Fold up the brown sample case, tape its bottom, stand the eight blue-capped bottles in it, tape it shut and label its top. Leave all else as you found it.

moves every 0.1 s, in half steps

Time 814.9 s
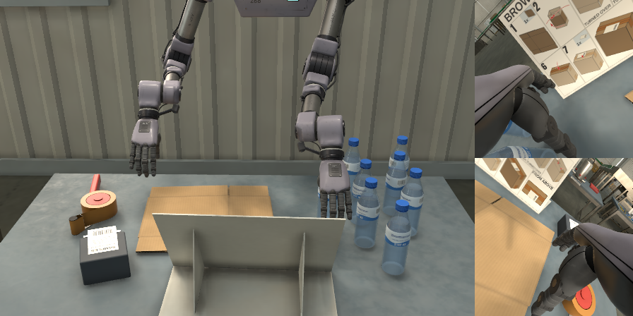C527 R431679601500600500494500400096t515488623i526605624m505606625r484606622l460602603e443628705 L554686538500600500506500600096t515512623i526395624m505394625r484394622l460398603e562619640

hold
B500500498
B499501493
B499501491
B499501493
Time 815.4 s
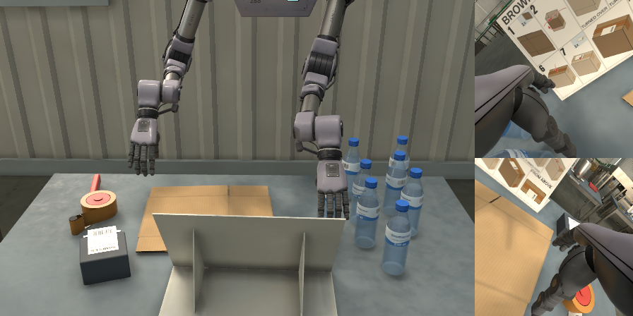C527 R430679602500600500493500400096t515488623i526605624m505606625r484606622l460602603e444628707 L552686538500600500507500600096t515512623i526395624m505394625r484394622l460398603e562619640

B499501494
B499501492
B500501493
B500501494
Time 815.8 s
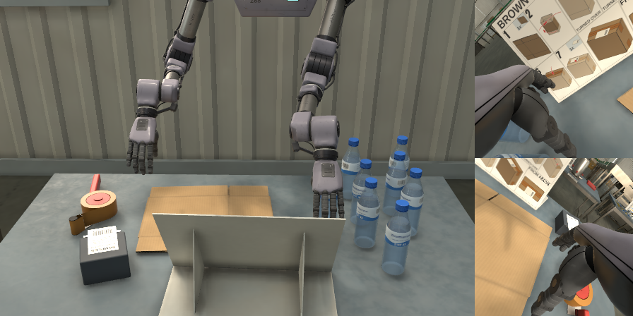C527 R429680605500600500491500400096t515488623i526605624m505606625r484606622l460602603e444628709 L549686538500600500509500600096t515512623i526395624m505394625r484394622l460398603e561619640

B499501492
B499501492
B499501494
B499501493
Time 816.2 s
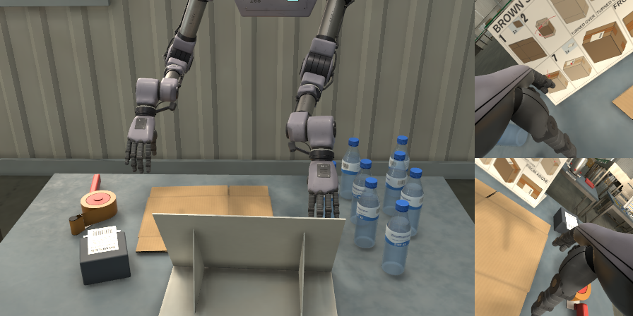C527 R427680607500600500489500401096t515488623i526605624m505606625r484606622l460602603e445628711 L547686538500600500511500599096t515512623i526395624m505394625r484394622l460398603e560619640

B499501491
hold
B499500494
B499501492
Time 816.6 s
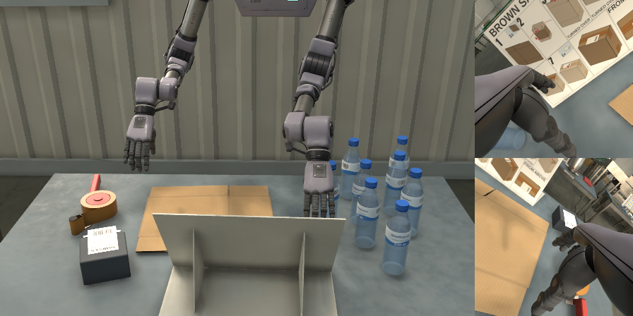C527 R426679609500600500487500401096t515488623i526605624m505606625r484606622l460602603e445628713 L544686538500600500513500599096t515512623i526395624m505394625r484394622l460398603e559619639

B499501492
B499501494
B499501493
B499501491
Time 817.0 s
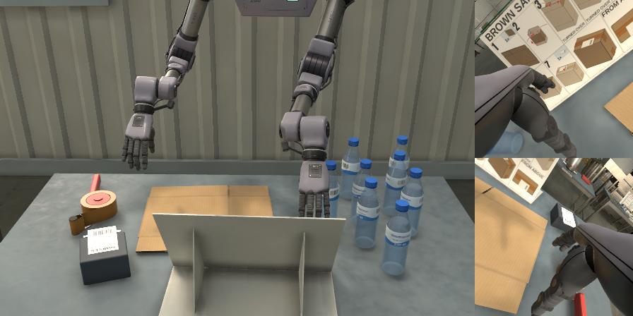C527 R424679612500600500484500401096t515488623i526605624m505606625r484606622l460602603e446628715 L541686538500600500516500599096t515512623i526395624m505394625r484394622l460398603e558619639

hold
hold
hold
hold
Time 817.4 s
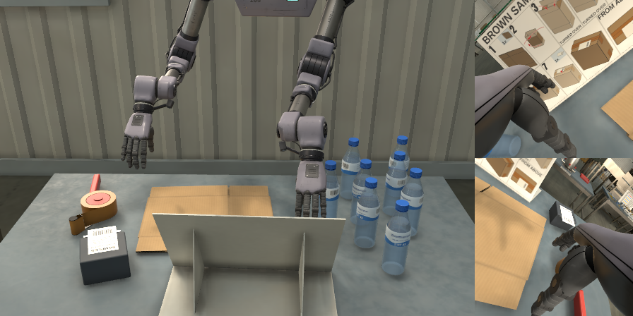C527 R424679613500600500483500401096t515488623i526605624m505606625r484606622l460602603e447628716 L539686538500600500517500599096t515512623i526395624m505394625r484394622l460398603e558619639

hold
R500502500 L500502500
R500512500e500512500 L500512500e500512500
R500528500e500528500 L500528500e500530500
R500544500e500542500 L500544500e500542500
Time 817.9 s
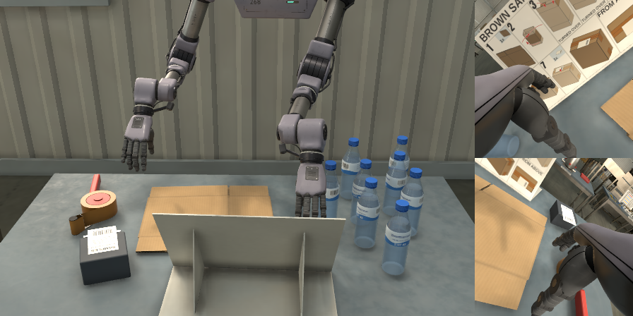C527 R423681613500600500483500401096t515488623i526605624m505606625r484606622l460602603e447630716 L539688538500600500517500599096t515512623i526395624m505394625r484394622l460398603e558621639

R500554500e504546498 L500554500e500544497
R500554500e504546498 L500554500e501544496
R500546500e503544500 L500546500e501542499
R500542500e500544500 L500542500e500544500
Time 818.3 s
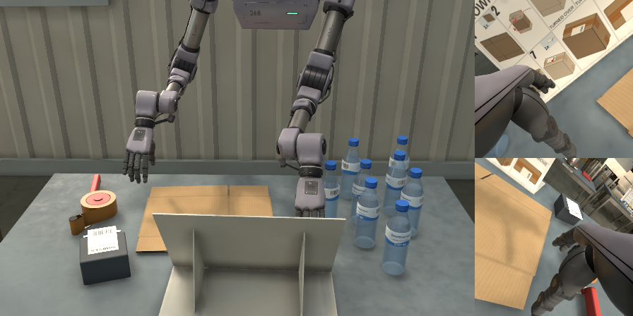C527 R423693613500600500483500401096t515488623i526605624m505606625r484606622l460602603e447640716 L539700538500600500517500599096t515512623i526395624m505394625r484394622l460398603e558630638

R500540500e499544501 L500540500e500544500
R500532500e496542502 L500532500e499544504
R500518500e494528503 L500518500e499532504
R500504500
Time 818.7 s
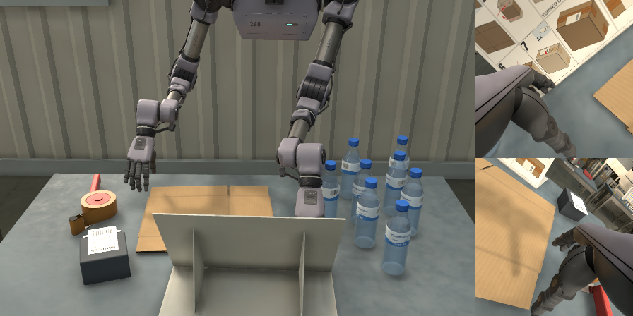C527 R423700614500600500483500401096t515488623i526605624m505606625r484606622l460602603e447648716 L539706538500600500516500599096t515512623i526395624m505394625r484394622l460398603e558639639

hold
hold
hold
hold
R503500497 L506500500 B500500498
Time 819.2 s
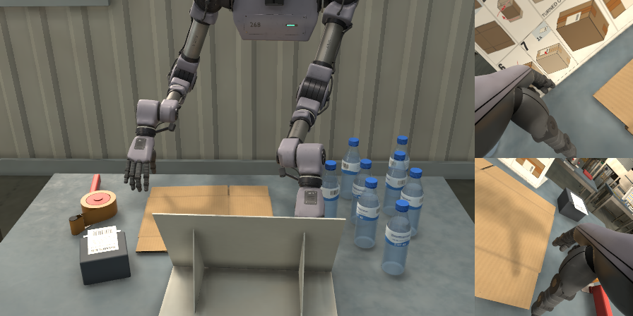C527 R423700614500600500483500401096t515488623i526605624m505606625r484606622l460602603e447648716 L539706538500600500517500599096t515512623i526395624m505394625r484394622l460398603e558639639

R507500490500498500500 L514500499500498500500 B500500495
R513502482500496500500 L523502499500496500500 B499500491
R517502475500494500500 L530500500500494500500 B498500487
R521500471500492500500 L538500500500492500500 B498500483
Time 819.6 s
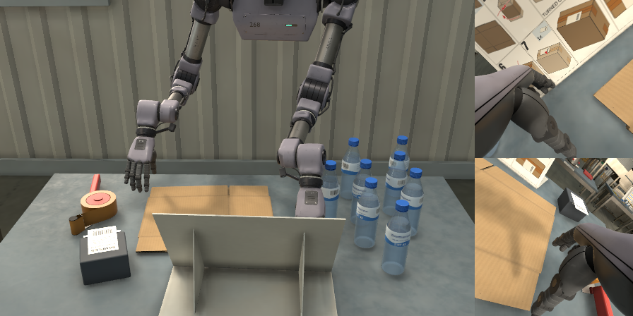C527 R424700613500600500484500401096t515488623i526605624m505606625r484606622l460602603e450650715 L540706538500600500516500599096t515512623i526395624m505394625r484394622l460398603e559640639

R523500469500492500500 L544500500500492500500 B498499481
R525500464500492500500 L547500497500492500500 B498499479
R527500462500492500500 L548500498500492500500 B498500479
R527500465500492500500 L550500499500492500500 B498500479
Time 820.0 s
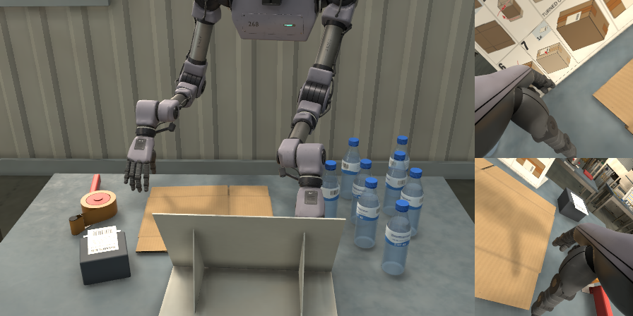C527 R424700613500600500484500401096t515488623i526605624m505606625r484606622l460602603e456652712 L539706538500600500516500599096t515512623i526395624m505394625r484394622l460398603e560643640

R527500465500492500500 L548500498500492500500 B498500479
R521500468500492500500 L542502498500492500500 B499499481
R519498471500494500500 L534502499500492500500 B499499484
R515498478500494500500 L530500497 B499500487
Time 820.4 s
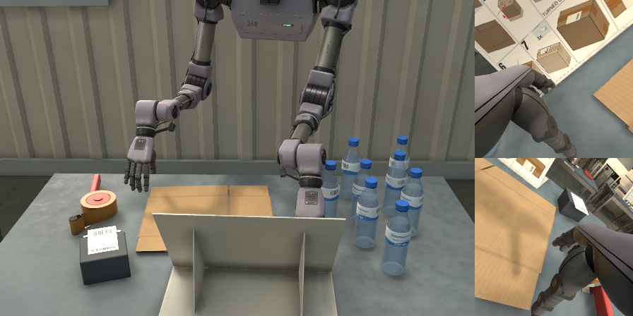C527 R423700613500600500484500401096t515488623i526605624m505606625r484606622l460602603e461654710 L539706538500600500516500599096t515512623i526395624m505394625r484394622l460398603e561645640

R511500485 L520500499500496500500 B499500491
R507502493 L511500502 B499500495
L503500500
hold
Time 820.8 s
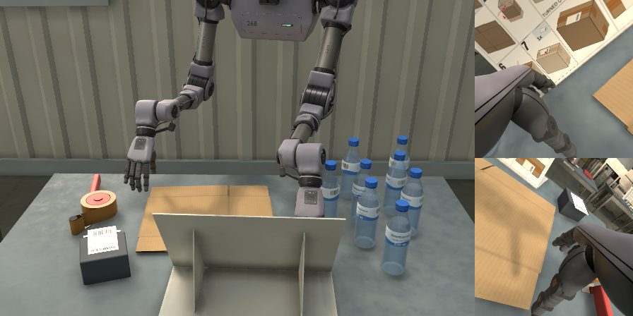C527 R423700613500600500483500401096t515488623i526605624m505606625r484606622l460602603e463654709 L539706538500600500516500599096t515512623i526395624m505394625r484394622l460398603e562645640

hold
hold
hold
R519506503500494500500 L513452474491482513500
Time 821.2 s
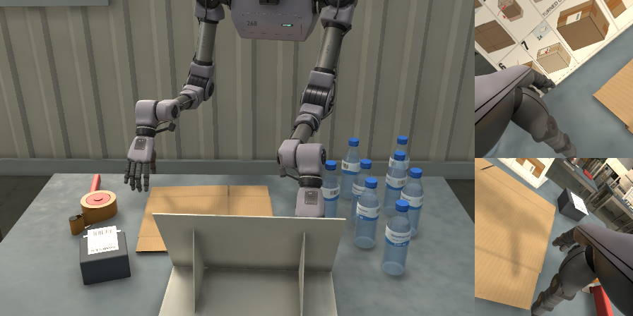C527 R424700613500600500484500401096t515488623i526605624m505606625r484606622l460602603e463654709 L539706538499600500515500599096t515512623i526395624m505394625r484394622l460398603e562645640

R537514507499486499500 L528404447481466523500
R553518508497484500500 L540378433476464526500
R550516505497484500500 L537384439475472521500
R550516508497484500500 L537382442475480515500
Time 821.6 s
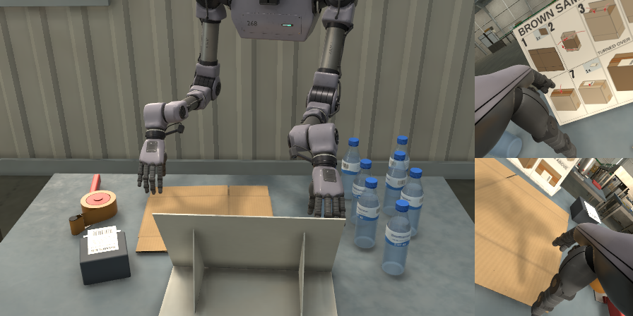C527 R434703615500600499495499400096t515488623i526605624m505606625r484606622l460602603e469655711 L546681524485597480490518598096t515512623i526395624m505394625r484394622l460398603e566645638

R548514507496484499500 L537382442476488508500
R551514506496484499500 L539382443477494501500
R553512505496484499500 L539382446477498495500
R550510505496484499500 L537384448477502490500
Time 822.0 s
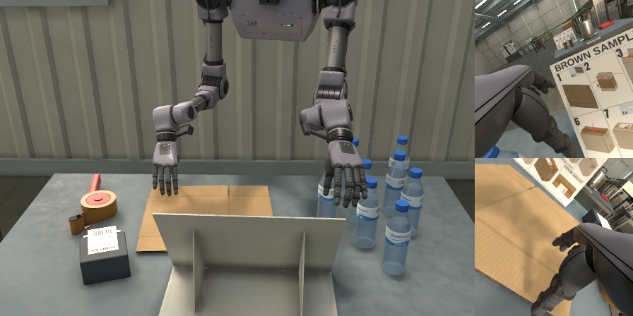C527 R444706616501600495507495400096t515488623i526605624m505606625r484606622l460602603e476655713 L554657512485592464487534593096t515512623i526395624m505394625r484394622l460398603e570642631

R551510506494484500500 L539380446477506484500
R553508505494484500500 L540378447478508477500
R548508504494486500500 L538388453479508475500
R530504503 L524426471487506482500
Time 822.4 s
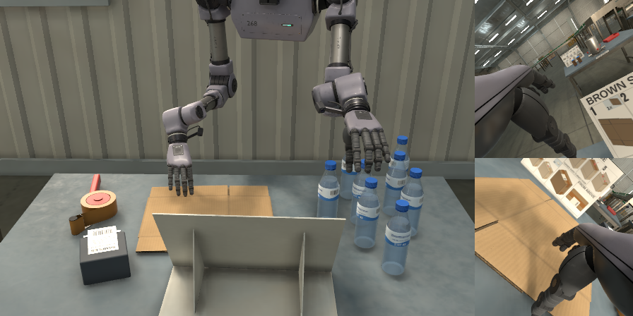C527 R455708617501600492517491402096t515488623i526605624m505606625r484606622l460602603e484655715 L563632501497587451498549587096t515512623i526395624m505394625r484394622l460398603e574636621

R510502501 L508478491
hold
hold
hold
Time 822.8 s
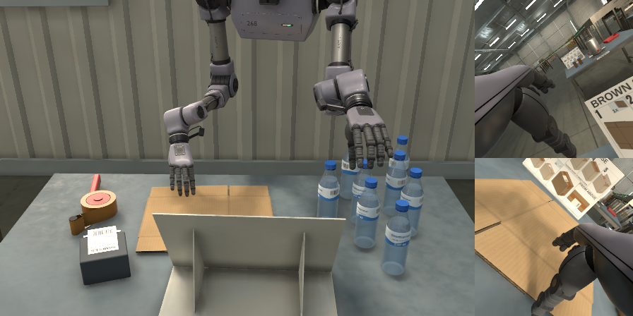C527 R455708617501600492517491402096t515488623i526605624m505606625r484606622l460602603e486654715 L563632501498587451500549587096t515512623i526395624m505394625r484394622l460398603e574635619

L500500500
R500510500
R500528500
R500538500
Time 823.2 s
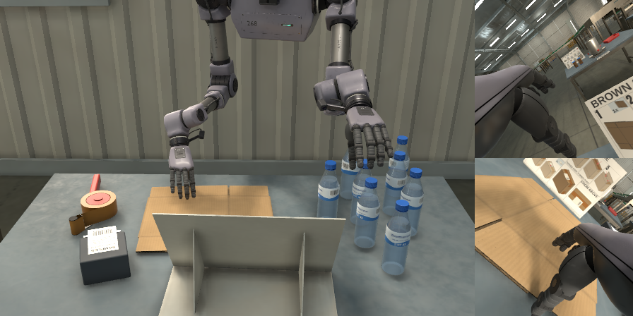C527 R455712617502600492517492402096t515488623i526605624m505606625r484606622l460602603e485655715 L563632501498587451499549587096t515512623i526395624m505394625r484394622l460398603e574635619

R499534501
R500520500
R500516503t500502501i500499501m500498501r500498500l500499501
Rt500505501i500495501m500494501r500495500l501496502
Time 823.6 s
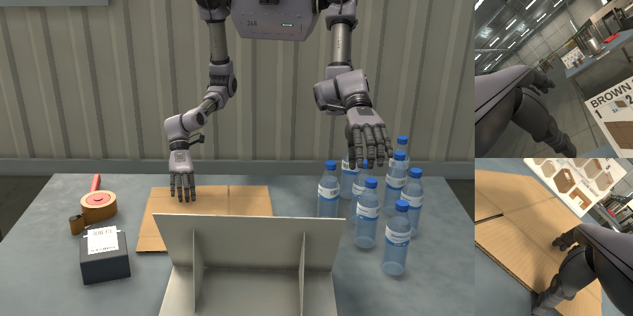C527 R455714617502599489518489402096t515489623i526604625m505606624r484605622l460601604e484654715 L563632501498587451499549587096t515512623i526395624m505394625r484394622l460398603e574635619

R500512503t500508501i499492501m500491501r501492500l501494503
R500512503506500500500t500510501i499491500m500488501r501490500l501493503
Rt500504500i499492499m500486501r501490500l501494503
Rt500502501i499492499r500495500l501494503
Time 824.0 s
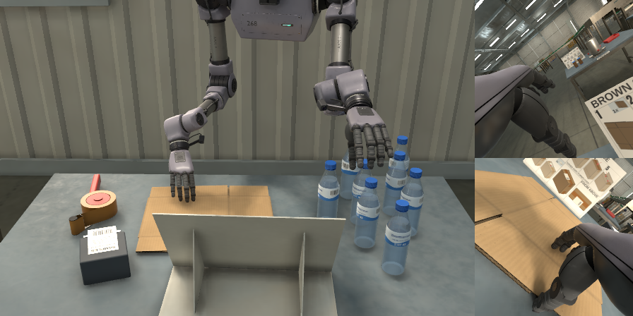C527 R455714616502599489518489402093t515492623i525597625m505603624r485593622l462593607e484655715 L563632501498587451499549587096t515512623i526395624m505394625r484394622l460398603e574635619

Rt500510502i500498501m500496502r500501500l500499500
Rt500525503i500493503m500493502
Rt501539501i499486503m500489502
Rt501542498i499482502m500485501
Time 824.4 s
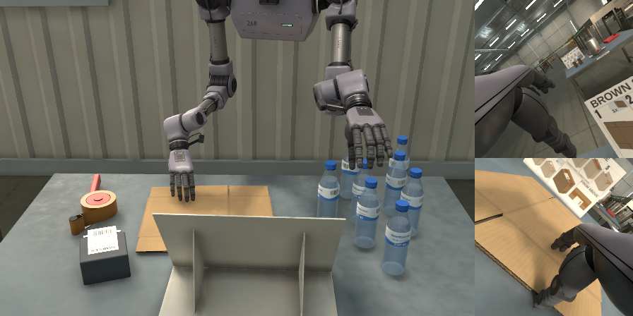C527 R455713617502599489517489402081t515502626i525595627m505601625r485595622l462593607e484655715 L563632501498587451499549587096t515512623i526395624m505394625r484394622l460398603e574635619

Rt501540498l500501500
Rt502531495i499484500m500490500r500498500l500499501
Rt503528494i499481499m500488500r500495500l501496502
Rt503529493i499480499m500486500r501494500l501495502
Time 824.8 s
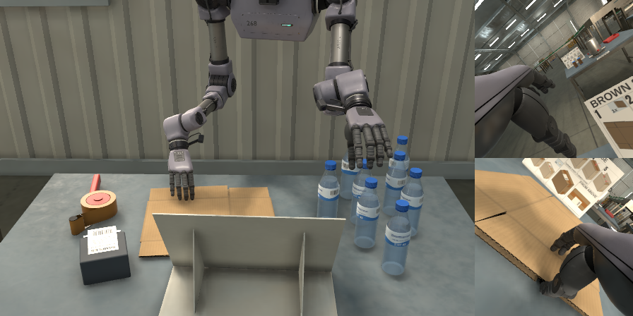C527 R455713617502599488517488402059t515518625i525591626m505594625r485591622l463591608e484655716 L563632501498587451499549587096t515512623i526395624m505394625r484394622l460398603e574635619

Rt502523494i498479498m500485499r501492500l502493501
Rt501510498i499486499m500489500r501492500l502492501
Rt500503499i499490499m500493500
R499516507t500499500i500494500m500497501 L494500500500502500500 B500501501
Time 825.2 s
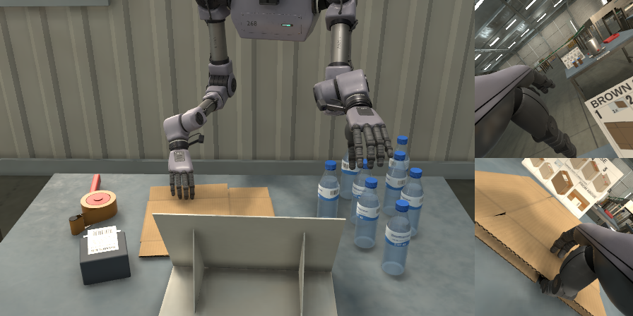C527 R455713616502599487517487402053t515519624i524587625m505586624r486583622l465582610e484655716 L563632501498587451499549587096t515512623i526395624m505394625r484394622l460398603e574635619

R491516516t500497500i500496500m500499501 L480500504 B501503504
R480516528510502501500t500497500i500497500m500500501r500499500 L462500506500504500500 B502506509
R470516535510506501500t500497500i500497500 L447500508500506500500 B503509513
R464516543509508502500t500498500i500497500 L437500510500506500500 B504512516
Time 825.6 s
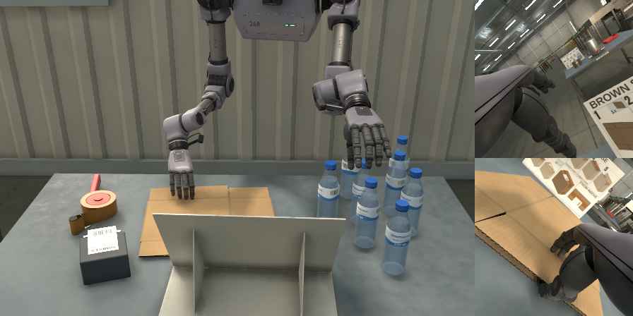C527 R455713616502599488517488402060t516513624i524588625m505588624r486582622l465582610e482654717 L562632501498587451500549587096t515512623i526395624m505394625r484394622l460398603e573635620

R458516546507508501500t500498500m500500501 L430500511500508500500 B505513519
R458516546508508500500i500498500 L430500511500508500500 B504513519
R462516544508508500500 L433500511500508500500 B504512518
R468516538507506501500i500499501 L441500508500506500500 B503511515
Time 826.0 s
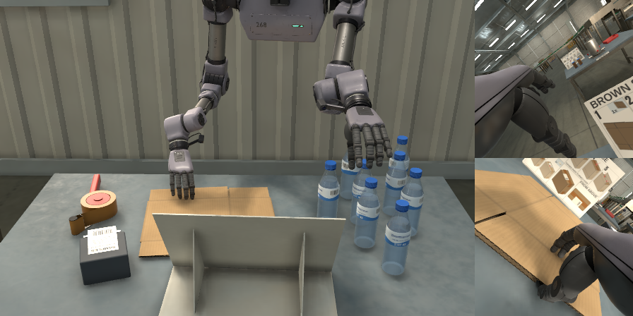C527 R455713616502599488517488402062t516511624i524588625m505587624r486582622l465582610e478653719 L563631501497587450500550587096t515512623i526395624m505394625r484394622l460398603e572634620

R477516531507504501500i500497501m500499502r500499500l500499500 L456502506500504500500 B503508511
R487516520 L476502505 B502505507
L492502503500502500500
Rr500499500
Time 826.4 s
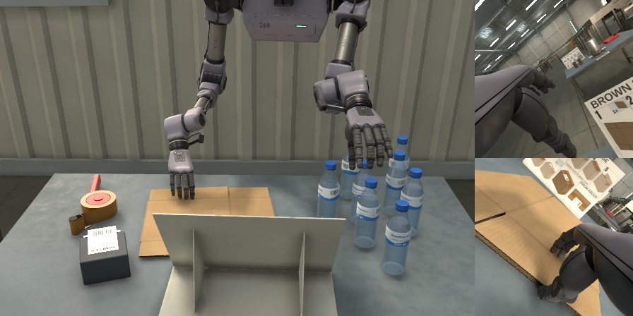C527 R455713616502599488518488402062t516510624i524587625m505586624r486581622l465581610e475652719 L563632501498587450500550587096t515512623i526395624m505394625r484394622l460398603e572633620

hold
hold
hold
R502494486511496502500t500503500i500497500m500499501
R503488470523492505500t500509500i500495500m500498501
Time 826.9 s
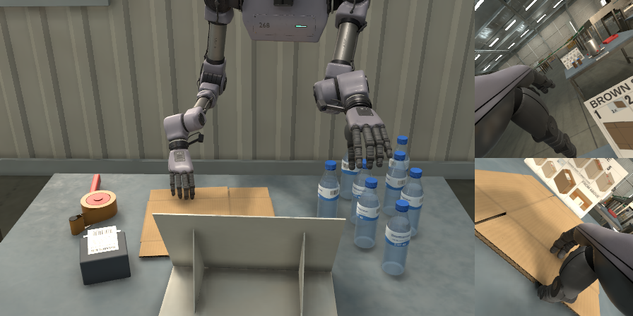C527 R455712615501600492520492402060t516511624i524585625m505586625r486581622l465581610e475652718 L563632501497587451500549587096t515512623i526395624m505394625r484394622l460398603e571633620

R503486467533494506500t500515499i499492500m500497500
R502484477539498508500t500516499i499493500m500496500
R501484487540500510500t500513498i499492499m500494499r500498500l501497500
R502486489539500508500t501510498i499492499m500492499r501494500l501494500
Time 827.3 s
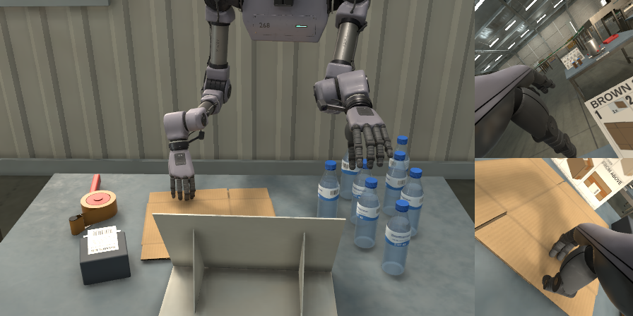C527 R455710612496598518521518404035t516528623i523576625m505580625r486579622l465579610e479655702 L563632501498587450500550587096t515512623i526395624m505394625r484394622l460398603e571633620

R502488489531500507500t499495501i500499500m500499500r500497500l500499500
R502494491519500503500t499494502i500498501m500498501r500496500l500498500
Ri500497501m500496501r500495500l501497500
R500500503501500501500m500496500l501497500
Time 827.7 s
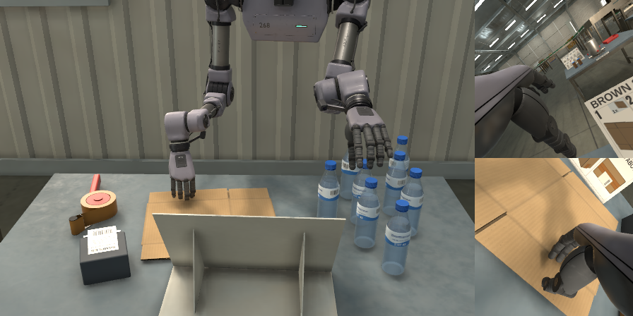C527 R455708611494596529521530407035t515524624i523572626m505575625r487573622l466575610e482655693 L563632501497587450500550587096t515512623i526395624m505394625r484394622l460398603e572633620

Ri500497500m500495500r500496500l501497500
Rt500501500m500499500l501496500
Rt500499500l500501500
R501504493523500505500t501500500m500498500l500499500
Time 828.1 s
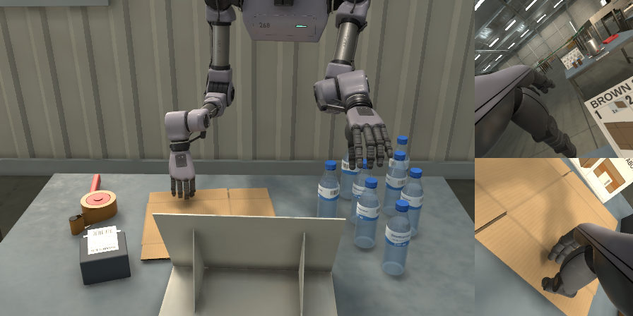C527 R455708611493595530520531407033t515523624i523570626m505573625r487570622l466574610e482655693 L563632501497587450500550587096t515512623i526395624m505394625r484394622l460398603e572633620

R505508483553500511500t501504499i500497499m500499500l500498500
R509502473561500513500t500499500i500500499l500501500
R507496474553500511500t500499500i500501500m500499500l500499500
R505496483547500511500m500498500l500499500
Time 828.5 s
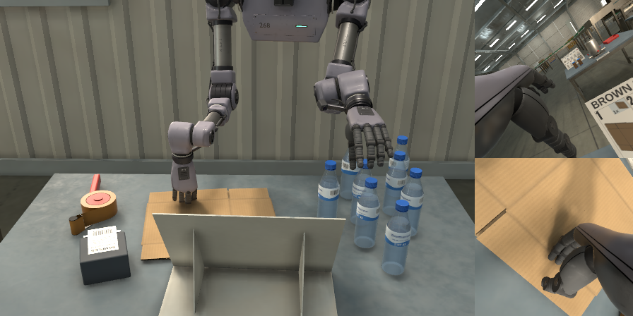C527 R456708608486576564516565426031t515524624i523570625m505570625r487570622l467573610e485651671 L563631501498587450500550587096t515512623i526395624m505394625r484394622l460398603e572633620

R504498484546500509500t500498500i500502500m500501500r500502500l500500499
R504500487531500507500t500495500i500505500m500506500r500505500l499504500
Rt500492500i501508500m500513501r499508500l498508500
R501502501503500500500t500490500i501510500m500519501r499510500l498509500
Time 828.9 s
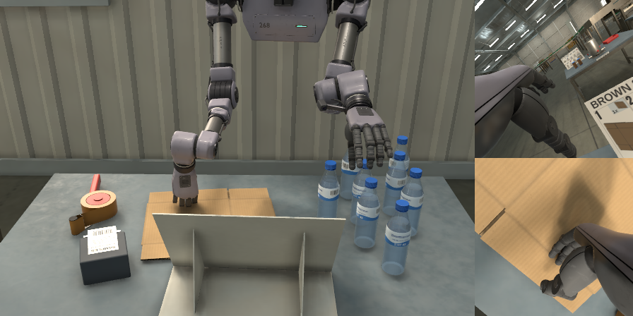C527 R456707606483562576513578439041t515517624i523576625m505570624r487577622l465578610e485645657 L563632501497587450500550587096t515512623i526395624m505394625r484394622l460398603e571633620

Rt500489500i501511500m500523501r499511500l498509500
R501504501500500500500t500488500i501513500m500527500r499508500l498508500
R503506500t500488500i502518500m500532500r499511500l498507499
Rt500489500i502523499m500536498r499515500l499506498
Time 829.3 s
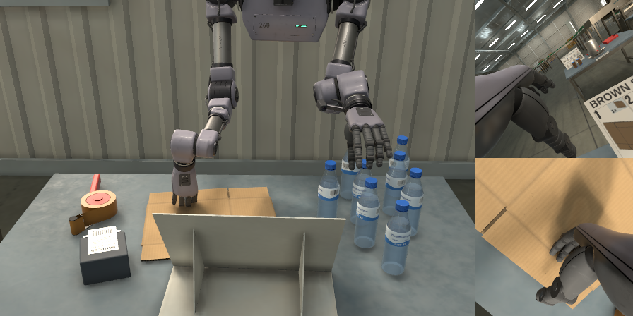C527 R456706607483562577513578439062t515503624i524582626m505578624r486586622l463588609e486645657 L563632501497587451500550587096t515512623i526395624m505394625r484394622l460398603e572633620

Ri502524498m500540497r498517499l498507498
Ri503526497m500539495r498517498
Ri503526495m500539493r498516497
Ri503527494m500538492r499515497
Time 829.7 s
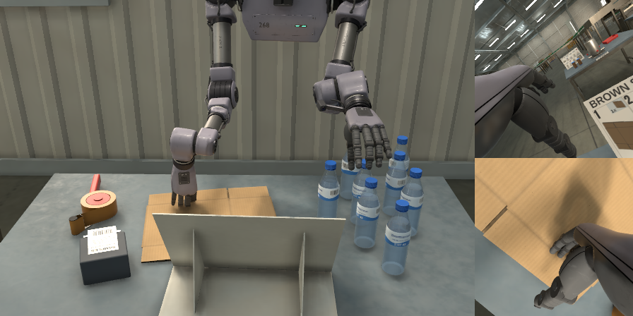C527 R456705607483563576512578439075t515498624i524586627m505589625r485593622l462594607e486645658 L563632501497587451500549587096t515512623i526395624m505394625r484394622l460398603e572633620

Ri503528493m500537492r499515497
Ri503529492m500537492
Ri503531492m500537492r499514498
Ri503532491m500537492r499514498
Ri503533491m500538492r499514498
Ri503534489
Ri504535488r499514498
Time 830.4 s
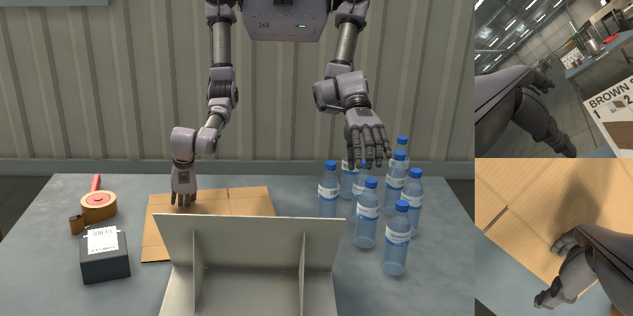C527 R456704607483563576512578439077t515498624i524589627m505591625r485596622l462594607e486645658 L563632501497587451500549587096t515512623i526395624m505394625r484394622l460398603e572633620

R504514498484500494500i504536487
R496498504459500489500t500501500i503529491m500526496r499510498l501497501
R484492520443506480500t500502501i501508499m500506500r500498500
R471492541439514471500t500506501i499490502m500491501r501485501l501495502
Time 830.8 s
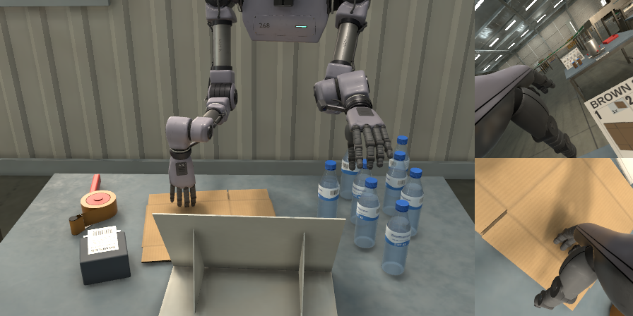C527 R455703607490581558517558421096t515498624i527611621m505609623r484604620l462592608e483651672 L563632501497587450500550587096t515512623i526395624m505394625r484394622l460398603e572633620

R458492546441518467500t500511501i498478505m500483502r501485501
R457494544438516464500t500514500i499484502m500488500
R458502540436514460500t500496499i500498500m500500501r500499500l501496501
R460508534437512459500t500495499i500499500m500500501r500498500
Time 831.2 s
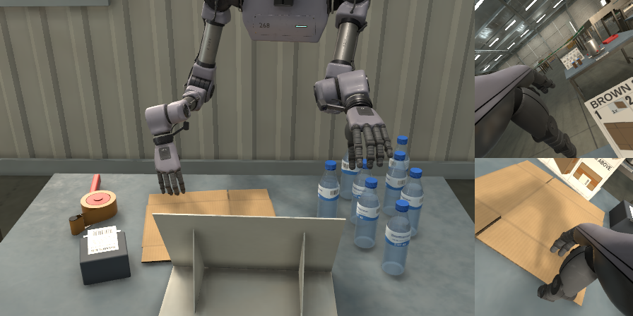C527 R447704614516597518517516403066t515509625i524589626m505593625r485589621l463588609e460651705 L563632501497587451500549587096t515512623i526395624m505394625r484394622l460398603e572633620

R468504523453510468500t500498499i500497500m500497500r500496500
R485500511m500496500
Rt500504500m500496500
Rm500495500
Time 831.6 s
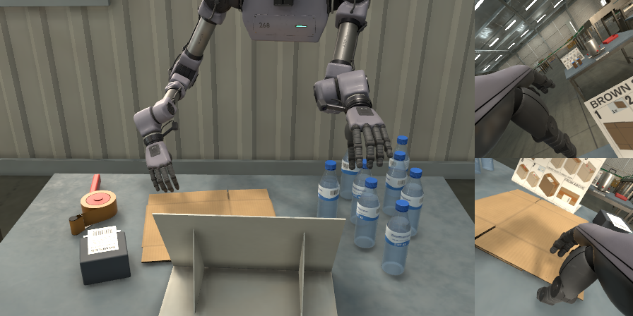C527 R444704616529596498513494401066t515507624i524586626m505590626r486586621l464586610e448644717 L563631501497587450500550587096t515512623i526395624m505394625r484394622l460398603e572633620

Rm500500499
R499500504i500501500m500500499l500501500 B501499501
R500500511m500499500l500500499 B503498503
R501500520499502499500t500507500i500497500m500497500 B505497507
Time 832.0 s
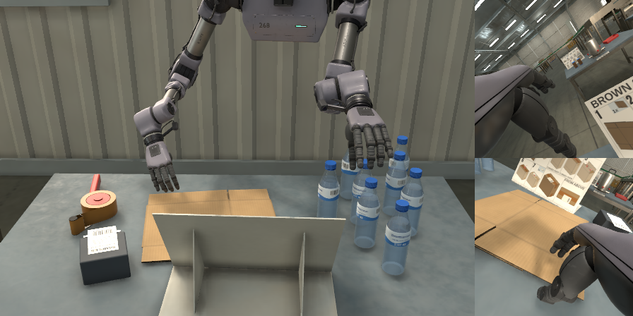C527 R443704617530596498513494401064t515508624i524587626m505588625r486586621l464586610e447644718 L563632501498587450500550587096t515512623i526395624m505394625r484394622l460398603e571633620

R501500528499504499500t500513499i500493500m500495500 B508496510
R503500532500506500500t500499500i500499500m500499500l500501500 B510495513
R502500537499506501500t500494500 B512494514
R503500544500506500500m500501500 B513493516
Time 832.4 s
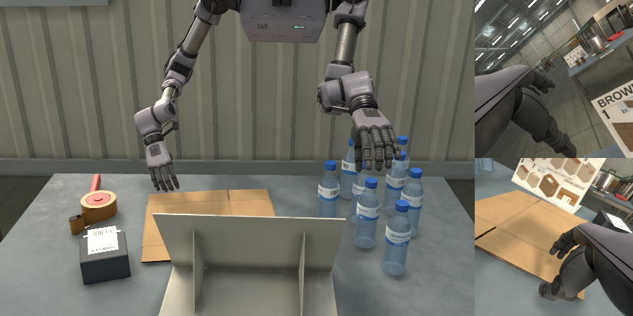C527 R444704617530595497513493401058t515511624i524584626m505585625r486586621l464586609e442640719 L567632498499587450497550587096t515512623i526395624m505394625r484394622l460398603e571633617

R502502548500506500500 B514493516
R502500545500506500500 B513493516
R505500542500506500500 B513493516
R503500541500506500500 B512494515
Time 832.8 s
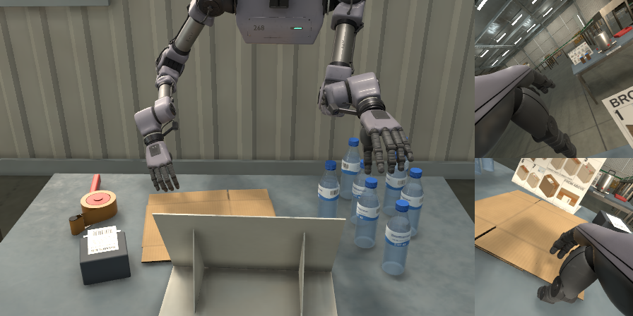C527 R443704617529596497513493401062t515509624i524585626m505586625r486586621l464586609e434635719 L572632495501587450493550587096t515512623i526395624m505394625r484394622l460398603e571633614

R503502535500506500500 B511495513
R503502527 B508496510
R504502520500502500500 B505497507
R499500513 B503498504
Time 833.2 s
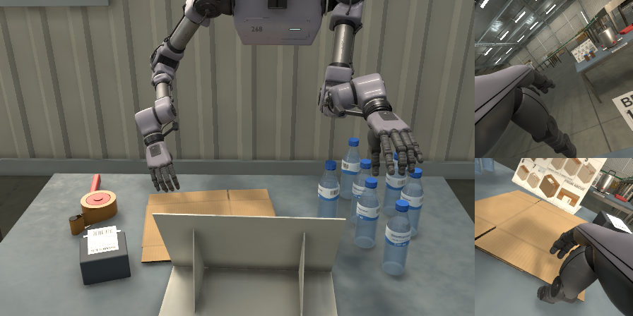C527 R444704616529596497513493401062t515508624i524585626m505586625r486586621l464586609e430631718 L576632493503587450490550586096t515512623i526395624m505394625r484394622l460398603e571633612

hold
hold
hold
R512500492499498507500t500498500i500502500m500501500r500502500l500501500
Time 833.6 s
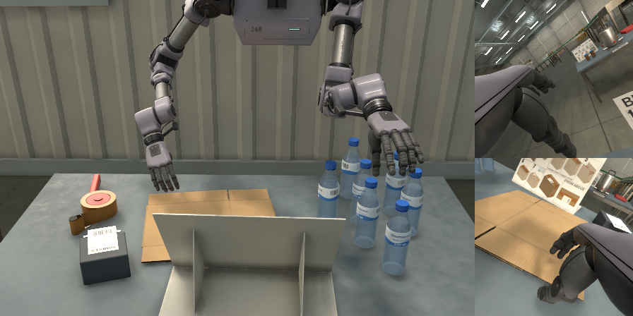C527 R444704617529596497513493401062t515508624i524585626m505586625r486586621l464586609e430631718 L576632493503587451490550586096t515512623i526395624m505394625r484394622l460398603e571633612

R523502483496496516500t500495500i501505500m500505500r500505500l499504500
R532502477495494517500t500491500i501508500m500508500r499508500l499506498
R530502479497494519500t500489500i501510500m500510500r499510500l498508497
R527502479495494520500t500489500i501511500m500511500r499510500l498508497
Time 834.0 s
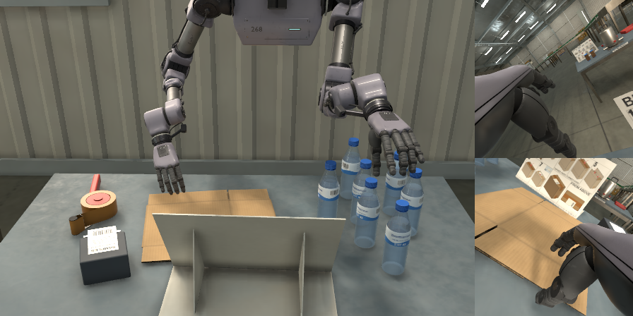C527 R448704613518598495518492402079t515500624i525594626m505594625r485594622l462593607e442639717 L576632493503587450490550586096t515512623i526395624m505394625r484394622l460398603e571633612

R529504480495494520500t500490499m500511500r499508500l498508496
R530504479495494517500t500492499i501506499m500509500r499507500l499506497
R527504479496494516500i500504499m500505500r499506500
R519512485496496513500
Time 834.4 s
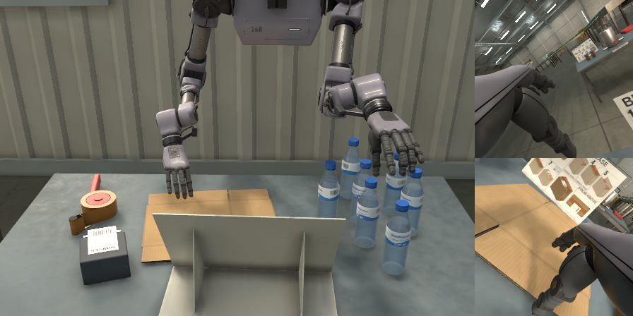C527 R454705608506600492523491403096t515489623i526604625m505605625r484604622l461599605e458646713 L576632493503587450490550586096t515512623i526395624m505394625r484394622l460398603e571633612

R511518494499498507500
R504514498500498503500
hold
hold
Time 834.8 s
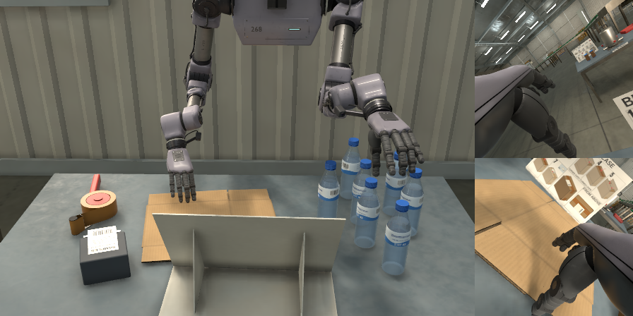C527 R455708607502600492525491404096t515488623i526605625m505606625r484606622l461600604e462647712 L576632493503587450490550586096t515512623i526395624m505394625r484394622l460398603e571633612

hold
R500520503
R499538501
R500540500
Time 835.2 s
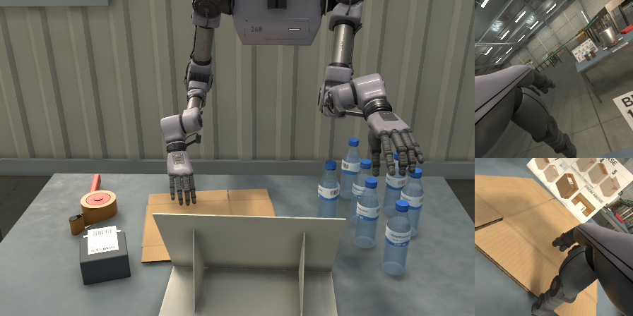C527 R455712608502600492525492404096t515488623i526605625m505606625r484606622l461600604e463648711 L576632493503587450490550586096t515512623i526395624m505394625r484394622l460398603e571633612

R500528500
R501516501
hold
hold
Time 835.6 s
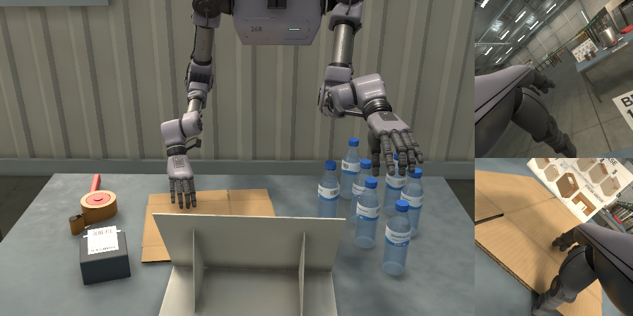C527 R455714607502599489525489404096t515488623i526605625m505605624r484606622l461600604e463648711 L576632493503587451490550586096t515512623i526395624m505394625r484394622l460398603e571633612

hold
Rm500501502
hold
hold
Rm500502502
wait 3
Rt500508502i500497501m500498500r500496500l501497502
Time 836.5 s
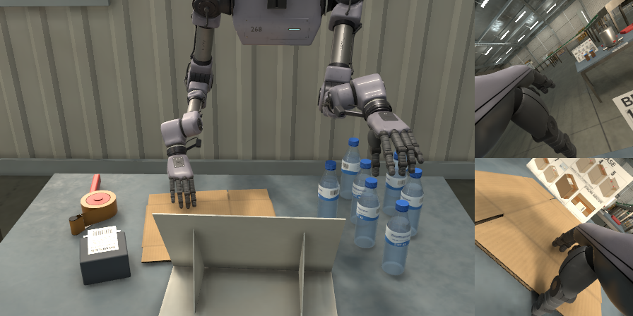C527 R455714607503599488525488404096t515488623i526605625m505605626r484606622l461600604e463648712 L576632493503587451490550586096t515512623i526395624m505394625r484394622l460398603e571633612

Rt500512502i499493501m500494500r501493500l501494503
Rt500514501i499490501m500490500r501490500l502492504
Rt500506501i499490500m500487501r501490500l502493503
Rt500502501i500497500m500498501r500497500l500499500
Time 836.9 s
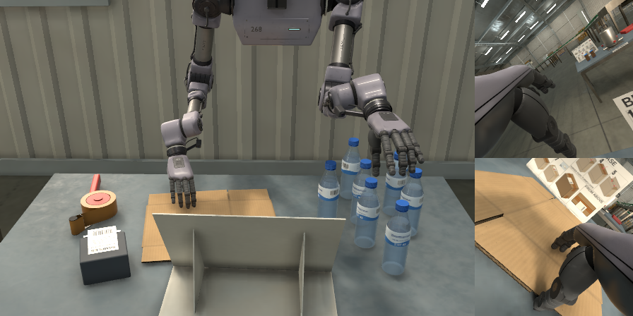C527 R455714607503599489525489404092t515493624i525597625m505603624r485594622l463592608e463648711 L576632492503587450490550586096t515512623i526395624m505394625r484394622l460398603e571633612

Rt501516503i500495502m500494502
Rt501532502i499488503m500491502l499503499
Rt502542499i499482502m500487501
hold
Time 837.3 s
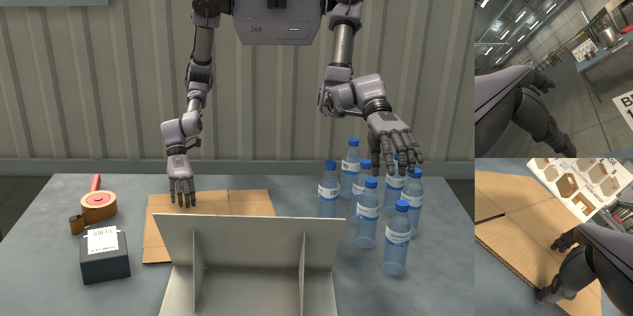C527 R455713607503599489525489404074t514508626i525594627m505599625r485595622l462594607e463648711 L576632493503587451490550586096t515512623i526395624m505394625r484394622l460398603e571633612

Ri499483501
Rt502529495i499482500m500490500r500497500l500498501
Rm500490501
Rt503528495i499481500m500489501r500496500l501497501
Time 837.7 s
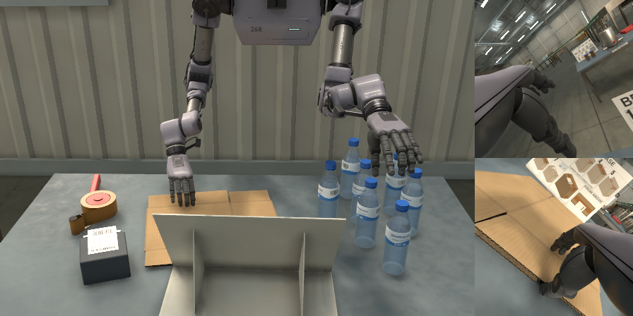C527 R455713607503599489525488404065t514514626i525593626m505596625r485593622l462593608e463648712 L576632493503587451490550586096t515512623i526395624m505394625r484394622l460398603e571633612

Rt503528493i498479499m500487500r500495500l501495502
Rt503525493i498478498m500485499r501492500l501493501
Rt502517496i499483499m500488500r501492500l502493501
Rt501508498i499488499m500494500
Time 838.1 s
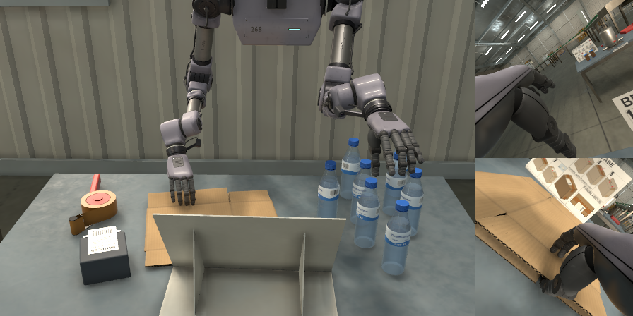C527 R455713607503599488525487404052t515520624i524588626m505587624r486584622l464584610e463648712 L576632493503587451490550586096t515512623i526395624m505394625r484394622l460398603e571633612

R503514497513498504500t501506499i499490500m500497501
R504508484524496506500
R505502477534494510500t500508499
R505500477540496513500
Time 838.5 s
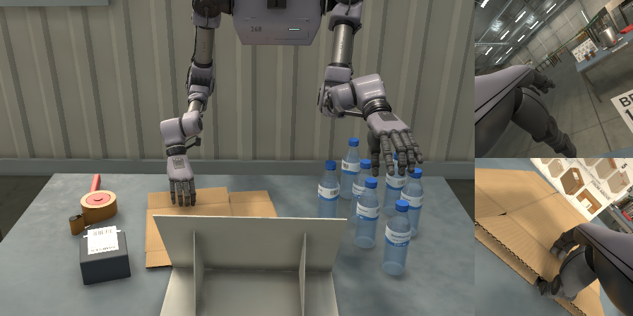C527 R455712604500600500528500404053t516516624i524585625m505584625r486583622l464583610e464650706 L576632493503587450490550586096t515512623i526395624m505394625r484394622l460398603e571633612

R505500486544498514500
R505498491547500514500
R507500490547500514500
R505500488547500514500
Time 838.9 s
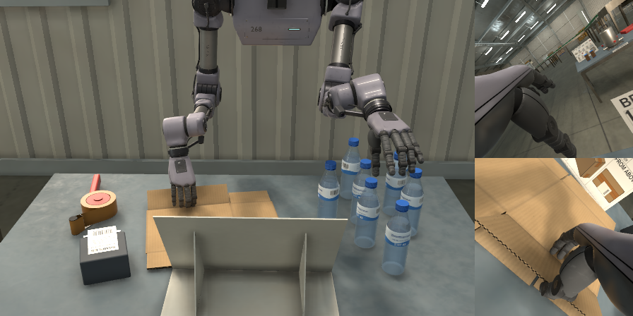C527 R456709602492596527527528408053t515516624i524584625m505584625r486583622l464583610e471654690 L576632492503587450490550586096t515512623i526395624m505394625r484394622l460398603e571633612

R505502488547500514500
R505502488547500514500
R507502487547500514500
R507504487549500515500
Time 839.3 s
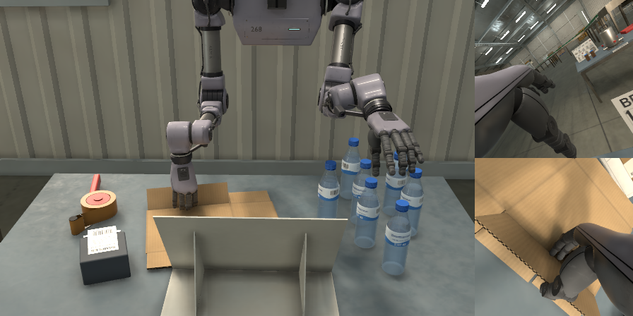C527 R456708600485583553523555420051t514515624i523580625m505582625r486583622l464583610e477655671 L576632492503587450490550586096t515512623i526395624m505394625r484394622l460398603e571633612

R508504486549500515500
R507506487549500515500
R507506490540500513500t501507500i500499500
Rt501500500i500501500m500503500
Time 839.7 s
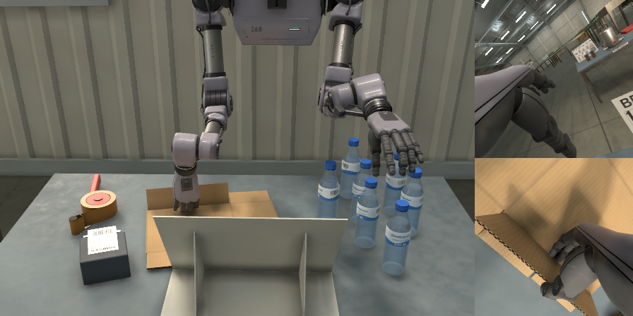C527 R457706597478565573518576438047t513515624i523578626m505577624r486583622l464583610e481651653 L576631492503587450490550586096t515512623i526395624m505394625r484394622l460398603e571633612

Rt501499500i500502500r500501500l500501500
R502510510507502501500t501499500i500503500m500506501
Rm500507501r500502500l500502500
Rt500501500i500502500m500508502r500502500
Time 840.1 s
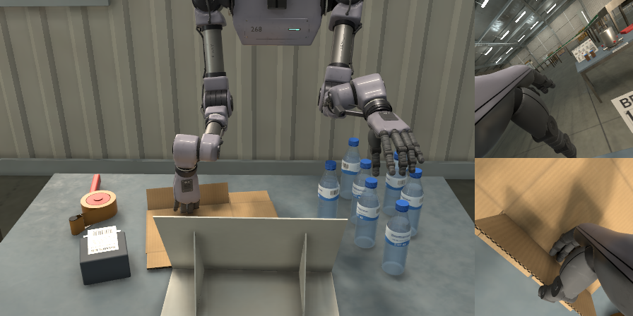C527 R457706596478564574517577438053t514510624i524581626m505577623r486584622l464585610e481651652 L576631492503587450490550586096t515512623i526395624m505394625r484394622l460398603e571633612

Rt499499500i501505500m500513502r500505500l499503500
Rt500494500i501511500m500519502r499509500l499506499
Rt500490500i502516499m500522501r499513500l498508497
Rt501489500i502520499m500528501r498517499l498508497
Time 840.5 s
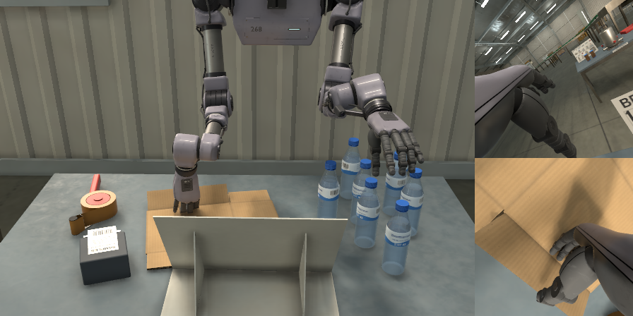C527 R457706597478564574517577438062t514504625i524583626m505580625r486587622l463591608e481650652 L576631492503587450490550586096t515512623i526395624m505394625r484394622l460398603e571633612

R502514507506500500500t501493500i502522498m500530499r498518498
R503516506t501498500i502523497m500532497r498517498l499504499
Ri502524496m500533495r498518497l500501500
Ri503526495m500533494r498518497l500499501
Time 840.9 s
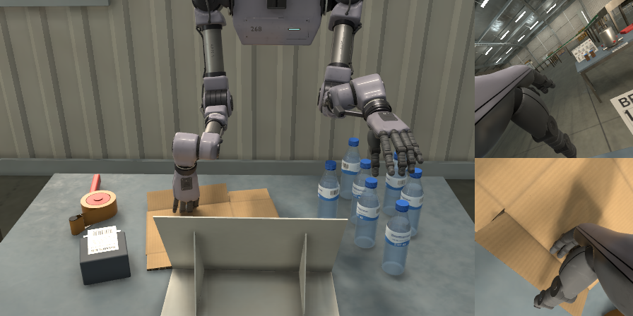C527 R457705597478563574517577439075t515497624i524587627m505588626r485593622l462596606e481650652 L576632493503587451490550586096t515512623i526395624m505394625r484394622l460398603e571633612

Ri503527494m500534493r498518497
Ri503528493m500535492r498519496
R502516504493500496500i503529492m500536492r498519496
R496502507468500490500i503530491m500537491r498520496
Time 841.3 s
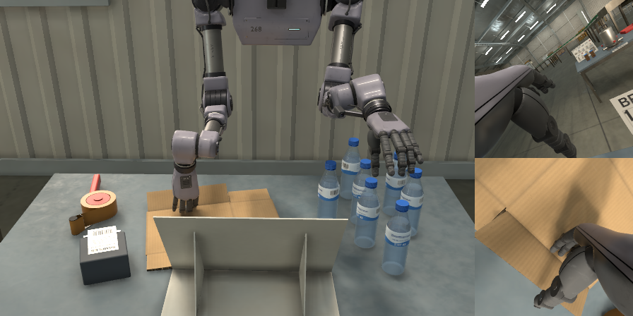C527 R456704598479568570518573435081t515497625i525592626m505596625r485599622l462595607e481651653 L576632493503587451490550586096t515512623i526395624m505394625r484394622l460398603e571633612

R484490515448504479500t500503500i501511497m500509499r500501499
R470490532444512470500t500501500i500501500m500497501r501490501l500498501
R458490543445518465500t500505501i499487504m500486503r502483502l501496502
R452492543440518461500t500511501i499488502m500489501
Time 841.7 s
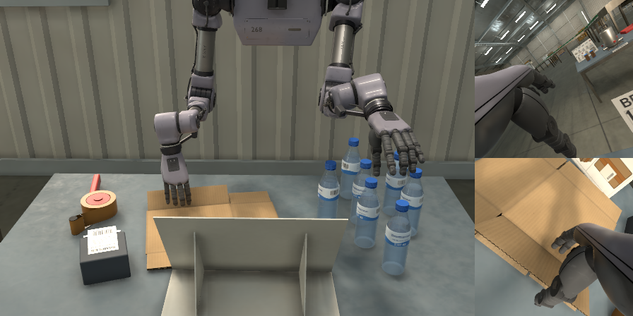C527 R451703602500593538523537410081t515501625i525597626m505597625r485593622l462592608e466655679 L576632492503587451490550586096t515512623i526395624m505394625r484394622l460398603e571633612

R456502539440514459500t500500499i500498500m500499500r500499500l500501500
R459508536440512453500t500500499i500498499m500499500r500499500l500499500
R463506526450510460500t500500499i500496500m500496500r500496500l501496501
R475502512472508477500t500504500m500493500l501495501
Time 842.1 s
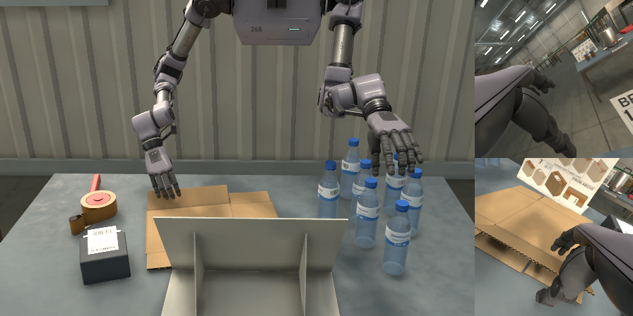C527 R444704607528596501521495402072t515504624i525591625m505593625r485589622l464586610e434639706 L576632493503587451490549586096t515512623i526395624m505394625r484394622l460398603e571633612

Rt500505500i499494500r500495500l500498500
Rt500503500i500496500m500495500
Rt500503500i500499500m500499500
R494504500496500496500t500501500i500499500m500499500l499504499
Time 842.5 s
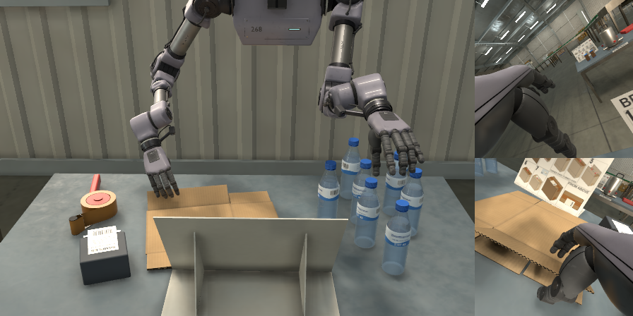C527 R444704607530595499520493402064t515509624i524587626m505588625r486586622l465582611e431637708 L576632493503587451490550586096t515512623i526395624m505394625r484394622l460398603e571633612

R487508496484498488500t500503500i500496500m500497500r500497500l500502498
R480512495474498481500m500495500
R473514494469498480500m500495500l500499499
R474514495469498480500t500509500i500496500m500498500r500496500l501497500
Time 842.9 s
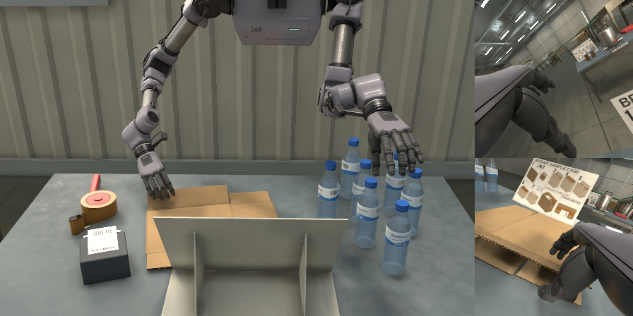C527 R440706605542589483519473406057t515511624i524583625m505583625r486583622l464583609e425632707 L576632493503587451490550586096t515512623i526395624m505394625r484394622l460398603e571633612

R477510495471498479500t500501500i500499500r500499500l500498500
R476508497471500479500t500502500i500497500m500497500r500497500l501497500
R476508497468500479500t500508499i500495500r500495500l501496500
R473508494467496477500t500501500i500498500m500499500r500498500l500499500
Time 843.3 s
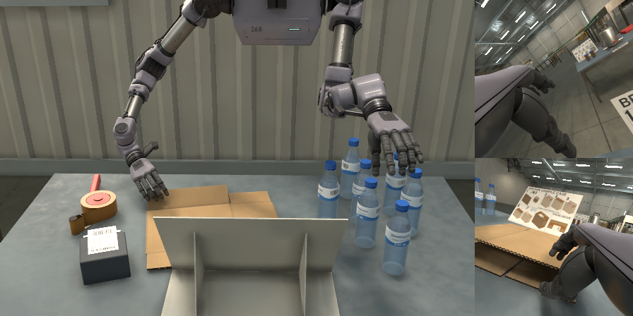C527 R435708604554576465514451414046t515518624i523578625m505581625r486578622l465579609e420631700 L576632493503587451490550586096t515512623i526395624m505394625r484394622l460398603e571633612

R470508486461494475500t500502500i500497500m500497500r500497500l501497500
R477506481462494479500t500502500i500495500m500495500r500495500l501496500
R491506483471496487500
R501508490484498494500t500504500i499495500m500495500r500495500l501496500
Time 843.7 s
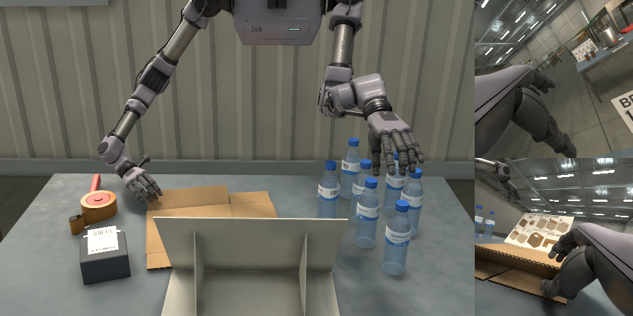C527 R432708600564559451510430429039t515520624i523573625m505576625r487574622l466575609e425638685 L576631492503587450490550586096t515512623i526395624m505394625r484394622l460398603e571633612

R503508494t500503500i500496500m500495500r500496500l501496500
R501506496t500503500i499495500m500495500r500495500l501495500
R500506497500500500500t500503500i500495500m500495500r500495500l501495500
R500506500t500503500i499495500m500495500r500495500l501495500
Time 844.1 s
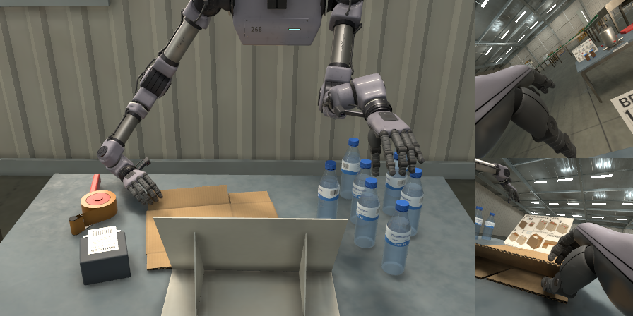C527 R432709599565558450509429430030t515523624i522567626m505570625r487568622l467569609e426639680 L576632493503587450490550586096t515512623i526395624m505394625r484394622l460398603e571633612

R500504503t500503500i500496500m500495500r500496500l501495500
R499504504t500506500i499494500m500495500r500495500l501495500
R497504506t499504500m500495500r500495500l501495500
Rt499504500i499494500m500495500r500494500l501495500
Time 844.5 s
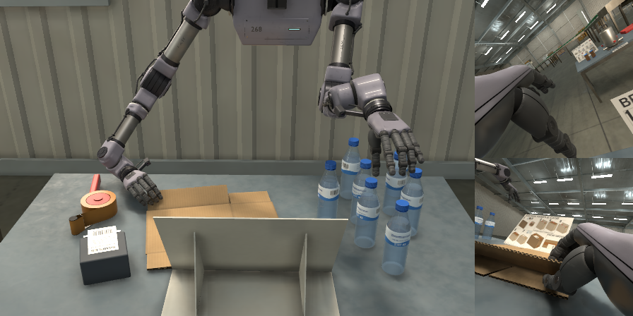C527 R432710600565558450509429430018t515529624i522561626m505563625r488562622l469563609e426640680 L576632493503587450490550586096t515512623i526395624m505394625r484394622l460398603e571633612

Rt500504500i499494500m500495500r500494500l501495500
Rt500504500i499494500m500495500r500499500l501494500
Rt500504500i499494499m500495500l501494500
Rt500504500i499494499m500495500l501494500
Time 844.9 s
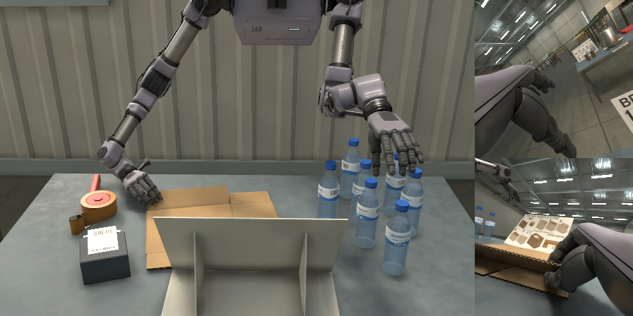C527 R432710600565558450509429430008t515533624i521555626m505557625r488560622l470556610e426639680 L576632493503587450490550586096t515512623i526395624m505394625r484394622l460398603e571633612

Rt500504500i500499500m500495500
Rt500505500m500499500
Rt500505500m500501500
Rt500502499i500498499m500498499r500499500l500499500
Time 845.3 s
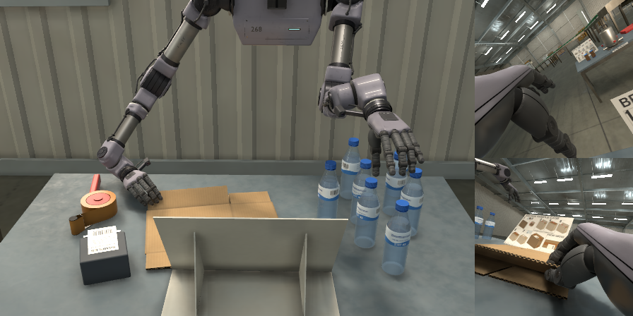C527 R432710600565558450509429430002t515538624i521554625m505556626r488560622l471552610e426639680 L576632493503587450490550586096t515512623i526395624m505394625r484394622l460398603e571633612

Rt501513495i499490496m500493497r500497499l501497500
Rt503525488i499484493m500489495r500496498
Rt505532484i499482492m500488495r500495498
Rm500489495
Rr500498499l500499500
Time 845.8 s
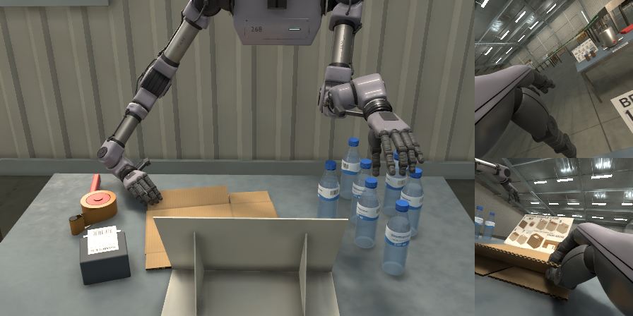C527 R432710600565558450509429430000t514540623i521552625m505554625r488557621l471550610e426639680 L576632492503587450490550586096t515512623i526395624m505394625r484394622l460398603e571633612

Ri499482491m500489494
hold
R501484499503500503500
R501450493507502501500
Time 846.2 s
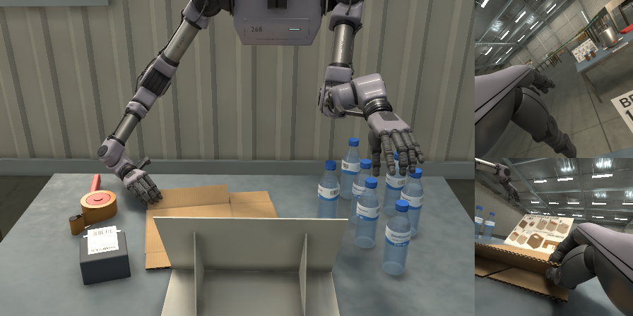C527 R432708600564559451510430429000t514540623i521552625m505554625r488556620l472549610e426639682 L576632492503587450490550586096t515512623i526395624m505394625r484394622l460398603e571633612

R502420489510502501500
R505406486511502502500
R505396483517502502500
R503388479523500502500
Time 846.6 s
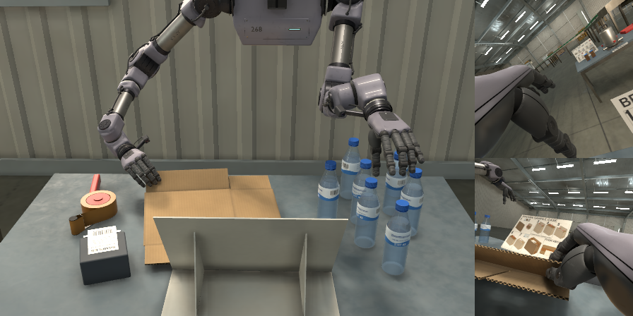C527 R433689597562565457509439422000t514540623i521552625m505554625r488556620l472549610e415627696 L576632493503587451490550586096t515512623i526395624m505394625r484394622l460398603e571633612

R503386476528500502500
R503388473533500503500
R506394473535500503500
R504398472535500503500
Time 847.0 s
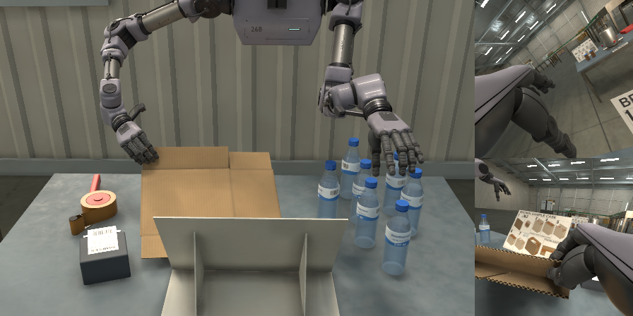C527 R434666592561575474511460409000t515540623i521552625m505554625r488556620l472549610e397601695 L576632493503587451490550586096t515512623i526395624m505394625r484394622l460398603e571633612

R506402470535500503500
R503410470535500503500
R506416470535500503500
R506424470535498503500
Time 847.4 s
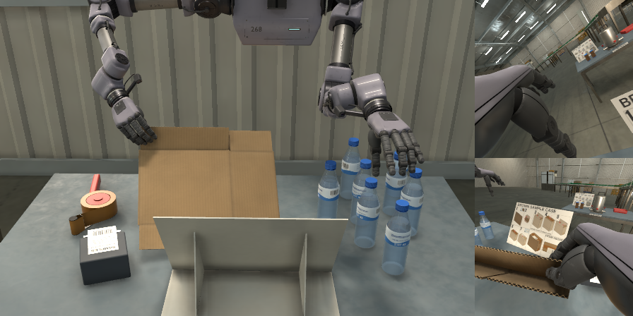C527 R434648587558581494512484402000t515540623i521552625m505554625r488556620l472549610e389572681 L576632492503587450490550586096t515512623i526395624m505394625r484394622l460398603e571633612

R507436474531498502500
R502448477528502502500
R499458477527502503500
R500460470531502504500
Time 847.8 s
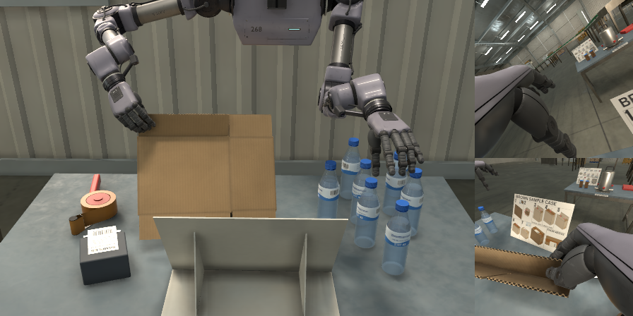C527 R435637583556582512512506401000t515541623i521553625m505554625r488556620l472549610e392588683 L576632493503587451490550586096t515512623i526395624m505394625r484394622l460398603e571633612

R503460467534502504500
R504466469535500503500
R504474472537500504500t505529485i498480490r500500501
R504482472537498504500
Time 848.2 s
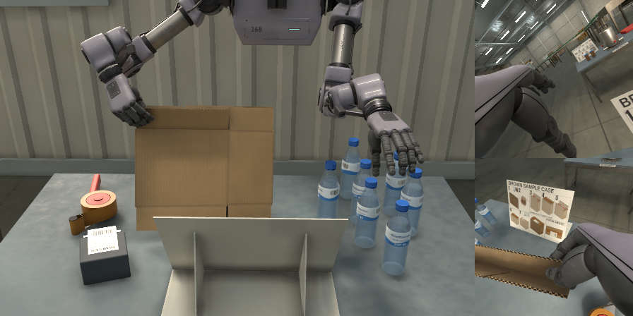C527 R435631577554578531510531405000t515540623i521553625m505554625r488556621l472549610e405616665 L576632493503587450490550586096t515512623i526395624m505394625r484394622l460398603e571633612

R507488474533498503500r500499500
R506494484521498501500r500497499
R503500497
hold
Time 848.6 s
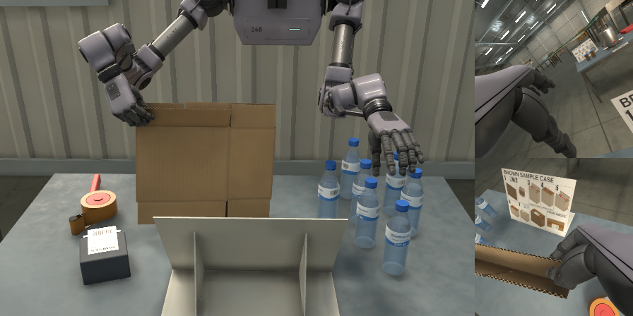C527 R436629575553574541510542410000t515540623i521553625m505554625r489555620l472549610e415622649 L576632493503587450490550586096t515512623i526395624m505394625r484394622l460398603e571633612

hold
R500500500500498500500
hold
Lt509495502i500496498m500499500
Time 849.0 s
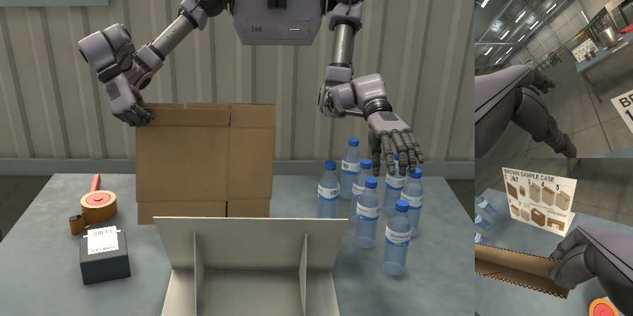C527 R436629575553575541511542410000t515540623i521553625m505554625r489555620l472549610e415622649 L576632493503587450490550586096t515512623i526394624m505394625r484394622l460398603e571633612

Lt540471500i501488494m500489498r500495499l500499499
Lt558440485i503472483m500473493r499485494l499495497
Lt547417465i504465474m500466486r498477488l497487490
Lt505414453i503472476m500472485r497474484l496482484
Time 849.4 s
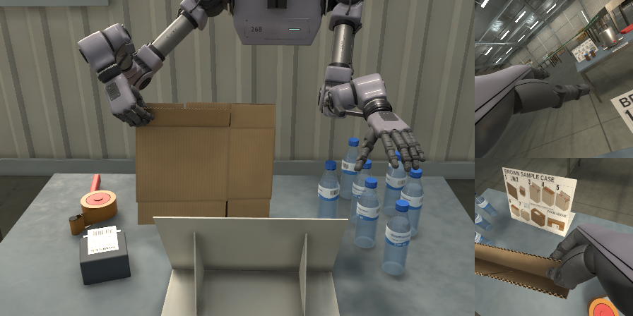C527 R436629575553575541511542410000t515540623i521553625m505554625r489555620l472549610e415622649 L576632493503587450490550586062t580441601i529366607m505362615r482374613l459390598e571633612

Lt482441465i502487487m500484489r498481487
Lm500490491r499486488
Li500497496m500493493r499492492
Lt494497499l499496496
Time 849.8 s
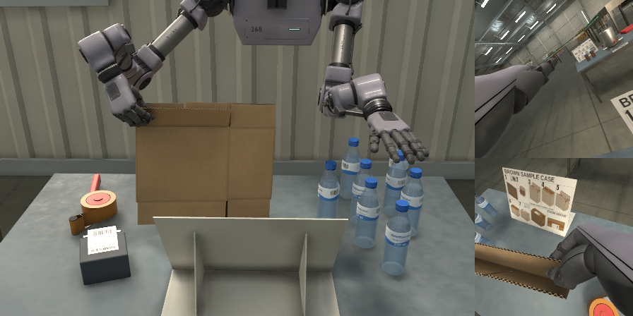C527 R436629575553575541511542410000t515540623i521553625m505554625r489555620l472549610e415622649 L576632493503587450490550586029t559397575i530359600m505348603r480356598l457382590e571633612

R496462507499500499500
R491408519494500497500
R487374532 Ll499498497
R490366543496500499500 Ll499498497
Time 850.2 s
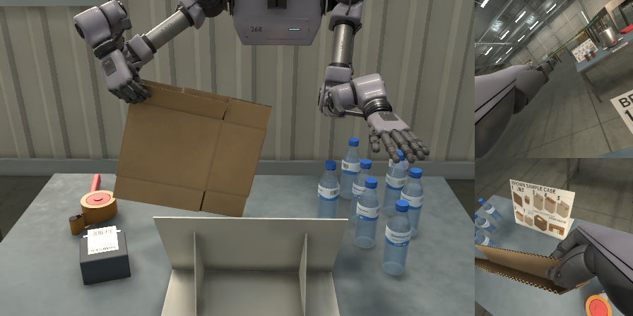C527 R434611580553576539511539409000t516540623i521553626m505552624r489553620l472549610e407613652 L576632493503587450490550586028t556396574i530359601m505347602r480355598l456380588e571633612

R502370554t504528486m500493497r500499500l500499499
R511376565
R517384576506500500500
R523396584510500498500
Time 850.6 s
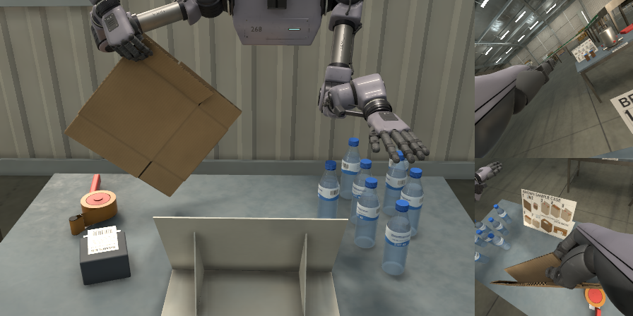C527 R437586593552576539510540409000t516541623i521553625m505552624r489552620l472548609e395593660 L576632493503587451490550586028t556396574i530359601m505347602r480355598l456380588e571633612

R520426564
R508466532504500498500
hold
hold
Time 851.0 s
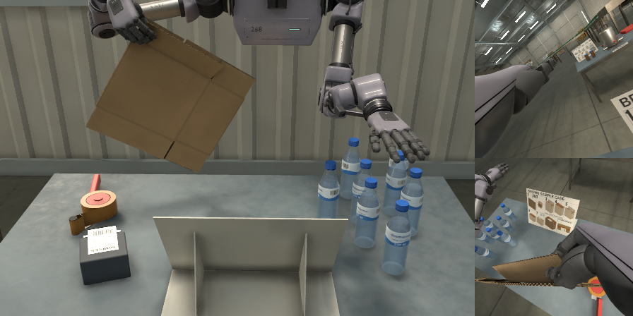C527 R439579600553575541510542410000t516541623i521553625m505553625r489552620l472549609e391583666 L576632493503587450490550586028t556396574i530359601m505347602r480355598l456380588e571633612

hold
hold
R500500500501500499500 B500501499
B499504494
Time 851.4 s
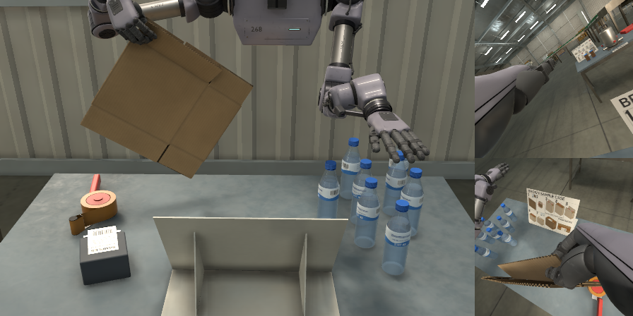C527 R439579600553574541510542410000t516540623i521553625m505553625r489552620l472549609e392583666 L576632492503587450490550586028t556396574i530359601m505347602r480355598l456380588e571633612

B497509486
B494516476
B492522468
B491528459
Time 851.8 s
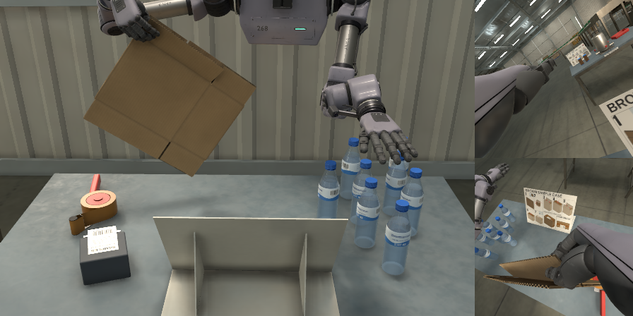C527 R440580609556574537504542409000t516540623i521553625m505553625r489552620l472549609e397583676 L569632491500587450497549587028t556396574i530359601m505347602r480355598l456380588e572633611

B490533451
B488539442
B487543436
B486548430
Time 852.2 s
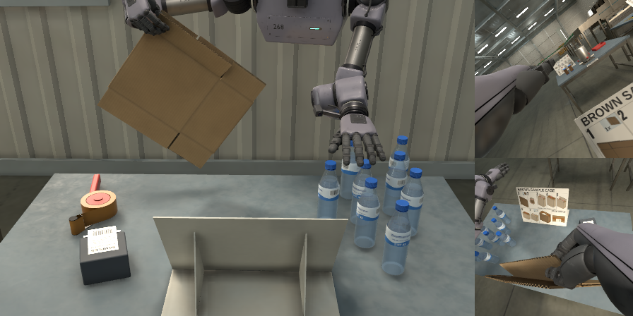C527 R446580629562574527488542410000t516540623i521553625m505553625r489552620l472549609e414583701 L553632491491587451511549586028t556396574i530359601m505347602r480355598l456380588e576633608

B485550426
Rt503528486r500499500 B485553421
B484556417
B484557416
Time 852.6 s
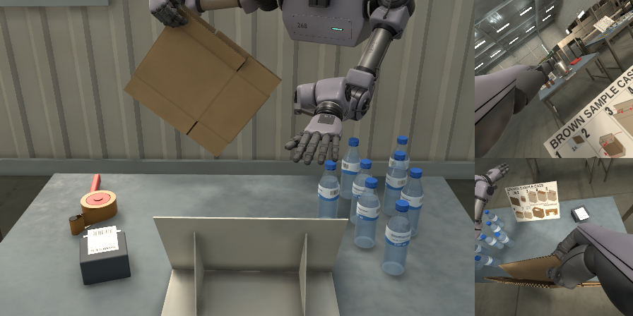C527 R459579653566574512468542415000t515540623i521553625m505553625r489552620l472549609e443583730 L531632494480587455531549581028t556396574i530359601m505347602r480355598l456380588e581633603

B484559413
B484558415
R499498499 B484558415
B484556418
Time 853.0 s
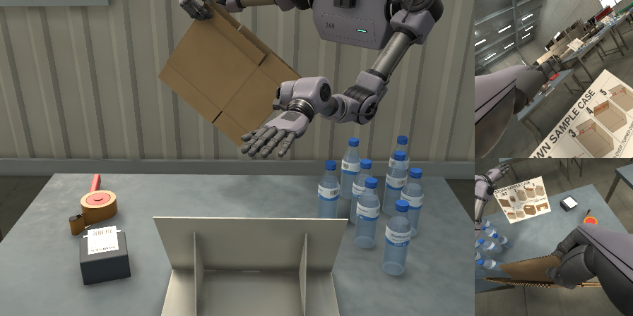C527 R479579675567574495448542426000t515540623i521553625m505553625r489552620l472549609e483583754 L510632503470587461550549571028t556396574i530359601m505347602r480355598l456380588e585633596

B485553422
B486551425
B486548428
B487543436
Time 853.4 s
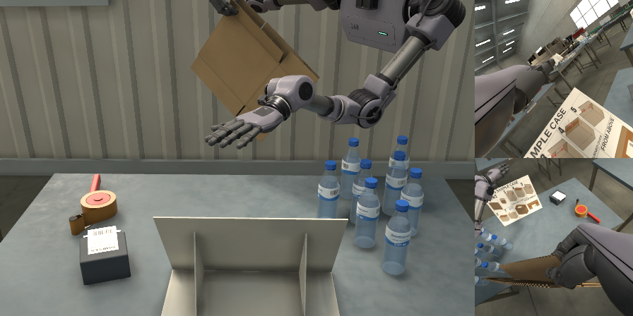C527 R500580689564574481433542439000t515540623i521553625m505553625r489552620l472549609e522583766 L494632515462587468564549559028t556396574i530359601m505347602r480355598l456380588e586633590

Rt503528486i498478489m500494497r500498499l501498499 B488539442
B489535448
B491529457
Rr500499500l501500500 B492523465
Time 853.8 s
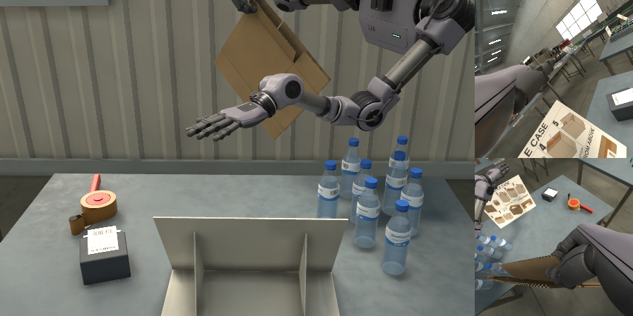C527 R515580696561574472425542449000t515540623i521553625m505553625r489551620l472548608e550583769 L484632525458587474572549549028t556396574i530359601m505347602r480355598l456380588e587633585

B494517474
B496511483
hold
hold
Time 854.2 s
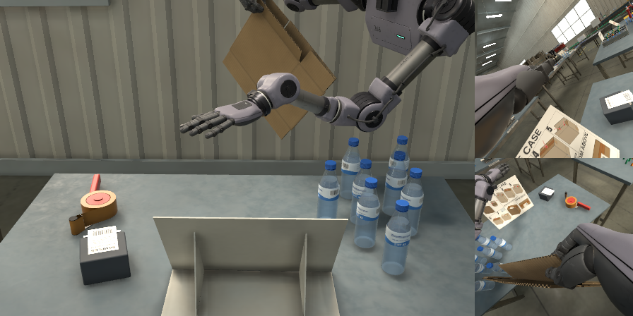C527 R520580698560574470423542452000t515540623i521553625m505553625r489552620l472549609e560583769 L482632528457587476574550546028t556396574i530359601m505347602r480355598l456380588e587633584

hold
hold
hold
R447488495486512506500 L494526500515504498500
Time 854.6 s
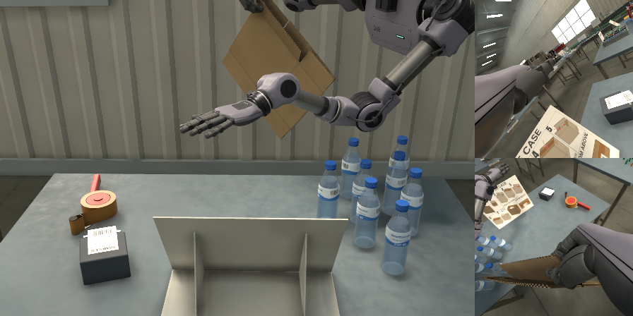C527 R519579698559574469423542452000t515540623i521553625m505553625r489552620l472549609e559583769 L481632528457587477574549546028t556396574i530359601m505347602r480355598l456380588e587633584

R392480490472524512500 L489550500531508496500
R366480486467530513500r500498499l501499500 L486558498537508496500
R365486484468530508500 L489552500539508496500
R365494481470532505500 L494554503541506497500
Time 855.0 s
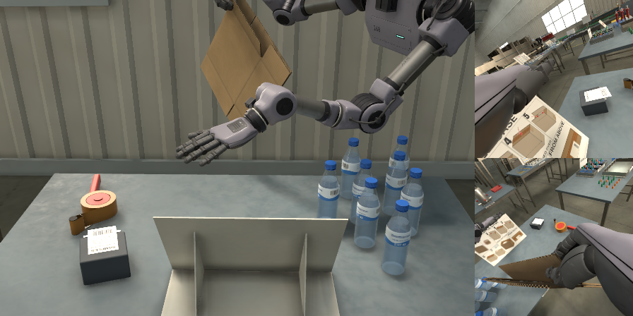C527 R491575694545568442411526462000t515540623i521553626m505552625r489551620l472548609e548594756 L479644529459591504578533553028t556396574i530359601m505347602r480355598l456380588e587632577

R367504473473532503500m500494498l501498499 L497548503539506496500
R370516461474530498500 L500544503539506496500
R372524450477528495500 L500538503539504496500
R384534434483526492500 L503532503541504497500
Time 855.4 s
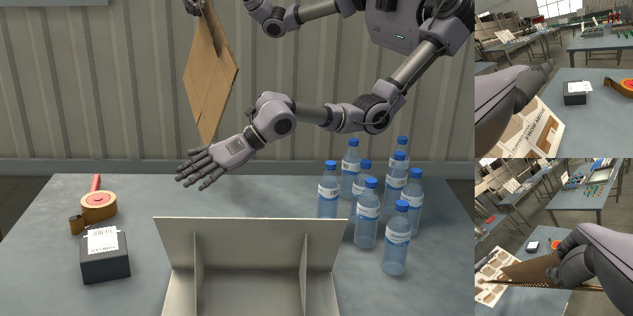C527 R464578685533555424406523476000t515540623i521553626m505552625r489550620l472547608e536600735 L479653531462588530581515557028t556396574i530359601m505347602r480355598l456380588e587630570

R396540421488524489500t502527486l501500500 L506528503540504498500
R410548403494520486500 L509526502541502497500
R426548391498516485500 L509518502540502498500
R444548381504512484500 L509514502540502498500
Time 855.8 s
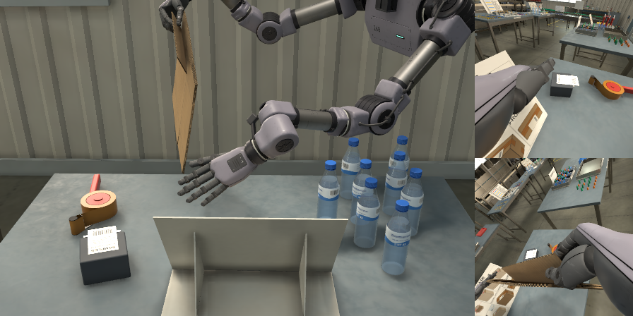C527 R447588665529549418406532487000t515540623i521553626m505552625r489550620l472547609e528600711 L481657533464576555582497557028t556396574i530359601m505347602r480355598l456380588e588627563

R459548373508508486500 L510510501540502498500
R475544368511504488500 L511504500540500498500
R490542363515500489500 L513498498540500498500
R506538361519496491500 L513494498541500500500
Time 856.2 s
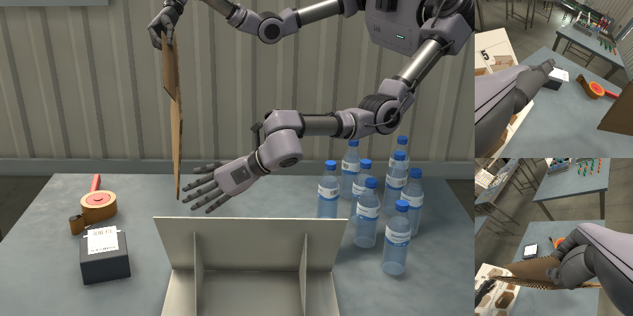C527 R443597638533554422409542491000t515539623i521553625m505552625r489550620l472547609e526595687 L483657534466557574582480553028t556396574i530359601m505347602r480355598l456380588e589624557

R517534361522494493500 L512488492540500501500
R530528361525492496500 L511482491541498503500
R541524367527490497500 L512478490540498504500
R554522368530488500500 L514474488540498504500
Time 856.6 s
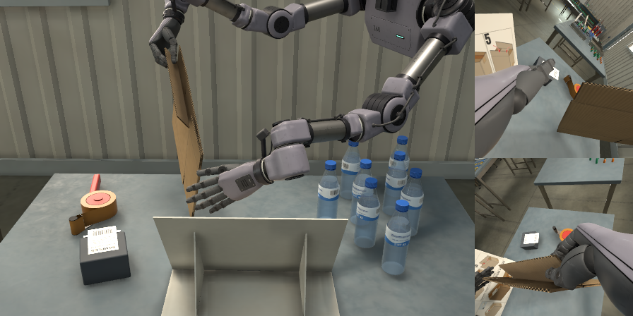C527 R450603611539566436411545493000t515539623i521552625m505552625r489551620l472548609e529586666 L485653533464532587583467546028t556396574i530359601m505347602r480355598l456380588e590621550

R559526386528486502500 L512472490536498506500
R539536460518492501500 L499486510523498502500
R513546542508496500500 L485504537
R495554591 L473512556
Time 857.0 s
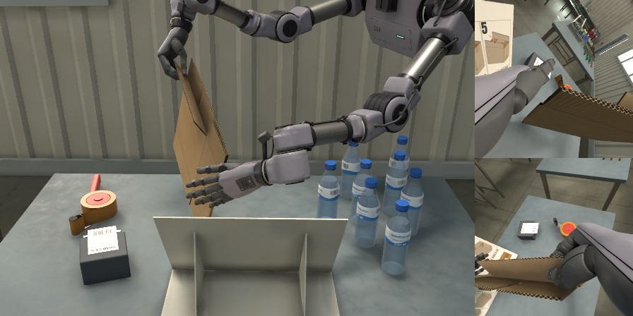C527 R456611607541573445411545493000t514539623i521551625m505552625r489552620l471550610e533588657 L484650536463520591582462542028t556396574i530359601m505347602r480355598l456380588e590620549

R493554594 L471514558
R492560588 L471512549
R494562584t504529486i498481490m500496497l501495498 L472512551
R495562577 L472510551
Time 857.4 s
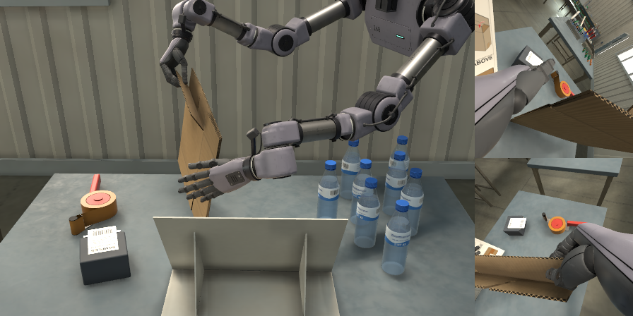C527 R455623625542573445411545493000t514539623i521551625m505552625r489552621l471550609e533601668 L478653547463520591582463542028t556396574i530359601m505347602r480355598l456380588e587622556

R496562572 L474510549
R496564567r500495498l501499499 L475510545
R495562561 L476510543
R496540540503500500500 L486506527
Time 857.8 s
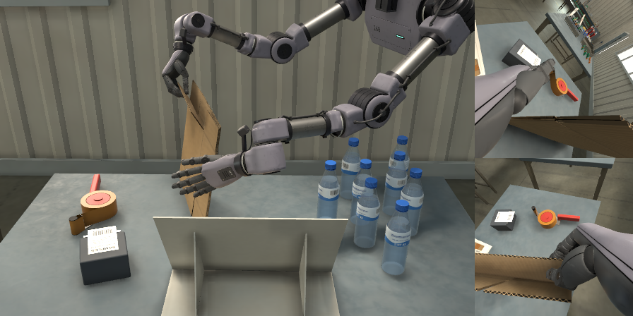C527 R454636639542572445411546493000t513539623i521550625m505553625r489554622l471549609e534610678 L473655557463520591583462542028t556396574i530359601m505347602r480355598l456380588e583622562

R498514514t506529486i499483491r501493496l501499500
hold
R501500499 L500500500
hold
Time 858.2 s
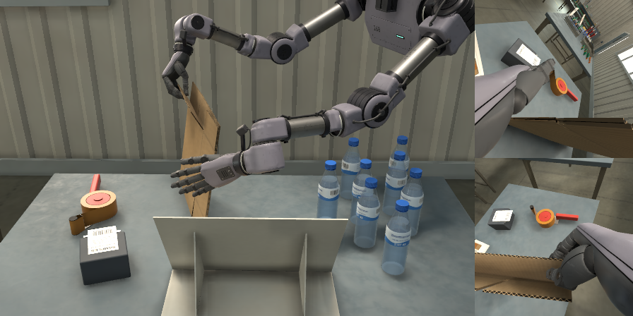C527 R454636639542573446411546493000t513539623i521551624m505553625r489554621l472548609e534611679 L473655557463520591582463542028t556396574i530359601m505347602r480355598l456380588e583622562

hold
hold
R483498495 L506500505
R466496490 L513502509
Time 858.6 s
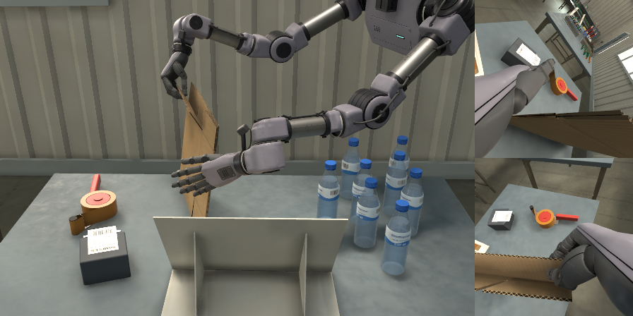C527 R452636639542573446411546493000t513539623i521551624m505553625r489554621l472548609e533609679 L474655558463520591582462542028t556396574i530359601m505347602r480355598l456380588e583623563

R457494488t507528487r501492496l500499500 L516502515
R460496487 L513500515
R473498491 L508500524
R487498496503502503500 L500498530
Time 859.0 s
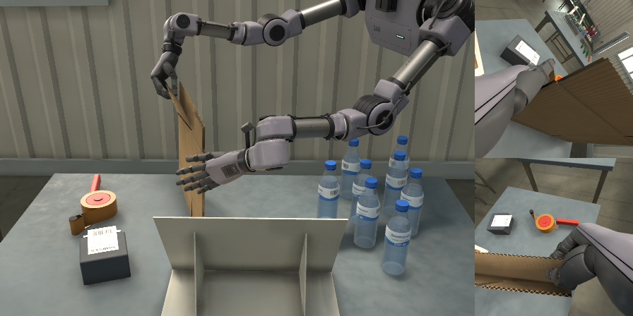C527 R445635637542573446412546493000t514539623i521551624m505553625r489554621l472547609e528595676 L476655562463520590582462543028t556396574i530359601m505347602r480355598l456380588e587628566

R493500499502502507500 L494500538
R491498498501502514500 L492500541
R494496497500500524500 L491500533l500499498
R500498492497500533500 L493500526501502501500t499500500l500499498
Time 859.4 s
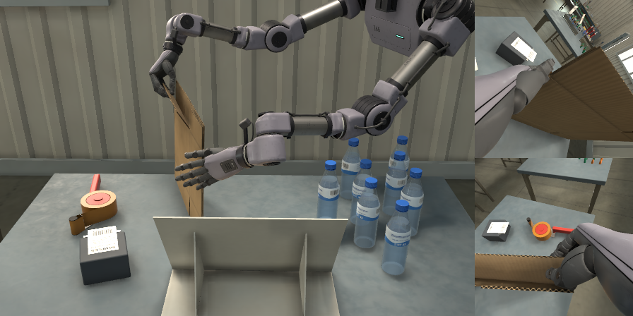C527 R442635638532578446406534494000t514539623i521551625m505553625r489554621l472548609e529600677 L474655567461520590582463544028t555396574i530359601m505347602r480355598l456379587e588630570

R507500487496500537500i499483492r501491495l499499500 L494500521
R508500486496502540500 L492500523
R508500486496502540500 L490500526t500500501l500498497
R508500486496500537500t505530484m500491495r500497499 L488500527t501500500
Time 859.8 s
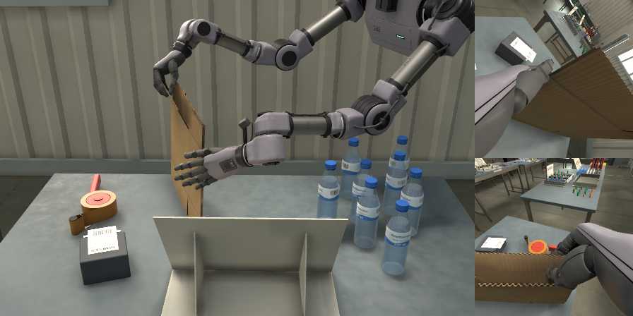C527 R442634638509583444400507495000t514540623i521553625m505554625r489555621l472549609e538616678 L474655568461520590582463544027t553395574i530359601m505347602r480355598l456378586e587630571

R511502485496500537500 L491500530
R515504487496500537500 L494500530t503501500l500499497
R519508485496500537500 L496500531l500499497
R518508484496502537500 L494500533l500499497
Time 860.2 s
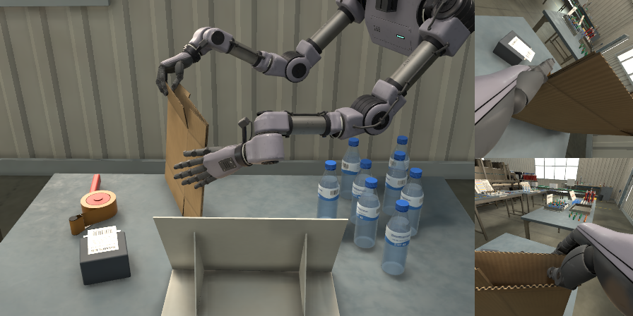C527 R443633638487581443402481495000t513542622i521553625m505554626r488557622l471550610e547627680 L473655570460520590582464544028t556396574i530359601m505347602r480355598l456377584e587631572

R518508484496502537500 L493500534t502501501l500498496
R519510482496502534500 Ll500498496
R515510481498510523500 L493500529t502502501l500498495
R510508480498518509500 L494500524t502502501l499498495
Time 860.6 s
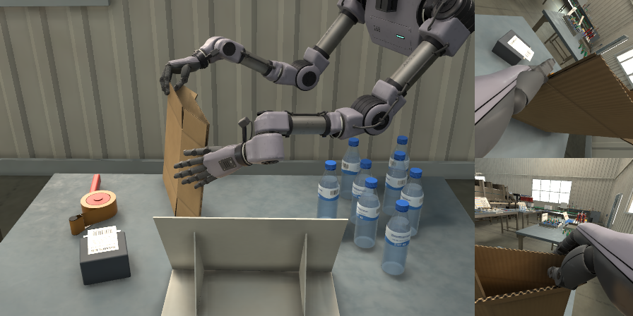C527 R444633638470577444407463500000t513543622i521554626m505555626r488557623l471550610e555635679 L473655571460519590582463544028t555396574i530359601m505347602r480355598l455375582e588631573

R506504479497524500500 L493500531t501501501l499498494
R505504483497528494500 L492498536
R504508487498524490500 L494498533l500500499
R507510490498516487500t506527486r501492497 Ll501504506
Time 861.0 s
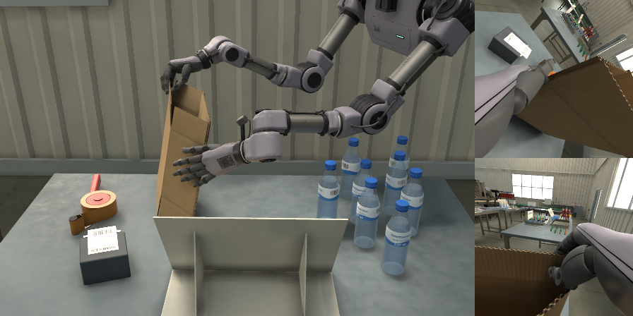C527 R444633637464578448407467516000t513543622i521554626m505556626r488558623l471549610e558635672 L473655574461519590582463543028t556396575i530359601m505347602r480355598l455374578e587631575

R505512491498508490500 Lt501500500
R505512491500504494500 Ll501504507
Ll501505507
Ll501504506
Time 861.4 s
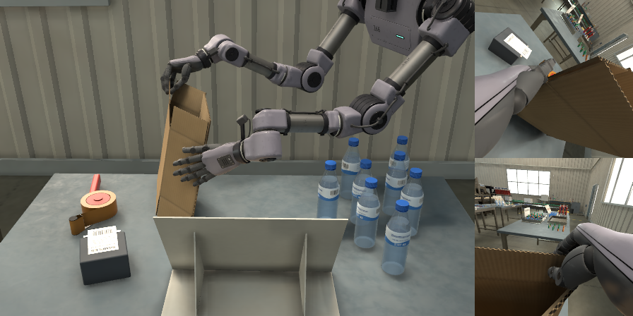C527 R444632637465578449407469518000t512543622i521554626m505556626r488559623l471550610e558635671 L473655573461520590582464544028t556396575i530359601m505347602r480355598l455375582e587631575

R502512491 L499500516l501505506
R495508490501500490500 L496490516502502489500
R487504491502500480500 L494480516503502481500l501505506
R481506491502502477500 L488478513503504479500l501505506
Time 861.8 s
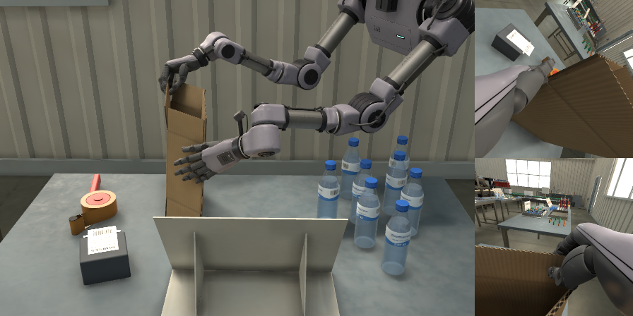C527 R442633637471581449404477517000t512543622i521554626m505555626r488558623l472549609e555632671 L472653574463522590579457543028t556396575i530359601m505347602r480355598l456378586e586630576

R478506491502502477500 L486484509503504479500t501500500
R478514491502502477500 L489490506502502477500
R480516492502500480500 L490494507502502480500t501500500
R487512493501500487500 L492494506501502487500t498499500l500502502
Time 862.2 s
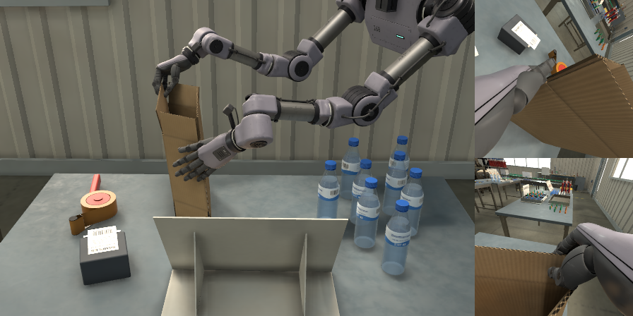C527 R438635636483585451402491517000t512543622i521554626m505555626r488557623l472549609e547624671 L471651574467525591572445542028t555396574i530359601m505347602r480355598l456379586e581625575

L495496506l500502501
Lt500500499l500501501
R504504496 Lt500500499
L500498506t502501500l500501501
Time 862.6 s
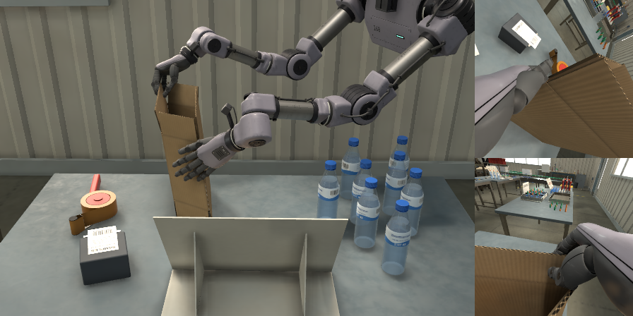C527 R438635636484586451402492518000t512543622i521554626m505555626r488557623l472549609e546623671 L470651574467525591572444542027t552395574i530359600m505347602r480355598l456379586e580624575

R507504490500500500500 L506498503t504502500l500501501 B502500498
R512504484500498500500 L514498499500500500500 B505501495
R518504478 L521498495500498500500t503501501 B509502491
R524504474500496500500 L528498490499496499500t505502501 B511502488
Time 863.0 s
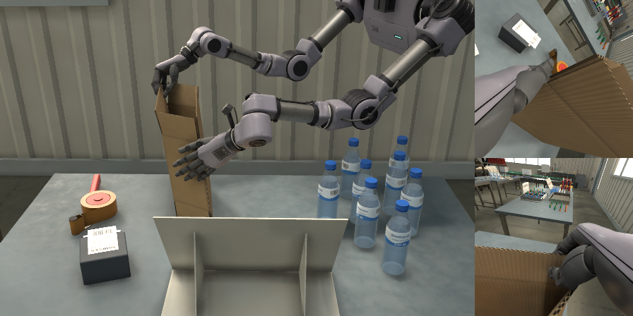C527 R438635636484586451402492518000t512543622i521554626m505555626r488557623l472549609e546624670 L471651574467525591572444542028t555396574i530359600m505347602r480355598l456379586e581628575

R527504471500494500500t507527486l500499499 L533498487499496499500l500500501 B513502486
R529504472 L536500490501496499500t502501500l500499500 B513503486
R526504472500496500500 L535500491501498499500 B513503487
R522504474499496499500 L531498490500498500500l501503503 B511502488
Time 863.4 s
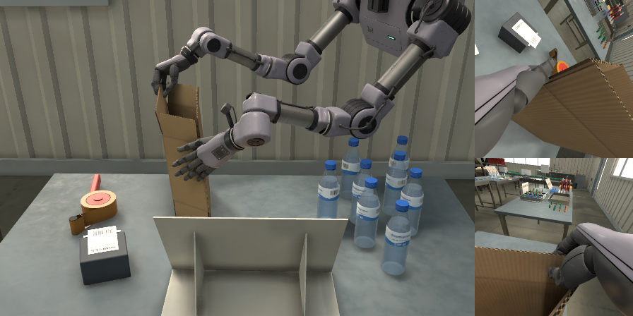C527 R438635636484586451402491518000t513543622i521554626m505555626r488557623l471549609e545626667 L470651575467525591572444541029t557397575i530359600m505347602r480355598l456377585e580634574

R518504481499496499500t507527486l499500500 L522498493 B509501490
R512504487 L514498499500500500500l501502502 B506501494
Ll500499498
R504504493500500500500 Lt500499500
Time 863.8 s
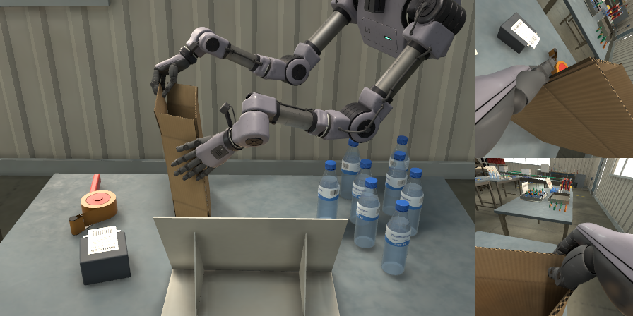C527 R437635636484586451402492518000t513543622i521554626m505555626r488557623l471550609e544627666 L470651575467525591572444541029t557397574i530359600m505347602r480355598l456379586e580637573

Ll500498498
L499500504l500499499
Lt500501500
Lt499500500
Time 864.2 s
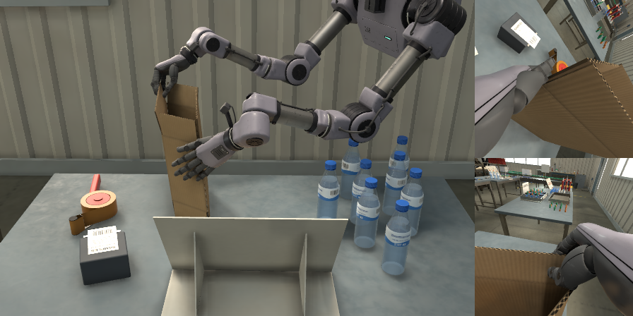C527 R438635636484586451402492518000t513543622i521554626m505555626r488557623l471550609e545627666 L470651575467525591572444541028t555396574i530359600m505347602r480355598l456378585e580637573

hold
Lt500500501
hold
hold
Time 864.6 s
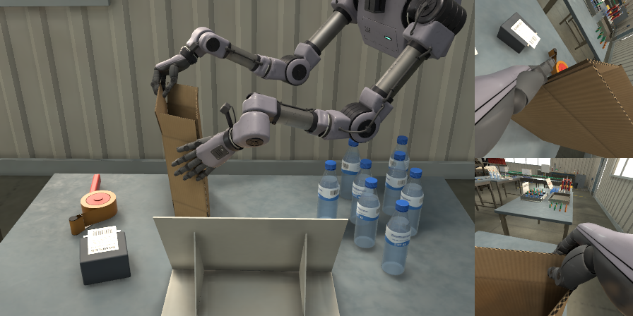C527 R438635636484586451402492518000t513543622i521554626m505555626r488557623l471550609e545627666 L470651575467525591572444541028t555396575i530359600m505347602r480355598l456378585e580637573

R505502494494502492500 L495498512499502501500
R508500494488502486500 L489498517499502504500t501500499
R508498494485502484500 L482500522500502506500
R510498493485502481500 L478504526500502506500
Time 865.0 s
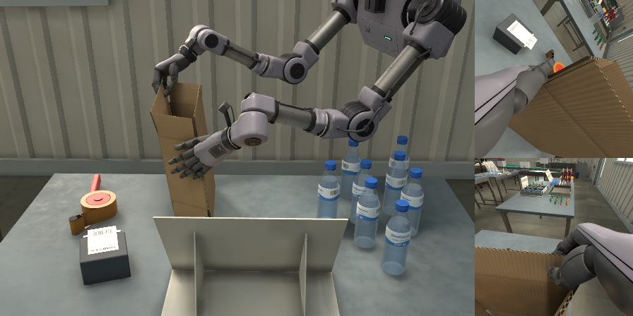C527 R439635636491583446402502519000t513543622i521554626m505555626r488556622l472548608e543626668 L468651577466524591574446541028t556396574i530359600m505347602r480355598l456378585e579636574

R512500490486504474500 L476506529499502504500
R514502488487504467500i498479490l499503501 L473506532499502504500
R516506485489504462500 L477506536t499500501
R518510487490504461500i498478490l498507503 L480508539t498500501
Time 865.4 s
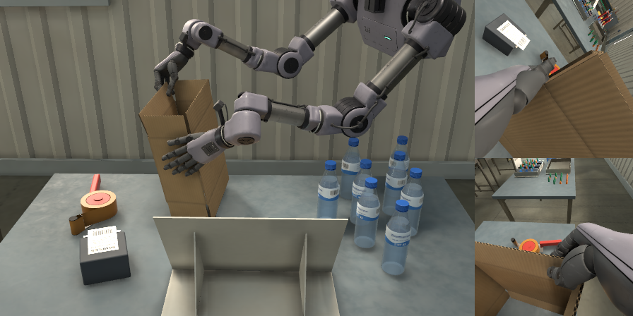C527 R442634635507580440406525522000t514543622i521555626m505555625r489555622l472544607e538621669 L463651582466524591575449542029t559397574i530359600m505347602r480355598l456378585e576634578

R518514487490506466500 L483508545t497499501
R516514485490510475500 L484508550t496499501
R515512487492512479500 L485504552t497499501
R510502493494514483500t506529485i498481491l499502501 L482500552
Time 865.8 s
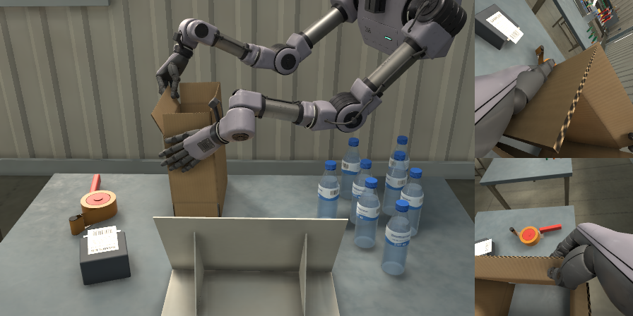C527 R444636634515575435414542528000t512542622i521553626m505555625r488558623l472549609e536618669 L460652590466524591575449542029t555396575i530358599m505347602r480354597l456377584e573633583

R514502491495518487500 L483500557r500499499l500501501
R523504483495522493500 L487502567i500499498
R529506475494522497500t508527486r501492497l500499500 L492506577
R528506466496520499500 L495510577m500499499l500501502
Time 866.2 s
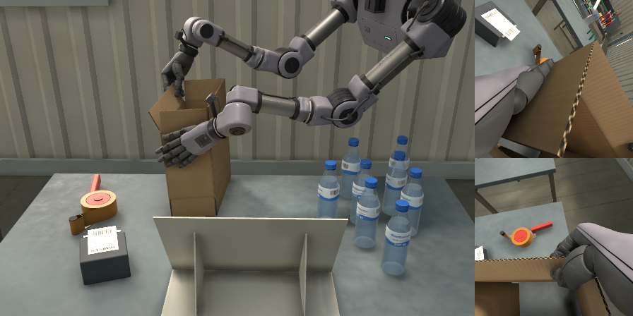C527 R447635636506575434420544542000t508544621i521553626m505557626r488561624l472547609e539620667 L457652597462525589574449545029t554395574i530356596m505346602r480353595l456377584e572632589

R527508462494516497500 L499510537i500503502r500502502
R525510461494514497500 L504510487t501501501i500503502m500501500
R527514462494512497500 L508510453i500503502m500500499
R527522471494510497500 L511508434t501501500i500500497m500501500r500502501
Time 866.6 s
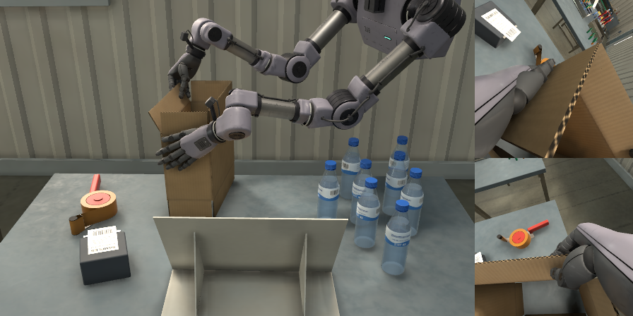C527 R452636631500573432425545549000t508544621i521553626m505557626r488561623l472546609e544623662 L457653591465524591575449542028t555396575i530360601m505346601r480355597l456378586e572632586

R518516484 L511504426r500501500
L508500423i500498497l500500499
R501506496500496497500 L507500430t499500500i500499500r500499500
R503506497501492499500 L507500436t500499500i500501502
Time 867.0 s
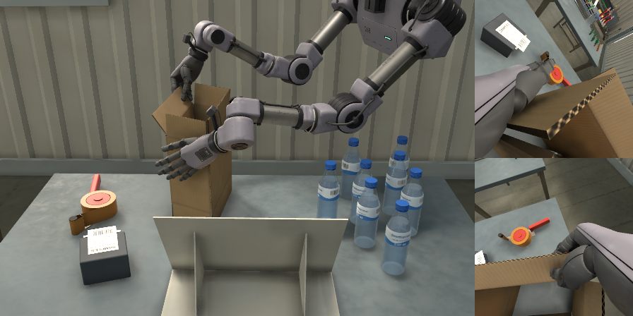C527 R453637630500573432425546548000t509544621i521553626m505556626r488560623l472547609e546625661 L459653577467524591575449541030t555397575i530357597m505347602r480355597l456378585e572630574

R501506499500490500500 L505500442i500500501
R500506500499490499500t509526487r501492497 L505500445
R500506500499488499500 L505500445
R501504499500488500500 L502502445
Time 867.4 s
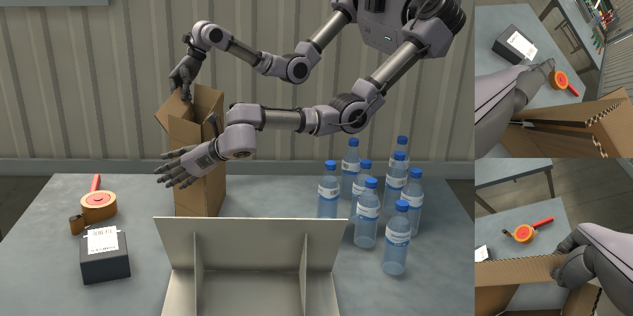C527 R453637630505573432422545543000t509544621i521553626m505556626r488559623l472546608e545624662 L460653565467524591575449541029t556396574i530356597m505347602r480355598l456378585e571627566

R500504500500488500500 L502502448
R500504500500488500500 L502502450
R499504501500488500500 L502502469
R501504501501490499500
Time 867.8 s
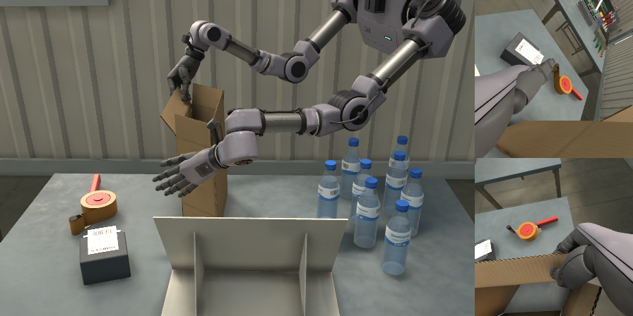C527 R453637629510573432418545536000t509544621i521553626m505556626r488559623l472546609e543624663 L460653556467524591575449541029t556396574i530357597m505347602r480355598l456378585e569622560

R500504503500492497500
R500504503499492499500
hold
hold
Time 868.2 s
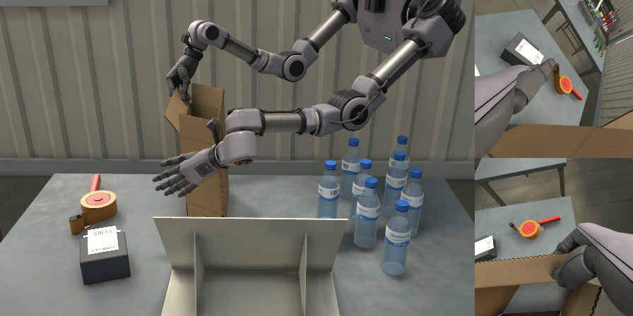C527 R453637630514573433417546533000t509544621i521553626m505556626r488559623l472546609e542623665 L460653557467524591575449541029t556396574i530357597m505347602r480355598l456378585e569622560

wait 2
R500506497 L500500497500498500500 B499500499
R495506490500498500500 L501500490 B498501496
R494504480500496500500 L502500480500496500500 B495502491
R489504471500494500500 L502500472500494500500 B492503487
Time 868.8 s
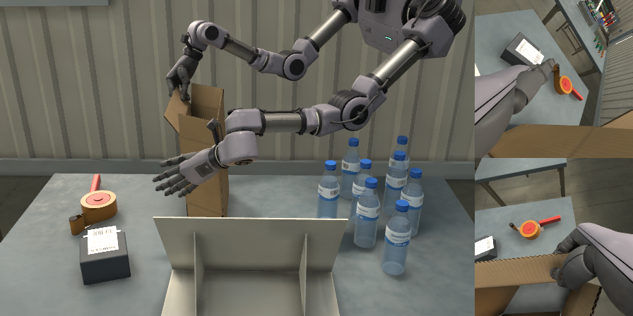C527 R452637629513573433417546533000t509544621i521553626m505556626r488559623l472546609e542621664 L460653557466524591575449541029t556396574i530357597m505347602r480355598l456378585e569622559

R486504462500494500500 L501500466500494500500 B490503483
R483504457500492500500 L501502457500492500500 B489503481
R480504454500492500500 L501500455500492500500 B488504479
R480506454500492500500 L502502456500492500500 B488504479
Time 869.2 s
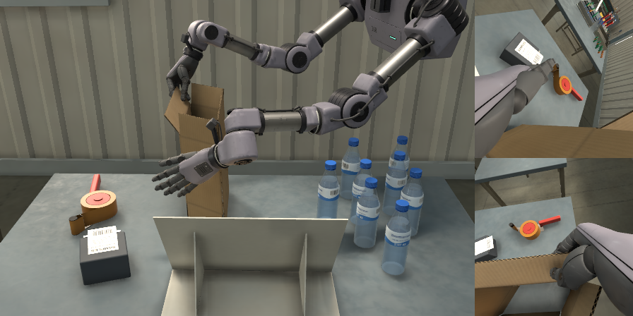C527 R452637630513573433417545532000t509544621i521553626m505556626r488559623l472547609e545615665 L460653557467524591575449541029t556396574i530357597m505347602r480355598l456378585e570620558

R481506455501494499500 L503502459500492500500 B488504480
R484506461501494499500 L501500463500492500500 B490504482
R487506469500494500500 L502500469500494500500 B492503485
R491506478t508526487l499502500 L502500477500496500500 B494502489
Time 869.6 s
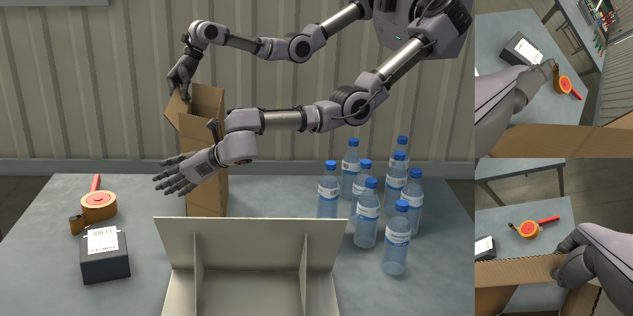C527 R453637630513573433417546533000t509544621i521553626m505556626r488559623l472547609e547607666 L460653558467524591575449541029t556396574i530357597m505347602r480355598l456378585e570618558

R494506489500498500500 L500500489 B496501494
R500506497
hold
hold
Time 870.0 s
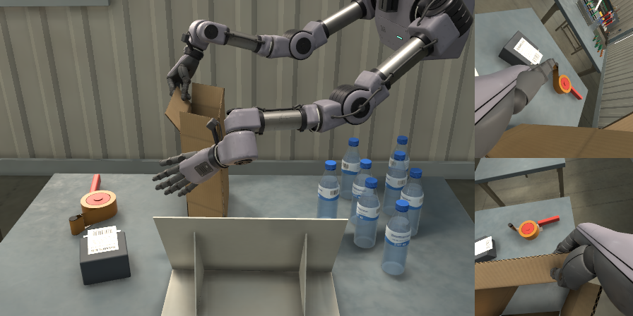C527 R453636631513573433417545533000t508544621i521553626m505556626r488559623l472546608e548605666 L460653558467523591576449540029t556396574i530357597m505347602r480355598l456378585e570617558

hold
hold
R501502499503500500500 L530500506500498500500
R501502499503498500500 L560500512
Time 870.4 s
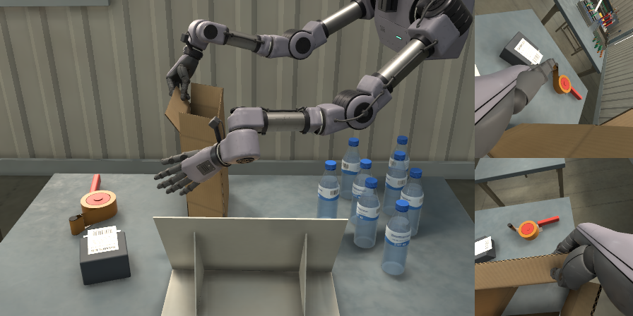C527 R452636630513574434417545534000t508544621i521553626m505556626r488560624l472547608e547605666 L463653558466524591575449541029t556396574i530357597m505347602r480355598l456378585e572621558

R503504500500498500500 L580504519
L577498525
L576498529
L581500531
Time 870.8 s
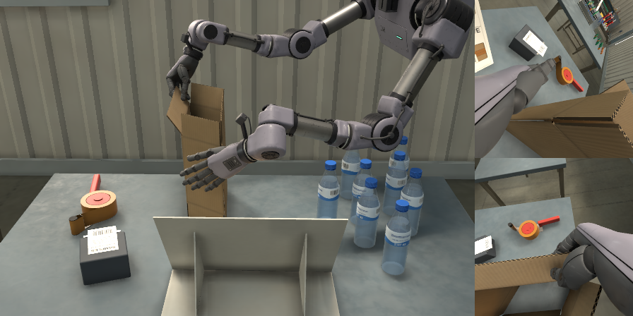C527 R452636630514574434417545533000t508544621i521553626m505556626r488560623l472547608e547604666 L480653564466524591575449542029t556396574i530357597m505347602r480355598l456378585e591637558

L578500531
L574498532
R501498501500498500500 L542496549
R501494501500496500500 L501494569
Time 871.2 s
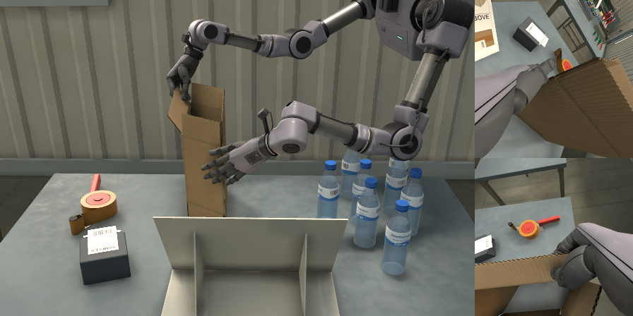C527 R453636630514574434417545532000t508544621i521553626m505556626r488560624l472547608e547604666 L491652572466524591575449542029t556396574i530357597m505347602r480355598l456378585e605645560

R499494501500494500500l499503501 L469494569503502503500
R497494500497494500500 L458498551l500501501
R501500496497492500500 L458500540500500503500l500501501
R503502494499490499500i498478489m500485492r501489496 L458502543
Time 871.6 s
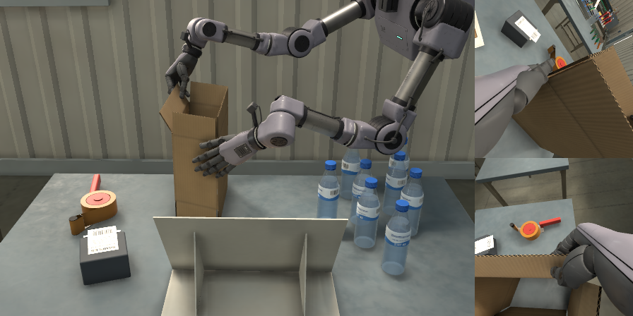C527 R452635631515574434415544530000t509546620i521556627m505559627r488562624l473543607e546603667 L484652582465523591575449542029t555396574i530357597m505347602r480355598l456377584e599646571

R505504494500498497500t508523488m500484492r501488495l498507503 L458502551500502503500
R508506494500512497500 L460500553l500501502
R504500498499520499500t509526487i498481491m500487494r501490496l500499500 L464500548
R503498500497522500500t510526486i499483492 L465500550
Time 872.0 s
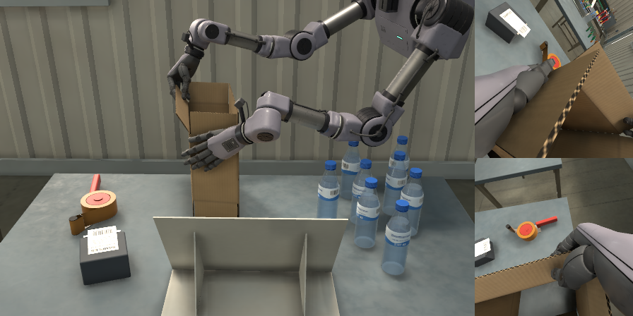C527 R453636631510573433419545537000t506544621i521551625m505556626r488563624l471549609e548605666 L476652592465523591576450541029t555396574i530357597m505347602r480355598l456378585e591643580

R503498500499522499500 L465502555
R504500496499522499500 L466500564r500500499
R507502487499520499500 L469500572
R508506480496516499500t513524488i499483491r501489496 L471500582i500503503r500502502
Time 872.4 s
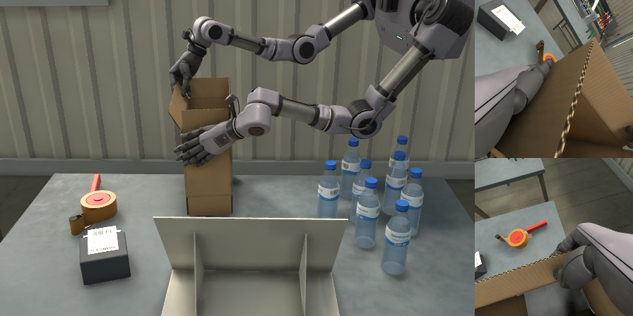C527 R452634635500575433425544550000t504546619i521551625m505557626r488564624l472549609e550608665 L469652599462523589574450545028t554395573i530356597m505347602r480354595l456378585e586640587

R509512470496512499500 L474504593
R510520463496508499500 L476508603t502502501i500502501l500501501
R511522456t515524489m500488494r501491496 L484508594t502502502i500499498
L495508574i500498497
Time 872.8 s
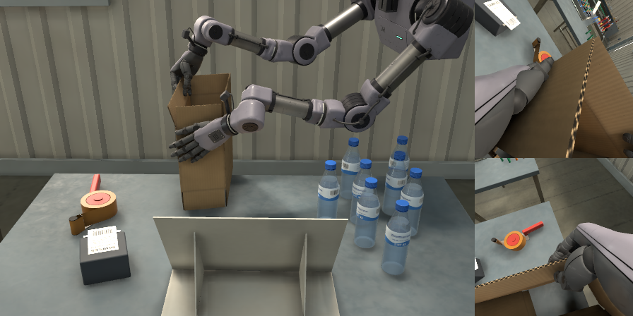C527 R451634637498574433427544552000t500542620i520545622m505553625r488563622l472548609e550609665 L464653607458522588573451547027t556395572i530358597m505347602r480353594l456378585e584638594

L501506561r500503504
Ri499490495r500494498 Lt501502504i500499500
R509518451 L502506557i500500501r500504505
R507514457 L502504545t501503504r501505506
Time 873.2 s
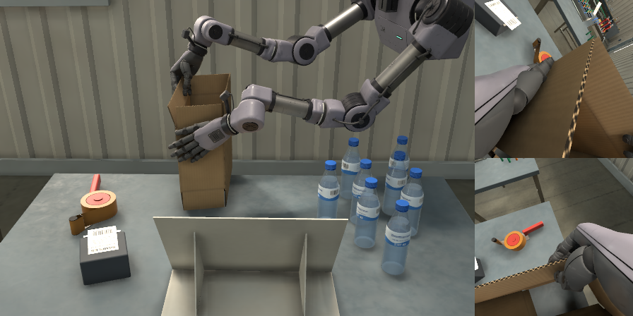C527 R451634637498574433427545552000t500542620i520545622m505553625r488563622l472548609e550609666 L464653607458522588573450547028t556395572i530356596m505347602r480353595l456378585e584638595

R503508465 L500502527t502503504r501506507
R500506465497500500500 L499502504t501503504
R500506462499496501500 L496502483t500502504l500501501
R501508457499488501500 L503502459t500502503r501504505
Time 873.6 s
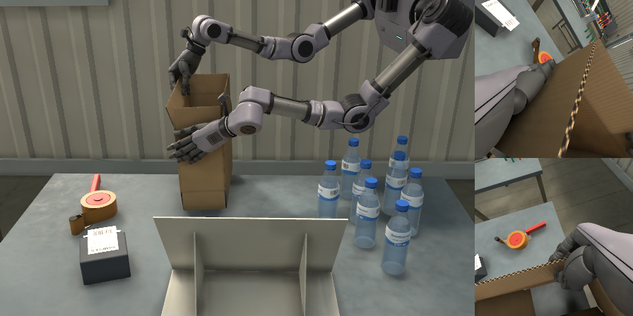C527 R451633635500574433425544549000t501542620i520546623m505554625r488563622l472548609e549607665 L464652602462522590575450544030t556397576i530357597m505347602r480357600l456379586e582637590

R502512456497480500500 L510502436l500499500
R501510463497478500500 L516502417r500502502
R499504475500478500500 L519500406t501500500r500500499
R498500479500484500500 L519500400t500499498r500497496
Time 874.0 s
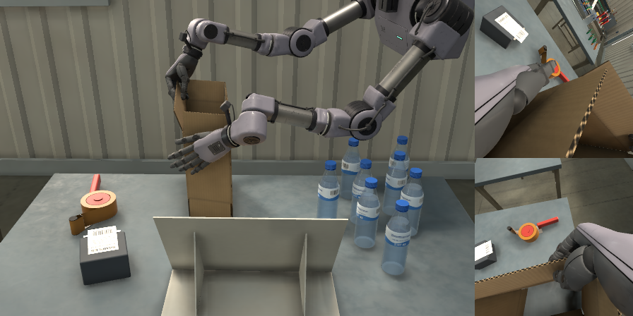C527 R451635628511573433419546536000t502542621i520546623m505554625r488563622l472548609e547602665 L467653585465523591576450542031t556398577i530357597m505347602r480359601l456378585e582637577

R498498479 L517502402500502500500t499498497r500496496l500500499
R499500480 L516502406r500497497
R499500480501500501500 L516500412t500499499l500500499
R499500483 L512498422
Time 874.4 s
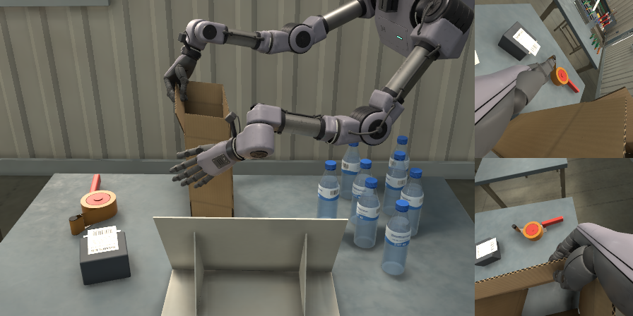C527 R451635624512573433418546534000t502542621i520546623m505554625r488563622l472548609e546599663 L471653566466522591576450541029t556396574i530357597m505347602r480355598l456378585e584635562

R499500486 L509500435
L504500457l500500501
Lt501500500
R500500500
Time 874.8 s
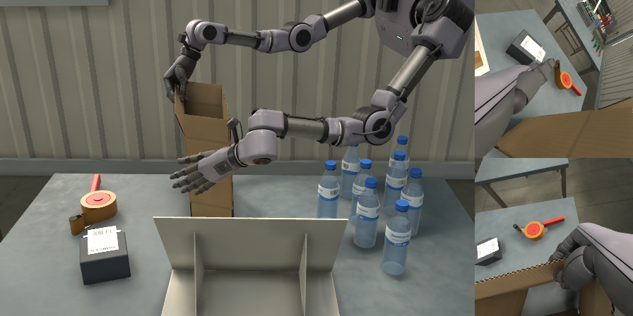C527 R451635622512573433418546534000t502542621i520546623m505554625r488563622l472548609e546597663 L472653558466522591576450541030t557396574i530357597m505347602r480355597l456378585e584632556

Lt499500500
Lt497499500
R502500504501502501500 L502500504 B501501501
R505500513 L502500513t499499500 B503502503
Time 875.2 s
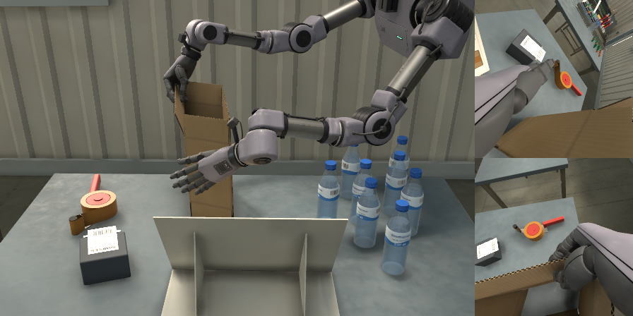C527 R451635622512573433418545535000t502542621i520546623m505554625r488563622l472548609e546598662 L472653559465523591576450541029t554396574i530357597m505347602r480355597l456378586e585632556

R508500521 L502500521500502500500 B505503505
R510500531500504500500 L504500528500504500500 B508505507
R513500539 L506500535500504500500 B510506509
R517500546500504500500 L507500542500504500500t500500501 B511507511
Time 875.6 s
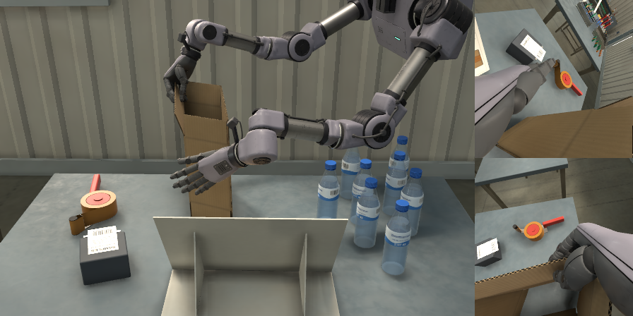C527 R451634622512573432418546535000t502542621i520546623m505554625r488563622l472548609e545605660 L472653559465523591576450541029t556396574i530357597m505347602r480355597l456378586e585634556

R519500550501506501500 L506498546500506500500 B512508512
R521500552501506501500 L509502549500506500500t499500500 B513509512
R521502552500504500500t514527487m500491495 L508500548500506500500 B513509512
R519502550500504500500 L506500546 B512508512
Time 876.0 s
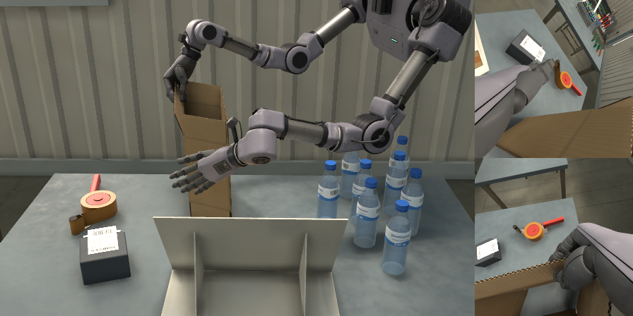C527 R451634623511573432418545535000t502542621i520546623m505554625r488563622l472548609e543614657 L471653559466523591576450541029t555396574i530357597m505347602r480355597l456378586e584637556

R519500547501504499500 L508500545500504500500t501500500 B512507511
R516500542501504499500 L509502541500504500500 B511507510
R511500535500504500500 L504498531501504501500 B509506509
R511500526 L504500525501504501500 B506504507
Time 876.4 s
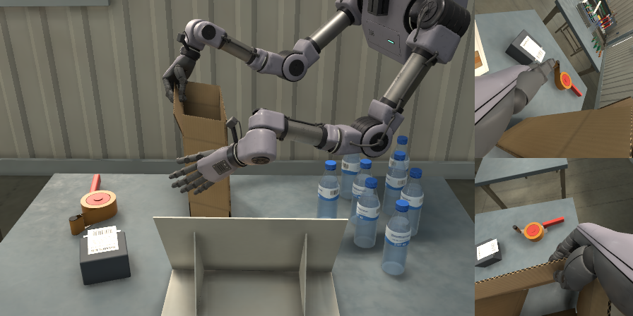C527 R450634622512573432418545535000t502542620i520546623m505554625r488563622l472548609e541619655 L471653559465522591576450541029t556396575i530357597m505347602r480355597l456378586e584640556

R509502517 L505502515t501500500 B504503504
L502502510
R500500503 Lt499500500
Lt497499500
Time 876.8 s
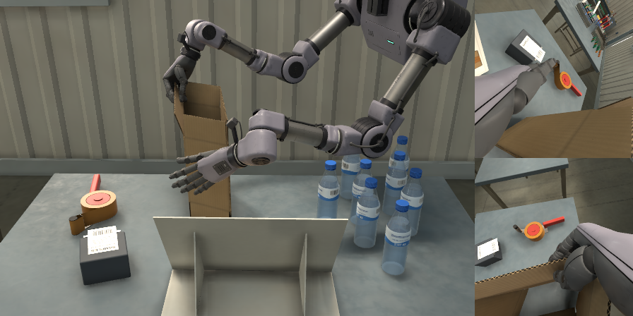C527 R450634622512573432418546535000t502542620i520546623m505554625r488563622l472548609e541621655 L471653559465522591576450541030t557397574i530357597m505347602r480355597l456378586e584640556

hold
Lt499499500
hold
hold
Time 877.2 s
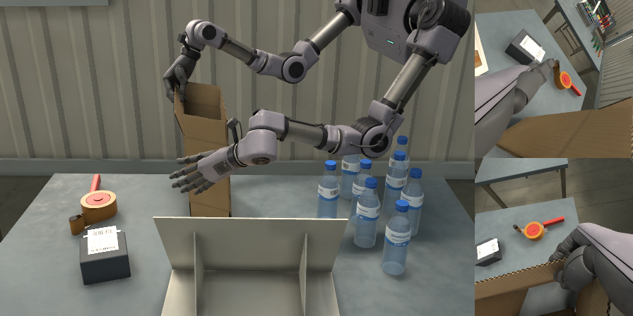C527 R451635623512573432418546535000t502542620i520546623m505554625r488563622l472548609e541621655 L471653559465522591576450541029t556396574i530357597m505347602r480355597l456378586e584640556

R499502499501486501500t511522491i499491495m500492496r500495498
R496504496500472500500t505509498i500496499m500497499r500498499 Lt501500500
R496504496500464500500t500499500i500501500m500501500r500501500 Lt499500500
R496500499501464501500r500499500
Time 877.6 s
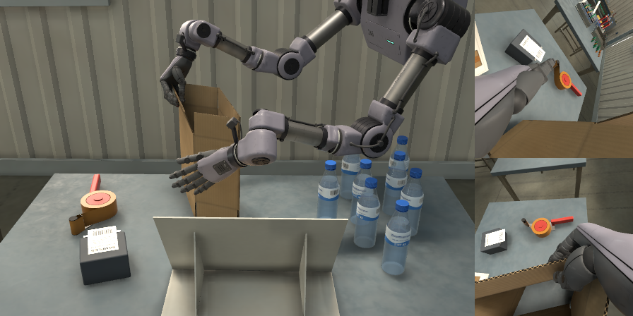C527 R450635622525573436413546518000t501540621i520547623m505555626r488564622l472547609e538618657 L471653559465522591576450541029t555396574i530357597m505347602r480355597l456378586e584640556

R497500500501464501500r500500499l500501500
R497498500500466500500t501500500i500501500r500501500l500502500
R497498500500480500500t501499500i500502500m500502500r500502500l499504500
Rt504494501i501509501m500507500r499506500l498508501
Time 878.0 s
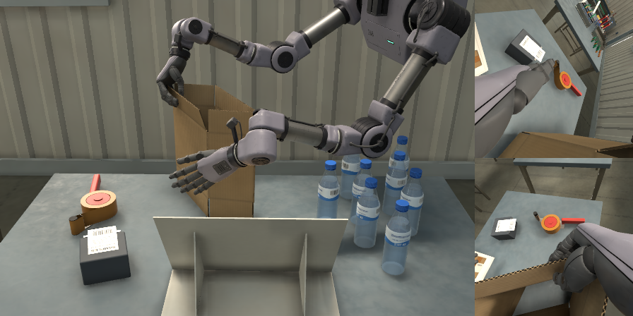C527 R450635622536573442411546501000t501539621i521550623m505557626r488566622l472548608e533613660 L471653559465522591576450541029t555396574i530357597m505347602r480355597l456378586e584640556

Rt508488502i501514501m500510499r499509499l496519501
Rt510486503i501516502m500513499r499511499l495524500
Rt508489502i501513501m500509500r499509499l495522499
Rt506495502r500505499l496518499
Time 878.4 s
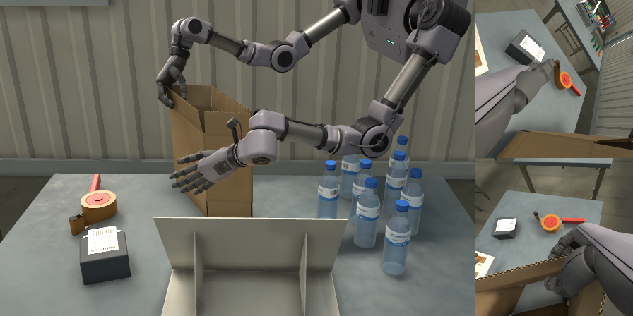C527 R450635622537573442411546501029t512525624i522567625m505570625r486581621l467569609e533613660 L471653559465522591576450541029t555396574i530357597m505347602r480355597l456378586e584640556

Rm500501500l497516498
Rt502500500r500498500
R501502501500504500500m500499500l498509499 L500500497
R504502501500518500500i500501500l498509499 L500500492
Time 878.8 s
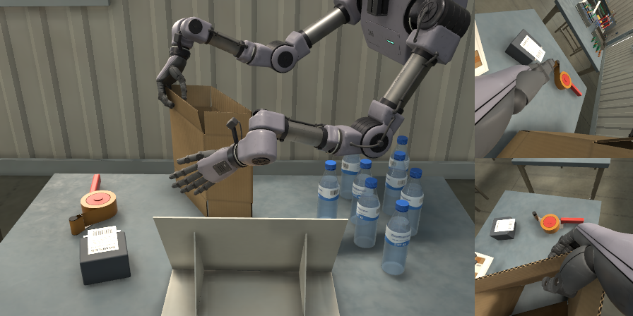C527 R450635622535573441411546504031t515524624i522569625m505571625r486583621l467572608e533613660 L471653559465522591576450541029t555396574i530357597m505347602r480355597l456378586e584640556

R506502503499532501500r500495501l498508499 L499500483
R509504502499540501500r501494501l498507500 L501500479
R510506501499542501500r501493501 L501500479
R510504501499544501500 L499500480
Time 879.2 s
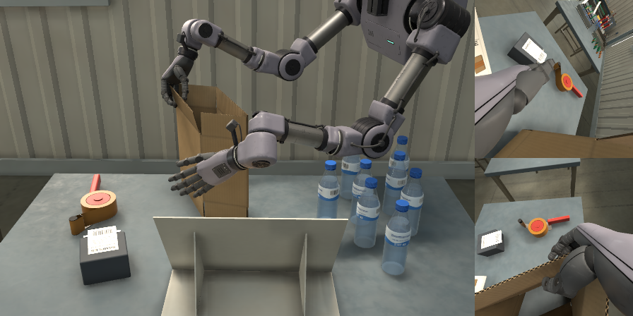C527 R451635623520573435415546525031t515524624i523570625m505570625r486579622l467572608e538619657 L471653555465522591577450541029t555396574i530357597m505347602r480355597l456378586e583639553

R509502502499542501500r500494500 L499500483
R507500501500542503500l498507500 L500500489
R507500501500542503500
R507500501500542503500l499507501
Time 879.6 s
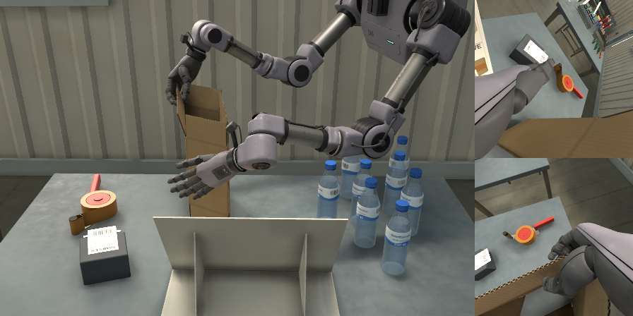C527 R452635623498573432428546551031t515524624i523570625m505570625r487576622l467571608e544623651 L471653553465522591576450541029t555396574i530357597m505347602r480355597l456378586e583638551

R507494504500538503500
R502472507
R496448513500508503500l498508501
R491432519r500498499l499506500
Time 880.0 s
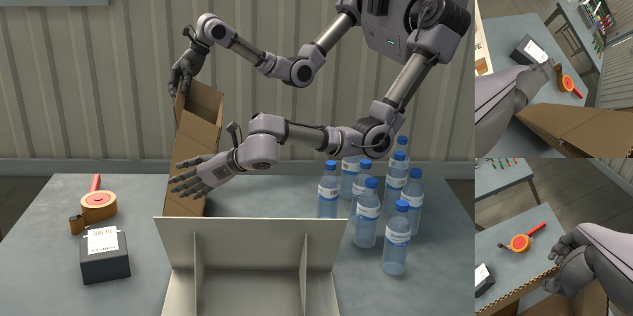C527 R452628626488573433435545561031t514523624i523570625m505570625r487575622l466578610e546623648 L471653553465522591576450541029t555396574i530357597m505347602r480355597l456378586e583638551

R494432519r500499499
R495434517l500499500
R495444517t501500500l500498500
R496468510t501499500i500501500r500498500l500502500
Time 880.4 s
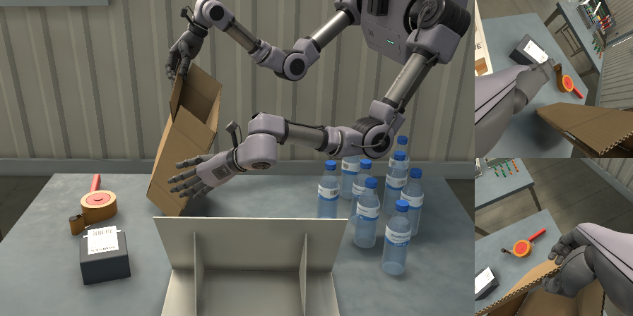C527 R451616629488573433435545561031t514523624i523570625m505570625r487576621l466577610e540617650 L471653553465522591576450541029t555396574i530357597m505347602r480355597l456378586e583638551

R500488503t501504500i500499500m500499500r500499500l500499500
R501498499t501508499i500497500m500498500l501495500
Rt501513497i500494499m500497499l502491500
R496502504t501508498i500497499m500498499l502490500
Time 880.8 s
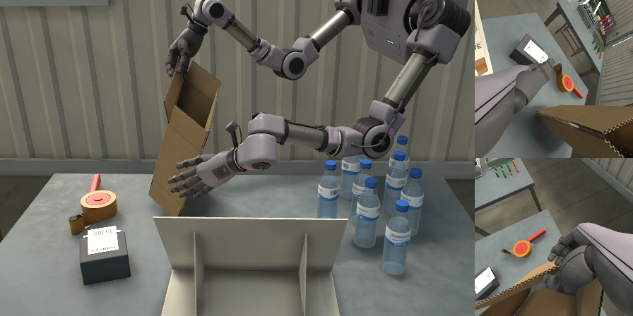C527 R451615629488573433435545561020t515532623i522566624m505567625r487577622l467571610e540617650 L471653553465522591576450541029t555396574i530357597m505347602r480355597l456378586e583638551

R486512515t500503500i500498500m500498500r500499500l502492500
R478520526t500496501i500501500m500501500l500502500
R476522529i500502501m500502501 L500500500
R477522528t500491502i500504501m500503501r501493500l499503500
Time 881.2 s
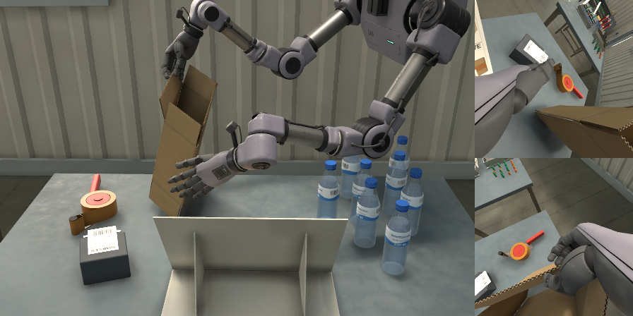C527 R447618633488573433435545561022t515530623i522567625m505568625r487576622l467568610e538617654 L471653553465522591576450541029t555396574i530357597m505347602r480355597l456378586e583638551

R478524526r501492500l499503499
R487518518r501492500l499503499
Rt500498500r501494499l499505500
hold
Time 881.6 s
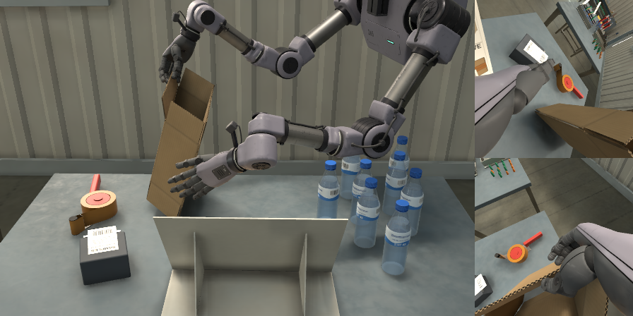C527 R444622637488573433435545560032t515522625i523570625m505569626r487571622l467568609e537618658 L471653553465522591576450541029t555396574i530357597m505347602r480355597l456378586e583638551

Rl499505500
R500500500500500500500t501502500r500495499l499505500
R495510506
R488524513t502502499l499506500
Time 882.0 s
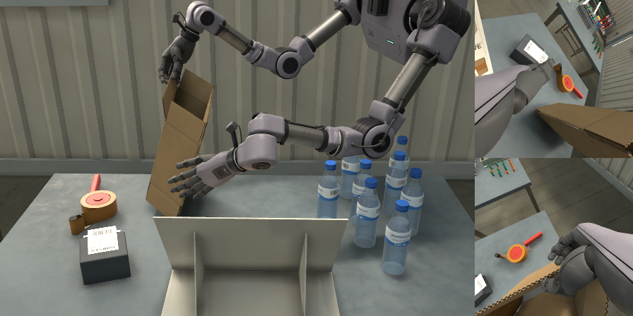C527 R443623638489573432434546560033t514522625i523570625m505569626r487571622l467570609e537618658 L471653553465522591576450541029t555396574i530357597m505347602r480355597l456378586e583638551

R489532515t502503499r500494499
R495530509
R501530499
R505532491t501504500l499506500
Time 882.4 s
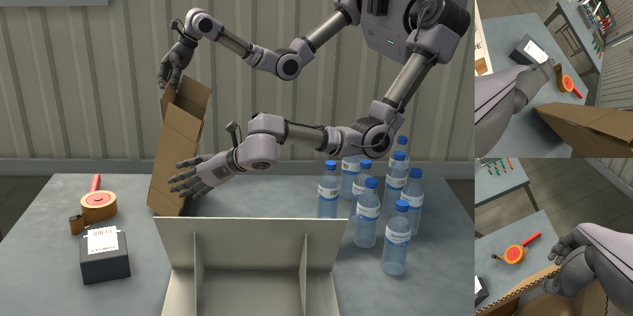C527 R442628639488573432434546560033t515521624i523570625m505569626r487570622l467570609e537620661 L471653553465522591576450541029t555396574i530357597m505347602r480355597l456378586e583638551

R513538482t501505500
R520544472l499507500
R519540474t501506499
Rt502506499l499506499
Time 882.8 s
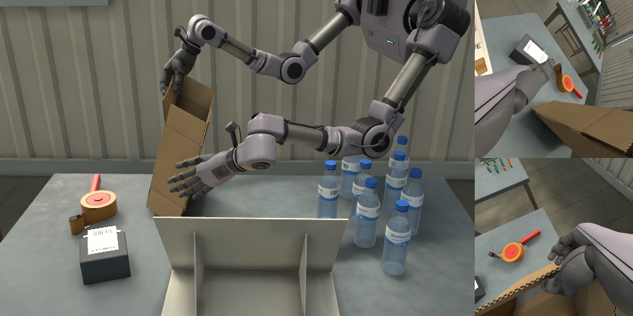C527 R444632637488574434434544561033t514522625i523570625m505569626r487570622l467571610e541623658 L471653553465522591576450541029t555396574i530357597m505347602r480355597l456378586e583638551

hold
Rt502506499
Rt502507499
R493512496l498507500
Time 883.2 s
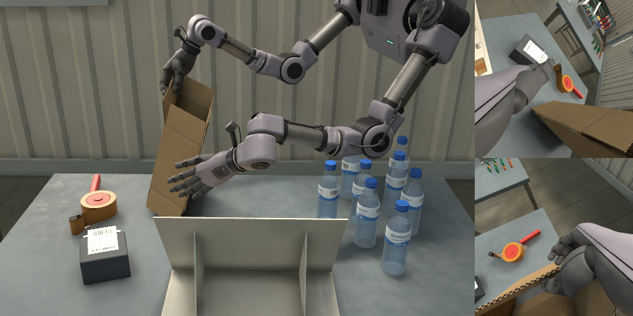C527 R444632637488574434434544561032t515522624i523570625m505569626r487570622l467570609e541623658 L470653553465522591577450541029t555396574i530357597m505347602r480355597l456378586e583638551

R473504500t502507499
R463504502t502508499l498508500
R462506500
R465510500
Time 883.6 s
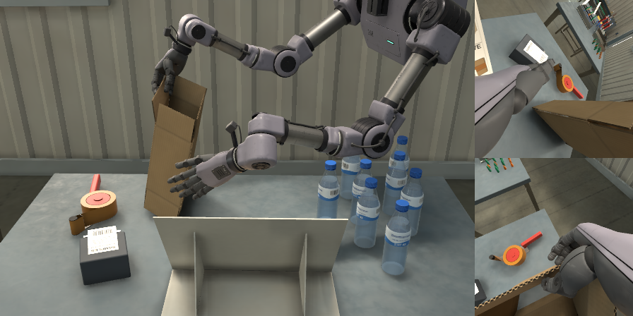C527 R436633637490574433434546560031t515524624i523570625m505569626r487571622l467570609e535617660 L471653553465522591576450541029t555396574i530357597m505347602r480355597l456378586e583638551

R466512499t502507499
R463514499
R465514497l498509500
R465516497
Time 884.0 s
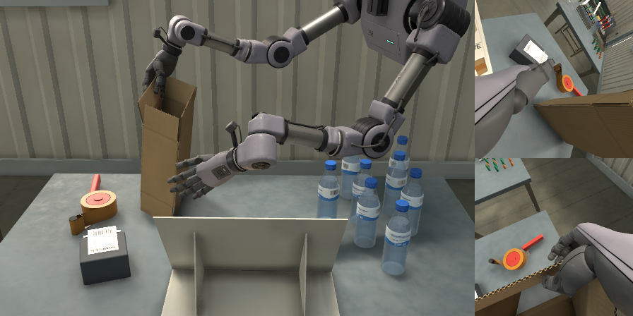C527 R429634638491574433435547560028t516527624i523570625m505569626r487570622l467568610e530609661 L471653553465522591576450541029t555396574i530357597m505347602r480355597l456378586e583638551

R465518497t501503499l498511500
R465520497t501502500
R466520496t500501500l497512499
R477516495t499497501
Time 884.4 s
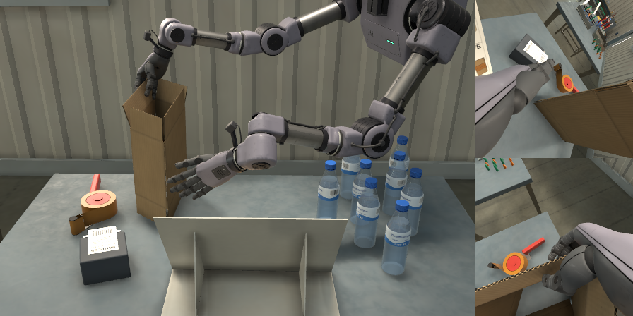C527 R422636638492574433435547560026t517528624i523570625m505569626r487571622l468567610e525599662 L471653553465522591576450541029t555396574i530357597m505347602r480355597l456378586e583638551

Rt499496501l497513499
R497510494t499496500r500494498l497515499
Rl497516499
hold
Rm500501500l496517498
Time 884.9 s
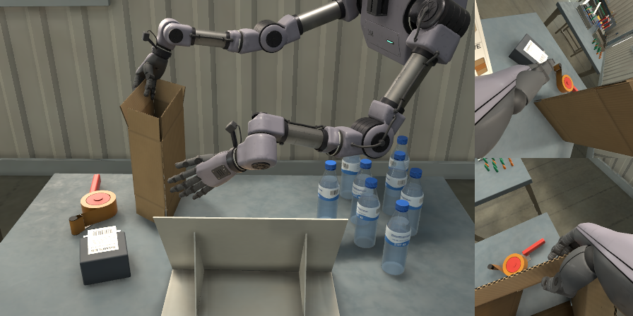C527 R421636638491574433435547560030t515524624i523570625m505569626r487571622l468567610e524597662 L471653553465522591576450541029t555396574i530357597m505347602r480355597l456378586e583638551

R501504496499506507500t500497500i500503500m500503500r500497498l496519498
R501498499499510507500t500499500i500501500m500501500r500495498
R501498499499512507500t500496500i500504500m500504500r500498499l495522497
R499498499499512507500t500499500i500501500m500501500r500495499
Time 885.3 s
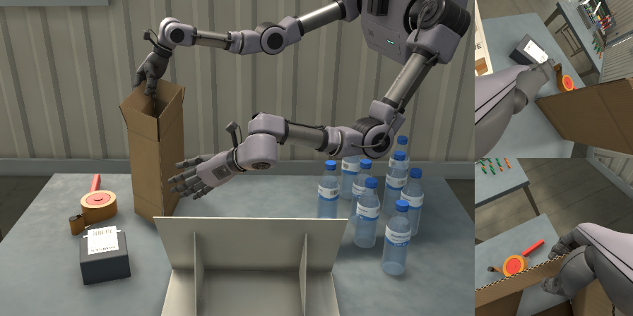C527 R422635638489574433437547562034t515522624i523572626m505572626r487574621l467571609e525598661 L471653553465522591576450541029t555396574i530357597m505347602r480355597l456378586e583638551

R499498499499512507500t500496500i500504500m500504500r500498499l495523496
R499498499500512506500t500499500i500501500m500500499r500495499l496520496
R499498499500512506500t500496500i500503500m500503500r500498500l495522495
R499498499500510506500t500499500i500501500m500501500r500495500l496520496
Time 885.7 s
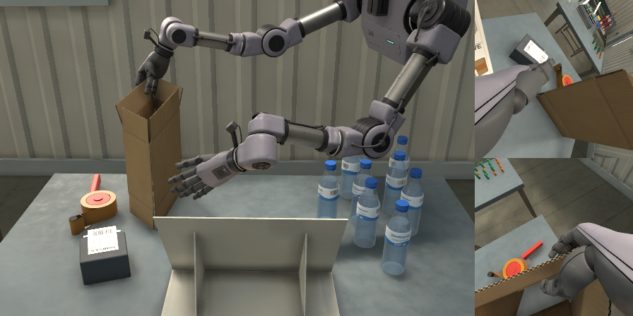C527 R422634638483573434442547566040t515519624i523575626m505574625r487577621l466576609e526600661 L471653553465522591576450541029t555396574i530357597m505347602r480355597l456378586e583638551

R499498499502510504500t500496500i500504500m500504500r500498500l495523495
R499498499502510504500t500493500i501506500m500507500r500501500l495525494
R499498499503508506500t500491500i501508500m500509500r500504500l494528492
Rm500506500r500503500l494527492
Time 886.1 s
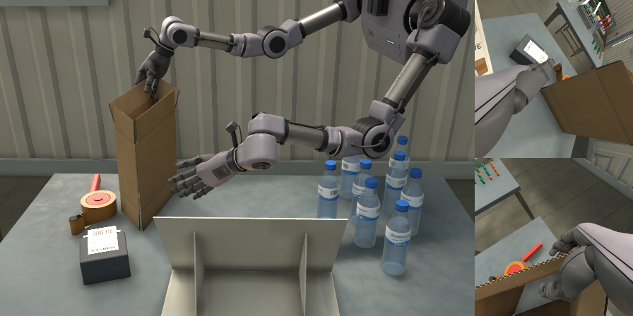C527 R421634638480572434445547569054t515512624i524581626m505582625r486584621l465581609e526601660 L471653553465522591576450541029t555396574i530357597m505347602r480355597l456378586e583638551

Rr500501500
Rl496520492
Rr501494501l497516492
Rr501491501l497514493
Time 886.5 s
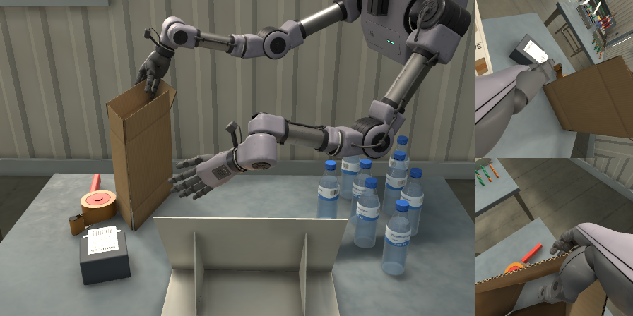C527 R421634638478572434445547570060t515509624i524584626m505584625r485591621l463592607e527601660 L471653553465522591576450541029t555396574i530357597m505347602r480355597l456378586e583638551

Rr501490501
Rr501489501l497512494
Rr501489501l497512495
Rr501489500l498511496
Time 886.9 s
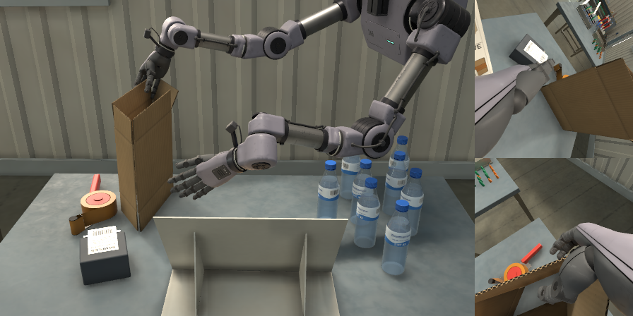C527 R421634638478572435445546570060t515509624i524584626m505584625r486588622l463591607e527602660 L471653553465522591576450541029t555396574i530357597m505347602r480355597l456378586e583638551

Rr501489500l498510496
Rl498508496
Rl498508497
Rr501492500l499506498
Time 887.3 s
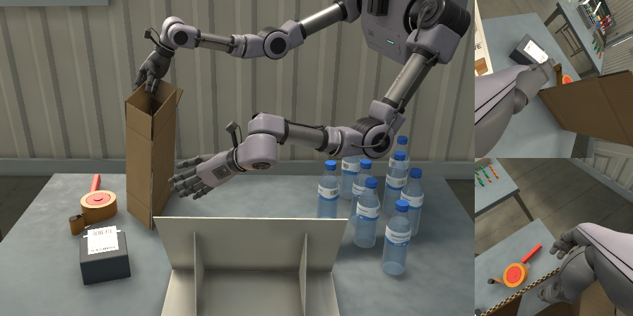C527 R421634638478573435445546570060t515509624i524584626m505584625r486582622l463590608e527601660 L471653553465522591576450541029t555396574i530357597m505347602r480355597l456378586e583638551

Rl499505499
Rr500495500l499504498
Rl499504498
Rr500497500l499502499
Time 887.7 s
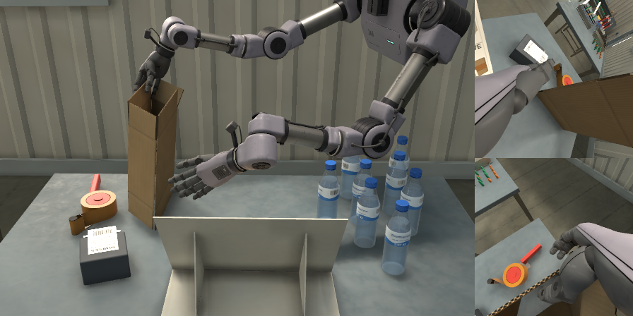C527 R421634638478573435445546570060t515509624i524584626m505584625r486580622l463588609e527601659 L471653553465522591576450541029t555396574i530357597m505347602r480355597l456378586e583638551

Rr500499500l499504498
Rr500501500l500501499
Rl499505497
Rr500502500l500501498
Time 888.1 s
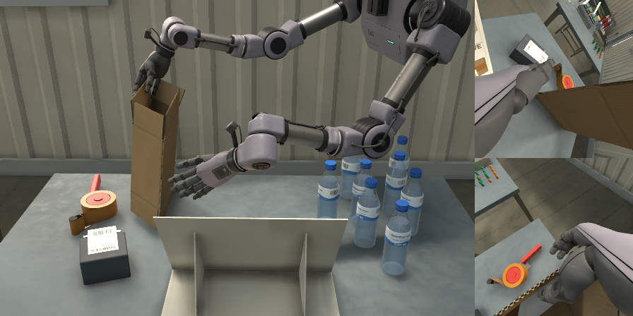C527 R421634639478573436445545570060t515509624i524584626m505584625r486581622l464586610e527602659 L471653553465522591576450541029t555396574i530357597m505347602r480355597l456378586e583638551

Rr500502500l499507497
Rl499503497
Rr500500499l499504497
Rr500499500
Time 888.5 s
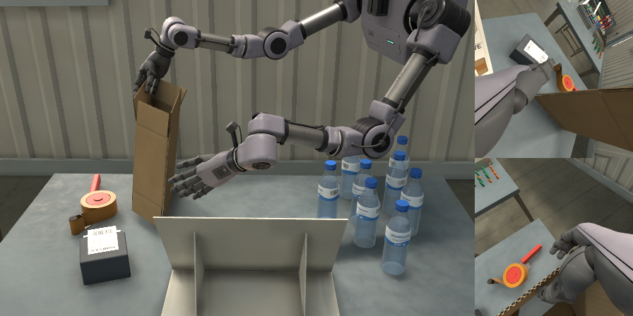C527 R421634638478573435445545570060t515509624i524584626m505584625r486585621l463588608e527602659 L471653553465522591576450541029t555396574i530357597m505347602r480355597l456378586e583638551

Rl499505498
Rl499503499
Rl500502499
Rt500501501r500497500l500502500
Rl500501500
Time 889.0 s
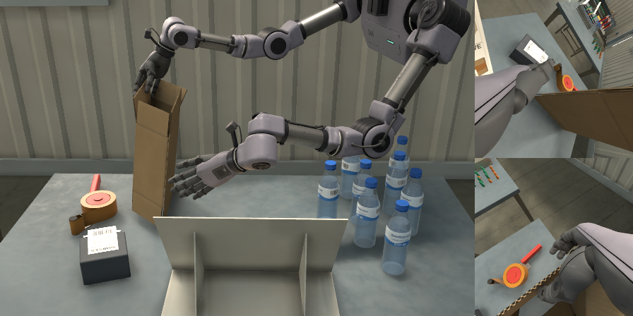C527 R421634638478573435445546570060t515509625i524584626m505584625r486586621l463588607e527602659 L471653553465522591576450541029t555396574i530357597m505347602r480355597l456378586e583638551

hold
Rr500497501l500501500
Ri500499500m500499500r500498501l500498502
R497498503t501505500i500496500m500498500
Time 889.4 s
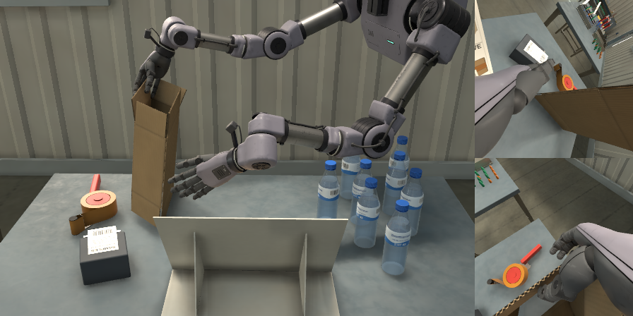C527 R421634639478573436445545570059t515510625i524584626m505584625r486584622l464586609e527602659 L471653553465522591576450541029t555396574i530357597m505347602r480355597l456378586e583638551

R495494509r500499500l500498501
R492490514t500499499i500502500m500501500r500501500
R489486517
R491486519
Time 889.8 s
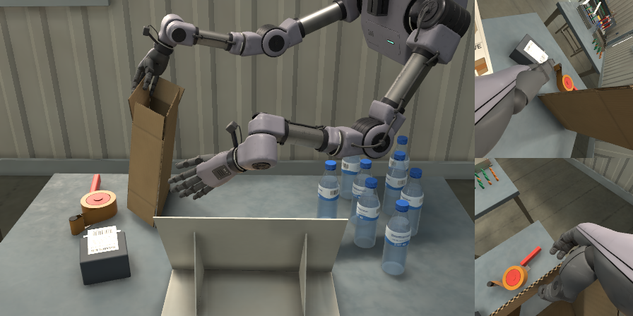C527 R420632641478573435445545570059t515510624i524584626m505584625r486585622l464585609e526600661 L471653553465522591576450541029t555396574i530357597m505347602r480355597l456378586e583638551

R491486519i500501500
R492488517
R495486517
R498486517500500500500r500499500
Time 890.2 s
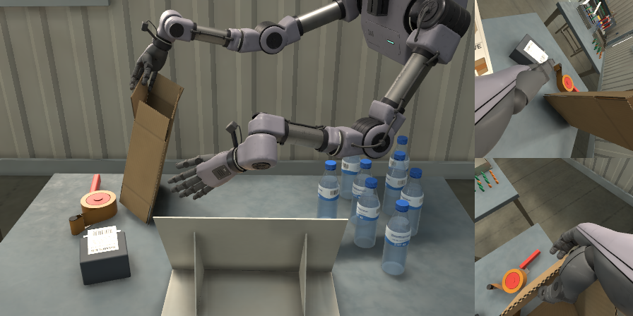C527 R418629645478573435445545570060t514509624i524585626m505584625r486586622l464585609e524598663 L471653553465522591576450541029t555396574i530357597m505347602r480355597l456378586e583638551

R498484517
R499490513r500498499
hold
hold
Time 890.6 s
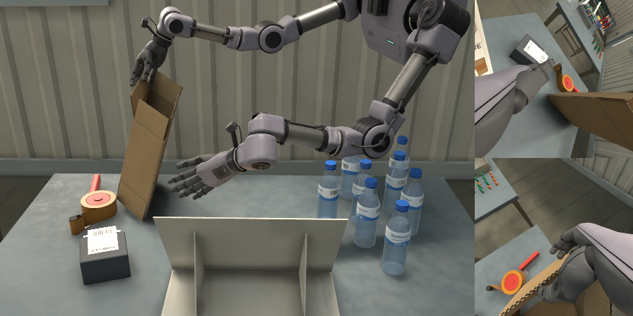C527 R418627647478573435445545570060t515509624i524585626m505584625r486584621l464585609e524598664 L471653553465522591576450541029t555396574i530357597m505347602r480355597l456378586e583638551

hold
Rt500501500r500499501
R501502501501494501500t500503500i500497500m500497500r500500501l501497500
R503504503503490503500t501512500i500495500r500498501l501495500
R503504503503488506500t502525497i499488499m500493499r500497500l501495500
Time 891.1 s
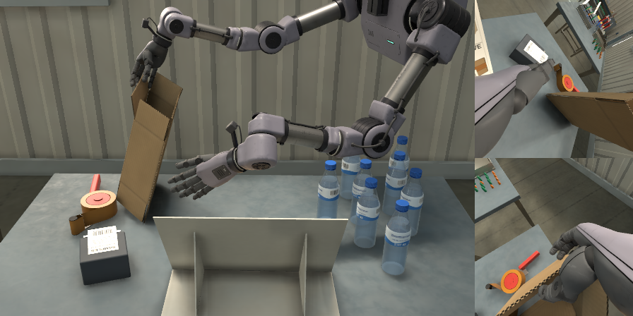C527 R419628648479573435442544568054t515513624i524582626m505582625r486584622l465582609e524598665 L471653553465522591576450541029t555396574i530357597m505347602r480355597l456378586e583638551

R504504501503486506500t503536491i499481497m500489498r500495499l501495500
R503504503504486504500t503530491i499484497r500495499
R503504503504488504500t502520493i499486497m500489498l501496500
R501504501503488506500t500502500i500494499m500492499l501497500
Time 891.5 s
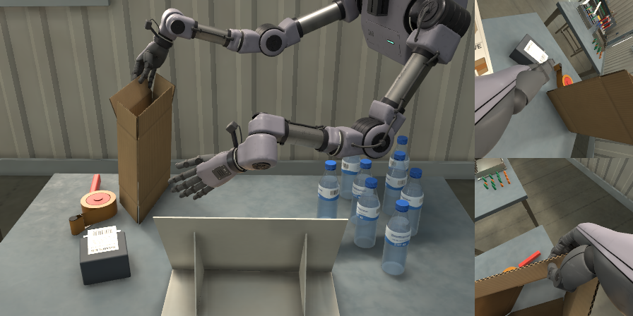C527 R419629648483574435434540564004t517548616i522562623m505571623r486581621l466575609e525601666 L471653553465522591576450541029t555396574i530357597m505347602r480355597l456378586e583638551

R503504503503486506500t498479508i501508503m500503502r500500501l500499500
R503504503504486504500t498483507i501507503m500504502r500500501l500497500
R502504504504486504500t499492503i500503501m500502500r500499500l501494500
R500504503504486504500t501510497i499493498m500496499r500498499
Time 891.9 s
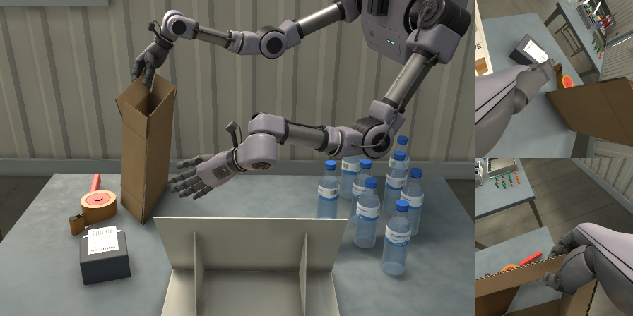C527 R420629648486576436428537559024t515532623i522568625m505573625r486580622l467572609e525603667 L471653553465522591576450541029t555396574i530357597m505347602r480355597l456378586e583638551

R502504504504486504500t501517495i499490498m500494499r500497499l501495500
R501502501502486504500t499494502i500502501m500501501r500499500l500499500
R501502501502488504500t499491504m500502501r500496500l501497500
R500504503504488504500t499491503i500503501m500500501r501493501
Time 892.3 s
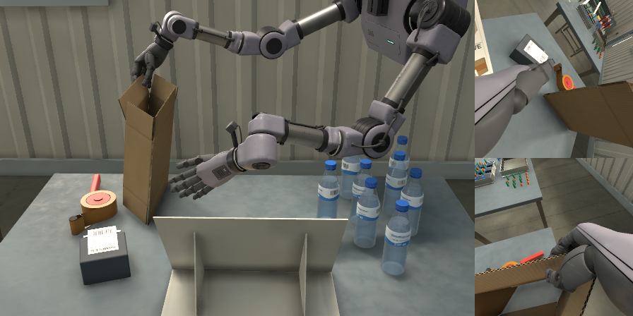C527 R420630649490577437420532551018t515535623i522565625m505571625r486577621l468566609e525603669 L471653553465522591576450541029t555396574i530357597m505347602r480355597l456378586e583638551

R500504503504486504500t501508498i500494499m500496499r501490500
R501504501503486506500t500499500i500499500m500499500r500500501l500498500
R501502501503488506500t500500501i500498500m500497500r500501500l501496500
R501504501504488504500t499498502i500498501m500496501l501495500
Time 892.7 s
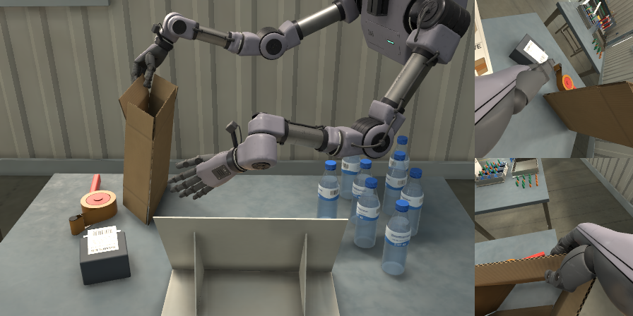C527 R421631649494578438415528544016t515535624i522563625m505568625r487574622l469562609e526604670 L471653553465522591576450541029t555396574i530357597m505347602r480355597l456378586e583638551

R499502501503488503500l501495500
R499500501500492503500t500504500i500496500m500495500l501495500
Rt500505500i499494500m500499500l501495500
Rt500505500l501495500
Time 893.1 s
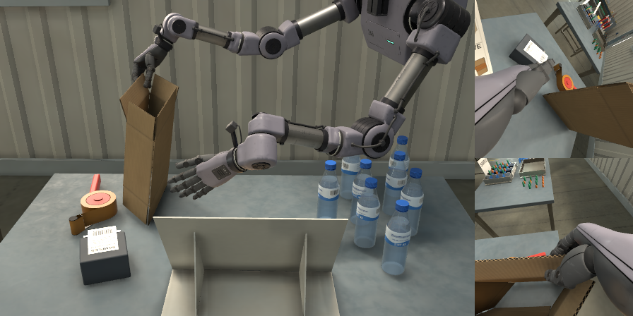C527 R421631650496579439412526539008t515538625i521559626m505564626r487574622l470555609e525604671 L471653553465522591576450541029t555396574i530357597m505347602r480355597l456378586e583638551

Rt500504500i499494500
Rt500503499i500497499m500498499r500499499l500501500
Rt502513495i499493497m500494498r500497499
Rt503521490i499489494m500492497r500497499
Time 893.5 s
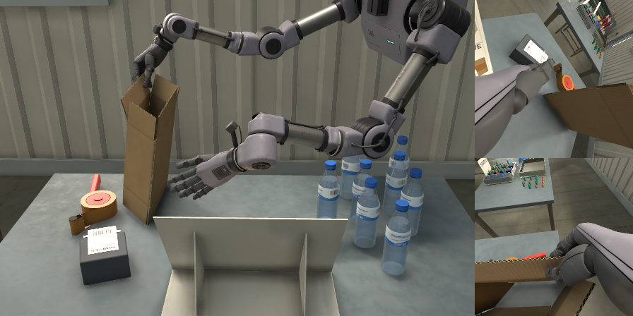C527 R421631650496579439412526539002t515542624i521556626m505562625r487572621l471553609e525604671 L471653553465522591576450541029t555396574i530357597m505347602r480355597l456378586e583638551

Rt503522489i499487494r500497500
Rt503522490i499485494m500493498l500499500
Rr500498500
Rt504521490i499484493m500492497r500497500l500498499
Rt504522489i499483493
Rt505523488r500497500
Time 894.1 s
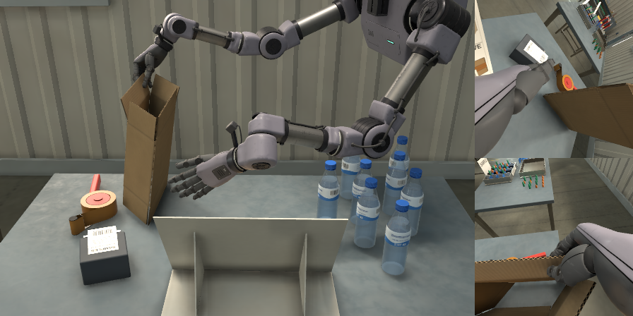C527 R421631650496579439412526539000t514544623i521555625m505561625r487568621l471552609e525604671 L471653553465522591576450541029t555396574i530357597m505347602r480355597l456378586e583638551

R504492501t505524488m500492497r500497499 L512482505
R511482500t505525488i499482492r500497499l500501501 L527454514
R530474500500504500500t505525487 L540434518
R551474501500506500500t506526486m500491496 L545428522
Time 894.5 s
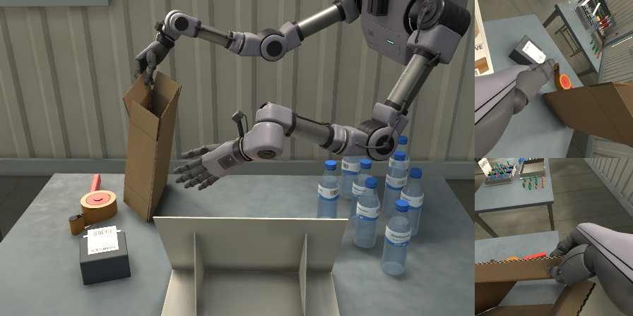C527 R423628650495579439412526540000t514544623i521555625m505560625r487567621l471552609e527607671 L476645555465522591576450542029t555396574i530357597m505347602r480355597l456378586e587641552

R568480503500508500500t506528485i498481491 L545428522
R579484505500508500500t506529485i498480491m500490496 L543428524
R582490505499508499500 L542428522
R578496504499508499500 L543428521
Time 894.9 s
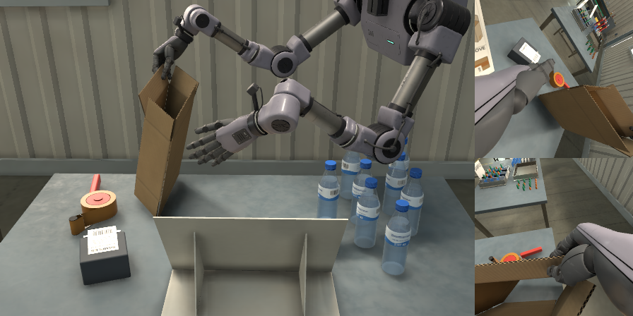C527 R439625651490579440415525546000t514544623i521555626m505560625r487567621l471552609e536621670 L485630560465523591576450542029t555396574i530357597m505347602r480355597l456378586e591643552

R557500503499506499500 L532446516
L514472508
hold
R497498500
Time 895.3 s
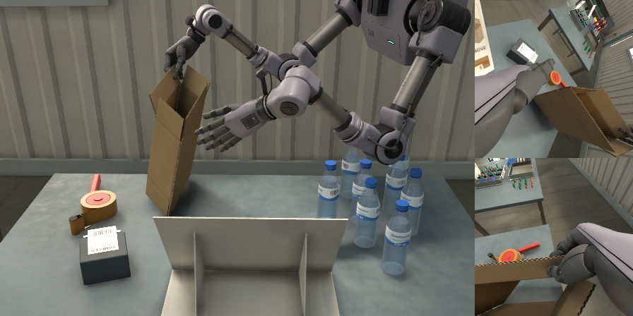C527 R446625651489579440416525549000t514544623i521555626m505560625r487567621l471552609e540626669 L489623562465522591576450541029t555396574i530357597m505347602r480355597l456378586e592644552

hold
R503500500499500499500 B500505501
L500500500 B499518503
Rt507529485l499500500 B497535505
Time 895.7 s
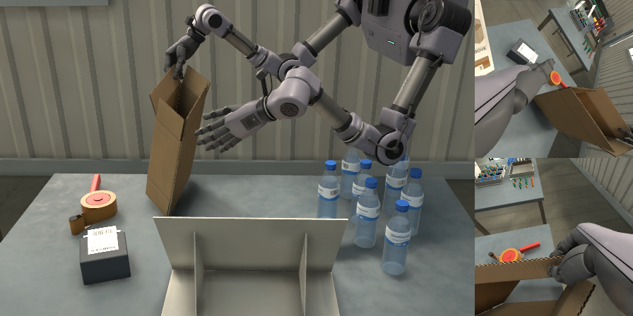C527 R446625649489579440416525548000t514544623i521555626m505560625r487567621l471552609e541626667 L489623560465522591576450541029t555396574i530357597m505347602r480355597l456378586e593644549

B496547506
L504500493 B496548506
B497540505
Ri498480490l499501500 B498525503
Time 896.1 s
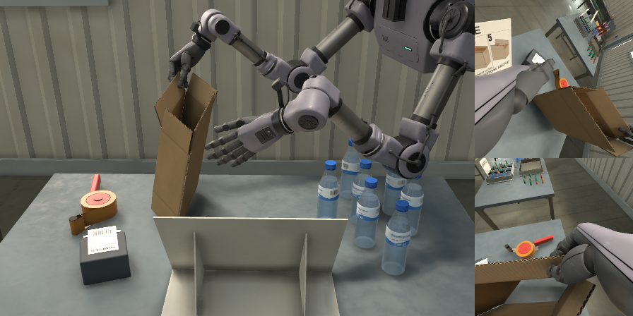C527 R452625627491579439415526547000t514544623i521555626m505560625r487566621l471551609e546626647 L497623538464522590576450543029t555396574i530357597m505347602r480355597l456378586e600644531

hold
Rt507528484l498501500
Rl498501500
Rl498501501
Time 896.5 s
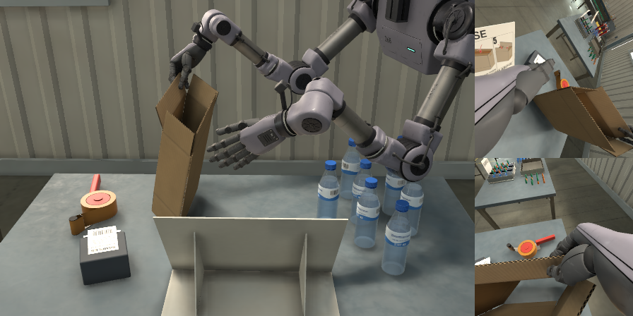C527 R453625626491579440415526547000t514544623i521555625m505560625r487566621l471551608e547626645 L498623537463522590576450543029t555396574i530357597m505347602r480355597l456378586e601644529

Rt508528485l498501501
Rl498501501
Rl498501500
Rl498501500
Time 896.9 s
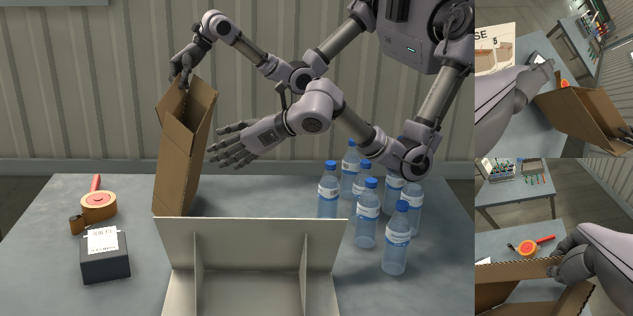C527 R453625625491579440415526547000t515544623i521554625m505560625r487566621l471551609e547626645 L498623537463522590576450543029t555396574i530357597m505347602r480355597l456378586e601644529

Rl498501500
Rl498501500
R503500500l498501500
R521500495500506500500l498502501
R543500488500514500500l498502501
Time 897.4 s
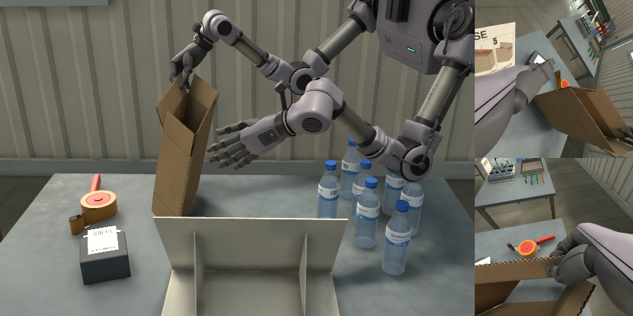C527 R454625625490579440416525548000t515544623i521554625m505560625r487566621l471551608e548627644 L498623537463522590576450543029t555396574i530357597m505347602r480355597l456378586e601644529

R557500482499516499500l498501501
R562502483499516499500m500490495l498501500
R553508486499516499500l498501500
R545516490499514499500l498501500
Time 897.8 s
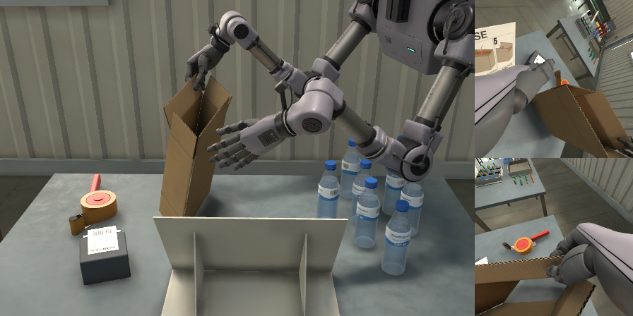C527 R466625622482579442423525558000t515544623i521554625m505560624r487566621l471551608e557633636 L498623537464522590576450543029t555396574i530357597m505347602r480355597l456378586e601644529

R528522493l498501501
R511524497500502500500l498501501
R493520502500500497500l498501500
R480514506498500493500l498500500
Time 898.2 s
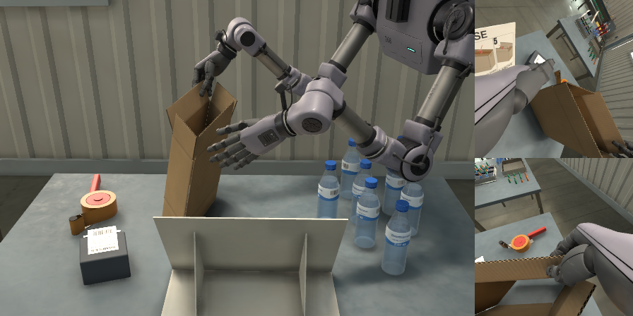C527 R469630621481579442425526560000t515544623i521554625m505560624r487566621l471552609e562636634 L498623537463522590576450543029t555396574i530357597m505347602r480355597l456378586e601644529

R471508511497500489500l498500500
R467506513497500489500r500497500l498500500
R467506513497500489500l498500500
R467508513497500489500r500497499l498500500
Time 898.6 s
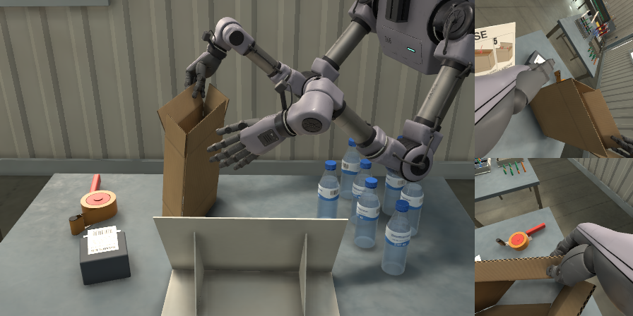C527 R463632623487579440427534560000t515544623i521554625m505560624r488566621l471552609e555632639 L498623537463522590576450543029t555396574i530357597m505347602r480355597l456378586e601644529

R465508511497500489500t507528486r500496499l498501501
R467508513497500489500l498501501
R468508511497500492500r500497499l498501500
R472508510497500492500l498500500
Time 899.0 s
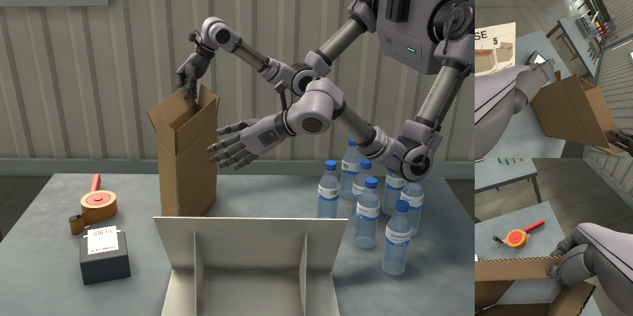C527 R456633625493578438430541558000t515544624i521554625m505560624r488565621l471552609e548627644 L498623537463522590576450543029t555396574i530357597m505347602r480355597l456378586e601644529

R478506509498502493500l498500500
R482504508498502496500l498501500
R490504505500500497500l498501500
Rl498501500
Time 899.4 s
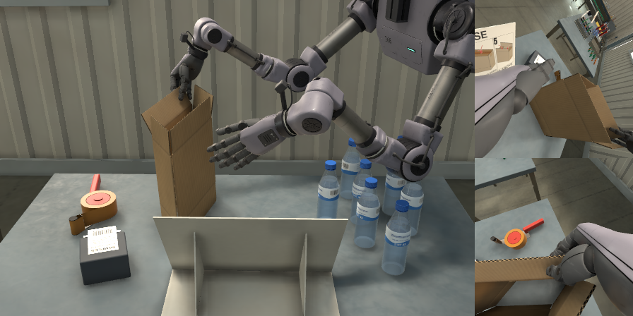C527 R452635627496577436432544558000t515544624i521554625m505560624r488565621l471552608e545624646 L498623537463522590576450543029t555396574i530357597m505347602r480355597l456378586e601644529

R500500500l498500501
Rl498500501
Rl498500500
Rl498500500 Lt509506503i499504504m500501502
Rl498500500 Lt523529518i498514514m500511510r501505505l500501501
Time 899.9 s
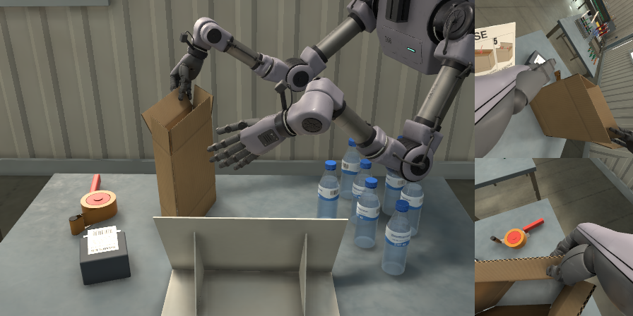C527 R452635627496577437432544558000t515544624i521554625m505560624r488565621l471552609e545624646 L498623537463522590576450543031t560399576i530359600m505348603r480355598l456378586e601644529

Rl498500500 Lt516559537i497523520m500524517r502516514l501505506
Rt506527486l498500500 Lt484583546i496531521m500533518r502523517l502509509
Rl498500500 Lt446586532i497522513m500528512r502523515l504515514
Rl498500500 Lt449558514i498514507m500520507r502523511l502511509
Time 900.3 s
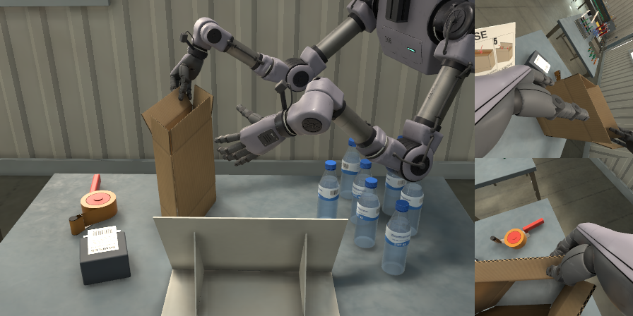C527 R452635627496577437432544558000t515544624i521554625m505560624r488565621l471552609e545624646 L498623537463522590576450543090t540492626i526390623m505384623r483381617l458390598e601644529

Rl498500500 Lt465531500m500513503r501515506
Rl498500500 Lt486512497r501509503l501506504
Rt507527486l498500500 L499496501t492501500i500502501m500505500r500504501
Rl498500500 L499470513t496494500i500504501m500506500r501506500l501504502
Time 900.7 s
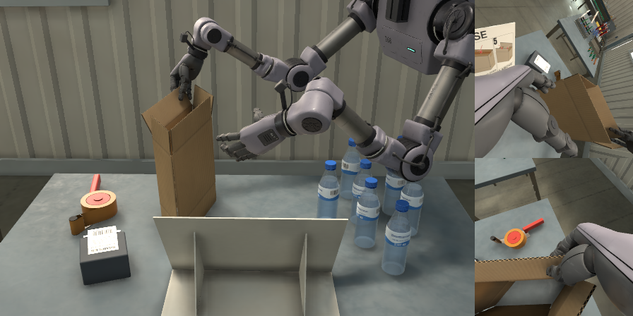C527 R452635627496577437432544558000t515544624i521554625m505560624r488565621l471552608e545624646 L498622537463522590575450543096t516510624i526395625m505394625r484394622l460398603e601644529

Rl498500501 L497438527497504503500t498490501i499507501m500508500r501508500l501506503
Rl498501501 L487436537490512507500t500488500i499509500m500510500r501510500l502507504
Rl498500500 L475452542483520509500t500491500i499510500m500511500r501510500
Rl498500500 L469480537481524512500i499510500m500511500r501510500l501506502
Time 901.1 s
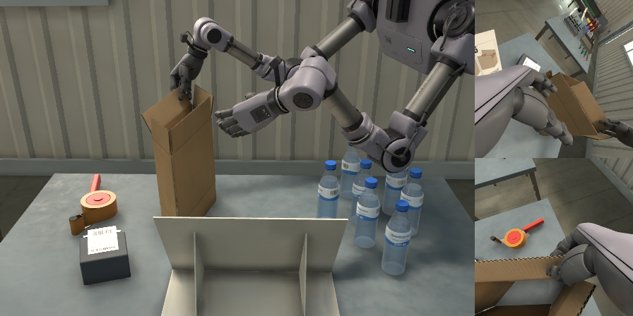C527 R452635627496577437432544558000t515544624i521554625m505560624r488565621l471552609e545624646 L495611545471528592582457539074t515496627i525408625m505407625r485407622l462407608e591640534

Rl498500500 L466494531478526515500i499510500m500511500r501510500l501506502
Rl498500500 L466502528478526515500t500500498i499510500m500511500r501511500l501507501
Rl498500500 L464500530478526515500t500496500i499511500m500511500r501511500l501507500
Rl498500500 L464502530478526515500t500492500i499511500m500511500r501511500l501507499
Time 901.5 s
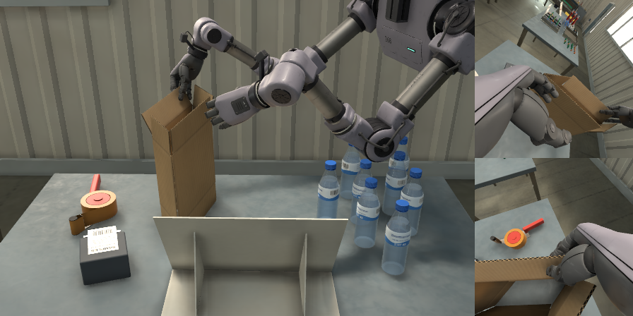C527 R452635627496577437432544558000t515544624i521554625m505560624r488565621l471552609e545624646 L488612551485540590592472527057t515494625i523421626m505421625r486421622l465419611e582634539

Rl498500500 L464502530476526514500t500490500i499511500m500511500r501511500l501506499
Rr500496499l498500500 L467502530478526512500t500489500i500505500m500505500r500505500l501506499
Rl498500500 L467502530479526514500t500489500i500505500m500504500r500505500l501504500
Rl498500500 L467502530478526515500t500497500i500502500m500501500l501504500
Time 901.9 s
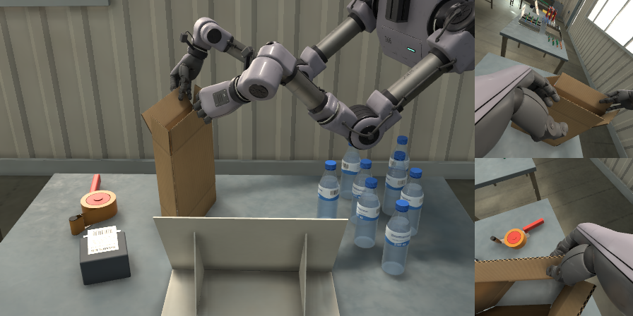C527 R452635627496577437432544558000t515544624i521554625m505560624r488565621l471552609e545624646 L481613557498553585598485512036t515481625i523430626m505429625r487429622l466426609e574627543

Rl498501501 L466502531478526515500t500494499i499507499m500504499l501505500
Rl498501501 L466502531478524515500t500499500i500501500m500501500l500501500
Rl498500500 L466502531478524515500t500496500l500502500
Rl498500500 L467502532478526515500t500494499i500501499m500501500l500501500
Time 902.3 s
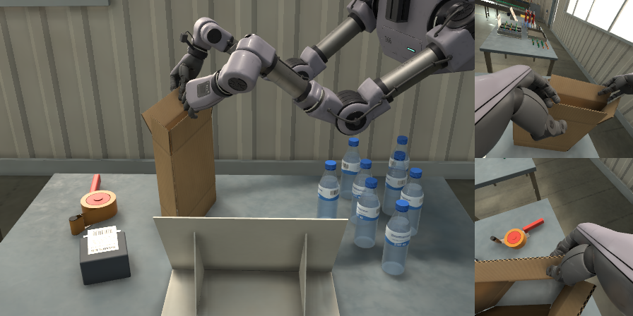C527 R452635627496577437432544558000t515544624i521554625m505560624r488565621l471552609e545624646 L475614562505564576600495497032t515478624i522432625m505431625r487431622l467428610e566619547

Rl498500500 L466502531478526515500t501483496i499508498m500504499
Rl498500500 L466502531478526515500t500499500i500499500m500499500l500501500
Rl498500500 L469502531476524514500m500498500
Rl498500500 L469506531476524514500
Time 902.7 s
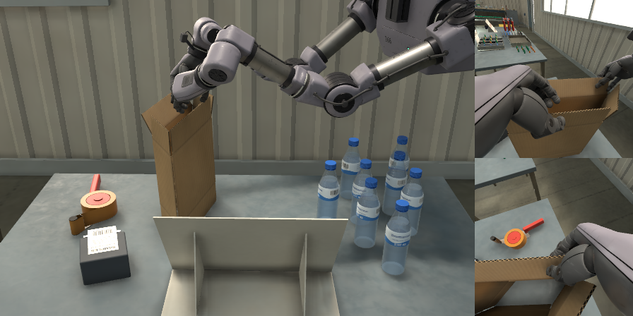C527 R452635627496577437432544558000t515544624i521554625m505560624r488565621l471552609e545624646 L469615568512577563598503478025t516472624i522433625m505431625r487431622l467430610e560608550

Rl498501500 L469512531478524515500t499502501i500500501m500501500r500501500l500501500
Rl498501500 L477524522484518512500t500498500i500501500m500501500r500502500l500502500
Rl498501501 L488536513492510506500t501490498i500505499m500502500
Rl498501501 L496544504496504502500t500499500i500501500
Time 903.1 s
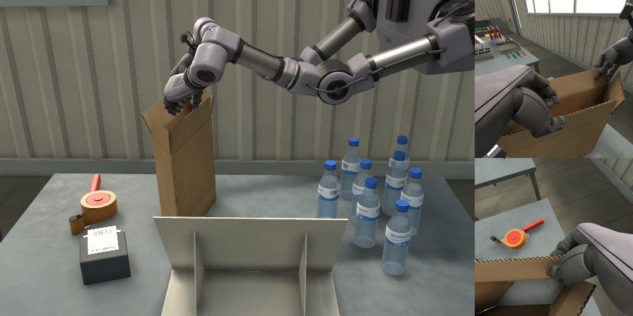C527 R452635627496577437432544558000t515544624i521554625m505560624r488565621l471552609e545624646 L464621573514584552593507464021t516469623i522435625m505432625r487433622l467432610e556601553

Rl498500501 L499542501i500499500
Rt506526487l498500500 L500540500
Rl498500500 L501542499
Rl498500500 L501544499
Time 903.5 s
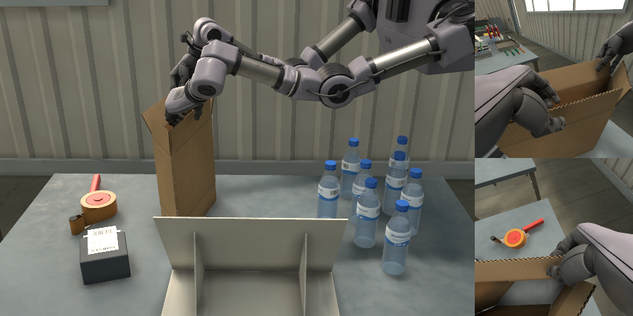C527 R452635627496577437432544558000t515543624i521554625m505560624r488565621l471552609e545624646 L464629573514585551593507464025t515473624i522433625m505433625r487433622l467432610e557603553

Rl498500500 L500540500
Rl498500500 L500526500
Rr500496498l498500500
Rl498500500
Rl498500500 Lt500499500i500501500r500501500l500502500
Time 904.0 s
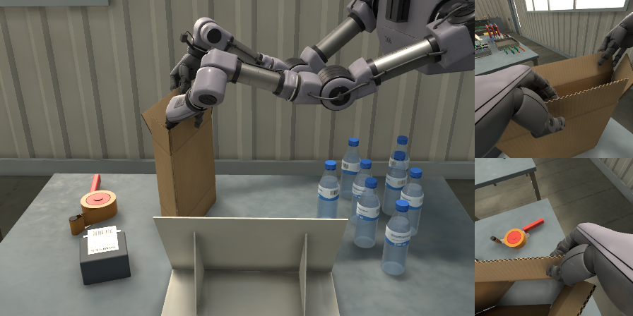C527 R452635627496577437432544558000t515543624i521554625m505560624r488565621l471552609e545624646 L464634573514585551593507464025t515473624i522433625m505433625r487433622l467432610e558604553

Rl498501500 Lt500496500i500504500m500504500r500505500l501505500
Rr500497499l498501500 L500500500l501505500
Rl498501501 Lt500496500i500504500m500504500r500505500l501506500
Rl498501501 Lt500496500i500504500m500504500r500505500l501506500
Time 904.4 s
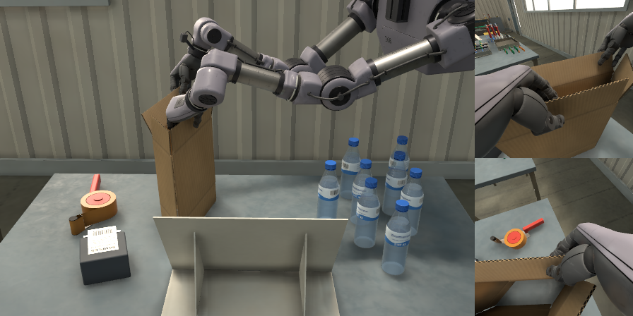C527 R452635627496577437432544558000t515544624i521554625m505560624r488565621l471552609e545624646 L464634573514585551593507464016t515468624i522437625m505437625r488438622l469438610e558604553

Rl498500500 Lt500496500i500504500m500504500r500505500l501506500
Rl498500500 Lt500496500i500505500m500504500r500505500l501506500
Rl498500500 Lt500496500i500505500m500504500r500505500l501506500
Rl498500500 Lt500496500i500505500m500504500r500505500l501505500
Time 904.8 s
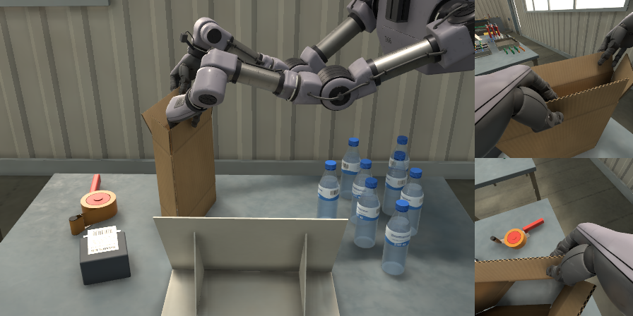C527 R452635627496577437432544558000t515544624i521554625m505560624r488565621l471552609e545624646 L464634573514585551593507464006t515463624i521443625m505442625r489445622l470446610e558604553

Rl498500500 Lt500496500i500505500m500504500r500505500
Rl498500500 Lt500496500i500505500m500505500
Rl498500500 Lt500501500i500503500m500505500r500501500
Rl498500500 Lt500495499i500503499m500500499r500502499l500502500
Rl498500501 Lt502481493i499509496m500502498r500503499
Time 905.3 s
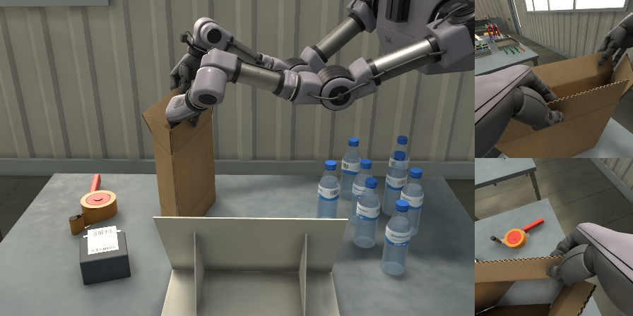C527 R452635627496577437432544558000t515543624i521554625m505560624r488565621l471552609e545624646 L464634573514585551593507464001t515463625i521447626m505447625r489448622l471448610e558604553

Rl498500501 Lt504468485i499515492m500505496r500504498
Rl498500500 Lt505466482i499518491m500508496r500505498l500503499
Rl498500500 Li498519491r500506497l500505498
Rl498500500
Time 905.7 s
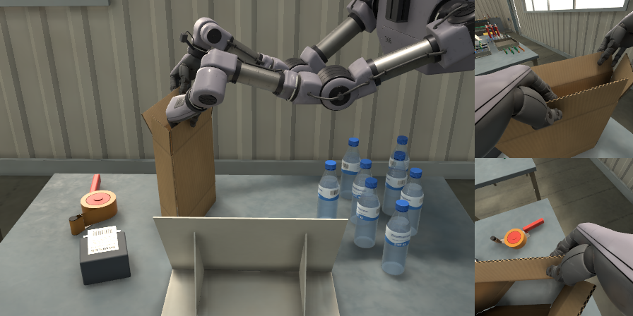C527 R452635627496577437432544558000t515543624i521554625m505560624r488565621l471552609e545624646 L464634573514585551593507464000t515460624i521447625m505447624r489448622l471449610e558604553

Rl498500500 Ll500504499
Rl498500500 Lr500505498l500503499
Rl498500500
Rt505521491i499484493m500492497r500497499l498500500
Rt502508497i500494498m500497499r500499500l499500500 L500502500
R503498500t500499500i500501500m500501500r500501500 L500504500
R507498501l500501500 L500506500
R507496504t500501500i500499500m500499500r500499500
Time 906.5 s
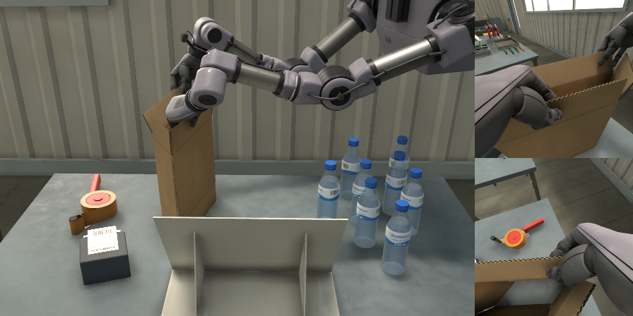C527 R453634627496577437432544558002t514541624i521556626m505561625r487567621l471553609e545625646 L464634573514585552593507464000t515459624i521447625m505447624r489448622l471449609e558604553

R505488513t500501500i500499500m500499500r500499500
R501478523t501500499i500500499m500500499r500500499l500502500
R498468528t501497499i500504499m500504499r500504499l499505500
R496466528i500502499m500501499r500501500l499503500
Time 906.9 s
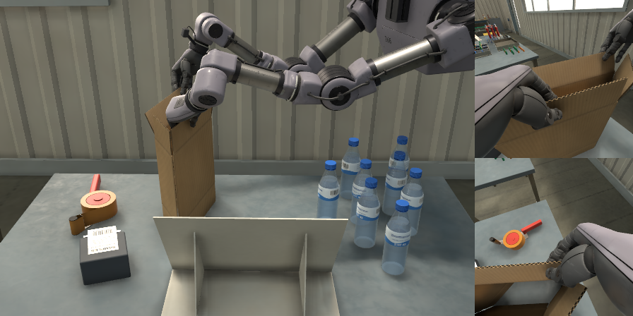C527 R453632630496577437432544558003t514541624i521556625m505562625r487567621l470554609e544624649 L464634573514585552593507464000t515459624i521447625m505447624r489448622l471449609e558604553

R490464523t500494500i500504500m500503500r500504500l499505500
R487464518t500492500i501505500m500505500r500505501l498507500
R479460511t500489501i501508501m500509501r499509501l498510501
R478462504t500488501i501510501m500511501r499511501l498512501
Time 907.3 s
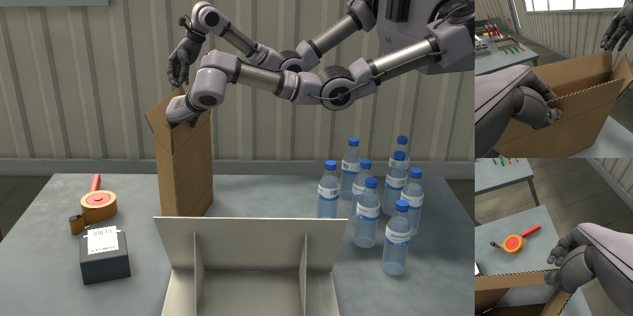C527 R450623635496577437432544558019t515532624i522563625m505569625r487575622l468563609e539619651 L464635573513585551593507464000t515459624i521447625m505447624r489449622l471450609e558604553

R484474499i501507500m500507501r499507500
R496490499m500503500r500503500
Rt500498500m500499500r500499500
Ri500501500m500498500r500498500
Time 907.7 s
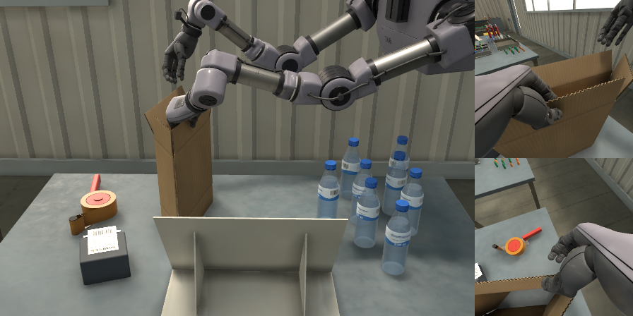C527 R448619635496577437432544558034t515523624i523570625m505575625r486581622l467572610e537615651 L464635573513585551593507464000t515459624i521447625m505447624r489449622l471450609e558604553

Rm500497500r500497500
R497502494500490506500m500497500r500497500
R492504488502476513500r500497500
R491504486502470515500r500497500 Li498520490m500506497l499502499
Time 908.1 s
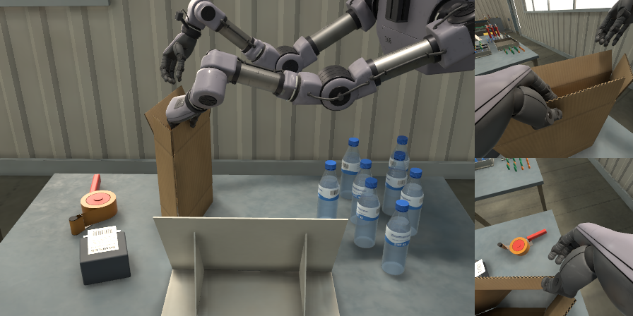C527 R447620633499578437423540551033t515523624i523571625m505572625r487577622l467572610e537616651 L464635573513585551593507464000t515459624i521447625m505447624r489449622l471450609e558604553

R491502486502468515500m500499500r500497500 Ll499502499
R491502486501468517500r500497500 Ll499502499
R491504486501470517500t500501500i500499500m500498500l500499500 Ll499501500
R495512487502476513500t500504500i500496500m500496500r500496500l501496500 Ll499501500
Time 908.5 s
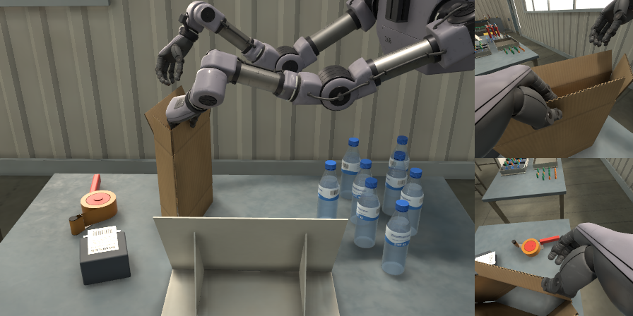C527 R445621630504579438410530532032t515523624i523570625m505570625r487574622l467571610e538617653 L464635573513585551593507464000t515459624i521447625m505447624r489449622l471449609e558605553

R502522489502482510500t501508498i500496499m500498499r501493500 Lr500505498l499501500
R509532490500490506500t501500500i500499500m500499500r500499500l500499500 Ll499502499
R515536492t500501500i500499500m500499500r500498500l500499500 Ll499502499
R515536495t501510498i500494499m500496499r500497500 Ll499502499
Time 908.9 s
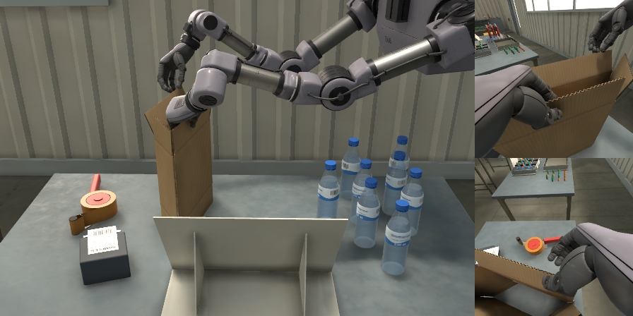C527 R448627628505579439407526526025t515527624i522567625m505568625r487570622l467568610e540620653 L464635573514585551593507464000t515459624i521447625m505447624r489449622l471450609e558605553

R515538495t499499500i500500501m500499500r500498500 Ll499501500
R515536495t500502500i500499500m500499500r500498500 Ll498501500
R515536495t499494502i500502501m500501501 Ll499501500
R511524497t500497501i500501500 Ll499502500
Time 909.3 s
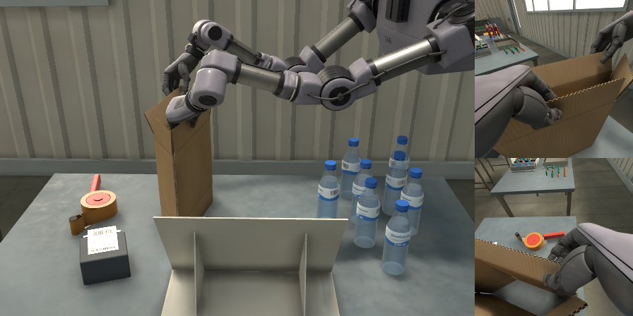C527 R451634628505579439407526527023t515528624i522566625m505567625r487568622l468568610e545626653 L464635573514585551593507464000t515459624i521447625m505447624r489449622l471449609e558605553

Ll499502500
L500502500l499502499
Rt500502500i500498500m500498500r500498500l501497500 Ll499503499
Rt500506500i500495500m500495500r500495500l501494500 Ll499502499
Ri499495500m500495500r500494500l501494500 Lm500506498l498501500
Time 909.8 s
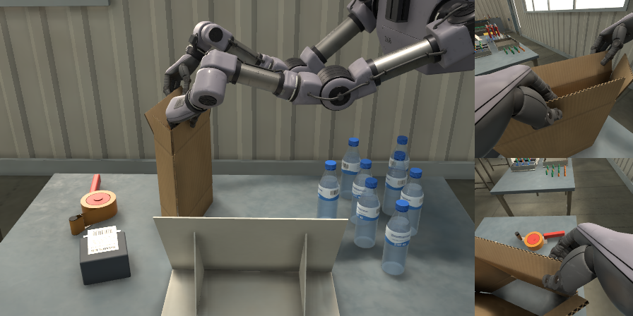C527 R451635627505579439407526527021t515529625i522565626m505565626r488565622l468565610e545627653 L464635573514585551593507464000t515459624i521447625m505447624r489449622l471450609e558604553

Rt500505500i499494500m500494500r501494500l501493499 Ll498501500
Rt500505500i499494500m500494500r501494500l501493499 Ll498501500
Rt500505500i499494500m500494500r501494500l501494500 Lm500506497l498502499
Rt500505500i499494500m500494500r501494500l501496500 Lt505469484l498502499
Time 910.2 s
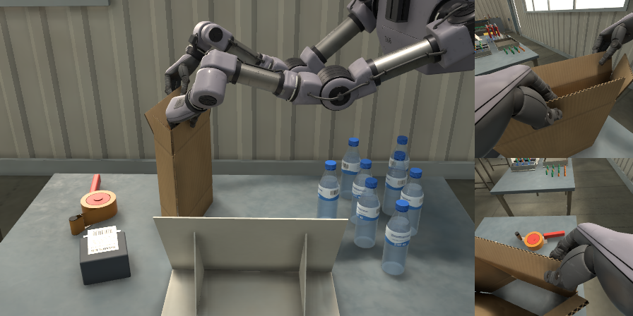C527 R451635627505579439407526527007t515536625i521557626m505557626r488557622l470556609e545627653 L464635573513585551593507464000t515459624i521447625m505447625r489449622l471449609e558604553

Rt500505500i499494500m500494500r501494500l501496500 Lr500506497l498501500
Rt500505500i500495500m500495500 Ll498500500
Rt500506498i500496498m500498499r500495499l501496500 Ll498501500
Rt502519492i499489495m500496497r500495499l501496500 Lr500505498l498501500
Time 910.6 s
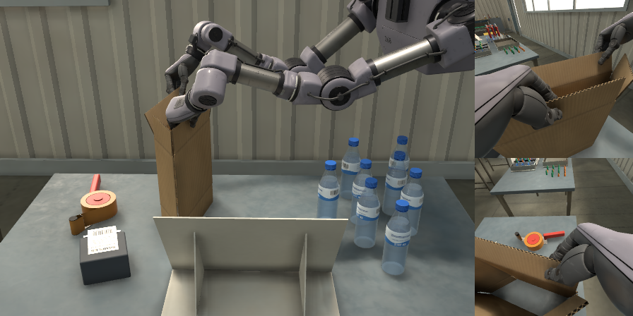C527 R451635627505579439407526527000t515538625i521554626m505553626r489552622l471552609e545626653 L464635573514585551593507464000t515459624i521447625m505447624r489449621l471449609e558604553

Rt504530485i499483492m500493495r500495498 Ll498501500
Rt505533482i499481491m500491495r500495498 Ll498501500
Rt505533482i498480490m500491495r500494497l500497499 Lt503474488i499517493m500505498r500504498l499501500
Rt505533483l500497499 L500500500t501490496i499506497m500502499r500502499l499501500
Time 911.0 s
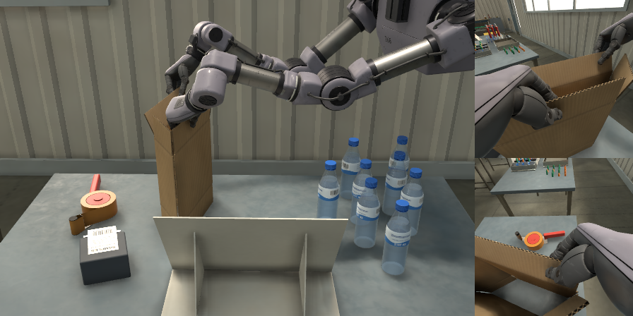C527 R451635627505579439407526526000t515540624i521553626m505552625r489551622l471550610e545627653 L464635573513585551593507464000t515459624i521447625m505447625r489449621l471449609e558604553

Rl500497499 L500496500t500501500i500499500m500499500r500499500l500499500
R499500501500500500500i498480491r500495498l500498499
L500496500i500499500m500499500r500499500l500498500
Lt500500499m500499500r500499500
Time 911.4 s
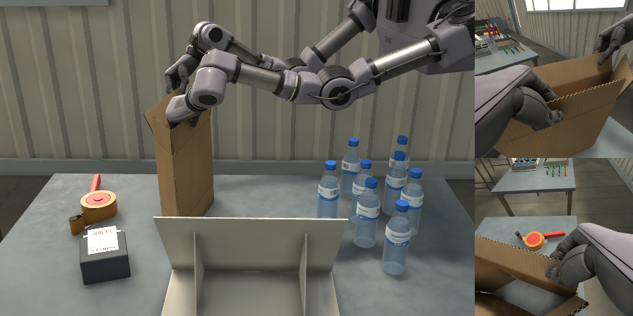C527 R451635627505579439407526526000t515540624i521553626m505552625r489550622l471549609e545626654 L464634573514585551593507464002t515462624i521445626m505446625r489447622l471448609e558604553

Lt500502500i500498500m500497500r500497500l499497500
Rl499499500 Lt500506500i501493500m500494500r499493500l499495500
Lt500510500i501489499m500491500r499492499l498491500
Lt500509500m500491500r499492500l497488500
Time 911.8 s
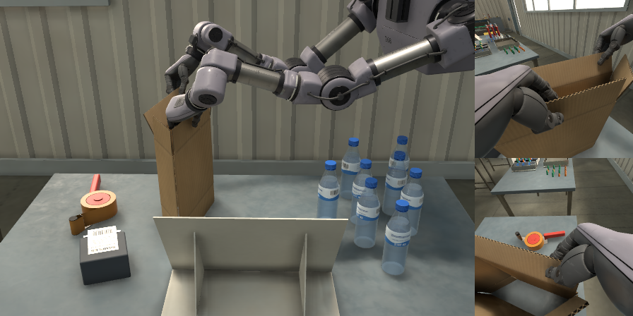C527 R451635627505579439407526526000t515540624i521553626m505552625r489550622l471550609e545626654 L464634573514585551593507464013t515467624i522438625m505440625r488441621l470442609e558604553

Lr499492500
Ll499494500
L500496500i500499501m500498501
L501480496t500504500i500497500m500496500r500496500l499496500
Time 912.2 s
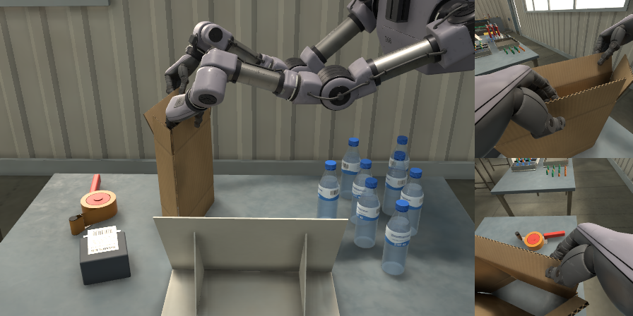C527 R451635627505579439407526526000t515540624i521553626m505552625r489550622l471550609e545626654 L464634573514585551593507464025t515473624i522433625m505434625r487433621l468433609e558604553

L500458492i500497500
Ri498480490m500492496l499498499 L498444487i500498500m500498500
L499444486t500502500i500499500m500499500r500498500l500498500
L511450467t500505500i500496500m500496500r500495500l499496500
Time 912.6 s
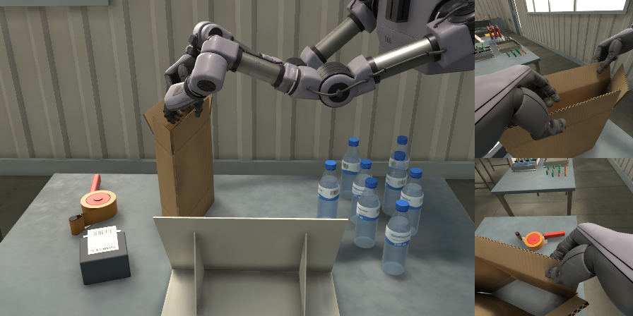C527 R451635627505579439407526526000t515540624i521553626m505552625r489550622l471549609e545626654 L464625571513585551593507464031t515476624i523430625m505430625r487430621l467429609e557602552

Rl499499500 L525460444t500508500i501492500m500492500r499492500l498493500
Rl499500500 L538472418
Rl499499500 L546484403503498500500
Rl499498500 L540498412510490495500i500499500
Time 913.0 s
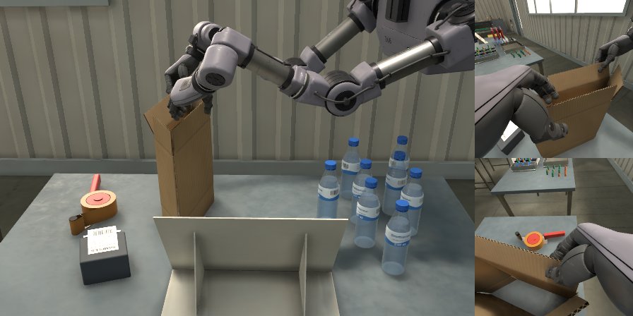C527 R451635627505579439407526526000t515540624i521553626m505552625r489550622l471550609e545626654 L471617555513585552593508465046t515484624i523422625m505422625r486422621l466422609e559606542

Rl499498499 L526514434519482491500
R500500500l499498499 L511524461525476488500
Rl499498499 L501528479528472488500
Rl499500500 L497532492528472488500
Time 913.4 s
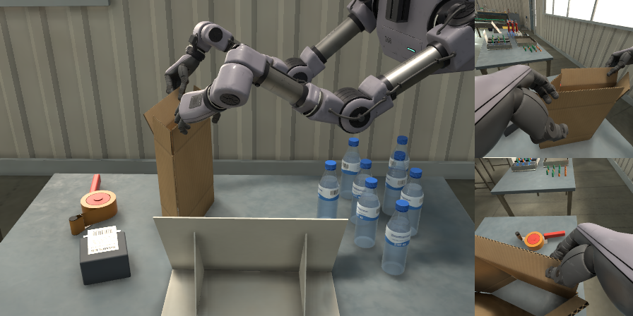C527 R451635627505579439407526526000t515540624i521553626m505552625r489550622l471549609e545626654 L474621546509574566598505481047t515484624i523422625m505422625r486422621l465422609e565614535

Rl498500500 L497532492526472486500
Rl498500500 L497530492525472488500
Rl499499500 L497532492525470488500
Rl499499500 L498532493526470489500
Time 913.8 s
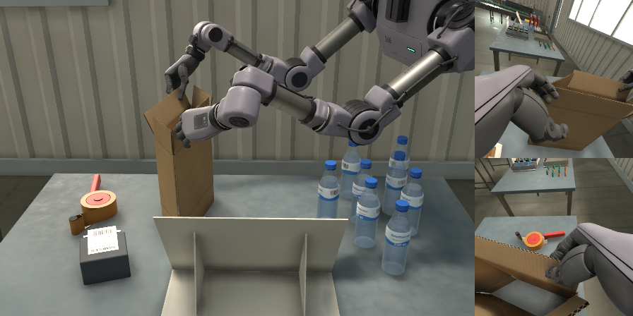C527 R451635627505579439407526526000t515540624i521553626m505552625r489550622l471550609e545626654 L473627545500560580600497502047t515484624i523422625m505422625r486422621l465422609e571621534

Rr500494497l499499500 L498532493528472488500
Rl499498499 L497530492526472489500
Rl499498499 L497530494525472488500
Rr500495498l498499500 L498530496525472488500
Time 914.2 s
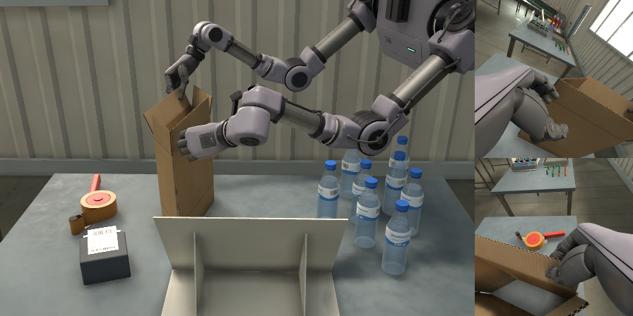C527 R451635627505579439407526526000t515540624i521553626m505552625r489550622l471550609e545626654 L472632543489546588597488519047t515484624i523422625m505422625r486422621l465422609e577628534

Rl498500500 L498532496526472489500
Rl498500500 L497532494526472489500
Rl498499500 L498532496525472488500
Rl498499500 L498530496525472488500
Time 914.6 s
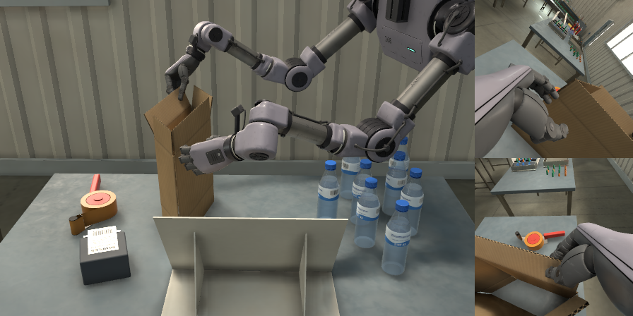C527 R451635627505579439407526526000t515540624i521553626m505552625r489550622l471550609e545626654 L471639542472529591589473536047t515484624i523422625m505422625r486422621l465422609e582634537

Rl498499500 L498528496525472488500
Rl498499500 L498520496518482492500
Rl498499500
Rr500494497l498499500 L499500499500498500500
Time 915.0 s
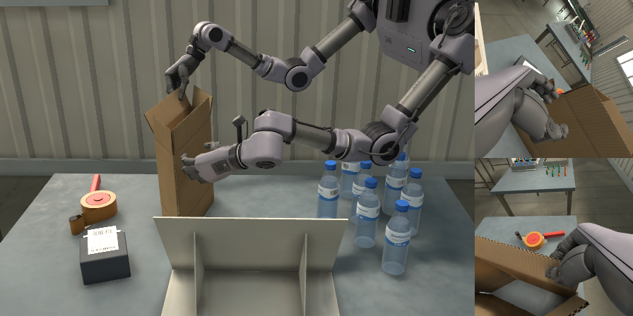C527 R451635627505579439407526526000t515540624i521553626m505552625r489550622l471550609e545626654 L470642542462520590582463543047t515484624i523422625m505422625r486422621l465422609e586637539

Rl498499500
Rl498499500
Rm500493497l498498499
Rl498498499 L500500500t513495501i501491500m500497501
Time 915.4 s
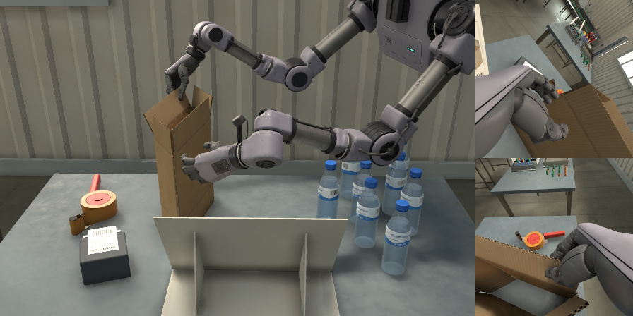C527 R451635627505579439407526526000t515540624i521553626m505552625r489550622l471550609e545626654 L470642542461520590582463544047t515484624i523422625m505422625r486422621l465422609e586637539

Rl498499500 Lt538475495i503472497m500485502r499490501l499497500
Rl498500500 Lt551453480i505450484m500450495r497469499l497487497
Rl498500500 Lt539437463i505449475m500435481r495450488l495476492
Rl498499500 Lt503435456i504466478m500447475r495449477l493466483
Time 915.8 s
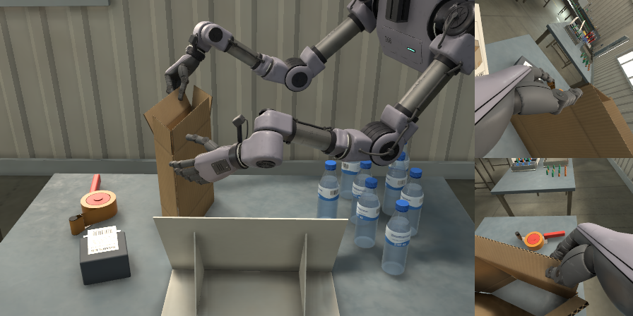C527 R451635627505579439407526526000t515540624i521553626m505552625r489550622l471550609e545626654 L470642542461520590582463544052t570441606i528373612m505374622r484390620l463409606e586637539

Rl498500500 Lt487457470i502486488m500474481l494471481
Lt486480487i501494494m500490491
Lt493495497m500497497r499494494l498492492
Lt496497498m500499499
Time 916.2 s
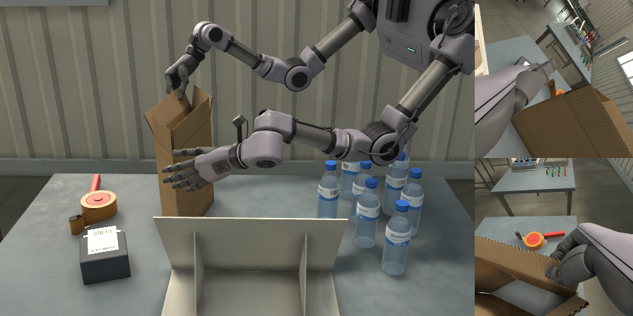C527 R451635627505579439407526526000t515540624i521553626m505552625r489550622l471551609e545626654 L470642542461520590582463544032t559398576i530357598m505347602r480357599l456380587e586637539

R498500496 L500500497i500500499 B500499500
R498500490 L500500492i500499499 B499498499
R498500485 L499500486i500500499 B498496498
R496500480500498500500 L501500482 B497495497
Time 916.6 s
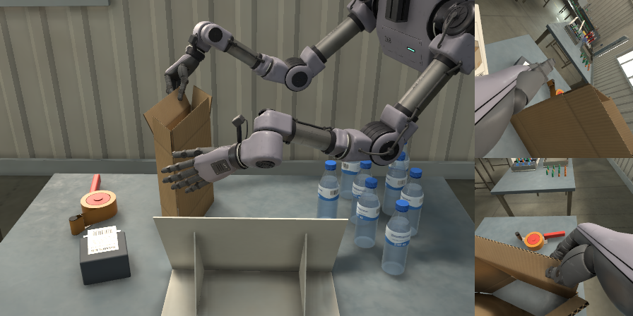C527 R451635627505579439407526526000t515540624i521553626m505552625r489550622l471551609e545626653 L470642541461520590582463543030t556396574i530356597m505346602r480355597l456378586e586637539

R495500476 L499500477500498500500 B496493497
R493500472 L499500472 B495491496
R494500465500498500500 L499500466500498500500 B494490495
R493500461 L498500463500498500500 B494489495
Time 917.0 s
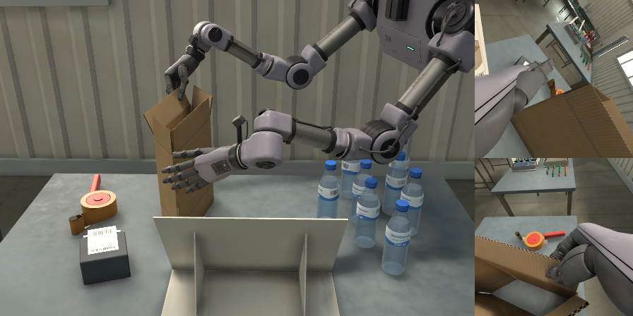C527 R451635627505579439407526526000t515540624i521553626m505552625r489550622l471551609e546624653 L470642541461520590582463543029t556396574i530357597m505346602r480355597l456378586e586636539

R491500456500498500500 L498500460500496500500 B493488494
R490500452 L498500455 B493486494
R490500455500498500500 L500502456 B492486493
R490500452500498500500 L498500452500496500500 B492486493
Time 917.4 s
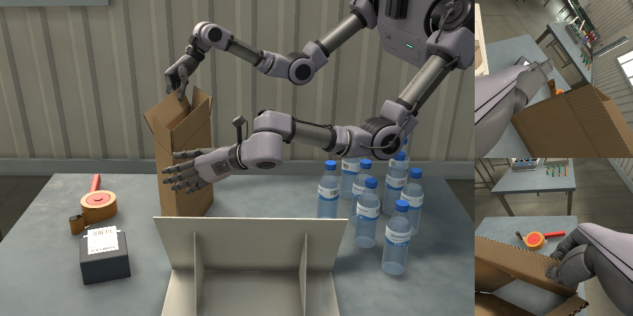C527 R450635627505579439407526526000t515540624i521553626m505552625r489550622l471551609e547621654 L470642541462520590582463543029t556396574i530357597m505346602r480355597l456378586e586633540

R489500449500498500500 L498498452 B492486493
R491500448500498500500 L501500449500496500500 B492485493
R489500449500496500500 L498500452 B492485493
R489500449 L498500452500496500500 B492485493
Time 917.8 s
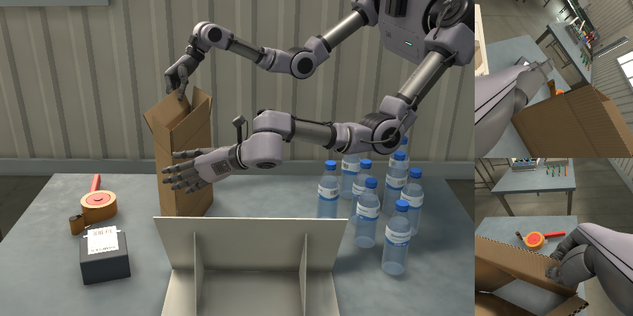C527 R450635627505579439407526526000t515540624i521553626m505552625r489550622l471551609e549617656 L470642541461520590582463543029t556396574i530357597m505346602r480355597l456378586e585630541

R490500452500498500500 L500500453 B492486494
R491500454500498500500 L501500455 B492487494
R492500455 L500498456499498499500 B493487494
R491500459500498500500 L497500462 B494488494
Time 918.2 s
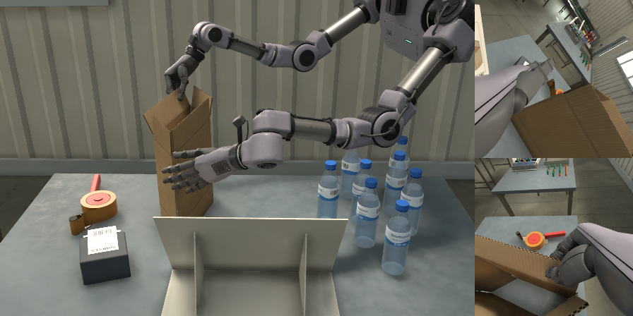C527 R451635627506579439407527526000t515540624i521553626m505552625r489550622l471551609e550612659 L470642541461520590582463543029t556396574i530357597m505346602r480355597l456378586e585627543

R491500465t506532483i498479490m500492496 L499500466500496500500 B494490495
R493500469 L499500469 B495491496
R497500470500498500500 L500502473 B496492496
R495498479 L499500480 B497494497
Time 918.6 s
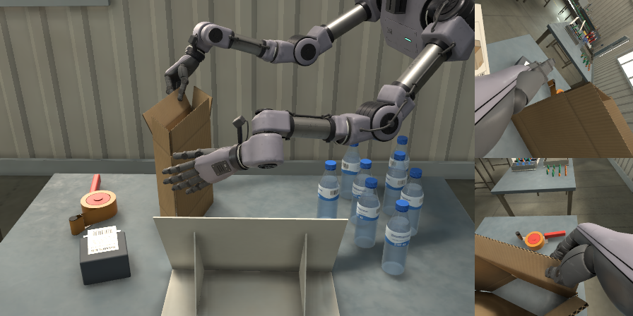C527 R451635627506579439407527526000t516540624i521553626m505552625r489550622l471551609e551608661 L470643541461520590582463544029t556396574i530357597m505346602r480355597l456378586e584624545

R495498485 L498498485 B497496498
R498500490 B498497499
L501500496
L500500500500498500500
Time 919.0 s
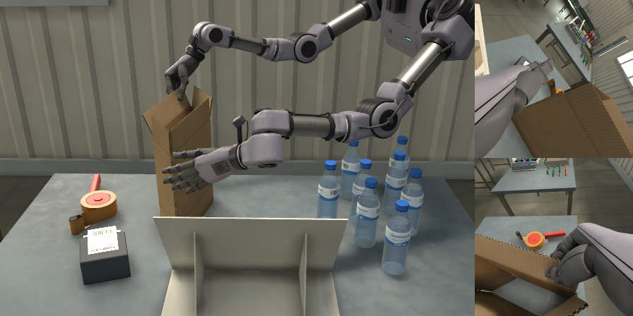C527 R451635627505579439407527526000t516540624i521553626m505552625r489550622l471551609e551606662 L470642541462520590582463543029t556396574i530357597m505346602r480355597l456378586e583622545

R499498499 L499500499
hold
hold
R500500500
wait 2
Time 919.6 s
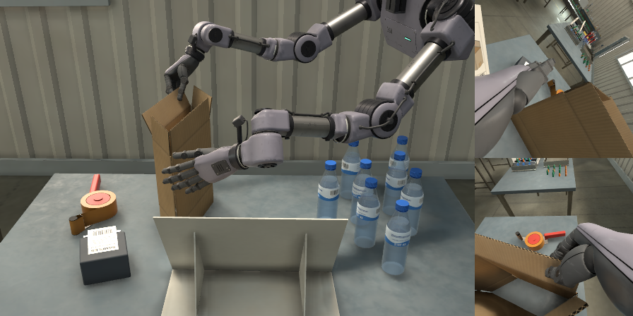C527 R450635627505579439407526526000t516540624i521553626m505552625r489550622l471551609e551606662 L470642541461520590582463544029t556396574i530357597m505346602r480355597l456378586e584623545

R502500504500502497500 L486518527
R505498507498502496500 L472538553
R505498510498502496500 L465548571500502500500
R505498510498502496500 L467546568
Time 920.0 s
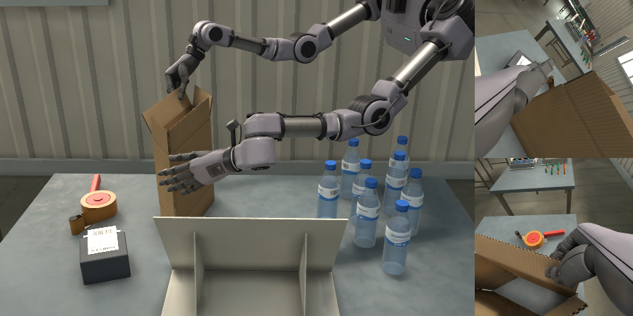C527 R451635628506579438408528527000t516540624i521553626m505552625r489550622l471551609e551607662 L466649550461520590582463543029t556396574i530357597m505346602r480355597l456378586e579622551

R503498506498502496500 L480536557
R500498503500502497500 L494528554
R500498503498510496500 L502518559
R503498500497518492500 L503506565
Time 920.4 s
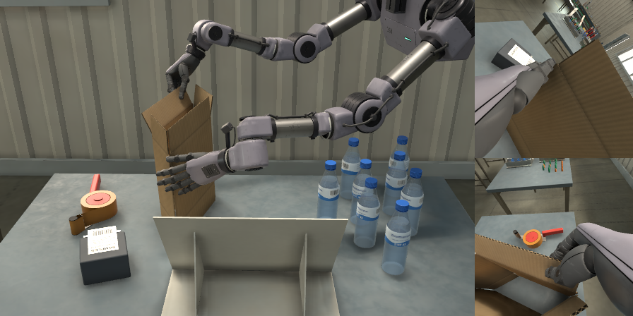C527 R451634629506578437410531530000t516540624i521553626m505552625r489550622l471551609e551607663 L463655562461520590582463544029t556396574i530357597m505346602r480355597l456378586e578624559

R501500499497522489500t505532484i498479489r500495498 L501500561
R501502496495522487500 L499502554t498500500
R503504497494520489500 L498502550
R504506496494520489500 L499504554t496499501
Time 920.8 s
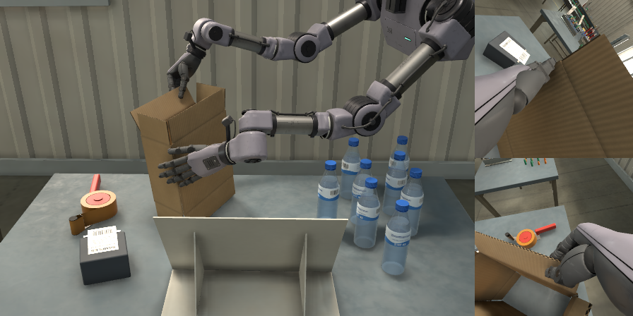C527 R451634629502575434418539542000t516540624i521553626m505552625r489549622l471551609e551606661 L463654572460520590582463544030t557397574i530357597m505346602r480355597l456378586e581629566

R503506497494520489500 L499502557t498499501
R503506494494520492500 L500504559t494498501l500501501
R503506494495518493500 L500502565t495498500l500501501
R504504493497516497500 L498502564t497499500l500501500
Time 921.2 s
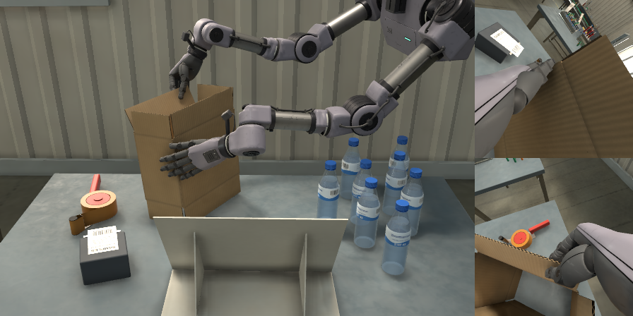C527 R452635629497573432427545552000t515540624i521552625m505552625r489551622l471551609e551606661 L463655583461521590582463544028t553395575i530357597m505346602r480355597l456378586e582631573

L498498544t501500500
R501500496500504500500 Ll500499499
R501500496 Lt502501500
Lt501501500
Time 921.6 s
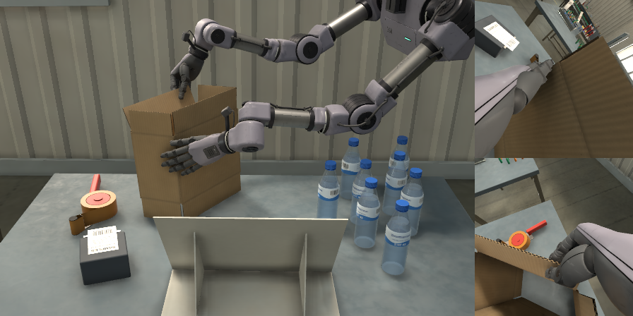C527 R452635629494573432429545555000t515540624i521552625m505552625r489551622l471551609e552607660 L463655588461520590582463544028t552395574i530357597m505346602r480355597l456378585e582632577

L499500507t502501500
R501502496499506499500 L500500530t503501500
R501502496499510499500 L498500555t502501501
R501502496500510500500 L499500572t502501501
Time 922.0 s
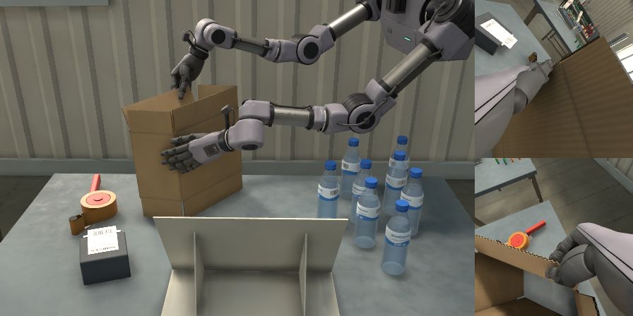C527 R452635629492573432431545556000t515540624i521552625m505552625r489551622l471551609e552607659 L462655592461520590582463544029t553395574i530357597m505346602r480355597l456378585e582632580

R501502496500508500500i498481491m500493496r500493497 L496498575t503501501
R501504496499506499500 L496498575t504502500
R501506496 L498498567t505502500i500501502r500501501
L500498538t506502500i500501502m500502502
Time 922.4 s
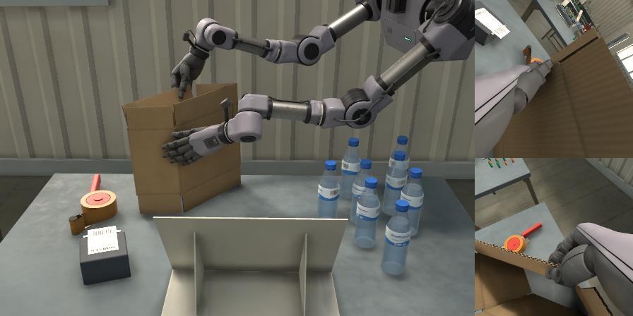C527 R451635631489574433434545561000t513539624i521551625m505553625r489553623l471552609e553608659 L462655605459520589581463545030t552395574i531355594m505345600r480354596l456378585e582632589

R503508479497500500500t506535482i499483492m500490495r501493497 L500498503t510504500m500503503r500502503
L500498476t508503500i500503503m500503504r500503503
L501498460t508504500m500503504
R501506490499496499500 L502496442t506503500i500503503m500503504r500501501
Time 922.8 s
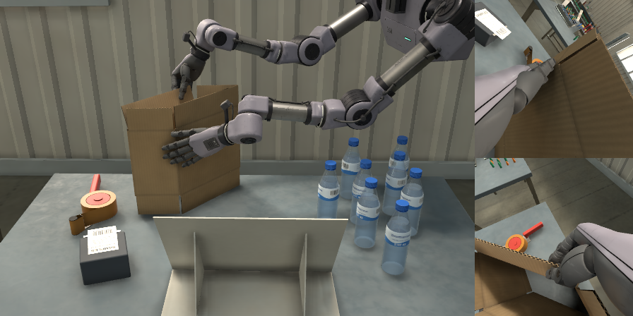C527 R451635629489573433434545560000t514539624i521551625m505552625r489552622l471551609e553608658 L462655601460520590581462544030t558397574i530357597m505346602r480355597l456378585e582632586

R501504496499492499500 L501498422t502501500i500502503r500502502
R500504497499488499500 L502498409t500499500i500500501m500500499r500501501
R500504497499486499500 L504500414t499499500i500499499m500499498r500500499
R499504499500486500500i498481491r500495498 L504502425t500500499r500499499
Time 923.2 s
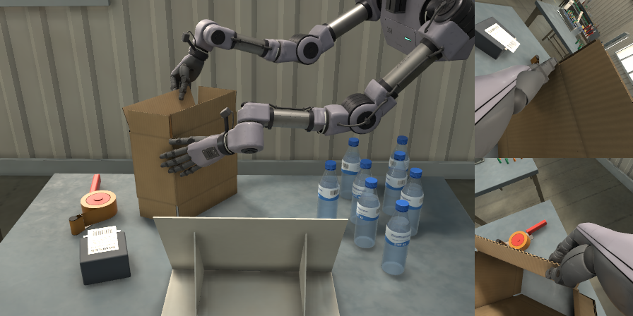C527 R452635629494573432429546554000t514539624i521552625m505552625r489551622l471551609e552607660 L462655584461520590582463543030t559397574i530358598m505348603r480356598l456378585e581631574

R500502500500488500500 L502500436t498499500m500499499r500499499
R500502500500488500500 L500500441t498499500
R499502501501488499500 L501500443t497499500
R499502501501488499500 L501500446
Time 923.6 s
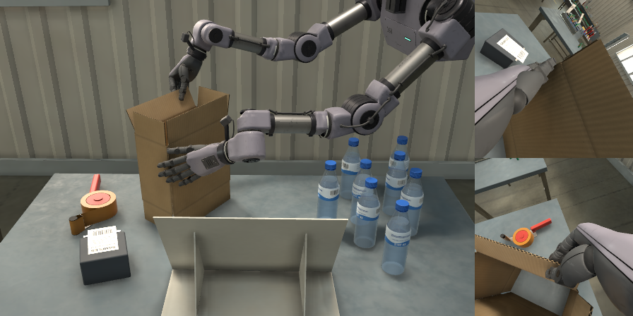C527 R451635628500573431425545548000t514539624i521552626m505552625r489551622l471551609e551605661 L462655571462520590582463543029t557396574i530357597m505347602r480356597l456378585e579627565

R500502503500490500500 L501502449t499500500
R500502500500492500500 L499500450
R500502500500492500500 L500500453
L500500470
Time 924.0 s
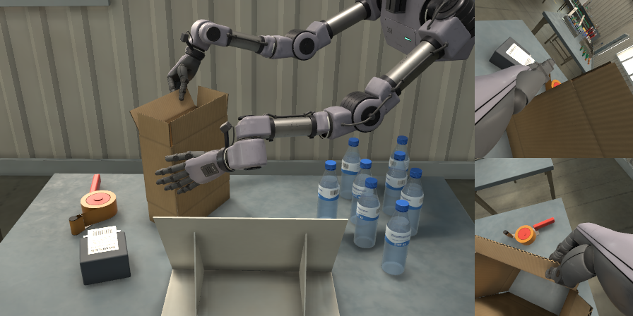C527 R451635628505573432422545543000t514539624i521552626m505552625r489551622l471551609e549604662 L462655561462520590582463543029t556396574i530357597m505347602r480356597l456378585e577622558

hold
Rt504534482i498480489
hold
R501500501501498499500 L500496497
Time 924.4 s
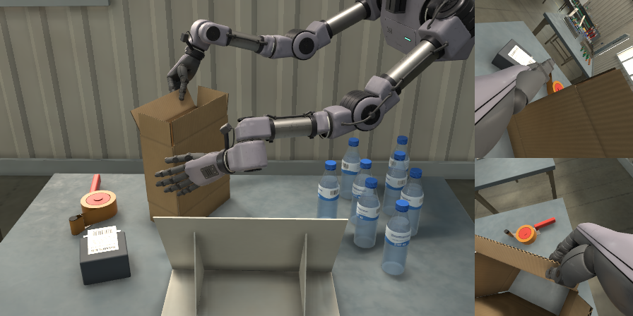C527 R451635628505573431422545542000t514539624i521552625m505552625r489551622l471551609e549604662 L462655560461520590582463543029t556396574i530357597m505347602r480356597l456378585e577622557

R497498503501494499500 L499478480
R496496504500490500500t503526488i499485493m500493497r500497499 L499462466
R494496503499492501500t501509497i500495498m500498499r500499500 L497470470
Rt500499500i500501500m500500499r500500499 L500490489
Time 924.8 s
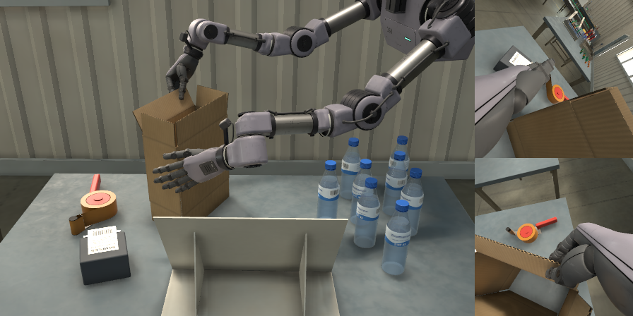C527 R451635629509573432420545538000t514539624i521553625m505552625r489552623l471551609e548602664 L462649555461520590582463544029t556396574i530357597m505347602r480356597l456378585e576620554

R500496500m500500499r500500499l500501500
Rm500501500r500501500l500502500
Rt500500499i500501500m500501500r500501500
Rt500498500i500503500m500503500r500503500l499504500
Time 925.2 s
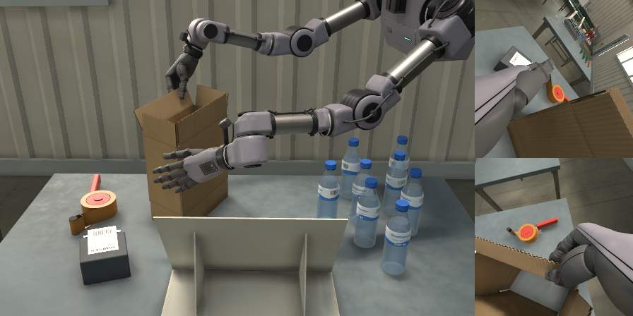C527 R451635629509573432419545538002t514537624i521554625m505554625r489553622l471552609e548601664 L462649555461520590582463543029t556396574i530357597m505347602r480356597l456378585e576619554

Rt500494500i501508500m500508500r499508499l499505500
Rt501493500i501508500m500508500l498510501
Rt501496500r499507500l499507501
Rl499506500
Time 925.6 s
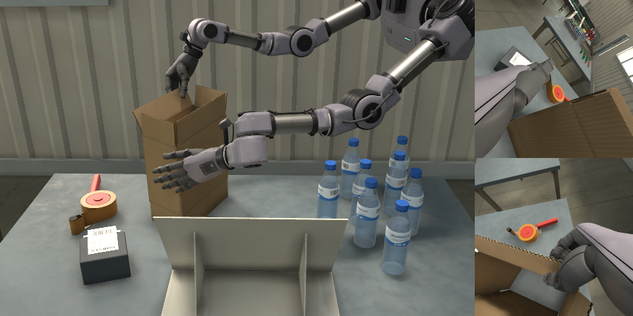C527 R451635629509573432419545538016t515531624i522562625m505562625r488561621l469561609e548601664 L462649555461520590582463543029t556396574i530357597m505347602r480356597l456378585e576619554

hold
R497498500t500499500i500501500m500501500r500502500l499503500 L500496497
R489482500t500498500i500502500m500503500r500503500l499503500 L498486487
R479462499t500499500m500502500r500502500l500502500 L498474476
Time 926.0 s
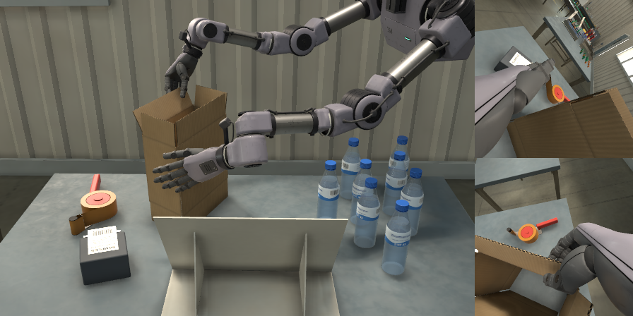C527 R451634629509573432419546538018t515530624i522563625m505563625r488564622l468564609e547599664 L462649554462520590582463543029t556396574i530357597m505347602r480356597l456378585e576619554

R472450501t500496500i500504500m500504500r500504500l499504500 L497466468
R473444505t500498500i500501500m500501500r500501500l500501500 L499466469
R484432515t500495500i500504500m500504500r500504500l499504500 L500466470
R494424519t500493500i501506500m500507500r499506500l499506500 L499468472
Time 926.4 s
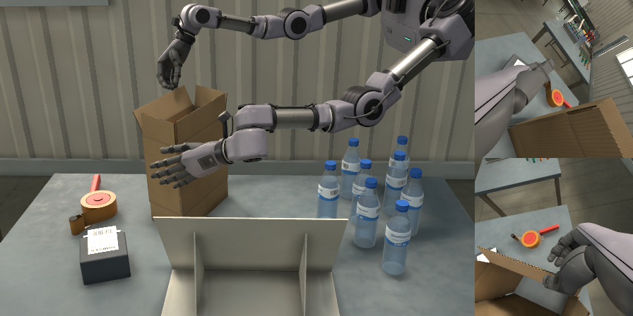C527 R446624630509572432419546538024t515527624i522566625m505566625r487567622l468568609e542586665 L462642548461520590582463543029t556396574i530357597m505347602r480356597l456378585e575616550

R500450511t500491500i501510500m500510500r499509500l498509500 L499480480
Rt500489500i501511500m500511500r499511500l498509500
R503502500501498499500t500489500i501511500m500511500r499511500l498510500
Rt500489500i501511500m500511500r499511500l498511500
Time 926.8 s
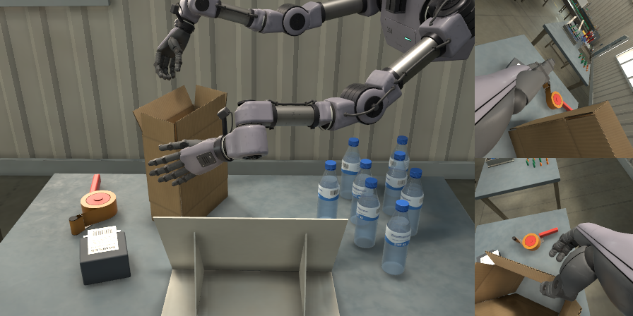C527 R445615632509573432419545538050t515514624i523580625m505580625r486580622l465580609e542584665 L462639545462520590582463543029t556396574i530357597m505347602r480356597l456378585e575614549

Rt500489500i501511500m500510500r499511500l498510500
Rt500489500i501511500m500511500r499511500l498509499
Rt500488500i501510500m500511500r499511500l498508498
Rt501488500i501510500m500511500r499510500l498508497
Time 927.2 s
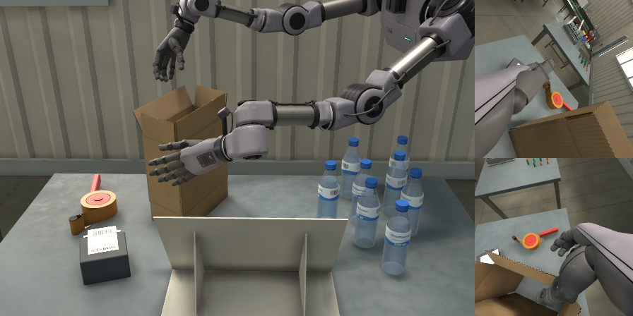C527 R445615632509573432419545538078t514500625i525594626m505594625r485594622l462592608e542584665 L462639545461520590582463543029t556396574i530357597m505347602r480356597l456378585e575614549

Rt501489499i501507500m500511500r499510500l498508496
Rt501492498i501505500m500509500r499508500l498507496
Ri501505499r499506500
hold
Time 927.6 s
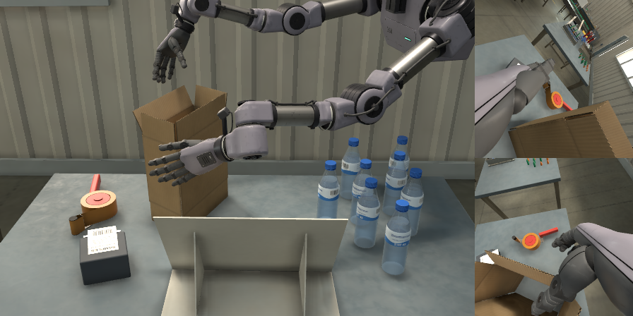C527 R445615632509573432419545538096t515489623i526603625m505606625r484605622l461598605e542584665 L462639545461520590582463543029t556396574i530357597m505347602r480356597l456378585e575614549

hold
hold
Ri500501500
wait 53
Lt504502502i500502503m500500501
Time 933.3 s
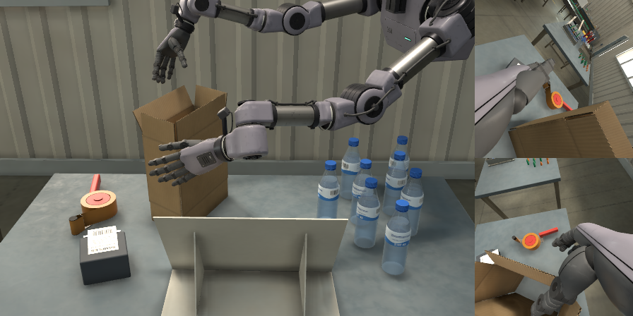C527 R445615632509573432419545538096t515488623i526604625m505606625r484607622l461601604e542584665 L462639545461520590582463543029t556396574i530357597m505347602r480356597l456378585e575614549

Lt520521513i499510511m500507507r500503503
Lt520550532i497524521m500519516r501511511l501504505
Lt496577544i496532522m500534519r502523518l502508509
Lt452590537i497523514m500533514r503529518l503515514
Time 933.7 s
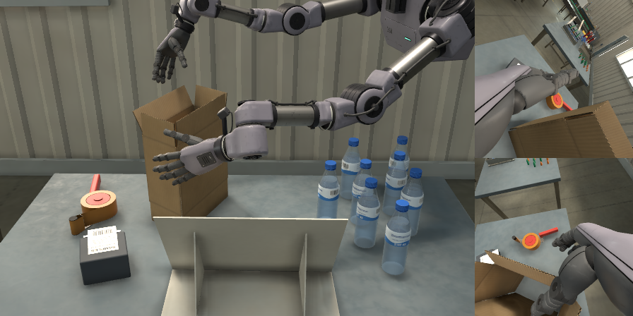C527 R445615632509573432419545538096t515488623i526604625m505606625r484607622l461601604e542584665 L462639545461520590582463543054t575442605i527380618m505367618r481367609l457381590e575614549

Lt443569519i498514507m500524508r502518510l504516513
Lt462539503m500514503r502516506
Lt486516497
Lt492505498
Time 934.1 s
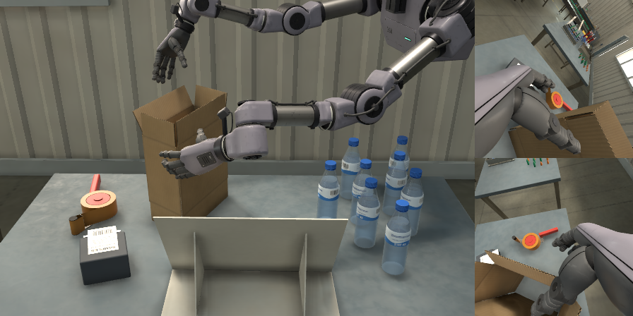C527 R445615632509573432419545538096t515488623i526604625m505606625r484607622l461601604e542584665 L462639545461520590582463543096t522511624i526395624m505393625r484392621l460397603e575614549

hold
hold
hold
hold
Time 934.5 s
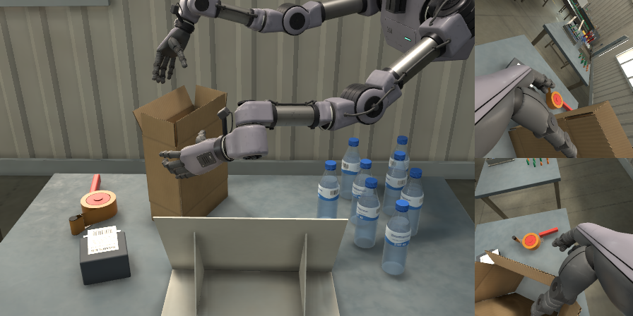C527 R445615632509573432419545538096t515488623i526604625m505606625r484607622l461601604e542584665 L462639545461520590582463543096t515512623i526395624m505394625r484394621l460397603e575614549

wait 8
R500496500 L500498500
R500488500e500488500 L500490500e499488499
R499478499e500476500 L500478500e499474499
R497468500e500466500 L499466499e499464499
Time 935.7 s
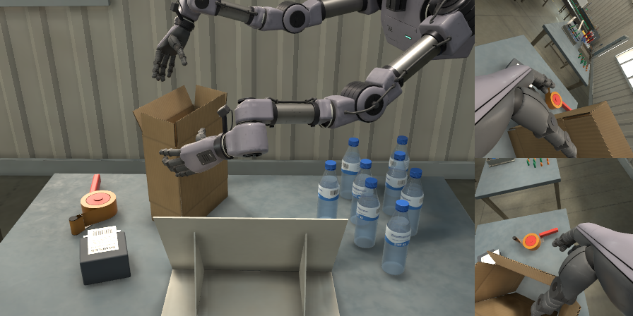C527 R445613632509573432419545538096t515488623i526604625m505606625r484607622l461601604e542581665 L462636545462520590582463543096t515512623i526395624m505394625r484394621l460397603e575611549

R500458500e500460500 L500458500e500460500
R500448500e500454500 L500450500e500456500
R500444500e500450500 L500446500e501456499
R500450500e500452500 L500450500e500456500
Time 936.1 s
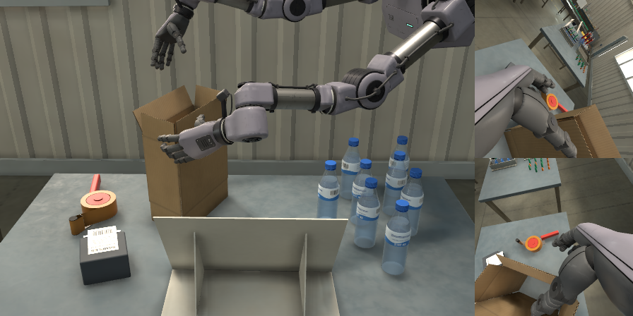C527 R445602632509573432419545538096t515488623i526604625m505606625r484607622l461601604e542572665 L462626545461520590582463543096t515512623i526395624m505394625r484394621l460397603e575603548

R500454500e500454500 L500454500e500456500
R500456500e500456500 L501456501e500456500
R500454500e500456500 L500454500e500456500
R500458500e500458500 L500458500e500456500
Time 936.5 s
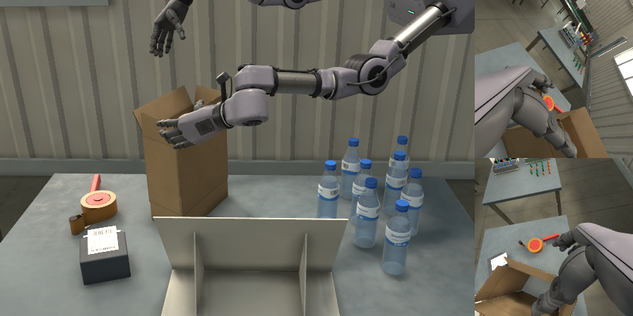C527 R445593632509573432419545538096t515488623i526604625m505606625r484607622l461601604e542562665 L462617545461520590582463543096t515512623i526395624m505394625r484394621l460397603e575594548

R500460500e500458500 L500458500e500456500
R500458500e500456500 L500456500e500456500
R500458500e500456500 L500456500e500454500
R500454500e500456500 L500454500e500454500
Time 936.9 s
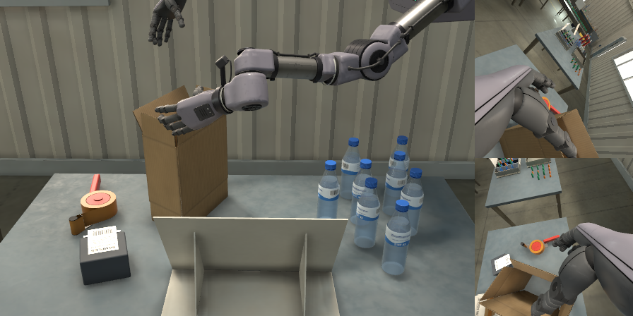C527 R445584632509573432419545538096t515488623i526604625m505606625r484607622l461601604e542553665 L462608545461520590582463543096t515512623i526395624m505394625r484394621l460397603e575584548

R500454500e500454500 L500454500e500454500
R500454500e500454500 L500456500e500454500
R500456500e500454500 L500454500e500454500
R500454500e500454500 L500454500e500454500
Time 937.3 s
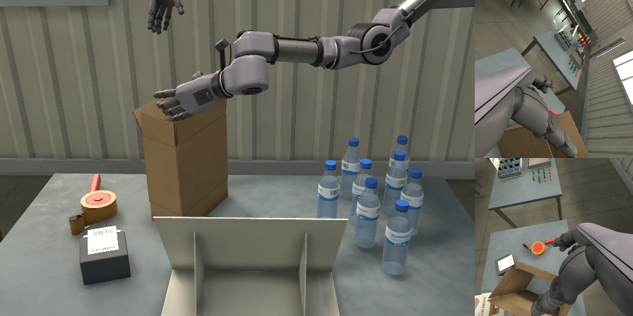C527 R445576632509573432419545538096t515488623i526604625m505606625r484607622l461601604e542544665 L462599545461520590582463543096t515512623i526395624m505394625r484394621l460397603e575575548

R500454500e500454500 L500454500e500454500
R500456500e500456500 L500456500e500454500
R500458500e500456500 L501460501e500454500
R500464500e500460500 L500466500e497452500
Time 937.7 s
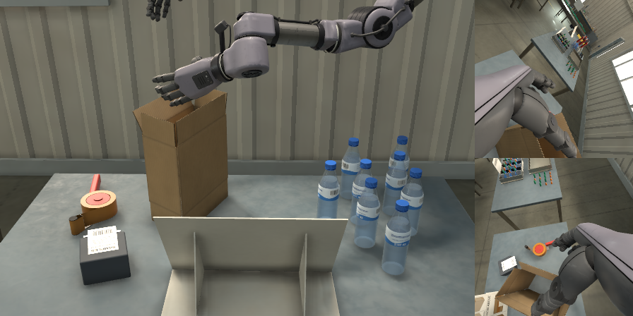C527 R445565632509573432419545538096t515488623i526604625m505606625r484607622l461601604e542534665 L462589545461520590582463543096t515512623i526395624m505394625r484394621l460397603e575565548

R500476500e500470500 L500476500e497462500
R500490500 L500488500
hold
hold
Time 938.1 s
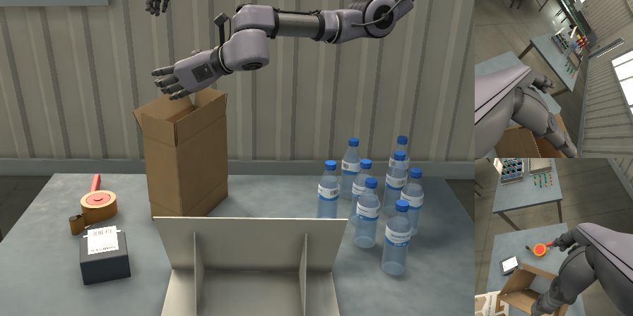C527 R445562632510573432419546538096t515488623i526604625m505606625r484607622l461601604e542530665 L462586545462520590582463543096t515512623i526395624m505394625r484394621l460397603e575560549

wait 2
L500498500
hold
B504502499
B512507496
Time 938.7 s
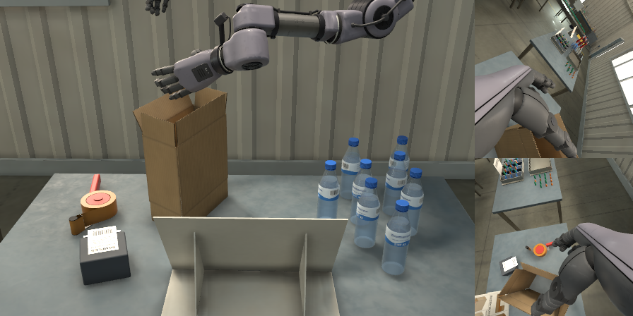C527 R445562632509573432419545538096t515488623i526604625m505606625r484607622l461601604e541530665 L461586545462520590582463543096t515512623i526395624m505394625r484394621l460397603e574560548

B523513492
B533518489
B541522486
B548526484
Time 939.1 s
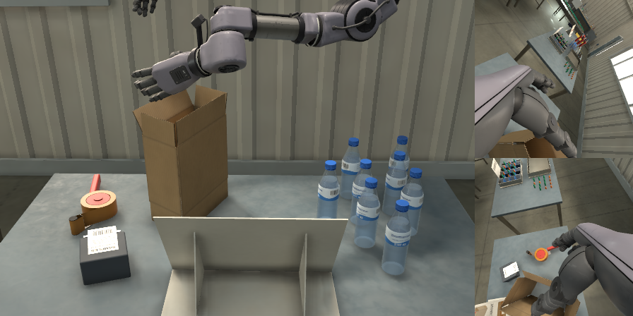C527 R434562629507573432420545540096t515488623i526604625m505606625r484607622l461601604e531530660 L448586542464520591583463541096t515512623i526395624m505394625r484394621l460397603e561561542

B554530482
B558532480
B560532479
B561533479
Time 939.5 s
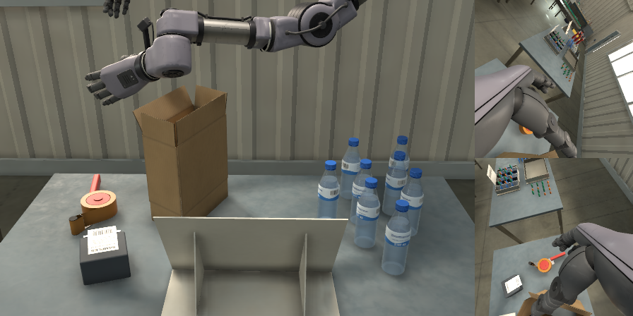C527 R412562624504573432423545544096t515488623i526604625m505606625r484607622l461601604e511530649 L421586536469520593586463536096t515512623i526395624m505394625r484394621l460397603e534560530

B560533480
B557531481
B553528482
B548526483
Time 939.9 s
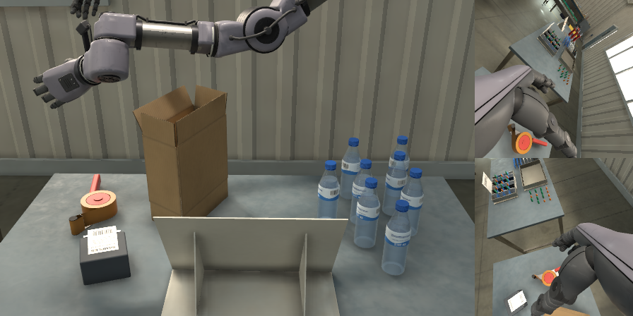C527 R392562621500573431425545548096t515488623i526604625m505606625r484607622l461601604e490530640 L396585533474520595587463532096t515512623i526395624m505394625r484394621l460397603e506560520

B541523486
B532518489
B522512492
B513507495
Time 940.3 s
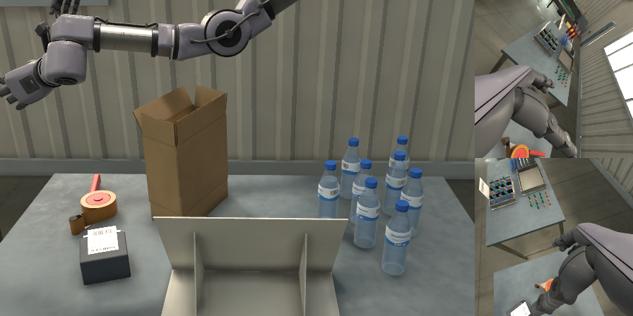C527 R376562619497573432427545551096t515488623i526604625m505606625r484607622l461601604e477530635 L377585531478520596589463528096t515512623i526395624m505394625r484394621l460397603e489560515

hold
hold
hold
hold
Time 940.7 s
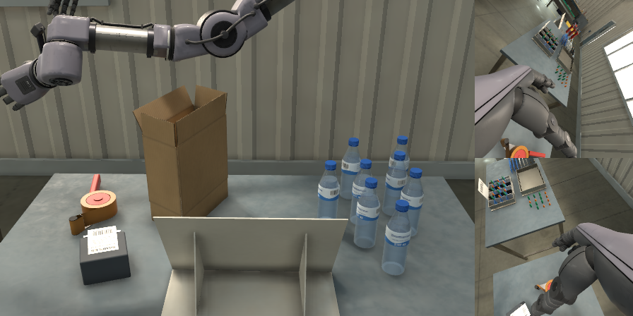C527 R375562619497573432427545552096t515488623i526604625m505606625r484607622l461601604e476530635 L376586531478520596589463528096t515512623i526395624m505394625r484394621l460397603e488560514

hold
hold
hold
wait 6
R528534504490478505500 L515518514485516508500
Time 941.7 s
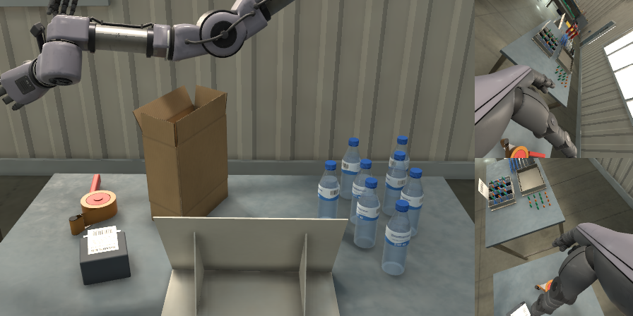C527 R376562619498573431426545550096t515488623i526604625m505606625r484607622l461601604e476530635 L376586531479521596589464527096t515512623i526395624m505394625r484394621l460397603e488560514

R557566509482456511500 L531536528469530515500
R582590524482446513500 L545550536463540520500
R588582537488446519500 L548552536461544521500
R591578549495450523500 L547546532461546524500
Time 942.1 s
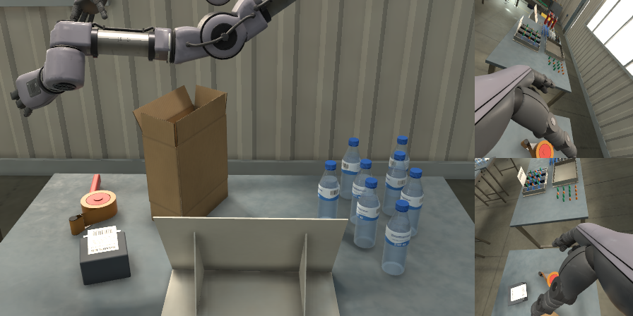C527 R392578625516567427409539516096t516488623i526604625m505606625r484607622l461601604e484556643 L385596538501545589598483507096t515512623i526395624m505394625r484394621l460397603e488562516

R597578557500452524500 L549548529463550526500
R599574558505456524500 L551548528466550525500
R600570560509460522500 L551544525469552528500
R603568557512462522500 L550544522471552528500
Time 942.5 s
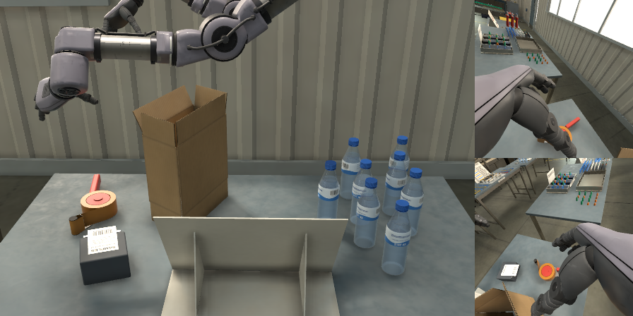C527 R413593637524574437403523489096t516488623i526604625m505606625r484607622l461601604e499576655 L397607543520567572596500474096t515512623i526395624m505394625r484394621l460397603e488563519

R606566557514460524500 L550542516473554529500
R607564555515460522500 L549540515476554529500
R611562553518460522500 L550540514479556529500
R612560546518460522500 L549536512483556530500
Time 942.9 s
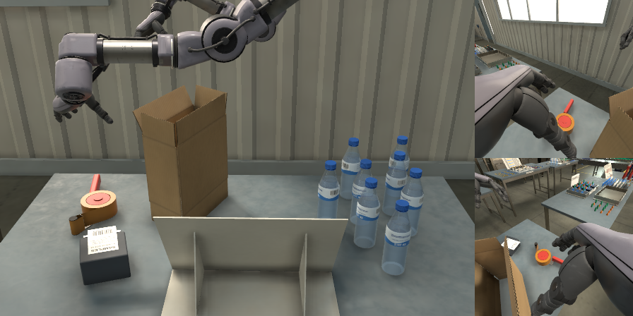C527 R435606648526585454407510465096t516488623i526604625m505606625r484607622l461601604e518588668 L407616545527582550578511438096t515512623i526395624m505394625r484394621l460397603e489565521

R615560543519458523500 L547534511484556532500
R619560539519456523500 L546534509487558532500
R620558532518454525500 L546532509490558532500
R623556520515452525500 L543526507493558531500
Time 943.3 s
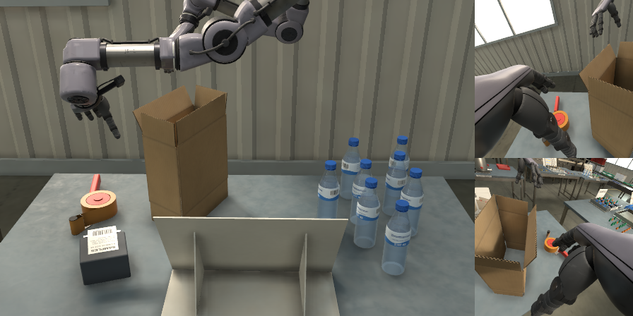C527 R459619656521594474421500438096t516488623i526604625m505606625r484607622l461601604e542593680 L416623546523592532543519412096t515512623i526395624m505394625r484394621l460397603e489566524

R625556509512450528500 L543528507497558530500
R629556493506452532500 L541526505500558530500
R622554474496458537500 L538522506503556530500
R621552454486468544500 L540520507506558532500
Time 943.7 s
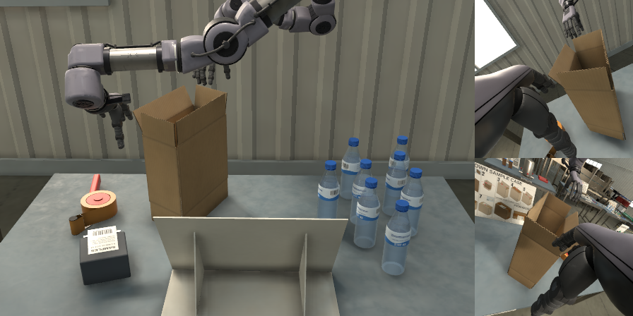C527 R484630654504598481447485416096t516488623i526604625m505606625r484607622l461601604e570589691 L425628547514596524498524403096t515512623i526395624m505394625r484394621l460397603e490567526

R606548438478486548500 L537518507508556529500
R574534449479496538500 L526512505505542521500
R533516476 L511506502503520508500
hold
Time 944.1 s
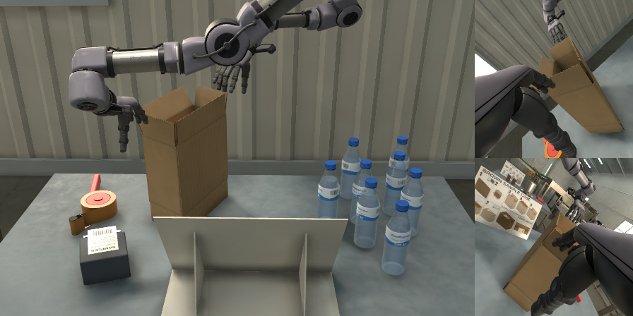C527 R496636645484594470456466417096t516488623i526604625m505606625r484607622l461601604e591582692 L429631548507596525472526408096t515512623i526395624m505394625r484394621l460397603e490568528

hold
R501500499500500500500
hold
hold
hold
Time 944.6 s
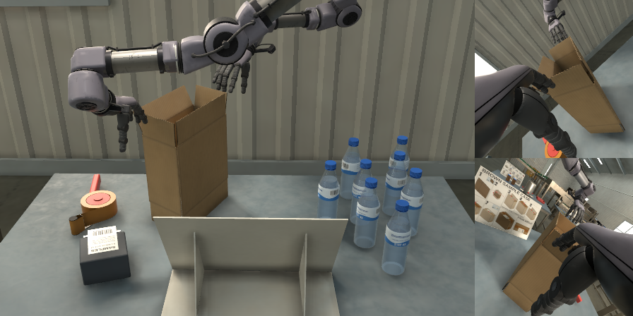C527 R496636645484594470456466417096t516488623i526604625m505606625r484607622l461601604e591582692 L429631548508596525472526408096t515512623i526395624m505394625r484394621l460397603e490568528

R496508499 L501506501
R485540486 L510534509
R475572474 L521558519
R472584466 L524540525
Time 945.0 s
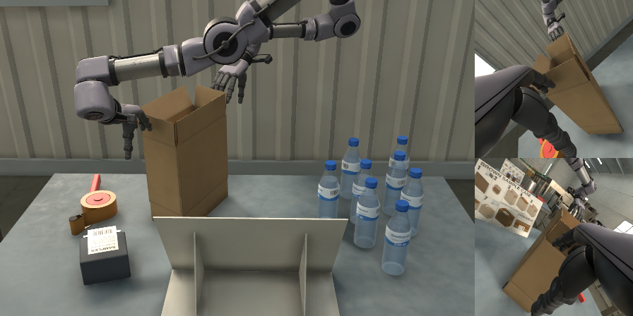C527 R492646642484594470456466417096t516488623i526604625m505606625r484607622l461601604e588589682 L432638551508596525473526408096t515512623i526395624m505394625r484394621l460397603e490568529

R475572471 L521504525499498501500
R486544476500498500500 L518488530
R498520482500496500500 L523490537500496500500
R507504490503494500500 L522498547500494500500
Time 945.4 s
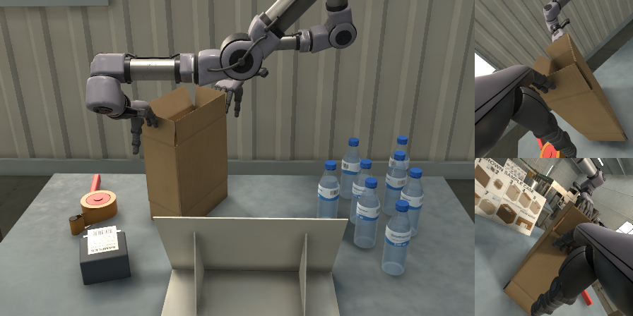C527 R490654637484594469457465417096t516488623i526604625m505606625r484605623l461601604e583595671 L435636556507597525474525407096t515512623i526398625m505394625r484394621l460397603e499578532

R510500493500492500500r500502499 L526512548501492499500
R512498492500492500500 L533526544501494499500i501493498
R511494494500494500500r499506498 L535534535500496500500i501490497
R517472499l499503498 L525526520500498500500i501489496
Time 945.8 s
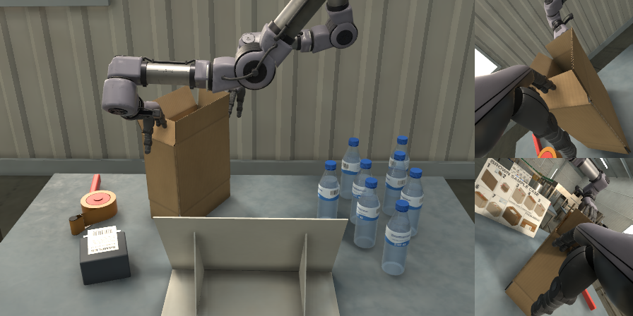C527 R493653636486594469461466415096t516488623i526604625m505605625r484602623l461600604e584595670 L441641565506597525478526406096t515512623i526396625m505394625r484394621l460397603e507585536

R521444506501498499500r499508497l499504498 L513516509i501490496
R523426505510498495500r499507498l500502499
R514424497515500492500
R484446485511500494500
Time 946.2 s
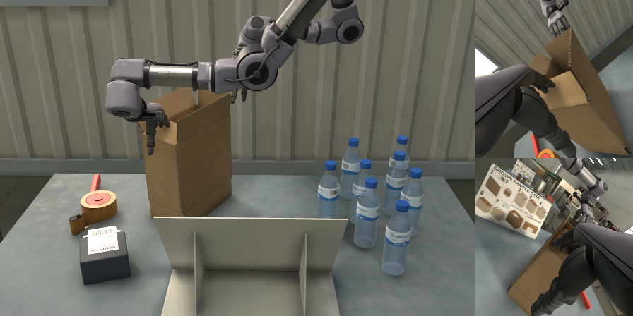C527 R497641637488596474460472413096t516488623i526604625m505606625r484608621l460602603e589592674 L442641566506596526479527406096t515512623i526393624m505393625r484394621l460397603e508586537

R451470479 Li500496499
R437494471r500503499
R443510467 Li500498499
R451524468r499507497
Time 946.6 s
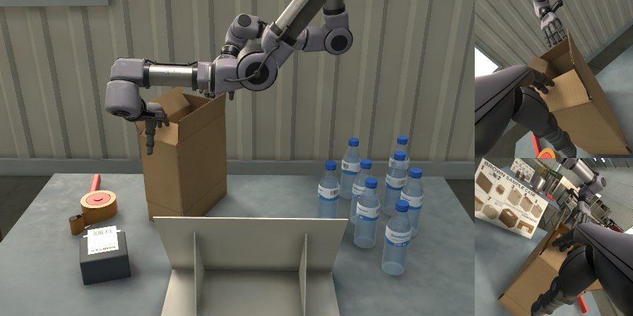C527 R485638631490597476460474412096t516488623i526604625m505604625r484605622l460602603e579598662 L441641566505596526479527406096t515512623i526391623m505396625r484394621l460397603e508586537

R458534475501500501500r499507497 L506508500i500501500m500497500
R471536481508500497500m500503500r500503499 L513518501492500500500i500502501
R484534485514500494500m500504500r500498501 L520530505485500502500i500502501m500497500
R494530492517500491500r500496502 L521540506480502504500i500503501m500498500
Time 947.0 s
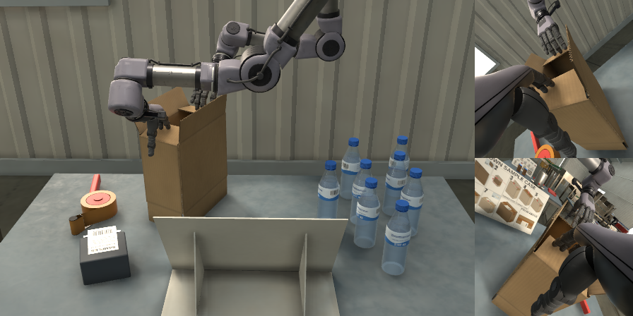C527 R479644628491598481460479411096t516488623i526604625m505607625r484609621l460602603e571601652 L442643566503598521480522404096t515512623i526392623m505393624r484394621l460397603e510587538

R501532496518502492500m500502500 L516542506479504502500i500503501m500499501
R507538498519506491500 L507544501476512502500
R511532500521510489500 L490532496478520507500
R514530505518512489500m500498501 L478526491480524506500m500503501
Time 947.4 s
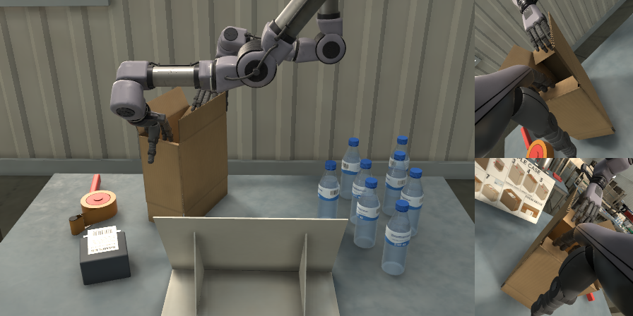C527 R481650628496600493455492411096t516488623i526605624m505608625r484607622l460602603e570601643 L442651565502600508470509405096t515512623i526394624m505391625r484393621l460397603e508585543

R520530510517512491500 L478526485480522506500m500503501r500500501
R522528518512510492500 L477522487486520503500m500504501r500501501
R522522518507506495500m500498500 L484516488492514503500m500504501
R504502501504498498500 L500496500496498502500m500504501r500503501
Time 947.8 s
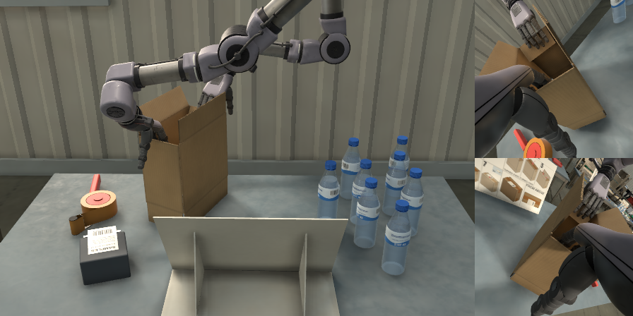C527 R484654631499600499449499414096t516488623i526606624m505608625r484607622l460602603e572601640 L438654563500600501459501409096t515512623i526394624m505392625r484392621l460397603e498577545

R487480482504490498500 L520478513497482500500m500504501r500503501
R475454477501486499500m500498500 L530456517499472499500r500503501
R478438485500484500500 L530436514500468500500m500504500r500503501
R487422496500488500500 L522420509500478500500
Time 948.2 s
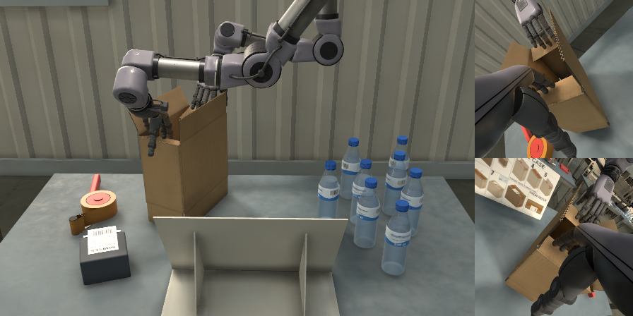C527 R480644628499600500458500409096t516488623i526605625m505606625r484607622l460602603e566601636 L444644566500600500476500403096t515512623i526394624m505396626r484395622l460397603e511587547

R494416497m500500501 L510416504m500502500r500499500
R496444499m500501500 L500442500m500498500
R500480500
hold
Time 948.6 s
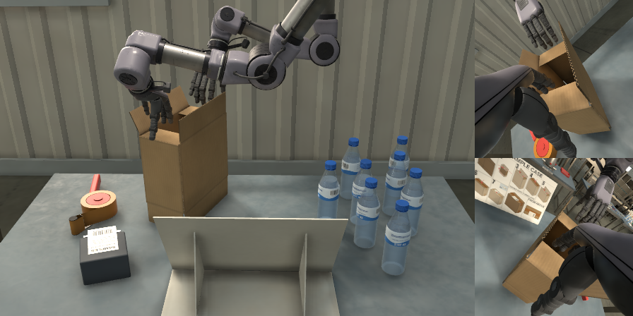C527 R480634628500600500459500409096t516488623i526604625m505607625r484607622l460602603e563601634 L444635566500600500478500403096t515512623i526394624m505395626r484394622l460397603e514589549

L501498501
hold
hold
hold
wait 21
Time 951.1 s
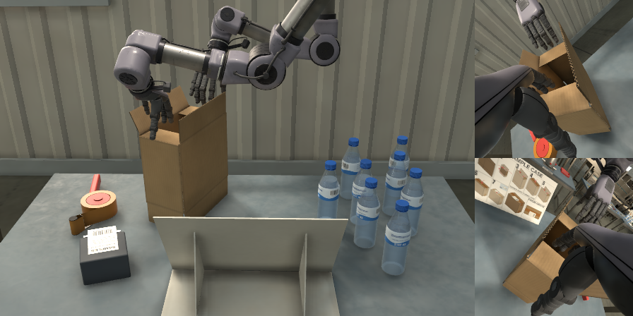C527 R480634628500600500459500409096t516488623i526604625m505607625r484607622l460602603e563601634 L444634566500600500478500403096t515512623i526394624m505394626r484394622l460397603e514589549

R492496500499498501500 L500496497501496501500
R450482498485484508500 L505474483509482505500
R405466500471470517500 L514452467517466508500
R383456520464466516500 L531446461524458506500
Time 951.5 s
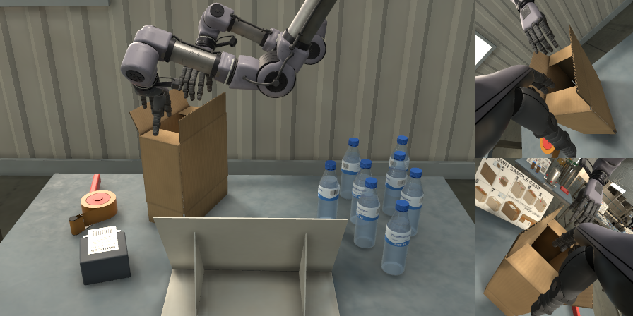C527 R467630627494599486472485405096t516488623i526604625m505607625r484607622l460602603e554602643 L446627562495600508494507400096t515512623i526394624m505394626r484394622l460397603e519592544

R384452543461466510500 L554454460528458504500
R400454571461474504500 L574474464530462497500
R414456584465484503500 L579492470529466492500
R449472562477494501500 L554500482519478491500
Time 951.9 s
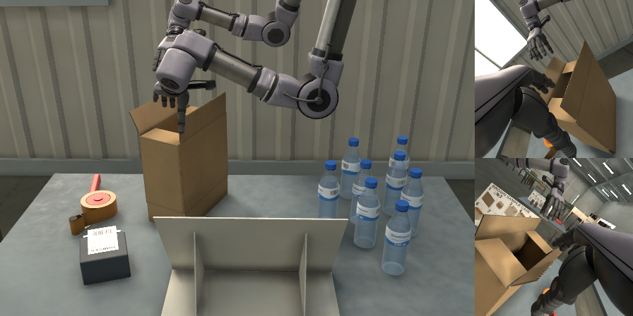C527 R447620640495592461489461409096t516488623i526604625m505607625r484607622l460602603e530593670 L460623556493597525520526405096t515512623i526394624m505394626r484394622l460397603e541600526

R480488525 L522500493510492495500
hold
L501502499
hold
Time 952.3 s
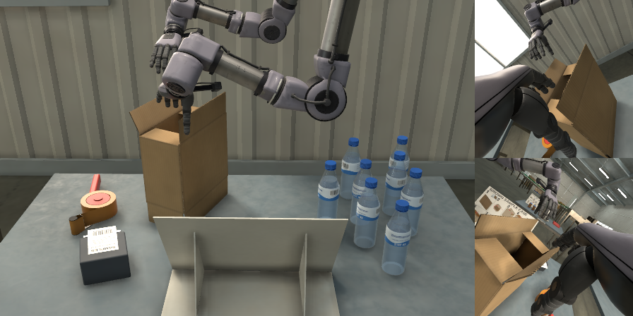C527 R446620642495591460489459409096t516488623i526604625m505607625r484607622l460602603e528591674 L461623556494596527522528406096t515512623i526394624m505394626r484394622l460397603e545600522

hold
hold
B499496505
B499489513
B499480524
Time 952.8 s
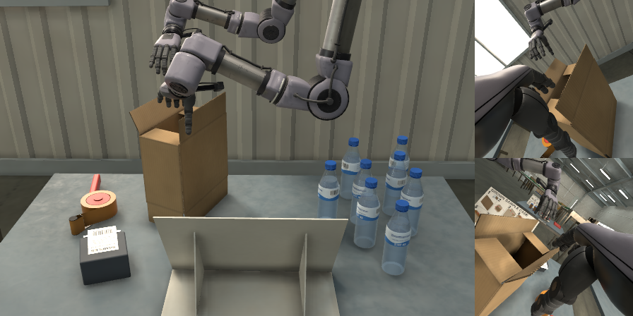C527 R446620641496591459491459409096t516488623i526604625m505607625r484607622l460602603e527591675 L462623556493596527524528407096t515512623i526394624m505394626r484394622l460397603e546600523

B499471535
B498463545
B498455555
B499448562
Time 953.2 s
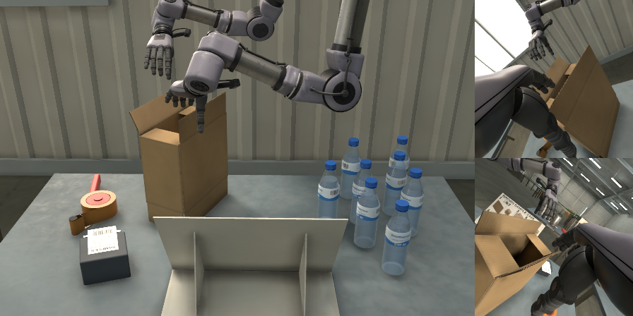C527 R441620640502591459503459409096t516488623i526604625m505607625r484607622l460602603e517591683 L469623558489596526536528411096t515512623i526394624m505394626r484394622l460397603e555600535

B499443568
B499438575
B499435578
B500433581
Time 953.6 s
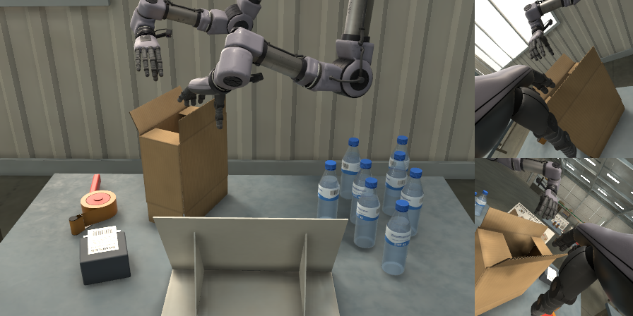C527 R434620637510591461520459411096t516488623i526604625m505607625r484607622l460602603e499591695 L477623562485596523552528420096t515512623i526394624m505394626r484394622l460397603e567600559

B500431583
B500432583
B500433582
B500435578
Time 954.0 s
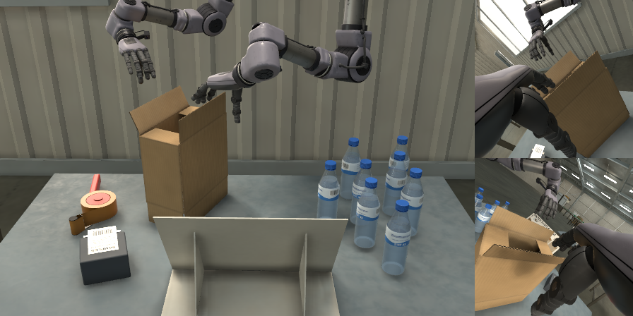C527 R425620631520591465544459420096t516488623i526604625m505607625r484607622l460602603e475591704 L487623570479596518572528437096t515512623i526394624m505394626r484394622l460397603e574600588

B499438575
B499442570
B499449563
B499454555
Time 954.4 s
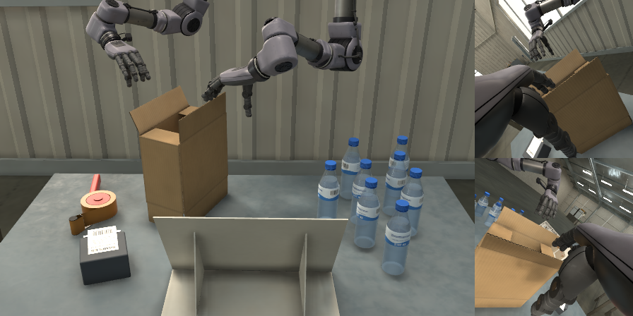C527 R419620626526591469559460430096t516488623i526604625m505607625r484607622l460602603e453591707 L492623578476596514583528452096t515512623i526394624m505394626r484394622l460397603e575600613

B499462545
B499470537
B499478527
B499487516
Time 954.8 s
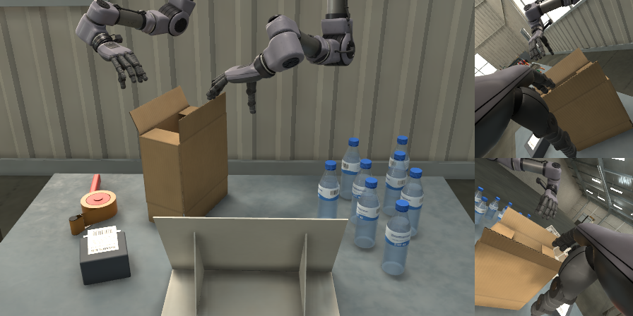C527 R417620622529591472565459436096t516488623i526604625m505607625r484607622l460602603e442591706 L494623582474596511587528460096t515512623i526394624m505394626r484394622l460397603e572600627

hold
hold
hold
hold
hold
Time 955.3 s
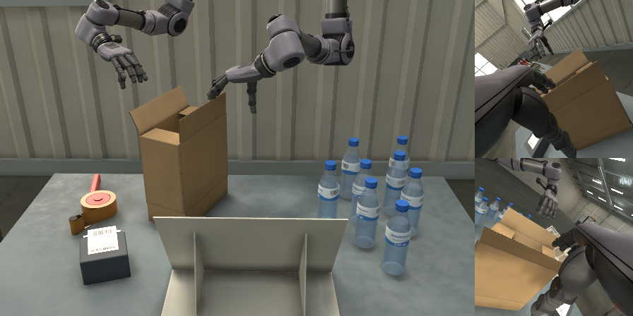C527 R417620622529591472565459436096t516488623i526604625m505607625r484607622l460602603e441591706 L495623582475596511588528461096t515512623i526394624m505394626r484394622l460397603e572600628

hold
hold
R499530501 L499500501
R499558504
R502574507 L499500504500502500500
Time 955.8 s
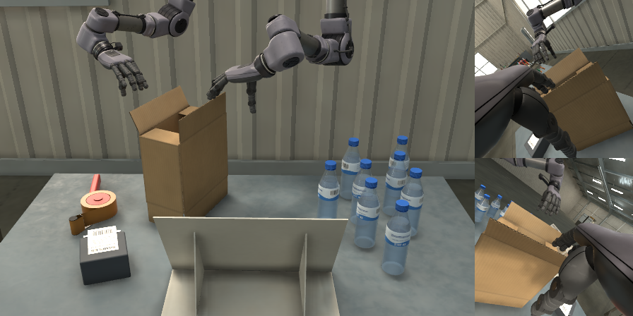C527 R417628623530591472565459436096t516488623i526604625m505607625r484607622l460602603e442591705 L494623582475596511588528461096t515512623i526394624m505394626r484394622l460397603e572600628

R502566507 L499500504
R502542504
R501516501
hold
hold
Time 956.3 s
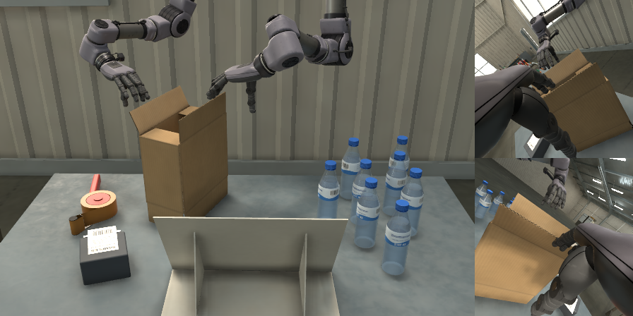C527 R417635623529591472565459436096t516488623i526604625m505607625r484607622l460602603e443592705 L494623583475596511587528460096t515512623i526394624m505394626r484394622l460397603e571600629

R500500500500502500500
hold
hold
hold
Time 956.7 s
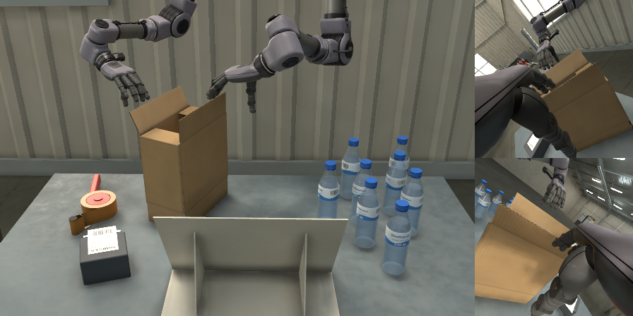C527 R417635623529591471565459436096t516488623i526604625m505607625r484607622l460602603e443592705 L494623583475596512587528460096t515512623i526394624m505394626r484394622l460397603e571600629

R518538492 L492534503
R535576483 L485566505500502500500
R544590478 L483572509
R539572479 L483550509
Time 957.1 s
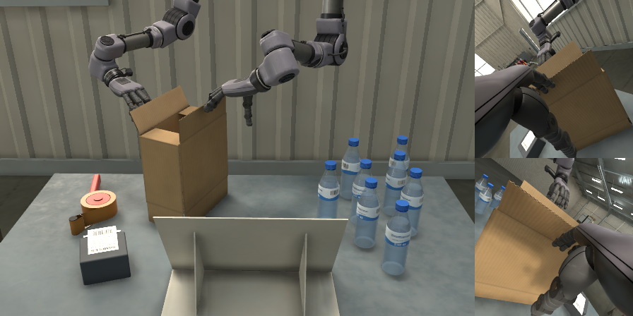C527 R424649620530591471565459436096t516488623i526604625m505607625r484607622l460602603e447593700 L491634584475596512587528459096t515512623i526394624m505394626r484394622l460397603e568600631

R533548482 L481528509
R526524486 L479510511
R517506491 L472502512
L465504517502500504500
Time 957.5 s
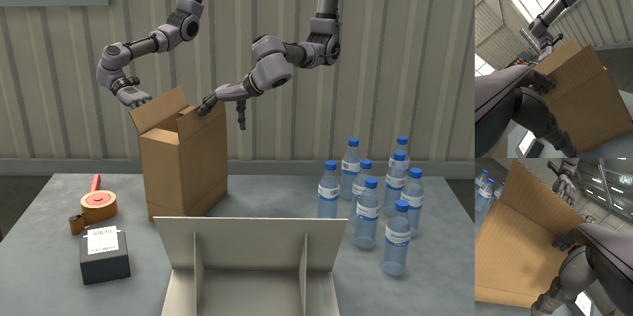C527 R429654617529591471565459436096t516488623i526602625m505607625r484607622l460602603e451594697 L487637586474596512587528459096t515512623i526397625m505395626r484394622l460397603e563601635

R503500500 L465508517503500506500m500498499
Ri501505498 L468514514503500506500
Ri501507498 L471518514503500506500i501495498m500496499
Ri501509497 L474524514503498506500i501493498
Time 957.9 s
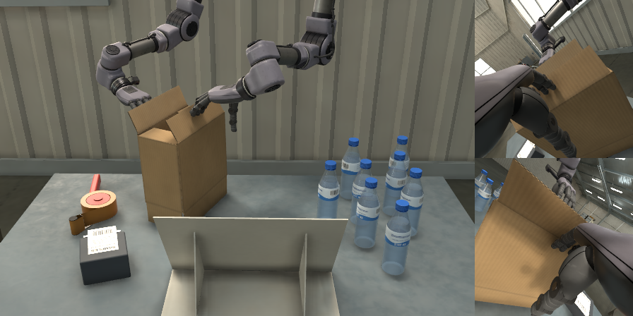C527 R428653618529591471564459436096t516488623i525600626m505605626r484607622l460602603e451594697 L481639589469594515585534460096t515512623i525399625m505397625r484394622l460397603e559600636

R507504498501500501500i501510496 L475528515503498506500m500494499
Ri501511496 L479530516502498504500i501493497
Ri501511496 L484534515502498504500m500491500
L488536516503500503500i500501500m500488500
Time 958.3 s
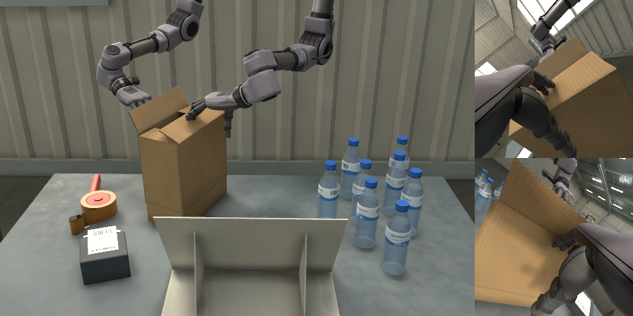C527 R428654618529591471565459436096t516488623i526602626m505606625r484607622l460602603e451594697 L477644591464592516583539461096t515512623i526395624m505397625r484394622l460397603e558600637

Ri501512495 L492540514503500503500m500487500
L499532507i500499500
Ri501511495 L515502495498500496500i500498499m500501500
R501498499 L530468482497502492500m500505500
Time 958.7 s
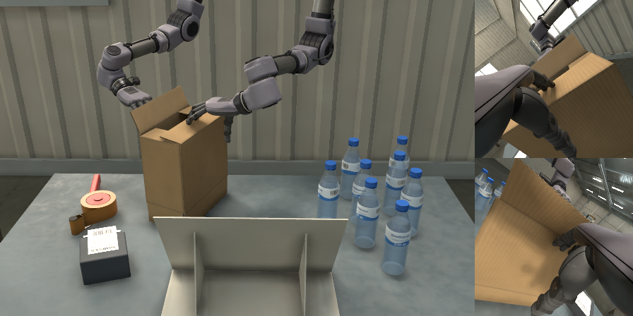C527 R429654617529591472565460435096t516488623i526607624m505606625r484607622l460602603e452594697 L478646592463591517583541462096t515512623i526393624m505387624r484394622l460397603e558601637

R490494505i501510496 L554462465494500486500m500506501
R479488511501500501500i501505498 L570482453494500486500m500508501
R479466514512500511500i500503499 L564532463499500499500
R485446511519500520500i500497501 L542574478506500511500m500501500
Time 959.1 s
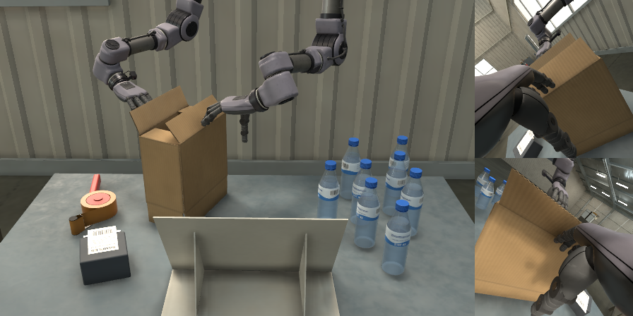C527 R425649619524594476567466434096t516488623i527613621m505606625r484607622l460602603e451594698 L490647584467593515584537461096t515512623i526394624m505395625r484394622l460397603e568600631

R490436507515500516500i499494503 L510568498506500511500
R494442503i499494502 L482530508
R497458500 L475508512
R507478495i500498501 L486502509
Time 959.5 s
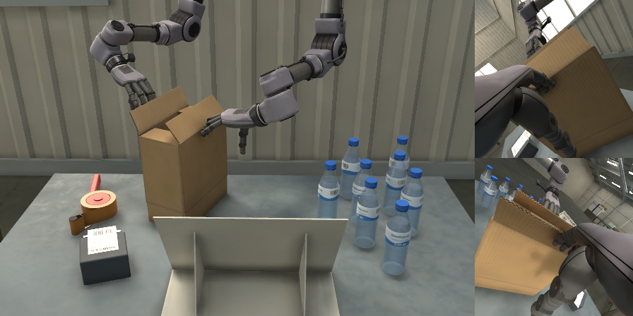C527 R424639621519596480568473432096t516488623i526606624m505606625r484607622l460602603e453595700 L488654585463591517583541461096t515512623i526394624m505394625r484394622l460397603e567600630

R522486488 L496500502
R530484482
R532488480499500499500 Li500499500
R533496482497500497500 L499500501m500499500
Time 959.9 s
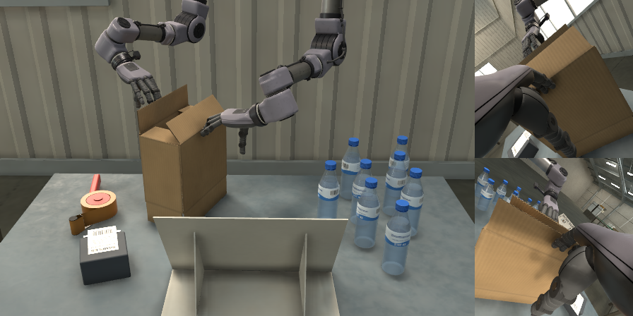C527 R430636617520596480568472432096t516488623i525600626m505606625r484607622l460602603e457596698 L488654585463591517583541461096t515512623i526396625m505395625r484394622l460397603e567600630

R533504484496500496500i501506498
R535510483495500493500i501508497 Li500497499m500498500
R532516486495500493500i501510496 Lm500497500
R532520489494500495500i501511496 Li500496498
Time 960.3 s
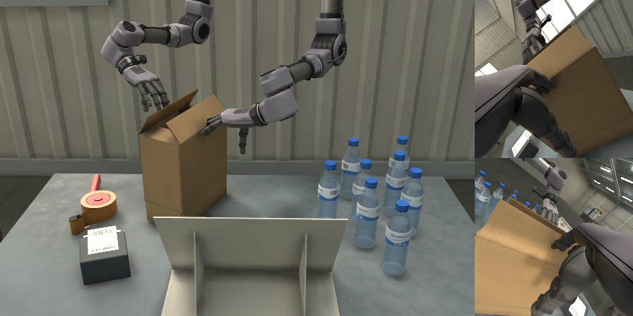C527 R436638614523594477566467433096t516488623i525598627m505606625r484607622l460602603e461597697 L488653585463591517583541461096t515512623i526397625m505396626r484394622l460397603e567600630

R534526493494500495500i501513495 Li501495498m500496499
R534532496494498495500i502515494
R531538502496498496500i501514495 Li500497499m500495499
R529542507498500496500 Li500499500
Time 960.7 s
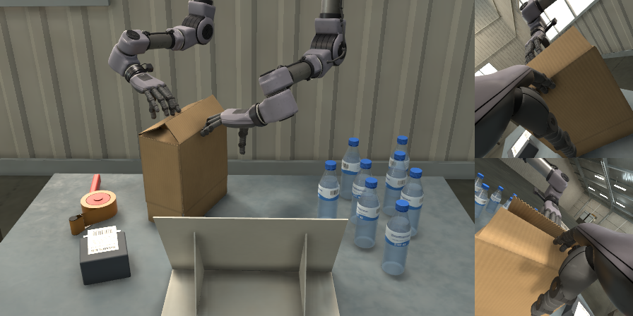C527 R441643613527592472565461435096t516488623i527612622m505606625r484607622l460602603e464598698 L488654585463591517583541461096t515512623i526396624m505395625r484394622l460397603e567600630

R523544508498500496500i500501499 Li500501500m500496499
R513538507i499494503 Li500502500m500496499
R497502503503498503500i499493503m500499501 L504500498i500501500
R485460502507498507500 L510494495i500498500m500495499
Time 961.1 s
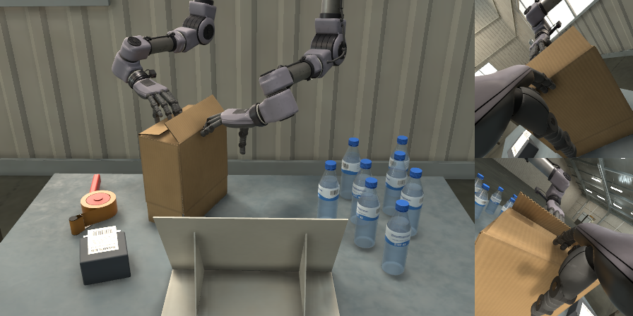C527 R443645614528592472565460435096t516488623i526608623m505610624r484607622l460602603e465598699 L488654585463591517583541461096t515512623i526397625m505392625r484394622l460397603e567600630

R465428503507498510500m500496501 L521462489i500497500
R449412505510500509500i500498501m500496502 L528426485m500502501
R456404506507500507500m500498501 L521408489
R475404507 L508410497m500503501
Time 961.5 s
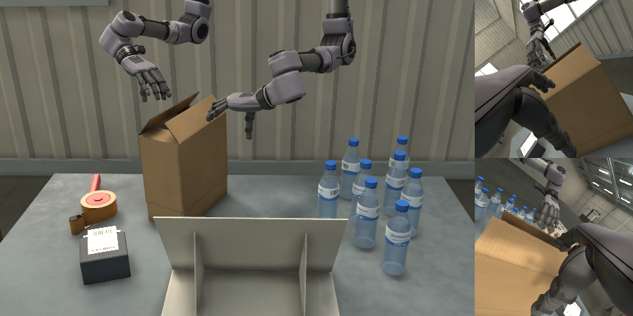C527 R434627615523594476567467433096t516488623i526605624m505606626r484607622l460602603e459597699 L492639583463592517583540461096t515512623i526395624m505393625r484394622l460397603e573600629

R490442505m500500499 L500444500
R499478501 L500480500
R500498500
Rm500501500
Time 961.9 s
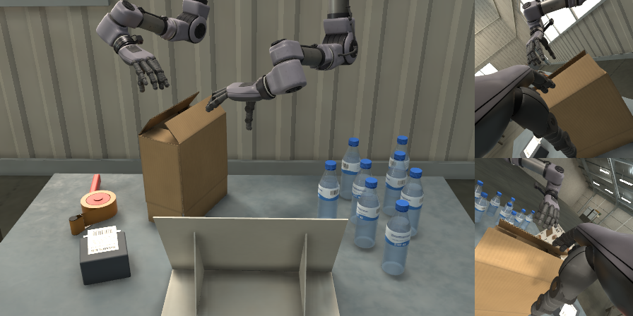C527 R433622615523594476567467433096t516488623i526605625m505606625r484607622l460602603e457596699 L492634583463591517583540461096t515512623i526395624m505393626r484394622l460397603e575600628

hold
hold
hold
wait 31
R465526497510528498500t499508502i500499501m500498500r500498500l500499501 L491486483499494501500
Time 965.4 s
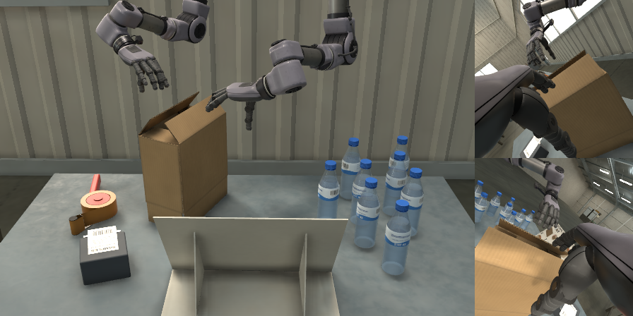C527 R433622615523594476566467432096t516488623i526605625m505607625r484607622l460602603e457596699 L492634583463591517583541462096t515512623i526395624m505393626r484394622l460397603e575600628

R428552496521558495500t499511502i500495501m500495500r500495500l501496502 L483474465496490502500
R405564500524572495500t500513501i499493501m500492500r501492500l501494503 L478468456494488503500
R397564506520576496500t500512500i499491500m500490500r501491500l502493503 L478468456494486503500
R392562517516574501500t500511500i499490500m500489500r501490500 L480468460494486503500
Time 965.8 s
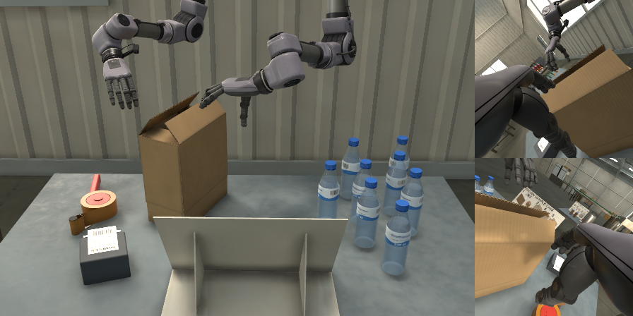C527 R413635616517597482522478405076t515504624i525595626m505597625r485597622l462595607e455596702 L488627574460591510586541468096t515512623i526395624m505393626r484394622l460397603e573599624

R382562527512576505500t500510500i499490500m500489500r501489500l501495502 L478466458494486503500
R378554535506574508500t500511500i499490500m500489500r501489500l501494503 L480464460496488504500
R379546543500572511500t500511500i499490500m500489500r501489500l502491502 L483464460496488504500
R376538552495570514500t500511500i499489500m500489500r501490500l502490501 L483464460496488504500
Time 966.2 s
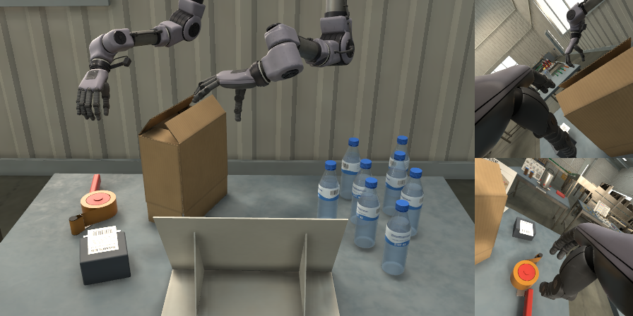C527 R387646623503598481473482406050t515517624i524582626m505582625r486582622l464586609e452596708 L484620565457590504587542475096t515512623i526395624m505393626r484394622l460397603e570598620

R378528559492566517500t500509500i499489500m500489500r501490500l502490500 L481462461495488506500
R378516564485560522500t500509500i499489500m500489500r501489500l502491500 L483462462495488506500
R388506565481552523500t500509500i499489500m500489500r501489500l502490500 L486464465496488504500
R430502544487532518500t500509500i499489500m500489500r501489500l502490500 L492478479497492503500
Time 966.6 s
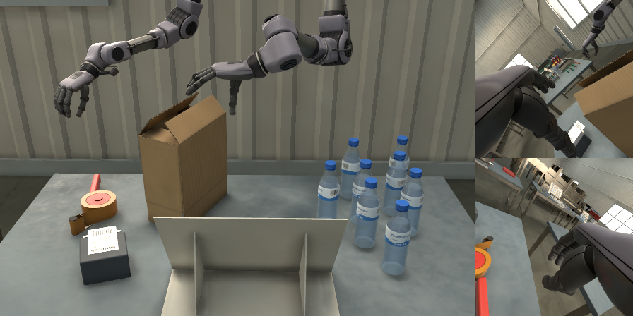C527 R363649636481595474442468425024t515528625i522568626m505568625r487569622l466573609e449595714 L480612557454589498587545481096t515512623i526395624m505393626r484394622l460397603e568596616

Rt500503500i499494500m500495500r500495500l502490500 L497490492
R497500500500504503500t500503500i499494500m500495500r500495500
R500500500t500503499i500496499m500498499r500496500l501495500
Rt501512496i499492497m500496498l501496500
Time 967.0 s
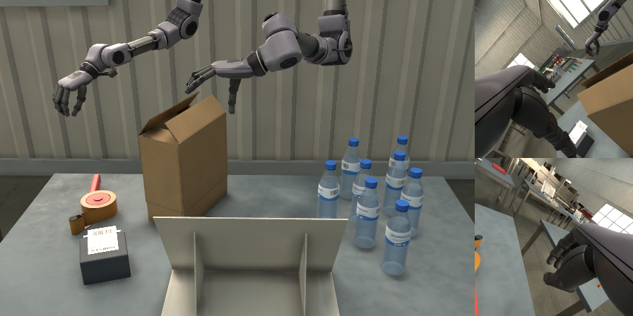C527 R362649637479594474440466427012t515533624i522560625m505562625r488562622l468564609e449595714 L480611557454589497587545481096t515512623i526395624m505393626r484394622l460397603e568596616

Rt500500499i500499500m500499500l500498500 B501501500
Rt500505499i500497500m500499500l500498500 B508506498
Rt501509497i500495498m500497499 B519515496
Rt502515495i499492497m500496499 B529522495
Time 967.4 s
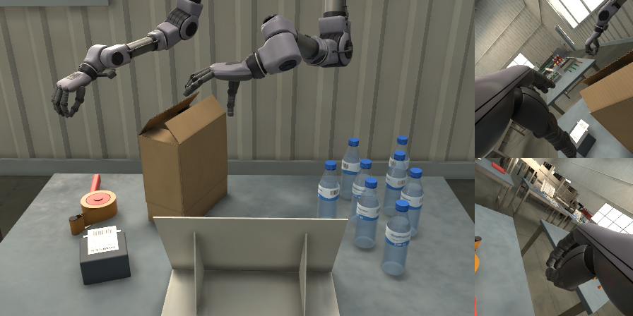C527 R361649632478594474440466428000t516543621i521554623m505559624r488561622l469562609e450595710 L479612551453588497587545480096t515512623i526395624m505393626r484394622l460397603e567596612

Rt500493502i500505501m500500501 B530523495
B522516496
hold
R500500506500500500500
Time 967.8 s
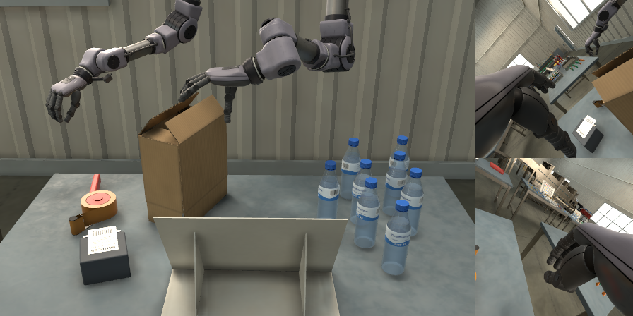C527 R360649623478594474439466428010t516535624i522560625m505560625r488561622l469562609e449595700 L478611541454589498587545479096t515512623i526395624m505393626r484394622l460397603e566596599

R500500506
hold
hold
hold
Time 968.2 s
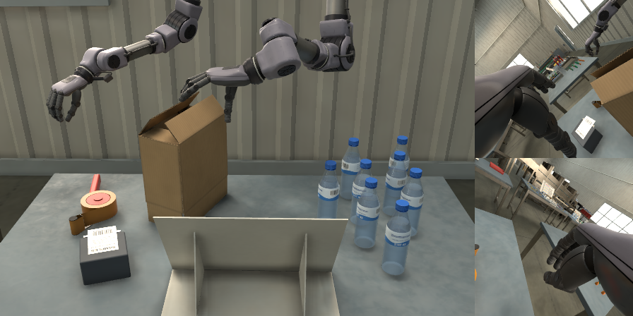C527 R360649624478594474439466428012t515533624i522561625m505560625r488561622l469562609e449595701 L478612543454589498587545480096t515512623i526395624m505393626r484394622l460397603e566596600

R500502500 L500502500
R500508500e500508500 L500508500e500508500
R500520500e500520500 L500520500e500520500
R500532500e500534500 L500532500e500534500
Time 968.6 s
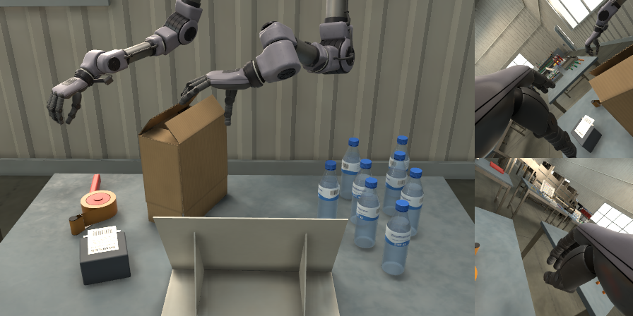C527 R360652624478594474439466428012t515533624i522561625m505560625r488561622l469562609e449597700 L478614542454589498587545480096t515512623i526395624m505393626r484394622l460397603e566598600

R500542500e500542500 L500542500e500542500
R500552500e500544497 L500550500e501546501
R500554500e500544497 L500554500e500546503
R500552500e500544497 L500552500e500544503
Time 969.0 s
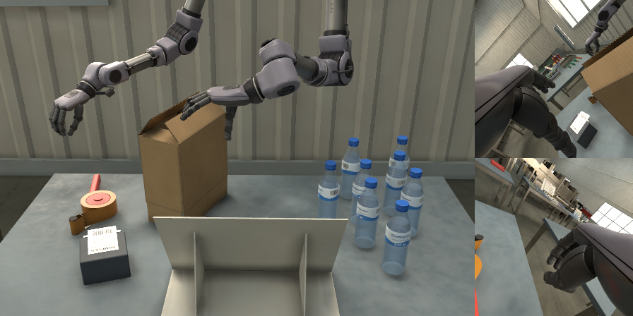C527 R360662624478594474439466428012t515533624i522561625m505560625r488561622l469562609e449606700 L478625542454588498587545480096t515512623i526395624m505393626r484394622l460397603e566607601

R500546500e501544499 L500548500e500544500
R501542499e501544501 L500542500e500544500
R500540500e501544501 L500540500e500544500
R500544500e500544500 L500542500e500544500
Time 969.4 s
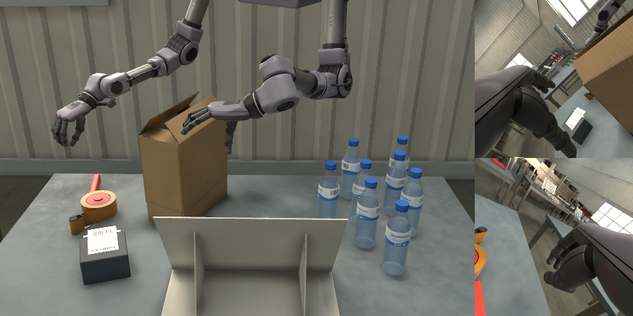C527 R360671624478594474439466428012t515533624i522561625m505560625r488561622l469562609e449615700 L478634542454589498587545480096t515512623i526395624m505393626r484394622l460397603e566616601

R500544500e500542500 L500544500e500542500
R500542500e500544500 L500542500e500542500
R500540500e500542500 L500540500e500542500
R500542500e500542500 L500542500e500542500
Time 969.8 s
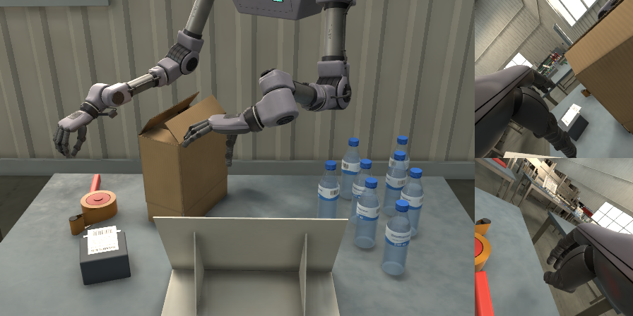C527 R360680624478594474439466428012t515533624i522561625m505560625r488561622l469562609e449624700 L478643542454589498587545480096t515512623i526395624m505393626r484394622l460397603e566625601

R500542500e500542500 L500542500e500542500
R500542500e500544500 L500542500e500544500
R500542500e500544500 L500542500e500544500
R500544500e500544500 L500544500e500544500
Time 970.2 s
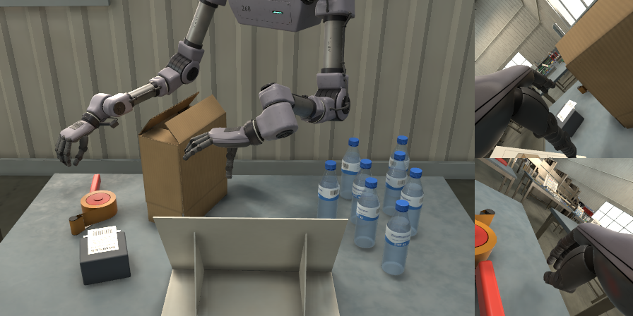C527 R360689624478594474439466428012t515533624i522561625m505560625r488561622l469562609e449633700 L478652542454589498587545480096t515512623i526395624m505393626r484394622l460397603e566634601

R500542500e500544500 L500542500e500544500
R500534500e500544503 L500534500e501542499
R500524500e500536506 L500524500e500536497
hold
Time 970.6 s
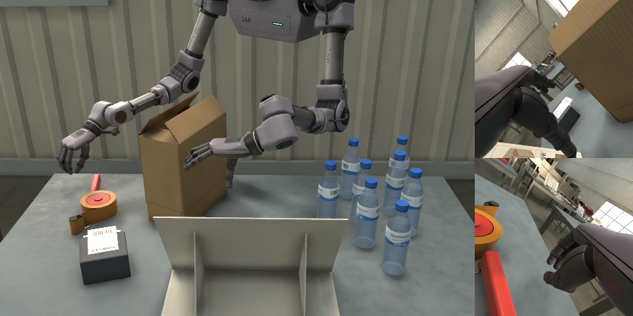C527 R360695624478594474439466428012t515533624i522561625m505560625r488561622l469562609e449642700 L478658543454589498587545480096t515512623i526395624m505393626r484394622l460397603e566642600

hold
hold
hold
hold
R500504500 L501502499
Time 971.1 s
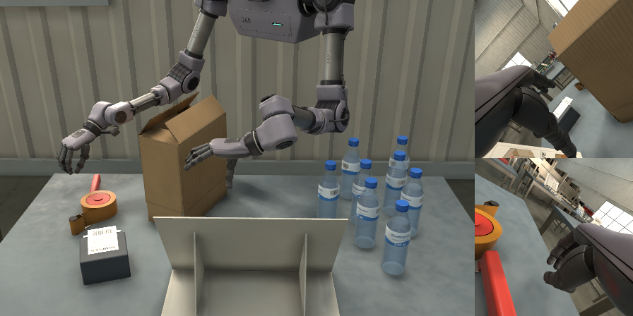C527 R360696624478594474439466428012t515533624i522561625m505560625r488561622l469562609e449642700 L478658542454589498587545480096t515512623i526395624m505393626r484394622l460397603e566643600

R501510499 L501504499
R501536499
R501564499
R506572500
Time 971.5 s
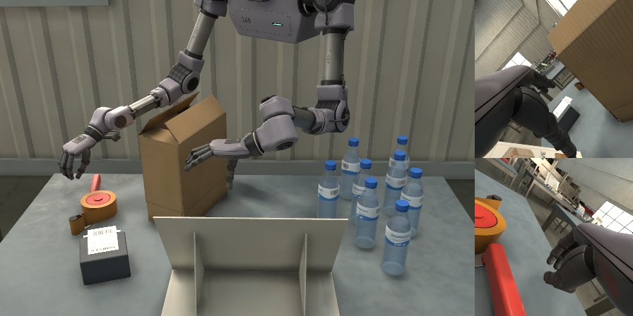C527 R360703624478594474439466428012t515533624i522561625m505560625r488561622l469562609e449642698 L478659542454589498587545480096t515512623i526395624m505393626r484394622l460397603e566643600

R513560501
R520534505 L500500500
R529518507500502500500
R542506514500506500500
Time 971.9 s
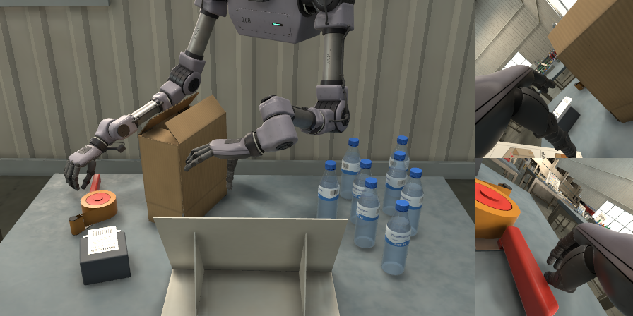C527 R364711625478594474439466429012t515533624i522561625m505560625r488561622l469562609e451643696 L478659542453588498587545480096t515512623i526395624m505393626r484394622l460397603e566643600

R555502518500512500500
R563502520500514500500
R566502517500516500500
R567500513500516500500
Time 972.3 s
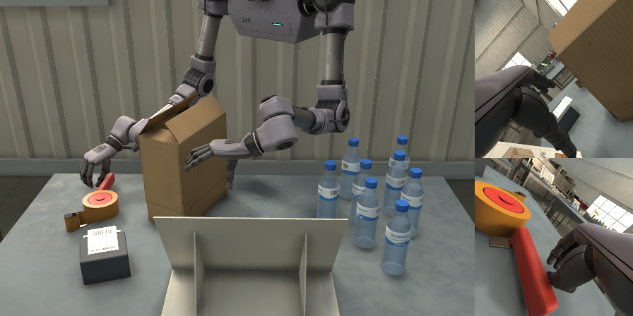C527 R376711628476594476432466435012t515533624i522561625m505560625r488561622l469562609e464647702 L478659542454589498587545480096t515512623i526395624m505393626r484394622l460397603e566643600

R567500507500516500500
R568502503500516500500
R571502500500516500500
R571500494499514501500
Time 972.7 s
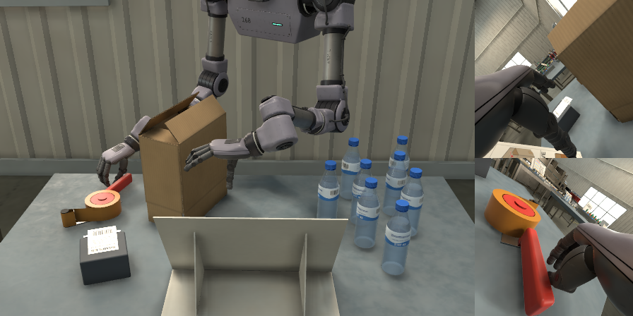C527 R390711630473594480425466443012t515533624i522561625m505560625r488561622l469562609e477648705 L478659542454589498587545480096t515512623i526395624m505393626r484394622l460397603e566643600

R566498493499514501500t499499500
R537482498
R505460507t500497500i500502500m500503500r500502500l499502500
R488438508500500500500t500494500i501506500m500506500r499506500l499506500
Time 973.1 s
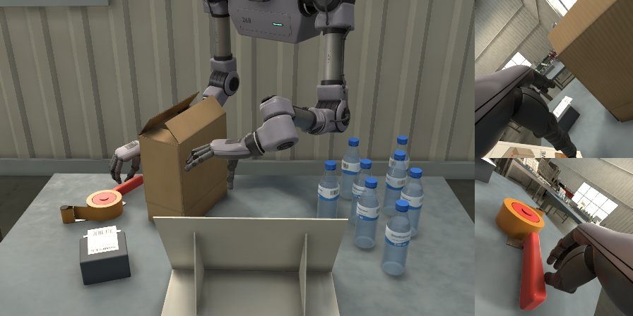C527 R398707630471594481422465448013t515532624i522561625m505561625r488562622l469562609e486648706 L478659542454589498587545480096t515512623i526395624m505393626r484394622l460397603e566643600

R492432503t500492500i501509500m500509500r499509500l498508500
R500452500t500490500i501510500m500510500r499510500l498509500
R500482500t500489500i501511500m500511500r499510500l498510500
Rt500491500i501508500m500509500r499508500l498509500
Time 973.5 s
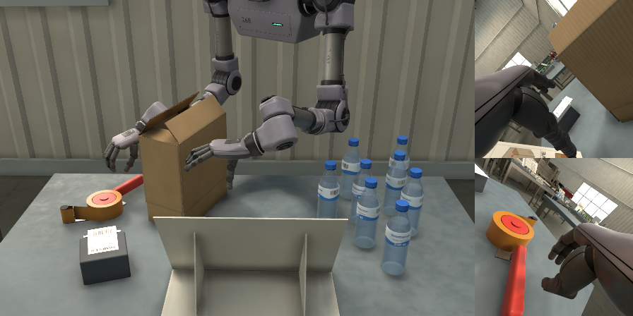C527 R398698630471594481422466448036t515521624i523573625m505573625r487573622l466573609e488648707 L478659542454589498587545480096t515512623i526395624m505393626r484394622l460397603e566643600

Rm500505500
hold
R488510516508498494500i500501500m500501500r500501500 L498494496
R465534550526490486500t500497500i500503500m500503500r500503500l500502500 L495484487499498501500
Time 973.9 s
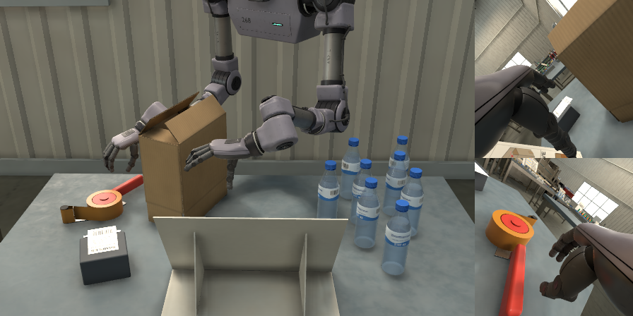C527 R397699631473595483422468447047t515516624i523577625m505578625r486578622l465579609e487648707 L478658542454589498587545480096t515512623i526395624m505393626r484394622l460397603e566643600

R449548573540480477500 L491474483
R454548580544470470500 L489472482497498503500
R469536572540460466500l500501500 L491470481497496503500
R485522560534452466500 L494472480
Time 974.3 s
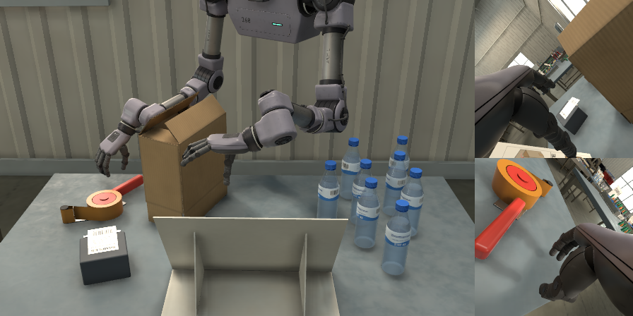C527 R389708648493599508432501427052t515513624i523580625m505581625r486581622l465580609e469647714 L476653538452588495587546481096t515512623i526395624m505393626r484394622l460397603e564641597

R494506551526448466500 L495472482499498501500
R502492542517444467500 L494470480497498503500
R506478538510440468500 L492470482
R510468534504440472500 L494470483497498503500
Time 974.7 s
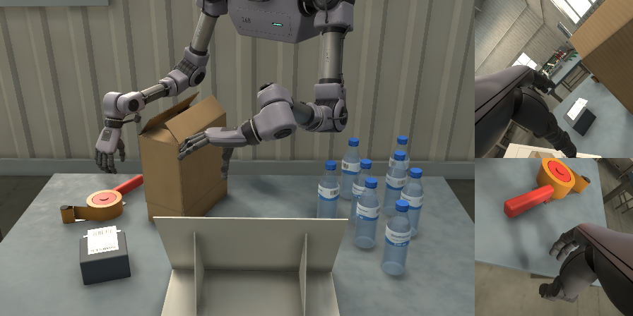C527 R389707658508597523469524408052t515513624i524580625m505581625r486581622l465581609e452641720 L475646534451587493586547481096t515512623i526395624m505393626r484394622l460397603e563639593

R512458528499438472500 L495470482497496503500
R512452525493438472500 L495470482
R511444524488438475500 L494468483499498501500
R512438522483440477500 L494470483497498503500
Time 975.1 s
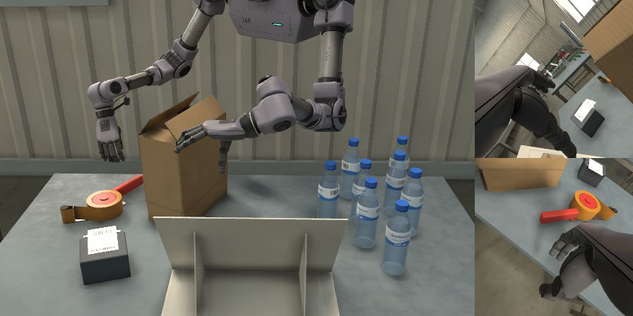C527 R392697664515596525517522404052t515513624i524580625m505581625r486581622l465581609e440634725 L473640530450586491586548482096t515512623i526395624m505393626r484394622l460397603e561637590

R515434522478440477500 L495470485497496503500
R512430522474440478500 L495470485
R508440518478452482500 L495474487500498503500
R505466510488474489500 L498486493
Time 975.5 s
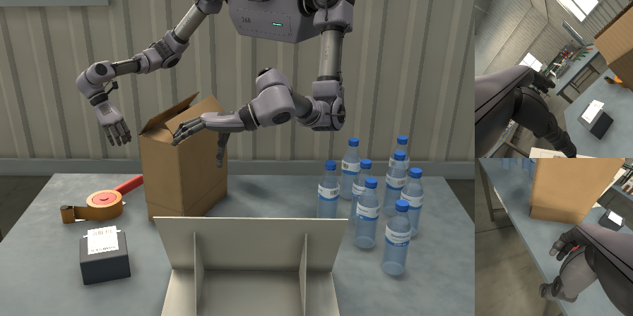C527 R394683668519597516557502418052t515513624i524580625m505581625r486581622l465581609e430626729 L472634527448585489585550483096t515512623i526395624m505393626r484394622l460397603e560636587

hold
hold
L500500500
B500500503
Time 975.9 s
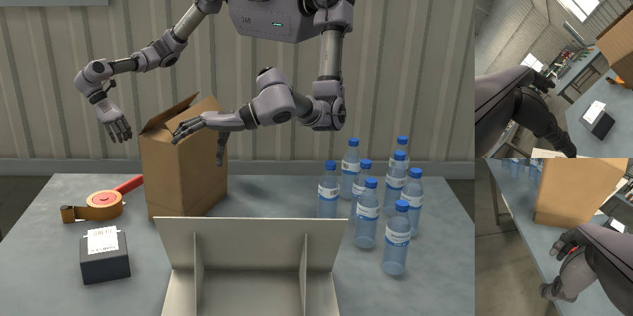C527 R395683668521597515559500419052t515513624i524580625m505581625r486581622l465581609e430626728 L472633527448585489585550484096t515512623i526395624m505393626r484394622l460397603e560635586

B501501515
B503501533
B504502550
B505503562
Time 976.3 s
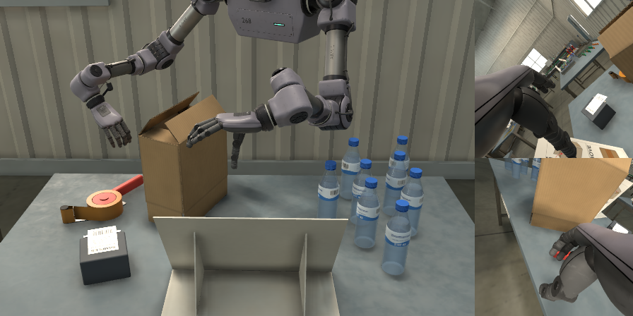C527 R395683656520597517565500424052t515513624i524580625m505581625r486581622l465581609e425626719 L484633522449585485586550491096t515512623i526395624m505393626r484394622l460397603e567635588

B505504567
B506503566
B505502559
B504502547
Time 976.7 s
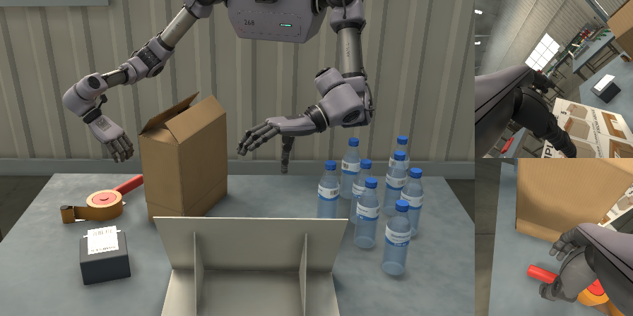C527 R401683628516597521578500438052t515513624i524580625m505581625r486581622l465581609e419626695 L514633513453585476586550507096t515512623i526395624m505393626r484394622l460397603e582635594

B502502531
hold
hold
hold
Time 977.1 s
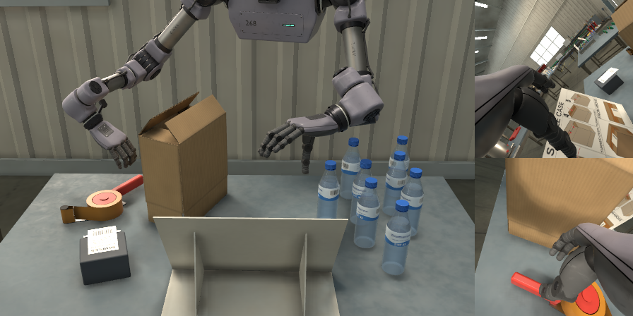C527 R404683620515597522582500442052t515513624i524580625m505581625r486581622l465581609e418626688 L523633511454585473586550512096t515512623i526395624m505393626r484394622l460397603e587635596

hold
hold
R506528503504504501500
R510556504507506501500 L500498500
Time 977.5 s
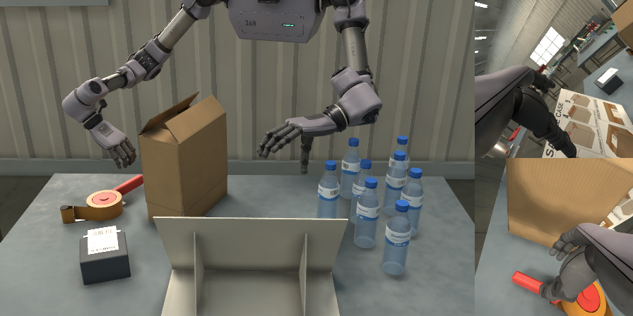C527 R404684621515596522581501441052t515513624i524580625m505581625r486581622l465581609e419626688 L522633512454585473586550511096t515512623i526395624m505393626r484394622l460397603e587635596

R507572498501502499500 L503498497
R495566493494496500500
R491542495494494500500
hold
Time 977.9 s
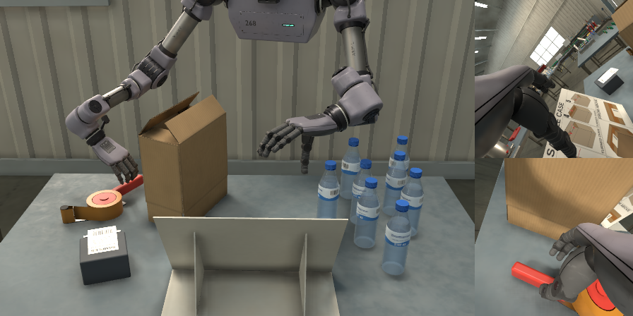C527 R404697620516596521581500442052t515513624i524580625m505581625r486581622l465581609e424631681 L523633511454585473586550512096t515512623i526395624m505393626r484394622l460397603e587635595

R500502500
hold
R499506499t500501500r500499500l500499500
R499532499i500499500m500499500
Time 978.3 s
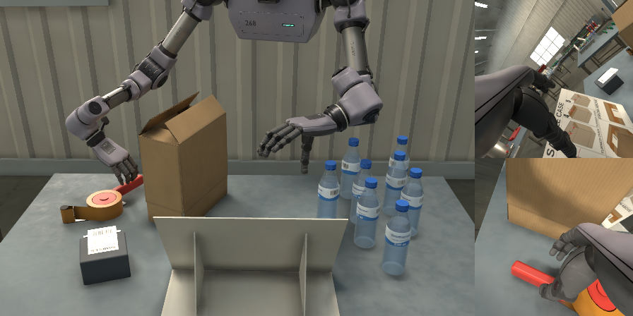C527 R404698620515597521582500443052t515513624i524580625m505581625r486581622l465581609e424631681 L523633511454585473586550512096t515512623i526395624m505393626r484394622l460397603e587635595

R499560499t500502500i500498500m500498500r500498500l500499500
R503562500t501503500m500499500r500498500l500498500
R503544500t501511499i500495500m500497499
R499524501t500502500i500499500m500499500
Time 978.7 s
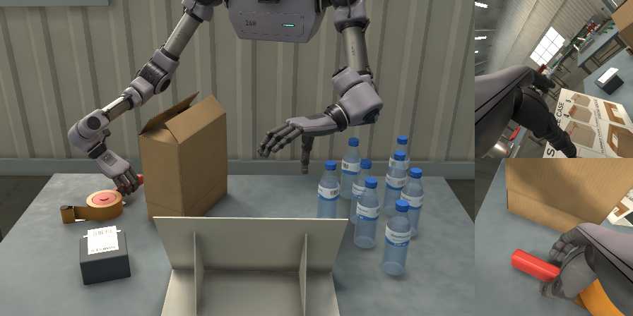C527 R404709620516596521582499442045t515518624i523578625m505579625r486578622l465579609e427633674 L523633511454585473586550512096t515512623i526395624m505393626r484394622l460397603e587635595

Rt500498500m500499500
hold
Rt500501500i500499500m500499500r500498500l500498500
Rt500504500i500496500m500495500r500495500l501495500
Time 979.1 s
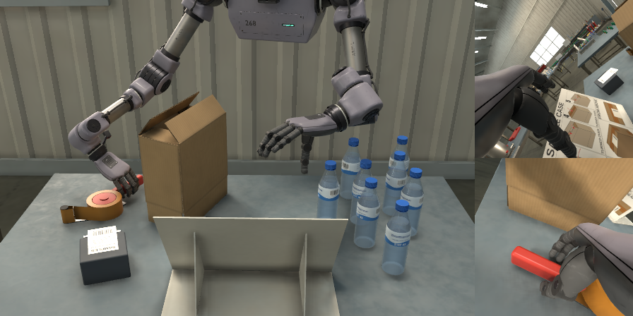C527 R404710620515597521582500443044t515518624i523577625m505577625r487577622l466577609e427633673 L523633511454585473586550512096t515512623i526395624m505393626r484394622l460397603e587635595

Rr500495500
Rt500504500i500496500m500495500r500495500l501495500
Ri500496500m500495500r500494500l501495500
Rt500503500i500496500m500495500r500494500l501495500
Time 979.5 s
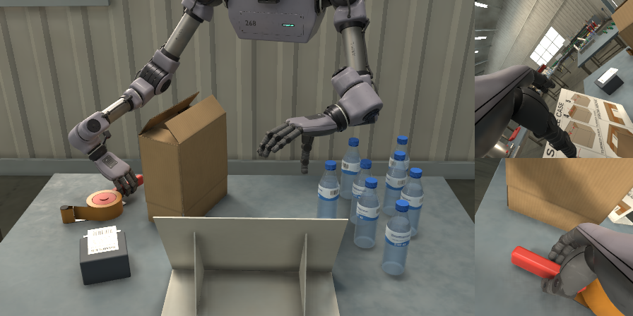C527 R404710620515597521582500442034t515522624i523571625m505570625r487570622l467571609e427633673 L523633511454585473586550512096t515512623i526395624m505393626r484394622l460397603e587635595

Rt500503500i500496500m500495500r501494500l501495500
Rt500503500i500496500m500495500r501494500l501495500
Rt500503500i500496500m500495500r501494500l501495500
Rt500503500i500496500m500495500r501494500l501495500
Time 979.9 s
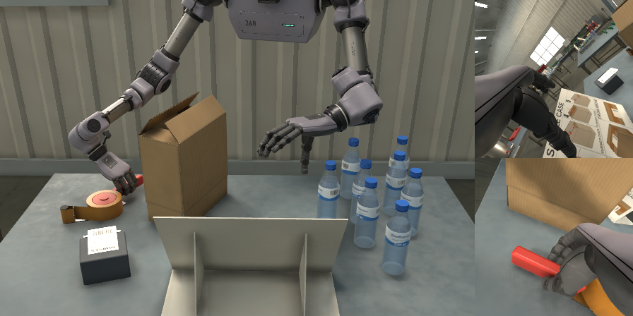C527 R404710620515597521582500442025t515525624i522566625m505564625r488562622l468564609e427633673 L523633511454585473586550512096t515512623i526395624m505393626r484394622l460397603e587635595

Rt500504500i500496500m500495500r501494500l501495500
Rt500499500i500496500m500495500r501494500l501495500
Ri500496500m500495500r500499499l501495500
Ri500496500m500499500l501495500
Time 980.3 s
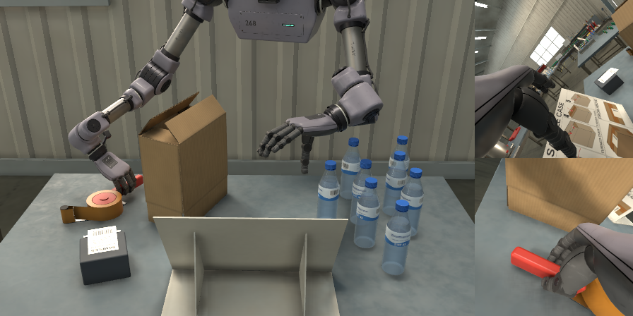C527 R404710620515597521582500443021t515524624i522562625m505559625r488559622l469559609e427633673 L523633511454585473586550512096t515512623i526395624m505393626r484394622l460397603e587635595

Ri500496500m500501500l501495500
Ri500496500l500499500
Ri500496500
Ri500495500
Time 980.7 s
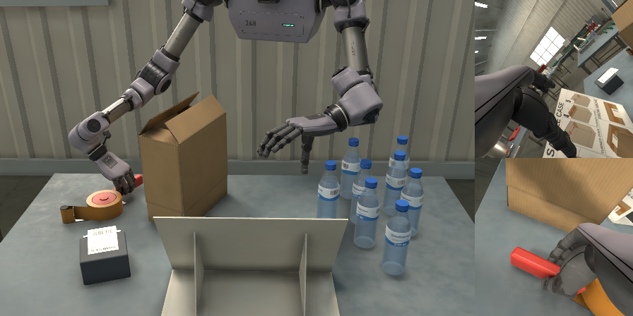C527 R404710620515597521582500443021t515523624i521558626m505560625r488559621l470557610e427633673 L523633511454585473586550512096t515512623i526395624m505393626r484394622l460397603e587635595

Rt501514497i500495498m500496498r500499500l500497499
Rt502528492i499489495m500493497r500498499
Rt504537486i499484492m500491496r500496499l500497499
Ri499483492
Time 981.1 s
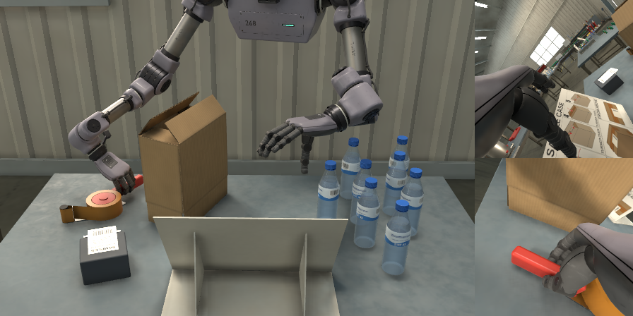C527 R404710620515597521582500443016t515527624i521558625m505558624r488558621l470557609e427633673 L523633511454585473586550512096t515512623i526395624m505393626r484394622l460397603e587635595

Rt504535486i498480491m500490496
Rr500496499l500497499
Rl500497499
R500500500500504500500l500497499
R499496499501512499500
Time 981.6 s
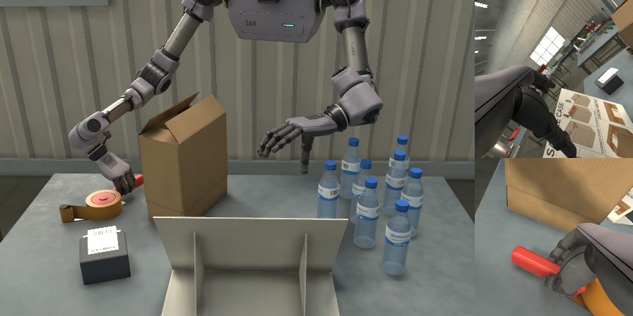C527 R404710620516596521581500441016t515527624i521558625m505558625r488558621l470557609e427633673 L523633511454585473586550512096t515512623i526395624m505393626r484394622l460397603e587635595

R499490499503522497500
R499482499507528495500
R499476499508528494500
R497470497509528490500
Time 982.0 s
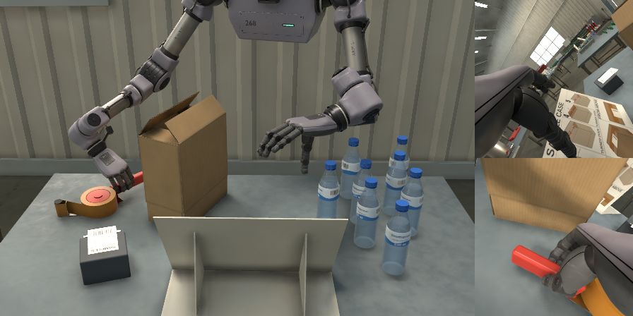C527 R404706620523595523569501427016t516527624i521558625m505558625r488558621l470557609e426633678 L523633511454585473586550512096t515512623i526395624m505393626r484394622l460397603e587635595

R497464497511526485500
R497458497511526483500t503534486r500495498l500498500
R497452497512526481500
R496448499513524477500
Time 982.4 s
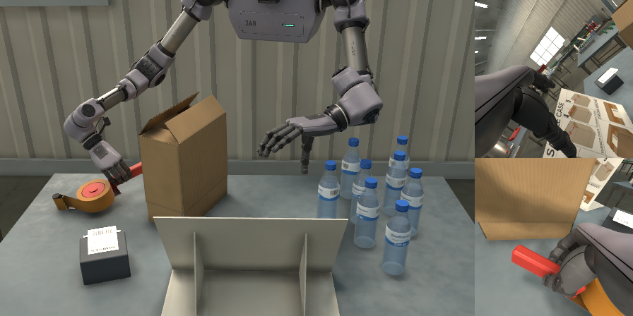C527 R405697619539588526554500416016t516527624i521558625m505558625r488558621l470557610e422630682 L523633511454585473586550512096t515512623i526395624m505393626r484394622l460397603e587635595

R496444499514524473500l500497499
R494442497514524473500
R496442499514524470500
R496440499513522466500
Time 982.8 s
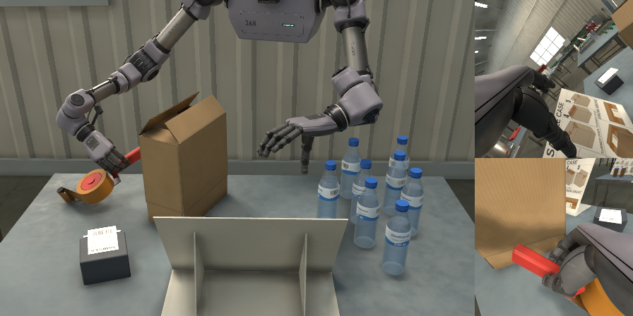C527 R405685619561575526539500408016t516527624i521558625m505558625r488557621l470556609e417625683 L523633511454585473586550512096t515512623i526395624m505393626r484394622l460397603e587635595

R493438499513522463500
R493440499514520461500
R494442500514520458500
R497446500511520456500
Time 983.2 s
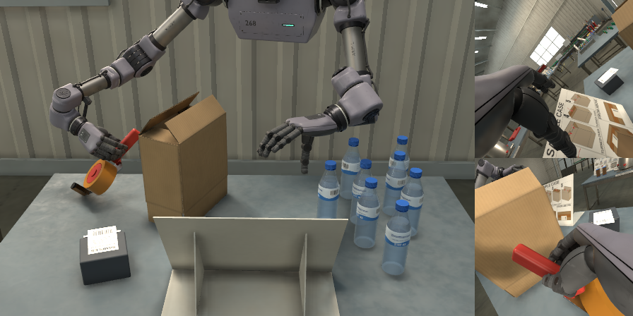C527 R404671619583551522526500403016t516527624i521558625m505558625r488557621l470556609e412621683 L523633511454585473586550512096t515512623i526395624m505393626r484394622l460397603e587635595

R497448500511518453500
R497450500509516451500
R497448500508516447500
R499442501506514446500
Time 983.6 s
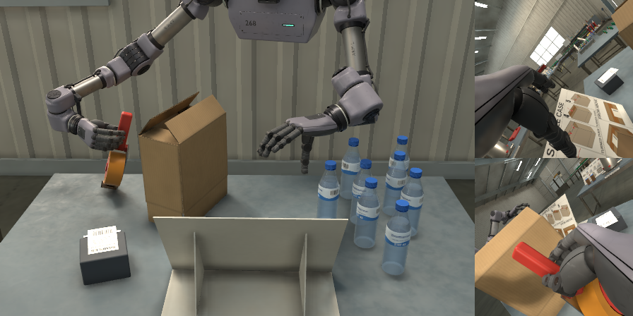C527 R405659619598516514514500401016t516527624i521558625m505558625r488557621l470556609e410619681 L523633511454585473586550512096t515512623i526395624m505393626r484394622l460397603e587635595

R499438501506512443500
R499436501506510443500
R501438501506508443500t502534486m500490495l499500500
R501460501503504462500
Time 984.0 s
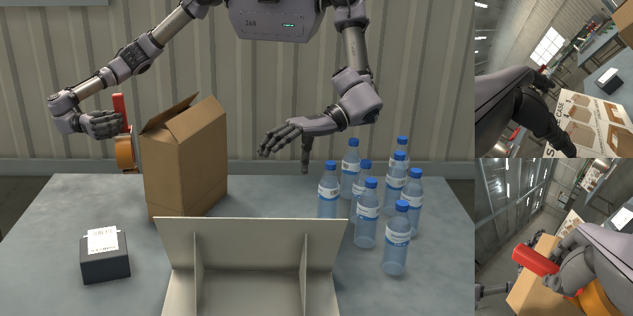C527 R405645619597476507507500400016t516527624i521558625m505558625r488557621l470556609e411619684 L523633511454585473586550512096t515512623i526395624m505393626r484394622l460397603e587635595

R500484500
hold
hold
Lt500501500i500499500
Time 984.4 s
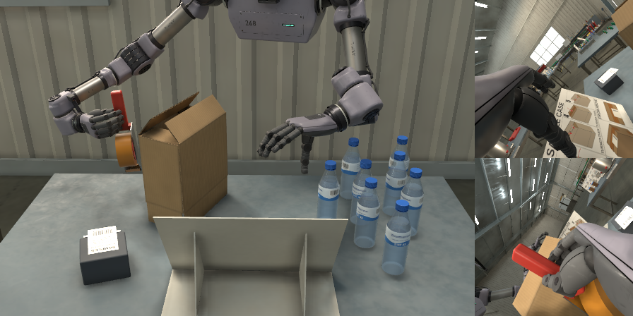C527 R405644619596474507507500400016t515527624i521558625m505558625r488557621l470556609e411619684 L523633511454585473586550512096t515512623i526395624m505393626r484394622l460397603e587635595

Lt517491502i501493497m500497499r500499499
Lt548462497i502480490m500485497r499492497l500499499
Lt559431479i503470481m500473492r498480491l499493495
Lt536412459i504468474m500463482r497474486l497489492
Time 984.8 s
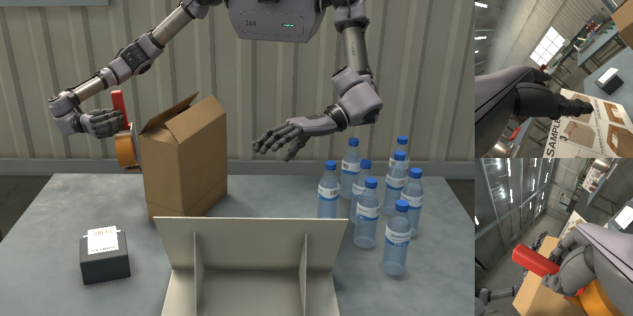C527 R405644619596474507507500400016t515527624i521558625m505558625r488557621l470556609e411619684 L523633511454585473586550512076t574462613i528372612m505371620r482379616l459393600e587635595

Lt494420455i502481483m500474484r497473482l496484486
Li501491490m500487490l498489490
Li501495494m500492492r499490490
Lt490494498i500497496r500497496l499497497
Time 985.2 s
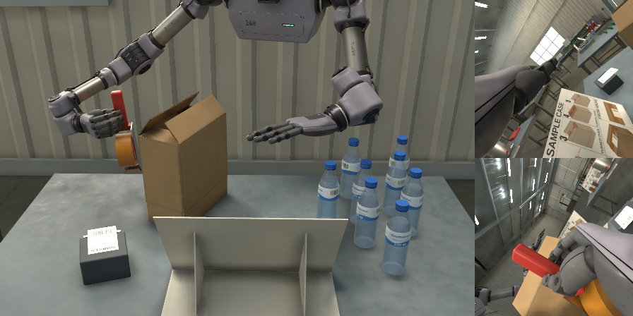C527 R405644619596474507507500400016t515527624i521558625m505558625r488557621l470556609e411619684 L523633511454585473586550512029t559398575i530360601m505349604r480357600l456380588e587635595

Lt495497499r500500499l499498497 B499500499
Li500497496r500501500 B491497494
Lt499499500i500497496r500497495 B477492485
R499500507 B462487476
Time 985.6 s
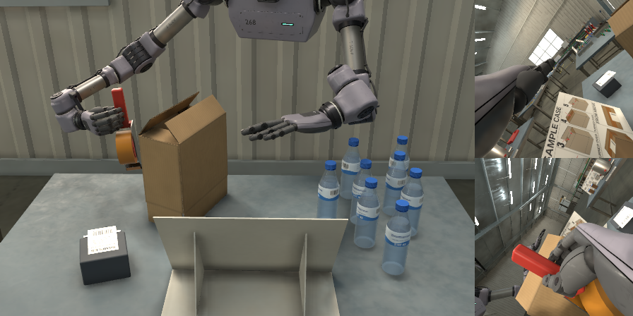C527 R404644627596474504504499400016t515527624i521558625m505558625r488557621l470557609e411619690 L518633517453585474586550509028t556396574i530360601m505347602r480360603l456380588e585635598

B454485471
Lt501501500 B457485473
B468489479
Lt500500499 B482494489
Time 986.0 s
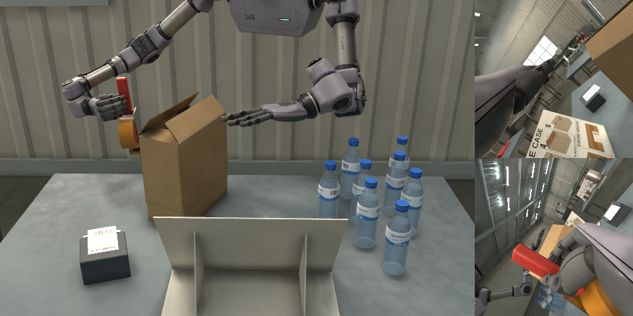C527 R402644655597474497497500400016t515527624i521558625m505558625r488557621l470556609e414619718 L508633537452585478587550503028t556397574i530360601m505347602r480358602l456380588e581635613

Lt500499500 B489496493
B482492489
B468486480
B457481474
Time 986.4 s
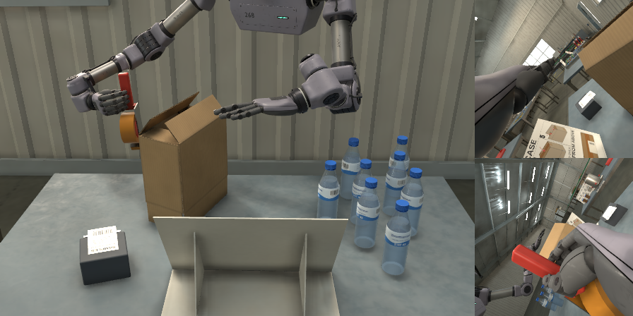C527 R401644670596474494493500400016t515527624i521558625m505558625r488557621l470557609e415619730 L503633547451585480587550499028t556396574i530360601m505347602r480358602l456380588e578635620

B455480473
B463484477
B478490486
hold
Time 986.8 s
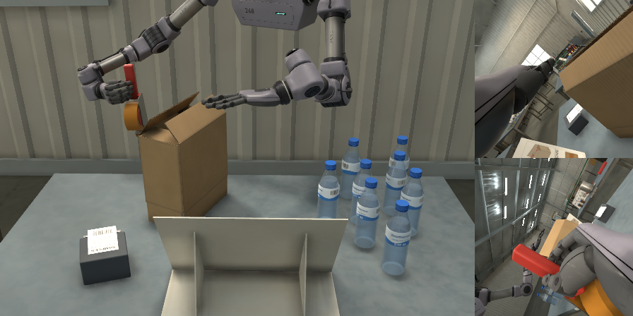C527 R401644693596474488487501401016t515527624i521558625m505558625r488557621l470556609e419619755 L495634565450585483586550495028t556396574i530360601m505347602r480358602l456380588e574635634

Ri498479491m500489495r500498499
hold
hold
hold
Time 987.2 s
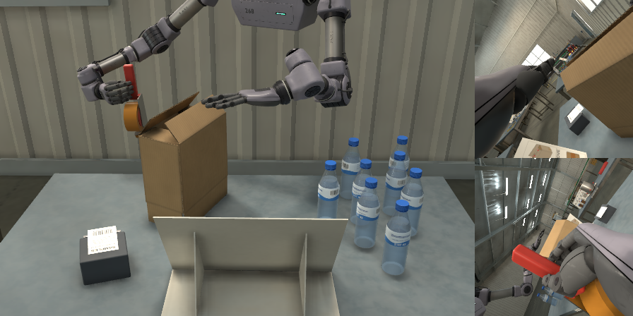C527 R400644691596474488488500401016t515527624i521558626m505558625r488557621l470556609e419619754 L495633563450585483586550495028t556396574i530360601m505347602r480358602l456380588e574635634

hold
hold
hold
R509478449484496520500 L494500516501506499500
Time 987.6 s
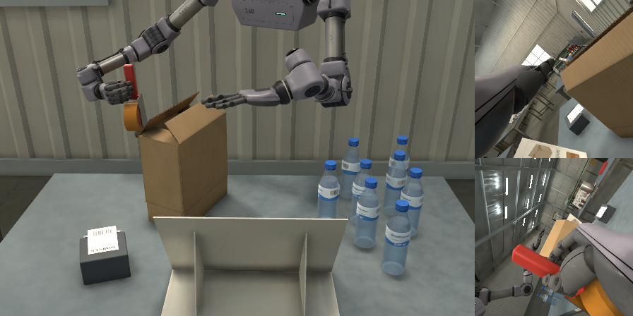C527 R401644691596475488488500401016t515527624i521558626m505557625r488557621l470556609e419619754 L495633564450585483586550495028t556396574i530360601m505347602r480358602l456380588e574635634

R520456399468492541500 L489500533500510497500
R522440370458492548500 L485498537500514497500
R525438376461494545500 L486498539500514497500
R526438383465498541500 L487498540501514496500
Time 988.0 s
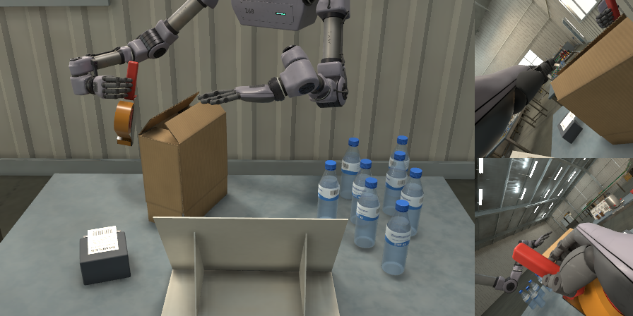C527 R405635669600502496497473404016t516527624i521558626m505557625r488557621l470556609e418620741 L493633571450586487587548487028t556396574i530360601m505347602r480358602l456380588e572636636

R528434381465500538500 L488500543503514497500
R526432386467504532500 L489500539501514499500
R529430386470506530500 L489500541503516497500
R530430391474510522500t501535486i498478490r500500501 L489500541501516496500
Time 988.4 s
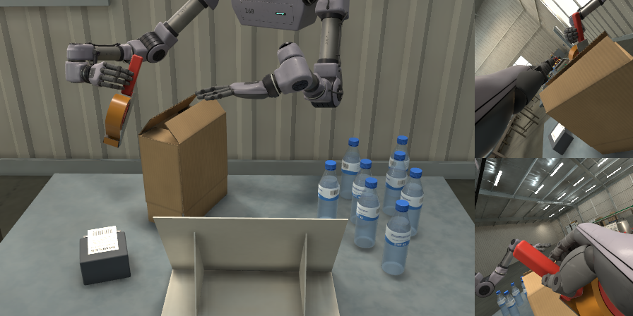C527 R412621642596527491506451413015t516527624i521558626m505557625r488556620l470556609e419620726 L490633581452587494586546478028t556396574i530360601m505347602r480358602l456380588e568638639

R528430393477512517500 L489500539501514496500
R531430395482514511500i498479490r500498499 L490502540501514496500
R534430392485514505500 L490502540503516497500
R532430391490516496500 L489502541503518497500
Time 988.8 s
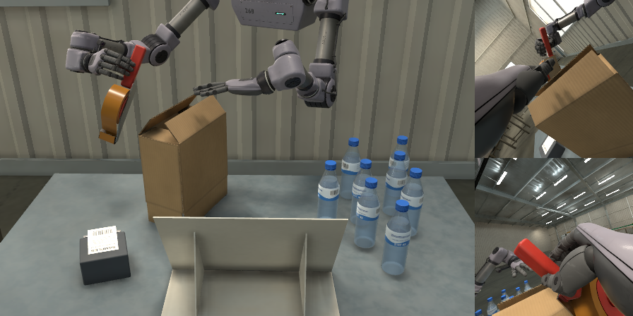C527 R418607620593531479502441419015t517527624i521558626m505556625r488555620l470556609e422619712 L488634590454589499584544469028t556396574i530360601m505347602r480358602l456380588e564639642

R532430391494518489500 L487502540503518497500
R531432390502520480500 L487502540504518496500
R530438391507518474500 L487506537504516496500
R529440386513518466500 L485508537504518496500
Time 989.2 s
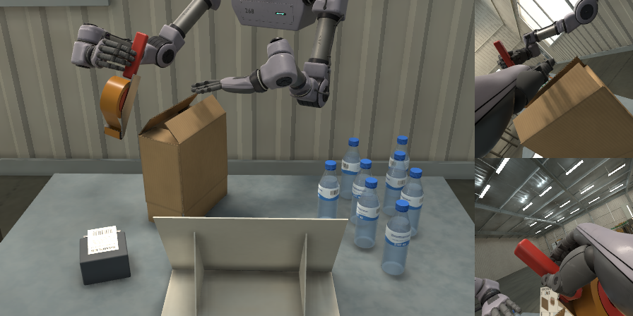C527 R425593597593518469483445418015t517527624i521558626m505556625r489555620l470556609e429617697 L486635598457590507581542459028t556396574i530360601m505347602r480358602l456380588e559639644

R529442386515518460500t499535486i498478490r500500501 L480510536505518494500
R529448386519518455500 L476510532508518494500
R531450384524516454500 L473512527511518494500
R533450384525514452500r500498499 L470516521513516495500
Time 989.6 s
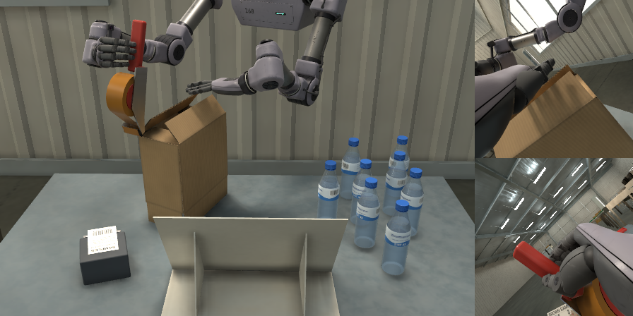C527 R431581573591494460460467415015t515527624i521558625m505557625r488556621l470556609e439611682 L481637605462591518577542451028t556396574i530360601m505347602r480358602l456380588e550637646

R534452392524512454500 L470516518513514495500
R524470430516508468500 L481510512
R507490474507504487500
L499502501500500500500
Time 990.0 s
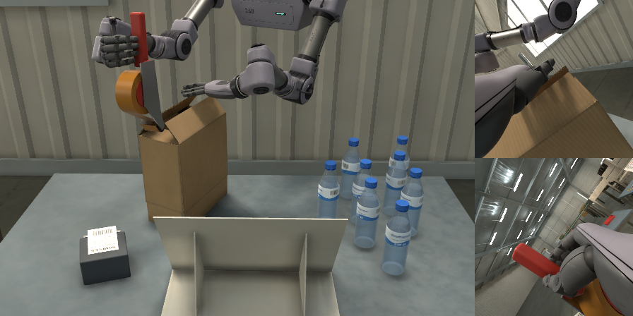C527 R435575561587482455452483414016t514527624i521558625m505557625r488556621l470556609e446605673 L478639607465590524575543450028t556396574i530360601m505347602r480358602l456380588e546636647

hold
hold
hold
hold
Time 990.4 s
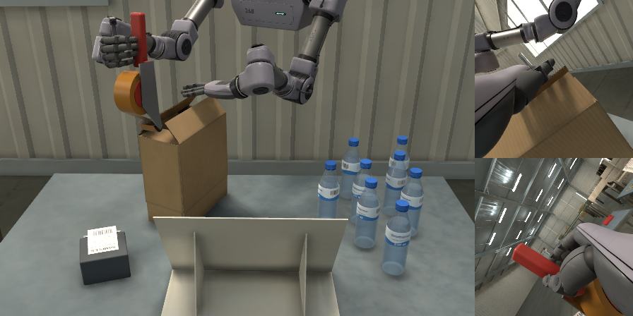C527 R435575561587482454451483414015t514527624i521558625m505557625r488556621l470556609e446606673 L477639607465591524575543449028t556396574i530360601m505347602r480358602l456380588e546636647

L500500497
hold
hold
hold
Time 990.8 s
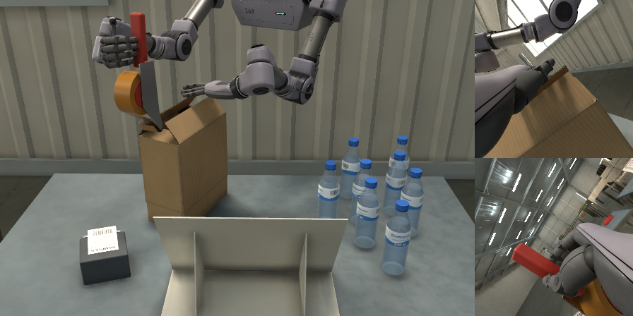C527 R435575561587482454451483414015t514527624i521558625m505557625r488556621l470556609e446606673 L477640607465590524575543449028t556396574i530360601m505347602r480358602l456380588e546636646

R494518489504500498500 L500524497
R486540479510502495500t503535486 L500548497
R485556475511502494500 L500560500
R486560476511500494500 L500554500500502500500
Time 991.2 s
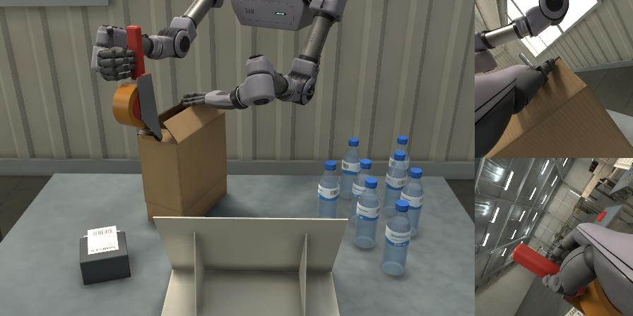C527 R433584557586482453450491414015t514527624i521558625m505557625r488556621l470556609e445603672 L477648607463590524574544449029t556396574i530359600m505345600r480355598l456379587e547637648

R489564482511500494500 L501556499i500498497r500499498
R494566489510500495500 L504564501i500498498m500503503r500504504
R499566501510500495500 L504562504i500499499m500504505r500504504l500499498
R499554513510500495500 L500548503m500504505r500504504l499497496
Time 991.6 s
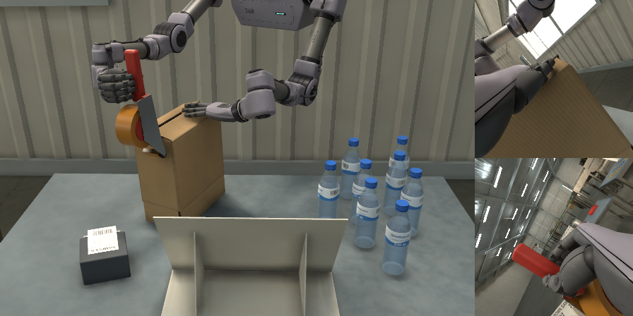C527 R431598555586482451450499413015t514527624i521558625m505557625r488557621l470556609e442598670 L477656607462589525573546449032t556396574i531355595m505344598r480354597l456379587e549638649

R501534517514500494500 L500534503r500504503l500498498
R502520518519500491500 L503524503m500505506r500501500l500499498
R501504517524500486500 L501516501m500505507r500501499l500499498
R498498514528500485500t506536486i498481491m500490495l500497499 Li500502501m500506507r500504503
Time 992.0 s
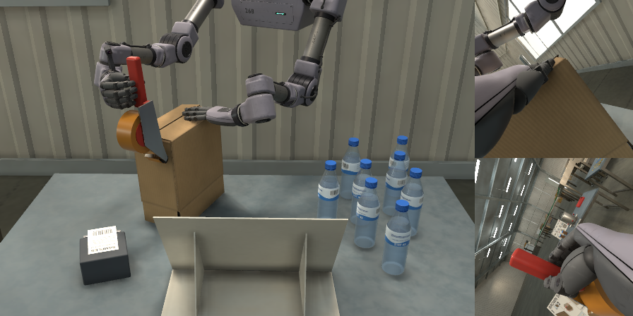C527 R431601559584483449451515414016t510525624i521555625m505557625r488559622l469560610e446608674 L477659606462589525573546449032t556396574i531354595m505344599r480354596l456378586e550638649

R496496510528500485500i499484492l500495499 Lr500503500
R495498506525500485500t510538485i499486493m500491495l501494498 Li500502500m500504505r500501499l500499498
R497500503515500489500 Li500503501m500506506r500501500
R500500503508500494500t514539485i499489495m500492496l501491498 Li499504503r500501502l500499497
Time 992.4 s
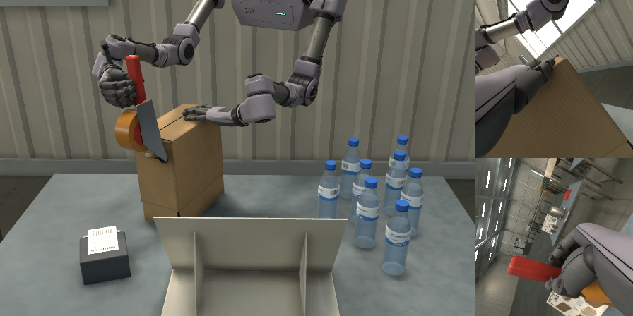C527 R430601559583484447452528417015t507524624i521552623m505556624r488561622l468565610e448610675 L477659606462589525573545449031t556396574i530356594m505345599r480355594l456378585e550638649

Rt516539485l501492498 Lt499500501i499504504m500506506l500499497
Li500503505m500508508r500501503l500499496
Rt517540485i499490496l501492498 Lm500507508r500502503l500498495
R501502501510500493500r500492497l500493498 Lt500501500m500507508l500498496
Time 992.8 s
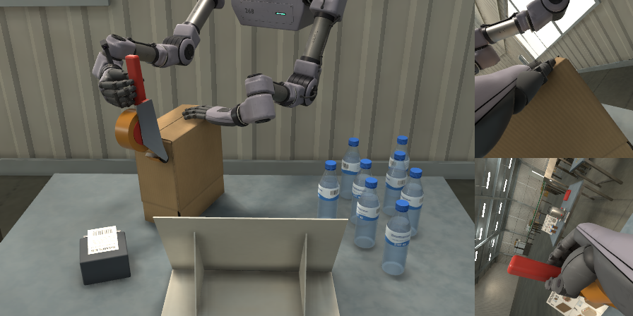C527 R430601559583484446452527417016t508524624i521552624m505557624r488561622l468565610e448610675 L477659607462589525573545449031t557397575i530356595m505346600r480354595l456377583e550638649

R501502501514500491500 Lt498500500i499504505m500507508r500502503l500501502
R501502501512498492500t518540484l500493499 Lm500507508l501503505
Rm500492497l500494499 Lt501500500m500507508r500501501l500502503
Li500502503m500507508r500503503l500500501
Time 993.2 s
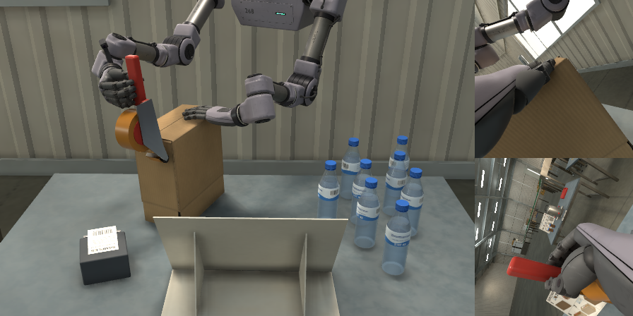C527 R430601559583484446452531418016t508524624i521552624m505557624r488562622l468567610e448610675 L477659607462589525573545449030t557397574i530356596m505346602r480355596l456378585e550638649

Rt520540484l500493499
Lt497499500i500503504
R501500501508500494500 Li499504505m500506507r500503504
R501500501512500492500t520541483i499491496l500493499 Lm500506506
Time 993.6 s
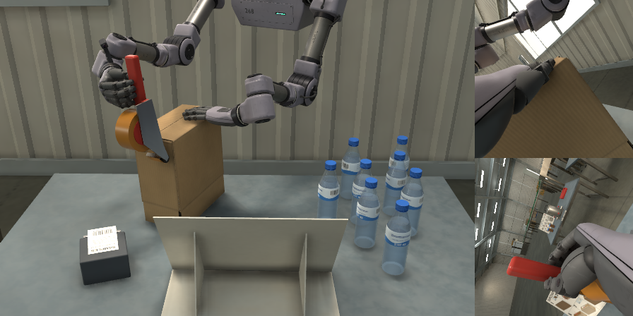C527 R430601559582484445452532418016t510523624i521552624m505557625r488562622l468567610e448610675 L477659607462589525573545449030t556396574i530356596m505346602r480355597l456377585e550638649

R501500501514498491500 Li499504505
R501502501512498492500 Lt497499500r500502503
Lm500506506
Lr500502502
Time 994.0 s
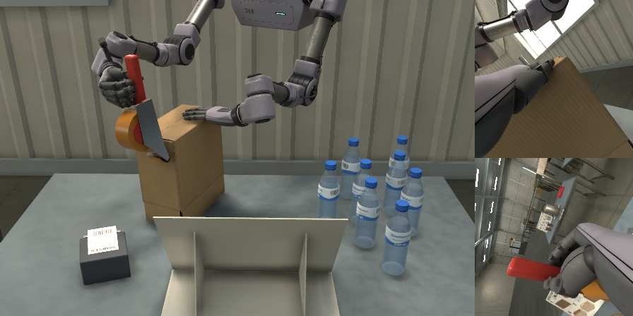C527 R430601559582485445452534419016t510523625i521552624m505558625r488563623l467568610e448610675 L477659607462589525573545449029t555396574i530357597m505347603r480356598l456377585e550638649

Li499503503
Lt497499500m500505505r500501501
hold
Li499504504
Lm500505505
R503500503
Re501510496 L500508503t498499501e492512506
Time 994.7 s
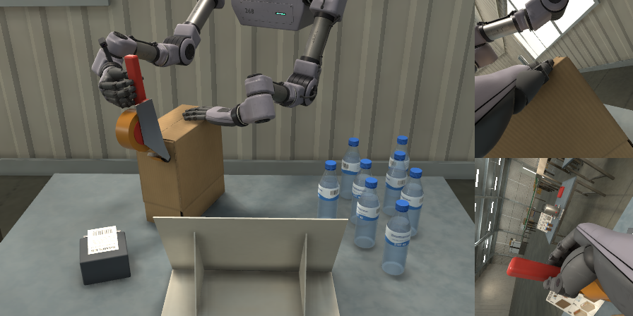C527 R430601559582485445452534419017t510523625i521552624m505558625r488563623l467568610e448610675 L477659607463589525573545449028t554395574i530357597m505347603r480355598l456377585e549638649

Rt520541482i499492496r500490496l502492498e500518494 Le490524505
Re500524492 Lt499500501e487530502
Re500524492 Lr500501501e487530499
Rt519541483i499492497r500490496l503494499e500526492 Li499504505m500504505e487534499
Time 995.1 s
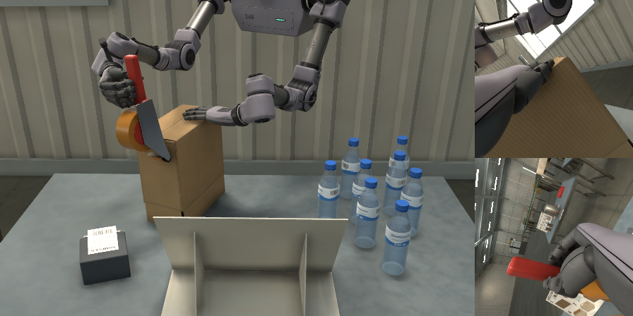C527 R430601559582485445452534419017t511523625i521553624m505558625r488563622l467568609e448615674 L477659607463589525573545449028t554396575i530357597m505348603r480356598l456377585e549644648

Rr500490496l503494499e498526490 Lt499500500e487536499
Rr500490496l503494499e498524490 Lm500504504e486534498
Rr500490496l503494499e498522490 Lt500500499m500504504e486532498
R501500501508498494500r500490496l503494499e498518490 L499510501t501500500r500501500e486528498
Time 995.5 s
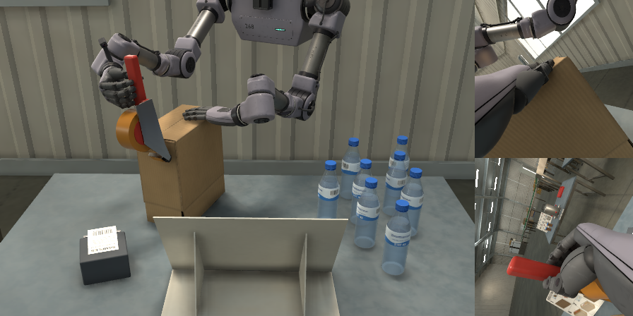C527 R430601559582485445452535419017t512523625i521553624m505558625r488563622l467569609e448622673 L477659607463589525573545449029t554396574i530357597m505347603r480356598l456377585e548651647

Ri499492497r500490496l504494499e497514492 Lt500499500i499504504m500503504e487522499
Rr500490496l504494499 Lt501500500m500503503
R503502503r500490496l504494499e498502496 Lr500500501e490508505
Rr500490496l504494499 Lt501501500r500499500
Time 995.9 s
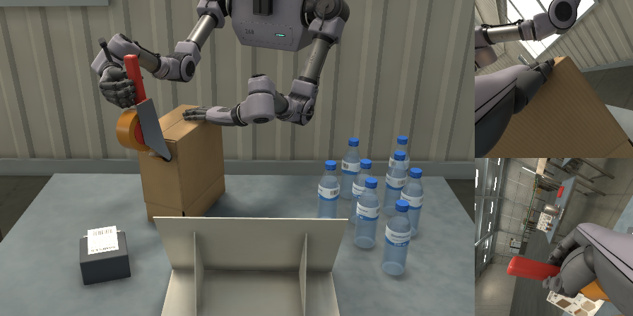C527 R430601559582484445453535419017t512524625i521553624m505558625r488564622l467569609e448624672 L477659607463589525573545449029t555396574i530357597m505347602r480355597l456377585e547654646

Rr500490496l505494499 Lr500501501
Rr500490496l505494499
Ri499492497r500490496l505494499 Lt499500501r500502502
Rr500490496l505494499 Lt502501501r500502503
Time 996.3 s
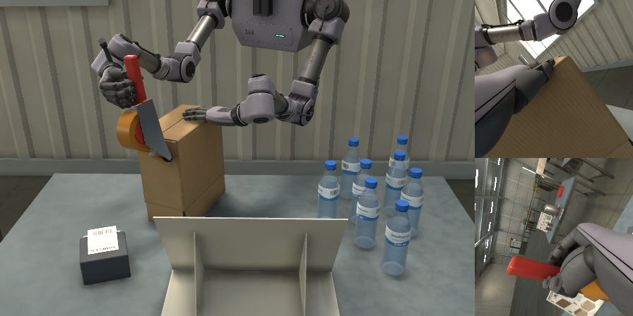C527 R430601559582484445453535419017t512524625i521553624m505558625r488564622l467569609e448625672 L477659607463589525573545449029t556396574i530357597m505347602r480355597l456377585e547654646

R501498499501498499500r500490496l506494499 Lr500501502
R501496493490498505500r500490496l506494499 Lt499500500
R501494490483498509500t518540483r500491496l506494499 Lm500503504
R501492490481500512500i499490496r500491496l506494499 Li499503504
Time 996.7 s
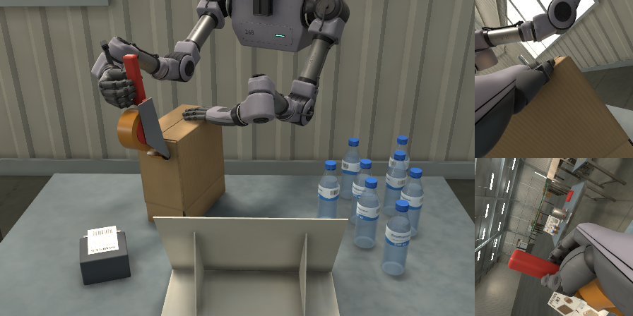C527 R430600558583483447451523416017t517527625i521557626m505560626r488562621l468566609e447624672 L477659607463589525573545449030t556397574i530357597m505347602r480355597l456377585e547654646

R501490487478500512500t515537483i499487494r500492497l507495499 Lt501500500
R501492487478500512500t511535484i499484493r500493497l507496499
R499490483476498514500t508534485i498482493m500488495r500494498l507498499 L500510500497498494500i499503503
R498488476474498514500t506533486i498481492m500488494r500495498l507499500 Lt499500500i499502503
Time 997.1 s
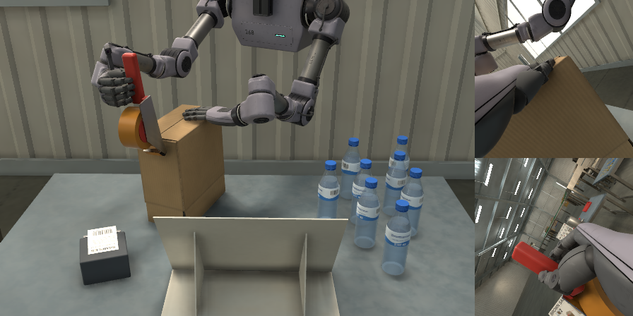C527 R431598555585482451450501413015t524530624i522560626m505559626r488558620l469560608e445619670 L478659607463589525573545449030t556396574i530357597m505346602r480355597l456377585e547654646

R493486478479500511500i498480492l499501501
R492492488t502531487i498478491 L499510501t499500500
R497496497499500501500t499531487r500501501l499500500 Lt498499500i499504504
R500500500 Li499507507m500503503
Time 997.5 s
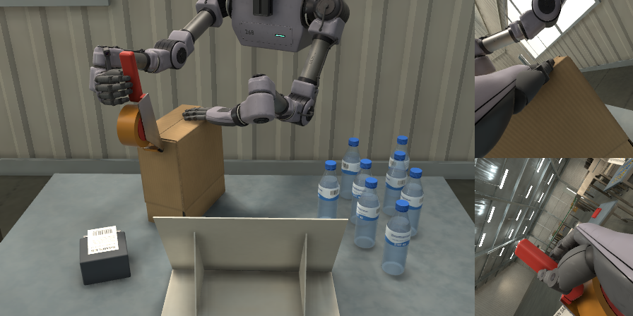C527 R430597553586482452451493413013t526530624i522561626m505557625r488556619l469561609e442611668 L477659607463589525573545449029t555396574i530356597m505346602r480355597l456377585e547655646

Rt498531487 Li499506505
Lt500501500i499503503
Rt497531487 Lt500501500m500504504
R500500503499500501500 Li499503503
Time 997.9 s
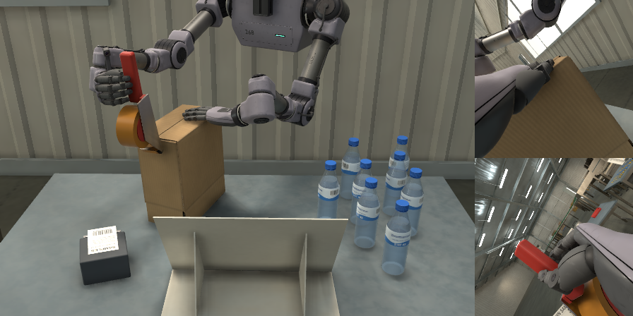C527 R430597553586482452451493413014t524530624i522561626m505558625r488557620l469560609e442611668 L477659607463589525574545449029t554396574i530357597m505347602r480355597l456377585e547655646

R502506518489500506500t496531487
R504512534482502511500
R503512538496500504500t496531487r500499500 Li499504504
R500504533515500492500 Lt500500501i499504505
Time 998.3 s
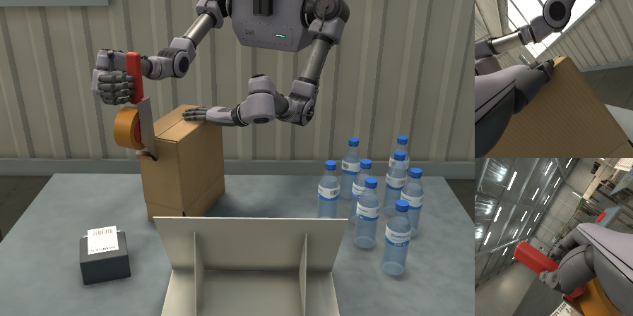C527 R431599559587483453451488414015t522530624i522560626m505559625r488558620l469560609e443620672 L477659607463589525574545449029t554396574i530357597m505347602r480355597l456377585e547655646

R498498523524500486500t496531487m500488495 Lt498499501
R496498516525500485500 Lt497499500
R495498509524500486500 Lt496498500i499503504m500504505r500502501
R496498504521500489500t498533486r500496499 Lt495498500
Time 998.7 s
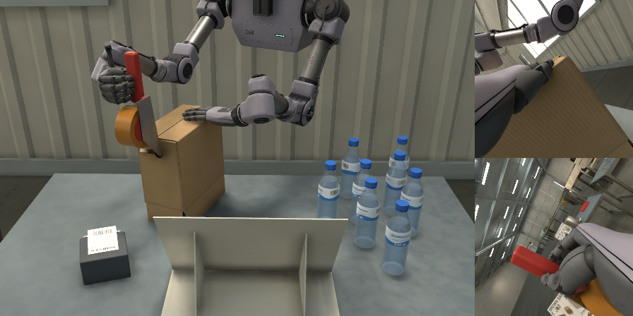C527 R430599561585483450450506414016t517528624i521558626m505559626r488560621l469561609e446626674 L478659607463589525574545449029t553396574i530357597m505347602r480355597l456377585e547655646

R497498503512500492500
Ri499483492m500488494l501499500 Lt499500500i499503503r501503503
Li499502502
R500498500 Lt501501500i499503503m500504504
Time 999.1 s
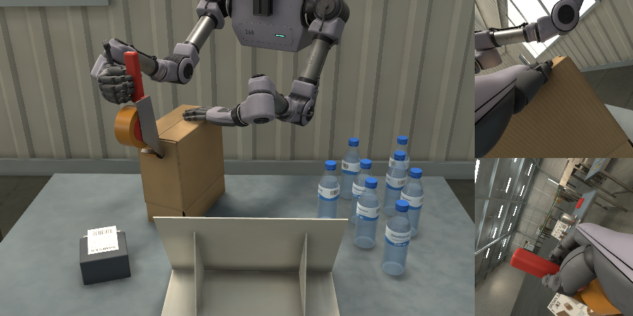C527 R429599562584483449450512414016t515527624i521557625m505559625r488561622l469563609e446626674 L477659607463589525574545449028t552395574i530357597m505347602r480356597l456377585e547655646

Lt499500500
R500498500506500497500
R500498500514500494500 Lt498499500
R501498501515500492500i499484493r501493497l501497499 Lt498499500
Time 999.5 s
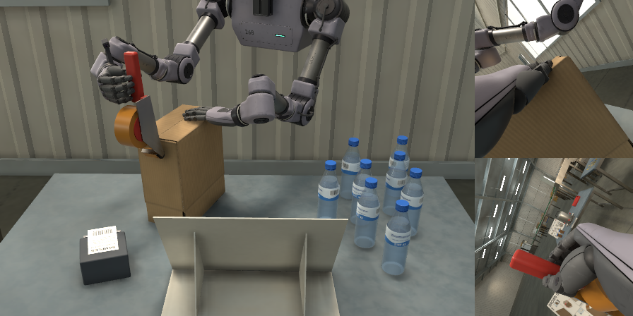C527 R429599561584484448450518415016t514526624i521556625m505559625r488562622l468565610e446626674 L477659607463589525574545449028t551395574i530357597m505347602r480356597l456377585e547655646

Ri499485494l502496499
Lm500503504
Ri499487495r501493497l502496499 Lt499500500
hold
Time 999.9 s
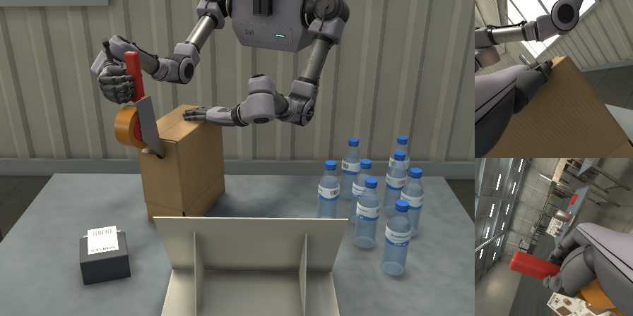C527 R430599562584484447451520415016t513526624i521556625m505559625r488562621l468565609e447626674 L477659607463589525574545449028t551395574i530357597m505347602r480356597l456377585e547655646

R499500501507498495500 Li499504504m500502503
R499500501515498492500 Lt498500500m500502502
R499498501517500491500t506535487m500489495r501494498l502497500 Lr501502503
Lt498499500i499504505m500503503
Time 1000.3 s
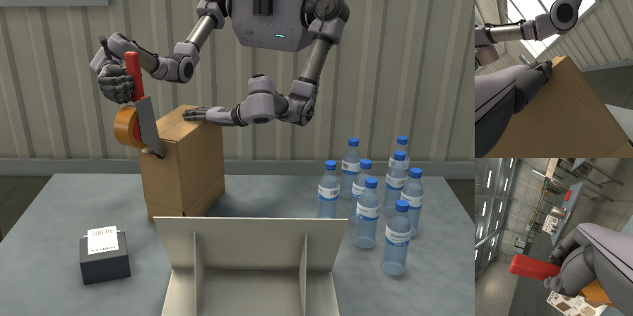C527 R429598562583485447452527417016t511525624i521554625m505559625r488563621l467568610e447625673 L477659607463589525574545449028t550395574i530357597m505346602r480356598l456377585e547655646

R501500501507500495500t508536486i499489496l502495499 Lm500503503
Lr501501503
hold
Rt509537486i499490496r501492497l502495499 Lt500501500r500501502
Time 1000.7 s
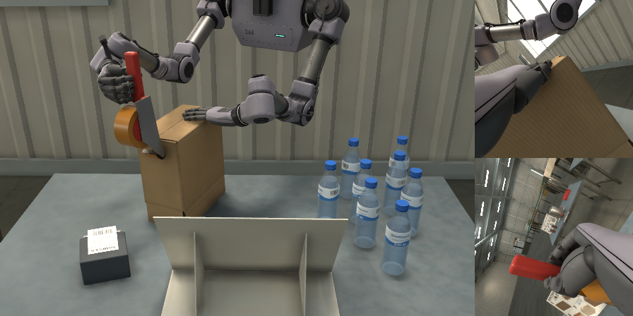C527 R429598561583485447452528417016t511525624i521554625m505559625r488563622l467569609e447625673 L477659607463589525574545449028t550394574i530357597m505347602r480355598l456377585e547655646

R501500501510500495500
R501500501518500489500t510537486l502495499 Lt500500501r501503504
R501500501517500491500t511537486l502495499 Lt499500501r501505505
Ri499491496r501492497l502495500 Lm500503503
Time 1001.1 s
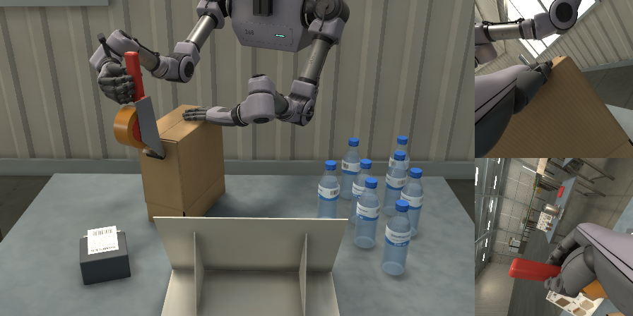C527 R429598561583486445453535419017t509524624i521553625m505559625r488565622l467571609e447625672 L477659607463589525573545449028t551395575i530357597m505347602r480356599l456377585e547655646

Rt513538485i499492496l502495500 Lt501501500r501503503
Rt514538485l503495500 Lr501500500
Rl503495499 Lt501500500
Rt514537485i499492497l503495499 Lt500499500
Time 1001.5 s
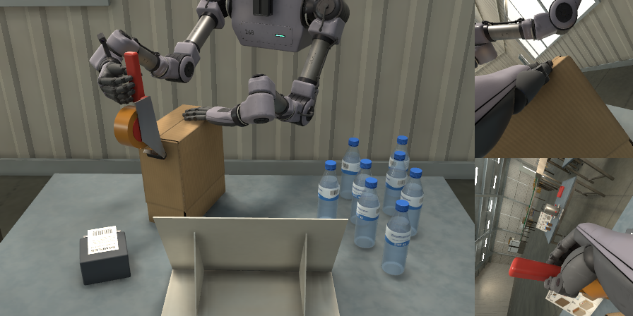C527 R429599561583486445453535419017t510524624i521554624m505559625r488565622l467572609e447625672 L477659607463589525573545449028t551395575i530357597m505347602r480355598l456377585e547655646

R503500506t515538485l503495499 L495514512497496492500r501500500
R503498508l503494500 L487518523497494489500t499500499i499503503
R506490514503498497500l503494500 L488520525t498500499
R508478518499498499500t515538485l503494500 L494516516495498490500t500500499i499504504l500502502
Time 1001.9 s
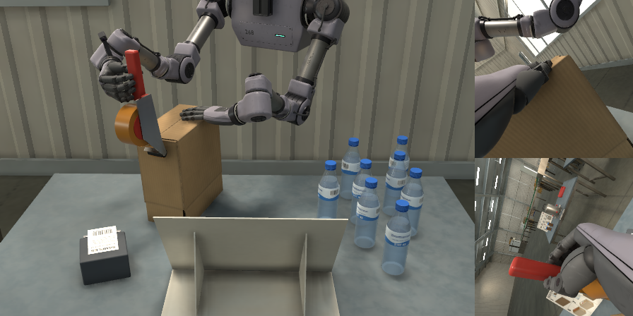C527 R430597563583486446453533418017t511525625i521554625m505559625r488565622l467571610e447626673 L476660610464590524575544451028t550395574i530356596m505346601r480354596l456377585e545655649

R512466522492500503500l503495499 Lt499500500
R515464531486500506500t515538485l503495499 Lm500504505r501502502l500501501
R523470546471500514500l504495499 Li499505506l500500499
R532480560454500523500l504495500 Lt499500501
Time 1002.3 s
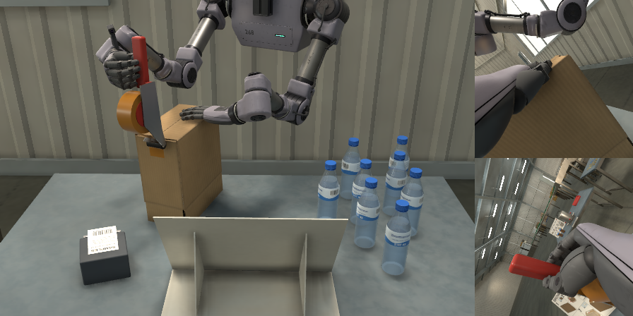C527 R434590570584484449450512414017t514526625i521556625m505559625r488564621l467569609e449631676 L475660610464590524575543450029t550395574i530356596m505346601r480355596l456378585e544655650

R541492573439498531500t514537485i499490496l504495500 Li499505506r501502503l500501500
R549500583431498537500i499488495l504496500 Li499505506l500501501
R547506582429498535500t510535485i499486494m500487494r500493497l504496499 Lr501503503
R544510576433498534500i499484493r500493497l500498500 Lm500505505r501502502
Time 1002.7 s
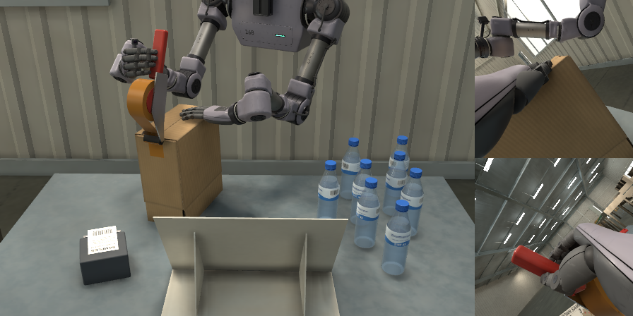C527 R444590587589483457454457422016t519528624i521559626m505559625r488560620l469563609e451644688 L476660610464590524575543450029t550395575i530356597m505346601r480355597l456378585e544655650

R535508562450500525500 Lr501502502
R529504548469500515500t505533486i498482493r500496499 Lr501503503l500501501
R527502541483498509500l500499500
R523500540490498505500 Li499505505m500505506
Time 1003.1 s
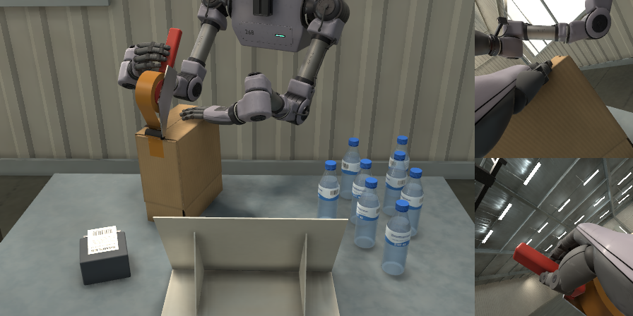C527 R450591597591484461460436434015t521528624i522559626m505558625r488558619l469563609e451649695 L475660610464590524575543450028t550395575i530356597m505347601r480355597l456378585e544655650

R522502542t502533486i498481492l500498500 L500512503l500501502
R523502543500498500500 L500508503497498492500i499505505r501503504
R523502546 L503496503i499505505
R523500549t501532486r500497499l500498500 L506480503l500499500
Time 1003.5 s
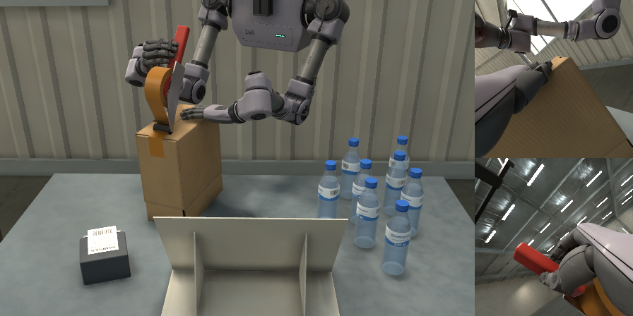C527 R455591606591484461461435435015t521528624i522559626m505558625r488558620l469561609e454654702 L476658610465591524576542451026t550395575i530359599m505348604r480357599l456379587e544655650

R526502551 L534472490t504501500i499504504
R528502550t500532486 L572472472t505501500i499501502r500499499
R528500550 L601478455t505501500i500497497m500497497r500498497
R529500548t500532487m500488494l500498500 L603482451i500496496m500496495r500498497
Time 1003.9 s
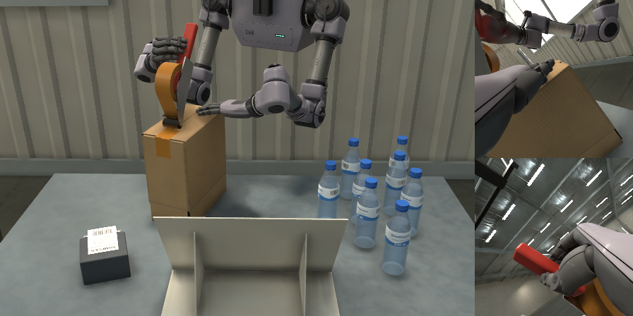C527 R460591617591484461461435435015t519528624i521559626m505558625r488558620l469560609e458659710 L491653604467592522577540450027t555396575i530360600m505349605r480357599l456378586e556656642

R518500536 L572486466t501500500r500498498
R508500515 L533494484t502500500i500498498r500499499
Lt499500500m500499499
Rt499533487l500498500 Lt499500500
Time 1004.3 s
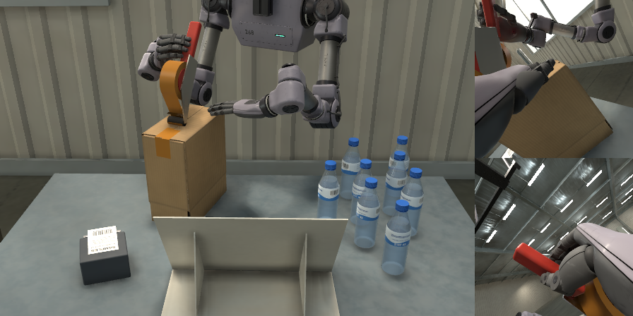C527 R462591620591484461461435434015t519528624i521559626m505558625r488558620l470558609e460661714 L498652600467592522577540450029t555396575i530357597m505347602r480356597l456378586e568655636

hold
hold
Rt498533487l502498499 Lt501500500
hold
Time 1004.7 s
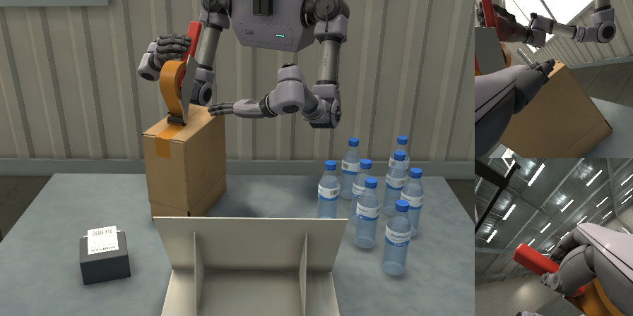C527 R462591620591484462461435434015t518528624i521559626m505558625r488558620l470557609e460661714 L498652600467592522577540450030t555396575i530357597m505347602r480356597l456378586e568655636

Rl502498500
Rl501499500
Rt498533487l502499500
Rl502498499
R501502499l502498499
Rt497533487l502498499
R500502500l502499500e500488508 L500502500e500490506
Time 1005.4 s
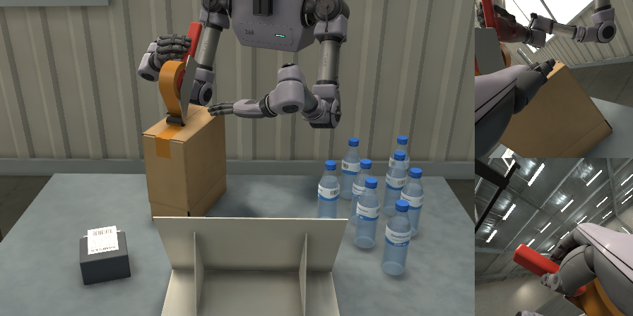C527 R462591620591484462461435434016t517527624i521558626m505558625r488558620l470557609e460661714 L498652600467592522577540450030t556396575i530357597m505347602r480356597l456378586e568655636

Rl502499500e501478514 Le500480511
Rl502499500e502472518 Le501474514
Rl502498499e504470517 Le501474514
Rl502497499e502466515 Le501470514
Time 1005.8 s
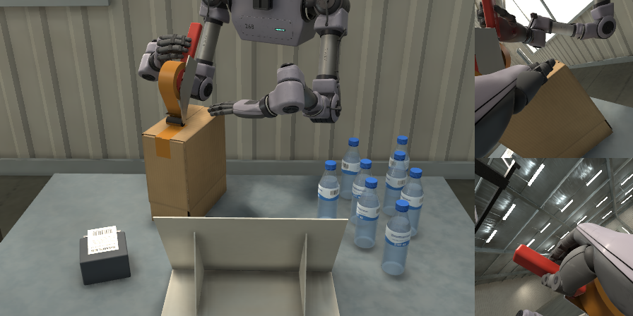C527 R462592620591484462461436434016t517527624i521558626m505558625r488558620l470557609e461656717 L498652600467592523577540450030t556396575i530357597m505347602r480356597l456378586e568650638

Rl502498499e502464515 Le501468514
Rt497533486l502499500e502464515 Le501468514
Rl502499500e502468513 L500500500e500470511
R500500500l502499500e502472510 Le500474508
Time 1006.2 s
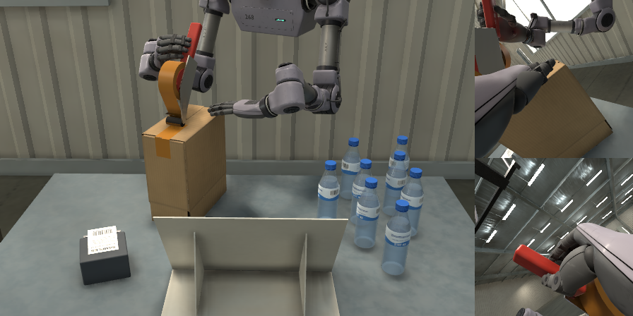C527 R462592620591484462461436434016t516527624i521558626m505558625r488558620l470557610e461649720 L498652600467592523577540450030t556396575i530357597m505347602r480356597l456378586e568643641

Rl502497499e500480506 L499498499e500482506
Ri499483493l502497499 Le499488504
R499498499l502497499
Rl502498499
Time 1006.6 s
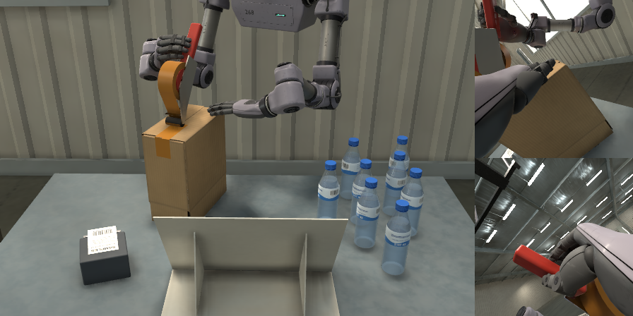C527 R462592620591484462461436434016t516527624i521558626m505558625r488558620l470557609e461645721 L498652600467592522577540450030t556396575i530357597m505347602r480356597l456378586e568640642

Rl502498499
Rl502498499
Rl502499500
R505498507l502499500 L502498491
R514498526l502499500 L507492471
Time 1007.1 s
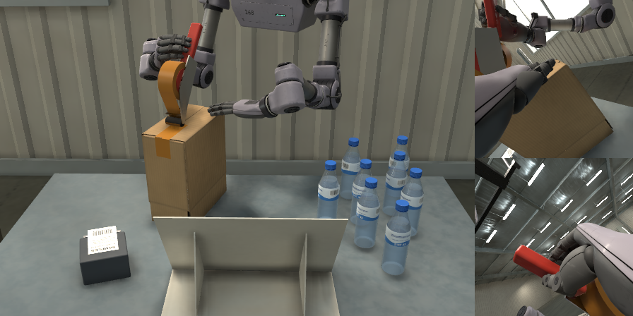C527 R462591621591484462461436434016t516527624i521558626m505558625r488558620l470557609e461646722 L498652599467592522577540450030t556396575i530357597m505347602r480356597l456378586e568640641

R525498547l502498499 L506488449
R531500555l502498499 L489488433
R531500558l502498499 L469494431
R529498557t498534487l502499500 L456496438
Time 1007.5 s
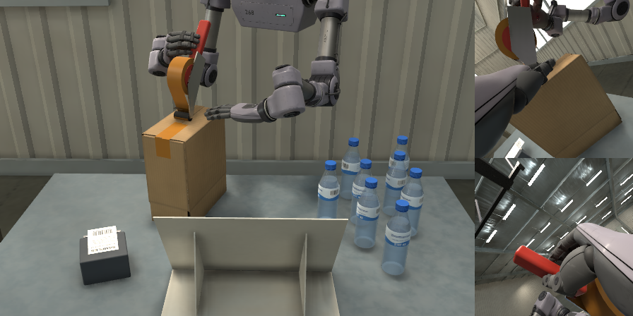C527 R469591633591484461461436434016t515527624i521558625m505558625r488558620l470557609e465648733 L495650586467592523577540450030t556396575i530357597m505347602r480356597l456378586e564634631

R531498558l502499500 L453500454
R529498554l502499500 L447504487
R528500553l502498499 L440506515
R528502555l502498499 L425510534
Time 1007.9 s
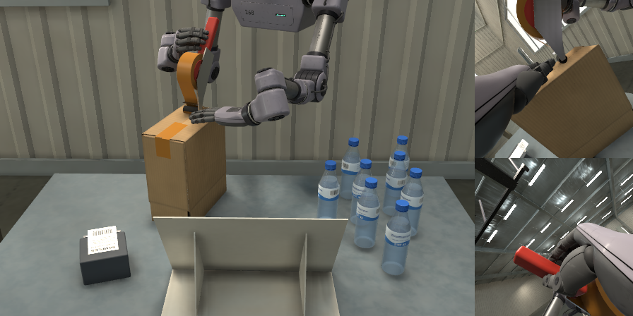C527 R475592644591484461461436434016t514527624i521557625m505558625r488558620l470557609e467648746 L484651584467592523577540450030t556396575i530357597m505347602r480356597l456378586e553628628

R528504555497500500500l502498499 L421512541
R526506551494500503500l502499500 L425518543
R523508543489498506500 L442524536
R518508530478498512500 L467530521
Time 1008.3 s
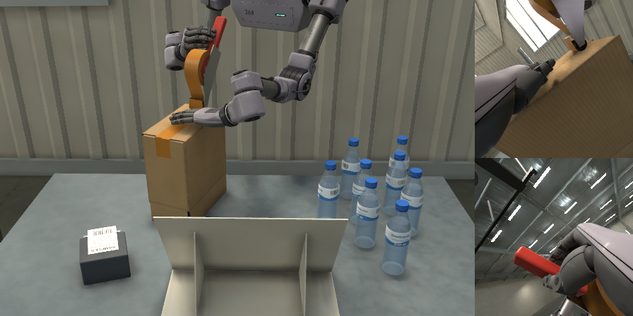C527 R480593654591485462463431438016t514526624i521557625m505557625r488558620l470557609e465645759 L469655592467592523577540450030t556396575i530357597m505347602r480356597l456378586e542628635

R515508519465500517500t500534486l502498499 L492530506
R516510512456500522500 L503528497
R515510511453500525500 L501524499
R507510510453498525500t501535486r500502502 L501524499l500501501
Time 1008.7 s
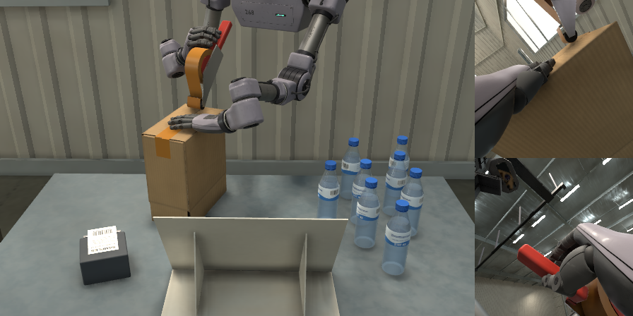C527 R483596657593488466474412461016t516526624i521558626m505556624r488555619l470555608e464646757 L469659592465591523576541450032t556396574i531355594m505344599r480354595l456377585e541629636

R503508508456498524500 L503524500l500501501
R503504506457498523500 Lt501500500m500503504l500501501
R506498511463500520500i499482492m500492496r500499500l499501500 Li500503503m500504505r500502503
R517494529478500512500 Li500503504
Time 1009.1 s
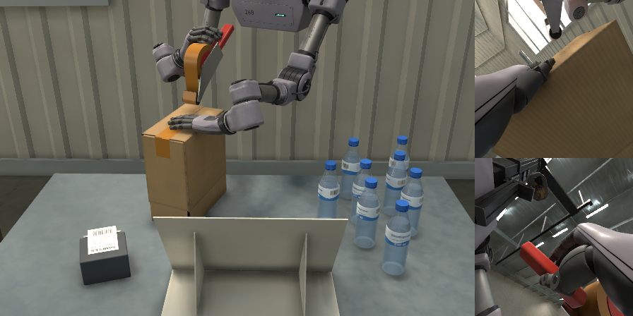C527 R484596659594492468487402486015t519526625i521558626m505554623r488557620l470556608e462647749 L469660592464590523575543450032t556396574i531355594m505344599r480353595l455377584e542629635

R528498550489500506500t495536485m500495497r500498499 Lt499500501i499504505m500505506r500503504l500501500
R534518564489498506500 Lt500501501i499505505r500504505
R534540567488498508500 Lt500501501i499504504m500506506l500501501
R531558558488500508500 Li499505506m500506506l500501501
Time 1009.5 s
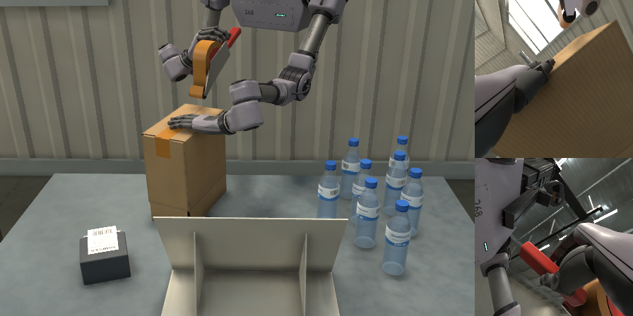C527 R490602672595494469491401492015t519526625i521559626m505554623r488555620l470556608e464645761 L468660592464590524575543450031t556396574i530355595m505345600r480354596l456377584e542629635

R524558544490500505500 Li499504505m500506507r501504505l500501502
R514536526t494536485i498481492l499501500 Lt499500501i499505506l500502502
Lt499500501m500506507r501505505
Li499506506m500507508
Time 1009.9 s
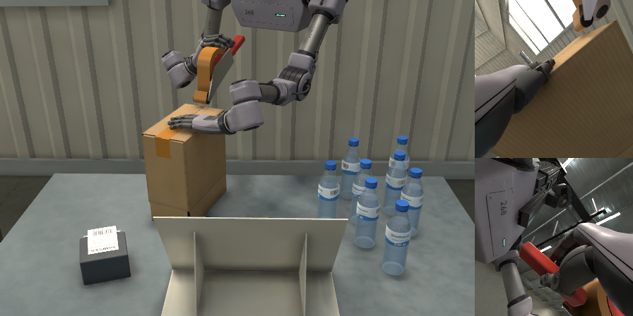C527 R493608677595494469492400495015t518526625i521559626m505555623r488555620l470557608e468644767 L468660592464590524575543450031t556396575i530356596m505345601r480354597l456378585e542629635

Lt499500500i499506506
R501498501499498501500 Li499506506
R499498504507494498500t494535485m500494498l499501500 Li499506507l500500501
R498496509514490494500 Lt499499500r501504505
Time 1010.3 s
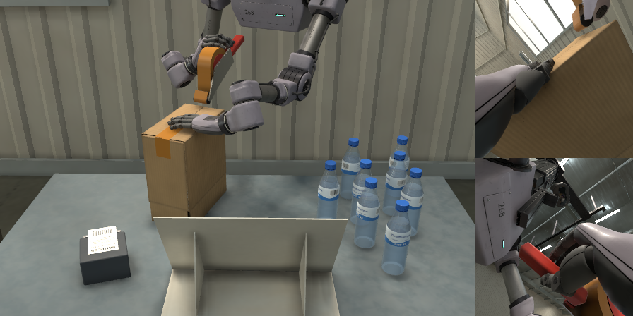C527 R492608677596494472491401490016t517526624i521559626m505555624r488555620l470558608e467643767 L468660592464590524575544450030t555396574i530356596m505345601r480355596l456378585e542629635

R498496511519488491500 Ll500501502
R498494511521488489500
R496494510521488489500 Lt500500501i499507508r501505506l500500501
R498496509517490494500 Lt501501501m500507508l500501501
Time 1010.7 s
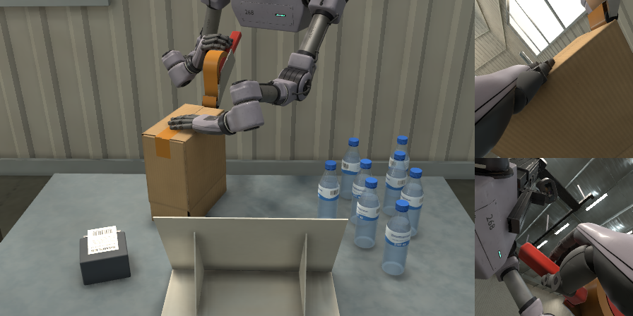C527 R492607679597491478485404475016t517526624i521559626m505555624r488555620l470558608e466642771 L468660592463590524575544450030t555396574i530356596m505345601r480354597l456378585e542629635

R499498504508496497500
Rt494535485m500494497l499501500 Lt500500501m500507507r501504504
R501498501497500500500 Lt501501500m500508508
Lm500508507r501504504
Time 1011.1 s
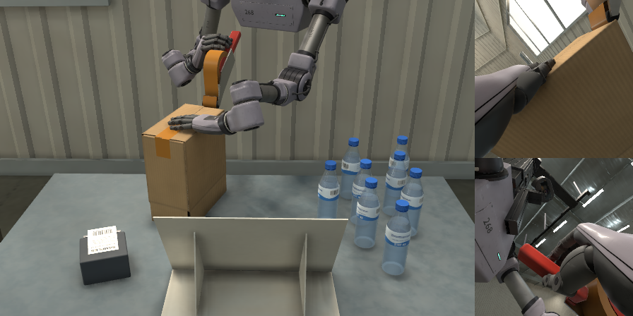C527 R491607680597490480484406470016t514527624i521559626m505557624r488555620l469559608e465641772 L468659592463590524575544450030t556397575i530356597m505346601r480355597l456379587e542629635

R500504503 Lt501500500r501505505
R499522504497506503500 Ll500500499
R497536506496508504500 Ll500500499
R496536502493506505500 Lt502501500l500500498
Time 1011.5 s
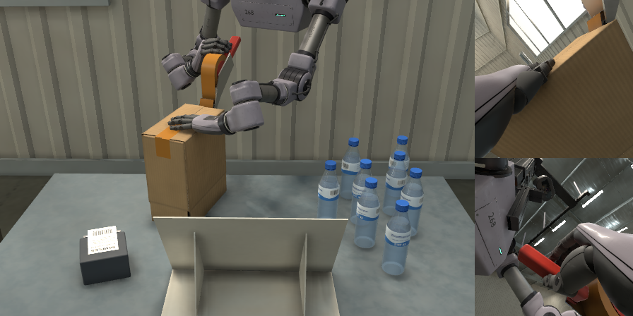C527 R491612680597491476484406471016t514527624i521559626m505557624r488556620l469560608e465640774 L468659592463590524575544450030t555396575i530356597m505347601r480355597l456379587e542629635

R495528493486502506500 Lt501501500l500500498
R495518490474500511500 Lt500501500i499506506l500499497
R494510495462500517500 Lm500507508l500498496
R494502497457500520500 Lt502501500i499507507r501505506l500498495
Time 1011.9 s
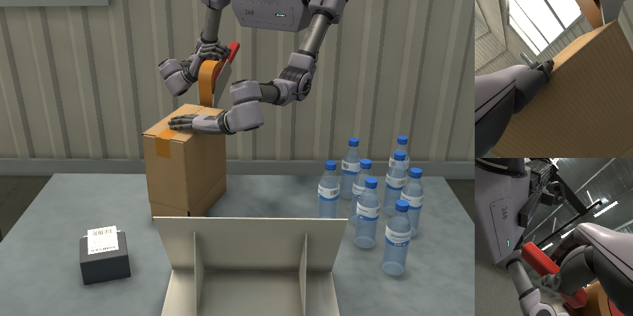C527 R489616679597494477491401489016t517526624i522560626m505555624r488555620l469560608e466643768 L468659592463590524575544450030t553396574i530356596m505346601r480355597l456378586e542629635

R494498500456500522500 Lt505502500l499497494
R496496502456500522500t493536485m500496498l499501501 Lm500508509r501505506
R496498502458500519500 Ll500501501
R497498500472500512500t489537485m500499500 Lt505501500
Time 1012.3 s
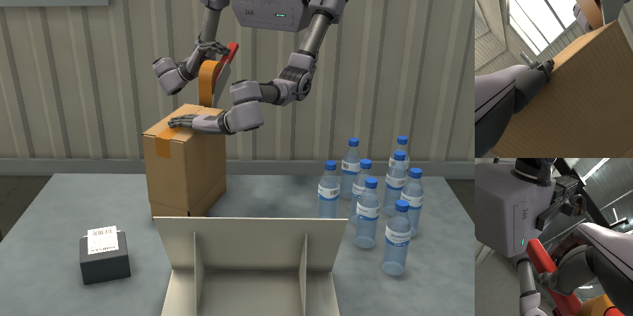C527 R488616680597499478503401514016t524526625i522561626m505552622r488555620l469561609e463645760 L468659592463590524575544450030t554396574i530356596m505346601r480355597l455377582e542629635

Rt486537484l500498500 Lm500509509
Lt503501500m500508509r501505505l500502503
Rt484536484m500497498 Lt500500499i499508508m500509509
R501502499l500498500 Lt499500500l500500501
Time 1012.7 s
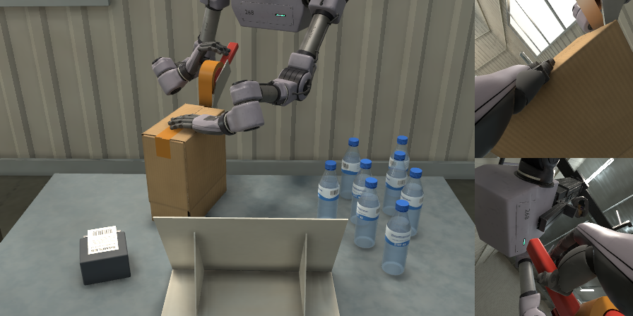C527 R488616680597500478503401515015t524526625i522561626m505551622r488555620l469559609e463645759 L468660592463590524575544450030t556396574i530357596m505346602r480355597l456378585e542629635

R501512499490500505500 Ll500499500
R500524497489500506500 Lr501505506
R500530497i498479492l500498500
R501524499496500502500 Lr501506506
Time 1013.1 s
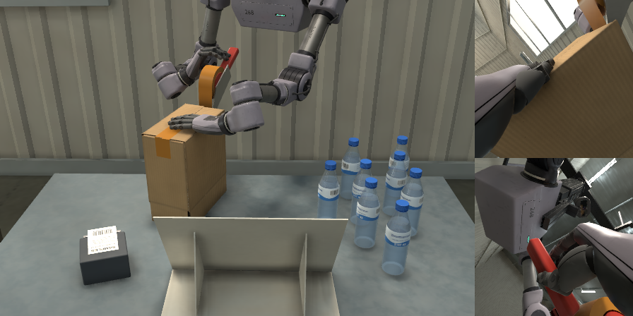C527 R488620680597500478504402517015t525526625i522561626m505551622r488555620l470557609e464646758 L468660592463590524575544450030t555396574i530357596m505346601r480355597l456377585e542629635

R506510497510500495500
R510490495525500490500m500499500l500498499 Lm500509509
R507468495539500484500
R501450496542500481500 Li499508509
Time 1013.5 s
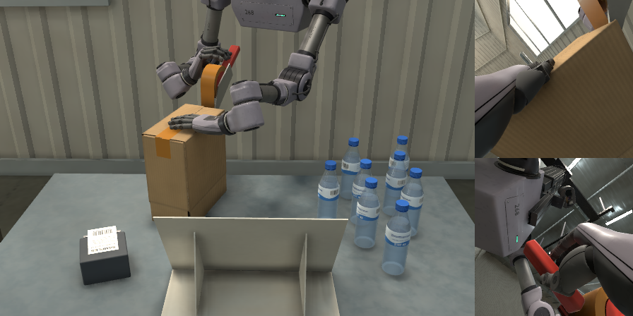C527 R490618679597496477494400493016t518527624i522561626m505555624r488555620l470554608e467645763 L468660592463590524575544450030t555396574i530357596m505346602r480355597l456377585e542629635

R495430490539500481500t487535485i498478491m500495497l499501500
R494410480535500483500t489534486m500493497 Lr501506506
R486394468532500486500 Li499508508
R480392454528502488500t492533487m500491496 L507514501i499507508m500509510r501506507
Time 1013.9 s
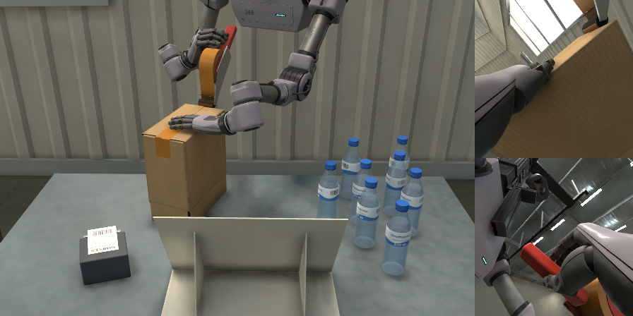C527 R487599673597491476483407466017t511526624i522560626m505557624r488555620l470556608e460641769 L468659592463590524575544450030t555396574i530357597m505346602r480356597l456377585e542629635

R472392433526502486500 L504492501
R465404414531502485500t498533487i499482493m500489495l499501500 L514470497i499507507m500509509
R454420390539502481500t502534487 L538456483i499510509m500508508r501504504
R444438372544502478500 L562454471i500502501m500506505r500498498
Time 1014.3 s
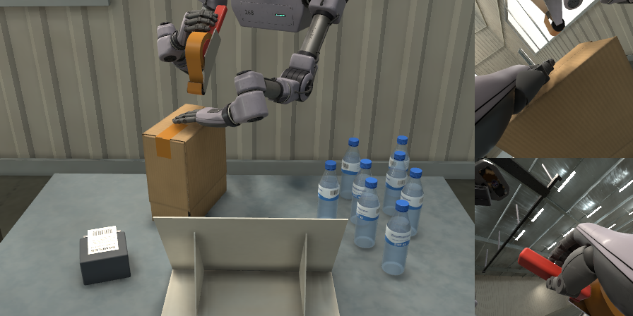C527 R479581654595487473474422443016t507526624i521558626m505557625r488557620l470557608e453643753 L474653590466591523577541450021t555396574i529366606m505355611r481361604l456377585e544629634

R436450351550502475500t504534487 L586460468i501494494m500495495r499495495
R430460337554504474500 L599470475m500491491r499495495
R424472326558504472500 L599480490i501494493m500492492
R428482339557502474500t505534487l499501500 L582486502m500496495r500499498
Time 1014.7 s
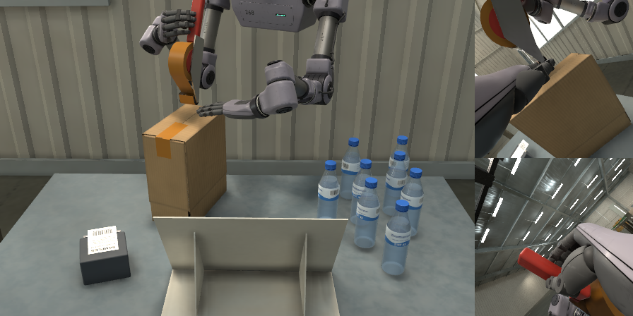C527 R464573621593482467462456418016t508526624i521558626m505557625r488557620l470557608e463645717 L493647586467592522577539450028t556396574i530358598m505348604r480356598l456377585e559632630

R455490396538502483500 L548494507i500498498
R484496458517504494500t507534487m500488494 L516498504
hold
R500502500
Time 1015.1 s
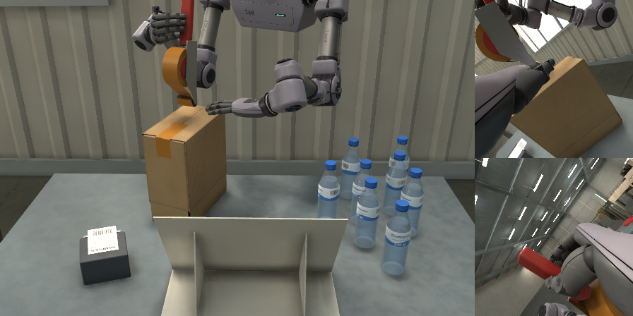C527 R460572612591481463459469414016t510526624i521558626m505557624r488556620l470558608e464641704 L497646587467592522577540450029t555396574i530357597m505347602r480356597l456377585e565633630

R500498497t507534487l499501500 L499498499
R501488499500500500500e501488499 L499488499e500488500
R500472500e503472500 L500472500e500472500
R500456500t508535487e501458499 L499458499e500458500
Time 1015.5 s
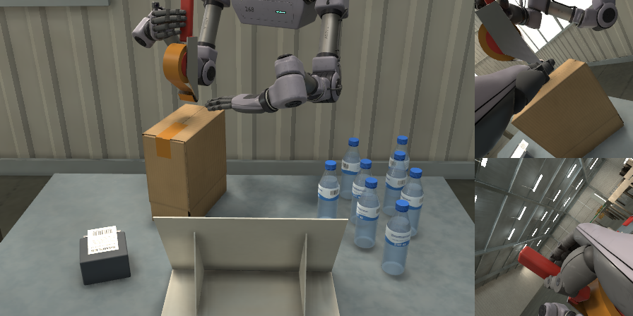C527 R460568612591481463459469414016t511526624i521558626m505556624r488556620l469559608e464638704 L497642587467592522577540450029t555396574i530357597m505347602r480356597l456377585e565630630

R499456499e500456500 L499458499e500456500
R500462500500500500500e501462501 L500464500e500462500
R500482500e501480501 L500482500e501478501
hold
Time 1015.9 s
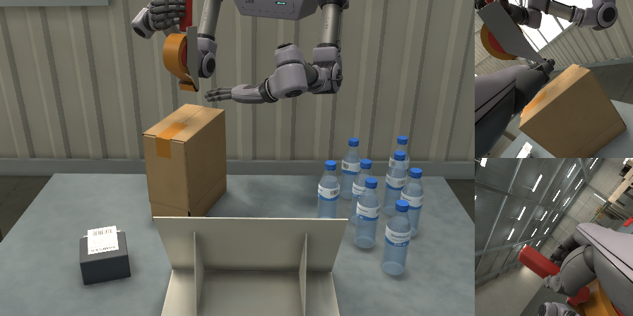C527 R460563612591481463459470414016t512526624i521558626m505556624r488555620l469559608e464631704 L497636587467592522577540450029t555396574i530357597m505347602r480356597l456377585e565623630

L500500500
hold
Rt507535486l499501500
L500500500
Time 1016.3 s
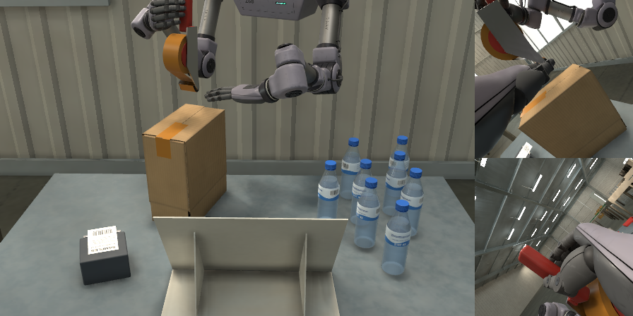C527 R460563612591481463459470414016t513526624i521559626m505556624r488555620l469560608e464631704 L497636587467592522577540450029t555396574i530357597m505347602r480356597l456377585e565623630

R500518497487500505500 L503508506
R497544494472500510500 L508518515499498501500
R494562495465500511500 L511526521500496503500
R494566497464500510500i498480491l499501501 L511526521501496501500
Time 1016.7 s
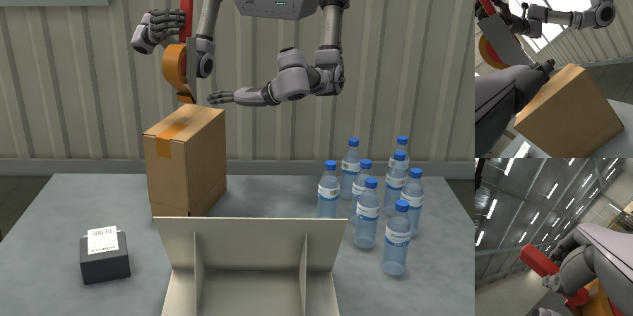C527 R460572611592480467461452421016t515526624i522559626m505556624r488555620l469560608e462632708 L499640590466591522578541452029t555396574i530357597m505347602r480356597l456377585e568625633

R504570520465500511500 L511526518501496501500
R516574547467502513500 L509526519501496501500
R516568550485502508500i498480492l500498500 L512528522500496503500
R508552529506500497500 L512526522
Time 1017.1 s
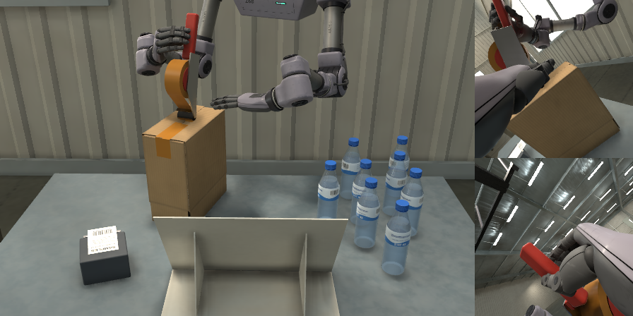C527 R462586619593480469463438430016t516527624i522560626m505556624r488555620l469560609e460635718 L501646594464591521578542454029t555396574i530357597m505347602r480356597l456377585e572629638

R499532510517498494500 L511526518499496501500
R496516504521498492500t506533487m500487493l500498500 L509526519501496501500
L508518515
R500502500507500498500t510533487i499483493m500485492r500495498l500498499
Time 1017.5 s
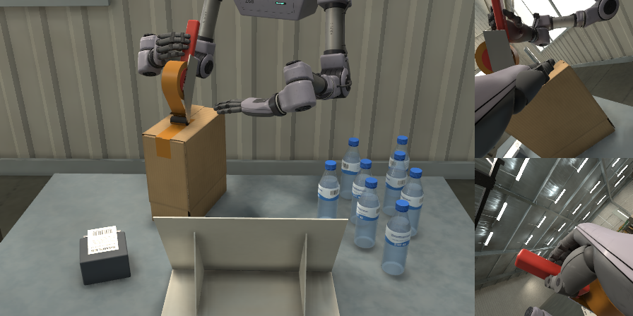C527 R462589620592480467462447424016t511527624i521557626m505558625r488559621l469560610e462636723 L502650598463591521579543456029t555396574i530357597m505347602r480356597l456377585e576632643

Rt511534487l500497499
hold
Rt512534487l499498500
Rl499498500
Rt512534487l499498500
Rt512534487l499497499
Rt513534487l499497499
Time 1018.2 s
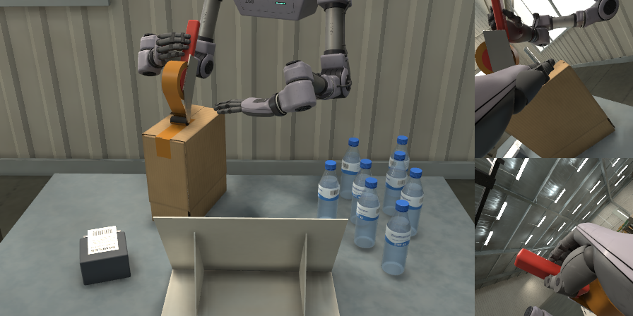C527 R462589620592480467462447424016t512527624i521557626m505558625r488559621l469560610e462636722 L502650597463591521579542456029t555396574i530357597m505347602r480356597l456377585e576632643

Rm500485491l499497499
Rl498499500
R499502501l498499500
R505502515t512534486l498499500
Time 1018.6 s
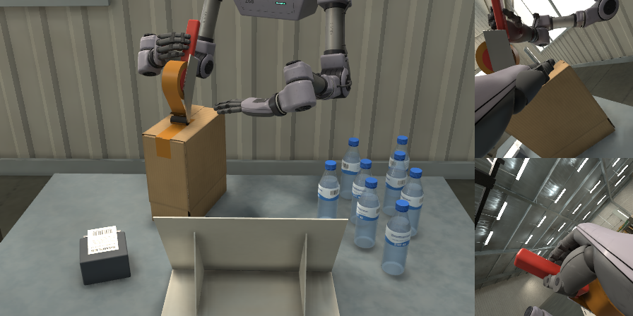C527 R462589620592480467462447424016t513527624i521557626m505558625r488559621l469560609e462636723 L502650597463591521579543456029t555396574i530357597m505347602r480356597l456377585e576632643

R519502547l498499500
R531502572t512534486m500485491l498499500 L495500490
R533502574l498499500 L484500464
R528502567t512534486l498498500 L469496439
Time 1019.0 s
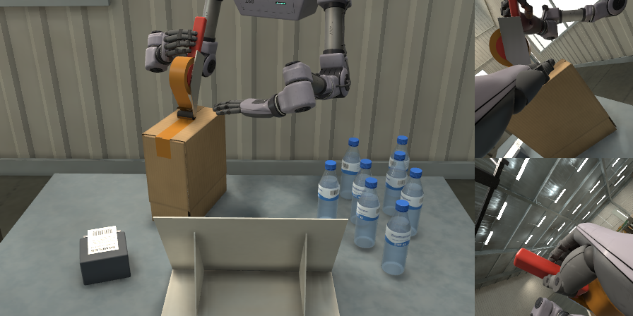C527 R466589630592480467462447424016t514527624i521557626m505558624r488559621l469560609e464638735 L502650596463590521579543456029t555396574i530357597m505347602r480356597l456377585e573630640

R525500561l498498500 L460496434
R525500561l498498500 L457498455
R527502560m500484491l498498500 L447502487
R524502557t511534487l498498500 L435506514
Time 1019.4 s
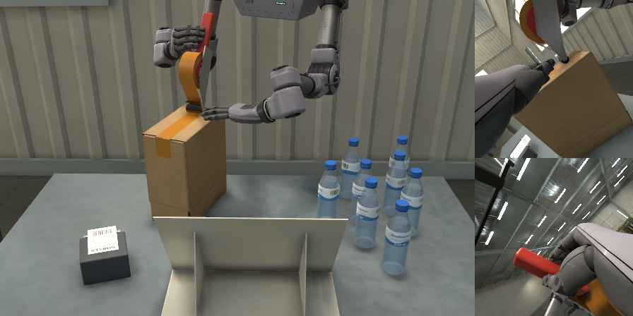C527 R472589644592480467462447424016t515526624i521557626m505557624r488558621l469560609e464637750 L492649585463590521579543456029t555396574i530357597m505347602r480356597l456377585e562624632

R524504557l498498500 L423508530
R524506557l498498499 L421512536
R522510556497500500500l498497499 L425516537
R519510547492500503500l498498499 L442522531
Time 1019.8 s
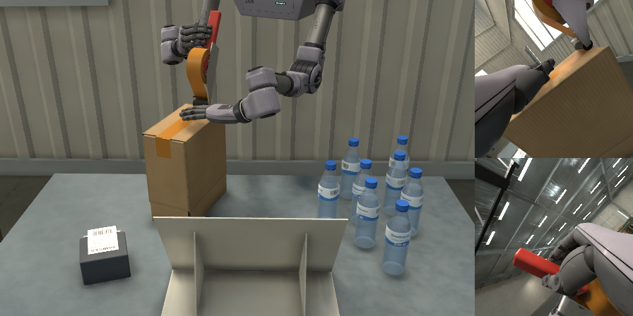C527 R477589655592480467462446425016t515526624i521557626m505557624r488559621l469559609e461633765 L476652591463590521579543456029t555396574i530357597m505347602r480356597l456377585e549624638

R516512533479500508500l498499500 L470528518
R514512521468498514500l498500500 L493530505
R515514514460498517500i499484493l500499500 L501528499
R512514514454500520500 L500524500
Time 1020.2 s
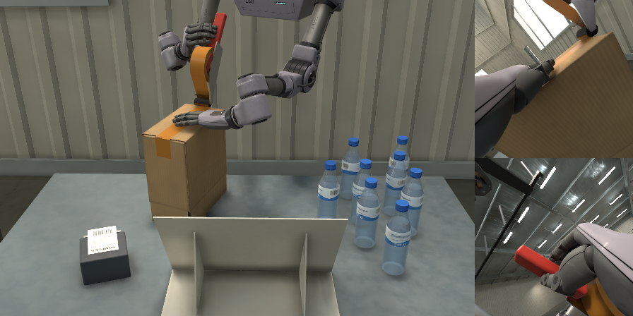C527 R480592661594482472468428439015t519527625i521558626m505556624r488556620l469559609e461633765 L472658594463591521579542456029t555396574i530357597m505347602r480356597l456377585e546624640

R506512511454500520500 L500518500
R503510508455500519500t503533487i499481492m500486492r500501501 L503514500i500500499m500501501r500501501
R502506504460500517500 Lt499500500m500501502r500501502l500502502
R505502513467500516500t499532488m500488493r500501501 L503510500i500502502
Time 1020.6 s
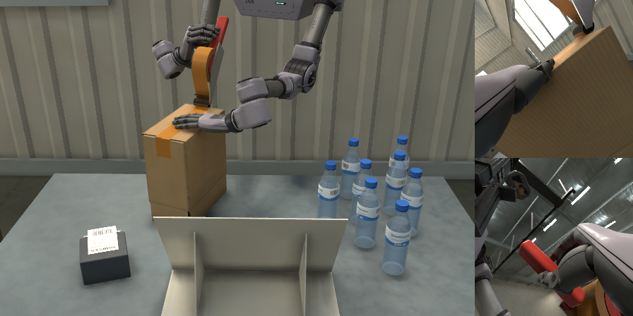C527 R482594663596487476479409465014t523527625i522559626m505553623r488555620l470558609e463636756 L472660594462590521578544456031t555396574i530355595m505345600r480354596l456378585e546624640

R514494532481498509500 Li500501502m500502503l500501501
R523500554490498505500t496533487m500491494r500499500 Lt501500500i500502502l500500499
R530522568492500503500t494533487m500492495 Lt499499501i500502503m500503503r500501501
R530544568489500503500t491534487m500495497
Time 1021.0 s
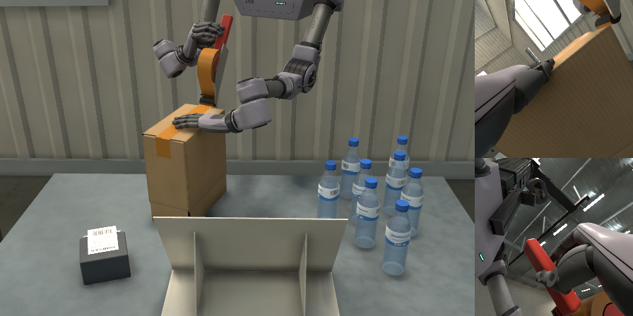C527 R485596673597489478483405474013t527526625i521559626m505550621r489555620l470558609e462634764 L472660594462590521578544456031t556396574i530356595m505345601r480354596l456378585e546624639

R528558561487500505500t489534486r500499500 Lt500500501i500503503
R519554545490498505500 Lt501501500i500502502r500502502l500500501
R509532522t488534486r500499500 Lt500500501i500502502m500503504
R503510506496498502500 Li500503503r500503503
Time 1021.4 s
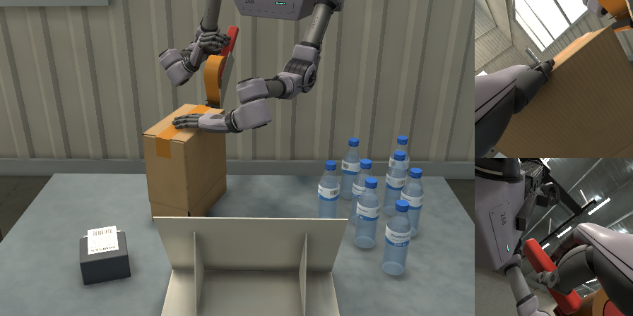C527 R490606682597490478485403479014t525526625i521559626m505550621r489554620l470558609e467632771 L472660594462590522578544456030t555396574i530356596m505346601r480355596l456377585e546624639

R500500500496500502500t488535486m500495497r500499500 Lt501500500i500503504
hold
hold
Rt490535486r500499500 Lt501500500m500503503
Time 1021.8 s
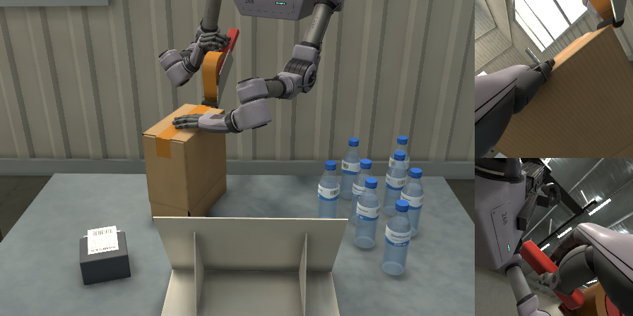C527 R490606682597490478485403480015t521526625i521559626m505553622r489553620l470558609e467632771 L472659594461590522578544455030t556396574i530356596m505346601r480355597l456378585e546624639

Lt502501500i500502503
R501498501496500502500 Lr500503503
Li500502502m500504504
Li499504504
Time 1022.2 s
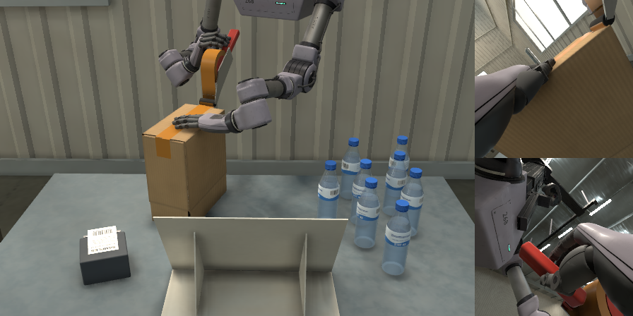C527 R490606682597490479486403481015t519526625i521559626m505554622r489552620l470558609e467632771 L472659594461590522578544456030t556396574i530356596m505346601r480355597l456378585e546624639

Lt500500501r500503504
Rt492534486i499482492m500491496r500499500 Li500503503m500504504
Li499504503m500504505
R504500496506502497500 Lt501500500m500504505
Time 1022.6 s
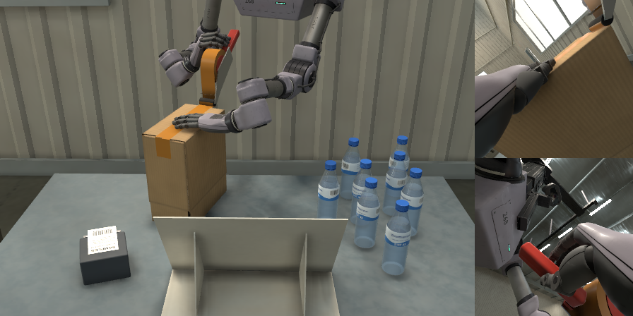C527 R490606682597490479485403481015t518525625i521558625m505554622r489552620l470558609e467632771 L472659594461590522578544455030t556396575i530357596m505347601r480355598l456378585e546624639

R507500490514504491500 Lt499500500i499504504
R508500491514504491500 Lt499500500i500502502
Rt494536486i499484494r500498500 Lt500500499
Lt499499500i500502503
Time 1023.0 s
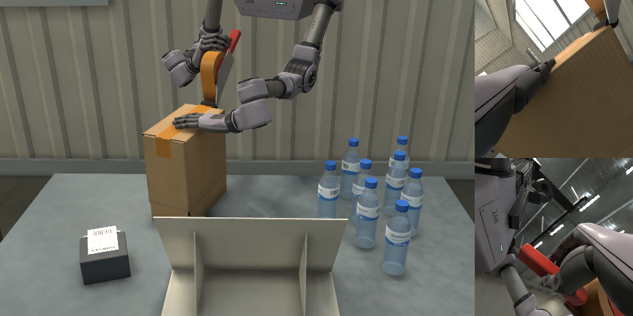C527 R491606681596487475480406472016t516525625i521558625m505554622r489551620l470558609e470632773 L472659594461590522578545456030t556397574i530357596m505346602r480355598l456378585e547624639

Lt498499500i500502503
R500500500 Lt498499500
R500512500494500503500 Li499504505
R501526501495498506500 Lt501501500
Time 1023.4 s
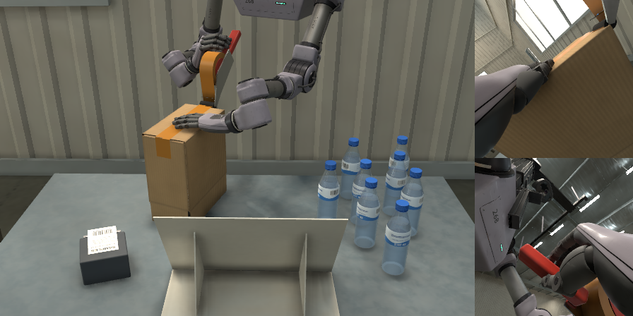C527 R490607681596487476480406473016t515525625i521558626m505554623r489551621l470558609e470632773 L472659594461589522578545456029t554395574i530357596m505346602r480355598l456378585e547624639

R501534496492498506500
R498530493489500506500t494536486i499483493r500497499 Lt502501500
R495522490479500511500 Lt501500500
R493512493468500514500
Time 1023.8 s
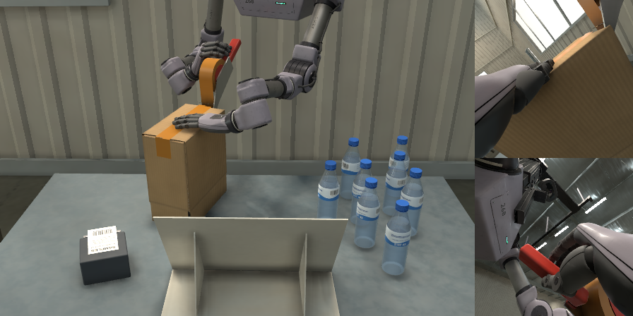C527 R490614679597490477485403480016t515525625i521558626m505554623r489550621l470558609e472634768 L472659594461589522578545456029t554396574i530357597m505346602r480355598l456378585e547624639

R493504496460500517500 Lr500503503
R496500499458500519500 Lt502501500
R494498500457500520500t492537485m500493497
R494498500458500519500
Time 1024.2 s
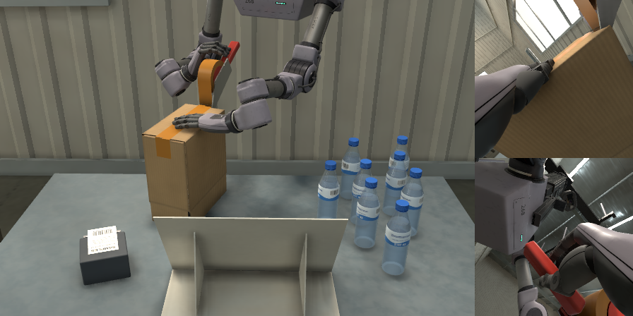C527 R489615679598494479496400506016t520524625i522559626m505552622r489548620l470558609e469636759 L472659593461589522578545456029t555396574i530357597m505346602r480356598l456378585e547624639

R496498499469500515500t488538485m500496498r500501500
Lt501500500m500505505
Lt502501500r500502502
Lt501500500
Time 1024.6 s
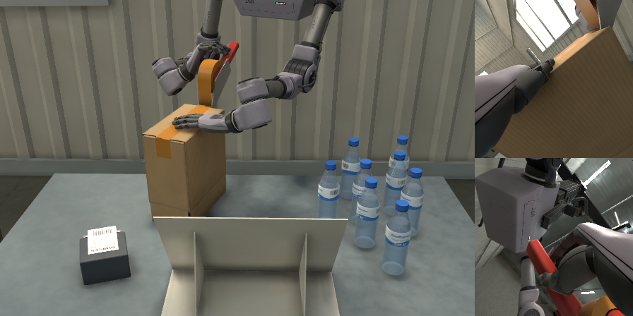C527 R489615679598497480501401516016t523524625i522560626m505551622r489549620l470558609e467637756 L472659593461589522578545456029t556396574i530357597m505347602r480355597l456378585e547624639

R500498500492500503500
R499506499
R496518496490500505500
R496528496490500505500 Lt501501501
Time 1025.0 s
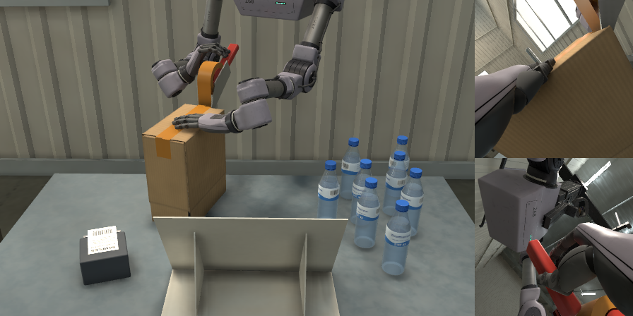C527 R488618679598497480501401517016t523525625i522561626m505551622r489549620l470558609e468637756 L472659593461589522578545456029t556396574i530357597m505347602r480355597l456378585e547624639

R497528497t484538484m500498499r500499500
R503516497503500500500
R510500495517500494500
R510478495532500486500
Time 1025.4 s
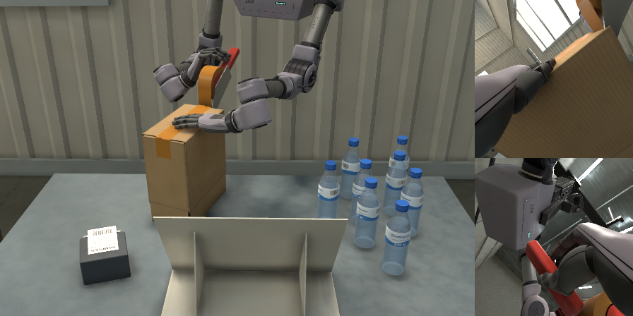C527 R489620679598495480496400507016t520525625i522561626m505553623r489548620l470558609e470637756 L471659593461589522578545456030t557397575i530357597m505347602r480356597l456378585e547624639

R503458497540500483500
R495434493540500483500t488537484i498479491r500501500 Lt500500499
R492416485536500484500t490536484m500493497
R489400471532500486500t491535485r500498499 Lt499500499i499504503
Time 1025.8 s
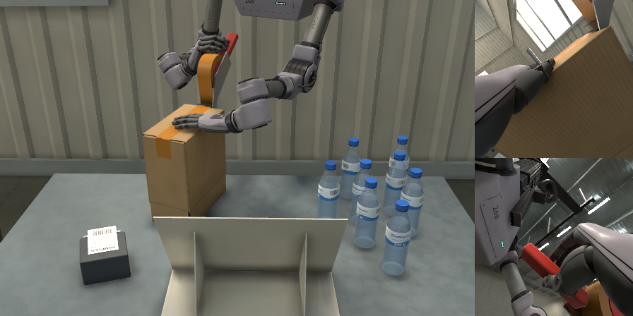C527 R488605676597489478484404476017t513525625i522559626m505555623r489550620l470558609e469634766 L472659593461589522578545456030t556396574i530357597m505347602r480356597l456378585e547624639

R484392461529502486500 L504510504t499500500
R475392442526502486500i499482493 L504490504t503501500m500504505
R467398423529502486500 L506466503i499503503
R456414394535502483500 L528450488t500499500i500501502m500503503r500501501
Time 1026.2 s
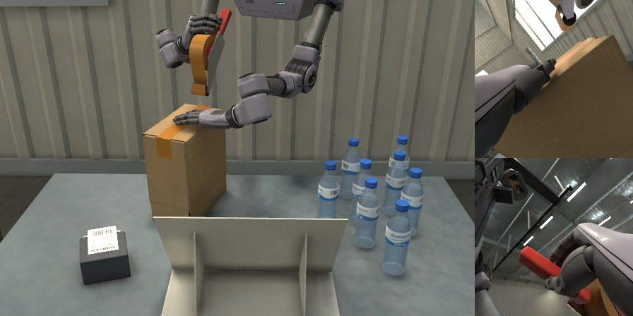C527 R483586665596486475476413457017t509524624i521557625m505555624r489552621l470558609e460634761 L472657594462590521579543456027t558397574i530360600m505350606r480357599l456378585e547624640

R445430373542502481500t498536486i499484494 L554448474i500498499m500498498r500499499
R437444350549502477500 L588458470499500499500i500497498m500496496r500498498
R433458340553502475500t500536486r500494497 L601470479i500498498
R425468328560502473500 L603482494m500499498
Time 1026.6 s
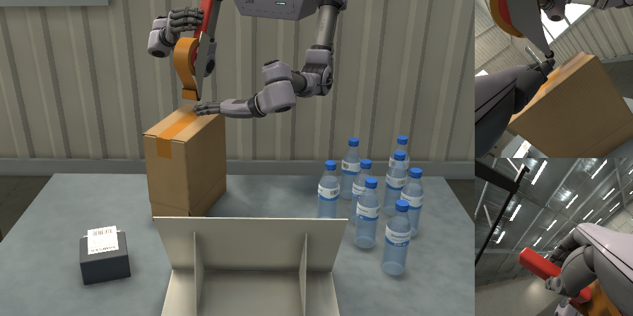C527 R469574632593481469464441427016t509525624i521557625m505555624r489553621l470558609e463638733 L491647589463591520579542456029t556396574i530357598m505347603r480356598l456378585e559626636

R425478325561504472500t502536486 L591486505m500499499
R448486376546504480500 L557492509m500500499
R478494441t503536486 L526498507
hold
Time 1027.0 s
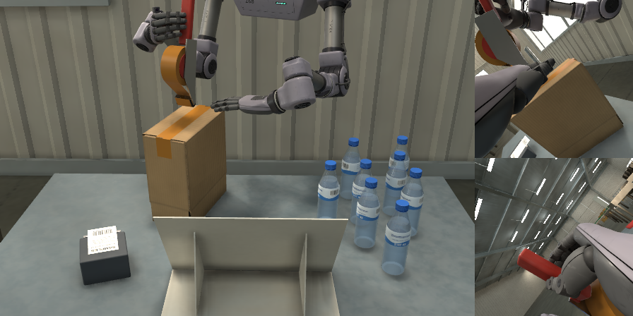C527 R460571611591479463458466416016t508525624i521557625m505556624r489555622l470558609e465633708 L501645590463591520579542455029t556396574i530357597m505347602r480356598l456378585e572628636

Rt506536487i499486494
R500500500500502500500
Rt507536487
L499500499
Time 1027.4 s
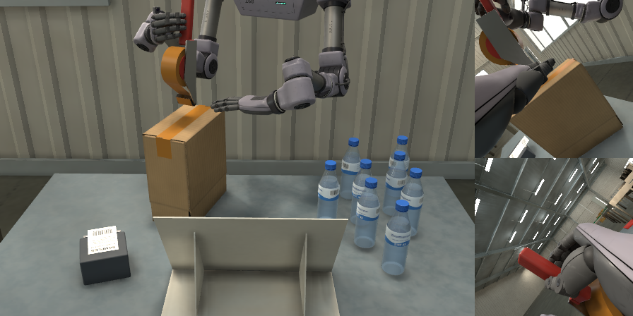C527 R460572611590480462457467416017t510525624i521557626m505556624r489553621l470558609e466633709 L501646590463591521579542456029t556396574i530357597m505347602r480356598l456378585e572628636

R500498497500500500500 L498500496
Rt506536486
hold
hold
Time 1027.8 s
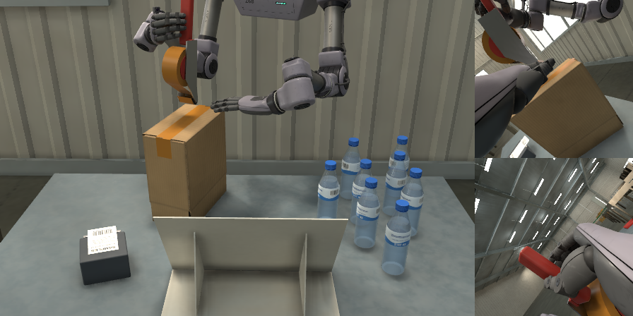C527 R460572611590480462457467416017t511525624i521558626m505556624r489553621l470558609e466633708 L500646590463591521579542456029t556396574i530357597m505347602r480356598l456378585e572628636

R448510509497488519500t506536486i499484493 L488484481500490503500
R400526522494476536500 L477468460499482504500
R392544553493470540500 L465458452499480507500
R423566578494464530500 L471460454499480507500
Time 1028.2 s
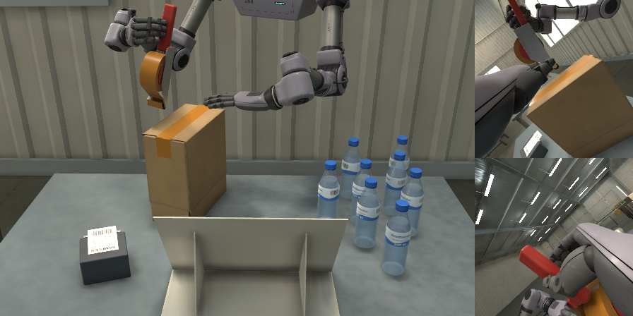C527 R444579618598499478480458412017t513525624i521559626m505556624r489552621l470558609e441626715 L495639582458589516582545465029t556396574i530357597m505347602r480356598l456378585e571626633

R447594587499464513500 L480460454499478507500
R451606577506468497500t505536486i499482492m500491495r500496498 L477458454499478507500
R440614562513478482500 L475454453498480509500
R427612553522488474500 L477454454499482510500
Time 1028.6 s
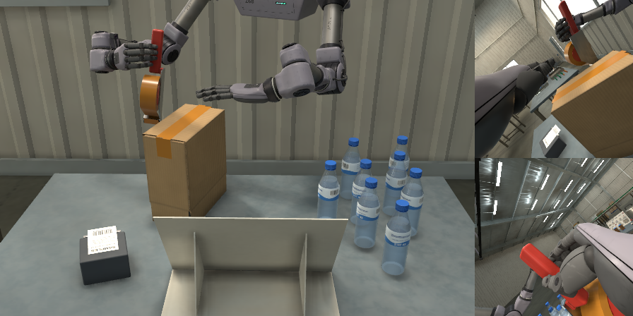C527 R433601634600494497495464407017t514525624i521559625m505555624r489551620l470558609e430622725 L491630572451587508584549477029t556396574i530357597m505347602r480356598l456378585e568623629

R415610545528498466500 L480454457499482510500
R414600537531504463500 L481454458499482510500
R446560523520504475500 L488472475500488506500
R481522509508500491500 L495490490
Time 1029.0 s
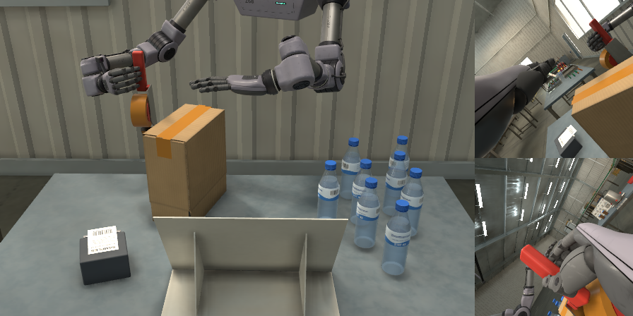C527 R418617641596474492487482402017t514525624i521559625m505555623r489551620l470558609e427620728 L487622565446584504583554486029t556396574i530357597m505347602r480356598l456378585e566620626

R499502499
L500500500497500500500
Rt506536486i499482493
hold
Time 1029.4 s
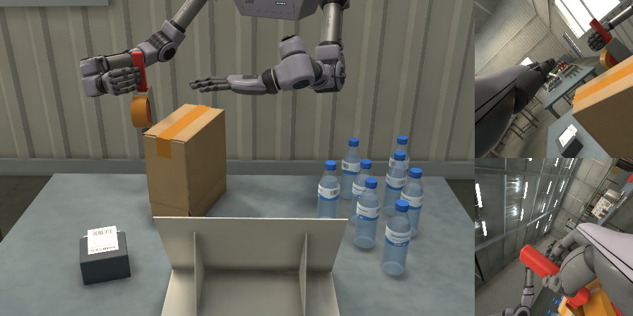C527 R418617640596474493488483402017t514525624i521559626m505555623r489551620l470558609e427620727 L487623565446584503583554485029t556396574i530357597m505347602r480356598l456378585e566620626

L500500500
hold
hold
R500498497 L501500501
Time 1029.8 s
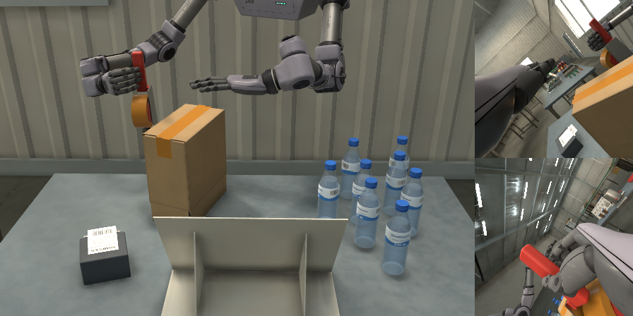C527 R418617640596474493488483402017t514525624i521559626m505555623r489551620l470558609e427620727 L487623565446584503583554485029t556396574i530357597m505347602r480356598l456378585e567620626

hold
hold
hold
R500502500 L499504499
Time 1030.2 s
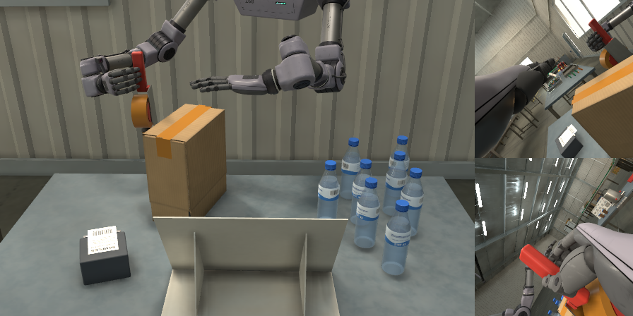C527 R419617640596474493488483402017t514525624i521559626m505555623r489551620l470558609e427620727 L488623566446584503583554485029t556396574i530357597m505347602r480356598l456378585e567621626

R500514500e499514501 L499514499e500514500
R500530500e499532501 L499530501e500532500
R500544500e500544500 L499546501e501546501
R500552500e500544497 L500554500e500546503
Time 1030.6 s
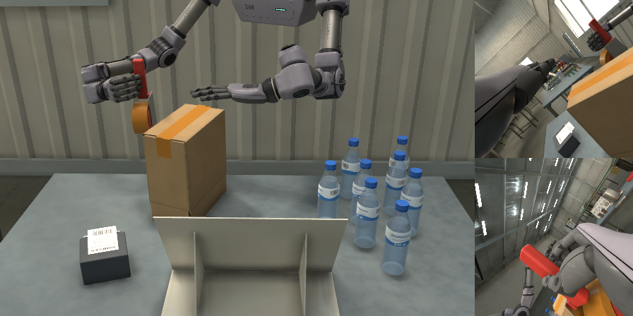C527 R419625640596474493488483402017t514525624i521559626m505555623r489551620l470558609e427625727 L487630566446584503583554485029t556396574i530357597m505347602r480356598l456378585e567626626

R499548499e500544497 L499550499e501546501
R499542499e500544500 L500544500e500544500
R500542500e499544501 L500544500e500544500
R500542500e500542503 L500542500e500542500
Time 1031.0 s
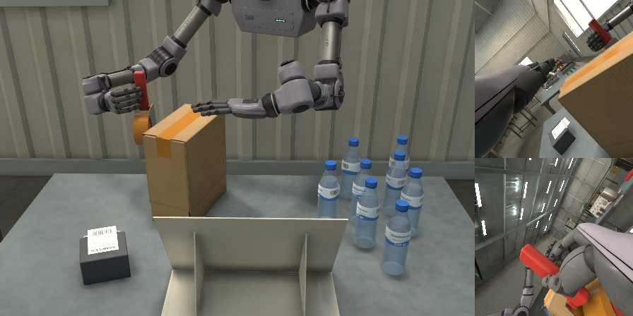C527 R418633640596474493488483402017t514525624i521559626m505555623r489551620l470558609e428634726 L487639566446584503583554485029t556396574i530357597m505347602r480356598l456378585e567635627

R500542500t507536486r500497499e500544503 L500542500e500542500
R499534499e499544504 L499536499e499542499
R499522499e497538506 L499524499e500536497
hold
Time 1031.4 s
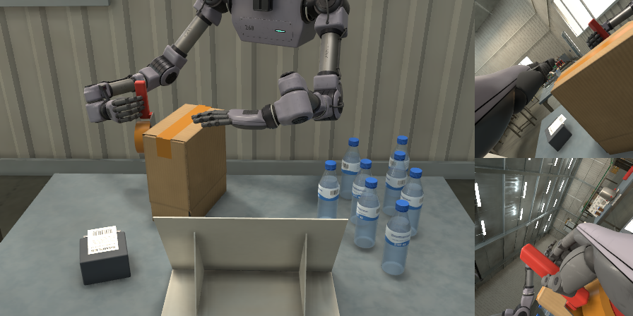C527 R418641640596474493488483402016t516525625i522559626m505555623r489551620l470558609e427643727 L487646566446584503583554485029t556396574i530357597m505347602r480356598l456378585e567644626

R500500500
hold
hold
hold
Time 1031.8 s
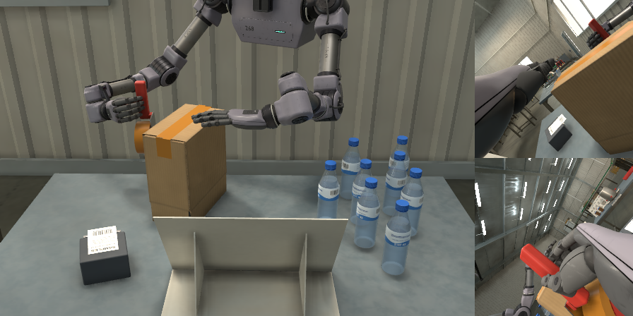C527 R418641640596474493488483402016t516525625i522559626m505555623r489551620l470558609e427643727 L487646565446584503583554485029t556396574i530357597m505347602r480356598l456378585e567644626

R501500501 L500504500
R500506503502500504500 L500504500503500500500
R499530501504498528500
R496556502502496554500 L500500500
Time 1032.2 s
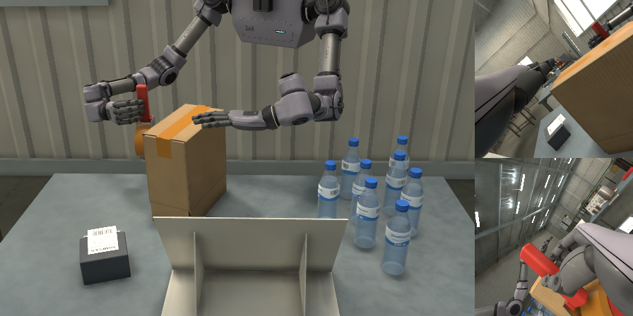C527 R419646641599487493491483402016t516526625i522559626m505555624r489551620l470558609e427643727 L488647566446584504583554486029t556396574i530357597m505347602r480356598l456378585e567644626

R496566499501494564500
R497570500503494565500
R500562503501492561500
R500556503500490559500
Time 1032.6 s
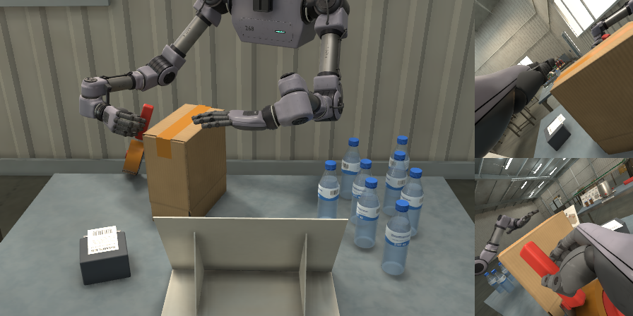C527 R418662641595531499504482402016t517526624i522560626m505556624r489551620l470558609e426642723 L488647566446584504583554486029t556396574i530357597m505347602r480356598l456378585e567644626

R501554501498488555500t504535486m500490495r500496498
R501558501497488554500
R500560503496488548500t501534487i498479491r500498499
R500564506495488547500
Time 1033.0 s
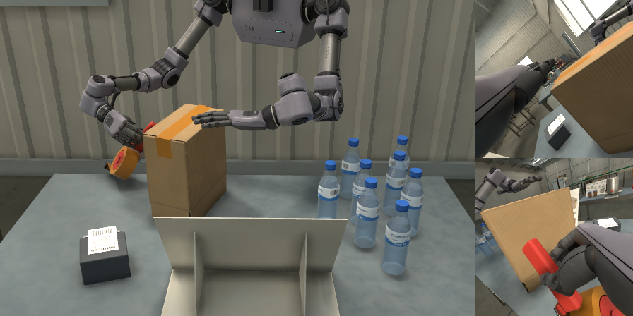C527 R418675642577564505519485403016t520527624i522562627m505555624r489549619l470558609e429644721 L488647566446584504583554486029t556396574i530357597m505347602r480356598l456378585e567644626

R502566504495486544500t498533487i498477490
R503566503495486541500
R502564504493484537500 L500500500
R502560504491484533500t495532487i498475490r500501501
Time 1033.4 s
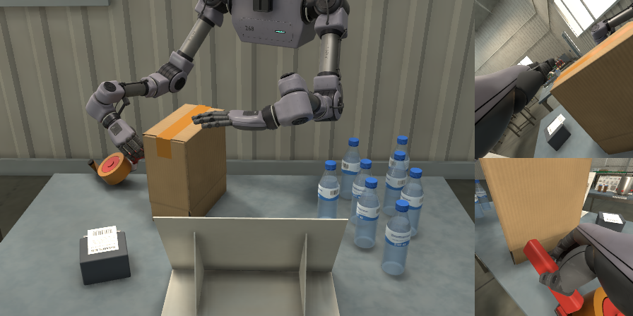C527 R417688643557581509530489405016t521527624i522563627m505555624r489548619l470558609e435648719 L488647566446584504583554486029t556396574i530357597m505347602r480356598l456378585e567644626

R502556504491482530500
R502550504493482526500
R500548506492482523500i498478491m500489494r500496498
R499544507492482520500
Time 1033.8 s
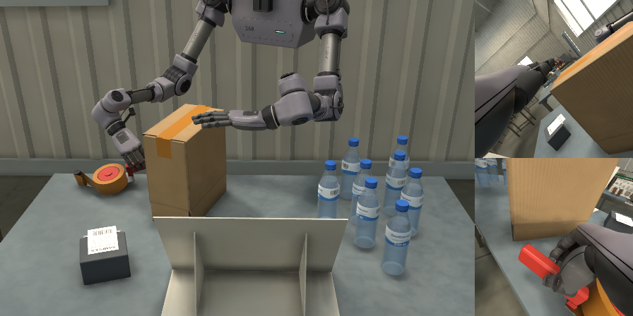C527 R416701644536593511546492412016t514527624i522561626m505557624r489553621l470558609e440650717 L487647566446584504583554486029t556396574i530357597m505347602r480356598l456378585e567644626

R499538507492482517500
R499532507493482513500
R496526507493480510500
R497520506496480507500
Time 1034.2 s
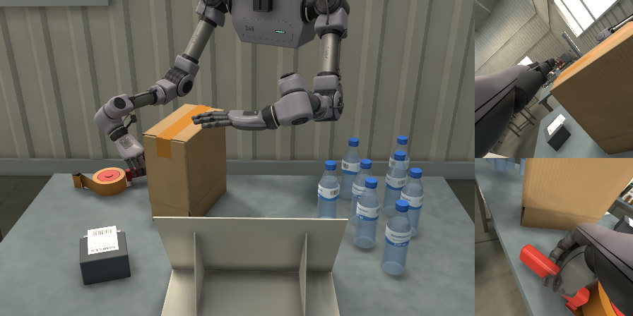C527 R415708646526596510558493419016t515526624i522560626m505556623r489551620l470558609e442651715 L487647566446584504583554486029t556396574i530357597m505347602r480356598l456378585e567644626

R497512506497480506500
R497508506497480503500
R497502503499486501500
hold
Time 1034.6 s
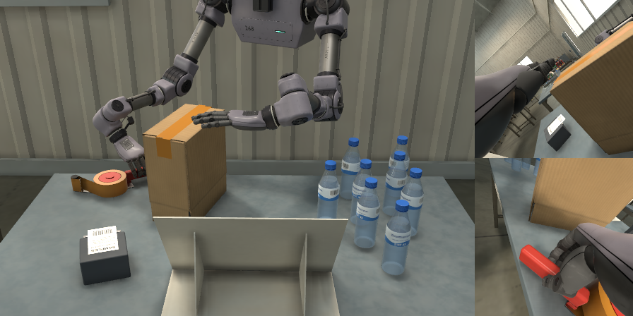C527 R415709647522597511567493426016t515526624i522559626m505555623r489551620l470558609e441649712 L487647566446584504583554486029t556396574i530357597m505347602r480356598l456378585e567644626

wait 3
R503502500
hold
R501502501
Rt502535487m500491497
hold
hold
Rt501518495i499490496m500496498r500498499
Rt500501500i500501500m500500499r500499500
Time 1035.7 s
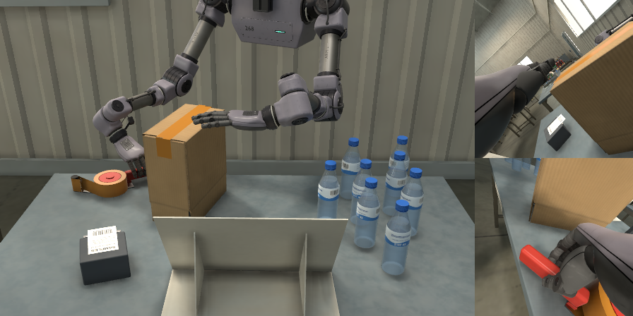C527 R415709647522597511567493426017t515525625i521559626m505555623r489551620l470558609e442649712 L487647566446584504583554486029t556396574i530357597m505347602r480356598l456378585e567644626

Rt500499500m500501500r500501500l500501500
Ri500501500m500501500
Ri500501500m500501500r500502500l500502500
Rt500500499i500501500m500501500r500502500l500502500
Rt500496499i500505500m500506500r500505500l499505500
Rt500495499i501511499m500512501r499512501l498508500
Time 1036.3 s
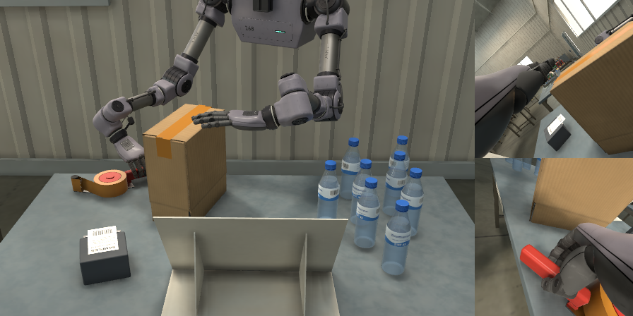C527 R415710647523597512567493426023t515522624i522563626m505558623r489554620l469561609e441649712 L487647566446584504583554486029t556396574i530357597m505347602r480356598l456378585e567644626

Rt500494500i501512499m500514502r499516501l498510501
Rt500494501i501511500m500513502r498518501l498512501
Rt500494501i501509500m500511501r499511501l498512500
Rt500497500r499510500
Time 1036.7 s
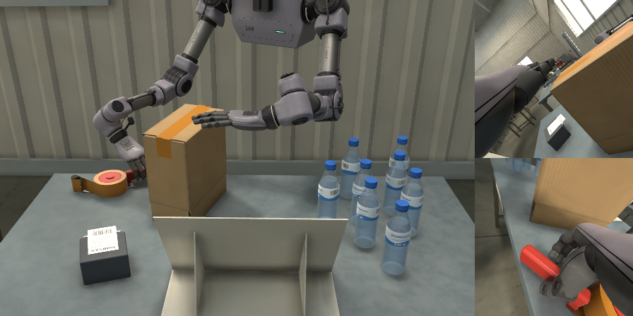C527 R415710647523597512567493426047t514514625i523577626m505575625r487574622l466575610e441649712 L487647566446584504583554486029t556396574i530357597m505347602r480356598l456378585e567644626

Rt501500500i500502500
hold
R500484500t500501500r500501500
R500456500
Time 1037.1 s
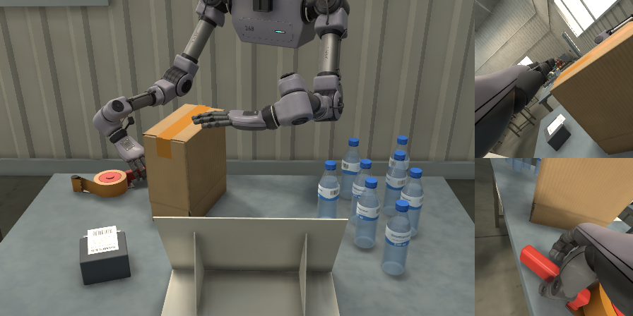C527 R415708647523597512567493426050t515514624i523579626m505579625r486580621l465579609e441649712 L487647566446584504583554486029t556396574i530357597m505347602r480356598l456378585e567644626

R500436500
R500430500
R500444500
R500472500
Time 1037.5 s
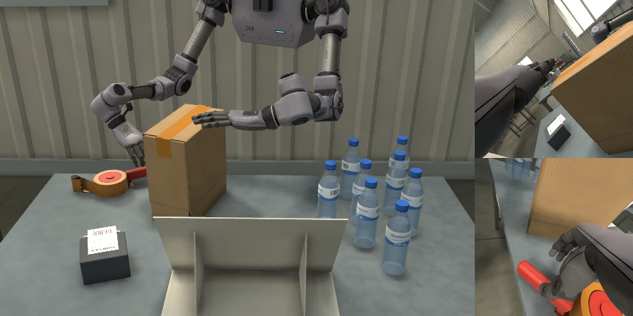C527 R415695647522597511567494426049t515514624i523579626m505579625r486580622l465579609e440650716 L487647566446584504583554486029t556396574i530357597m505347602r480356598l456378585e567644626

hold
hold
hold
Lt503502501i500501501
Lt517516510i499509510m500506507r500502502
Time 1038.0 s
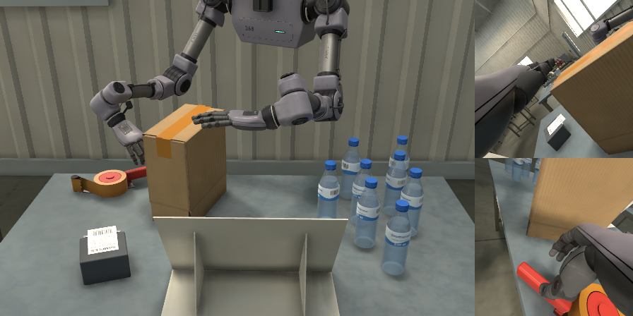C527 R415694647523597512567493426049t515514624i523579626m505579625r486580622l465579609e440650716 L487647566446584504583554486029t556396574i530357597m505347602r480356598l456378585e567644626

Lt522543528i498520519m500520516r501511510l501503504
Lt503572543i497527521m500536521r503524519l502509510
Lt462588541i497526516m500535514r503530519l504516515
Lt440576522i498518509m500523507r502520511l504516513
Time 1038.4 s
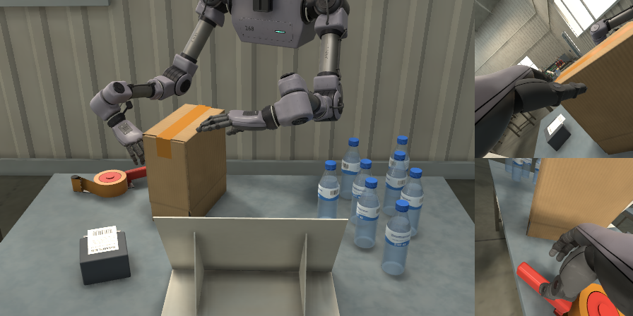C527 R415694647523597512567493426049t515514624i523579626m505579625r486580622l465579609e440650716 L487647566446584504583554486068t565466618i527386621m505381623r482378616l458387595e567644626

Lt452545505m500512502r502515506
Lt477520497l501505503
Lt492507498
R482502511t500497500i500503500m500504500r500503500l499504500 L516500521500498500500
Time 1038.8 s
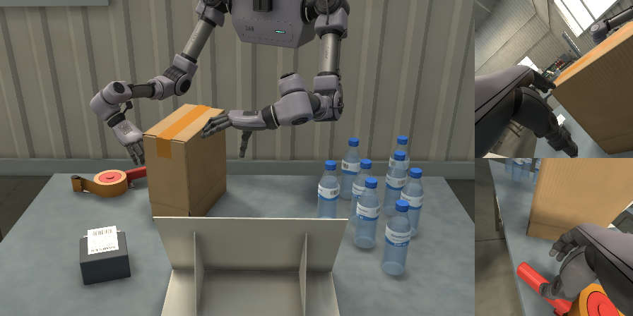C527 R415694647523597512567493426049t515514624i523579626m505579625r486580622l465579609e440650716 L487647566446584504583554486096t517512623i526397625m505393625r484393622l460398603e567644626

R450502530t500493500i501507500m500507500r499507500l499507500 L545502558
R427502547t500490500i501510500m500510500r499509500l499507500 L563506591500498500500
R417500554t500489500i501511500m500510500r499510500l499506499 L561502608500500500500
R437498542t500489500i501511500m500511500r499511500l499506498 L543498586
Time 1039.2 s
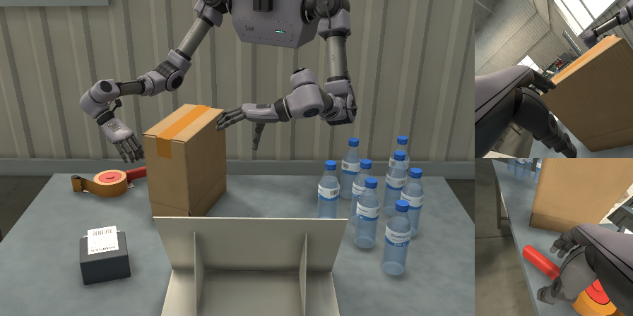C527 R402695655523597512567493426069t515505624i524589626m505589625r485589622l463588609e431645719 L498647581446584502583553487096t515513623i526397625m505393625r484393622l460398603e582652637

R468496520t500489500i501510500m500511500r499511500l498508497 L520496543501504501500
R492498503t500489499i501507500m500511500r499511500l498508497
Rt501490499i501509499m500510500r499510500l498508497
L499500499500500500500
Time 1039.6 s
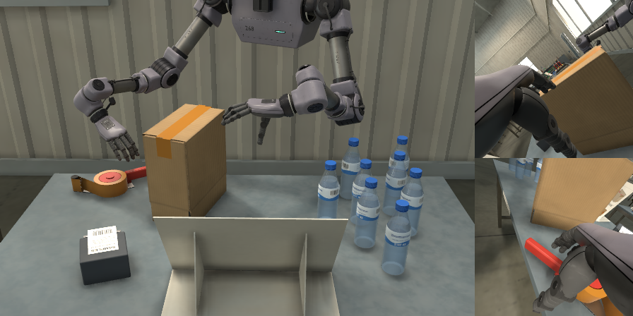C527 R398694657523597512567493426096t515491624i526602625m505603625r484604622l461598605e429643720 L501647587446584503583554486096t515513623i526397625m505393625r484393622l460398603e587653640

Rt500497499l499504498
hold
L500500500
R501498499 L500498500
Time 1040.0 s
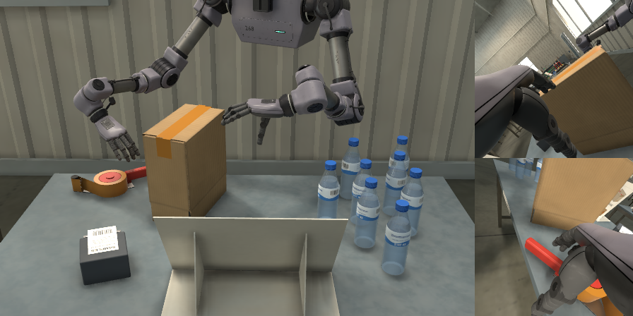C527 R398694658523597512567493426096t515488623i526606624m505606625r484607622l460601604e429643720 L501647587446584503583554486096t515513623i526397625m505393625r484393622l460398603e587653640

R500486500e501486499 L500486500e500486500
R500470500e500468500 L500468500e500468500
R499454499e500456500 L500452500e500456500
R500448500e499456501 L500448500e500454497
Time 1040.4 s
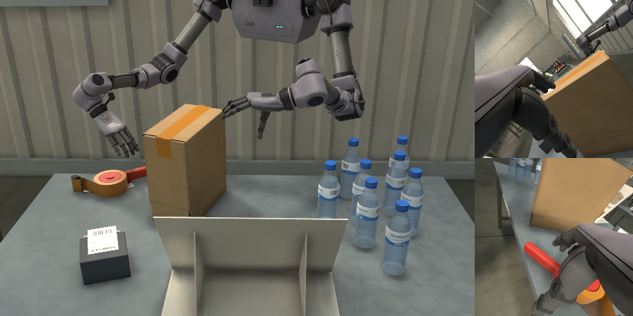C527 R398689657523597512567493426096t515488623i526606624m505606625r484607622l460601604e429638720 L500641587446584503583554486096t515513623i526396625m505393625r484393622l460398603e587648640

R501450501e499456501 L500450500e500454497
R500454500e500454500 L500454500e499454499
R500464500e501456496 L500464500e500458503
R500480500e501468496 L500482500e500470506
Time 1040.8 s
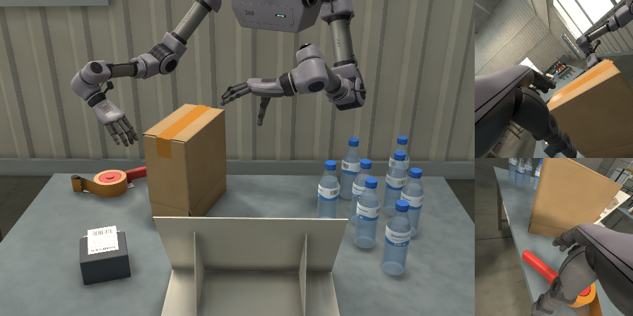C527 R398679657523597512567493426096t515488623i526606624m505606625r484607622l460601603e429629720 L500631587446584503583554486096t515513623i526396625m505393625r484393622l460398603e587639639

hold
hold
hold
hold
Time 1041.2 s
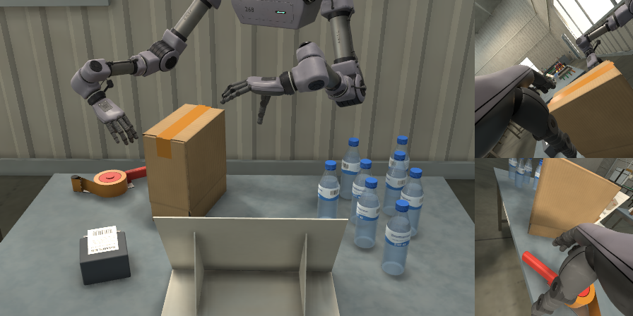C527 R398678657523597512567493426096t515488623i526606624m505606625r484607622l460601603e429627720 L500631587446584503583554486096t515513623i526396625m505393625r484393622l460398603e587637640

hold
B501500500
B506503501
B517509502
B530516502
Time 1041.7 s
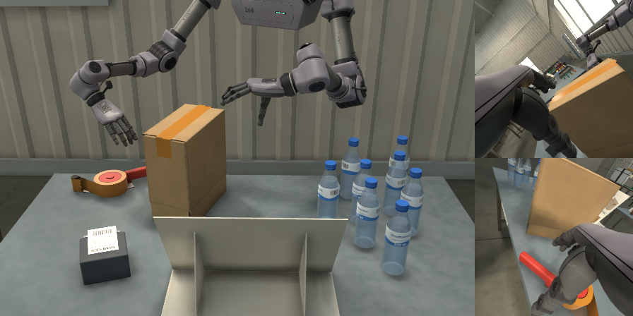C527 R398678653523597512567493426096t515488623i526605624m505606625r484607622l460601603e429627716 L501631583446584503583554486096t515513623i526396625m505393625r484393622l460398603e587637637

B542521503
B550525504
B555528505
B556529505
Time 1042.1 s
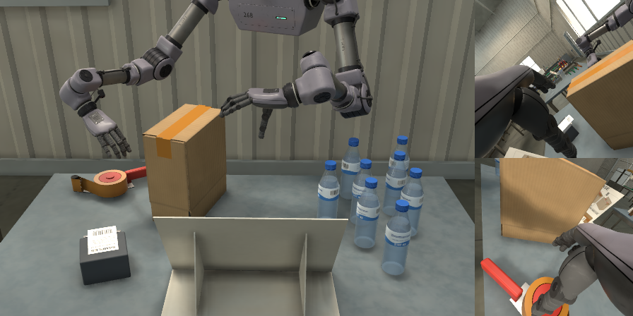C527 R397678627522597512568493427096t515488623i526605624m505606625r484607622l460601603e427627693 L500630558446584502583554487096t515513623i526396625m505393625r484393622l460398603e586637616

B553527505
B547524504
B536518503
B523512502
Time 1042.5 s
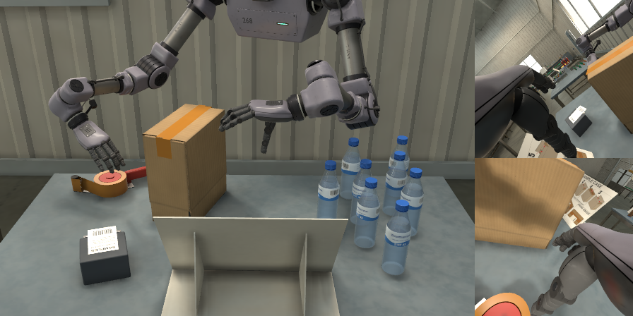C527 R396678606522597512569493428096t515488623i526605624m505606625r484607622l460601603e425627670 L500630538446584502583554488096t515513623i526396625m505393625r484393622l460398603e586637594

B510505501
hold
hold
hold
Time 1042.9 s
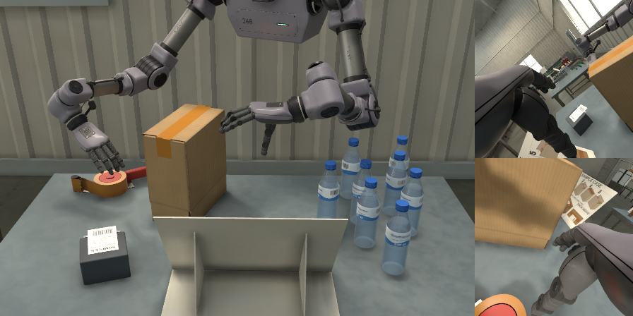C527 R396678604522597512569493428096t515488623i526605624m505606625r484607622l460601603e425627667 L500631536446584502583554488096t515513623i526396625m505393625r484393622l460398603e586637591

hold
hold
hold
hold
R518508516491490489500 L498540531501508501500
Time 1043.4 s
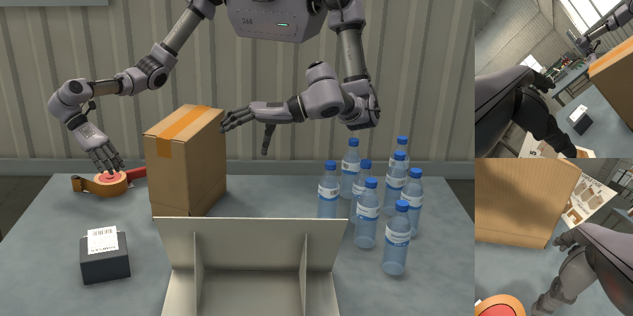C527 R396678604523597512569492428096t515488623i526605624m505606625r484607622l460601603e425627667 L500631536446584502583554487096t515513623i526396625m505393625r484393622l460398603e586637591

R537516534479480478500 L496580564504516501500
R546518548475478474500 L496598586507520504500
R544512543472480474500 L498592588506520505500
R541504538468482473500 L499588589505518507500
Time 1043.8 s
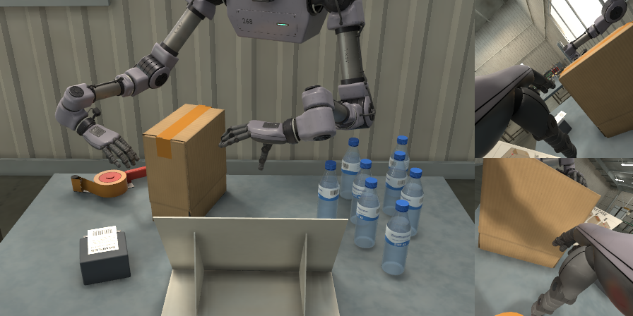C527 R406681612539592499576467444096t515488623i526605624m505606625r484607622l460602603e425628675 L500650554444582513579557478096t515513623i526396625m505393625r484393622l460398603e586642605

R540502539468484473500 L501582593506518508500
R536496541468488473500 L503578600507516510500
R536492538466490474500 L506574603506516511500
R531486540465492476500 L506568606508514512500
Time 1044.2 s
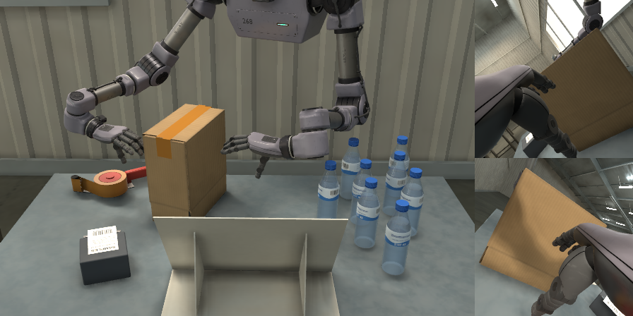C527 R414679619556581482572442461096t515488623i526605624m505606625r484607622l460602603e424629684 L500666575440577522572564472096t515513623i526396625m505393625r484393622l460398603e586646621

R527486536465494479500 L506558603506512514500
R515490522478498485500 L504534566505508510500
hold
R500498497 L500500497
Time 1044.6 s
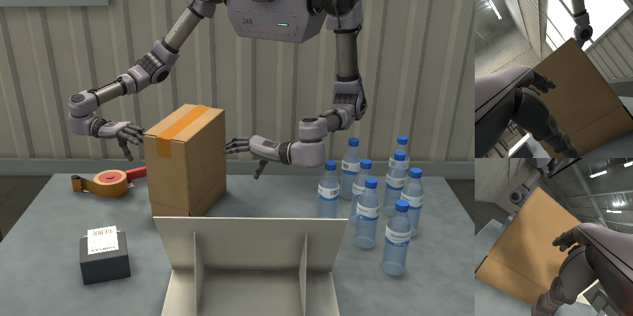C527 R417677623563573472567432471096t515488623i526605624m505606625r484607622l460602603e424629689 L500672587437573527566569471096t515513623i526396625m505393625r484393622l460398603e587646632

hold
hold
hold
R500500500
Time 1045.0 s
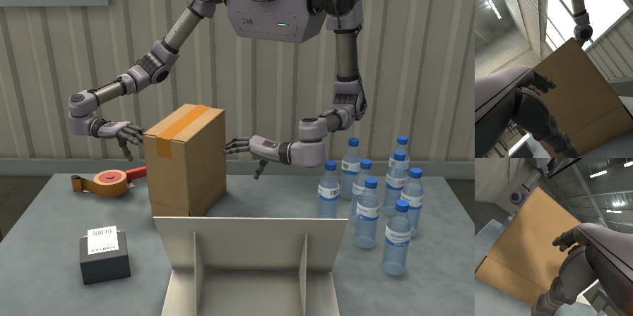C527 R417677623563573472567432471096t515488623i526605624m505606625r484607622l460602603e424629689 L501672587437573527567569471096t515513623i526396625m505393625r484393622l460398603e587646632

L500500500
R500502503500498500500
hold
hold
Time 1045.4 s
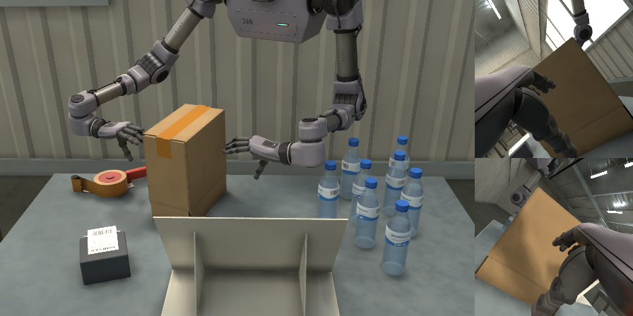C527 R417677623563573473567432471096t515488623i526605624m505606625r484607622l460602603e424629689 L501672587437573527567569471096t515513623i526396625m505393625r484393622l460398603e587646632

hold
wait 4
R504502498 L496506502
R524518489 L476538511
R546534480 L454568520
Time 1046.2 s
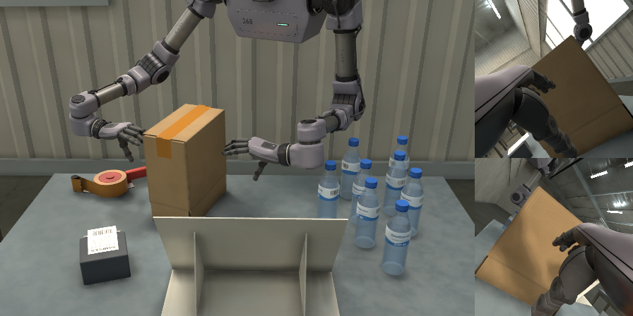C527 R419679622563573473567432471096t515488623i526605624m505606625r484607622l460602603e425630689 L499675588437573527567569471096t515513623i526396625m505393625r484393622l460398603e584647633

R554534477 L444560525
R549524480 L450534522
R536512484 L464512516
R528504488 L474502511
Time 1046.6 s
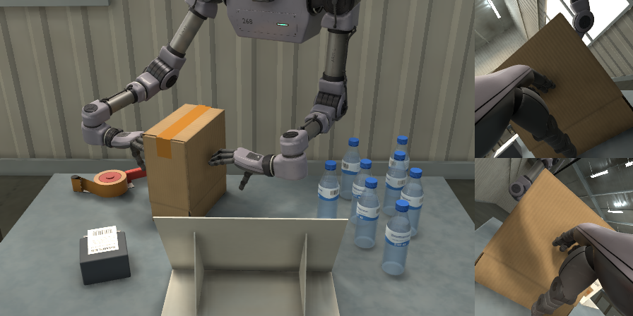C527 R429684618563573473567432471096t515488623i526605624m505606625r484607622l460602603e432634687 L489684592437572528566569471096t515513623i526396625m505393625r484393622l460398603e572647637

R515498492 L483498506
R510496495 L490496505
R510490495 L492488503m500497500
R511476497503502500500i500504498m500504499 L494474503503500497500i500496499m500496500
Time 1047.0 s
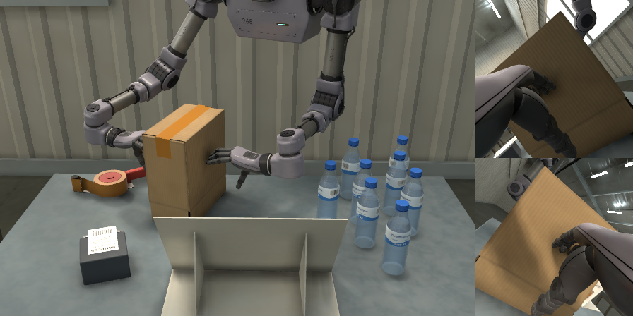C527 R431683618563573473567431471096t515488623i525601626m505602626r484605622l460602603e433635688 L487683593437572528566569471096t515513623i525399626m505398626r484396622l460398603e570647638

R526444502521504489500i501506498m500506499 L507444501522502491500i501494498m500494499
R541420508540508474500i501508497m500507499 L520418502546506485500i501493497m500493499r500497499
R551420509550510467500m500508499r500503499 L527418500557506482500i501492497m500492499
R554432509552510464500i501509497m500508499 L527430500560506479500i501491497m500492499r500497499
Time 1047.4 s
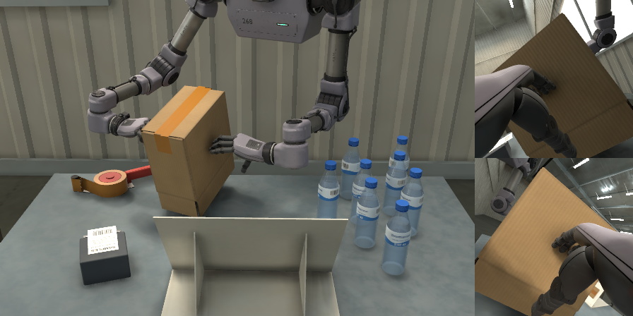C527 R437669620572567486555431452096t515488623i525601625m505603626r484605622l460602603e432634698 L492669593443567548571569488096t515512623i526399626m505397625r484395622l460398603e575647634

R553442511552512464500i501510497m500509499r500503499 L526442502561506478500m500491499r500497499
R554450509552512464500i501510496 L526452502560506476500i501490496m500490499r500497499
R554466509551512463500m500510499 L527468503558506475500
R556482508551514463500 L527482503557504474500i501490496m500490498r500500501
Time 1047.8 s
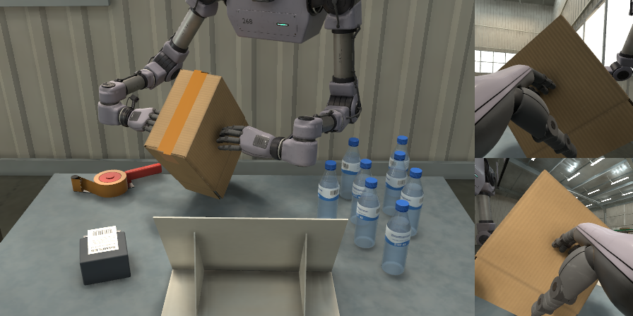C527 R446658623588548500531443424096t515488623i526603625m505604625r484607621l460602603e434632708 L499658594454548575581557513096t515513623i526396625m505396626r484392621l460398603e583647628

R557490506551514463500i501509496m500510499 L526490502555504472500m500490498r500501501
R557490506551514463500m500511498r500499500 L526490502557504471500m500489498
R555492502549514464500i501510495m500512498 L525492499555504469500m500490499r500501500
R555494502549514464500 L523492499554504468500m500490499
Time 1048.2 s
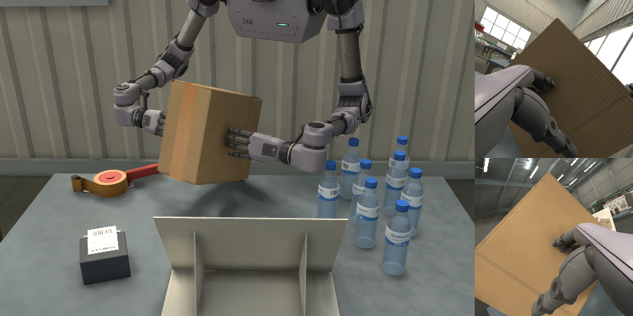C527 R456656625597523501508469405096t515488623i526604625m505604625r484607621l460602603e440633717 L506656593461523589590531532096t515513623i526392623m505394625r484393622l460398603e590646624

R555494499551514463500m500512498 L524492498552504467500i500496498
R554492498551514463500m500512499 L522492496554504465500
R551490495548514463500m500512499 L520492496552504464500i500499499
R549490494548514463500 L517490494551504463500i500502501
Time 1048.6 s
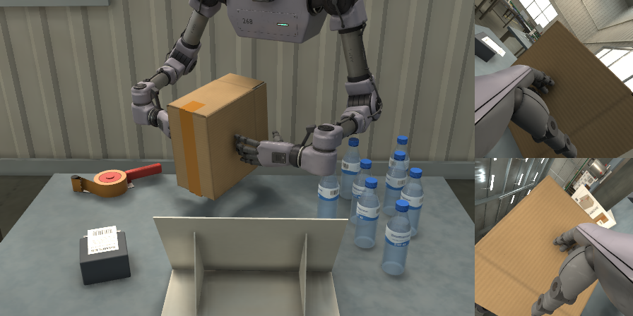C527 R464654625600501493493500400096t515488623i526608623m505605625r484607621l460602603e447632726 L511654591462501593593500538096t515513623i527389622m505395625r484393622l460398603e597644623

R551488492551512460500i500501500m500513499 L518490492551506463500i499506502m500489499
R549488488549512461500i500497501 L517490491548506463500i499505502
R546490485549512461500 L512490490548506460500m500488499
R545492484548512460500i500497501m500513498 L511490488546506458500i500501501
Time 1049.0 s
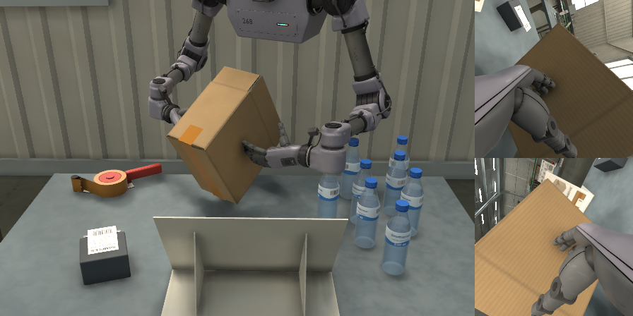C527 R473652623594478474486543411096t515488623i526607624m505607625r484607621l460602603e458631733 L516652587458478588585457530096t515513623i526394624m505395625r484393622l460398603e603642620

R543492483548512460500 L511492488546506458500i500500501
R542496478546512458500m500510499 L507496487546506458500m500488499
R539506479546510458500m500505500 L504508487545506457500
R539520476545508457500m500499502 L501522484543506456500
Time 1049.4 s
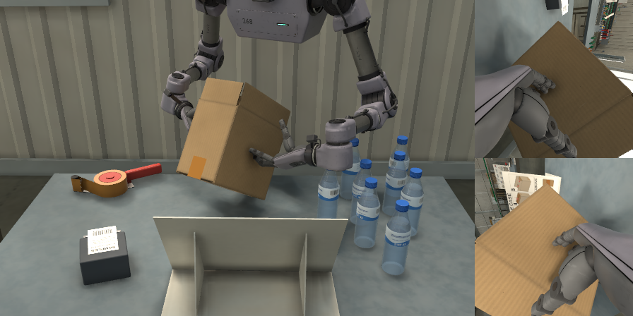C527 R479652619582468453491575434096t515488623i526606624m505621622r484607621l460602603e474633734 L519652582449468580565425511096t515513623i526395625m505393625r484393622l460398603e606640615

R537536474545508457500m500493503 L501538484543508456500m500489499
R536552473543508456500m500488504 L499552483542508454500
R533566473543508453500m500484505 L496568483541508453500m500492499
R530570473539508457500m500483505 L495574487536508457500m500495500
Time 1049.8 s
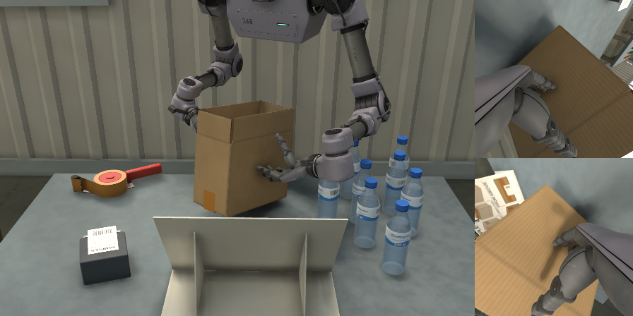C527 R484663615568468434511593465096t515488623i526606624m505615623r484607621l460602603e492637725 L520663576439468573534407487096t515513623i526396625m505385624r484393622l460398603e598641610

R522560476527504473500m500487504 L491562498521506471500m500500501
R515544484515502492500m500494502 L489542506506504484500m500506503
R509528490507500501500m500502501 L491524510500500494500m500508503
R508518494m500507500 L493516510500500500500m500505501
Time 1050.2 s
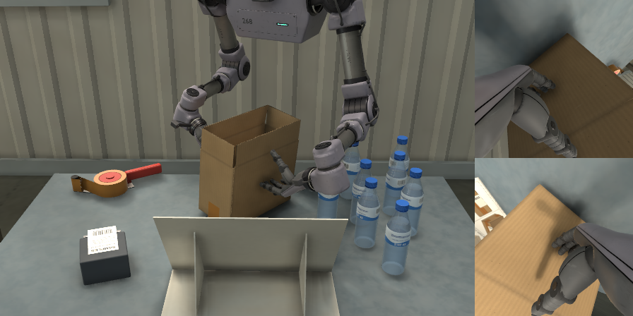C527 R486673613564474428517596480095t515488623i526602625m505595627r484607621l460602603e497639719 L519673575436474572517403480096t515513623i526396625m505392626r484393622l460398603e590643609

R501506501500498500500i501505498m500510500 L503508500500500503500m500501500
R488496513500500500500m500513499 L512498487500500500500
R469480534503500503500i500501500m500510499 L533478465497498497500
R457466550506500503500m500503499 L546462447496498496500m500500499
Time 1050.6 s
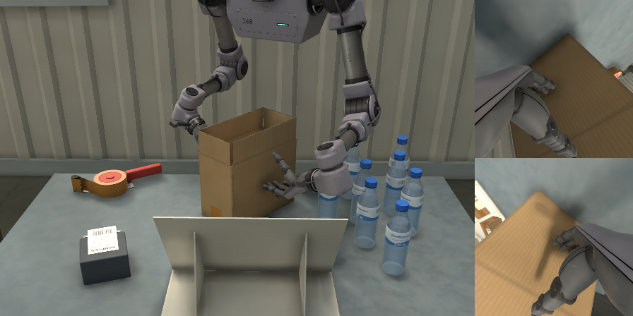C527 R483673616564476427516597482096t515488623i526607624m505607626r484607621l460602603e493638723 L522673572436476573516403482096t515512623i526396625m505393626r484393622l460398603e592642606

R469472537i500499501m500499499 L532472462497500497500
R486488515 L514488485
hold
R501500501
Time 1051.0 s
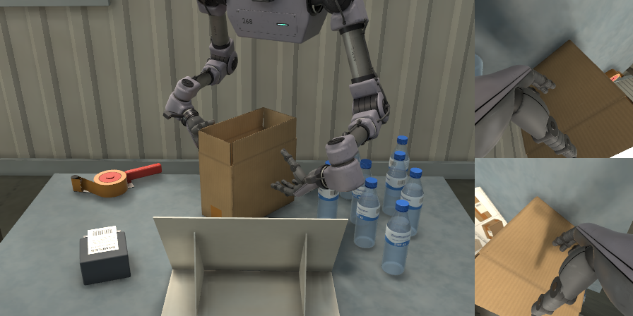C527 R479669620565478427515597483096t515488623i526606624m505606625r484607621l460602603e485635730 L526669567435478573515403483096t515513623i526396625m505393625r484393622l460398603e596639602

hold
hold
hold
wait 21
R476480475481490521500t500509502i499494501m500497500r500496500l500498501 L505500488478510515500t500497501i500503501m500503500r500503500l500502501
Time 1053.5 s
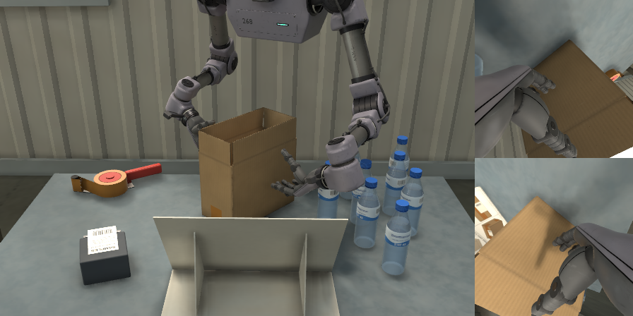C527 R479669620565477427515597483096t515488623i526606624m505606625r484607621l460602603e485635730 L527669567435478573515403483096t515513623i526396625m505393625r484393622l460398603e596639602

R454462452461478540500t500511502i499491501m500493500r501493500l501496502 L510500477457518531500t500494502i499507501m500507500r501507500l501504503
R444450440451474547500i499489501m500491500r501490500l501493503 L507494469449522537500t500491501i499509500m500510500r501509500l501507504
R450450445451474547500t500505500i499495500m500490500r501490500l502493503 L506488470446524538500t500489500i499508499m500510500r501510500l502507504
R460452455452474549500t500504500i500495500m500495500r501494500 L505482477446524538500t500490500i500505498m500505500r500504500l501504502
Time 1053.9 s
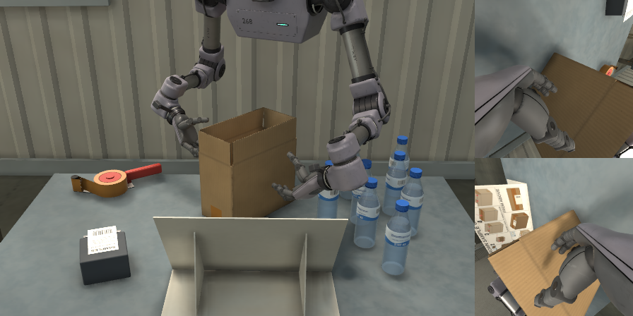C527 R470660611582480446492589454081t515499625i525594626m505597625r485596621l462595607e472639722 L529669562451491587537408511083t515503625i525407626m505403625r485403622l462405607e596638599

R466452458452474549500t500504500i500496500m500495500r500495500l501496502 L501480479448524539500t500497500i500500499m500505500r500504500l501504502
R470454462452476549500t500504500m500498500 L495476479449524537500t500498500i500502500m500504500r500504500
R475456466452476549500t500514500i500493500m500495500 L492474482449524537500t500495500i500503500m500501500
R483460471452476549500t500501500i500499500m500498500 L491472483448522536500t500499500i500502500m500501500r500501500l500499500
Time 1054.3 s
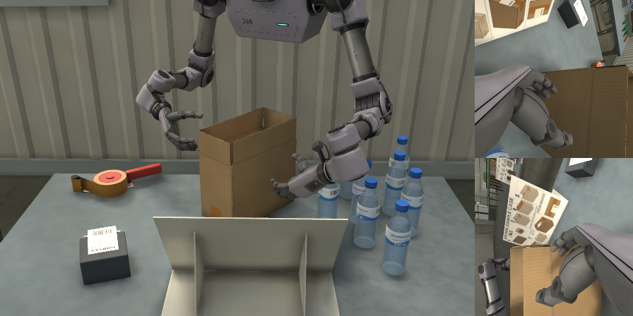C527 R464651603594497467476561425070t515506625i524589626m505592625r485591621l463591608e462642713 L529665558467515593564431534073t515497624i524409625m505408625r485408622l463409608e596637596

R489464474452476549500t500497500i500501500 L490470488448524536500m500501500r500501500l500501500
R495468476455476549500 L487468491449524537500
R496470478455474549500 L483466492449524537500
R501474479454474550500 L483466495449524537500
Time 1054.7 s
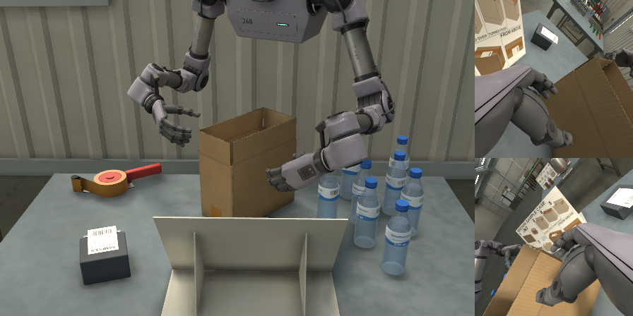C527 R462645599596523482476523406072t515503625i524590626m505591625r485591621l463591609e457643705 L526659556475542587585465541073t515497625i524410625m505409625r485409622l464413610e597636595

R505478483453474551500 L480466498448526536500
R511482485454474550500 L480468504448526536500
R514486485454474550500 L478468507451524536500
R516490485452474549500 L478468509451524536500
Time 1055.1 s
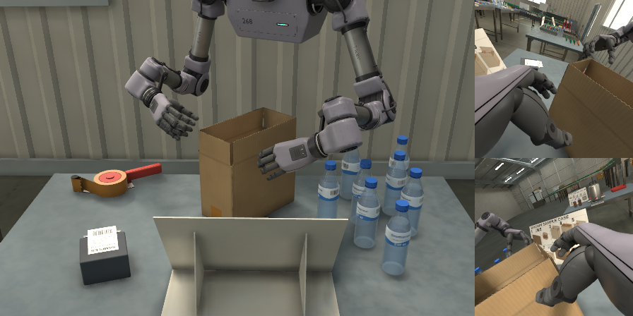C527 R464642596585551486494484402072t515503625i524590626m505591625r485591621l463591609e459645697 L522653555476566571595503530073t515497625i524410625m505409625r485409622l464413610e599636596

R519494485454474547500 L478468512449524537500
R521494486454474550500 L477470517449524537500
R525494488454474550500 L477472519449524537500
R529496489452474549500 L474472522451524539500
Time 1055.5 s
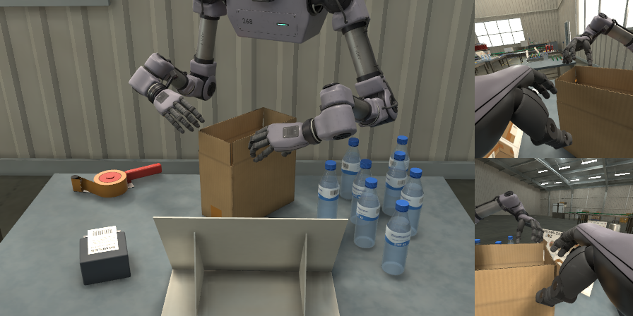C527 R467642593566572479522455414072t515503625i524590626m505591625r485591621l463591609e466646689 L517647557467581548593535505073t515497625i524410625m505409625r485409622l464413610e600636598

R532498489452474549500 L473474527449524540500
R534498490452476549500 L474476528449522540500
R532496492455476546500 L477480528452520537500
R521498495472484531500 L485488519470512524500
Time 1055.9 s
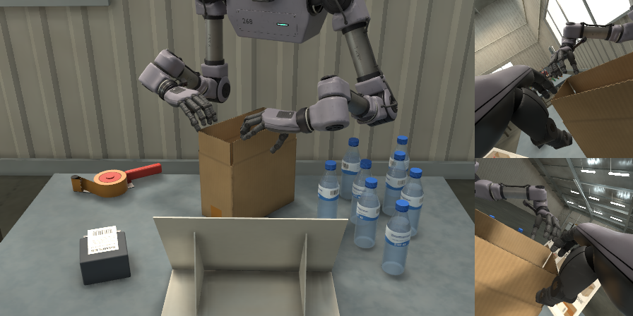C527 R473642590544581462554442438072t515503625i524590626m505591625r485591621l463591609e479647682 L511642562450583524579556474073t515497625i524410625m505409625r485409622l464413610e601638602

hold
L499500501499500501500
hold
B499500499
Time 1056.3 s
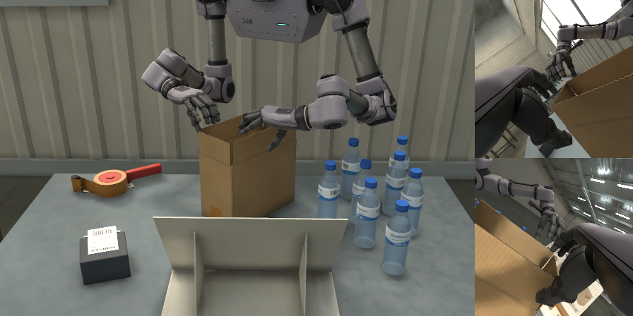C527 R474642589541582460558443443072t515503625i524590626m505591625r485591621l463591609e482647681 L510642563446582521576557470073t515497625i524410625m505409625r485409622l464413610e602638603

L501500499 B492504494
R500500500 B479511484
B465520473
B455526465
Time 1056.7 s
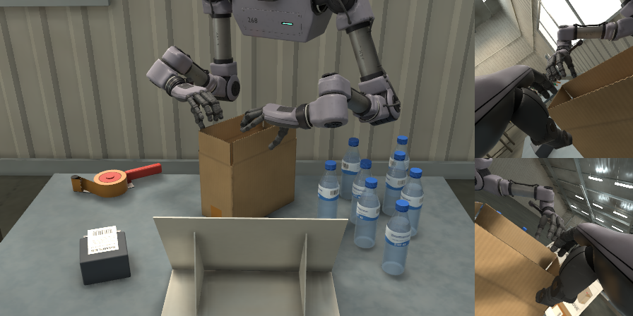C527 R478642596539582458556443440072t515503625i524590626m505591625r485591621l463591609e489647687 L512642568447582523575558467073t515497625i524410625m505409625r485409622l464413610e606638605

B451528462
B454526464
B462521470
B474514479
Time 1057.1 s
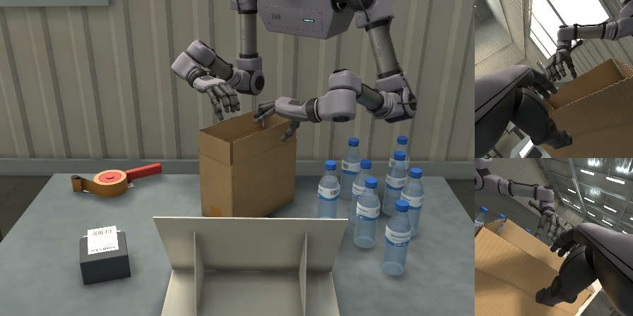C527 R491642613535582454549443435072t515503625i524590626m505591625r485591621l463591609e511647702 L522642582450582529571557459073t515497625i524410625m505409625r485409622l464413610e619638608

B489506491
hold
hold
hold
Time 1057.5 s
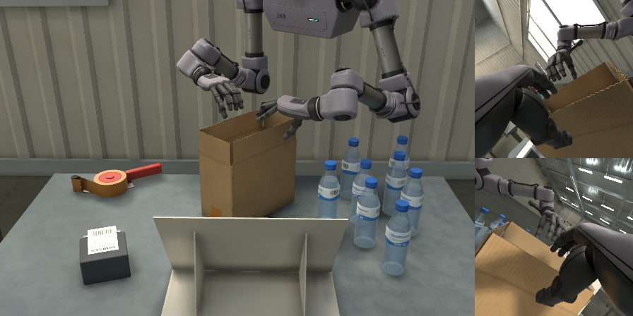C527 R492642615534582454548443434072t515503625i524590626m505591625r485591621l463591609e514647704 L523642583451582529570558458073t515497625i524410625m505409625r485409622l464413610e620638608

hold
hold
hold
hold
R501504499 L497504500
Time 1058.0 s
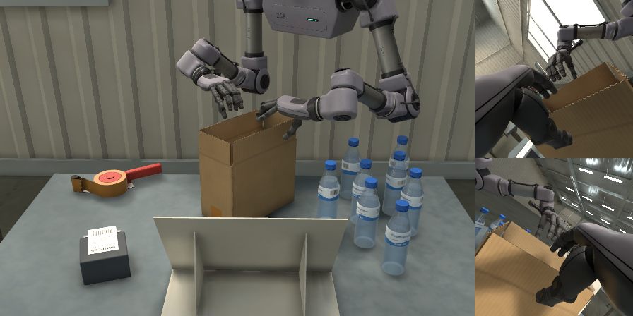C527 R492642615534582454548443434072t515503625i524590626m505591625r485591621l463591609e514647704 L523642583451582529570557458073t515497625i524410625m505409625r485409622l464413610e620638608

R505528494 L493528505500502500500
R508554491 L491554510
R504560498 L497560506
R496550507500502500500 L505550494
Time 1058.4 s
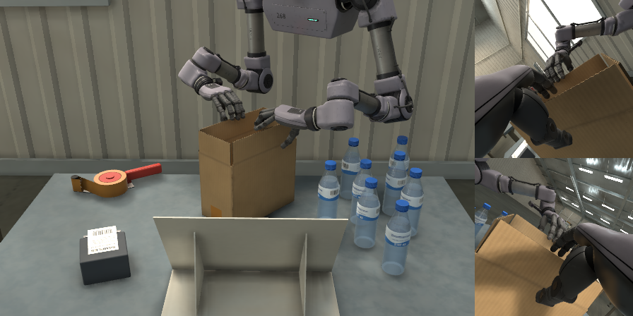C527 R493650614534582454548443434072t515503625i524590626m505591625r485591621l463591609e517647705 L522651584451582530570558458073t515497625i524410625m505409625r485409622l464413610e617641613

R482528519 L518528478
R474512528 L527514471l500498500
R473508532l501496502 L526506472
R477510528r500498501l501495502 L522506476
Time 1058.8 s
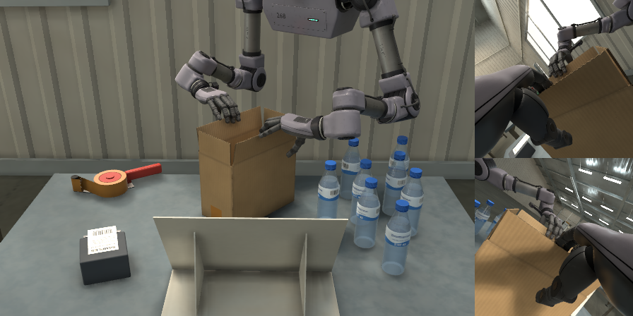C527 R489653619533582453548442434073t515503625i525592625m505591625r485593621l462594607e510647714 L526654580450582530569558457073t515497625i524410625m505409625r485404621l463409608e621638609

R478512524r500497501l501495502 L522506476r501506500
R480514522i500497500r500495501l501494502 L523508475r501508500l500501500
R480518522 L520512475r501510500
R485514519i500497500m500497500r501493500l501495502 L518510478m500503500r501512500
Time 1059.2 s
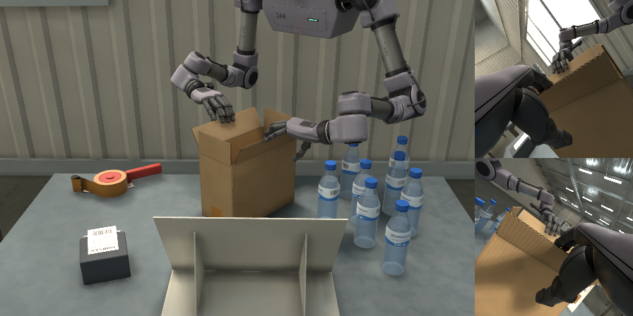C527 R485655622533582453549442434074t515503625i525592625m505593625r485595622l463591608e503646721 L529655576451582530569558457074t515498625i524410625m505407625r485402621l463409608e624636606

R499484504m500496500l501495502 L504480496r501513501
R512448487i500496501m500495500r501492500 L491446510m500504500r501514501l500498500
R516424482l500499500 L488422513r501512500l500501501
R511422488i500499500m500497500r501494500l499504499 L491420510m500501500r501509500l500501500
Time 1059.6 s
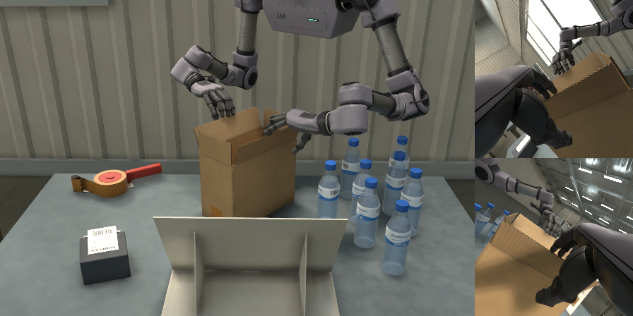C527 R486647621533582454548443434071t515503625i524589626m505590625r486588622l464585610e504647718 L529647576451582530570557457073t515498625i524410625m505410625r486415622l463409608e626634604

R505448494i500501500m500499500r500501500 L495448506m500499500r500498500
R503480497m500501500r500504500 L497480503r499493500
Ri500502500m500502500 Lr499493500
hold
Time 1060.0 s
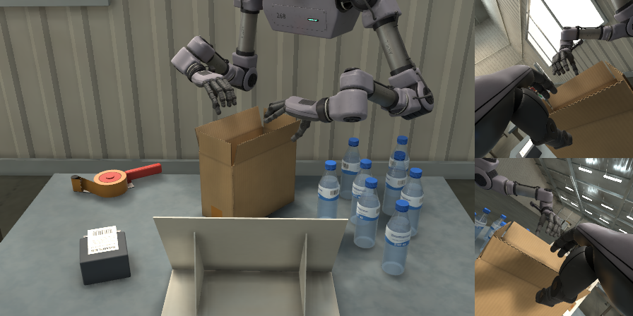C527 R487641621533582454548443433072t515503625i524590626m505590625r485590622l463589609e503647715 L528640577451582530570557457073t515498625i524410625m505409625r485411622l464413610e627632602

Lr500498500
hold
R499500499 L499500499
R497500497
L499500499
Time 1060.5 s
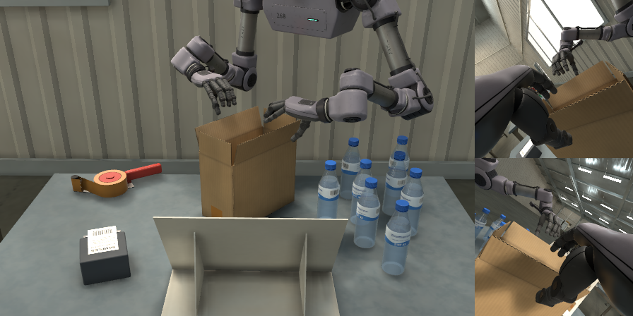C527 R487641620534582454548443433072t515503625i524591626m505590625r485590622l463589609e503647715 L528640577451582530570557457073t515498625i524410625m505409625r485409622l464413610e627633601

hold
R500500500
hold
Li500499500
Lt500503500i500495501m500497500r501507499l500498499
Lt500509500i501492501m500492501r502525491l503515501
Lt500512499i501488499m500488500r503545470l509542488
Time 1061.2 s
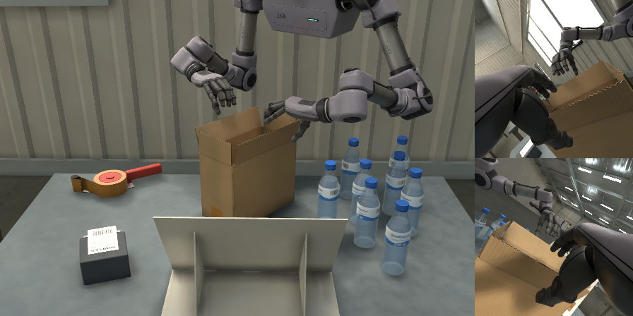C527 R487641620534582454548443433072t515503625i524591626m505590625r485590622l463589609e503647715 L528641577451582530570557457081t515501625i525404626m505406626r486420619l464417611e627633601

Lt500511498i501493499m500488499r503541451l510549463
Li501494498m500492499r501523459l505529451
Li500497499l501506464
Lt500501500r500501493
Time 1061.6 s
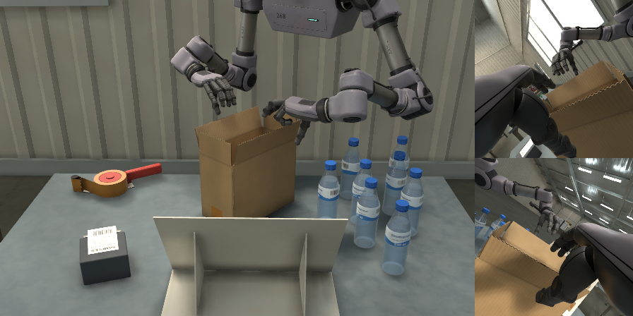C527 R487641620534582454548443433072t515503625i524591626m505590625r485590622l463589609e503647715 L528641577451582530570557457096t515512623i526395624m505394625r489461570l473464564e627633601

Lr500499496l500499496
Lr500499497
hold
R500496500 L500498500
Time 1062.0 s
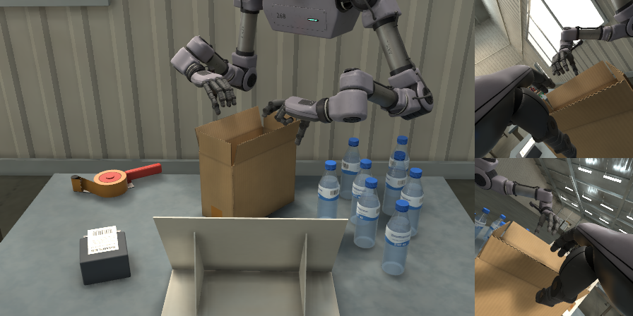C527 R487641620534582454548443433072t515503625i524591626m505590625r485590622l463589609e503647715 L528641577451582530570557457096t515512623i526394624m505394625r489460566l473463560e627633601

R500488500e500488500 L500488500e500488500
R500476500e500476500 L500476500e500476500
R500464500e500462500 L499464499e500464500
R500456500e499458499 L500456500e501458499
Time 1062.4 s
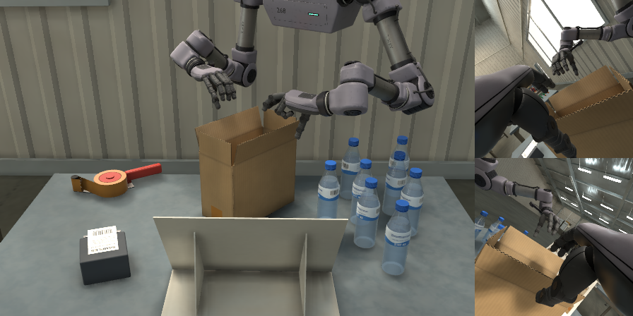C527 R487635620534582454548443433072t515503625i524591626m505590625r485590622l463589609e502643715 L528635577451582530570558457096t515512623i526394624m505394625r489460566l473463560e627628601

R500446500e496456499 L500444500e503452494
R500448500e496456499 L501448499e504452496
R500456500e500458500 L501456499e500456500
R500458500e500456500 L500458500e500458503
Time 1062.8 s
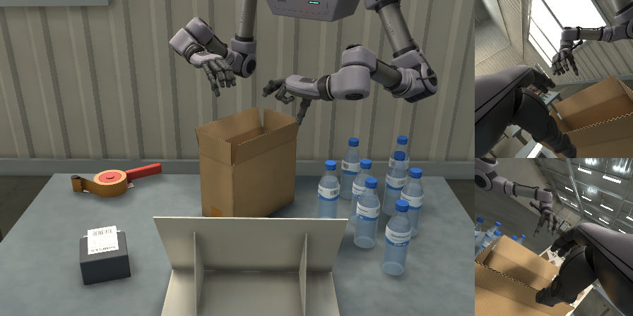C527 R487624620534582454548443433072t515503625i524591626m505590625r485590622l463589609e502633714 L528624577451582530570557457096t515512623i526394624m505394625r489460566l473463560e627618600

R500456500e500456500 L499458501e499458501
R500456500e500456500 L500456500e500458500
R500460500e501458501 L500460500e501458501
R500460500e501458501 L500460500e500458503
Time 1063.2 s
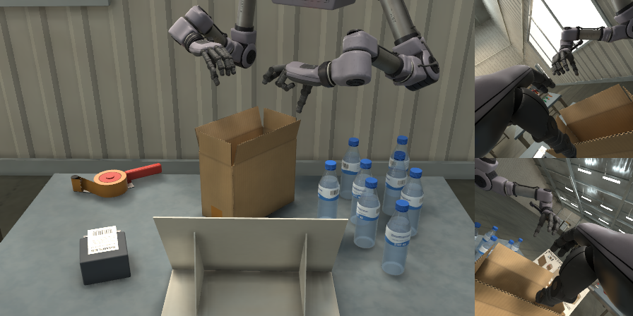C527 R487615620534582454548443433072t515503625i524591626m505590625r485590622l463589609e502624714 L528615577451582530570557457096t515512623i526394624m505394625r489460566l473463560e627609601

R500456500e500456500 L500456500e500456500
R500456500e500456500 L500456500e500456500
R501456499e500456500 L500456500e500456500
R500456500e500456500 L500458500e500456500
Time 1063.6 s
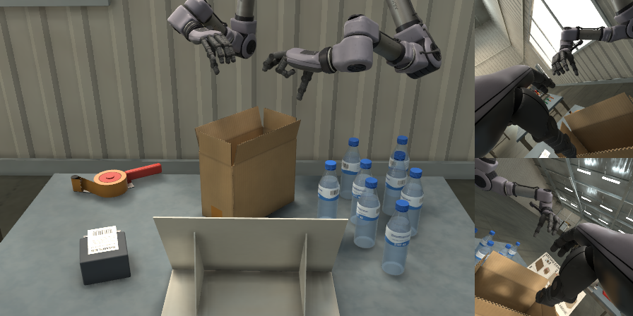C527 R487606620534582454548443434072t515503625i524591626m505590625r485590622l463589609e502615714 L528606577451582530570557457096t515512623i526394624m505394625r489460566l473463560e627600601

R500456500e499456501 L500456500e500456500
R500460500e500456503 L500458500e500458503
R500468500e503458503 L500468500e497462506
R500478500e504466504 L500480500e497470506
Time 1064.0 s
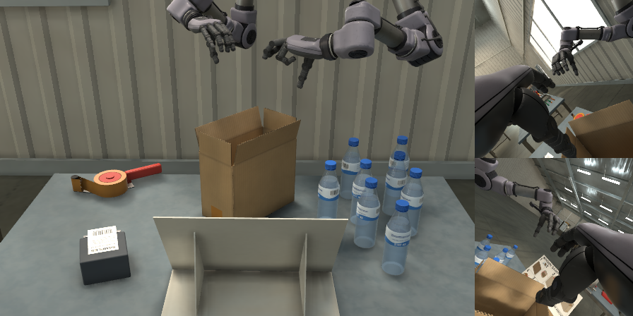C527 R487598620534582454548443434072t515503625i524591626m505590625r485590622l463589609e502606715 L528599577451582530570557457096t515512623i526394624m505394625r489460566l473463560e627592601

L500492500
hold
hold
hold
hold
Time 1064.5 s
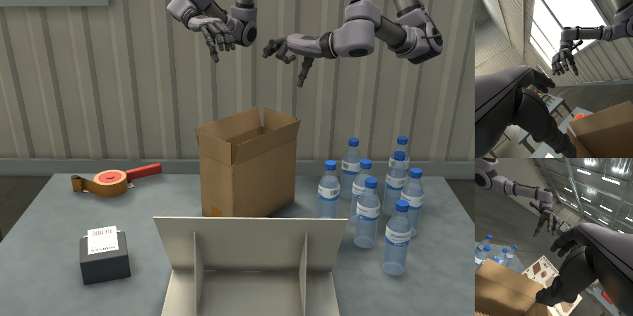C527 R487598620534582454548443433072t515503625i524591626m505590625r485590622l463589609e503604715 L528598577451582530570557457096t515512623i526394624m505394625r489460566l473463560e626590601

B500500499
B495500493
B487500481
B477500466
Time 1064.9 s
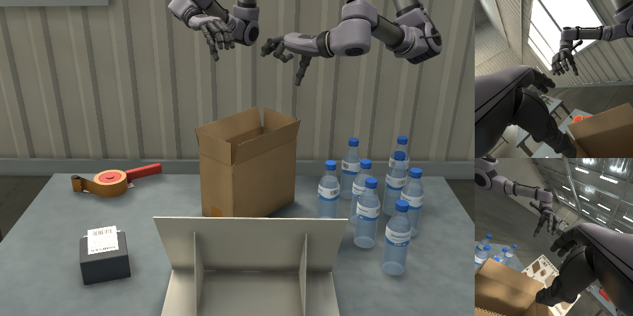C527 R486598625532582452546443432072t515503625i524591626m505590625r485590622l463589609e505604718 L526598581452582532568557455096t515512623i526394624m505394625r489460566l473463560e626590602

B468500454
B460500443
B454501434
B450502428
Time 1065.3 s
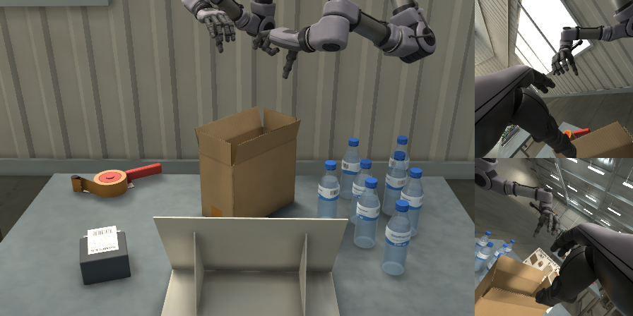C527 R488598648525582448535443426072t515503625i524591626m505590625r485590622l463589609e521604738 L521598598457582538561557446096t515512623i526394624m505394625r489460566l473463560e623590604

B446502422
B446502422
B447502422
B448502424
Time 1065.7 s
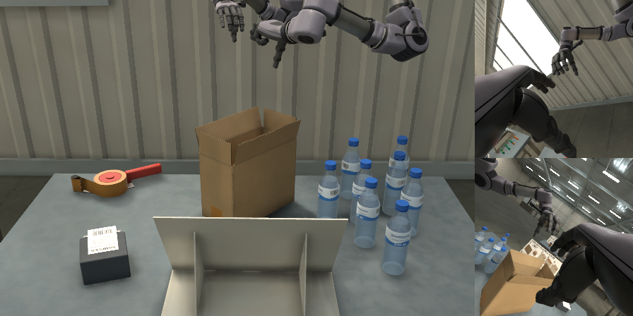C527 R500598685511582444515443420072t515503625i524591626m505590625r485590622l463589609e550604762 L519598628468582548546557432096t515512623i526394624m505394625r489460566l473463560e619590608

B452502431
B458501440
B465501449
B473500461
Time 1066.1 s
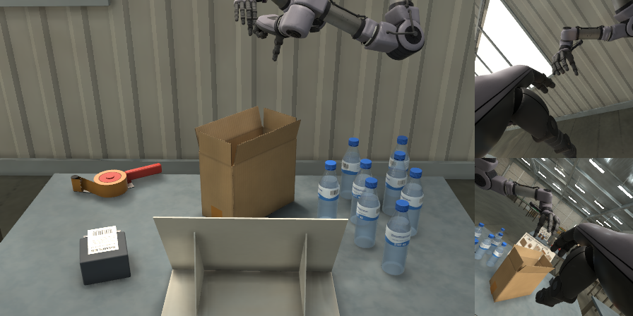C527 R511598705502582443503443418072t515503625i524591626m505590625r485590622l463589609e576604775 L522598646476582552535557426096t515512623i526394624m505394625r489460566l473463560e617590612

B482500473
B492500488
hold
hold
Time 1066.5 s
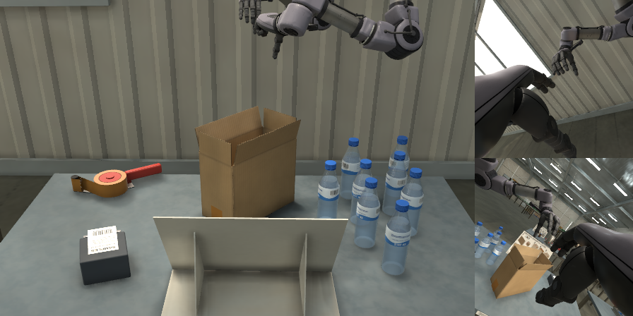C527 R515598711499582443499443418072t515503625i524591626m505590625r485590622l463589609e584604778 L523598652478582553531557424096t515512623i526394624m505394625r489460566l473463560e616590613

hold
hold
R497508506504502498500 L492554485490478493500t500499500i500504501m500502500
R493516513507504498500 L489606471480454490500t500496501i499509501m500505500
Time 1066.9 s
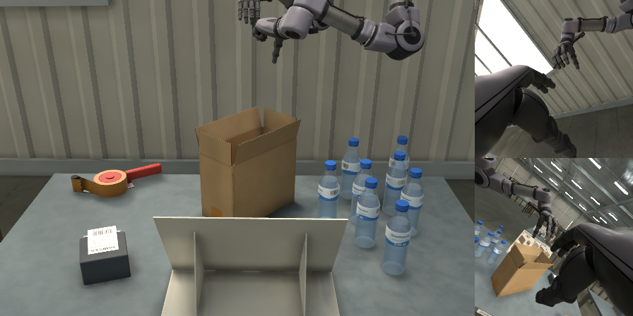C527 R514599712499583444498444417072t515503625i524591626m505590625r485590622l463589609e584604778 L521605649476585547540553425096t515511623i526397625m505395625r489460566l473463560e618591615

R494522519508506497500 L503634465477440484500t500493501i499511501m500508500
R492522517507506498500 L521630460479436481500t500491501i499511500m500510500
R492520514507506498500 L546624458484434479500t500490500i499510500m500511500
R492520517508506497500 L569616463491432478500t500489500i499506500m500511500
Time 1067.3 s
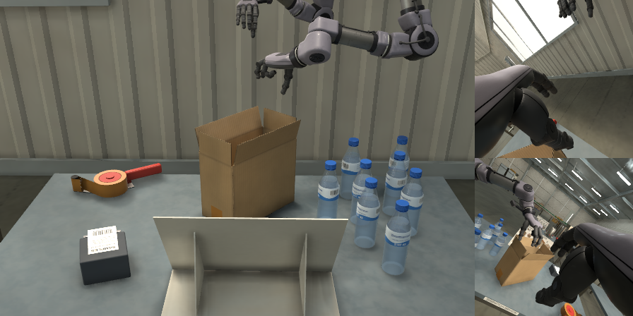C527 R513603716499586449493449414072t515503625i524591626m505590625r485590622l463589609e584604781 L527632640472593524576536447075t515500624i524411625m505407625r489460566l473463560e634596628

R492520517508506497500 L589602465501430479500t500489500i499506500m500511500
R492520517508506497500 L603590465508430480500t500494500i500504500m500505500
R494520516508506497500 L614578459513432480500t500499500i500501500m500500501
R494520519507506498500 L614568447515438481500t500492500i500505500m500504500r500500499l500500499
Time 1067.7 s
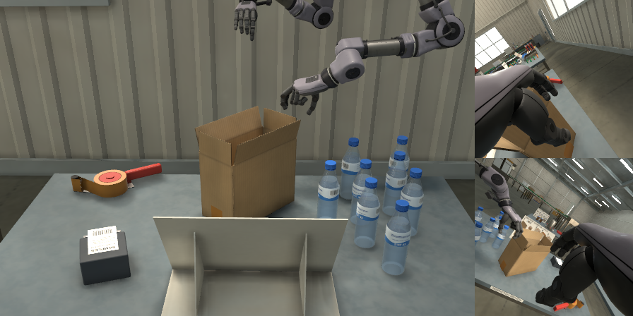C527 R511608720499589454489454412072t515503625i524591626m505590625r485590622l463589609e585604783 L549650632477595519597525492063t515492624i524415625m505414626r489460566l473463560e656591638

R492520517507506498500 L596558422505456483500t500499500i500501500m500502500r500500499l500499500
R494520519510506498500 L574552399494472483500t500496500i500503500m500502499
R492518517510506498500 L547540378480486484500t500501500i500499500r500500501
R494518519507506498500 L527528370468498484500
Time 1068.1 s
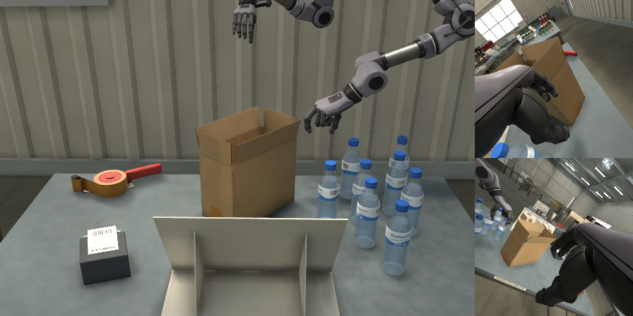C527 R510612724498591459484459410072t515503625i524591626m505590625r485590622l463589609e585603786 L562659611485598509599514508057t515489624i524418625m505416625r489460566l473462560e665582629

R492518520507506498500 L510514362461508483500l500501500
R494518519507506498500 L501502360457512482500m500500501
R494518519508506500500 L494490362455512483500
R494518519508504500500 L492484376457512485500
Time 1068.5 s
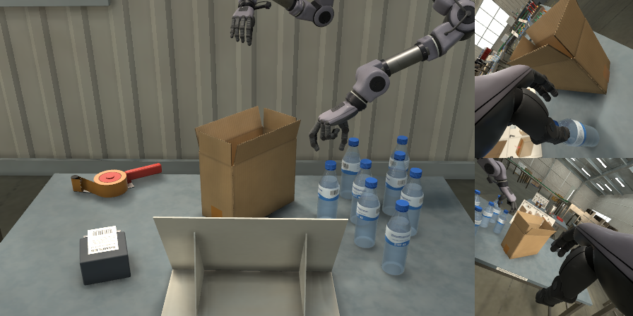C527 R508616728497593464480464409072t515503625i524591626m505590625r485590622l463589609e586603788 L563659582496598482600503497058t515489624i524417625m505416626r489460567l473463560e658577615

R496512513 L494486415471508490500
R499504504501502499500 L496494466487502496500
hold
hold
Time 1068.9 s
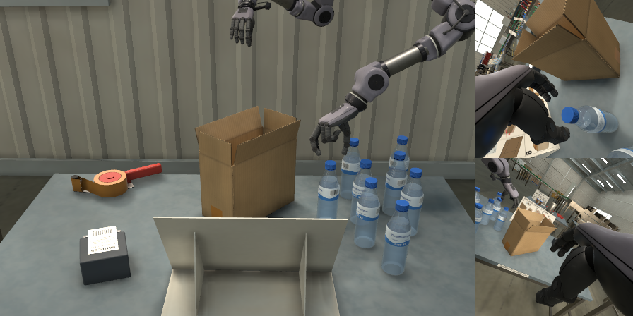C527 R508617729498594465479466409072t515503625i524591626m505590625r485590622l463589609e586602789 L563658574499596473600500495058t515489624i524417625m505416626r489460567l473463560e655576611

L501524499t500498500i500502500m500502500
L506548500t500496500m500502499r500500499
L504552504t501485498i499508499m500508498r500500497l500499498
L501538501t500498500i500502500m500503500r500500499l500499500
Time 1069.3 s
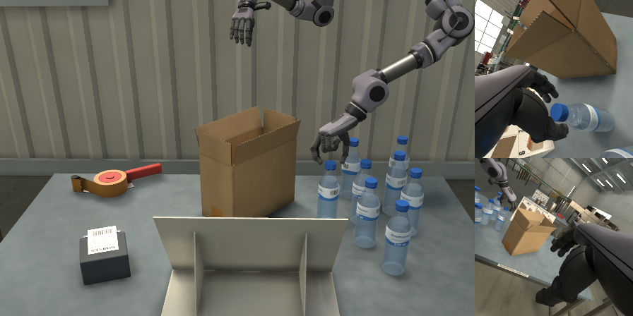C527 R508617729498594465479466409072t515503625i524591626m505590625r485590622l463589609e586602789 L563666574499596473600500495044t516481624i523422625m505422624r489460565l473462559e653582616

L500520497t500499500i500504500m500504500r500500501
L500508500t499499501i499505501m500505501l500500501
L500500500t500493500i499509500m500509500
Lt500490500i499511500m500511500
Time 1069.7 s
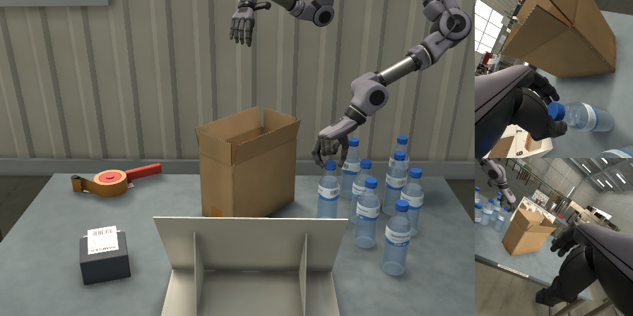C527 R508617729498594465479466409072t515503625i524591626m505590625r485590622l463589609e586602789 L563668574499596472600500495034t515478624i523429625m505429625r489460566l473462560e652584618

Lt500489500i499511500m500511500
Li500505500m500499500
Lt500498499m500502499
Lt501485495i499507497m500509496r500500498l500500498
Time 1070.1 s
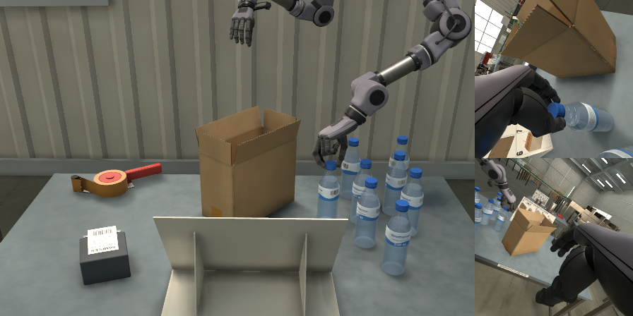C527 R508617729498594465479466409072t515503625i524591626m505590625r485590622l463589609e586602789 L563668574499596472600500495026t515474625i522434626m505432625r489460566l473462560e652584618

Lt503474490i499515495m500516494r500500497
L500498500t502476492i499513496m500513495r500500497l500500497
L500492500m500513495r500500497
L497478500r500500497l500500498
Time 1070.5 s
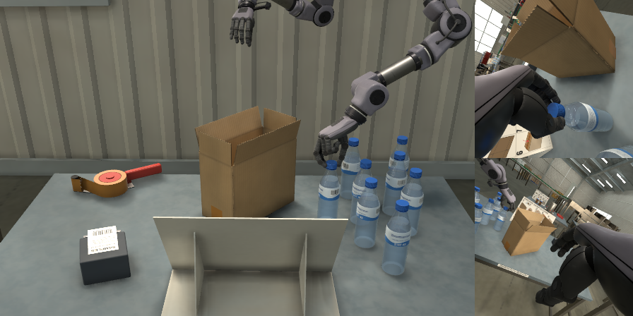C527 R508617729498594465479466409072t515503625i524591626m505590625r485590622l463589609e586602789 L564667574499596473600500495023t515473624i522435625m505433625r489460562l473462556e652583617

L481444497t502475491i499513496m500514495r500500497l500500498
L462412494t503472489i499515495m500515494r500500497l500500498
L440390491t503469487i499516494m500517493r500499497l500500498
L430388490t504467487i499517494m500518492r500499497l500499498
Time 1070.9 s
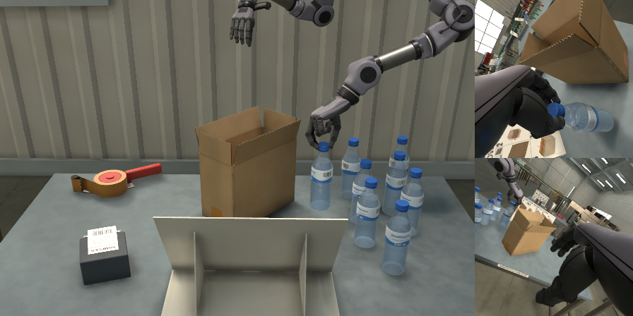C527 R508617729498594465479466409072t515503625i524591626m505590625r485590622l463589609e586602789 L557653573499596472600500495023t515472624i522435625m505433625r489460559l473462554e653577609

L424384485t504468487l500499498
L423388481r500499498l500499498
L427388479500498500500
L428384477
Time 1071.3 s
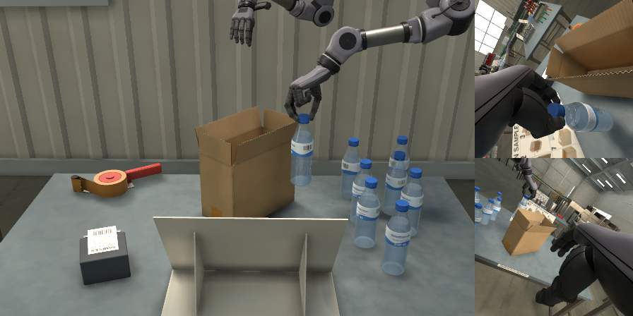C527 R508617729498594465479466409072t515503625i524591626m505590625r485590622l463589609e586602789 L540627569499596473600500496022t515472624i522436625m505433625r488458556l472461552e644569597

L431382477r500499500l500499499
L432382476
L431384480
L430390487
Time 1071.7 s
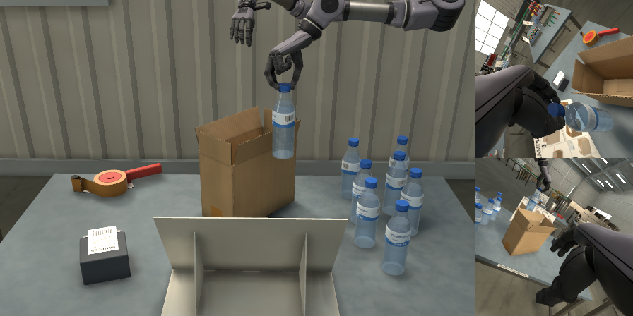C527 R508617729498594465479466409072t515503625i524591626m505590625r485590622l463589609e586602789 L526603565499596473600500496022t515472624i522436625m505433625r488457556l472460551e632564590

L418402506
L405420527500502500500
L401452548
L407480556
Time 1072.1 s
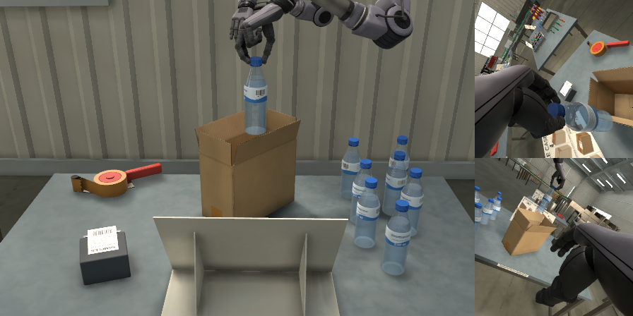C527 R508617729498594465479466408072t515503625i524591626m505590625r485590622l463589609e586602789 L509589569498596473600500495022t515472624i522436625m505433625r488457556l472460551e603578600

L420502557
L434508551497502500500
L463506531
L486502512
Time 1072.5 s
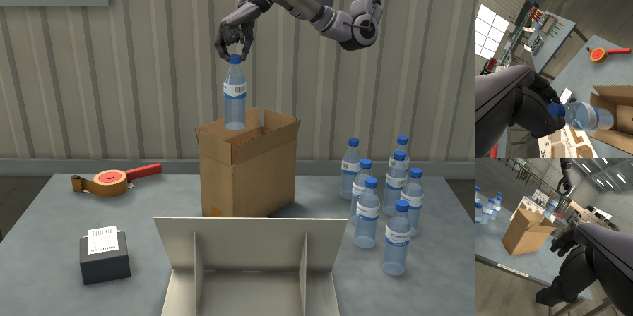C527 R508617729498594465479466409072t515503625i524591626m505590625r485590622l463589609e586602789 L496590579498596473600500494022t515472624i522436625m505433625r488457556l472460551e584584616

hold
hold
hold
hold
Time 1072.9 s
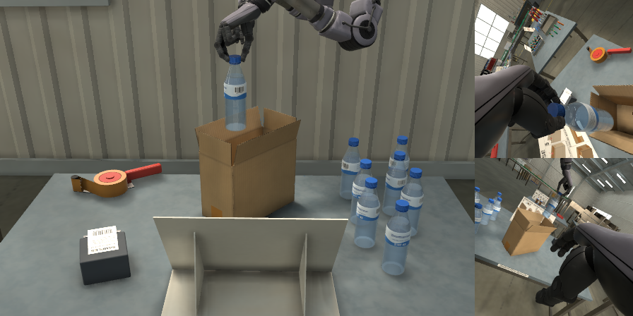C527 R508617729498594465479466409072t515503625i524591626m505590625r485590622l463589609e586602789 L496591579498596472600500494022t515472624i522436625m505433625r488457556l472460551e584585616

L501498499
hold
hold
L501496499t503469487
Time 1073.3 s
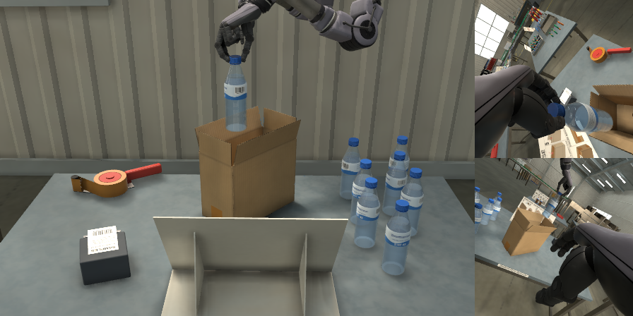C527 R508617729498594465479466409072t515503625i524591626m505590625r485590622l463589609e586602789 L496591579498596472600500494022t515472624i522436625m505433625r488457556l472460551e584585616

hold
hold
L497544500
L497592500
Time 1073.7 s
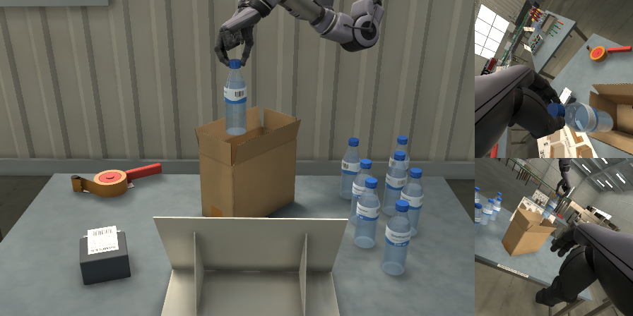C527 R508617729498594465479466409072t515503625i524591626m505590625r485590622l463589609e586602789 L496597579498596472600500494022t515472624i522436625m505433625r488457556l472460551e585585617

L501616501
L503610500
R499498499 L504602496
L504598496
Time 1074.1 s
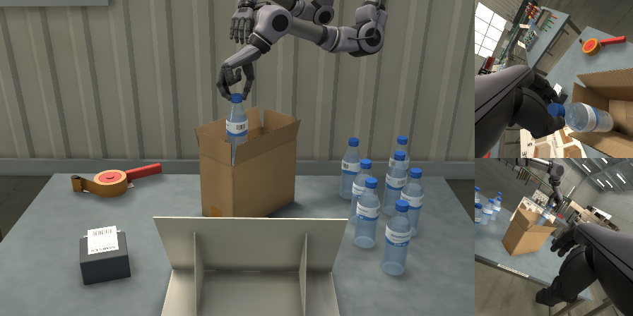C527 R508617729498594465479466409072t515503625i524591626m505590625r485590622l463589609e586602789 L497620578499596472600500494022t515472624i522436625m505433625r488457556l472460551e591591622

L504594496
L503598497
L503604500
L500606500
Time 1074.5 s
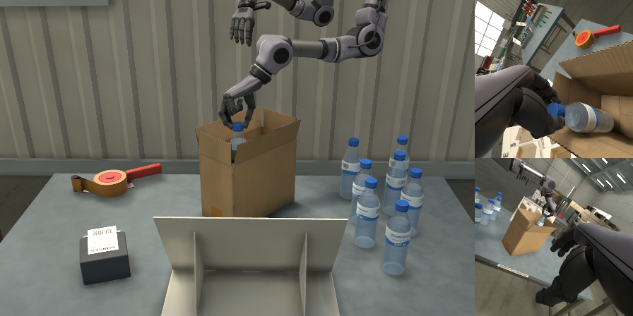C527 R508617729498594465479466409072t515503625i524591626m505590625r485590622l463589609e586602789 L497641578499596473600500494022t515472624i522436625m505433625r488457556l472460551e592594627

L500608500
L499604499
L493590493
L487570488
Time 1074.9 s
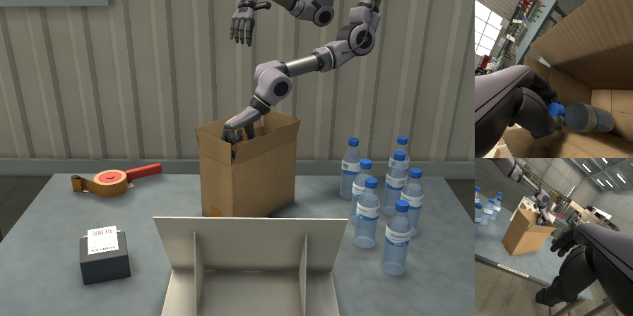C527 R508617729498594465479466409072t515503625i524591626m505590625r485590622l463589609e586602789 L496662577499596473600500494022t515472624i522436625m505433625r488457556l472460551e586593630

L480540484
L478522482
L484506488
hold
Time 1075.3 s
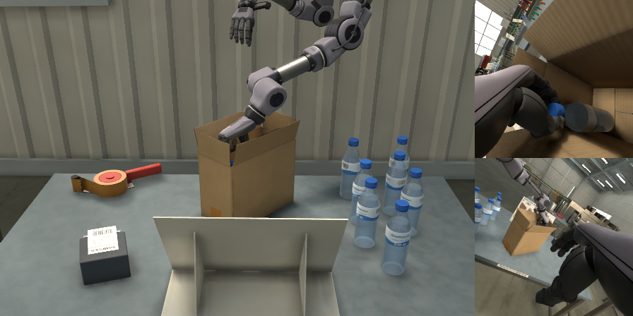C527 R508617729498594465479466409072t515503625i524591626m505590625r485590622l463589609e586602789 L493666574498596472600500494022t515472624i522436625m505433625r488457556l472460551e577588629

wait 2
L501500499t502476492i499512496m500514495
Lt501492498i500504499m500505498
Lt500501500i500499500m500499500
hold
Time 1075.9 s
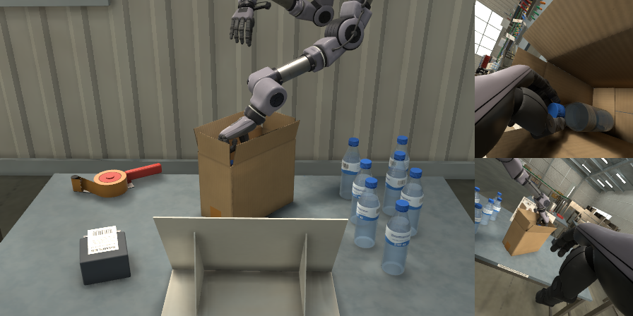C527 R508617729498594465479466409072t515503625i524591626m505590625r485590622l463589609e586602789 L493666574498596472600500494026t515474624i522434625m505432626r488457556l472460551e577588629

Li500499500m500499500
Lt500500499
Lt500502500i500497500m500497500
Lt500507500i501493500m500494500r500501503l500501502
Lt500508500i501490499m500491499r500502506l501502505
Lt500505500i501493500m500491499r500503507l501502506
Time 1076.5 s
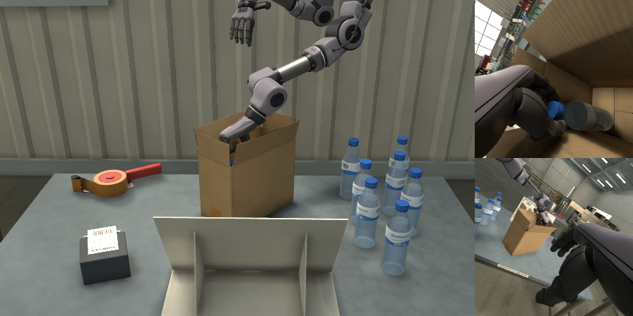C527 R508617729498594465479466409072t515503625i524591626m505590625r485590622l463589609e586602789 L493666574498596472600500494038t515480624i523427625m505426625r488458559l473461553e578589629

Li500497500r500501505l500501505
Li500501501m500496500r500500504l500500504
L497496500i500501500
L497474500m500499500r500500502
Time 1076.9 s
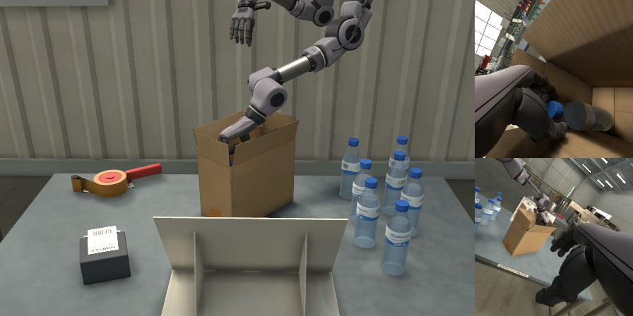C527 R508617729498594465479466409072t515503625i524591626m505590625r485590622l463589609e586602789 L493666574498596472600500494044t515482624i523425626m505420625r489460565l473462559e578589629

L499444501
L504418504m500501500
L506400511
L509394517m500504500
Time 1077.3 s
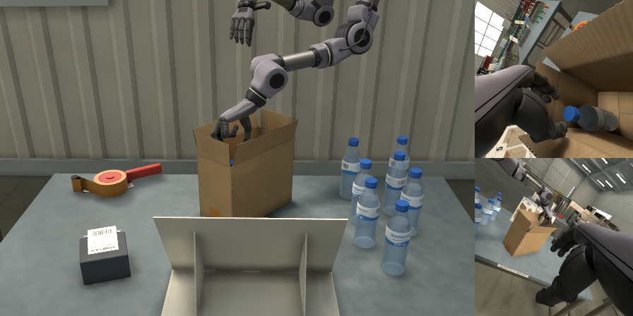C527 R508617729498594465479466409072t515503625i524591626m505590625r485590622l463589609e586602789 L494651575498596472600500494044t515482624i523425625m505421625r489460566l473462559e585592628

L515396514499496501500t500504500i500496500m500500501
L542426484492474512500t500507500i501493500m500496500
L575462460484454523500t500508500i501493500m500494500
L608492480484448526500
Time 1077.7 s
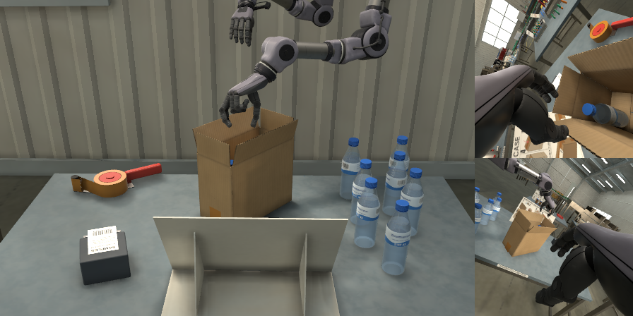C527 R508617729498594465479465409072t515503625i524591626m505590625r485590622l463589609e586602789 L502635573495594466599509511054t515488624i524418625m505418625r489460566l473462559e599596627

L622504515488454527500
L628514544497462524500
L624518557504470520500
L621520563508472515500
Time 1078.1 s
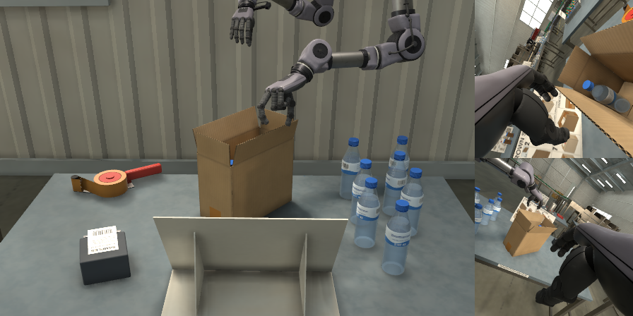C527 R508617729498594465479465409072t515503625i524591626m505590625r485590622l463589609e586602789 L526636579490591460589525537058t515490624i524417625m505417625r489460566l473462559e629599634

L623522567509472514500
L622522566512470514500
L620520562513468512500
L621524560513466512500
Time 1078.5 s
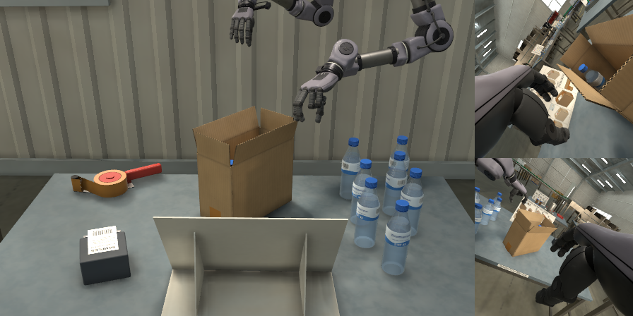C527 R508617729498594465479466409072t515503625i524591626m505590625r485590622l463589609e586602789 L552640593489593465576530557058t515490624i524417625m505417625r489460566l473462559e654594645

L621528557513464512500
L621540557513460512500
L614550556513460512500
L604568558513462512500
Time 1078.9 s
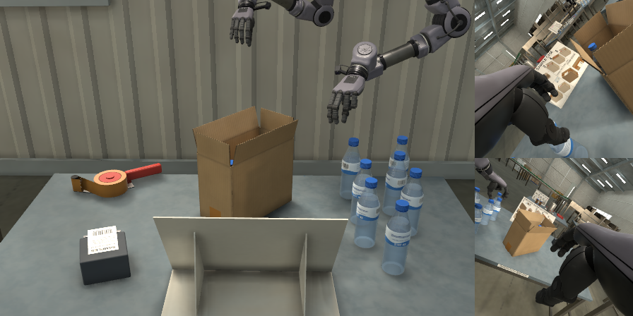C527 R508617729498594465479466409072t515503625i524591626m505590625r485590622l463589609e586602789 L573646603489595470558531575058t515490624i524417625m505417625r489460566l473462559e670586659

L589576557513466509500
L551552536509480505500
L516518512
L501502499
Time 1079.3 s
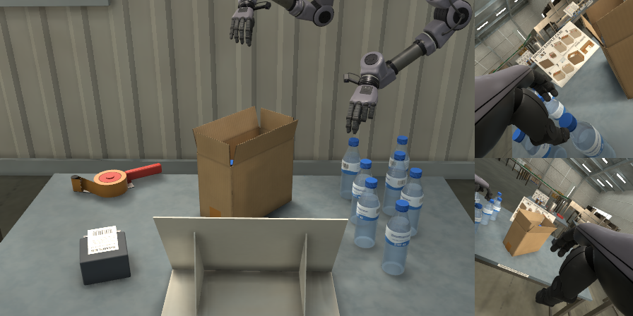C527 R508617729498594465479466409072t515503625i524591626m505590625r485590622l463589609e586602789 L588658613489596474541528587058t515490624i524417625m505417625r489460566l473462559e673583668

hold
hold
L500500500
L500514500t500497500i500503500m500503500
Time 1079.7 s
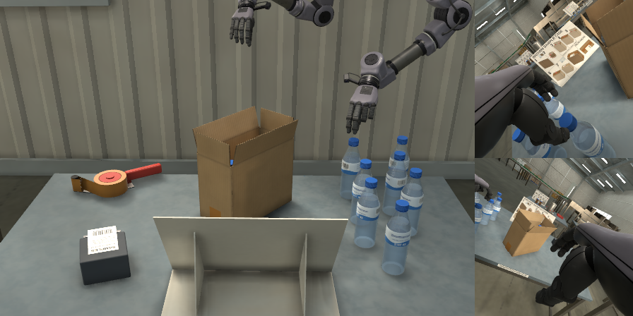C527 R508617729498594465479466409072t515503625i524591626m505590625r485590622l463589609e586602789 L588658613489596475541528587058t515490624i524417625m505417625r489460566l473462559e673583668

L501538501t501492500r500500499
L503550500t500498500i500501500m500501500r500501500
L503544500t500497500i500503500m500503500
L500530500t500495500i499506500m500506500
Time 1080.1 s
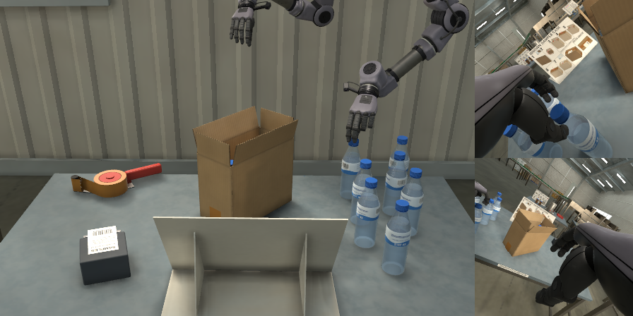C527 R508617729498594465479466409072t515503625i524591626m505590625r485590622l463589609e586602789 L588665613489596475541528587052t515486624i524419625m505419625r489460566l473462559e670585666

Lt500491500i499510500m500509500
L500502500t500489500i499511500m500510500r500499500
Lt500490500i499511500m500511500
Lt500491500m500510500
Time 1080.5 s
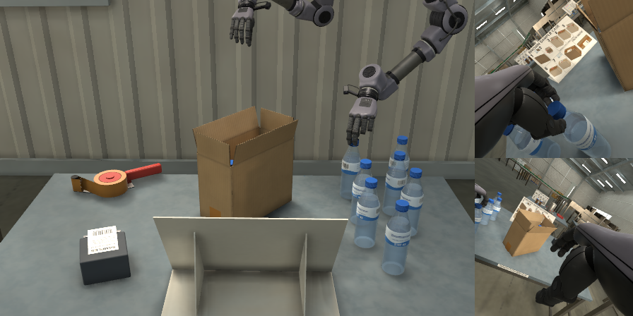C527 R508617729498594465479466409072t515503625i524591626m505590625r485590622l463589609e586602789 L588668613489596475541528587031t515476624i523430625m505430625r489460566l473462559e669586666

Lt500496499i500503499m500502499
Lt502482494i499508497m500506496r500500497l500500498
Lt503470488i499514495m500512494
L500496500t503470488i499515495m500513494r500500497l500500497
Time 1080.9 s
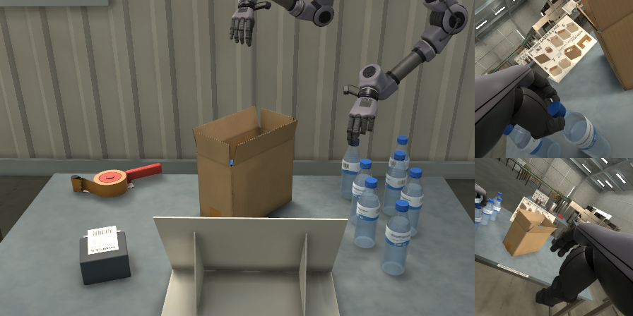C527 R508617729498594465479466409072t515503625i524591626m505590625r485590622l463589609e586602789 L588668613489596475541527587024t515472623i522433625m505432625r489460563l473462558e669586666

L499488499t503469488i498518495m500517494r500500497
L488466489499498501500l500500498
L470436470499496501500r500500497l500500498
L450412451t504468487r500500497l500500498
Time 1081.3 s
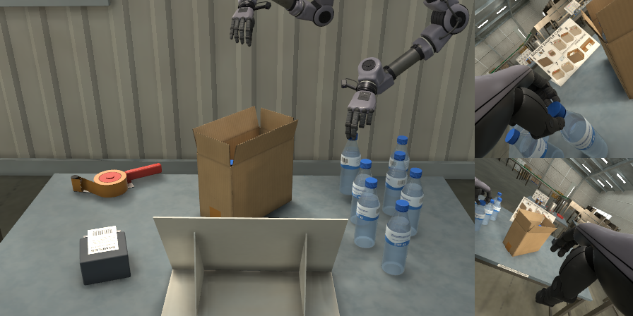C527 R508617729498594465479466409072t515503625i524591626m505590625r485590622l463589609e586602789 L585660609489596475539528588024t514473624i522434625m505434625r489460560l473462555e670585665

L435404438500502500500
L428400436500508500500r500499497l500499498
L428396442500512500500
L430394452499514499500
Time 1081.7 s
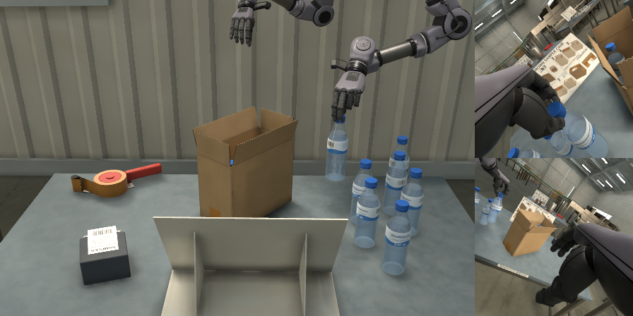C527 R508617729498594465479466409072t515503625i524591626m505590625r485590622l463589609e586602789 L570639597487596476545527585024t514473624i522434625m505434625r488459557l473461553e667587651

L432390459499516499500r500499499l500499498
L432388467497516500500
L431382472499518501500
L430386479500520500500
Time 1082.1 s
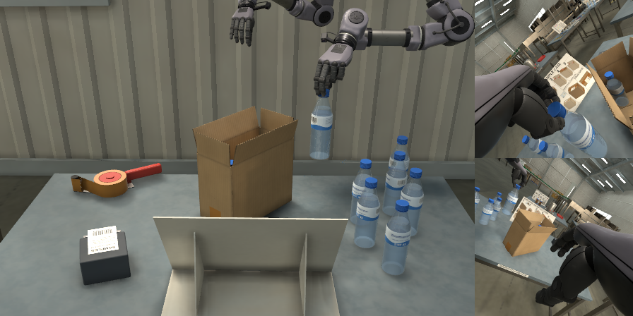C527 R508617729498594465479466409072t515503625i524591626m505590625r485590622l463589609e586602789 L556616590484596478555527579024t514473624i522434625m505434625r488458556l472460551e660586631

L429386483499520499500
L422392488497522500500
L413394491499524501500
L408406494500526500500
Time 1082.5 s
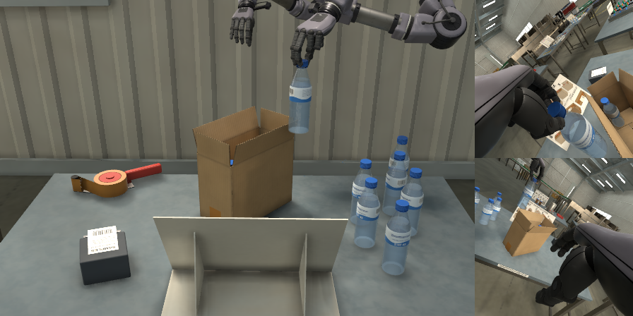C527 R508617729498594465479466409072t515503625i524591626m505590625r485590622l463589609e586602789 L539594588481596480567528569024t514473624i522434625m505434625r488458556l472460551e645582611

L399418497500528500500
R499500501 L387436499499530501500
L378456499499530501500
L378478502499528501500
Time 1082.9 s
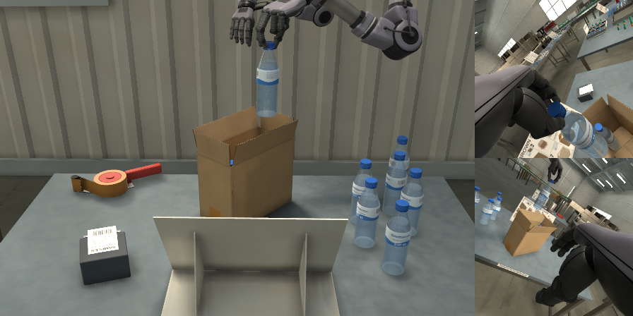C527 R508617729498594465479466408072t515503625i524591626m505590625r485590622l463589609e586602789 L515583588478596485581527553024t514473624i522434625m505434625r488458556l472460551e616591614

L383496501499526501500t505467486r500499500l500499500
L395512499499522501500
L407522498499518501500
L418528498500516503500
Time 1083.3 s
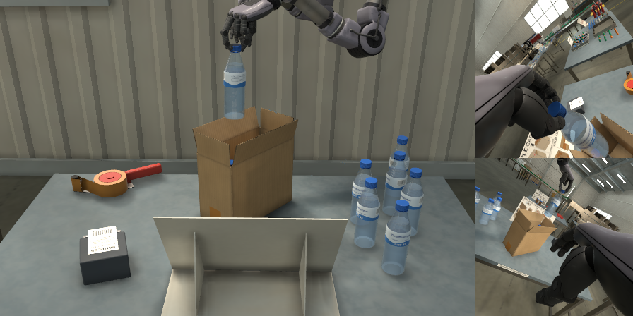C527 R508617729498594465479466409072t515503625i524591626m505590625r485590622l463589609e586602789 L494586588475596489588527539024t515473624i522434625m505434625r488457556l472459551e592592623

L428532496500514503500
L449526496499508501500
L474514498
hold
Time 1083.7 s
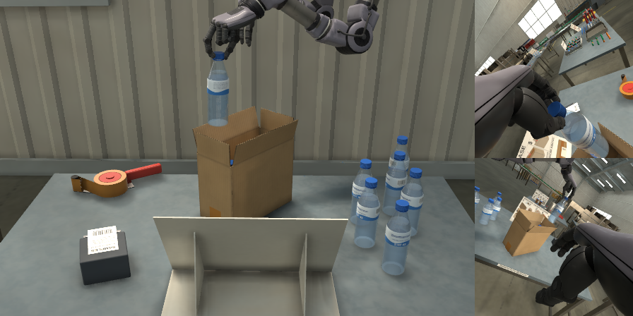C527 R508617729498594465479466409072t515503625i524591626m505590625r485590622l463589609e586602789 L485591588474596490590527534024t515473624i522434625m505434625r488457556l472459551e584591627

hold
hold
L501544499
L501592499
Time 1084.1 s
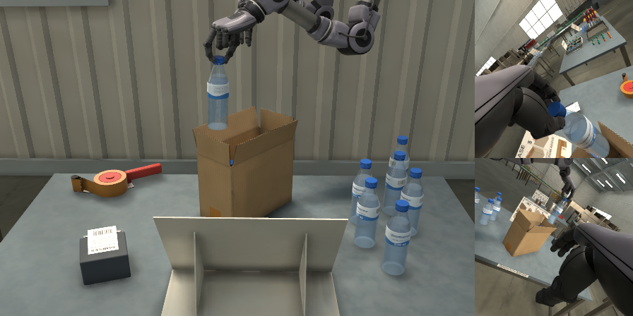C527 R508617729498594465479466409072t515503625i524591626m505590625r485590622l463589609e586602789 L485597587474596489590528535024t515473624i522434625m505434625r488457556l472459551e585592628

L501618501
L499608501
L496600502
L496596504
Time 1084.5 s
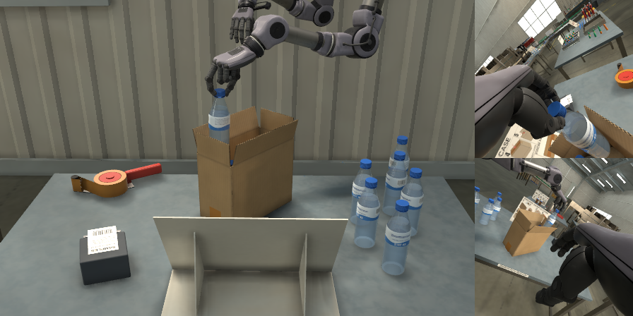C527 R508617729498594465479466409072t515503625i524591626m505590625r485590622l463589609e586602789 L485619588475596490590527535024t515473624i522434625m505434625r488457556l472459551e590596633

L496598504
L497598503
L500604503t504468487i499517494m500515493
L499608501
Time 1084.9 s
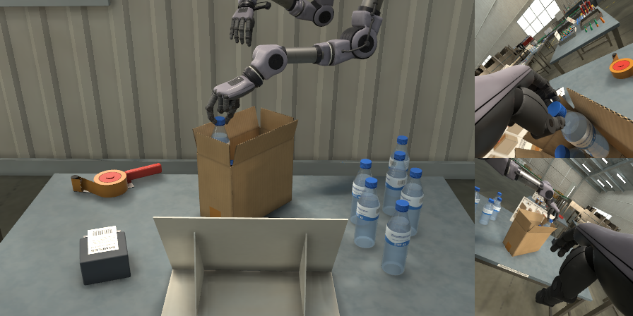C527 R508617729498594465479466409072t515503625i524591626m505590625r485590622l463589609e586602789 L484641588475596490590527535024t515473624i522434625m505434625r488457556l472459551e590597637

L500608500
L499600499
L494590495500500500500
L485566486
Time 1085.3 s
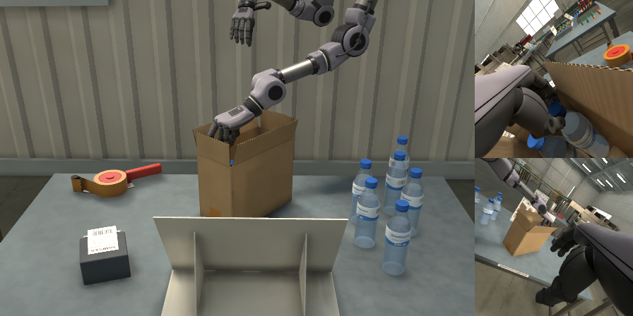C527 R508617729498594465479466409072t515503625i524591626m505590625r485590622l463589609e586602789 L483662588475596490590527535024t515473624i522434625m505434625r488457556l472459551e584596639

L479540481
L479522481
L485506486
hold
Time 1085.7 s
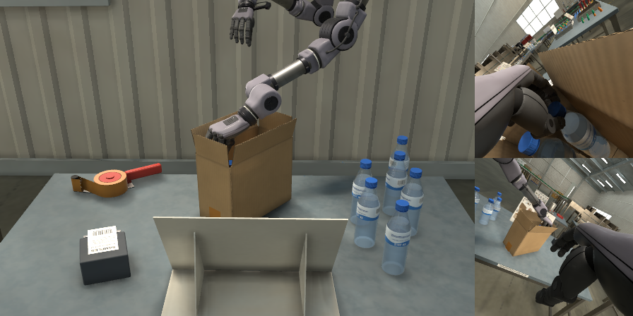C527 R508617729498594465479466409072t515503625i524591626m505590625r485590622l463589609e586602789 L480666585474596490590528535024t515473624i522434625m505434625r488457556l472459551e575590637

hold
hold
L500498500
hold
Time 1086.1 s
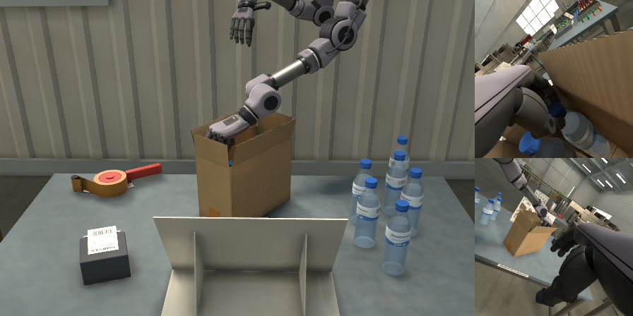C527 R508617729498594465479466409072t515503625i524591626m505590625r485590622l463589609e586602789 L480666585475596490590527535024t515473624i522434625m505434625r488457556l472459551e575590636

hold
hold
L499500499t503471490i499515495m500513495
Lt501486496i500507498m500506498
Lt500501500i500499500m500501500
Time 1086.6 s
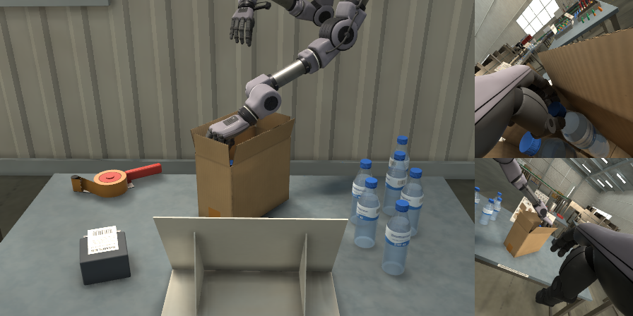C527 R508617729498594465479466409072t515503625i524591626m505590625r485590622l463589609e586602789 L480666585474596490590528535024t515473624i522434625m505434625r488457556l472459551e574590636

Lm500499500
hold
Lt500499500i500499500m500498500
Lt500501500i500498500m500498500
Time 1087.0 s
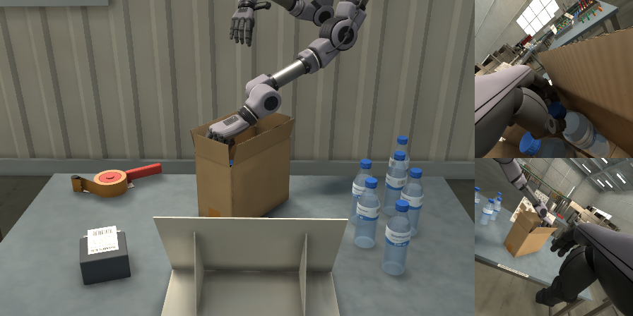C527 R508617729498594465479466409072t515503625i524591626m505590625r485590622l463589609e586602789 L480666585474596490590528535028t515475624i522432625m505433625r488457556l472459551e574590636

Lt500505500i501494500m500493500r500501501l500501501
Lt500509500i501492500m500489500r500501505l500501504
Lt500506500i501495500m500489499r500503507l500501504
Lt500502500m500491499r500502507l500501505
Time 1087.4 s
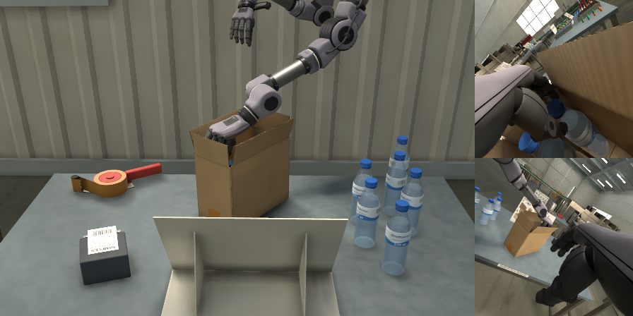C527 R508617729498594465479466409072t515503625i524591626m505590625r485590622l463589609e586602789 L480666585474596490590528535043t515482624i523424626m505424625r488459560l472460554e574590636

Lr500501505l500501504
L499498499l500501504
L499480499m500497501l500501502
L499456499r500500501l500501501
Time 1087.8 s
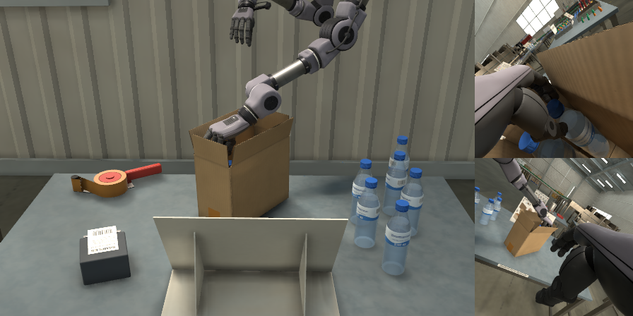C527 R508617729498594465479466409072t515503625i524591626m505590625r485590622l463589609e586602789 L480665585474596490590528535044t515482624i523424626m505421624r489460565l473462559e575591637

L506428500m500498501
L513406504m500499501
L517394505m500500501
L520390505t500502500i500498500m500498500
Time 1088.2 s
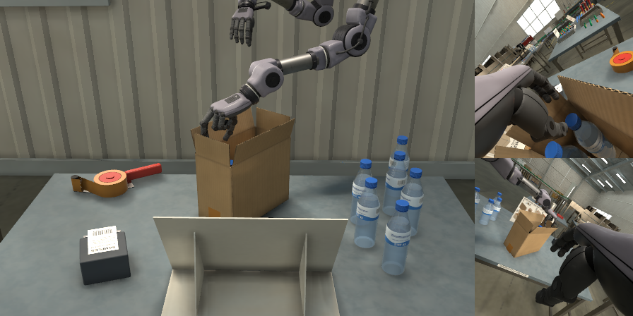C527 R508617729498594465479466409072t515503625i524591626m505590625r485590622l463589609e586602789 L482647585474596489590528535045t515482624i523425625m505420626r489460566l473462559e586596637

L547416484492514503500t500505500i501495500m500497500
L586448451479536508500t500508500i501492500m500495500
L616474436472550501500m500498500
L625480441470554491500
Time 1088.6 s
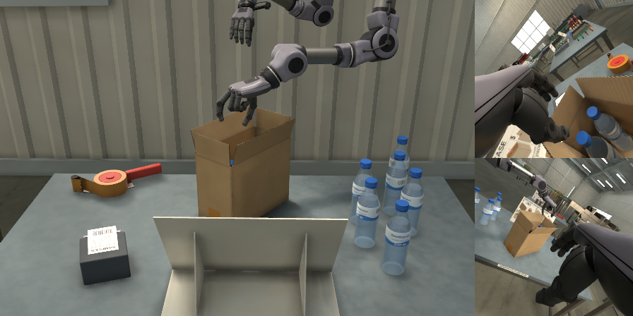C527 R508617729498594465479465409072t515503625i524591626m505590625r485590622l463589609e586602789 L497634577469594483594533512057t515489624i524417626m505416626r489460566l473462559e607596624

L621496460478550480500
L626514467484546467500
L625532471493540461500
L626540475497536459500
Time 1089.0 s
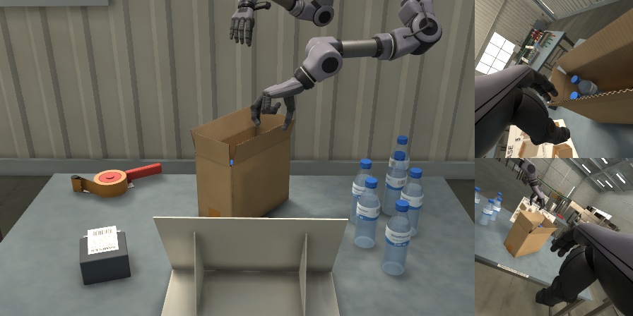C527 R508617729498594465479465409072t515503625i524591626m505590625r485590622l463589609e586602789 L523636570482596479596513477059t515490624i524417625m505416626r489460566l473462559e628583605

L625544482501530463500
L627548489504528466500
L629548496509526470500
L630548503512524475500
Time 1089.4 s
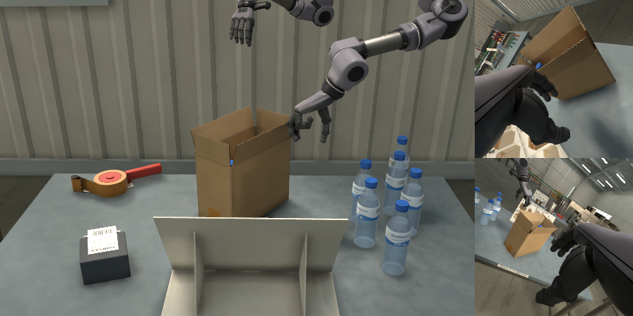C527 R508617729498594465479465409072t515503625i524591626m505590625r485590622l463589609e586602789 L549646568501598483590492458059t515490624i524417625m505416626r489460566l473462559e639569596

L629544510512522481500
L631544517514520485500
L630540522514516491500
L630536524514512497500
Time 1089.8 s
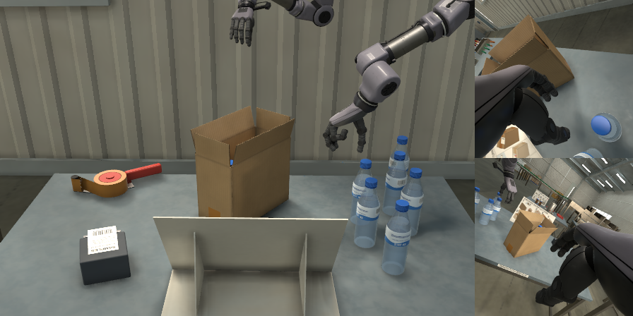C527 R508617729498594465479465409072t515503625i524591626m505590625r485590622l463589609e586602789 L576655572509599490582487444059t515490624i524417625m505416626r489460566l473462559e648555590

L593522517
L544510508
hold
hold
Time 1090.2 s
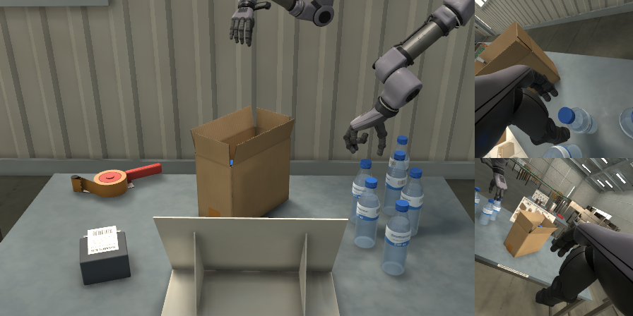C527 R508617729498594465479466409072t515503625i524591626m505590625r485590622l463589609e586602789 L588658574508599493581489442059t515490624i524417625m505416626r489460566l473462559e650548588

hold
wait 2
L500500503
hold
L501500501
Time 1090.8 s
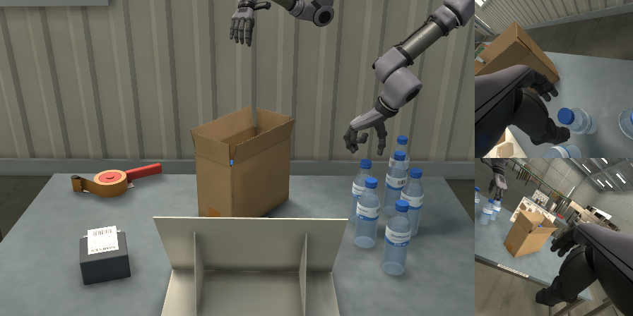C527 R508617729498594465479466409072t515503625i524591626m505590625r485590622l463589609e586602789 L588658575509599494581489442059t515490624i524417625m505416626r489460566l473462559e650548588

hold
hold
L503526497t500497500i500502500m500503500
L506548497t500494500
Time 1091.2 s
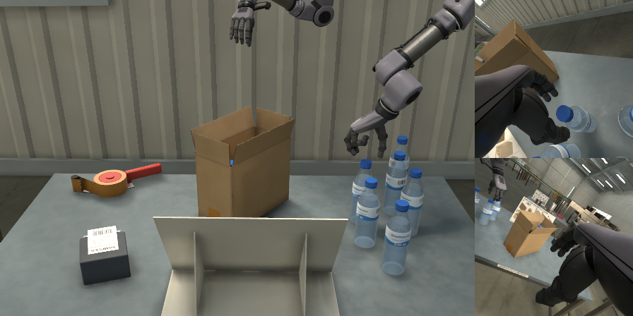C527 R508617729498594465479465409072t515503625i524591626m505590625r485590622l463589609e586602789 L589659574509599493581489442058t515490624i524417625m505417626r489460566l473462559e651551589

L503552503t501483498i499508499m500508498r500500498l500500499
L500538500t500498500i500502500m500502500r500501500l500500501
L499520499t499499500i500504500m500504500l500500501
Lt499499501i500505501m500505501r500500501
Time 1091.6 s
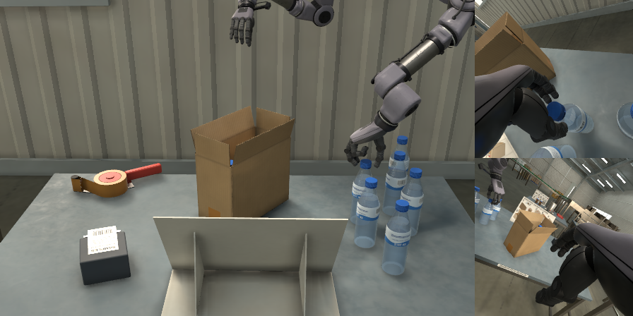C527 R508617729498594465479466409072t515503625i524591626m505590625r485590622l463589609e586602789 L589668574509599494581489442044t515482624i523422625m505423625r489461566l473462560e651563596

L500500500t500493500i499509500m500509500
Lt500490500i499510500m500511500
Lt500489500i499511500m500511500
Lt500497500i499506500m500501500
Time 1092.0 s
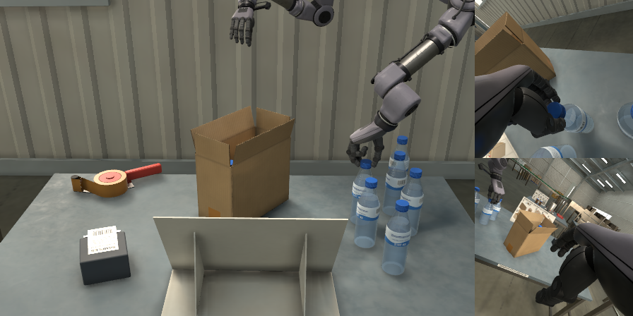C527 R508617729498594465479466409072t515503625i524591626m505590625r485590622l463589609e586602789 L589668574509599494581489442026t515474625i522434626m505433626r489460566l473462560e651563596

Lt500497499i500503499m500503499
Lt502483495i499508497m500509496r500500498l500500498
Lt503471489i499514495m500515494r500500497
L500498500t502475492i499512497m500513495r500500497l500500497
L500492500i499512496m500514495r500500497
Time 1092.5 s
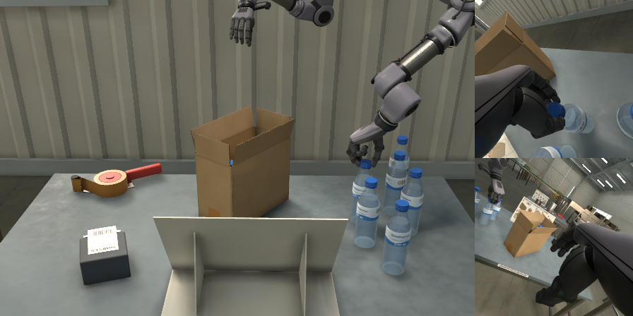C527 R508617729498594465479466409072t515503625i524591626m505590625r485590622l463589609e586602789 L589668575509599494581489442024t515473624i522435625m505433625r489460563l473462557e651563596

L497478497r500500497l500500498
L481446491500504500500t503474491i499513496r500500497l500500498
L465416484t503471489i499514495m500516493r500500497l500500498
L444394478500504500500t504468487i499516495m500518492r500499497l500500498
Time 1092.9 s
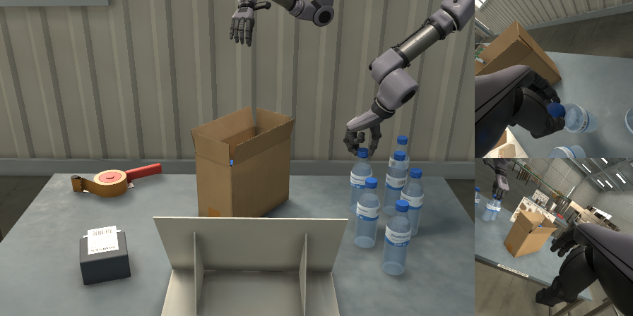C527 R508617729498594465479465409072t515503625i524591626m505590625r485590622l463589609e586602789 L584656572509599493580489441023t515472624i522435625m505433626r489460559l473462555e649551589

L431390475t504466486i499517494l500499498
L418388474501500501500t504467486r500499498l500499498
L417394475501496501500r500499498l500499498
L414398478500494500500
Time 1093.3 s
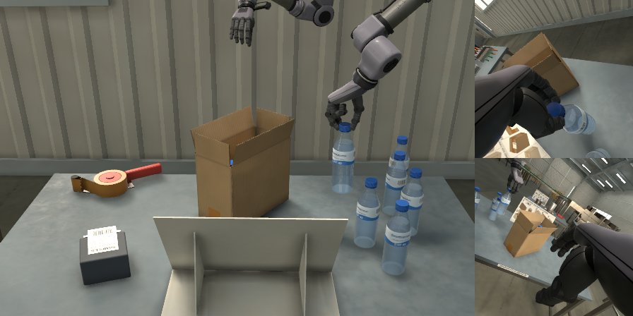C527 R508617729498594465479466409072t515503625i524591626m505590625r485590622l463589609e586602789 L568633567508599493580489441023t515472624i522435625m505433626r488458556l473461552e634526577

L411396481500494500500t504468487r500498499l500499499e449436488
L415402487501492499500e499490499
L423412492503492500500e537556507
L419416499500488500500t504469488i499516495l500499499e539606514
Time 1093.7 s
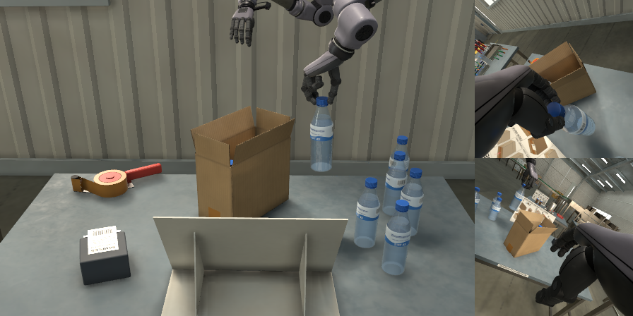C527 R508617729498594465479466409072t515503625i524591626m505590625r485590622l463589609e586602789 L551614565509599495583489446023t515472624i522435625m505433626r488457556l472460551e631522576

L410410507499484501500e513634518
L403408522499478501500e480632522
L403412541499474501500
L416430567499468501500
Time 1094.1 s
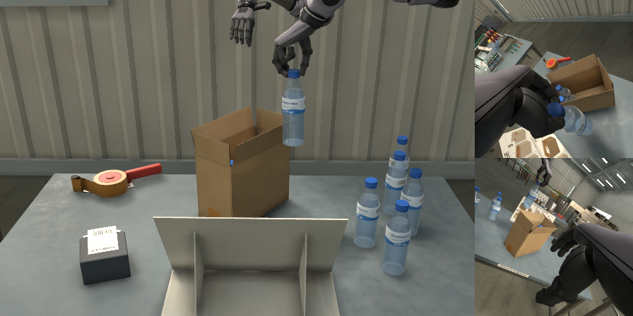C527 R508617729498594465479466409072t515503625i524591626m505590625r485590622l463589609e586602789 L534598569510599496590489458023t515472624i522435625m505433626r488457556l472460551e628548581

L429448595500460500500t503471489i499515495
L448470613500458500500
L464484619499458501500
L476494611499462501500m500517493
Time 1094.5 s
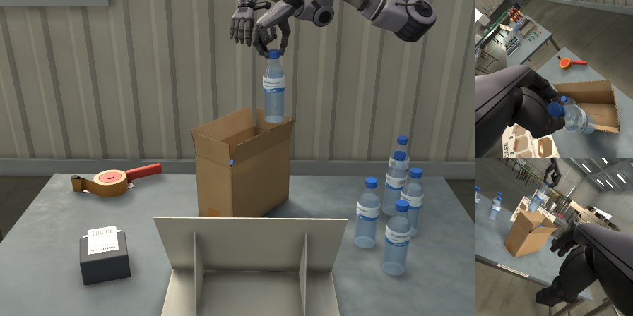C527 R508617729498594465479466408072t515503625i524591626m505590625r485590622l463589609e586602789 L522590594510599499599490489023t515472624i522435625m505433626r488457556l472460551e615572594

L484498597500466500500
L490498567501476499500
L496498528
R500500497500500500500
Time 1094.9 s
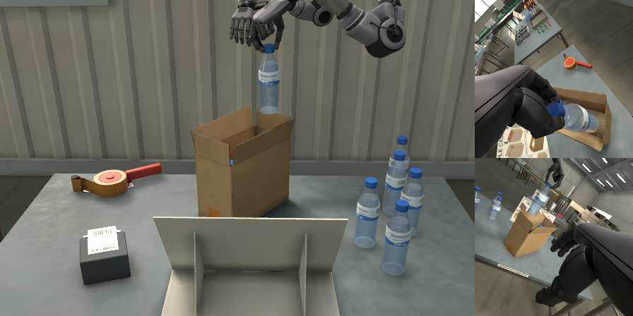C527 R508617729498594465479466409072t515503625i524591626m505590625r485590622l463589609e586602789 L520590606510599501599490503023t515472624i522435625m505433626r488457556l472460551e603588612

hold
Lt504472489
L500498500
L500508500
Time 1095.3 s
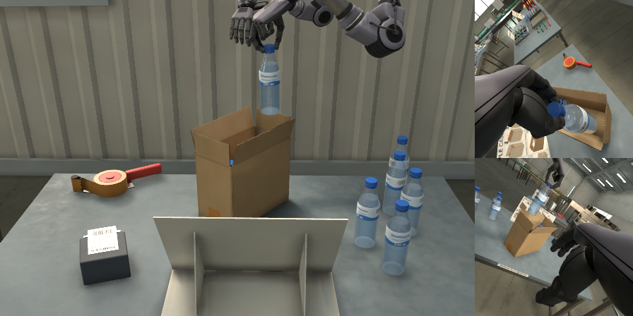C527 R508617729498594466479466408072t515503625i524591626m505590625r485590622l463589609e586602789 L520590606511599501599489502023t515472624i522435625m505433626r488457556l472460551e603588612

L500550500
L500592500
L501610501
L501608499
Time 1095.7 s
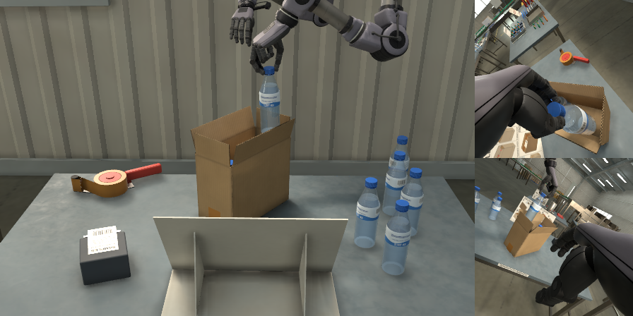C527 R508617729498594466479466408072t515503625i524591626m505590625r485590622l463589609e586602789 L520609606511599501599489502023t515472624i522435625m505433626r488457556l472460551e608594620

L504600496
L505596494
L504598496
L503602497
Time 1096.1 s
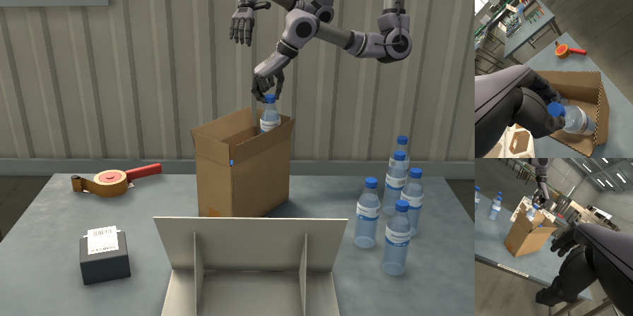C527 R508617729498594466479466408072t515503625i524591626m505590625r485590622l463589609e586602789 L521630605511599501599489502023t515472624i522435625m505433626r488457556l472460551e614598627

R500500500 L501604499
L500604500t502472490i499514495m500517492
L500606500
L501604501
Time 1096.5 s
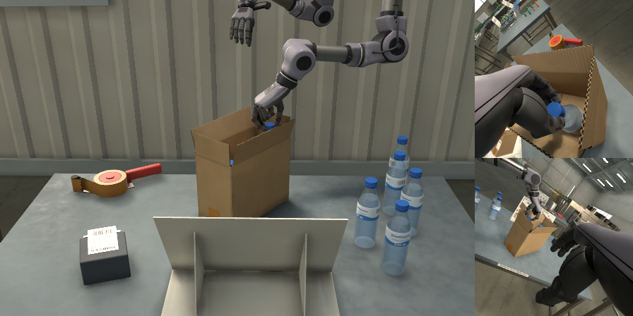C527 R508617729498594466479466408072t515503625i524591626m505590625r485590622l463589609e586602789 L521650605511599501599489502023t515472624i522435625m505433626r488457556l472460551e614600635

L507586507
L512568514t504470488i499514495
L518540516
L519522518
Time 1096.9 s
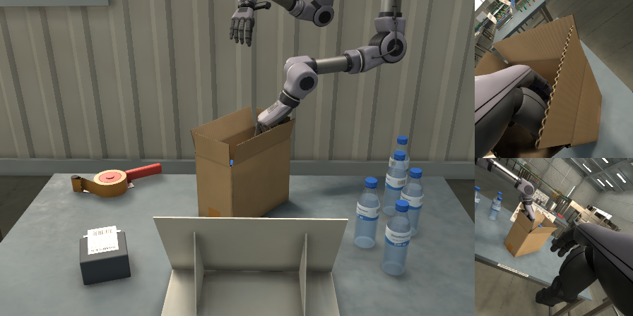C527 R508617729498594466479466408072t515503625i524591626m505590625r485590622l463589609e586602789 L524666607511599501599489502023t515472624i522435625m505433626r488457556l472460551e614602640

L510506512
hold
Lt504469488i499515495m500518492
hold
L500502500t502477493i499511497m500513495
Lt501493498i500503499m500504498
Lt500501500i500499500m500499500
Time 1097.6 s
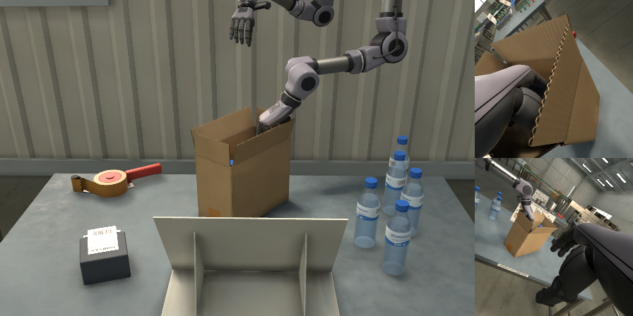C527 R508617729498594466479466408072t515503625i524591626m505590625r485590622l463589609e586602789 L525666608511599501599489502025t515473624i522435625m505433626r488457556l472460551e616602641

hold
Li500499500m500499500
Lt500500499i500499500m500499500
Lt500502500i500497500m500497500
Lt501507500i501492500m500493500r500502503l500501503
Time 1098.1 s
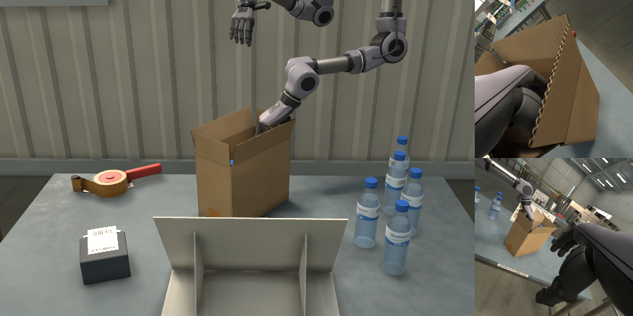C527 R508617729498594466479466408072t515503625i524591626m505590625r485590622l463589609e586602789 L525666608511599501599489502029t514475624i522432625m505431626r488457556l472460551e615602641

Lt501509500i501492500m500493500r500501505l500501504
Lt501509500m500496500r500501505l500501504
Lr500501506l500501505
hold
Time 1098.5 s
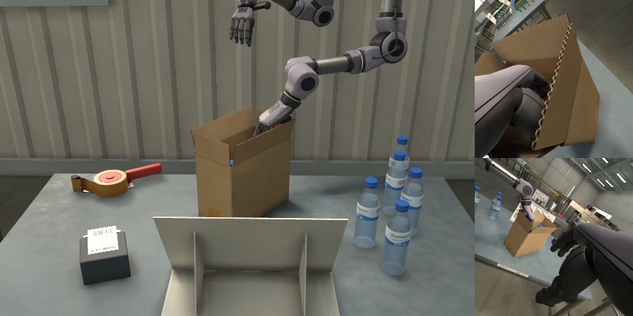C527 R508617729498594466479466408072t515503625i524591626m505590625r485590622l463589609e586602789 L525666608511599501599489502044t515483624i523425625m505424626r488458562l473461556e615602641

L503494500r500501504l500501504
L503470500
L500442500t501502500
L491416498
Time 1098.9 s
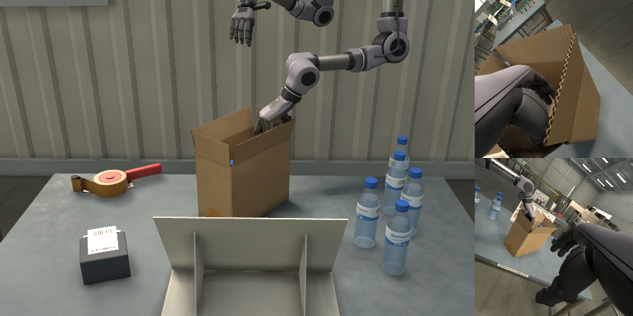C527 R508617729498594465479466408072t515503625i524591626m505590625r485590622l463589609e586602789 L525660608511599500599489502045t515484624i523424625m505424626r489459565l473462559e617602640

L484398494t501500500
L481390491t500498500
L492400482496500502500t500501500i500497500m500497499
L532434451483498509500t499504500i501493500m500493499
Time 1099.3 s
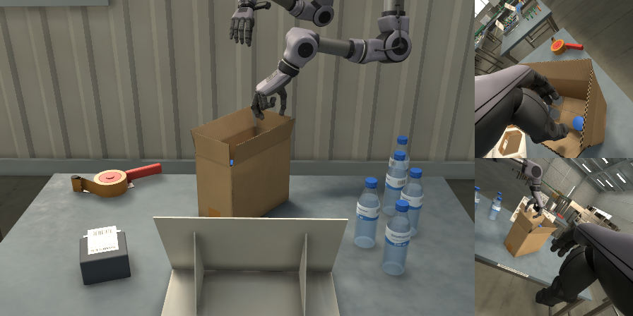C527 R508617729498594465479466408072t515503625i524591626m505590625r485590622l463589609e586602789 L522642607510599500599490502045t516484624i523424625m505424626r489459566l473462560e616600634

L573468423471500517500t500506500i501493500m500493500
L606482429468506523500
L611484453476508526500
L603518465499488516500t500501500
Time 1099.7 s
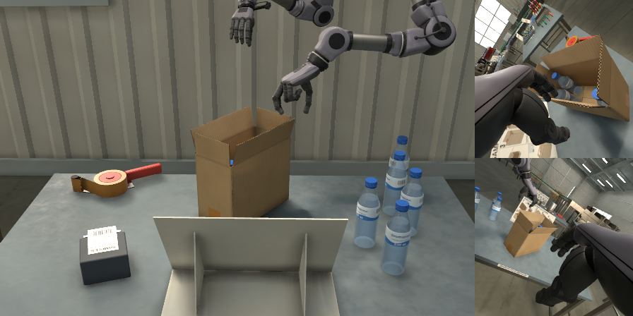C527 R508617729498594465479466408072t515503625i524591626m505590625r485590622l463589609e586602789 L540633592495598479600505501058t515490624i524417625m505417625r489459566l473462560e646585616

L596558458521462503500
L581578441531442493500
L578576425529434489500
L573564412522432488500
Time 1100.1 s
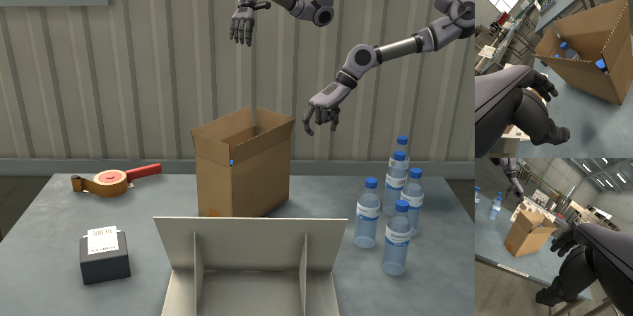C527 R508617729498594465479466408072t515503625i524591626m505590625r485590622l463589609e586602789 L558647581502600496593500537058t515490624i524417625m505417625r489459566l473462560e656574609

L573554406517430491500
L577544399511428491500
L579534393507428493500
L580520389501428496500
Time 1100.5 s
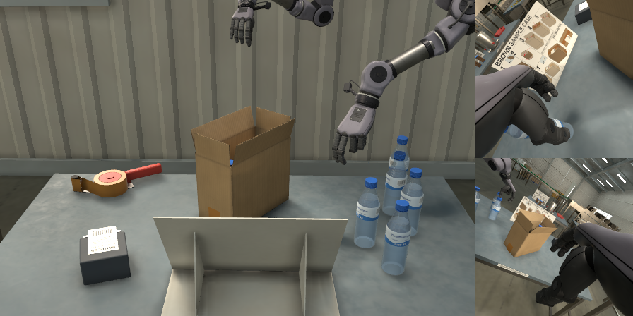C527 R508617729498594465479466408072t515503625i524591626m505590625r485590622l463589609e586602789 L572656564506599508568490573058t515490624i524417625m505417625r489459566l473462560e655570605

L576510394499434499500
L547504432496460499500
L517500472
L501500499499496499500
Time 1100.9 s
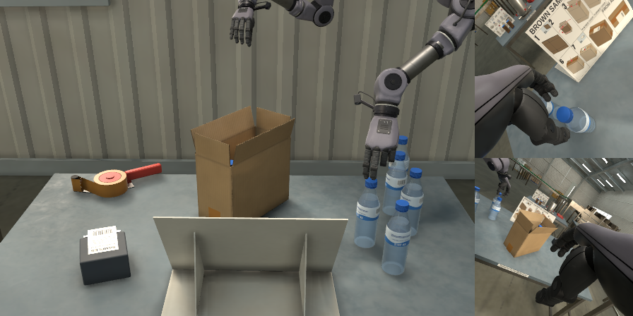C527 R508617729498594466479466408072t515503625i524591626m505590625r485590622l463589609e586602789 L585658547504599510536489593058t515490624i524417625m505417625r489459566l473462560e654567601

hold
hold
L500526500t500497500i500502500m500502500
L501550499t500495500
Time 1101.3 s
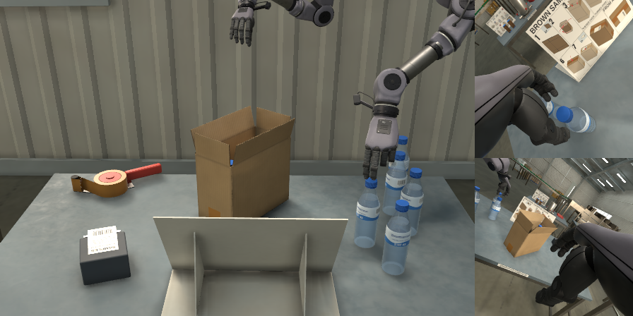C527 R508617729498594465479466408072t515503625i524591626m505590625r485590622l463589609e586602789 L585659546504599510536490593057t515490624i524417625m505417625r489459566l473462560e654569603

L500554503t500484499i499508500m500508499r500500498l500500498
L501536501t500498500i500502500m500503500r500501501l500501500
L501518499t500498500i500504500m500504500
L500508500t500499500i500505500m500505500l500500501
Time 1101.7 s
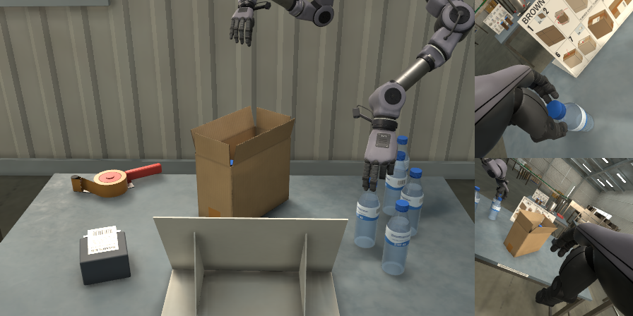C527 R508617729498594466479466408072t515503625i524591626m505590625r485590622l463589609e586602789 L585668547504599510536489593045t515482624i523422625m505422625r489460566l473463559e650578608

Lt500493500i499509500m500509500
Lt500490500i499511500m500511500
Lt500490500i499511500m500511500
Lt500492500i500505500m500499500
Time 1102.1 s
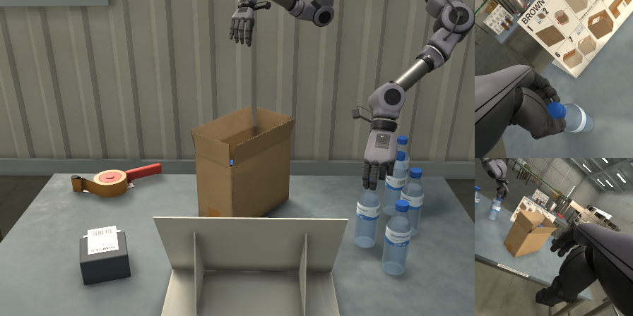C527 R508617729498594466479466408072t515503625i524591626m505590625r485590622l463589609e586602789 L585668547504599510536490593027t515475624i522433626m505433626r489460566l473462560e650578609

Lt500495499i500503499m500503499r500500499
Lt502482494i499509497m500510496r500500497l500500498
Lt503473489i499516494m500517493
Li499515495r500500497l500500497
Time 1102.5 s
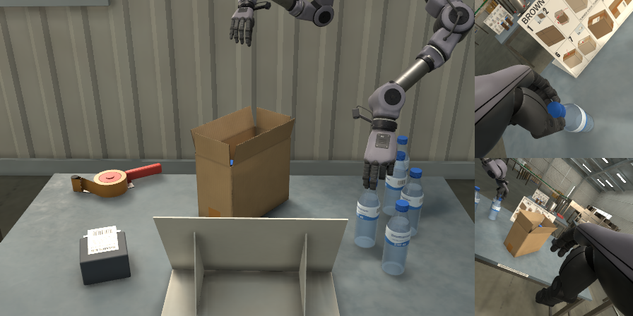C527 R508617729498594466479466408072t515503625i524591626m505590625r485590622l463589609e586602789 L585668547504599510536490593024t515473624i522434625m505433625r489460564l473462558e650578609

L500492500t503471490i499517495m500517494r500500497
L497478500t503471489r500500497l500500498
L485446502500494500500t503469488i499517495m500517493r500500497l500500498
L465412506500490500500t504467487i499518494m500518492r500500497l500500498
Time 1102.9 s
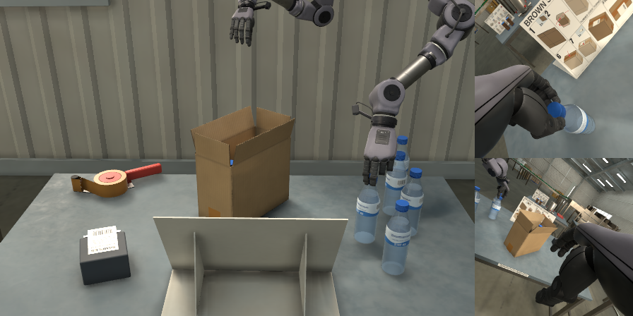C527 R508617729498594466479466408072t515503625i524591626m505590625r485590622l463589609e586602789 L584663547504599510534490593023t515473624i522435626m505434626r489460560l473462555e652574606

L445392509500490500500l500500498
L430388514500490500500t504468487i499517494m500517492r500499498l500499498
L420388519500492500500
L413392521501494499500t503470488i499516494r500499498l500499498
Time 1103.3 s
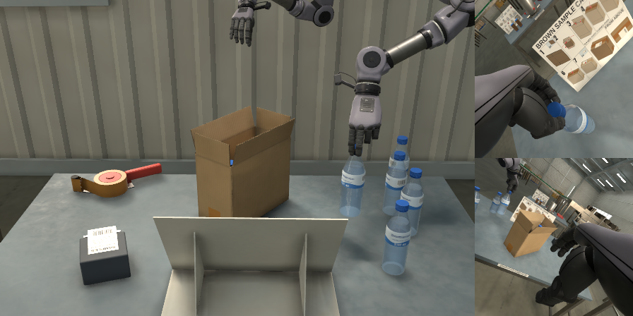C527 R508617729498594466479466408072t515503625i524591626m505590625r485590622l463589609e586602789 L571642550503600509527490596023t515472624i522435626m505434626r488460558l473461553e650562595

L410396521501496499500
L406398522501496501500t503471489i499516495m500516493r500499499l500499499
L408402524
L405402527500498500500
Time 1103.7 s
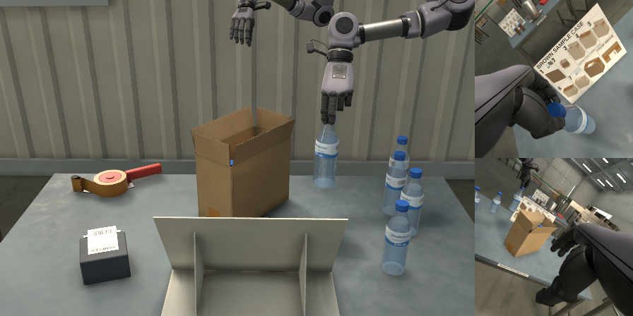C527 R508617729498594466479466408072t515503625i524591626m505590625r485590622l463589609e586602789 L553621555502599510524490596023t515473624i522435626m505434626r488459556l472461551e639566593

L402406529r500498499l500499499
L402412532t503472490i499515495
L402418535m500515493
L398418542t503473490
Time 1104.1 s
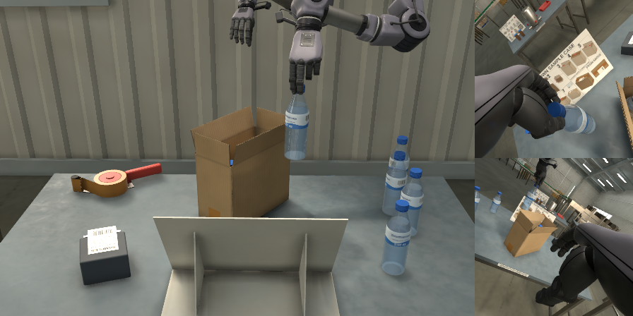C527 R508617729498594466479466408072t515503625i524591626m505590625r485590622l463589609e586602789 L533603561502599510524490597023t515473624i522435626m505434626r488457555l472460551e611582604

L399426554499502499500
L402434568499504499500
L412450587500506500500
L428464602500508500500
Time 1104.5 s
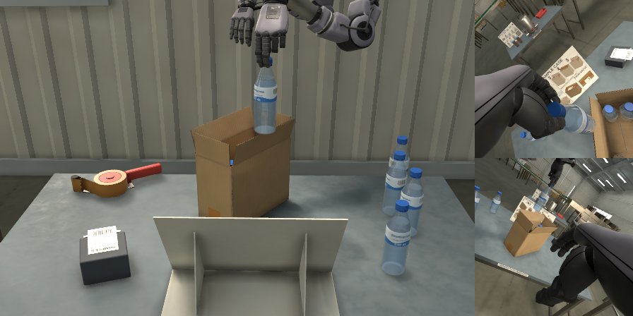C527 R508617729498594466479466408072t515503625i524591626m505590625r485590622l463589609e586602789 L513590575502599510526490596023t515473624i522435626m505434626r488457555l472460551e580586621

L454482618500510500500
L475496624500510500500
L495508618501508499500
L506510600501508499500
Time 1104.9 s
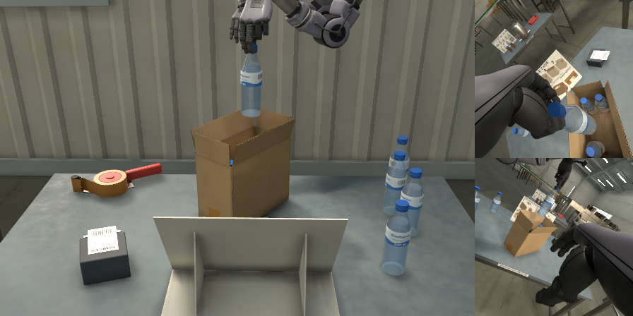C527 R508617729498594466479466408072t515503625i524591626m505590625r485590622l463589609e586602789 L507588599503599510532490594023t515473624i522435626m505434626r488457555l472460551e569589645

L512508587500508500500
L514510573
L510506542501502499500
L503500514
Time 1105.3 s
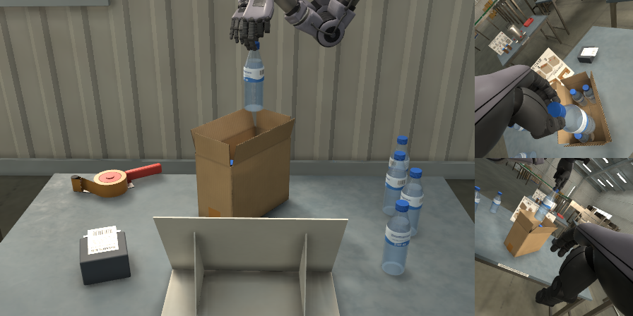C527 R508617729498594466479466408072t515503625i524591626m505590625r485590622l463589609e586602789 L509591614503599510536490593023t515473624i522435626m505434626r488457555l472460551e570592662

hold
hold
hold
hold
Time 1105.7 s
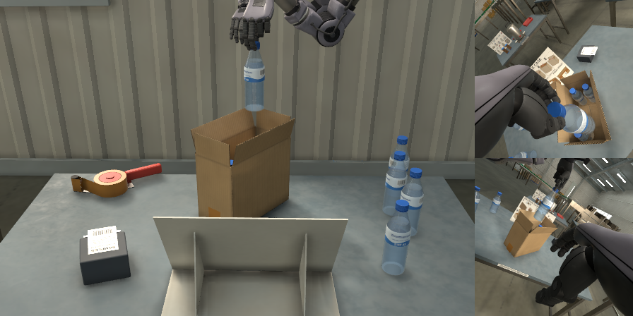C527 R508617729498594466479466408072t515503625i524591626m505590625r485590622l463589609e586602789 L509590614504599510536489593023t515473624i522435626m505434626r488457555l472460551e570592662

hold
L497498500
hold
hold
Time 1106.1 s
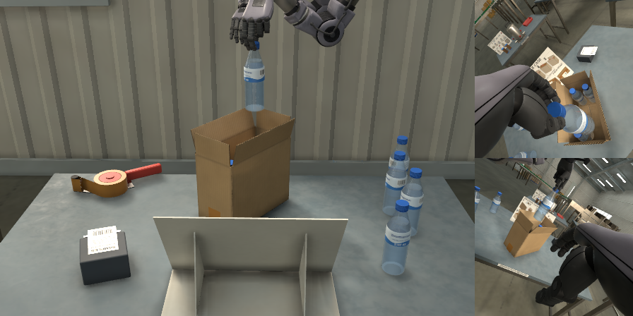C527 R508617729498594466479466408072t515503625i524591626m505590625r485590622l463589609e586602789 L509591614504599510536489593023t515473624i522435626m505434626r488457555l472460551e570592662

hold
L501544499
L500590500
L501616501
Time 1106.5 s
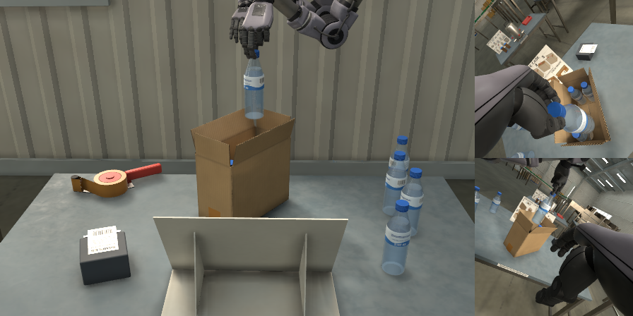C527 R508617729498594466479466408072t515503625i524591626m505590625r485590622l463589609e586602789 L509600614504599510536489593023t515473624i522435626m505434626r488457555l472460551e575595663

L497610500
L496604502
L496596504
L496596504
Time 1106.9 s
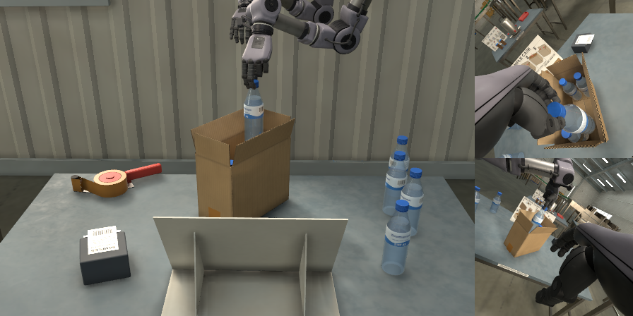C527 R508617729498594466479466408072t515503625i524591626m505590625r485590622l463589609e586602789 L508622615504599510536489593023t515473624i522435626m505434626r488457555l472460551e585599665

L496598502
L497602500
L499606501
L500608500
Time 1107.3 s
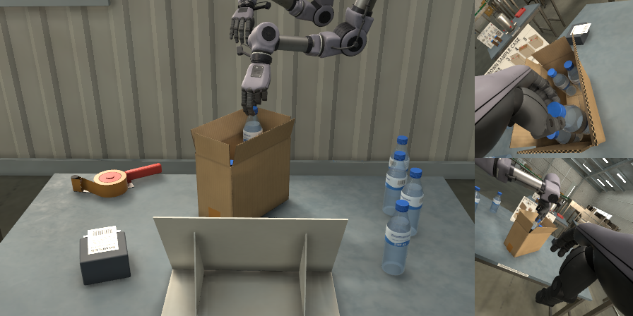C527 R508617729498594466479466408072t515503625i524591626m505590625r485590622l463589609e586602789 L508641615504599510536489593023t515473624i522435626m505434626r488457555l472460551e590601664

L500602500
L506586505
L513570512
L518544519
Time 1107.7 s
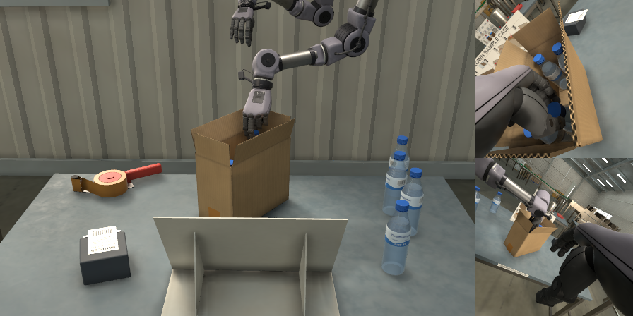C527 R508617729498594466479466408072t515503625i524591626m505590625r485590622l463589609e586602789 L509663617504599510536489593023t515473624i522435626m505434626r488457555l472460551e592601664

L518522519
L510508512
hold
hold
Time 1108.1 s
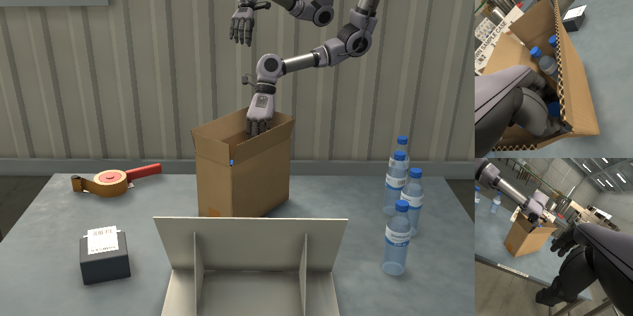C527 R508617729498594465479466408072t515503625i524591626m505590625r485590622l463589609e586602789 L512666619504599510536489593023t515473624i522435626m505434626r488457555l472460551e594602666

L501502501t501486496i499508498m500508497
Lt500499500i500500501m500501500
Lt500501500i500499500m500499500
hold
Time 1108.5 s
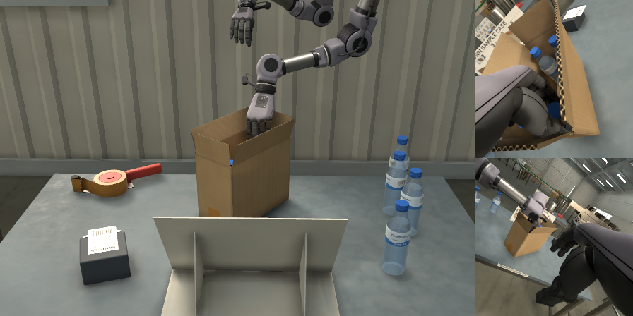C527 R508617729498594465479466408072t515503625i524591626m505590625r485590622l463589609e586602789 L512666619504599510536489593026t515475624i522434626m505433626r488457555l472460551e594602666

Lt500500499i500499499m500499499
Lt500501500i500499500m500499500
Lt500505500i500495500m500495500
Lt500509500i501491500m500492500r500502505l500501504
Lt500511500i501493499r500503506
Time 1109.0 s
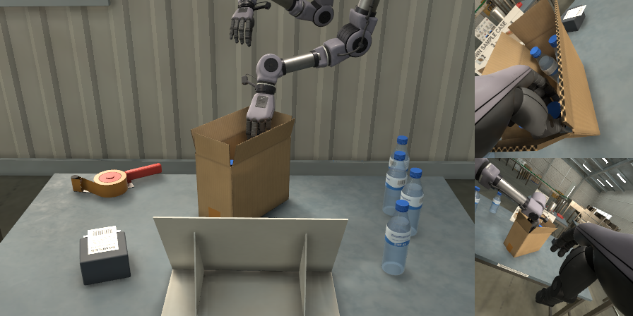C527 R508617729498594465479466408072t515503625i524591626m505590625r485590622l463589609e586602789 L511666619504599510536489593033t516475624i523428626m505427626r488457556l472460551e594602666

Lt499511500m500497499r500502507l500501504
Lt499511500r500501505l500501504
Li500501500m500501500r500501504l500501504
L503486506t498509500l500501504
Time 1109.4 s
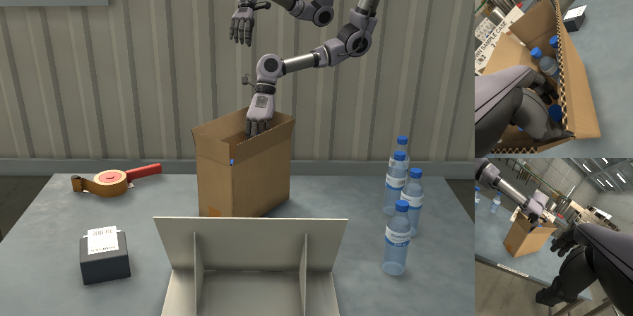C527 R508617729498594465479466408072t515503625i524591626m505590625r485590622l463589609e586602789 L511666619504599510536489593041t516480624i523424625m505424625r489460564l473461556e594602666

L502460504r500500502l500501502
L500432500
L498408493t498507501
L497396486t498504501
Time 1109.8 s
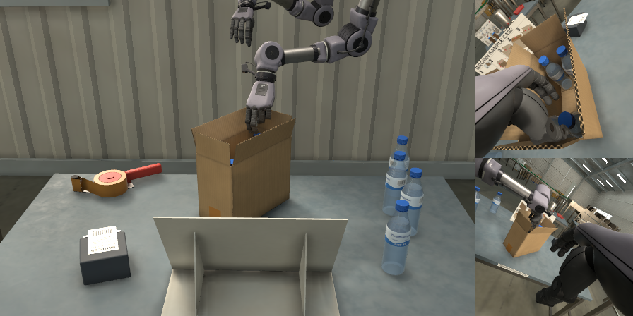C527 R508617729498594465479466408072t515503625i524591626m505590625r485590622l463589609e586602789 L511656619504599510536489593046t515486624i523425625m505425625r489460566l473462559e595602667

L492390482t499501500
L519414471494506500500t501500500i501494500m500494500
L567458453485514505500t501502500i501491500m500492500
L614492444478520507500t501502500m500493500
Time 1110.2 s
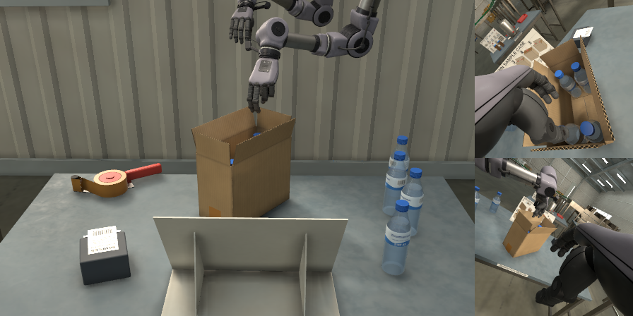C527 R507617729498594465479466408072t515503625i524591626m505590625r485590622l463589609e586602789 L516637612502600505540494591054t514489625i523420625m505420625r489460566l473462559e599603664

L631498444476522508500
L628496452481520509500
L633498459485516508500
L632510469494508503500
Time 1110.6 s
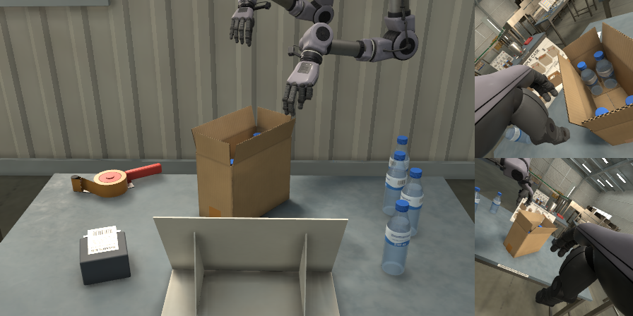C527 R508617729498594465479466408072t515503625i524591626m505590625r485590622l463589609e586602789 L543636601496599491552510585059t515490624i524416625m505417625r489460566l473462559e634603655

L631526476504498501500
L624540478513484498500
L622552477518470495500
L622556471517460491500
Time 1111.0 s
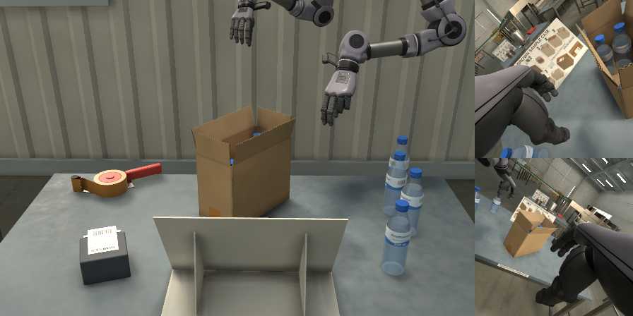C527 R508617729498594465479466408072t515503625i524591626m505590625r485590622l463589609e586602789 L569644597497600498544503590059t515490624i524416625m505417625r489460566l473462559e661589640

L622554468514452488500
L623550467509446487500
L623544467504442484500
L625536468496440483500
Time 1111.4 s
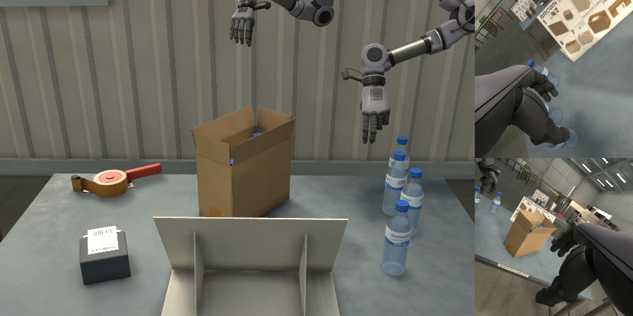C527 R508617729498594465479466408072t515503625i524591626m505590625r485590622l463589609e586602789 L595654591505600505509494599059t515490624i524416625m505417625r489460566l473462559e671578631

L629526472491438481500
L601516482491452483500
L551506492494476492500
hold
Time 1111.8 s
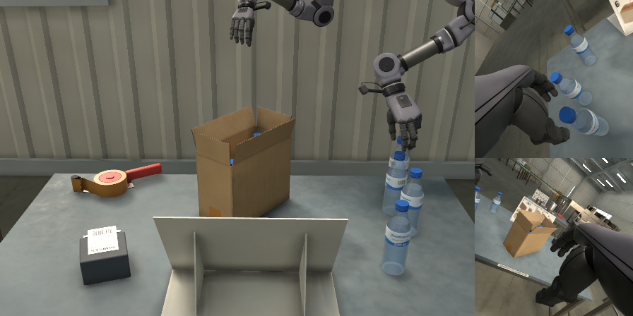C527 R508617729498594465479466408072t515503625i524591626m505590625r485590622l463589609e586602789 L615658587513599504476500597059t515490624i524416625m505417625r489460566l473462559e674573629

hold
hold
hold
L500526500t500497500i500502500m500502500
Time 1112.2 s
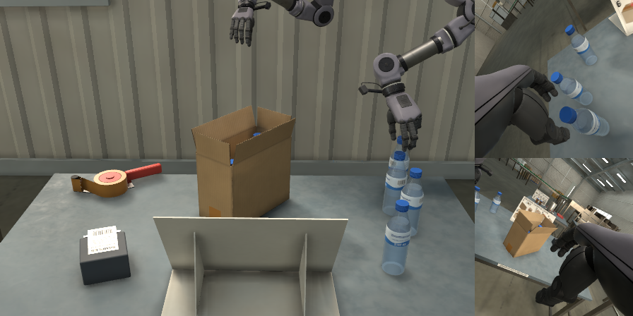C527 R508617729498594466479466408072t515503625i524591626m505590625r485590622l463589609e586602789 L615658587513599503476500597059t515490624i524416625m505417625r489460566l473462559e674574630

L501550499t500495500
L500552503t501484498i499508500m500507499r500500498l500500499
L501538501t500498500i500503500m500502500r500501500l500500501
L500518500t500498500i500504500m500504500r500500501l500500501
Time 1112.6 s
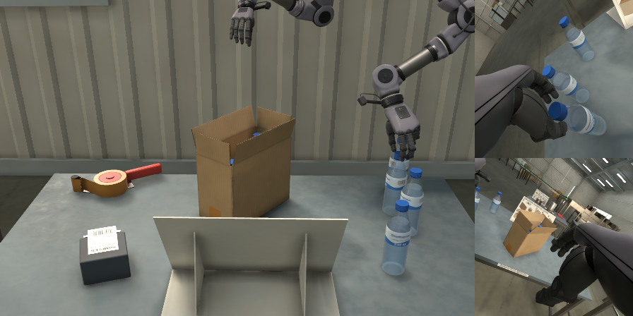C527 R508617729498594466479466408072t515503625i524591626m505590625r485590622l463589609e586602789 L616667587514599503476500597043t515480624i523422625m505422625r489460565l473462559e670580636

L500506500t500499500i499505500m500506500r500500501
Lt500493500i499509500m500509500
L500500500t500490500i499511500m500511500
Lt500490500i499511500m500511500
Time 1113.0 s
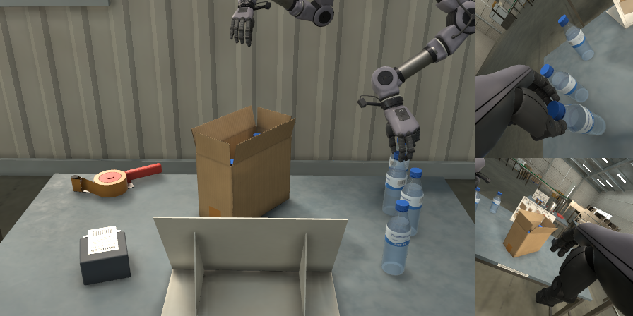C527 R508617729498594466479466408072t515503625i524591626m505590625r485590622l463589609e586602789 L616668587514599503476500597031t515476624i522430625m505430625r489460566l473462560e670581636

Lt500492500i500504500m500499500
Lt501495499m500503499l500500499
Lt502482494i499508497m500509496r500500497l500500498
Lt503473489i499516494m500517493l500500497
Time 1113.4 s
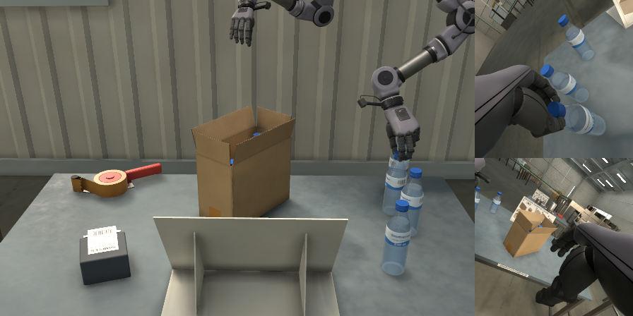C527 R508617729498594466479466408072t515503625i524591626m505590625r485590622l463589609e586602789 L616668587514599503476500597025t515472624i522433625m505432625r489460565l473462559e670581636

Li499515495r500500497
L500492500t503473490i499515496m500516494r500500497l500500498
L494480500t502478493i499512497m500513496r500500497l500500498
L463460496500504500500t502476492i499513496m500514495r500500497l500500498
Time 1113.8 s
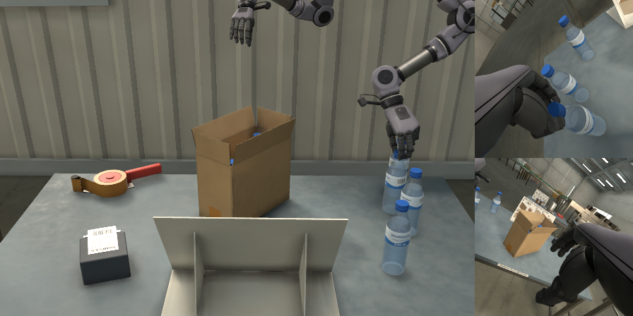C527 R508617729498594466479466408072t515503625i524591626m505590625r485590622l463589609e586602789 L615667587513599503476500597023t515472624i522434625m505433625r489460561l473462556e671580636

L428444493500510500500t503472489i499515495m500516493r500499497l500500498
L393436489500516500500t503469488i499516495m500517493l500499498
L379440487500524500500t503467486i499517494m500518492r500499497l500499498
L375438482500530500500r500499498l500499498
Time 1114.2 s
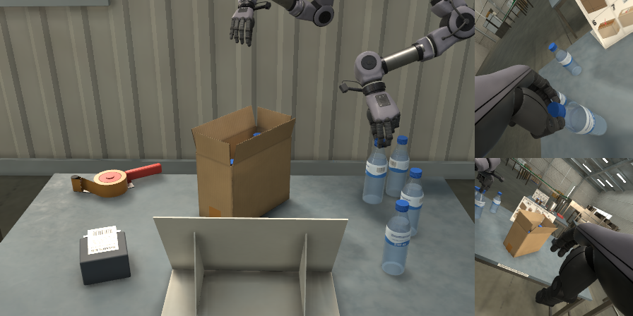C527 R508617729498594466479466408072t515503625i524591626m505590625r485590622l463589609e586602789 L596655585514599502487500599023t515472624i522435625m505434625r488459558l473462553e662585632

L380434479500534500500l500499498
L387424475500538500500
L393414475500540500500t504468487r500499499l500499499
L403406476500544500500
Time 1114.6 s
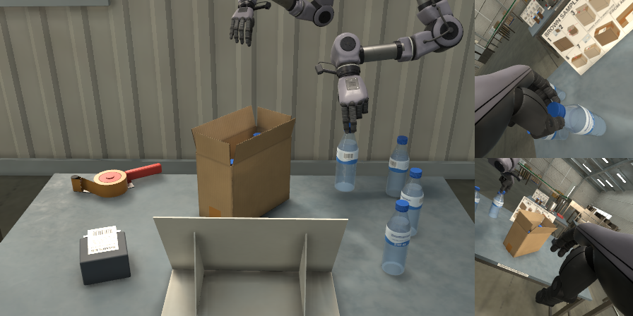C527 R508617729498594466479466408072t515503625i524591626m505590625r485590622l463589609e586602789 L572640580514599498513500599023t514472624i522435625m505434625r488458556l472460551e649590626

L410402477500546500500
L414396481500548500500
L416394482499550501500
L422398488499552501500
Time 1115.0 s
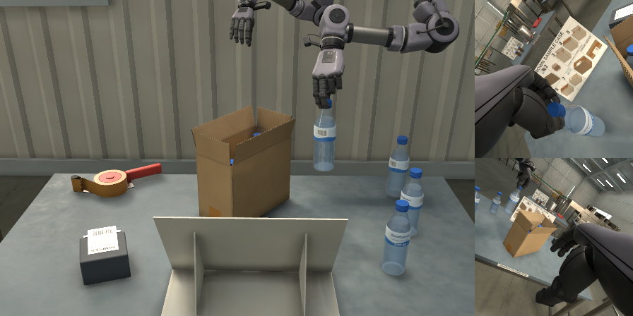C527 R508617729498594466479466408072t515503625i524591626m505590625r485590622l463589609e586602789 L554619576513599493546500589023t514472624i522435625m505434625r488457556l472460551e640584611

L423402492501554501500
L425412499501552501500
L425420504500552500500
L421430512500552500500
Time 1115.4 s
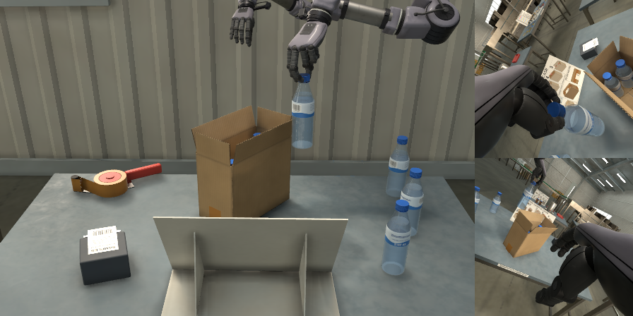C527 R508617729498594466479466408072t515503625i524591626m505590625r485590622l463589609e586602789 L538601575509599489576500565023t514472624i522435625m505434625r488457556l472460551e632575598

L417438516501552501500
L413454523501552501500
L409464531500552500500
L408478535499548501500
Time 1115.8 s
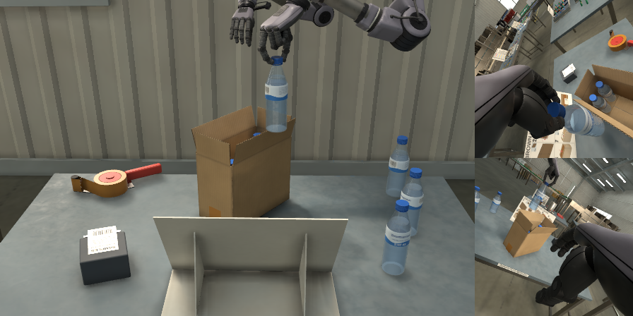C527 R508617729498594466479466408072t515503625i524591626m505590625r485590622l463589609e586602789 L520591579505599487595499532023t514472624i522435625m505434625r488457556l472460551e612581602

L409488536499546501500
L419498534500540500500
L433502531500532500500
L460502520499518501500
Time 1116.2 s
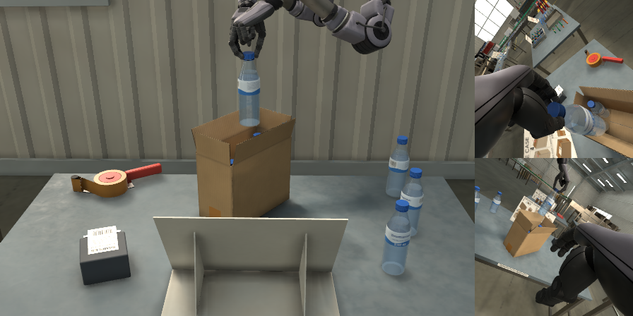C527 R508617729498594466479466408072t515503625i524591626m505590625r485590622l463589609e586602789 L503590586501599486600499503023t514472624i522435625m505434625r488457556l472460551e591586613

L486500506499506501500
hold
hold
L500496500t505467486
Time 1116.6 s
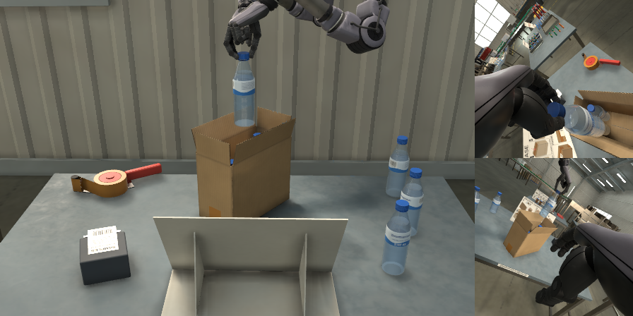C527 R508617729498594466479466408072t515503625i524591626m505590625r485590622l463589609e586602789 L501591587500599486600500501023t514472624i522435625m505434625r488457556l472460551e589586615

hold
hold
hold
hold
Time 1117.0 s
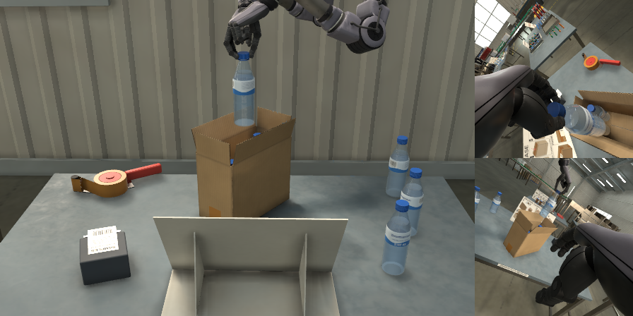C527 R508617729498594466479466408072t515503625i524591626m505590625r485590622l463589609e586602789 L501591587500599486600500501023t515472624i522435625m505434625r488457556l472460551e589586615

L500540500
L500584500
L503608500
L501602499
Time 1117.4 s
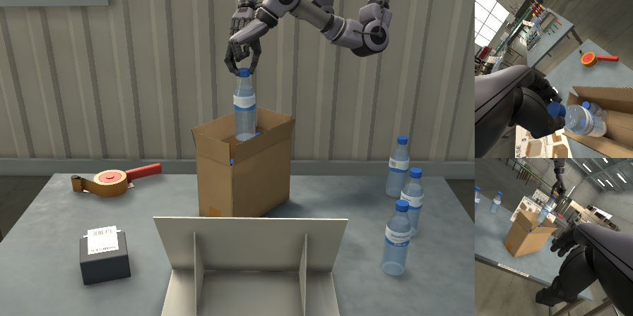C527 R508617729498594466479466408072t515503625i524591626m505590625r485590622l463589609e586602789 L502605587501599486600500501023t515472624i522435625m505434625r488457556l472460551e594590619

L503594497
L506588497
L504588496
L503586497
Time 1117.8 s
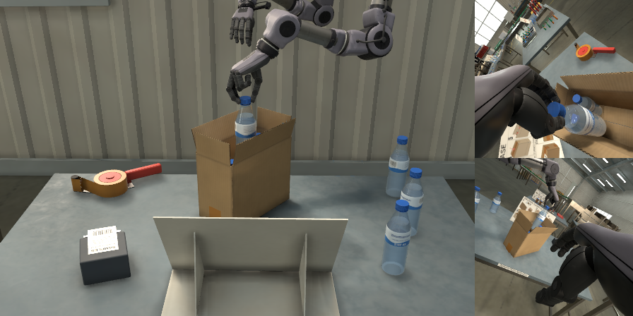C527 R508617729498594466479466408072t515503625i524591626m505590625r485590622l463589609e586602789 L502625586501599486600500501023t515472624i522435625m505434625r488457556l472460551e598594624

L501590499
L501596499
L501598499
L500596500
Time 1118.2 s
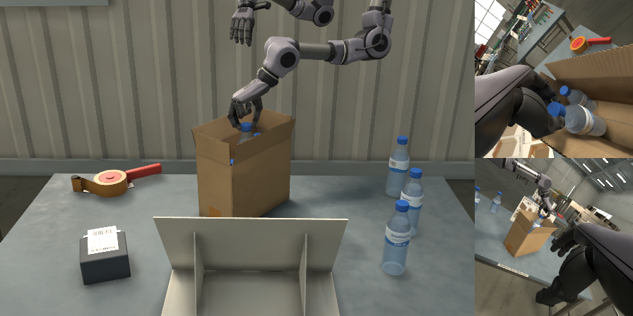C527 R508617729498594466479466408072t515503625i524591626m505590625r485590622l463589609e586602789 L503645586500599486600500501023t515472624i522435625m505434625r488457556l472460551e598596629

L500598500
L500594500
L499574499
L499546499
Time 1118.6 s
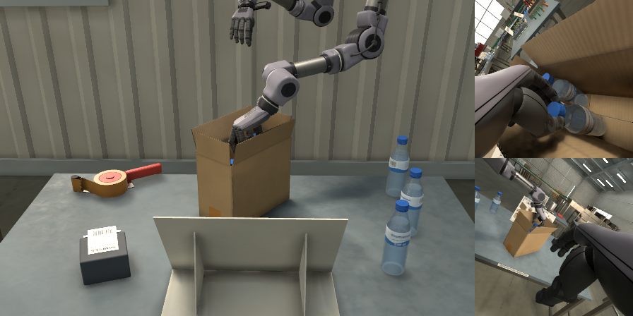C527 R508617729498594466479466408072t515503625i524591626m505590625r485590622l463589609e586602789 L503664586501599486600500501023t515472624i522435625m505434625r488457556l472460551e594596632

L499518499
L499504499
hold
hold
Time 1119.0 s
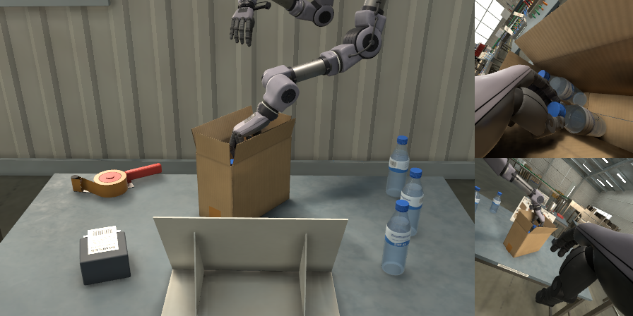C527 R508617729498594466479466408072t515503625i524591626m505590625r485590622l463589609e586602789 L503667586500599486600500501023t515472624i522435625m505434625r488457556l472460551e592596632

hold
hold
L500500500t502483495i499508498m500510497
Lt501500500i500501500m500501500
Lt500501500i500499500m500499500
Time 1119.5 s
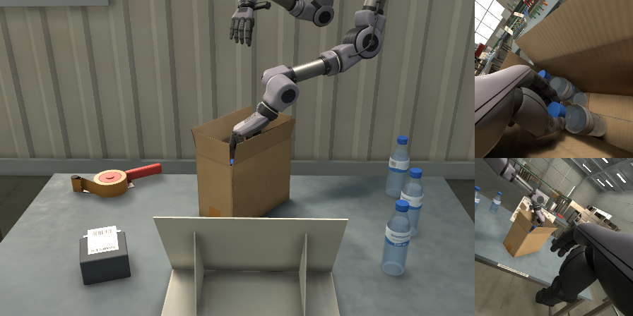C527 R508617729498594466479466408072t515503625i524591626m505590625r485590622l463589609e586602789 L503667586500599486600500501026t515474624i522434625m505433626r488457556l472460551e592596632

hold
Lt500499500i500499500m500499500
Lt500500499i500499500m500499500
Lt500504500i500495500m500495500
Lt500508500i501492500m500492500r500502505l500501504
Lm500494499r500501505l501502505
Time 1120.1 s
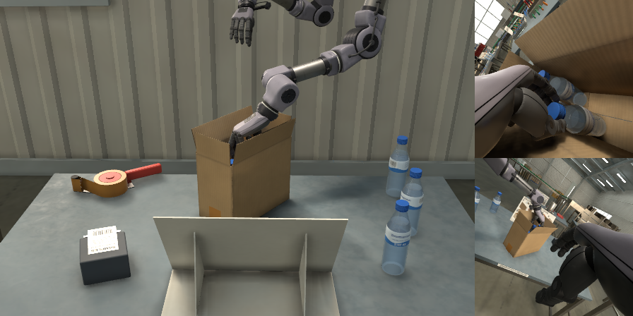C527 R508617729498594466479466408072t515503625i524591626m505590625r485590622l463589609e586602789 L503667586500599486600500501036t515478624i523428625m505427626r488458557l472460552e592596632

Lt500504500r500500506l501502506
Lr500501505l500501504
Lt500499500r500501505l500500503
L500484500r500501503
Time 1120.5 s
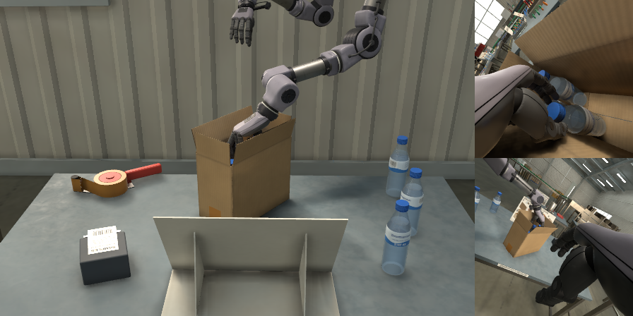C527 R508617729498594466479466408072t515503625i524591626m505590625r485590622l463589609e586602789 L503667586500599486600500501043t515482624i523425625m505424625r489460564l473462558e592596632

L500458500
L497430500
L496408502
L494394503
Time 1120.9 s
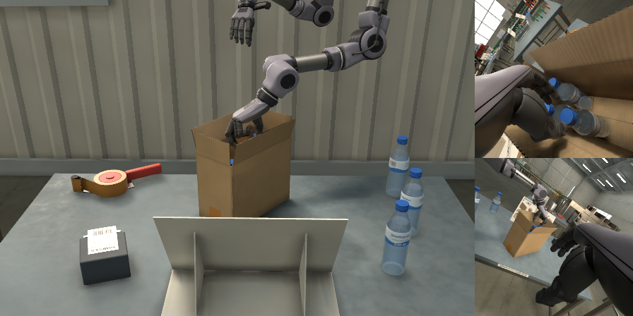C527 R508617729498594465479466408072t515503625i524591626m505590625r485590622l463589609e586602789 L502654586500599485600500501042t515481624i523425625m505424625r489460566l473462559e596597631

L496386504
L509410484504486501500t500504500i500496500m500497500
L532448448509458502500t500508500i501493500m500493500
L562478421513438501500t500508500i501493500m500493500
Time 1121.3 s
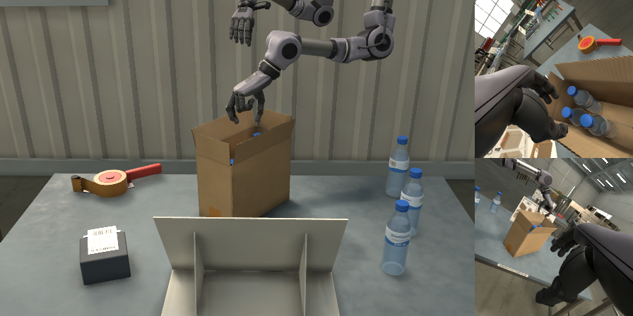C527 R508617729498594465479466408072t515503625i524591626m505590625r485590622l463589609e586602789 L505636582501599488599501514049t515485624i523421625m505421625r489460566l473462559e601595625

L583494422513432501500
L599504434510432501500
L613512449507434498500
L622516462506434497500
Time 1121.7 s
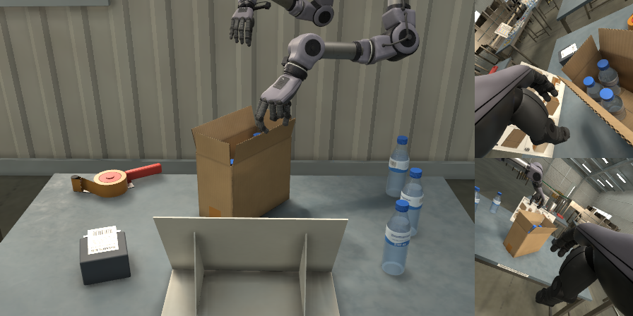C527 R508617729498594465479466408072t515503625i524591626m505590625r485590622l463589609e586602789 L522636570503600496584499554058t515490624i524417625m505417625r489460566l473462559e618592617

L624518475503438497500
L628522485503438497500
L627522492503440497500
L627524498503440497500
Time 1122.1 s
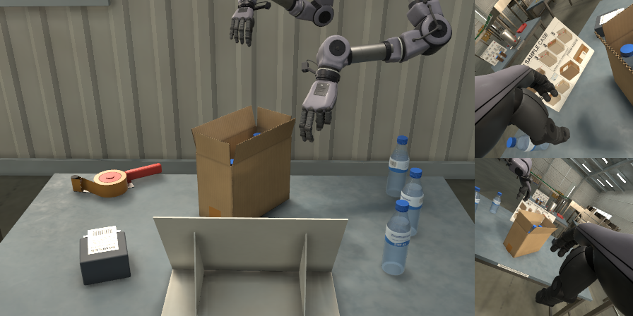C527 R508617729498594465479466408072t515503625i524591626m505590625r485590622l463589609e586602789 L551640565506600501548496588058t515490624i524417625m505417625r489460566l473462559e638586612

L629528502501440499500
L627530500501438499500
L629530499501436499500
L624530495499434499500
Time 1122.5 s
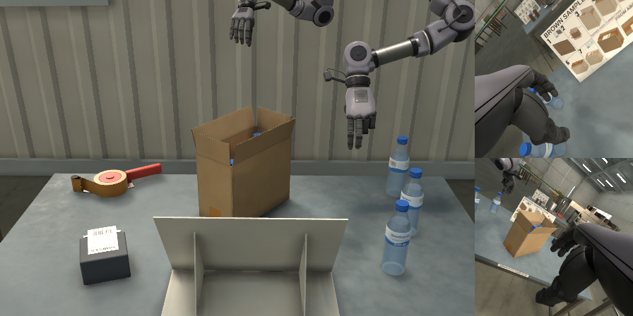C527 R508617729498594465479466408072t515503625i524591626m505590625r485590622l463589609e586602789 L578646565505600505505495600058t515490624i524417625m505417625r489460566l473462559e654575609

L623534494497432500500
L621536489497430500500
L615534481497430500500
L609534476494430500500
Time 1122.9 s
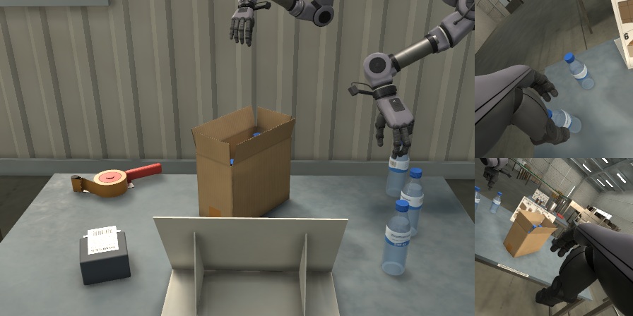C527 R508617729498594465479466408072t515503625i524591626m505590625r485590622l463589609e586602789 L603653563502600504457497590058t515490624i524417625m505417625r489460566l473462559e662567607

L602532475493430502500
L580526481493444502500
L538510489497472500500
hold
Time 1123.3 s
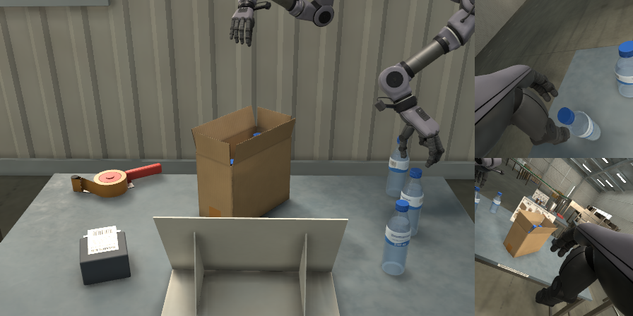C527 R508617729498594466479466408072t515503625i524591626m505590625r485590622l463589609e586602789 L619658559500600500427500568058t515490624i524417625m505417625r489460566l473462559e663564605

hold
hold
hold
hold
L499502501
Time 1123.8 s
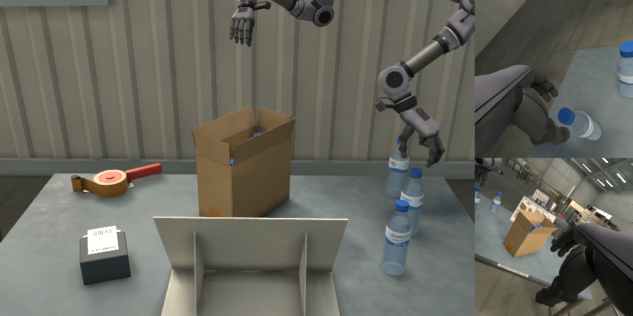C527 R508617729498594466479466408072t515503625i524591626m505590625r485590622l463589609e586602789 L619658559500600500427500568058t515490624i524417625m505417625r489460566l473462559e663564605

hold
hold
hold
L500526497t500497500i500502500m500501500
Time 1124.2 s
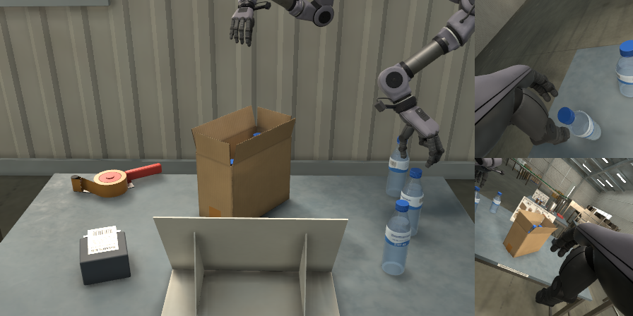C527 R508617729498594466479466408072t515503625i524591626m505590625r485590622l463589609e586602789 L619658559500600500427500568058t515490624i524417625m505417625r489460566l473462559e663565606

L501548499t500495500
L502554504t501484499i499507500m500507500r500500499l500500499
L500538503t500498500i500502500m500502500r500500501l500500501
L500522500t500498500i500504500m500504500l500500501
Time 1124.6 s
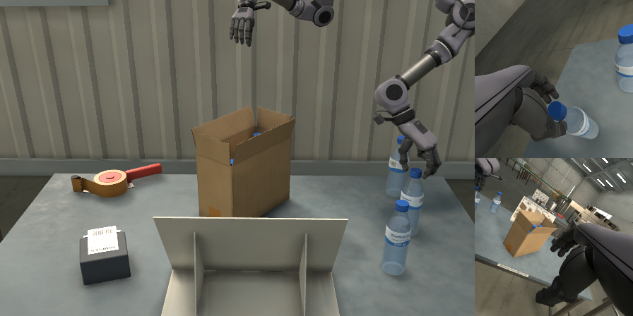C527 R508617729498594466479466408072t515503625i524591626m505590625r485590622l463589609e586602789 L619667559500600501427500568045t515481624i523422625m505421625r489460566l473462559e659575614

Lt499499500i499506500m500505500
Lt500493500i499509500m500509500
Lt500490500i499510500m500511500
Lt500490500i499511500m500511500
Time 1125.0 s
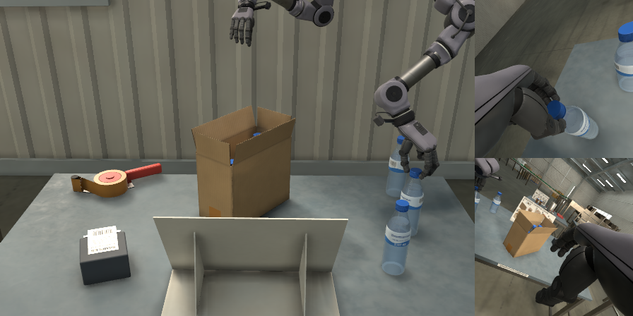C527 R508617729498594466479466408072t515503625i524591626m505590625r485590622l463589609e586602789 L619668559500600500427500568031t515476624i523430626m505430625r489460566l473462560e659576614

Lt500494500i500501500m500504500
Lt501492497i500504498m500502498r500500498l500500499
Lt502479492i499510496m500507496r500500497l500500497
Lt503469487i499517494m500514493
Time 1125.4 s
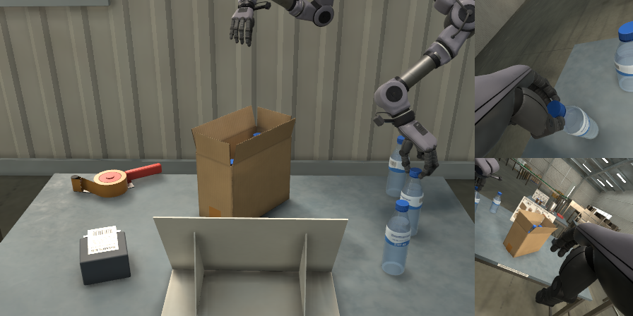C527 R508617729498594466479466408072t515503625i524591626m505590625r485590622l463589609e586602789 L619668559500600500427500568024t515471623i522432625m505432624r489460564l473462558e659577615

L499498499t503471488r500500497l500500497
L499490499t504470488i498519494m500516494r500500497l500500498
L496478499500502500500l500500498
L479446497499520499500r500500497l500500498
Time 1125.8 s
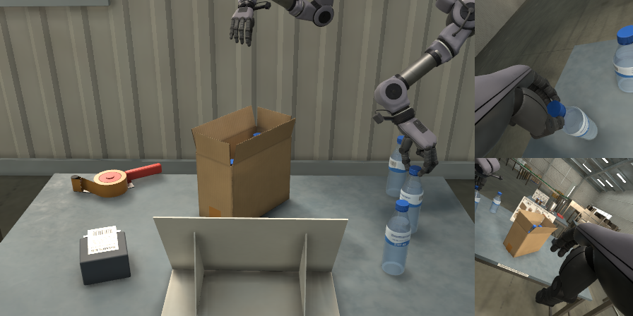C527 R508617729498594466479466408072t515503625i524591626m505590625r485590622l463589609e586602789 L618665559500600500428500569023t514471623i522433625m505433624r489460561l473462555e660575613

L455414496500538500500l500500498
L426398500500544500500
L408400502500540500500r500499497l500499498
L397406508501536501500
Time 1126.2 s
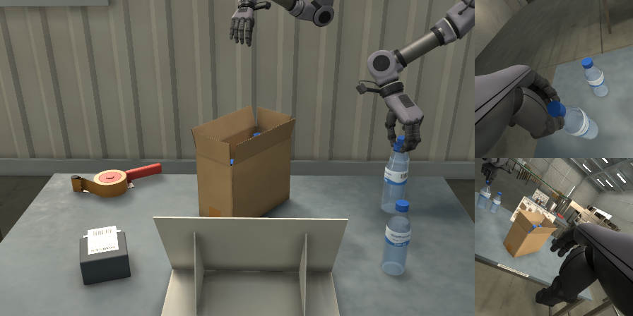C527 R508617729498594466479466408072t515503625i524591626m505590625r485590622l463589609e586602789 L603646559500600499451501587023t514471624i522433625m505433624r488459558l473462553e661560601

L393406507501534501500
L390408510501530499500r500499499l500499499
L387414513501528499500
L389418517500528500500
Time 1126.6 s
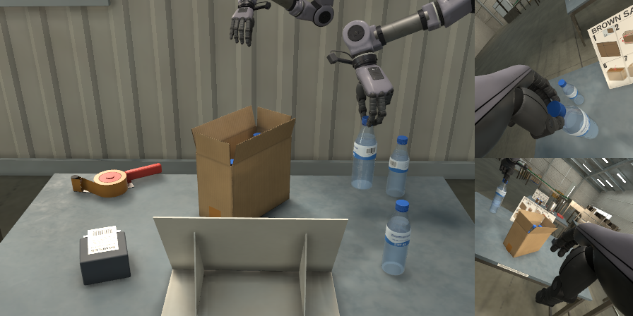C527 R508617729498594466479466408072t515503625i524591626m505590625r485590622l463589609e586602789 L580627562501600500471500596023t514471624i522433625m505433625r488458556l472460552e652553591

L389418517500528500500
L388418522500528500500
L385422525501528501500
L387426529499528501500
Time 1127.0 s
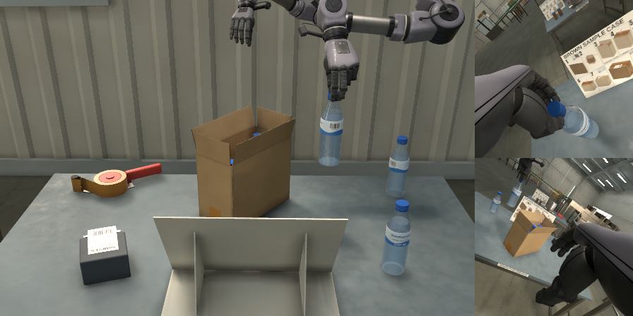C527 R508617729498594466479466408072t515503625i524591626m505590625r485590622l463589609e586602789 L557611566500600501491499600023t514471624i522433625m505433625r488458556l472460552e638575600

L384426532499530501500
L383428536500530500500
L383430539500532500500
L383434542497532500500
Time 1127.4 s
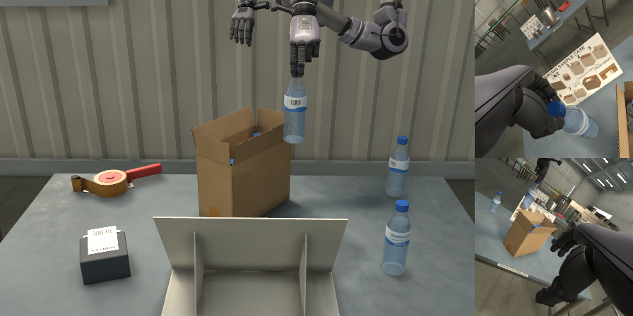C527 R508617729498594466479466408072t515503625i524591626m505590625r485590622l463589609e586602789 L533597574500600501513499599023t514471624i522433625m505433625r488458556l472460552e606591616

L382438546497536500500
L380444553499538501500
L383454556500540500500t506469487r500499500l500499499
L386470561500546500500
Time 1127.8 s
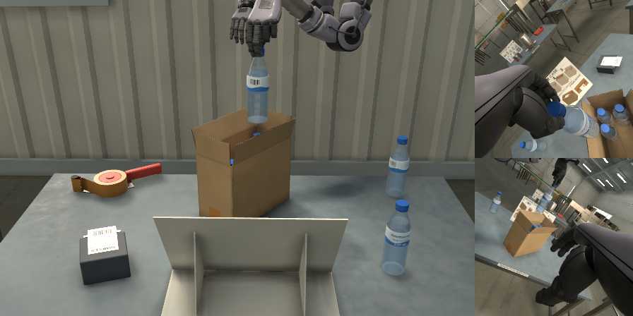C527 R508617729498594466479466408072t515503625i524591626m505590625r485590622l463589609e586602789 L508586585501600500539499592023t515471624i522433625m505434625r488457556l472460551e578590631

L392486564499550501500
L412514557500552503500
L434534545501548501500
L464528524501530501500
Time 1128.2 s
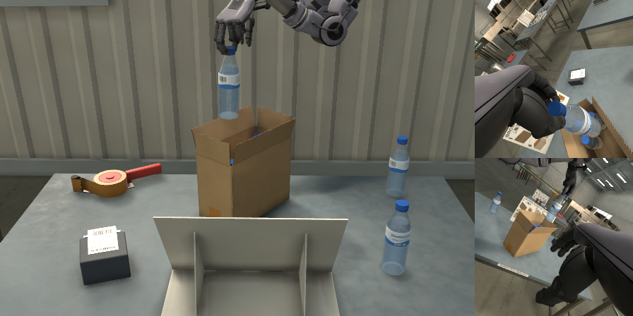C527 R508617729498594466479466408072t515503625i524591626m505590625r485590622l463589609e586602789 L491590596501600500568499573023t516471624i522433625m505434624r488457556l472459551e568587641

hold
L501500499
L503500497499500501500t503469487
hold
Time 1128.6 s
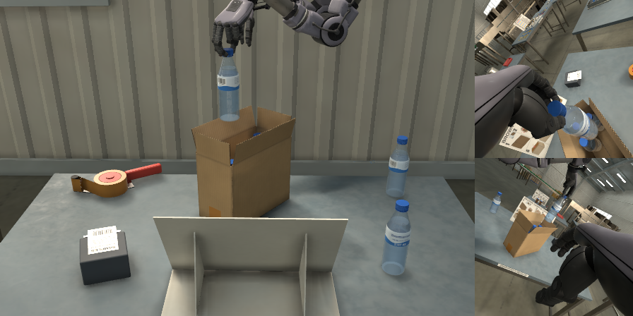C527 R508617729498594466479466408072t515503625i524591626m505590625r485590622l463589609e586602789 L491591596500600500570500572023t516471624i522433625m505434624r488457556l472459551e568588642

hold
hold
hold
hold
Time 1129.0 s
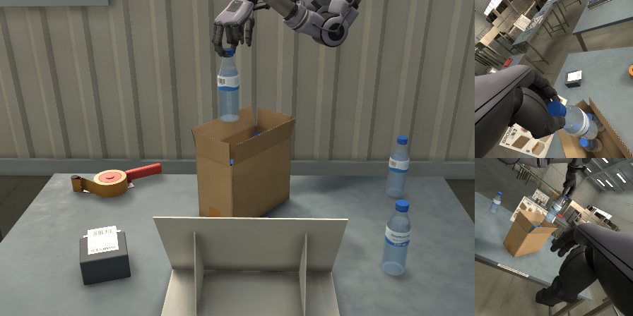C527 R508617729498594466479466408072t515503625i524591626m505590625r485590622l463589609e586602789 L491591596500600500570500572023t516471624i522433625m505434624r488457556l472459551e568588642

hold
hold
L501540499
L501584499
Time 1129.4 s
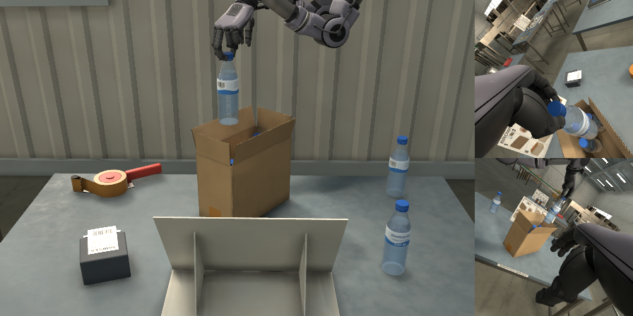C527 R508617729498594466479466408072t515503625i524591626m505590625r485590622l463589609e586602789 L491596596500600500570500572023t516471624i522433625m505434624r488457556l472459551e570589642

L501608501
L499602501t502469487
L496592502
L496592504
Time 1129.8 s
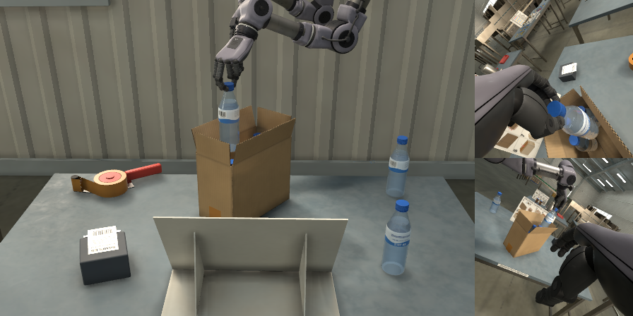C527 R508617729498594466479466408072t515503625i524591626m505590625r485590622l463589609e586602789 L491617596500600500570500572023t515471624i522433625m505434625r488457556l472459551e577594645

L496588504
L494590503
L496592502
L499596501
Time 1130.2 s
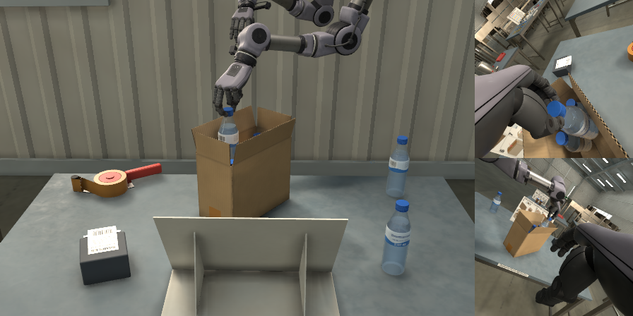C527 R508617729498594466479466408072t515503625i524591626m505590625r485590622l463589609e586602789 L490637597500600500570500572023t514471624i522433625m505433625r488457556l472459551e580596647

L500596500
L500596500
L497598500
L500594500
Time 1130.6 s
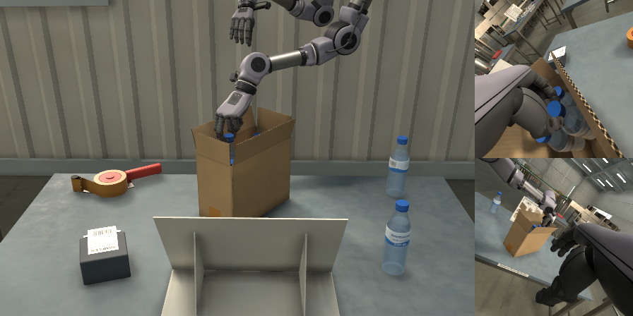C527 R508617729498594466479466408072t515503625i524591626m505590625r485590622l463589609e586602789 L490658597501600500570500572023t514471624i522433625m505433625r488457556l472459551e580596648

L500572500
L499546499
L497520500
L497504500
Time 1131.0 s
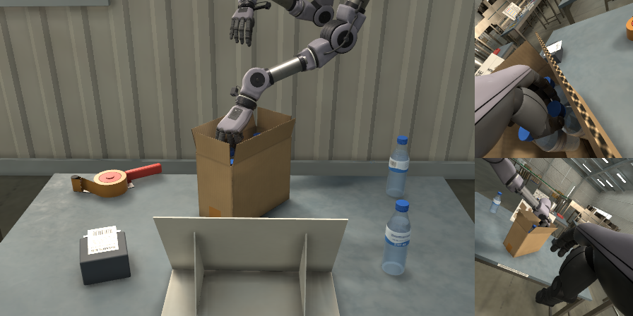C527 R508617729498594466479466408072t515503625i524591626m505590625r485590622l463589609e586602789 L490667597500600500570500572023t514471623i522434625m505433625r488457556l472459551e577594647

hold
hold
L500500497t504476492i499513496m500511496
Lt501492498i500505499m500504499
Lt500501500i500499500m500499500
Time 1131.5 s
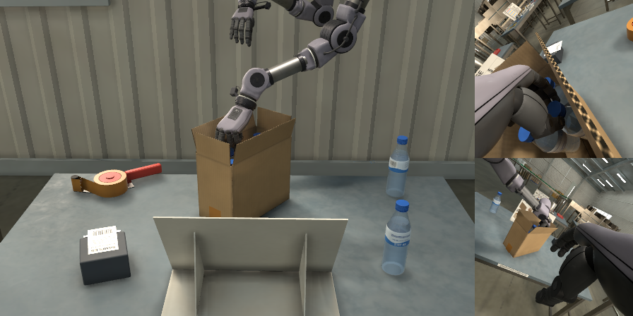C527 R508617729498594466479466408072t515503625i524591626m505590625r485590622l463589609e586602789 L490667597500600500570500572025t515472624i522433625m505433625r488457556l472459551e577594647

L501500501
Li500499500m500499500
Lt500500499
Lt500502500i500497500m500497500
Lt500508500i501493500m500493500r500501503l500501502
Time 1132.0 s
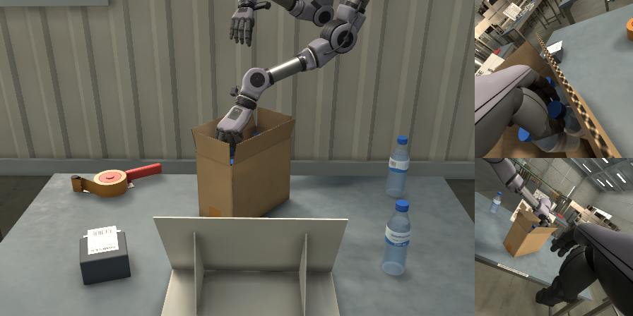C527 R508617729498594466479466408072t515503625i524591626m505590625r485590622l463589609e586602789 L490667597500600500570500572030t515475624i523430625m505430625r488457556l472459551e577594647

Lt500509501i501492500m500492500r500501505l501502505
Lt500506501i500496500m500496500r500501505l501503505
L500496500t500502500r500501505l500502505
L500472500i500501500m500501500r500501504l500501504
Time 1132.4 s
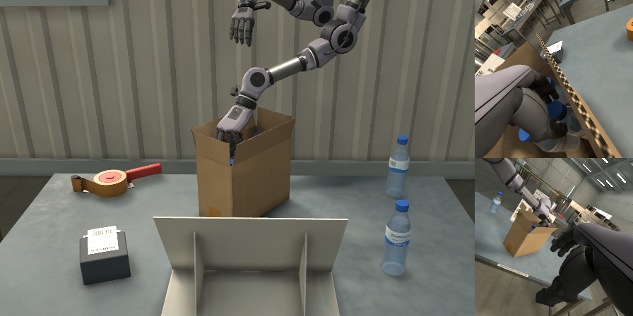C527 R508617729498594466479466408072t515503625i524591626m505590625r485590622l463589609e586602789 L490666597500600500570500572043t515482624i523424625m505424625r489459563l473463557e577594647

L500444500r500502504l500500503
L500416497
L504398496
L505390494
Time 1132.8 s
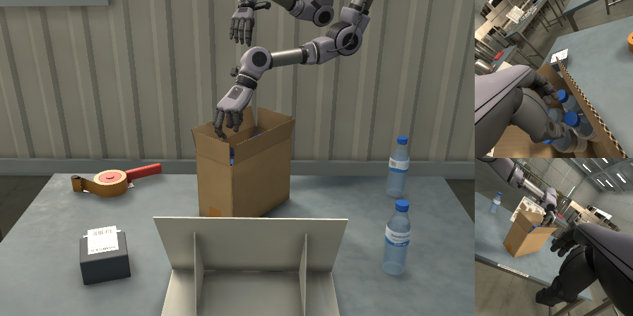C527 R508617729498594465479466408072t515503625i524591626m505590625r485590622l463589609e586602789 L490648596499600500570501572042t515482624i523425625m505425625r489460566l473463559e581596648

L514396491499502499500t500502500i500498500m500498500
L546434471486504495500t500505500i501494500m500494500
L583474448471508490500t500507500i501492500m500492500
L609496437464512486500
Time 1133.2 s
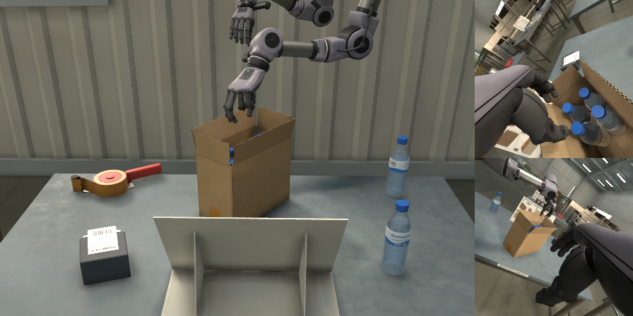C527 R508617729498594465479466408072t515503625i524591626m505590625r485590622l463589609e586602789 L502636589503599486573507568054t515487624i524418625m505418625r489460566l473463559e590599645

L612496435461514486500
L609492435461514486500
L610492433461514486500
L608494433464516489500
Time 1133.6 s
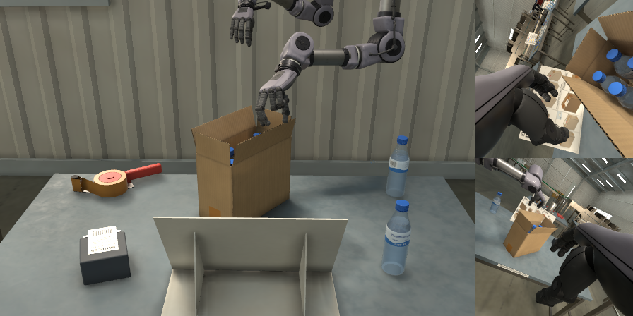C527 R508617729498594465479466408072t515503625i524591626m505590625r485590622l463589609e586602789 L525634574510591459580517557058t514489624i524416625m505417625r489460566l473463559e612602638

L608502430467518489500
L604518425477518490500
L594532421488516489500
L591544416500510492500
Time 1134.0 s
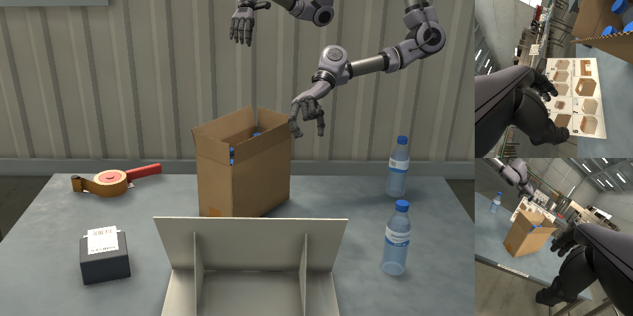C527 R508617729498594465479466408072t515503625i524591626m505590625r485590622l463589609e586602789 L546638558510583446588518544058t514489624i524416625m505417625r489460566l473463559e637593624

L586550416510502495500
L587552414518494498500
L586548416523486502500
L588542413524478503500
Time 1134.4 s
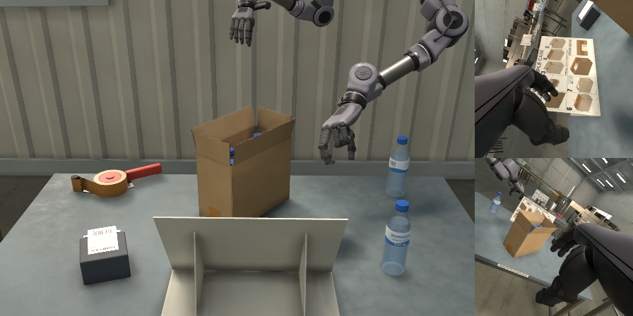C527 R508617729498594465479466408072t515503625i524591626m505590625r485590622l463589609e586602789 L564649541513590458585511551058t514489624i524416625m505417625r489460566l473463559e646581610

L591536413526472505500
L597530413527464509500
L603526418527458512500
L607522425526452513500
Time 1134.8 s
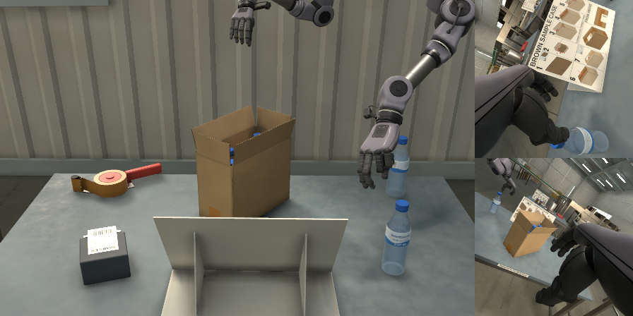C527 R508617729498594465479466408072t515503625i524591626m505590625r485590622l463589609e586602789 L585656524515597480568504573058t514489624i524416625m505417625r489460566l473463559e647572601

L603520432525452515500
L566512458517468511500
hold
hold
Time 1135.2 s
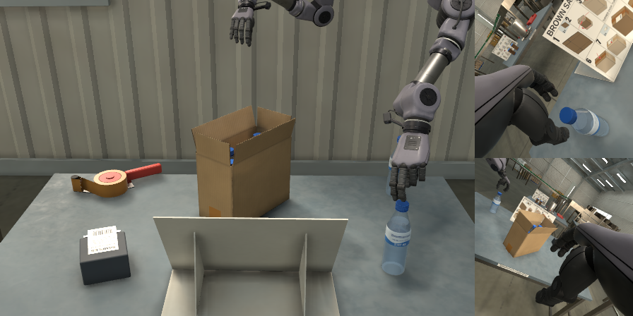C527 R508617729498594466479466408072t515503625i524591626m505590625r485590622l463589609e586602789 L596658517511599493553500585058t514489624i524416625m505417625r489460566l473463559e646569598

L499500501499500499500
hold
hold
hold
hold
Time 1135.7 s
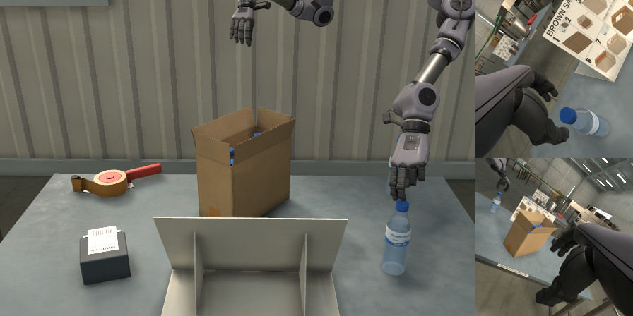C527 R508617729498594466479466408072t515503625i524591626m505590625r485590622l463589609e586602789 L596658517512599492553500585058t514489624i524416625m505417625r489460566l473463559e646569598

L501526499t501498500i500503500m500503500
L501548499t501493500
L500554503t500498500i500501500m500501500
L500538500t500496500i500503500m500503500
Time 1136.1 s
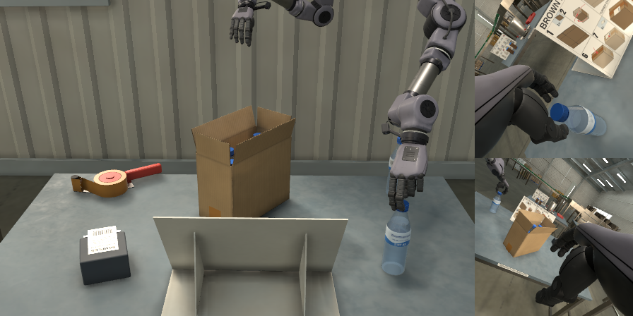C527 R508617729498594466479466408072t515503625i524591626m505590625r485590622l463589609e586602789 L597666517512599493553500585052t515485624i524419625m505419625r489460566l473463559e640576601

L501522499t500495500i499506500m500506500
Lt500491500i499509500m500509500
Lt500489500i499510500m500510500
Lt500490500i499511500m500511500
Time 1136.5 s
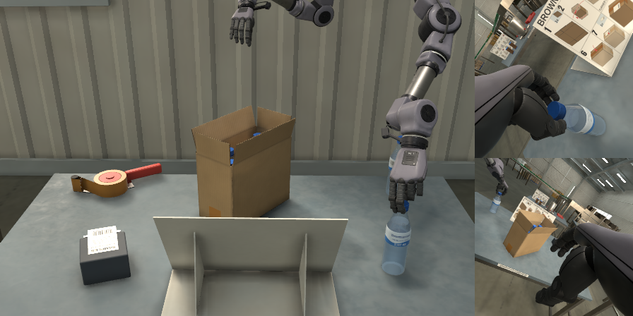C527 R508617729498594466479466408072t515503625i524591626m505590625r485590622l463589609e586602789 L597668517512599493553500585031t515475624i523429626m505430625r489460566l473463559e637578603

Lt500491500i499511500m500510500
Lt500502500i499506500m500502500
Lt501490497i500505498m500504498r500500499
Lt503475491i499510496m500510495r500500497l500500498
Lt503469489i499512496m500512495
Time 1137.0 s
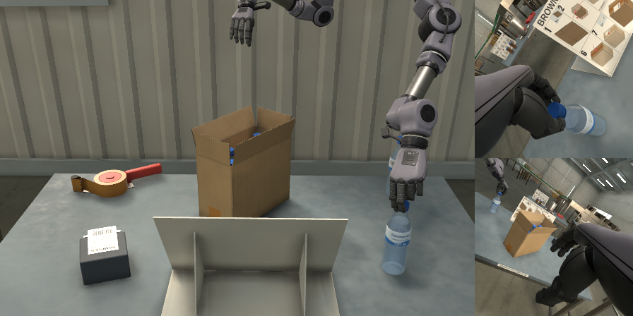C527 R508617729498594466479466408072t515503625i524591626m505590625r485590622l463589609e586602789 L597668517512599492553500585024t515473624i522434625m505434625r489460565l473463559e637578603

L500498500t502477493i499510497m500510496r500500497l500500497
L500492500t502477493i499512497m500512496r500500497
L496480502i499513496m500512495l500500498
L474452511500508500500t503475491i499514496m500513495r500500497l500500498
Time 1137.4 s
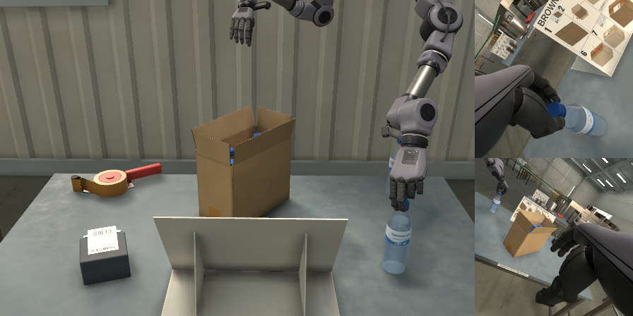C527 R508617729498594466479466408072t515503625i524591626m505590625r485590622l463589609e586602789 L597667518512599493553500585023t515472624i522434626m505433625r489460561l473463556e639577602

L446428526500516500500t503472489i499516495m500515494r500499497l500500498
L420414543500518500500t504468487i499517494m500517493l500499498
L406418555500518500500i499517494r500499498l500499498
L399422562500516500500r500499498l500499498
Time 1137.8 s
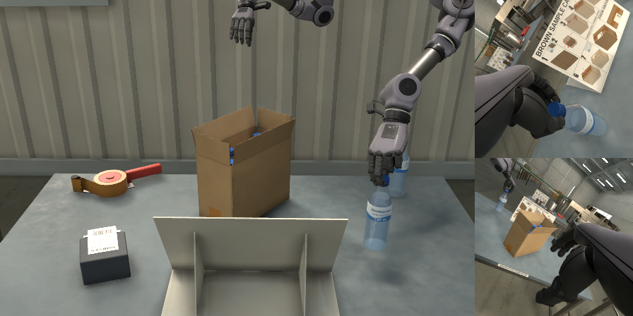C527 R508617729498594466479466408072t515503625i524591626m505590625r485590622l463589609e586602789 L582651525511599490562501578023t515472624i522434625m505434625r488459558l473462553e647566597

L397422565503516500500
L397420565503516500500
L398420564501516501500r500498499l500499499
L401420566500516500500
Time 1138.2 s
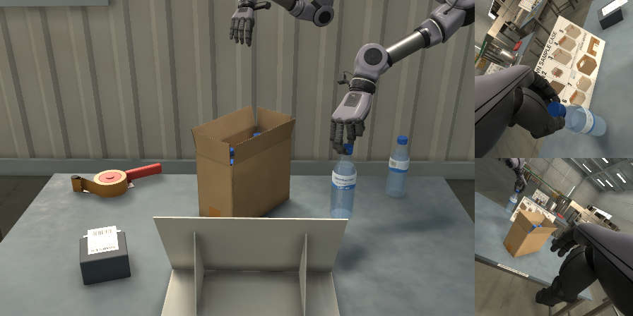C527 R508617729498594466479466408072t515503625i524591626m505590625r485590622l463589609e586602789 L561636539510599490570500571023t515472624i522434625m505434625r488458556l473461552e645562593

L405420568500518500500
L409416569500518500500
L414414570501520499500
L421414574503522500500
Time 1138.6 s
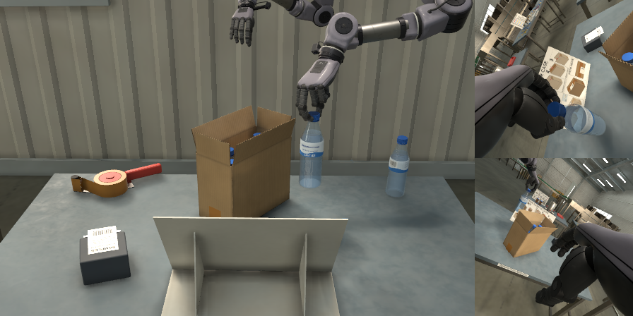C527 R508617729498594466479466408072t515503625i524591626m505590625r485590622l463589609e586602789 L542619553509599488579500561023t515472624i522434625m505434625r488457555l472460551e637567593

L427408577501524501500
L437404580500528500500
L448404586500534500500
L461408595500542500500
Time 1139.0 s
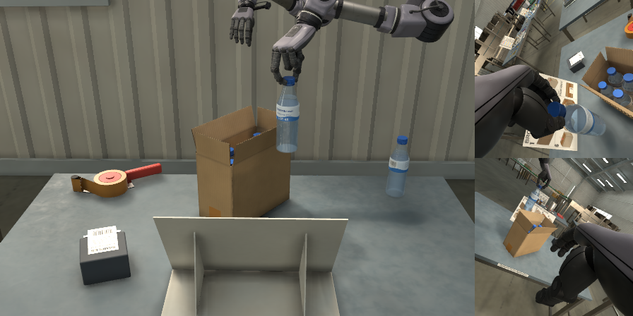C527 R508617729498594466479466408072t515503625i524591626m505590625r485590622l463589609e586602789 L529600570506599487590500544023t515472624i522434625m505434625r488457555l472460551e627573595

L470422597501546499500
L464450601501548499500
L450478598503544500500
L438500585501536501500
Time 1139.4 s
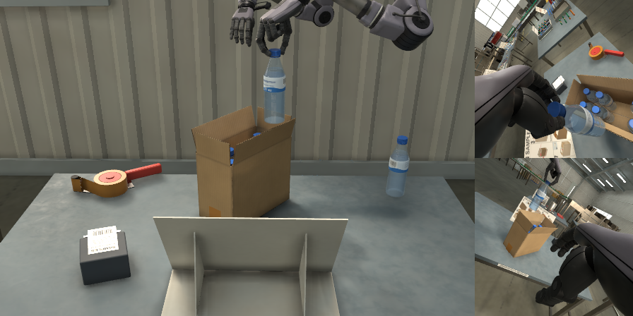C527 R508617729498594466479466408072t515503625i524591626m505590625r485590622l463589609e586602789 L521589590502599486599500513023t515472624i522434625m505434625r488457555l472460551e614582603

L442510563500524500500
L462508536500514500500
hold
hold
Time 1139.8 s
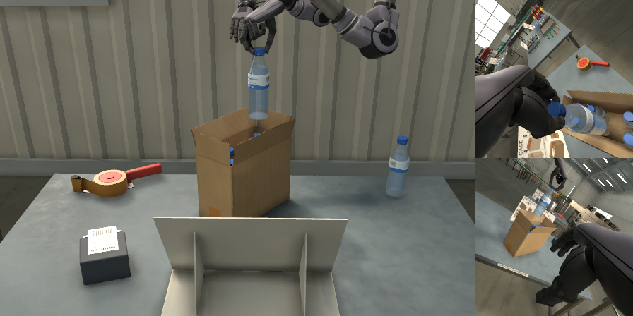C527 R508617729498594466479466408072t515503625i524591626m505590625r485590622l463589609e586602789 L513591599500599486600500501023t515472624i522434625m505434625r488457555l472460551e600591617

Lt503469488m500516493l500499500
L499504501
L500540500
L500582500
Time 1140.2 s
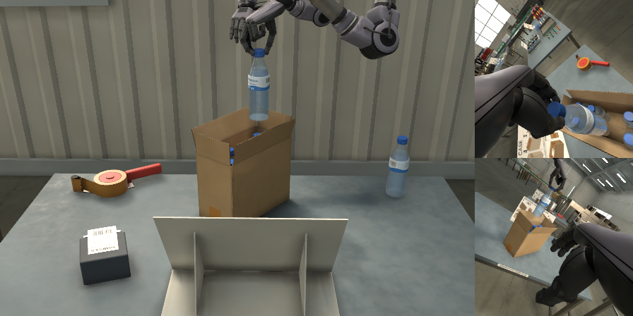C527 R508617729498594466479466408072t515503625i524591626m505590625r485590622l463589609e586602789 L513593599500599486600500501023t515472624i522434625m505434625r488457555l472460551e601592618

L503606500
L501604499
L503594497
L504592496
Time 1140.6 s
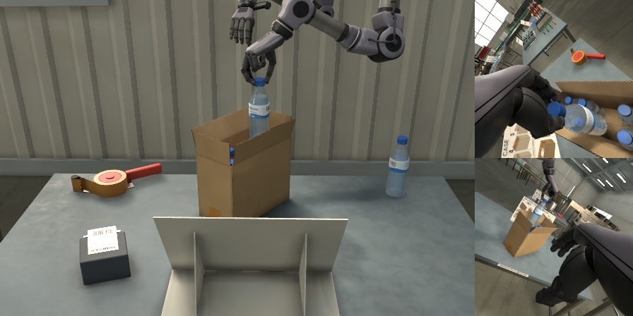C527 R508617729498594466479466408072t515503625i524591626m505590625r485590622l463589609e586602789 L513615599500599486600500501023t515472624i522434625m505434625r488457555l472460551e608597626

L504588496
L503588497
L501590499
L501594499
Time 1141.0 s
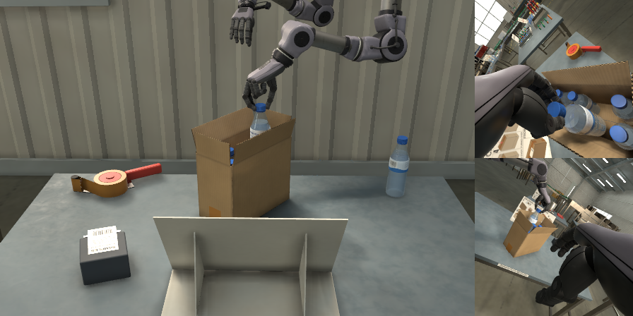C527 R508617729498594466479466408072t515503625i524591626m505590625r485590622l463589609e586602789 L514634598500599486600500501023t515472624i522434625m505434625r488457555l472460551e612599632

L501598499
L500600500
L500596500
L500592500
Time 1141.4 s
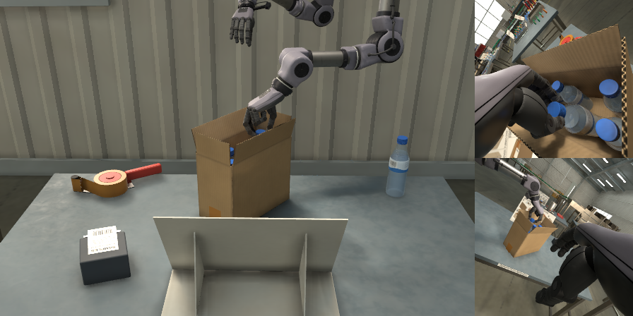C527 R508617729498594466479466408072t515503625i524591626m505590625r485590622l463589609e586602789 L514655598500599486600500501023t515472624i522434625m505434625r488457555l472460551e610601637

L500572500
L500548500
L497520497
hold
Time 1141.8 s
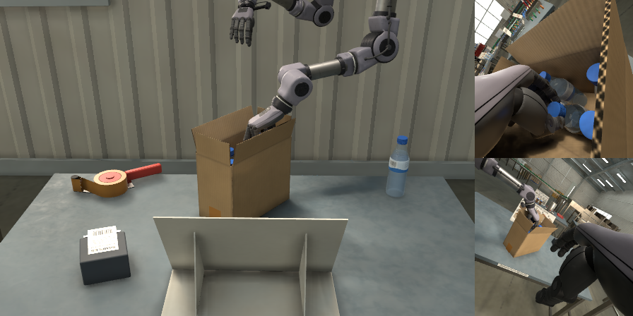C527 R508617729498594466479466408072t515503625i524591626m505590625r485590622l463589609e586602789 L514667598500599486600500501023t515472624i522434625m505434625r488457555l472460551e608601639

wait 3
L500502500t503476492i499512497m500513495
Lt501492498i500504499m500504498
Lt500501500i500499500m500499500
hold
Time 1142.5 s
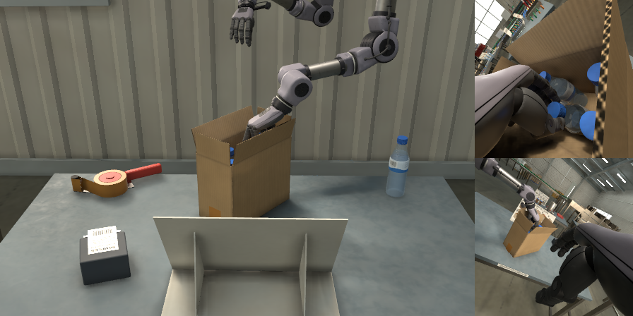C527 R508617729498594466479466408072t515503625i524591626m505590625r485590622l463589609e586602789 L514667598500599486600500501026t515474624i522433626m505433625r488457555l472460551e608601639

Li500499500m500499500
Lt500500499i500499500m500499500
Lt500502500i500497500m500497500
Lt500507500i501493500m500493500r500501503l500501502
Lt500508501i501493500m500493500r500501505l501502505
Lt500505501m500496500r500501505l501502506
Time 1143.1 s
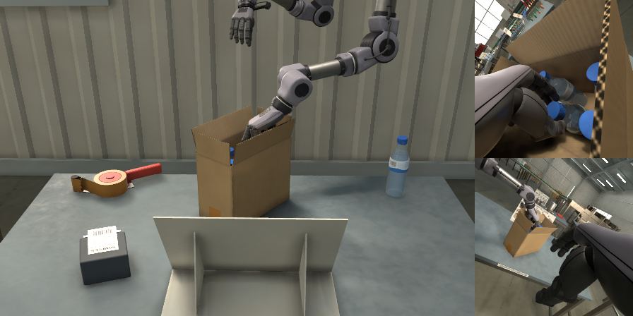C527 R508617729498594466479466408072t515503625i524591626m505590625r485590622l463589609e586602789 L514667598500599486600500501039t515480624i523426626m505426626r488458558l472461553e608602639

Lt500502500r500501505l500502505
Lr500501505l500501503
L500494500r500501504l500500502
L500472500r500501503
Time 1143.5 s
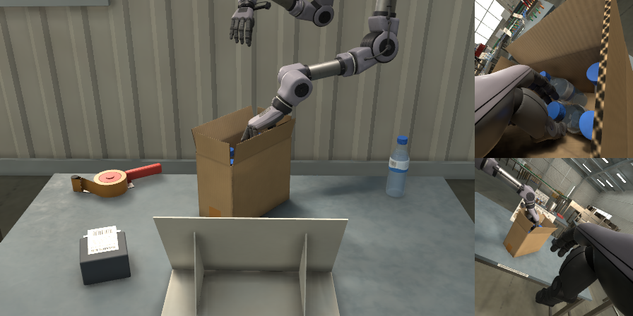C527 R508617729498594466479466408072t515503625i524591626m505590625r485590622l463589609e586602789 L514667598500599486600500501042t515482624i523425626m505425626r489459564l473462558e608602639

L500444500l500500501
L497416500
L494398503
L493390505
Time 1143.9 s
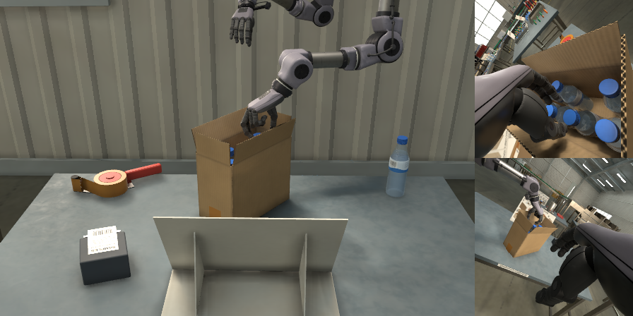C527 R508617729498594465479466408072t515503625i524591626m505590625r485590622l463589609e586602789 L513651598500599485600501501042t515482624i523425626m505425626r489460566l473462559e611601637

L501394499500494497500t500502500i500498500m500498500
L533424468496470496500t500505500i500495500m500495500
L571462440491442495500t501508500i501493500m500492500
L608488439490426493500
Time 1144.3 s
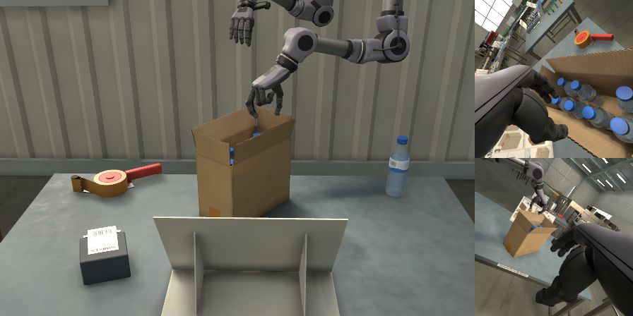C527 R508617729498594465479466408072t515503625i524591626m505590625r485590622l463589609e586602789 L520635592505598483598499521051t515486624i523420626m505420626r489460566l473462559e616600633

L627492457488424495500
L638494480490424499500t500501500
L639496497492426503500i500499500
L643498510493426507500
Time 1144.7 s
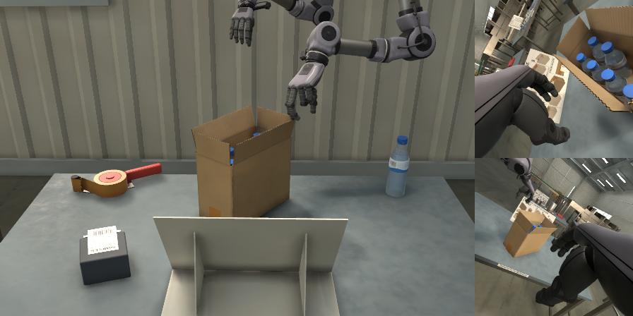C527 R508617729498594465479466408072t515503625i524591626m505590625r485590622l463589609e586602789 L548634587515597483573501568058t515490624i524417626m505416626r489460566l473462559e636598634

L644498518495428509500
L645500525495426512500
L641502530496424516500
L636510533498426517500
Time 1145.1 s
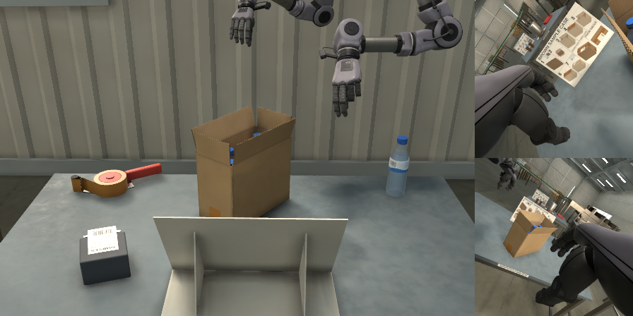C527 R508617729498594465479466408072t515503625i524591626m505590625r485590622l463589609e586602789 L576633592513598487529509595058t515490624i524417626m505416626r489460566l473462559e658591640

L636518535498424517500
L628532539501426517500
L622544542502426515500
L618560546505424513500
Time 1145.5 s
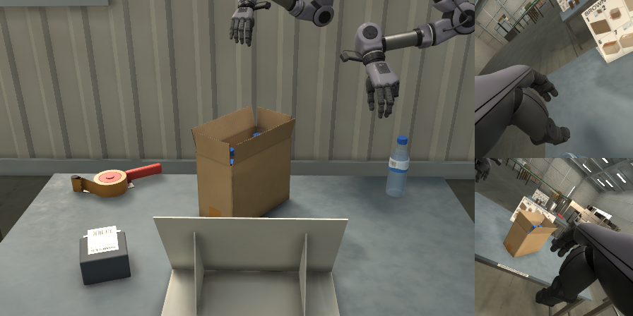C527 R508617729498594465479466408072t515503625i524591626m505590625r485590622l463589609e586602789 L600638599506599492481509598058t515490624i524417626m505416626r489460566l473462559e673582649

L608572551506426511500
L599584555509430508500
L590586556509436505500
L555556537506460503500
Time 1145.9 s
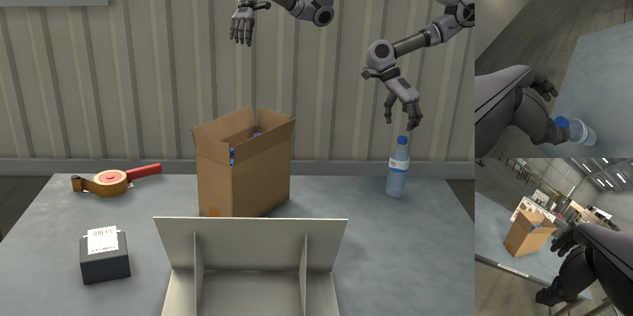C527 R508617729498594466479466408072t515503625i524591626m505590625r485590622l463589609e586602789 L624655612500600499431501572058t515490624i524417626m505416626r489460566l473462559e677579659

hold
L500502500
L499500499
L500504500t500498500i500501500m500502500
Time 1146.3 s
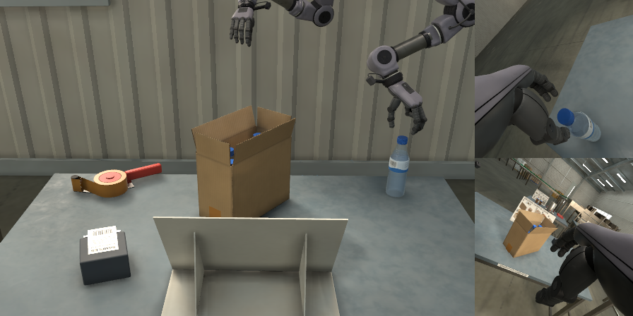C527 R508617729498594466479466408072t515503625i524591626m505590625r485590622l463589609e586602789 L626658614500600500426500568058t515490624i524417626m505416626r489460566l473462559e677579660

L500524500t500497500
L500546500t500489500i500505500m500505499r500500498l500500499
L499550501t500497500i500502500m500503500r500501500l500500501
L500538500t500496500i500505500m500505500r500500501l500500501
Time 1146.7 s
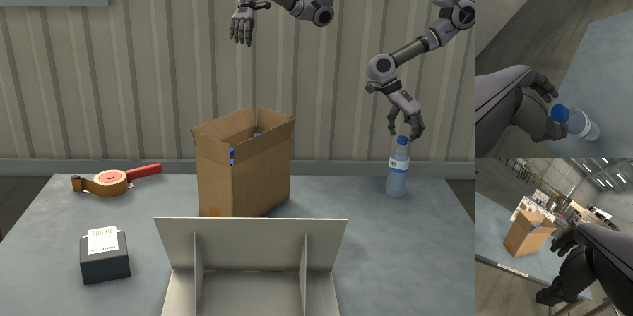C527 R508617729498594466479466408072t515503625i524591626m505590625r485590622l463589609e586602789 L626665614500600500426500568047t515483624i523420626m505421625r489460565l473462559e674582661

L500520500t500496500i499507500m500507500r500500501
Lt500492500i499510500m500510500
Lt500490500i499510500m500510500l500500499
Lt500490500i499510500m500511500
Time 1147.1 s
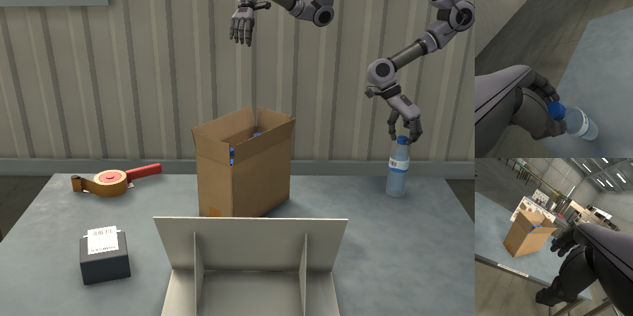C527 R508617729498594466479466408072t515503625i524591626m505590625r485590622l463589609e586602789 L626668614500600500427500568031t515476624i523430626m505430625r489460566l473462560e673583662

Lt500492500i499506500m500505500
Lt500500499i500502499m500502499
Lt501486496i499507498m500507497r500500499l500500499
Lt503473490i499514495m500514494r500500497l500500497
Lt504465486i499518494m500517492
L500498500r500500497l500500498
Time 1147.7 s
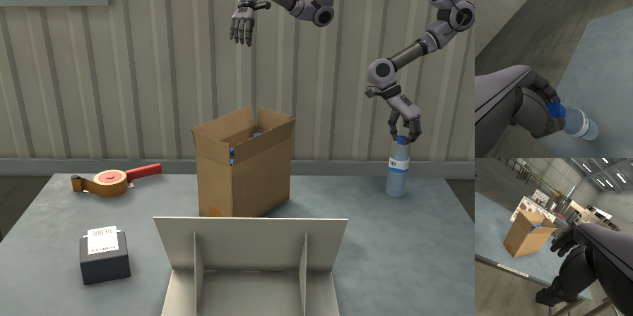C527 R508617729498594466479466408072t515503625i524591626m505590625r485590622l463589609e586602789 L626668614500600500427500568023t515472624i522435625m505434625r489460564l473462557e673583662

L500492500m500518492r500500497l500500498
L499482499500504500500l500500498
L490462493500522500500t503470488i499516495m500516493r500500497l500500498
L475446488500542500500t504467486i499518494m500518492l500499498
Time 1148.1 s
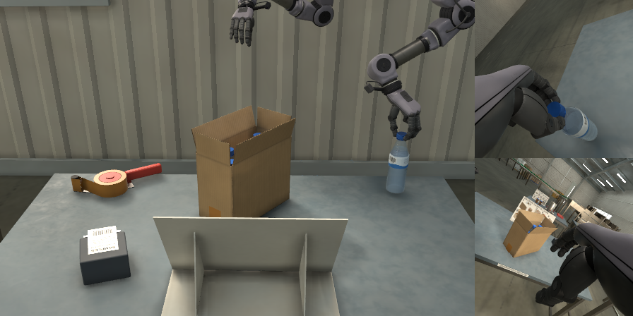C527 R508617729498594466479466408072t515503625i524591626m505590625r485590622l463589609e586602789 L625664613500600500431500572023t515472624i522435625m505434625r489460560l473462554e675581662

L454426479500552500500r500499497l500499498
L432414470500554500500l500499498
L414406464500552500500m500517493r500499498l500499498
L405406461500548500500
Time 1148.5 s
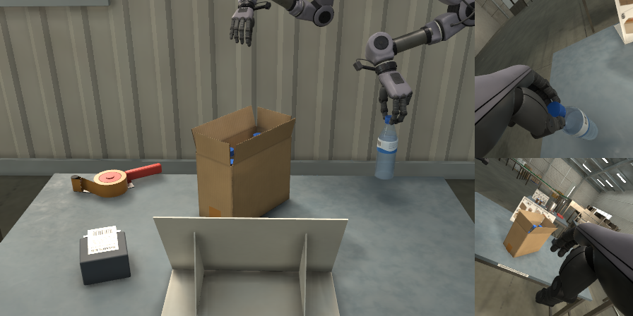C527 R508617729498594465479466408072t515503625i524591626m505590625r485590622l463589609e586602789 L610645607501600500466500594023t515472624i522435625m505434625r488459557l472461552e678578655

L399406462500542500500
L397408462500538500500t503468487i499517494r500499499l500499499
L395410463500536500500
L391410465501536501500
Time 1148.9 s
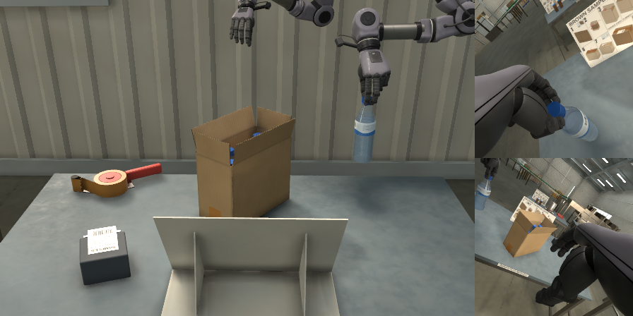C527 R508617729498594466479466408072t515503625i524591626m505590625r485590622l463589609e586602789 L588627599501600500494500600023t515472624i522435625m505433625r488458556l472460550e670581637

L390414466500534500500
L390414469499532501500
L386414474499532501500
L384414475500532500500
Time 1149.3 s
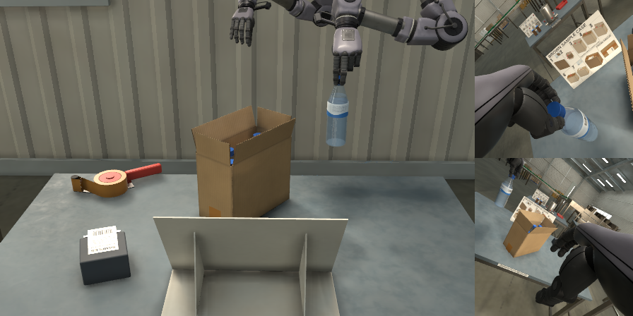C527 R508617729498594466479466408072t515503625i524591626m505590625r485590622l463589609e586602789 L565609593500600500518500598023t514472624i522435625m505433626r488458556l472460550e651586621

L385420481500530500500
L382422486500530500500
L375424491499532501500t505469487r500499500
L371428498499534501500
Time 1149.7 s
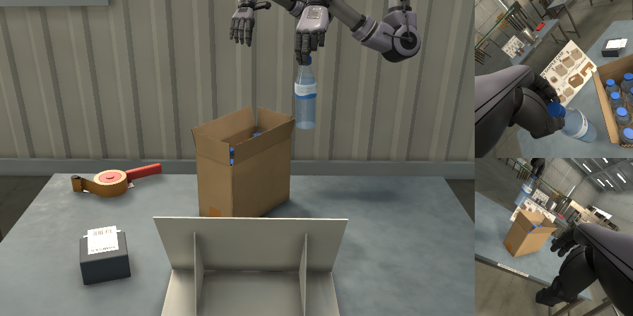C527 R508617729498594466479466408072t515503625i524591626m505590625r485590622l463589609e586602789 L540594590500600500539500592023t515472624i522435625m505433626r488457556l472460550e618595622

L374436509499534501500
L371444525500534500500
L373466546499534501500
L384492564499534501500
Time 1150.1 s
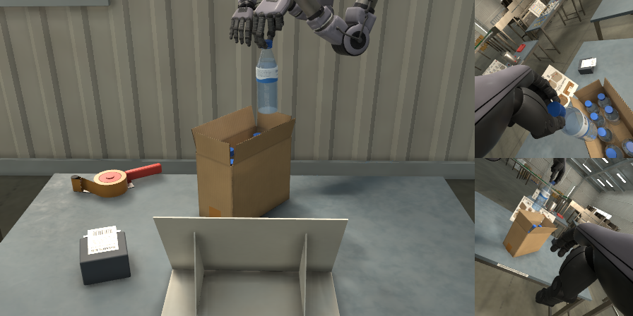C527 R508617729498594466479466408072t515503625i524591626m505590625r485590622l463589609e586602789 L514585597501600500560500580023t515472624i522435625m505434626r488457556l472460550e584594635

L410522572499528501500
L435536565499520501500
L468528538
L488512513
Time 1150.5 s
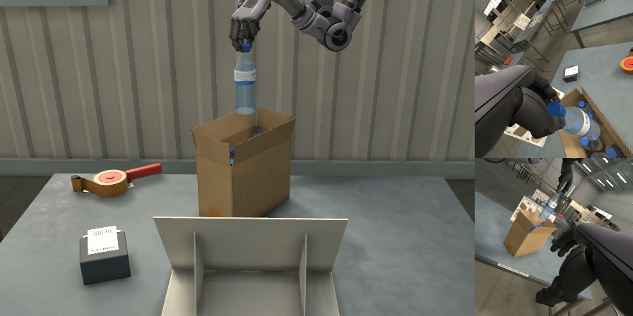C527 R508617729498594466479466408072t515503625i524591626m505590625r485590622l463589609e586602789 L502590608501600500570500572023t516472624i522435625m505434626r488457556l472460550e574594653

L499500499501500501500t503469488
hold
hold
L500540500
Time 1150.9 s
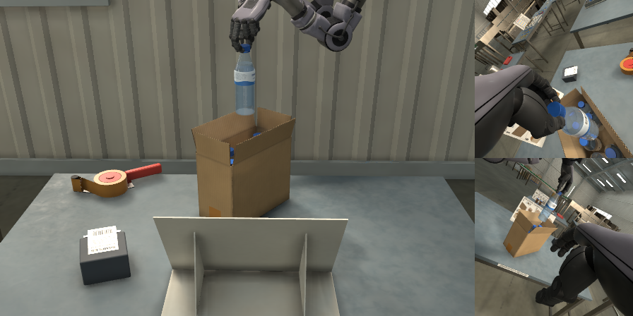C527 R508617729498594466479466408072t515503625i524591626m505590625r485590622l463589609e586602789 L502591608500600500570500572023t515472624i522435625m505434626r488457556l472460550e575594652

L500584500
L501608501
L500604500
L497596500499500501500
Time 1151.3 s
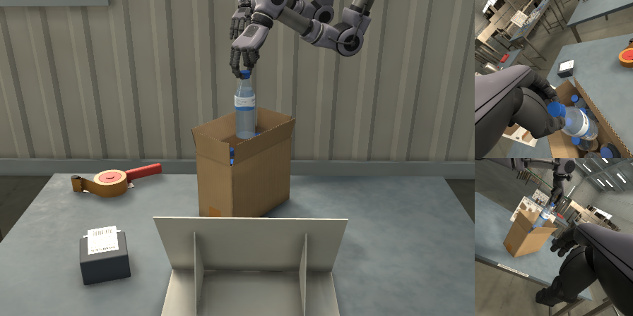C527 R508617729498594466479466408072t515503625i524591626m505590625r485590622l463589609e586602789 L502612608501600500570499572023t515472624i522435625m505434626r488457556l472460550e584599655

L497592503
L496588504
L496588504
L497592503
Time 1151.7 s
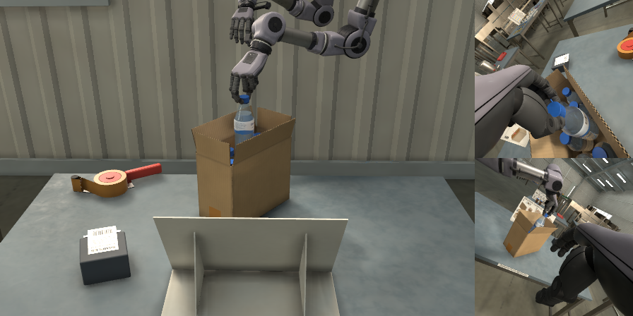C527 R508617729498594466479466408072t515503625i524591626m505590625r485590622l463589609e586602789 L501632608500600500570500572023t515472624i522435625m505434626r488457556l472460550e591601657

L499598501
L500600500
L500598500
L499598499
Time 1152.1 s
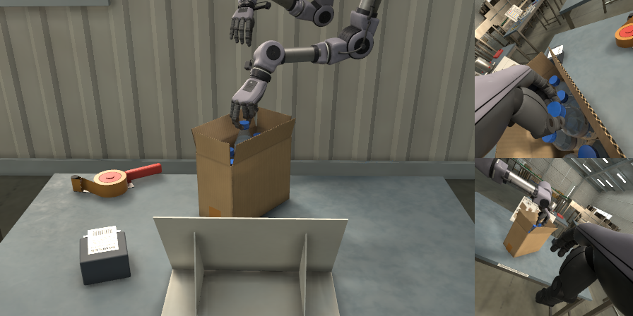C527 R508617729498594466479466408072t515503625i524591626m505590625r485590622l463589609e586602789 L501650609501600500570500572023t515472624i522435625m505434626r488457556l472460550e593602658

L499594499
L499572499
L499548499
L499520499
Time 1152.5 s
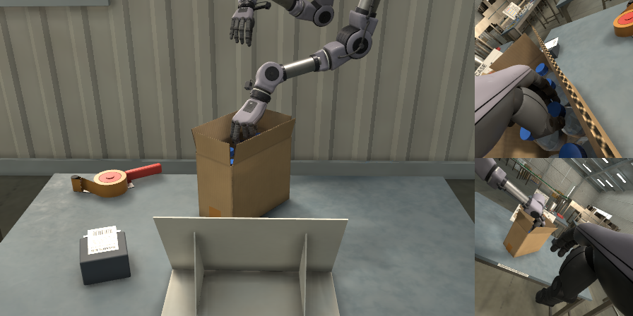C527 R508617729498594466479466408072t515503625i524591626m505590625r485590622l463589609e586602789 L501667609500600500570500572023t515472624i522435625m505434626r488457556l472460550e592601657

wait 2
L500500500t503476492i499512496m500513494
Lt501492498i500504499m500505498
Lt500501500i500499500m500499500
hold
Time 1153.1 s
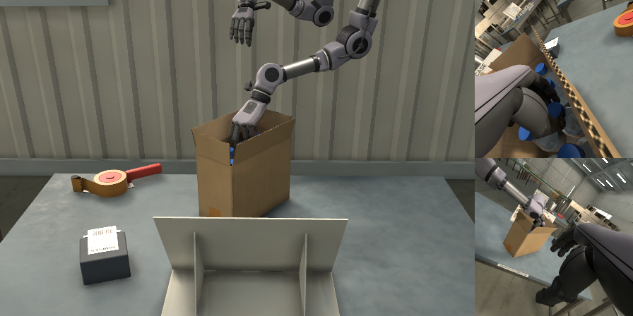C527 R508617729498594466479466408072t515503625i524591626m505590625r485590622l463589609e586602789 L501667609500600500570500572026t515474624i522433625m505433626r488457556l472460550e592601657

Li500499500m500499500
Lt500500499i500499500m500499500
Lt500502500i500497500m500497500
Lt500506500i501494500m500494500r500501503l500501503
Lt500508500i501493500m500493500r500502506l500501504
Lt500505500m500496500r500503507l500501504
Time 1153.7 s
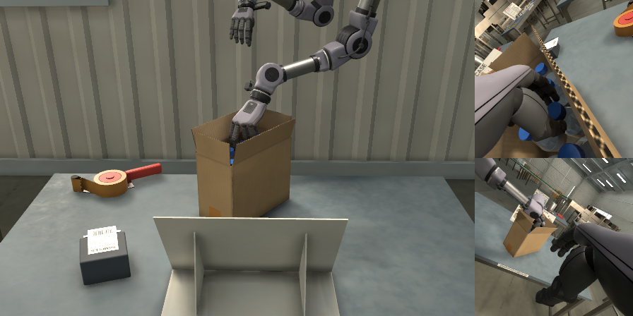C527 R508617729498594466479466408072t515503625i524591626m505590625r485590622l463589609e586602789 L501667609500600500570500572038t515480624i523427625m505426626r488458559l472461553e592601657

Lr500502506l500501505
Lr500501504l500501504
L500496500l500501504
L500472500
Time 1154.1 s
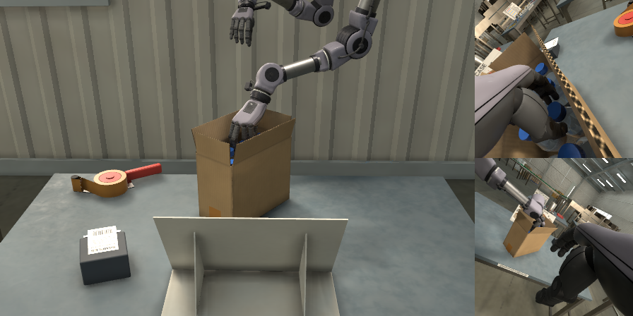C527 R508617729498594466479466408072t515503625i524591626m505590625r485590622l463589609e586602789 L501667609500600500570500572042t515482624i523425625m505425626r489460565l473462558e592601657

L501444499r500500501
L503418497
L503402497
L504388496
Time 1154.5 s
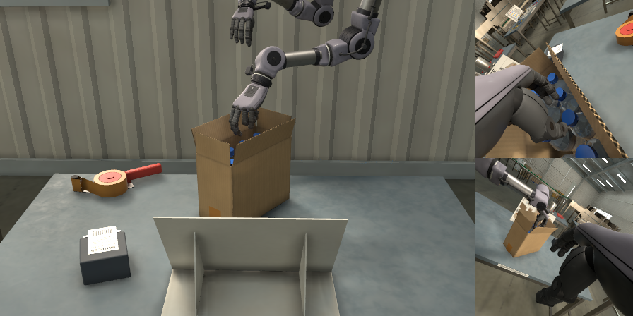C527 R508617729498594465479466408072t515503625i524591626m505590625r485590622l463589609e586602789 L502651608500600500570501572042t515482624i523425625m505425626r489460566l473462559e594602657

L504394496
L503434497
L500472497
hold
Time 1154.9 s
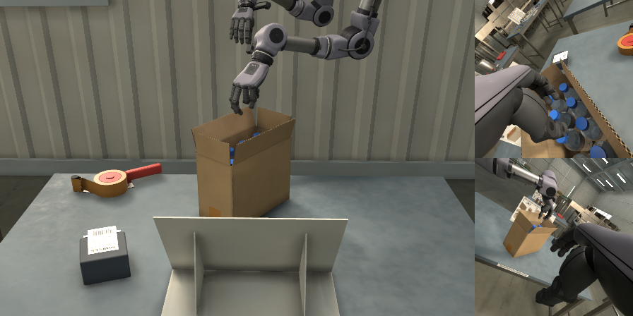C527 R508617729498594466479466408072t515503625i524591626m505590625r485590622l463589609e586602789 L502637608500600500570500572042t515482624i523425625m505425626r489460566l473462559e594602657

hold
hold
Lt515492501i501490500m500495501r500500501
Lt540474494i503468496m500474502r500501516l500501506
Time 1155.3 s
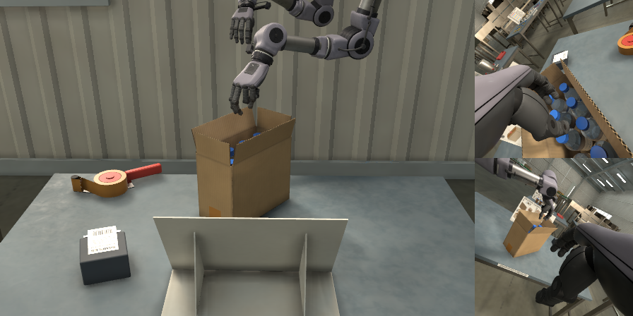C527 R508617729498594466479466408072t515503625i524591626m505590625r485590622l463589609e586602789 L502637607500600500570500572043t524478625i524419626m505422627r489460567l473462560e593602657

Lt551453478i506445482m500452497r499474547l499493528
Lt536438461i505450477m500438482r494423547l492457544
Lt500438456i504466477m500454479r492403516l484421522
Lt487461472i502485486m500473481r493427487l484425495
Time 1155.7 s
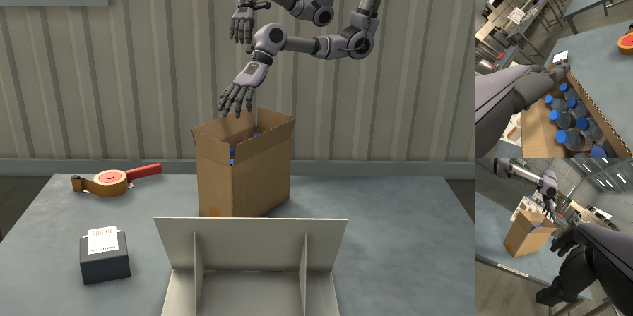C527 R508617729498594466479466408072t515503625i524591626m505590625r485590622l463589609e586602789 L502637607500600500570500572034t568407580i530360601m505355610r482376614l461403603e593602657

Lt488483489m500489490
Lt497496498m500494494r499490491
Lt496497498i500499499r499493493l499497496
Rt500495499i501507498m500503499r500501500
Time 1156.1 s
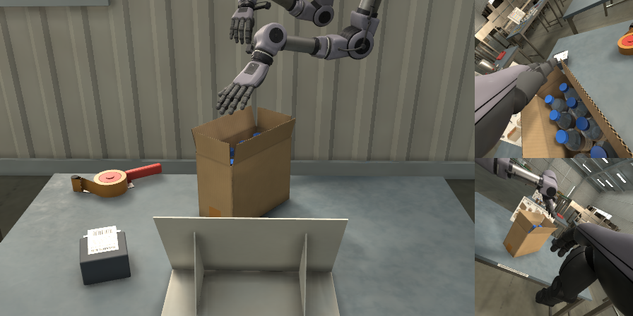C527 R508617729498594466479466408073t515503625i525591626m505591625r485590622l463589609e586602789 L502637607500600500570500572031t559398575i530357597m505347602r480357599l456379586e593602657

Rt500482497i502521493m500515496r499509498l499504498 Lt497498499l500499499
Rt500469491i504533485m500530490r498519494l497515493 Lt495498500
Rt500466484i503531483m500536483r497530488l495523486 Lt499499500
Rt500477485i502518488m500524486r497529486l494528479
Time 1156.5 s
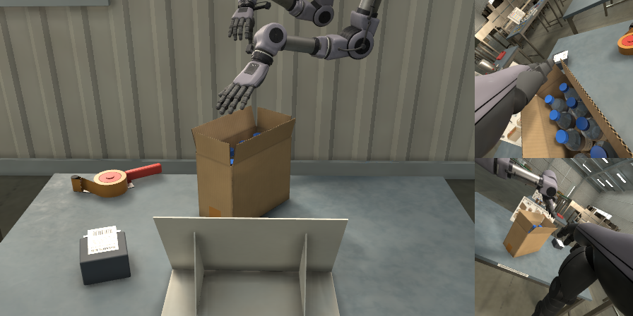C527 R508617729498594466479466408096t515469614i528626610m505625612r483616613l459606600e586602789 L502637607500600500570500572029t555396574i530357597m505347602r480355597l456378585e593602657

Ri501510492m500512491r498523486l495522479
Rm500506495
Lt499500500
Rl499504494 B500500501
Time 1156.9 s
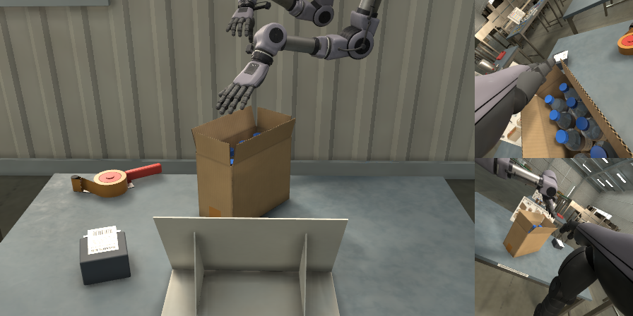C527 R508617729498594466479466408096t515462607i529632604m505633605r481633602l456622586e586602789 L502637607500600500570500572030t557397574i530357597m505347602r480355597l456378585e593602657

Rl499503496 Lt500500501 B501504508
Rl499503496 Lt499499500 B503512521
B505522537
L501498496t501500500 B506530550
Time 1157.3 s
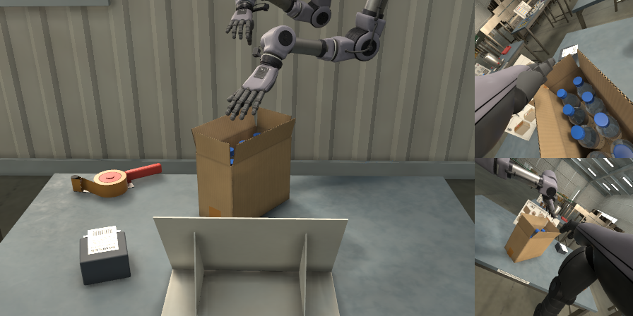C527 R507617715500594465486466407096t515462607i529632604m505634605r481633602l455625582e582602783 L511637594500600500564500577029t556396574i530357597m505347602r480355597l456378585e597602651

B506536561
B507540570
Lt499500500 B508543575
B508544576
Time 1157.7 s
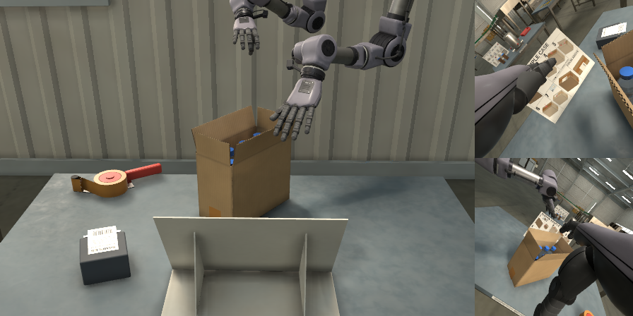C527 R512617677507594466505466406096t515462607i529632604m505634605r481633602l455625581e572602760 L540637559500600500547500588030t558397574i530357597m505347602r480355597l456378585e612602633

Lt498499500 B507542572
B506538566
B506532557
Lt499500500 B505526547
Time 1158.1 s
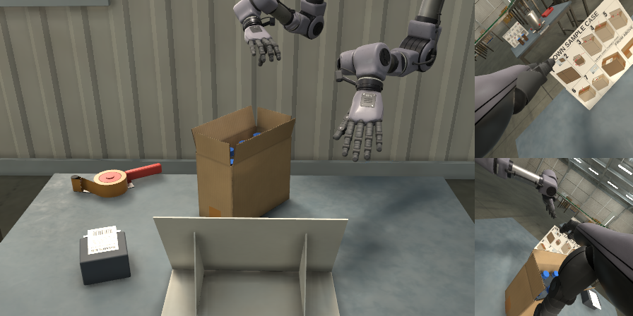C527 R523617644513594468522466409096t515462607i529632604m505634605r481633602l455625581e566602735 L573637533500600500530500595029t556396574i530357597m505347602r480355597l456378585e630602619

B504518531
B502509515
Lt501500500
hold
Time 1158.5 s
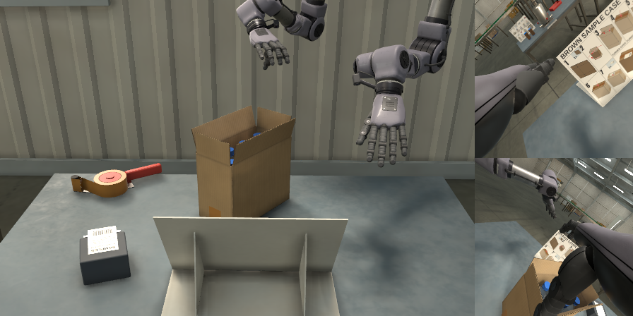C527 R526617637515594469526466410096t515462607i529632604m505634605r481633602l455625581e566602727 L580637528500600500527500596029t556396574i530357597m505347602r480355597l456378585e636602615

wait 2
Lt501500500
hold
Lt499500500
Lt497499500
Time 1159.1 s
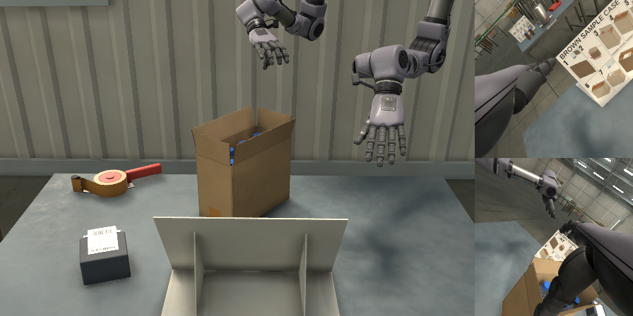C527 R526617637515594469526466410096t515462607i529632604m505634605r481633602l455625581e566602727 L580637528500600500527500596030t557397574i530357597m505347602r480355597l456378585e636602615

Lt496499500
Lt499500500
R493504493501504499500 L496508504504508498500
R471514479508514494500 L487534518514532491500
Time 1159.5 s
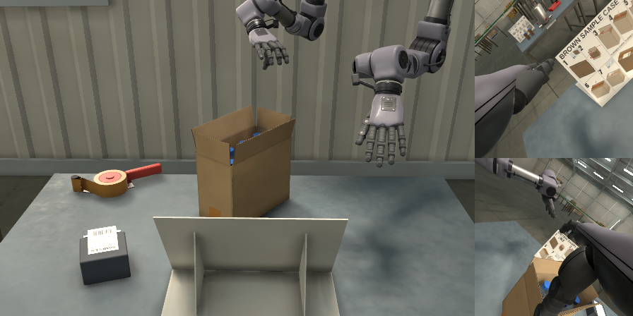C527 R526617637515594469525466409096t515462607i529632604m505634605r481633602l455625581e566603727 L580637529501600501529499596029t555396574i530357597m505347602r480355597l456378585e636602615

R450526460515524489500 L476556529524554486500
R441528449518528487500 L470560538525566488500
R444528446518530484500 L472556542525570493500
R447528443518530484500 L472552545524572498500
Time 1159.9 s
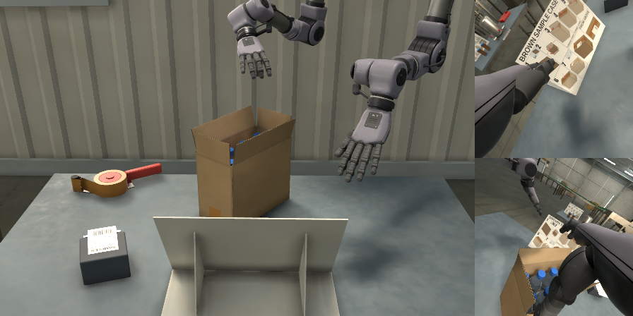C527 R515623628519595477504476403096t515462607i529632604m505634605r481633602l455625581e563604711 L575649536513598515565481573030t555396574i530357597m505347602r480355597l456378585e634600611

R449526437516530485500 L471544544521572503500
R453524435514530485500 L471536544517572511500
R458524434512528487500 L471532546516570518500
R459524432511528488500 L469524545514570524500
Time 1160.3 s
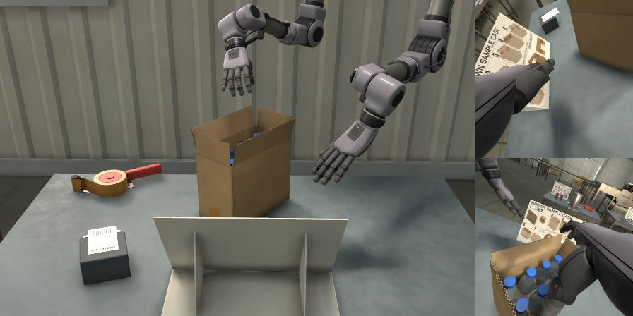C527 R506628615527595482482487403096t515462607i529632604m505634605r481633602l455625581e559601694 L569657546517597519593478529030t555396574i530357597m505347602r480355597l456378585e632598605

R459522429511528488500 L466516542511570529500
R460522431509526490500 L465508538509564535500
R462524432507526493500 L465504538506560541500
R462526435505526494500 L463494537503558547500
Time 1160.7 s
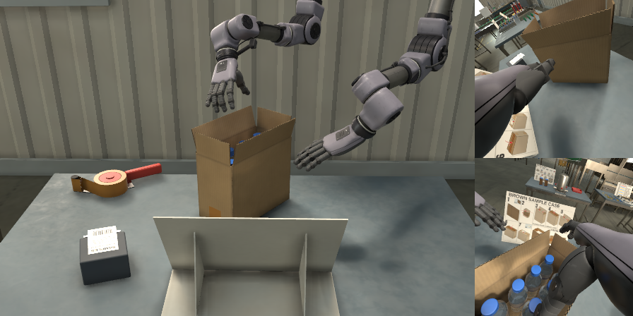C527 R498633601532593483463496407096t515462607i529632604m505634605r481633602l455625581e554595679 L561660554503598520598501481030t555396574i530357597m505347602r480355597l456378585e630596600

R459528435504528496500 L462488536499556551500
R455530437503528497500 L457478531497550557500
R458526448500524500500 L461478524498538552500
R475516471499514501500 L478484512500520533500
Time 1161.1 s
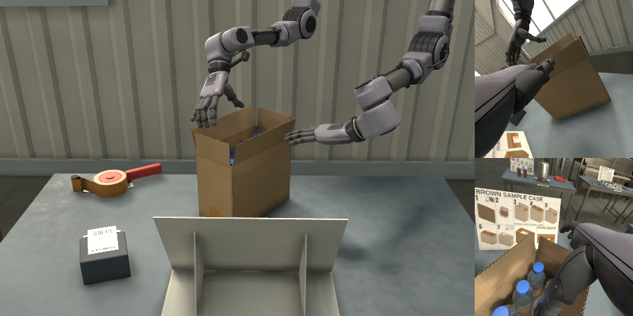C527 R489639588532593480447500415096t515462607i529632604m505634605r481633602l455625581e548588669 L552656561474594521579533448030t555396574i530357597m505347602r480355597l456378585e629593595

R493506490499506501500 L493494505
hold
L500502500500500500500
L499500499
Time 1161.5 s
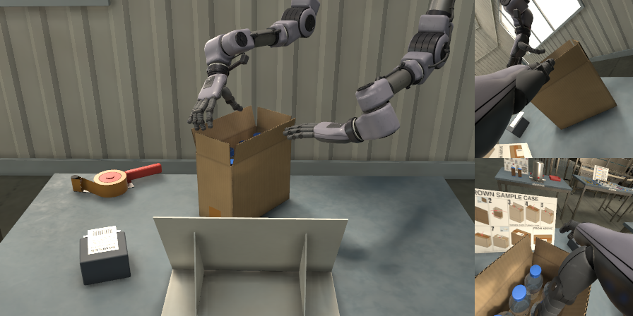C527 R488640587531593479444500417096t515462607i529632604m505634605r481633602l455625581e548587668 L551655561469593522575538446030t555396574i530357597m505347602r480355597l456378585e629593594

hold
R500500500
hold
L500500503
hold
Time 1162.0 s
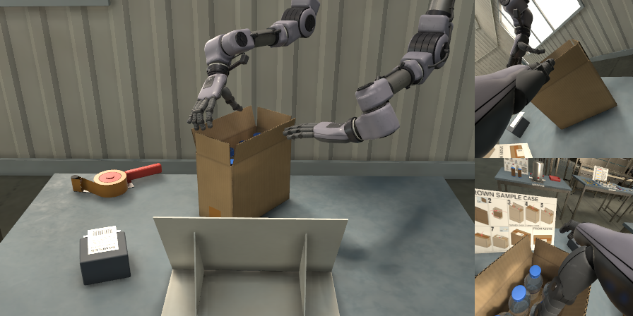C527 R488640587531593479444499417096t515462607i529632604m505634605r481633602l455625581e548588668 L551655561469593522575538446030t555396574i530357597m505347602r480355597l456378585e629593594

hold
hold
R500530500503500497500
R503558503507500495500
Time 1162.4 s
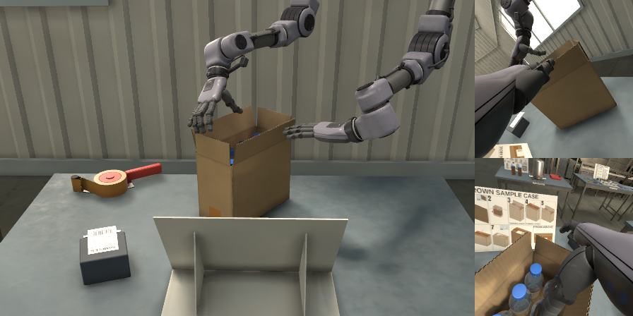C527 R488644587532593480444502417096t515462607i529632604m505634605r481633602l455625581e547587668 L551655562469593522575538446030t555396574i530357597m505347602r480355597l456378585e629593594

R509554511507500495500
R518532519507502495500
R528514529508502494500
R535504533508500494500
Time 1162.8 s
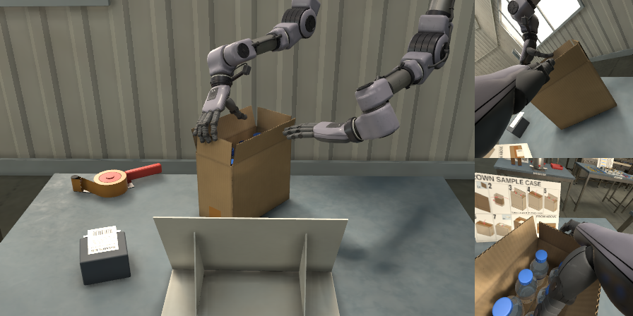C527 R492649591535592485444508418096t515462607i529633604m505634605r481633602l455625581e548588669 L551655562469593522575538446030t555396574i530357597m505347602r480355597l456378585e629593594

R538508535
R537520537i500498501m500499501
R534534531r500498501 L501502501
R528542526m500497502r500496502
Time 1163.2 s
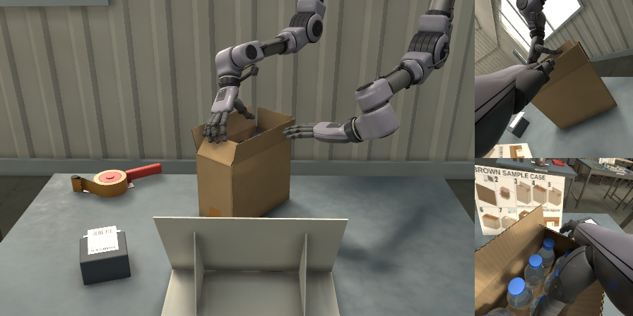C527 R498653598536592486444509418096t515462607i529632604m505636604r481637599l455625581e555593674 L551655561469593522575538446030t555396574i530357597m505347602r480355597l456378585e629593594

R522550520m500496502r501495503
R515546514i500501500r501494504
R506512505m500497502r501494505
R500476497501500499500r501494505
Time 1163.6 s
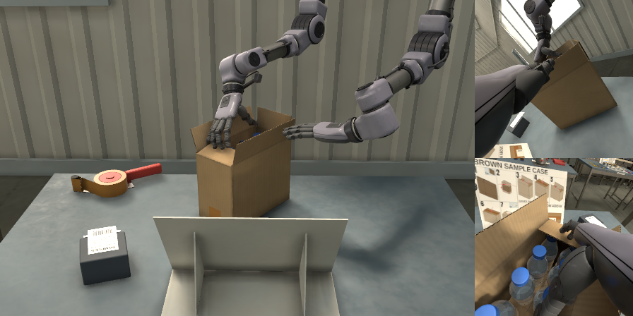C527 R500658599535592486444508418096t515462607i529633604m505632606r481634600l455625581e557595676 L551655561469593522575538446030t555396574i530357597m505347602r480355597l456378585e629593594

R484452482489500506500m500501500r501494505
R478442477478500515500r501495504
R509432514477500517500
R553428557481500512500m500501499r500502499
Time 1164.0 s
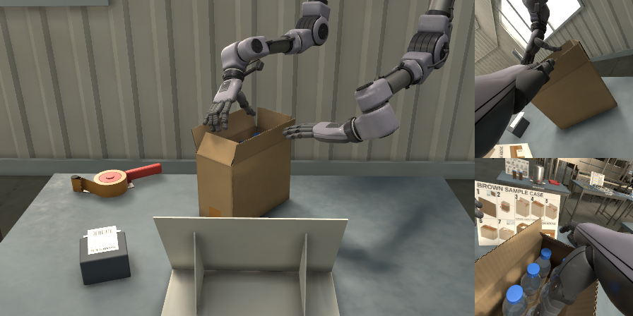C527 R500645599526593473444492418096t515462607i529633604m505633606r481629604l455625581e561597679 L550655561469593522575538446030t555396574i530357597m505347602r480355597l456378585e629593594

R575450580483500509500r500504498
R569478572483498509500
R546514548482498511500r500502499
R524540525478500512500
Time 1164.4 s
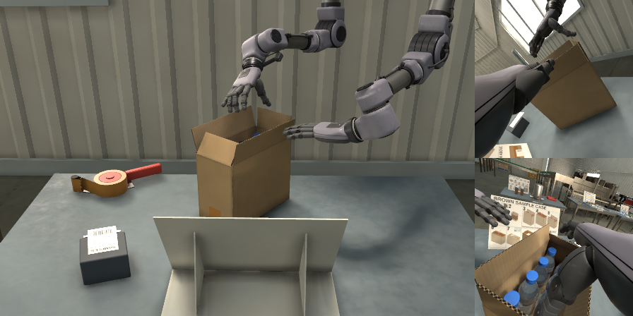C527 R511642611519591462446477419096t515462607i529633604m505634605r481633602l455625581e579603695 L551655562470593522575538446030t555396574i530357597m505347602r480355597l456378585e629593594

R502540504482500511500r500500499
R488522489488500508500
R473506473492500503500
R466502466494500503500 L499500499
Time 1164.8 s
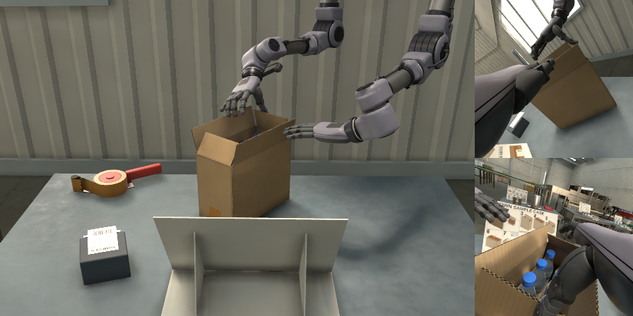C527 R509647609515588455447469421096t516462607i529633604m505634605r481633602l455625581e578604698 L551655562470593522575538446030t555396574i530357597m505347602r480355597l456378585e629593594

R462506462 L493510505
R460512461t499500500 L486522512
R462524462500500500500 L480528519
R466538466501500499500 L477530522
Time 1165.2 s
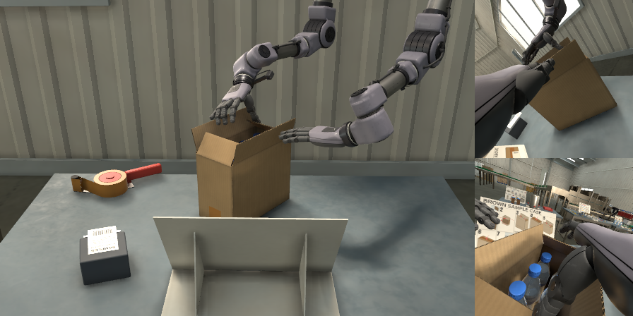C527 R501651601515588454447468422096t517462606i529633604m505634605r481633601l455625581e569602692 L548660565469593522575538446030t555396574i530357597m505347602r480355597l456378585e626592594

R475540474503500500500 L474526522
R484540482504500498500t497500500 L474522522
R493540490514500491500 L477516522
R500540497523500483500t496501500 L481508521
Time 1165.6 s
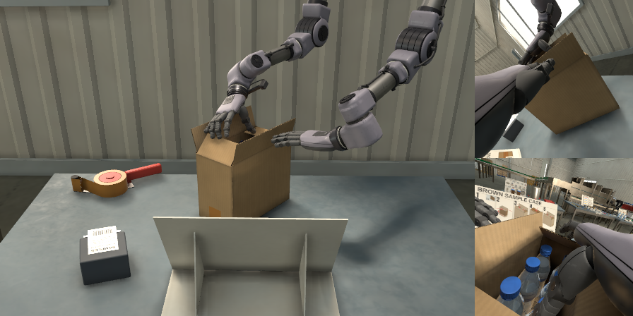C527 R498659597519590461445476420096t516462607i529633604m505634605r481634600l455625581e562600686 L543664569470593522575538446030t555396574i530357597m505347602r480355597l456378585e620590595

R507536501529500480500r500499502 L482500516
R510534509529500480500 L484498518
R509524511521500486500r500497503 L478492524498500496500
Rt499499499 L467484535495500493500
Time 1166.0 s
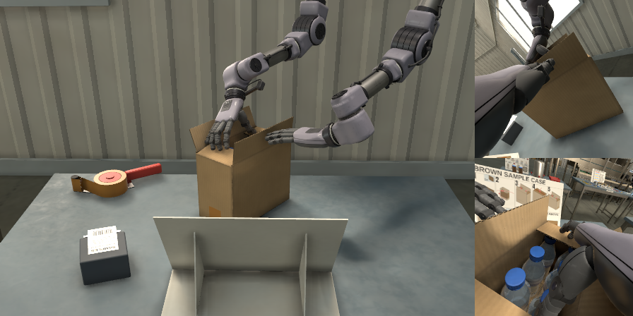C527 R499662598527593476444495417096t514463607i529633604m505634605r481636600l455625581e559597680 L539663573471593521576536445029t555396574i530357597m505347603r480355597l456378585e618591598

Rr500496503 L463486540493500490500
Rt500498499r501495504 L465492538491500486500
L469502534489502485500m500497497
Rt500499499r501494504 L470512532488502484500m500497496
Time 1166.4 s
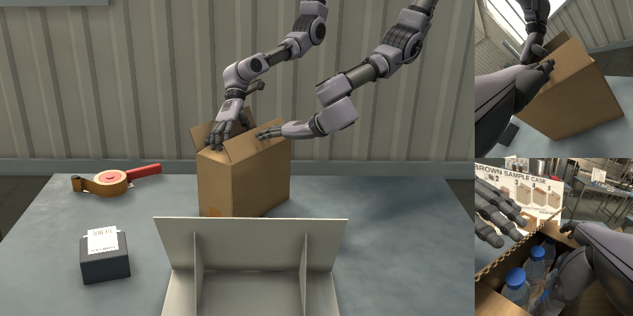C527 R499663598527593476444495417096t514462607i529633604m505634605r481635600l455625581e559597679 L533662578479597515578526444029t555396574i530357597m505349605r480355597l456378585e614591606

R500500511t500499499 L472520531488502484500
R495486517 L478526526488500484500m500497496
R492456517t501499499r500496503 L488532519488500484500
R489424512t501500500 L492536514489500485500m500499499
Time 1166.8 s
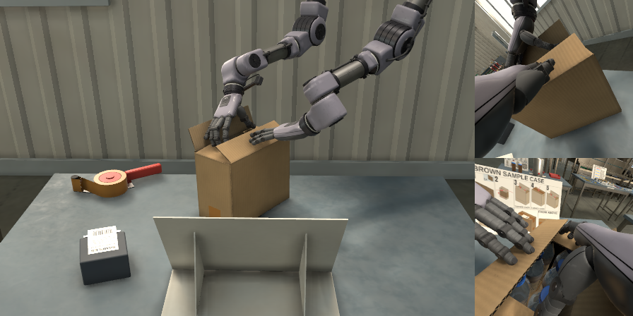C527 R498658601529593478443498418096t515462606i529628608m505634605r481629604l455625581e559597681 L530665581485598510580518442035t555396574i531353593m505339591r480355597l456378585e608589609

R486400509496498499500r500502499 L493532513491502486500i500501501m500504506
R484394512i501506495r500504498 Li499505506m500509512
R485434519r500503498 Li499504505m500508510r500502502
R498474509 Lm500507509
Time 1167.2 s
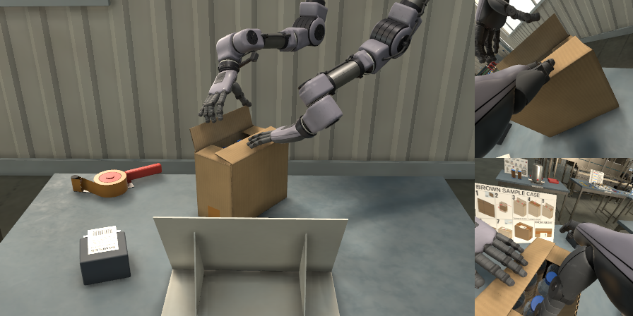C527 R495642603529593476444496417096t515462607i529633604m505634605r481632602l455625581e559598683 L529668582487599508580515442032t555396574i530356596m505343596r480355597l456378585e606587608

R501496501r500501499 L504510504495500490500i500503504m500507509
Ri500499501 L504510504m500507509
Lm500506508r500501502
Li500502501m500507509
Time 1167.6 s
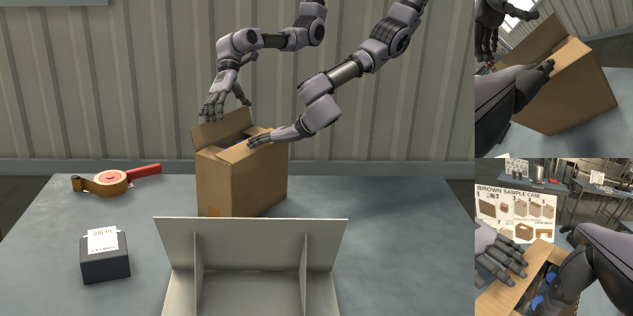C527 R495641603529593476444496417096t515462607i529632605m505634605r481633602l455625581e559598684 L529668582489599508580514442031t555396574i530357597m505343598r480355597l456378585e606587608

R501500501 Li500501501
R503500503 Li500502502m500507508r500502502
R503500503 Lr500502502
Li500502502
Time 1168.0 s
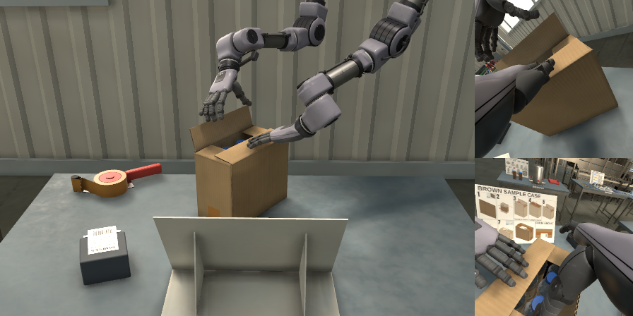C527 R495641603529593476444496417096t515462607i529632605m505634605r481633602l455625581e559598684 L529668582489599508580514442031t555396574i530357597m505344599r480356598l456378585e606587609

Lm500507508r500501500
Lm500508508
Ri500499501 Lm500508509
Rt500504505i499494507m500496504r500499501 Lm500509509
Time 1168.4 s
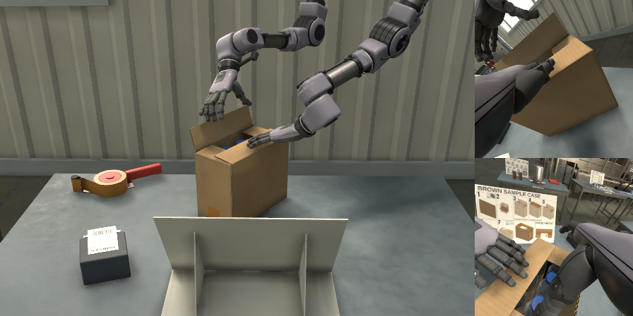C527 R495641603529593476444496417096t515462607i529631605m505634605r481633602l455625581e559598684 L529668582489599508580513442030t555396574i530358597m505345600r480356598l456378585e606587609

Rt500512510i498482515m500492509r501493507l501497504 Lm500510510r500500501
Rt500520514i498482515m500484514r501487512l502491511
Rt500521511i498485510m500477516r502479516l504483517 Lm500510511
Ri499488506r502484511l504481516
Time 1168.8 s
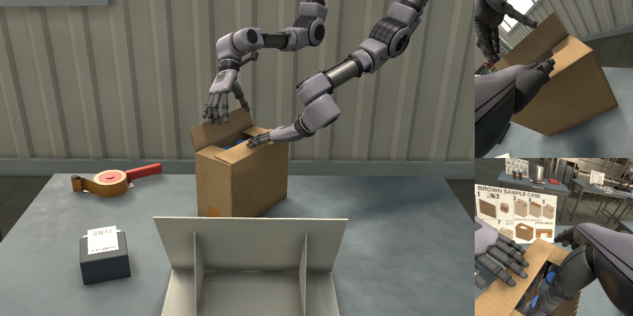C527 R495641603529593476444496417096t515483621i527612622m505613622r483616616l458612596e559598684 L529668582489599508580513442030t555396574i530358598m505345600r480356598l456378585e605587609

Rt500507503m500489506l503487510 Lm500511511
Rr501493504
Ri500498501l501496502 Li500500501r500500499
Rl500498501 Li500499500
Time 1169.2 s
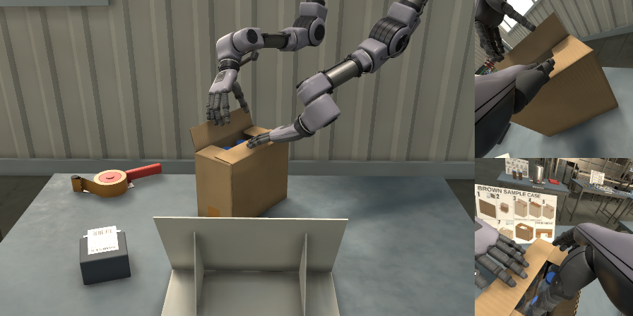C527 R495641604529593476444496417096t515488623i526606624m505607626r484607622l460602603e559598684 L529668583489599507580513442030t555396574i530357598m505346601r480356598l456378585e605587609

R489500512499488507500l500498501 Lm500511511r500499499
R467500530495464517500l500499501 Li500503502
R450500546490446526500 Li500500499
R445498548488442527500 Li500501501
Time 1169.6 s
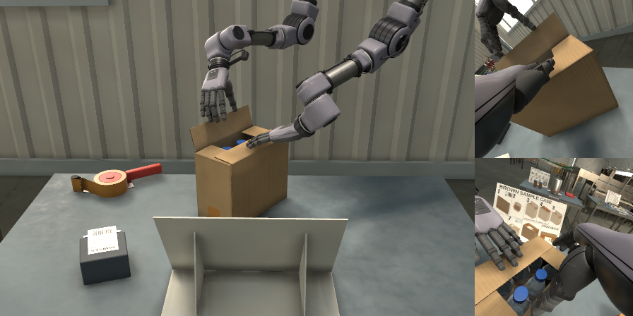C527 R488641610523595478470486406096t517488623i526605624m505607626r484607622l461601604e551597689 L529668583489599507580513442029t555396574i530358598m505347602r480355597l456378585e605587609

R445500550490442529500l500501499 Li500499498
R444500549490442529500 Li500499499m500511511
R445500550490440529500
R445500550488440527500l500499501
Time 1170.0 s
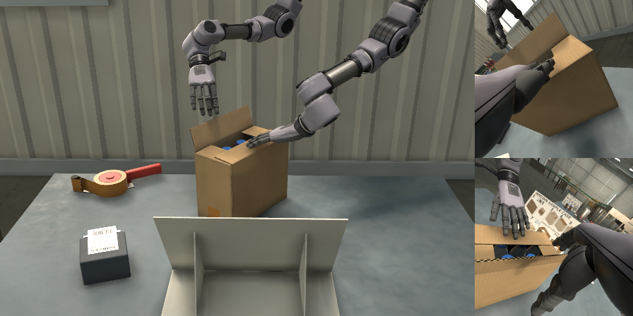C527 R477641619513597479509478403096t515488623i526605624m505607626r484607622l460601603e534591695 L529668583489599507580513442030t555396574i530357597m505346601r480355597l456378585e605587609

R459520538491454522500
R481554518l500499501
R504570498500494503500l500501499 Lm500511511
R515558489
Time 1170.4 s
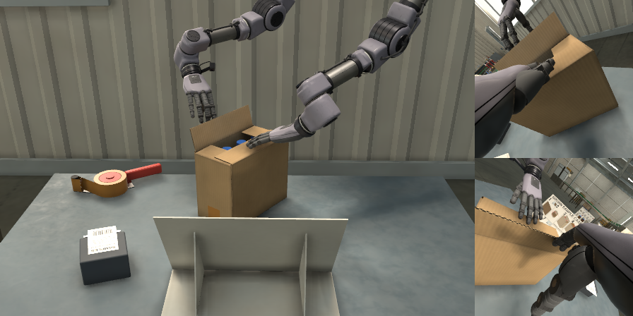C527 R472651623508597477531475408096t515488623i526605624m505607626r484607622l461600604e525585691 L529668583489599507580513442030t555396574i530357597m505346602r480355597l456378585e605587609

R522528479
R533504470500500500500
R541494462496500499500
R544500461493500496500i501505498
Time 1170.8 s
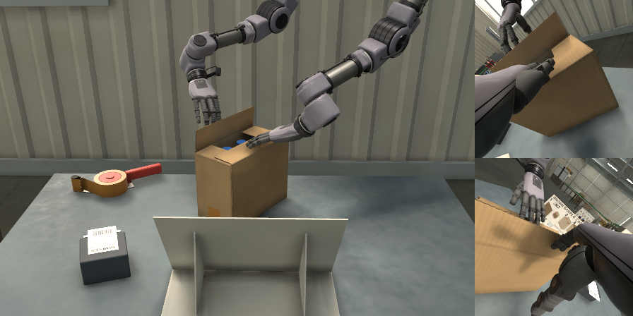C527 R478653617508597475531474408096t515488623i525597627m505607626r484607622l461599605e529586689 L528668583489599507580513442030t555396574i530357597m505347602r480355597l456378585e605587609

R545510466490500496500i501510497
R544520467490498496500i501513496
R550532472491498495500i502517494
R554542479491498495500i502520493 L510510498m500510510
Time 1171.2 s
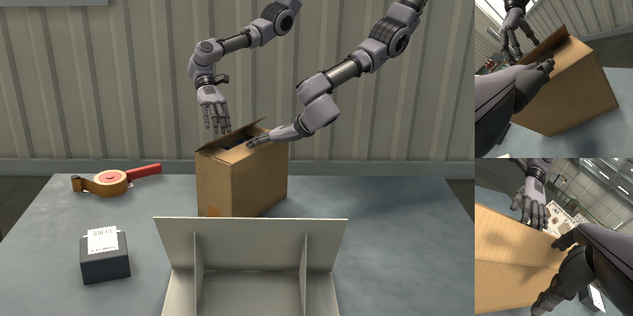C527 R485656612510594469530467410096t515488623i526604625m505607626r484607622l461599605e533588687 L528668583489599508580514442029t555396574i530357597m505347603r480355597l456378585e606587609

R549550491493498496500i502515494
R534556499494498497500i501509496 Lm500510510
R517534502i500498501m500499500 L511494497498500496500
R499486501504500501500i499494503 L517464491501500499500
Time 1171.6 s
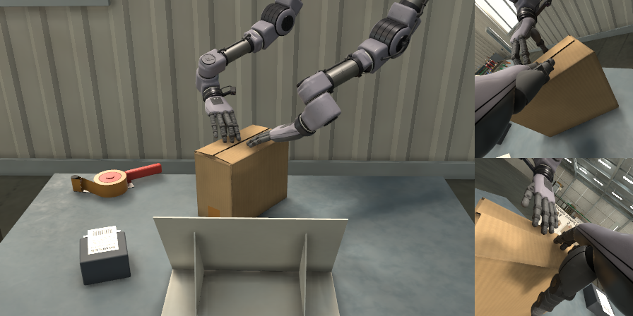C527 R490663611512593465530463412096t515488623i526610623m505610624r484607622l461599605e533588686 L529666582489599508580514442029t555396574i530357597m505349605r480355597l456378585e606588609

R478444509510500504500m500496501 L525442482503500503500
R455418519513500504500m500495501 L533434473504500504500m500507507
R450406522511500502500i500497501m500497501 L529424472504500504500m500499499
R464398516m500500501 L522412476506500505500m500494494
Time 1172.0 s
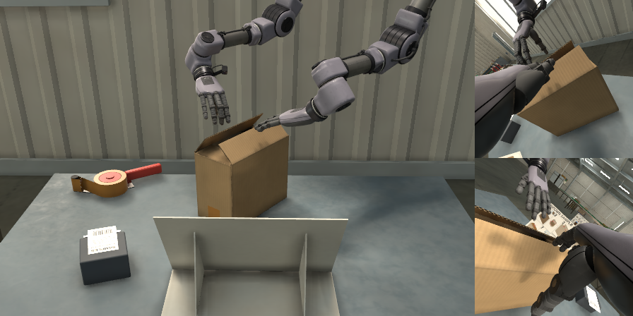C527 R482646614510595471530469410096t515488623i526605624m505605626r484607622l461599605e533590690 L534651577484598510579519442025t555396574i530357597m505355611r480355597l456378585e613593612

R488420510504500501500m500501500 L515428487504500504500m500491490
R497460506 L507464495m500493492
Ri500501500m500501499 L501490499
hold
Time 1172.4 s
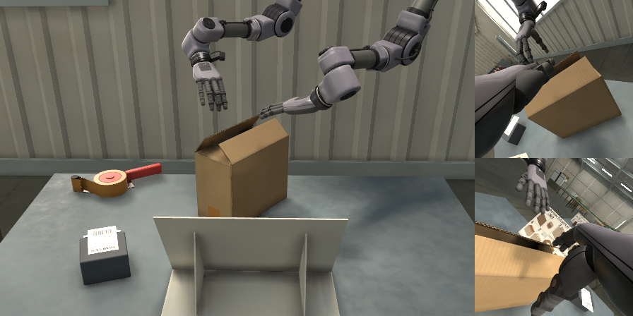C527 R481638615509596472530471409096t515488623i526606624m505606625r484607622l461599605e533590693 L536644576483598512579521442029t555396574i530357597m505347602r480355597l456378585e616594612

hold
R504530539506502497500t500503501i499493501m500496500r500496500l501496502 L505496477496492496500
R509560576511506491500t500507501i499489501m500493500r501493500l502493503 L507492454490486493500
R514578603515510489500t500510501i499488500m500490500r501490500l502491504 L509490443486484492500
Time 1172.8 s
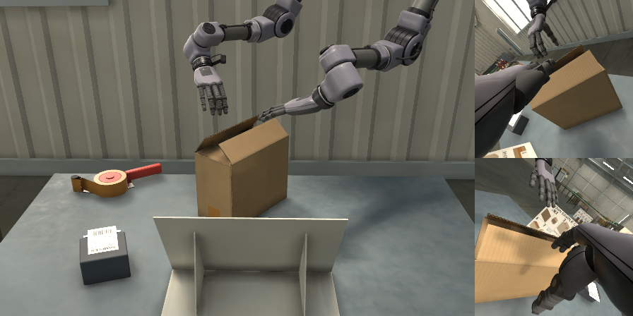C527 R482646625512597477527474407091t515493624i525597625m505601625r484601622l462592608e534592698 L537643570486599507583516447030t555396574i530357597m505347602r480355597l456378585e616594610

R514572600515510489500t500510500i499490500m500490500r501490500l502492502 L508490442486484492500
R517566600514510491500t500510500i499491500m500489500r501490500l501495501 L508486444486482492500
R518562601515510489500t500510500i499490500m500489500r501490500l501495500 L509486446486482492500
R523558605517508491500t500511500i499495500m500489500r501490500l501495500 L509484446487482493500
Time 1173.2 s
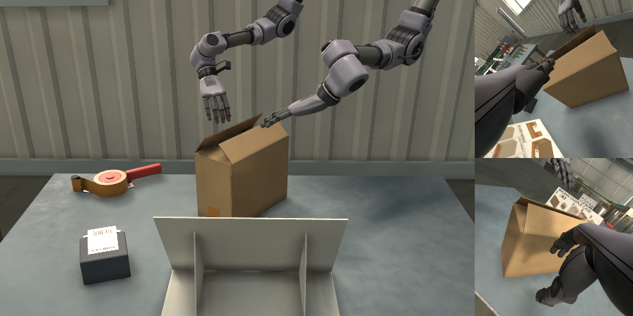C527 R486659647518597487518483403065t515506624i524584625m505587625r486588622l464584610e537595712 L539641558491600496590506457030t555396574i530357597m505347602r480355597l456378585e616593608

R523554605517508491500t500506500i499495500m500495500r500495500 L509482443487484493500
R524550607515508492500t500505500m500495500r500496500 L509480446486484495500
R526548608517508491500m500499500r500497500 L511480450486484495500
R528542608518506492500t500514499i499493500m500496500 L511478450486482495500
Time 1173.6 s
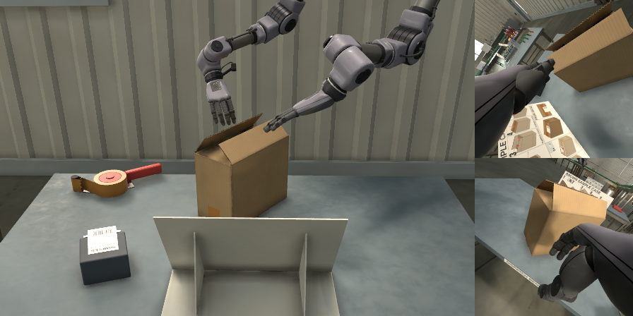C527 R491670670523597497512494401054t516512624i524581625m505582625r486582622l465581609e541595726 L541636547496599485595499467030t555396574i530357597m505347602r480355597l456378585e616592604

R528536602517506494500t499502500i500499500m500499500 L511478450486484495500
R517522567510504495500t500507500i500496500m500497500 L507486469491490498500
R507510528t500495500i500503500m500500501 L504494487496496499500
Rt500496500m500501500
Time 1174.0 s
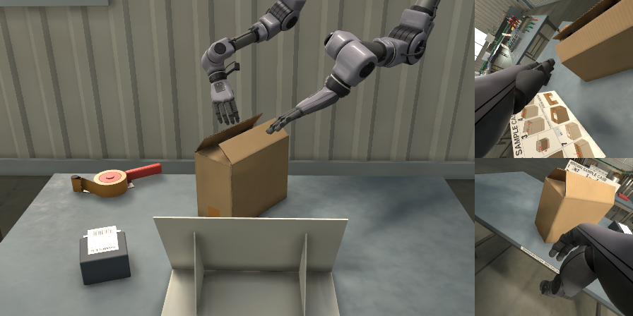C527 R494674682526597502510499400045t515518624i523577625m505580625r486581622l465581609e543594735 L542634541499598480596496474030t555396574i530357597m505347602r480355597l456378585e615591603

Rm500501500
hold
B502495503
B507487509
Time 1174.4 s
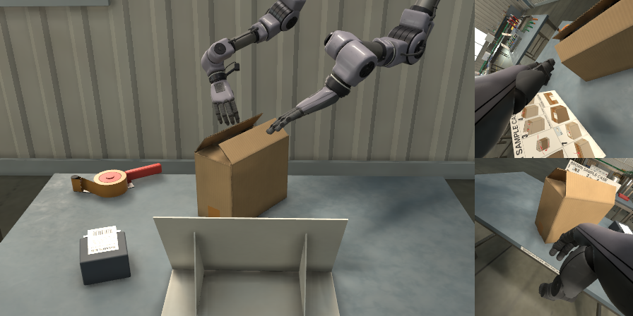C527 R494674681526597502510499401052t515514624i523580625m505581625r486581622l465581609e542594735 L542634541499598480597495474030t555396574i530357597m505347602r480355597l456378585e615591603

B513476516
B518467522
B523459527
B527452531
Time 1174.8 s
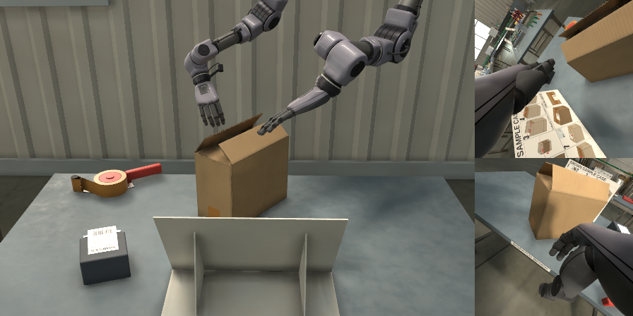C527 R478674677526597504517500401052t515514624i523580625m505581625r486581622l465581609e526594735 L536634541501598480598495481030t555396574i530357597m505347602r480355597l456378585e606591607

B530446536
B532443538
B534439541
B535439541
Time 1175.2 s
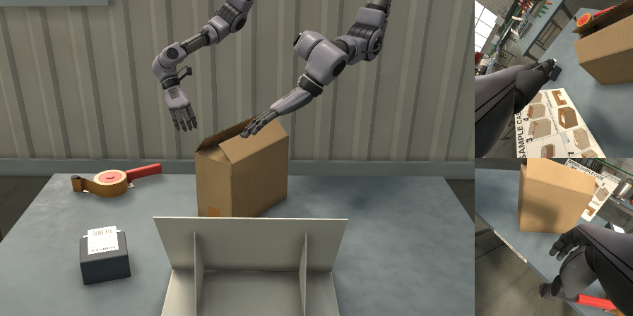C527 R452674669525597507528500404052t515514624i523580625m505581625r486581622l465581609e494594731 L525634539503598480600496492030t555396574i530357597m505347602r480355597l456378585e588591613

B534439541
B533442539
B531445537
B528450533
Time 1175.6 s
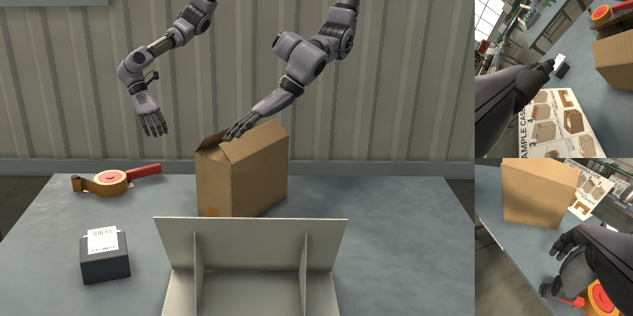C527 R427674658524597510539500408052t515514624i523580625m505581625r486581622l465581609e461594724 L514634537505598480600496503030t555396574i530357597m505347602r480355597l456378585e568591618

B524457529
B520465524
B514474518
B509482512
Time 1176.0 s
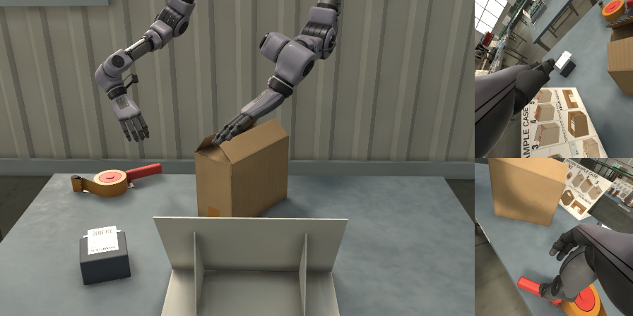C527 R414673650523597511544500410052t515514624i523580625m505581625r486581622l465581609e441594717 L508634535506598481599496510030t555396574i530357597m505347602r480355597l456378585e556591619

hold
hold
hold
hold
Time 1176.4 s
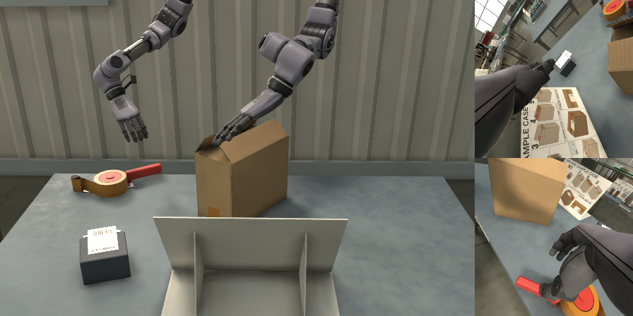C527 R414674649523597511545499411052t515514624i523580625m505581625r486581622l465581609e439594717 L509634535507598481599495510030t555396574i530357597m505347602r480355597l456378585e554591619

hold
hold
hold
R500504500 L500504500
R500514500e500514500 L500514500e500514500
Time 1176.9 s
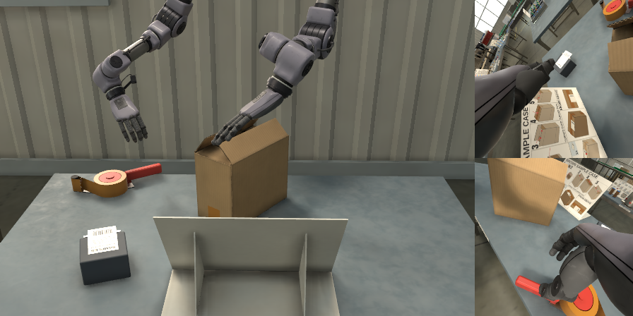C527 R413674649523597511545500411052t515514624i523580625m505581625r486581622l465581609e439594717 L508634535506598481599495510030t555396574i530357597m505347602r480355597l456378585e554591619

R500530500e499532501 L500530500e500532500
R500544500e500544500 L501544501e500544500
R500554500e501546493 L500554500e500546500
R500552500e501544493 L500552500e500544500
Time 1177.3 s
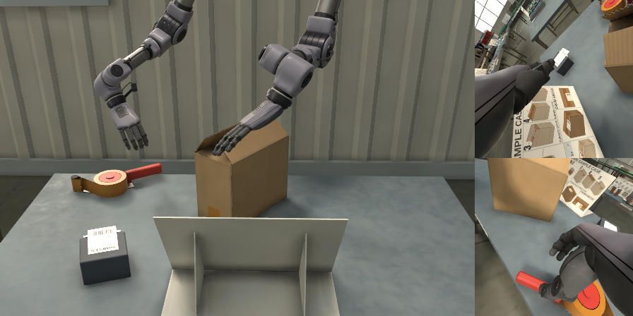C527 R413682649523597511545499411052t515514624i523580625m505581625r486581622l465581609e439602716 L508643535506598481599495510030t555396574i530357597m505347602r480355597l456378585e554599619

R500548500e501544496 L500548500e500542500
R500540500e500542500 L500542500e500542500
R500540500e500542500 L500542500e500542500
R500540500e500542503 L500538500e500542500
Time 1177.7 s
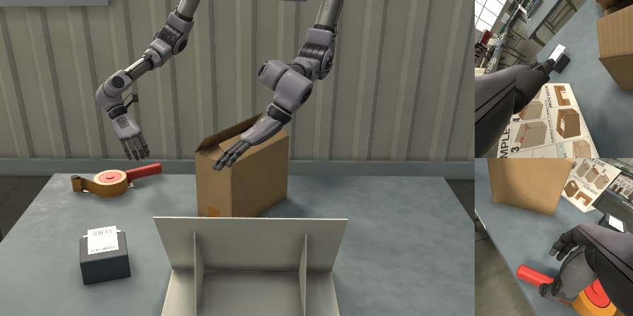C527 R413692649523597511545500411052t515514624i523580625m505581625r486581622l465581609e439611715 L508652535506598481599495510030t555396574i530357597m505347602r480355597l456378585e554608619

R500538500e499542504 L500536500e500542500
R500526500e498538511 L500526500e499540499
hold
hold
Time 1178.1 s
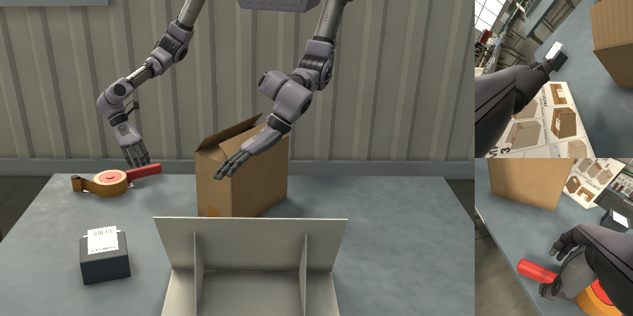C527 R413697649523597511545500411052t515514624i523580625m505581625r486581622l465581609e439618717 L508658535506598481599495510030t555396574i530357597m505347602r480355597l456378585e554615619

hold
hold
hold
R517480491502492504500 L503502497
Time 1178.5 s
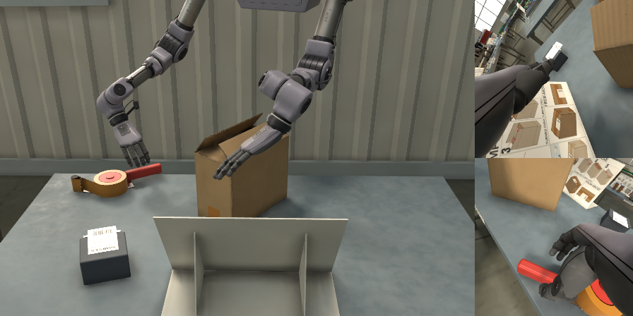C527 R413697649523597511545500411052t515514624i523580625m505581625r486581622l465581609e439618717 L508657535506598481599495510030t555396574i530357597m505347602r480355597l456378585e554615619

R526466483502484507500 L506502497500498500500
R506492484500494503500 L508502494
R474528490500508494500 L507502495500496500500
R471528493
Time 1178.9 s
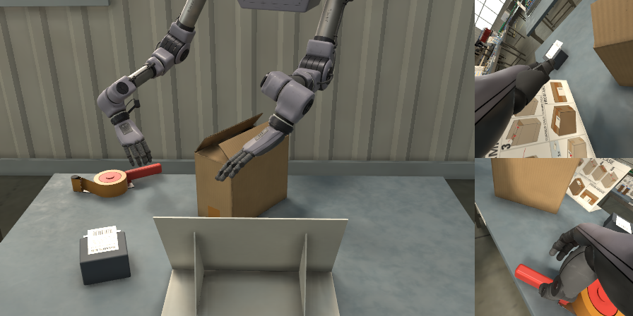C527 R414696647522597512548500412052t515514624i524580625m505581625r486581622l465581609e440618714 L510658534507598481599495512030t555396574i530357597m505347602r480355597l456378585e555615619

hold
R501502501
hold
R499506501t500501500r500498500l500499500
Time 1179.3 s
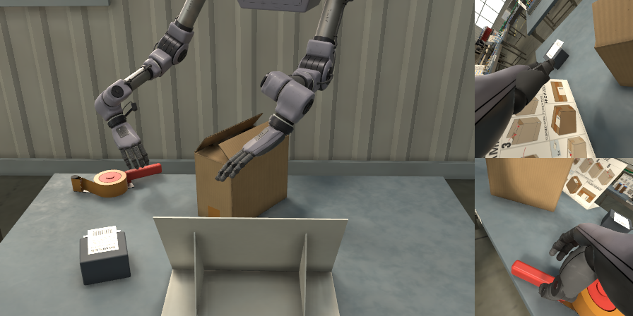C527 R412698646523597512547500412052t515514624i524580625m505581625r486581622l465581609e439618712 L510658534507598481599495512030t555396574i530357597m505347602r480355597l456378585e555615619

R497534500i500499500m500499500
R500562500t500502500i500498500m500498500
R503560497t500503500m500499500r500498499l500498500
R503544500t500510499i500495499m500497499
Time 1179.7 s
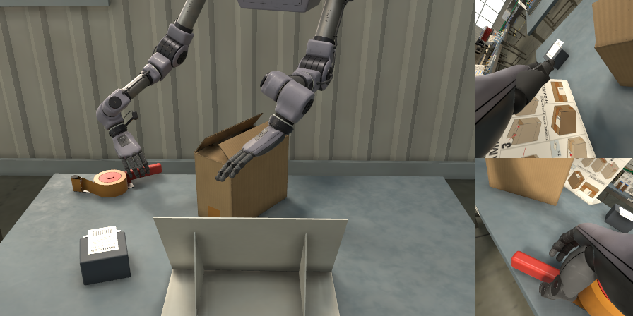C527 R413707646524596512547500411048t515515624i523579625m505579625r486579622l465580609e439619704 L510658534507598481599495512030t555396574i530357597m505347602r480355597l456378585e555615619

R499522501t500502500i500499500m500499500r500499500
Rt500498500m500499500
hold
Rt500501500i500499500m500499500r500498500l500499500
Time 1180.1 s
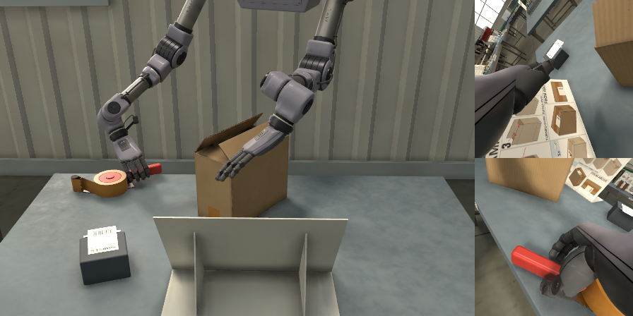C527 R412710646523597512547500412046t515517624i523577625m505578625r486578622l465579609e439618701 L510658534507598481599495512030t555396574i530357597m505347602r480355597l456378585e555615619

Rt500504500i500495500m500495500r500495500l501496500
Rr500495500l501496500
Rt500504500i500495500m500495500r500495500l501496500
Rt500503500i500495500m500495500r500495500l501496500
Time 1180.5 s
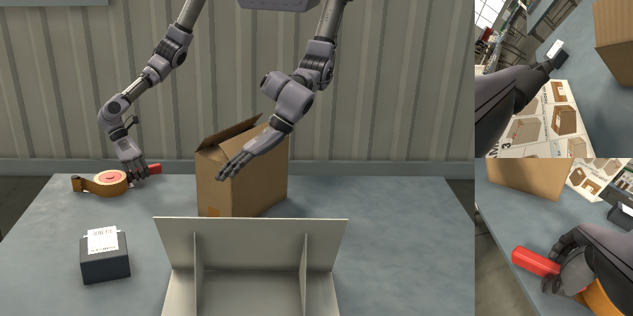C527 R412710646523597512547500412037t515521624i523572625m505573625r487573622l466574609e439618701 L510658534507598481599495512030t555396574i530357597m505347602r480355597l456378585e555615619

Rt500503500i500495500m500495500r500495500l501495500
Rt500503500i500495500m500495500r500495500l501495500
Rt500503500i500495500m500495500r500495500l501495500
Rt500503500i500495500m500495500r500495500l501495500
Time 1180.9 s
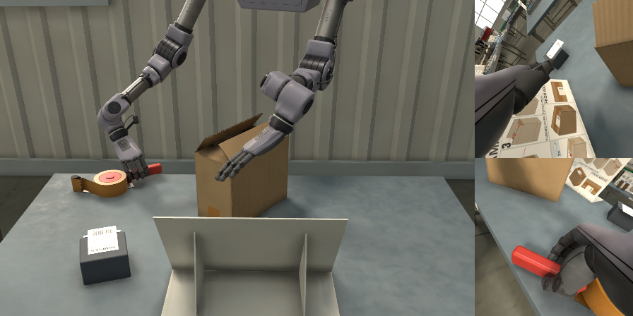C527 R412710646523597512547500412027t515524624i522566625m505567625r488566622l467568609e439618701 L510658534507598481599495512030t555396574i530357597m505347602r480355597l456378585e555615619

Rt500504500i500495500m500495500r500495500l501495500
Rt500504500i500495500m500495500r500495500l501495500
Rt500499500i500495500m500495500r500494500l501495500
Ri500499500m500495500r500494500l501495500
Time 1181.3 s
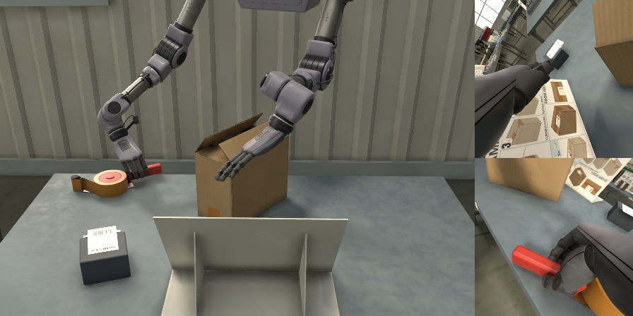C527 R412710646523597512547500412020t515526624i522561626m505561626r488561622l469562609e439618701 L510658534507598481599495512030t555396574i530357597m505347602r480355597l456378585e555615619

Rt501508498i500497499m500499499r500498499l501495500
Rt502524493i499491496m500498498r500497499
Rt504536487i499484494m500495497r500496498
Rt504535486i499483493m500492497l500496499
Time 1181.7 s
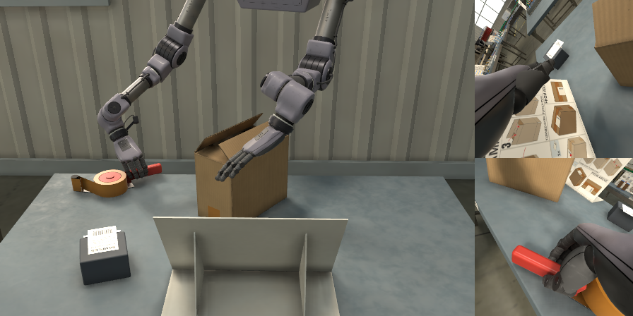C527 R413710646523597512547500412016t515528624i522560625m505560625r488559622l469559610e439618701 L510658534507598481599495512030t555396574i530357597m505347602r480355597l456378585e555615619

Rt504535486i498482493m500491497
Ri498481492m500490496r500494498
Rm500491496
Rl500497499
R500500500500504500500
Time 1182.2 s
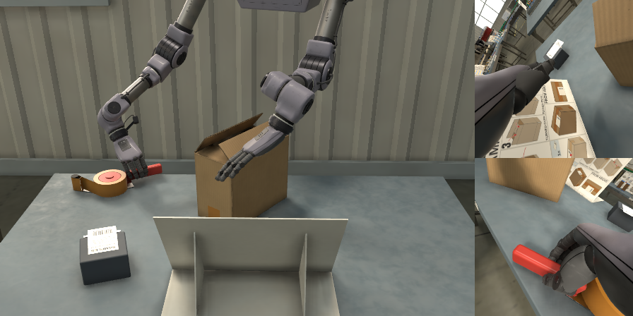C527 R413710646523597512547500412016t515529624i522560625m505560625r488559622l470558609e439618701 L510658534507598481599495512030t555396574i530357597m505347602r480355597l456378585e555615619

R500498497501510499500
R501496496501516499500
R501490493501520496500
R501482493502522491500
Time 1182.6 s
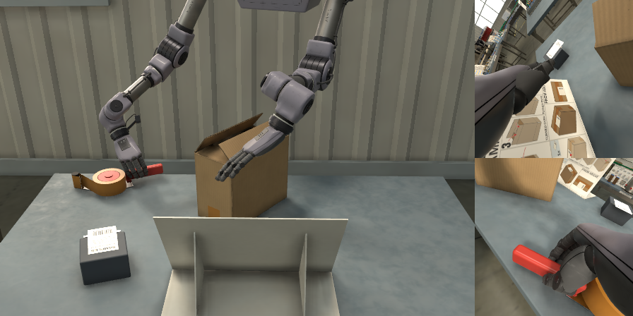C527 R413709645527596511537500407016t515529624i522560625m505560625r488559622l470558609e440619704 L510658534507598481599495512030t555396574i530357597m505347602r480355597l456378585e555615619

R501476493504520490500
R500470492504520487500
R498464493504518484500
R498458493503518481500
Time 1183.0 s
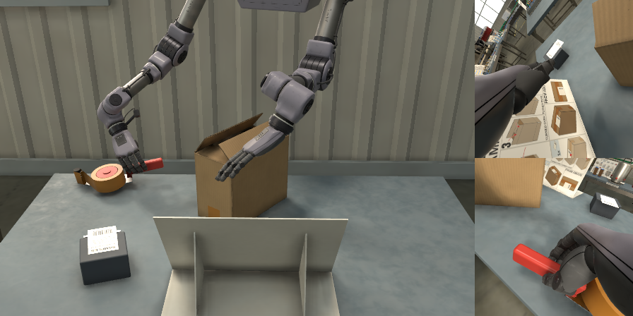C527 R414702644538592510524501403016t516529624i522560625m505560625r488559622l470558609e439618708 L510658534507598481599495512030t555396574i530357597m505347602r480355597l456378585e555615619

R498452493503518476500
R500450494503518473500
R497446494503518470500
R498444496503516470500
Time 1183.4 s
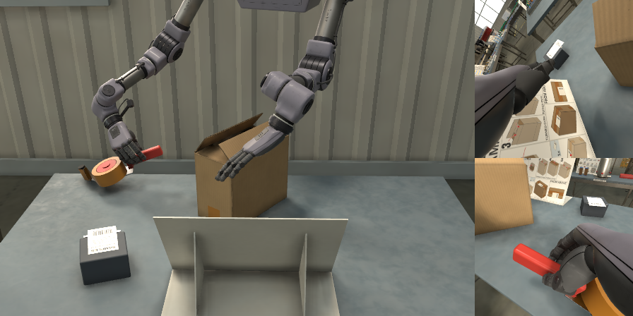C527 R414691642556582507511500401016t516529624i522560625m505560625r488559622l470557609e435616712 L510658534507598481599495512030t555396574i530357597m505347602r480355597l456378585e555615619

R497438494501514466500
R497438494501514463500
R496436496501514457500t502534485l500499500
R497438497500514456500
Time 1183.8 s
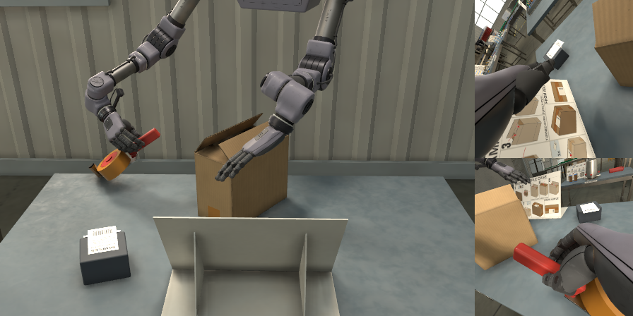C527 R415678641577564501501500400016t516529624i522560625m505560625r488559622l470557609e430612713 L510658534507598481599495512030t555396574i530357597m505347602r480355597l456378585e555615619

R497438497500512453500
R497440497498512449500
R497444497496512445500
R497446497495510444500
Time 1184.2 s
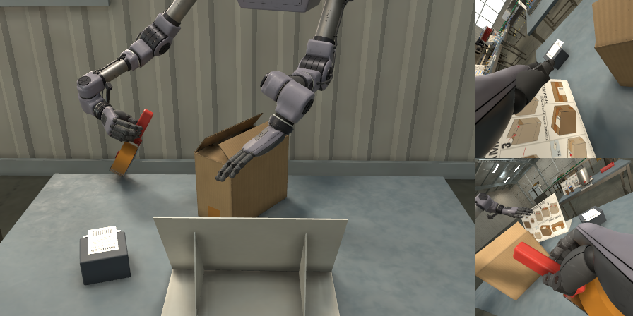C527 R415664641595531493493500400016t516529624i522560625m505560625r488559622l470558609e425609710 L510658534507598481599495512030t555396574i530357597m505347602r480355597l456378585e555615619

R500442497493508442500
R501432496493508439500
R501428499493506437500
R500432500493504439500
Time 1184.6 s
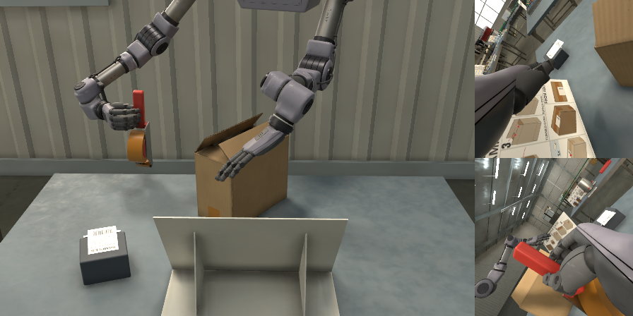C527 R415651640599492488488500401016t515529624i522560625m505560625r488559622l470558609e424608705 L510658534507598481599495512030t555396574i530357597m505347602r480355597l456378585e555615619

R501456499494502459500
hold
hold
hold
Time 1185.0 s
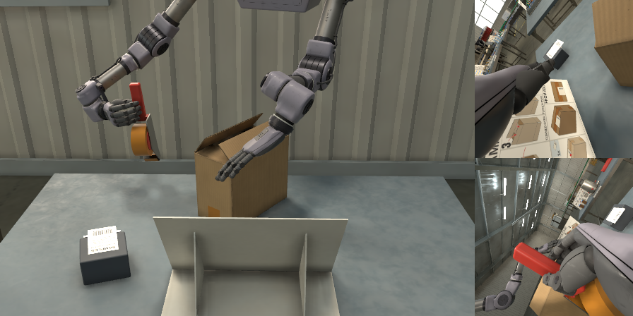C527 R416644640596474487487500401016t515529624i522560625m505560625r488558622l470557609e424608705 L510658534507598481599495512030t555396574i530357597m505347602r480355597l456378585e555615619

hold
hold
R500498497
hold
hold
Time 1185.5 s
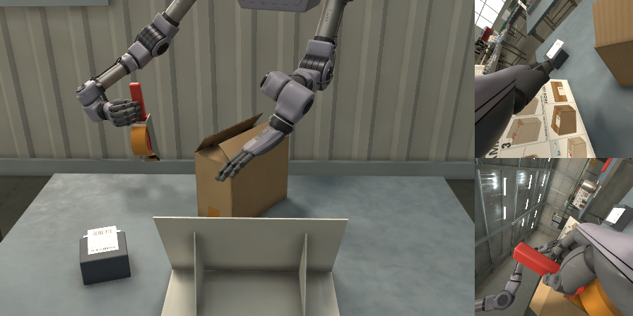C527 R416644639596474487487500401016t515529624i522560625m505560625r488558622l470557609e424608705 L510658534507598481599495512030t555396574i530357597m505347602r480355597l456378585e555615619

hold
B499501500
B494505499
B483513499
B471522498
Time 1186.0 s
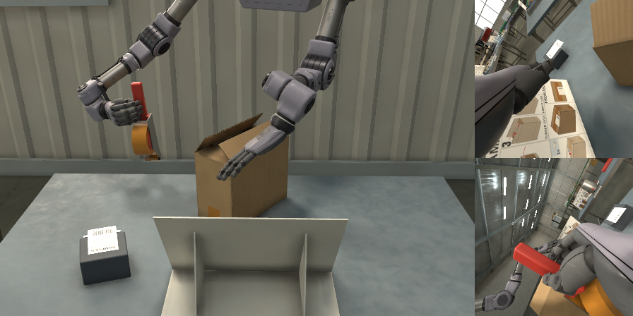C527 R418644641596475487487500401016t515529624i522560625m505560625r488558622l470557609e427608707 L512657535507598481599496512030t555396574i530357597m505347602r480355597l456378585e558615620

B461530498
B454535497
B450538497
B450538496
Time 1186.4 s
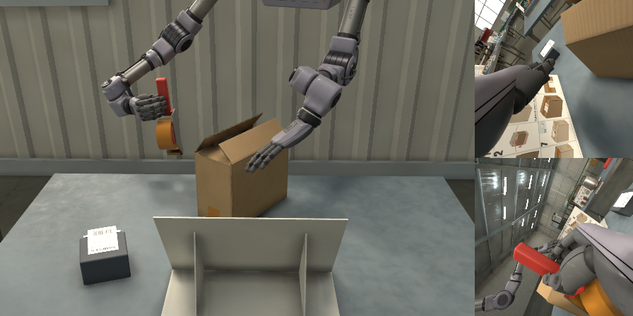C527 R438644652596474487486500401016t515529624i522560625m505560625r488558622l470557609e448608718 L531658546507598481599495511030t555396574i530357597m505347602r480355597l456378585e578615630

B455534497
B462529497
B473520498
B485511499
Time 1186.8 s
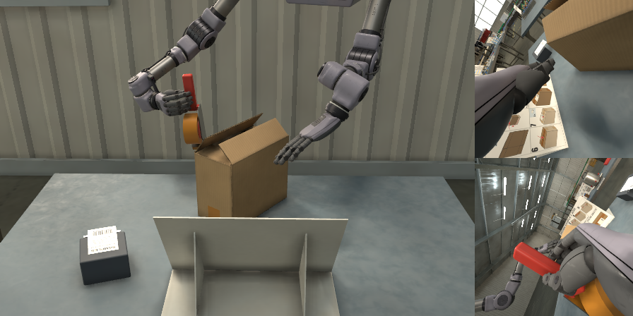C527 R457645663595474486485500401016t515529624i522560625m505560625r488558622l470557609e466608728 L549658556507598481599495510030t555396574i530357597m505347602r480355597l456378585e596615639

hold
hold
hold
hold
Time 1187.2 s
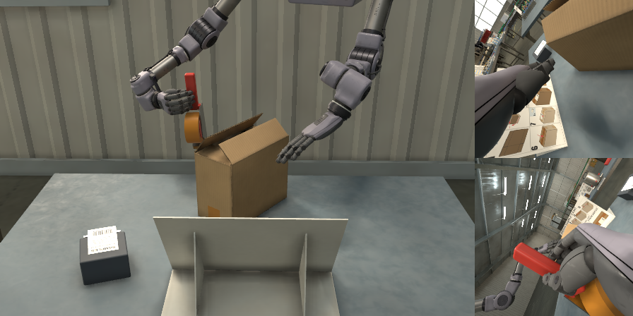C527 R457644663596474486485500401016t515529624i522560625m505560625r488558622l470557609e467608728 L550658556506598481599496510030t555396574i530357597m505347602r480355597l456378585e597615640

hold
hold
hold
R508484447488506525500 L482486516503508506500
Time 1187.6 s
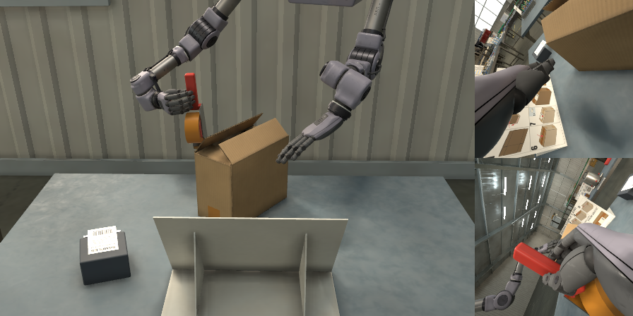C527 R458644663596475485485500401016t516529624i522560625m505560625r488558622l470557609e467608728 L550658556506598481599496510030t555396574i530357597m505347602r480355597l456378585e597615640

R516470395478512548500 L466474534509516511500
R517452366474518555500 L456468541512522514500
R516446373475520548500 L459470544512522514500
R516438382478522539500t501533486i498479492l500498500 L463476552512524514500
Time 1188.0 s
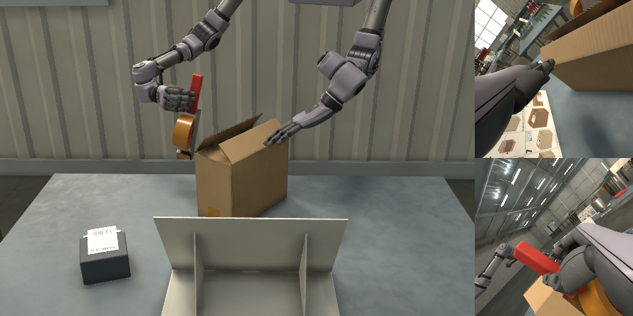C527 R462636636597507475478475406016t516529624i522560625m505560625r488558622l470557609e470610726 L541652566495599488600505495030t555396574i530357597m505347602r480355597l456378585e595615641

R514430382479526535500 L463480552512526514500
R509422384480528525500 L464484554512528514500
R505418391482528516500 L467488557512530514500
R501416395486528506500 L470494559512530514500
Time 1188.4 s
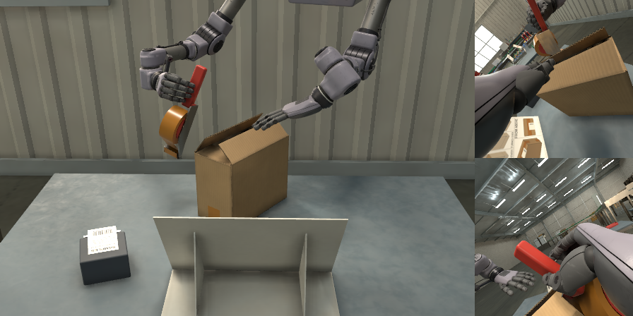C527 R463621612588518457466460415016t516529624i522560626m505559625r488557622l470556609e473612720 L533649578484599498596515475030t555396574i530357597m505347602r480355597l456378585e593615643

R500410394486530498500 L471500561512532516500
R499412395490528488500 L476508559512532516500
R499416395493526478500 L480514560513530515500
R503422391496524466500 L483520560513528515500
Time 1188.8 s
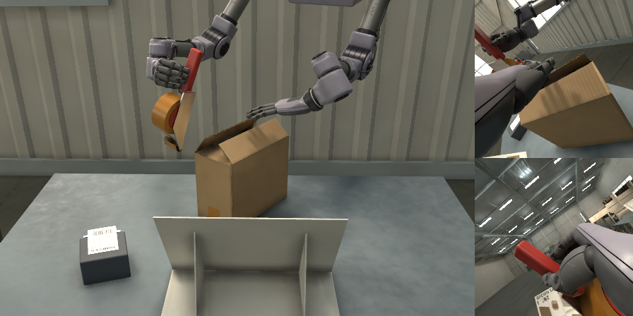C527 R463603590580505440447460425016t516529624i522560626m505559625r488557622l470555609e478613708 L528650591474596511586528457030t555396574i530357597m505347602r480355597l456378585e592615645

R512432386498520458500 L484524559512526516500
R533448381502514453500 L487530559513524518500
R546464388504506455500 L489530553513520515500
R537480428503502470500 L494520533509512508500
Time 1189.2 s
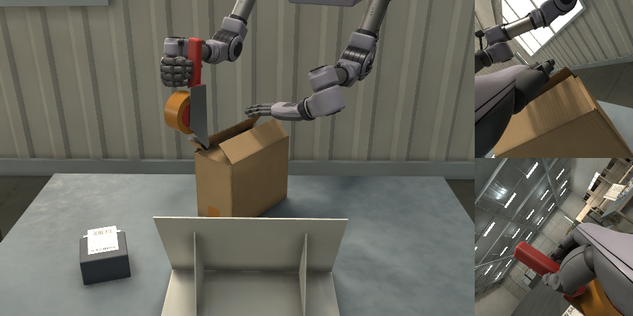C527 R469593567573482435432481429016t516529624i522560626m505559625r488557622l470556609e489611689 L525656603466591524574541447030t555396574i530357597m505347602r480355597l456378585e592617647

L496506513504506504500
R500500497
L500500500
hold
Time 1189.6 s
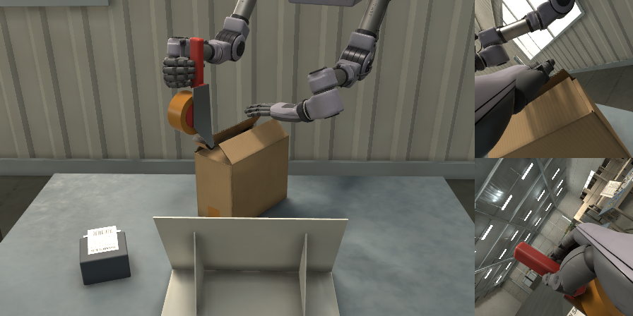C527 R470592566573481434431483430016t516529624i522560626m505559625r488557621l470556609e491610686 L525656604466590525573543446030t555396574i530357597m505347602r480355597l456378585e592616647

Rt500534486i498479491r500497499l500498499
R499498499 L500500497
hold
L498498496
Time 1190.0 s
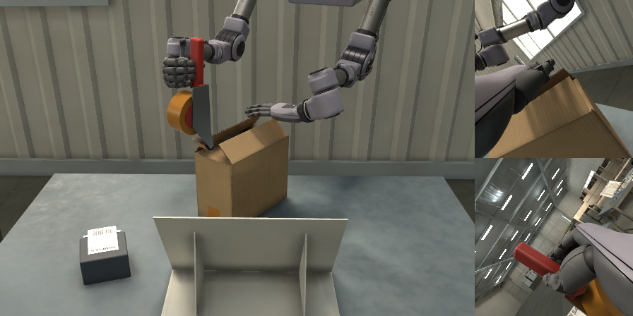C527 R470592566573481434431483430016t515529624i522560626m505559625r488558621l470556609e491610686 L525656604466590525573543446030t555396574i530357597m505347602r480355597l456378585e592616647

R499498499
hold
L500500500
R497510494501500499500 L500514500
R489528485504500496500 L501536501500498500500
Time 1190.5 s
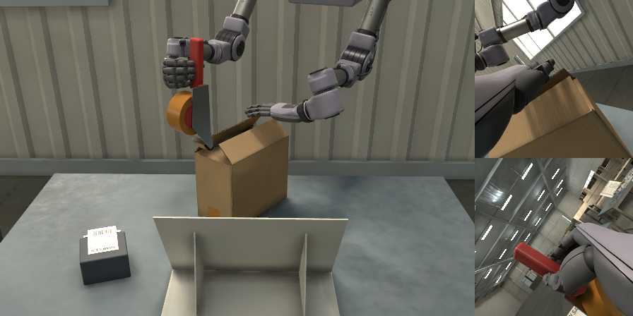C527 R469593565572481434431483429016t515529624i522560626m505559625r488558621l470556609e491610686 L525657604466590525573543446030t555396574i530357597m505347602r480355597l456378585e592616647

R482546478508498494500 L500552500
R481556477510498493500 L500556500
R482562481511500491500 L499554499m500501501
R488568486510500493500 L501556501m500501502
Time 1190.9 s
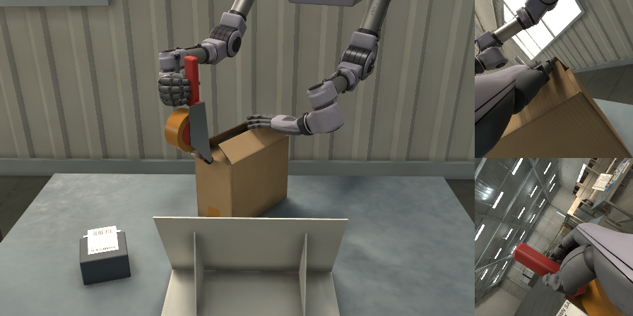C527 R466604561572481433431492428016t515529624i522560626m505559625r488558622l470556609e487604681 L525666603464589526572545447034t555396574i531352591m505342596r480354597l456377584e593615644

R491568498508500494500 L497558506t502500500i500504505r500501501
R496558510507500495500 L493554510t501500500i499507509m500505507l501502503
R502546518510500493500 L493548513m500507510
R505528521514500488500 L495536512t499500500i499510513m500508512r501504505l500502502
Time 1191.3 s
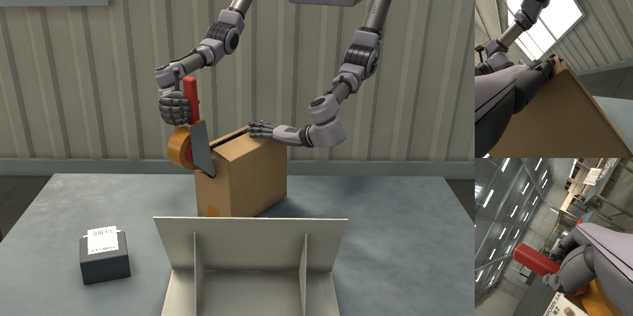C527 R466617561571481432431500428016t515529624i522560626m505559625r488558622l470556609e486603680 L526674602461588528570548447036t556396574i531351588m505340593r479352593l456377585e593613639

R505510518518500484500m500492497r500497499l501499500 L493526510i499510513m500509511r501505506l500501501
R499498516523500481500 Lm500511513r501505506
R498494511525500479500t505535485i499482492m500493497l501495499 Li499509510m500511513r501505506l500501501
R493496510522500479500t507536485i499484493l502492498 Lm500510512l500501500
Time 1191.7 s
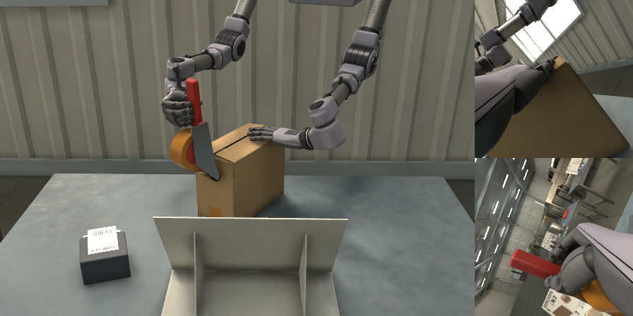C527 R466618565569482430432519429016t509527624i521556624m505559625r488561623l469563611e492610686 L526676603461588527570547447031t556396574i530356596m505345599r480356598l456378586e593613639

R495498506516500482500t509537485i499487494l503490497 Li499508508m500510511l500500499
Lm500509509l500499499
R499502501t513538485i499490495m500495498r500493497l503488497 Lm500510509
Lm500507506r500501501
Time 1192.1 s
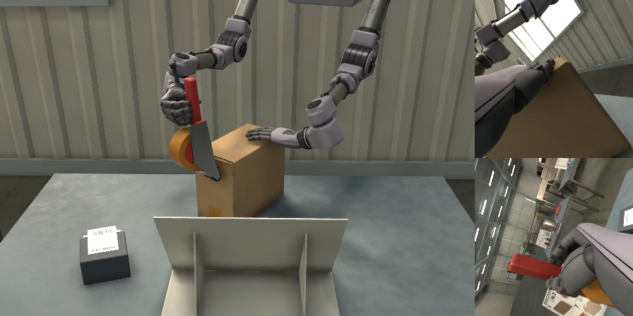C527 R465617565567482428433527430016t508526624i521554624m505559625r488562623l468565611e493611687 L525676603462589527571546447027t556396574i530359599m505349605r480357600l456378585e592613640

R500502500506500497500t514538485i499490496l503489497 Li499505505m500506506r500501500
Li499504504m500505504r500500499
Rt515538484r500494498l503490498 Lm500504504
hold
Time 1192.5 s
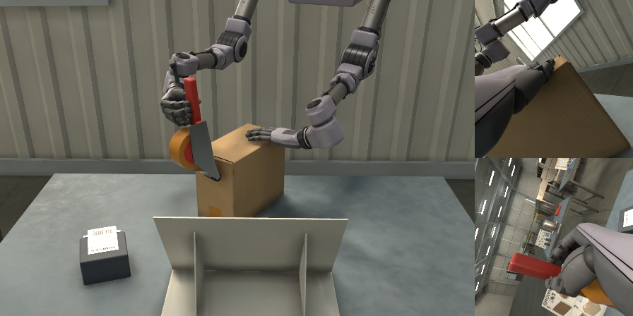C527 R465617565567483428433526431016t509526624i521555624m505559625r488562622l468565610e493611686 L525676603463589526571546447028t556396574i530358598m505348603r480357598l456378585e592613640

R502496504 Li499504505m500505505r500500501
R505486507507500493500t516538484r500494498l503490498 Li499504505m500505505r500500501
R507476510505500494500 Li499504504m500504505
R510472512501498499500
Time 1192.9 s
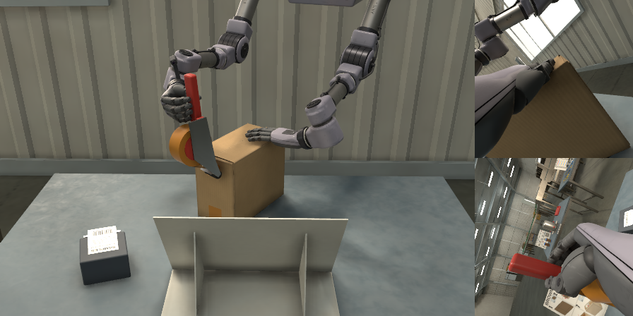C527 R466614566567483428433527431016t509526624i521555624m505559625r488563622l468566610e495612688 L525676603463589526572545447029t556396574i530357598m505348603r480356598l456378585e592613640

R515468519496498504500t517539484i499490496l503489497 Lm500504504
R521468525490498507500 Lt499500500i500504504m500504504
R533472535484498515500
R543480545474498525500t517539483r500493498l503492498
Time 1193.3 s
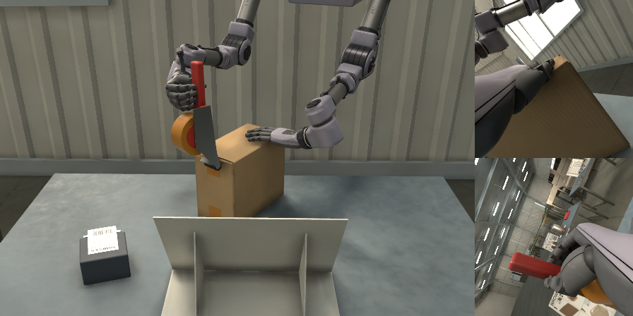C527 R469608570568482429431516429016t510526624i521555624m505559625r488563622l468566610e497616693 L525676603463589526572545447029t555396574i530357597m505347603r480355598l456378585e592613640

R556492557465498533500 Lt499499500m500504504
R568502568456498539500 Lt500499500
R569508569456498539500t515538483i499487494m500493497r500494498l503494499 Lt501500500i499504505r500501501
R563512564460498537500t514537484r500494498l503494499 Lm500503504
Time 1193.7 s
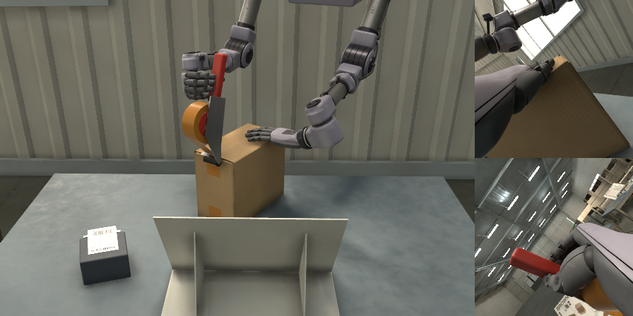C527 R483607584574481436433472431016t515528624i521558625m505560625r488562622l468564609e499621705 L525676603463589526572545447029t555396574i530357597m505347602r480355598l456378585e592613640

R552510553469498528500i499485494r500494498l503495499 Li499504505
R540506542478498518500r500494498l503495499 Lm500503504
R535504535486498512500i499484493m500492497r500494498l503495499 Lm500503503
R534502534493500507500i499483493r500494498l503495499 Li499503504m500504504
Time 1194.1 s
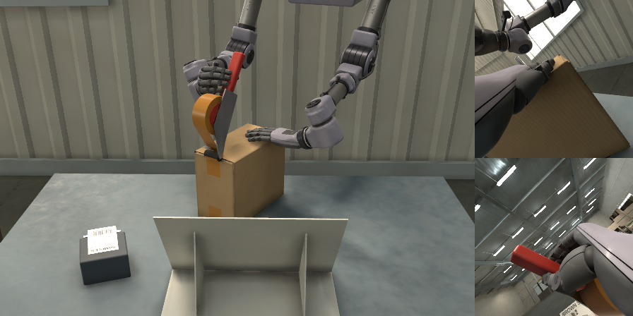C527 R493608593578482439440448439016t517528624i521559625m505560625r488561622l469562609e501623710 L525676603463589526572545447029t556396574i530357597m505347602r480355597l456378585e592613640

R534502534499500501500t510535485r500494498l503495499 L500506506t500500501m500504503
R533504535r500495498l504496499 L500502506i499504505m500503503
R533504538t508535485r500495498l504496499 L502492504i499507507
R536506544r500495498l504496499 L504476504t501500500i500503503m500503504
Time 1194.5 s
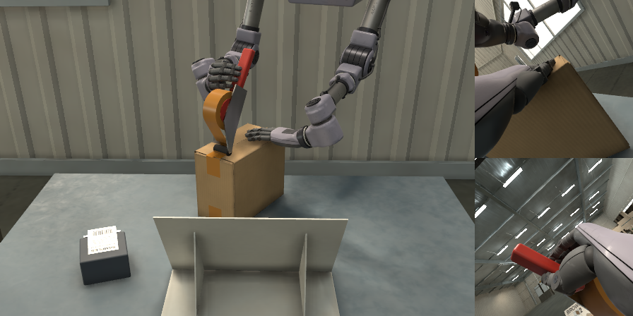C527 R500607600578482440441445440016t518529624i522559625m505560626r488561622l469561609e506626718 L525675603464590526572544447028t556396575i530359600m505348604r480356598l456378585e592614641

R539506544r500495498l504496499 L525470488t501500500i500502501m500501501r500499499
R539504544t508535485r500495498l505496499 L559472459i500498497m500498498
R540504542t507535485r500495498l505496499 L584478433t501500500i500496496m500497497
R540506542r500495498l505496499 L590482423t499499500m500497497
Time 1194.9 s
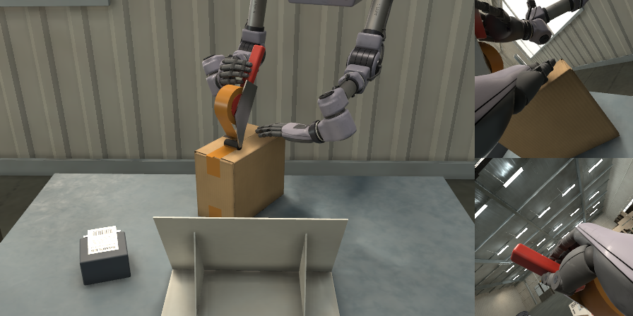C527 R508607609578483440441446440016t517529624i522559625m505560626r488561622l469560609e513628727 L535670596465591525573543447028t557397575i530359599m505348603r480355598l456378585e599615639

R539506544r500495498l505496499 L566486428i500498498
R540506545r500495498l505495499 L533486432t501500500
R540504545r500495498l506495498 L505488450t499500500
R542504549t507534485r500495498l506495498 L499494475t499500500
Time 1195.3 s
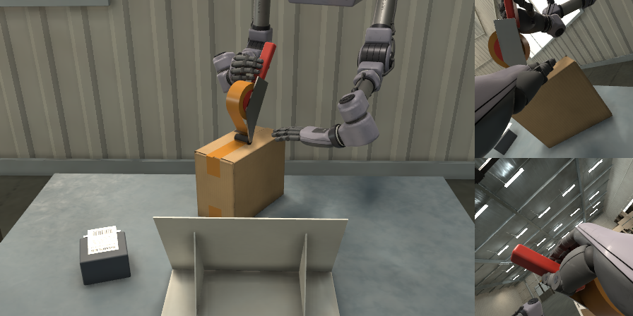C527 R516607618578483440441445440016t517529624i522559625m505560626r488561622l469561609e521628737 L544667582465590525573543447030t557397574i530357597m505346602r480355598l456378585e602607625

R545504552r500495498l506495498 L501500496t500500499
R545506552r500496498l506496499 Lt499499500
R542506546t506534485l506497499 Lt498499500
R543504545r500496499l506496499
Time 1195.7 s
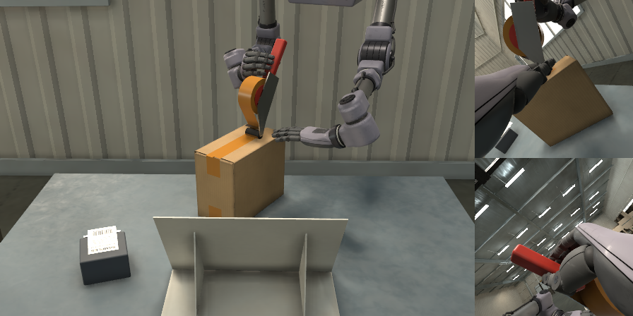C527 R525607629578483439441446440016t517529624i522559625m505560626r488561621l469561609e531626747 L544666582465590525573543447029t556396574i530357597m505346602r480355598l456378585e601606624

R540506545r500496499l507496499 Lt500501500
R540508545r500496499l507496499 Lt501500500
R539508544501498499500r500495498l507495498
R538510541499498501500m500491496r500495498l508494498
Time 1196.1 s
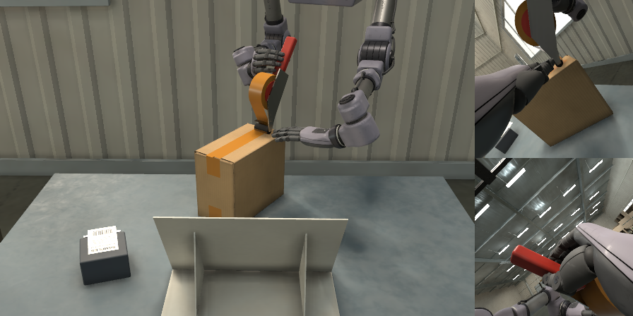C527 R534608638578483440442445440016t516529624i522559625m505560626r488561622l469561609e541623755 L544667582466590525573543447030t556396574i530357597m505346602r480355598l456378585e601606624

R534514534490498507500r500495498l508495498
R525516523481500515500r500496498l508496499
R518516513473500524500t506534485r500496499l508496499
R516516509467498530500i498482492r500497499l508497499
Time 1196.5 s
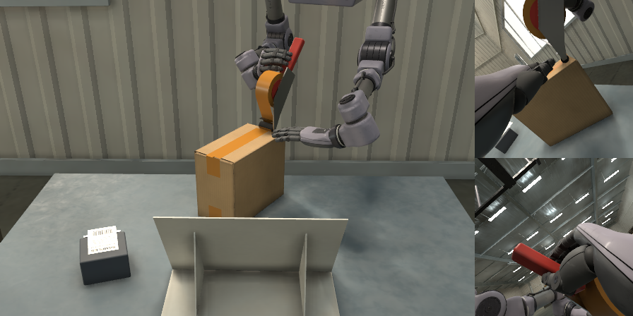C527 R540610644580484442449431449016t518529624i522560626m505560625r488560621l470558609e541622756 L544667582466590525573543447029t556396574i530357597m505346602r480355598l456378585e601606625

R513514507465498533500t504533486i498481492l508498499
R510512507465500533500t502533486i498479491l508499499
R506508505465500533500m500493497r500498500l499502501
R504506504466498531500
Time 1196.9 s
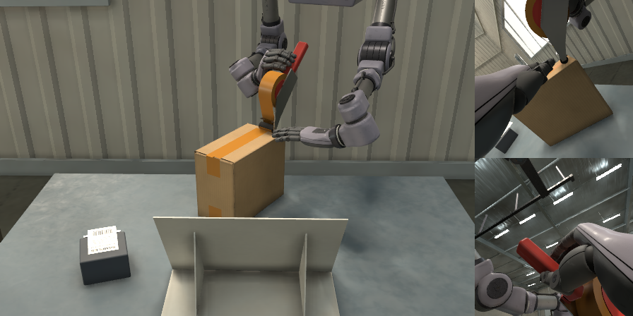C527 R542613645583489445467411469015t522529624i522561626m505557625r488557620l470555608e534625751 L544667582466590525573543447029t556396574i530357597m505346602r480355598l456378585e601606625

R509498511473498524500t497533486m500495498l499502501
R525492529m500497499r500498500l500499500
R542504546493500507500t494534486m500498499
R550526555492500509500
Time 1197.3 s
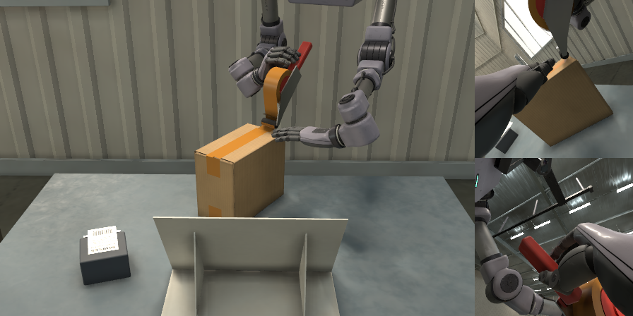C527 R547613651584492447478405480014t523529624i522561626m505556624r488555620l470556609e536624753 L544667582466590525573543447029t556396574i530357597m505346602r480355598l456378585e601606624

R547546552489498509500t493534486r500498499l500499500
R540560542489498509500
R530552530
R513528515496500504500t492534485l500499500
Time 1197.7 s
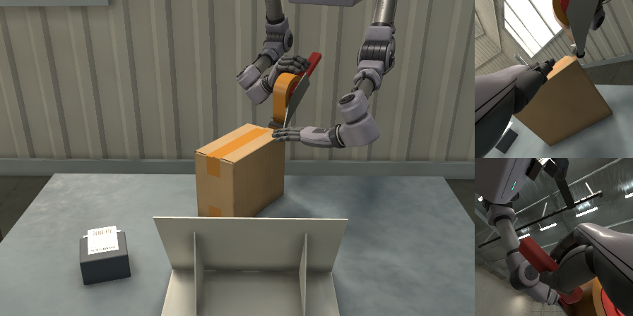C527 R555624660585493447482403485015t522529624i522561626m505557624r489553620l470556609e541622756 L544667582466590525573543447029t556396574i530357597m505346602r480355598l456378585e601606624

hold
hold
hold
R485518519497496500500t494534485l500499500
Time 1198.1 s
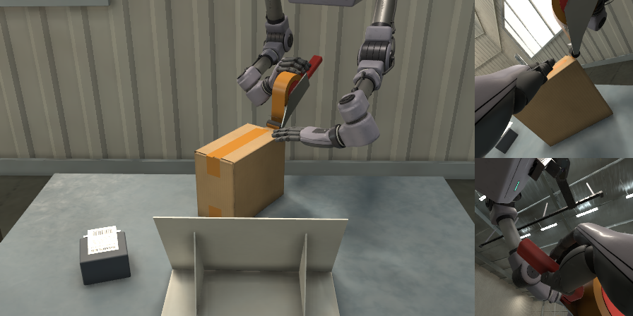C527 R556625661585493447483403485015t519529624i522561626m505558625r489554620l470555609e541622756 L544667582466590525573543447029t556396574i530357597m505346602r480355598l456378585e601606625

R470536535497492500500
R468540525494494503500
R482530502490498507500t494533486
R493520490482500513500
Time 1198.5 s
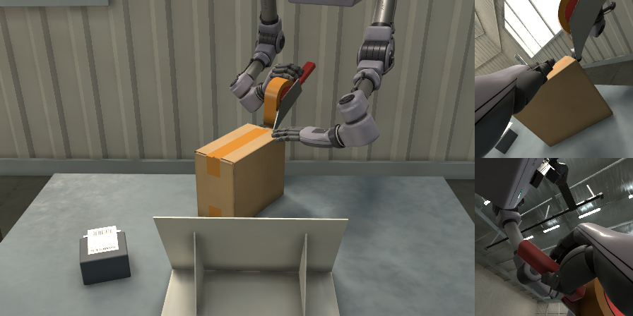C527 R550632665586492450484402487015t518529624i522561626m505558625r489554620l470554609e533624756 L544667582466590525573543447029t556396574i530357597m505346602r480355598l456378585e601606625

R494512492477500519500
R491504498473498524500t492534485i498480492m500497499
R493498499470498524500
R494496500468500525500
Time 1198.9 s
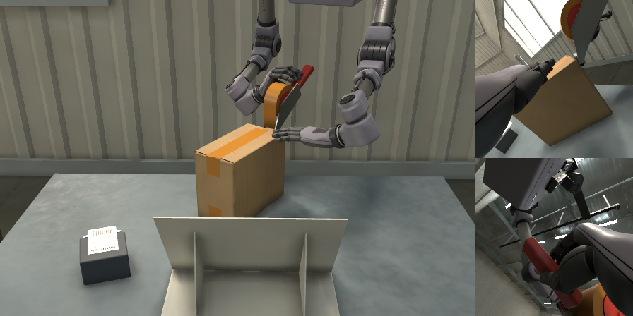C527 R549634665588496452497400503016t521528624i522563626m505556624r489553620l470554609e529625752 L544667582466590525573543447029t556396574i530357597m505346602r480355598l456378585e601606625

R496496499470500524500t488535485m500499500
R496496499478500518500
Rm500496497
hold
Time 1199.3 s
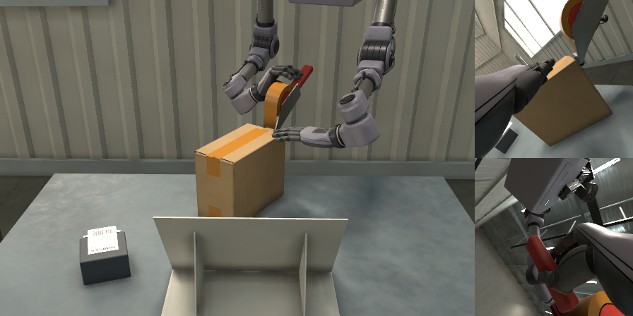C527 R549634666588499452506401514016t524528624i522564626m505554623r489553620l470554609e527626750 L544667582466590525573543447029t556396574i530357597m505346602r480355598l456378585e601606625

Rt484535484m500497498
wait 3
L497500497
hold
L497498497
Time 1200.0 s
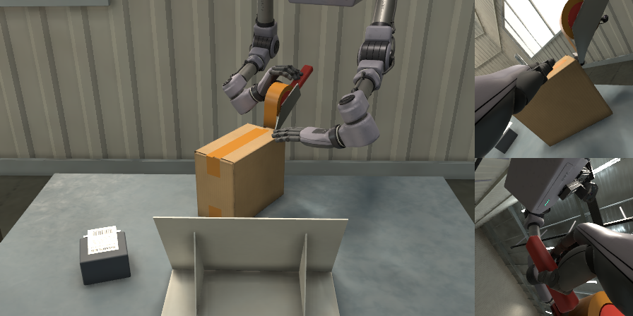C527 R549634666588499452506401514015t524528624i522564626m505554623r489553620l470554609e527626750 L544667582466590525573543447029t556396574i530357597m505346602r480355598l456378585e601606624

hold
Rm500499500
R497504497492500506500
R493516502489498509500
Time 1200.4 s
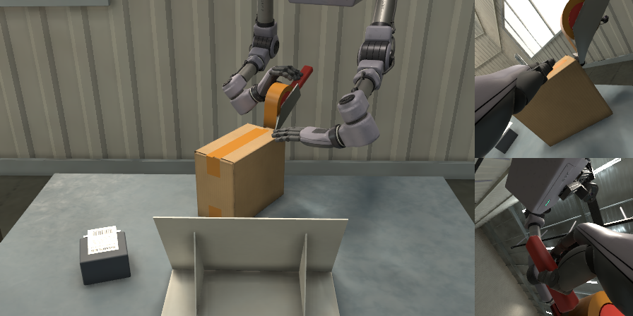C527 R549635666588499453507401515015t524528624i522564626m505554623r489553620l470554609e527626750 L544667582466590525573543447029t556396574i530357597m505346602r480355598l456378585e601606624

R490524502489498509500
R491528498
R500520494499500501500
R505502491508500494500
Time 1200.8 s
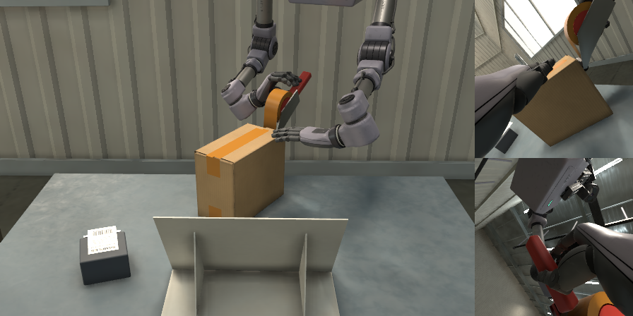C527 R549640666588499453506401514015t524528624i522563626m505554623r489553620l470554609e525626748 L544667582466590525573543447029t556396574i530357597m505346602r480355598l456378585e601606624

R508482491519500485500
R504462493527500476500
R498442493530500473500
R491422489527500476500t487534485
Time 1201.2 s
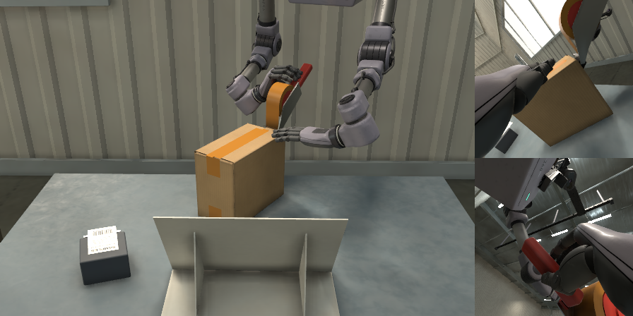C527 R549631665588493453488401491016t517529624i522563626m505557624r489553620l470554609e530625753 L544667582466590525573543447029t556396574i530357597m505346602r480355598l456378585e601606624

R484406479526500478500t489533485i498477491m500495498
R476394470523502481500
R463392455523502481500
R451398441522502482500
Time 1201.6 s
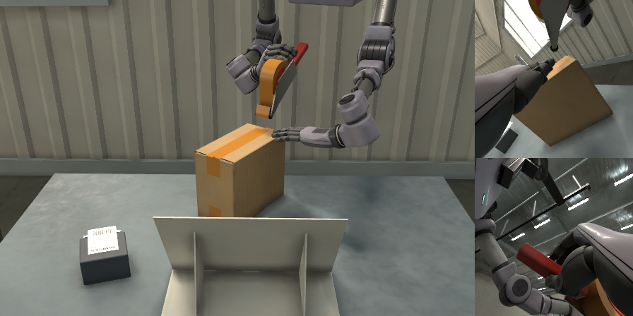C527 R543610657587490451473408472016t509528624i522560625m505559625r488557621l470555609e530622760 L544667582466590525573543447029t556396574i530357597m505346602r480355598l456378585e601606624

R436408419526502478500i499482492m500492496l499500500
R419424399531502472500t498534486l498499500
R404442379538502467500t500534487m500492497l498499500
R394456367542502466500i499483493l498499500
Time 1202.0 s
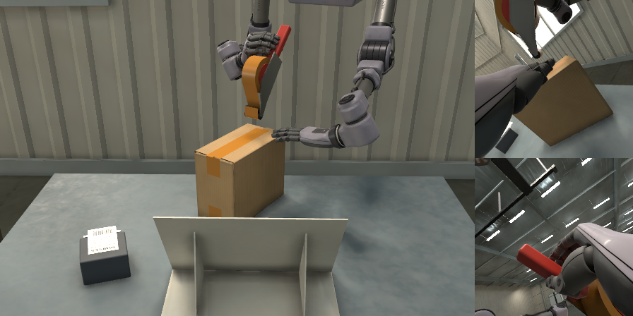C527 R525595635584485448456426450016t508527624i522559625m505558624r488557621l470555609e520626750 L544667582466590525573543447029t556396574i530357597m505346602r480355598l456378585e601606624

R388468359548502463500t501534486l498499500
R385478353552502458500t502535486l498499500
R407484382542504466500t503535486l497499500
R448490436522504482500t504535486l497499499
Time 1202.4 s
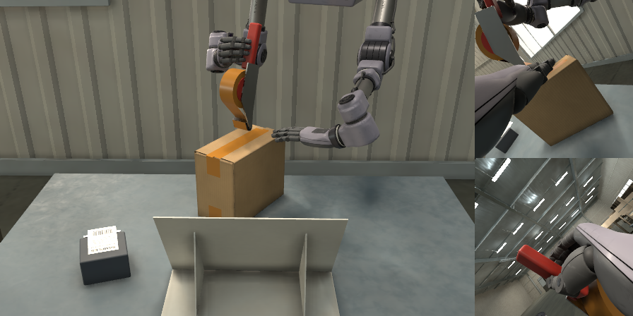C527 R505591610580482443441458431016t508527624i522559625m505558625r488557621l470556610e513628728 L544666581466591525573542447029t556396574i530357597m505346602r480355598l456378585e601606624

Rl497499499
Rt505534486r500495498l497497499
Rt506535486l497499500
Rm500492496l496500500
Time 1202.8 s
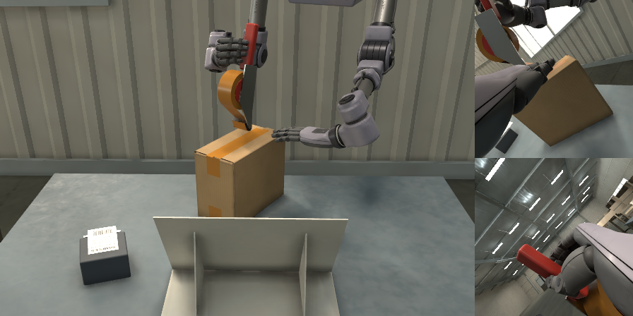C527 R504591609579482442440460431016t510527624i522559625m505558625r488557621l470556609e514628726 L544667582466590525573543447029t556396574i530357597m505346602r480355598l456378585e601606624

R504500504t506535486l496500500
R527504530490500507500
R551508560484498515500
R563512577480498519500
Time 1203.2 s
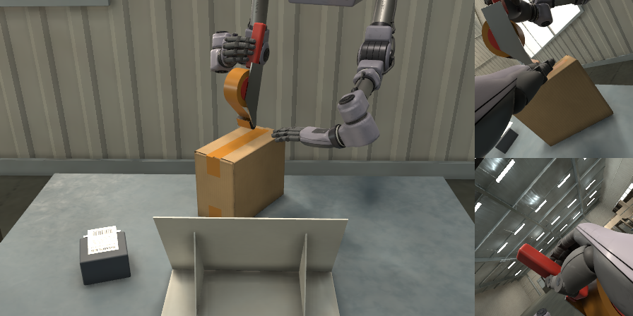C527 R511592617581483443443451434016t510527624i522559625m505558624r488556620l470556609e516628732 L544667582466590525573543447029t556396574i530357597m505346602r480355598l456378585e601606624

R566518579478498521500t507535486
R560540571474496522500
R551562560475496521500
R526560540490498507500
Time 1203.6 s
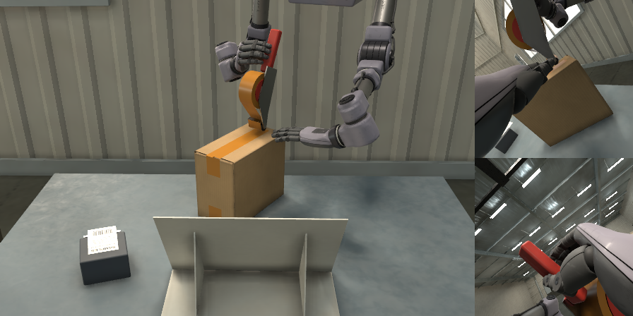C527 R523602631583486446451435442017t514527624i522561625m505557624r489554620l470556609e519627745 L544667582466590525573543447029t556396574i530357597m505346602r480355598l456378585e601606624

R511548524505500494500
R500528511514498488500
R499516504516498488500
R497506500t509534486l498499500
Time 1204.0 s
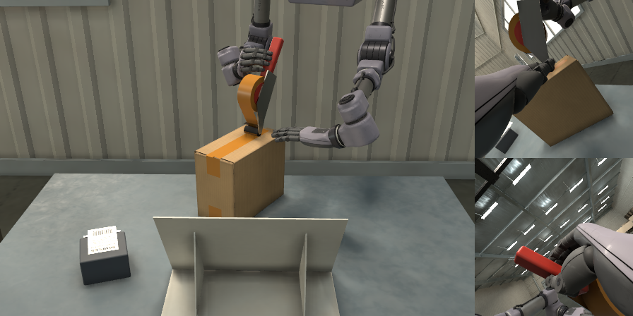C527 R523606633582484445447444436016t509528624i521559625m505559625r488559621l469559609e521626750 L544667582466590525573543447029t556396574i530357597m505346602r480355598l456378585e601606624

R497504500506500497500l498498500
Rt511534486i499485494r500493497l498497499
R500504500l498497499
R503504503t511535486l498497499
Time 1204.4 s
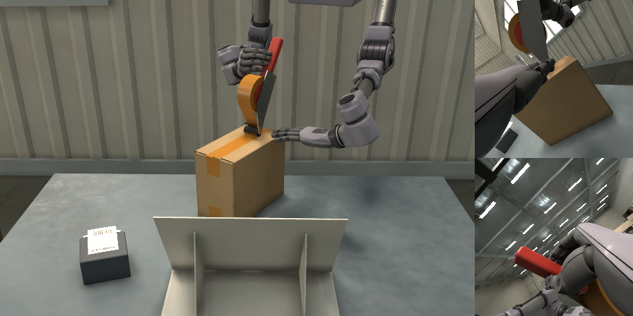C527 R523606633582484445447444436016t510528624i521559625m505559625r488559621l469560609e521626751 L544667582466590525573543447029t556396574i530357597m505346602r480355598l456378585e601606624

R515504519l498498500
R528504537t512535486l498498500
R539504547l498498500
R540506548t513535486r500493497l498497499
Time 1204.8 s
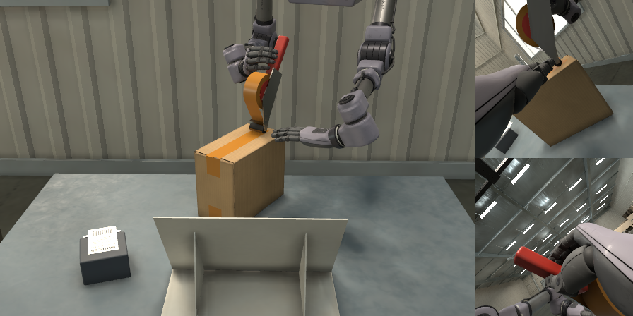C527 R529606641582485445447444436016t510528624i521559625m505559625r488559621l469560609e526624757 L544667582466590525573543447029t556396574i530357597m505346602r480355598l456378585e601606624

R537508545500500500500r500493497l498497499
R533510541496500502500t513535486r500493497l498497499
R519508526t513535486l497498500
R507506510t513535486l497498500
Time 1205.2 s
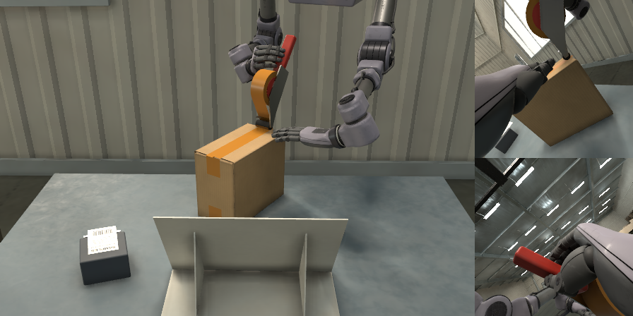C527 R534608648582484445447441438016t512528624i521558625m505559625r488559621l469560609e532621763 L544667582466590525573543447029t556396574i530357597m505346602r480355598l456378585e601606624

Rt513535486l497498500
Rl498497499
R501502501500498500500m500490496l498497499 L500502503
R506504505489498509500r500493497l498498500 L499502518500494500500
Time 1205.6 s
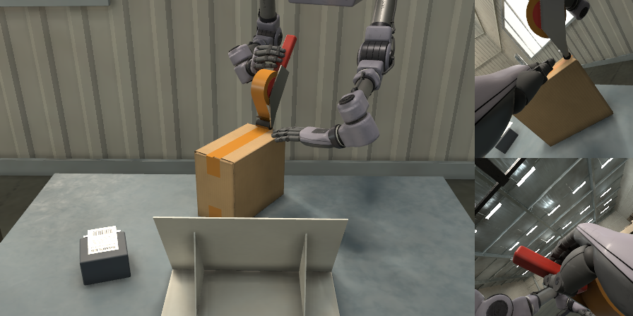C527 R534608648583484446449440439016t514528624i521559625m505559625r488559621l469560609e531621763 L544667582465591525573543447029t556396574i530357597m505346602r480355598l456378585e601606624

R512510511478500518500l497499500 L499500534500488500500
R518514513470500527500t511534486l497499500 L501502534500490500500
R517514511464500530500
R512512505462500530500
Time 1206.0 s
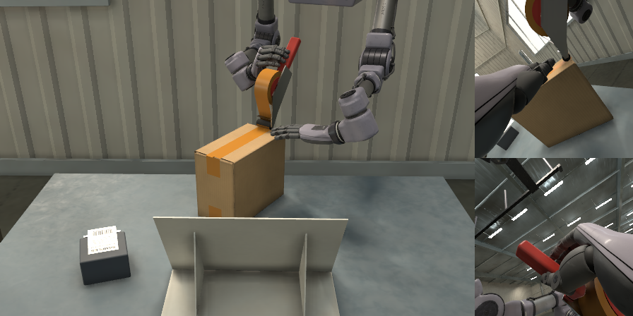C527 R538611650585488449462418456016t519529624i522561626m505558625r488555619l469559609e529623759 L544667587464591523576542451029t556396574i530357597m505346602r480355598l456378585e605613633

R507510507464498530500t506533486i499481492m500491495r500497499
R505508507466498528500
R506504508468498525500t500532486i498479491r500502502
R516496521479500516500
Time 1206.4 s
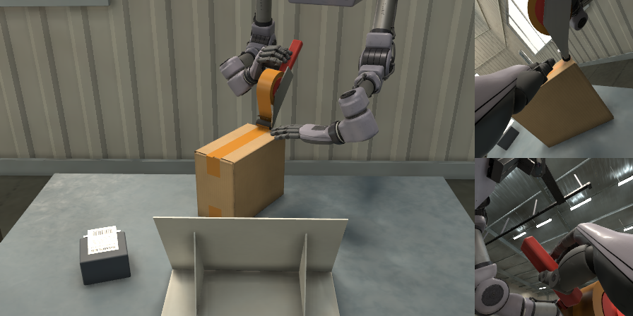C527 R539612652587493452479405477015t523529624i522562626m505555623r489554620l469559609e525625753 L544667586464591523576542451029t556396574i530357597m505346602r480355598l456378585e605613633

R531494540t497533486m500494497r500501501
R543514556495500506500 L500500503
R548536557490500507500t494533486m500496498r500499500
R543554551489498509500
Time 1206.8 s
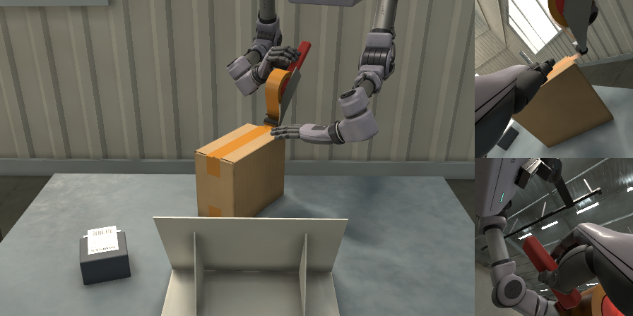C527 R548617663587494451483403481015t524529624i522562626m505555623r489555620l469559609e531622761 L544667587464591523576543451029t556396574i530357597m505346602r480355598l456378585e605613633

R533558541490498507500
R519540526t493533486r500499500
R507514510
hold
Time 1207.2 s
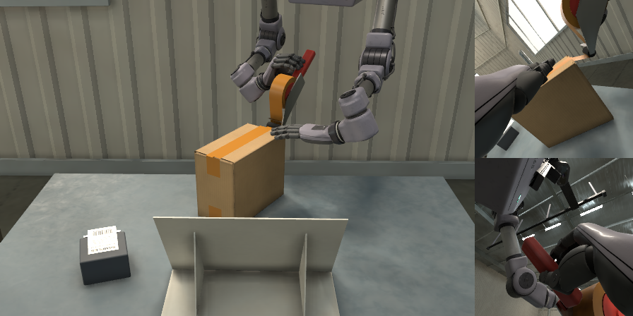C527 R552624668587495452485402484015t522529624i522562626m505556623r489554620l469559609e534621762 L543667587464591523576542451029t556396574i530357597m505346602r480355598l456378585e605613633

Rt492533486r500499500
R499500499497500503500
hold
R499498499496500502500 L500500500
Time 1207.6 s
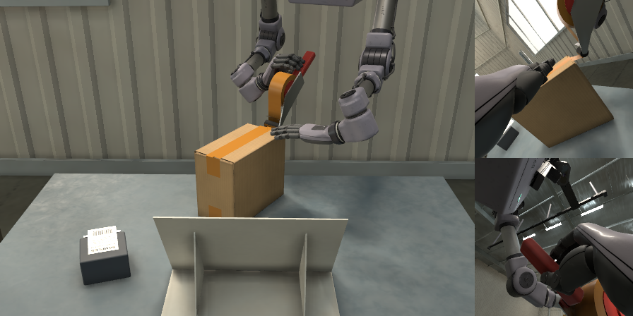C527 R551624668588495452486402484015t519529624i522562626m505557623r489553620l469559609e534621762 L543667587464591523576542451029t556396574i530357597m505346602r480355598l456378585e605613633

R500498500496500502500t493533486r500499500 L501500501
hold
R500498500497500503500
hold
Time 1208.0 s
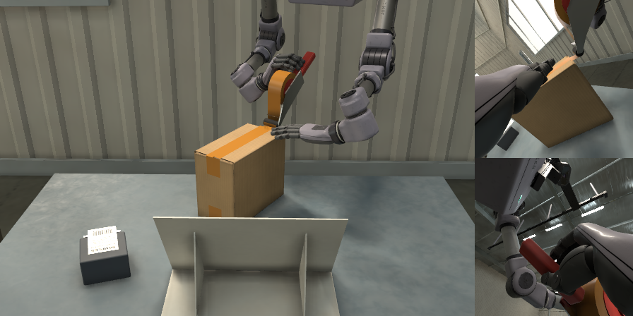C527 R552624668588495452486402485016t518528624i522562626m505557624r489553620l469559609e534621762 L544667587464591523576542451029t556396574i530357597m505346602r480355598l456378585e605614633

hold
R498504496507500493500
R497506494514500485500
R497506497511500488500
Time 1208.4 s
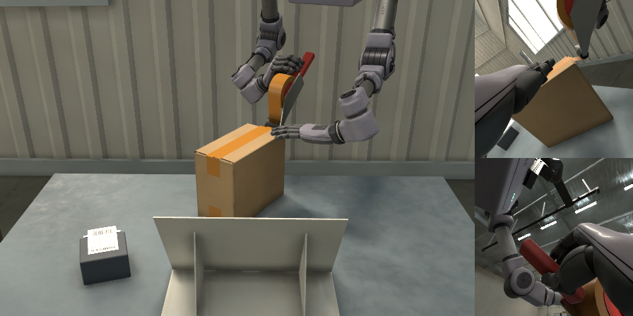C527 R551625667587492452479405478016t517528624i522562626m505557624r489553620l469559609e535621762 L544667587464591523576542451029t556396574i530357597m505346602r480355598l456378585e605614633

hold
Rt494533486r500498499
hold
R500500500
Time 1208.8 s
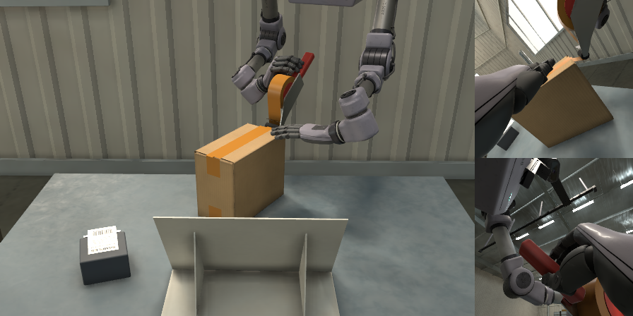C527 R551625667587492452479405477016t517528624i522561625m505557624r489553620l469559609e535621762 L544667587464591523576542451029t556396574i530357597m505346602r480355598l456378585e605613633

R500516500493500507500
R500532500488500510500
R496538496486500512500
R493532493488500510500 L500500500
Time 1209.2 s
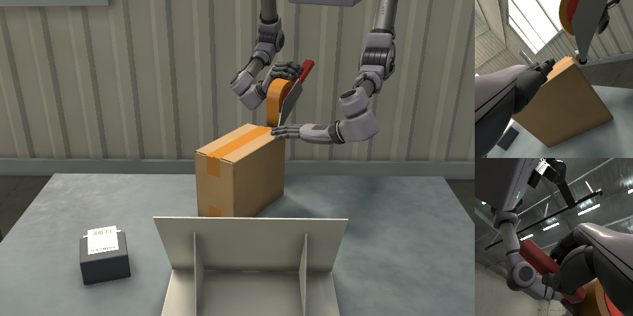C527 R550631667587494452484403483016t516528624i522561625m505557624r489553620l469559609e533623759 L544667587464591523576542451029t556396574i530357597m505346602r480355598l456378585e605614633

R491520492482500516500
R491510495475500521500
R491504498470500524500t493533486i499480492
R493500499468500525500
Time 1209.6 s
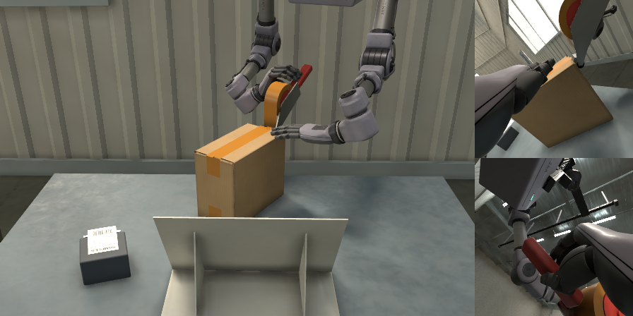C527 R549634666588497452496400499016t519528625i522562626m505555623r489551620l469559609e529625754 L544667587464591523576542451029t556396574i530357597m505346602r480355598l456378585e605614633

R494496500467500527500
R494496500470500524500t488535485m500497499
R496496499478500518500
hold
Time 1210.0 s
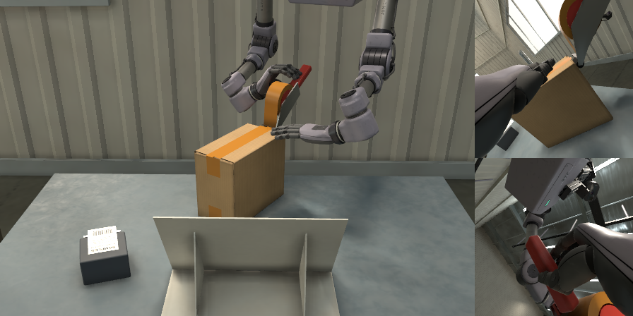C527 R549634667588501453508401513016t523527625i522563626m505554623r489551620l469559609e526625752 L544667587464591523576542451029t556396574i530357597m505346602r480355598l456378585e605614633

hold
hold
hold
Rt484535484m500499500
L497498497
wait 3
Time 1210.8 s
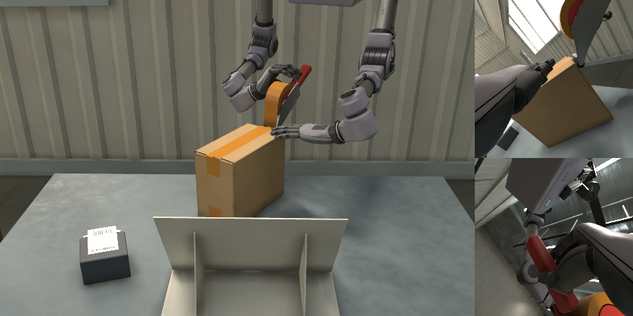C527 R549634667588501453508401513016t523527625i522563626m505554623r489551620l469559609e526625752 L544667587464591523576542451029t556396574i530357597m505346602r480355598l456378585e605613633

R497510497492500506500
R496522499
R496528499492500506500
R498524496493500505500
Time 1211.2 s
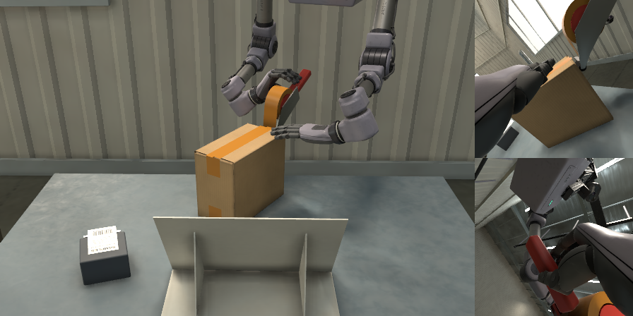C527 R548639667588501453509401514016t523528624i522563626m505554623r489551620l469559609e525626750 L544667587464591523576542451029t556396574i530357597m505346602r480355598l456378585e605613633

R502510491503500497500
R507494490514500488500 L500500497
R505472494523500481500
R500452494530500476500
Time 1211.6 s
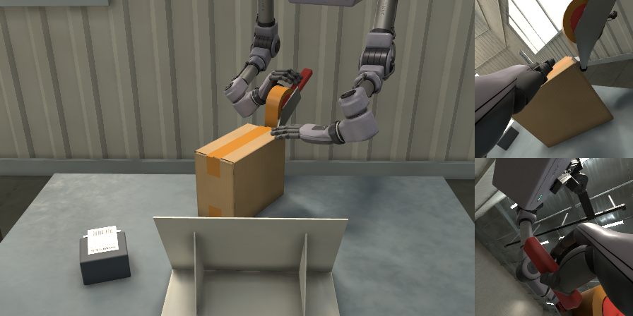C527 R550636666588497453496400499016t519528624i522563626m505556624r489551620l469559609e528625751 L544667587464591523576542451029t556396574i530357597m505346602r480355598l456378585e605613633

R493430490530500476500
R488414484529500478500
R479398473526502478500t491534485m501494498
R470390464525502479500
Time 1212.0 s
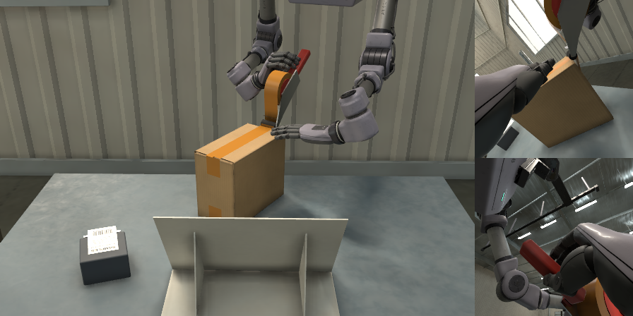C527 R546618662587493452479405476017t513528624i522562625m505558625r489554621l469559609e531622760 L544667587464591523576543451029t556396574i530357597m505346602r480355598l456378585e605613633

R457392449520500481500
R445400430522500479500t494533486i499481493m501493497
R427416405529502475500
R412432389536502470500
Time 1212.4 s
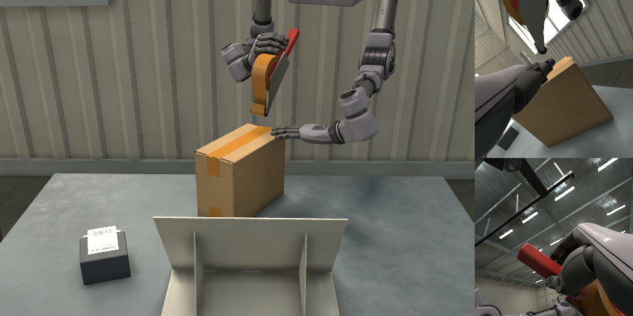C527 R534599646586489451464417457016t508527624i522560625m505558625r488556621l469559609e524624757 L544667587464591523576542451029t556396574i530357597m505346602r480355598l456378585e605613633

R398448371542502466500t499533486i499483493m500492496r500494497
R391460362545502463500
R386472355549504461500t502534487
R390480360549504461500
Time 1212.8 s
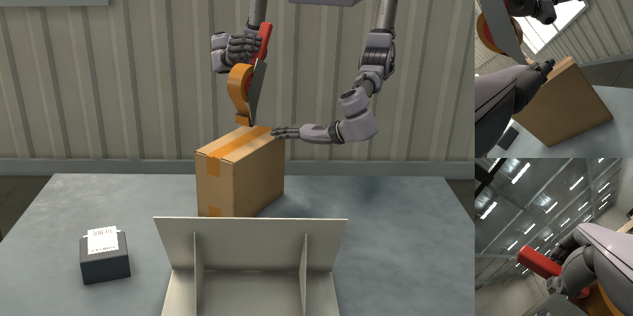C527 R511591618583484446446449433016t507527624i522559625m505558625r488557621l469559609e514628737 L544667587464591523576542451029t556396574i530357597m505346602r480355598l456378585e605613633

R427488408533504473500t504534487
R469494463
Rt506534487i499485494
hold
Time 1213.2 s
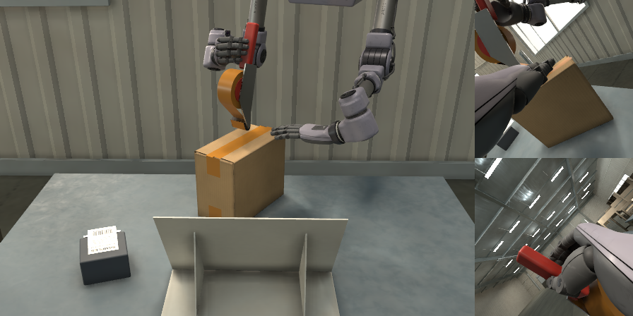C527 R504590610581482444442461429016t507527624i521559625m505558625r488557621l469559609e513628726 L544667587464591523576542451029t556396574i530357597m505346602r480355598l456378585e605613633

R500500497500502500500t507534487
hold
Rt507535487 B503498503
B511492512
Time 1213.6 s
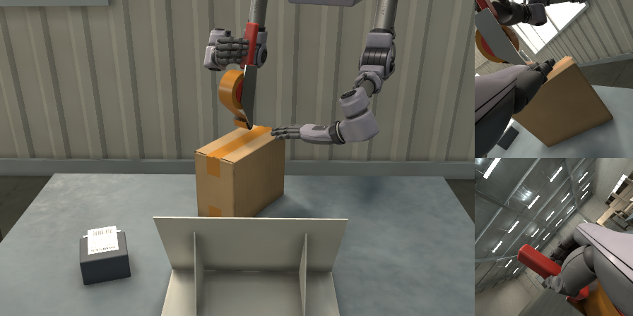C527 R505591609580482443441461429017t510527624i522560625m505558625r488555620l469559609e513628726 L544667586464591523576542451029t556396574i530357597m505346602r480355598l456378585e605613633

B522484525
Rt506535486i499483493r500496498 B533476538
B542471549
B549466558
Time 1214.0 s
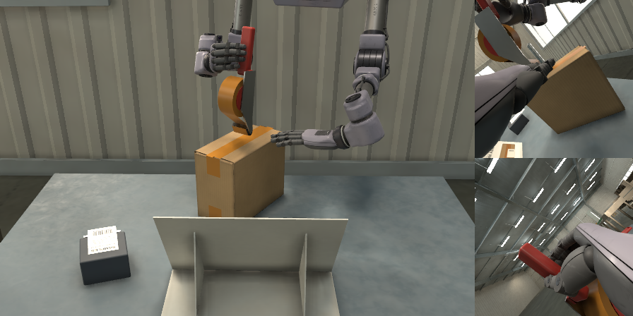C527 R502591596585482451448461424017t511527624i522560625m505558625r489555620l469559609e499628712 L543667577462591519581543459029t556396574i530357597m505346602r480355598l456378585e599613629

R498496496t507535486 B553464561
B554464562
B552465560
B545469552
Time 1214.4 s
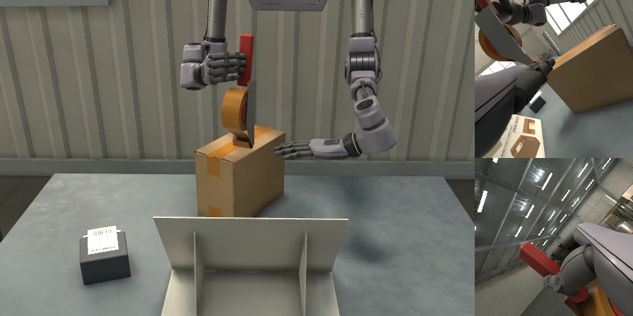C527 R501590567593482469464461415017t513527624i522561625m505558624r489554620l469559609e478628684 L545666557459590511587543475029t556396574i530357597m505346602r480355598l456378585e591613621

B537474543
B528481533
B516489520
Rt507535486
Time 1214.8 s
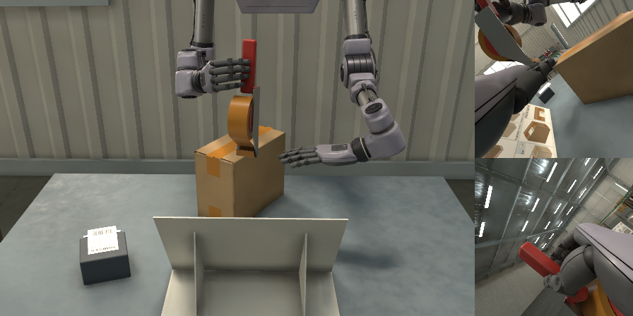C527 R502590555596482477472461412017t513527624i522561625m505558624r489554620l469559609e468628667 L547666549458590508589543483029t556396574i530357597m505346602r480355598l456378585e587613615

hold
hold
R500498500500500500500
hold
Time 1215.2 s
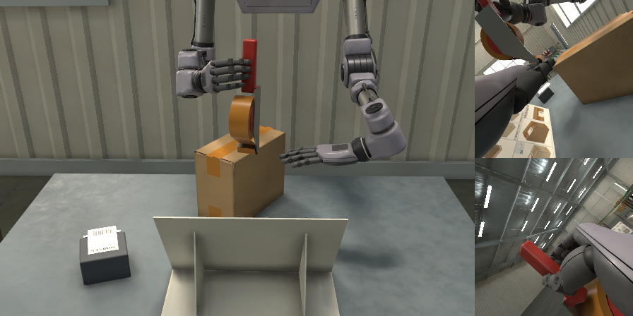C527 R503590556596482477471461412017t515527624i522561626m505557624r489553619l469559609e468628668 L547667550458591508589542483029t556396574i530357597m505346602r480355598l456378585e587613615

hold
hold
R500504500 L500506500
R500516500e500516500 L500516500e500516500
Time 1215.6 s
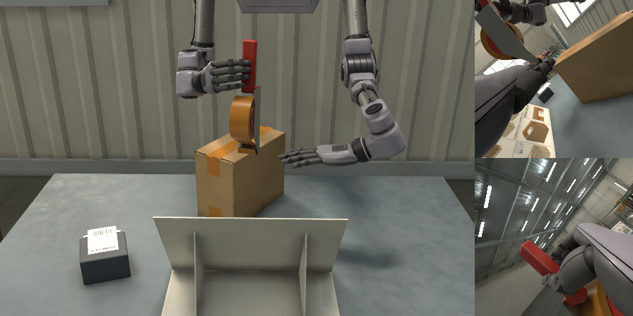C527 R503591556596482477471461412017t515527624i522561626m505557624r489553619l469559609e468628668 L547667550458591508589542483029t556396574i530357597m505346602r480355598l456378585e587613615

R500530500i499480492m500492496r500499500e501534499 L500530500e500534500
R500542500e501544499 L500544500e500544500
R500550500e497544500 L500554500e498542496
R499552499e497544500 L499554499e498540496
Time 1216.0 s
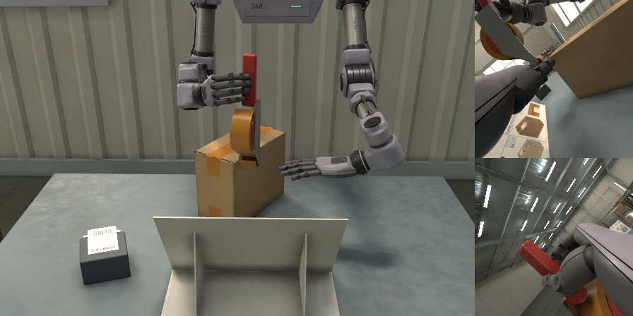C527 R503601556596482477471461412017t515527624i522561626m505557624r489553620l469559609e468636668 L547677550458591508589543483029t556396574i530357597m505346602r480355598l456378585e587621615

R499546499e499544499 L499546499e499542499
R501540499e501544499 L501540499e500544500
R501538499e501542499 L501540499e501544501
R500540500e501544499 L500542500e500544500
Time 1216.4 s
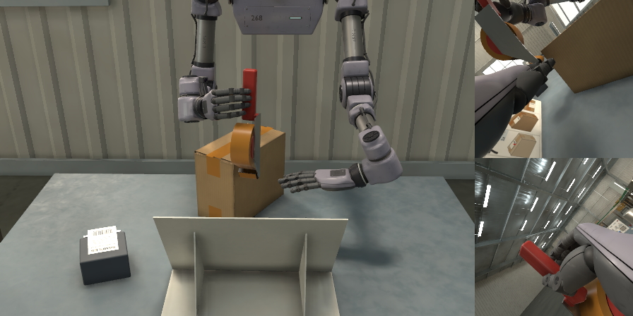C527 R503610556596482477471461412017t515527624i522561626m505557624r489553620l469559609e467645668 L548686549458591508589542483029t556396574i530357597m505346602r480355598l456378585e587630615

R500542500e500544500 L500544500e500544500
R500542500e500544500 L500544500e500544500
R500540500e501544499 L501542499e500544500
R500540500e500544500 L499542499e500544500
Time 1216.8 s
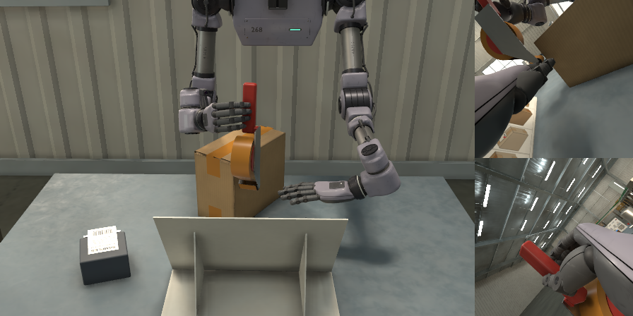C527 R503619556596482477471461412017t515527624i522561626m505557624r489553620l469559609e467654668 L548695549458591508589542483029t556396574i530357597m505346602r480355598l456378585e587639615

R500538500e501542499 L499540499e500544500
R500530500e503542497 L500532500e502546504
R501516499e503530497 L500518500e502534504
R501504499
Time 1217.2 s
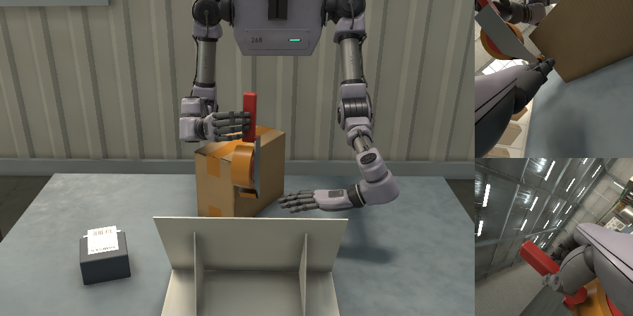C527 R503625556596482477472462412017t515527624i522561626m505557624r489553620l469559609e468662668 L547701550458591508589542483029t556396574i530357597m505346602r480355598l456378585e587648615

hold
hold
hold
hold
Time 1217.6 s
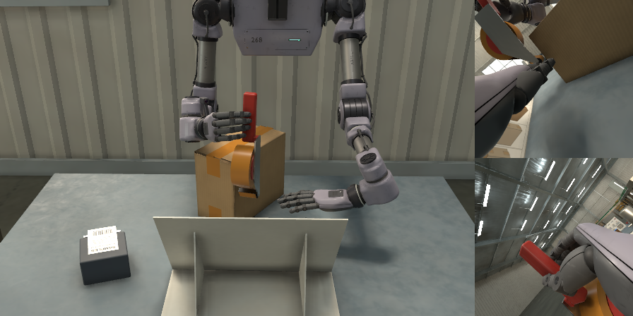C527 R503625556596482477471461412017t515527624i522561626m505557624r489553620l469559609e468662668 L547701550458591508589542483029t556396574i530357597m505346602r480355598l456378585e587648615

R498500496 L501500496 B499500500
R501498490 L501500490 B496500499
R502498486 L502500486 B493500498
R502500489 L502500489 B493500498
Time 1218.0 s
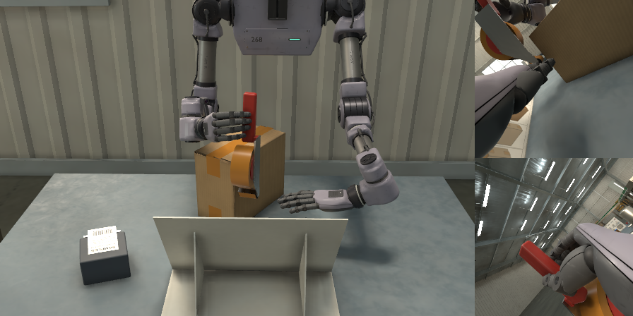C527 R503625556596482476471461412017t515527624i522561626m505557624r489553620l469559609e468662668 L547701549458590508589543482029t556396574i530357597m505346602r480355598l456378585e587646615

R501500493 L501500493 B495500499
hold
hold
hold
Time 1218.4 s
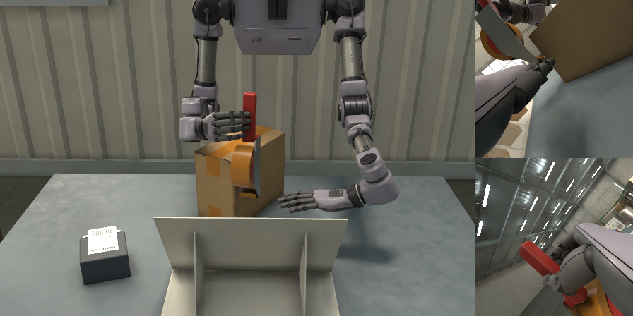C527 R503625556596482476471461412017t515527624i522561626m505557624r489553620l469559609e469662668 L547701550458591508589542482029t556396574i530357597m505346602r480355598l456378585e587645615

hold
hold
R469516513503490527500 L503500500501498499500
R440534527505478554500 L506502500
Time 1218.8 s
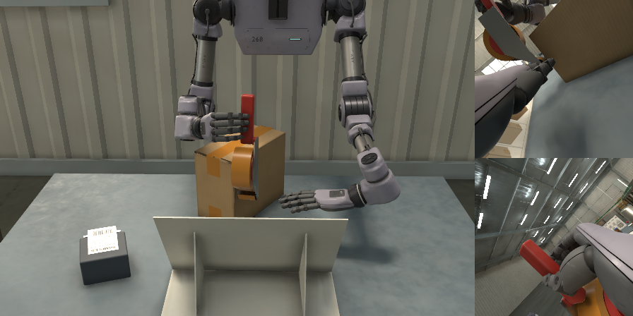C527 R500628558598495481480460411017t515527624i522561626m505557624r489554620l469559609e464662668 L549701549459591508589542483029t556396574i530357597m505346602r480355598l456378585e587646615

R417540537507474566500 L501504499501496499500
R414536543510474566500 L501504499
R416534553513474566500 L510502498501498496500
R415534557514472565500 L510502498501498496500
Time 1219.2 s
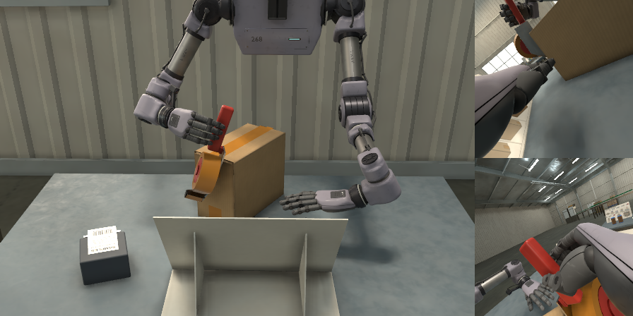C527 R481638569591541501516466407017t515528624i522561626m505558625r489554620l469559609e431650669 L549701549460591508590540485029t556396574i530357597m505346602r480355598l456378585e588646615

R412530566518470563500r500497499 L507502498501498496500
R412526574521470560500 L508502500
R414526584524468557500 L508502500501496499500
R420524592525466553500i499482493m500491495r500494497 L507504501503496497500
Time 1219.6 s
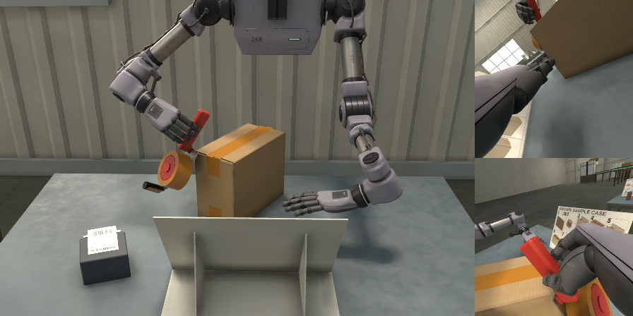C527 R462645586564572527545494411016t515528624i522561625m505558625r488555621l469559609e409631673 L551702549462592508591539488029t556396574i530357597m505346602r480355598l456378585e588646616

R428520596526466546500 L507504501
R433518599529464540500 L507500498500498497500
R438516606532462533500 L508502500500498497500
R447512611535460527500 L508502500501496496500
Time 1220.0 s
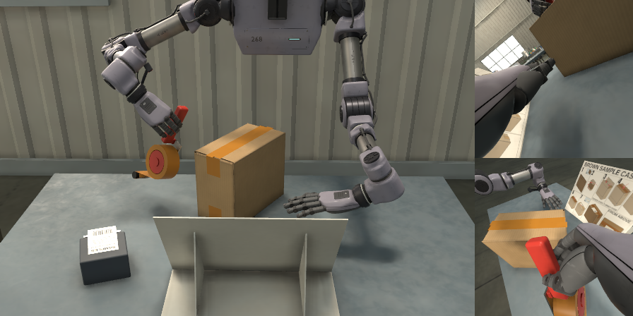C527 R448649609533576556564525427016t515528624i522560625m505558625r488556621l469559609e397613677 L553703549464593508592537489029t556396574i530357597m505346602r480355598l456378585e589647616

R451508615538458518500 L507502498
R457506618540458510500 L507502498501498499500
R463504623543458501500 L508502500501498496500
R471500623544460494500 L508500500
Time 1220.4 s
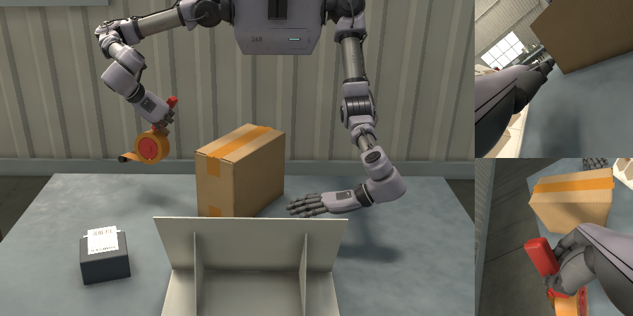C527 R438650634509558581579545459016t514528624i522559625m505558625r488557621l469559609e392599681 L554703549466594509593535491029t556396574i530357597m505346602r480355598l456378585e590647617

R475496624546462483500 L506502500501498499500
R480494628548466474500i499485494 L507502498501496499500
R486492631552472464500 L507502498501496496500
R488490631552480458500 L507502501
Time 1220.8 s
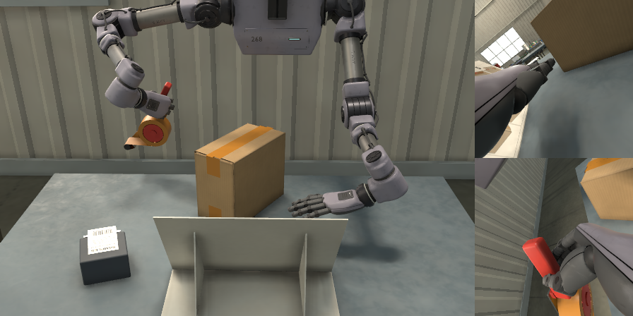C527 R434647661497526596594535494016t515528624i522559625m505558624r488556621l469559609e391591683 L556703549468594509594533494029t556396574i530357597m505346602r480355598l456378585e590647617

R494488628552490453500 L507502501501498499500
R498484629552500450500 L507502501501496499500
R501482632550512448500 L507502501501496496500
R502484622542520454500 L507502501
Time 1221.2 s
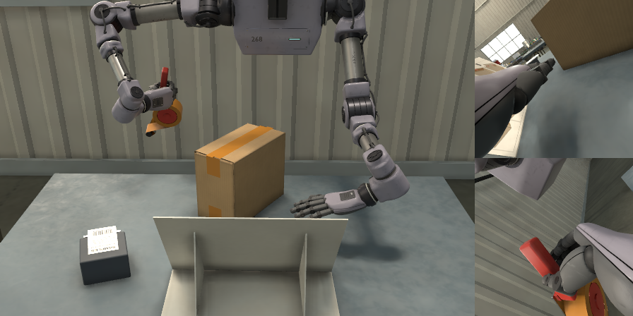C527 R433643688502491600600501498016t515528624i522560625m505557623r488555620l469559609e390584682 L558704549469595509595531496029t556396574i530357597m505346602r480355598l456378585e591648618

R490500561512516473500
R477520492478506491500 L501500499
R467532453460502502500
R462538446456502503500
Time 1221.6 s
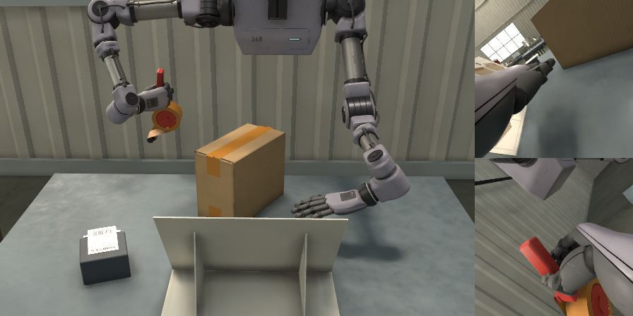C527 R428647687506506600600493494016t516528624i522560625m505557623r489554620l469559609e389580676 L558704549469595509595531496029t556396574i530357597m505346602r480355598l456378585e591648618

R460542449459500503500
R461546451460500502500
R461554451459500503500
R460558446459500503500
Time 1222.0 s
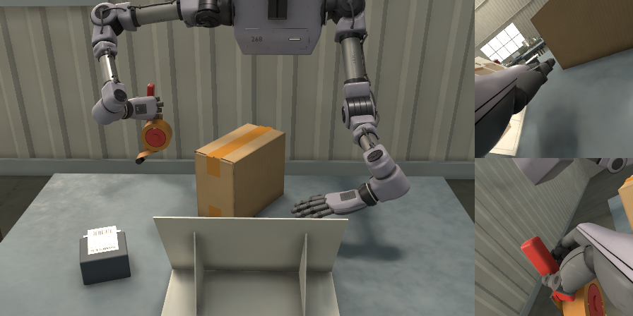C527 R420658676506535594600493496016t516528624i522560625m505557624r489555620l469559609e390586683 L558704549469595509595531496029t556396574i530357597m505346602r480355598l456378585e591648618

R458556445460500502500
R460552446460500502500
R458548445459500503500
R457548444459498503500t504534487i499483494r500494497
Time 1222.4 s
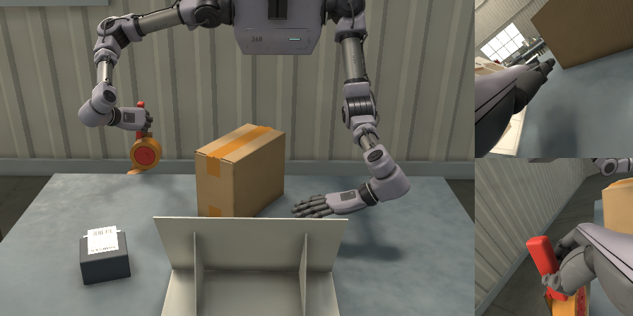C527 R411670664506559580600494498016t516528624i522560625m505558624r489555620l469559609e393598688 L558704549469595509595531496029t556396574i530357597m505346602r480355598l456378585e591648618

R457550444462498503500
R457554444462500503500
R457556444462500503500
R455558442462498503500t501533486i499482492m500489494r500500501
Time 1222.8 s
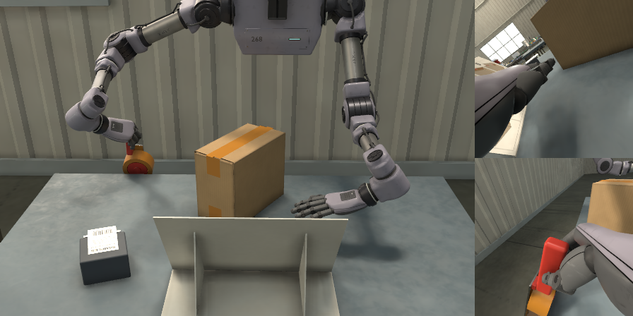C527 R402681652505578562600495499016t517530624i522561626m505560625r489549618l469559609e397610688 L558704549469595509595531496029t556396574i530357597m505346602r480355598l456378585e591648618

R457560441463498502500
R458570442463500502500t502533485i498480492m500491496r500502502
R465576449465500503500
R458568445466498504500t506534485i499482493m500490496r500498499
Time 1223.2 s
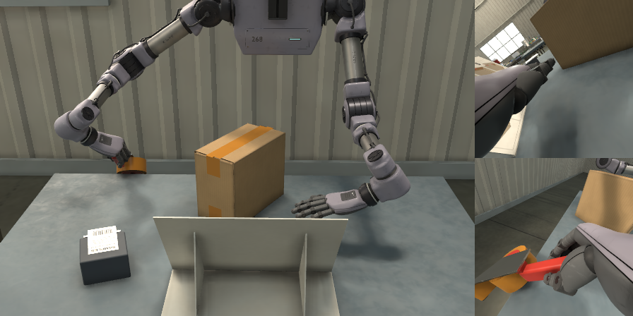C527 R393695640504591541600496500016t515531624i522561626m505562626r489554621l469559609e403623681 L558704550470595509595531496029t556396574i530357597m505346602r480355598l456378585e591648618

R452558437468498506500t506532486m500487494
R452558431468500503500i498479491r500495498
R453552430469500504500
R453542427472498504500t499531487i498479492m500488495r501490495
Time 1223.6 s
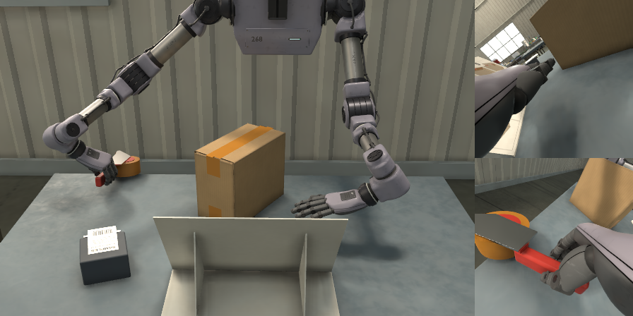C527 R383706627503597523600497501015t520530624i522561625m505560625r488557623l469559609e410631666 L558704549469595509595531496029t556396574i530357597m505346602r480355598l456378585e591648618

R471528454483498504500
R492516485t498533486i498480492m500492496
R499510501
Rr501493497
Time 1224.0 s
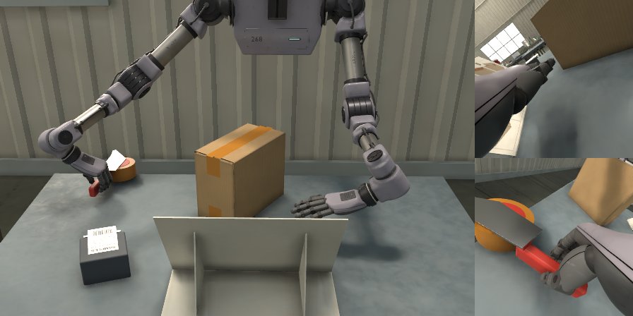C527 R381709623502598518600498502015t519529624i522561626m505559625r488556622l469559609e413631655 L558704549469595509595531496029t556396574i530357597m505346602r480355598l456378585e591648618

hold
hold
hold
R500502503 L500502503
L502502504
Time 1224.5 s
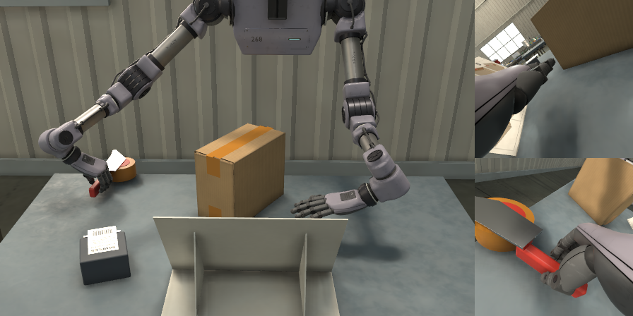C527 R381709623502598518600498501015t519529624i522561626m505559625r488556622l469559609e413631655 L558704549469595509595531496029t556396574i530357597m505346602r480355598l456378585e591648618

R499502504
R499502501t498533486i498481493r501492496
hold
hold
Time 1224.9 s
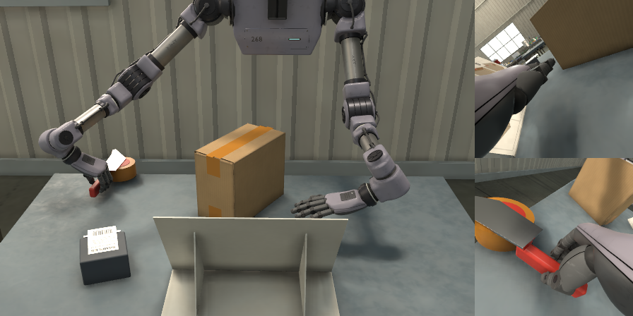C527 R381710623502598518600498501015t519529624i522561626m505559625r488556622l469559609e413631655 L558704550469595509595531496029t556396574i530357597m505346602r480355598l456378585e591648619

R517482523507500501500
R536462547517500499500
R547450567524498498500
R548446563527500497500
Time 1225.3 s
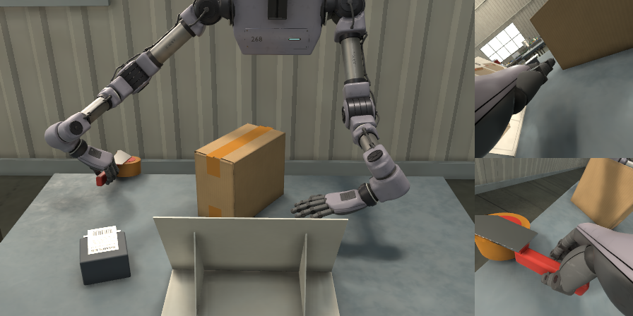C527 R385705630501597526600498501015t518529624i522561626m505559625r488556621l469559609e409631672 L558704550469595509595531496029t556396574i530357597m505346602r480355598l456378585e591648619

R548436557531500496500t498533486m500493497r501493497
R546434556534502496500
R543436556534502496500
R543434556535502497500t504533486i498481492m500490496r500497499
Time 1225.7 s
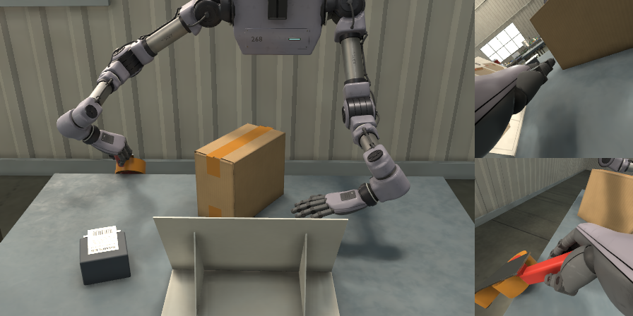C527 R395692643502589546600497501016t512530624i522561626m505561625r489551619l469559609e402620685 L558704550469595509595531496029t556396574i530357597m505346602r480355598l456378585e591648619

R545434555537502496500t506531487m500488495r500502501
R545436555538502494500t509531487
R546438556538502494500
R543442556539500496500
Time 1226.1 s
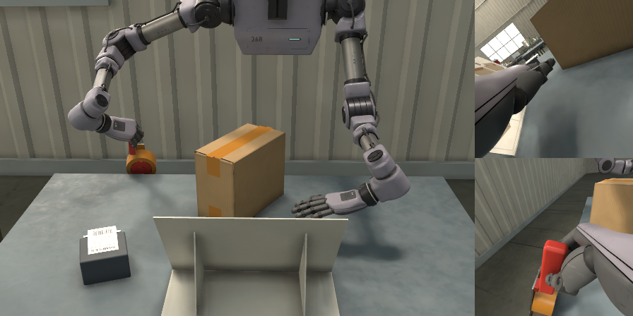C527 R406678657504573568600495499015t511531623i522561626m505562626r489552619l469559609e396607689 L558704550469595509595531496029t556396574i530357597m505346602r480355598l456378585e591648619

R542444555541500497500
R543446556541502497500t508531487i498479491r500501501
R542448555541502497500
R542448555542502495500
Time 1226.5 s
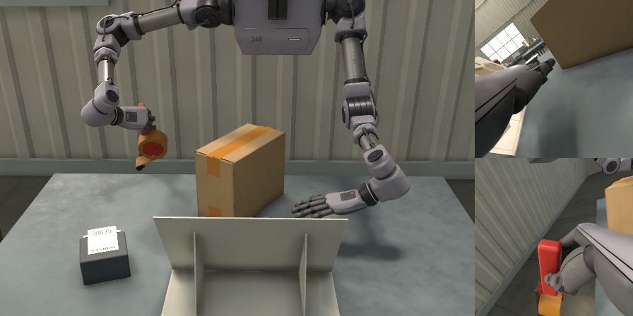C527 R415667669505552585600494498016t513530624i522561626m505561625r489551619l469559609e392595688 L558704550469595509595531496029t556396574i530357597m505346602r480355598l456378585e591648619

R542444555542502495500t508532487
R539442555544500497500
R539442552544500497500
R537448548541502497500
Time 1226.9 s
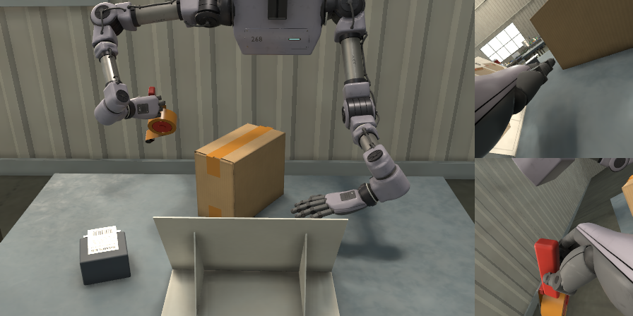C527 R423655681506525597600493496016t516530624i522562626m505560625r489550618l469559609e390584682 L558704550469595509595531496029t556396574i530357597m505346602r480355598l456378585e591648619

R523466532527502497500t506532486i498478490r500504502
R508484512
hold
R500496500503500500500
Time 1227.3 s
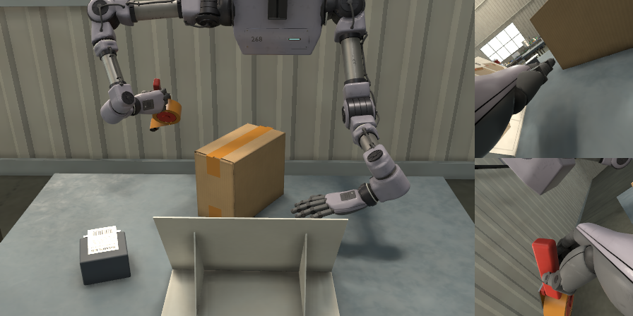C527 R426650685507514599600493494016t517530624i522562626m505560625r489549618l469559609e389579676 L558704550469595509595531496029t556396574i530357597m505346602r480355598l456378585e591648619

Rr499506504
hold
hold
hold
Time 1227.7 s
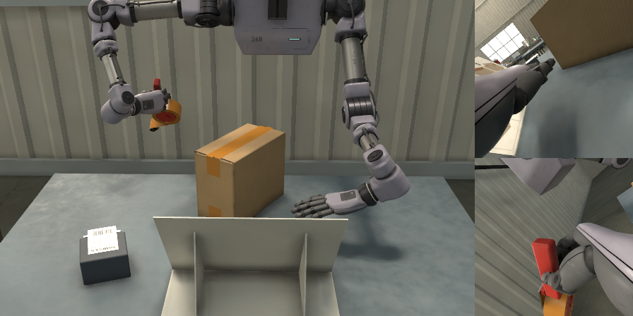C527 R426650685506514599600493494016t517530624i522562626m505560625r489549618l469559609e389580677 L558704550469595509595531496029t556396574i530357597m505346602r480355598l456378585e591648619

R499498501503500500500 B499500495
B495499481
B490499462
R497496506 B487499450
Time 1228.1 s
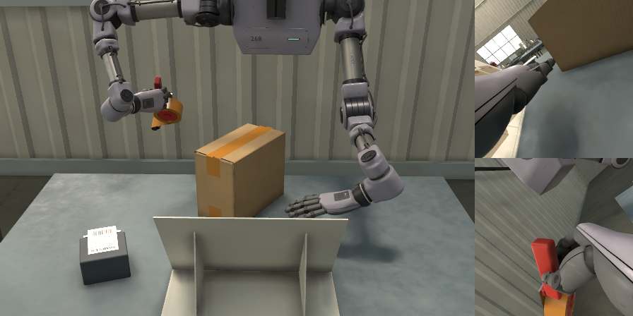C527 R427650689510514599599493491016t518530624i522562626m505560625r489549618l469559609e389580687 L554704549470595510595531493029t556396574i530357597m505346602r480355598l456378585e588648618

B487499447
B490499458
R501496499503500500500 B494499478
hold
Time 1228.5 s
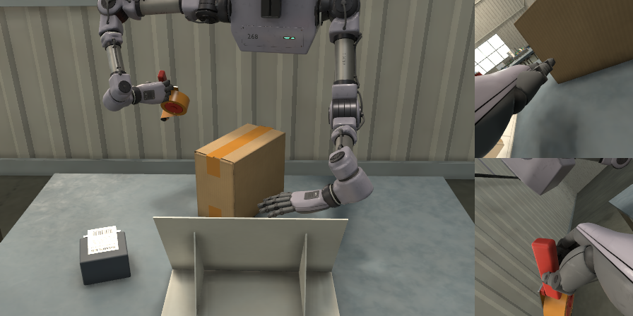C527 R429650710524513596597493477016t518530624i522562626m505560625r489549618l469559609e391580708 L535704554471595514593531480029t556396574i530357597m505346602r480355598l456378585e580648616

hold
hold
R499498501
hold
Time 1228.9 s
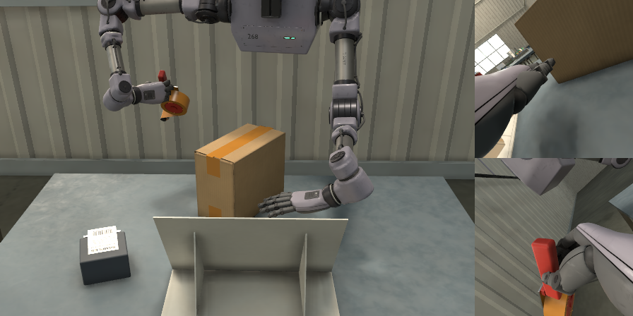C527 R429650709523513596597493478016t518530624i522562626m505560625r489549618l469559609e391580708 L536704553471595514593531480029t556396574i530357597m505346602r480355598l456378585e580648616

hold
hold
R495496470487498499500
R489494441473496500500t503532486i498477490r499507504
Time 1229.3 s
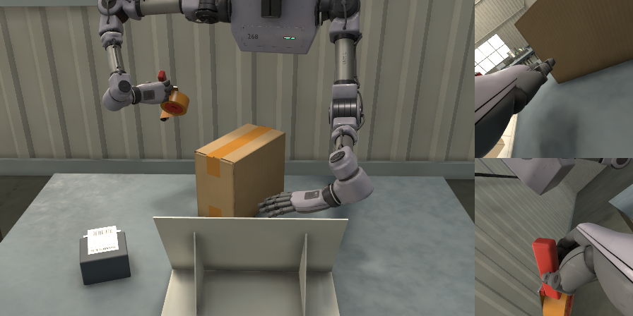C527 R428650707523517596597492478015t517530624i522562626m505560625r489549619l469559609e391581709 L536704553471595514593531480029t556396574i530357597m505346602r480355598l456378585e580648616

R487490426466496501500
R487488426465496500500
R487484426463496502500
R487482428463496502500
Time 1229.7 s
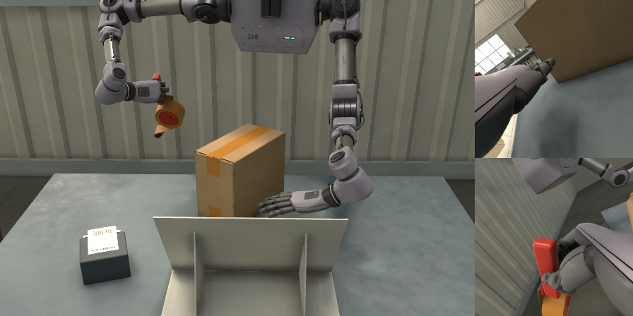C527 R426649691519542589598488484016t517530624i522562626m505560625r489550619l469559609e391582710 L536704553471595514593531480029t556396574i530357597m505346602r480355598l456378585e580648616

R487480428465494503500
R487478431466494501500
R489476433465496503500
R487472431465496503500
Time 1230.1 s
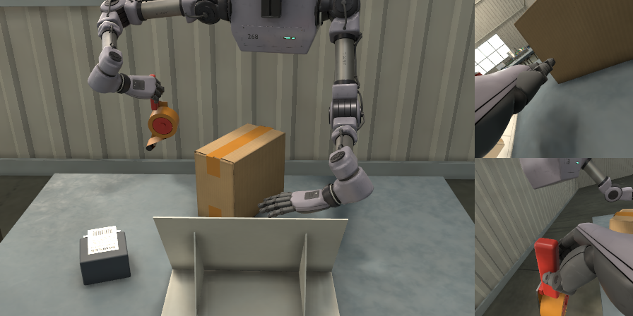C527 R423646676515564576599487491016t516530624i522562626m505560625r489551620l469559609e392585710 L536704553471595514593531480029t556396574i530357597m505346602r480355598l456378585e580648616

R486470430465494506500t505532486m500488494r500503502
R490470431465494506500
R492466432465496506500
R489466433465496506500
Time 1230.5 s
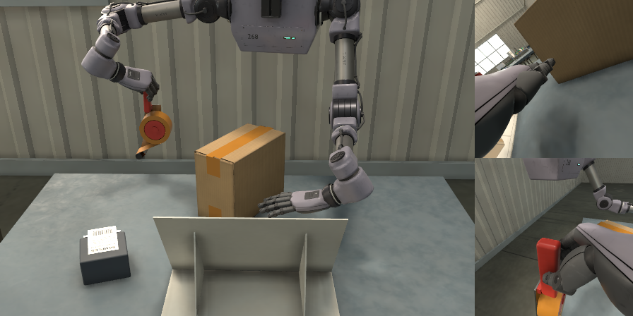C527 R420640661509582557599490498016t516530624i522562626m505560625r489552621l469559609e392590709 L536704553471595514593531480029t556396574i530357597m505346602r480355598l456378585e580648616

R486464433465496506500
R487464434465496506500
R489462433463498507500
R489462430462500506500r500499499
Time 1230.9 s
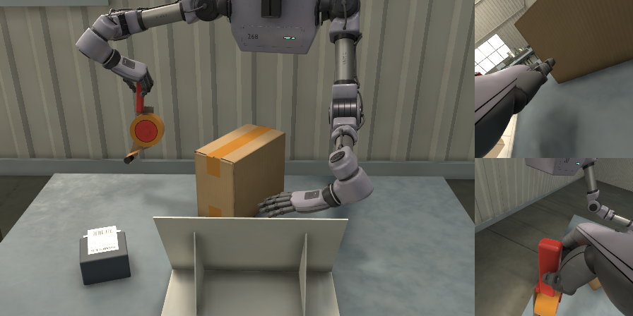C527 R418633646504594534600495503016t516530624i522562626m505560625r489554622l469559609e392596705 L536704553471595514593531480029t556396574i530357597m505346602r480355598l456378585e580648616

R486464427462502506500
R484464426463504507500
R483466421463506507500r500498499
R481472417463510504500
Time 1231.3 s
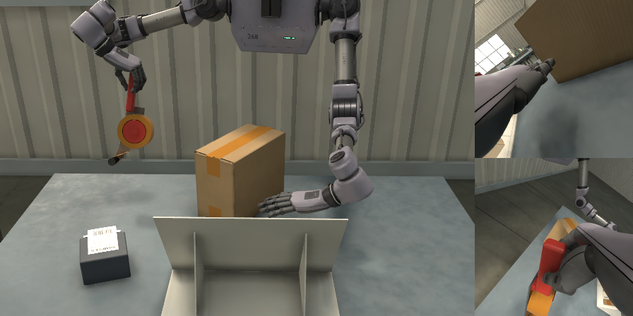C527 R414626629500600509600500501016t517530624i522562626m505560625r489552621l469559609e393602698 L536704553471595514593531480029t556396574i530357597m505346602r480355598l456378585e580648616

R475484412465514503500
R469498409469518501500
R465514408473524500500
R461530410477528498500
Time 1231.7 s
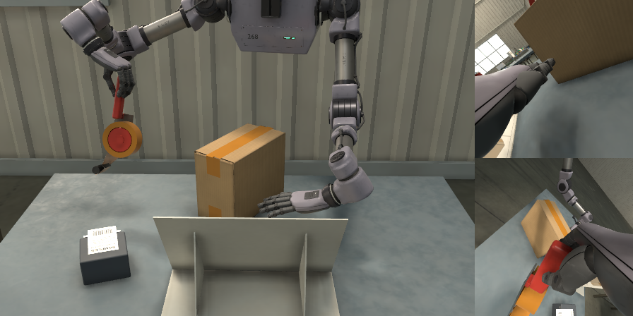C527 R409626610499599487599499488016t517530624i522561626m505560625r489551620l469559609e397611687 L536704553471595514593531480029t556396574i530357597m505346602r480355598l456378585e580648616

R458548418484532496500
R456560424490532496500
R456566427493532496500
R459566429496532496500
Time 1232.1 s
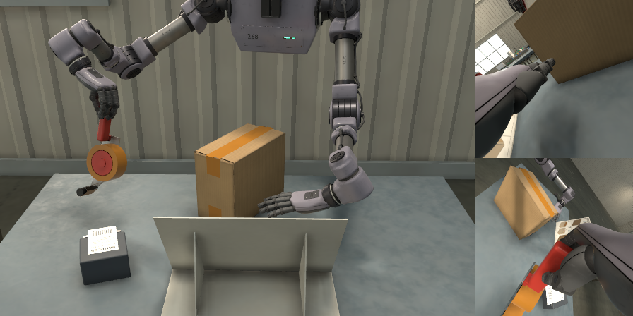C527 R400637593499598480594494467016t518530624i522561626m505560625r489551620l469559609e404622676 L536704553471595514593531480029t556396574i530357597m505346602r480355598l456378585e580648616

R459564427497532497500
R463554425499530499500
R469532422497524500500
R477510422496520502500
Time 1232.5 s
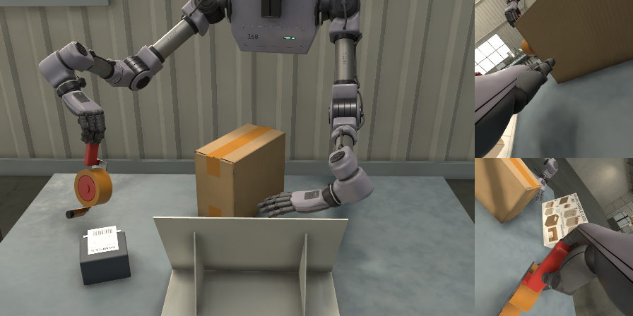C527 R393648578498598480585491449016t518530624i522561626m505560625r489551620l469559609e412626662 L536704553471595514593531480029t556396574i530357597m505346602r480355598l456378585e580648616

R484490428494514503500
R491480442494510503500
R494482468
Rt503531487
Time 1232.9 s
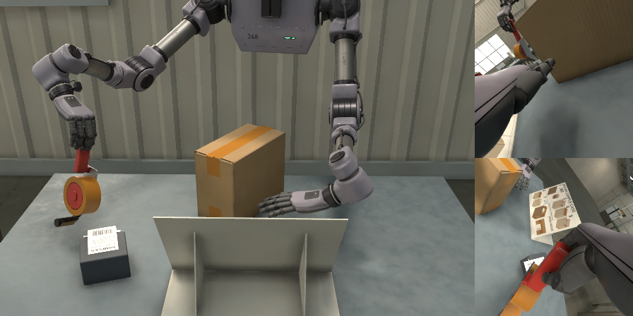C527 R391646566496597478581490443016t518530624i522561626m505560625r489551620l469559609e417622650 L536704553471595514593531480029t556396574i530357597m505346602r480355598l456378585e580648616

hold
R500498500497500503500
hold
hold
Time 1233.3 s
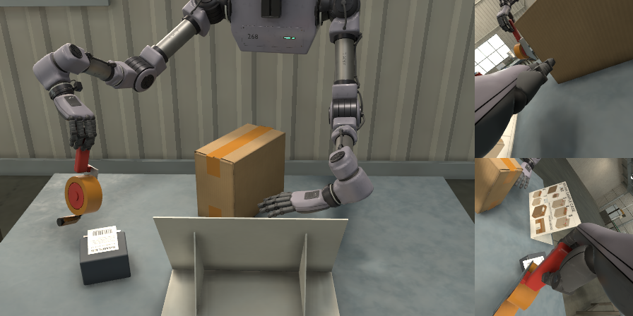C527 R391646565495597477581491443016t518530624i522561626m505560625r489551620l469559609e417623650 L536704553471595514593531480029t556396574i530357597m505346602r480355598l456378585e580648616

R499498499497500500500
hold
R490508491497502500500
R473524470497502497500
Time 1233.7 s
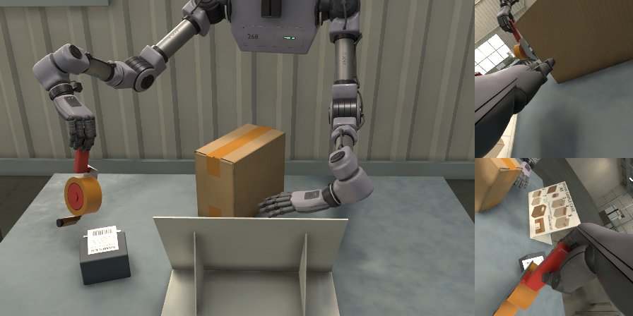C527 R390647565495597476581490442016t518530624i522561626m505560625r489551620l469559609e417622650 L536704554471595514593531480029t556396574i530357597m505346602r480355598l456378585e580648616

R472538466497502497500
R484538479
R505534510497496503500
R521524539495488509500
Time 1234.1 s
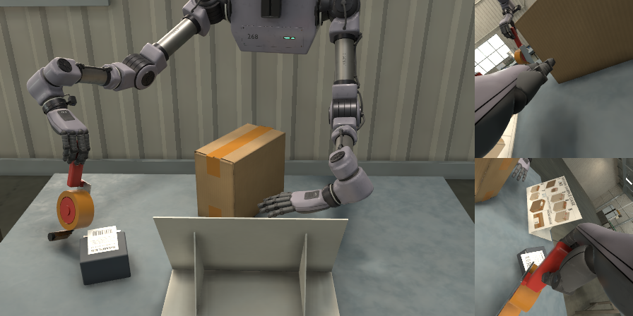C527 R387655561496597475581489443016t518530624i522561626m505560625r489551620l469559609e418620645 L536704553471595514593531480029t556396574i530357597m505346602r480355598l456378585e580648616

R532518557493484510500
R534518564492482509500
R530520565492480509500m500487493
R525524567492480509500
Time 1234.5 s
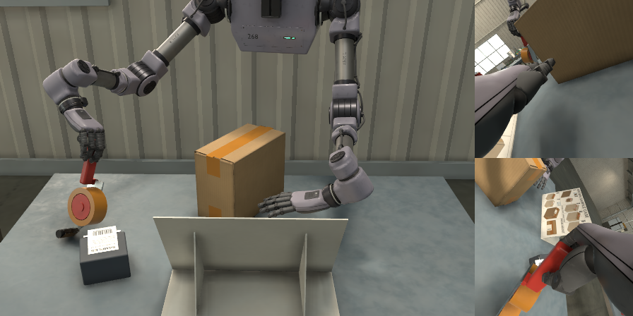C527 R393659573492595469588493454016t517530624i522561626m505560625r489551620l469559609e416631663 L536704553471595514593531480029t556396574i530357597m505346602r480355598l456378585e580648616

R523528567493480507500
R518532569492480506500
R513536569492480506500
R506538568492480506500
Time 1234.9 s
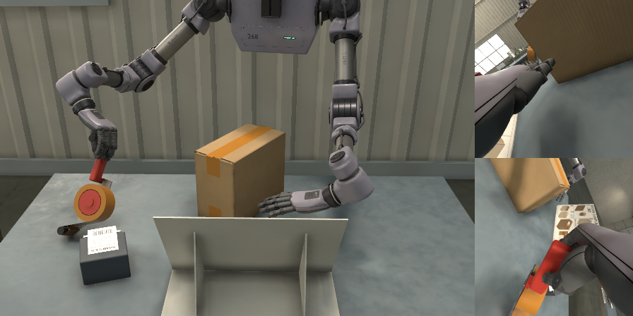C527 R397665587491592463594496467016t517530624i522561626m505561625r489551620l469559609e412633682 L536704553471595514593531480029t556396574i530357597m505346602r480355598l456378585e580648616

R501542566492480506500
R497544565492482506500
R493546564492482506500
R488548560490482505500
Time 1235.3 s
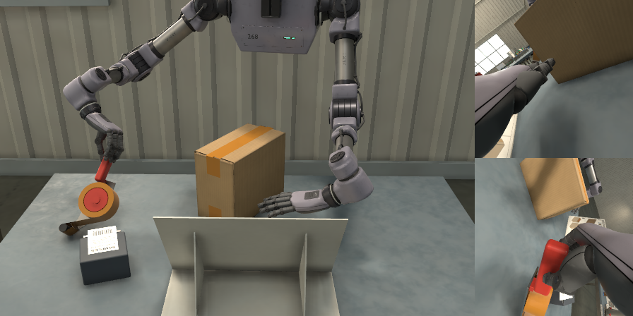C527 R397674600491589456598500481016t516530624i522561626m505561625r489551620l469559609e407628698 L536704553471595514593531480029t556396574i530357597m505346602r480355598l456378585e580648616

R484552559490482505500
R482552555490484505500
R478554553492482506500
R475556551490482505500
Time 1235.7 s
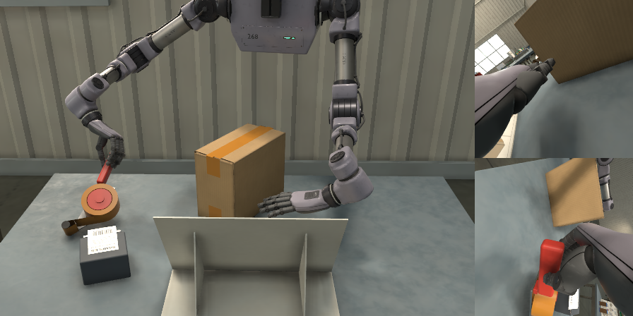C527 R394685611493585448600504493016t515530624i522561626m505561625r489551620l469559609e405624706 L536704553471595514593531480029t556396574i530357597m505346602r480355598l456378585e580648616

R472556545492482503500
R469556542492484503500
R467556535492484503500t507531488
R465560533492484503500
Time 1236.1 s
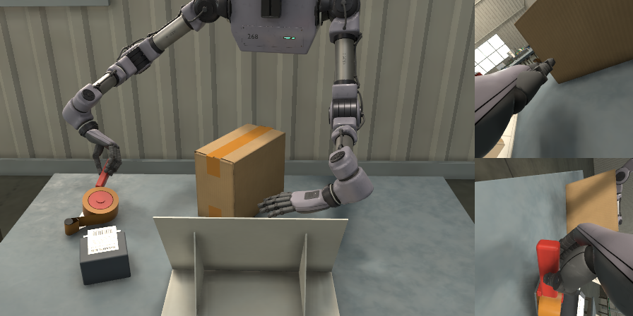C527 R388696620497581441600507505016t515530624i522561626m505561625r489551620l469559609e407626707 L536704553471595514593531480029t556396574i530357597m505346602r480355598l456378585e580648616

R463562528490484505500
R460562523490484505500
R468550517493486502500t506532487i498479491
R486526506t504533486m500490496
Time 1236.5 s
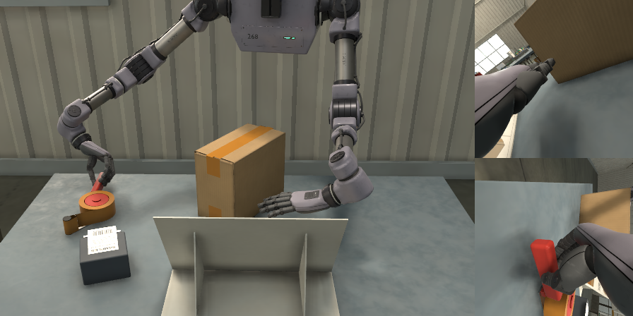C527 R380708624503575434598510516015t519529625i522561625m505558623r489549619l469559609e410632696 L536704553471595514593531480029t556396574i530357597m505346602r480355598l456378585e580648616

hold
hold
hold
Rt501518494i499489496m500496498
Rt499500500i500499500m500499500r500500501
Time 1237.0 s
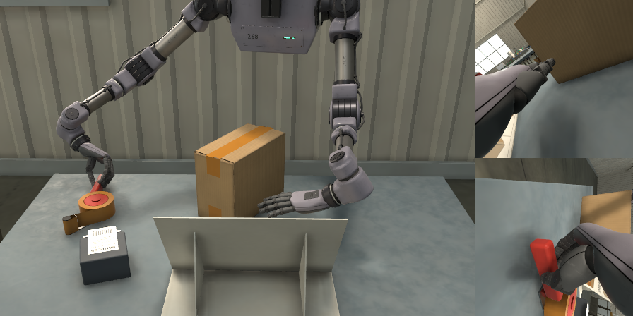C527 R380709624504575434598510517016t519529625i522561626m505558623r489549619l469559609e410633695 L536704553471595514593531480029t556396574i530357597m505346602r480355598l456378585e580648616

Rt500499500i500501500m500501500r500501500l500501500
hold
Rt500500499i500501500m500501500r500503500l500502500
Ri500501500m500501500l500502500
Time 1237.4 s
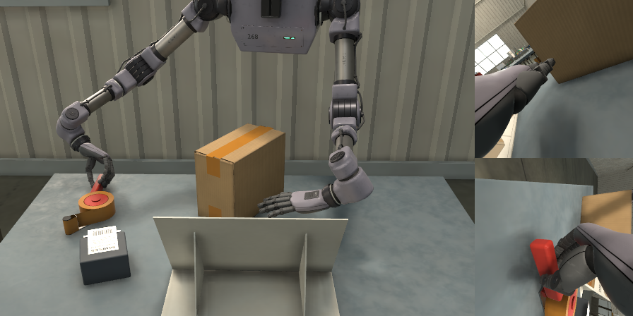C527 R380709624503576435598510517020t519526625i522563626m505560623r489549618l469560609e410633695 L536704553471595514593531480029t556396574i530357597m505346602r480355598l456378585e580648616

Rt500496499i500505499m500505500r499506501l499505500
Rt498494500i501509499m500511501r498519503l498509501
Rt497493500i501511499m500514501r498526503l498510501
Rt497492500i501510500m500513501r497529503l498512500
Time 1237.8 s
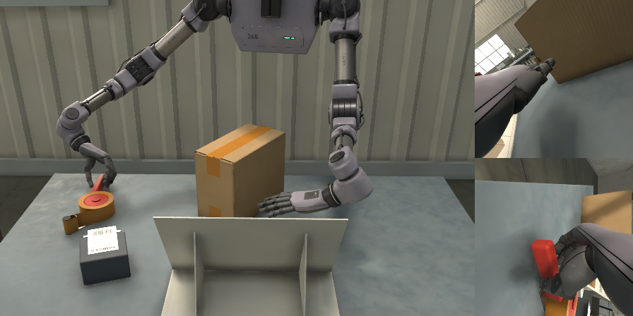C527 R380709625503576435598510516038t517520624i523573625m505572624r487571621l467571610e410633695 L536704553471595514593531480029t556396574i530357597m505346602r480355598l456378585e580648616

Rt498493500i501508500m500510501r499515501l498510500
Rm500505501r500505501
Rt499498500
Rl500501500
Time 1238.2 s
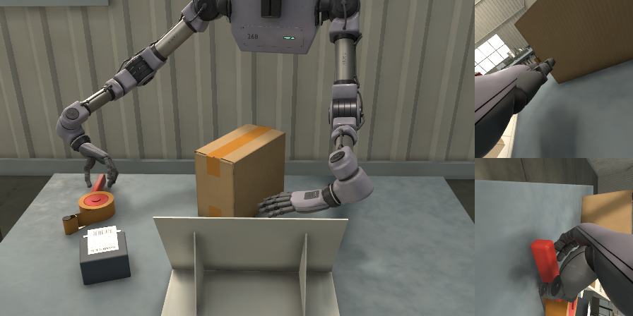C527 R380709625503576435598510516050t515514624i523579625m505579625r486580622l465579610e411633695 L536704553471595514593531480029t556396574i530357597m505346602r480355598l456378585e580648616

R500484500
R499456501
R499436501
R499428501
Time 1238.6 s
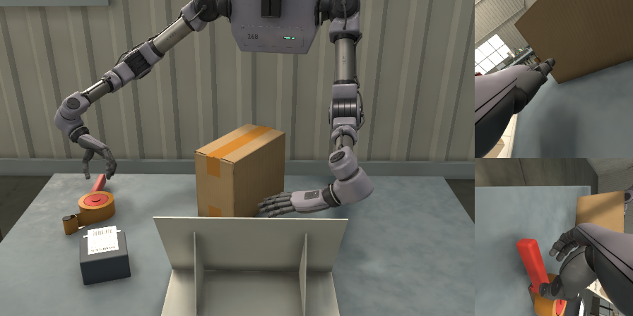C527 R380702625503576435598510516050t515514624i523579625m505579626r486580622l465579610e407629701 L536704553471595514593531480029t556396574i530357597m505346602r480355598l456378585e580648616

R500444500
R501470499
hold
hold
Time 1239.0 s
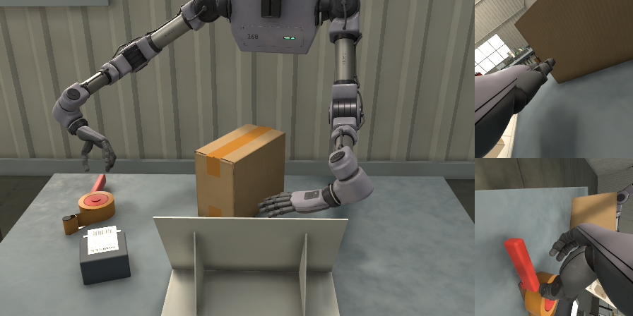C527 R380694625503576435598510516050t515514624i523579625m505579626r486580622l465579610e404623705 L536704553471595514593531480029t556396574i530357597m505346602r480355598l456378585e580648616

hold
hold
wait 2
R500498500
hold
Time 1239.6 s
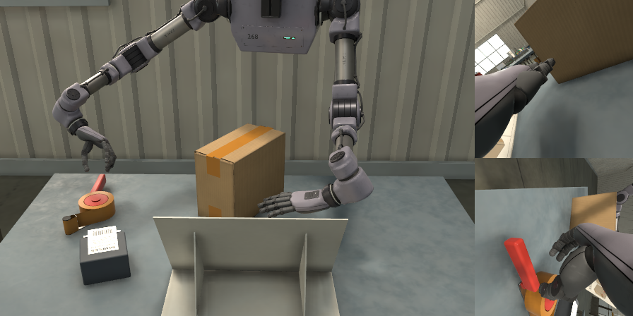C527 R380694625503576435598510516050t515514624i523579625m505579626r486580622l465579610e404623705 L536704553471595514593531480029t556396574i530357597m505346602r480355598l456378585e580648616

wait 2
Rt500499501i500501501
Rt500494501i501508502m500504500r501494498l500499500
Rt500485501i501513502m500513501r502477488l503484497
Rt500478499i502521499m500521500r503461464l507465483
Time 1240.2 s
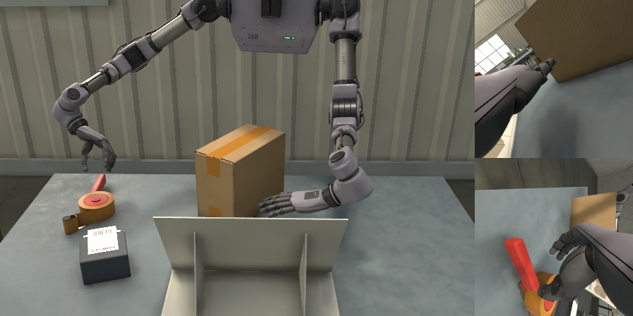C527 R380694625503576435598510516063t515508625i524588627m505584626r487570618l466575609e404623705 L536704553471595514593531480029t556396574i530357597m505346602r480355598l456378585e580648616

Rt500480497i502518497m500522499r502468456l507461462
Rt500488498r500486460l504478456
Rr500500482
Rr500499493l500500490
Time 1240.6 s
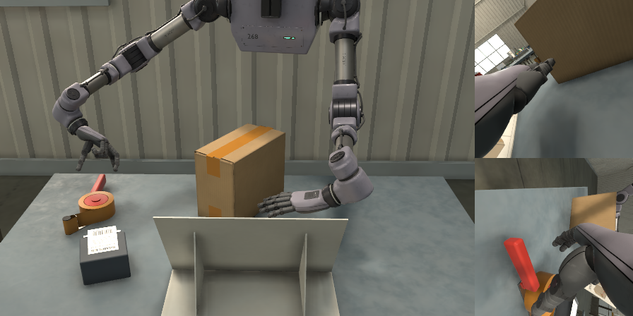C527 R380694625503576435598510516096t515488623i526605624m505606625r489540569l473538563e404623705 L536704553471595514593531480029t556396574i530357597m505346602r480355598l456378585e580648616

Rr500500497l500500496
R510498480504512490500t500503501i499492501m500496500r500500497 L500496494499498499500
R527492444510536474500t500507501i499488501m500492500 L499490486497496500500
R535478412513552463500t500510501i499487501m500489500 L500486476496494499500
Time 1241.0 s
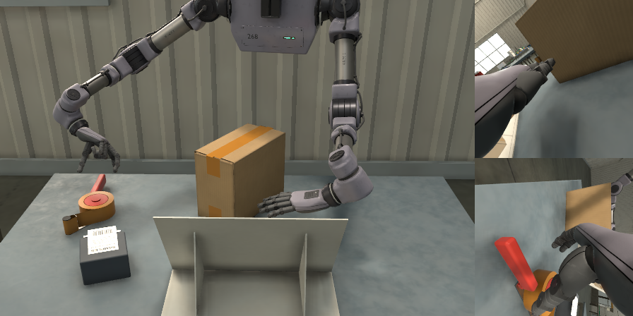C527 R382693620502578437600501505094t515491624i525598625m505602625r489540566l473538560e405625703 L535703552471595513593531481029t556396574i530357597m505346602r480355598l456378585e580648616

R528458396510556457500t500511500i499489500m500489500 L502484472494492497500
R515442386507556454500t500510500i499490500m500489500 L499484475496492499500
R506434381505556453500t500510500i499490500m500490500 L499482477496492499500
R508436379501554452500t500511500i499490500m500489500 L500482476496494499500
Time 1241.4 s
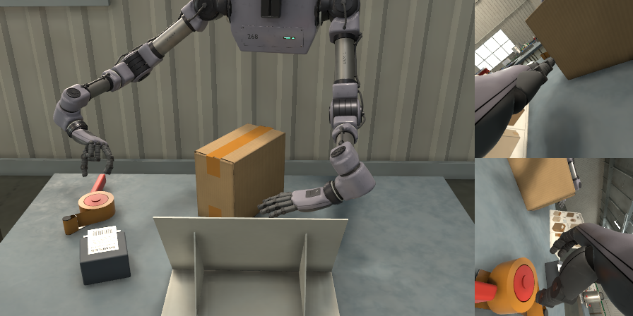C527 R387683597504581442589471465067t515504624i524584625m505588625r489540566l473538560e408630693 L535700547472596508595529485029t556396574i530357597m505346602r480355598l456378585e580647614

R511442379498552449500t500511500i499489500m500489500 L500482476496494499500
R515454380496552448500t500511500i499494500m500489500 L500482476494492500500
R523468380495552446500t500511500i500495500m500490500 L500482476493492499500
R536486384494548445500t500508500i500496500m500495500 L502482477494492497500
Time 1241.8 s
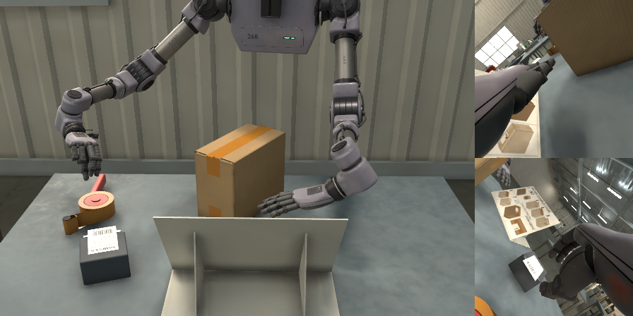C527 R390673572512578438554443438041t515518624i523574625m505574625r489540566l473538560e413635681 L536696541473596503595528489029t556396574i530357597m505346602r480355598l456378585e580646613

R548500386492548444500t500503500m500497500 L500482476496494499500
R542504411494538456500t500498500i500499500m500500501 L499486480496496502500
R524506457496520478500t500505499i500497499m500496499r500500499l500500499 L501492490
R504504493t500501500i500500501m500499500l500500501 L499500501500498500500
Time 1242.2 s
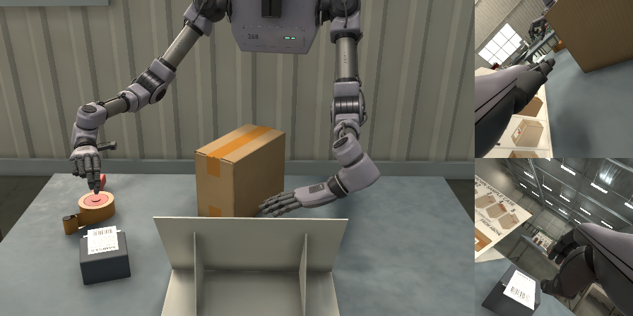C527 R398673554519571432518429432035t515521624i523571625m505571625r489540566l473538559e423641671 L536693537473596499596527491029t556396574i530357597m505346602r480355598l456378585e580645611

Rt500503500i500499500m500498499l500500501
R500500500t500499500i500501500m500501500l500500501
R501504499r500500501 L501502499
R500516500i500501500l500500499e500516500 L500514500e500516500
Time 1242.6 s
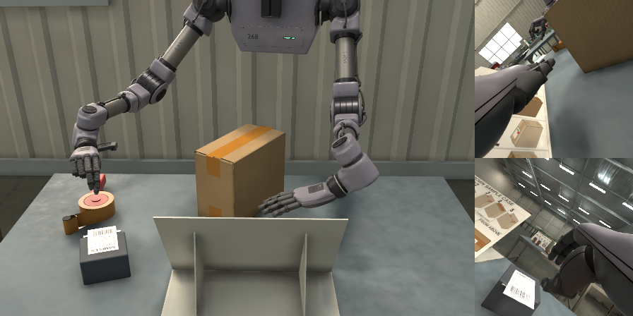C527 R398673554518571432518429432032t515523624i523570625m505570625r489540566l473538560e423641671 L536693538473596499596527492029t556396574i530357597m505346602r480355598l456378585e580645612

R500532500e501534501 L500532500e500534500
R501546501e500546500 L500548500e500544500
R501556501e503546497 L500556500e499544499
R500552500e503544497 L500552500e499542499
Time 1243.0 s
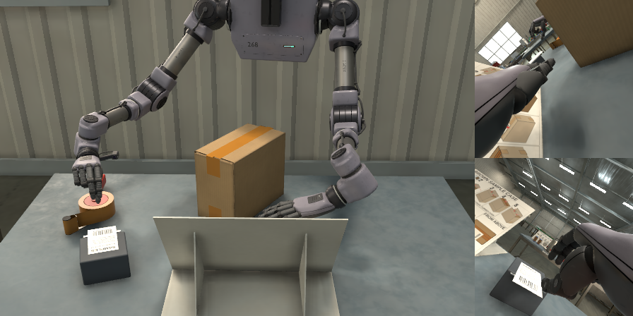C527 R398682554518571432518429432033t515522624i523571625m505571625r489540566l473538559e423649671 L536702538473596499596527492029t556396574i530357597m505346602r480355598l456378585e580653612

R499548499e501544499 L500546500e500544500
R499542499e500544500 L500542500e500544500
R500544500e500544500 L500544500e500544500
R500540500e500544503 L500540500e501544501
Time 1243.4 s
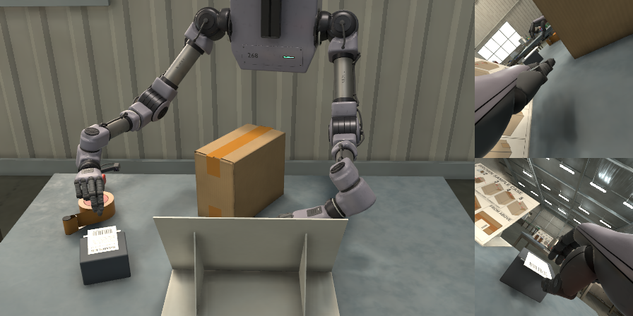C527 R398692554518571432518429432033t515522624i523571625m505571625r489540566l473538559e423658671 L536712538473596499596527492029t556396574i530357597m505346602r480355598l456378585e580662612

R499528501e497542506 L500526500e501544501
hold
R500502500
hold
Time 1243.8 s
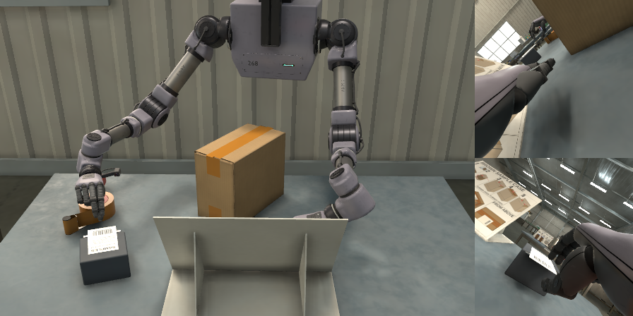C527 R398695554518571432518429432033t515522624i523571625m505571625r489540566l473538559e423664671 L536715538473596499596527492029t556396574i530357597m505346602r480355598l456378585e580668612

hold
L500502500
hold
R501502501 L500502500
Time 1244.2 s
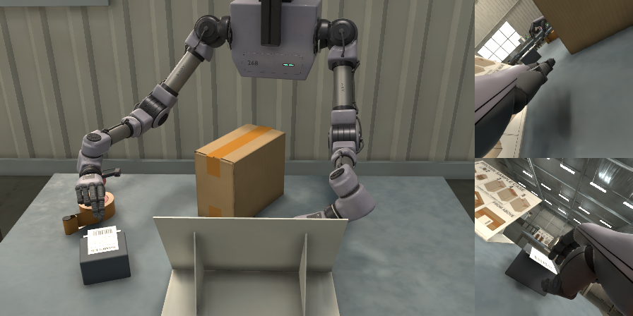C527 R398695554518571432518429432033t515522624i523571625m505571625r489540566l473538559e423664671 L536716538473596499596527492029t556396574i530357597m505346602r480355598l456378585e580668612

L500502500
hold
L501502501
hold
hold
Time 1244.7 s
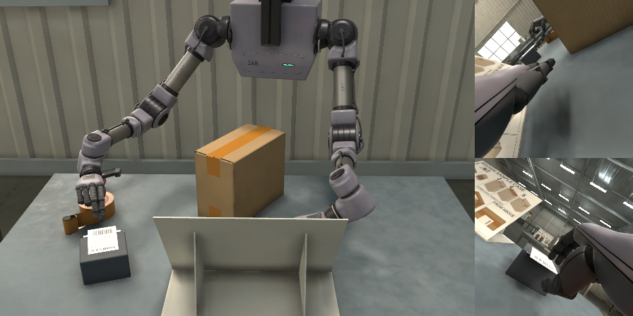C527 R398695554518571432518429432033t515522624i523571625m505571625r489540566l473538559e423664672 L536716538473596499596527492029t556396574i530357597m505346602r480355598l456378585e580668612

R505504486t500501500i500499500m500499500
R509508470t500500501i500501500m500501500
R513508460t500504500i500498500m500499500r500500499
R510508460t500500501i500499500
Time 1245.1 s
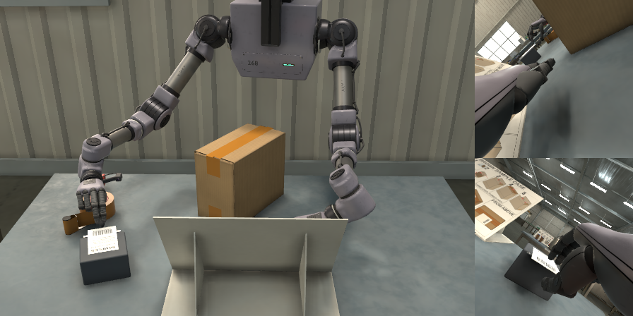C527 R400697549519571432518429432032t515523624i523571625m505571625r489540566l473538559e425663666 L536716538473596499596527492029t556396574i530357597m505346602r480355598l456378585e580668612

R510510463t500503500i500497500m500497500
R510508466t500505499m500498500
R506506479t500502500i500499500m500500501r500500501
R502502491t500502500m500500501
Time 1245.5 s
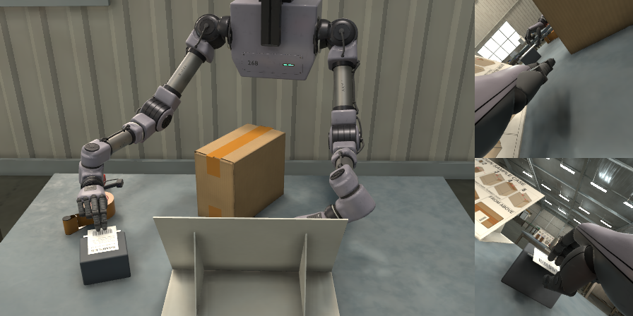C527 R402698542518571432518429432026t515527624i522568625m505569625r489540566l473538559e427661658 L536716537473596499596527492029t556396574i530357597m505346602r480355598l456378585e580668612

Rt500498500
Rt500501500i500499500m500498500
Rt500504500i500496500m500495499
Rm500494499
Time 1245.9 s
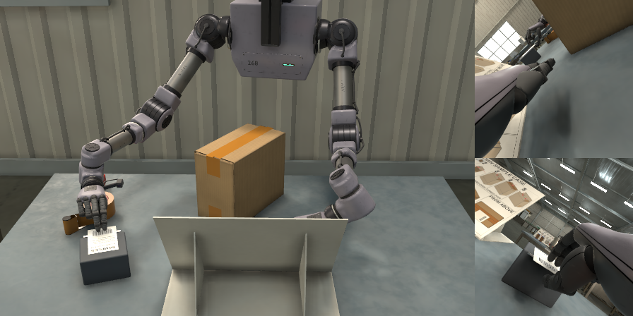C527 R402698542518571432518429432021t515529624i522566625m505565625r489540566l473538559e427661657 L536716538473596499596527492029t556396574i530357597m505346602r480355598l456378585e580668612

Rt500504500i500496500m500495500
Rt500504500i500496500m500496500
Rt500504500i500496500m500496500
Rt500504500i500495500m500495500
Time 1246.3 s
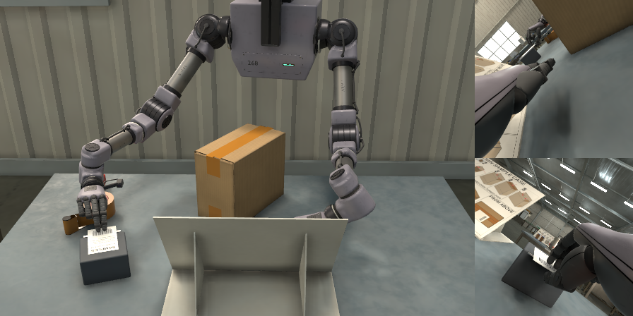C527 R402698543518571432518429432011t515534624i522561625m505560625r489540566l473538559e427661658 L536716538473596499596527492029t556396574i530357597m505346602r480355598l456378585e580668612

Rt500504500i500495500m500495500
Rt500504500i500495500m500495500
Rt500505500i500495500m500500499
Rt500501499i500495500m500500499
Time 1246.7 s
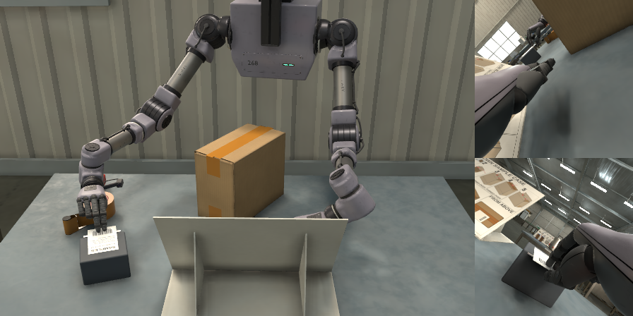C527 R402698543518571432518429432007t515535625i521556626m505558625r489540566l473538559e427661658 L536716538473596499596527492029t556396574i530357597m505346602r480355598l456378585e580668612

Rt500503499i500499500m500497499
Rt501508497i500497498m500495499r500500499l500500499
Rt501510497i500497498r500500497l500500498
Rl500500497
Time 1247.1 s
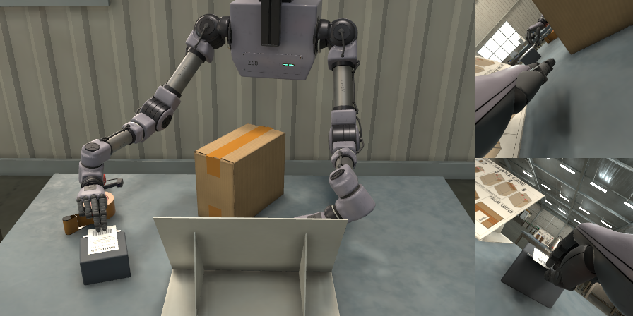C527 R402698543518570431518429432005t515536624i521555625m505557625r489540564l473538558e427661658 L536716538473596499596527492029t556396574i530357597m505346602r480355598l456378585e580668612

Rr500500497
Rr500500497l500501498
Rm500495498r500501498
Rt501509498i500496499r500501498l500501498
Rt501510497m500494498r500501498
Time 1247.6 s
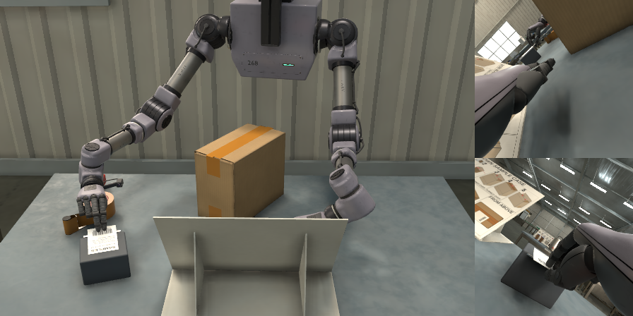C527 R402698543518570431518429432004t515537624i521555625m505557625r489541561l473539555e427661658 L536716538473596499596527492029t556396574i530357597m505346602r480355598l456378585e580668612

Rt501511496i500495498r500501498l500501498
R500500500t501512496m500493497r500501498
R496488507
R494472516t501512496i499493497m500491496r500501498l500501498 L500500500
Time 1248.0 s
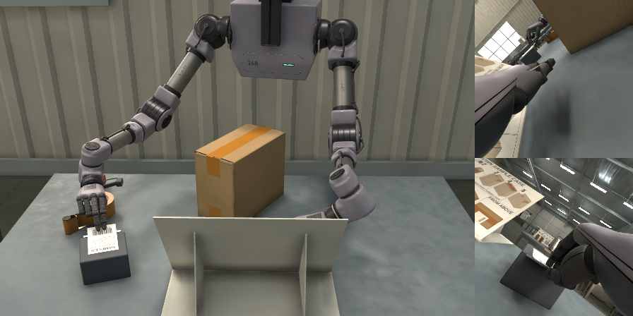C527 R402697543518570431518429432000t515541623i521555625m505556625r488542559l472539553e427662659 L536716537473596499596527492029t556396574i530357597m505346602r480355598l456378585e580668612

R492462523
R494456527t501508497i499493497m500495497r500501498
R495456520m500496498l500500499
R496452516496500499500
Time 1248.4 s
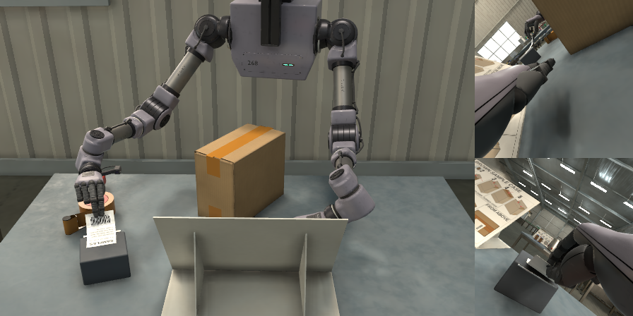C527 R400688548518571432518429431000t515542623i521554624m505553624r488543556l472540551e425663666 L536716538473596500596527492029t556396574i530357597m505346602r480355598l456378585e580668612

R495442517493500499500
R495432520491500498500
R495420520489500498500
R496420516487500496500
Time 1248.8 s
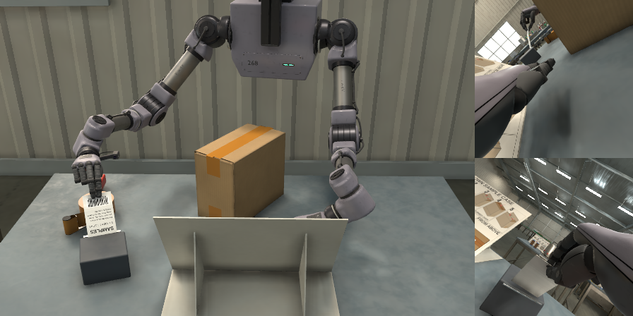C527 R399677551519567429517426435000t515542623i521554624m505553624r488543556l472540551e420662673 L536716538473596500596527492029t556396574i530357597m505346602r480355598l456378585e580668612

R499446510490500496500
R500478503
hold
hold
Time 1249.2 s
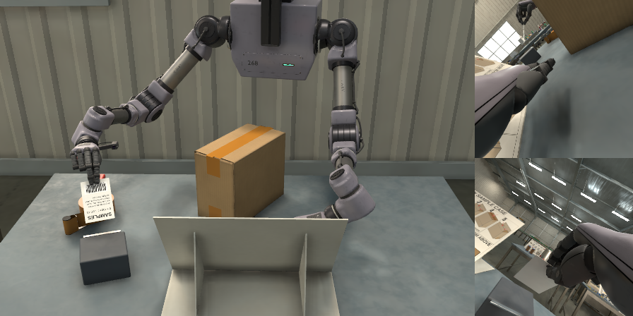C527 R399667552520563425516422439000t515542623i521554624m505553624r488543556l472540551e418660676 L536716538473596499596527492029t556396574i530357597m505346602r480355598l456378585e580668612

R545484484497490497500 L489456479499498504500
R591464469493482496500 L477412460500496508500
R616450460491478495500 L477384446500496508500
R615446464493478496500 L478384453503496508500
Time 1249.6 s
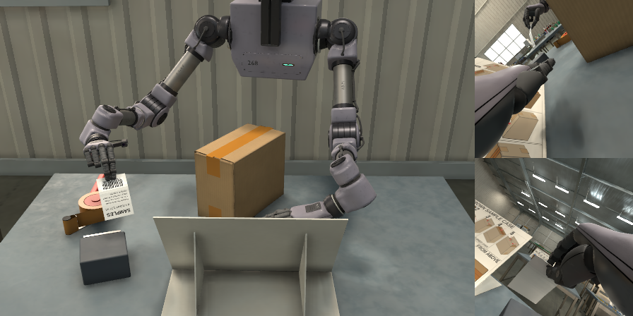C527 R415661547529559425520420444000t515542623i521554624m505553624r488543556l472540551e423664671 L532701531469595499595531494029t556396574i530357597m505346602r480355598l456378585e579663606

R609442473493480496500 L479386464503496508500
R608438480493480496500 L479384470503496508500
R608432483493482496500 L482382470502496510500
R607426484491482498500 L483380474502496510500
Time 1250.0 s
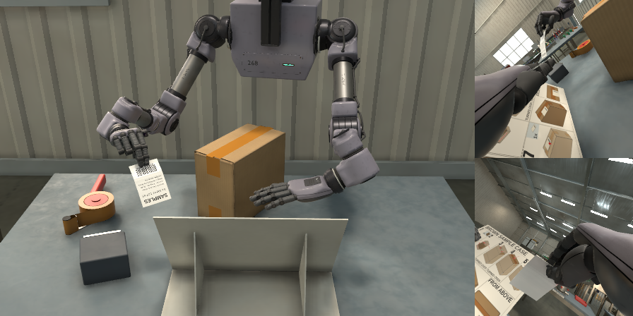C527 R435650543539556427525417450000t515542623i521554624m505553624r488543556l472540551e434668661 L528680525464593500593536497029t556396574i530357597m505346602r480355598l456378585e578655598

R603424492491482498500 L486382479502498507500
R595426498491484498500 L487388485503498506500
R557452501494492497500 L491428492
L496474499500500503500
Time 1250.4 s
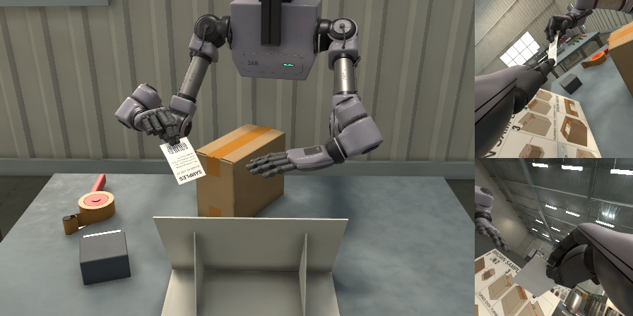C527 R457634541548550428528413459000t515542623i521554624m505553624r488543556l472540551e445669653 L525655520460592500592540499029t556396574i530357597m505346602r480355597l456378585e576647592

R500498503
hold
L501500499
hold
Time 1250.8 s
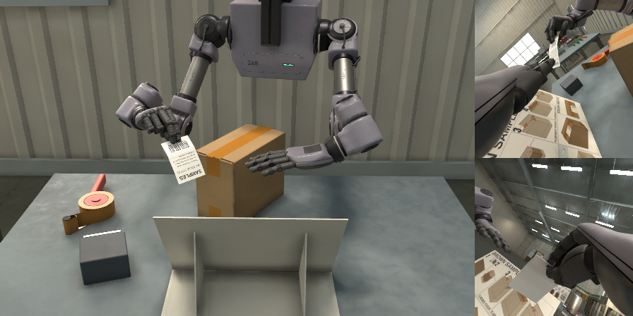C527 R457633542549550428528413459000t515542623i521554624m505553624r488543556l472540551e445669653 L525655521459591500591541499029t556396574i530357597m505346602r480355597l456378585e576647593

R501502499 L501500499
L501500499
hold
L501500499
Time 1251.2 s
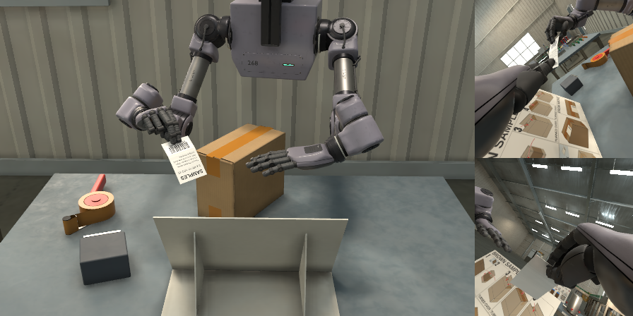C527 R457633541549550428528413459000t515542623i521554624m505553624r488543556l472540551e445669653 L525655520459591500591541499029t556396574i530357597m505346602r480355597l456378585e577647592

hold
Ri499492497m500497498
B500501498
B498506493
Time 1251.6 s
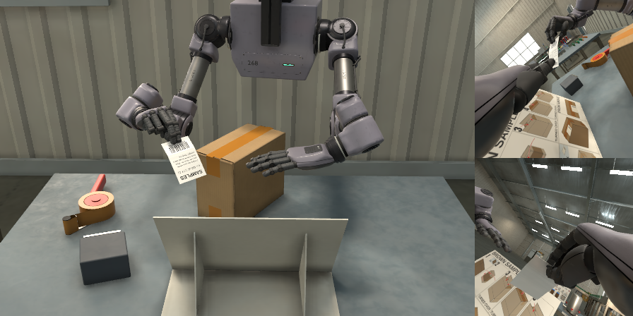C527 R457633542549550428528413459000t515542623i521553624m505553624r488543556l472540551e445669653 L525655520459591500591541499029t556396574i530357597m505346602r480355597l456378585e577647592

B496512485
B494519477
B493525469
B491532460
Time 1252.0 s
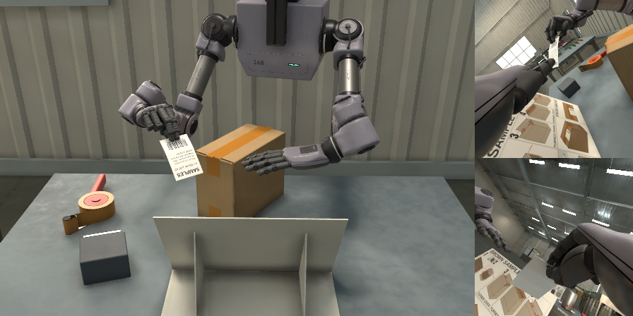C527 R455633547544550426526413457000t515542623i521553624m505554624r488543556l472540551e450669658 L522655521459591503591541494029t556396574i530357597m505346602r480355597l456378585e578647590

B489538453
B488543446
B487548441
B486553434
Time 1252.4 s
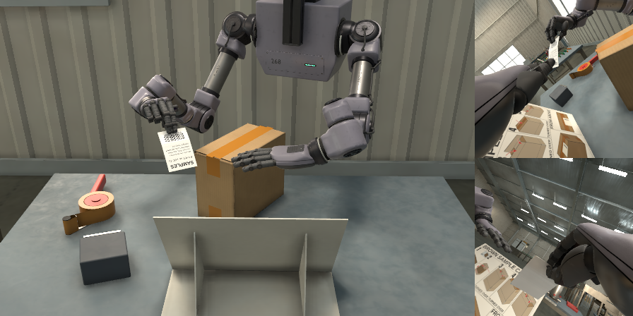C527 R453633560533550420519413454000t515542623i521553624m505554624r488543556l472540551e465669671 L515655524460591509589541480029t556396574i530357597m505346602r480355597l456378585e581647584

B485557429
B484561424
B484564421
B484566419
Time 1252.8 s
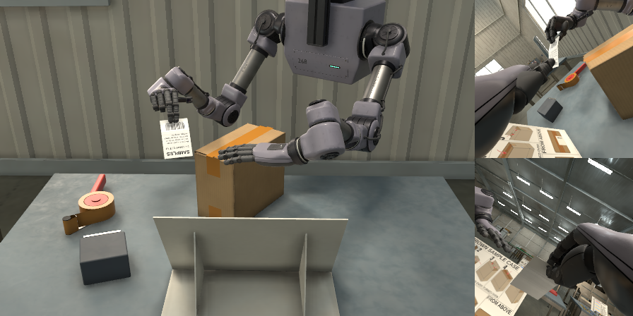C527 R453633579515550415508413451000t515542623i521553624m505554624r488543556l472540551e489669684 L506655531463591517583541461029t556396574i530357597m505346602r480355597l456378585e583647574

B484568416
B483569415
B483571412
B483569414
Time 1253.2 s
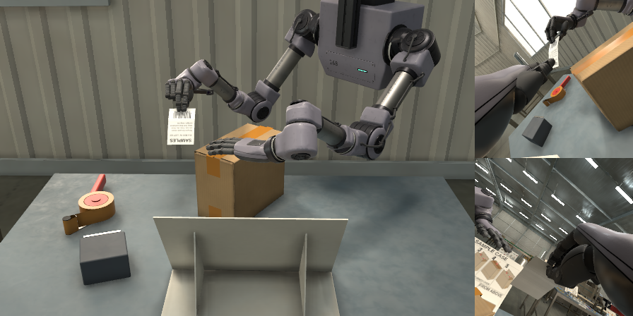C527 R458634599493550414496413450000t515542623i521553624m505554624r488543556l472540551e519669693 L498655540468591526571541442029t556396574i530357597m505346602r480355597l456378585e583647563

B483570413
B483567417
B484566418
B484563422
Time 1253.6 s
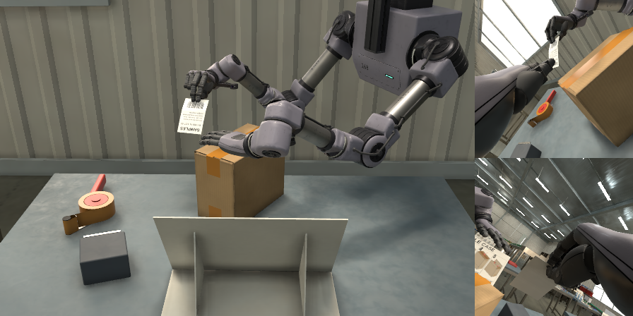C527 R468634618472550418484413453000t515542623i521553624m505554624r488543556l472540551e550669694 L492655551476591533554541426029t556396574i530357597m505346602r480355597l456378585e580647553

B485560426
B486556431
Rt501507498m500497500 B487551436
B487546442
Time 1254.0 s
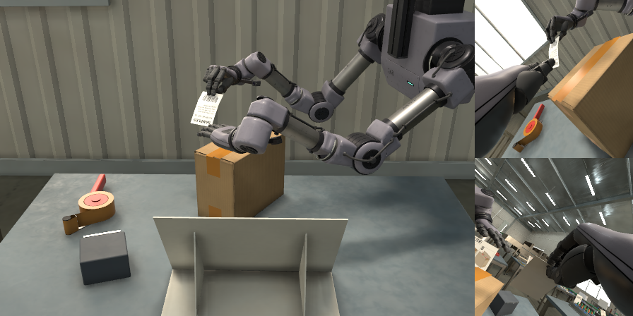C527 R478634630457550425475413457000t515542623i521553624m505554624r488543556l472540551e575669689 L489655559482591537540541418029t556396574i530357597m505346602r480355597l456378585e576647544

B488541448
Rt501509497i499492497m500496498 B489537454
B491531461
B493525469
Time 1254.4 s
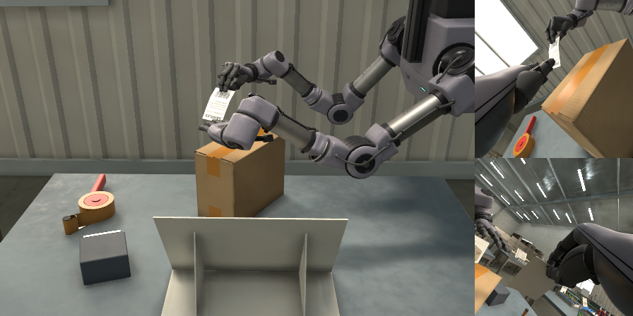C527 R489634639446550432469413461000t515542623i521552624m505553625r488543556l472540551e592669683 L489655567488591539526541413029t556396574i530357597m505346602r480355597l456378585e572647540

B495518478
B496512486
B498505493
hold
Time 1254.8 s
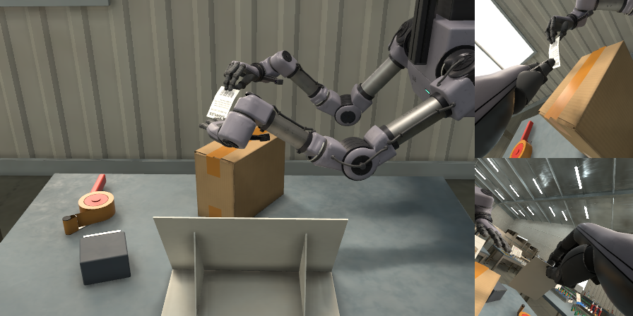C527 R492634641443550435467413463000t515542623i521552624m505553625r488543556l472540551e597669680 L489655570490591540522541411029t556396574i530357597m505346602r480355597l456378585e571647538

hold
hold
hold
hold
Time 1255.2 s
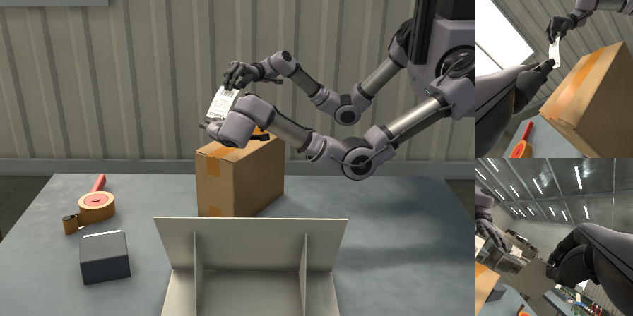C527 R492633641443550435467413462000t515542623i521552624m505553625r488543556l472540551e597669681 L488655570490591540522541412029t556396574i530357597m505346602r480355597l456378585e571647538

B493502507
B482504518
B474506525
B477506521
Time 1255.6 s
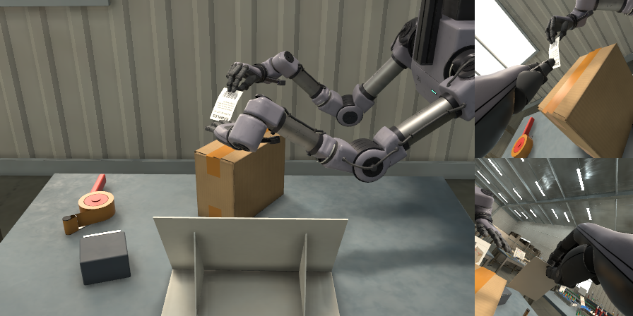C527 R496633633446550433469413461000t515542623i521552624m505553625r488543556l472540551e600669677 L496655562488591539526541412029t556396574i530357597m505346602r480355597l456378585e580647533

hold
hold
hold
hold
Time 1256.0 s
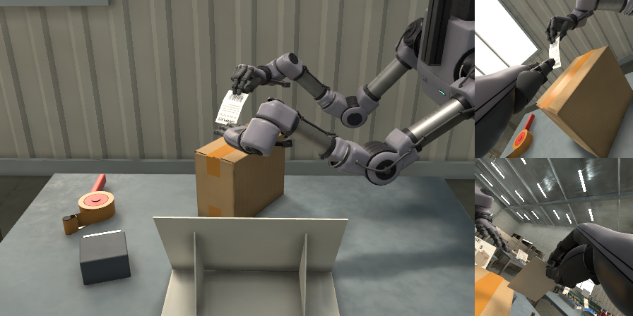C527 R498633630447550432469413461000t515542623i521552624m505553625r488543556l472540551e601669675 L499655558487591539527541413029t556396574i530357597m505346602r480355597l456378585e584647531

hold
hold
hold
hold
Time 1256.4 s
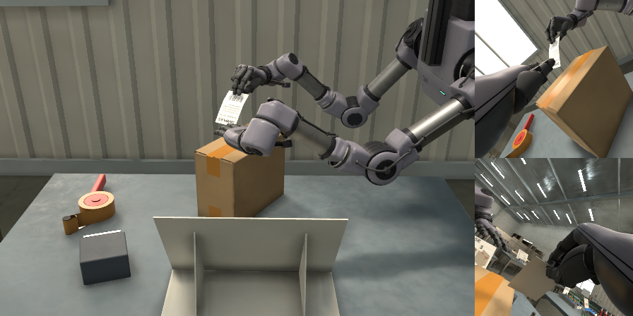C527 R498633630447550432469413461000t515542623i521552624m505553625r488543556l472540551e601669675 L499655558487591539527541413029t556396574i530357597m505346602r480355597l456378585e583647531

hold
R503502462
R503502423 L501500501
R504500401 L501498499
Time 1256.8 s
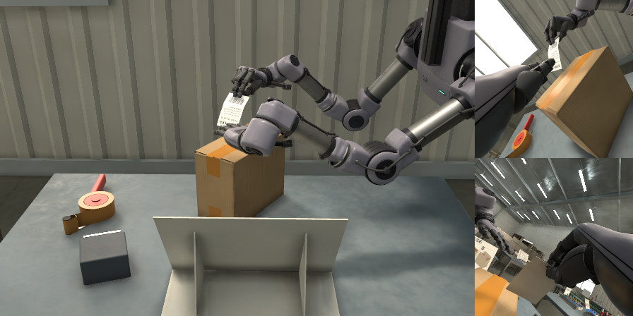C527 R499634625447550432469413460000t515542623i521552624m505553625r488543556l472540551e601670666 L499655559488591539527541413029t556396574i530357597m505346602r480355597l456378585e584647531

R508498409500498500500
R506496443 L500500503
hold
hold
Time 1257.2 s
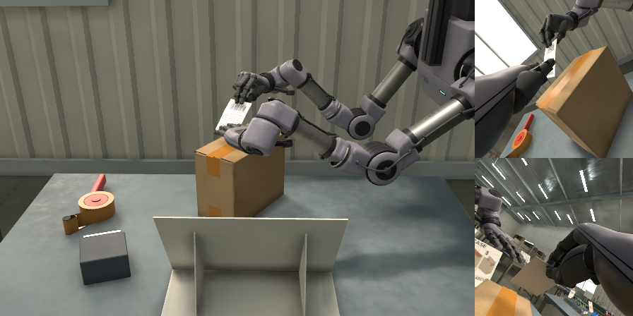C527 R500633610447550431470413460000t515542623i521552624m505553625r488543556l472540551e601671652 L500655559488591539527541413029t556396574i530357597m505346602r480355597l456378585e584647531

hold
hold
hold
L501500501
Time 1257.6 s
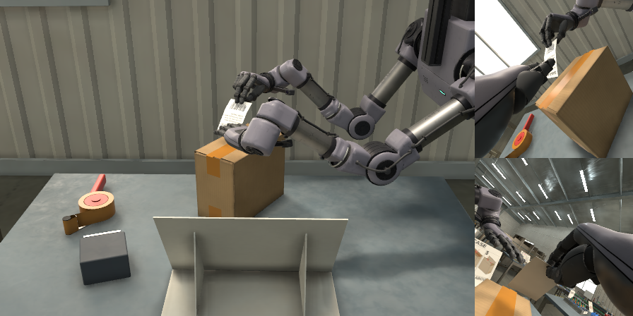C527 R500633610447550431470413460000t515542623i521552624m505553625r488543556l472540551e601671652 L500655559487591539527541413029t556396574i530357597m505346602r480355597l456378585e584647532

hold
hold
hold
R503536503494506503500t503517493i499487494m500491495r500499500l500500501 L482504511500504500500
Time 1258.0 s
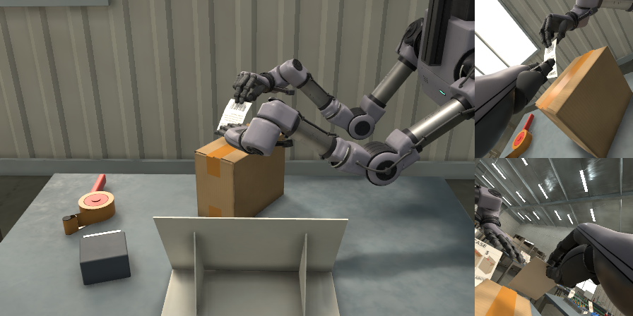C527 R500633610447550431470413460000t515542623i521552624m505553625r488543556l472540551e601671652 L500655559487591539527541413029t556396574i530357597m505346602r480355597l456378585e584647532

R509570505490510507500t504527486i499482491m500486492 L465510520500508500500
R513584512490508507500t504528486 L470514532500508500500
R515574516492504506500l500500499 L482518540
R513562518496500504500i499482491 L493524548
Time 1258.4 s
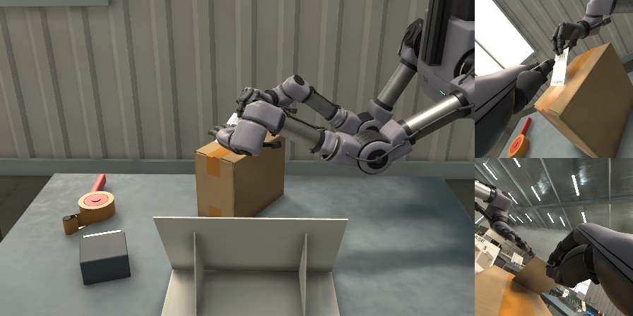C527 R502647612442543431472410467000t515543623i521552624m505552624r488542556l472540552e611677655 L494658565490591540523541412029t556396574i530357597m505346602r480355597l456378585e579641536

R512550516t505527486r500501499 L502528557
R507536510 L510532569
R503524506 L512536579
R503514503 L511542565
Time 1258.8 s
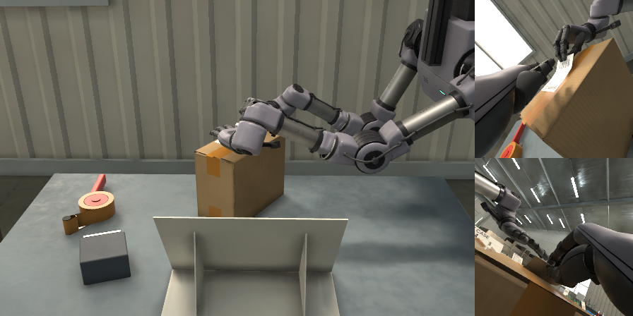C527 R504656615441542431473409468000t515543623i521552624m505552624r488543555l472540551e615678660 L496664578489591540523541412029t556396574i530357597m505346602r480355597l456378585e581646546

L507546539
L503544514
L500540503
L500532500
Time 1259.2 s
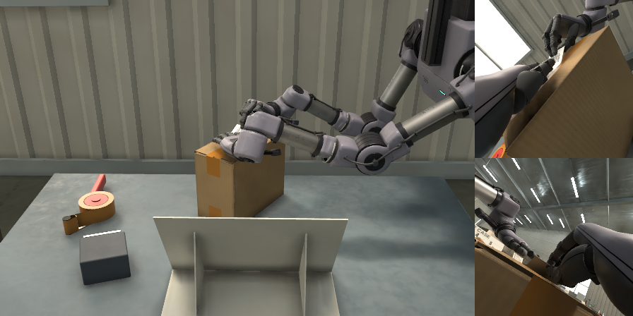C527 R504656615441542431473409468000t515543623i521552624m505552624r488543555l472540551e615678660 L496672584489591540523541412029t556396574i530357597m505346602r480355597l456378585e583649549

Rt503521490i499486493m500490495 L500524500
Rt501507497i500495498m500497498 L500514500
Rt500499500i500501500m500501500 L501510499499500499500i500501501
Lm500501501
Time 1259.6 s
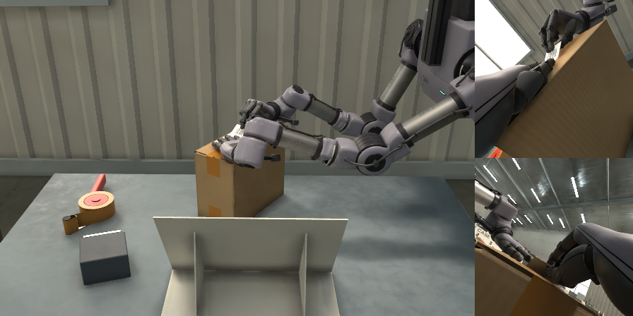C527 R504656615441542431473409468000t515541623i521553624m505553625r488543555l472540551e615678660 L496676584489591541523542412031t556396574i531355595m505345600r480354596l456378585e584649549

Ri500501500m500501500 Lt501500500i500502502r500502502
Rt500499500i500501500m500501500 Li500503504m500502502
Rt500498500i500503500m500503500 Lt501501500i500504504m500503503
Rt500493500i501506500m500506500r500499503l500499502 Lt499500500m500503504r500503503
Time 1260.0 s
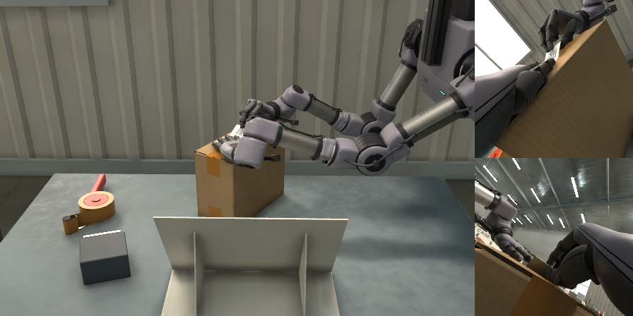C527 R504656615441542431473409468000t515539623i521554624m505555625r488543555l472540551e615678660 L496676584489591541523542412031t556396574i530355595m505345600r480354596l456378585e584649549

Rt500492500i501506500m500506500r500499505l500499504 Li500504504m500504504
Rt500492501i500505501r500499505l500499505 Lm500504504r500503503
R503500503t500493501m500502501r500499505l500499505 Lm500504504r500503504
R513500515t500493501m500501501r500499505l500499504 Li499504505
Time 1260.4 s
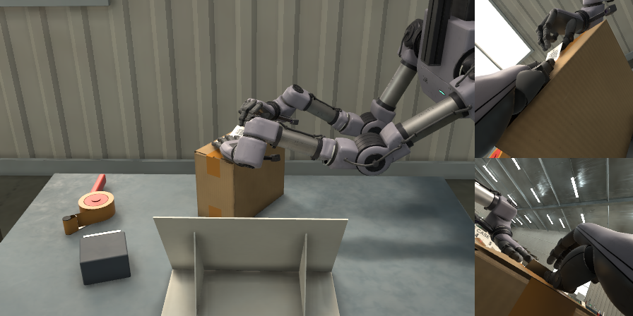C527 R504656615441542431473409468012t515533624i522561625m505561625r488542561l473539556e615678660 L496676584489591541523542412030t556396574i530356596m505346601r480355597l456378585e584649549

R528500531t500492501i500502500m500503501r500499504l500499503 Lm500504505
R549494556t500492501i500502500r500499503l500499502
R564484575
R568470582t499492500i500503500m500503499
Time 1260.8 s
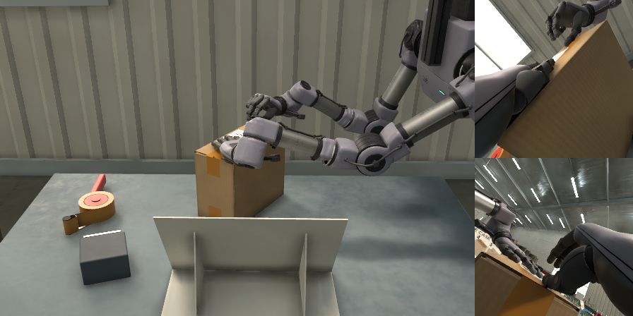C527 R512654624441542431473409468022t515526625i522563625m505563626r489540566l473537559e622680672 L496676584488590541523543413030t556396574i530357597m505347602r480355598l456378585e584649549

R568460579t500498500
R562464571t500503500m500502500 L504510501
R552472556 L506512500
R530484533t500504500 L518512489
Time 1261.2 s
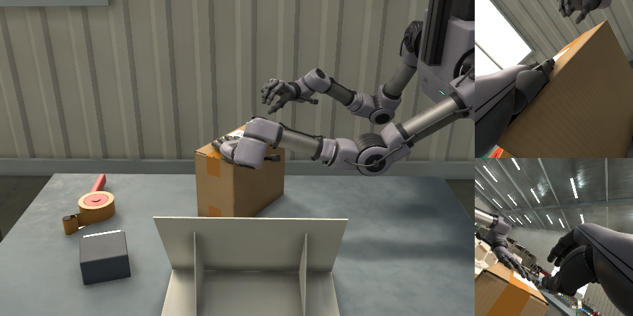C527 R524647639441543431473410467025t515526625i522566625m505566625r489540566l473537559e633674698 L496676584488590542523543413030t556396574i530357597m505347602r480355598l456378585e584650548

L530512479
L541512473
R503502497 L546512477
L547512502i499504505m500504505
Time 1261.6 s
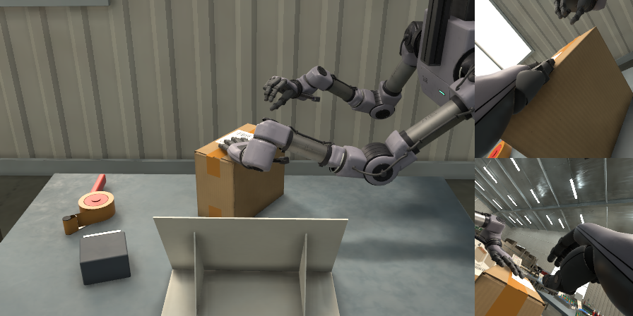C527 R525646641441542431473409468023t515528625i522566625m505566625r489540566l473537559e634672701 L501676580488590541523543413030t556396574i530356596m505346601r480355597l456378585e589657546

L542512528
L541512544
L537512545m500503504
L516512542i499505506m500503503
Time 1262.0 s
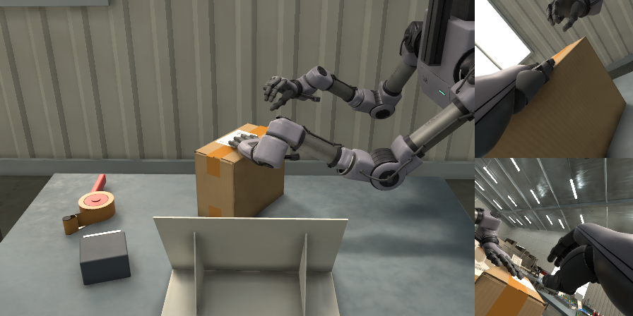C527 R525646640442542431473409468023t515528625i522566625m505566625r489540566l473537559e634672701 L509676586488590542524543413030t556396574i530356596m505346602r480355598l456378585e596662552

L492510539
L470510538m500505505
L463508537i499506506m500503503
L475486524i499507506r500502502
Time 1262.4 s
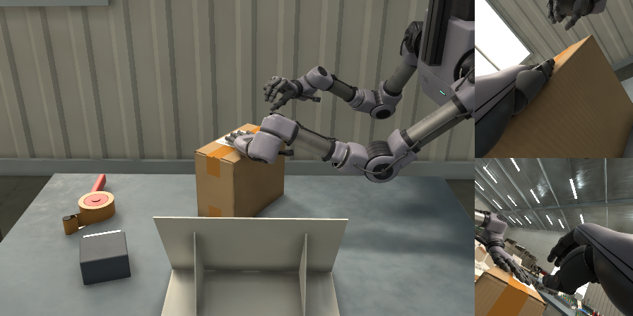C527 R525646641441542431473409468023t515528625i522566625m505566625r489540566l473537559e634672701 L505675594488590543522544413029t556396574i530357598m505347603r480356598l456378585e591658557

L492460506i499505505r500502501
L504434484i500502501m500501500r500500499
L508416464i500496496m500497496r500498498
L513416444i501495495m500495495
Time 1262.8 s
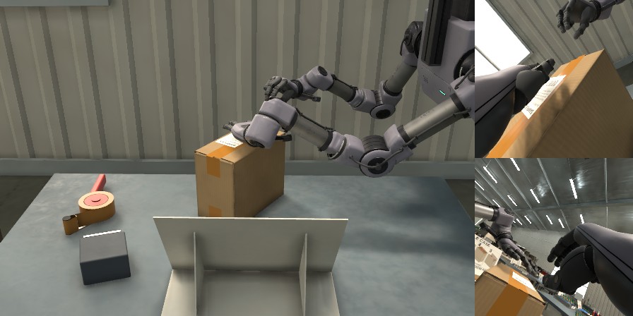C527 R525646641441542431473409468023t515528625i522566625m505566625r489540566l473537559e634672701 L505663591489591540523541412024t556396574i530361601m505353609r480357599l456378585e588655556

L516430438i501496496r500498499
L511458459i500498498m500496495
L504486484m500497496
L500500500m500496495r500499499
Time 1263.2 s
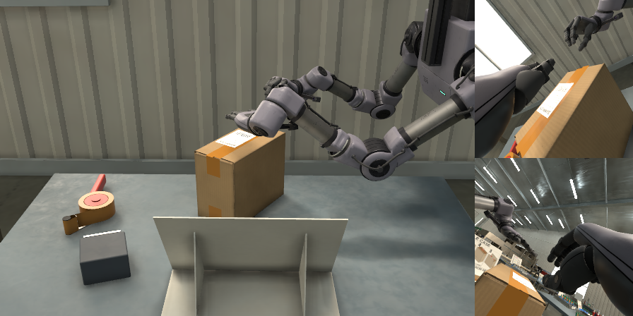C527 R525646640442542431473409468023t515528625i522566625m505566625r489540566l473537559e634672701 L507654583489591539523541412028t556396574i530357597m505350606r480355597l456378585e587653550

Lm500496495r500499498
hold
L500500500
R506494505t500497500i500503500m500503500 L507490495r500499498
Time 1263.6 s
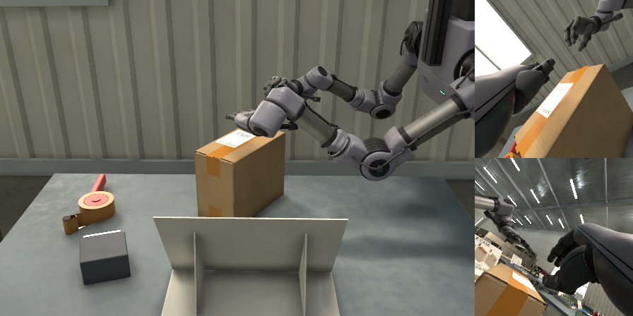C527 R525646641441542431473409468023t515528625i522566625m505566625r489540566l473537559e634672701 L507654583490591540523541412029t556396574i530357597m505348604r480356599l456378585e587653550

R515482519t500493500i501507500m500506500 L519472485m500497496
R522472529t500490500i501509500m500509500 L529458478m500498497
R527468533t500491500i501509500m500509500 L532452477r500498497
R525468532 L530452476m500497496
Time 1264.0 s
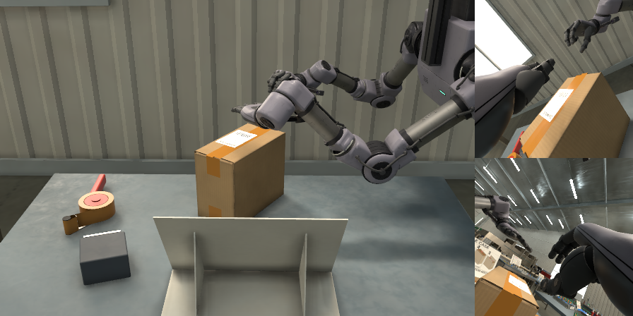C527 R529642645441542431473409468038t515520625i523573625m505573626r489540566l473537559e637663714 L511647580489591540523541412029t556396574i530357597m505348605r480357601l456378585e587654546

R524468530 L530454476m500497496
R519474523 L525464479
R509488511 L512482490m500497496
L503496497
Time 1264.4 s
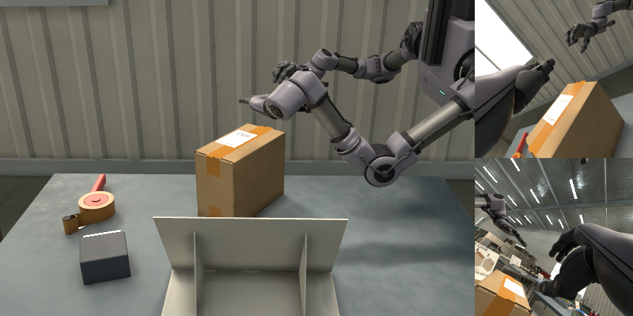C527 R533636651441543431473409467046t515516625i523578625m505578626r489540566l473537559e638647729 L517639575489591540523541412028t556396574i530357597m505349605r480358601l456378585e587654542

hold
hold
hold
hold
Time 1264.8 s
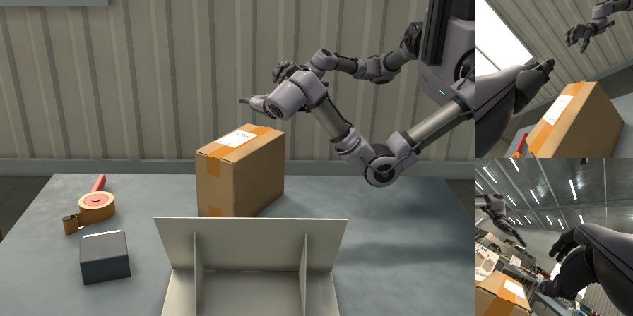C527 R533636650441542431473409468046t515516625i523578625m505578626r489540566l473537559e638647729 L517639575490591540523541412029t556396574i530357597m505348605r480358601l456378585e587654542

R501500501 L499500501
hold
R500500503
hold
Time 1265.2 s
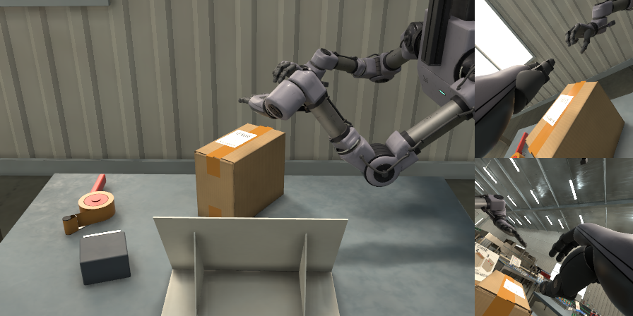C527 R533636651441542431473409468046t515516625i523578625m505578626r489540566l473537559e638646729 L517639575490591540523541412029t556396574i530357597m505348604r480358601l456378585e587654542

hold
hold
hold
hold
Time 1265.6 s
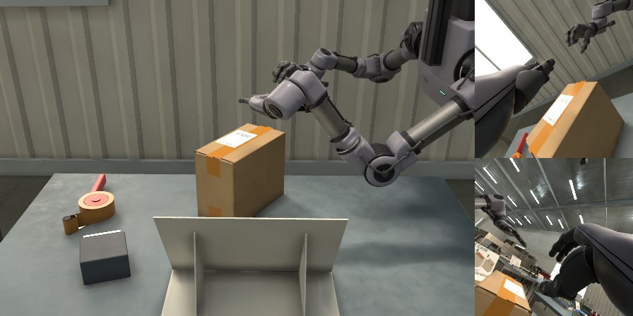C527 R533636651441542431473409468046t515516625i523578625m505578626r489540566l473537559e638646729 L517639575490591540523541412029t556396574i530357597m505348604r480358601l456378585e587654542

hold
hold
hold
hold
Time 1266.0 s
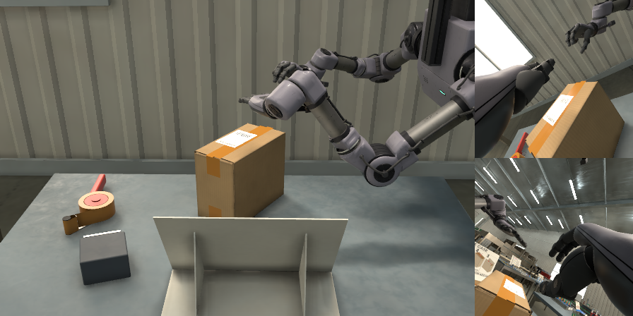C527 R533636651441542431473409468046t515516625i523578625m505578626r489540566l473537559e638646729 L517639575490591540523541412029t556396574i530357597m505348604r480358601l456378585e587654542

done
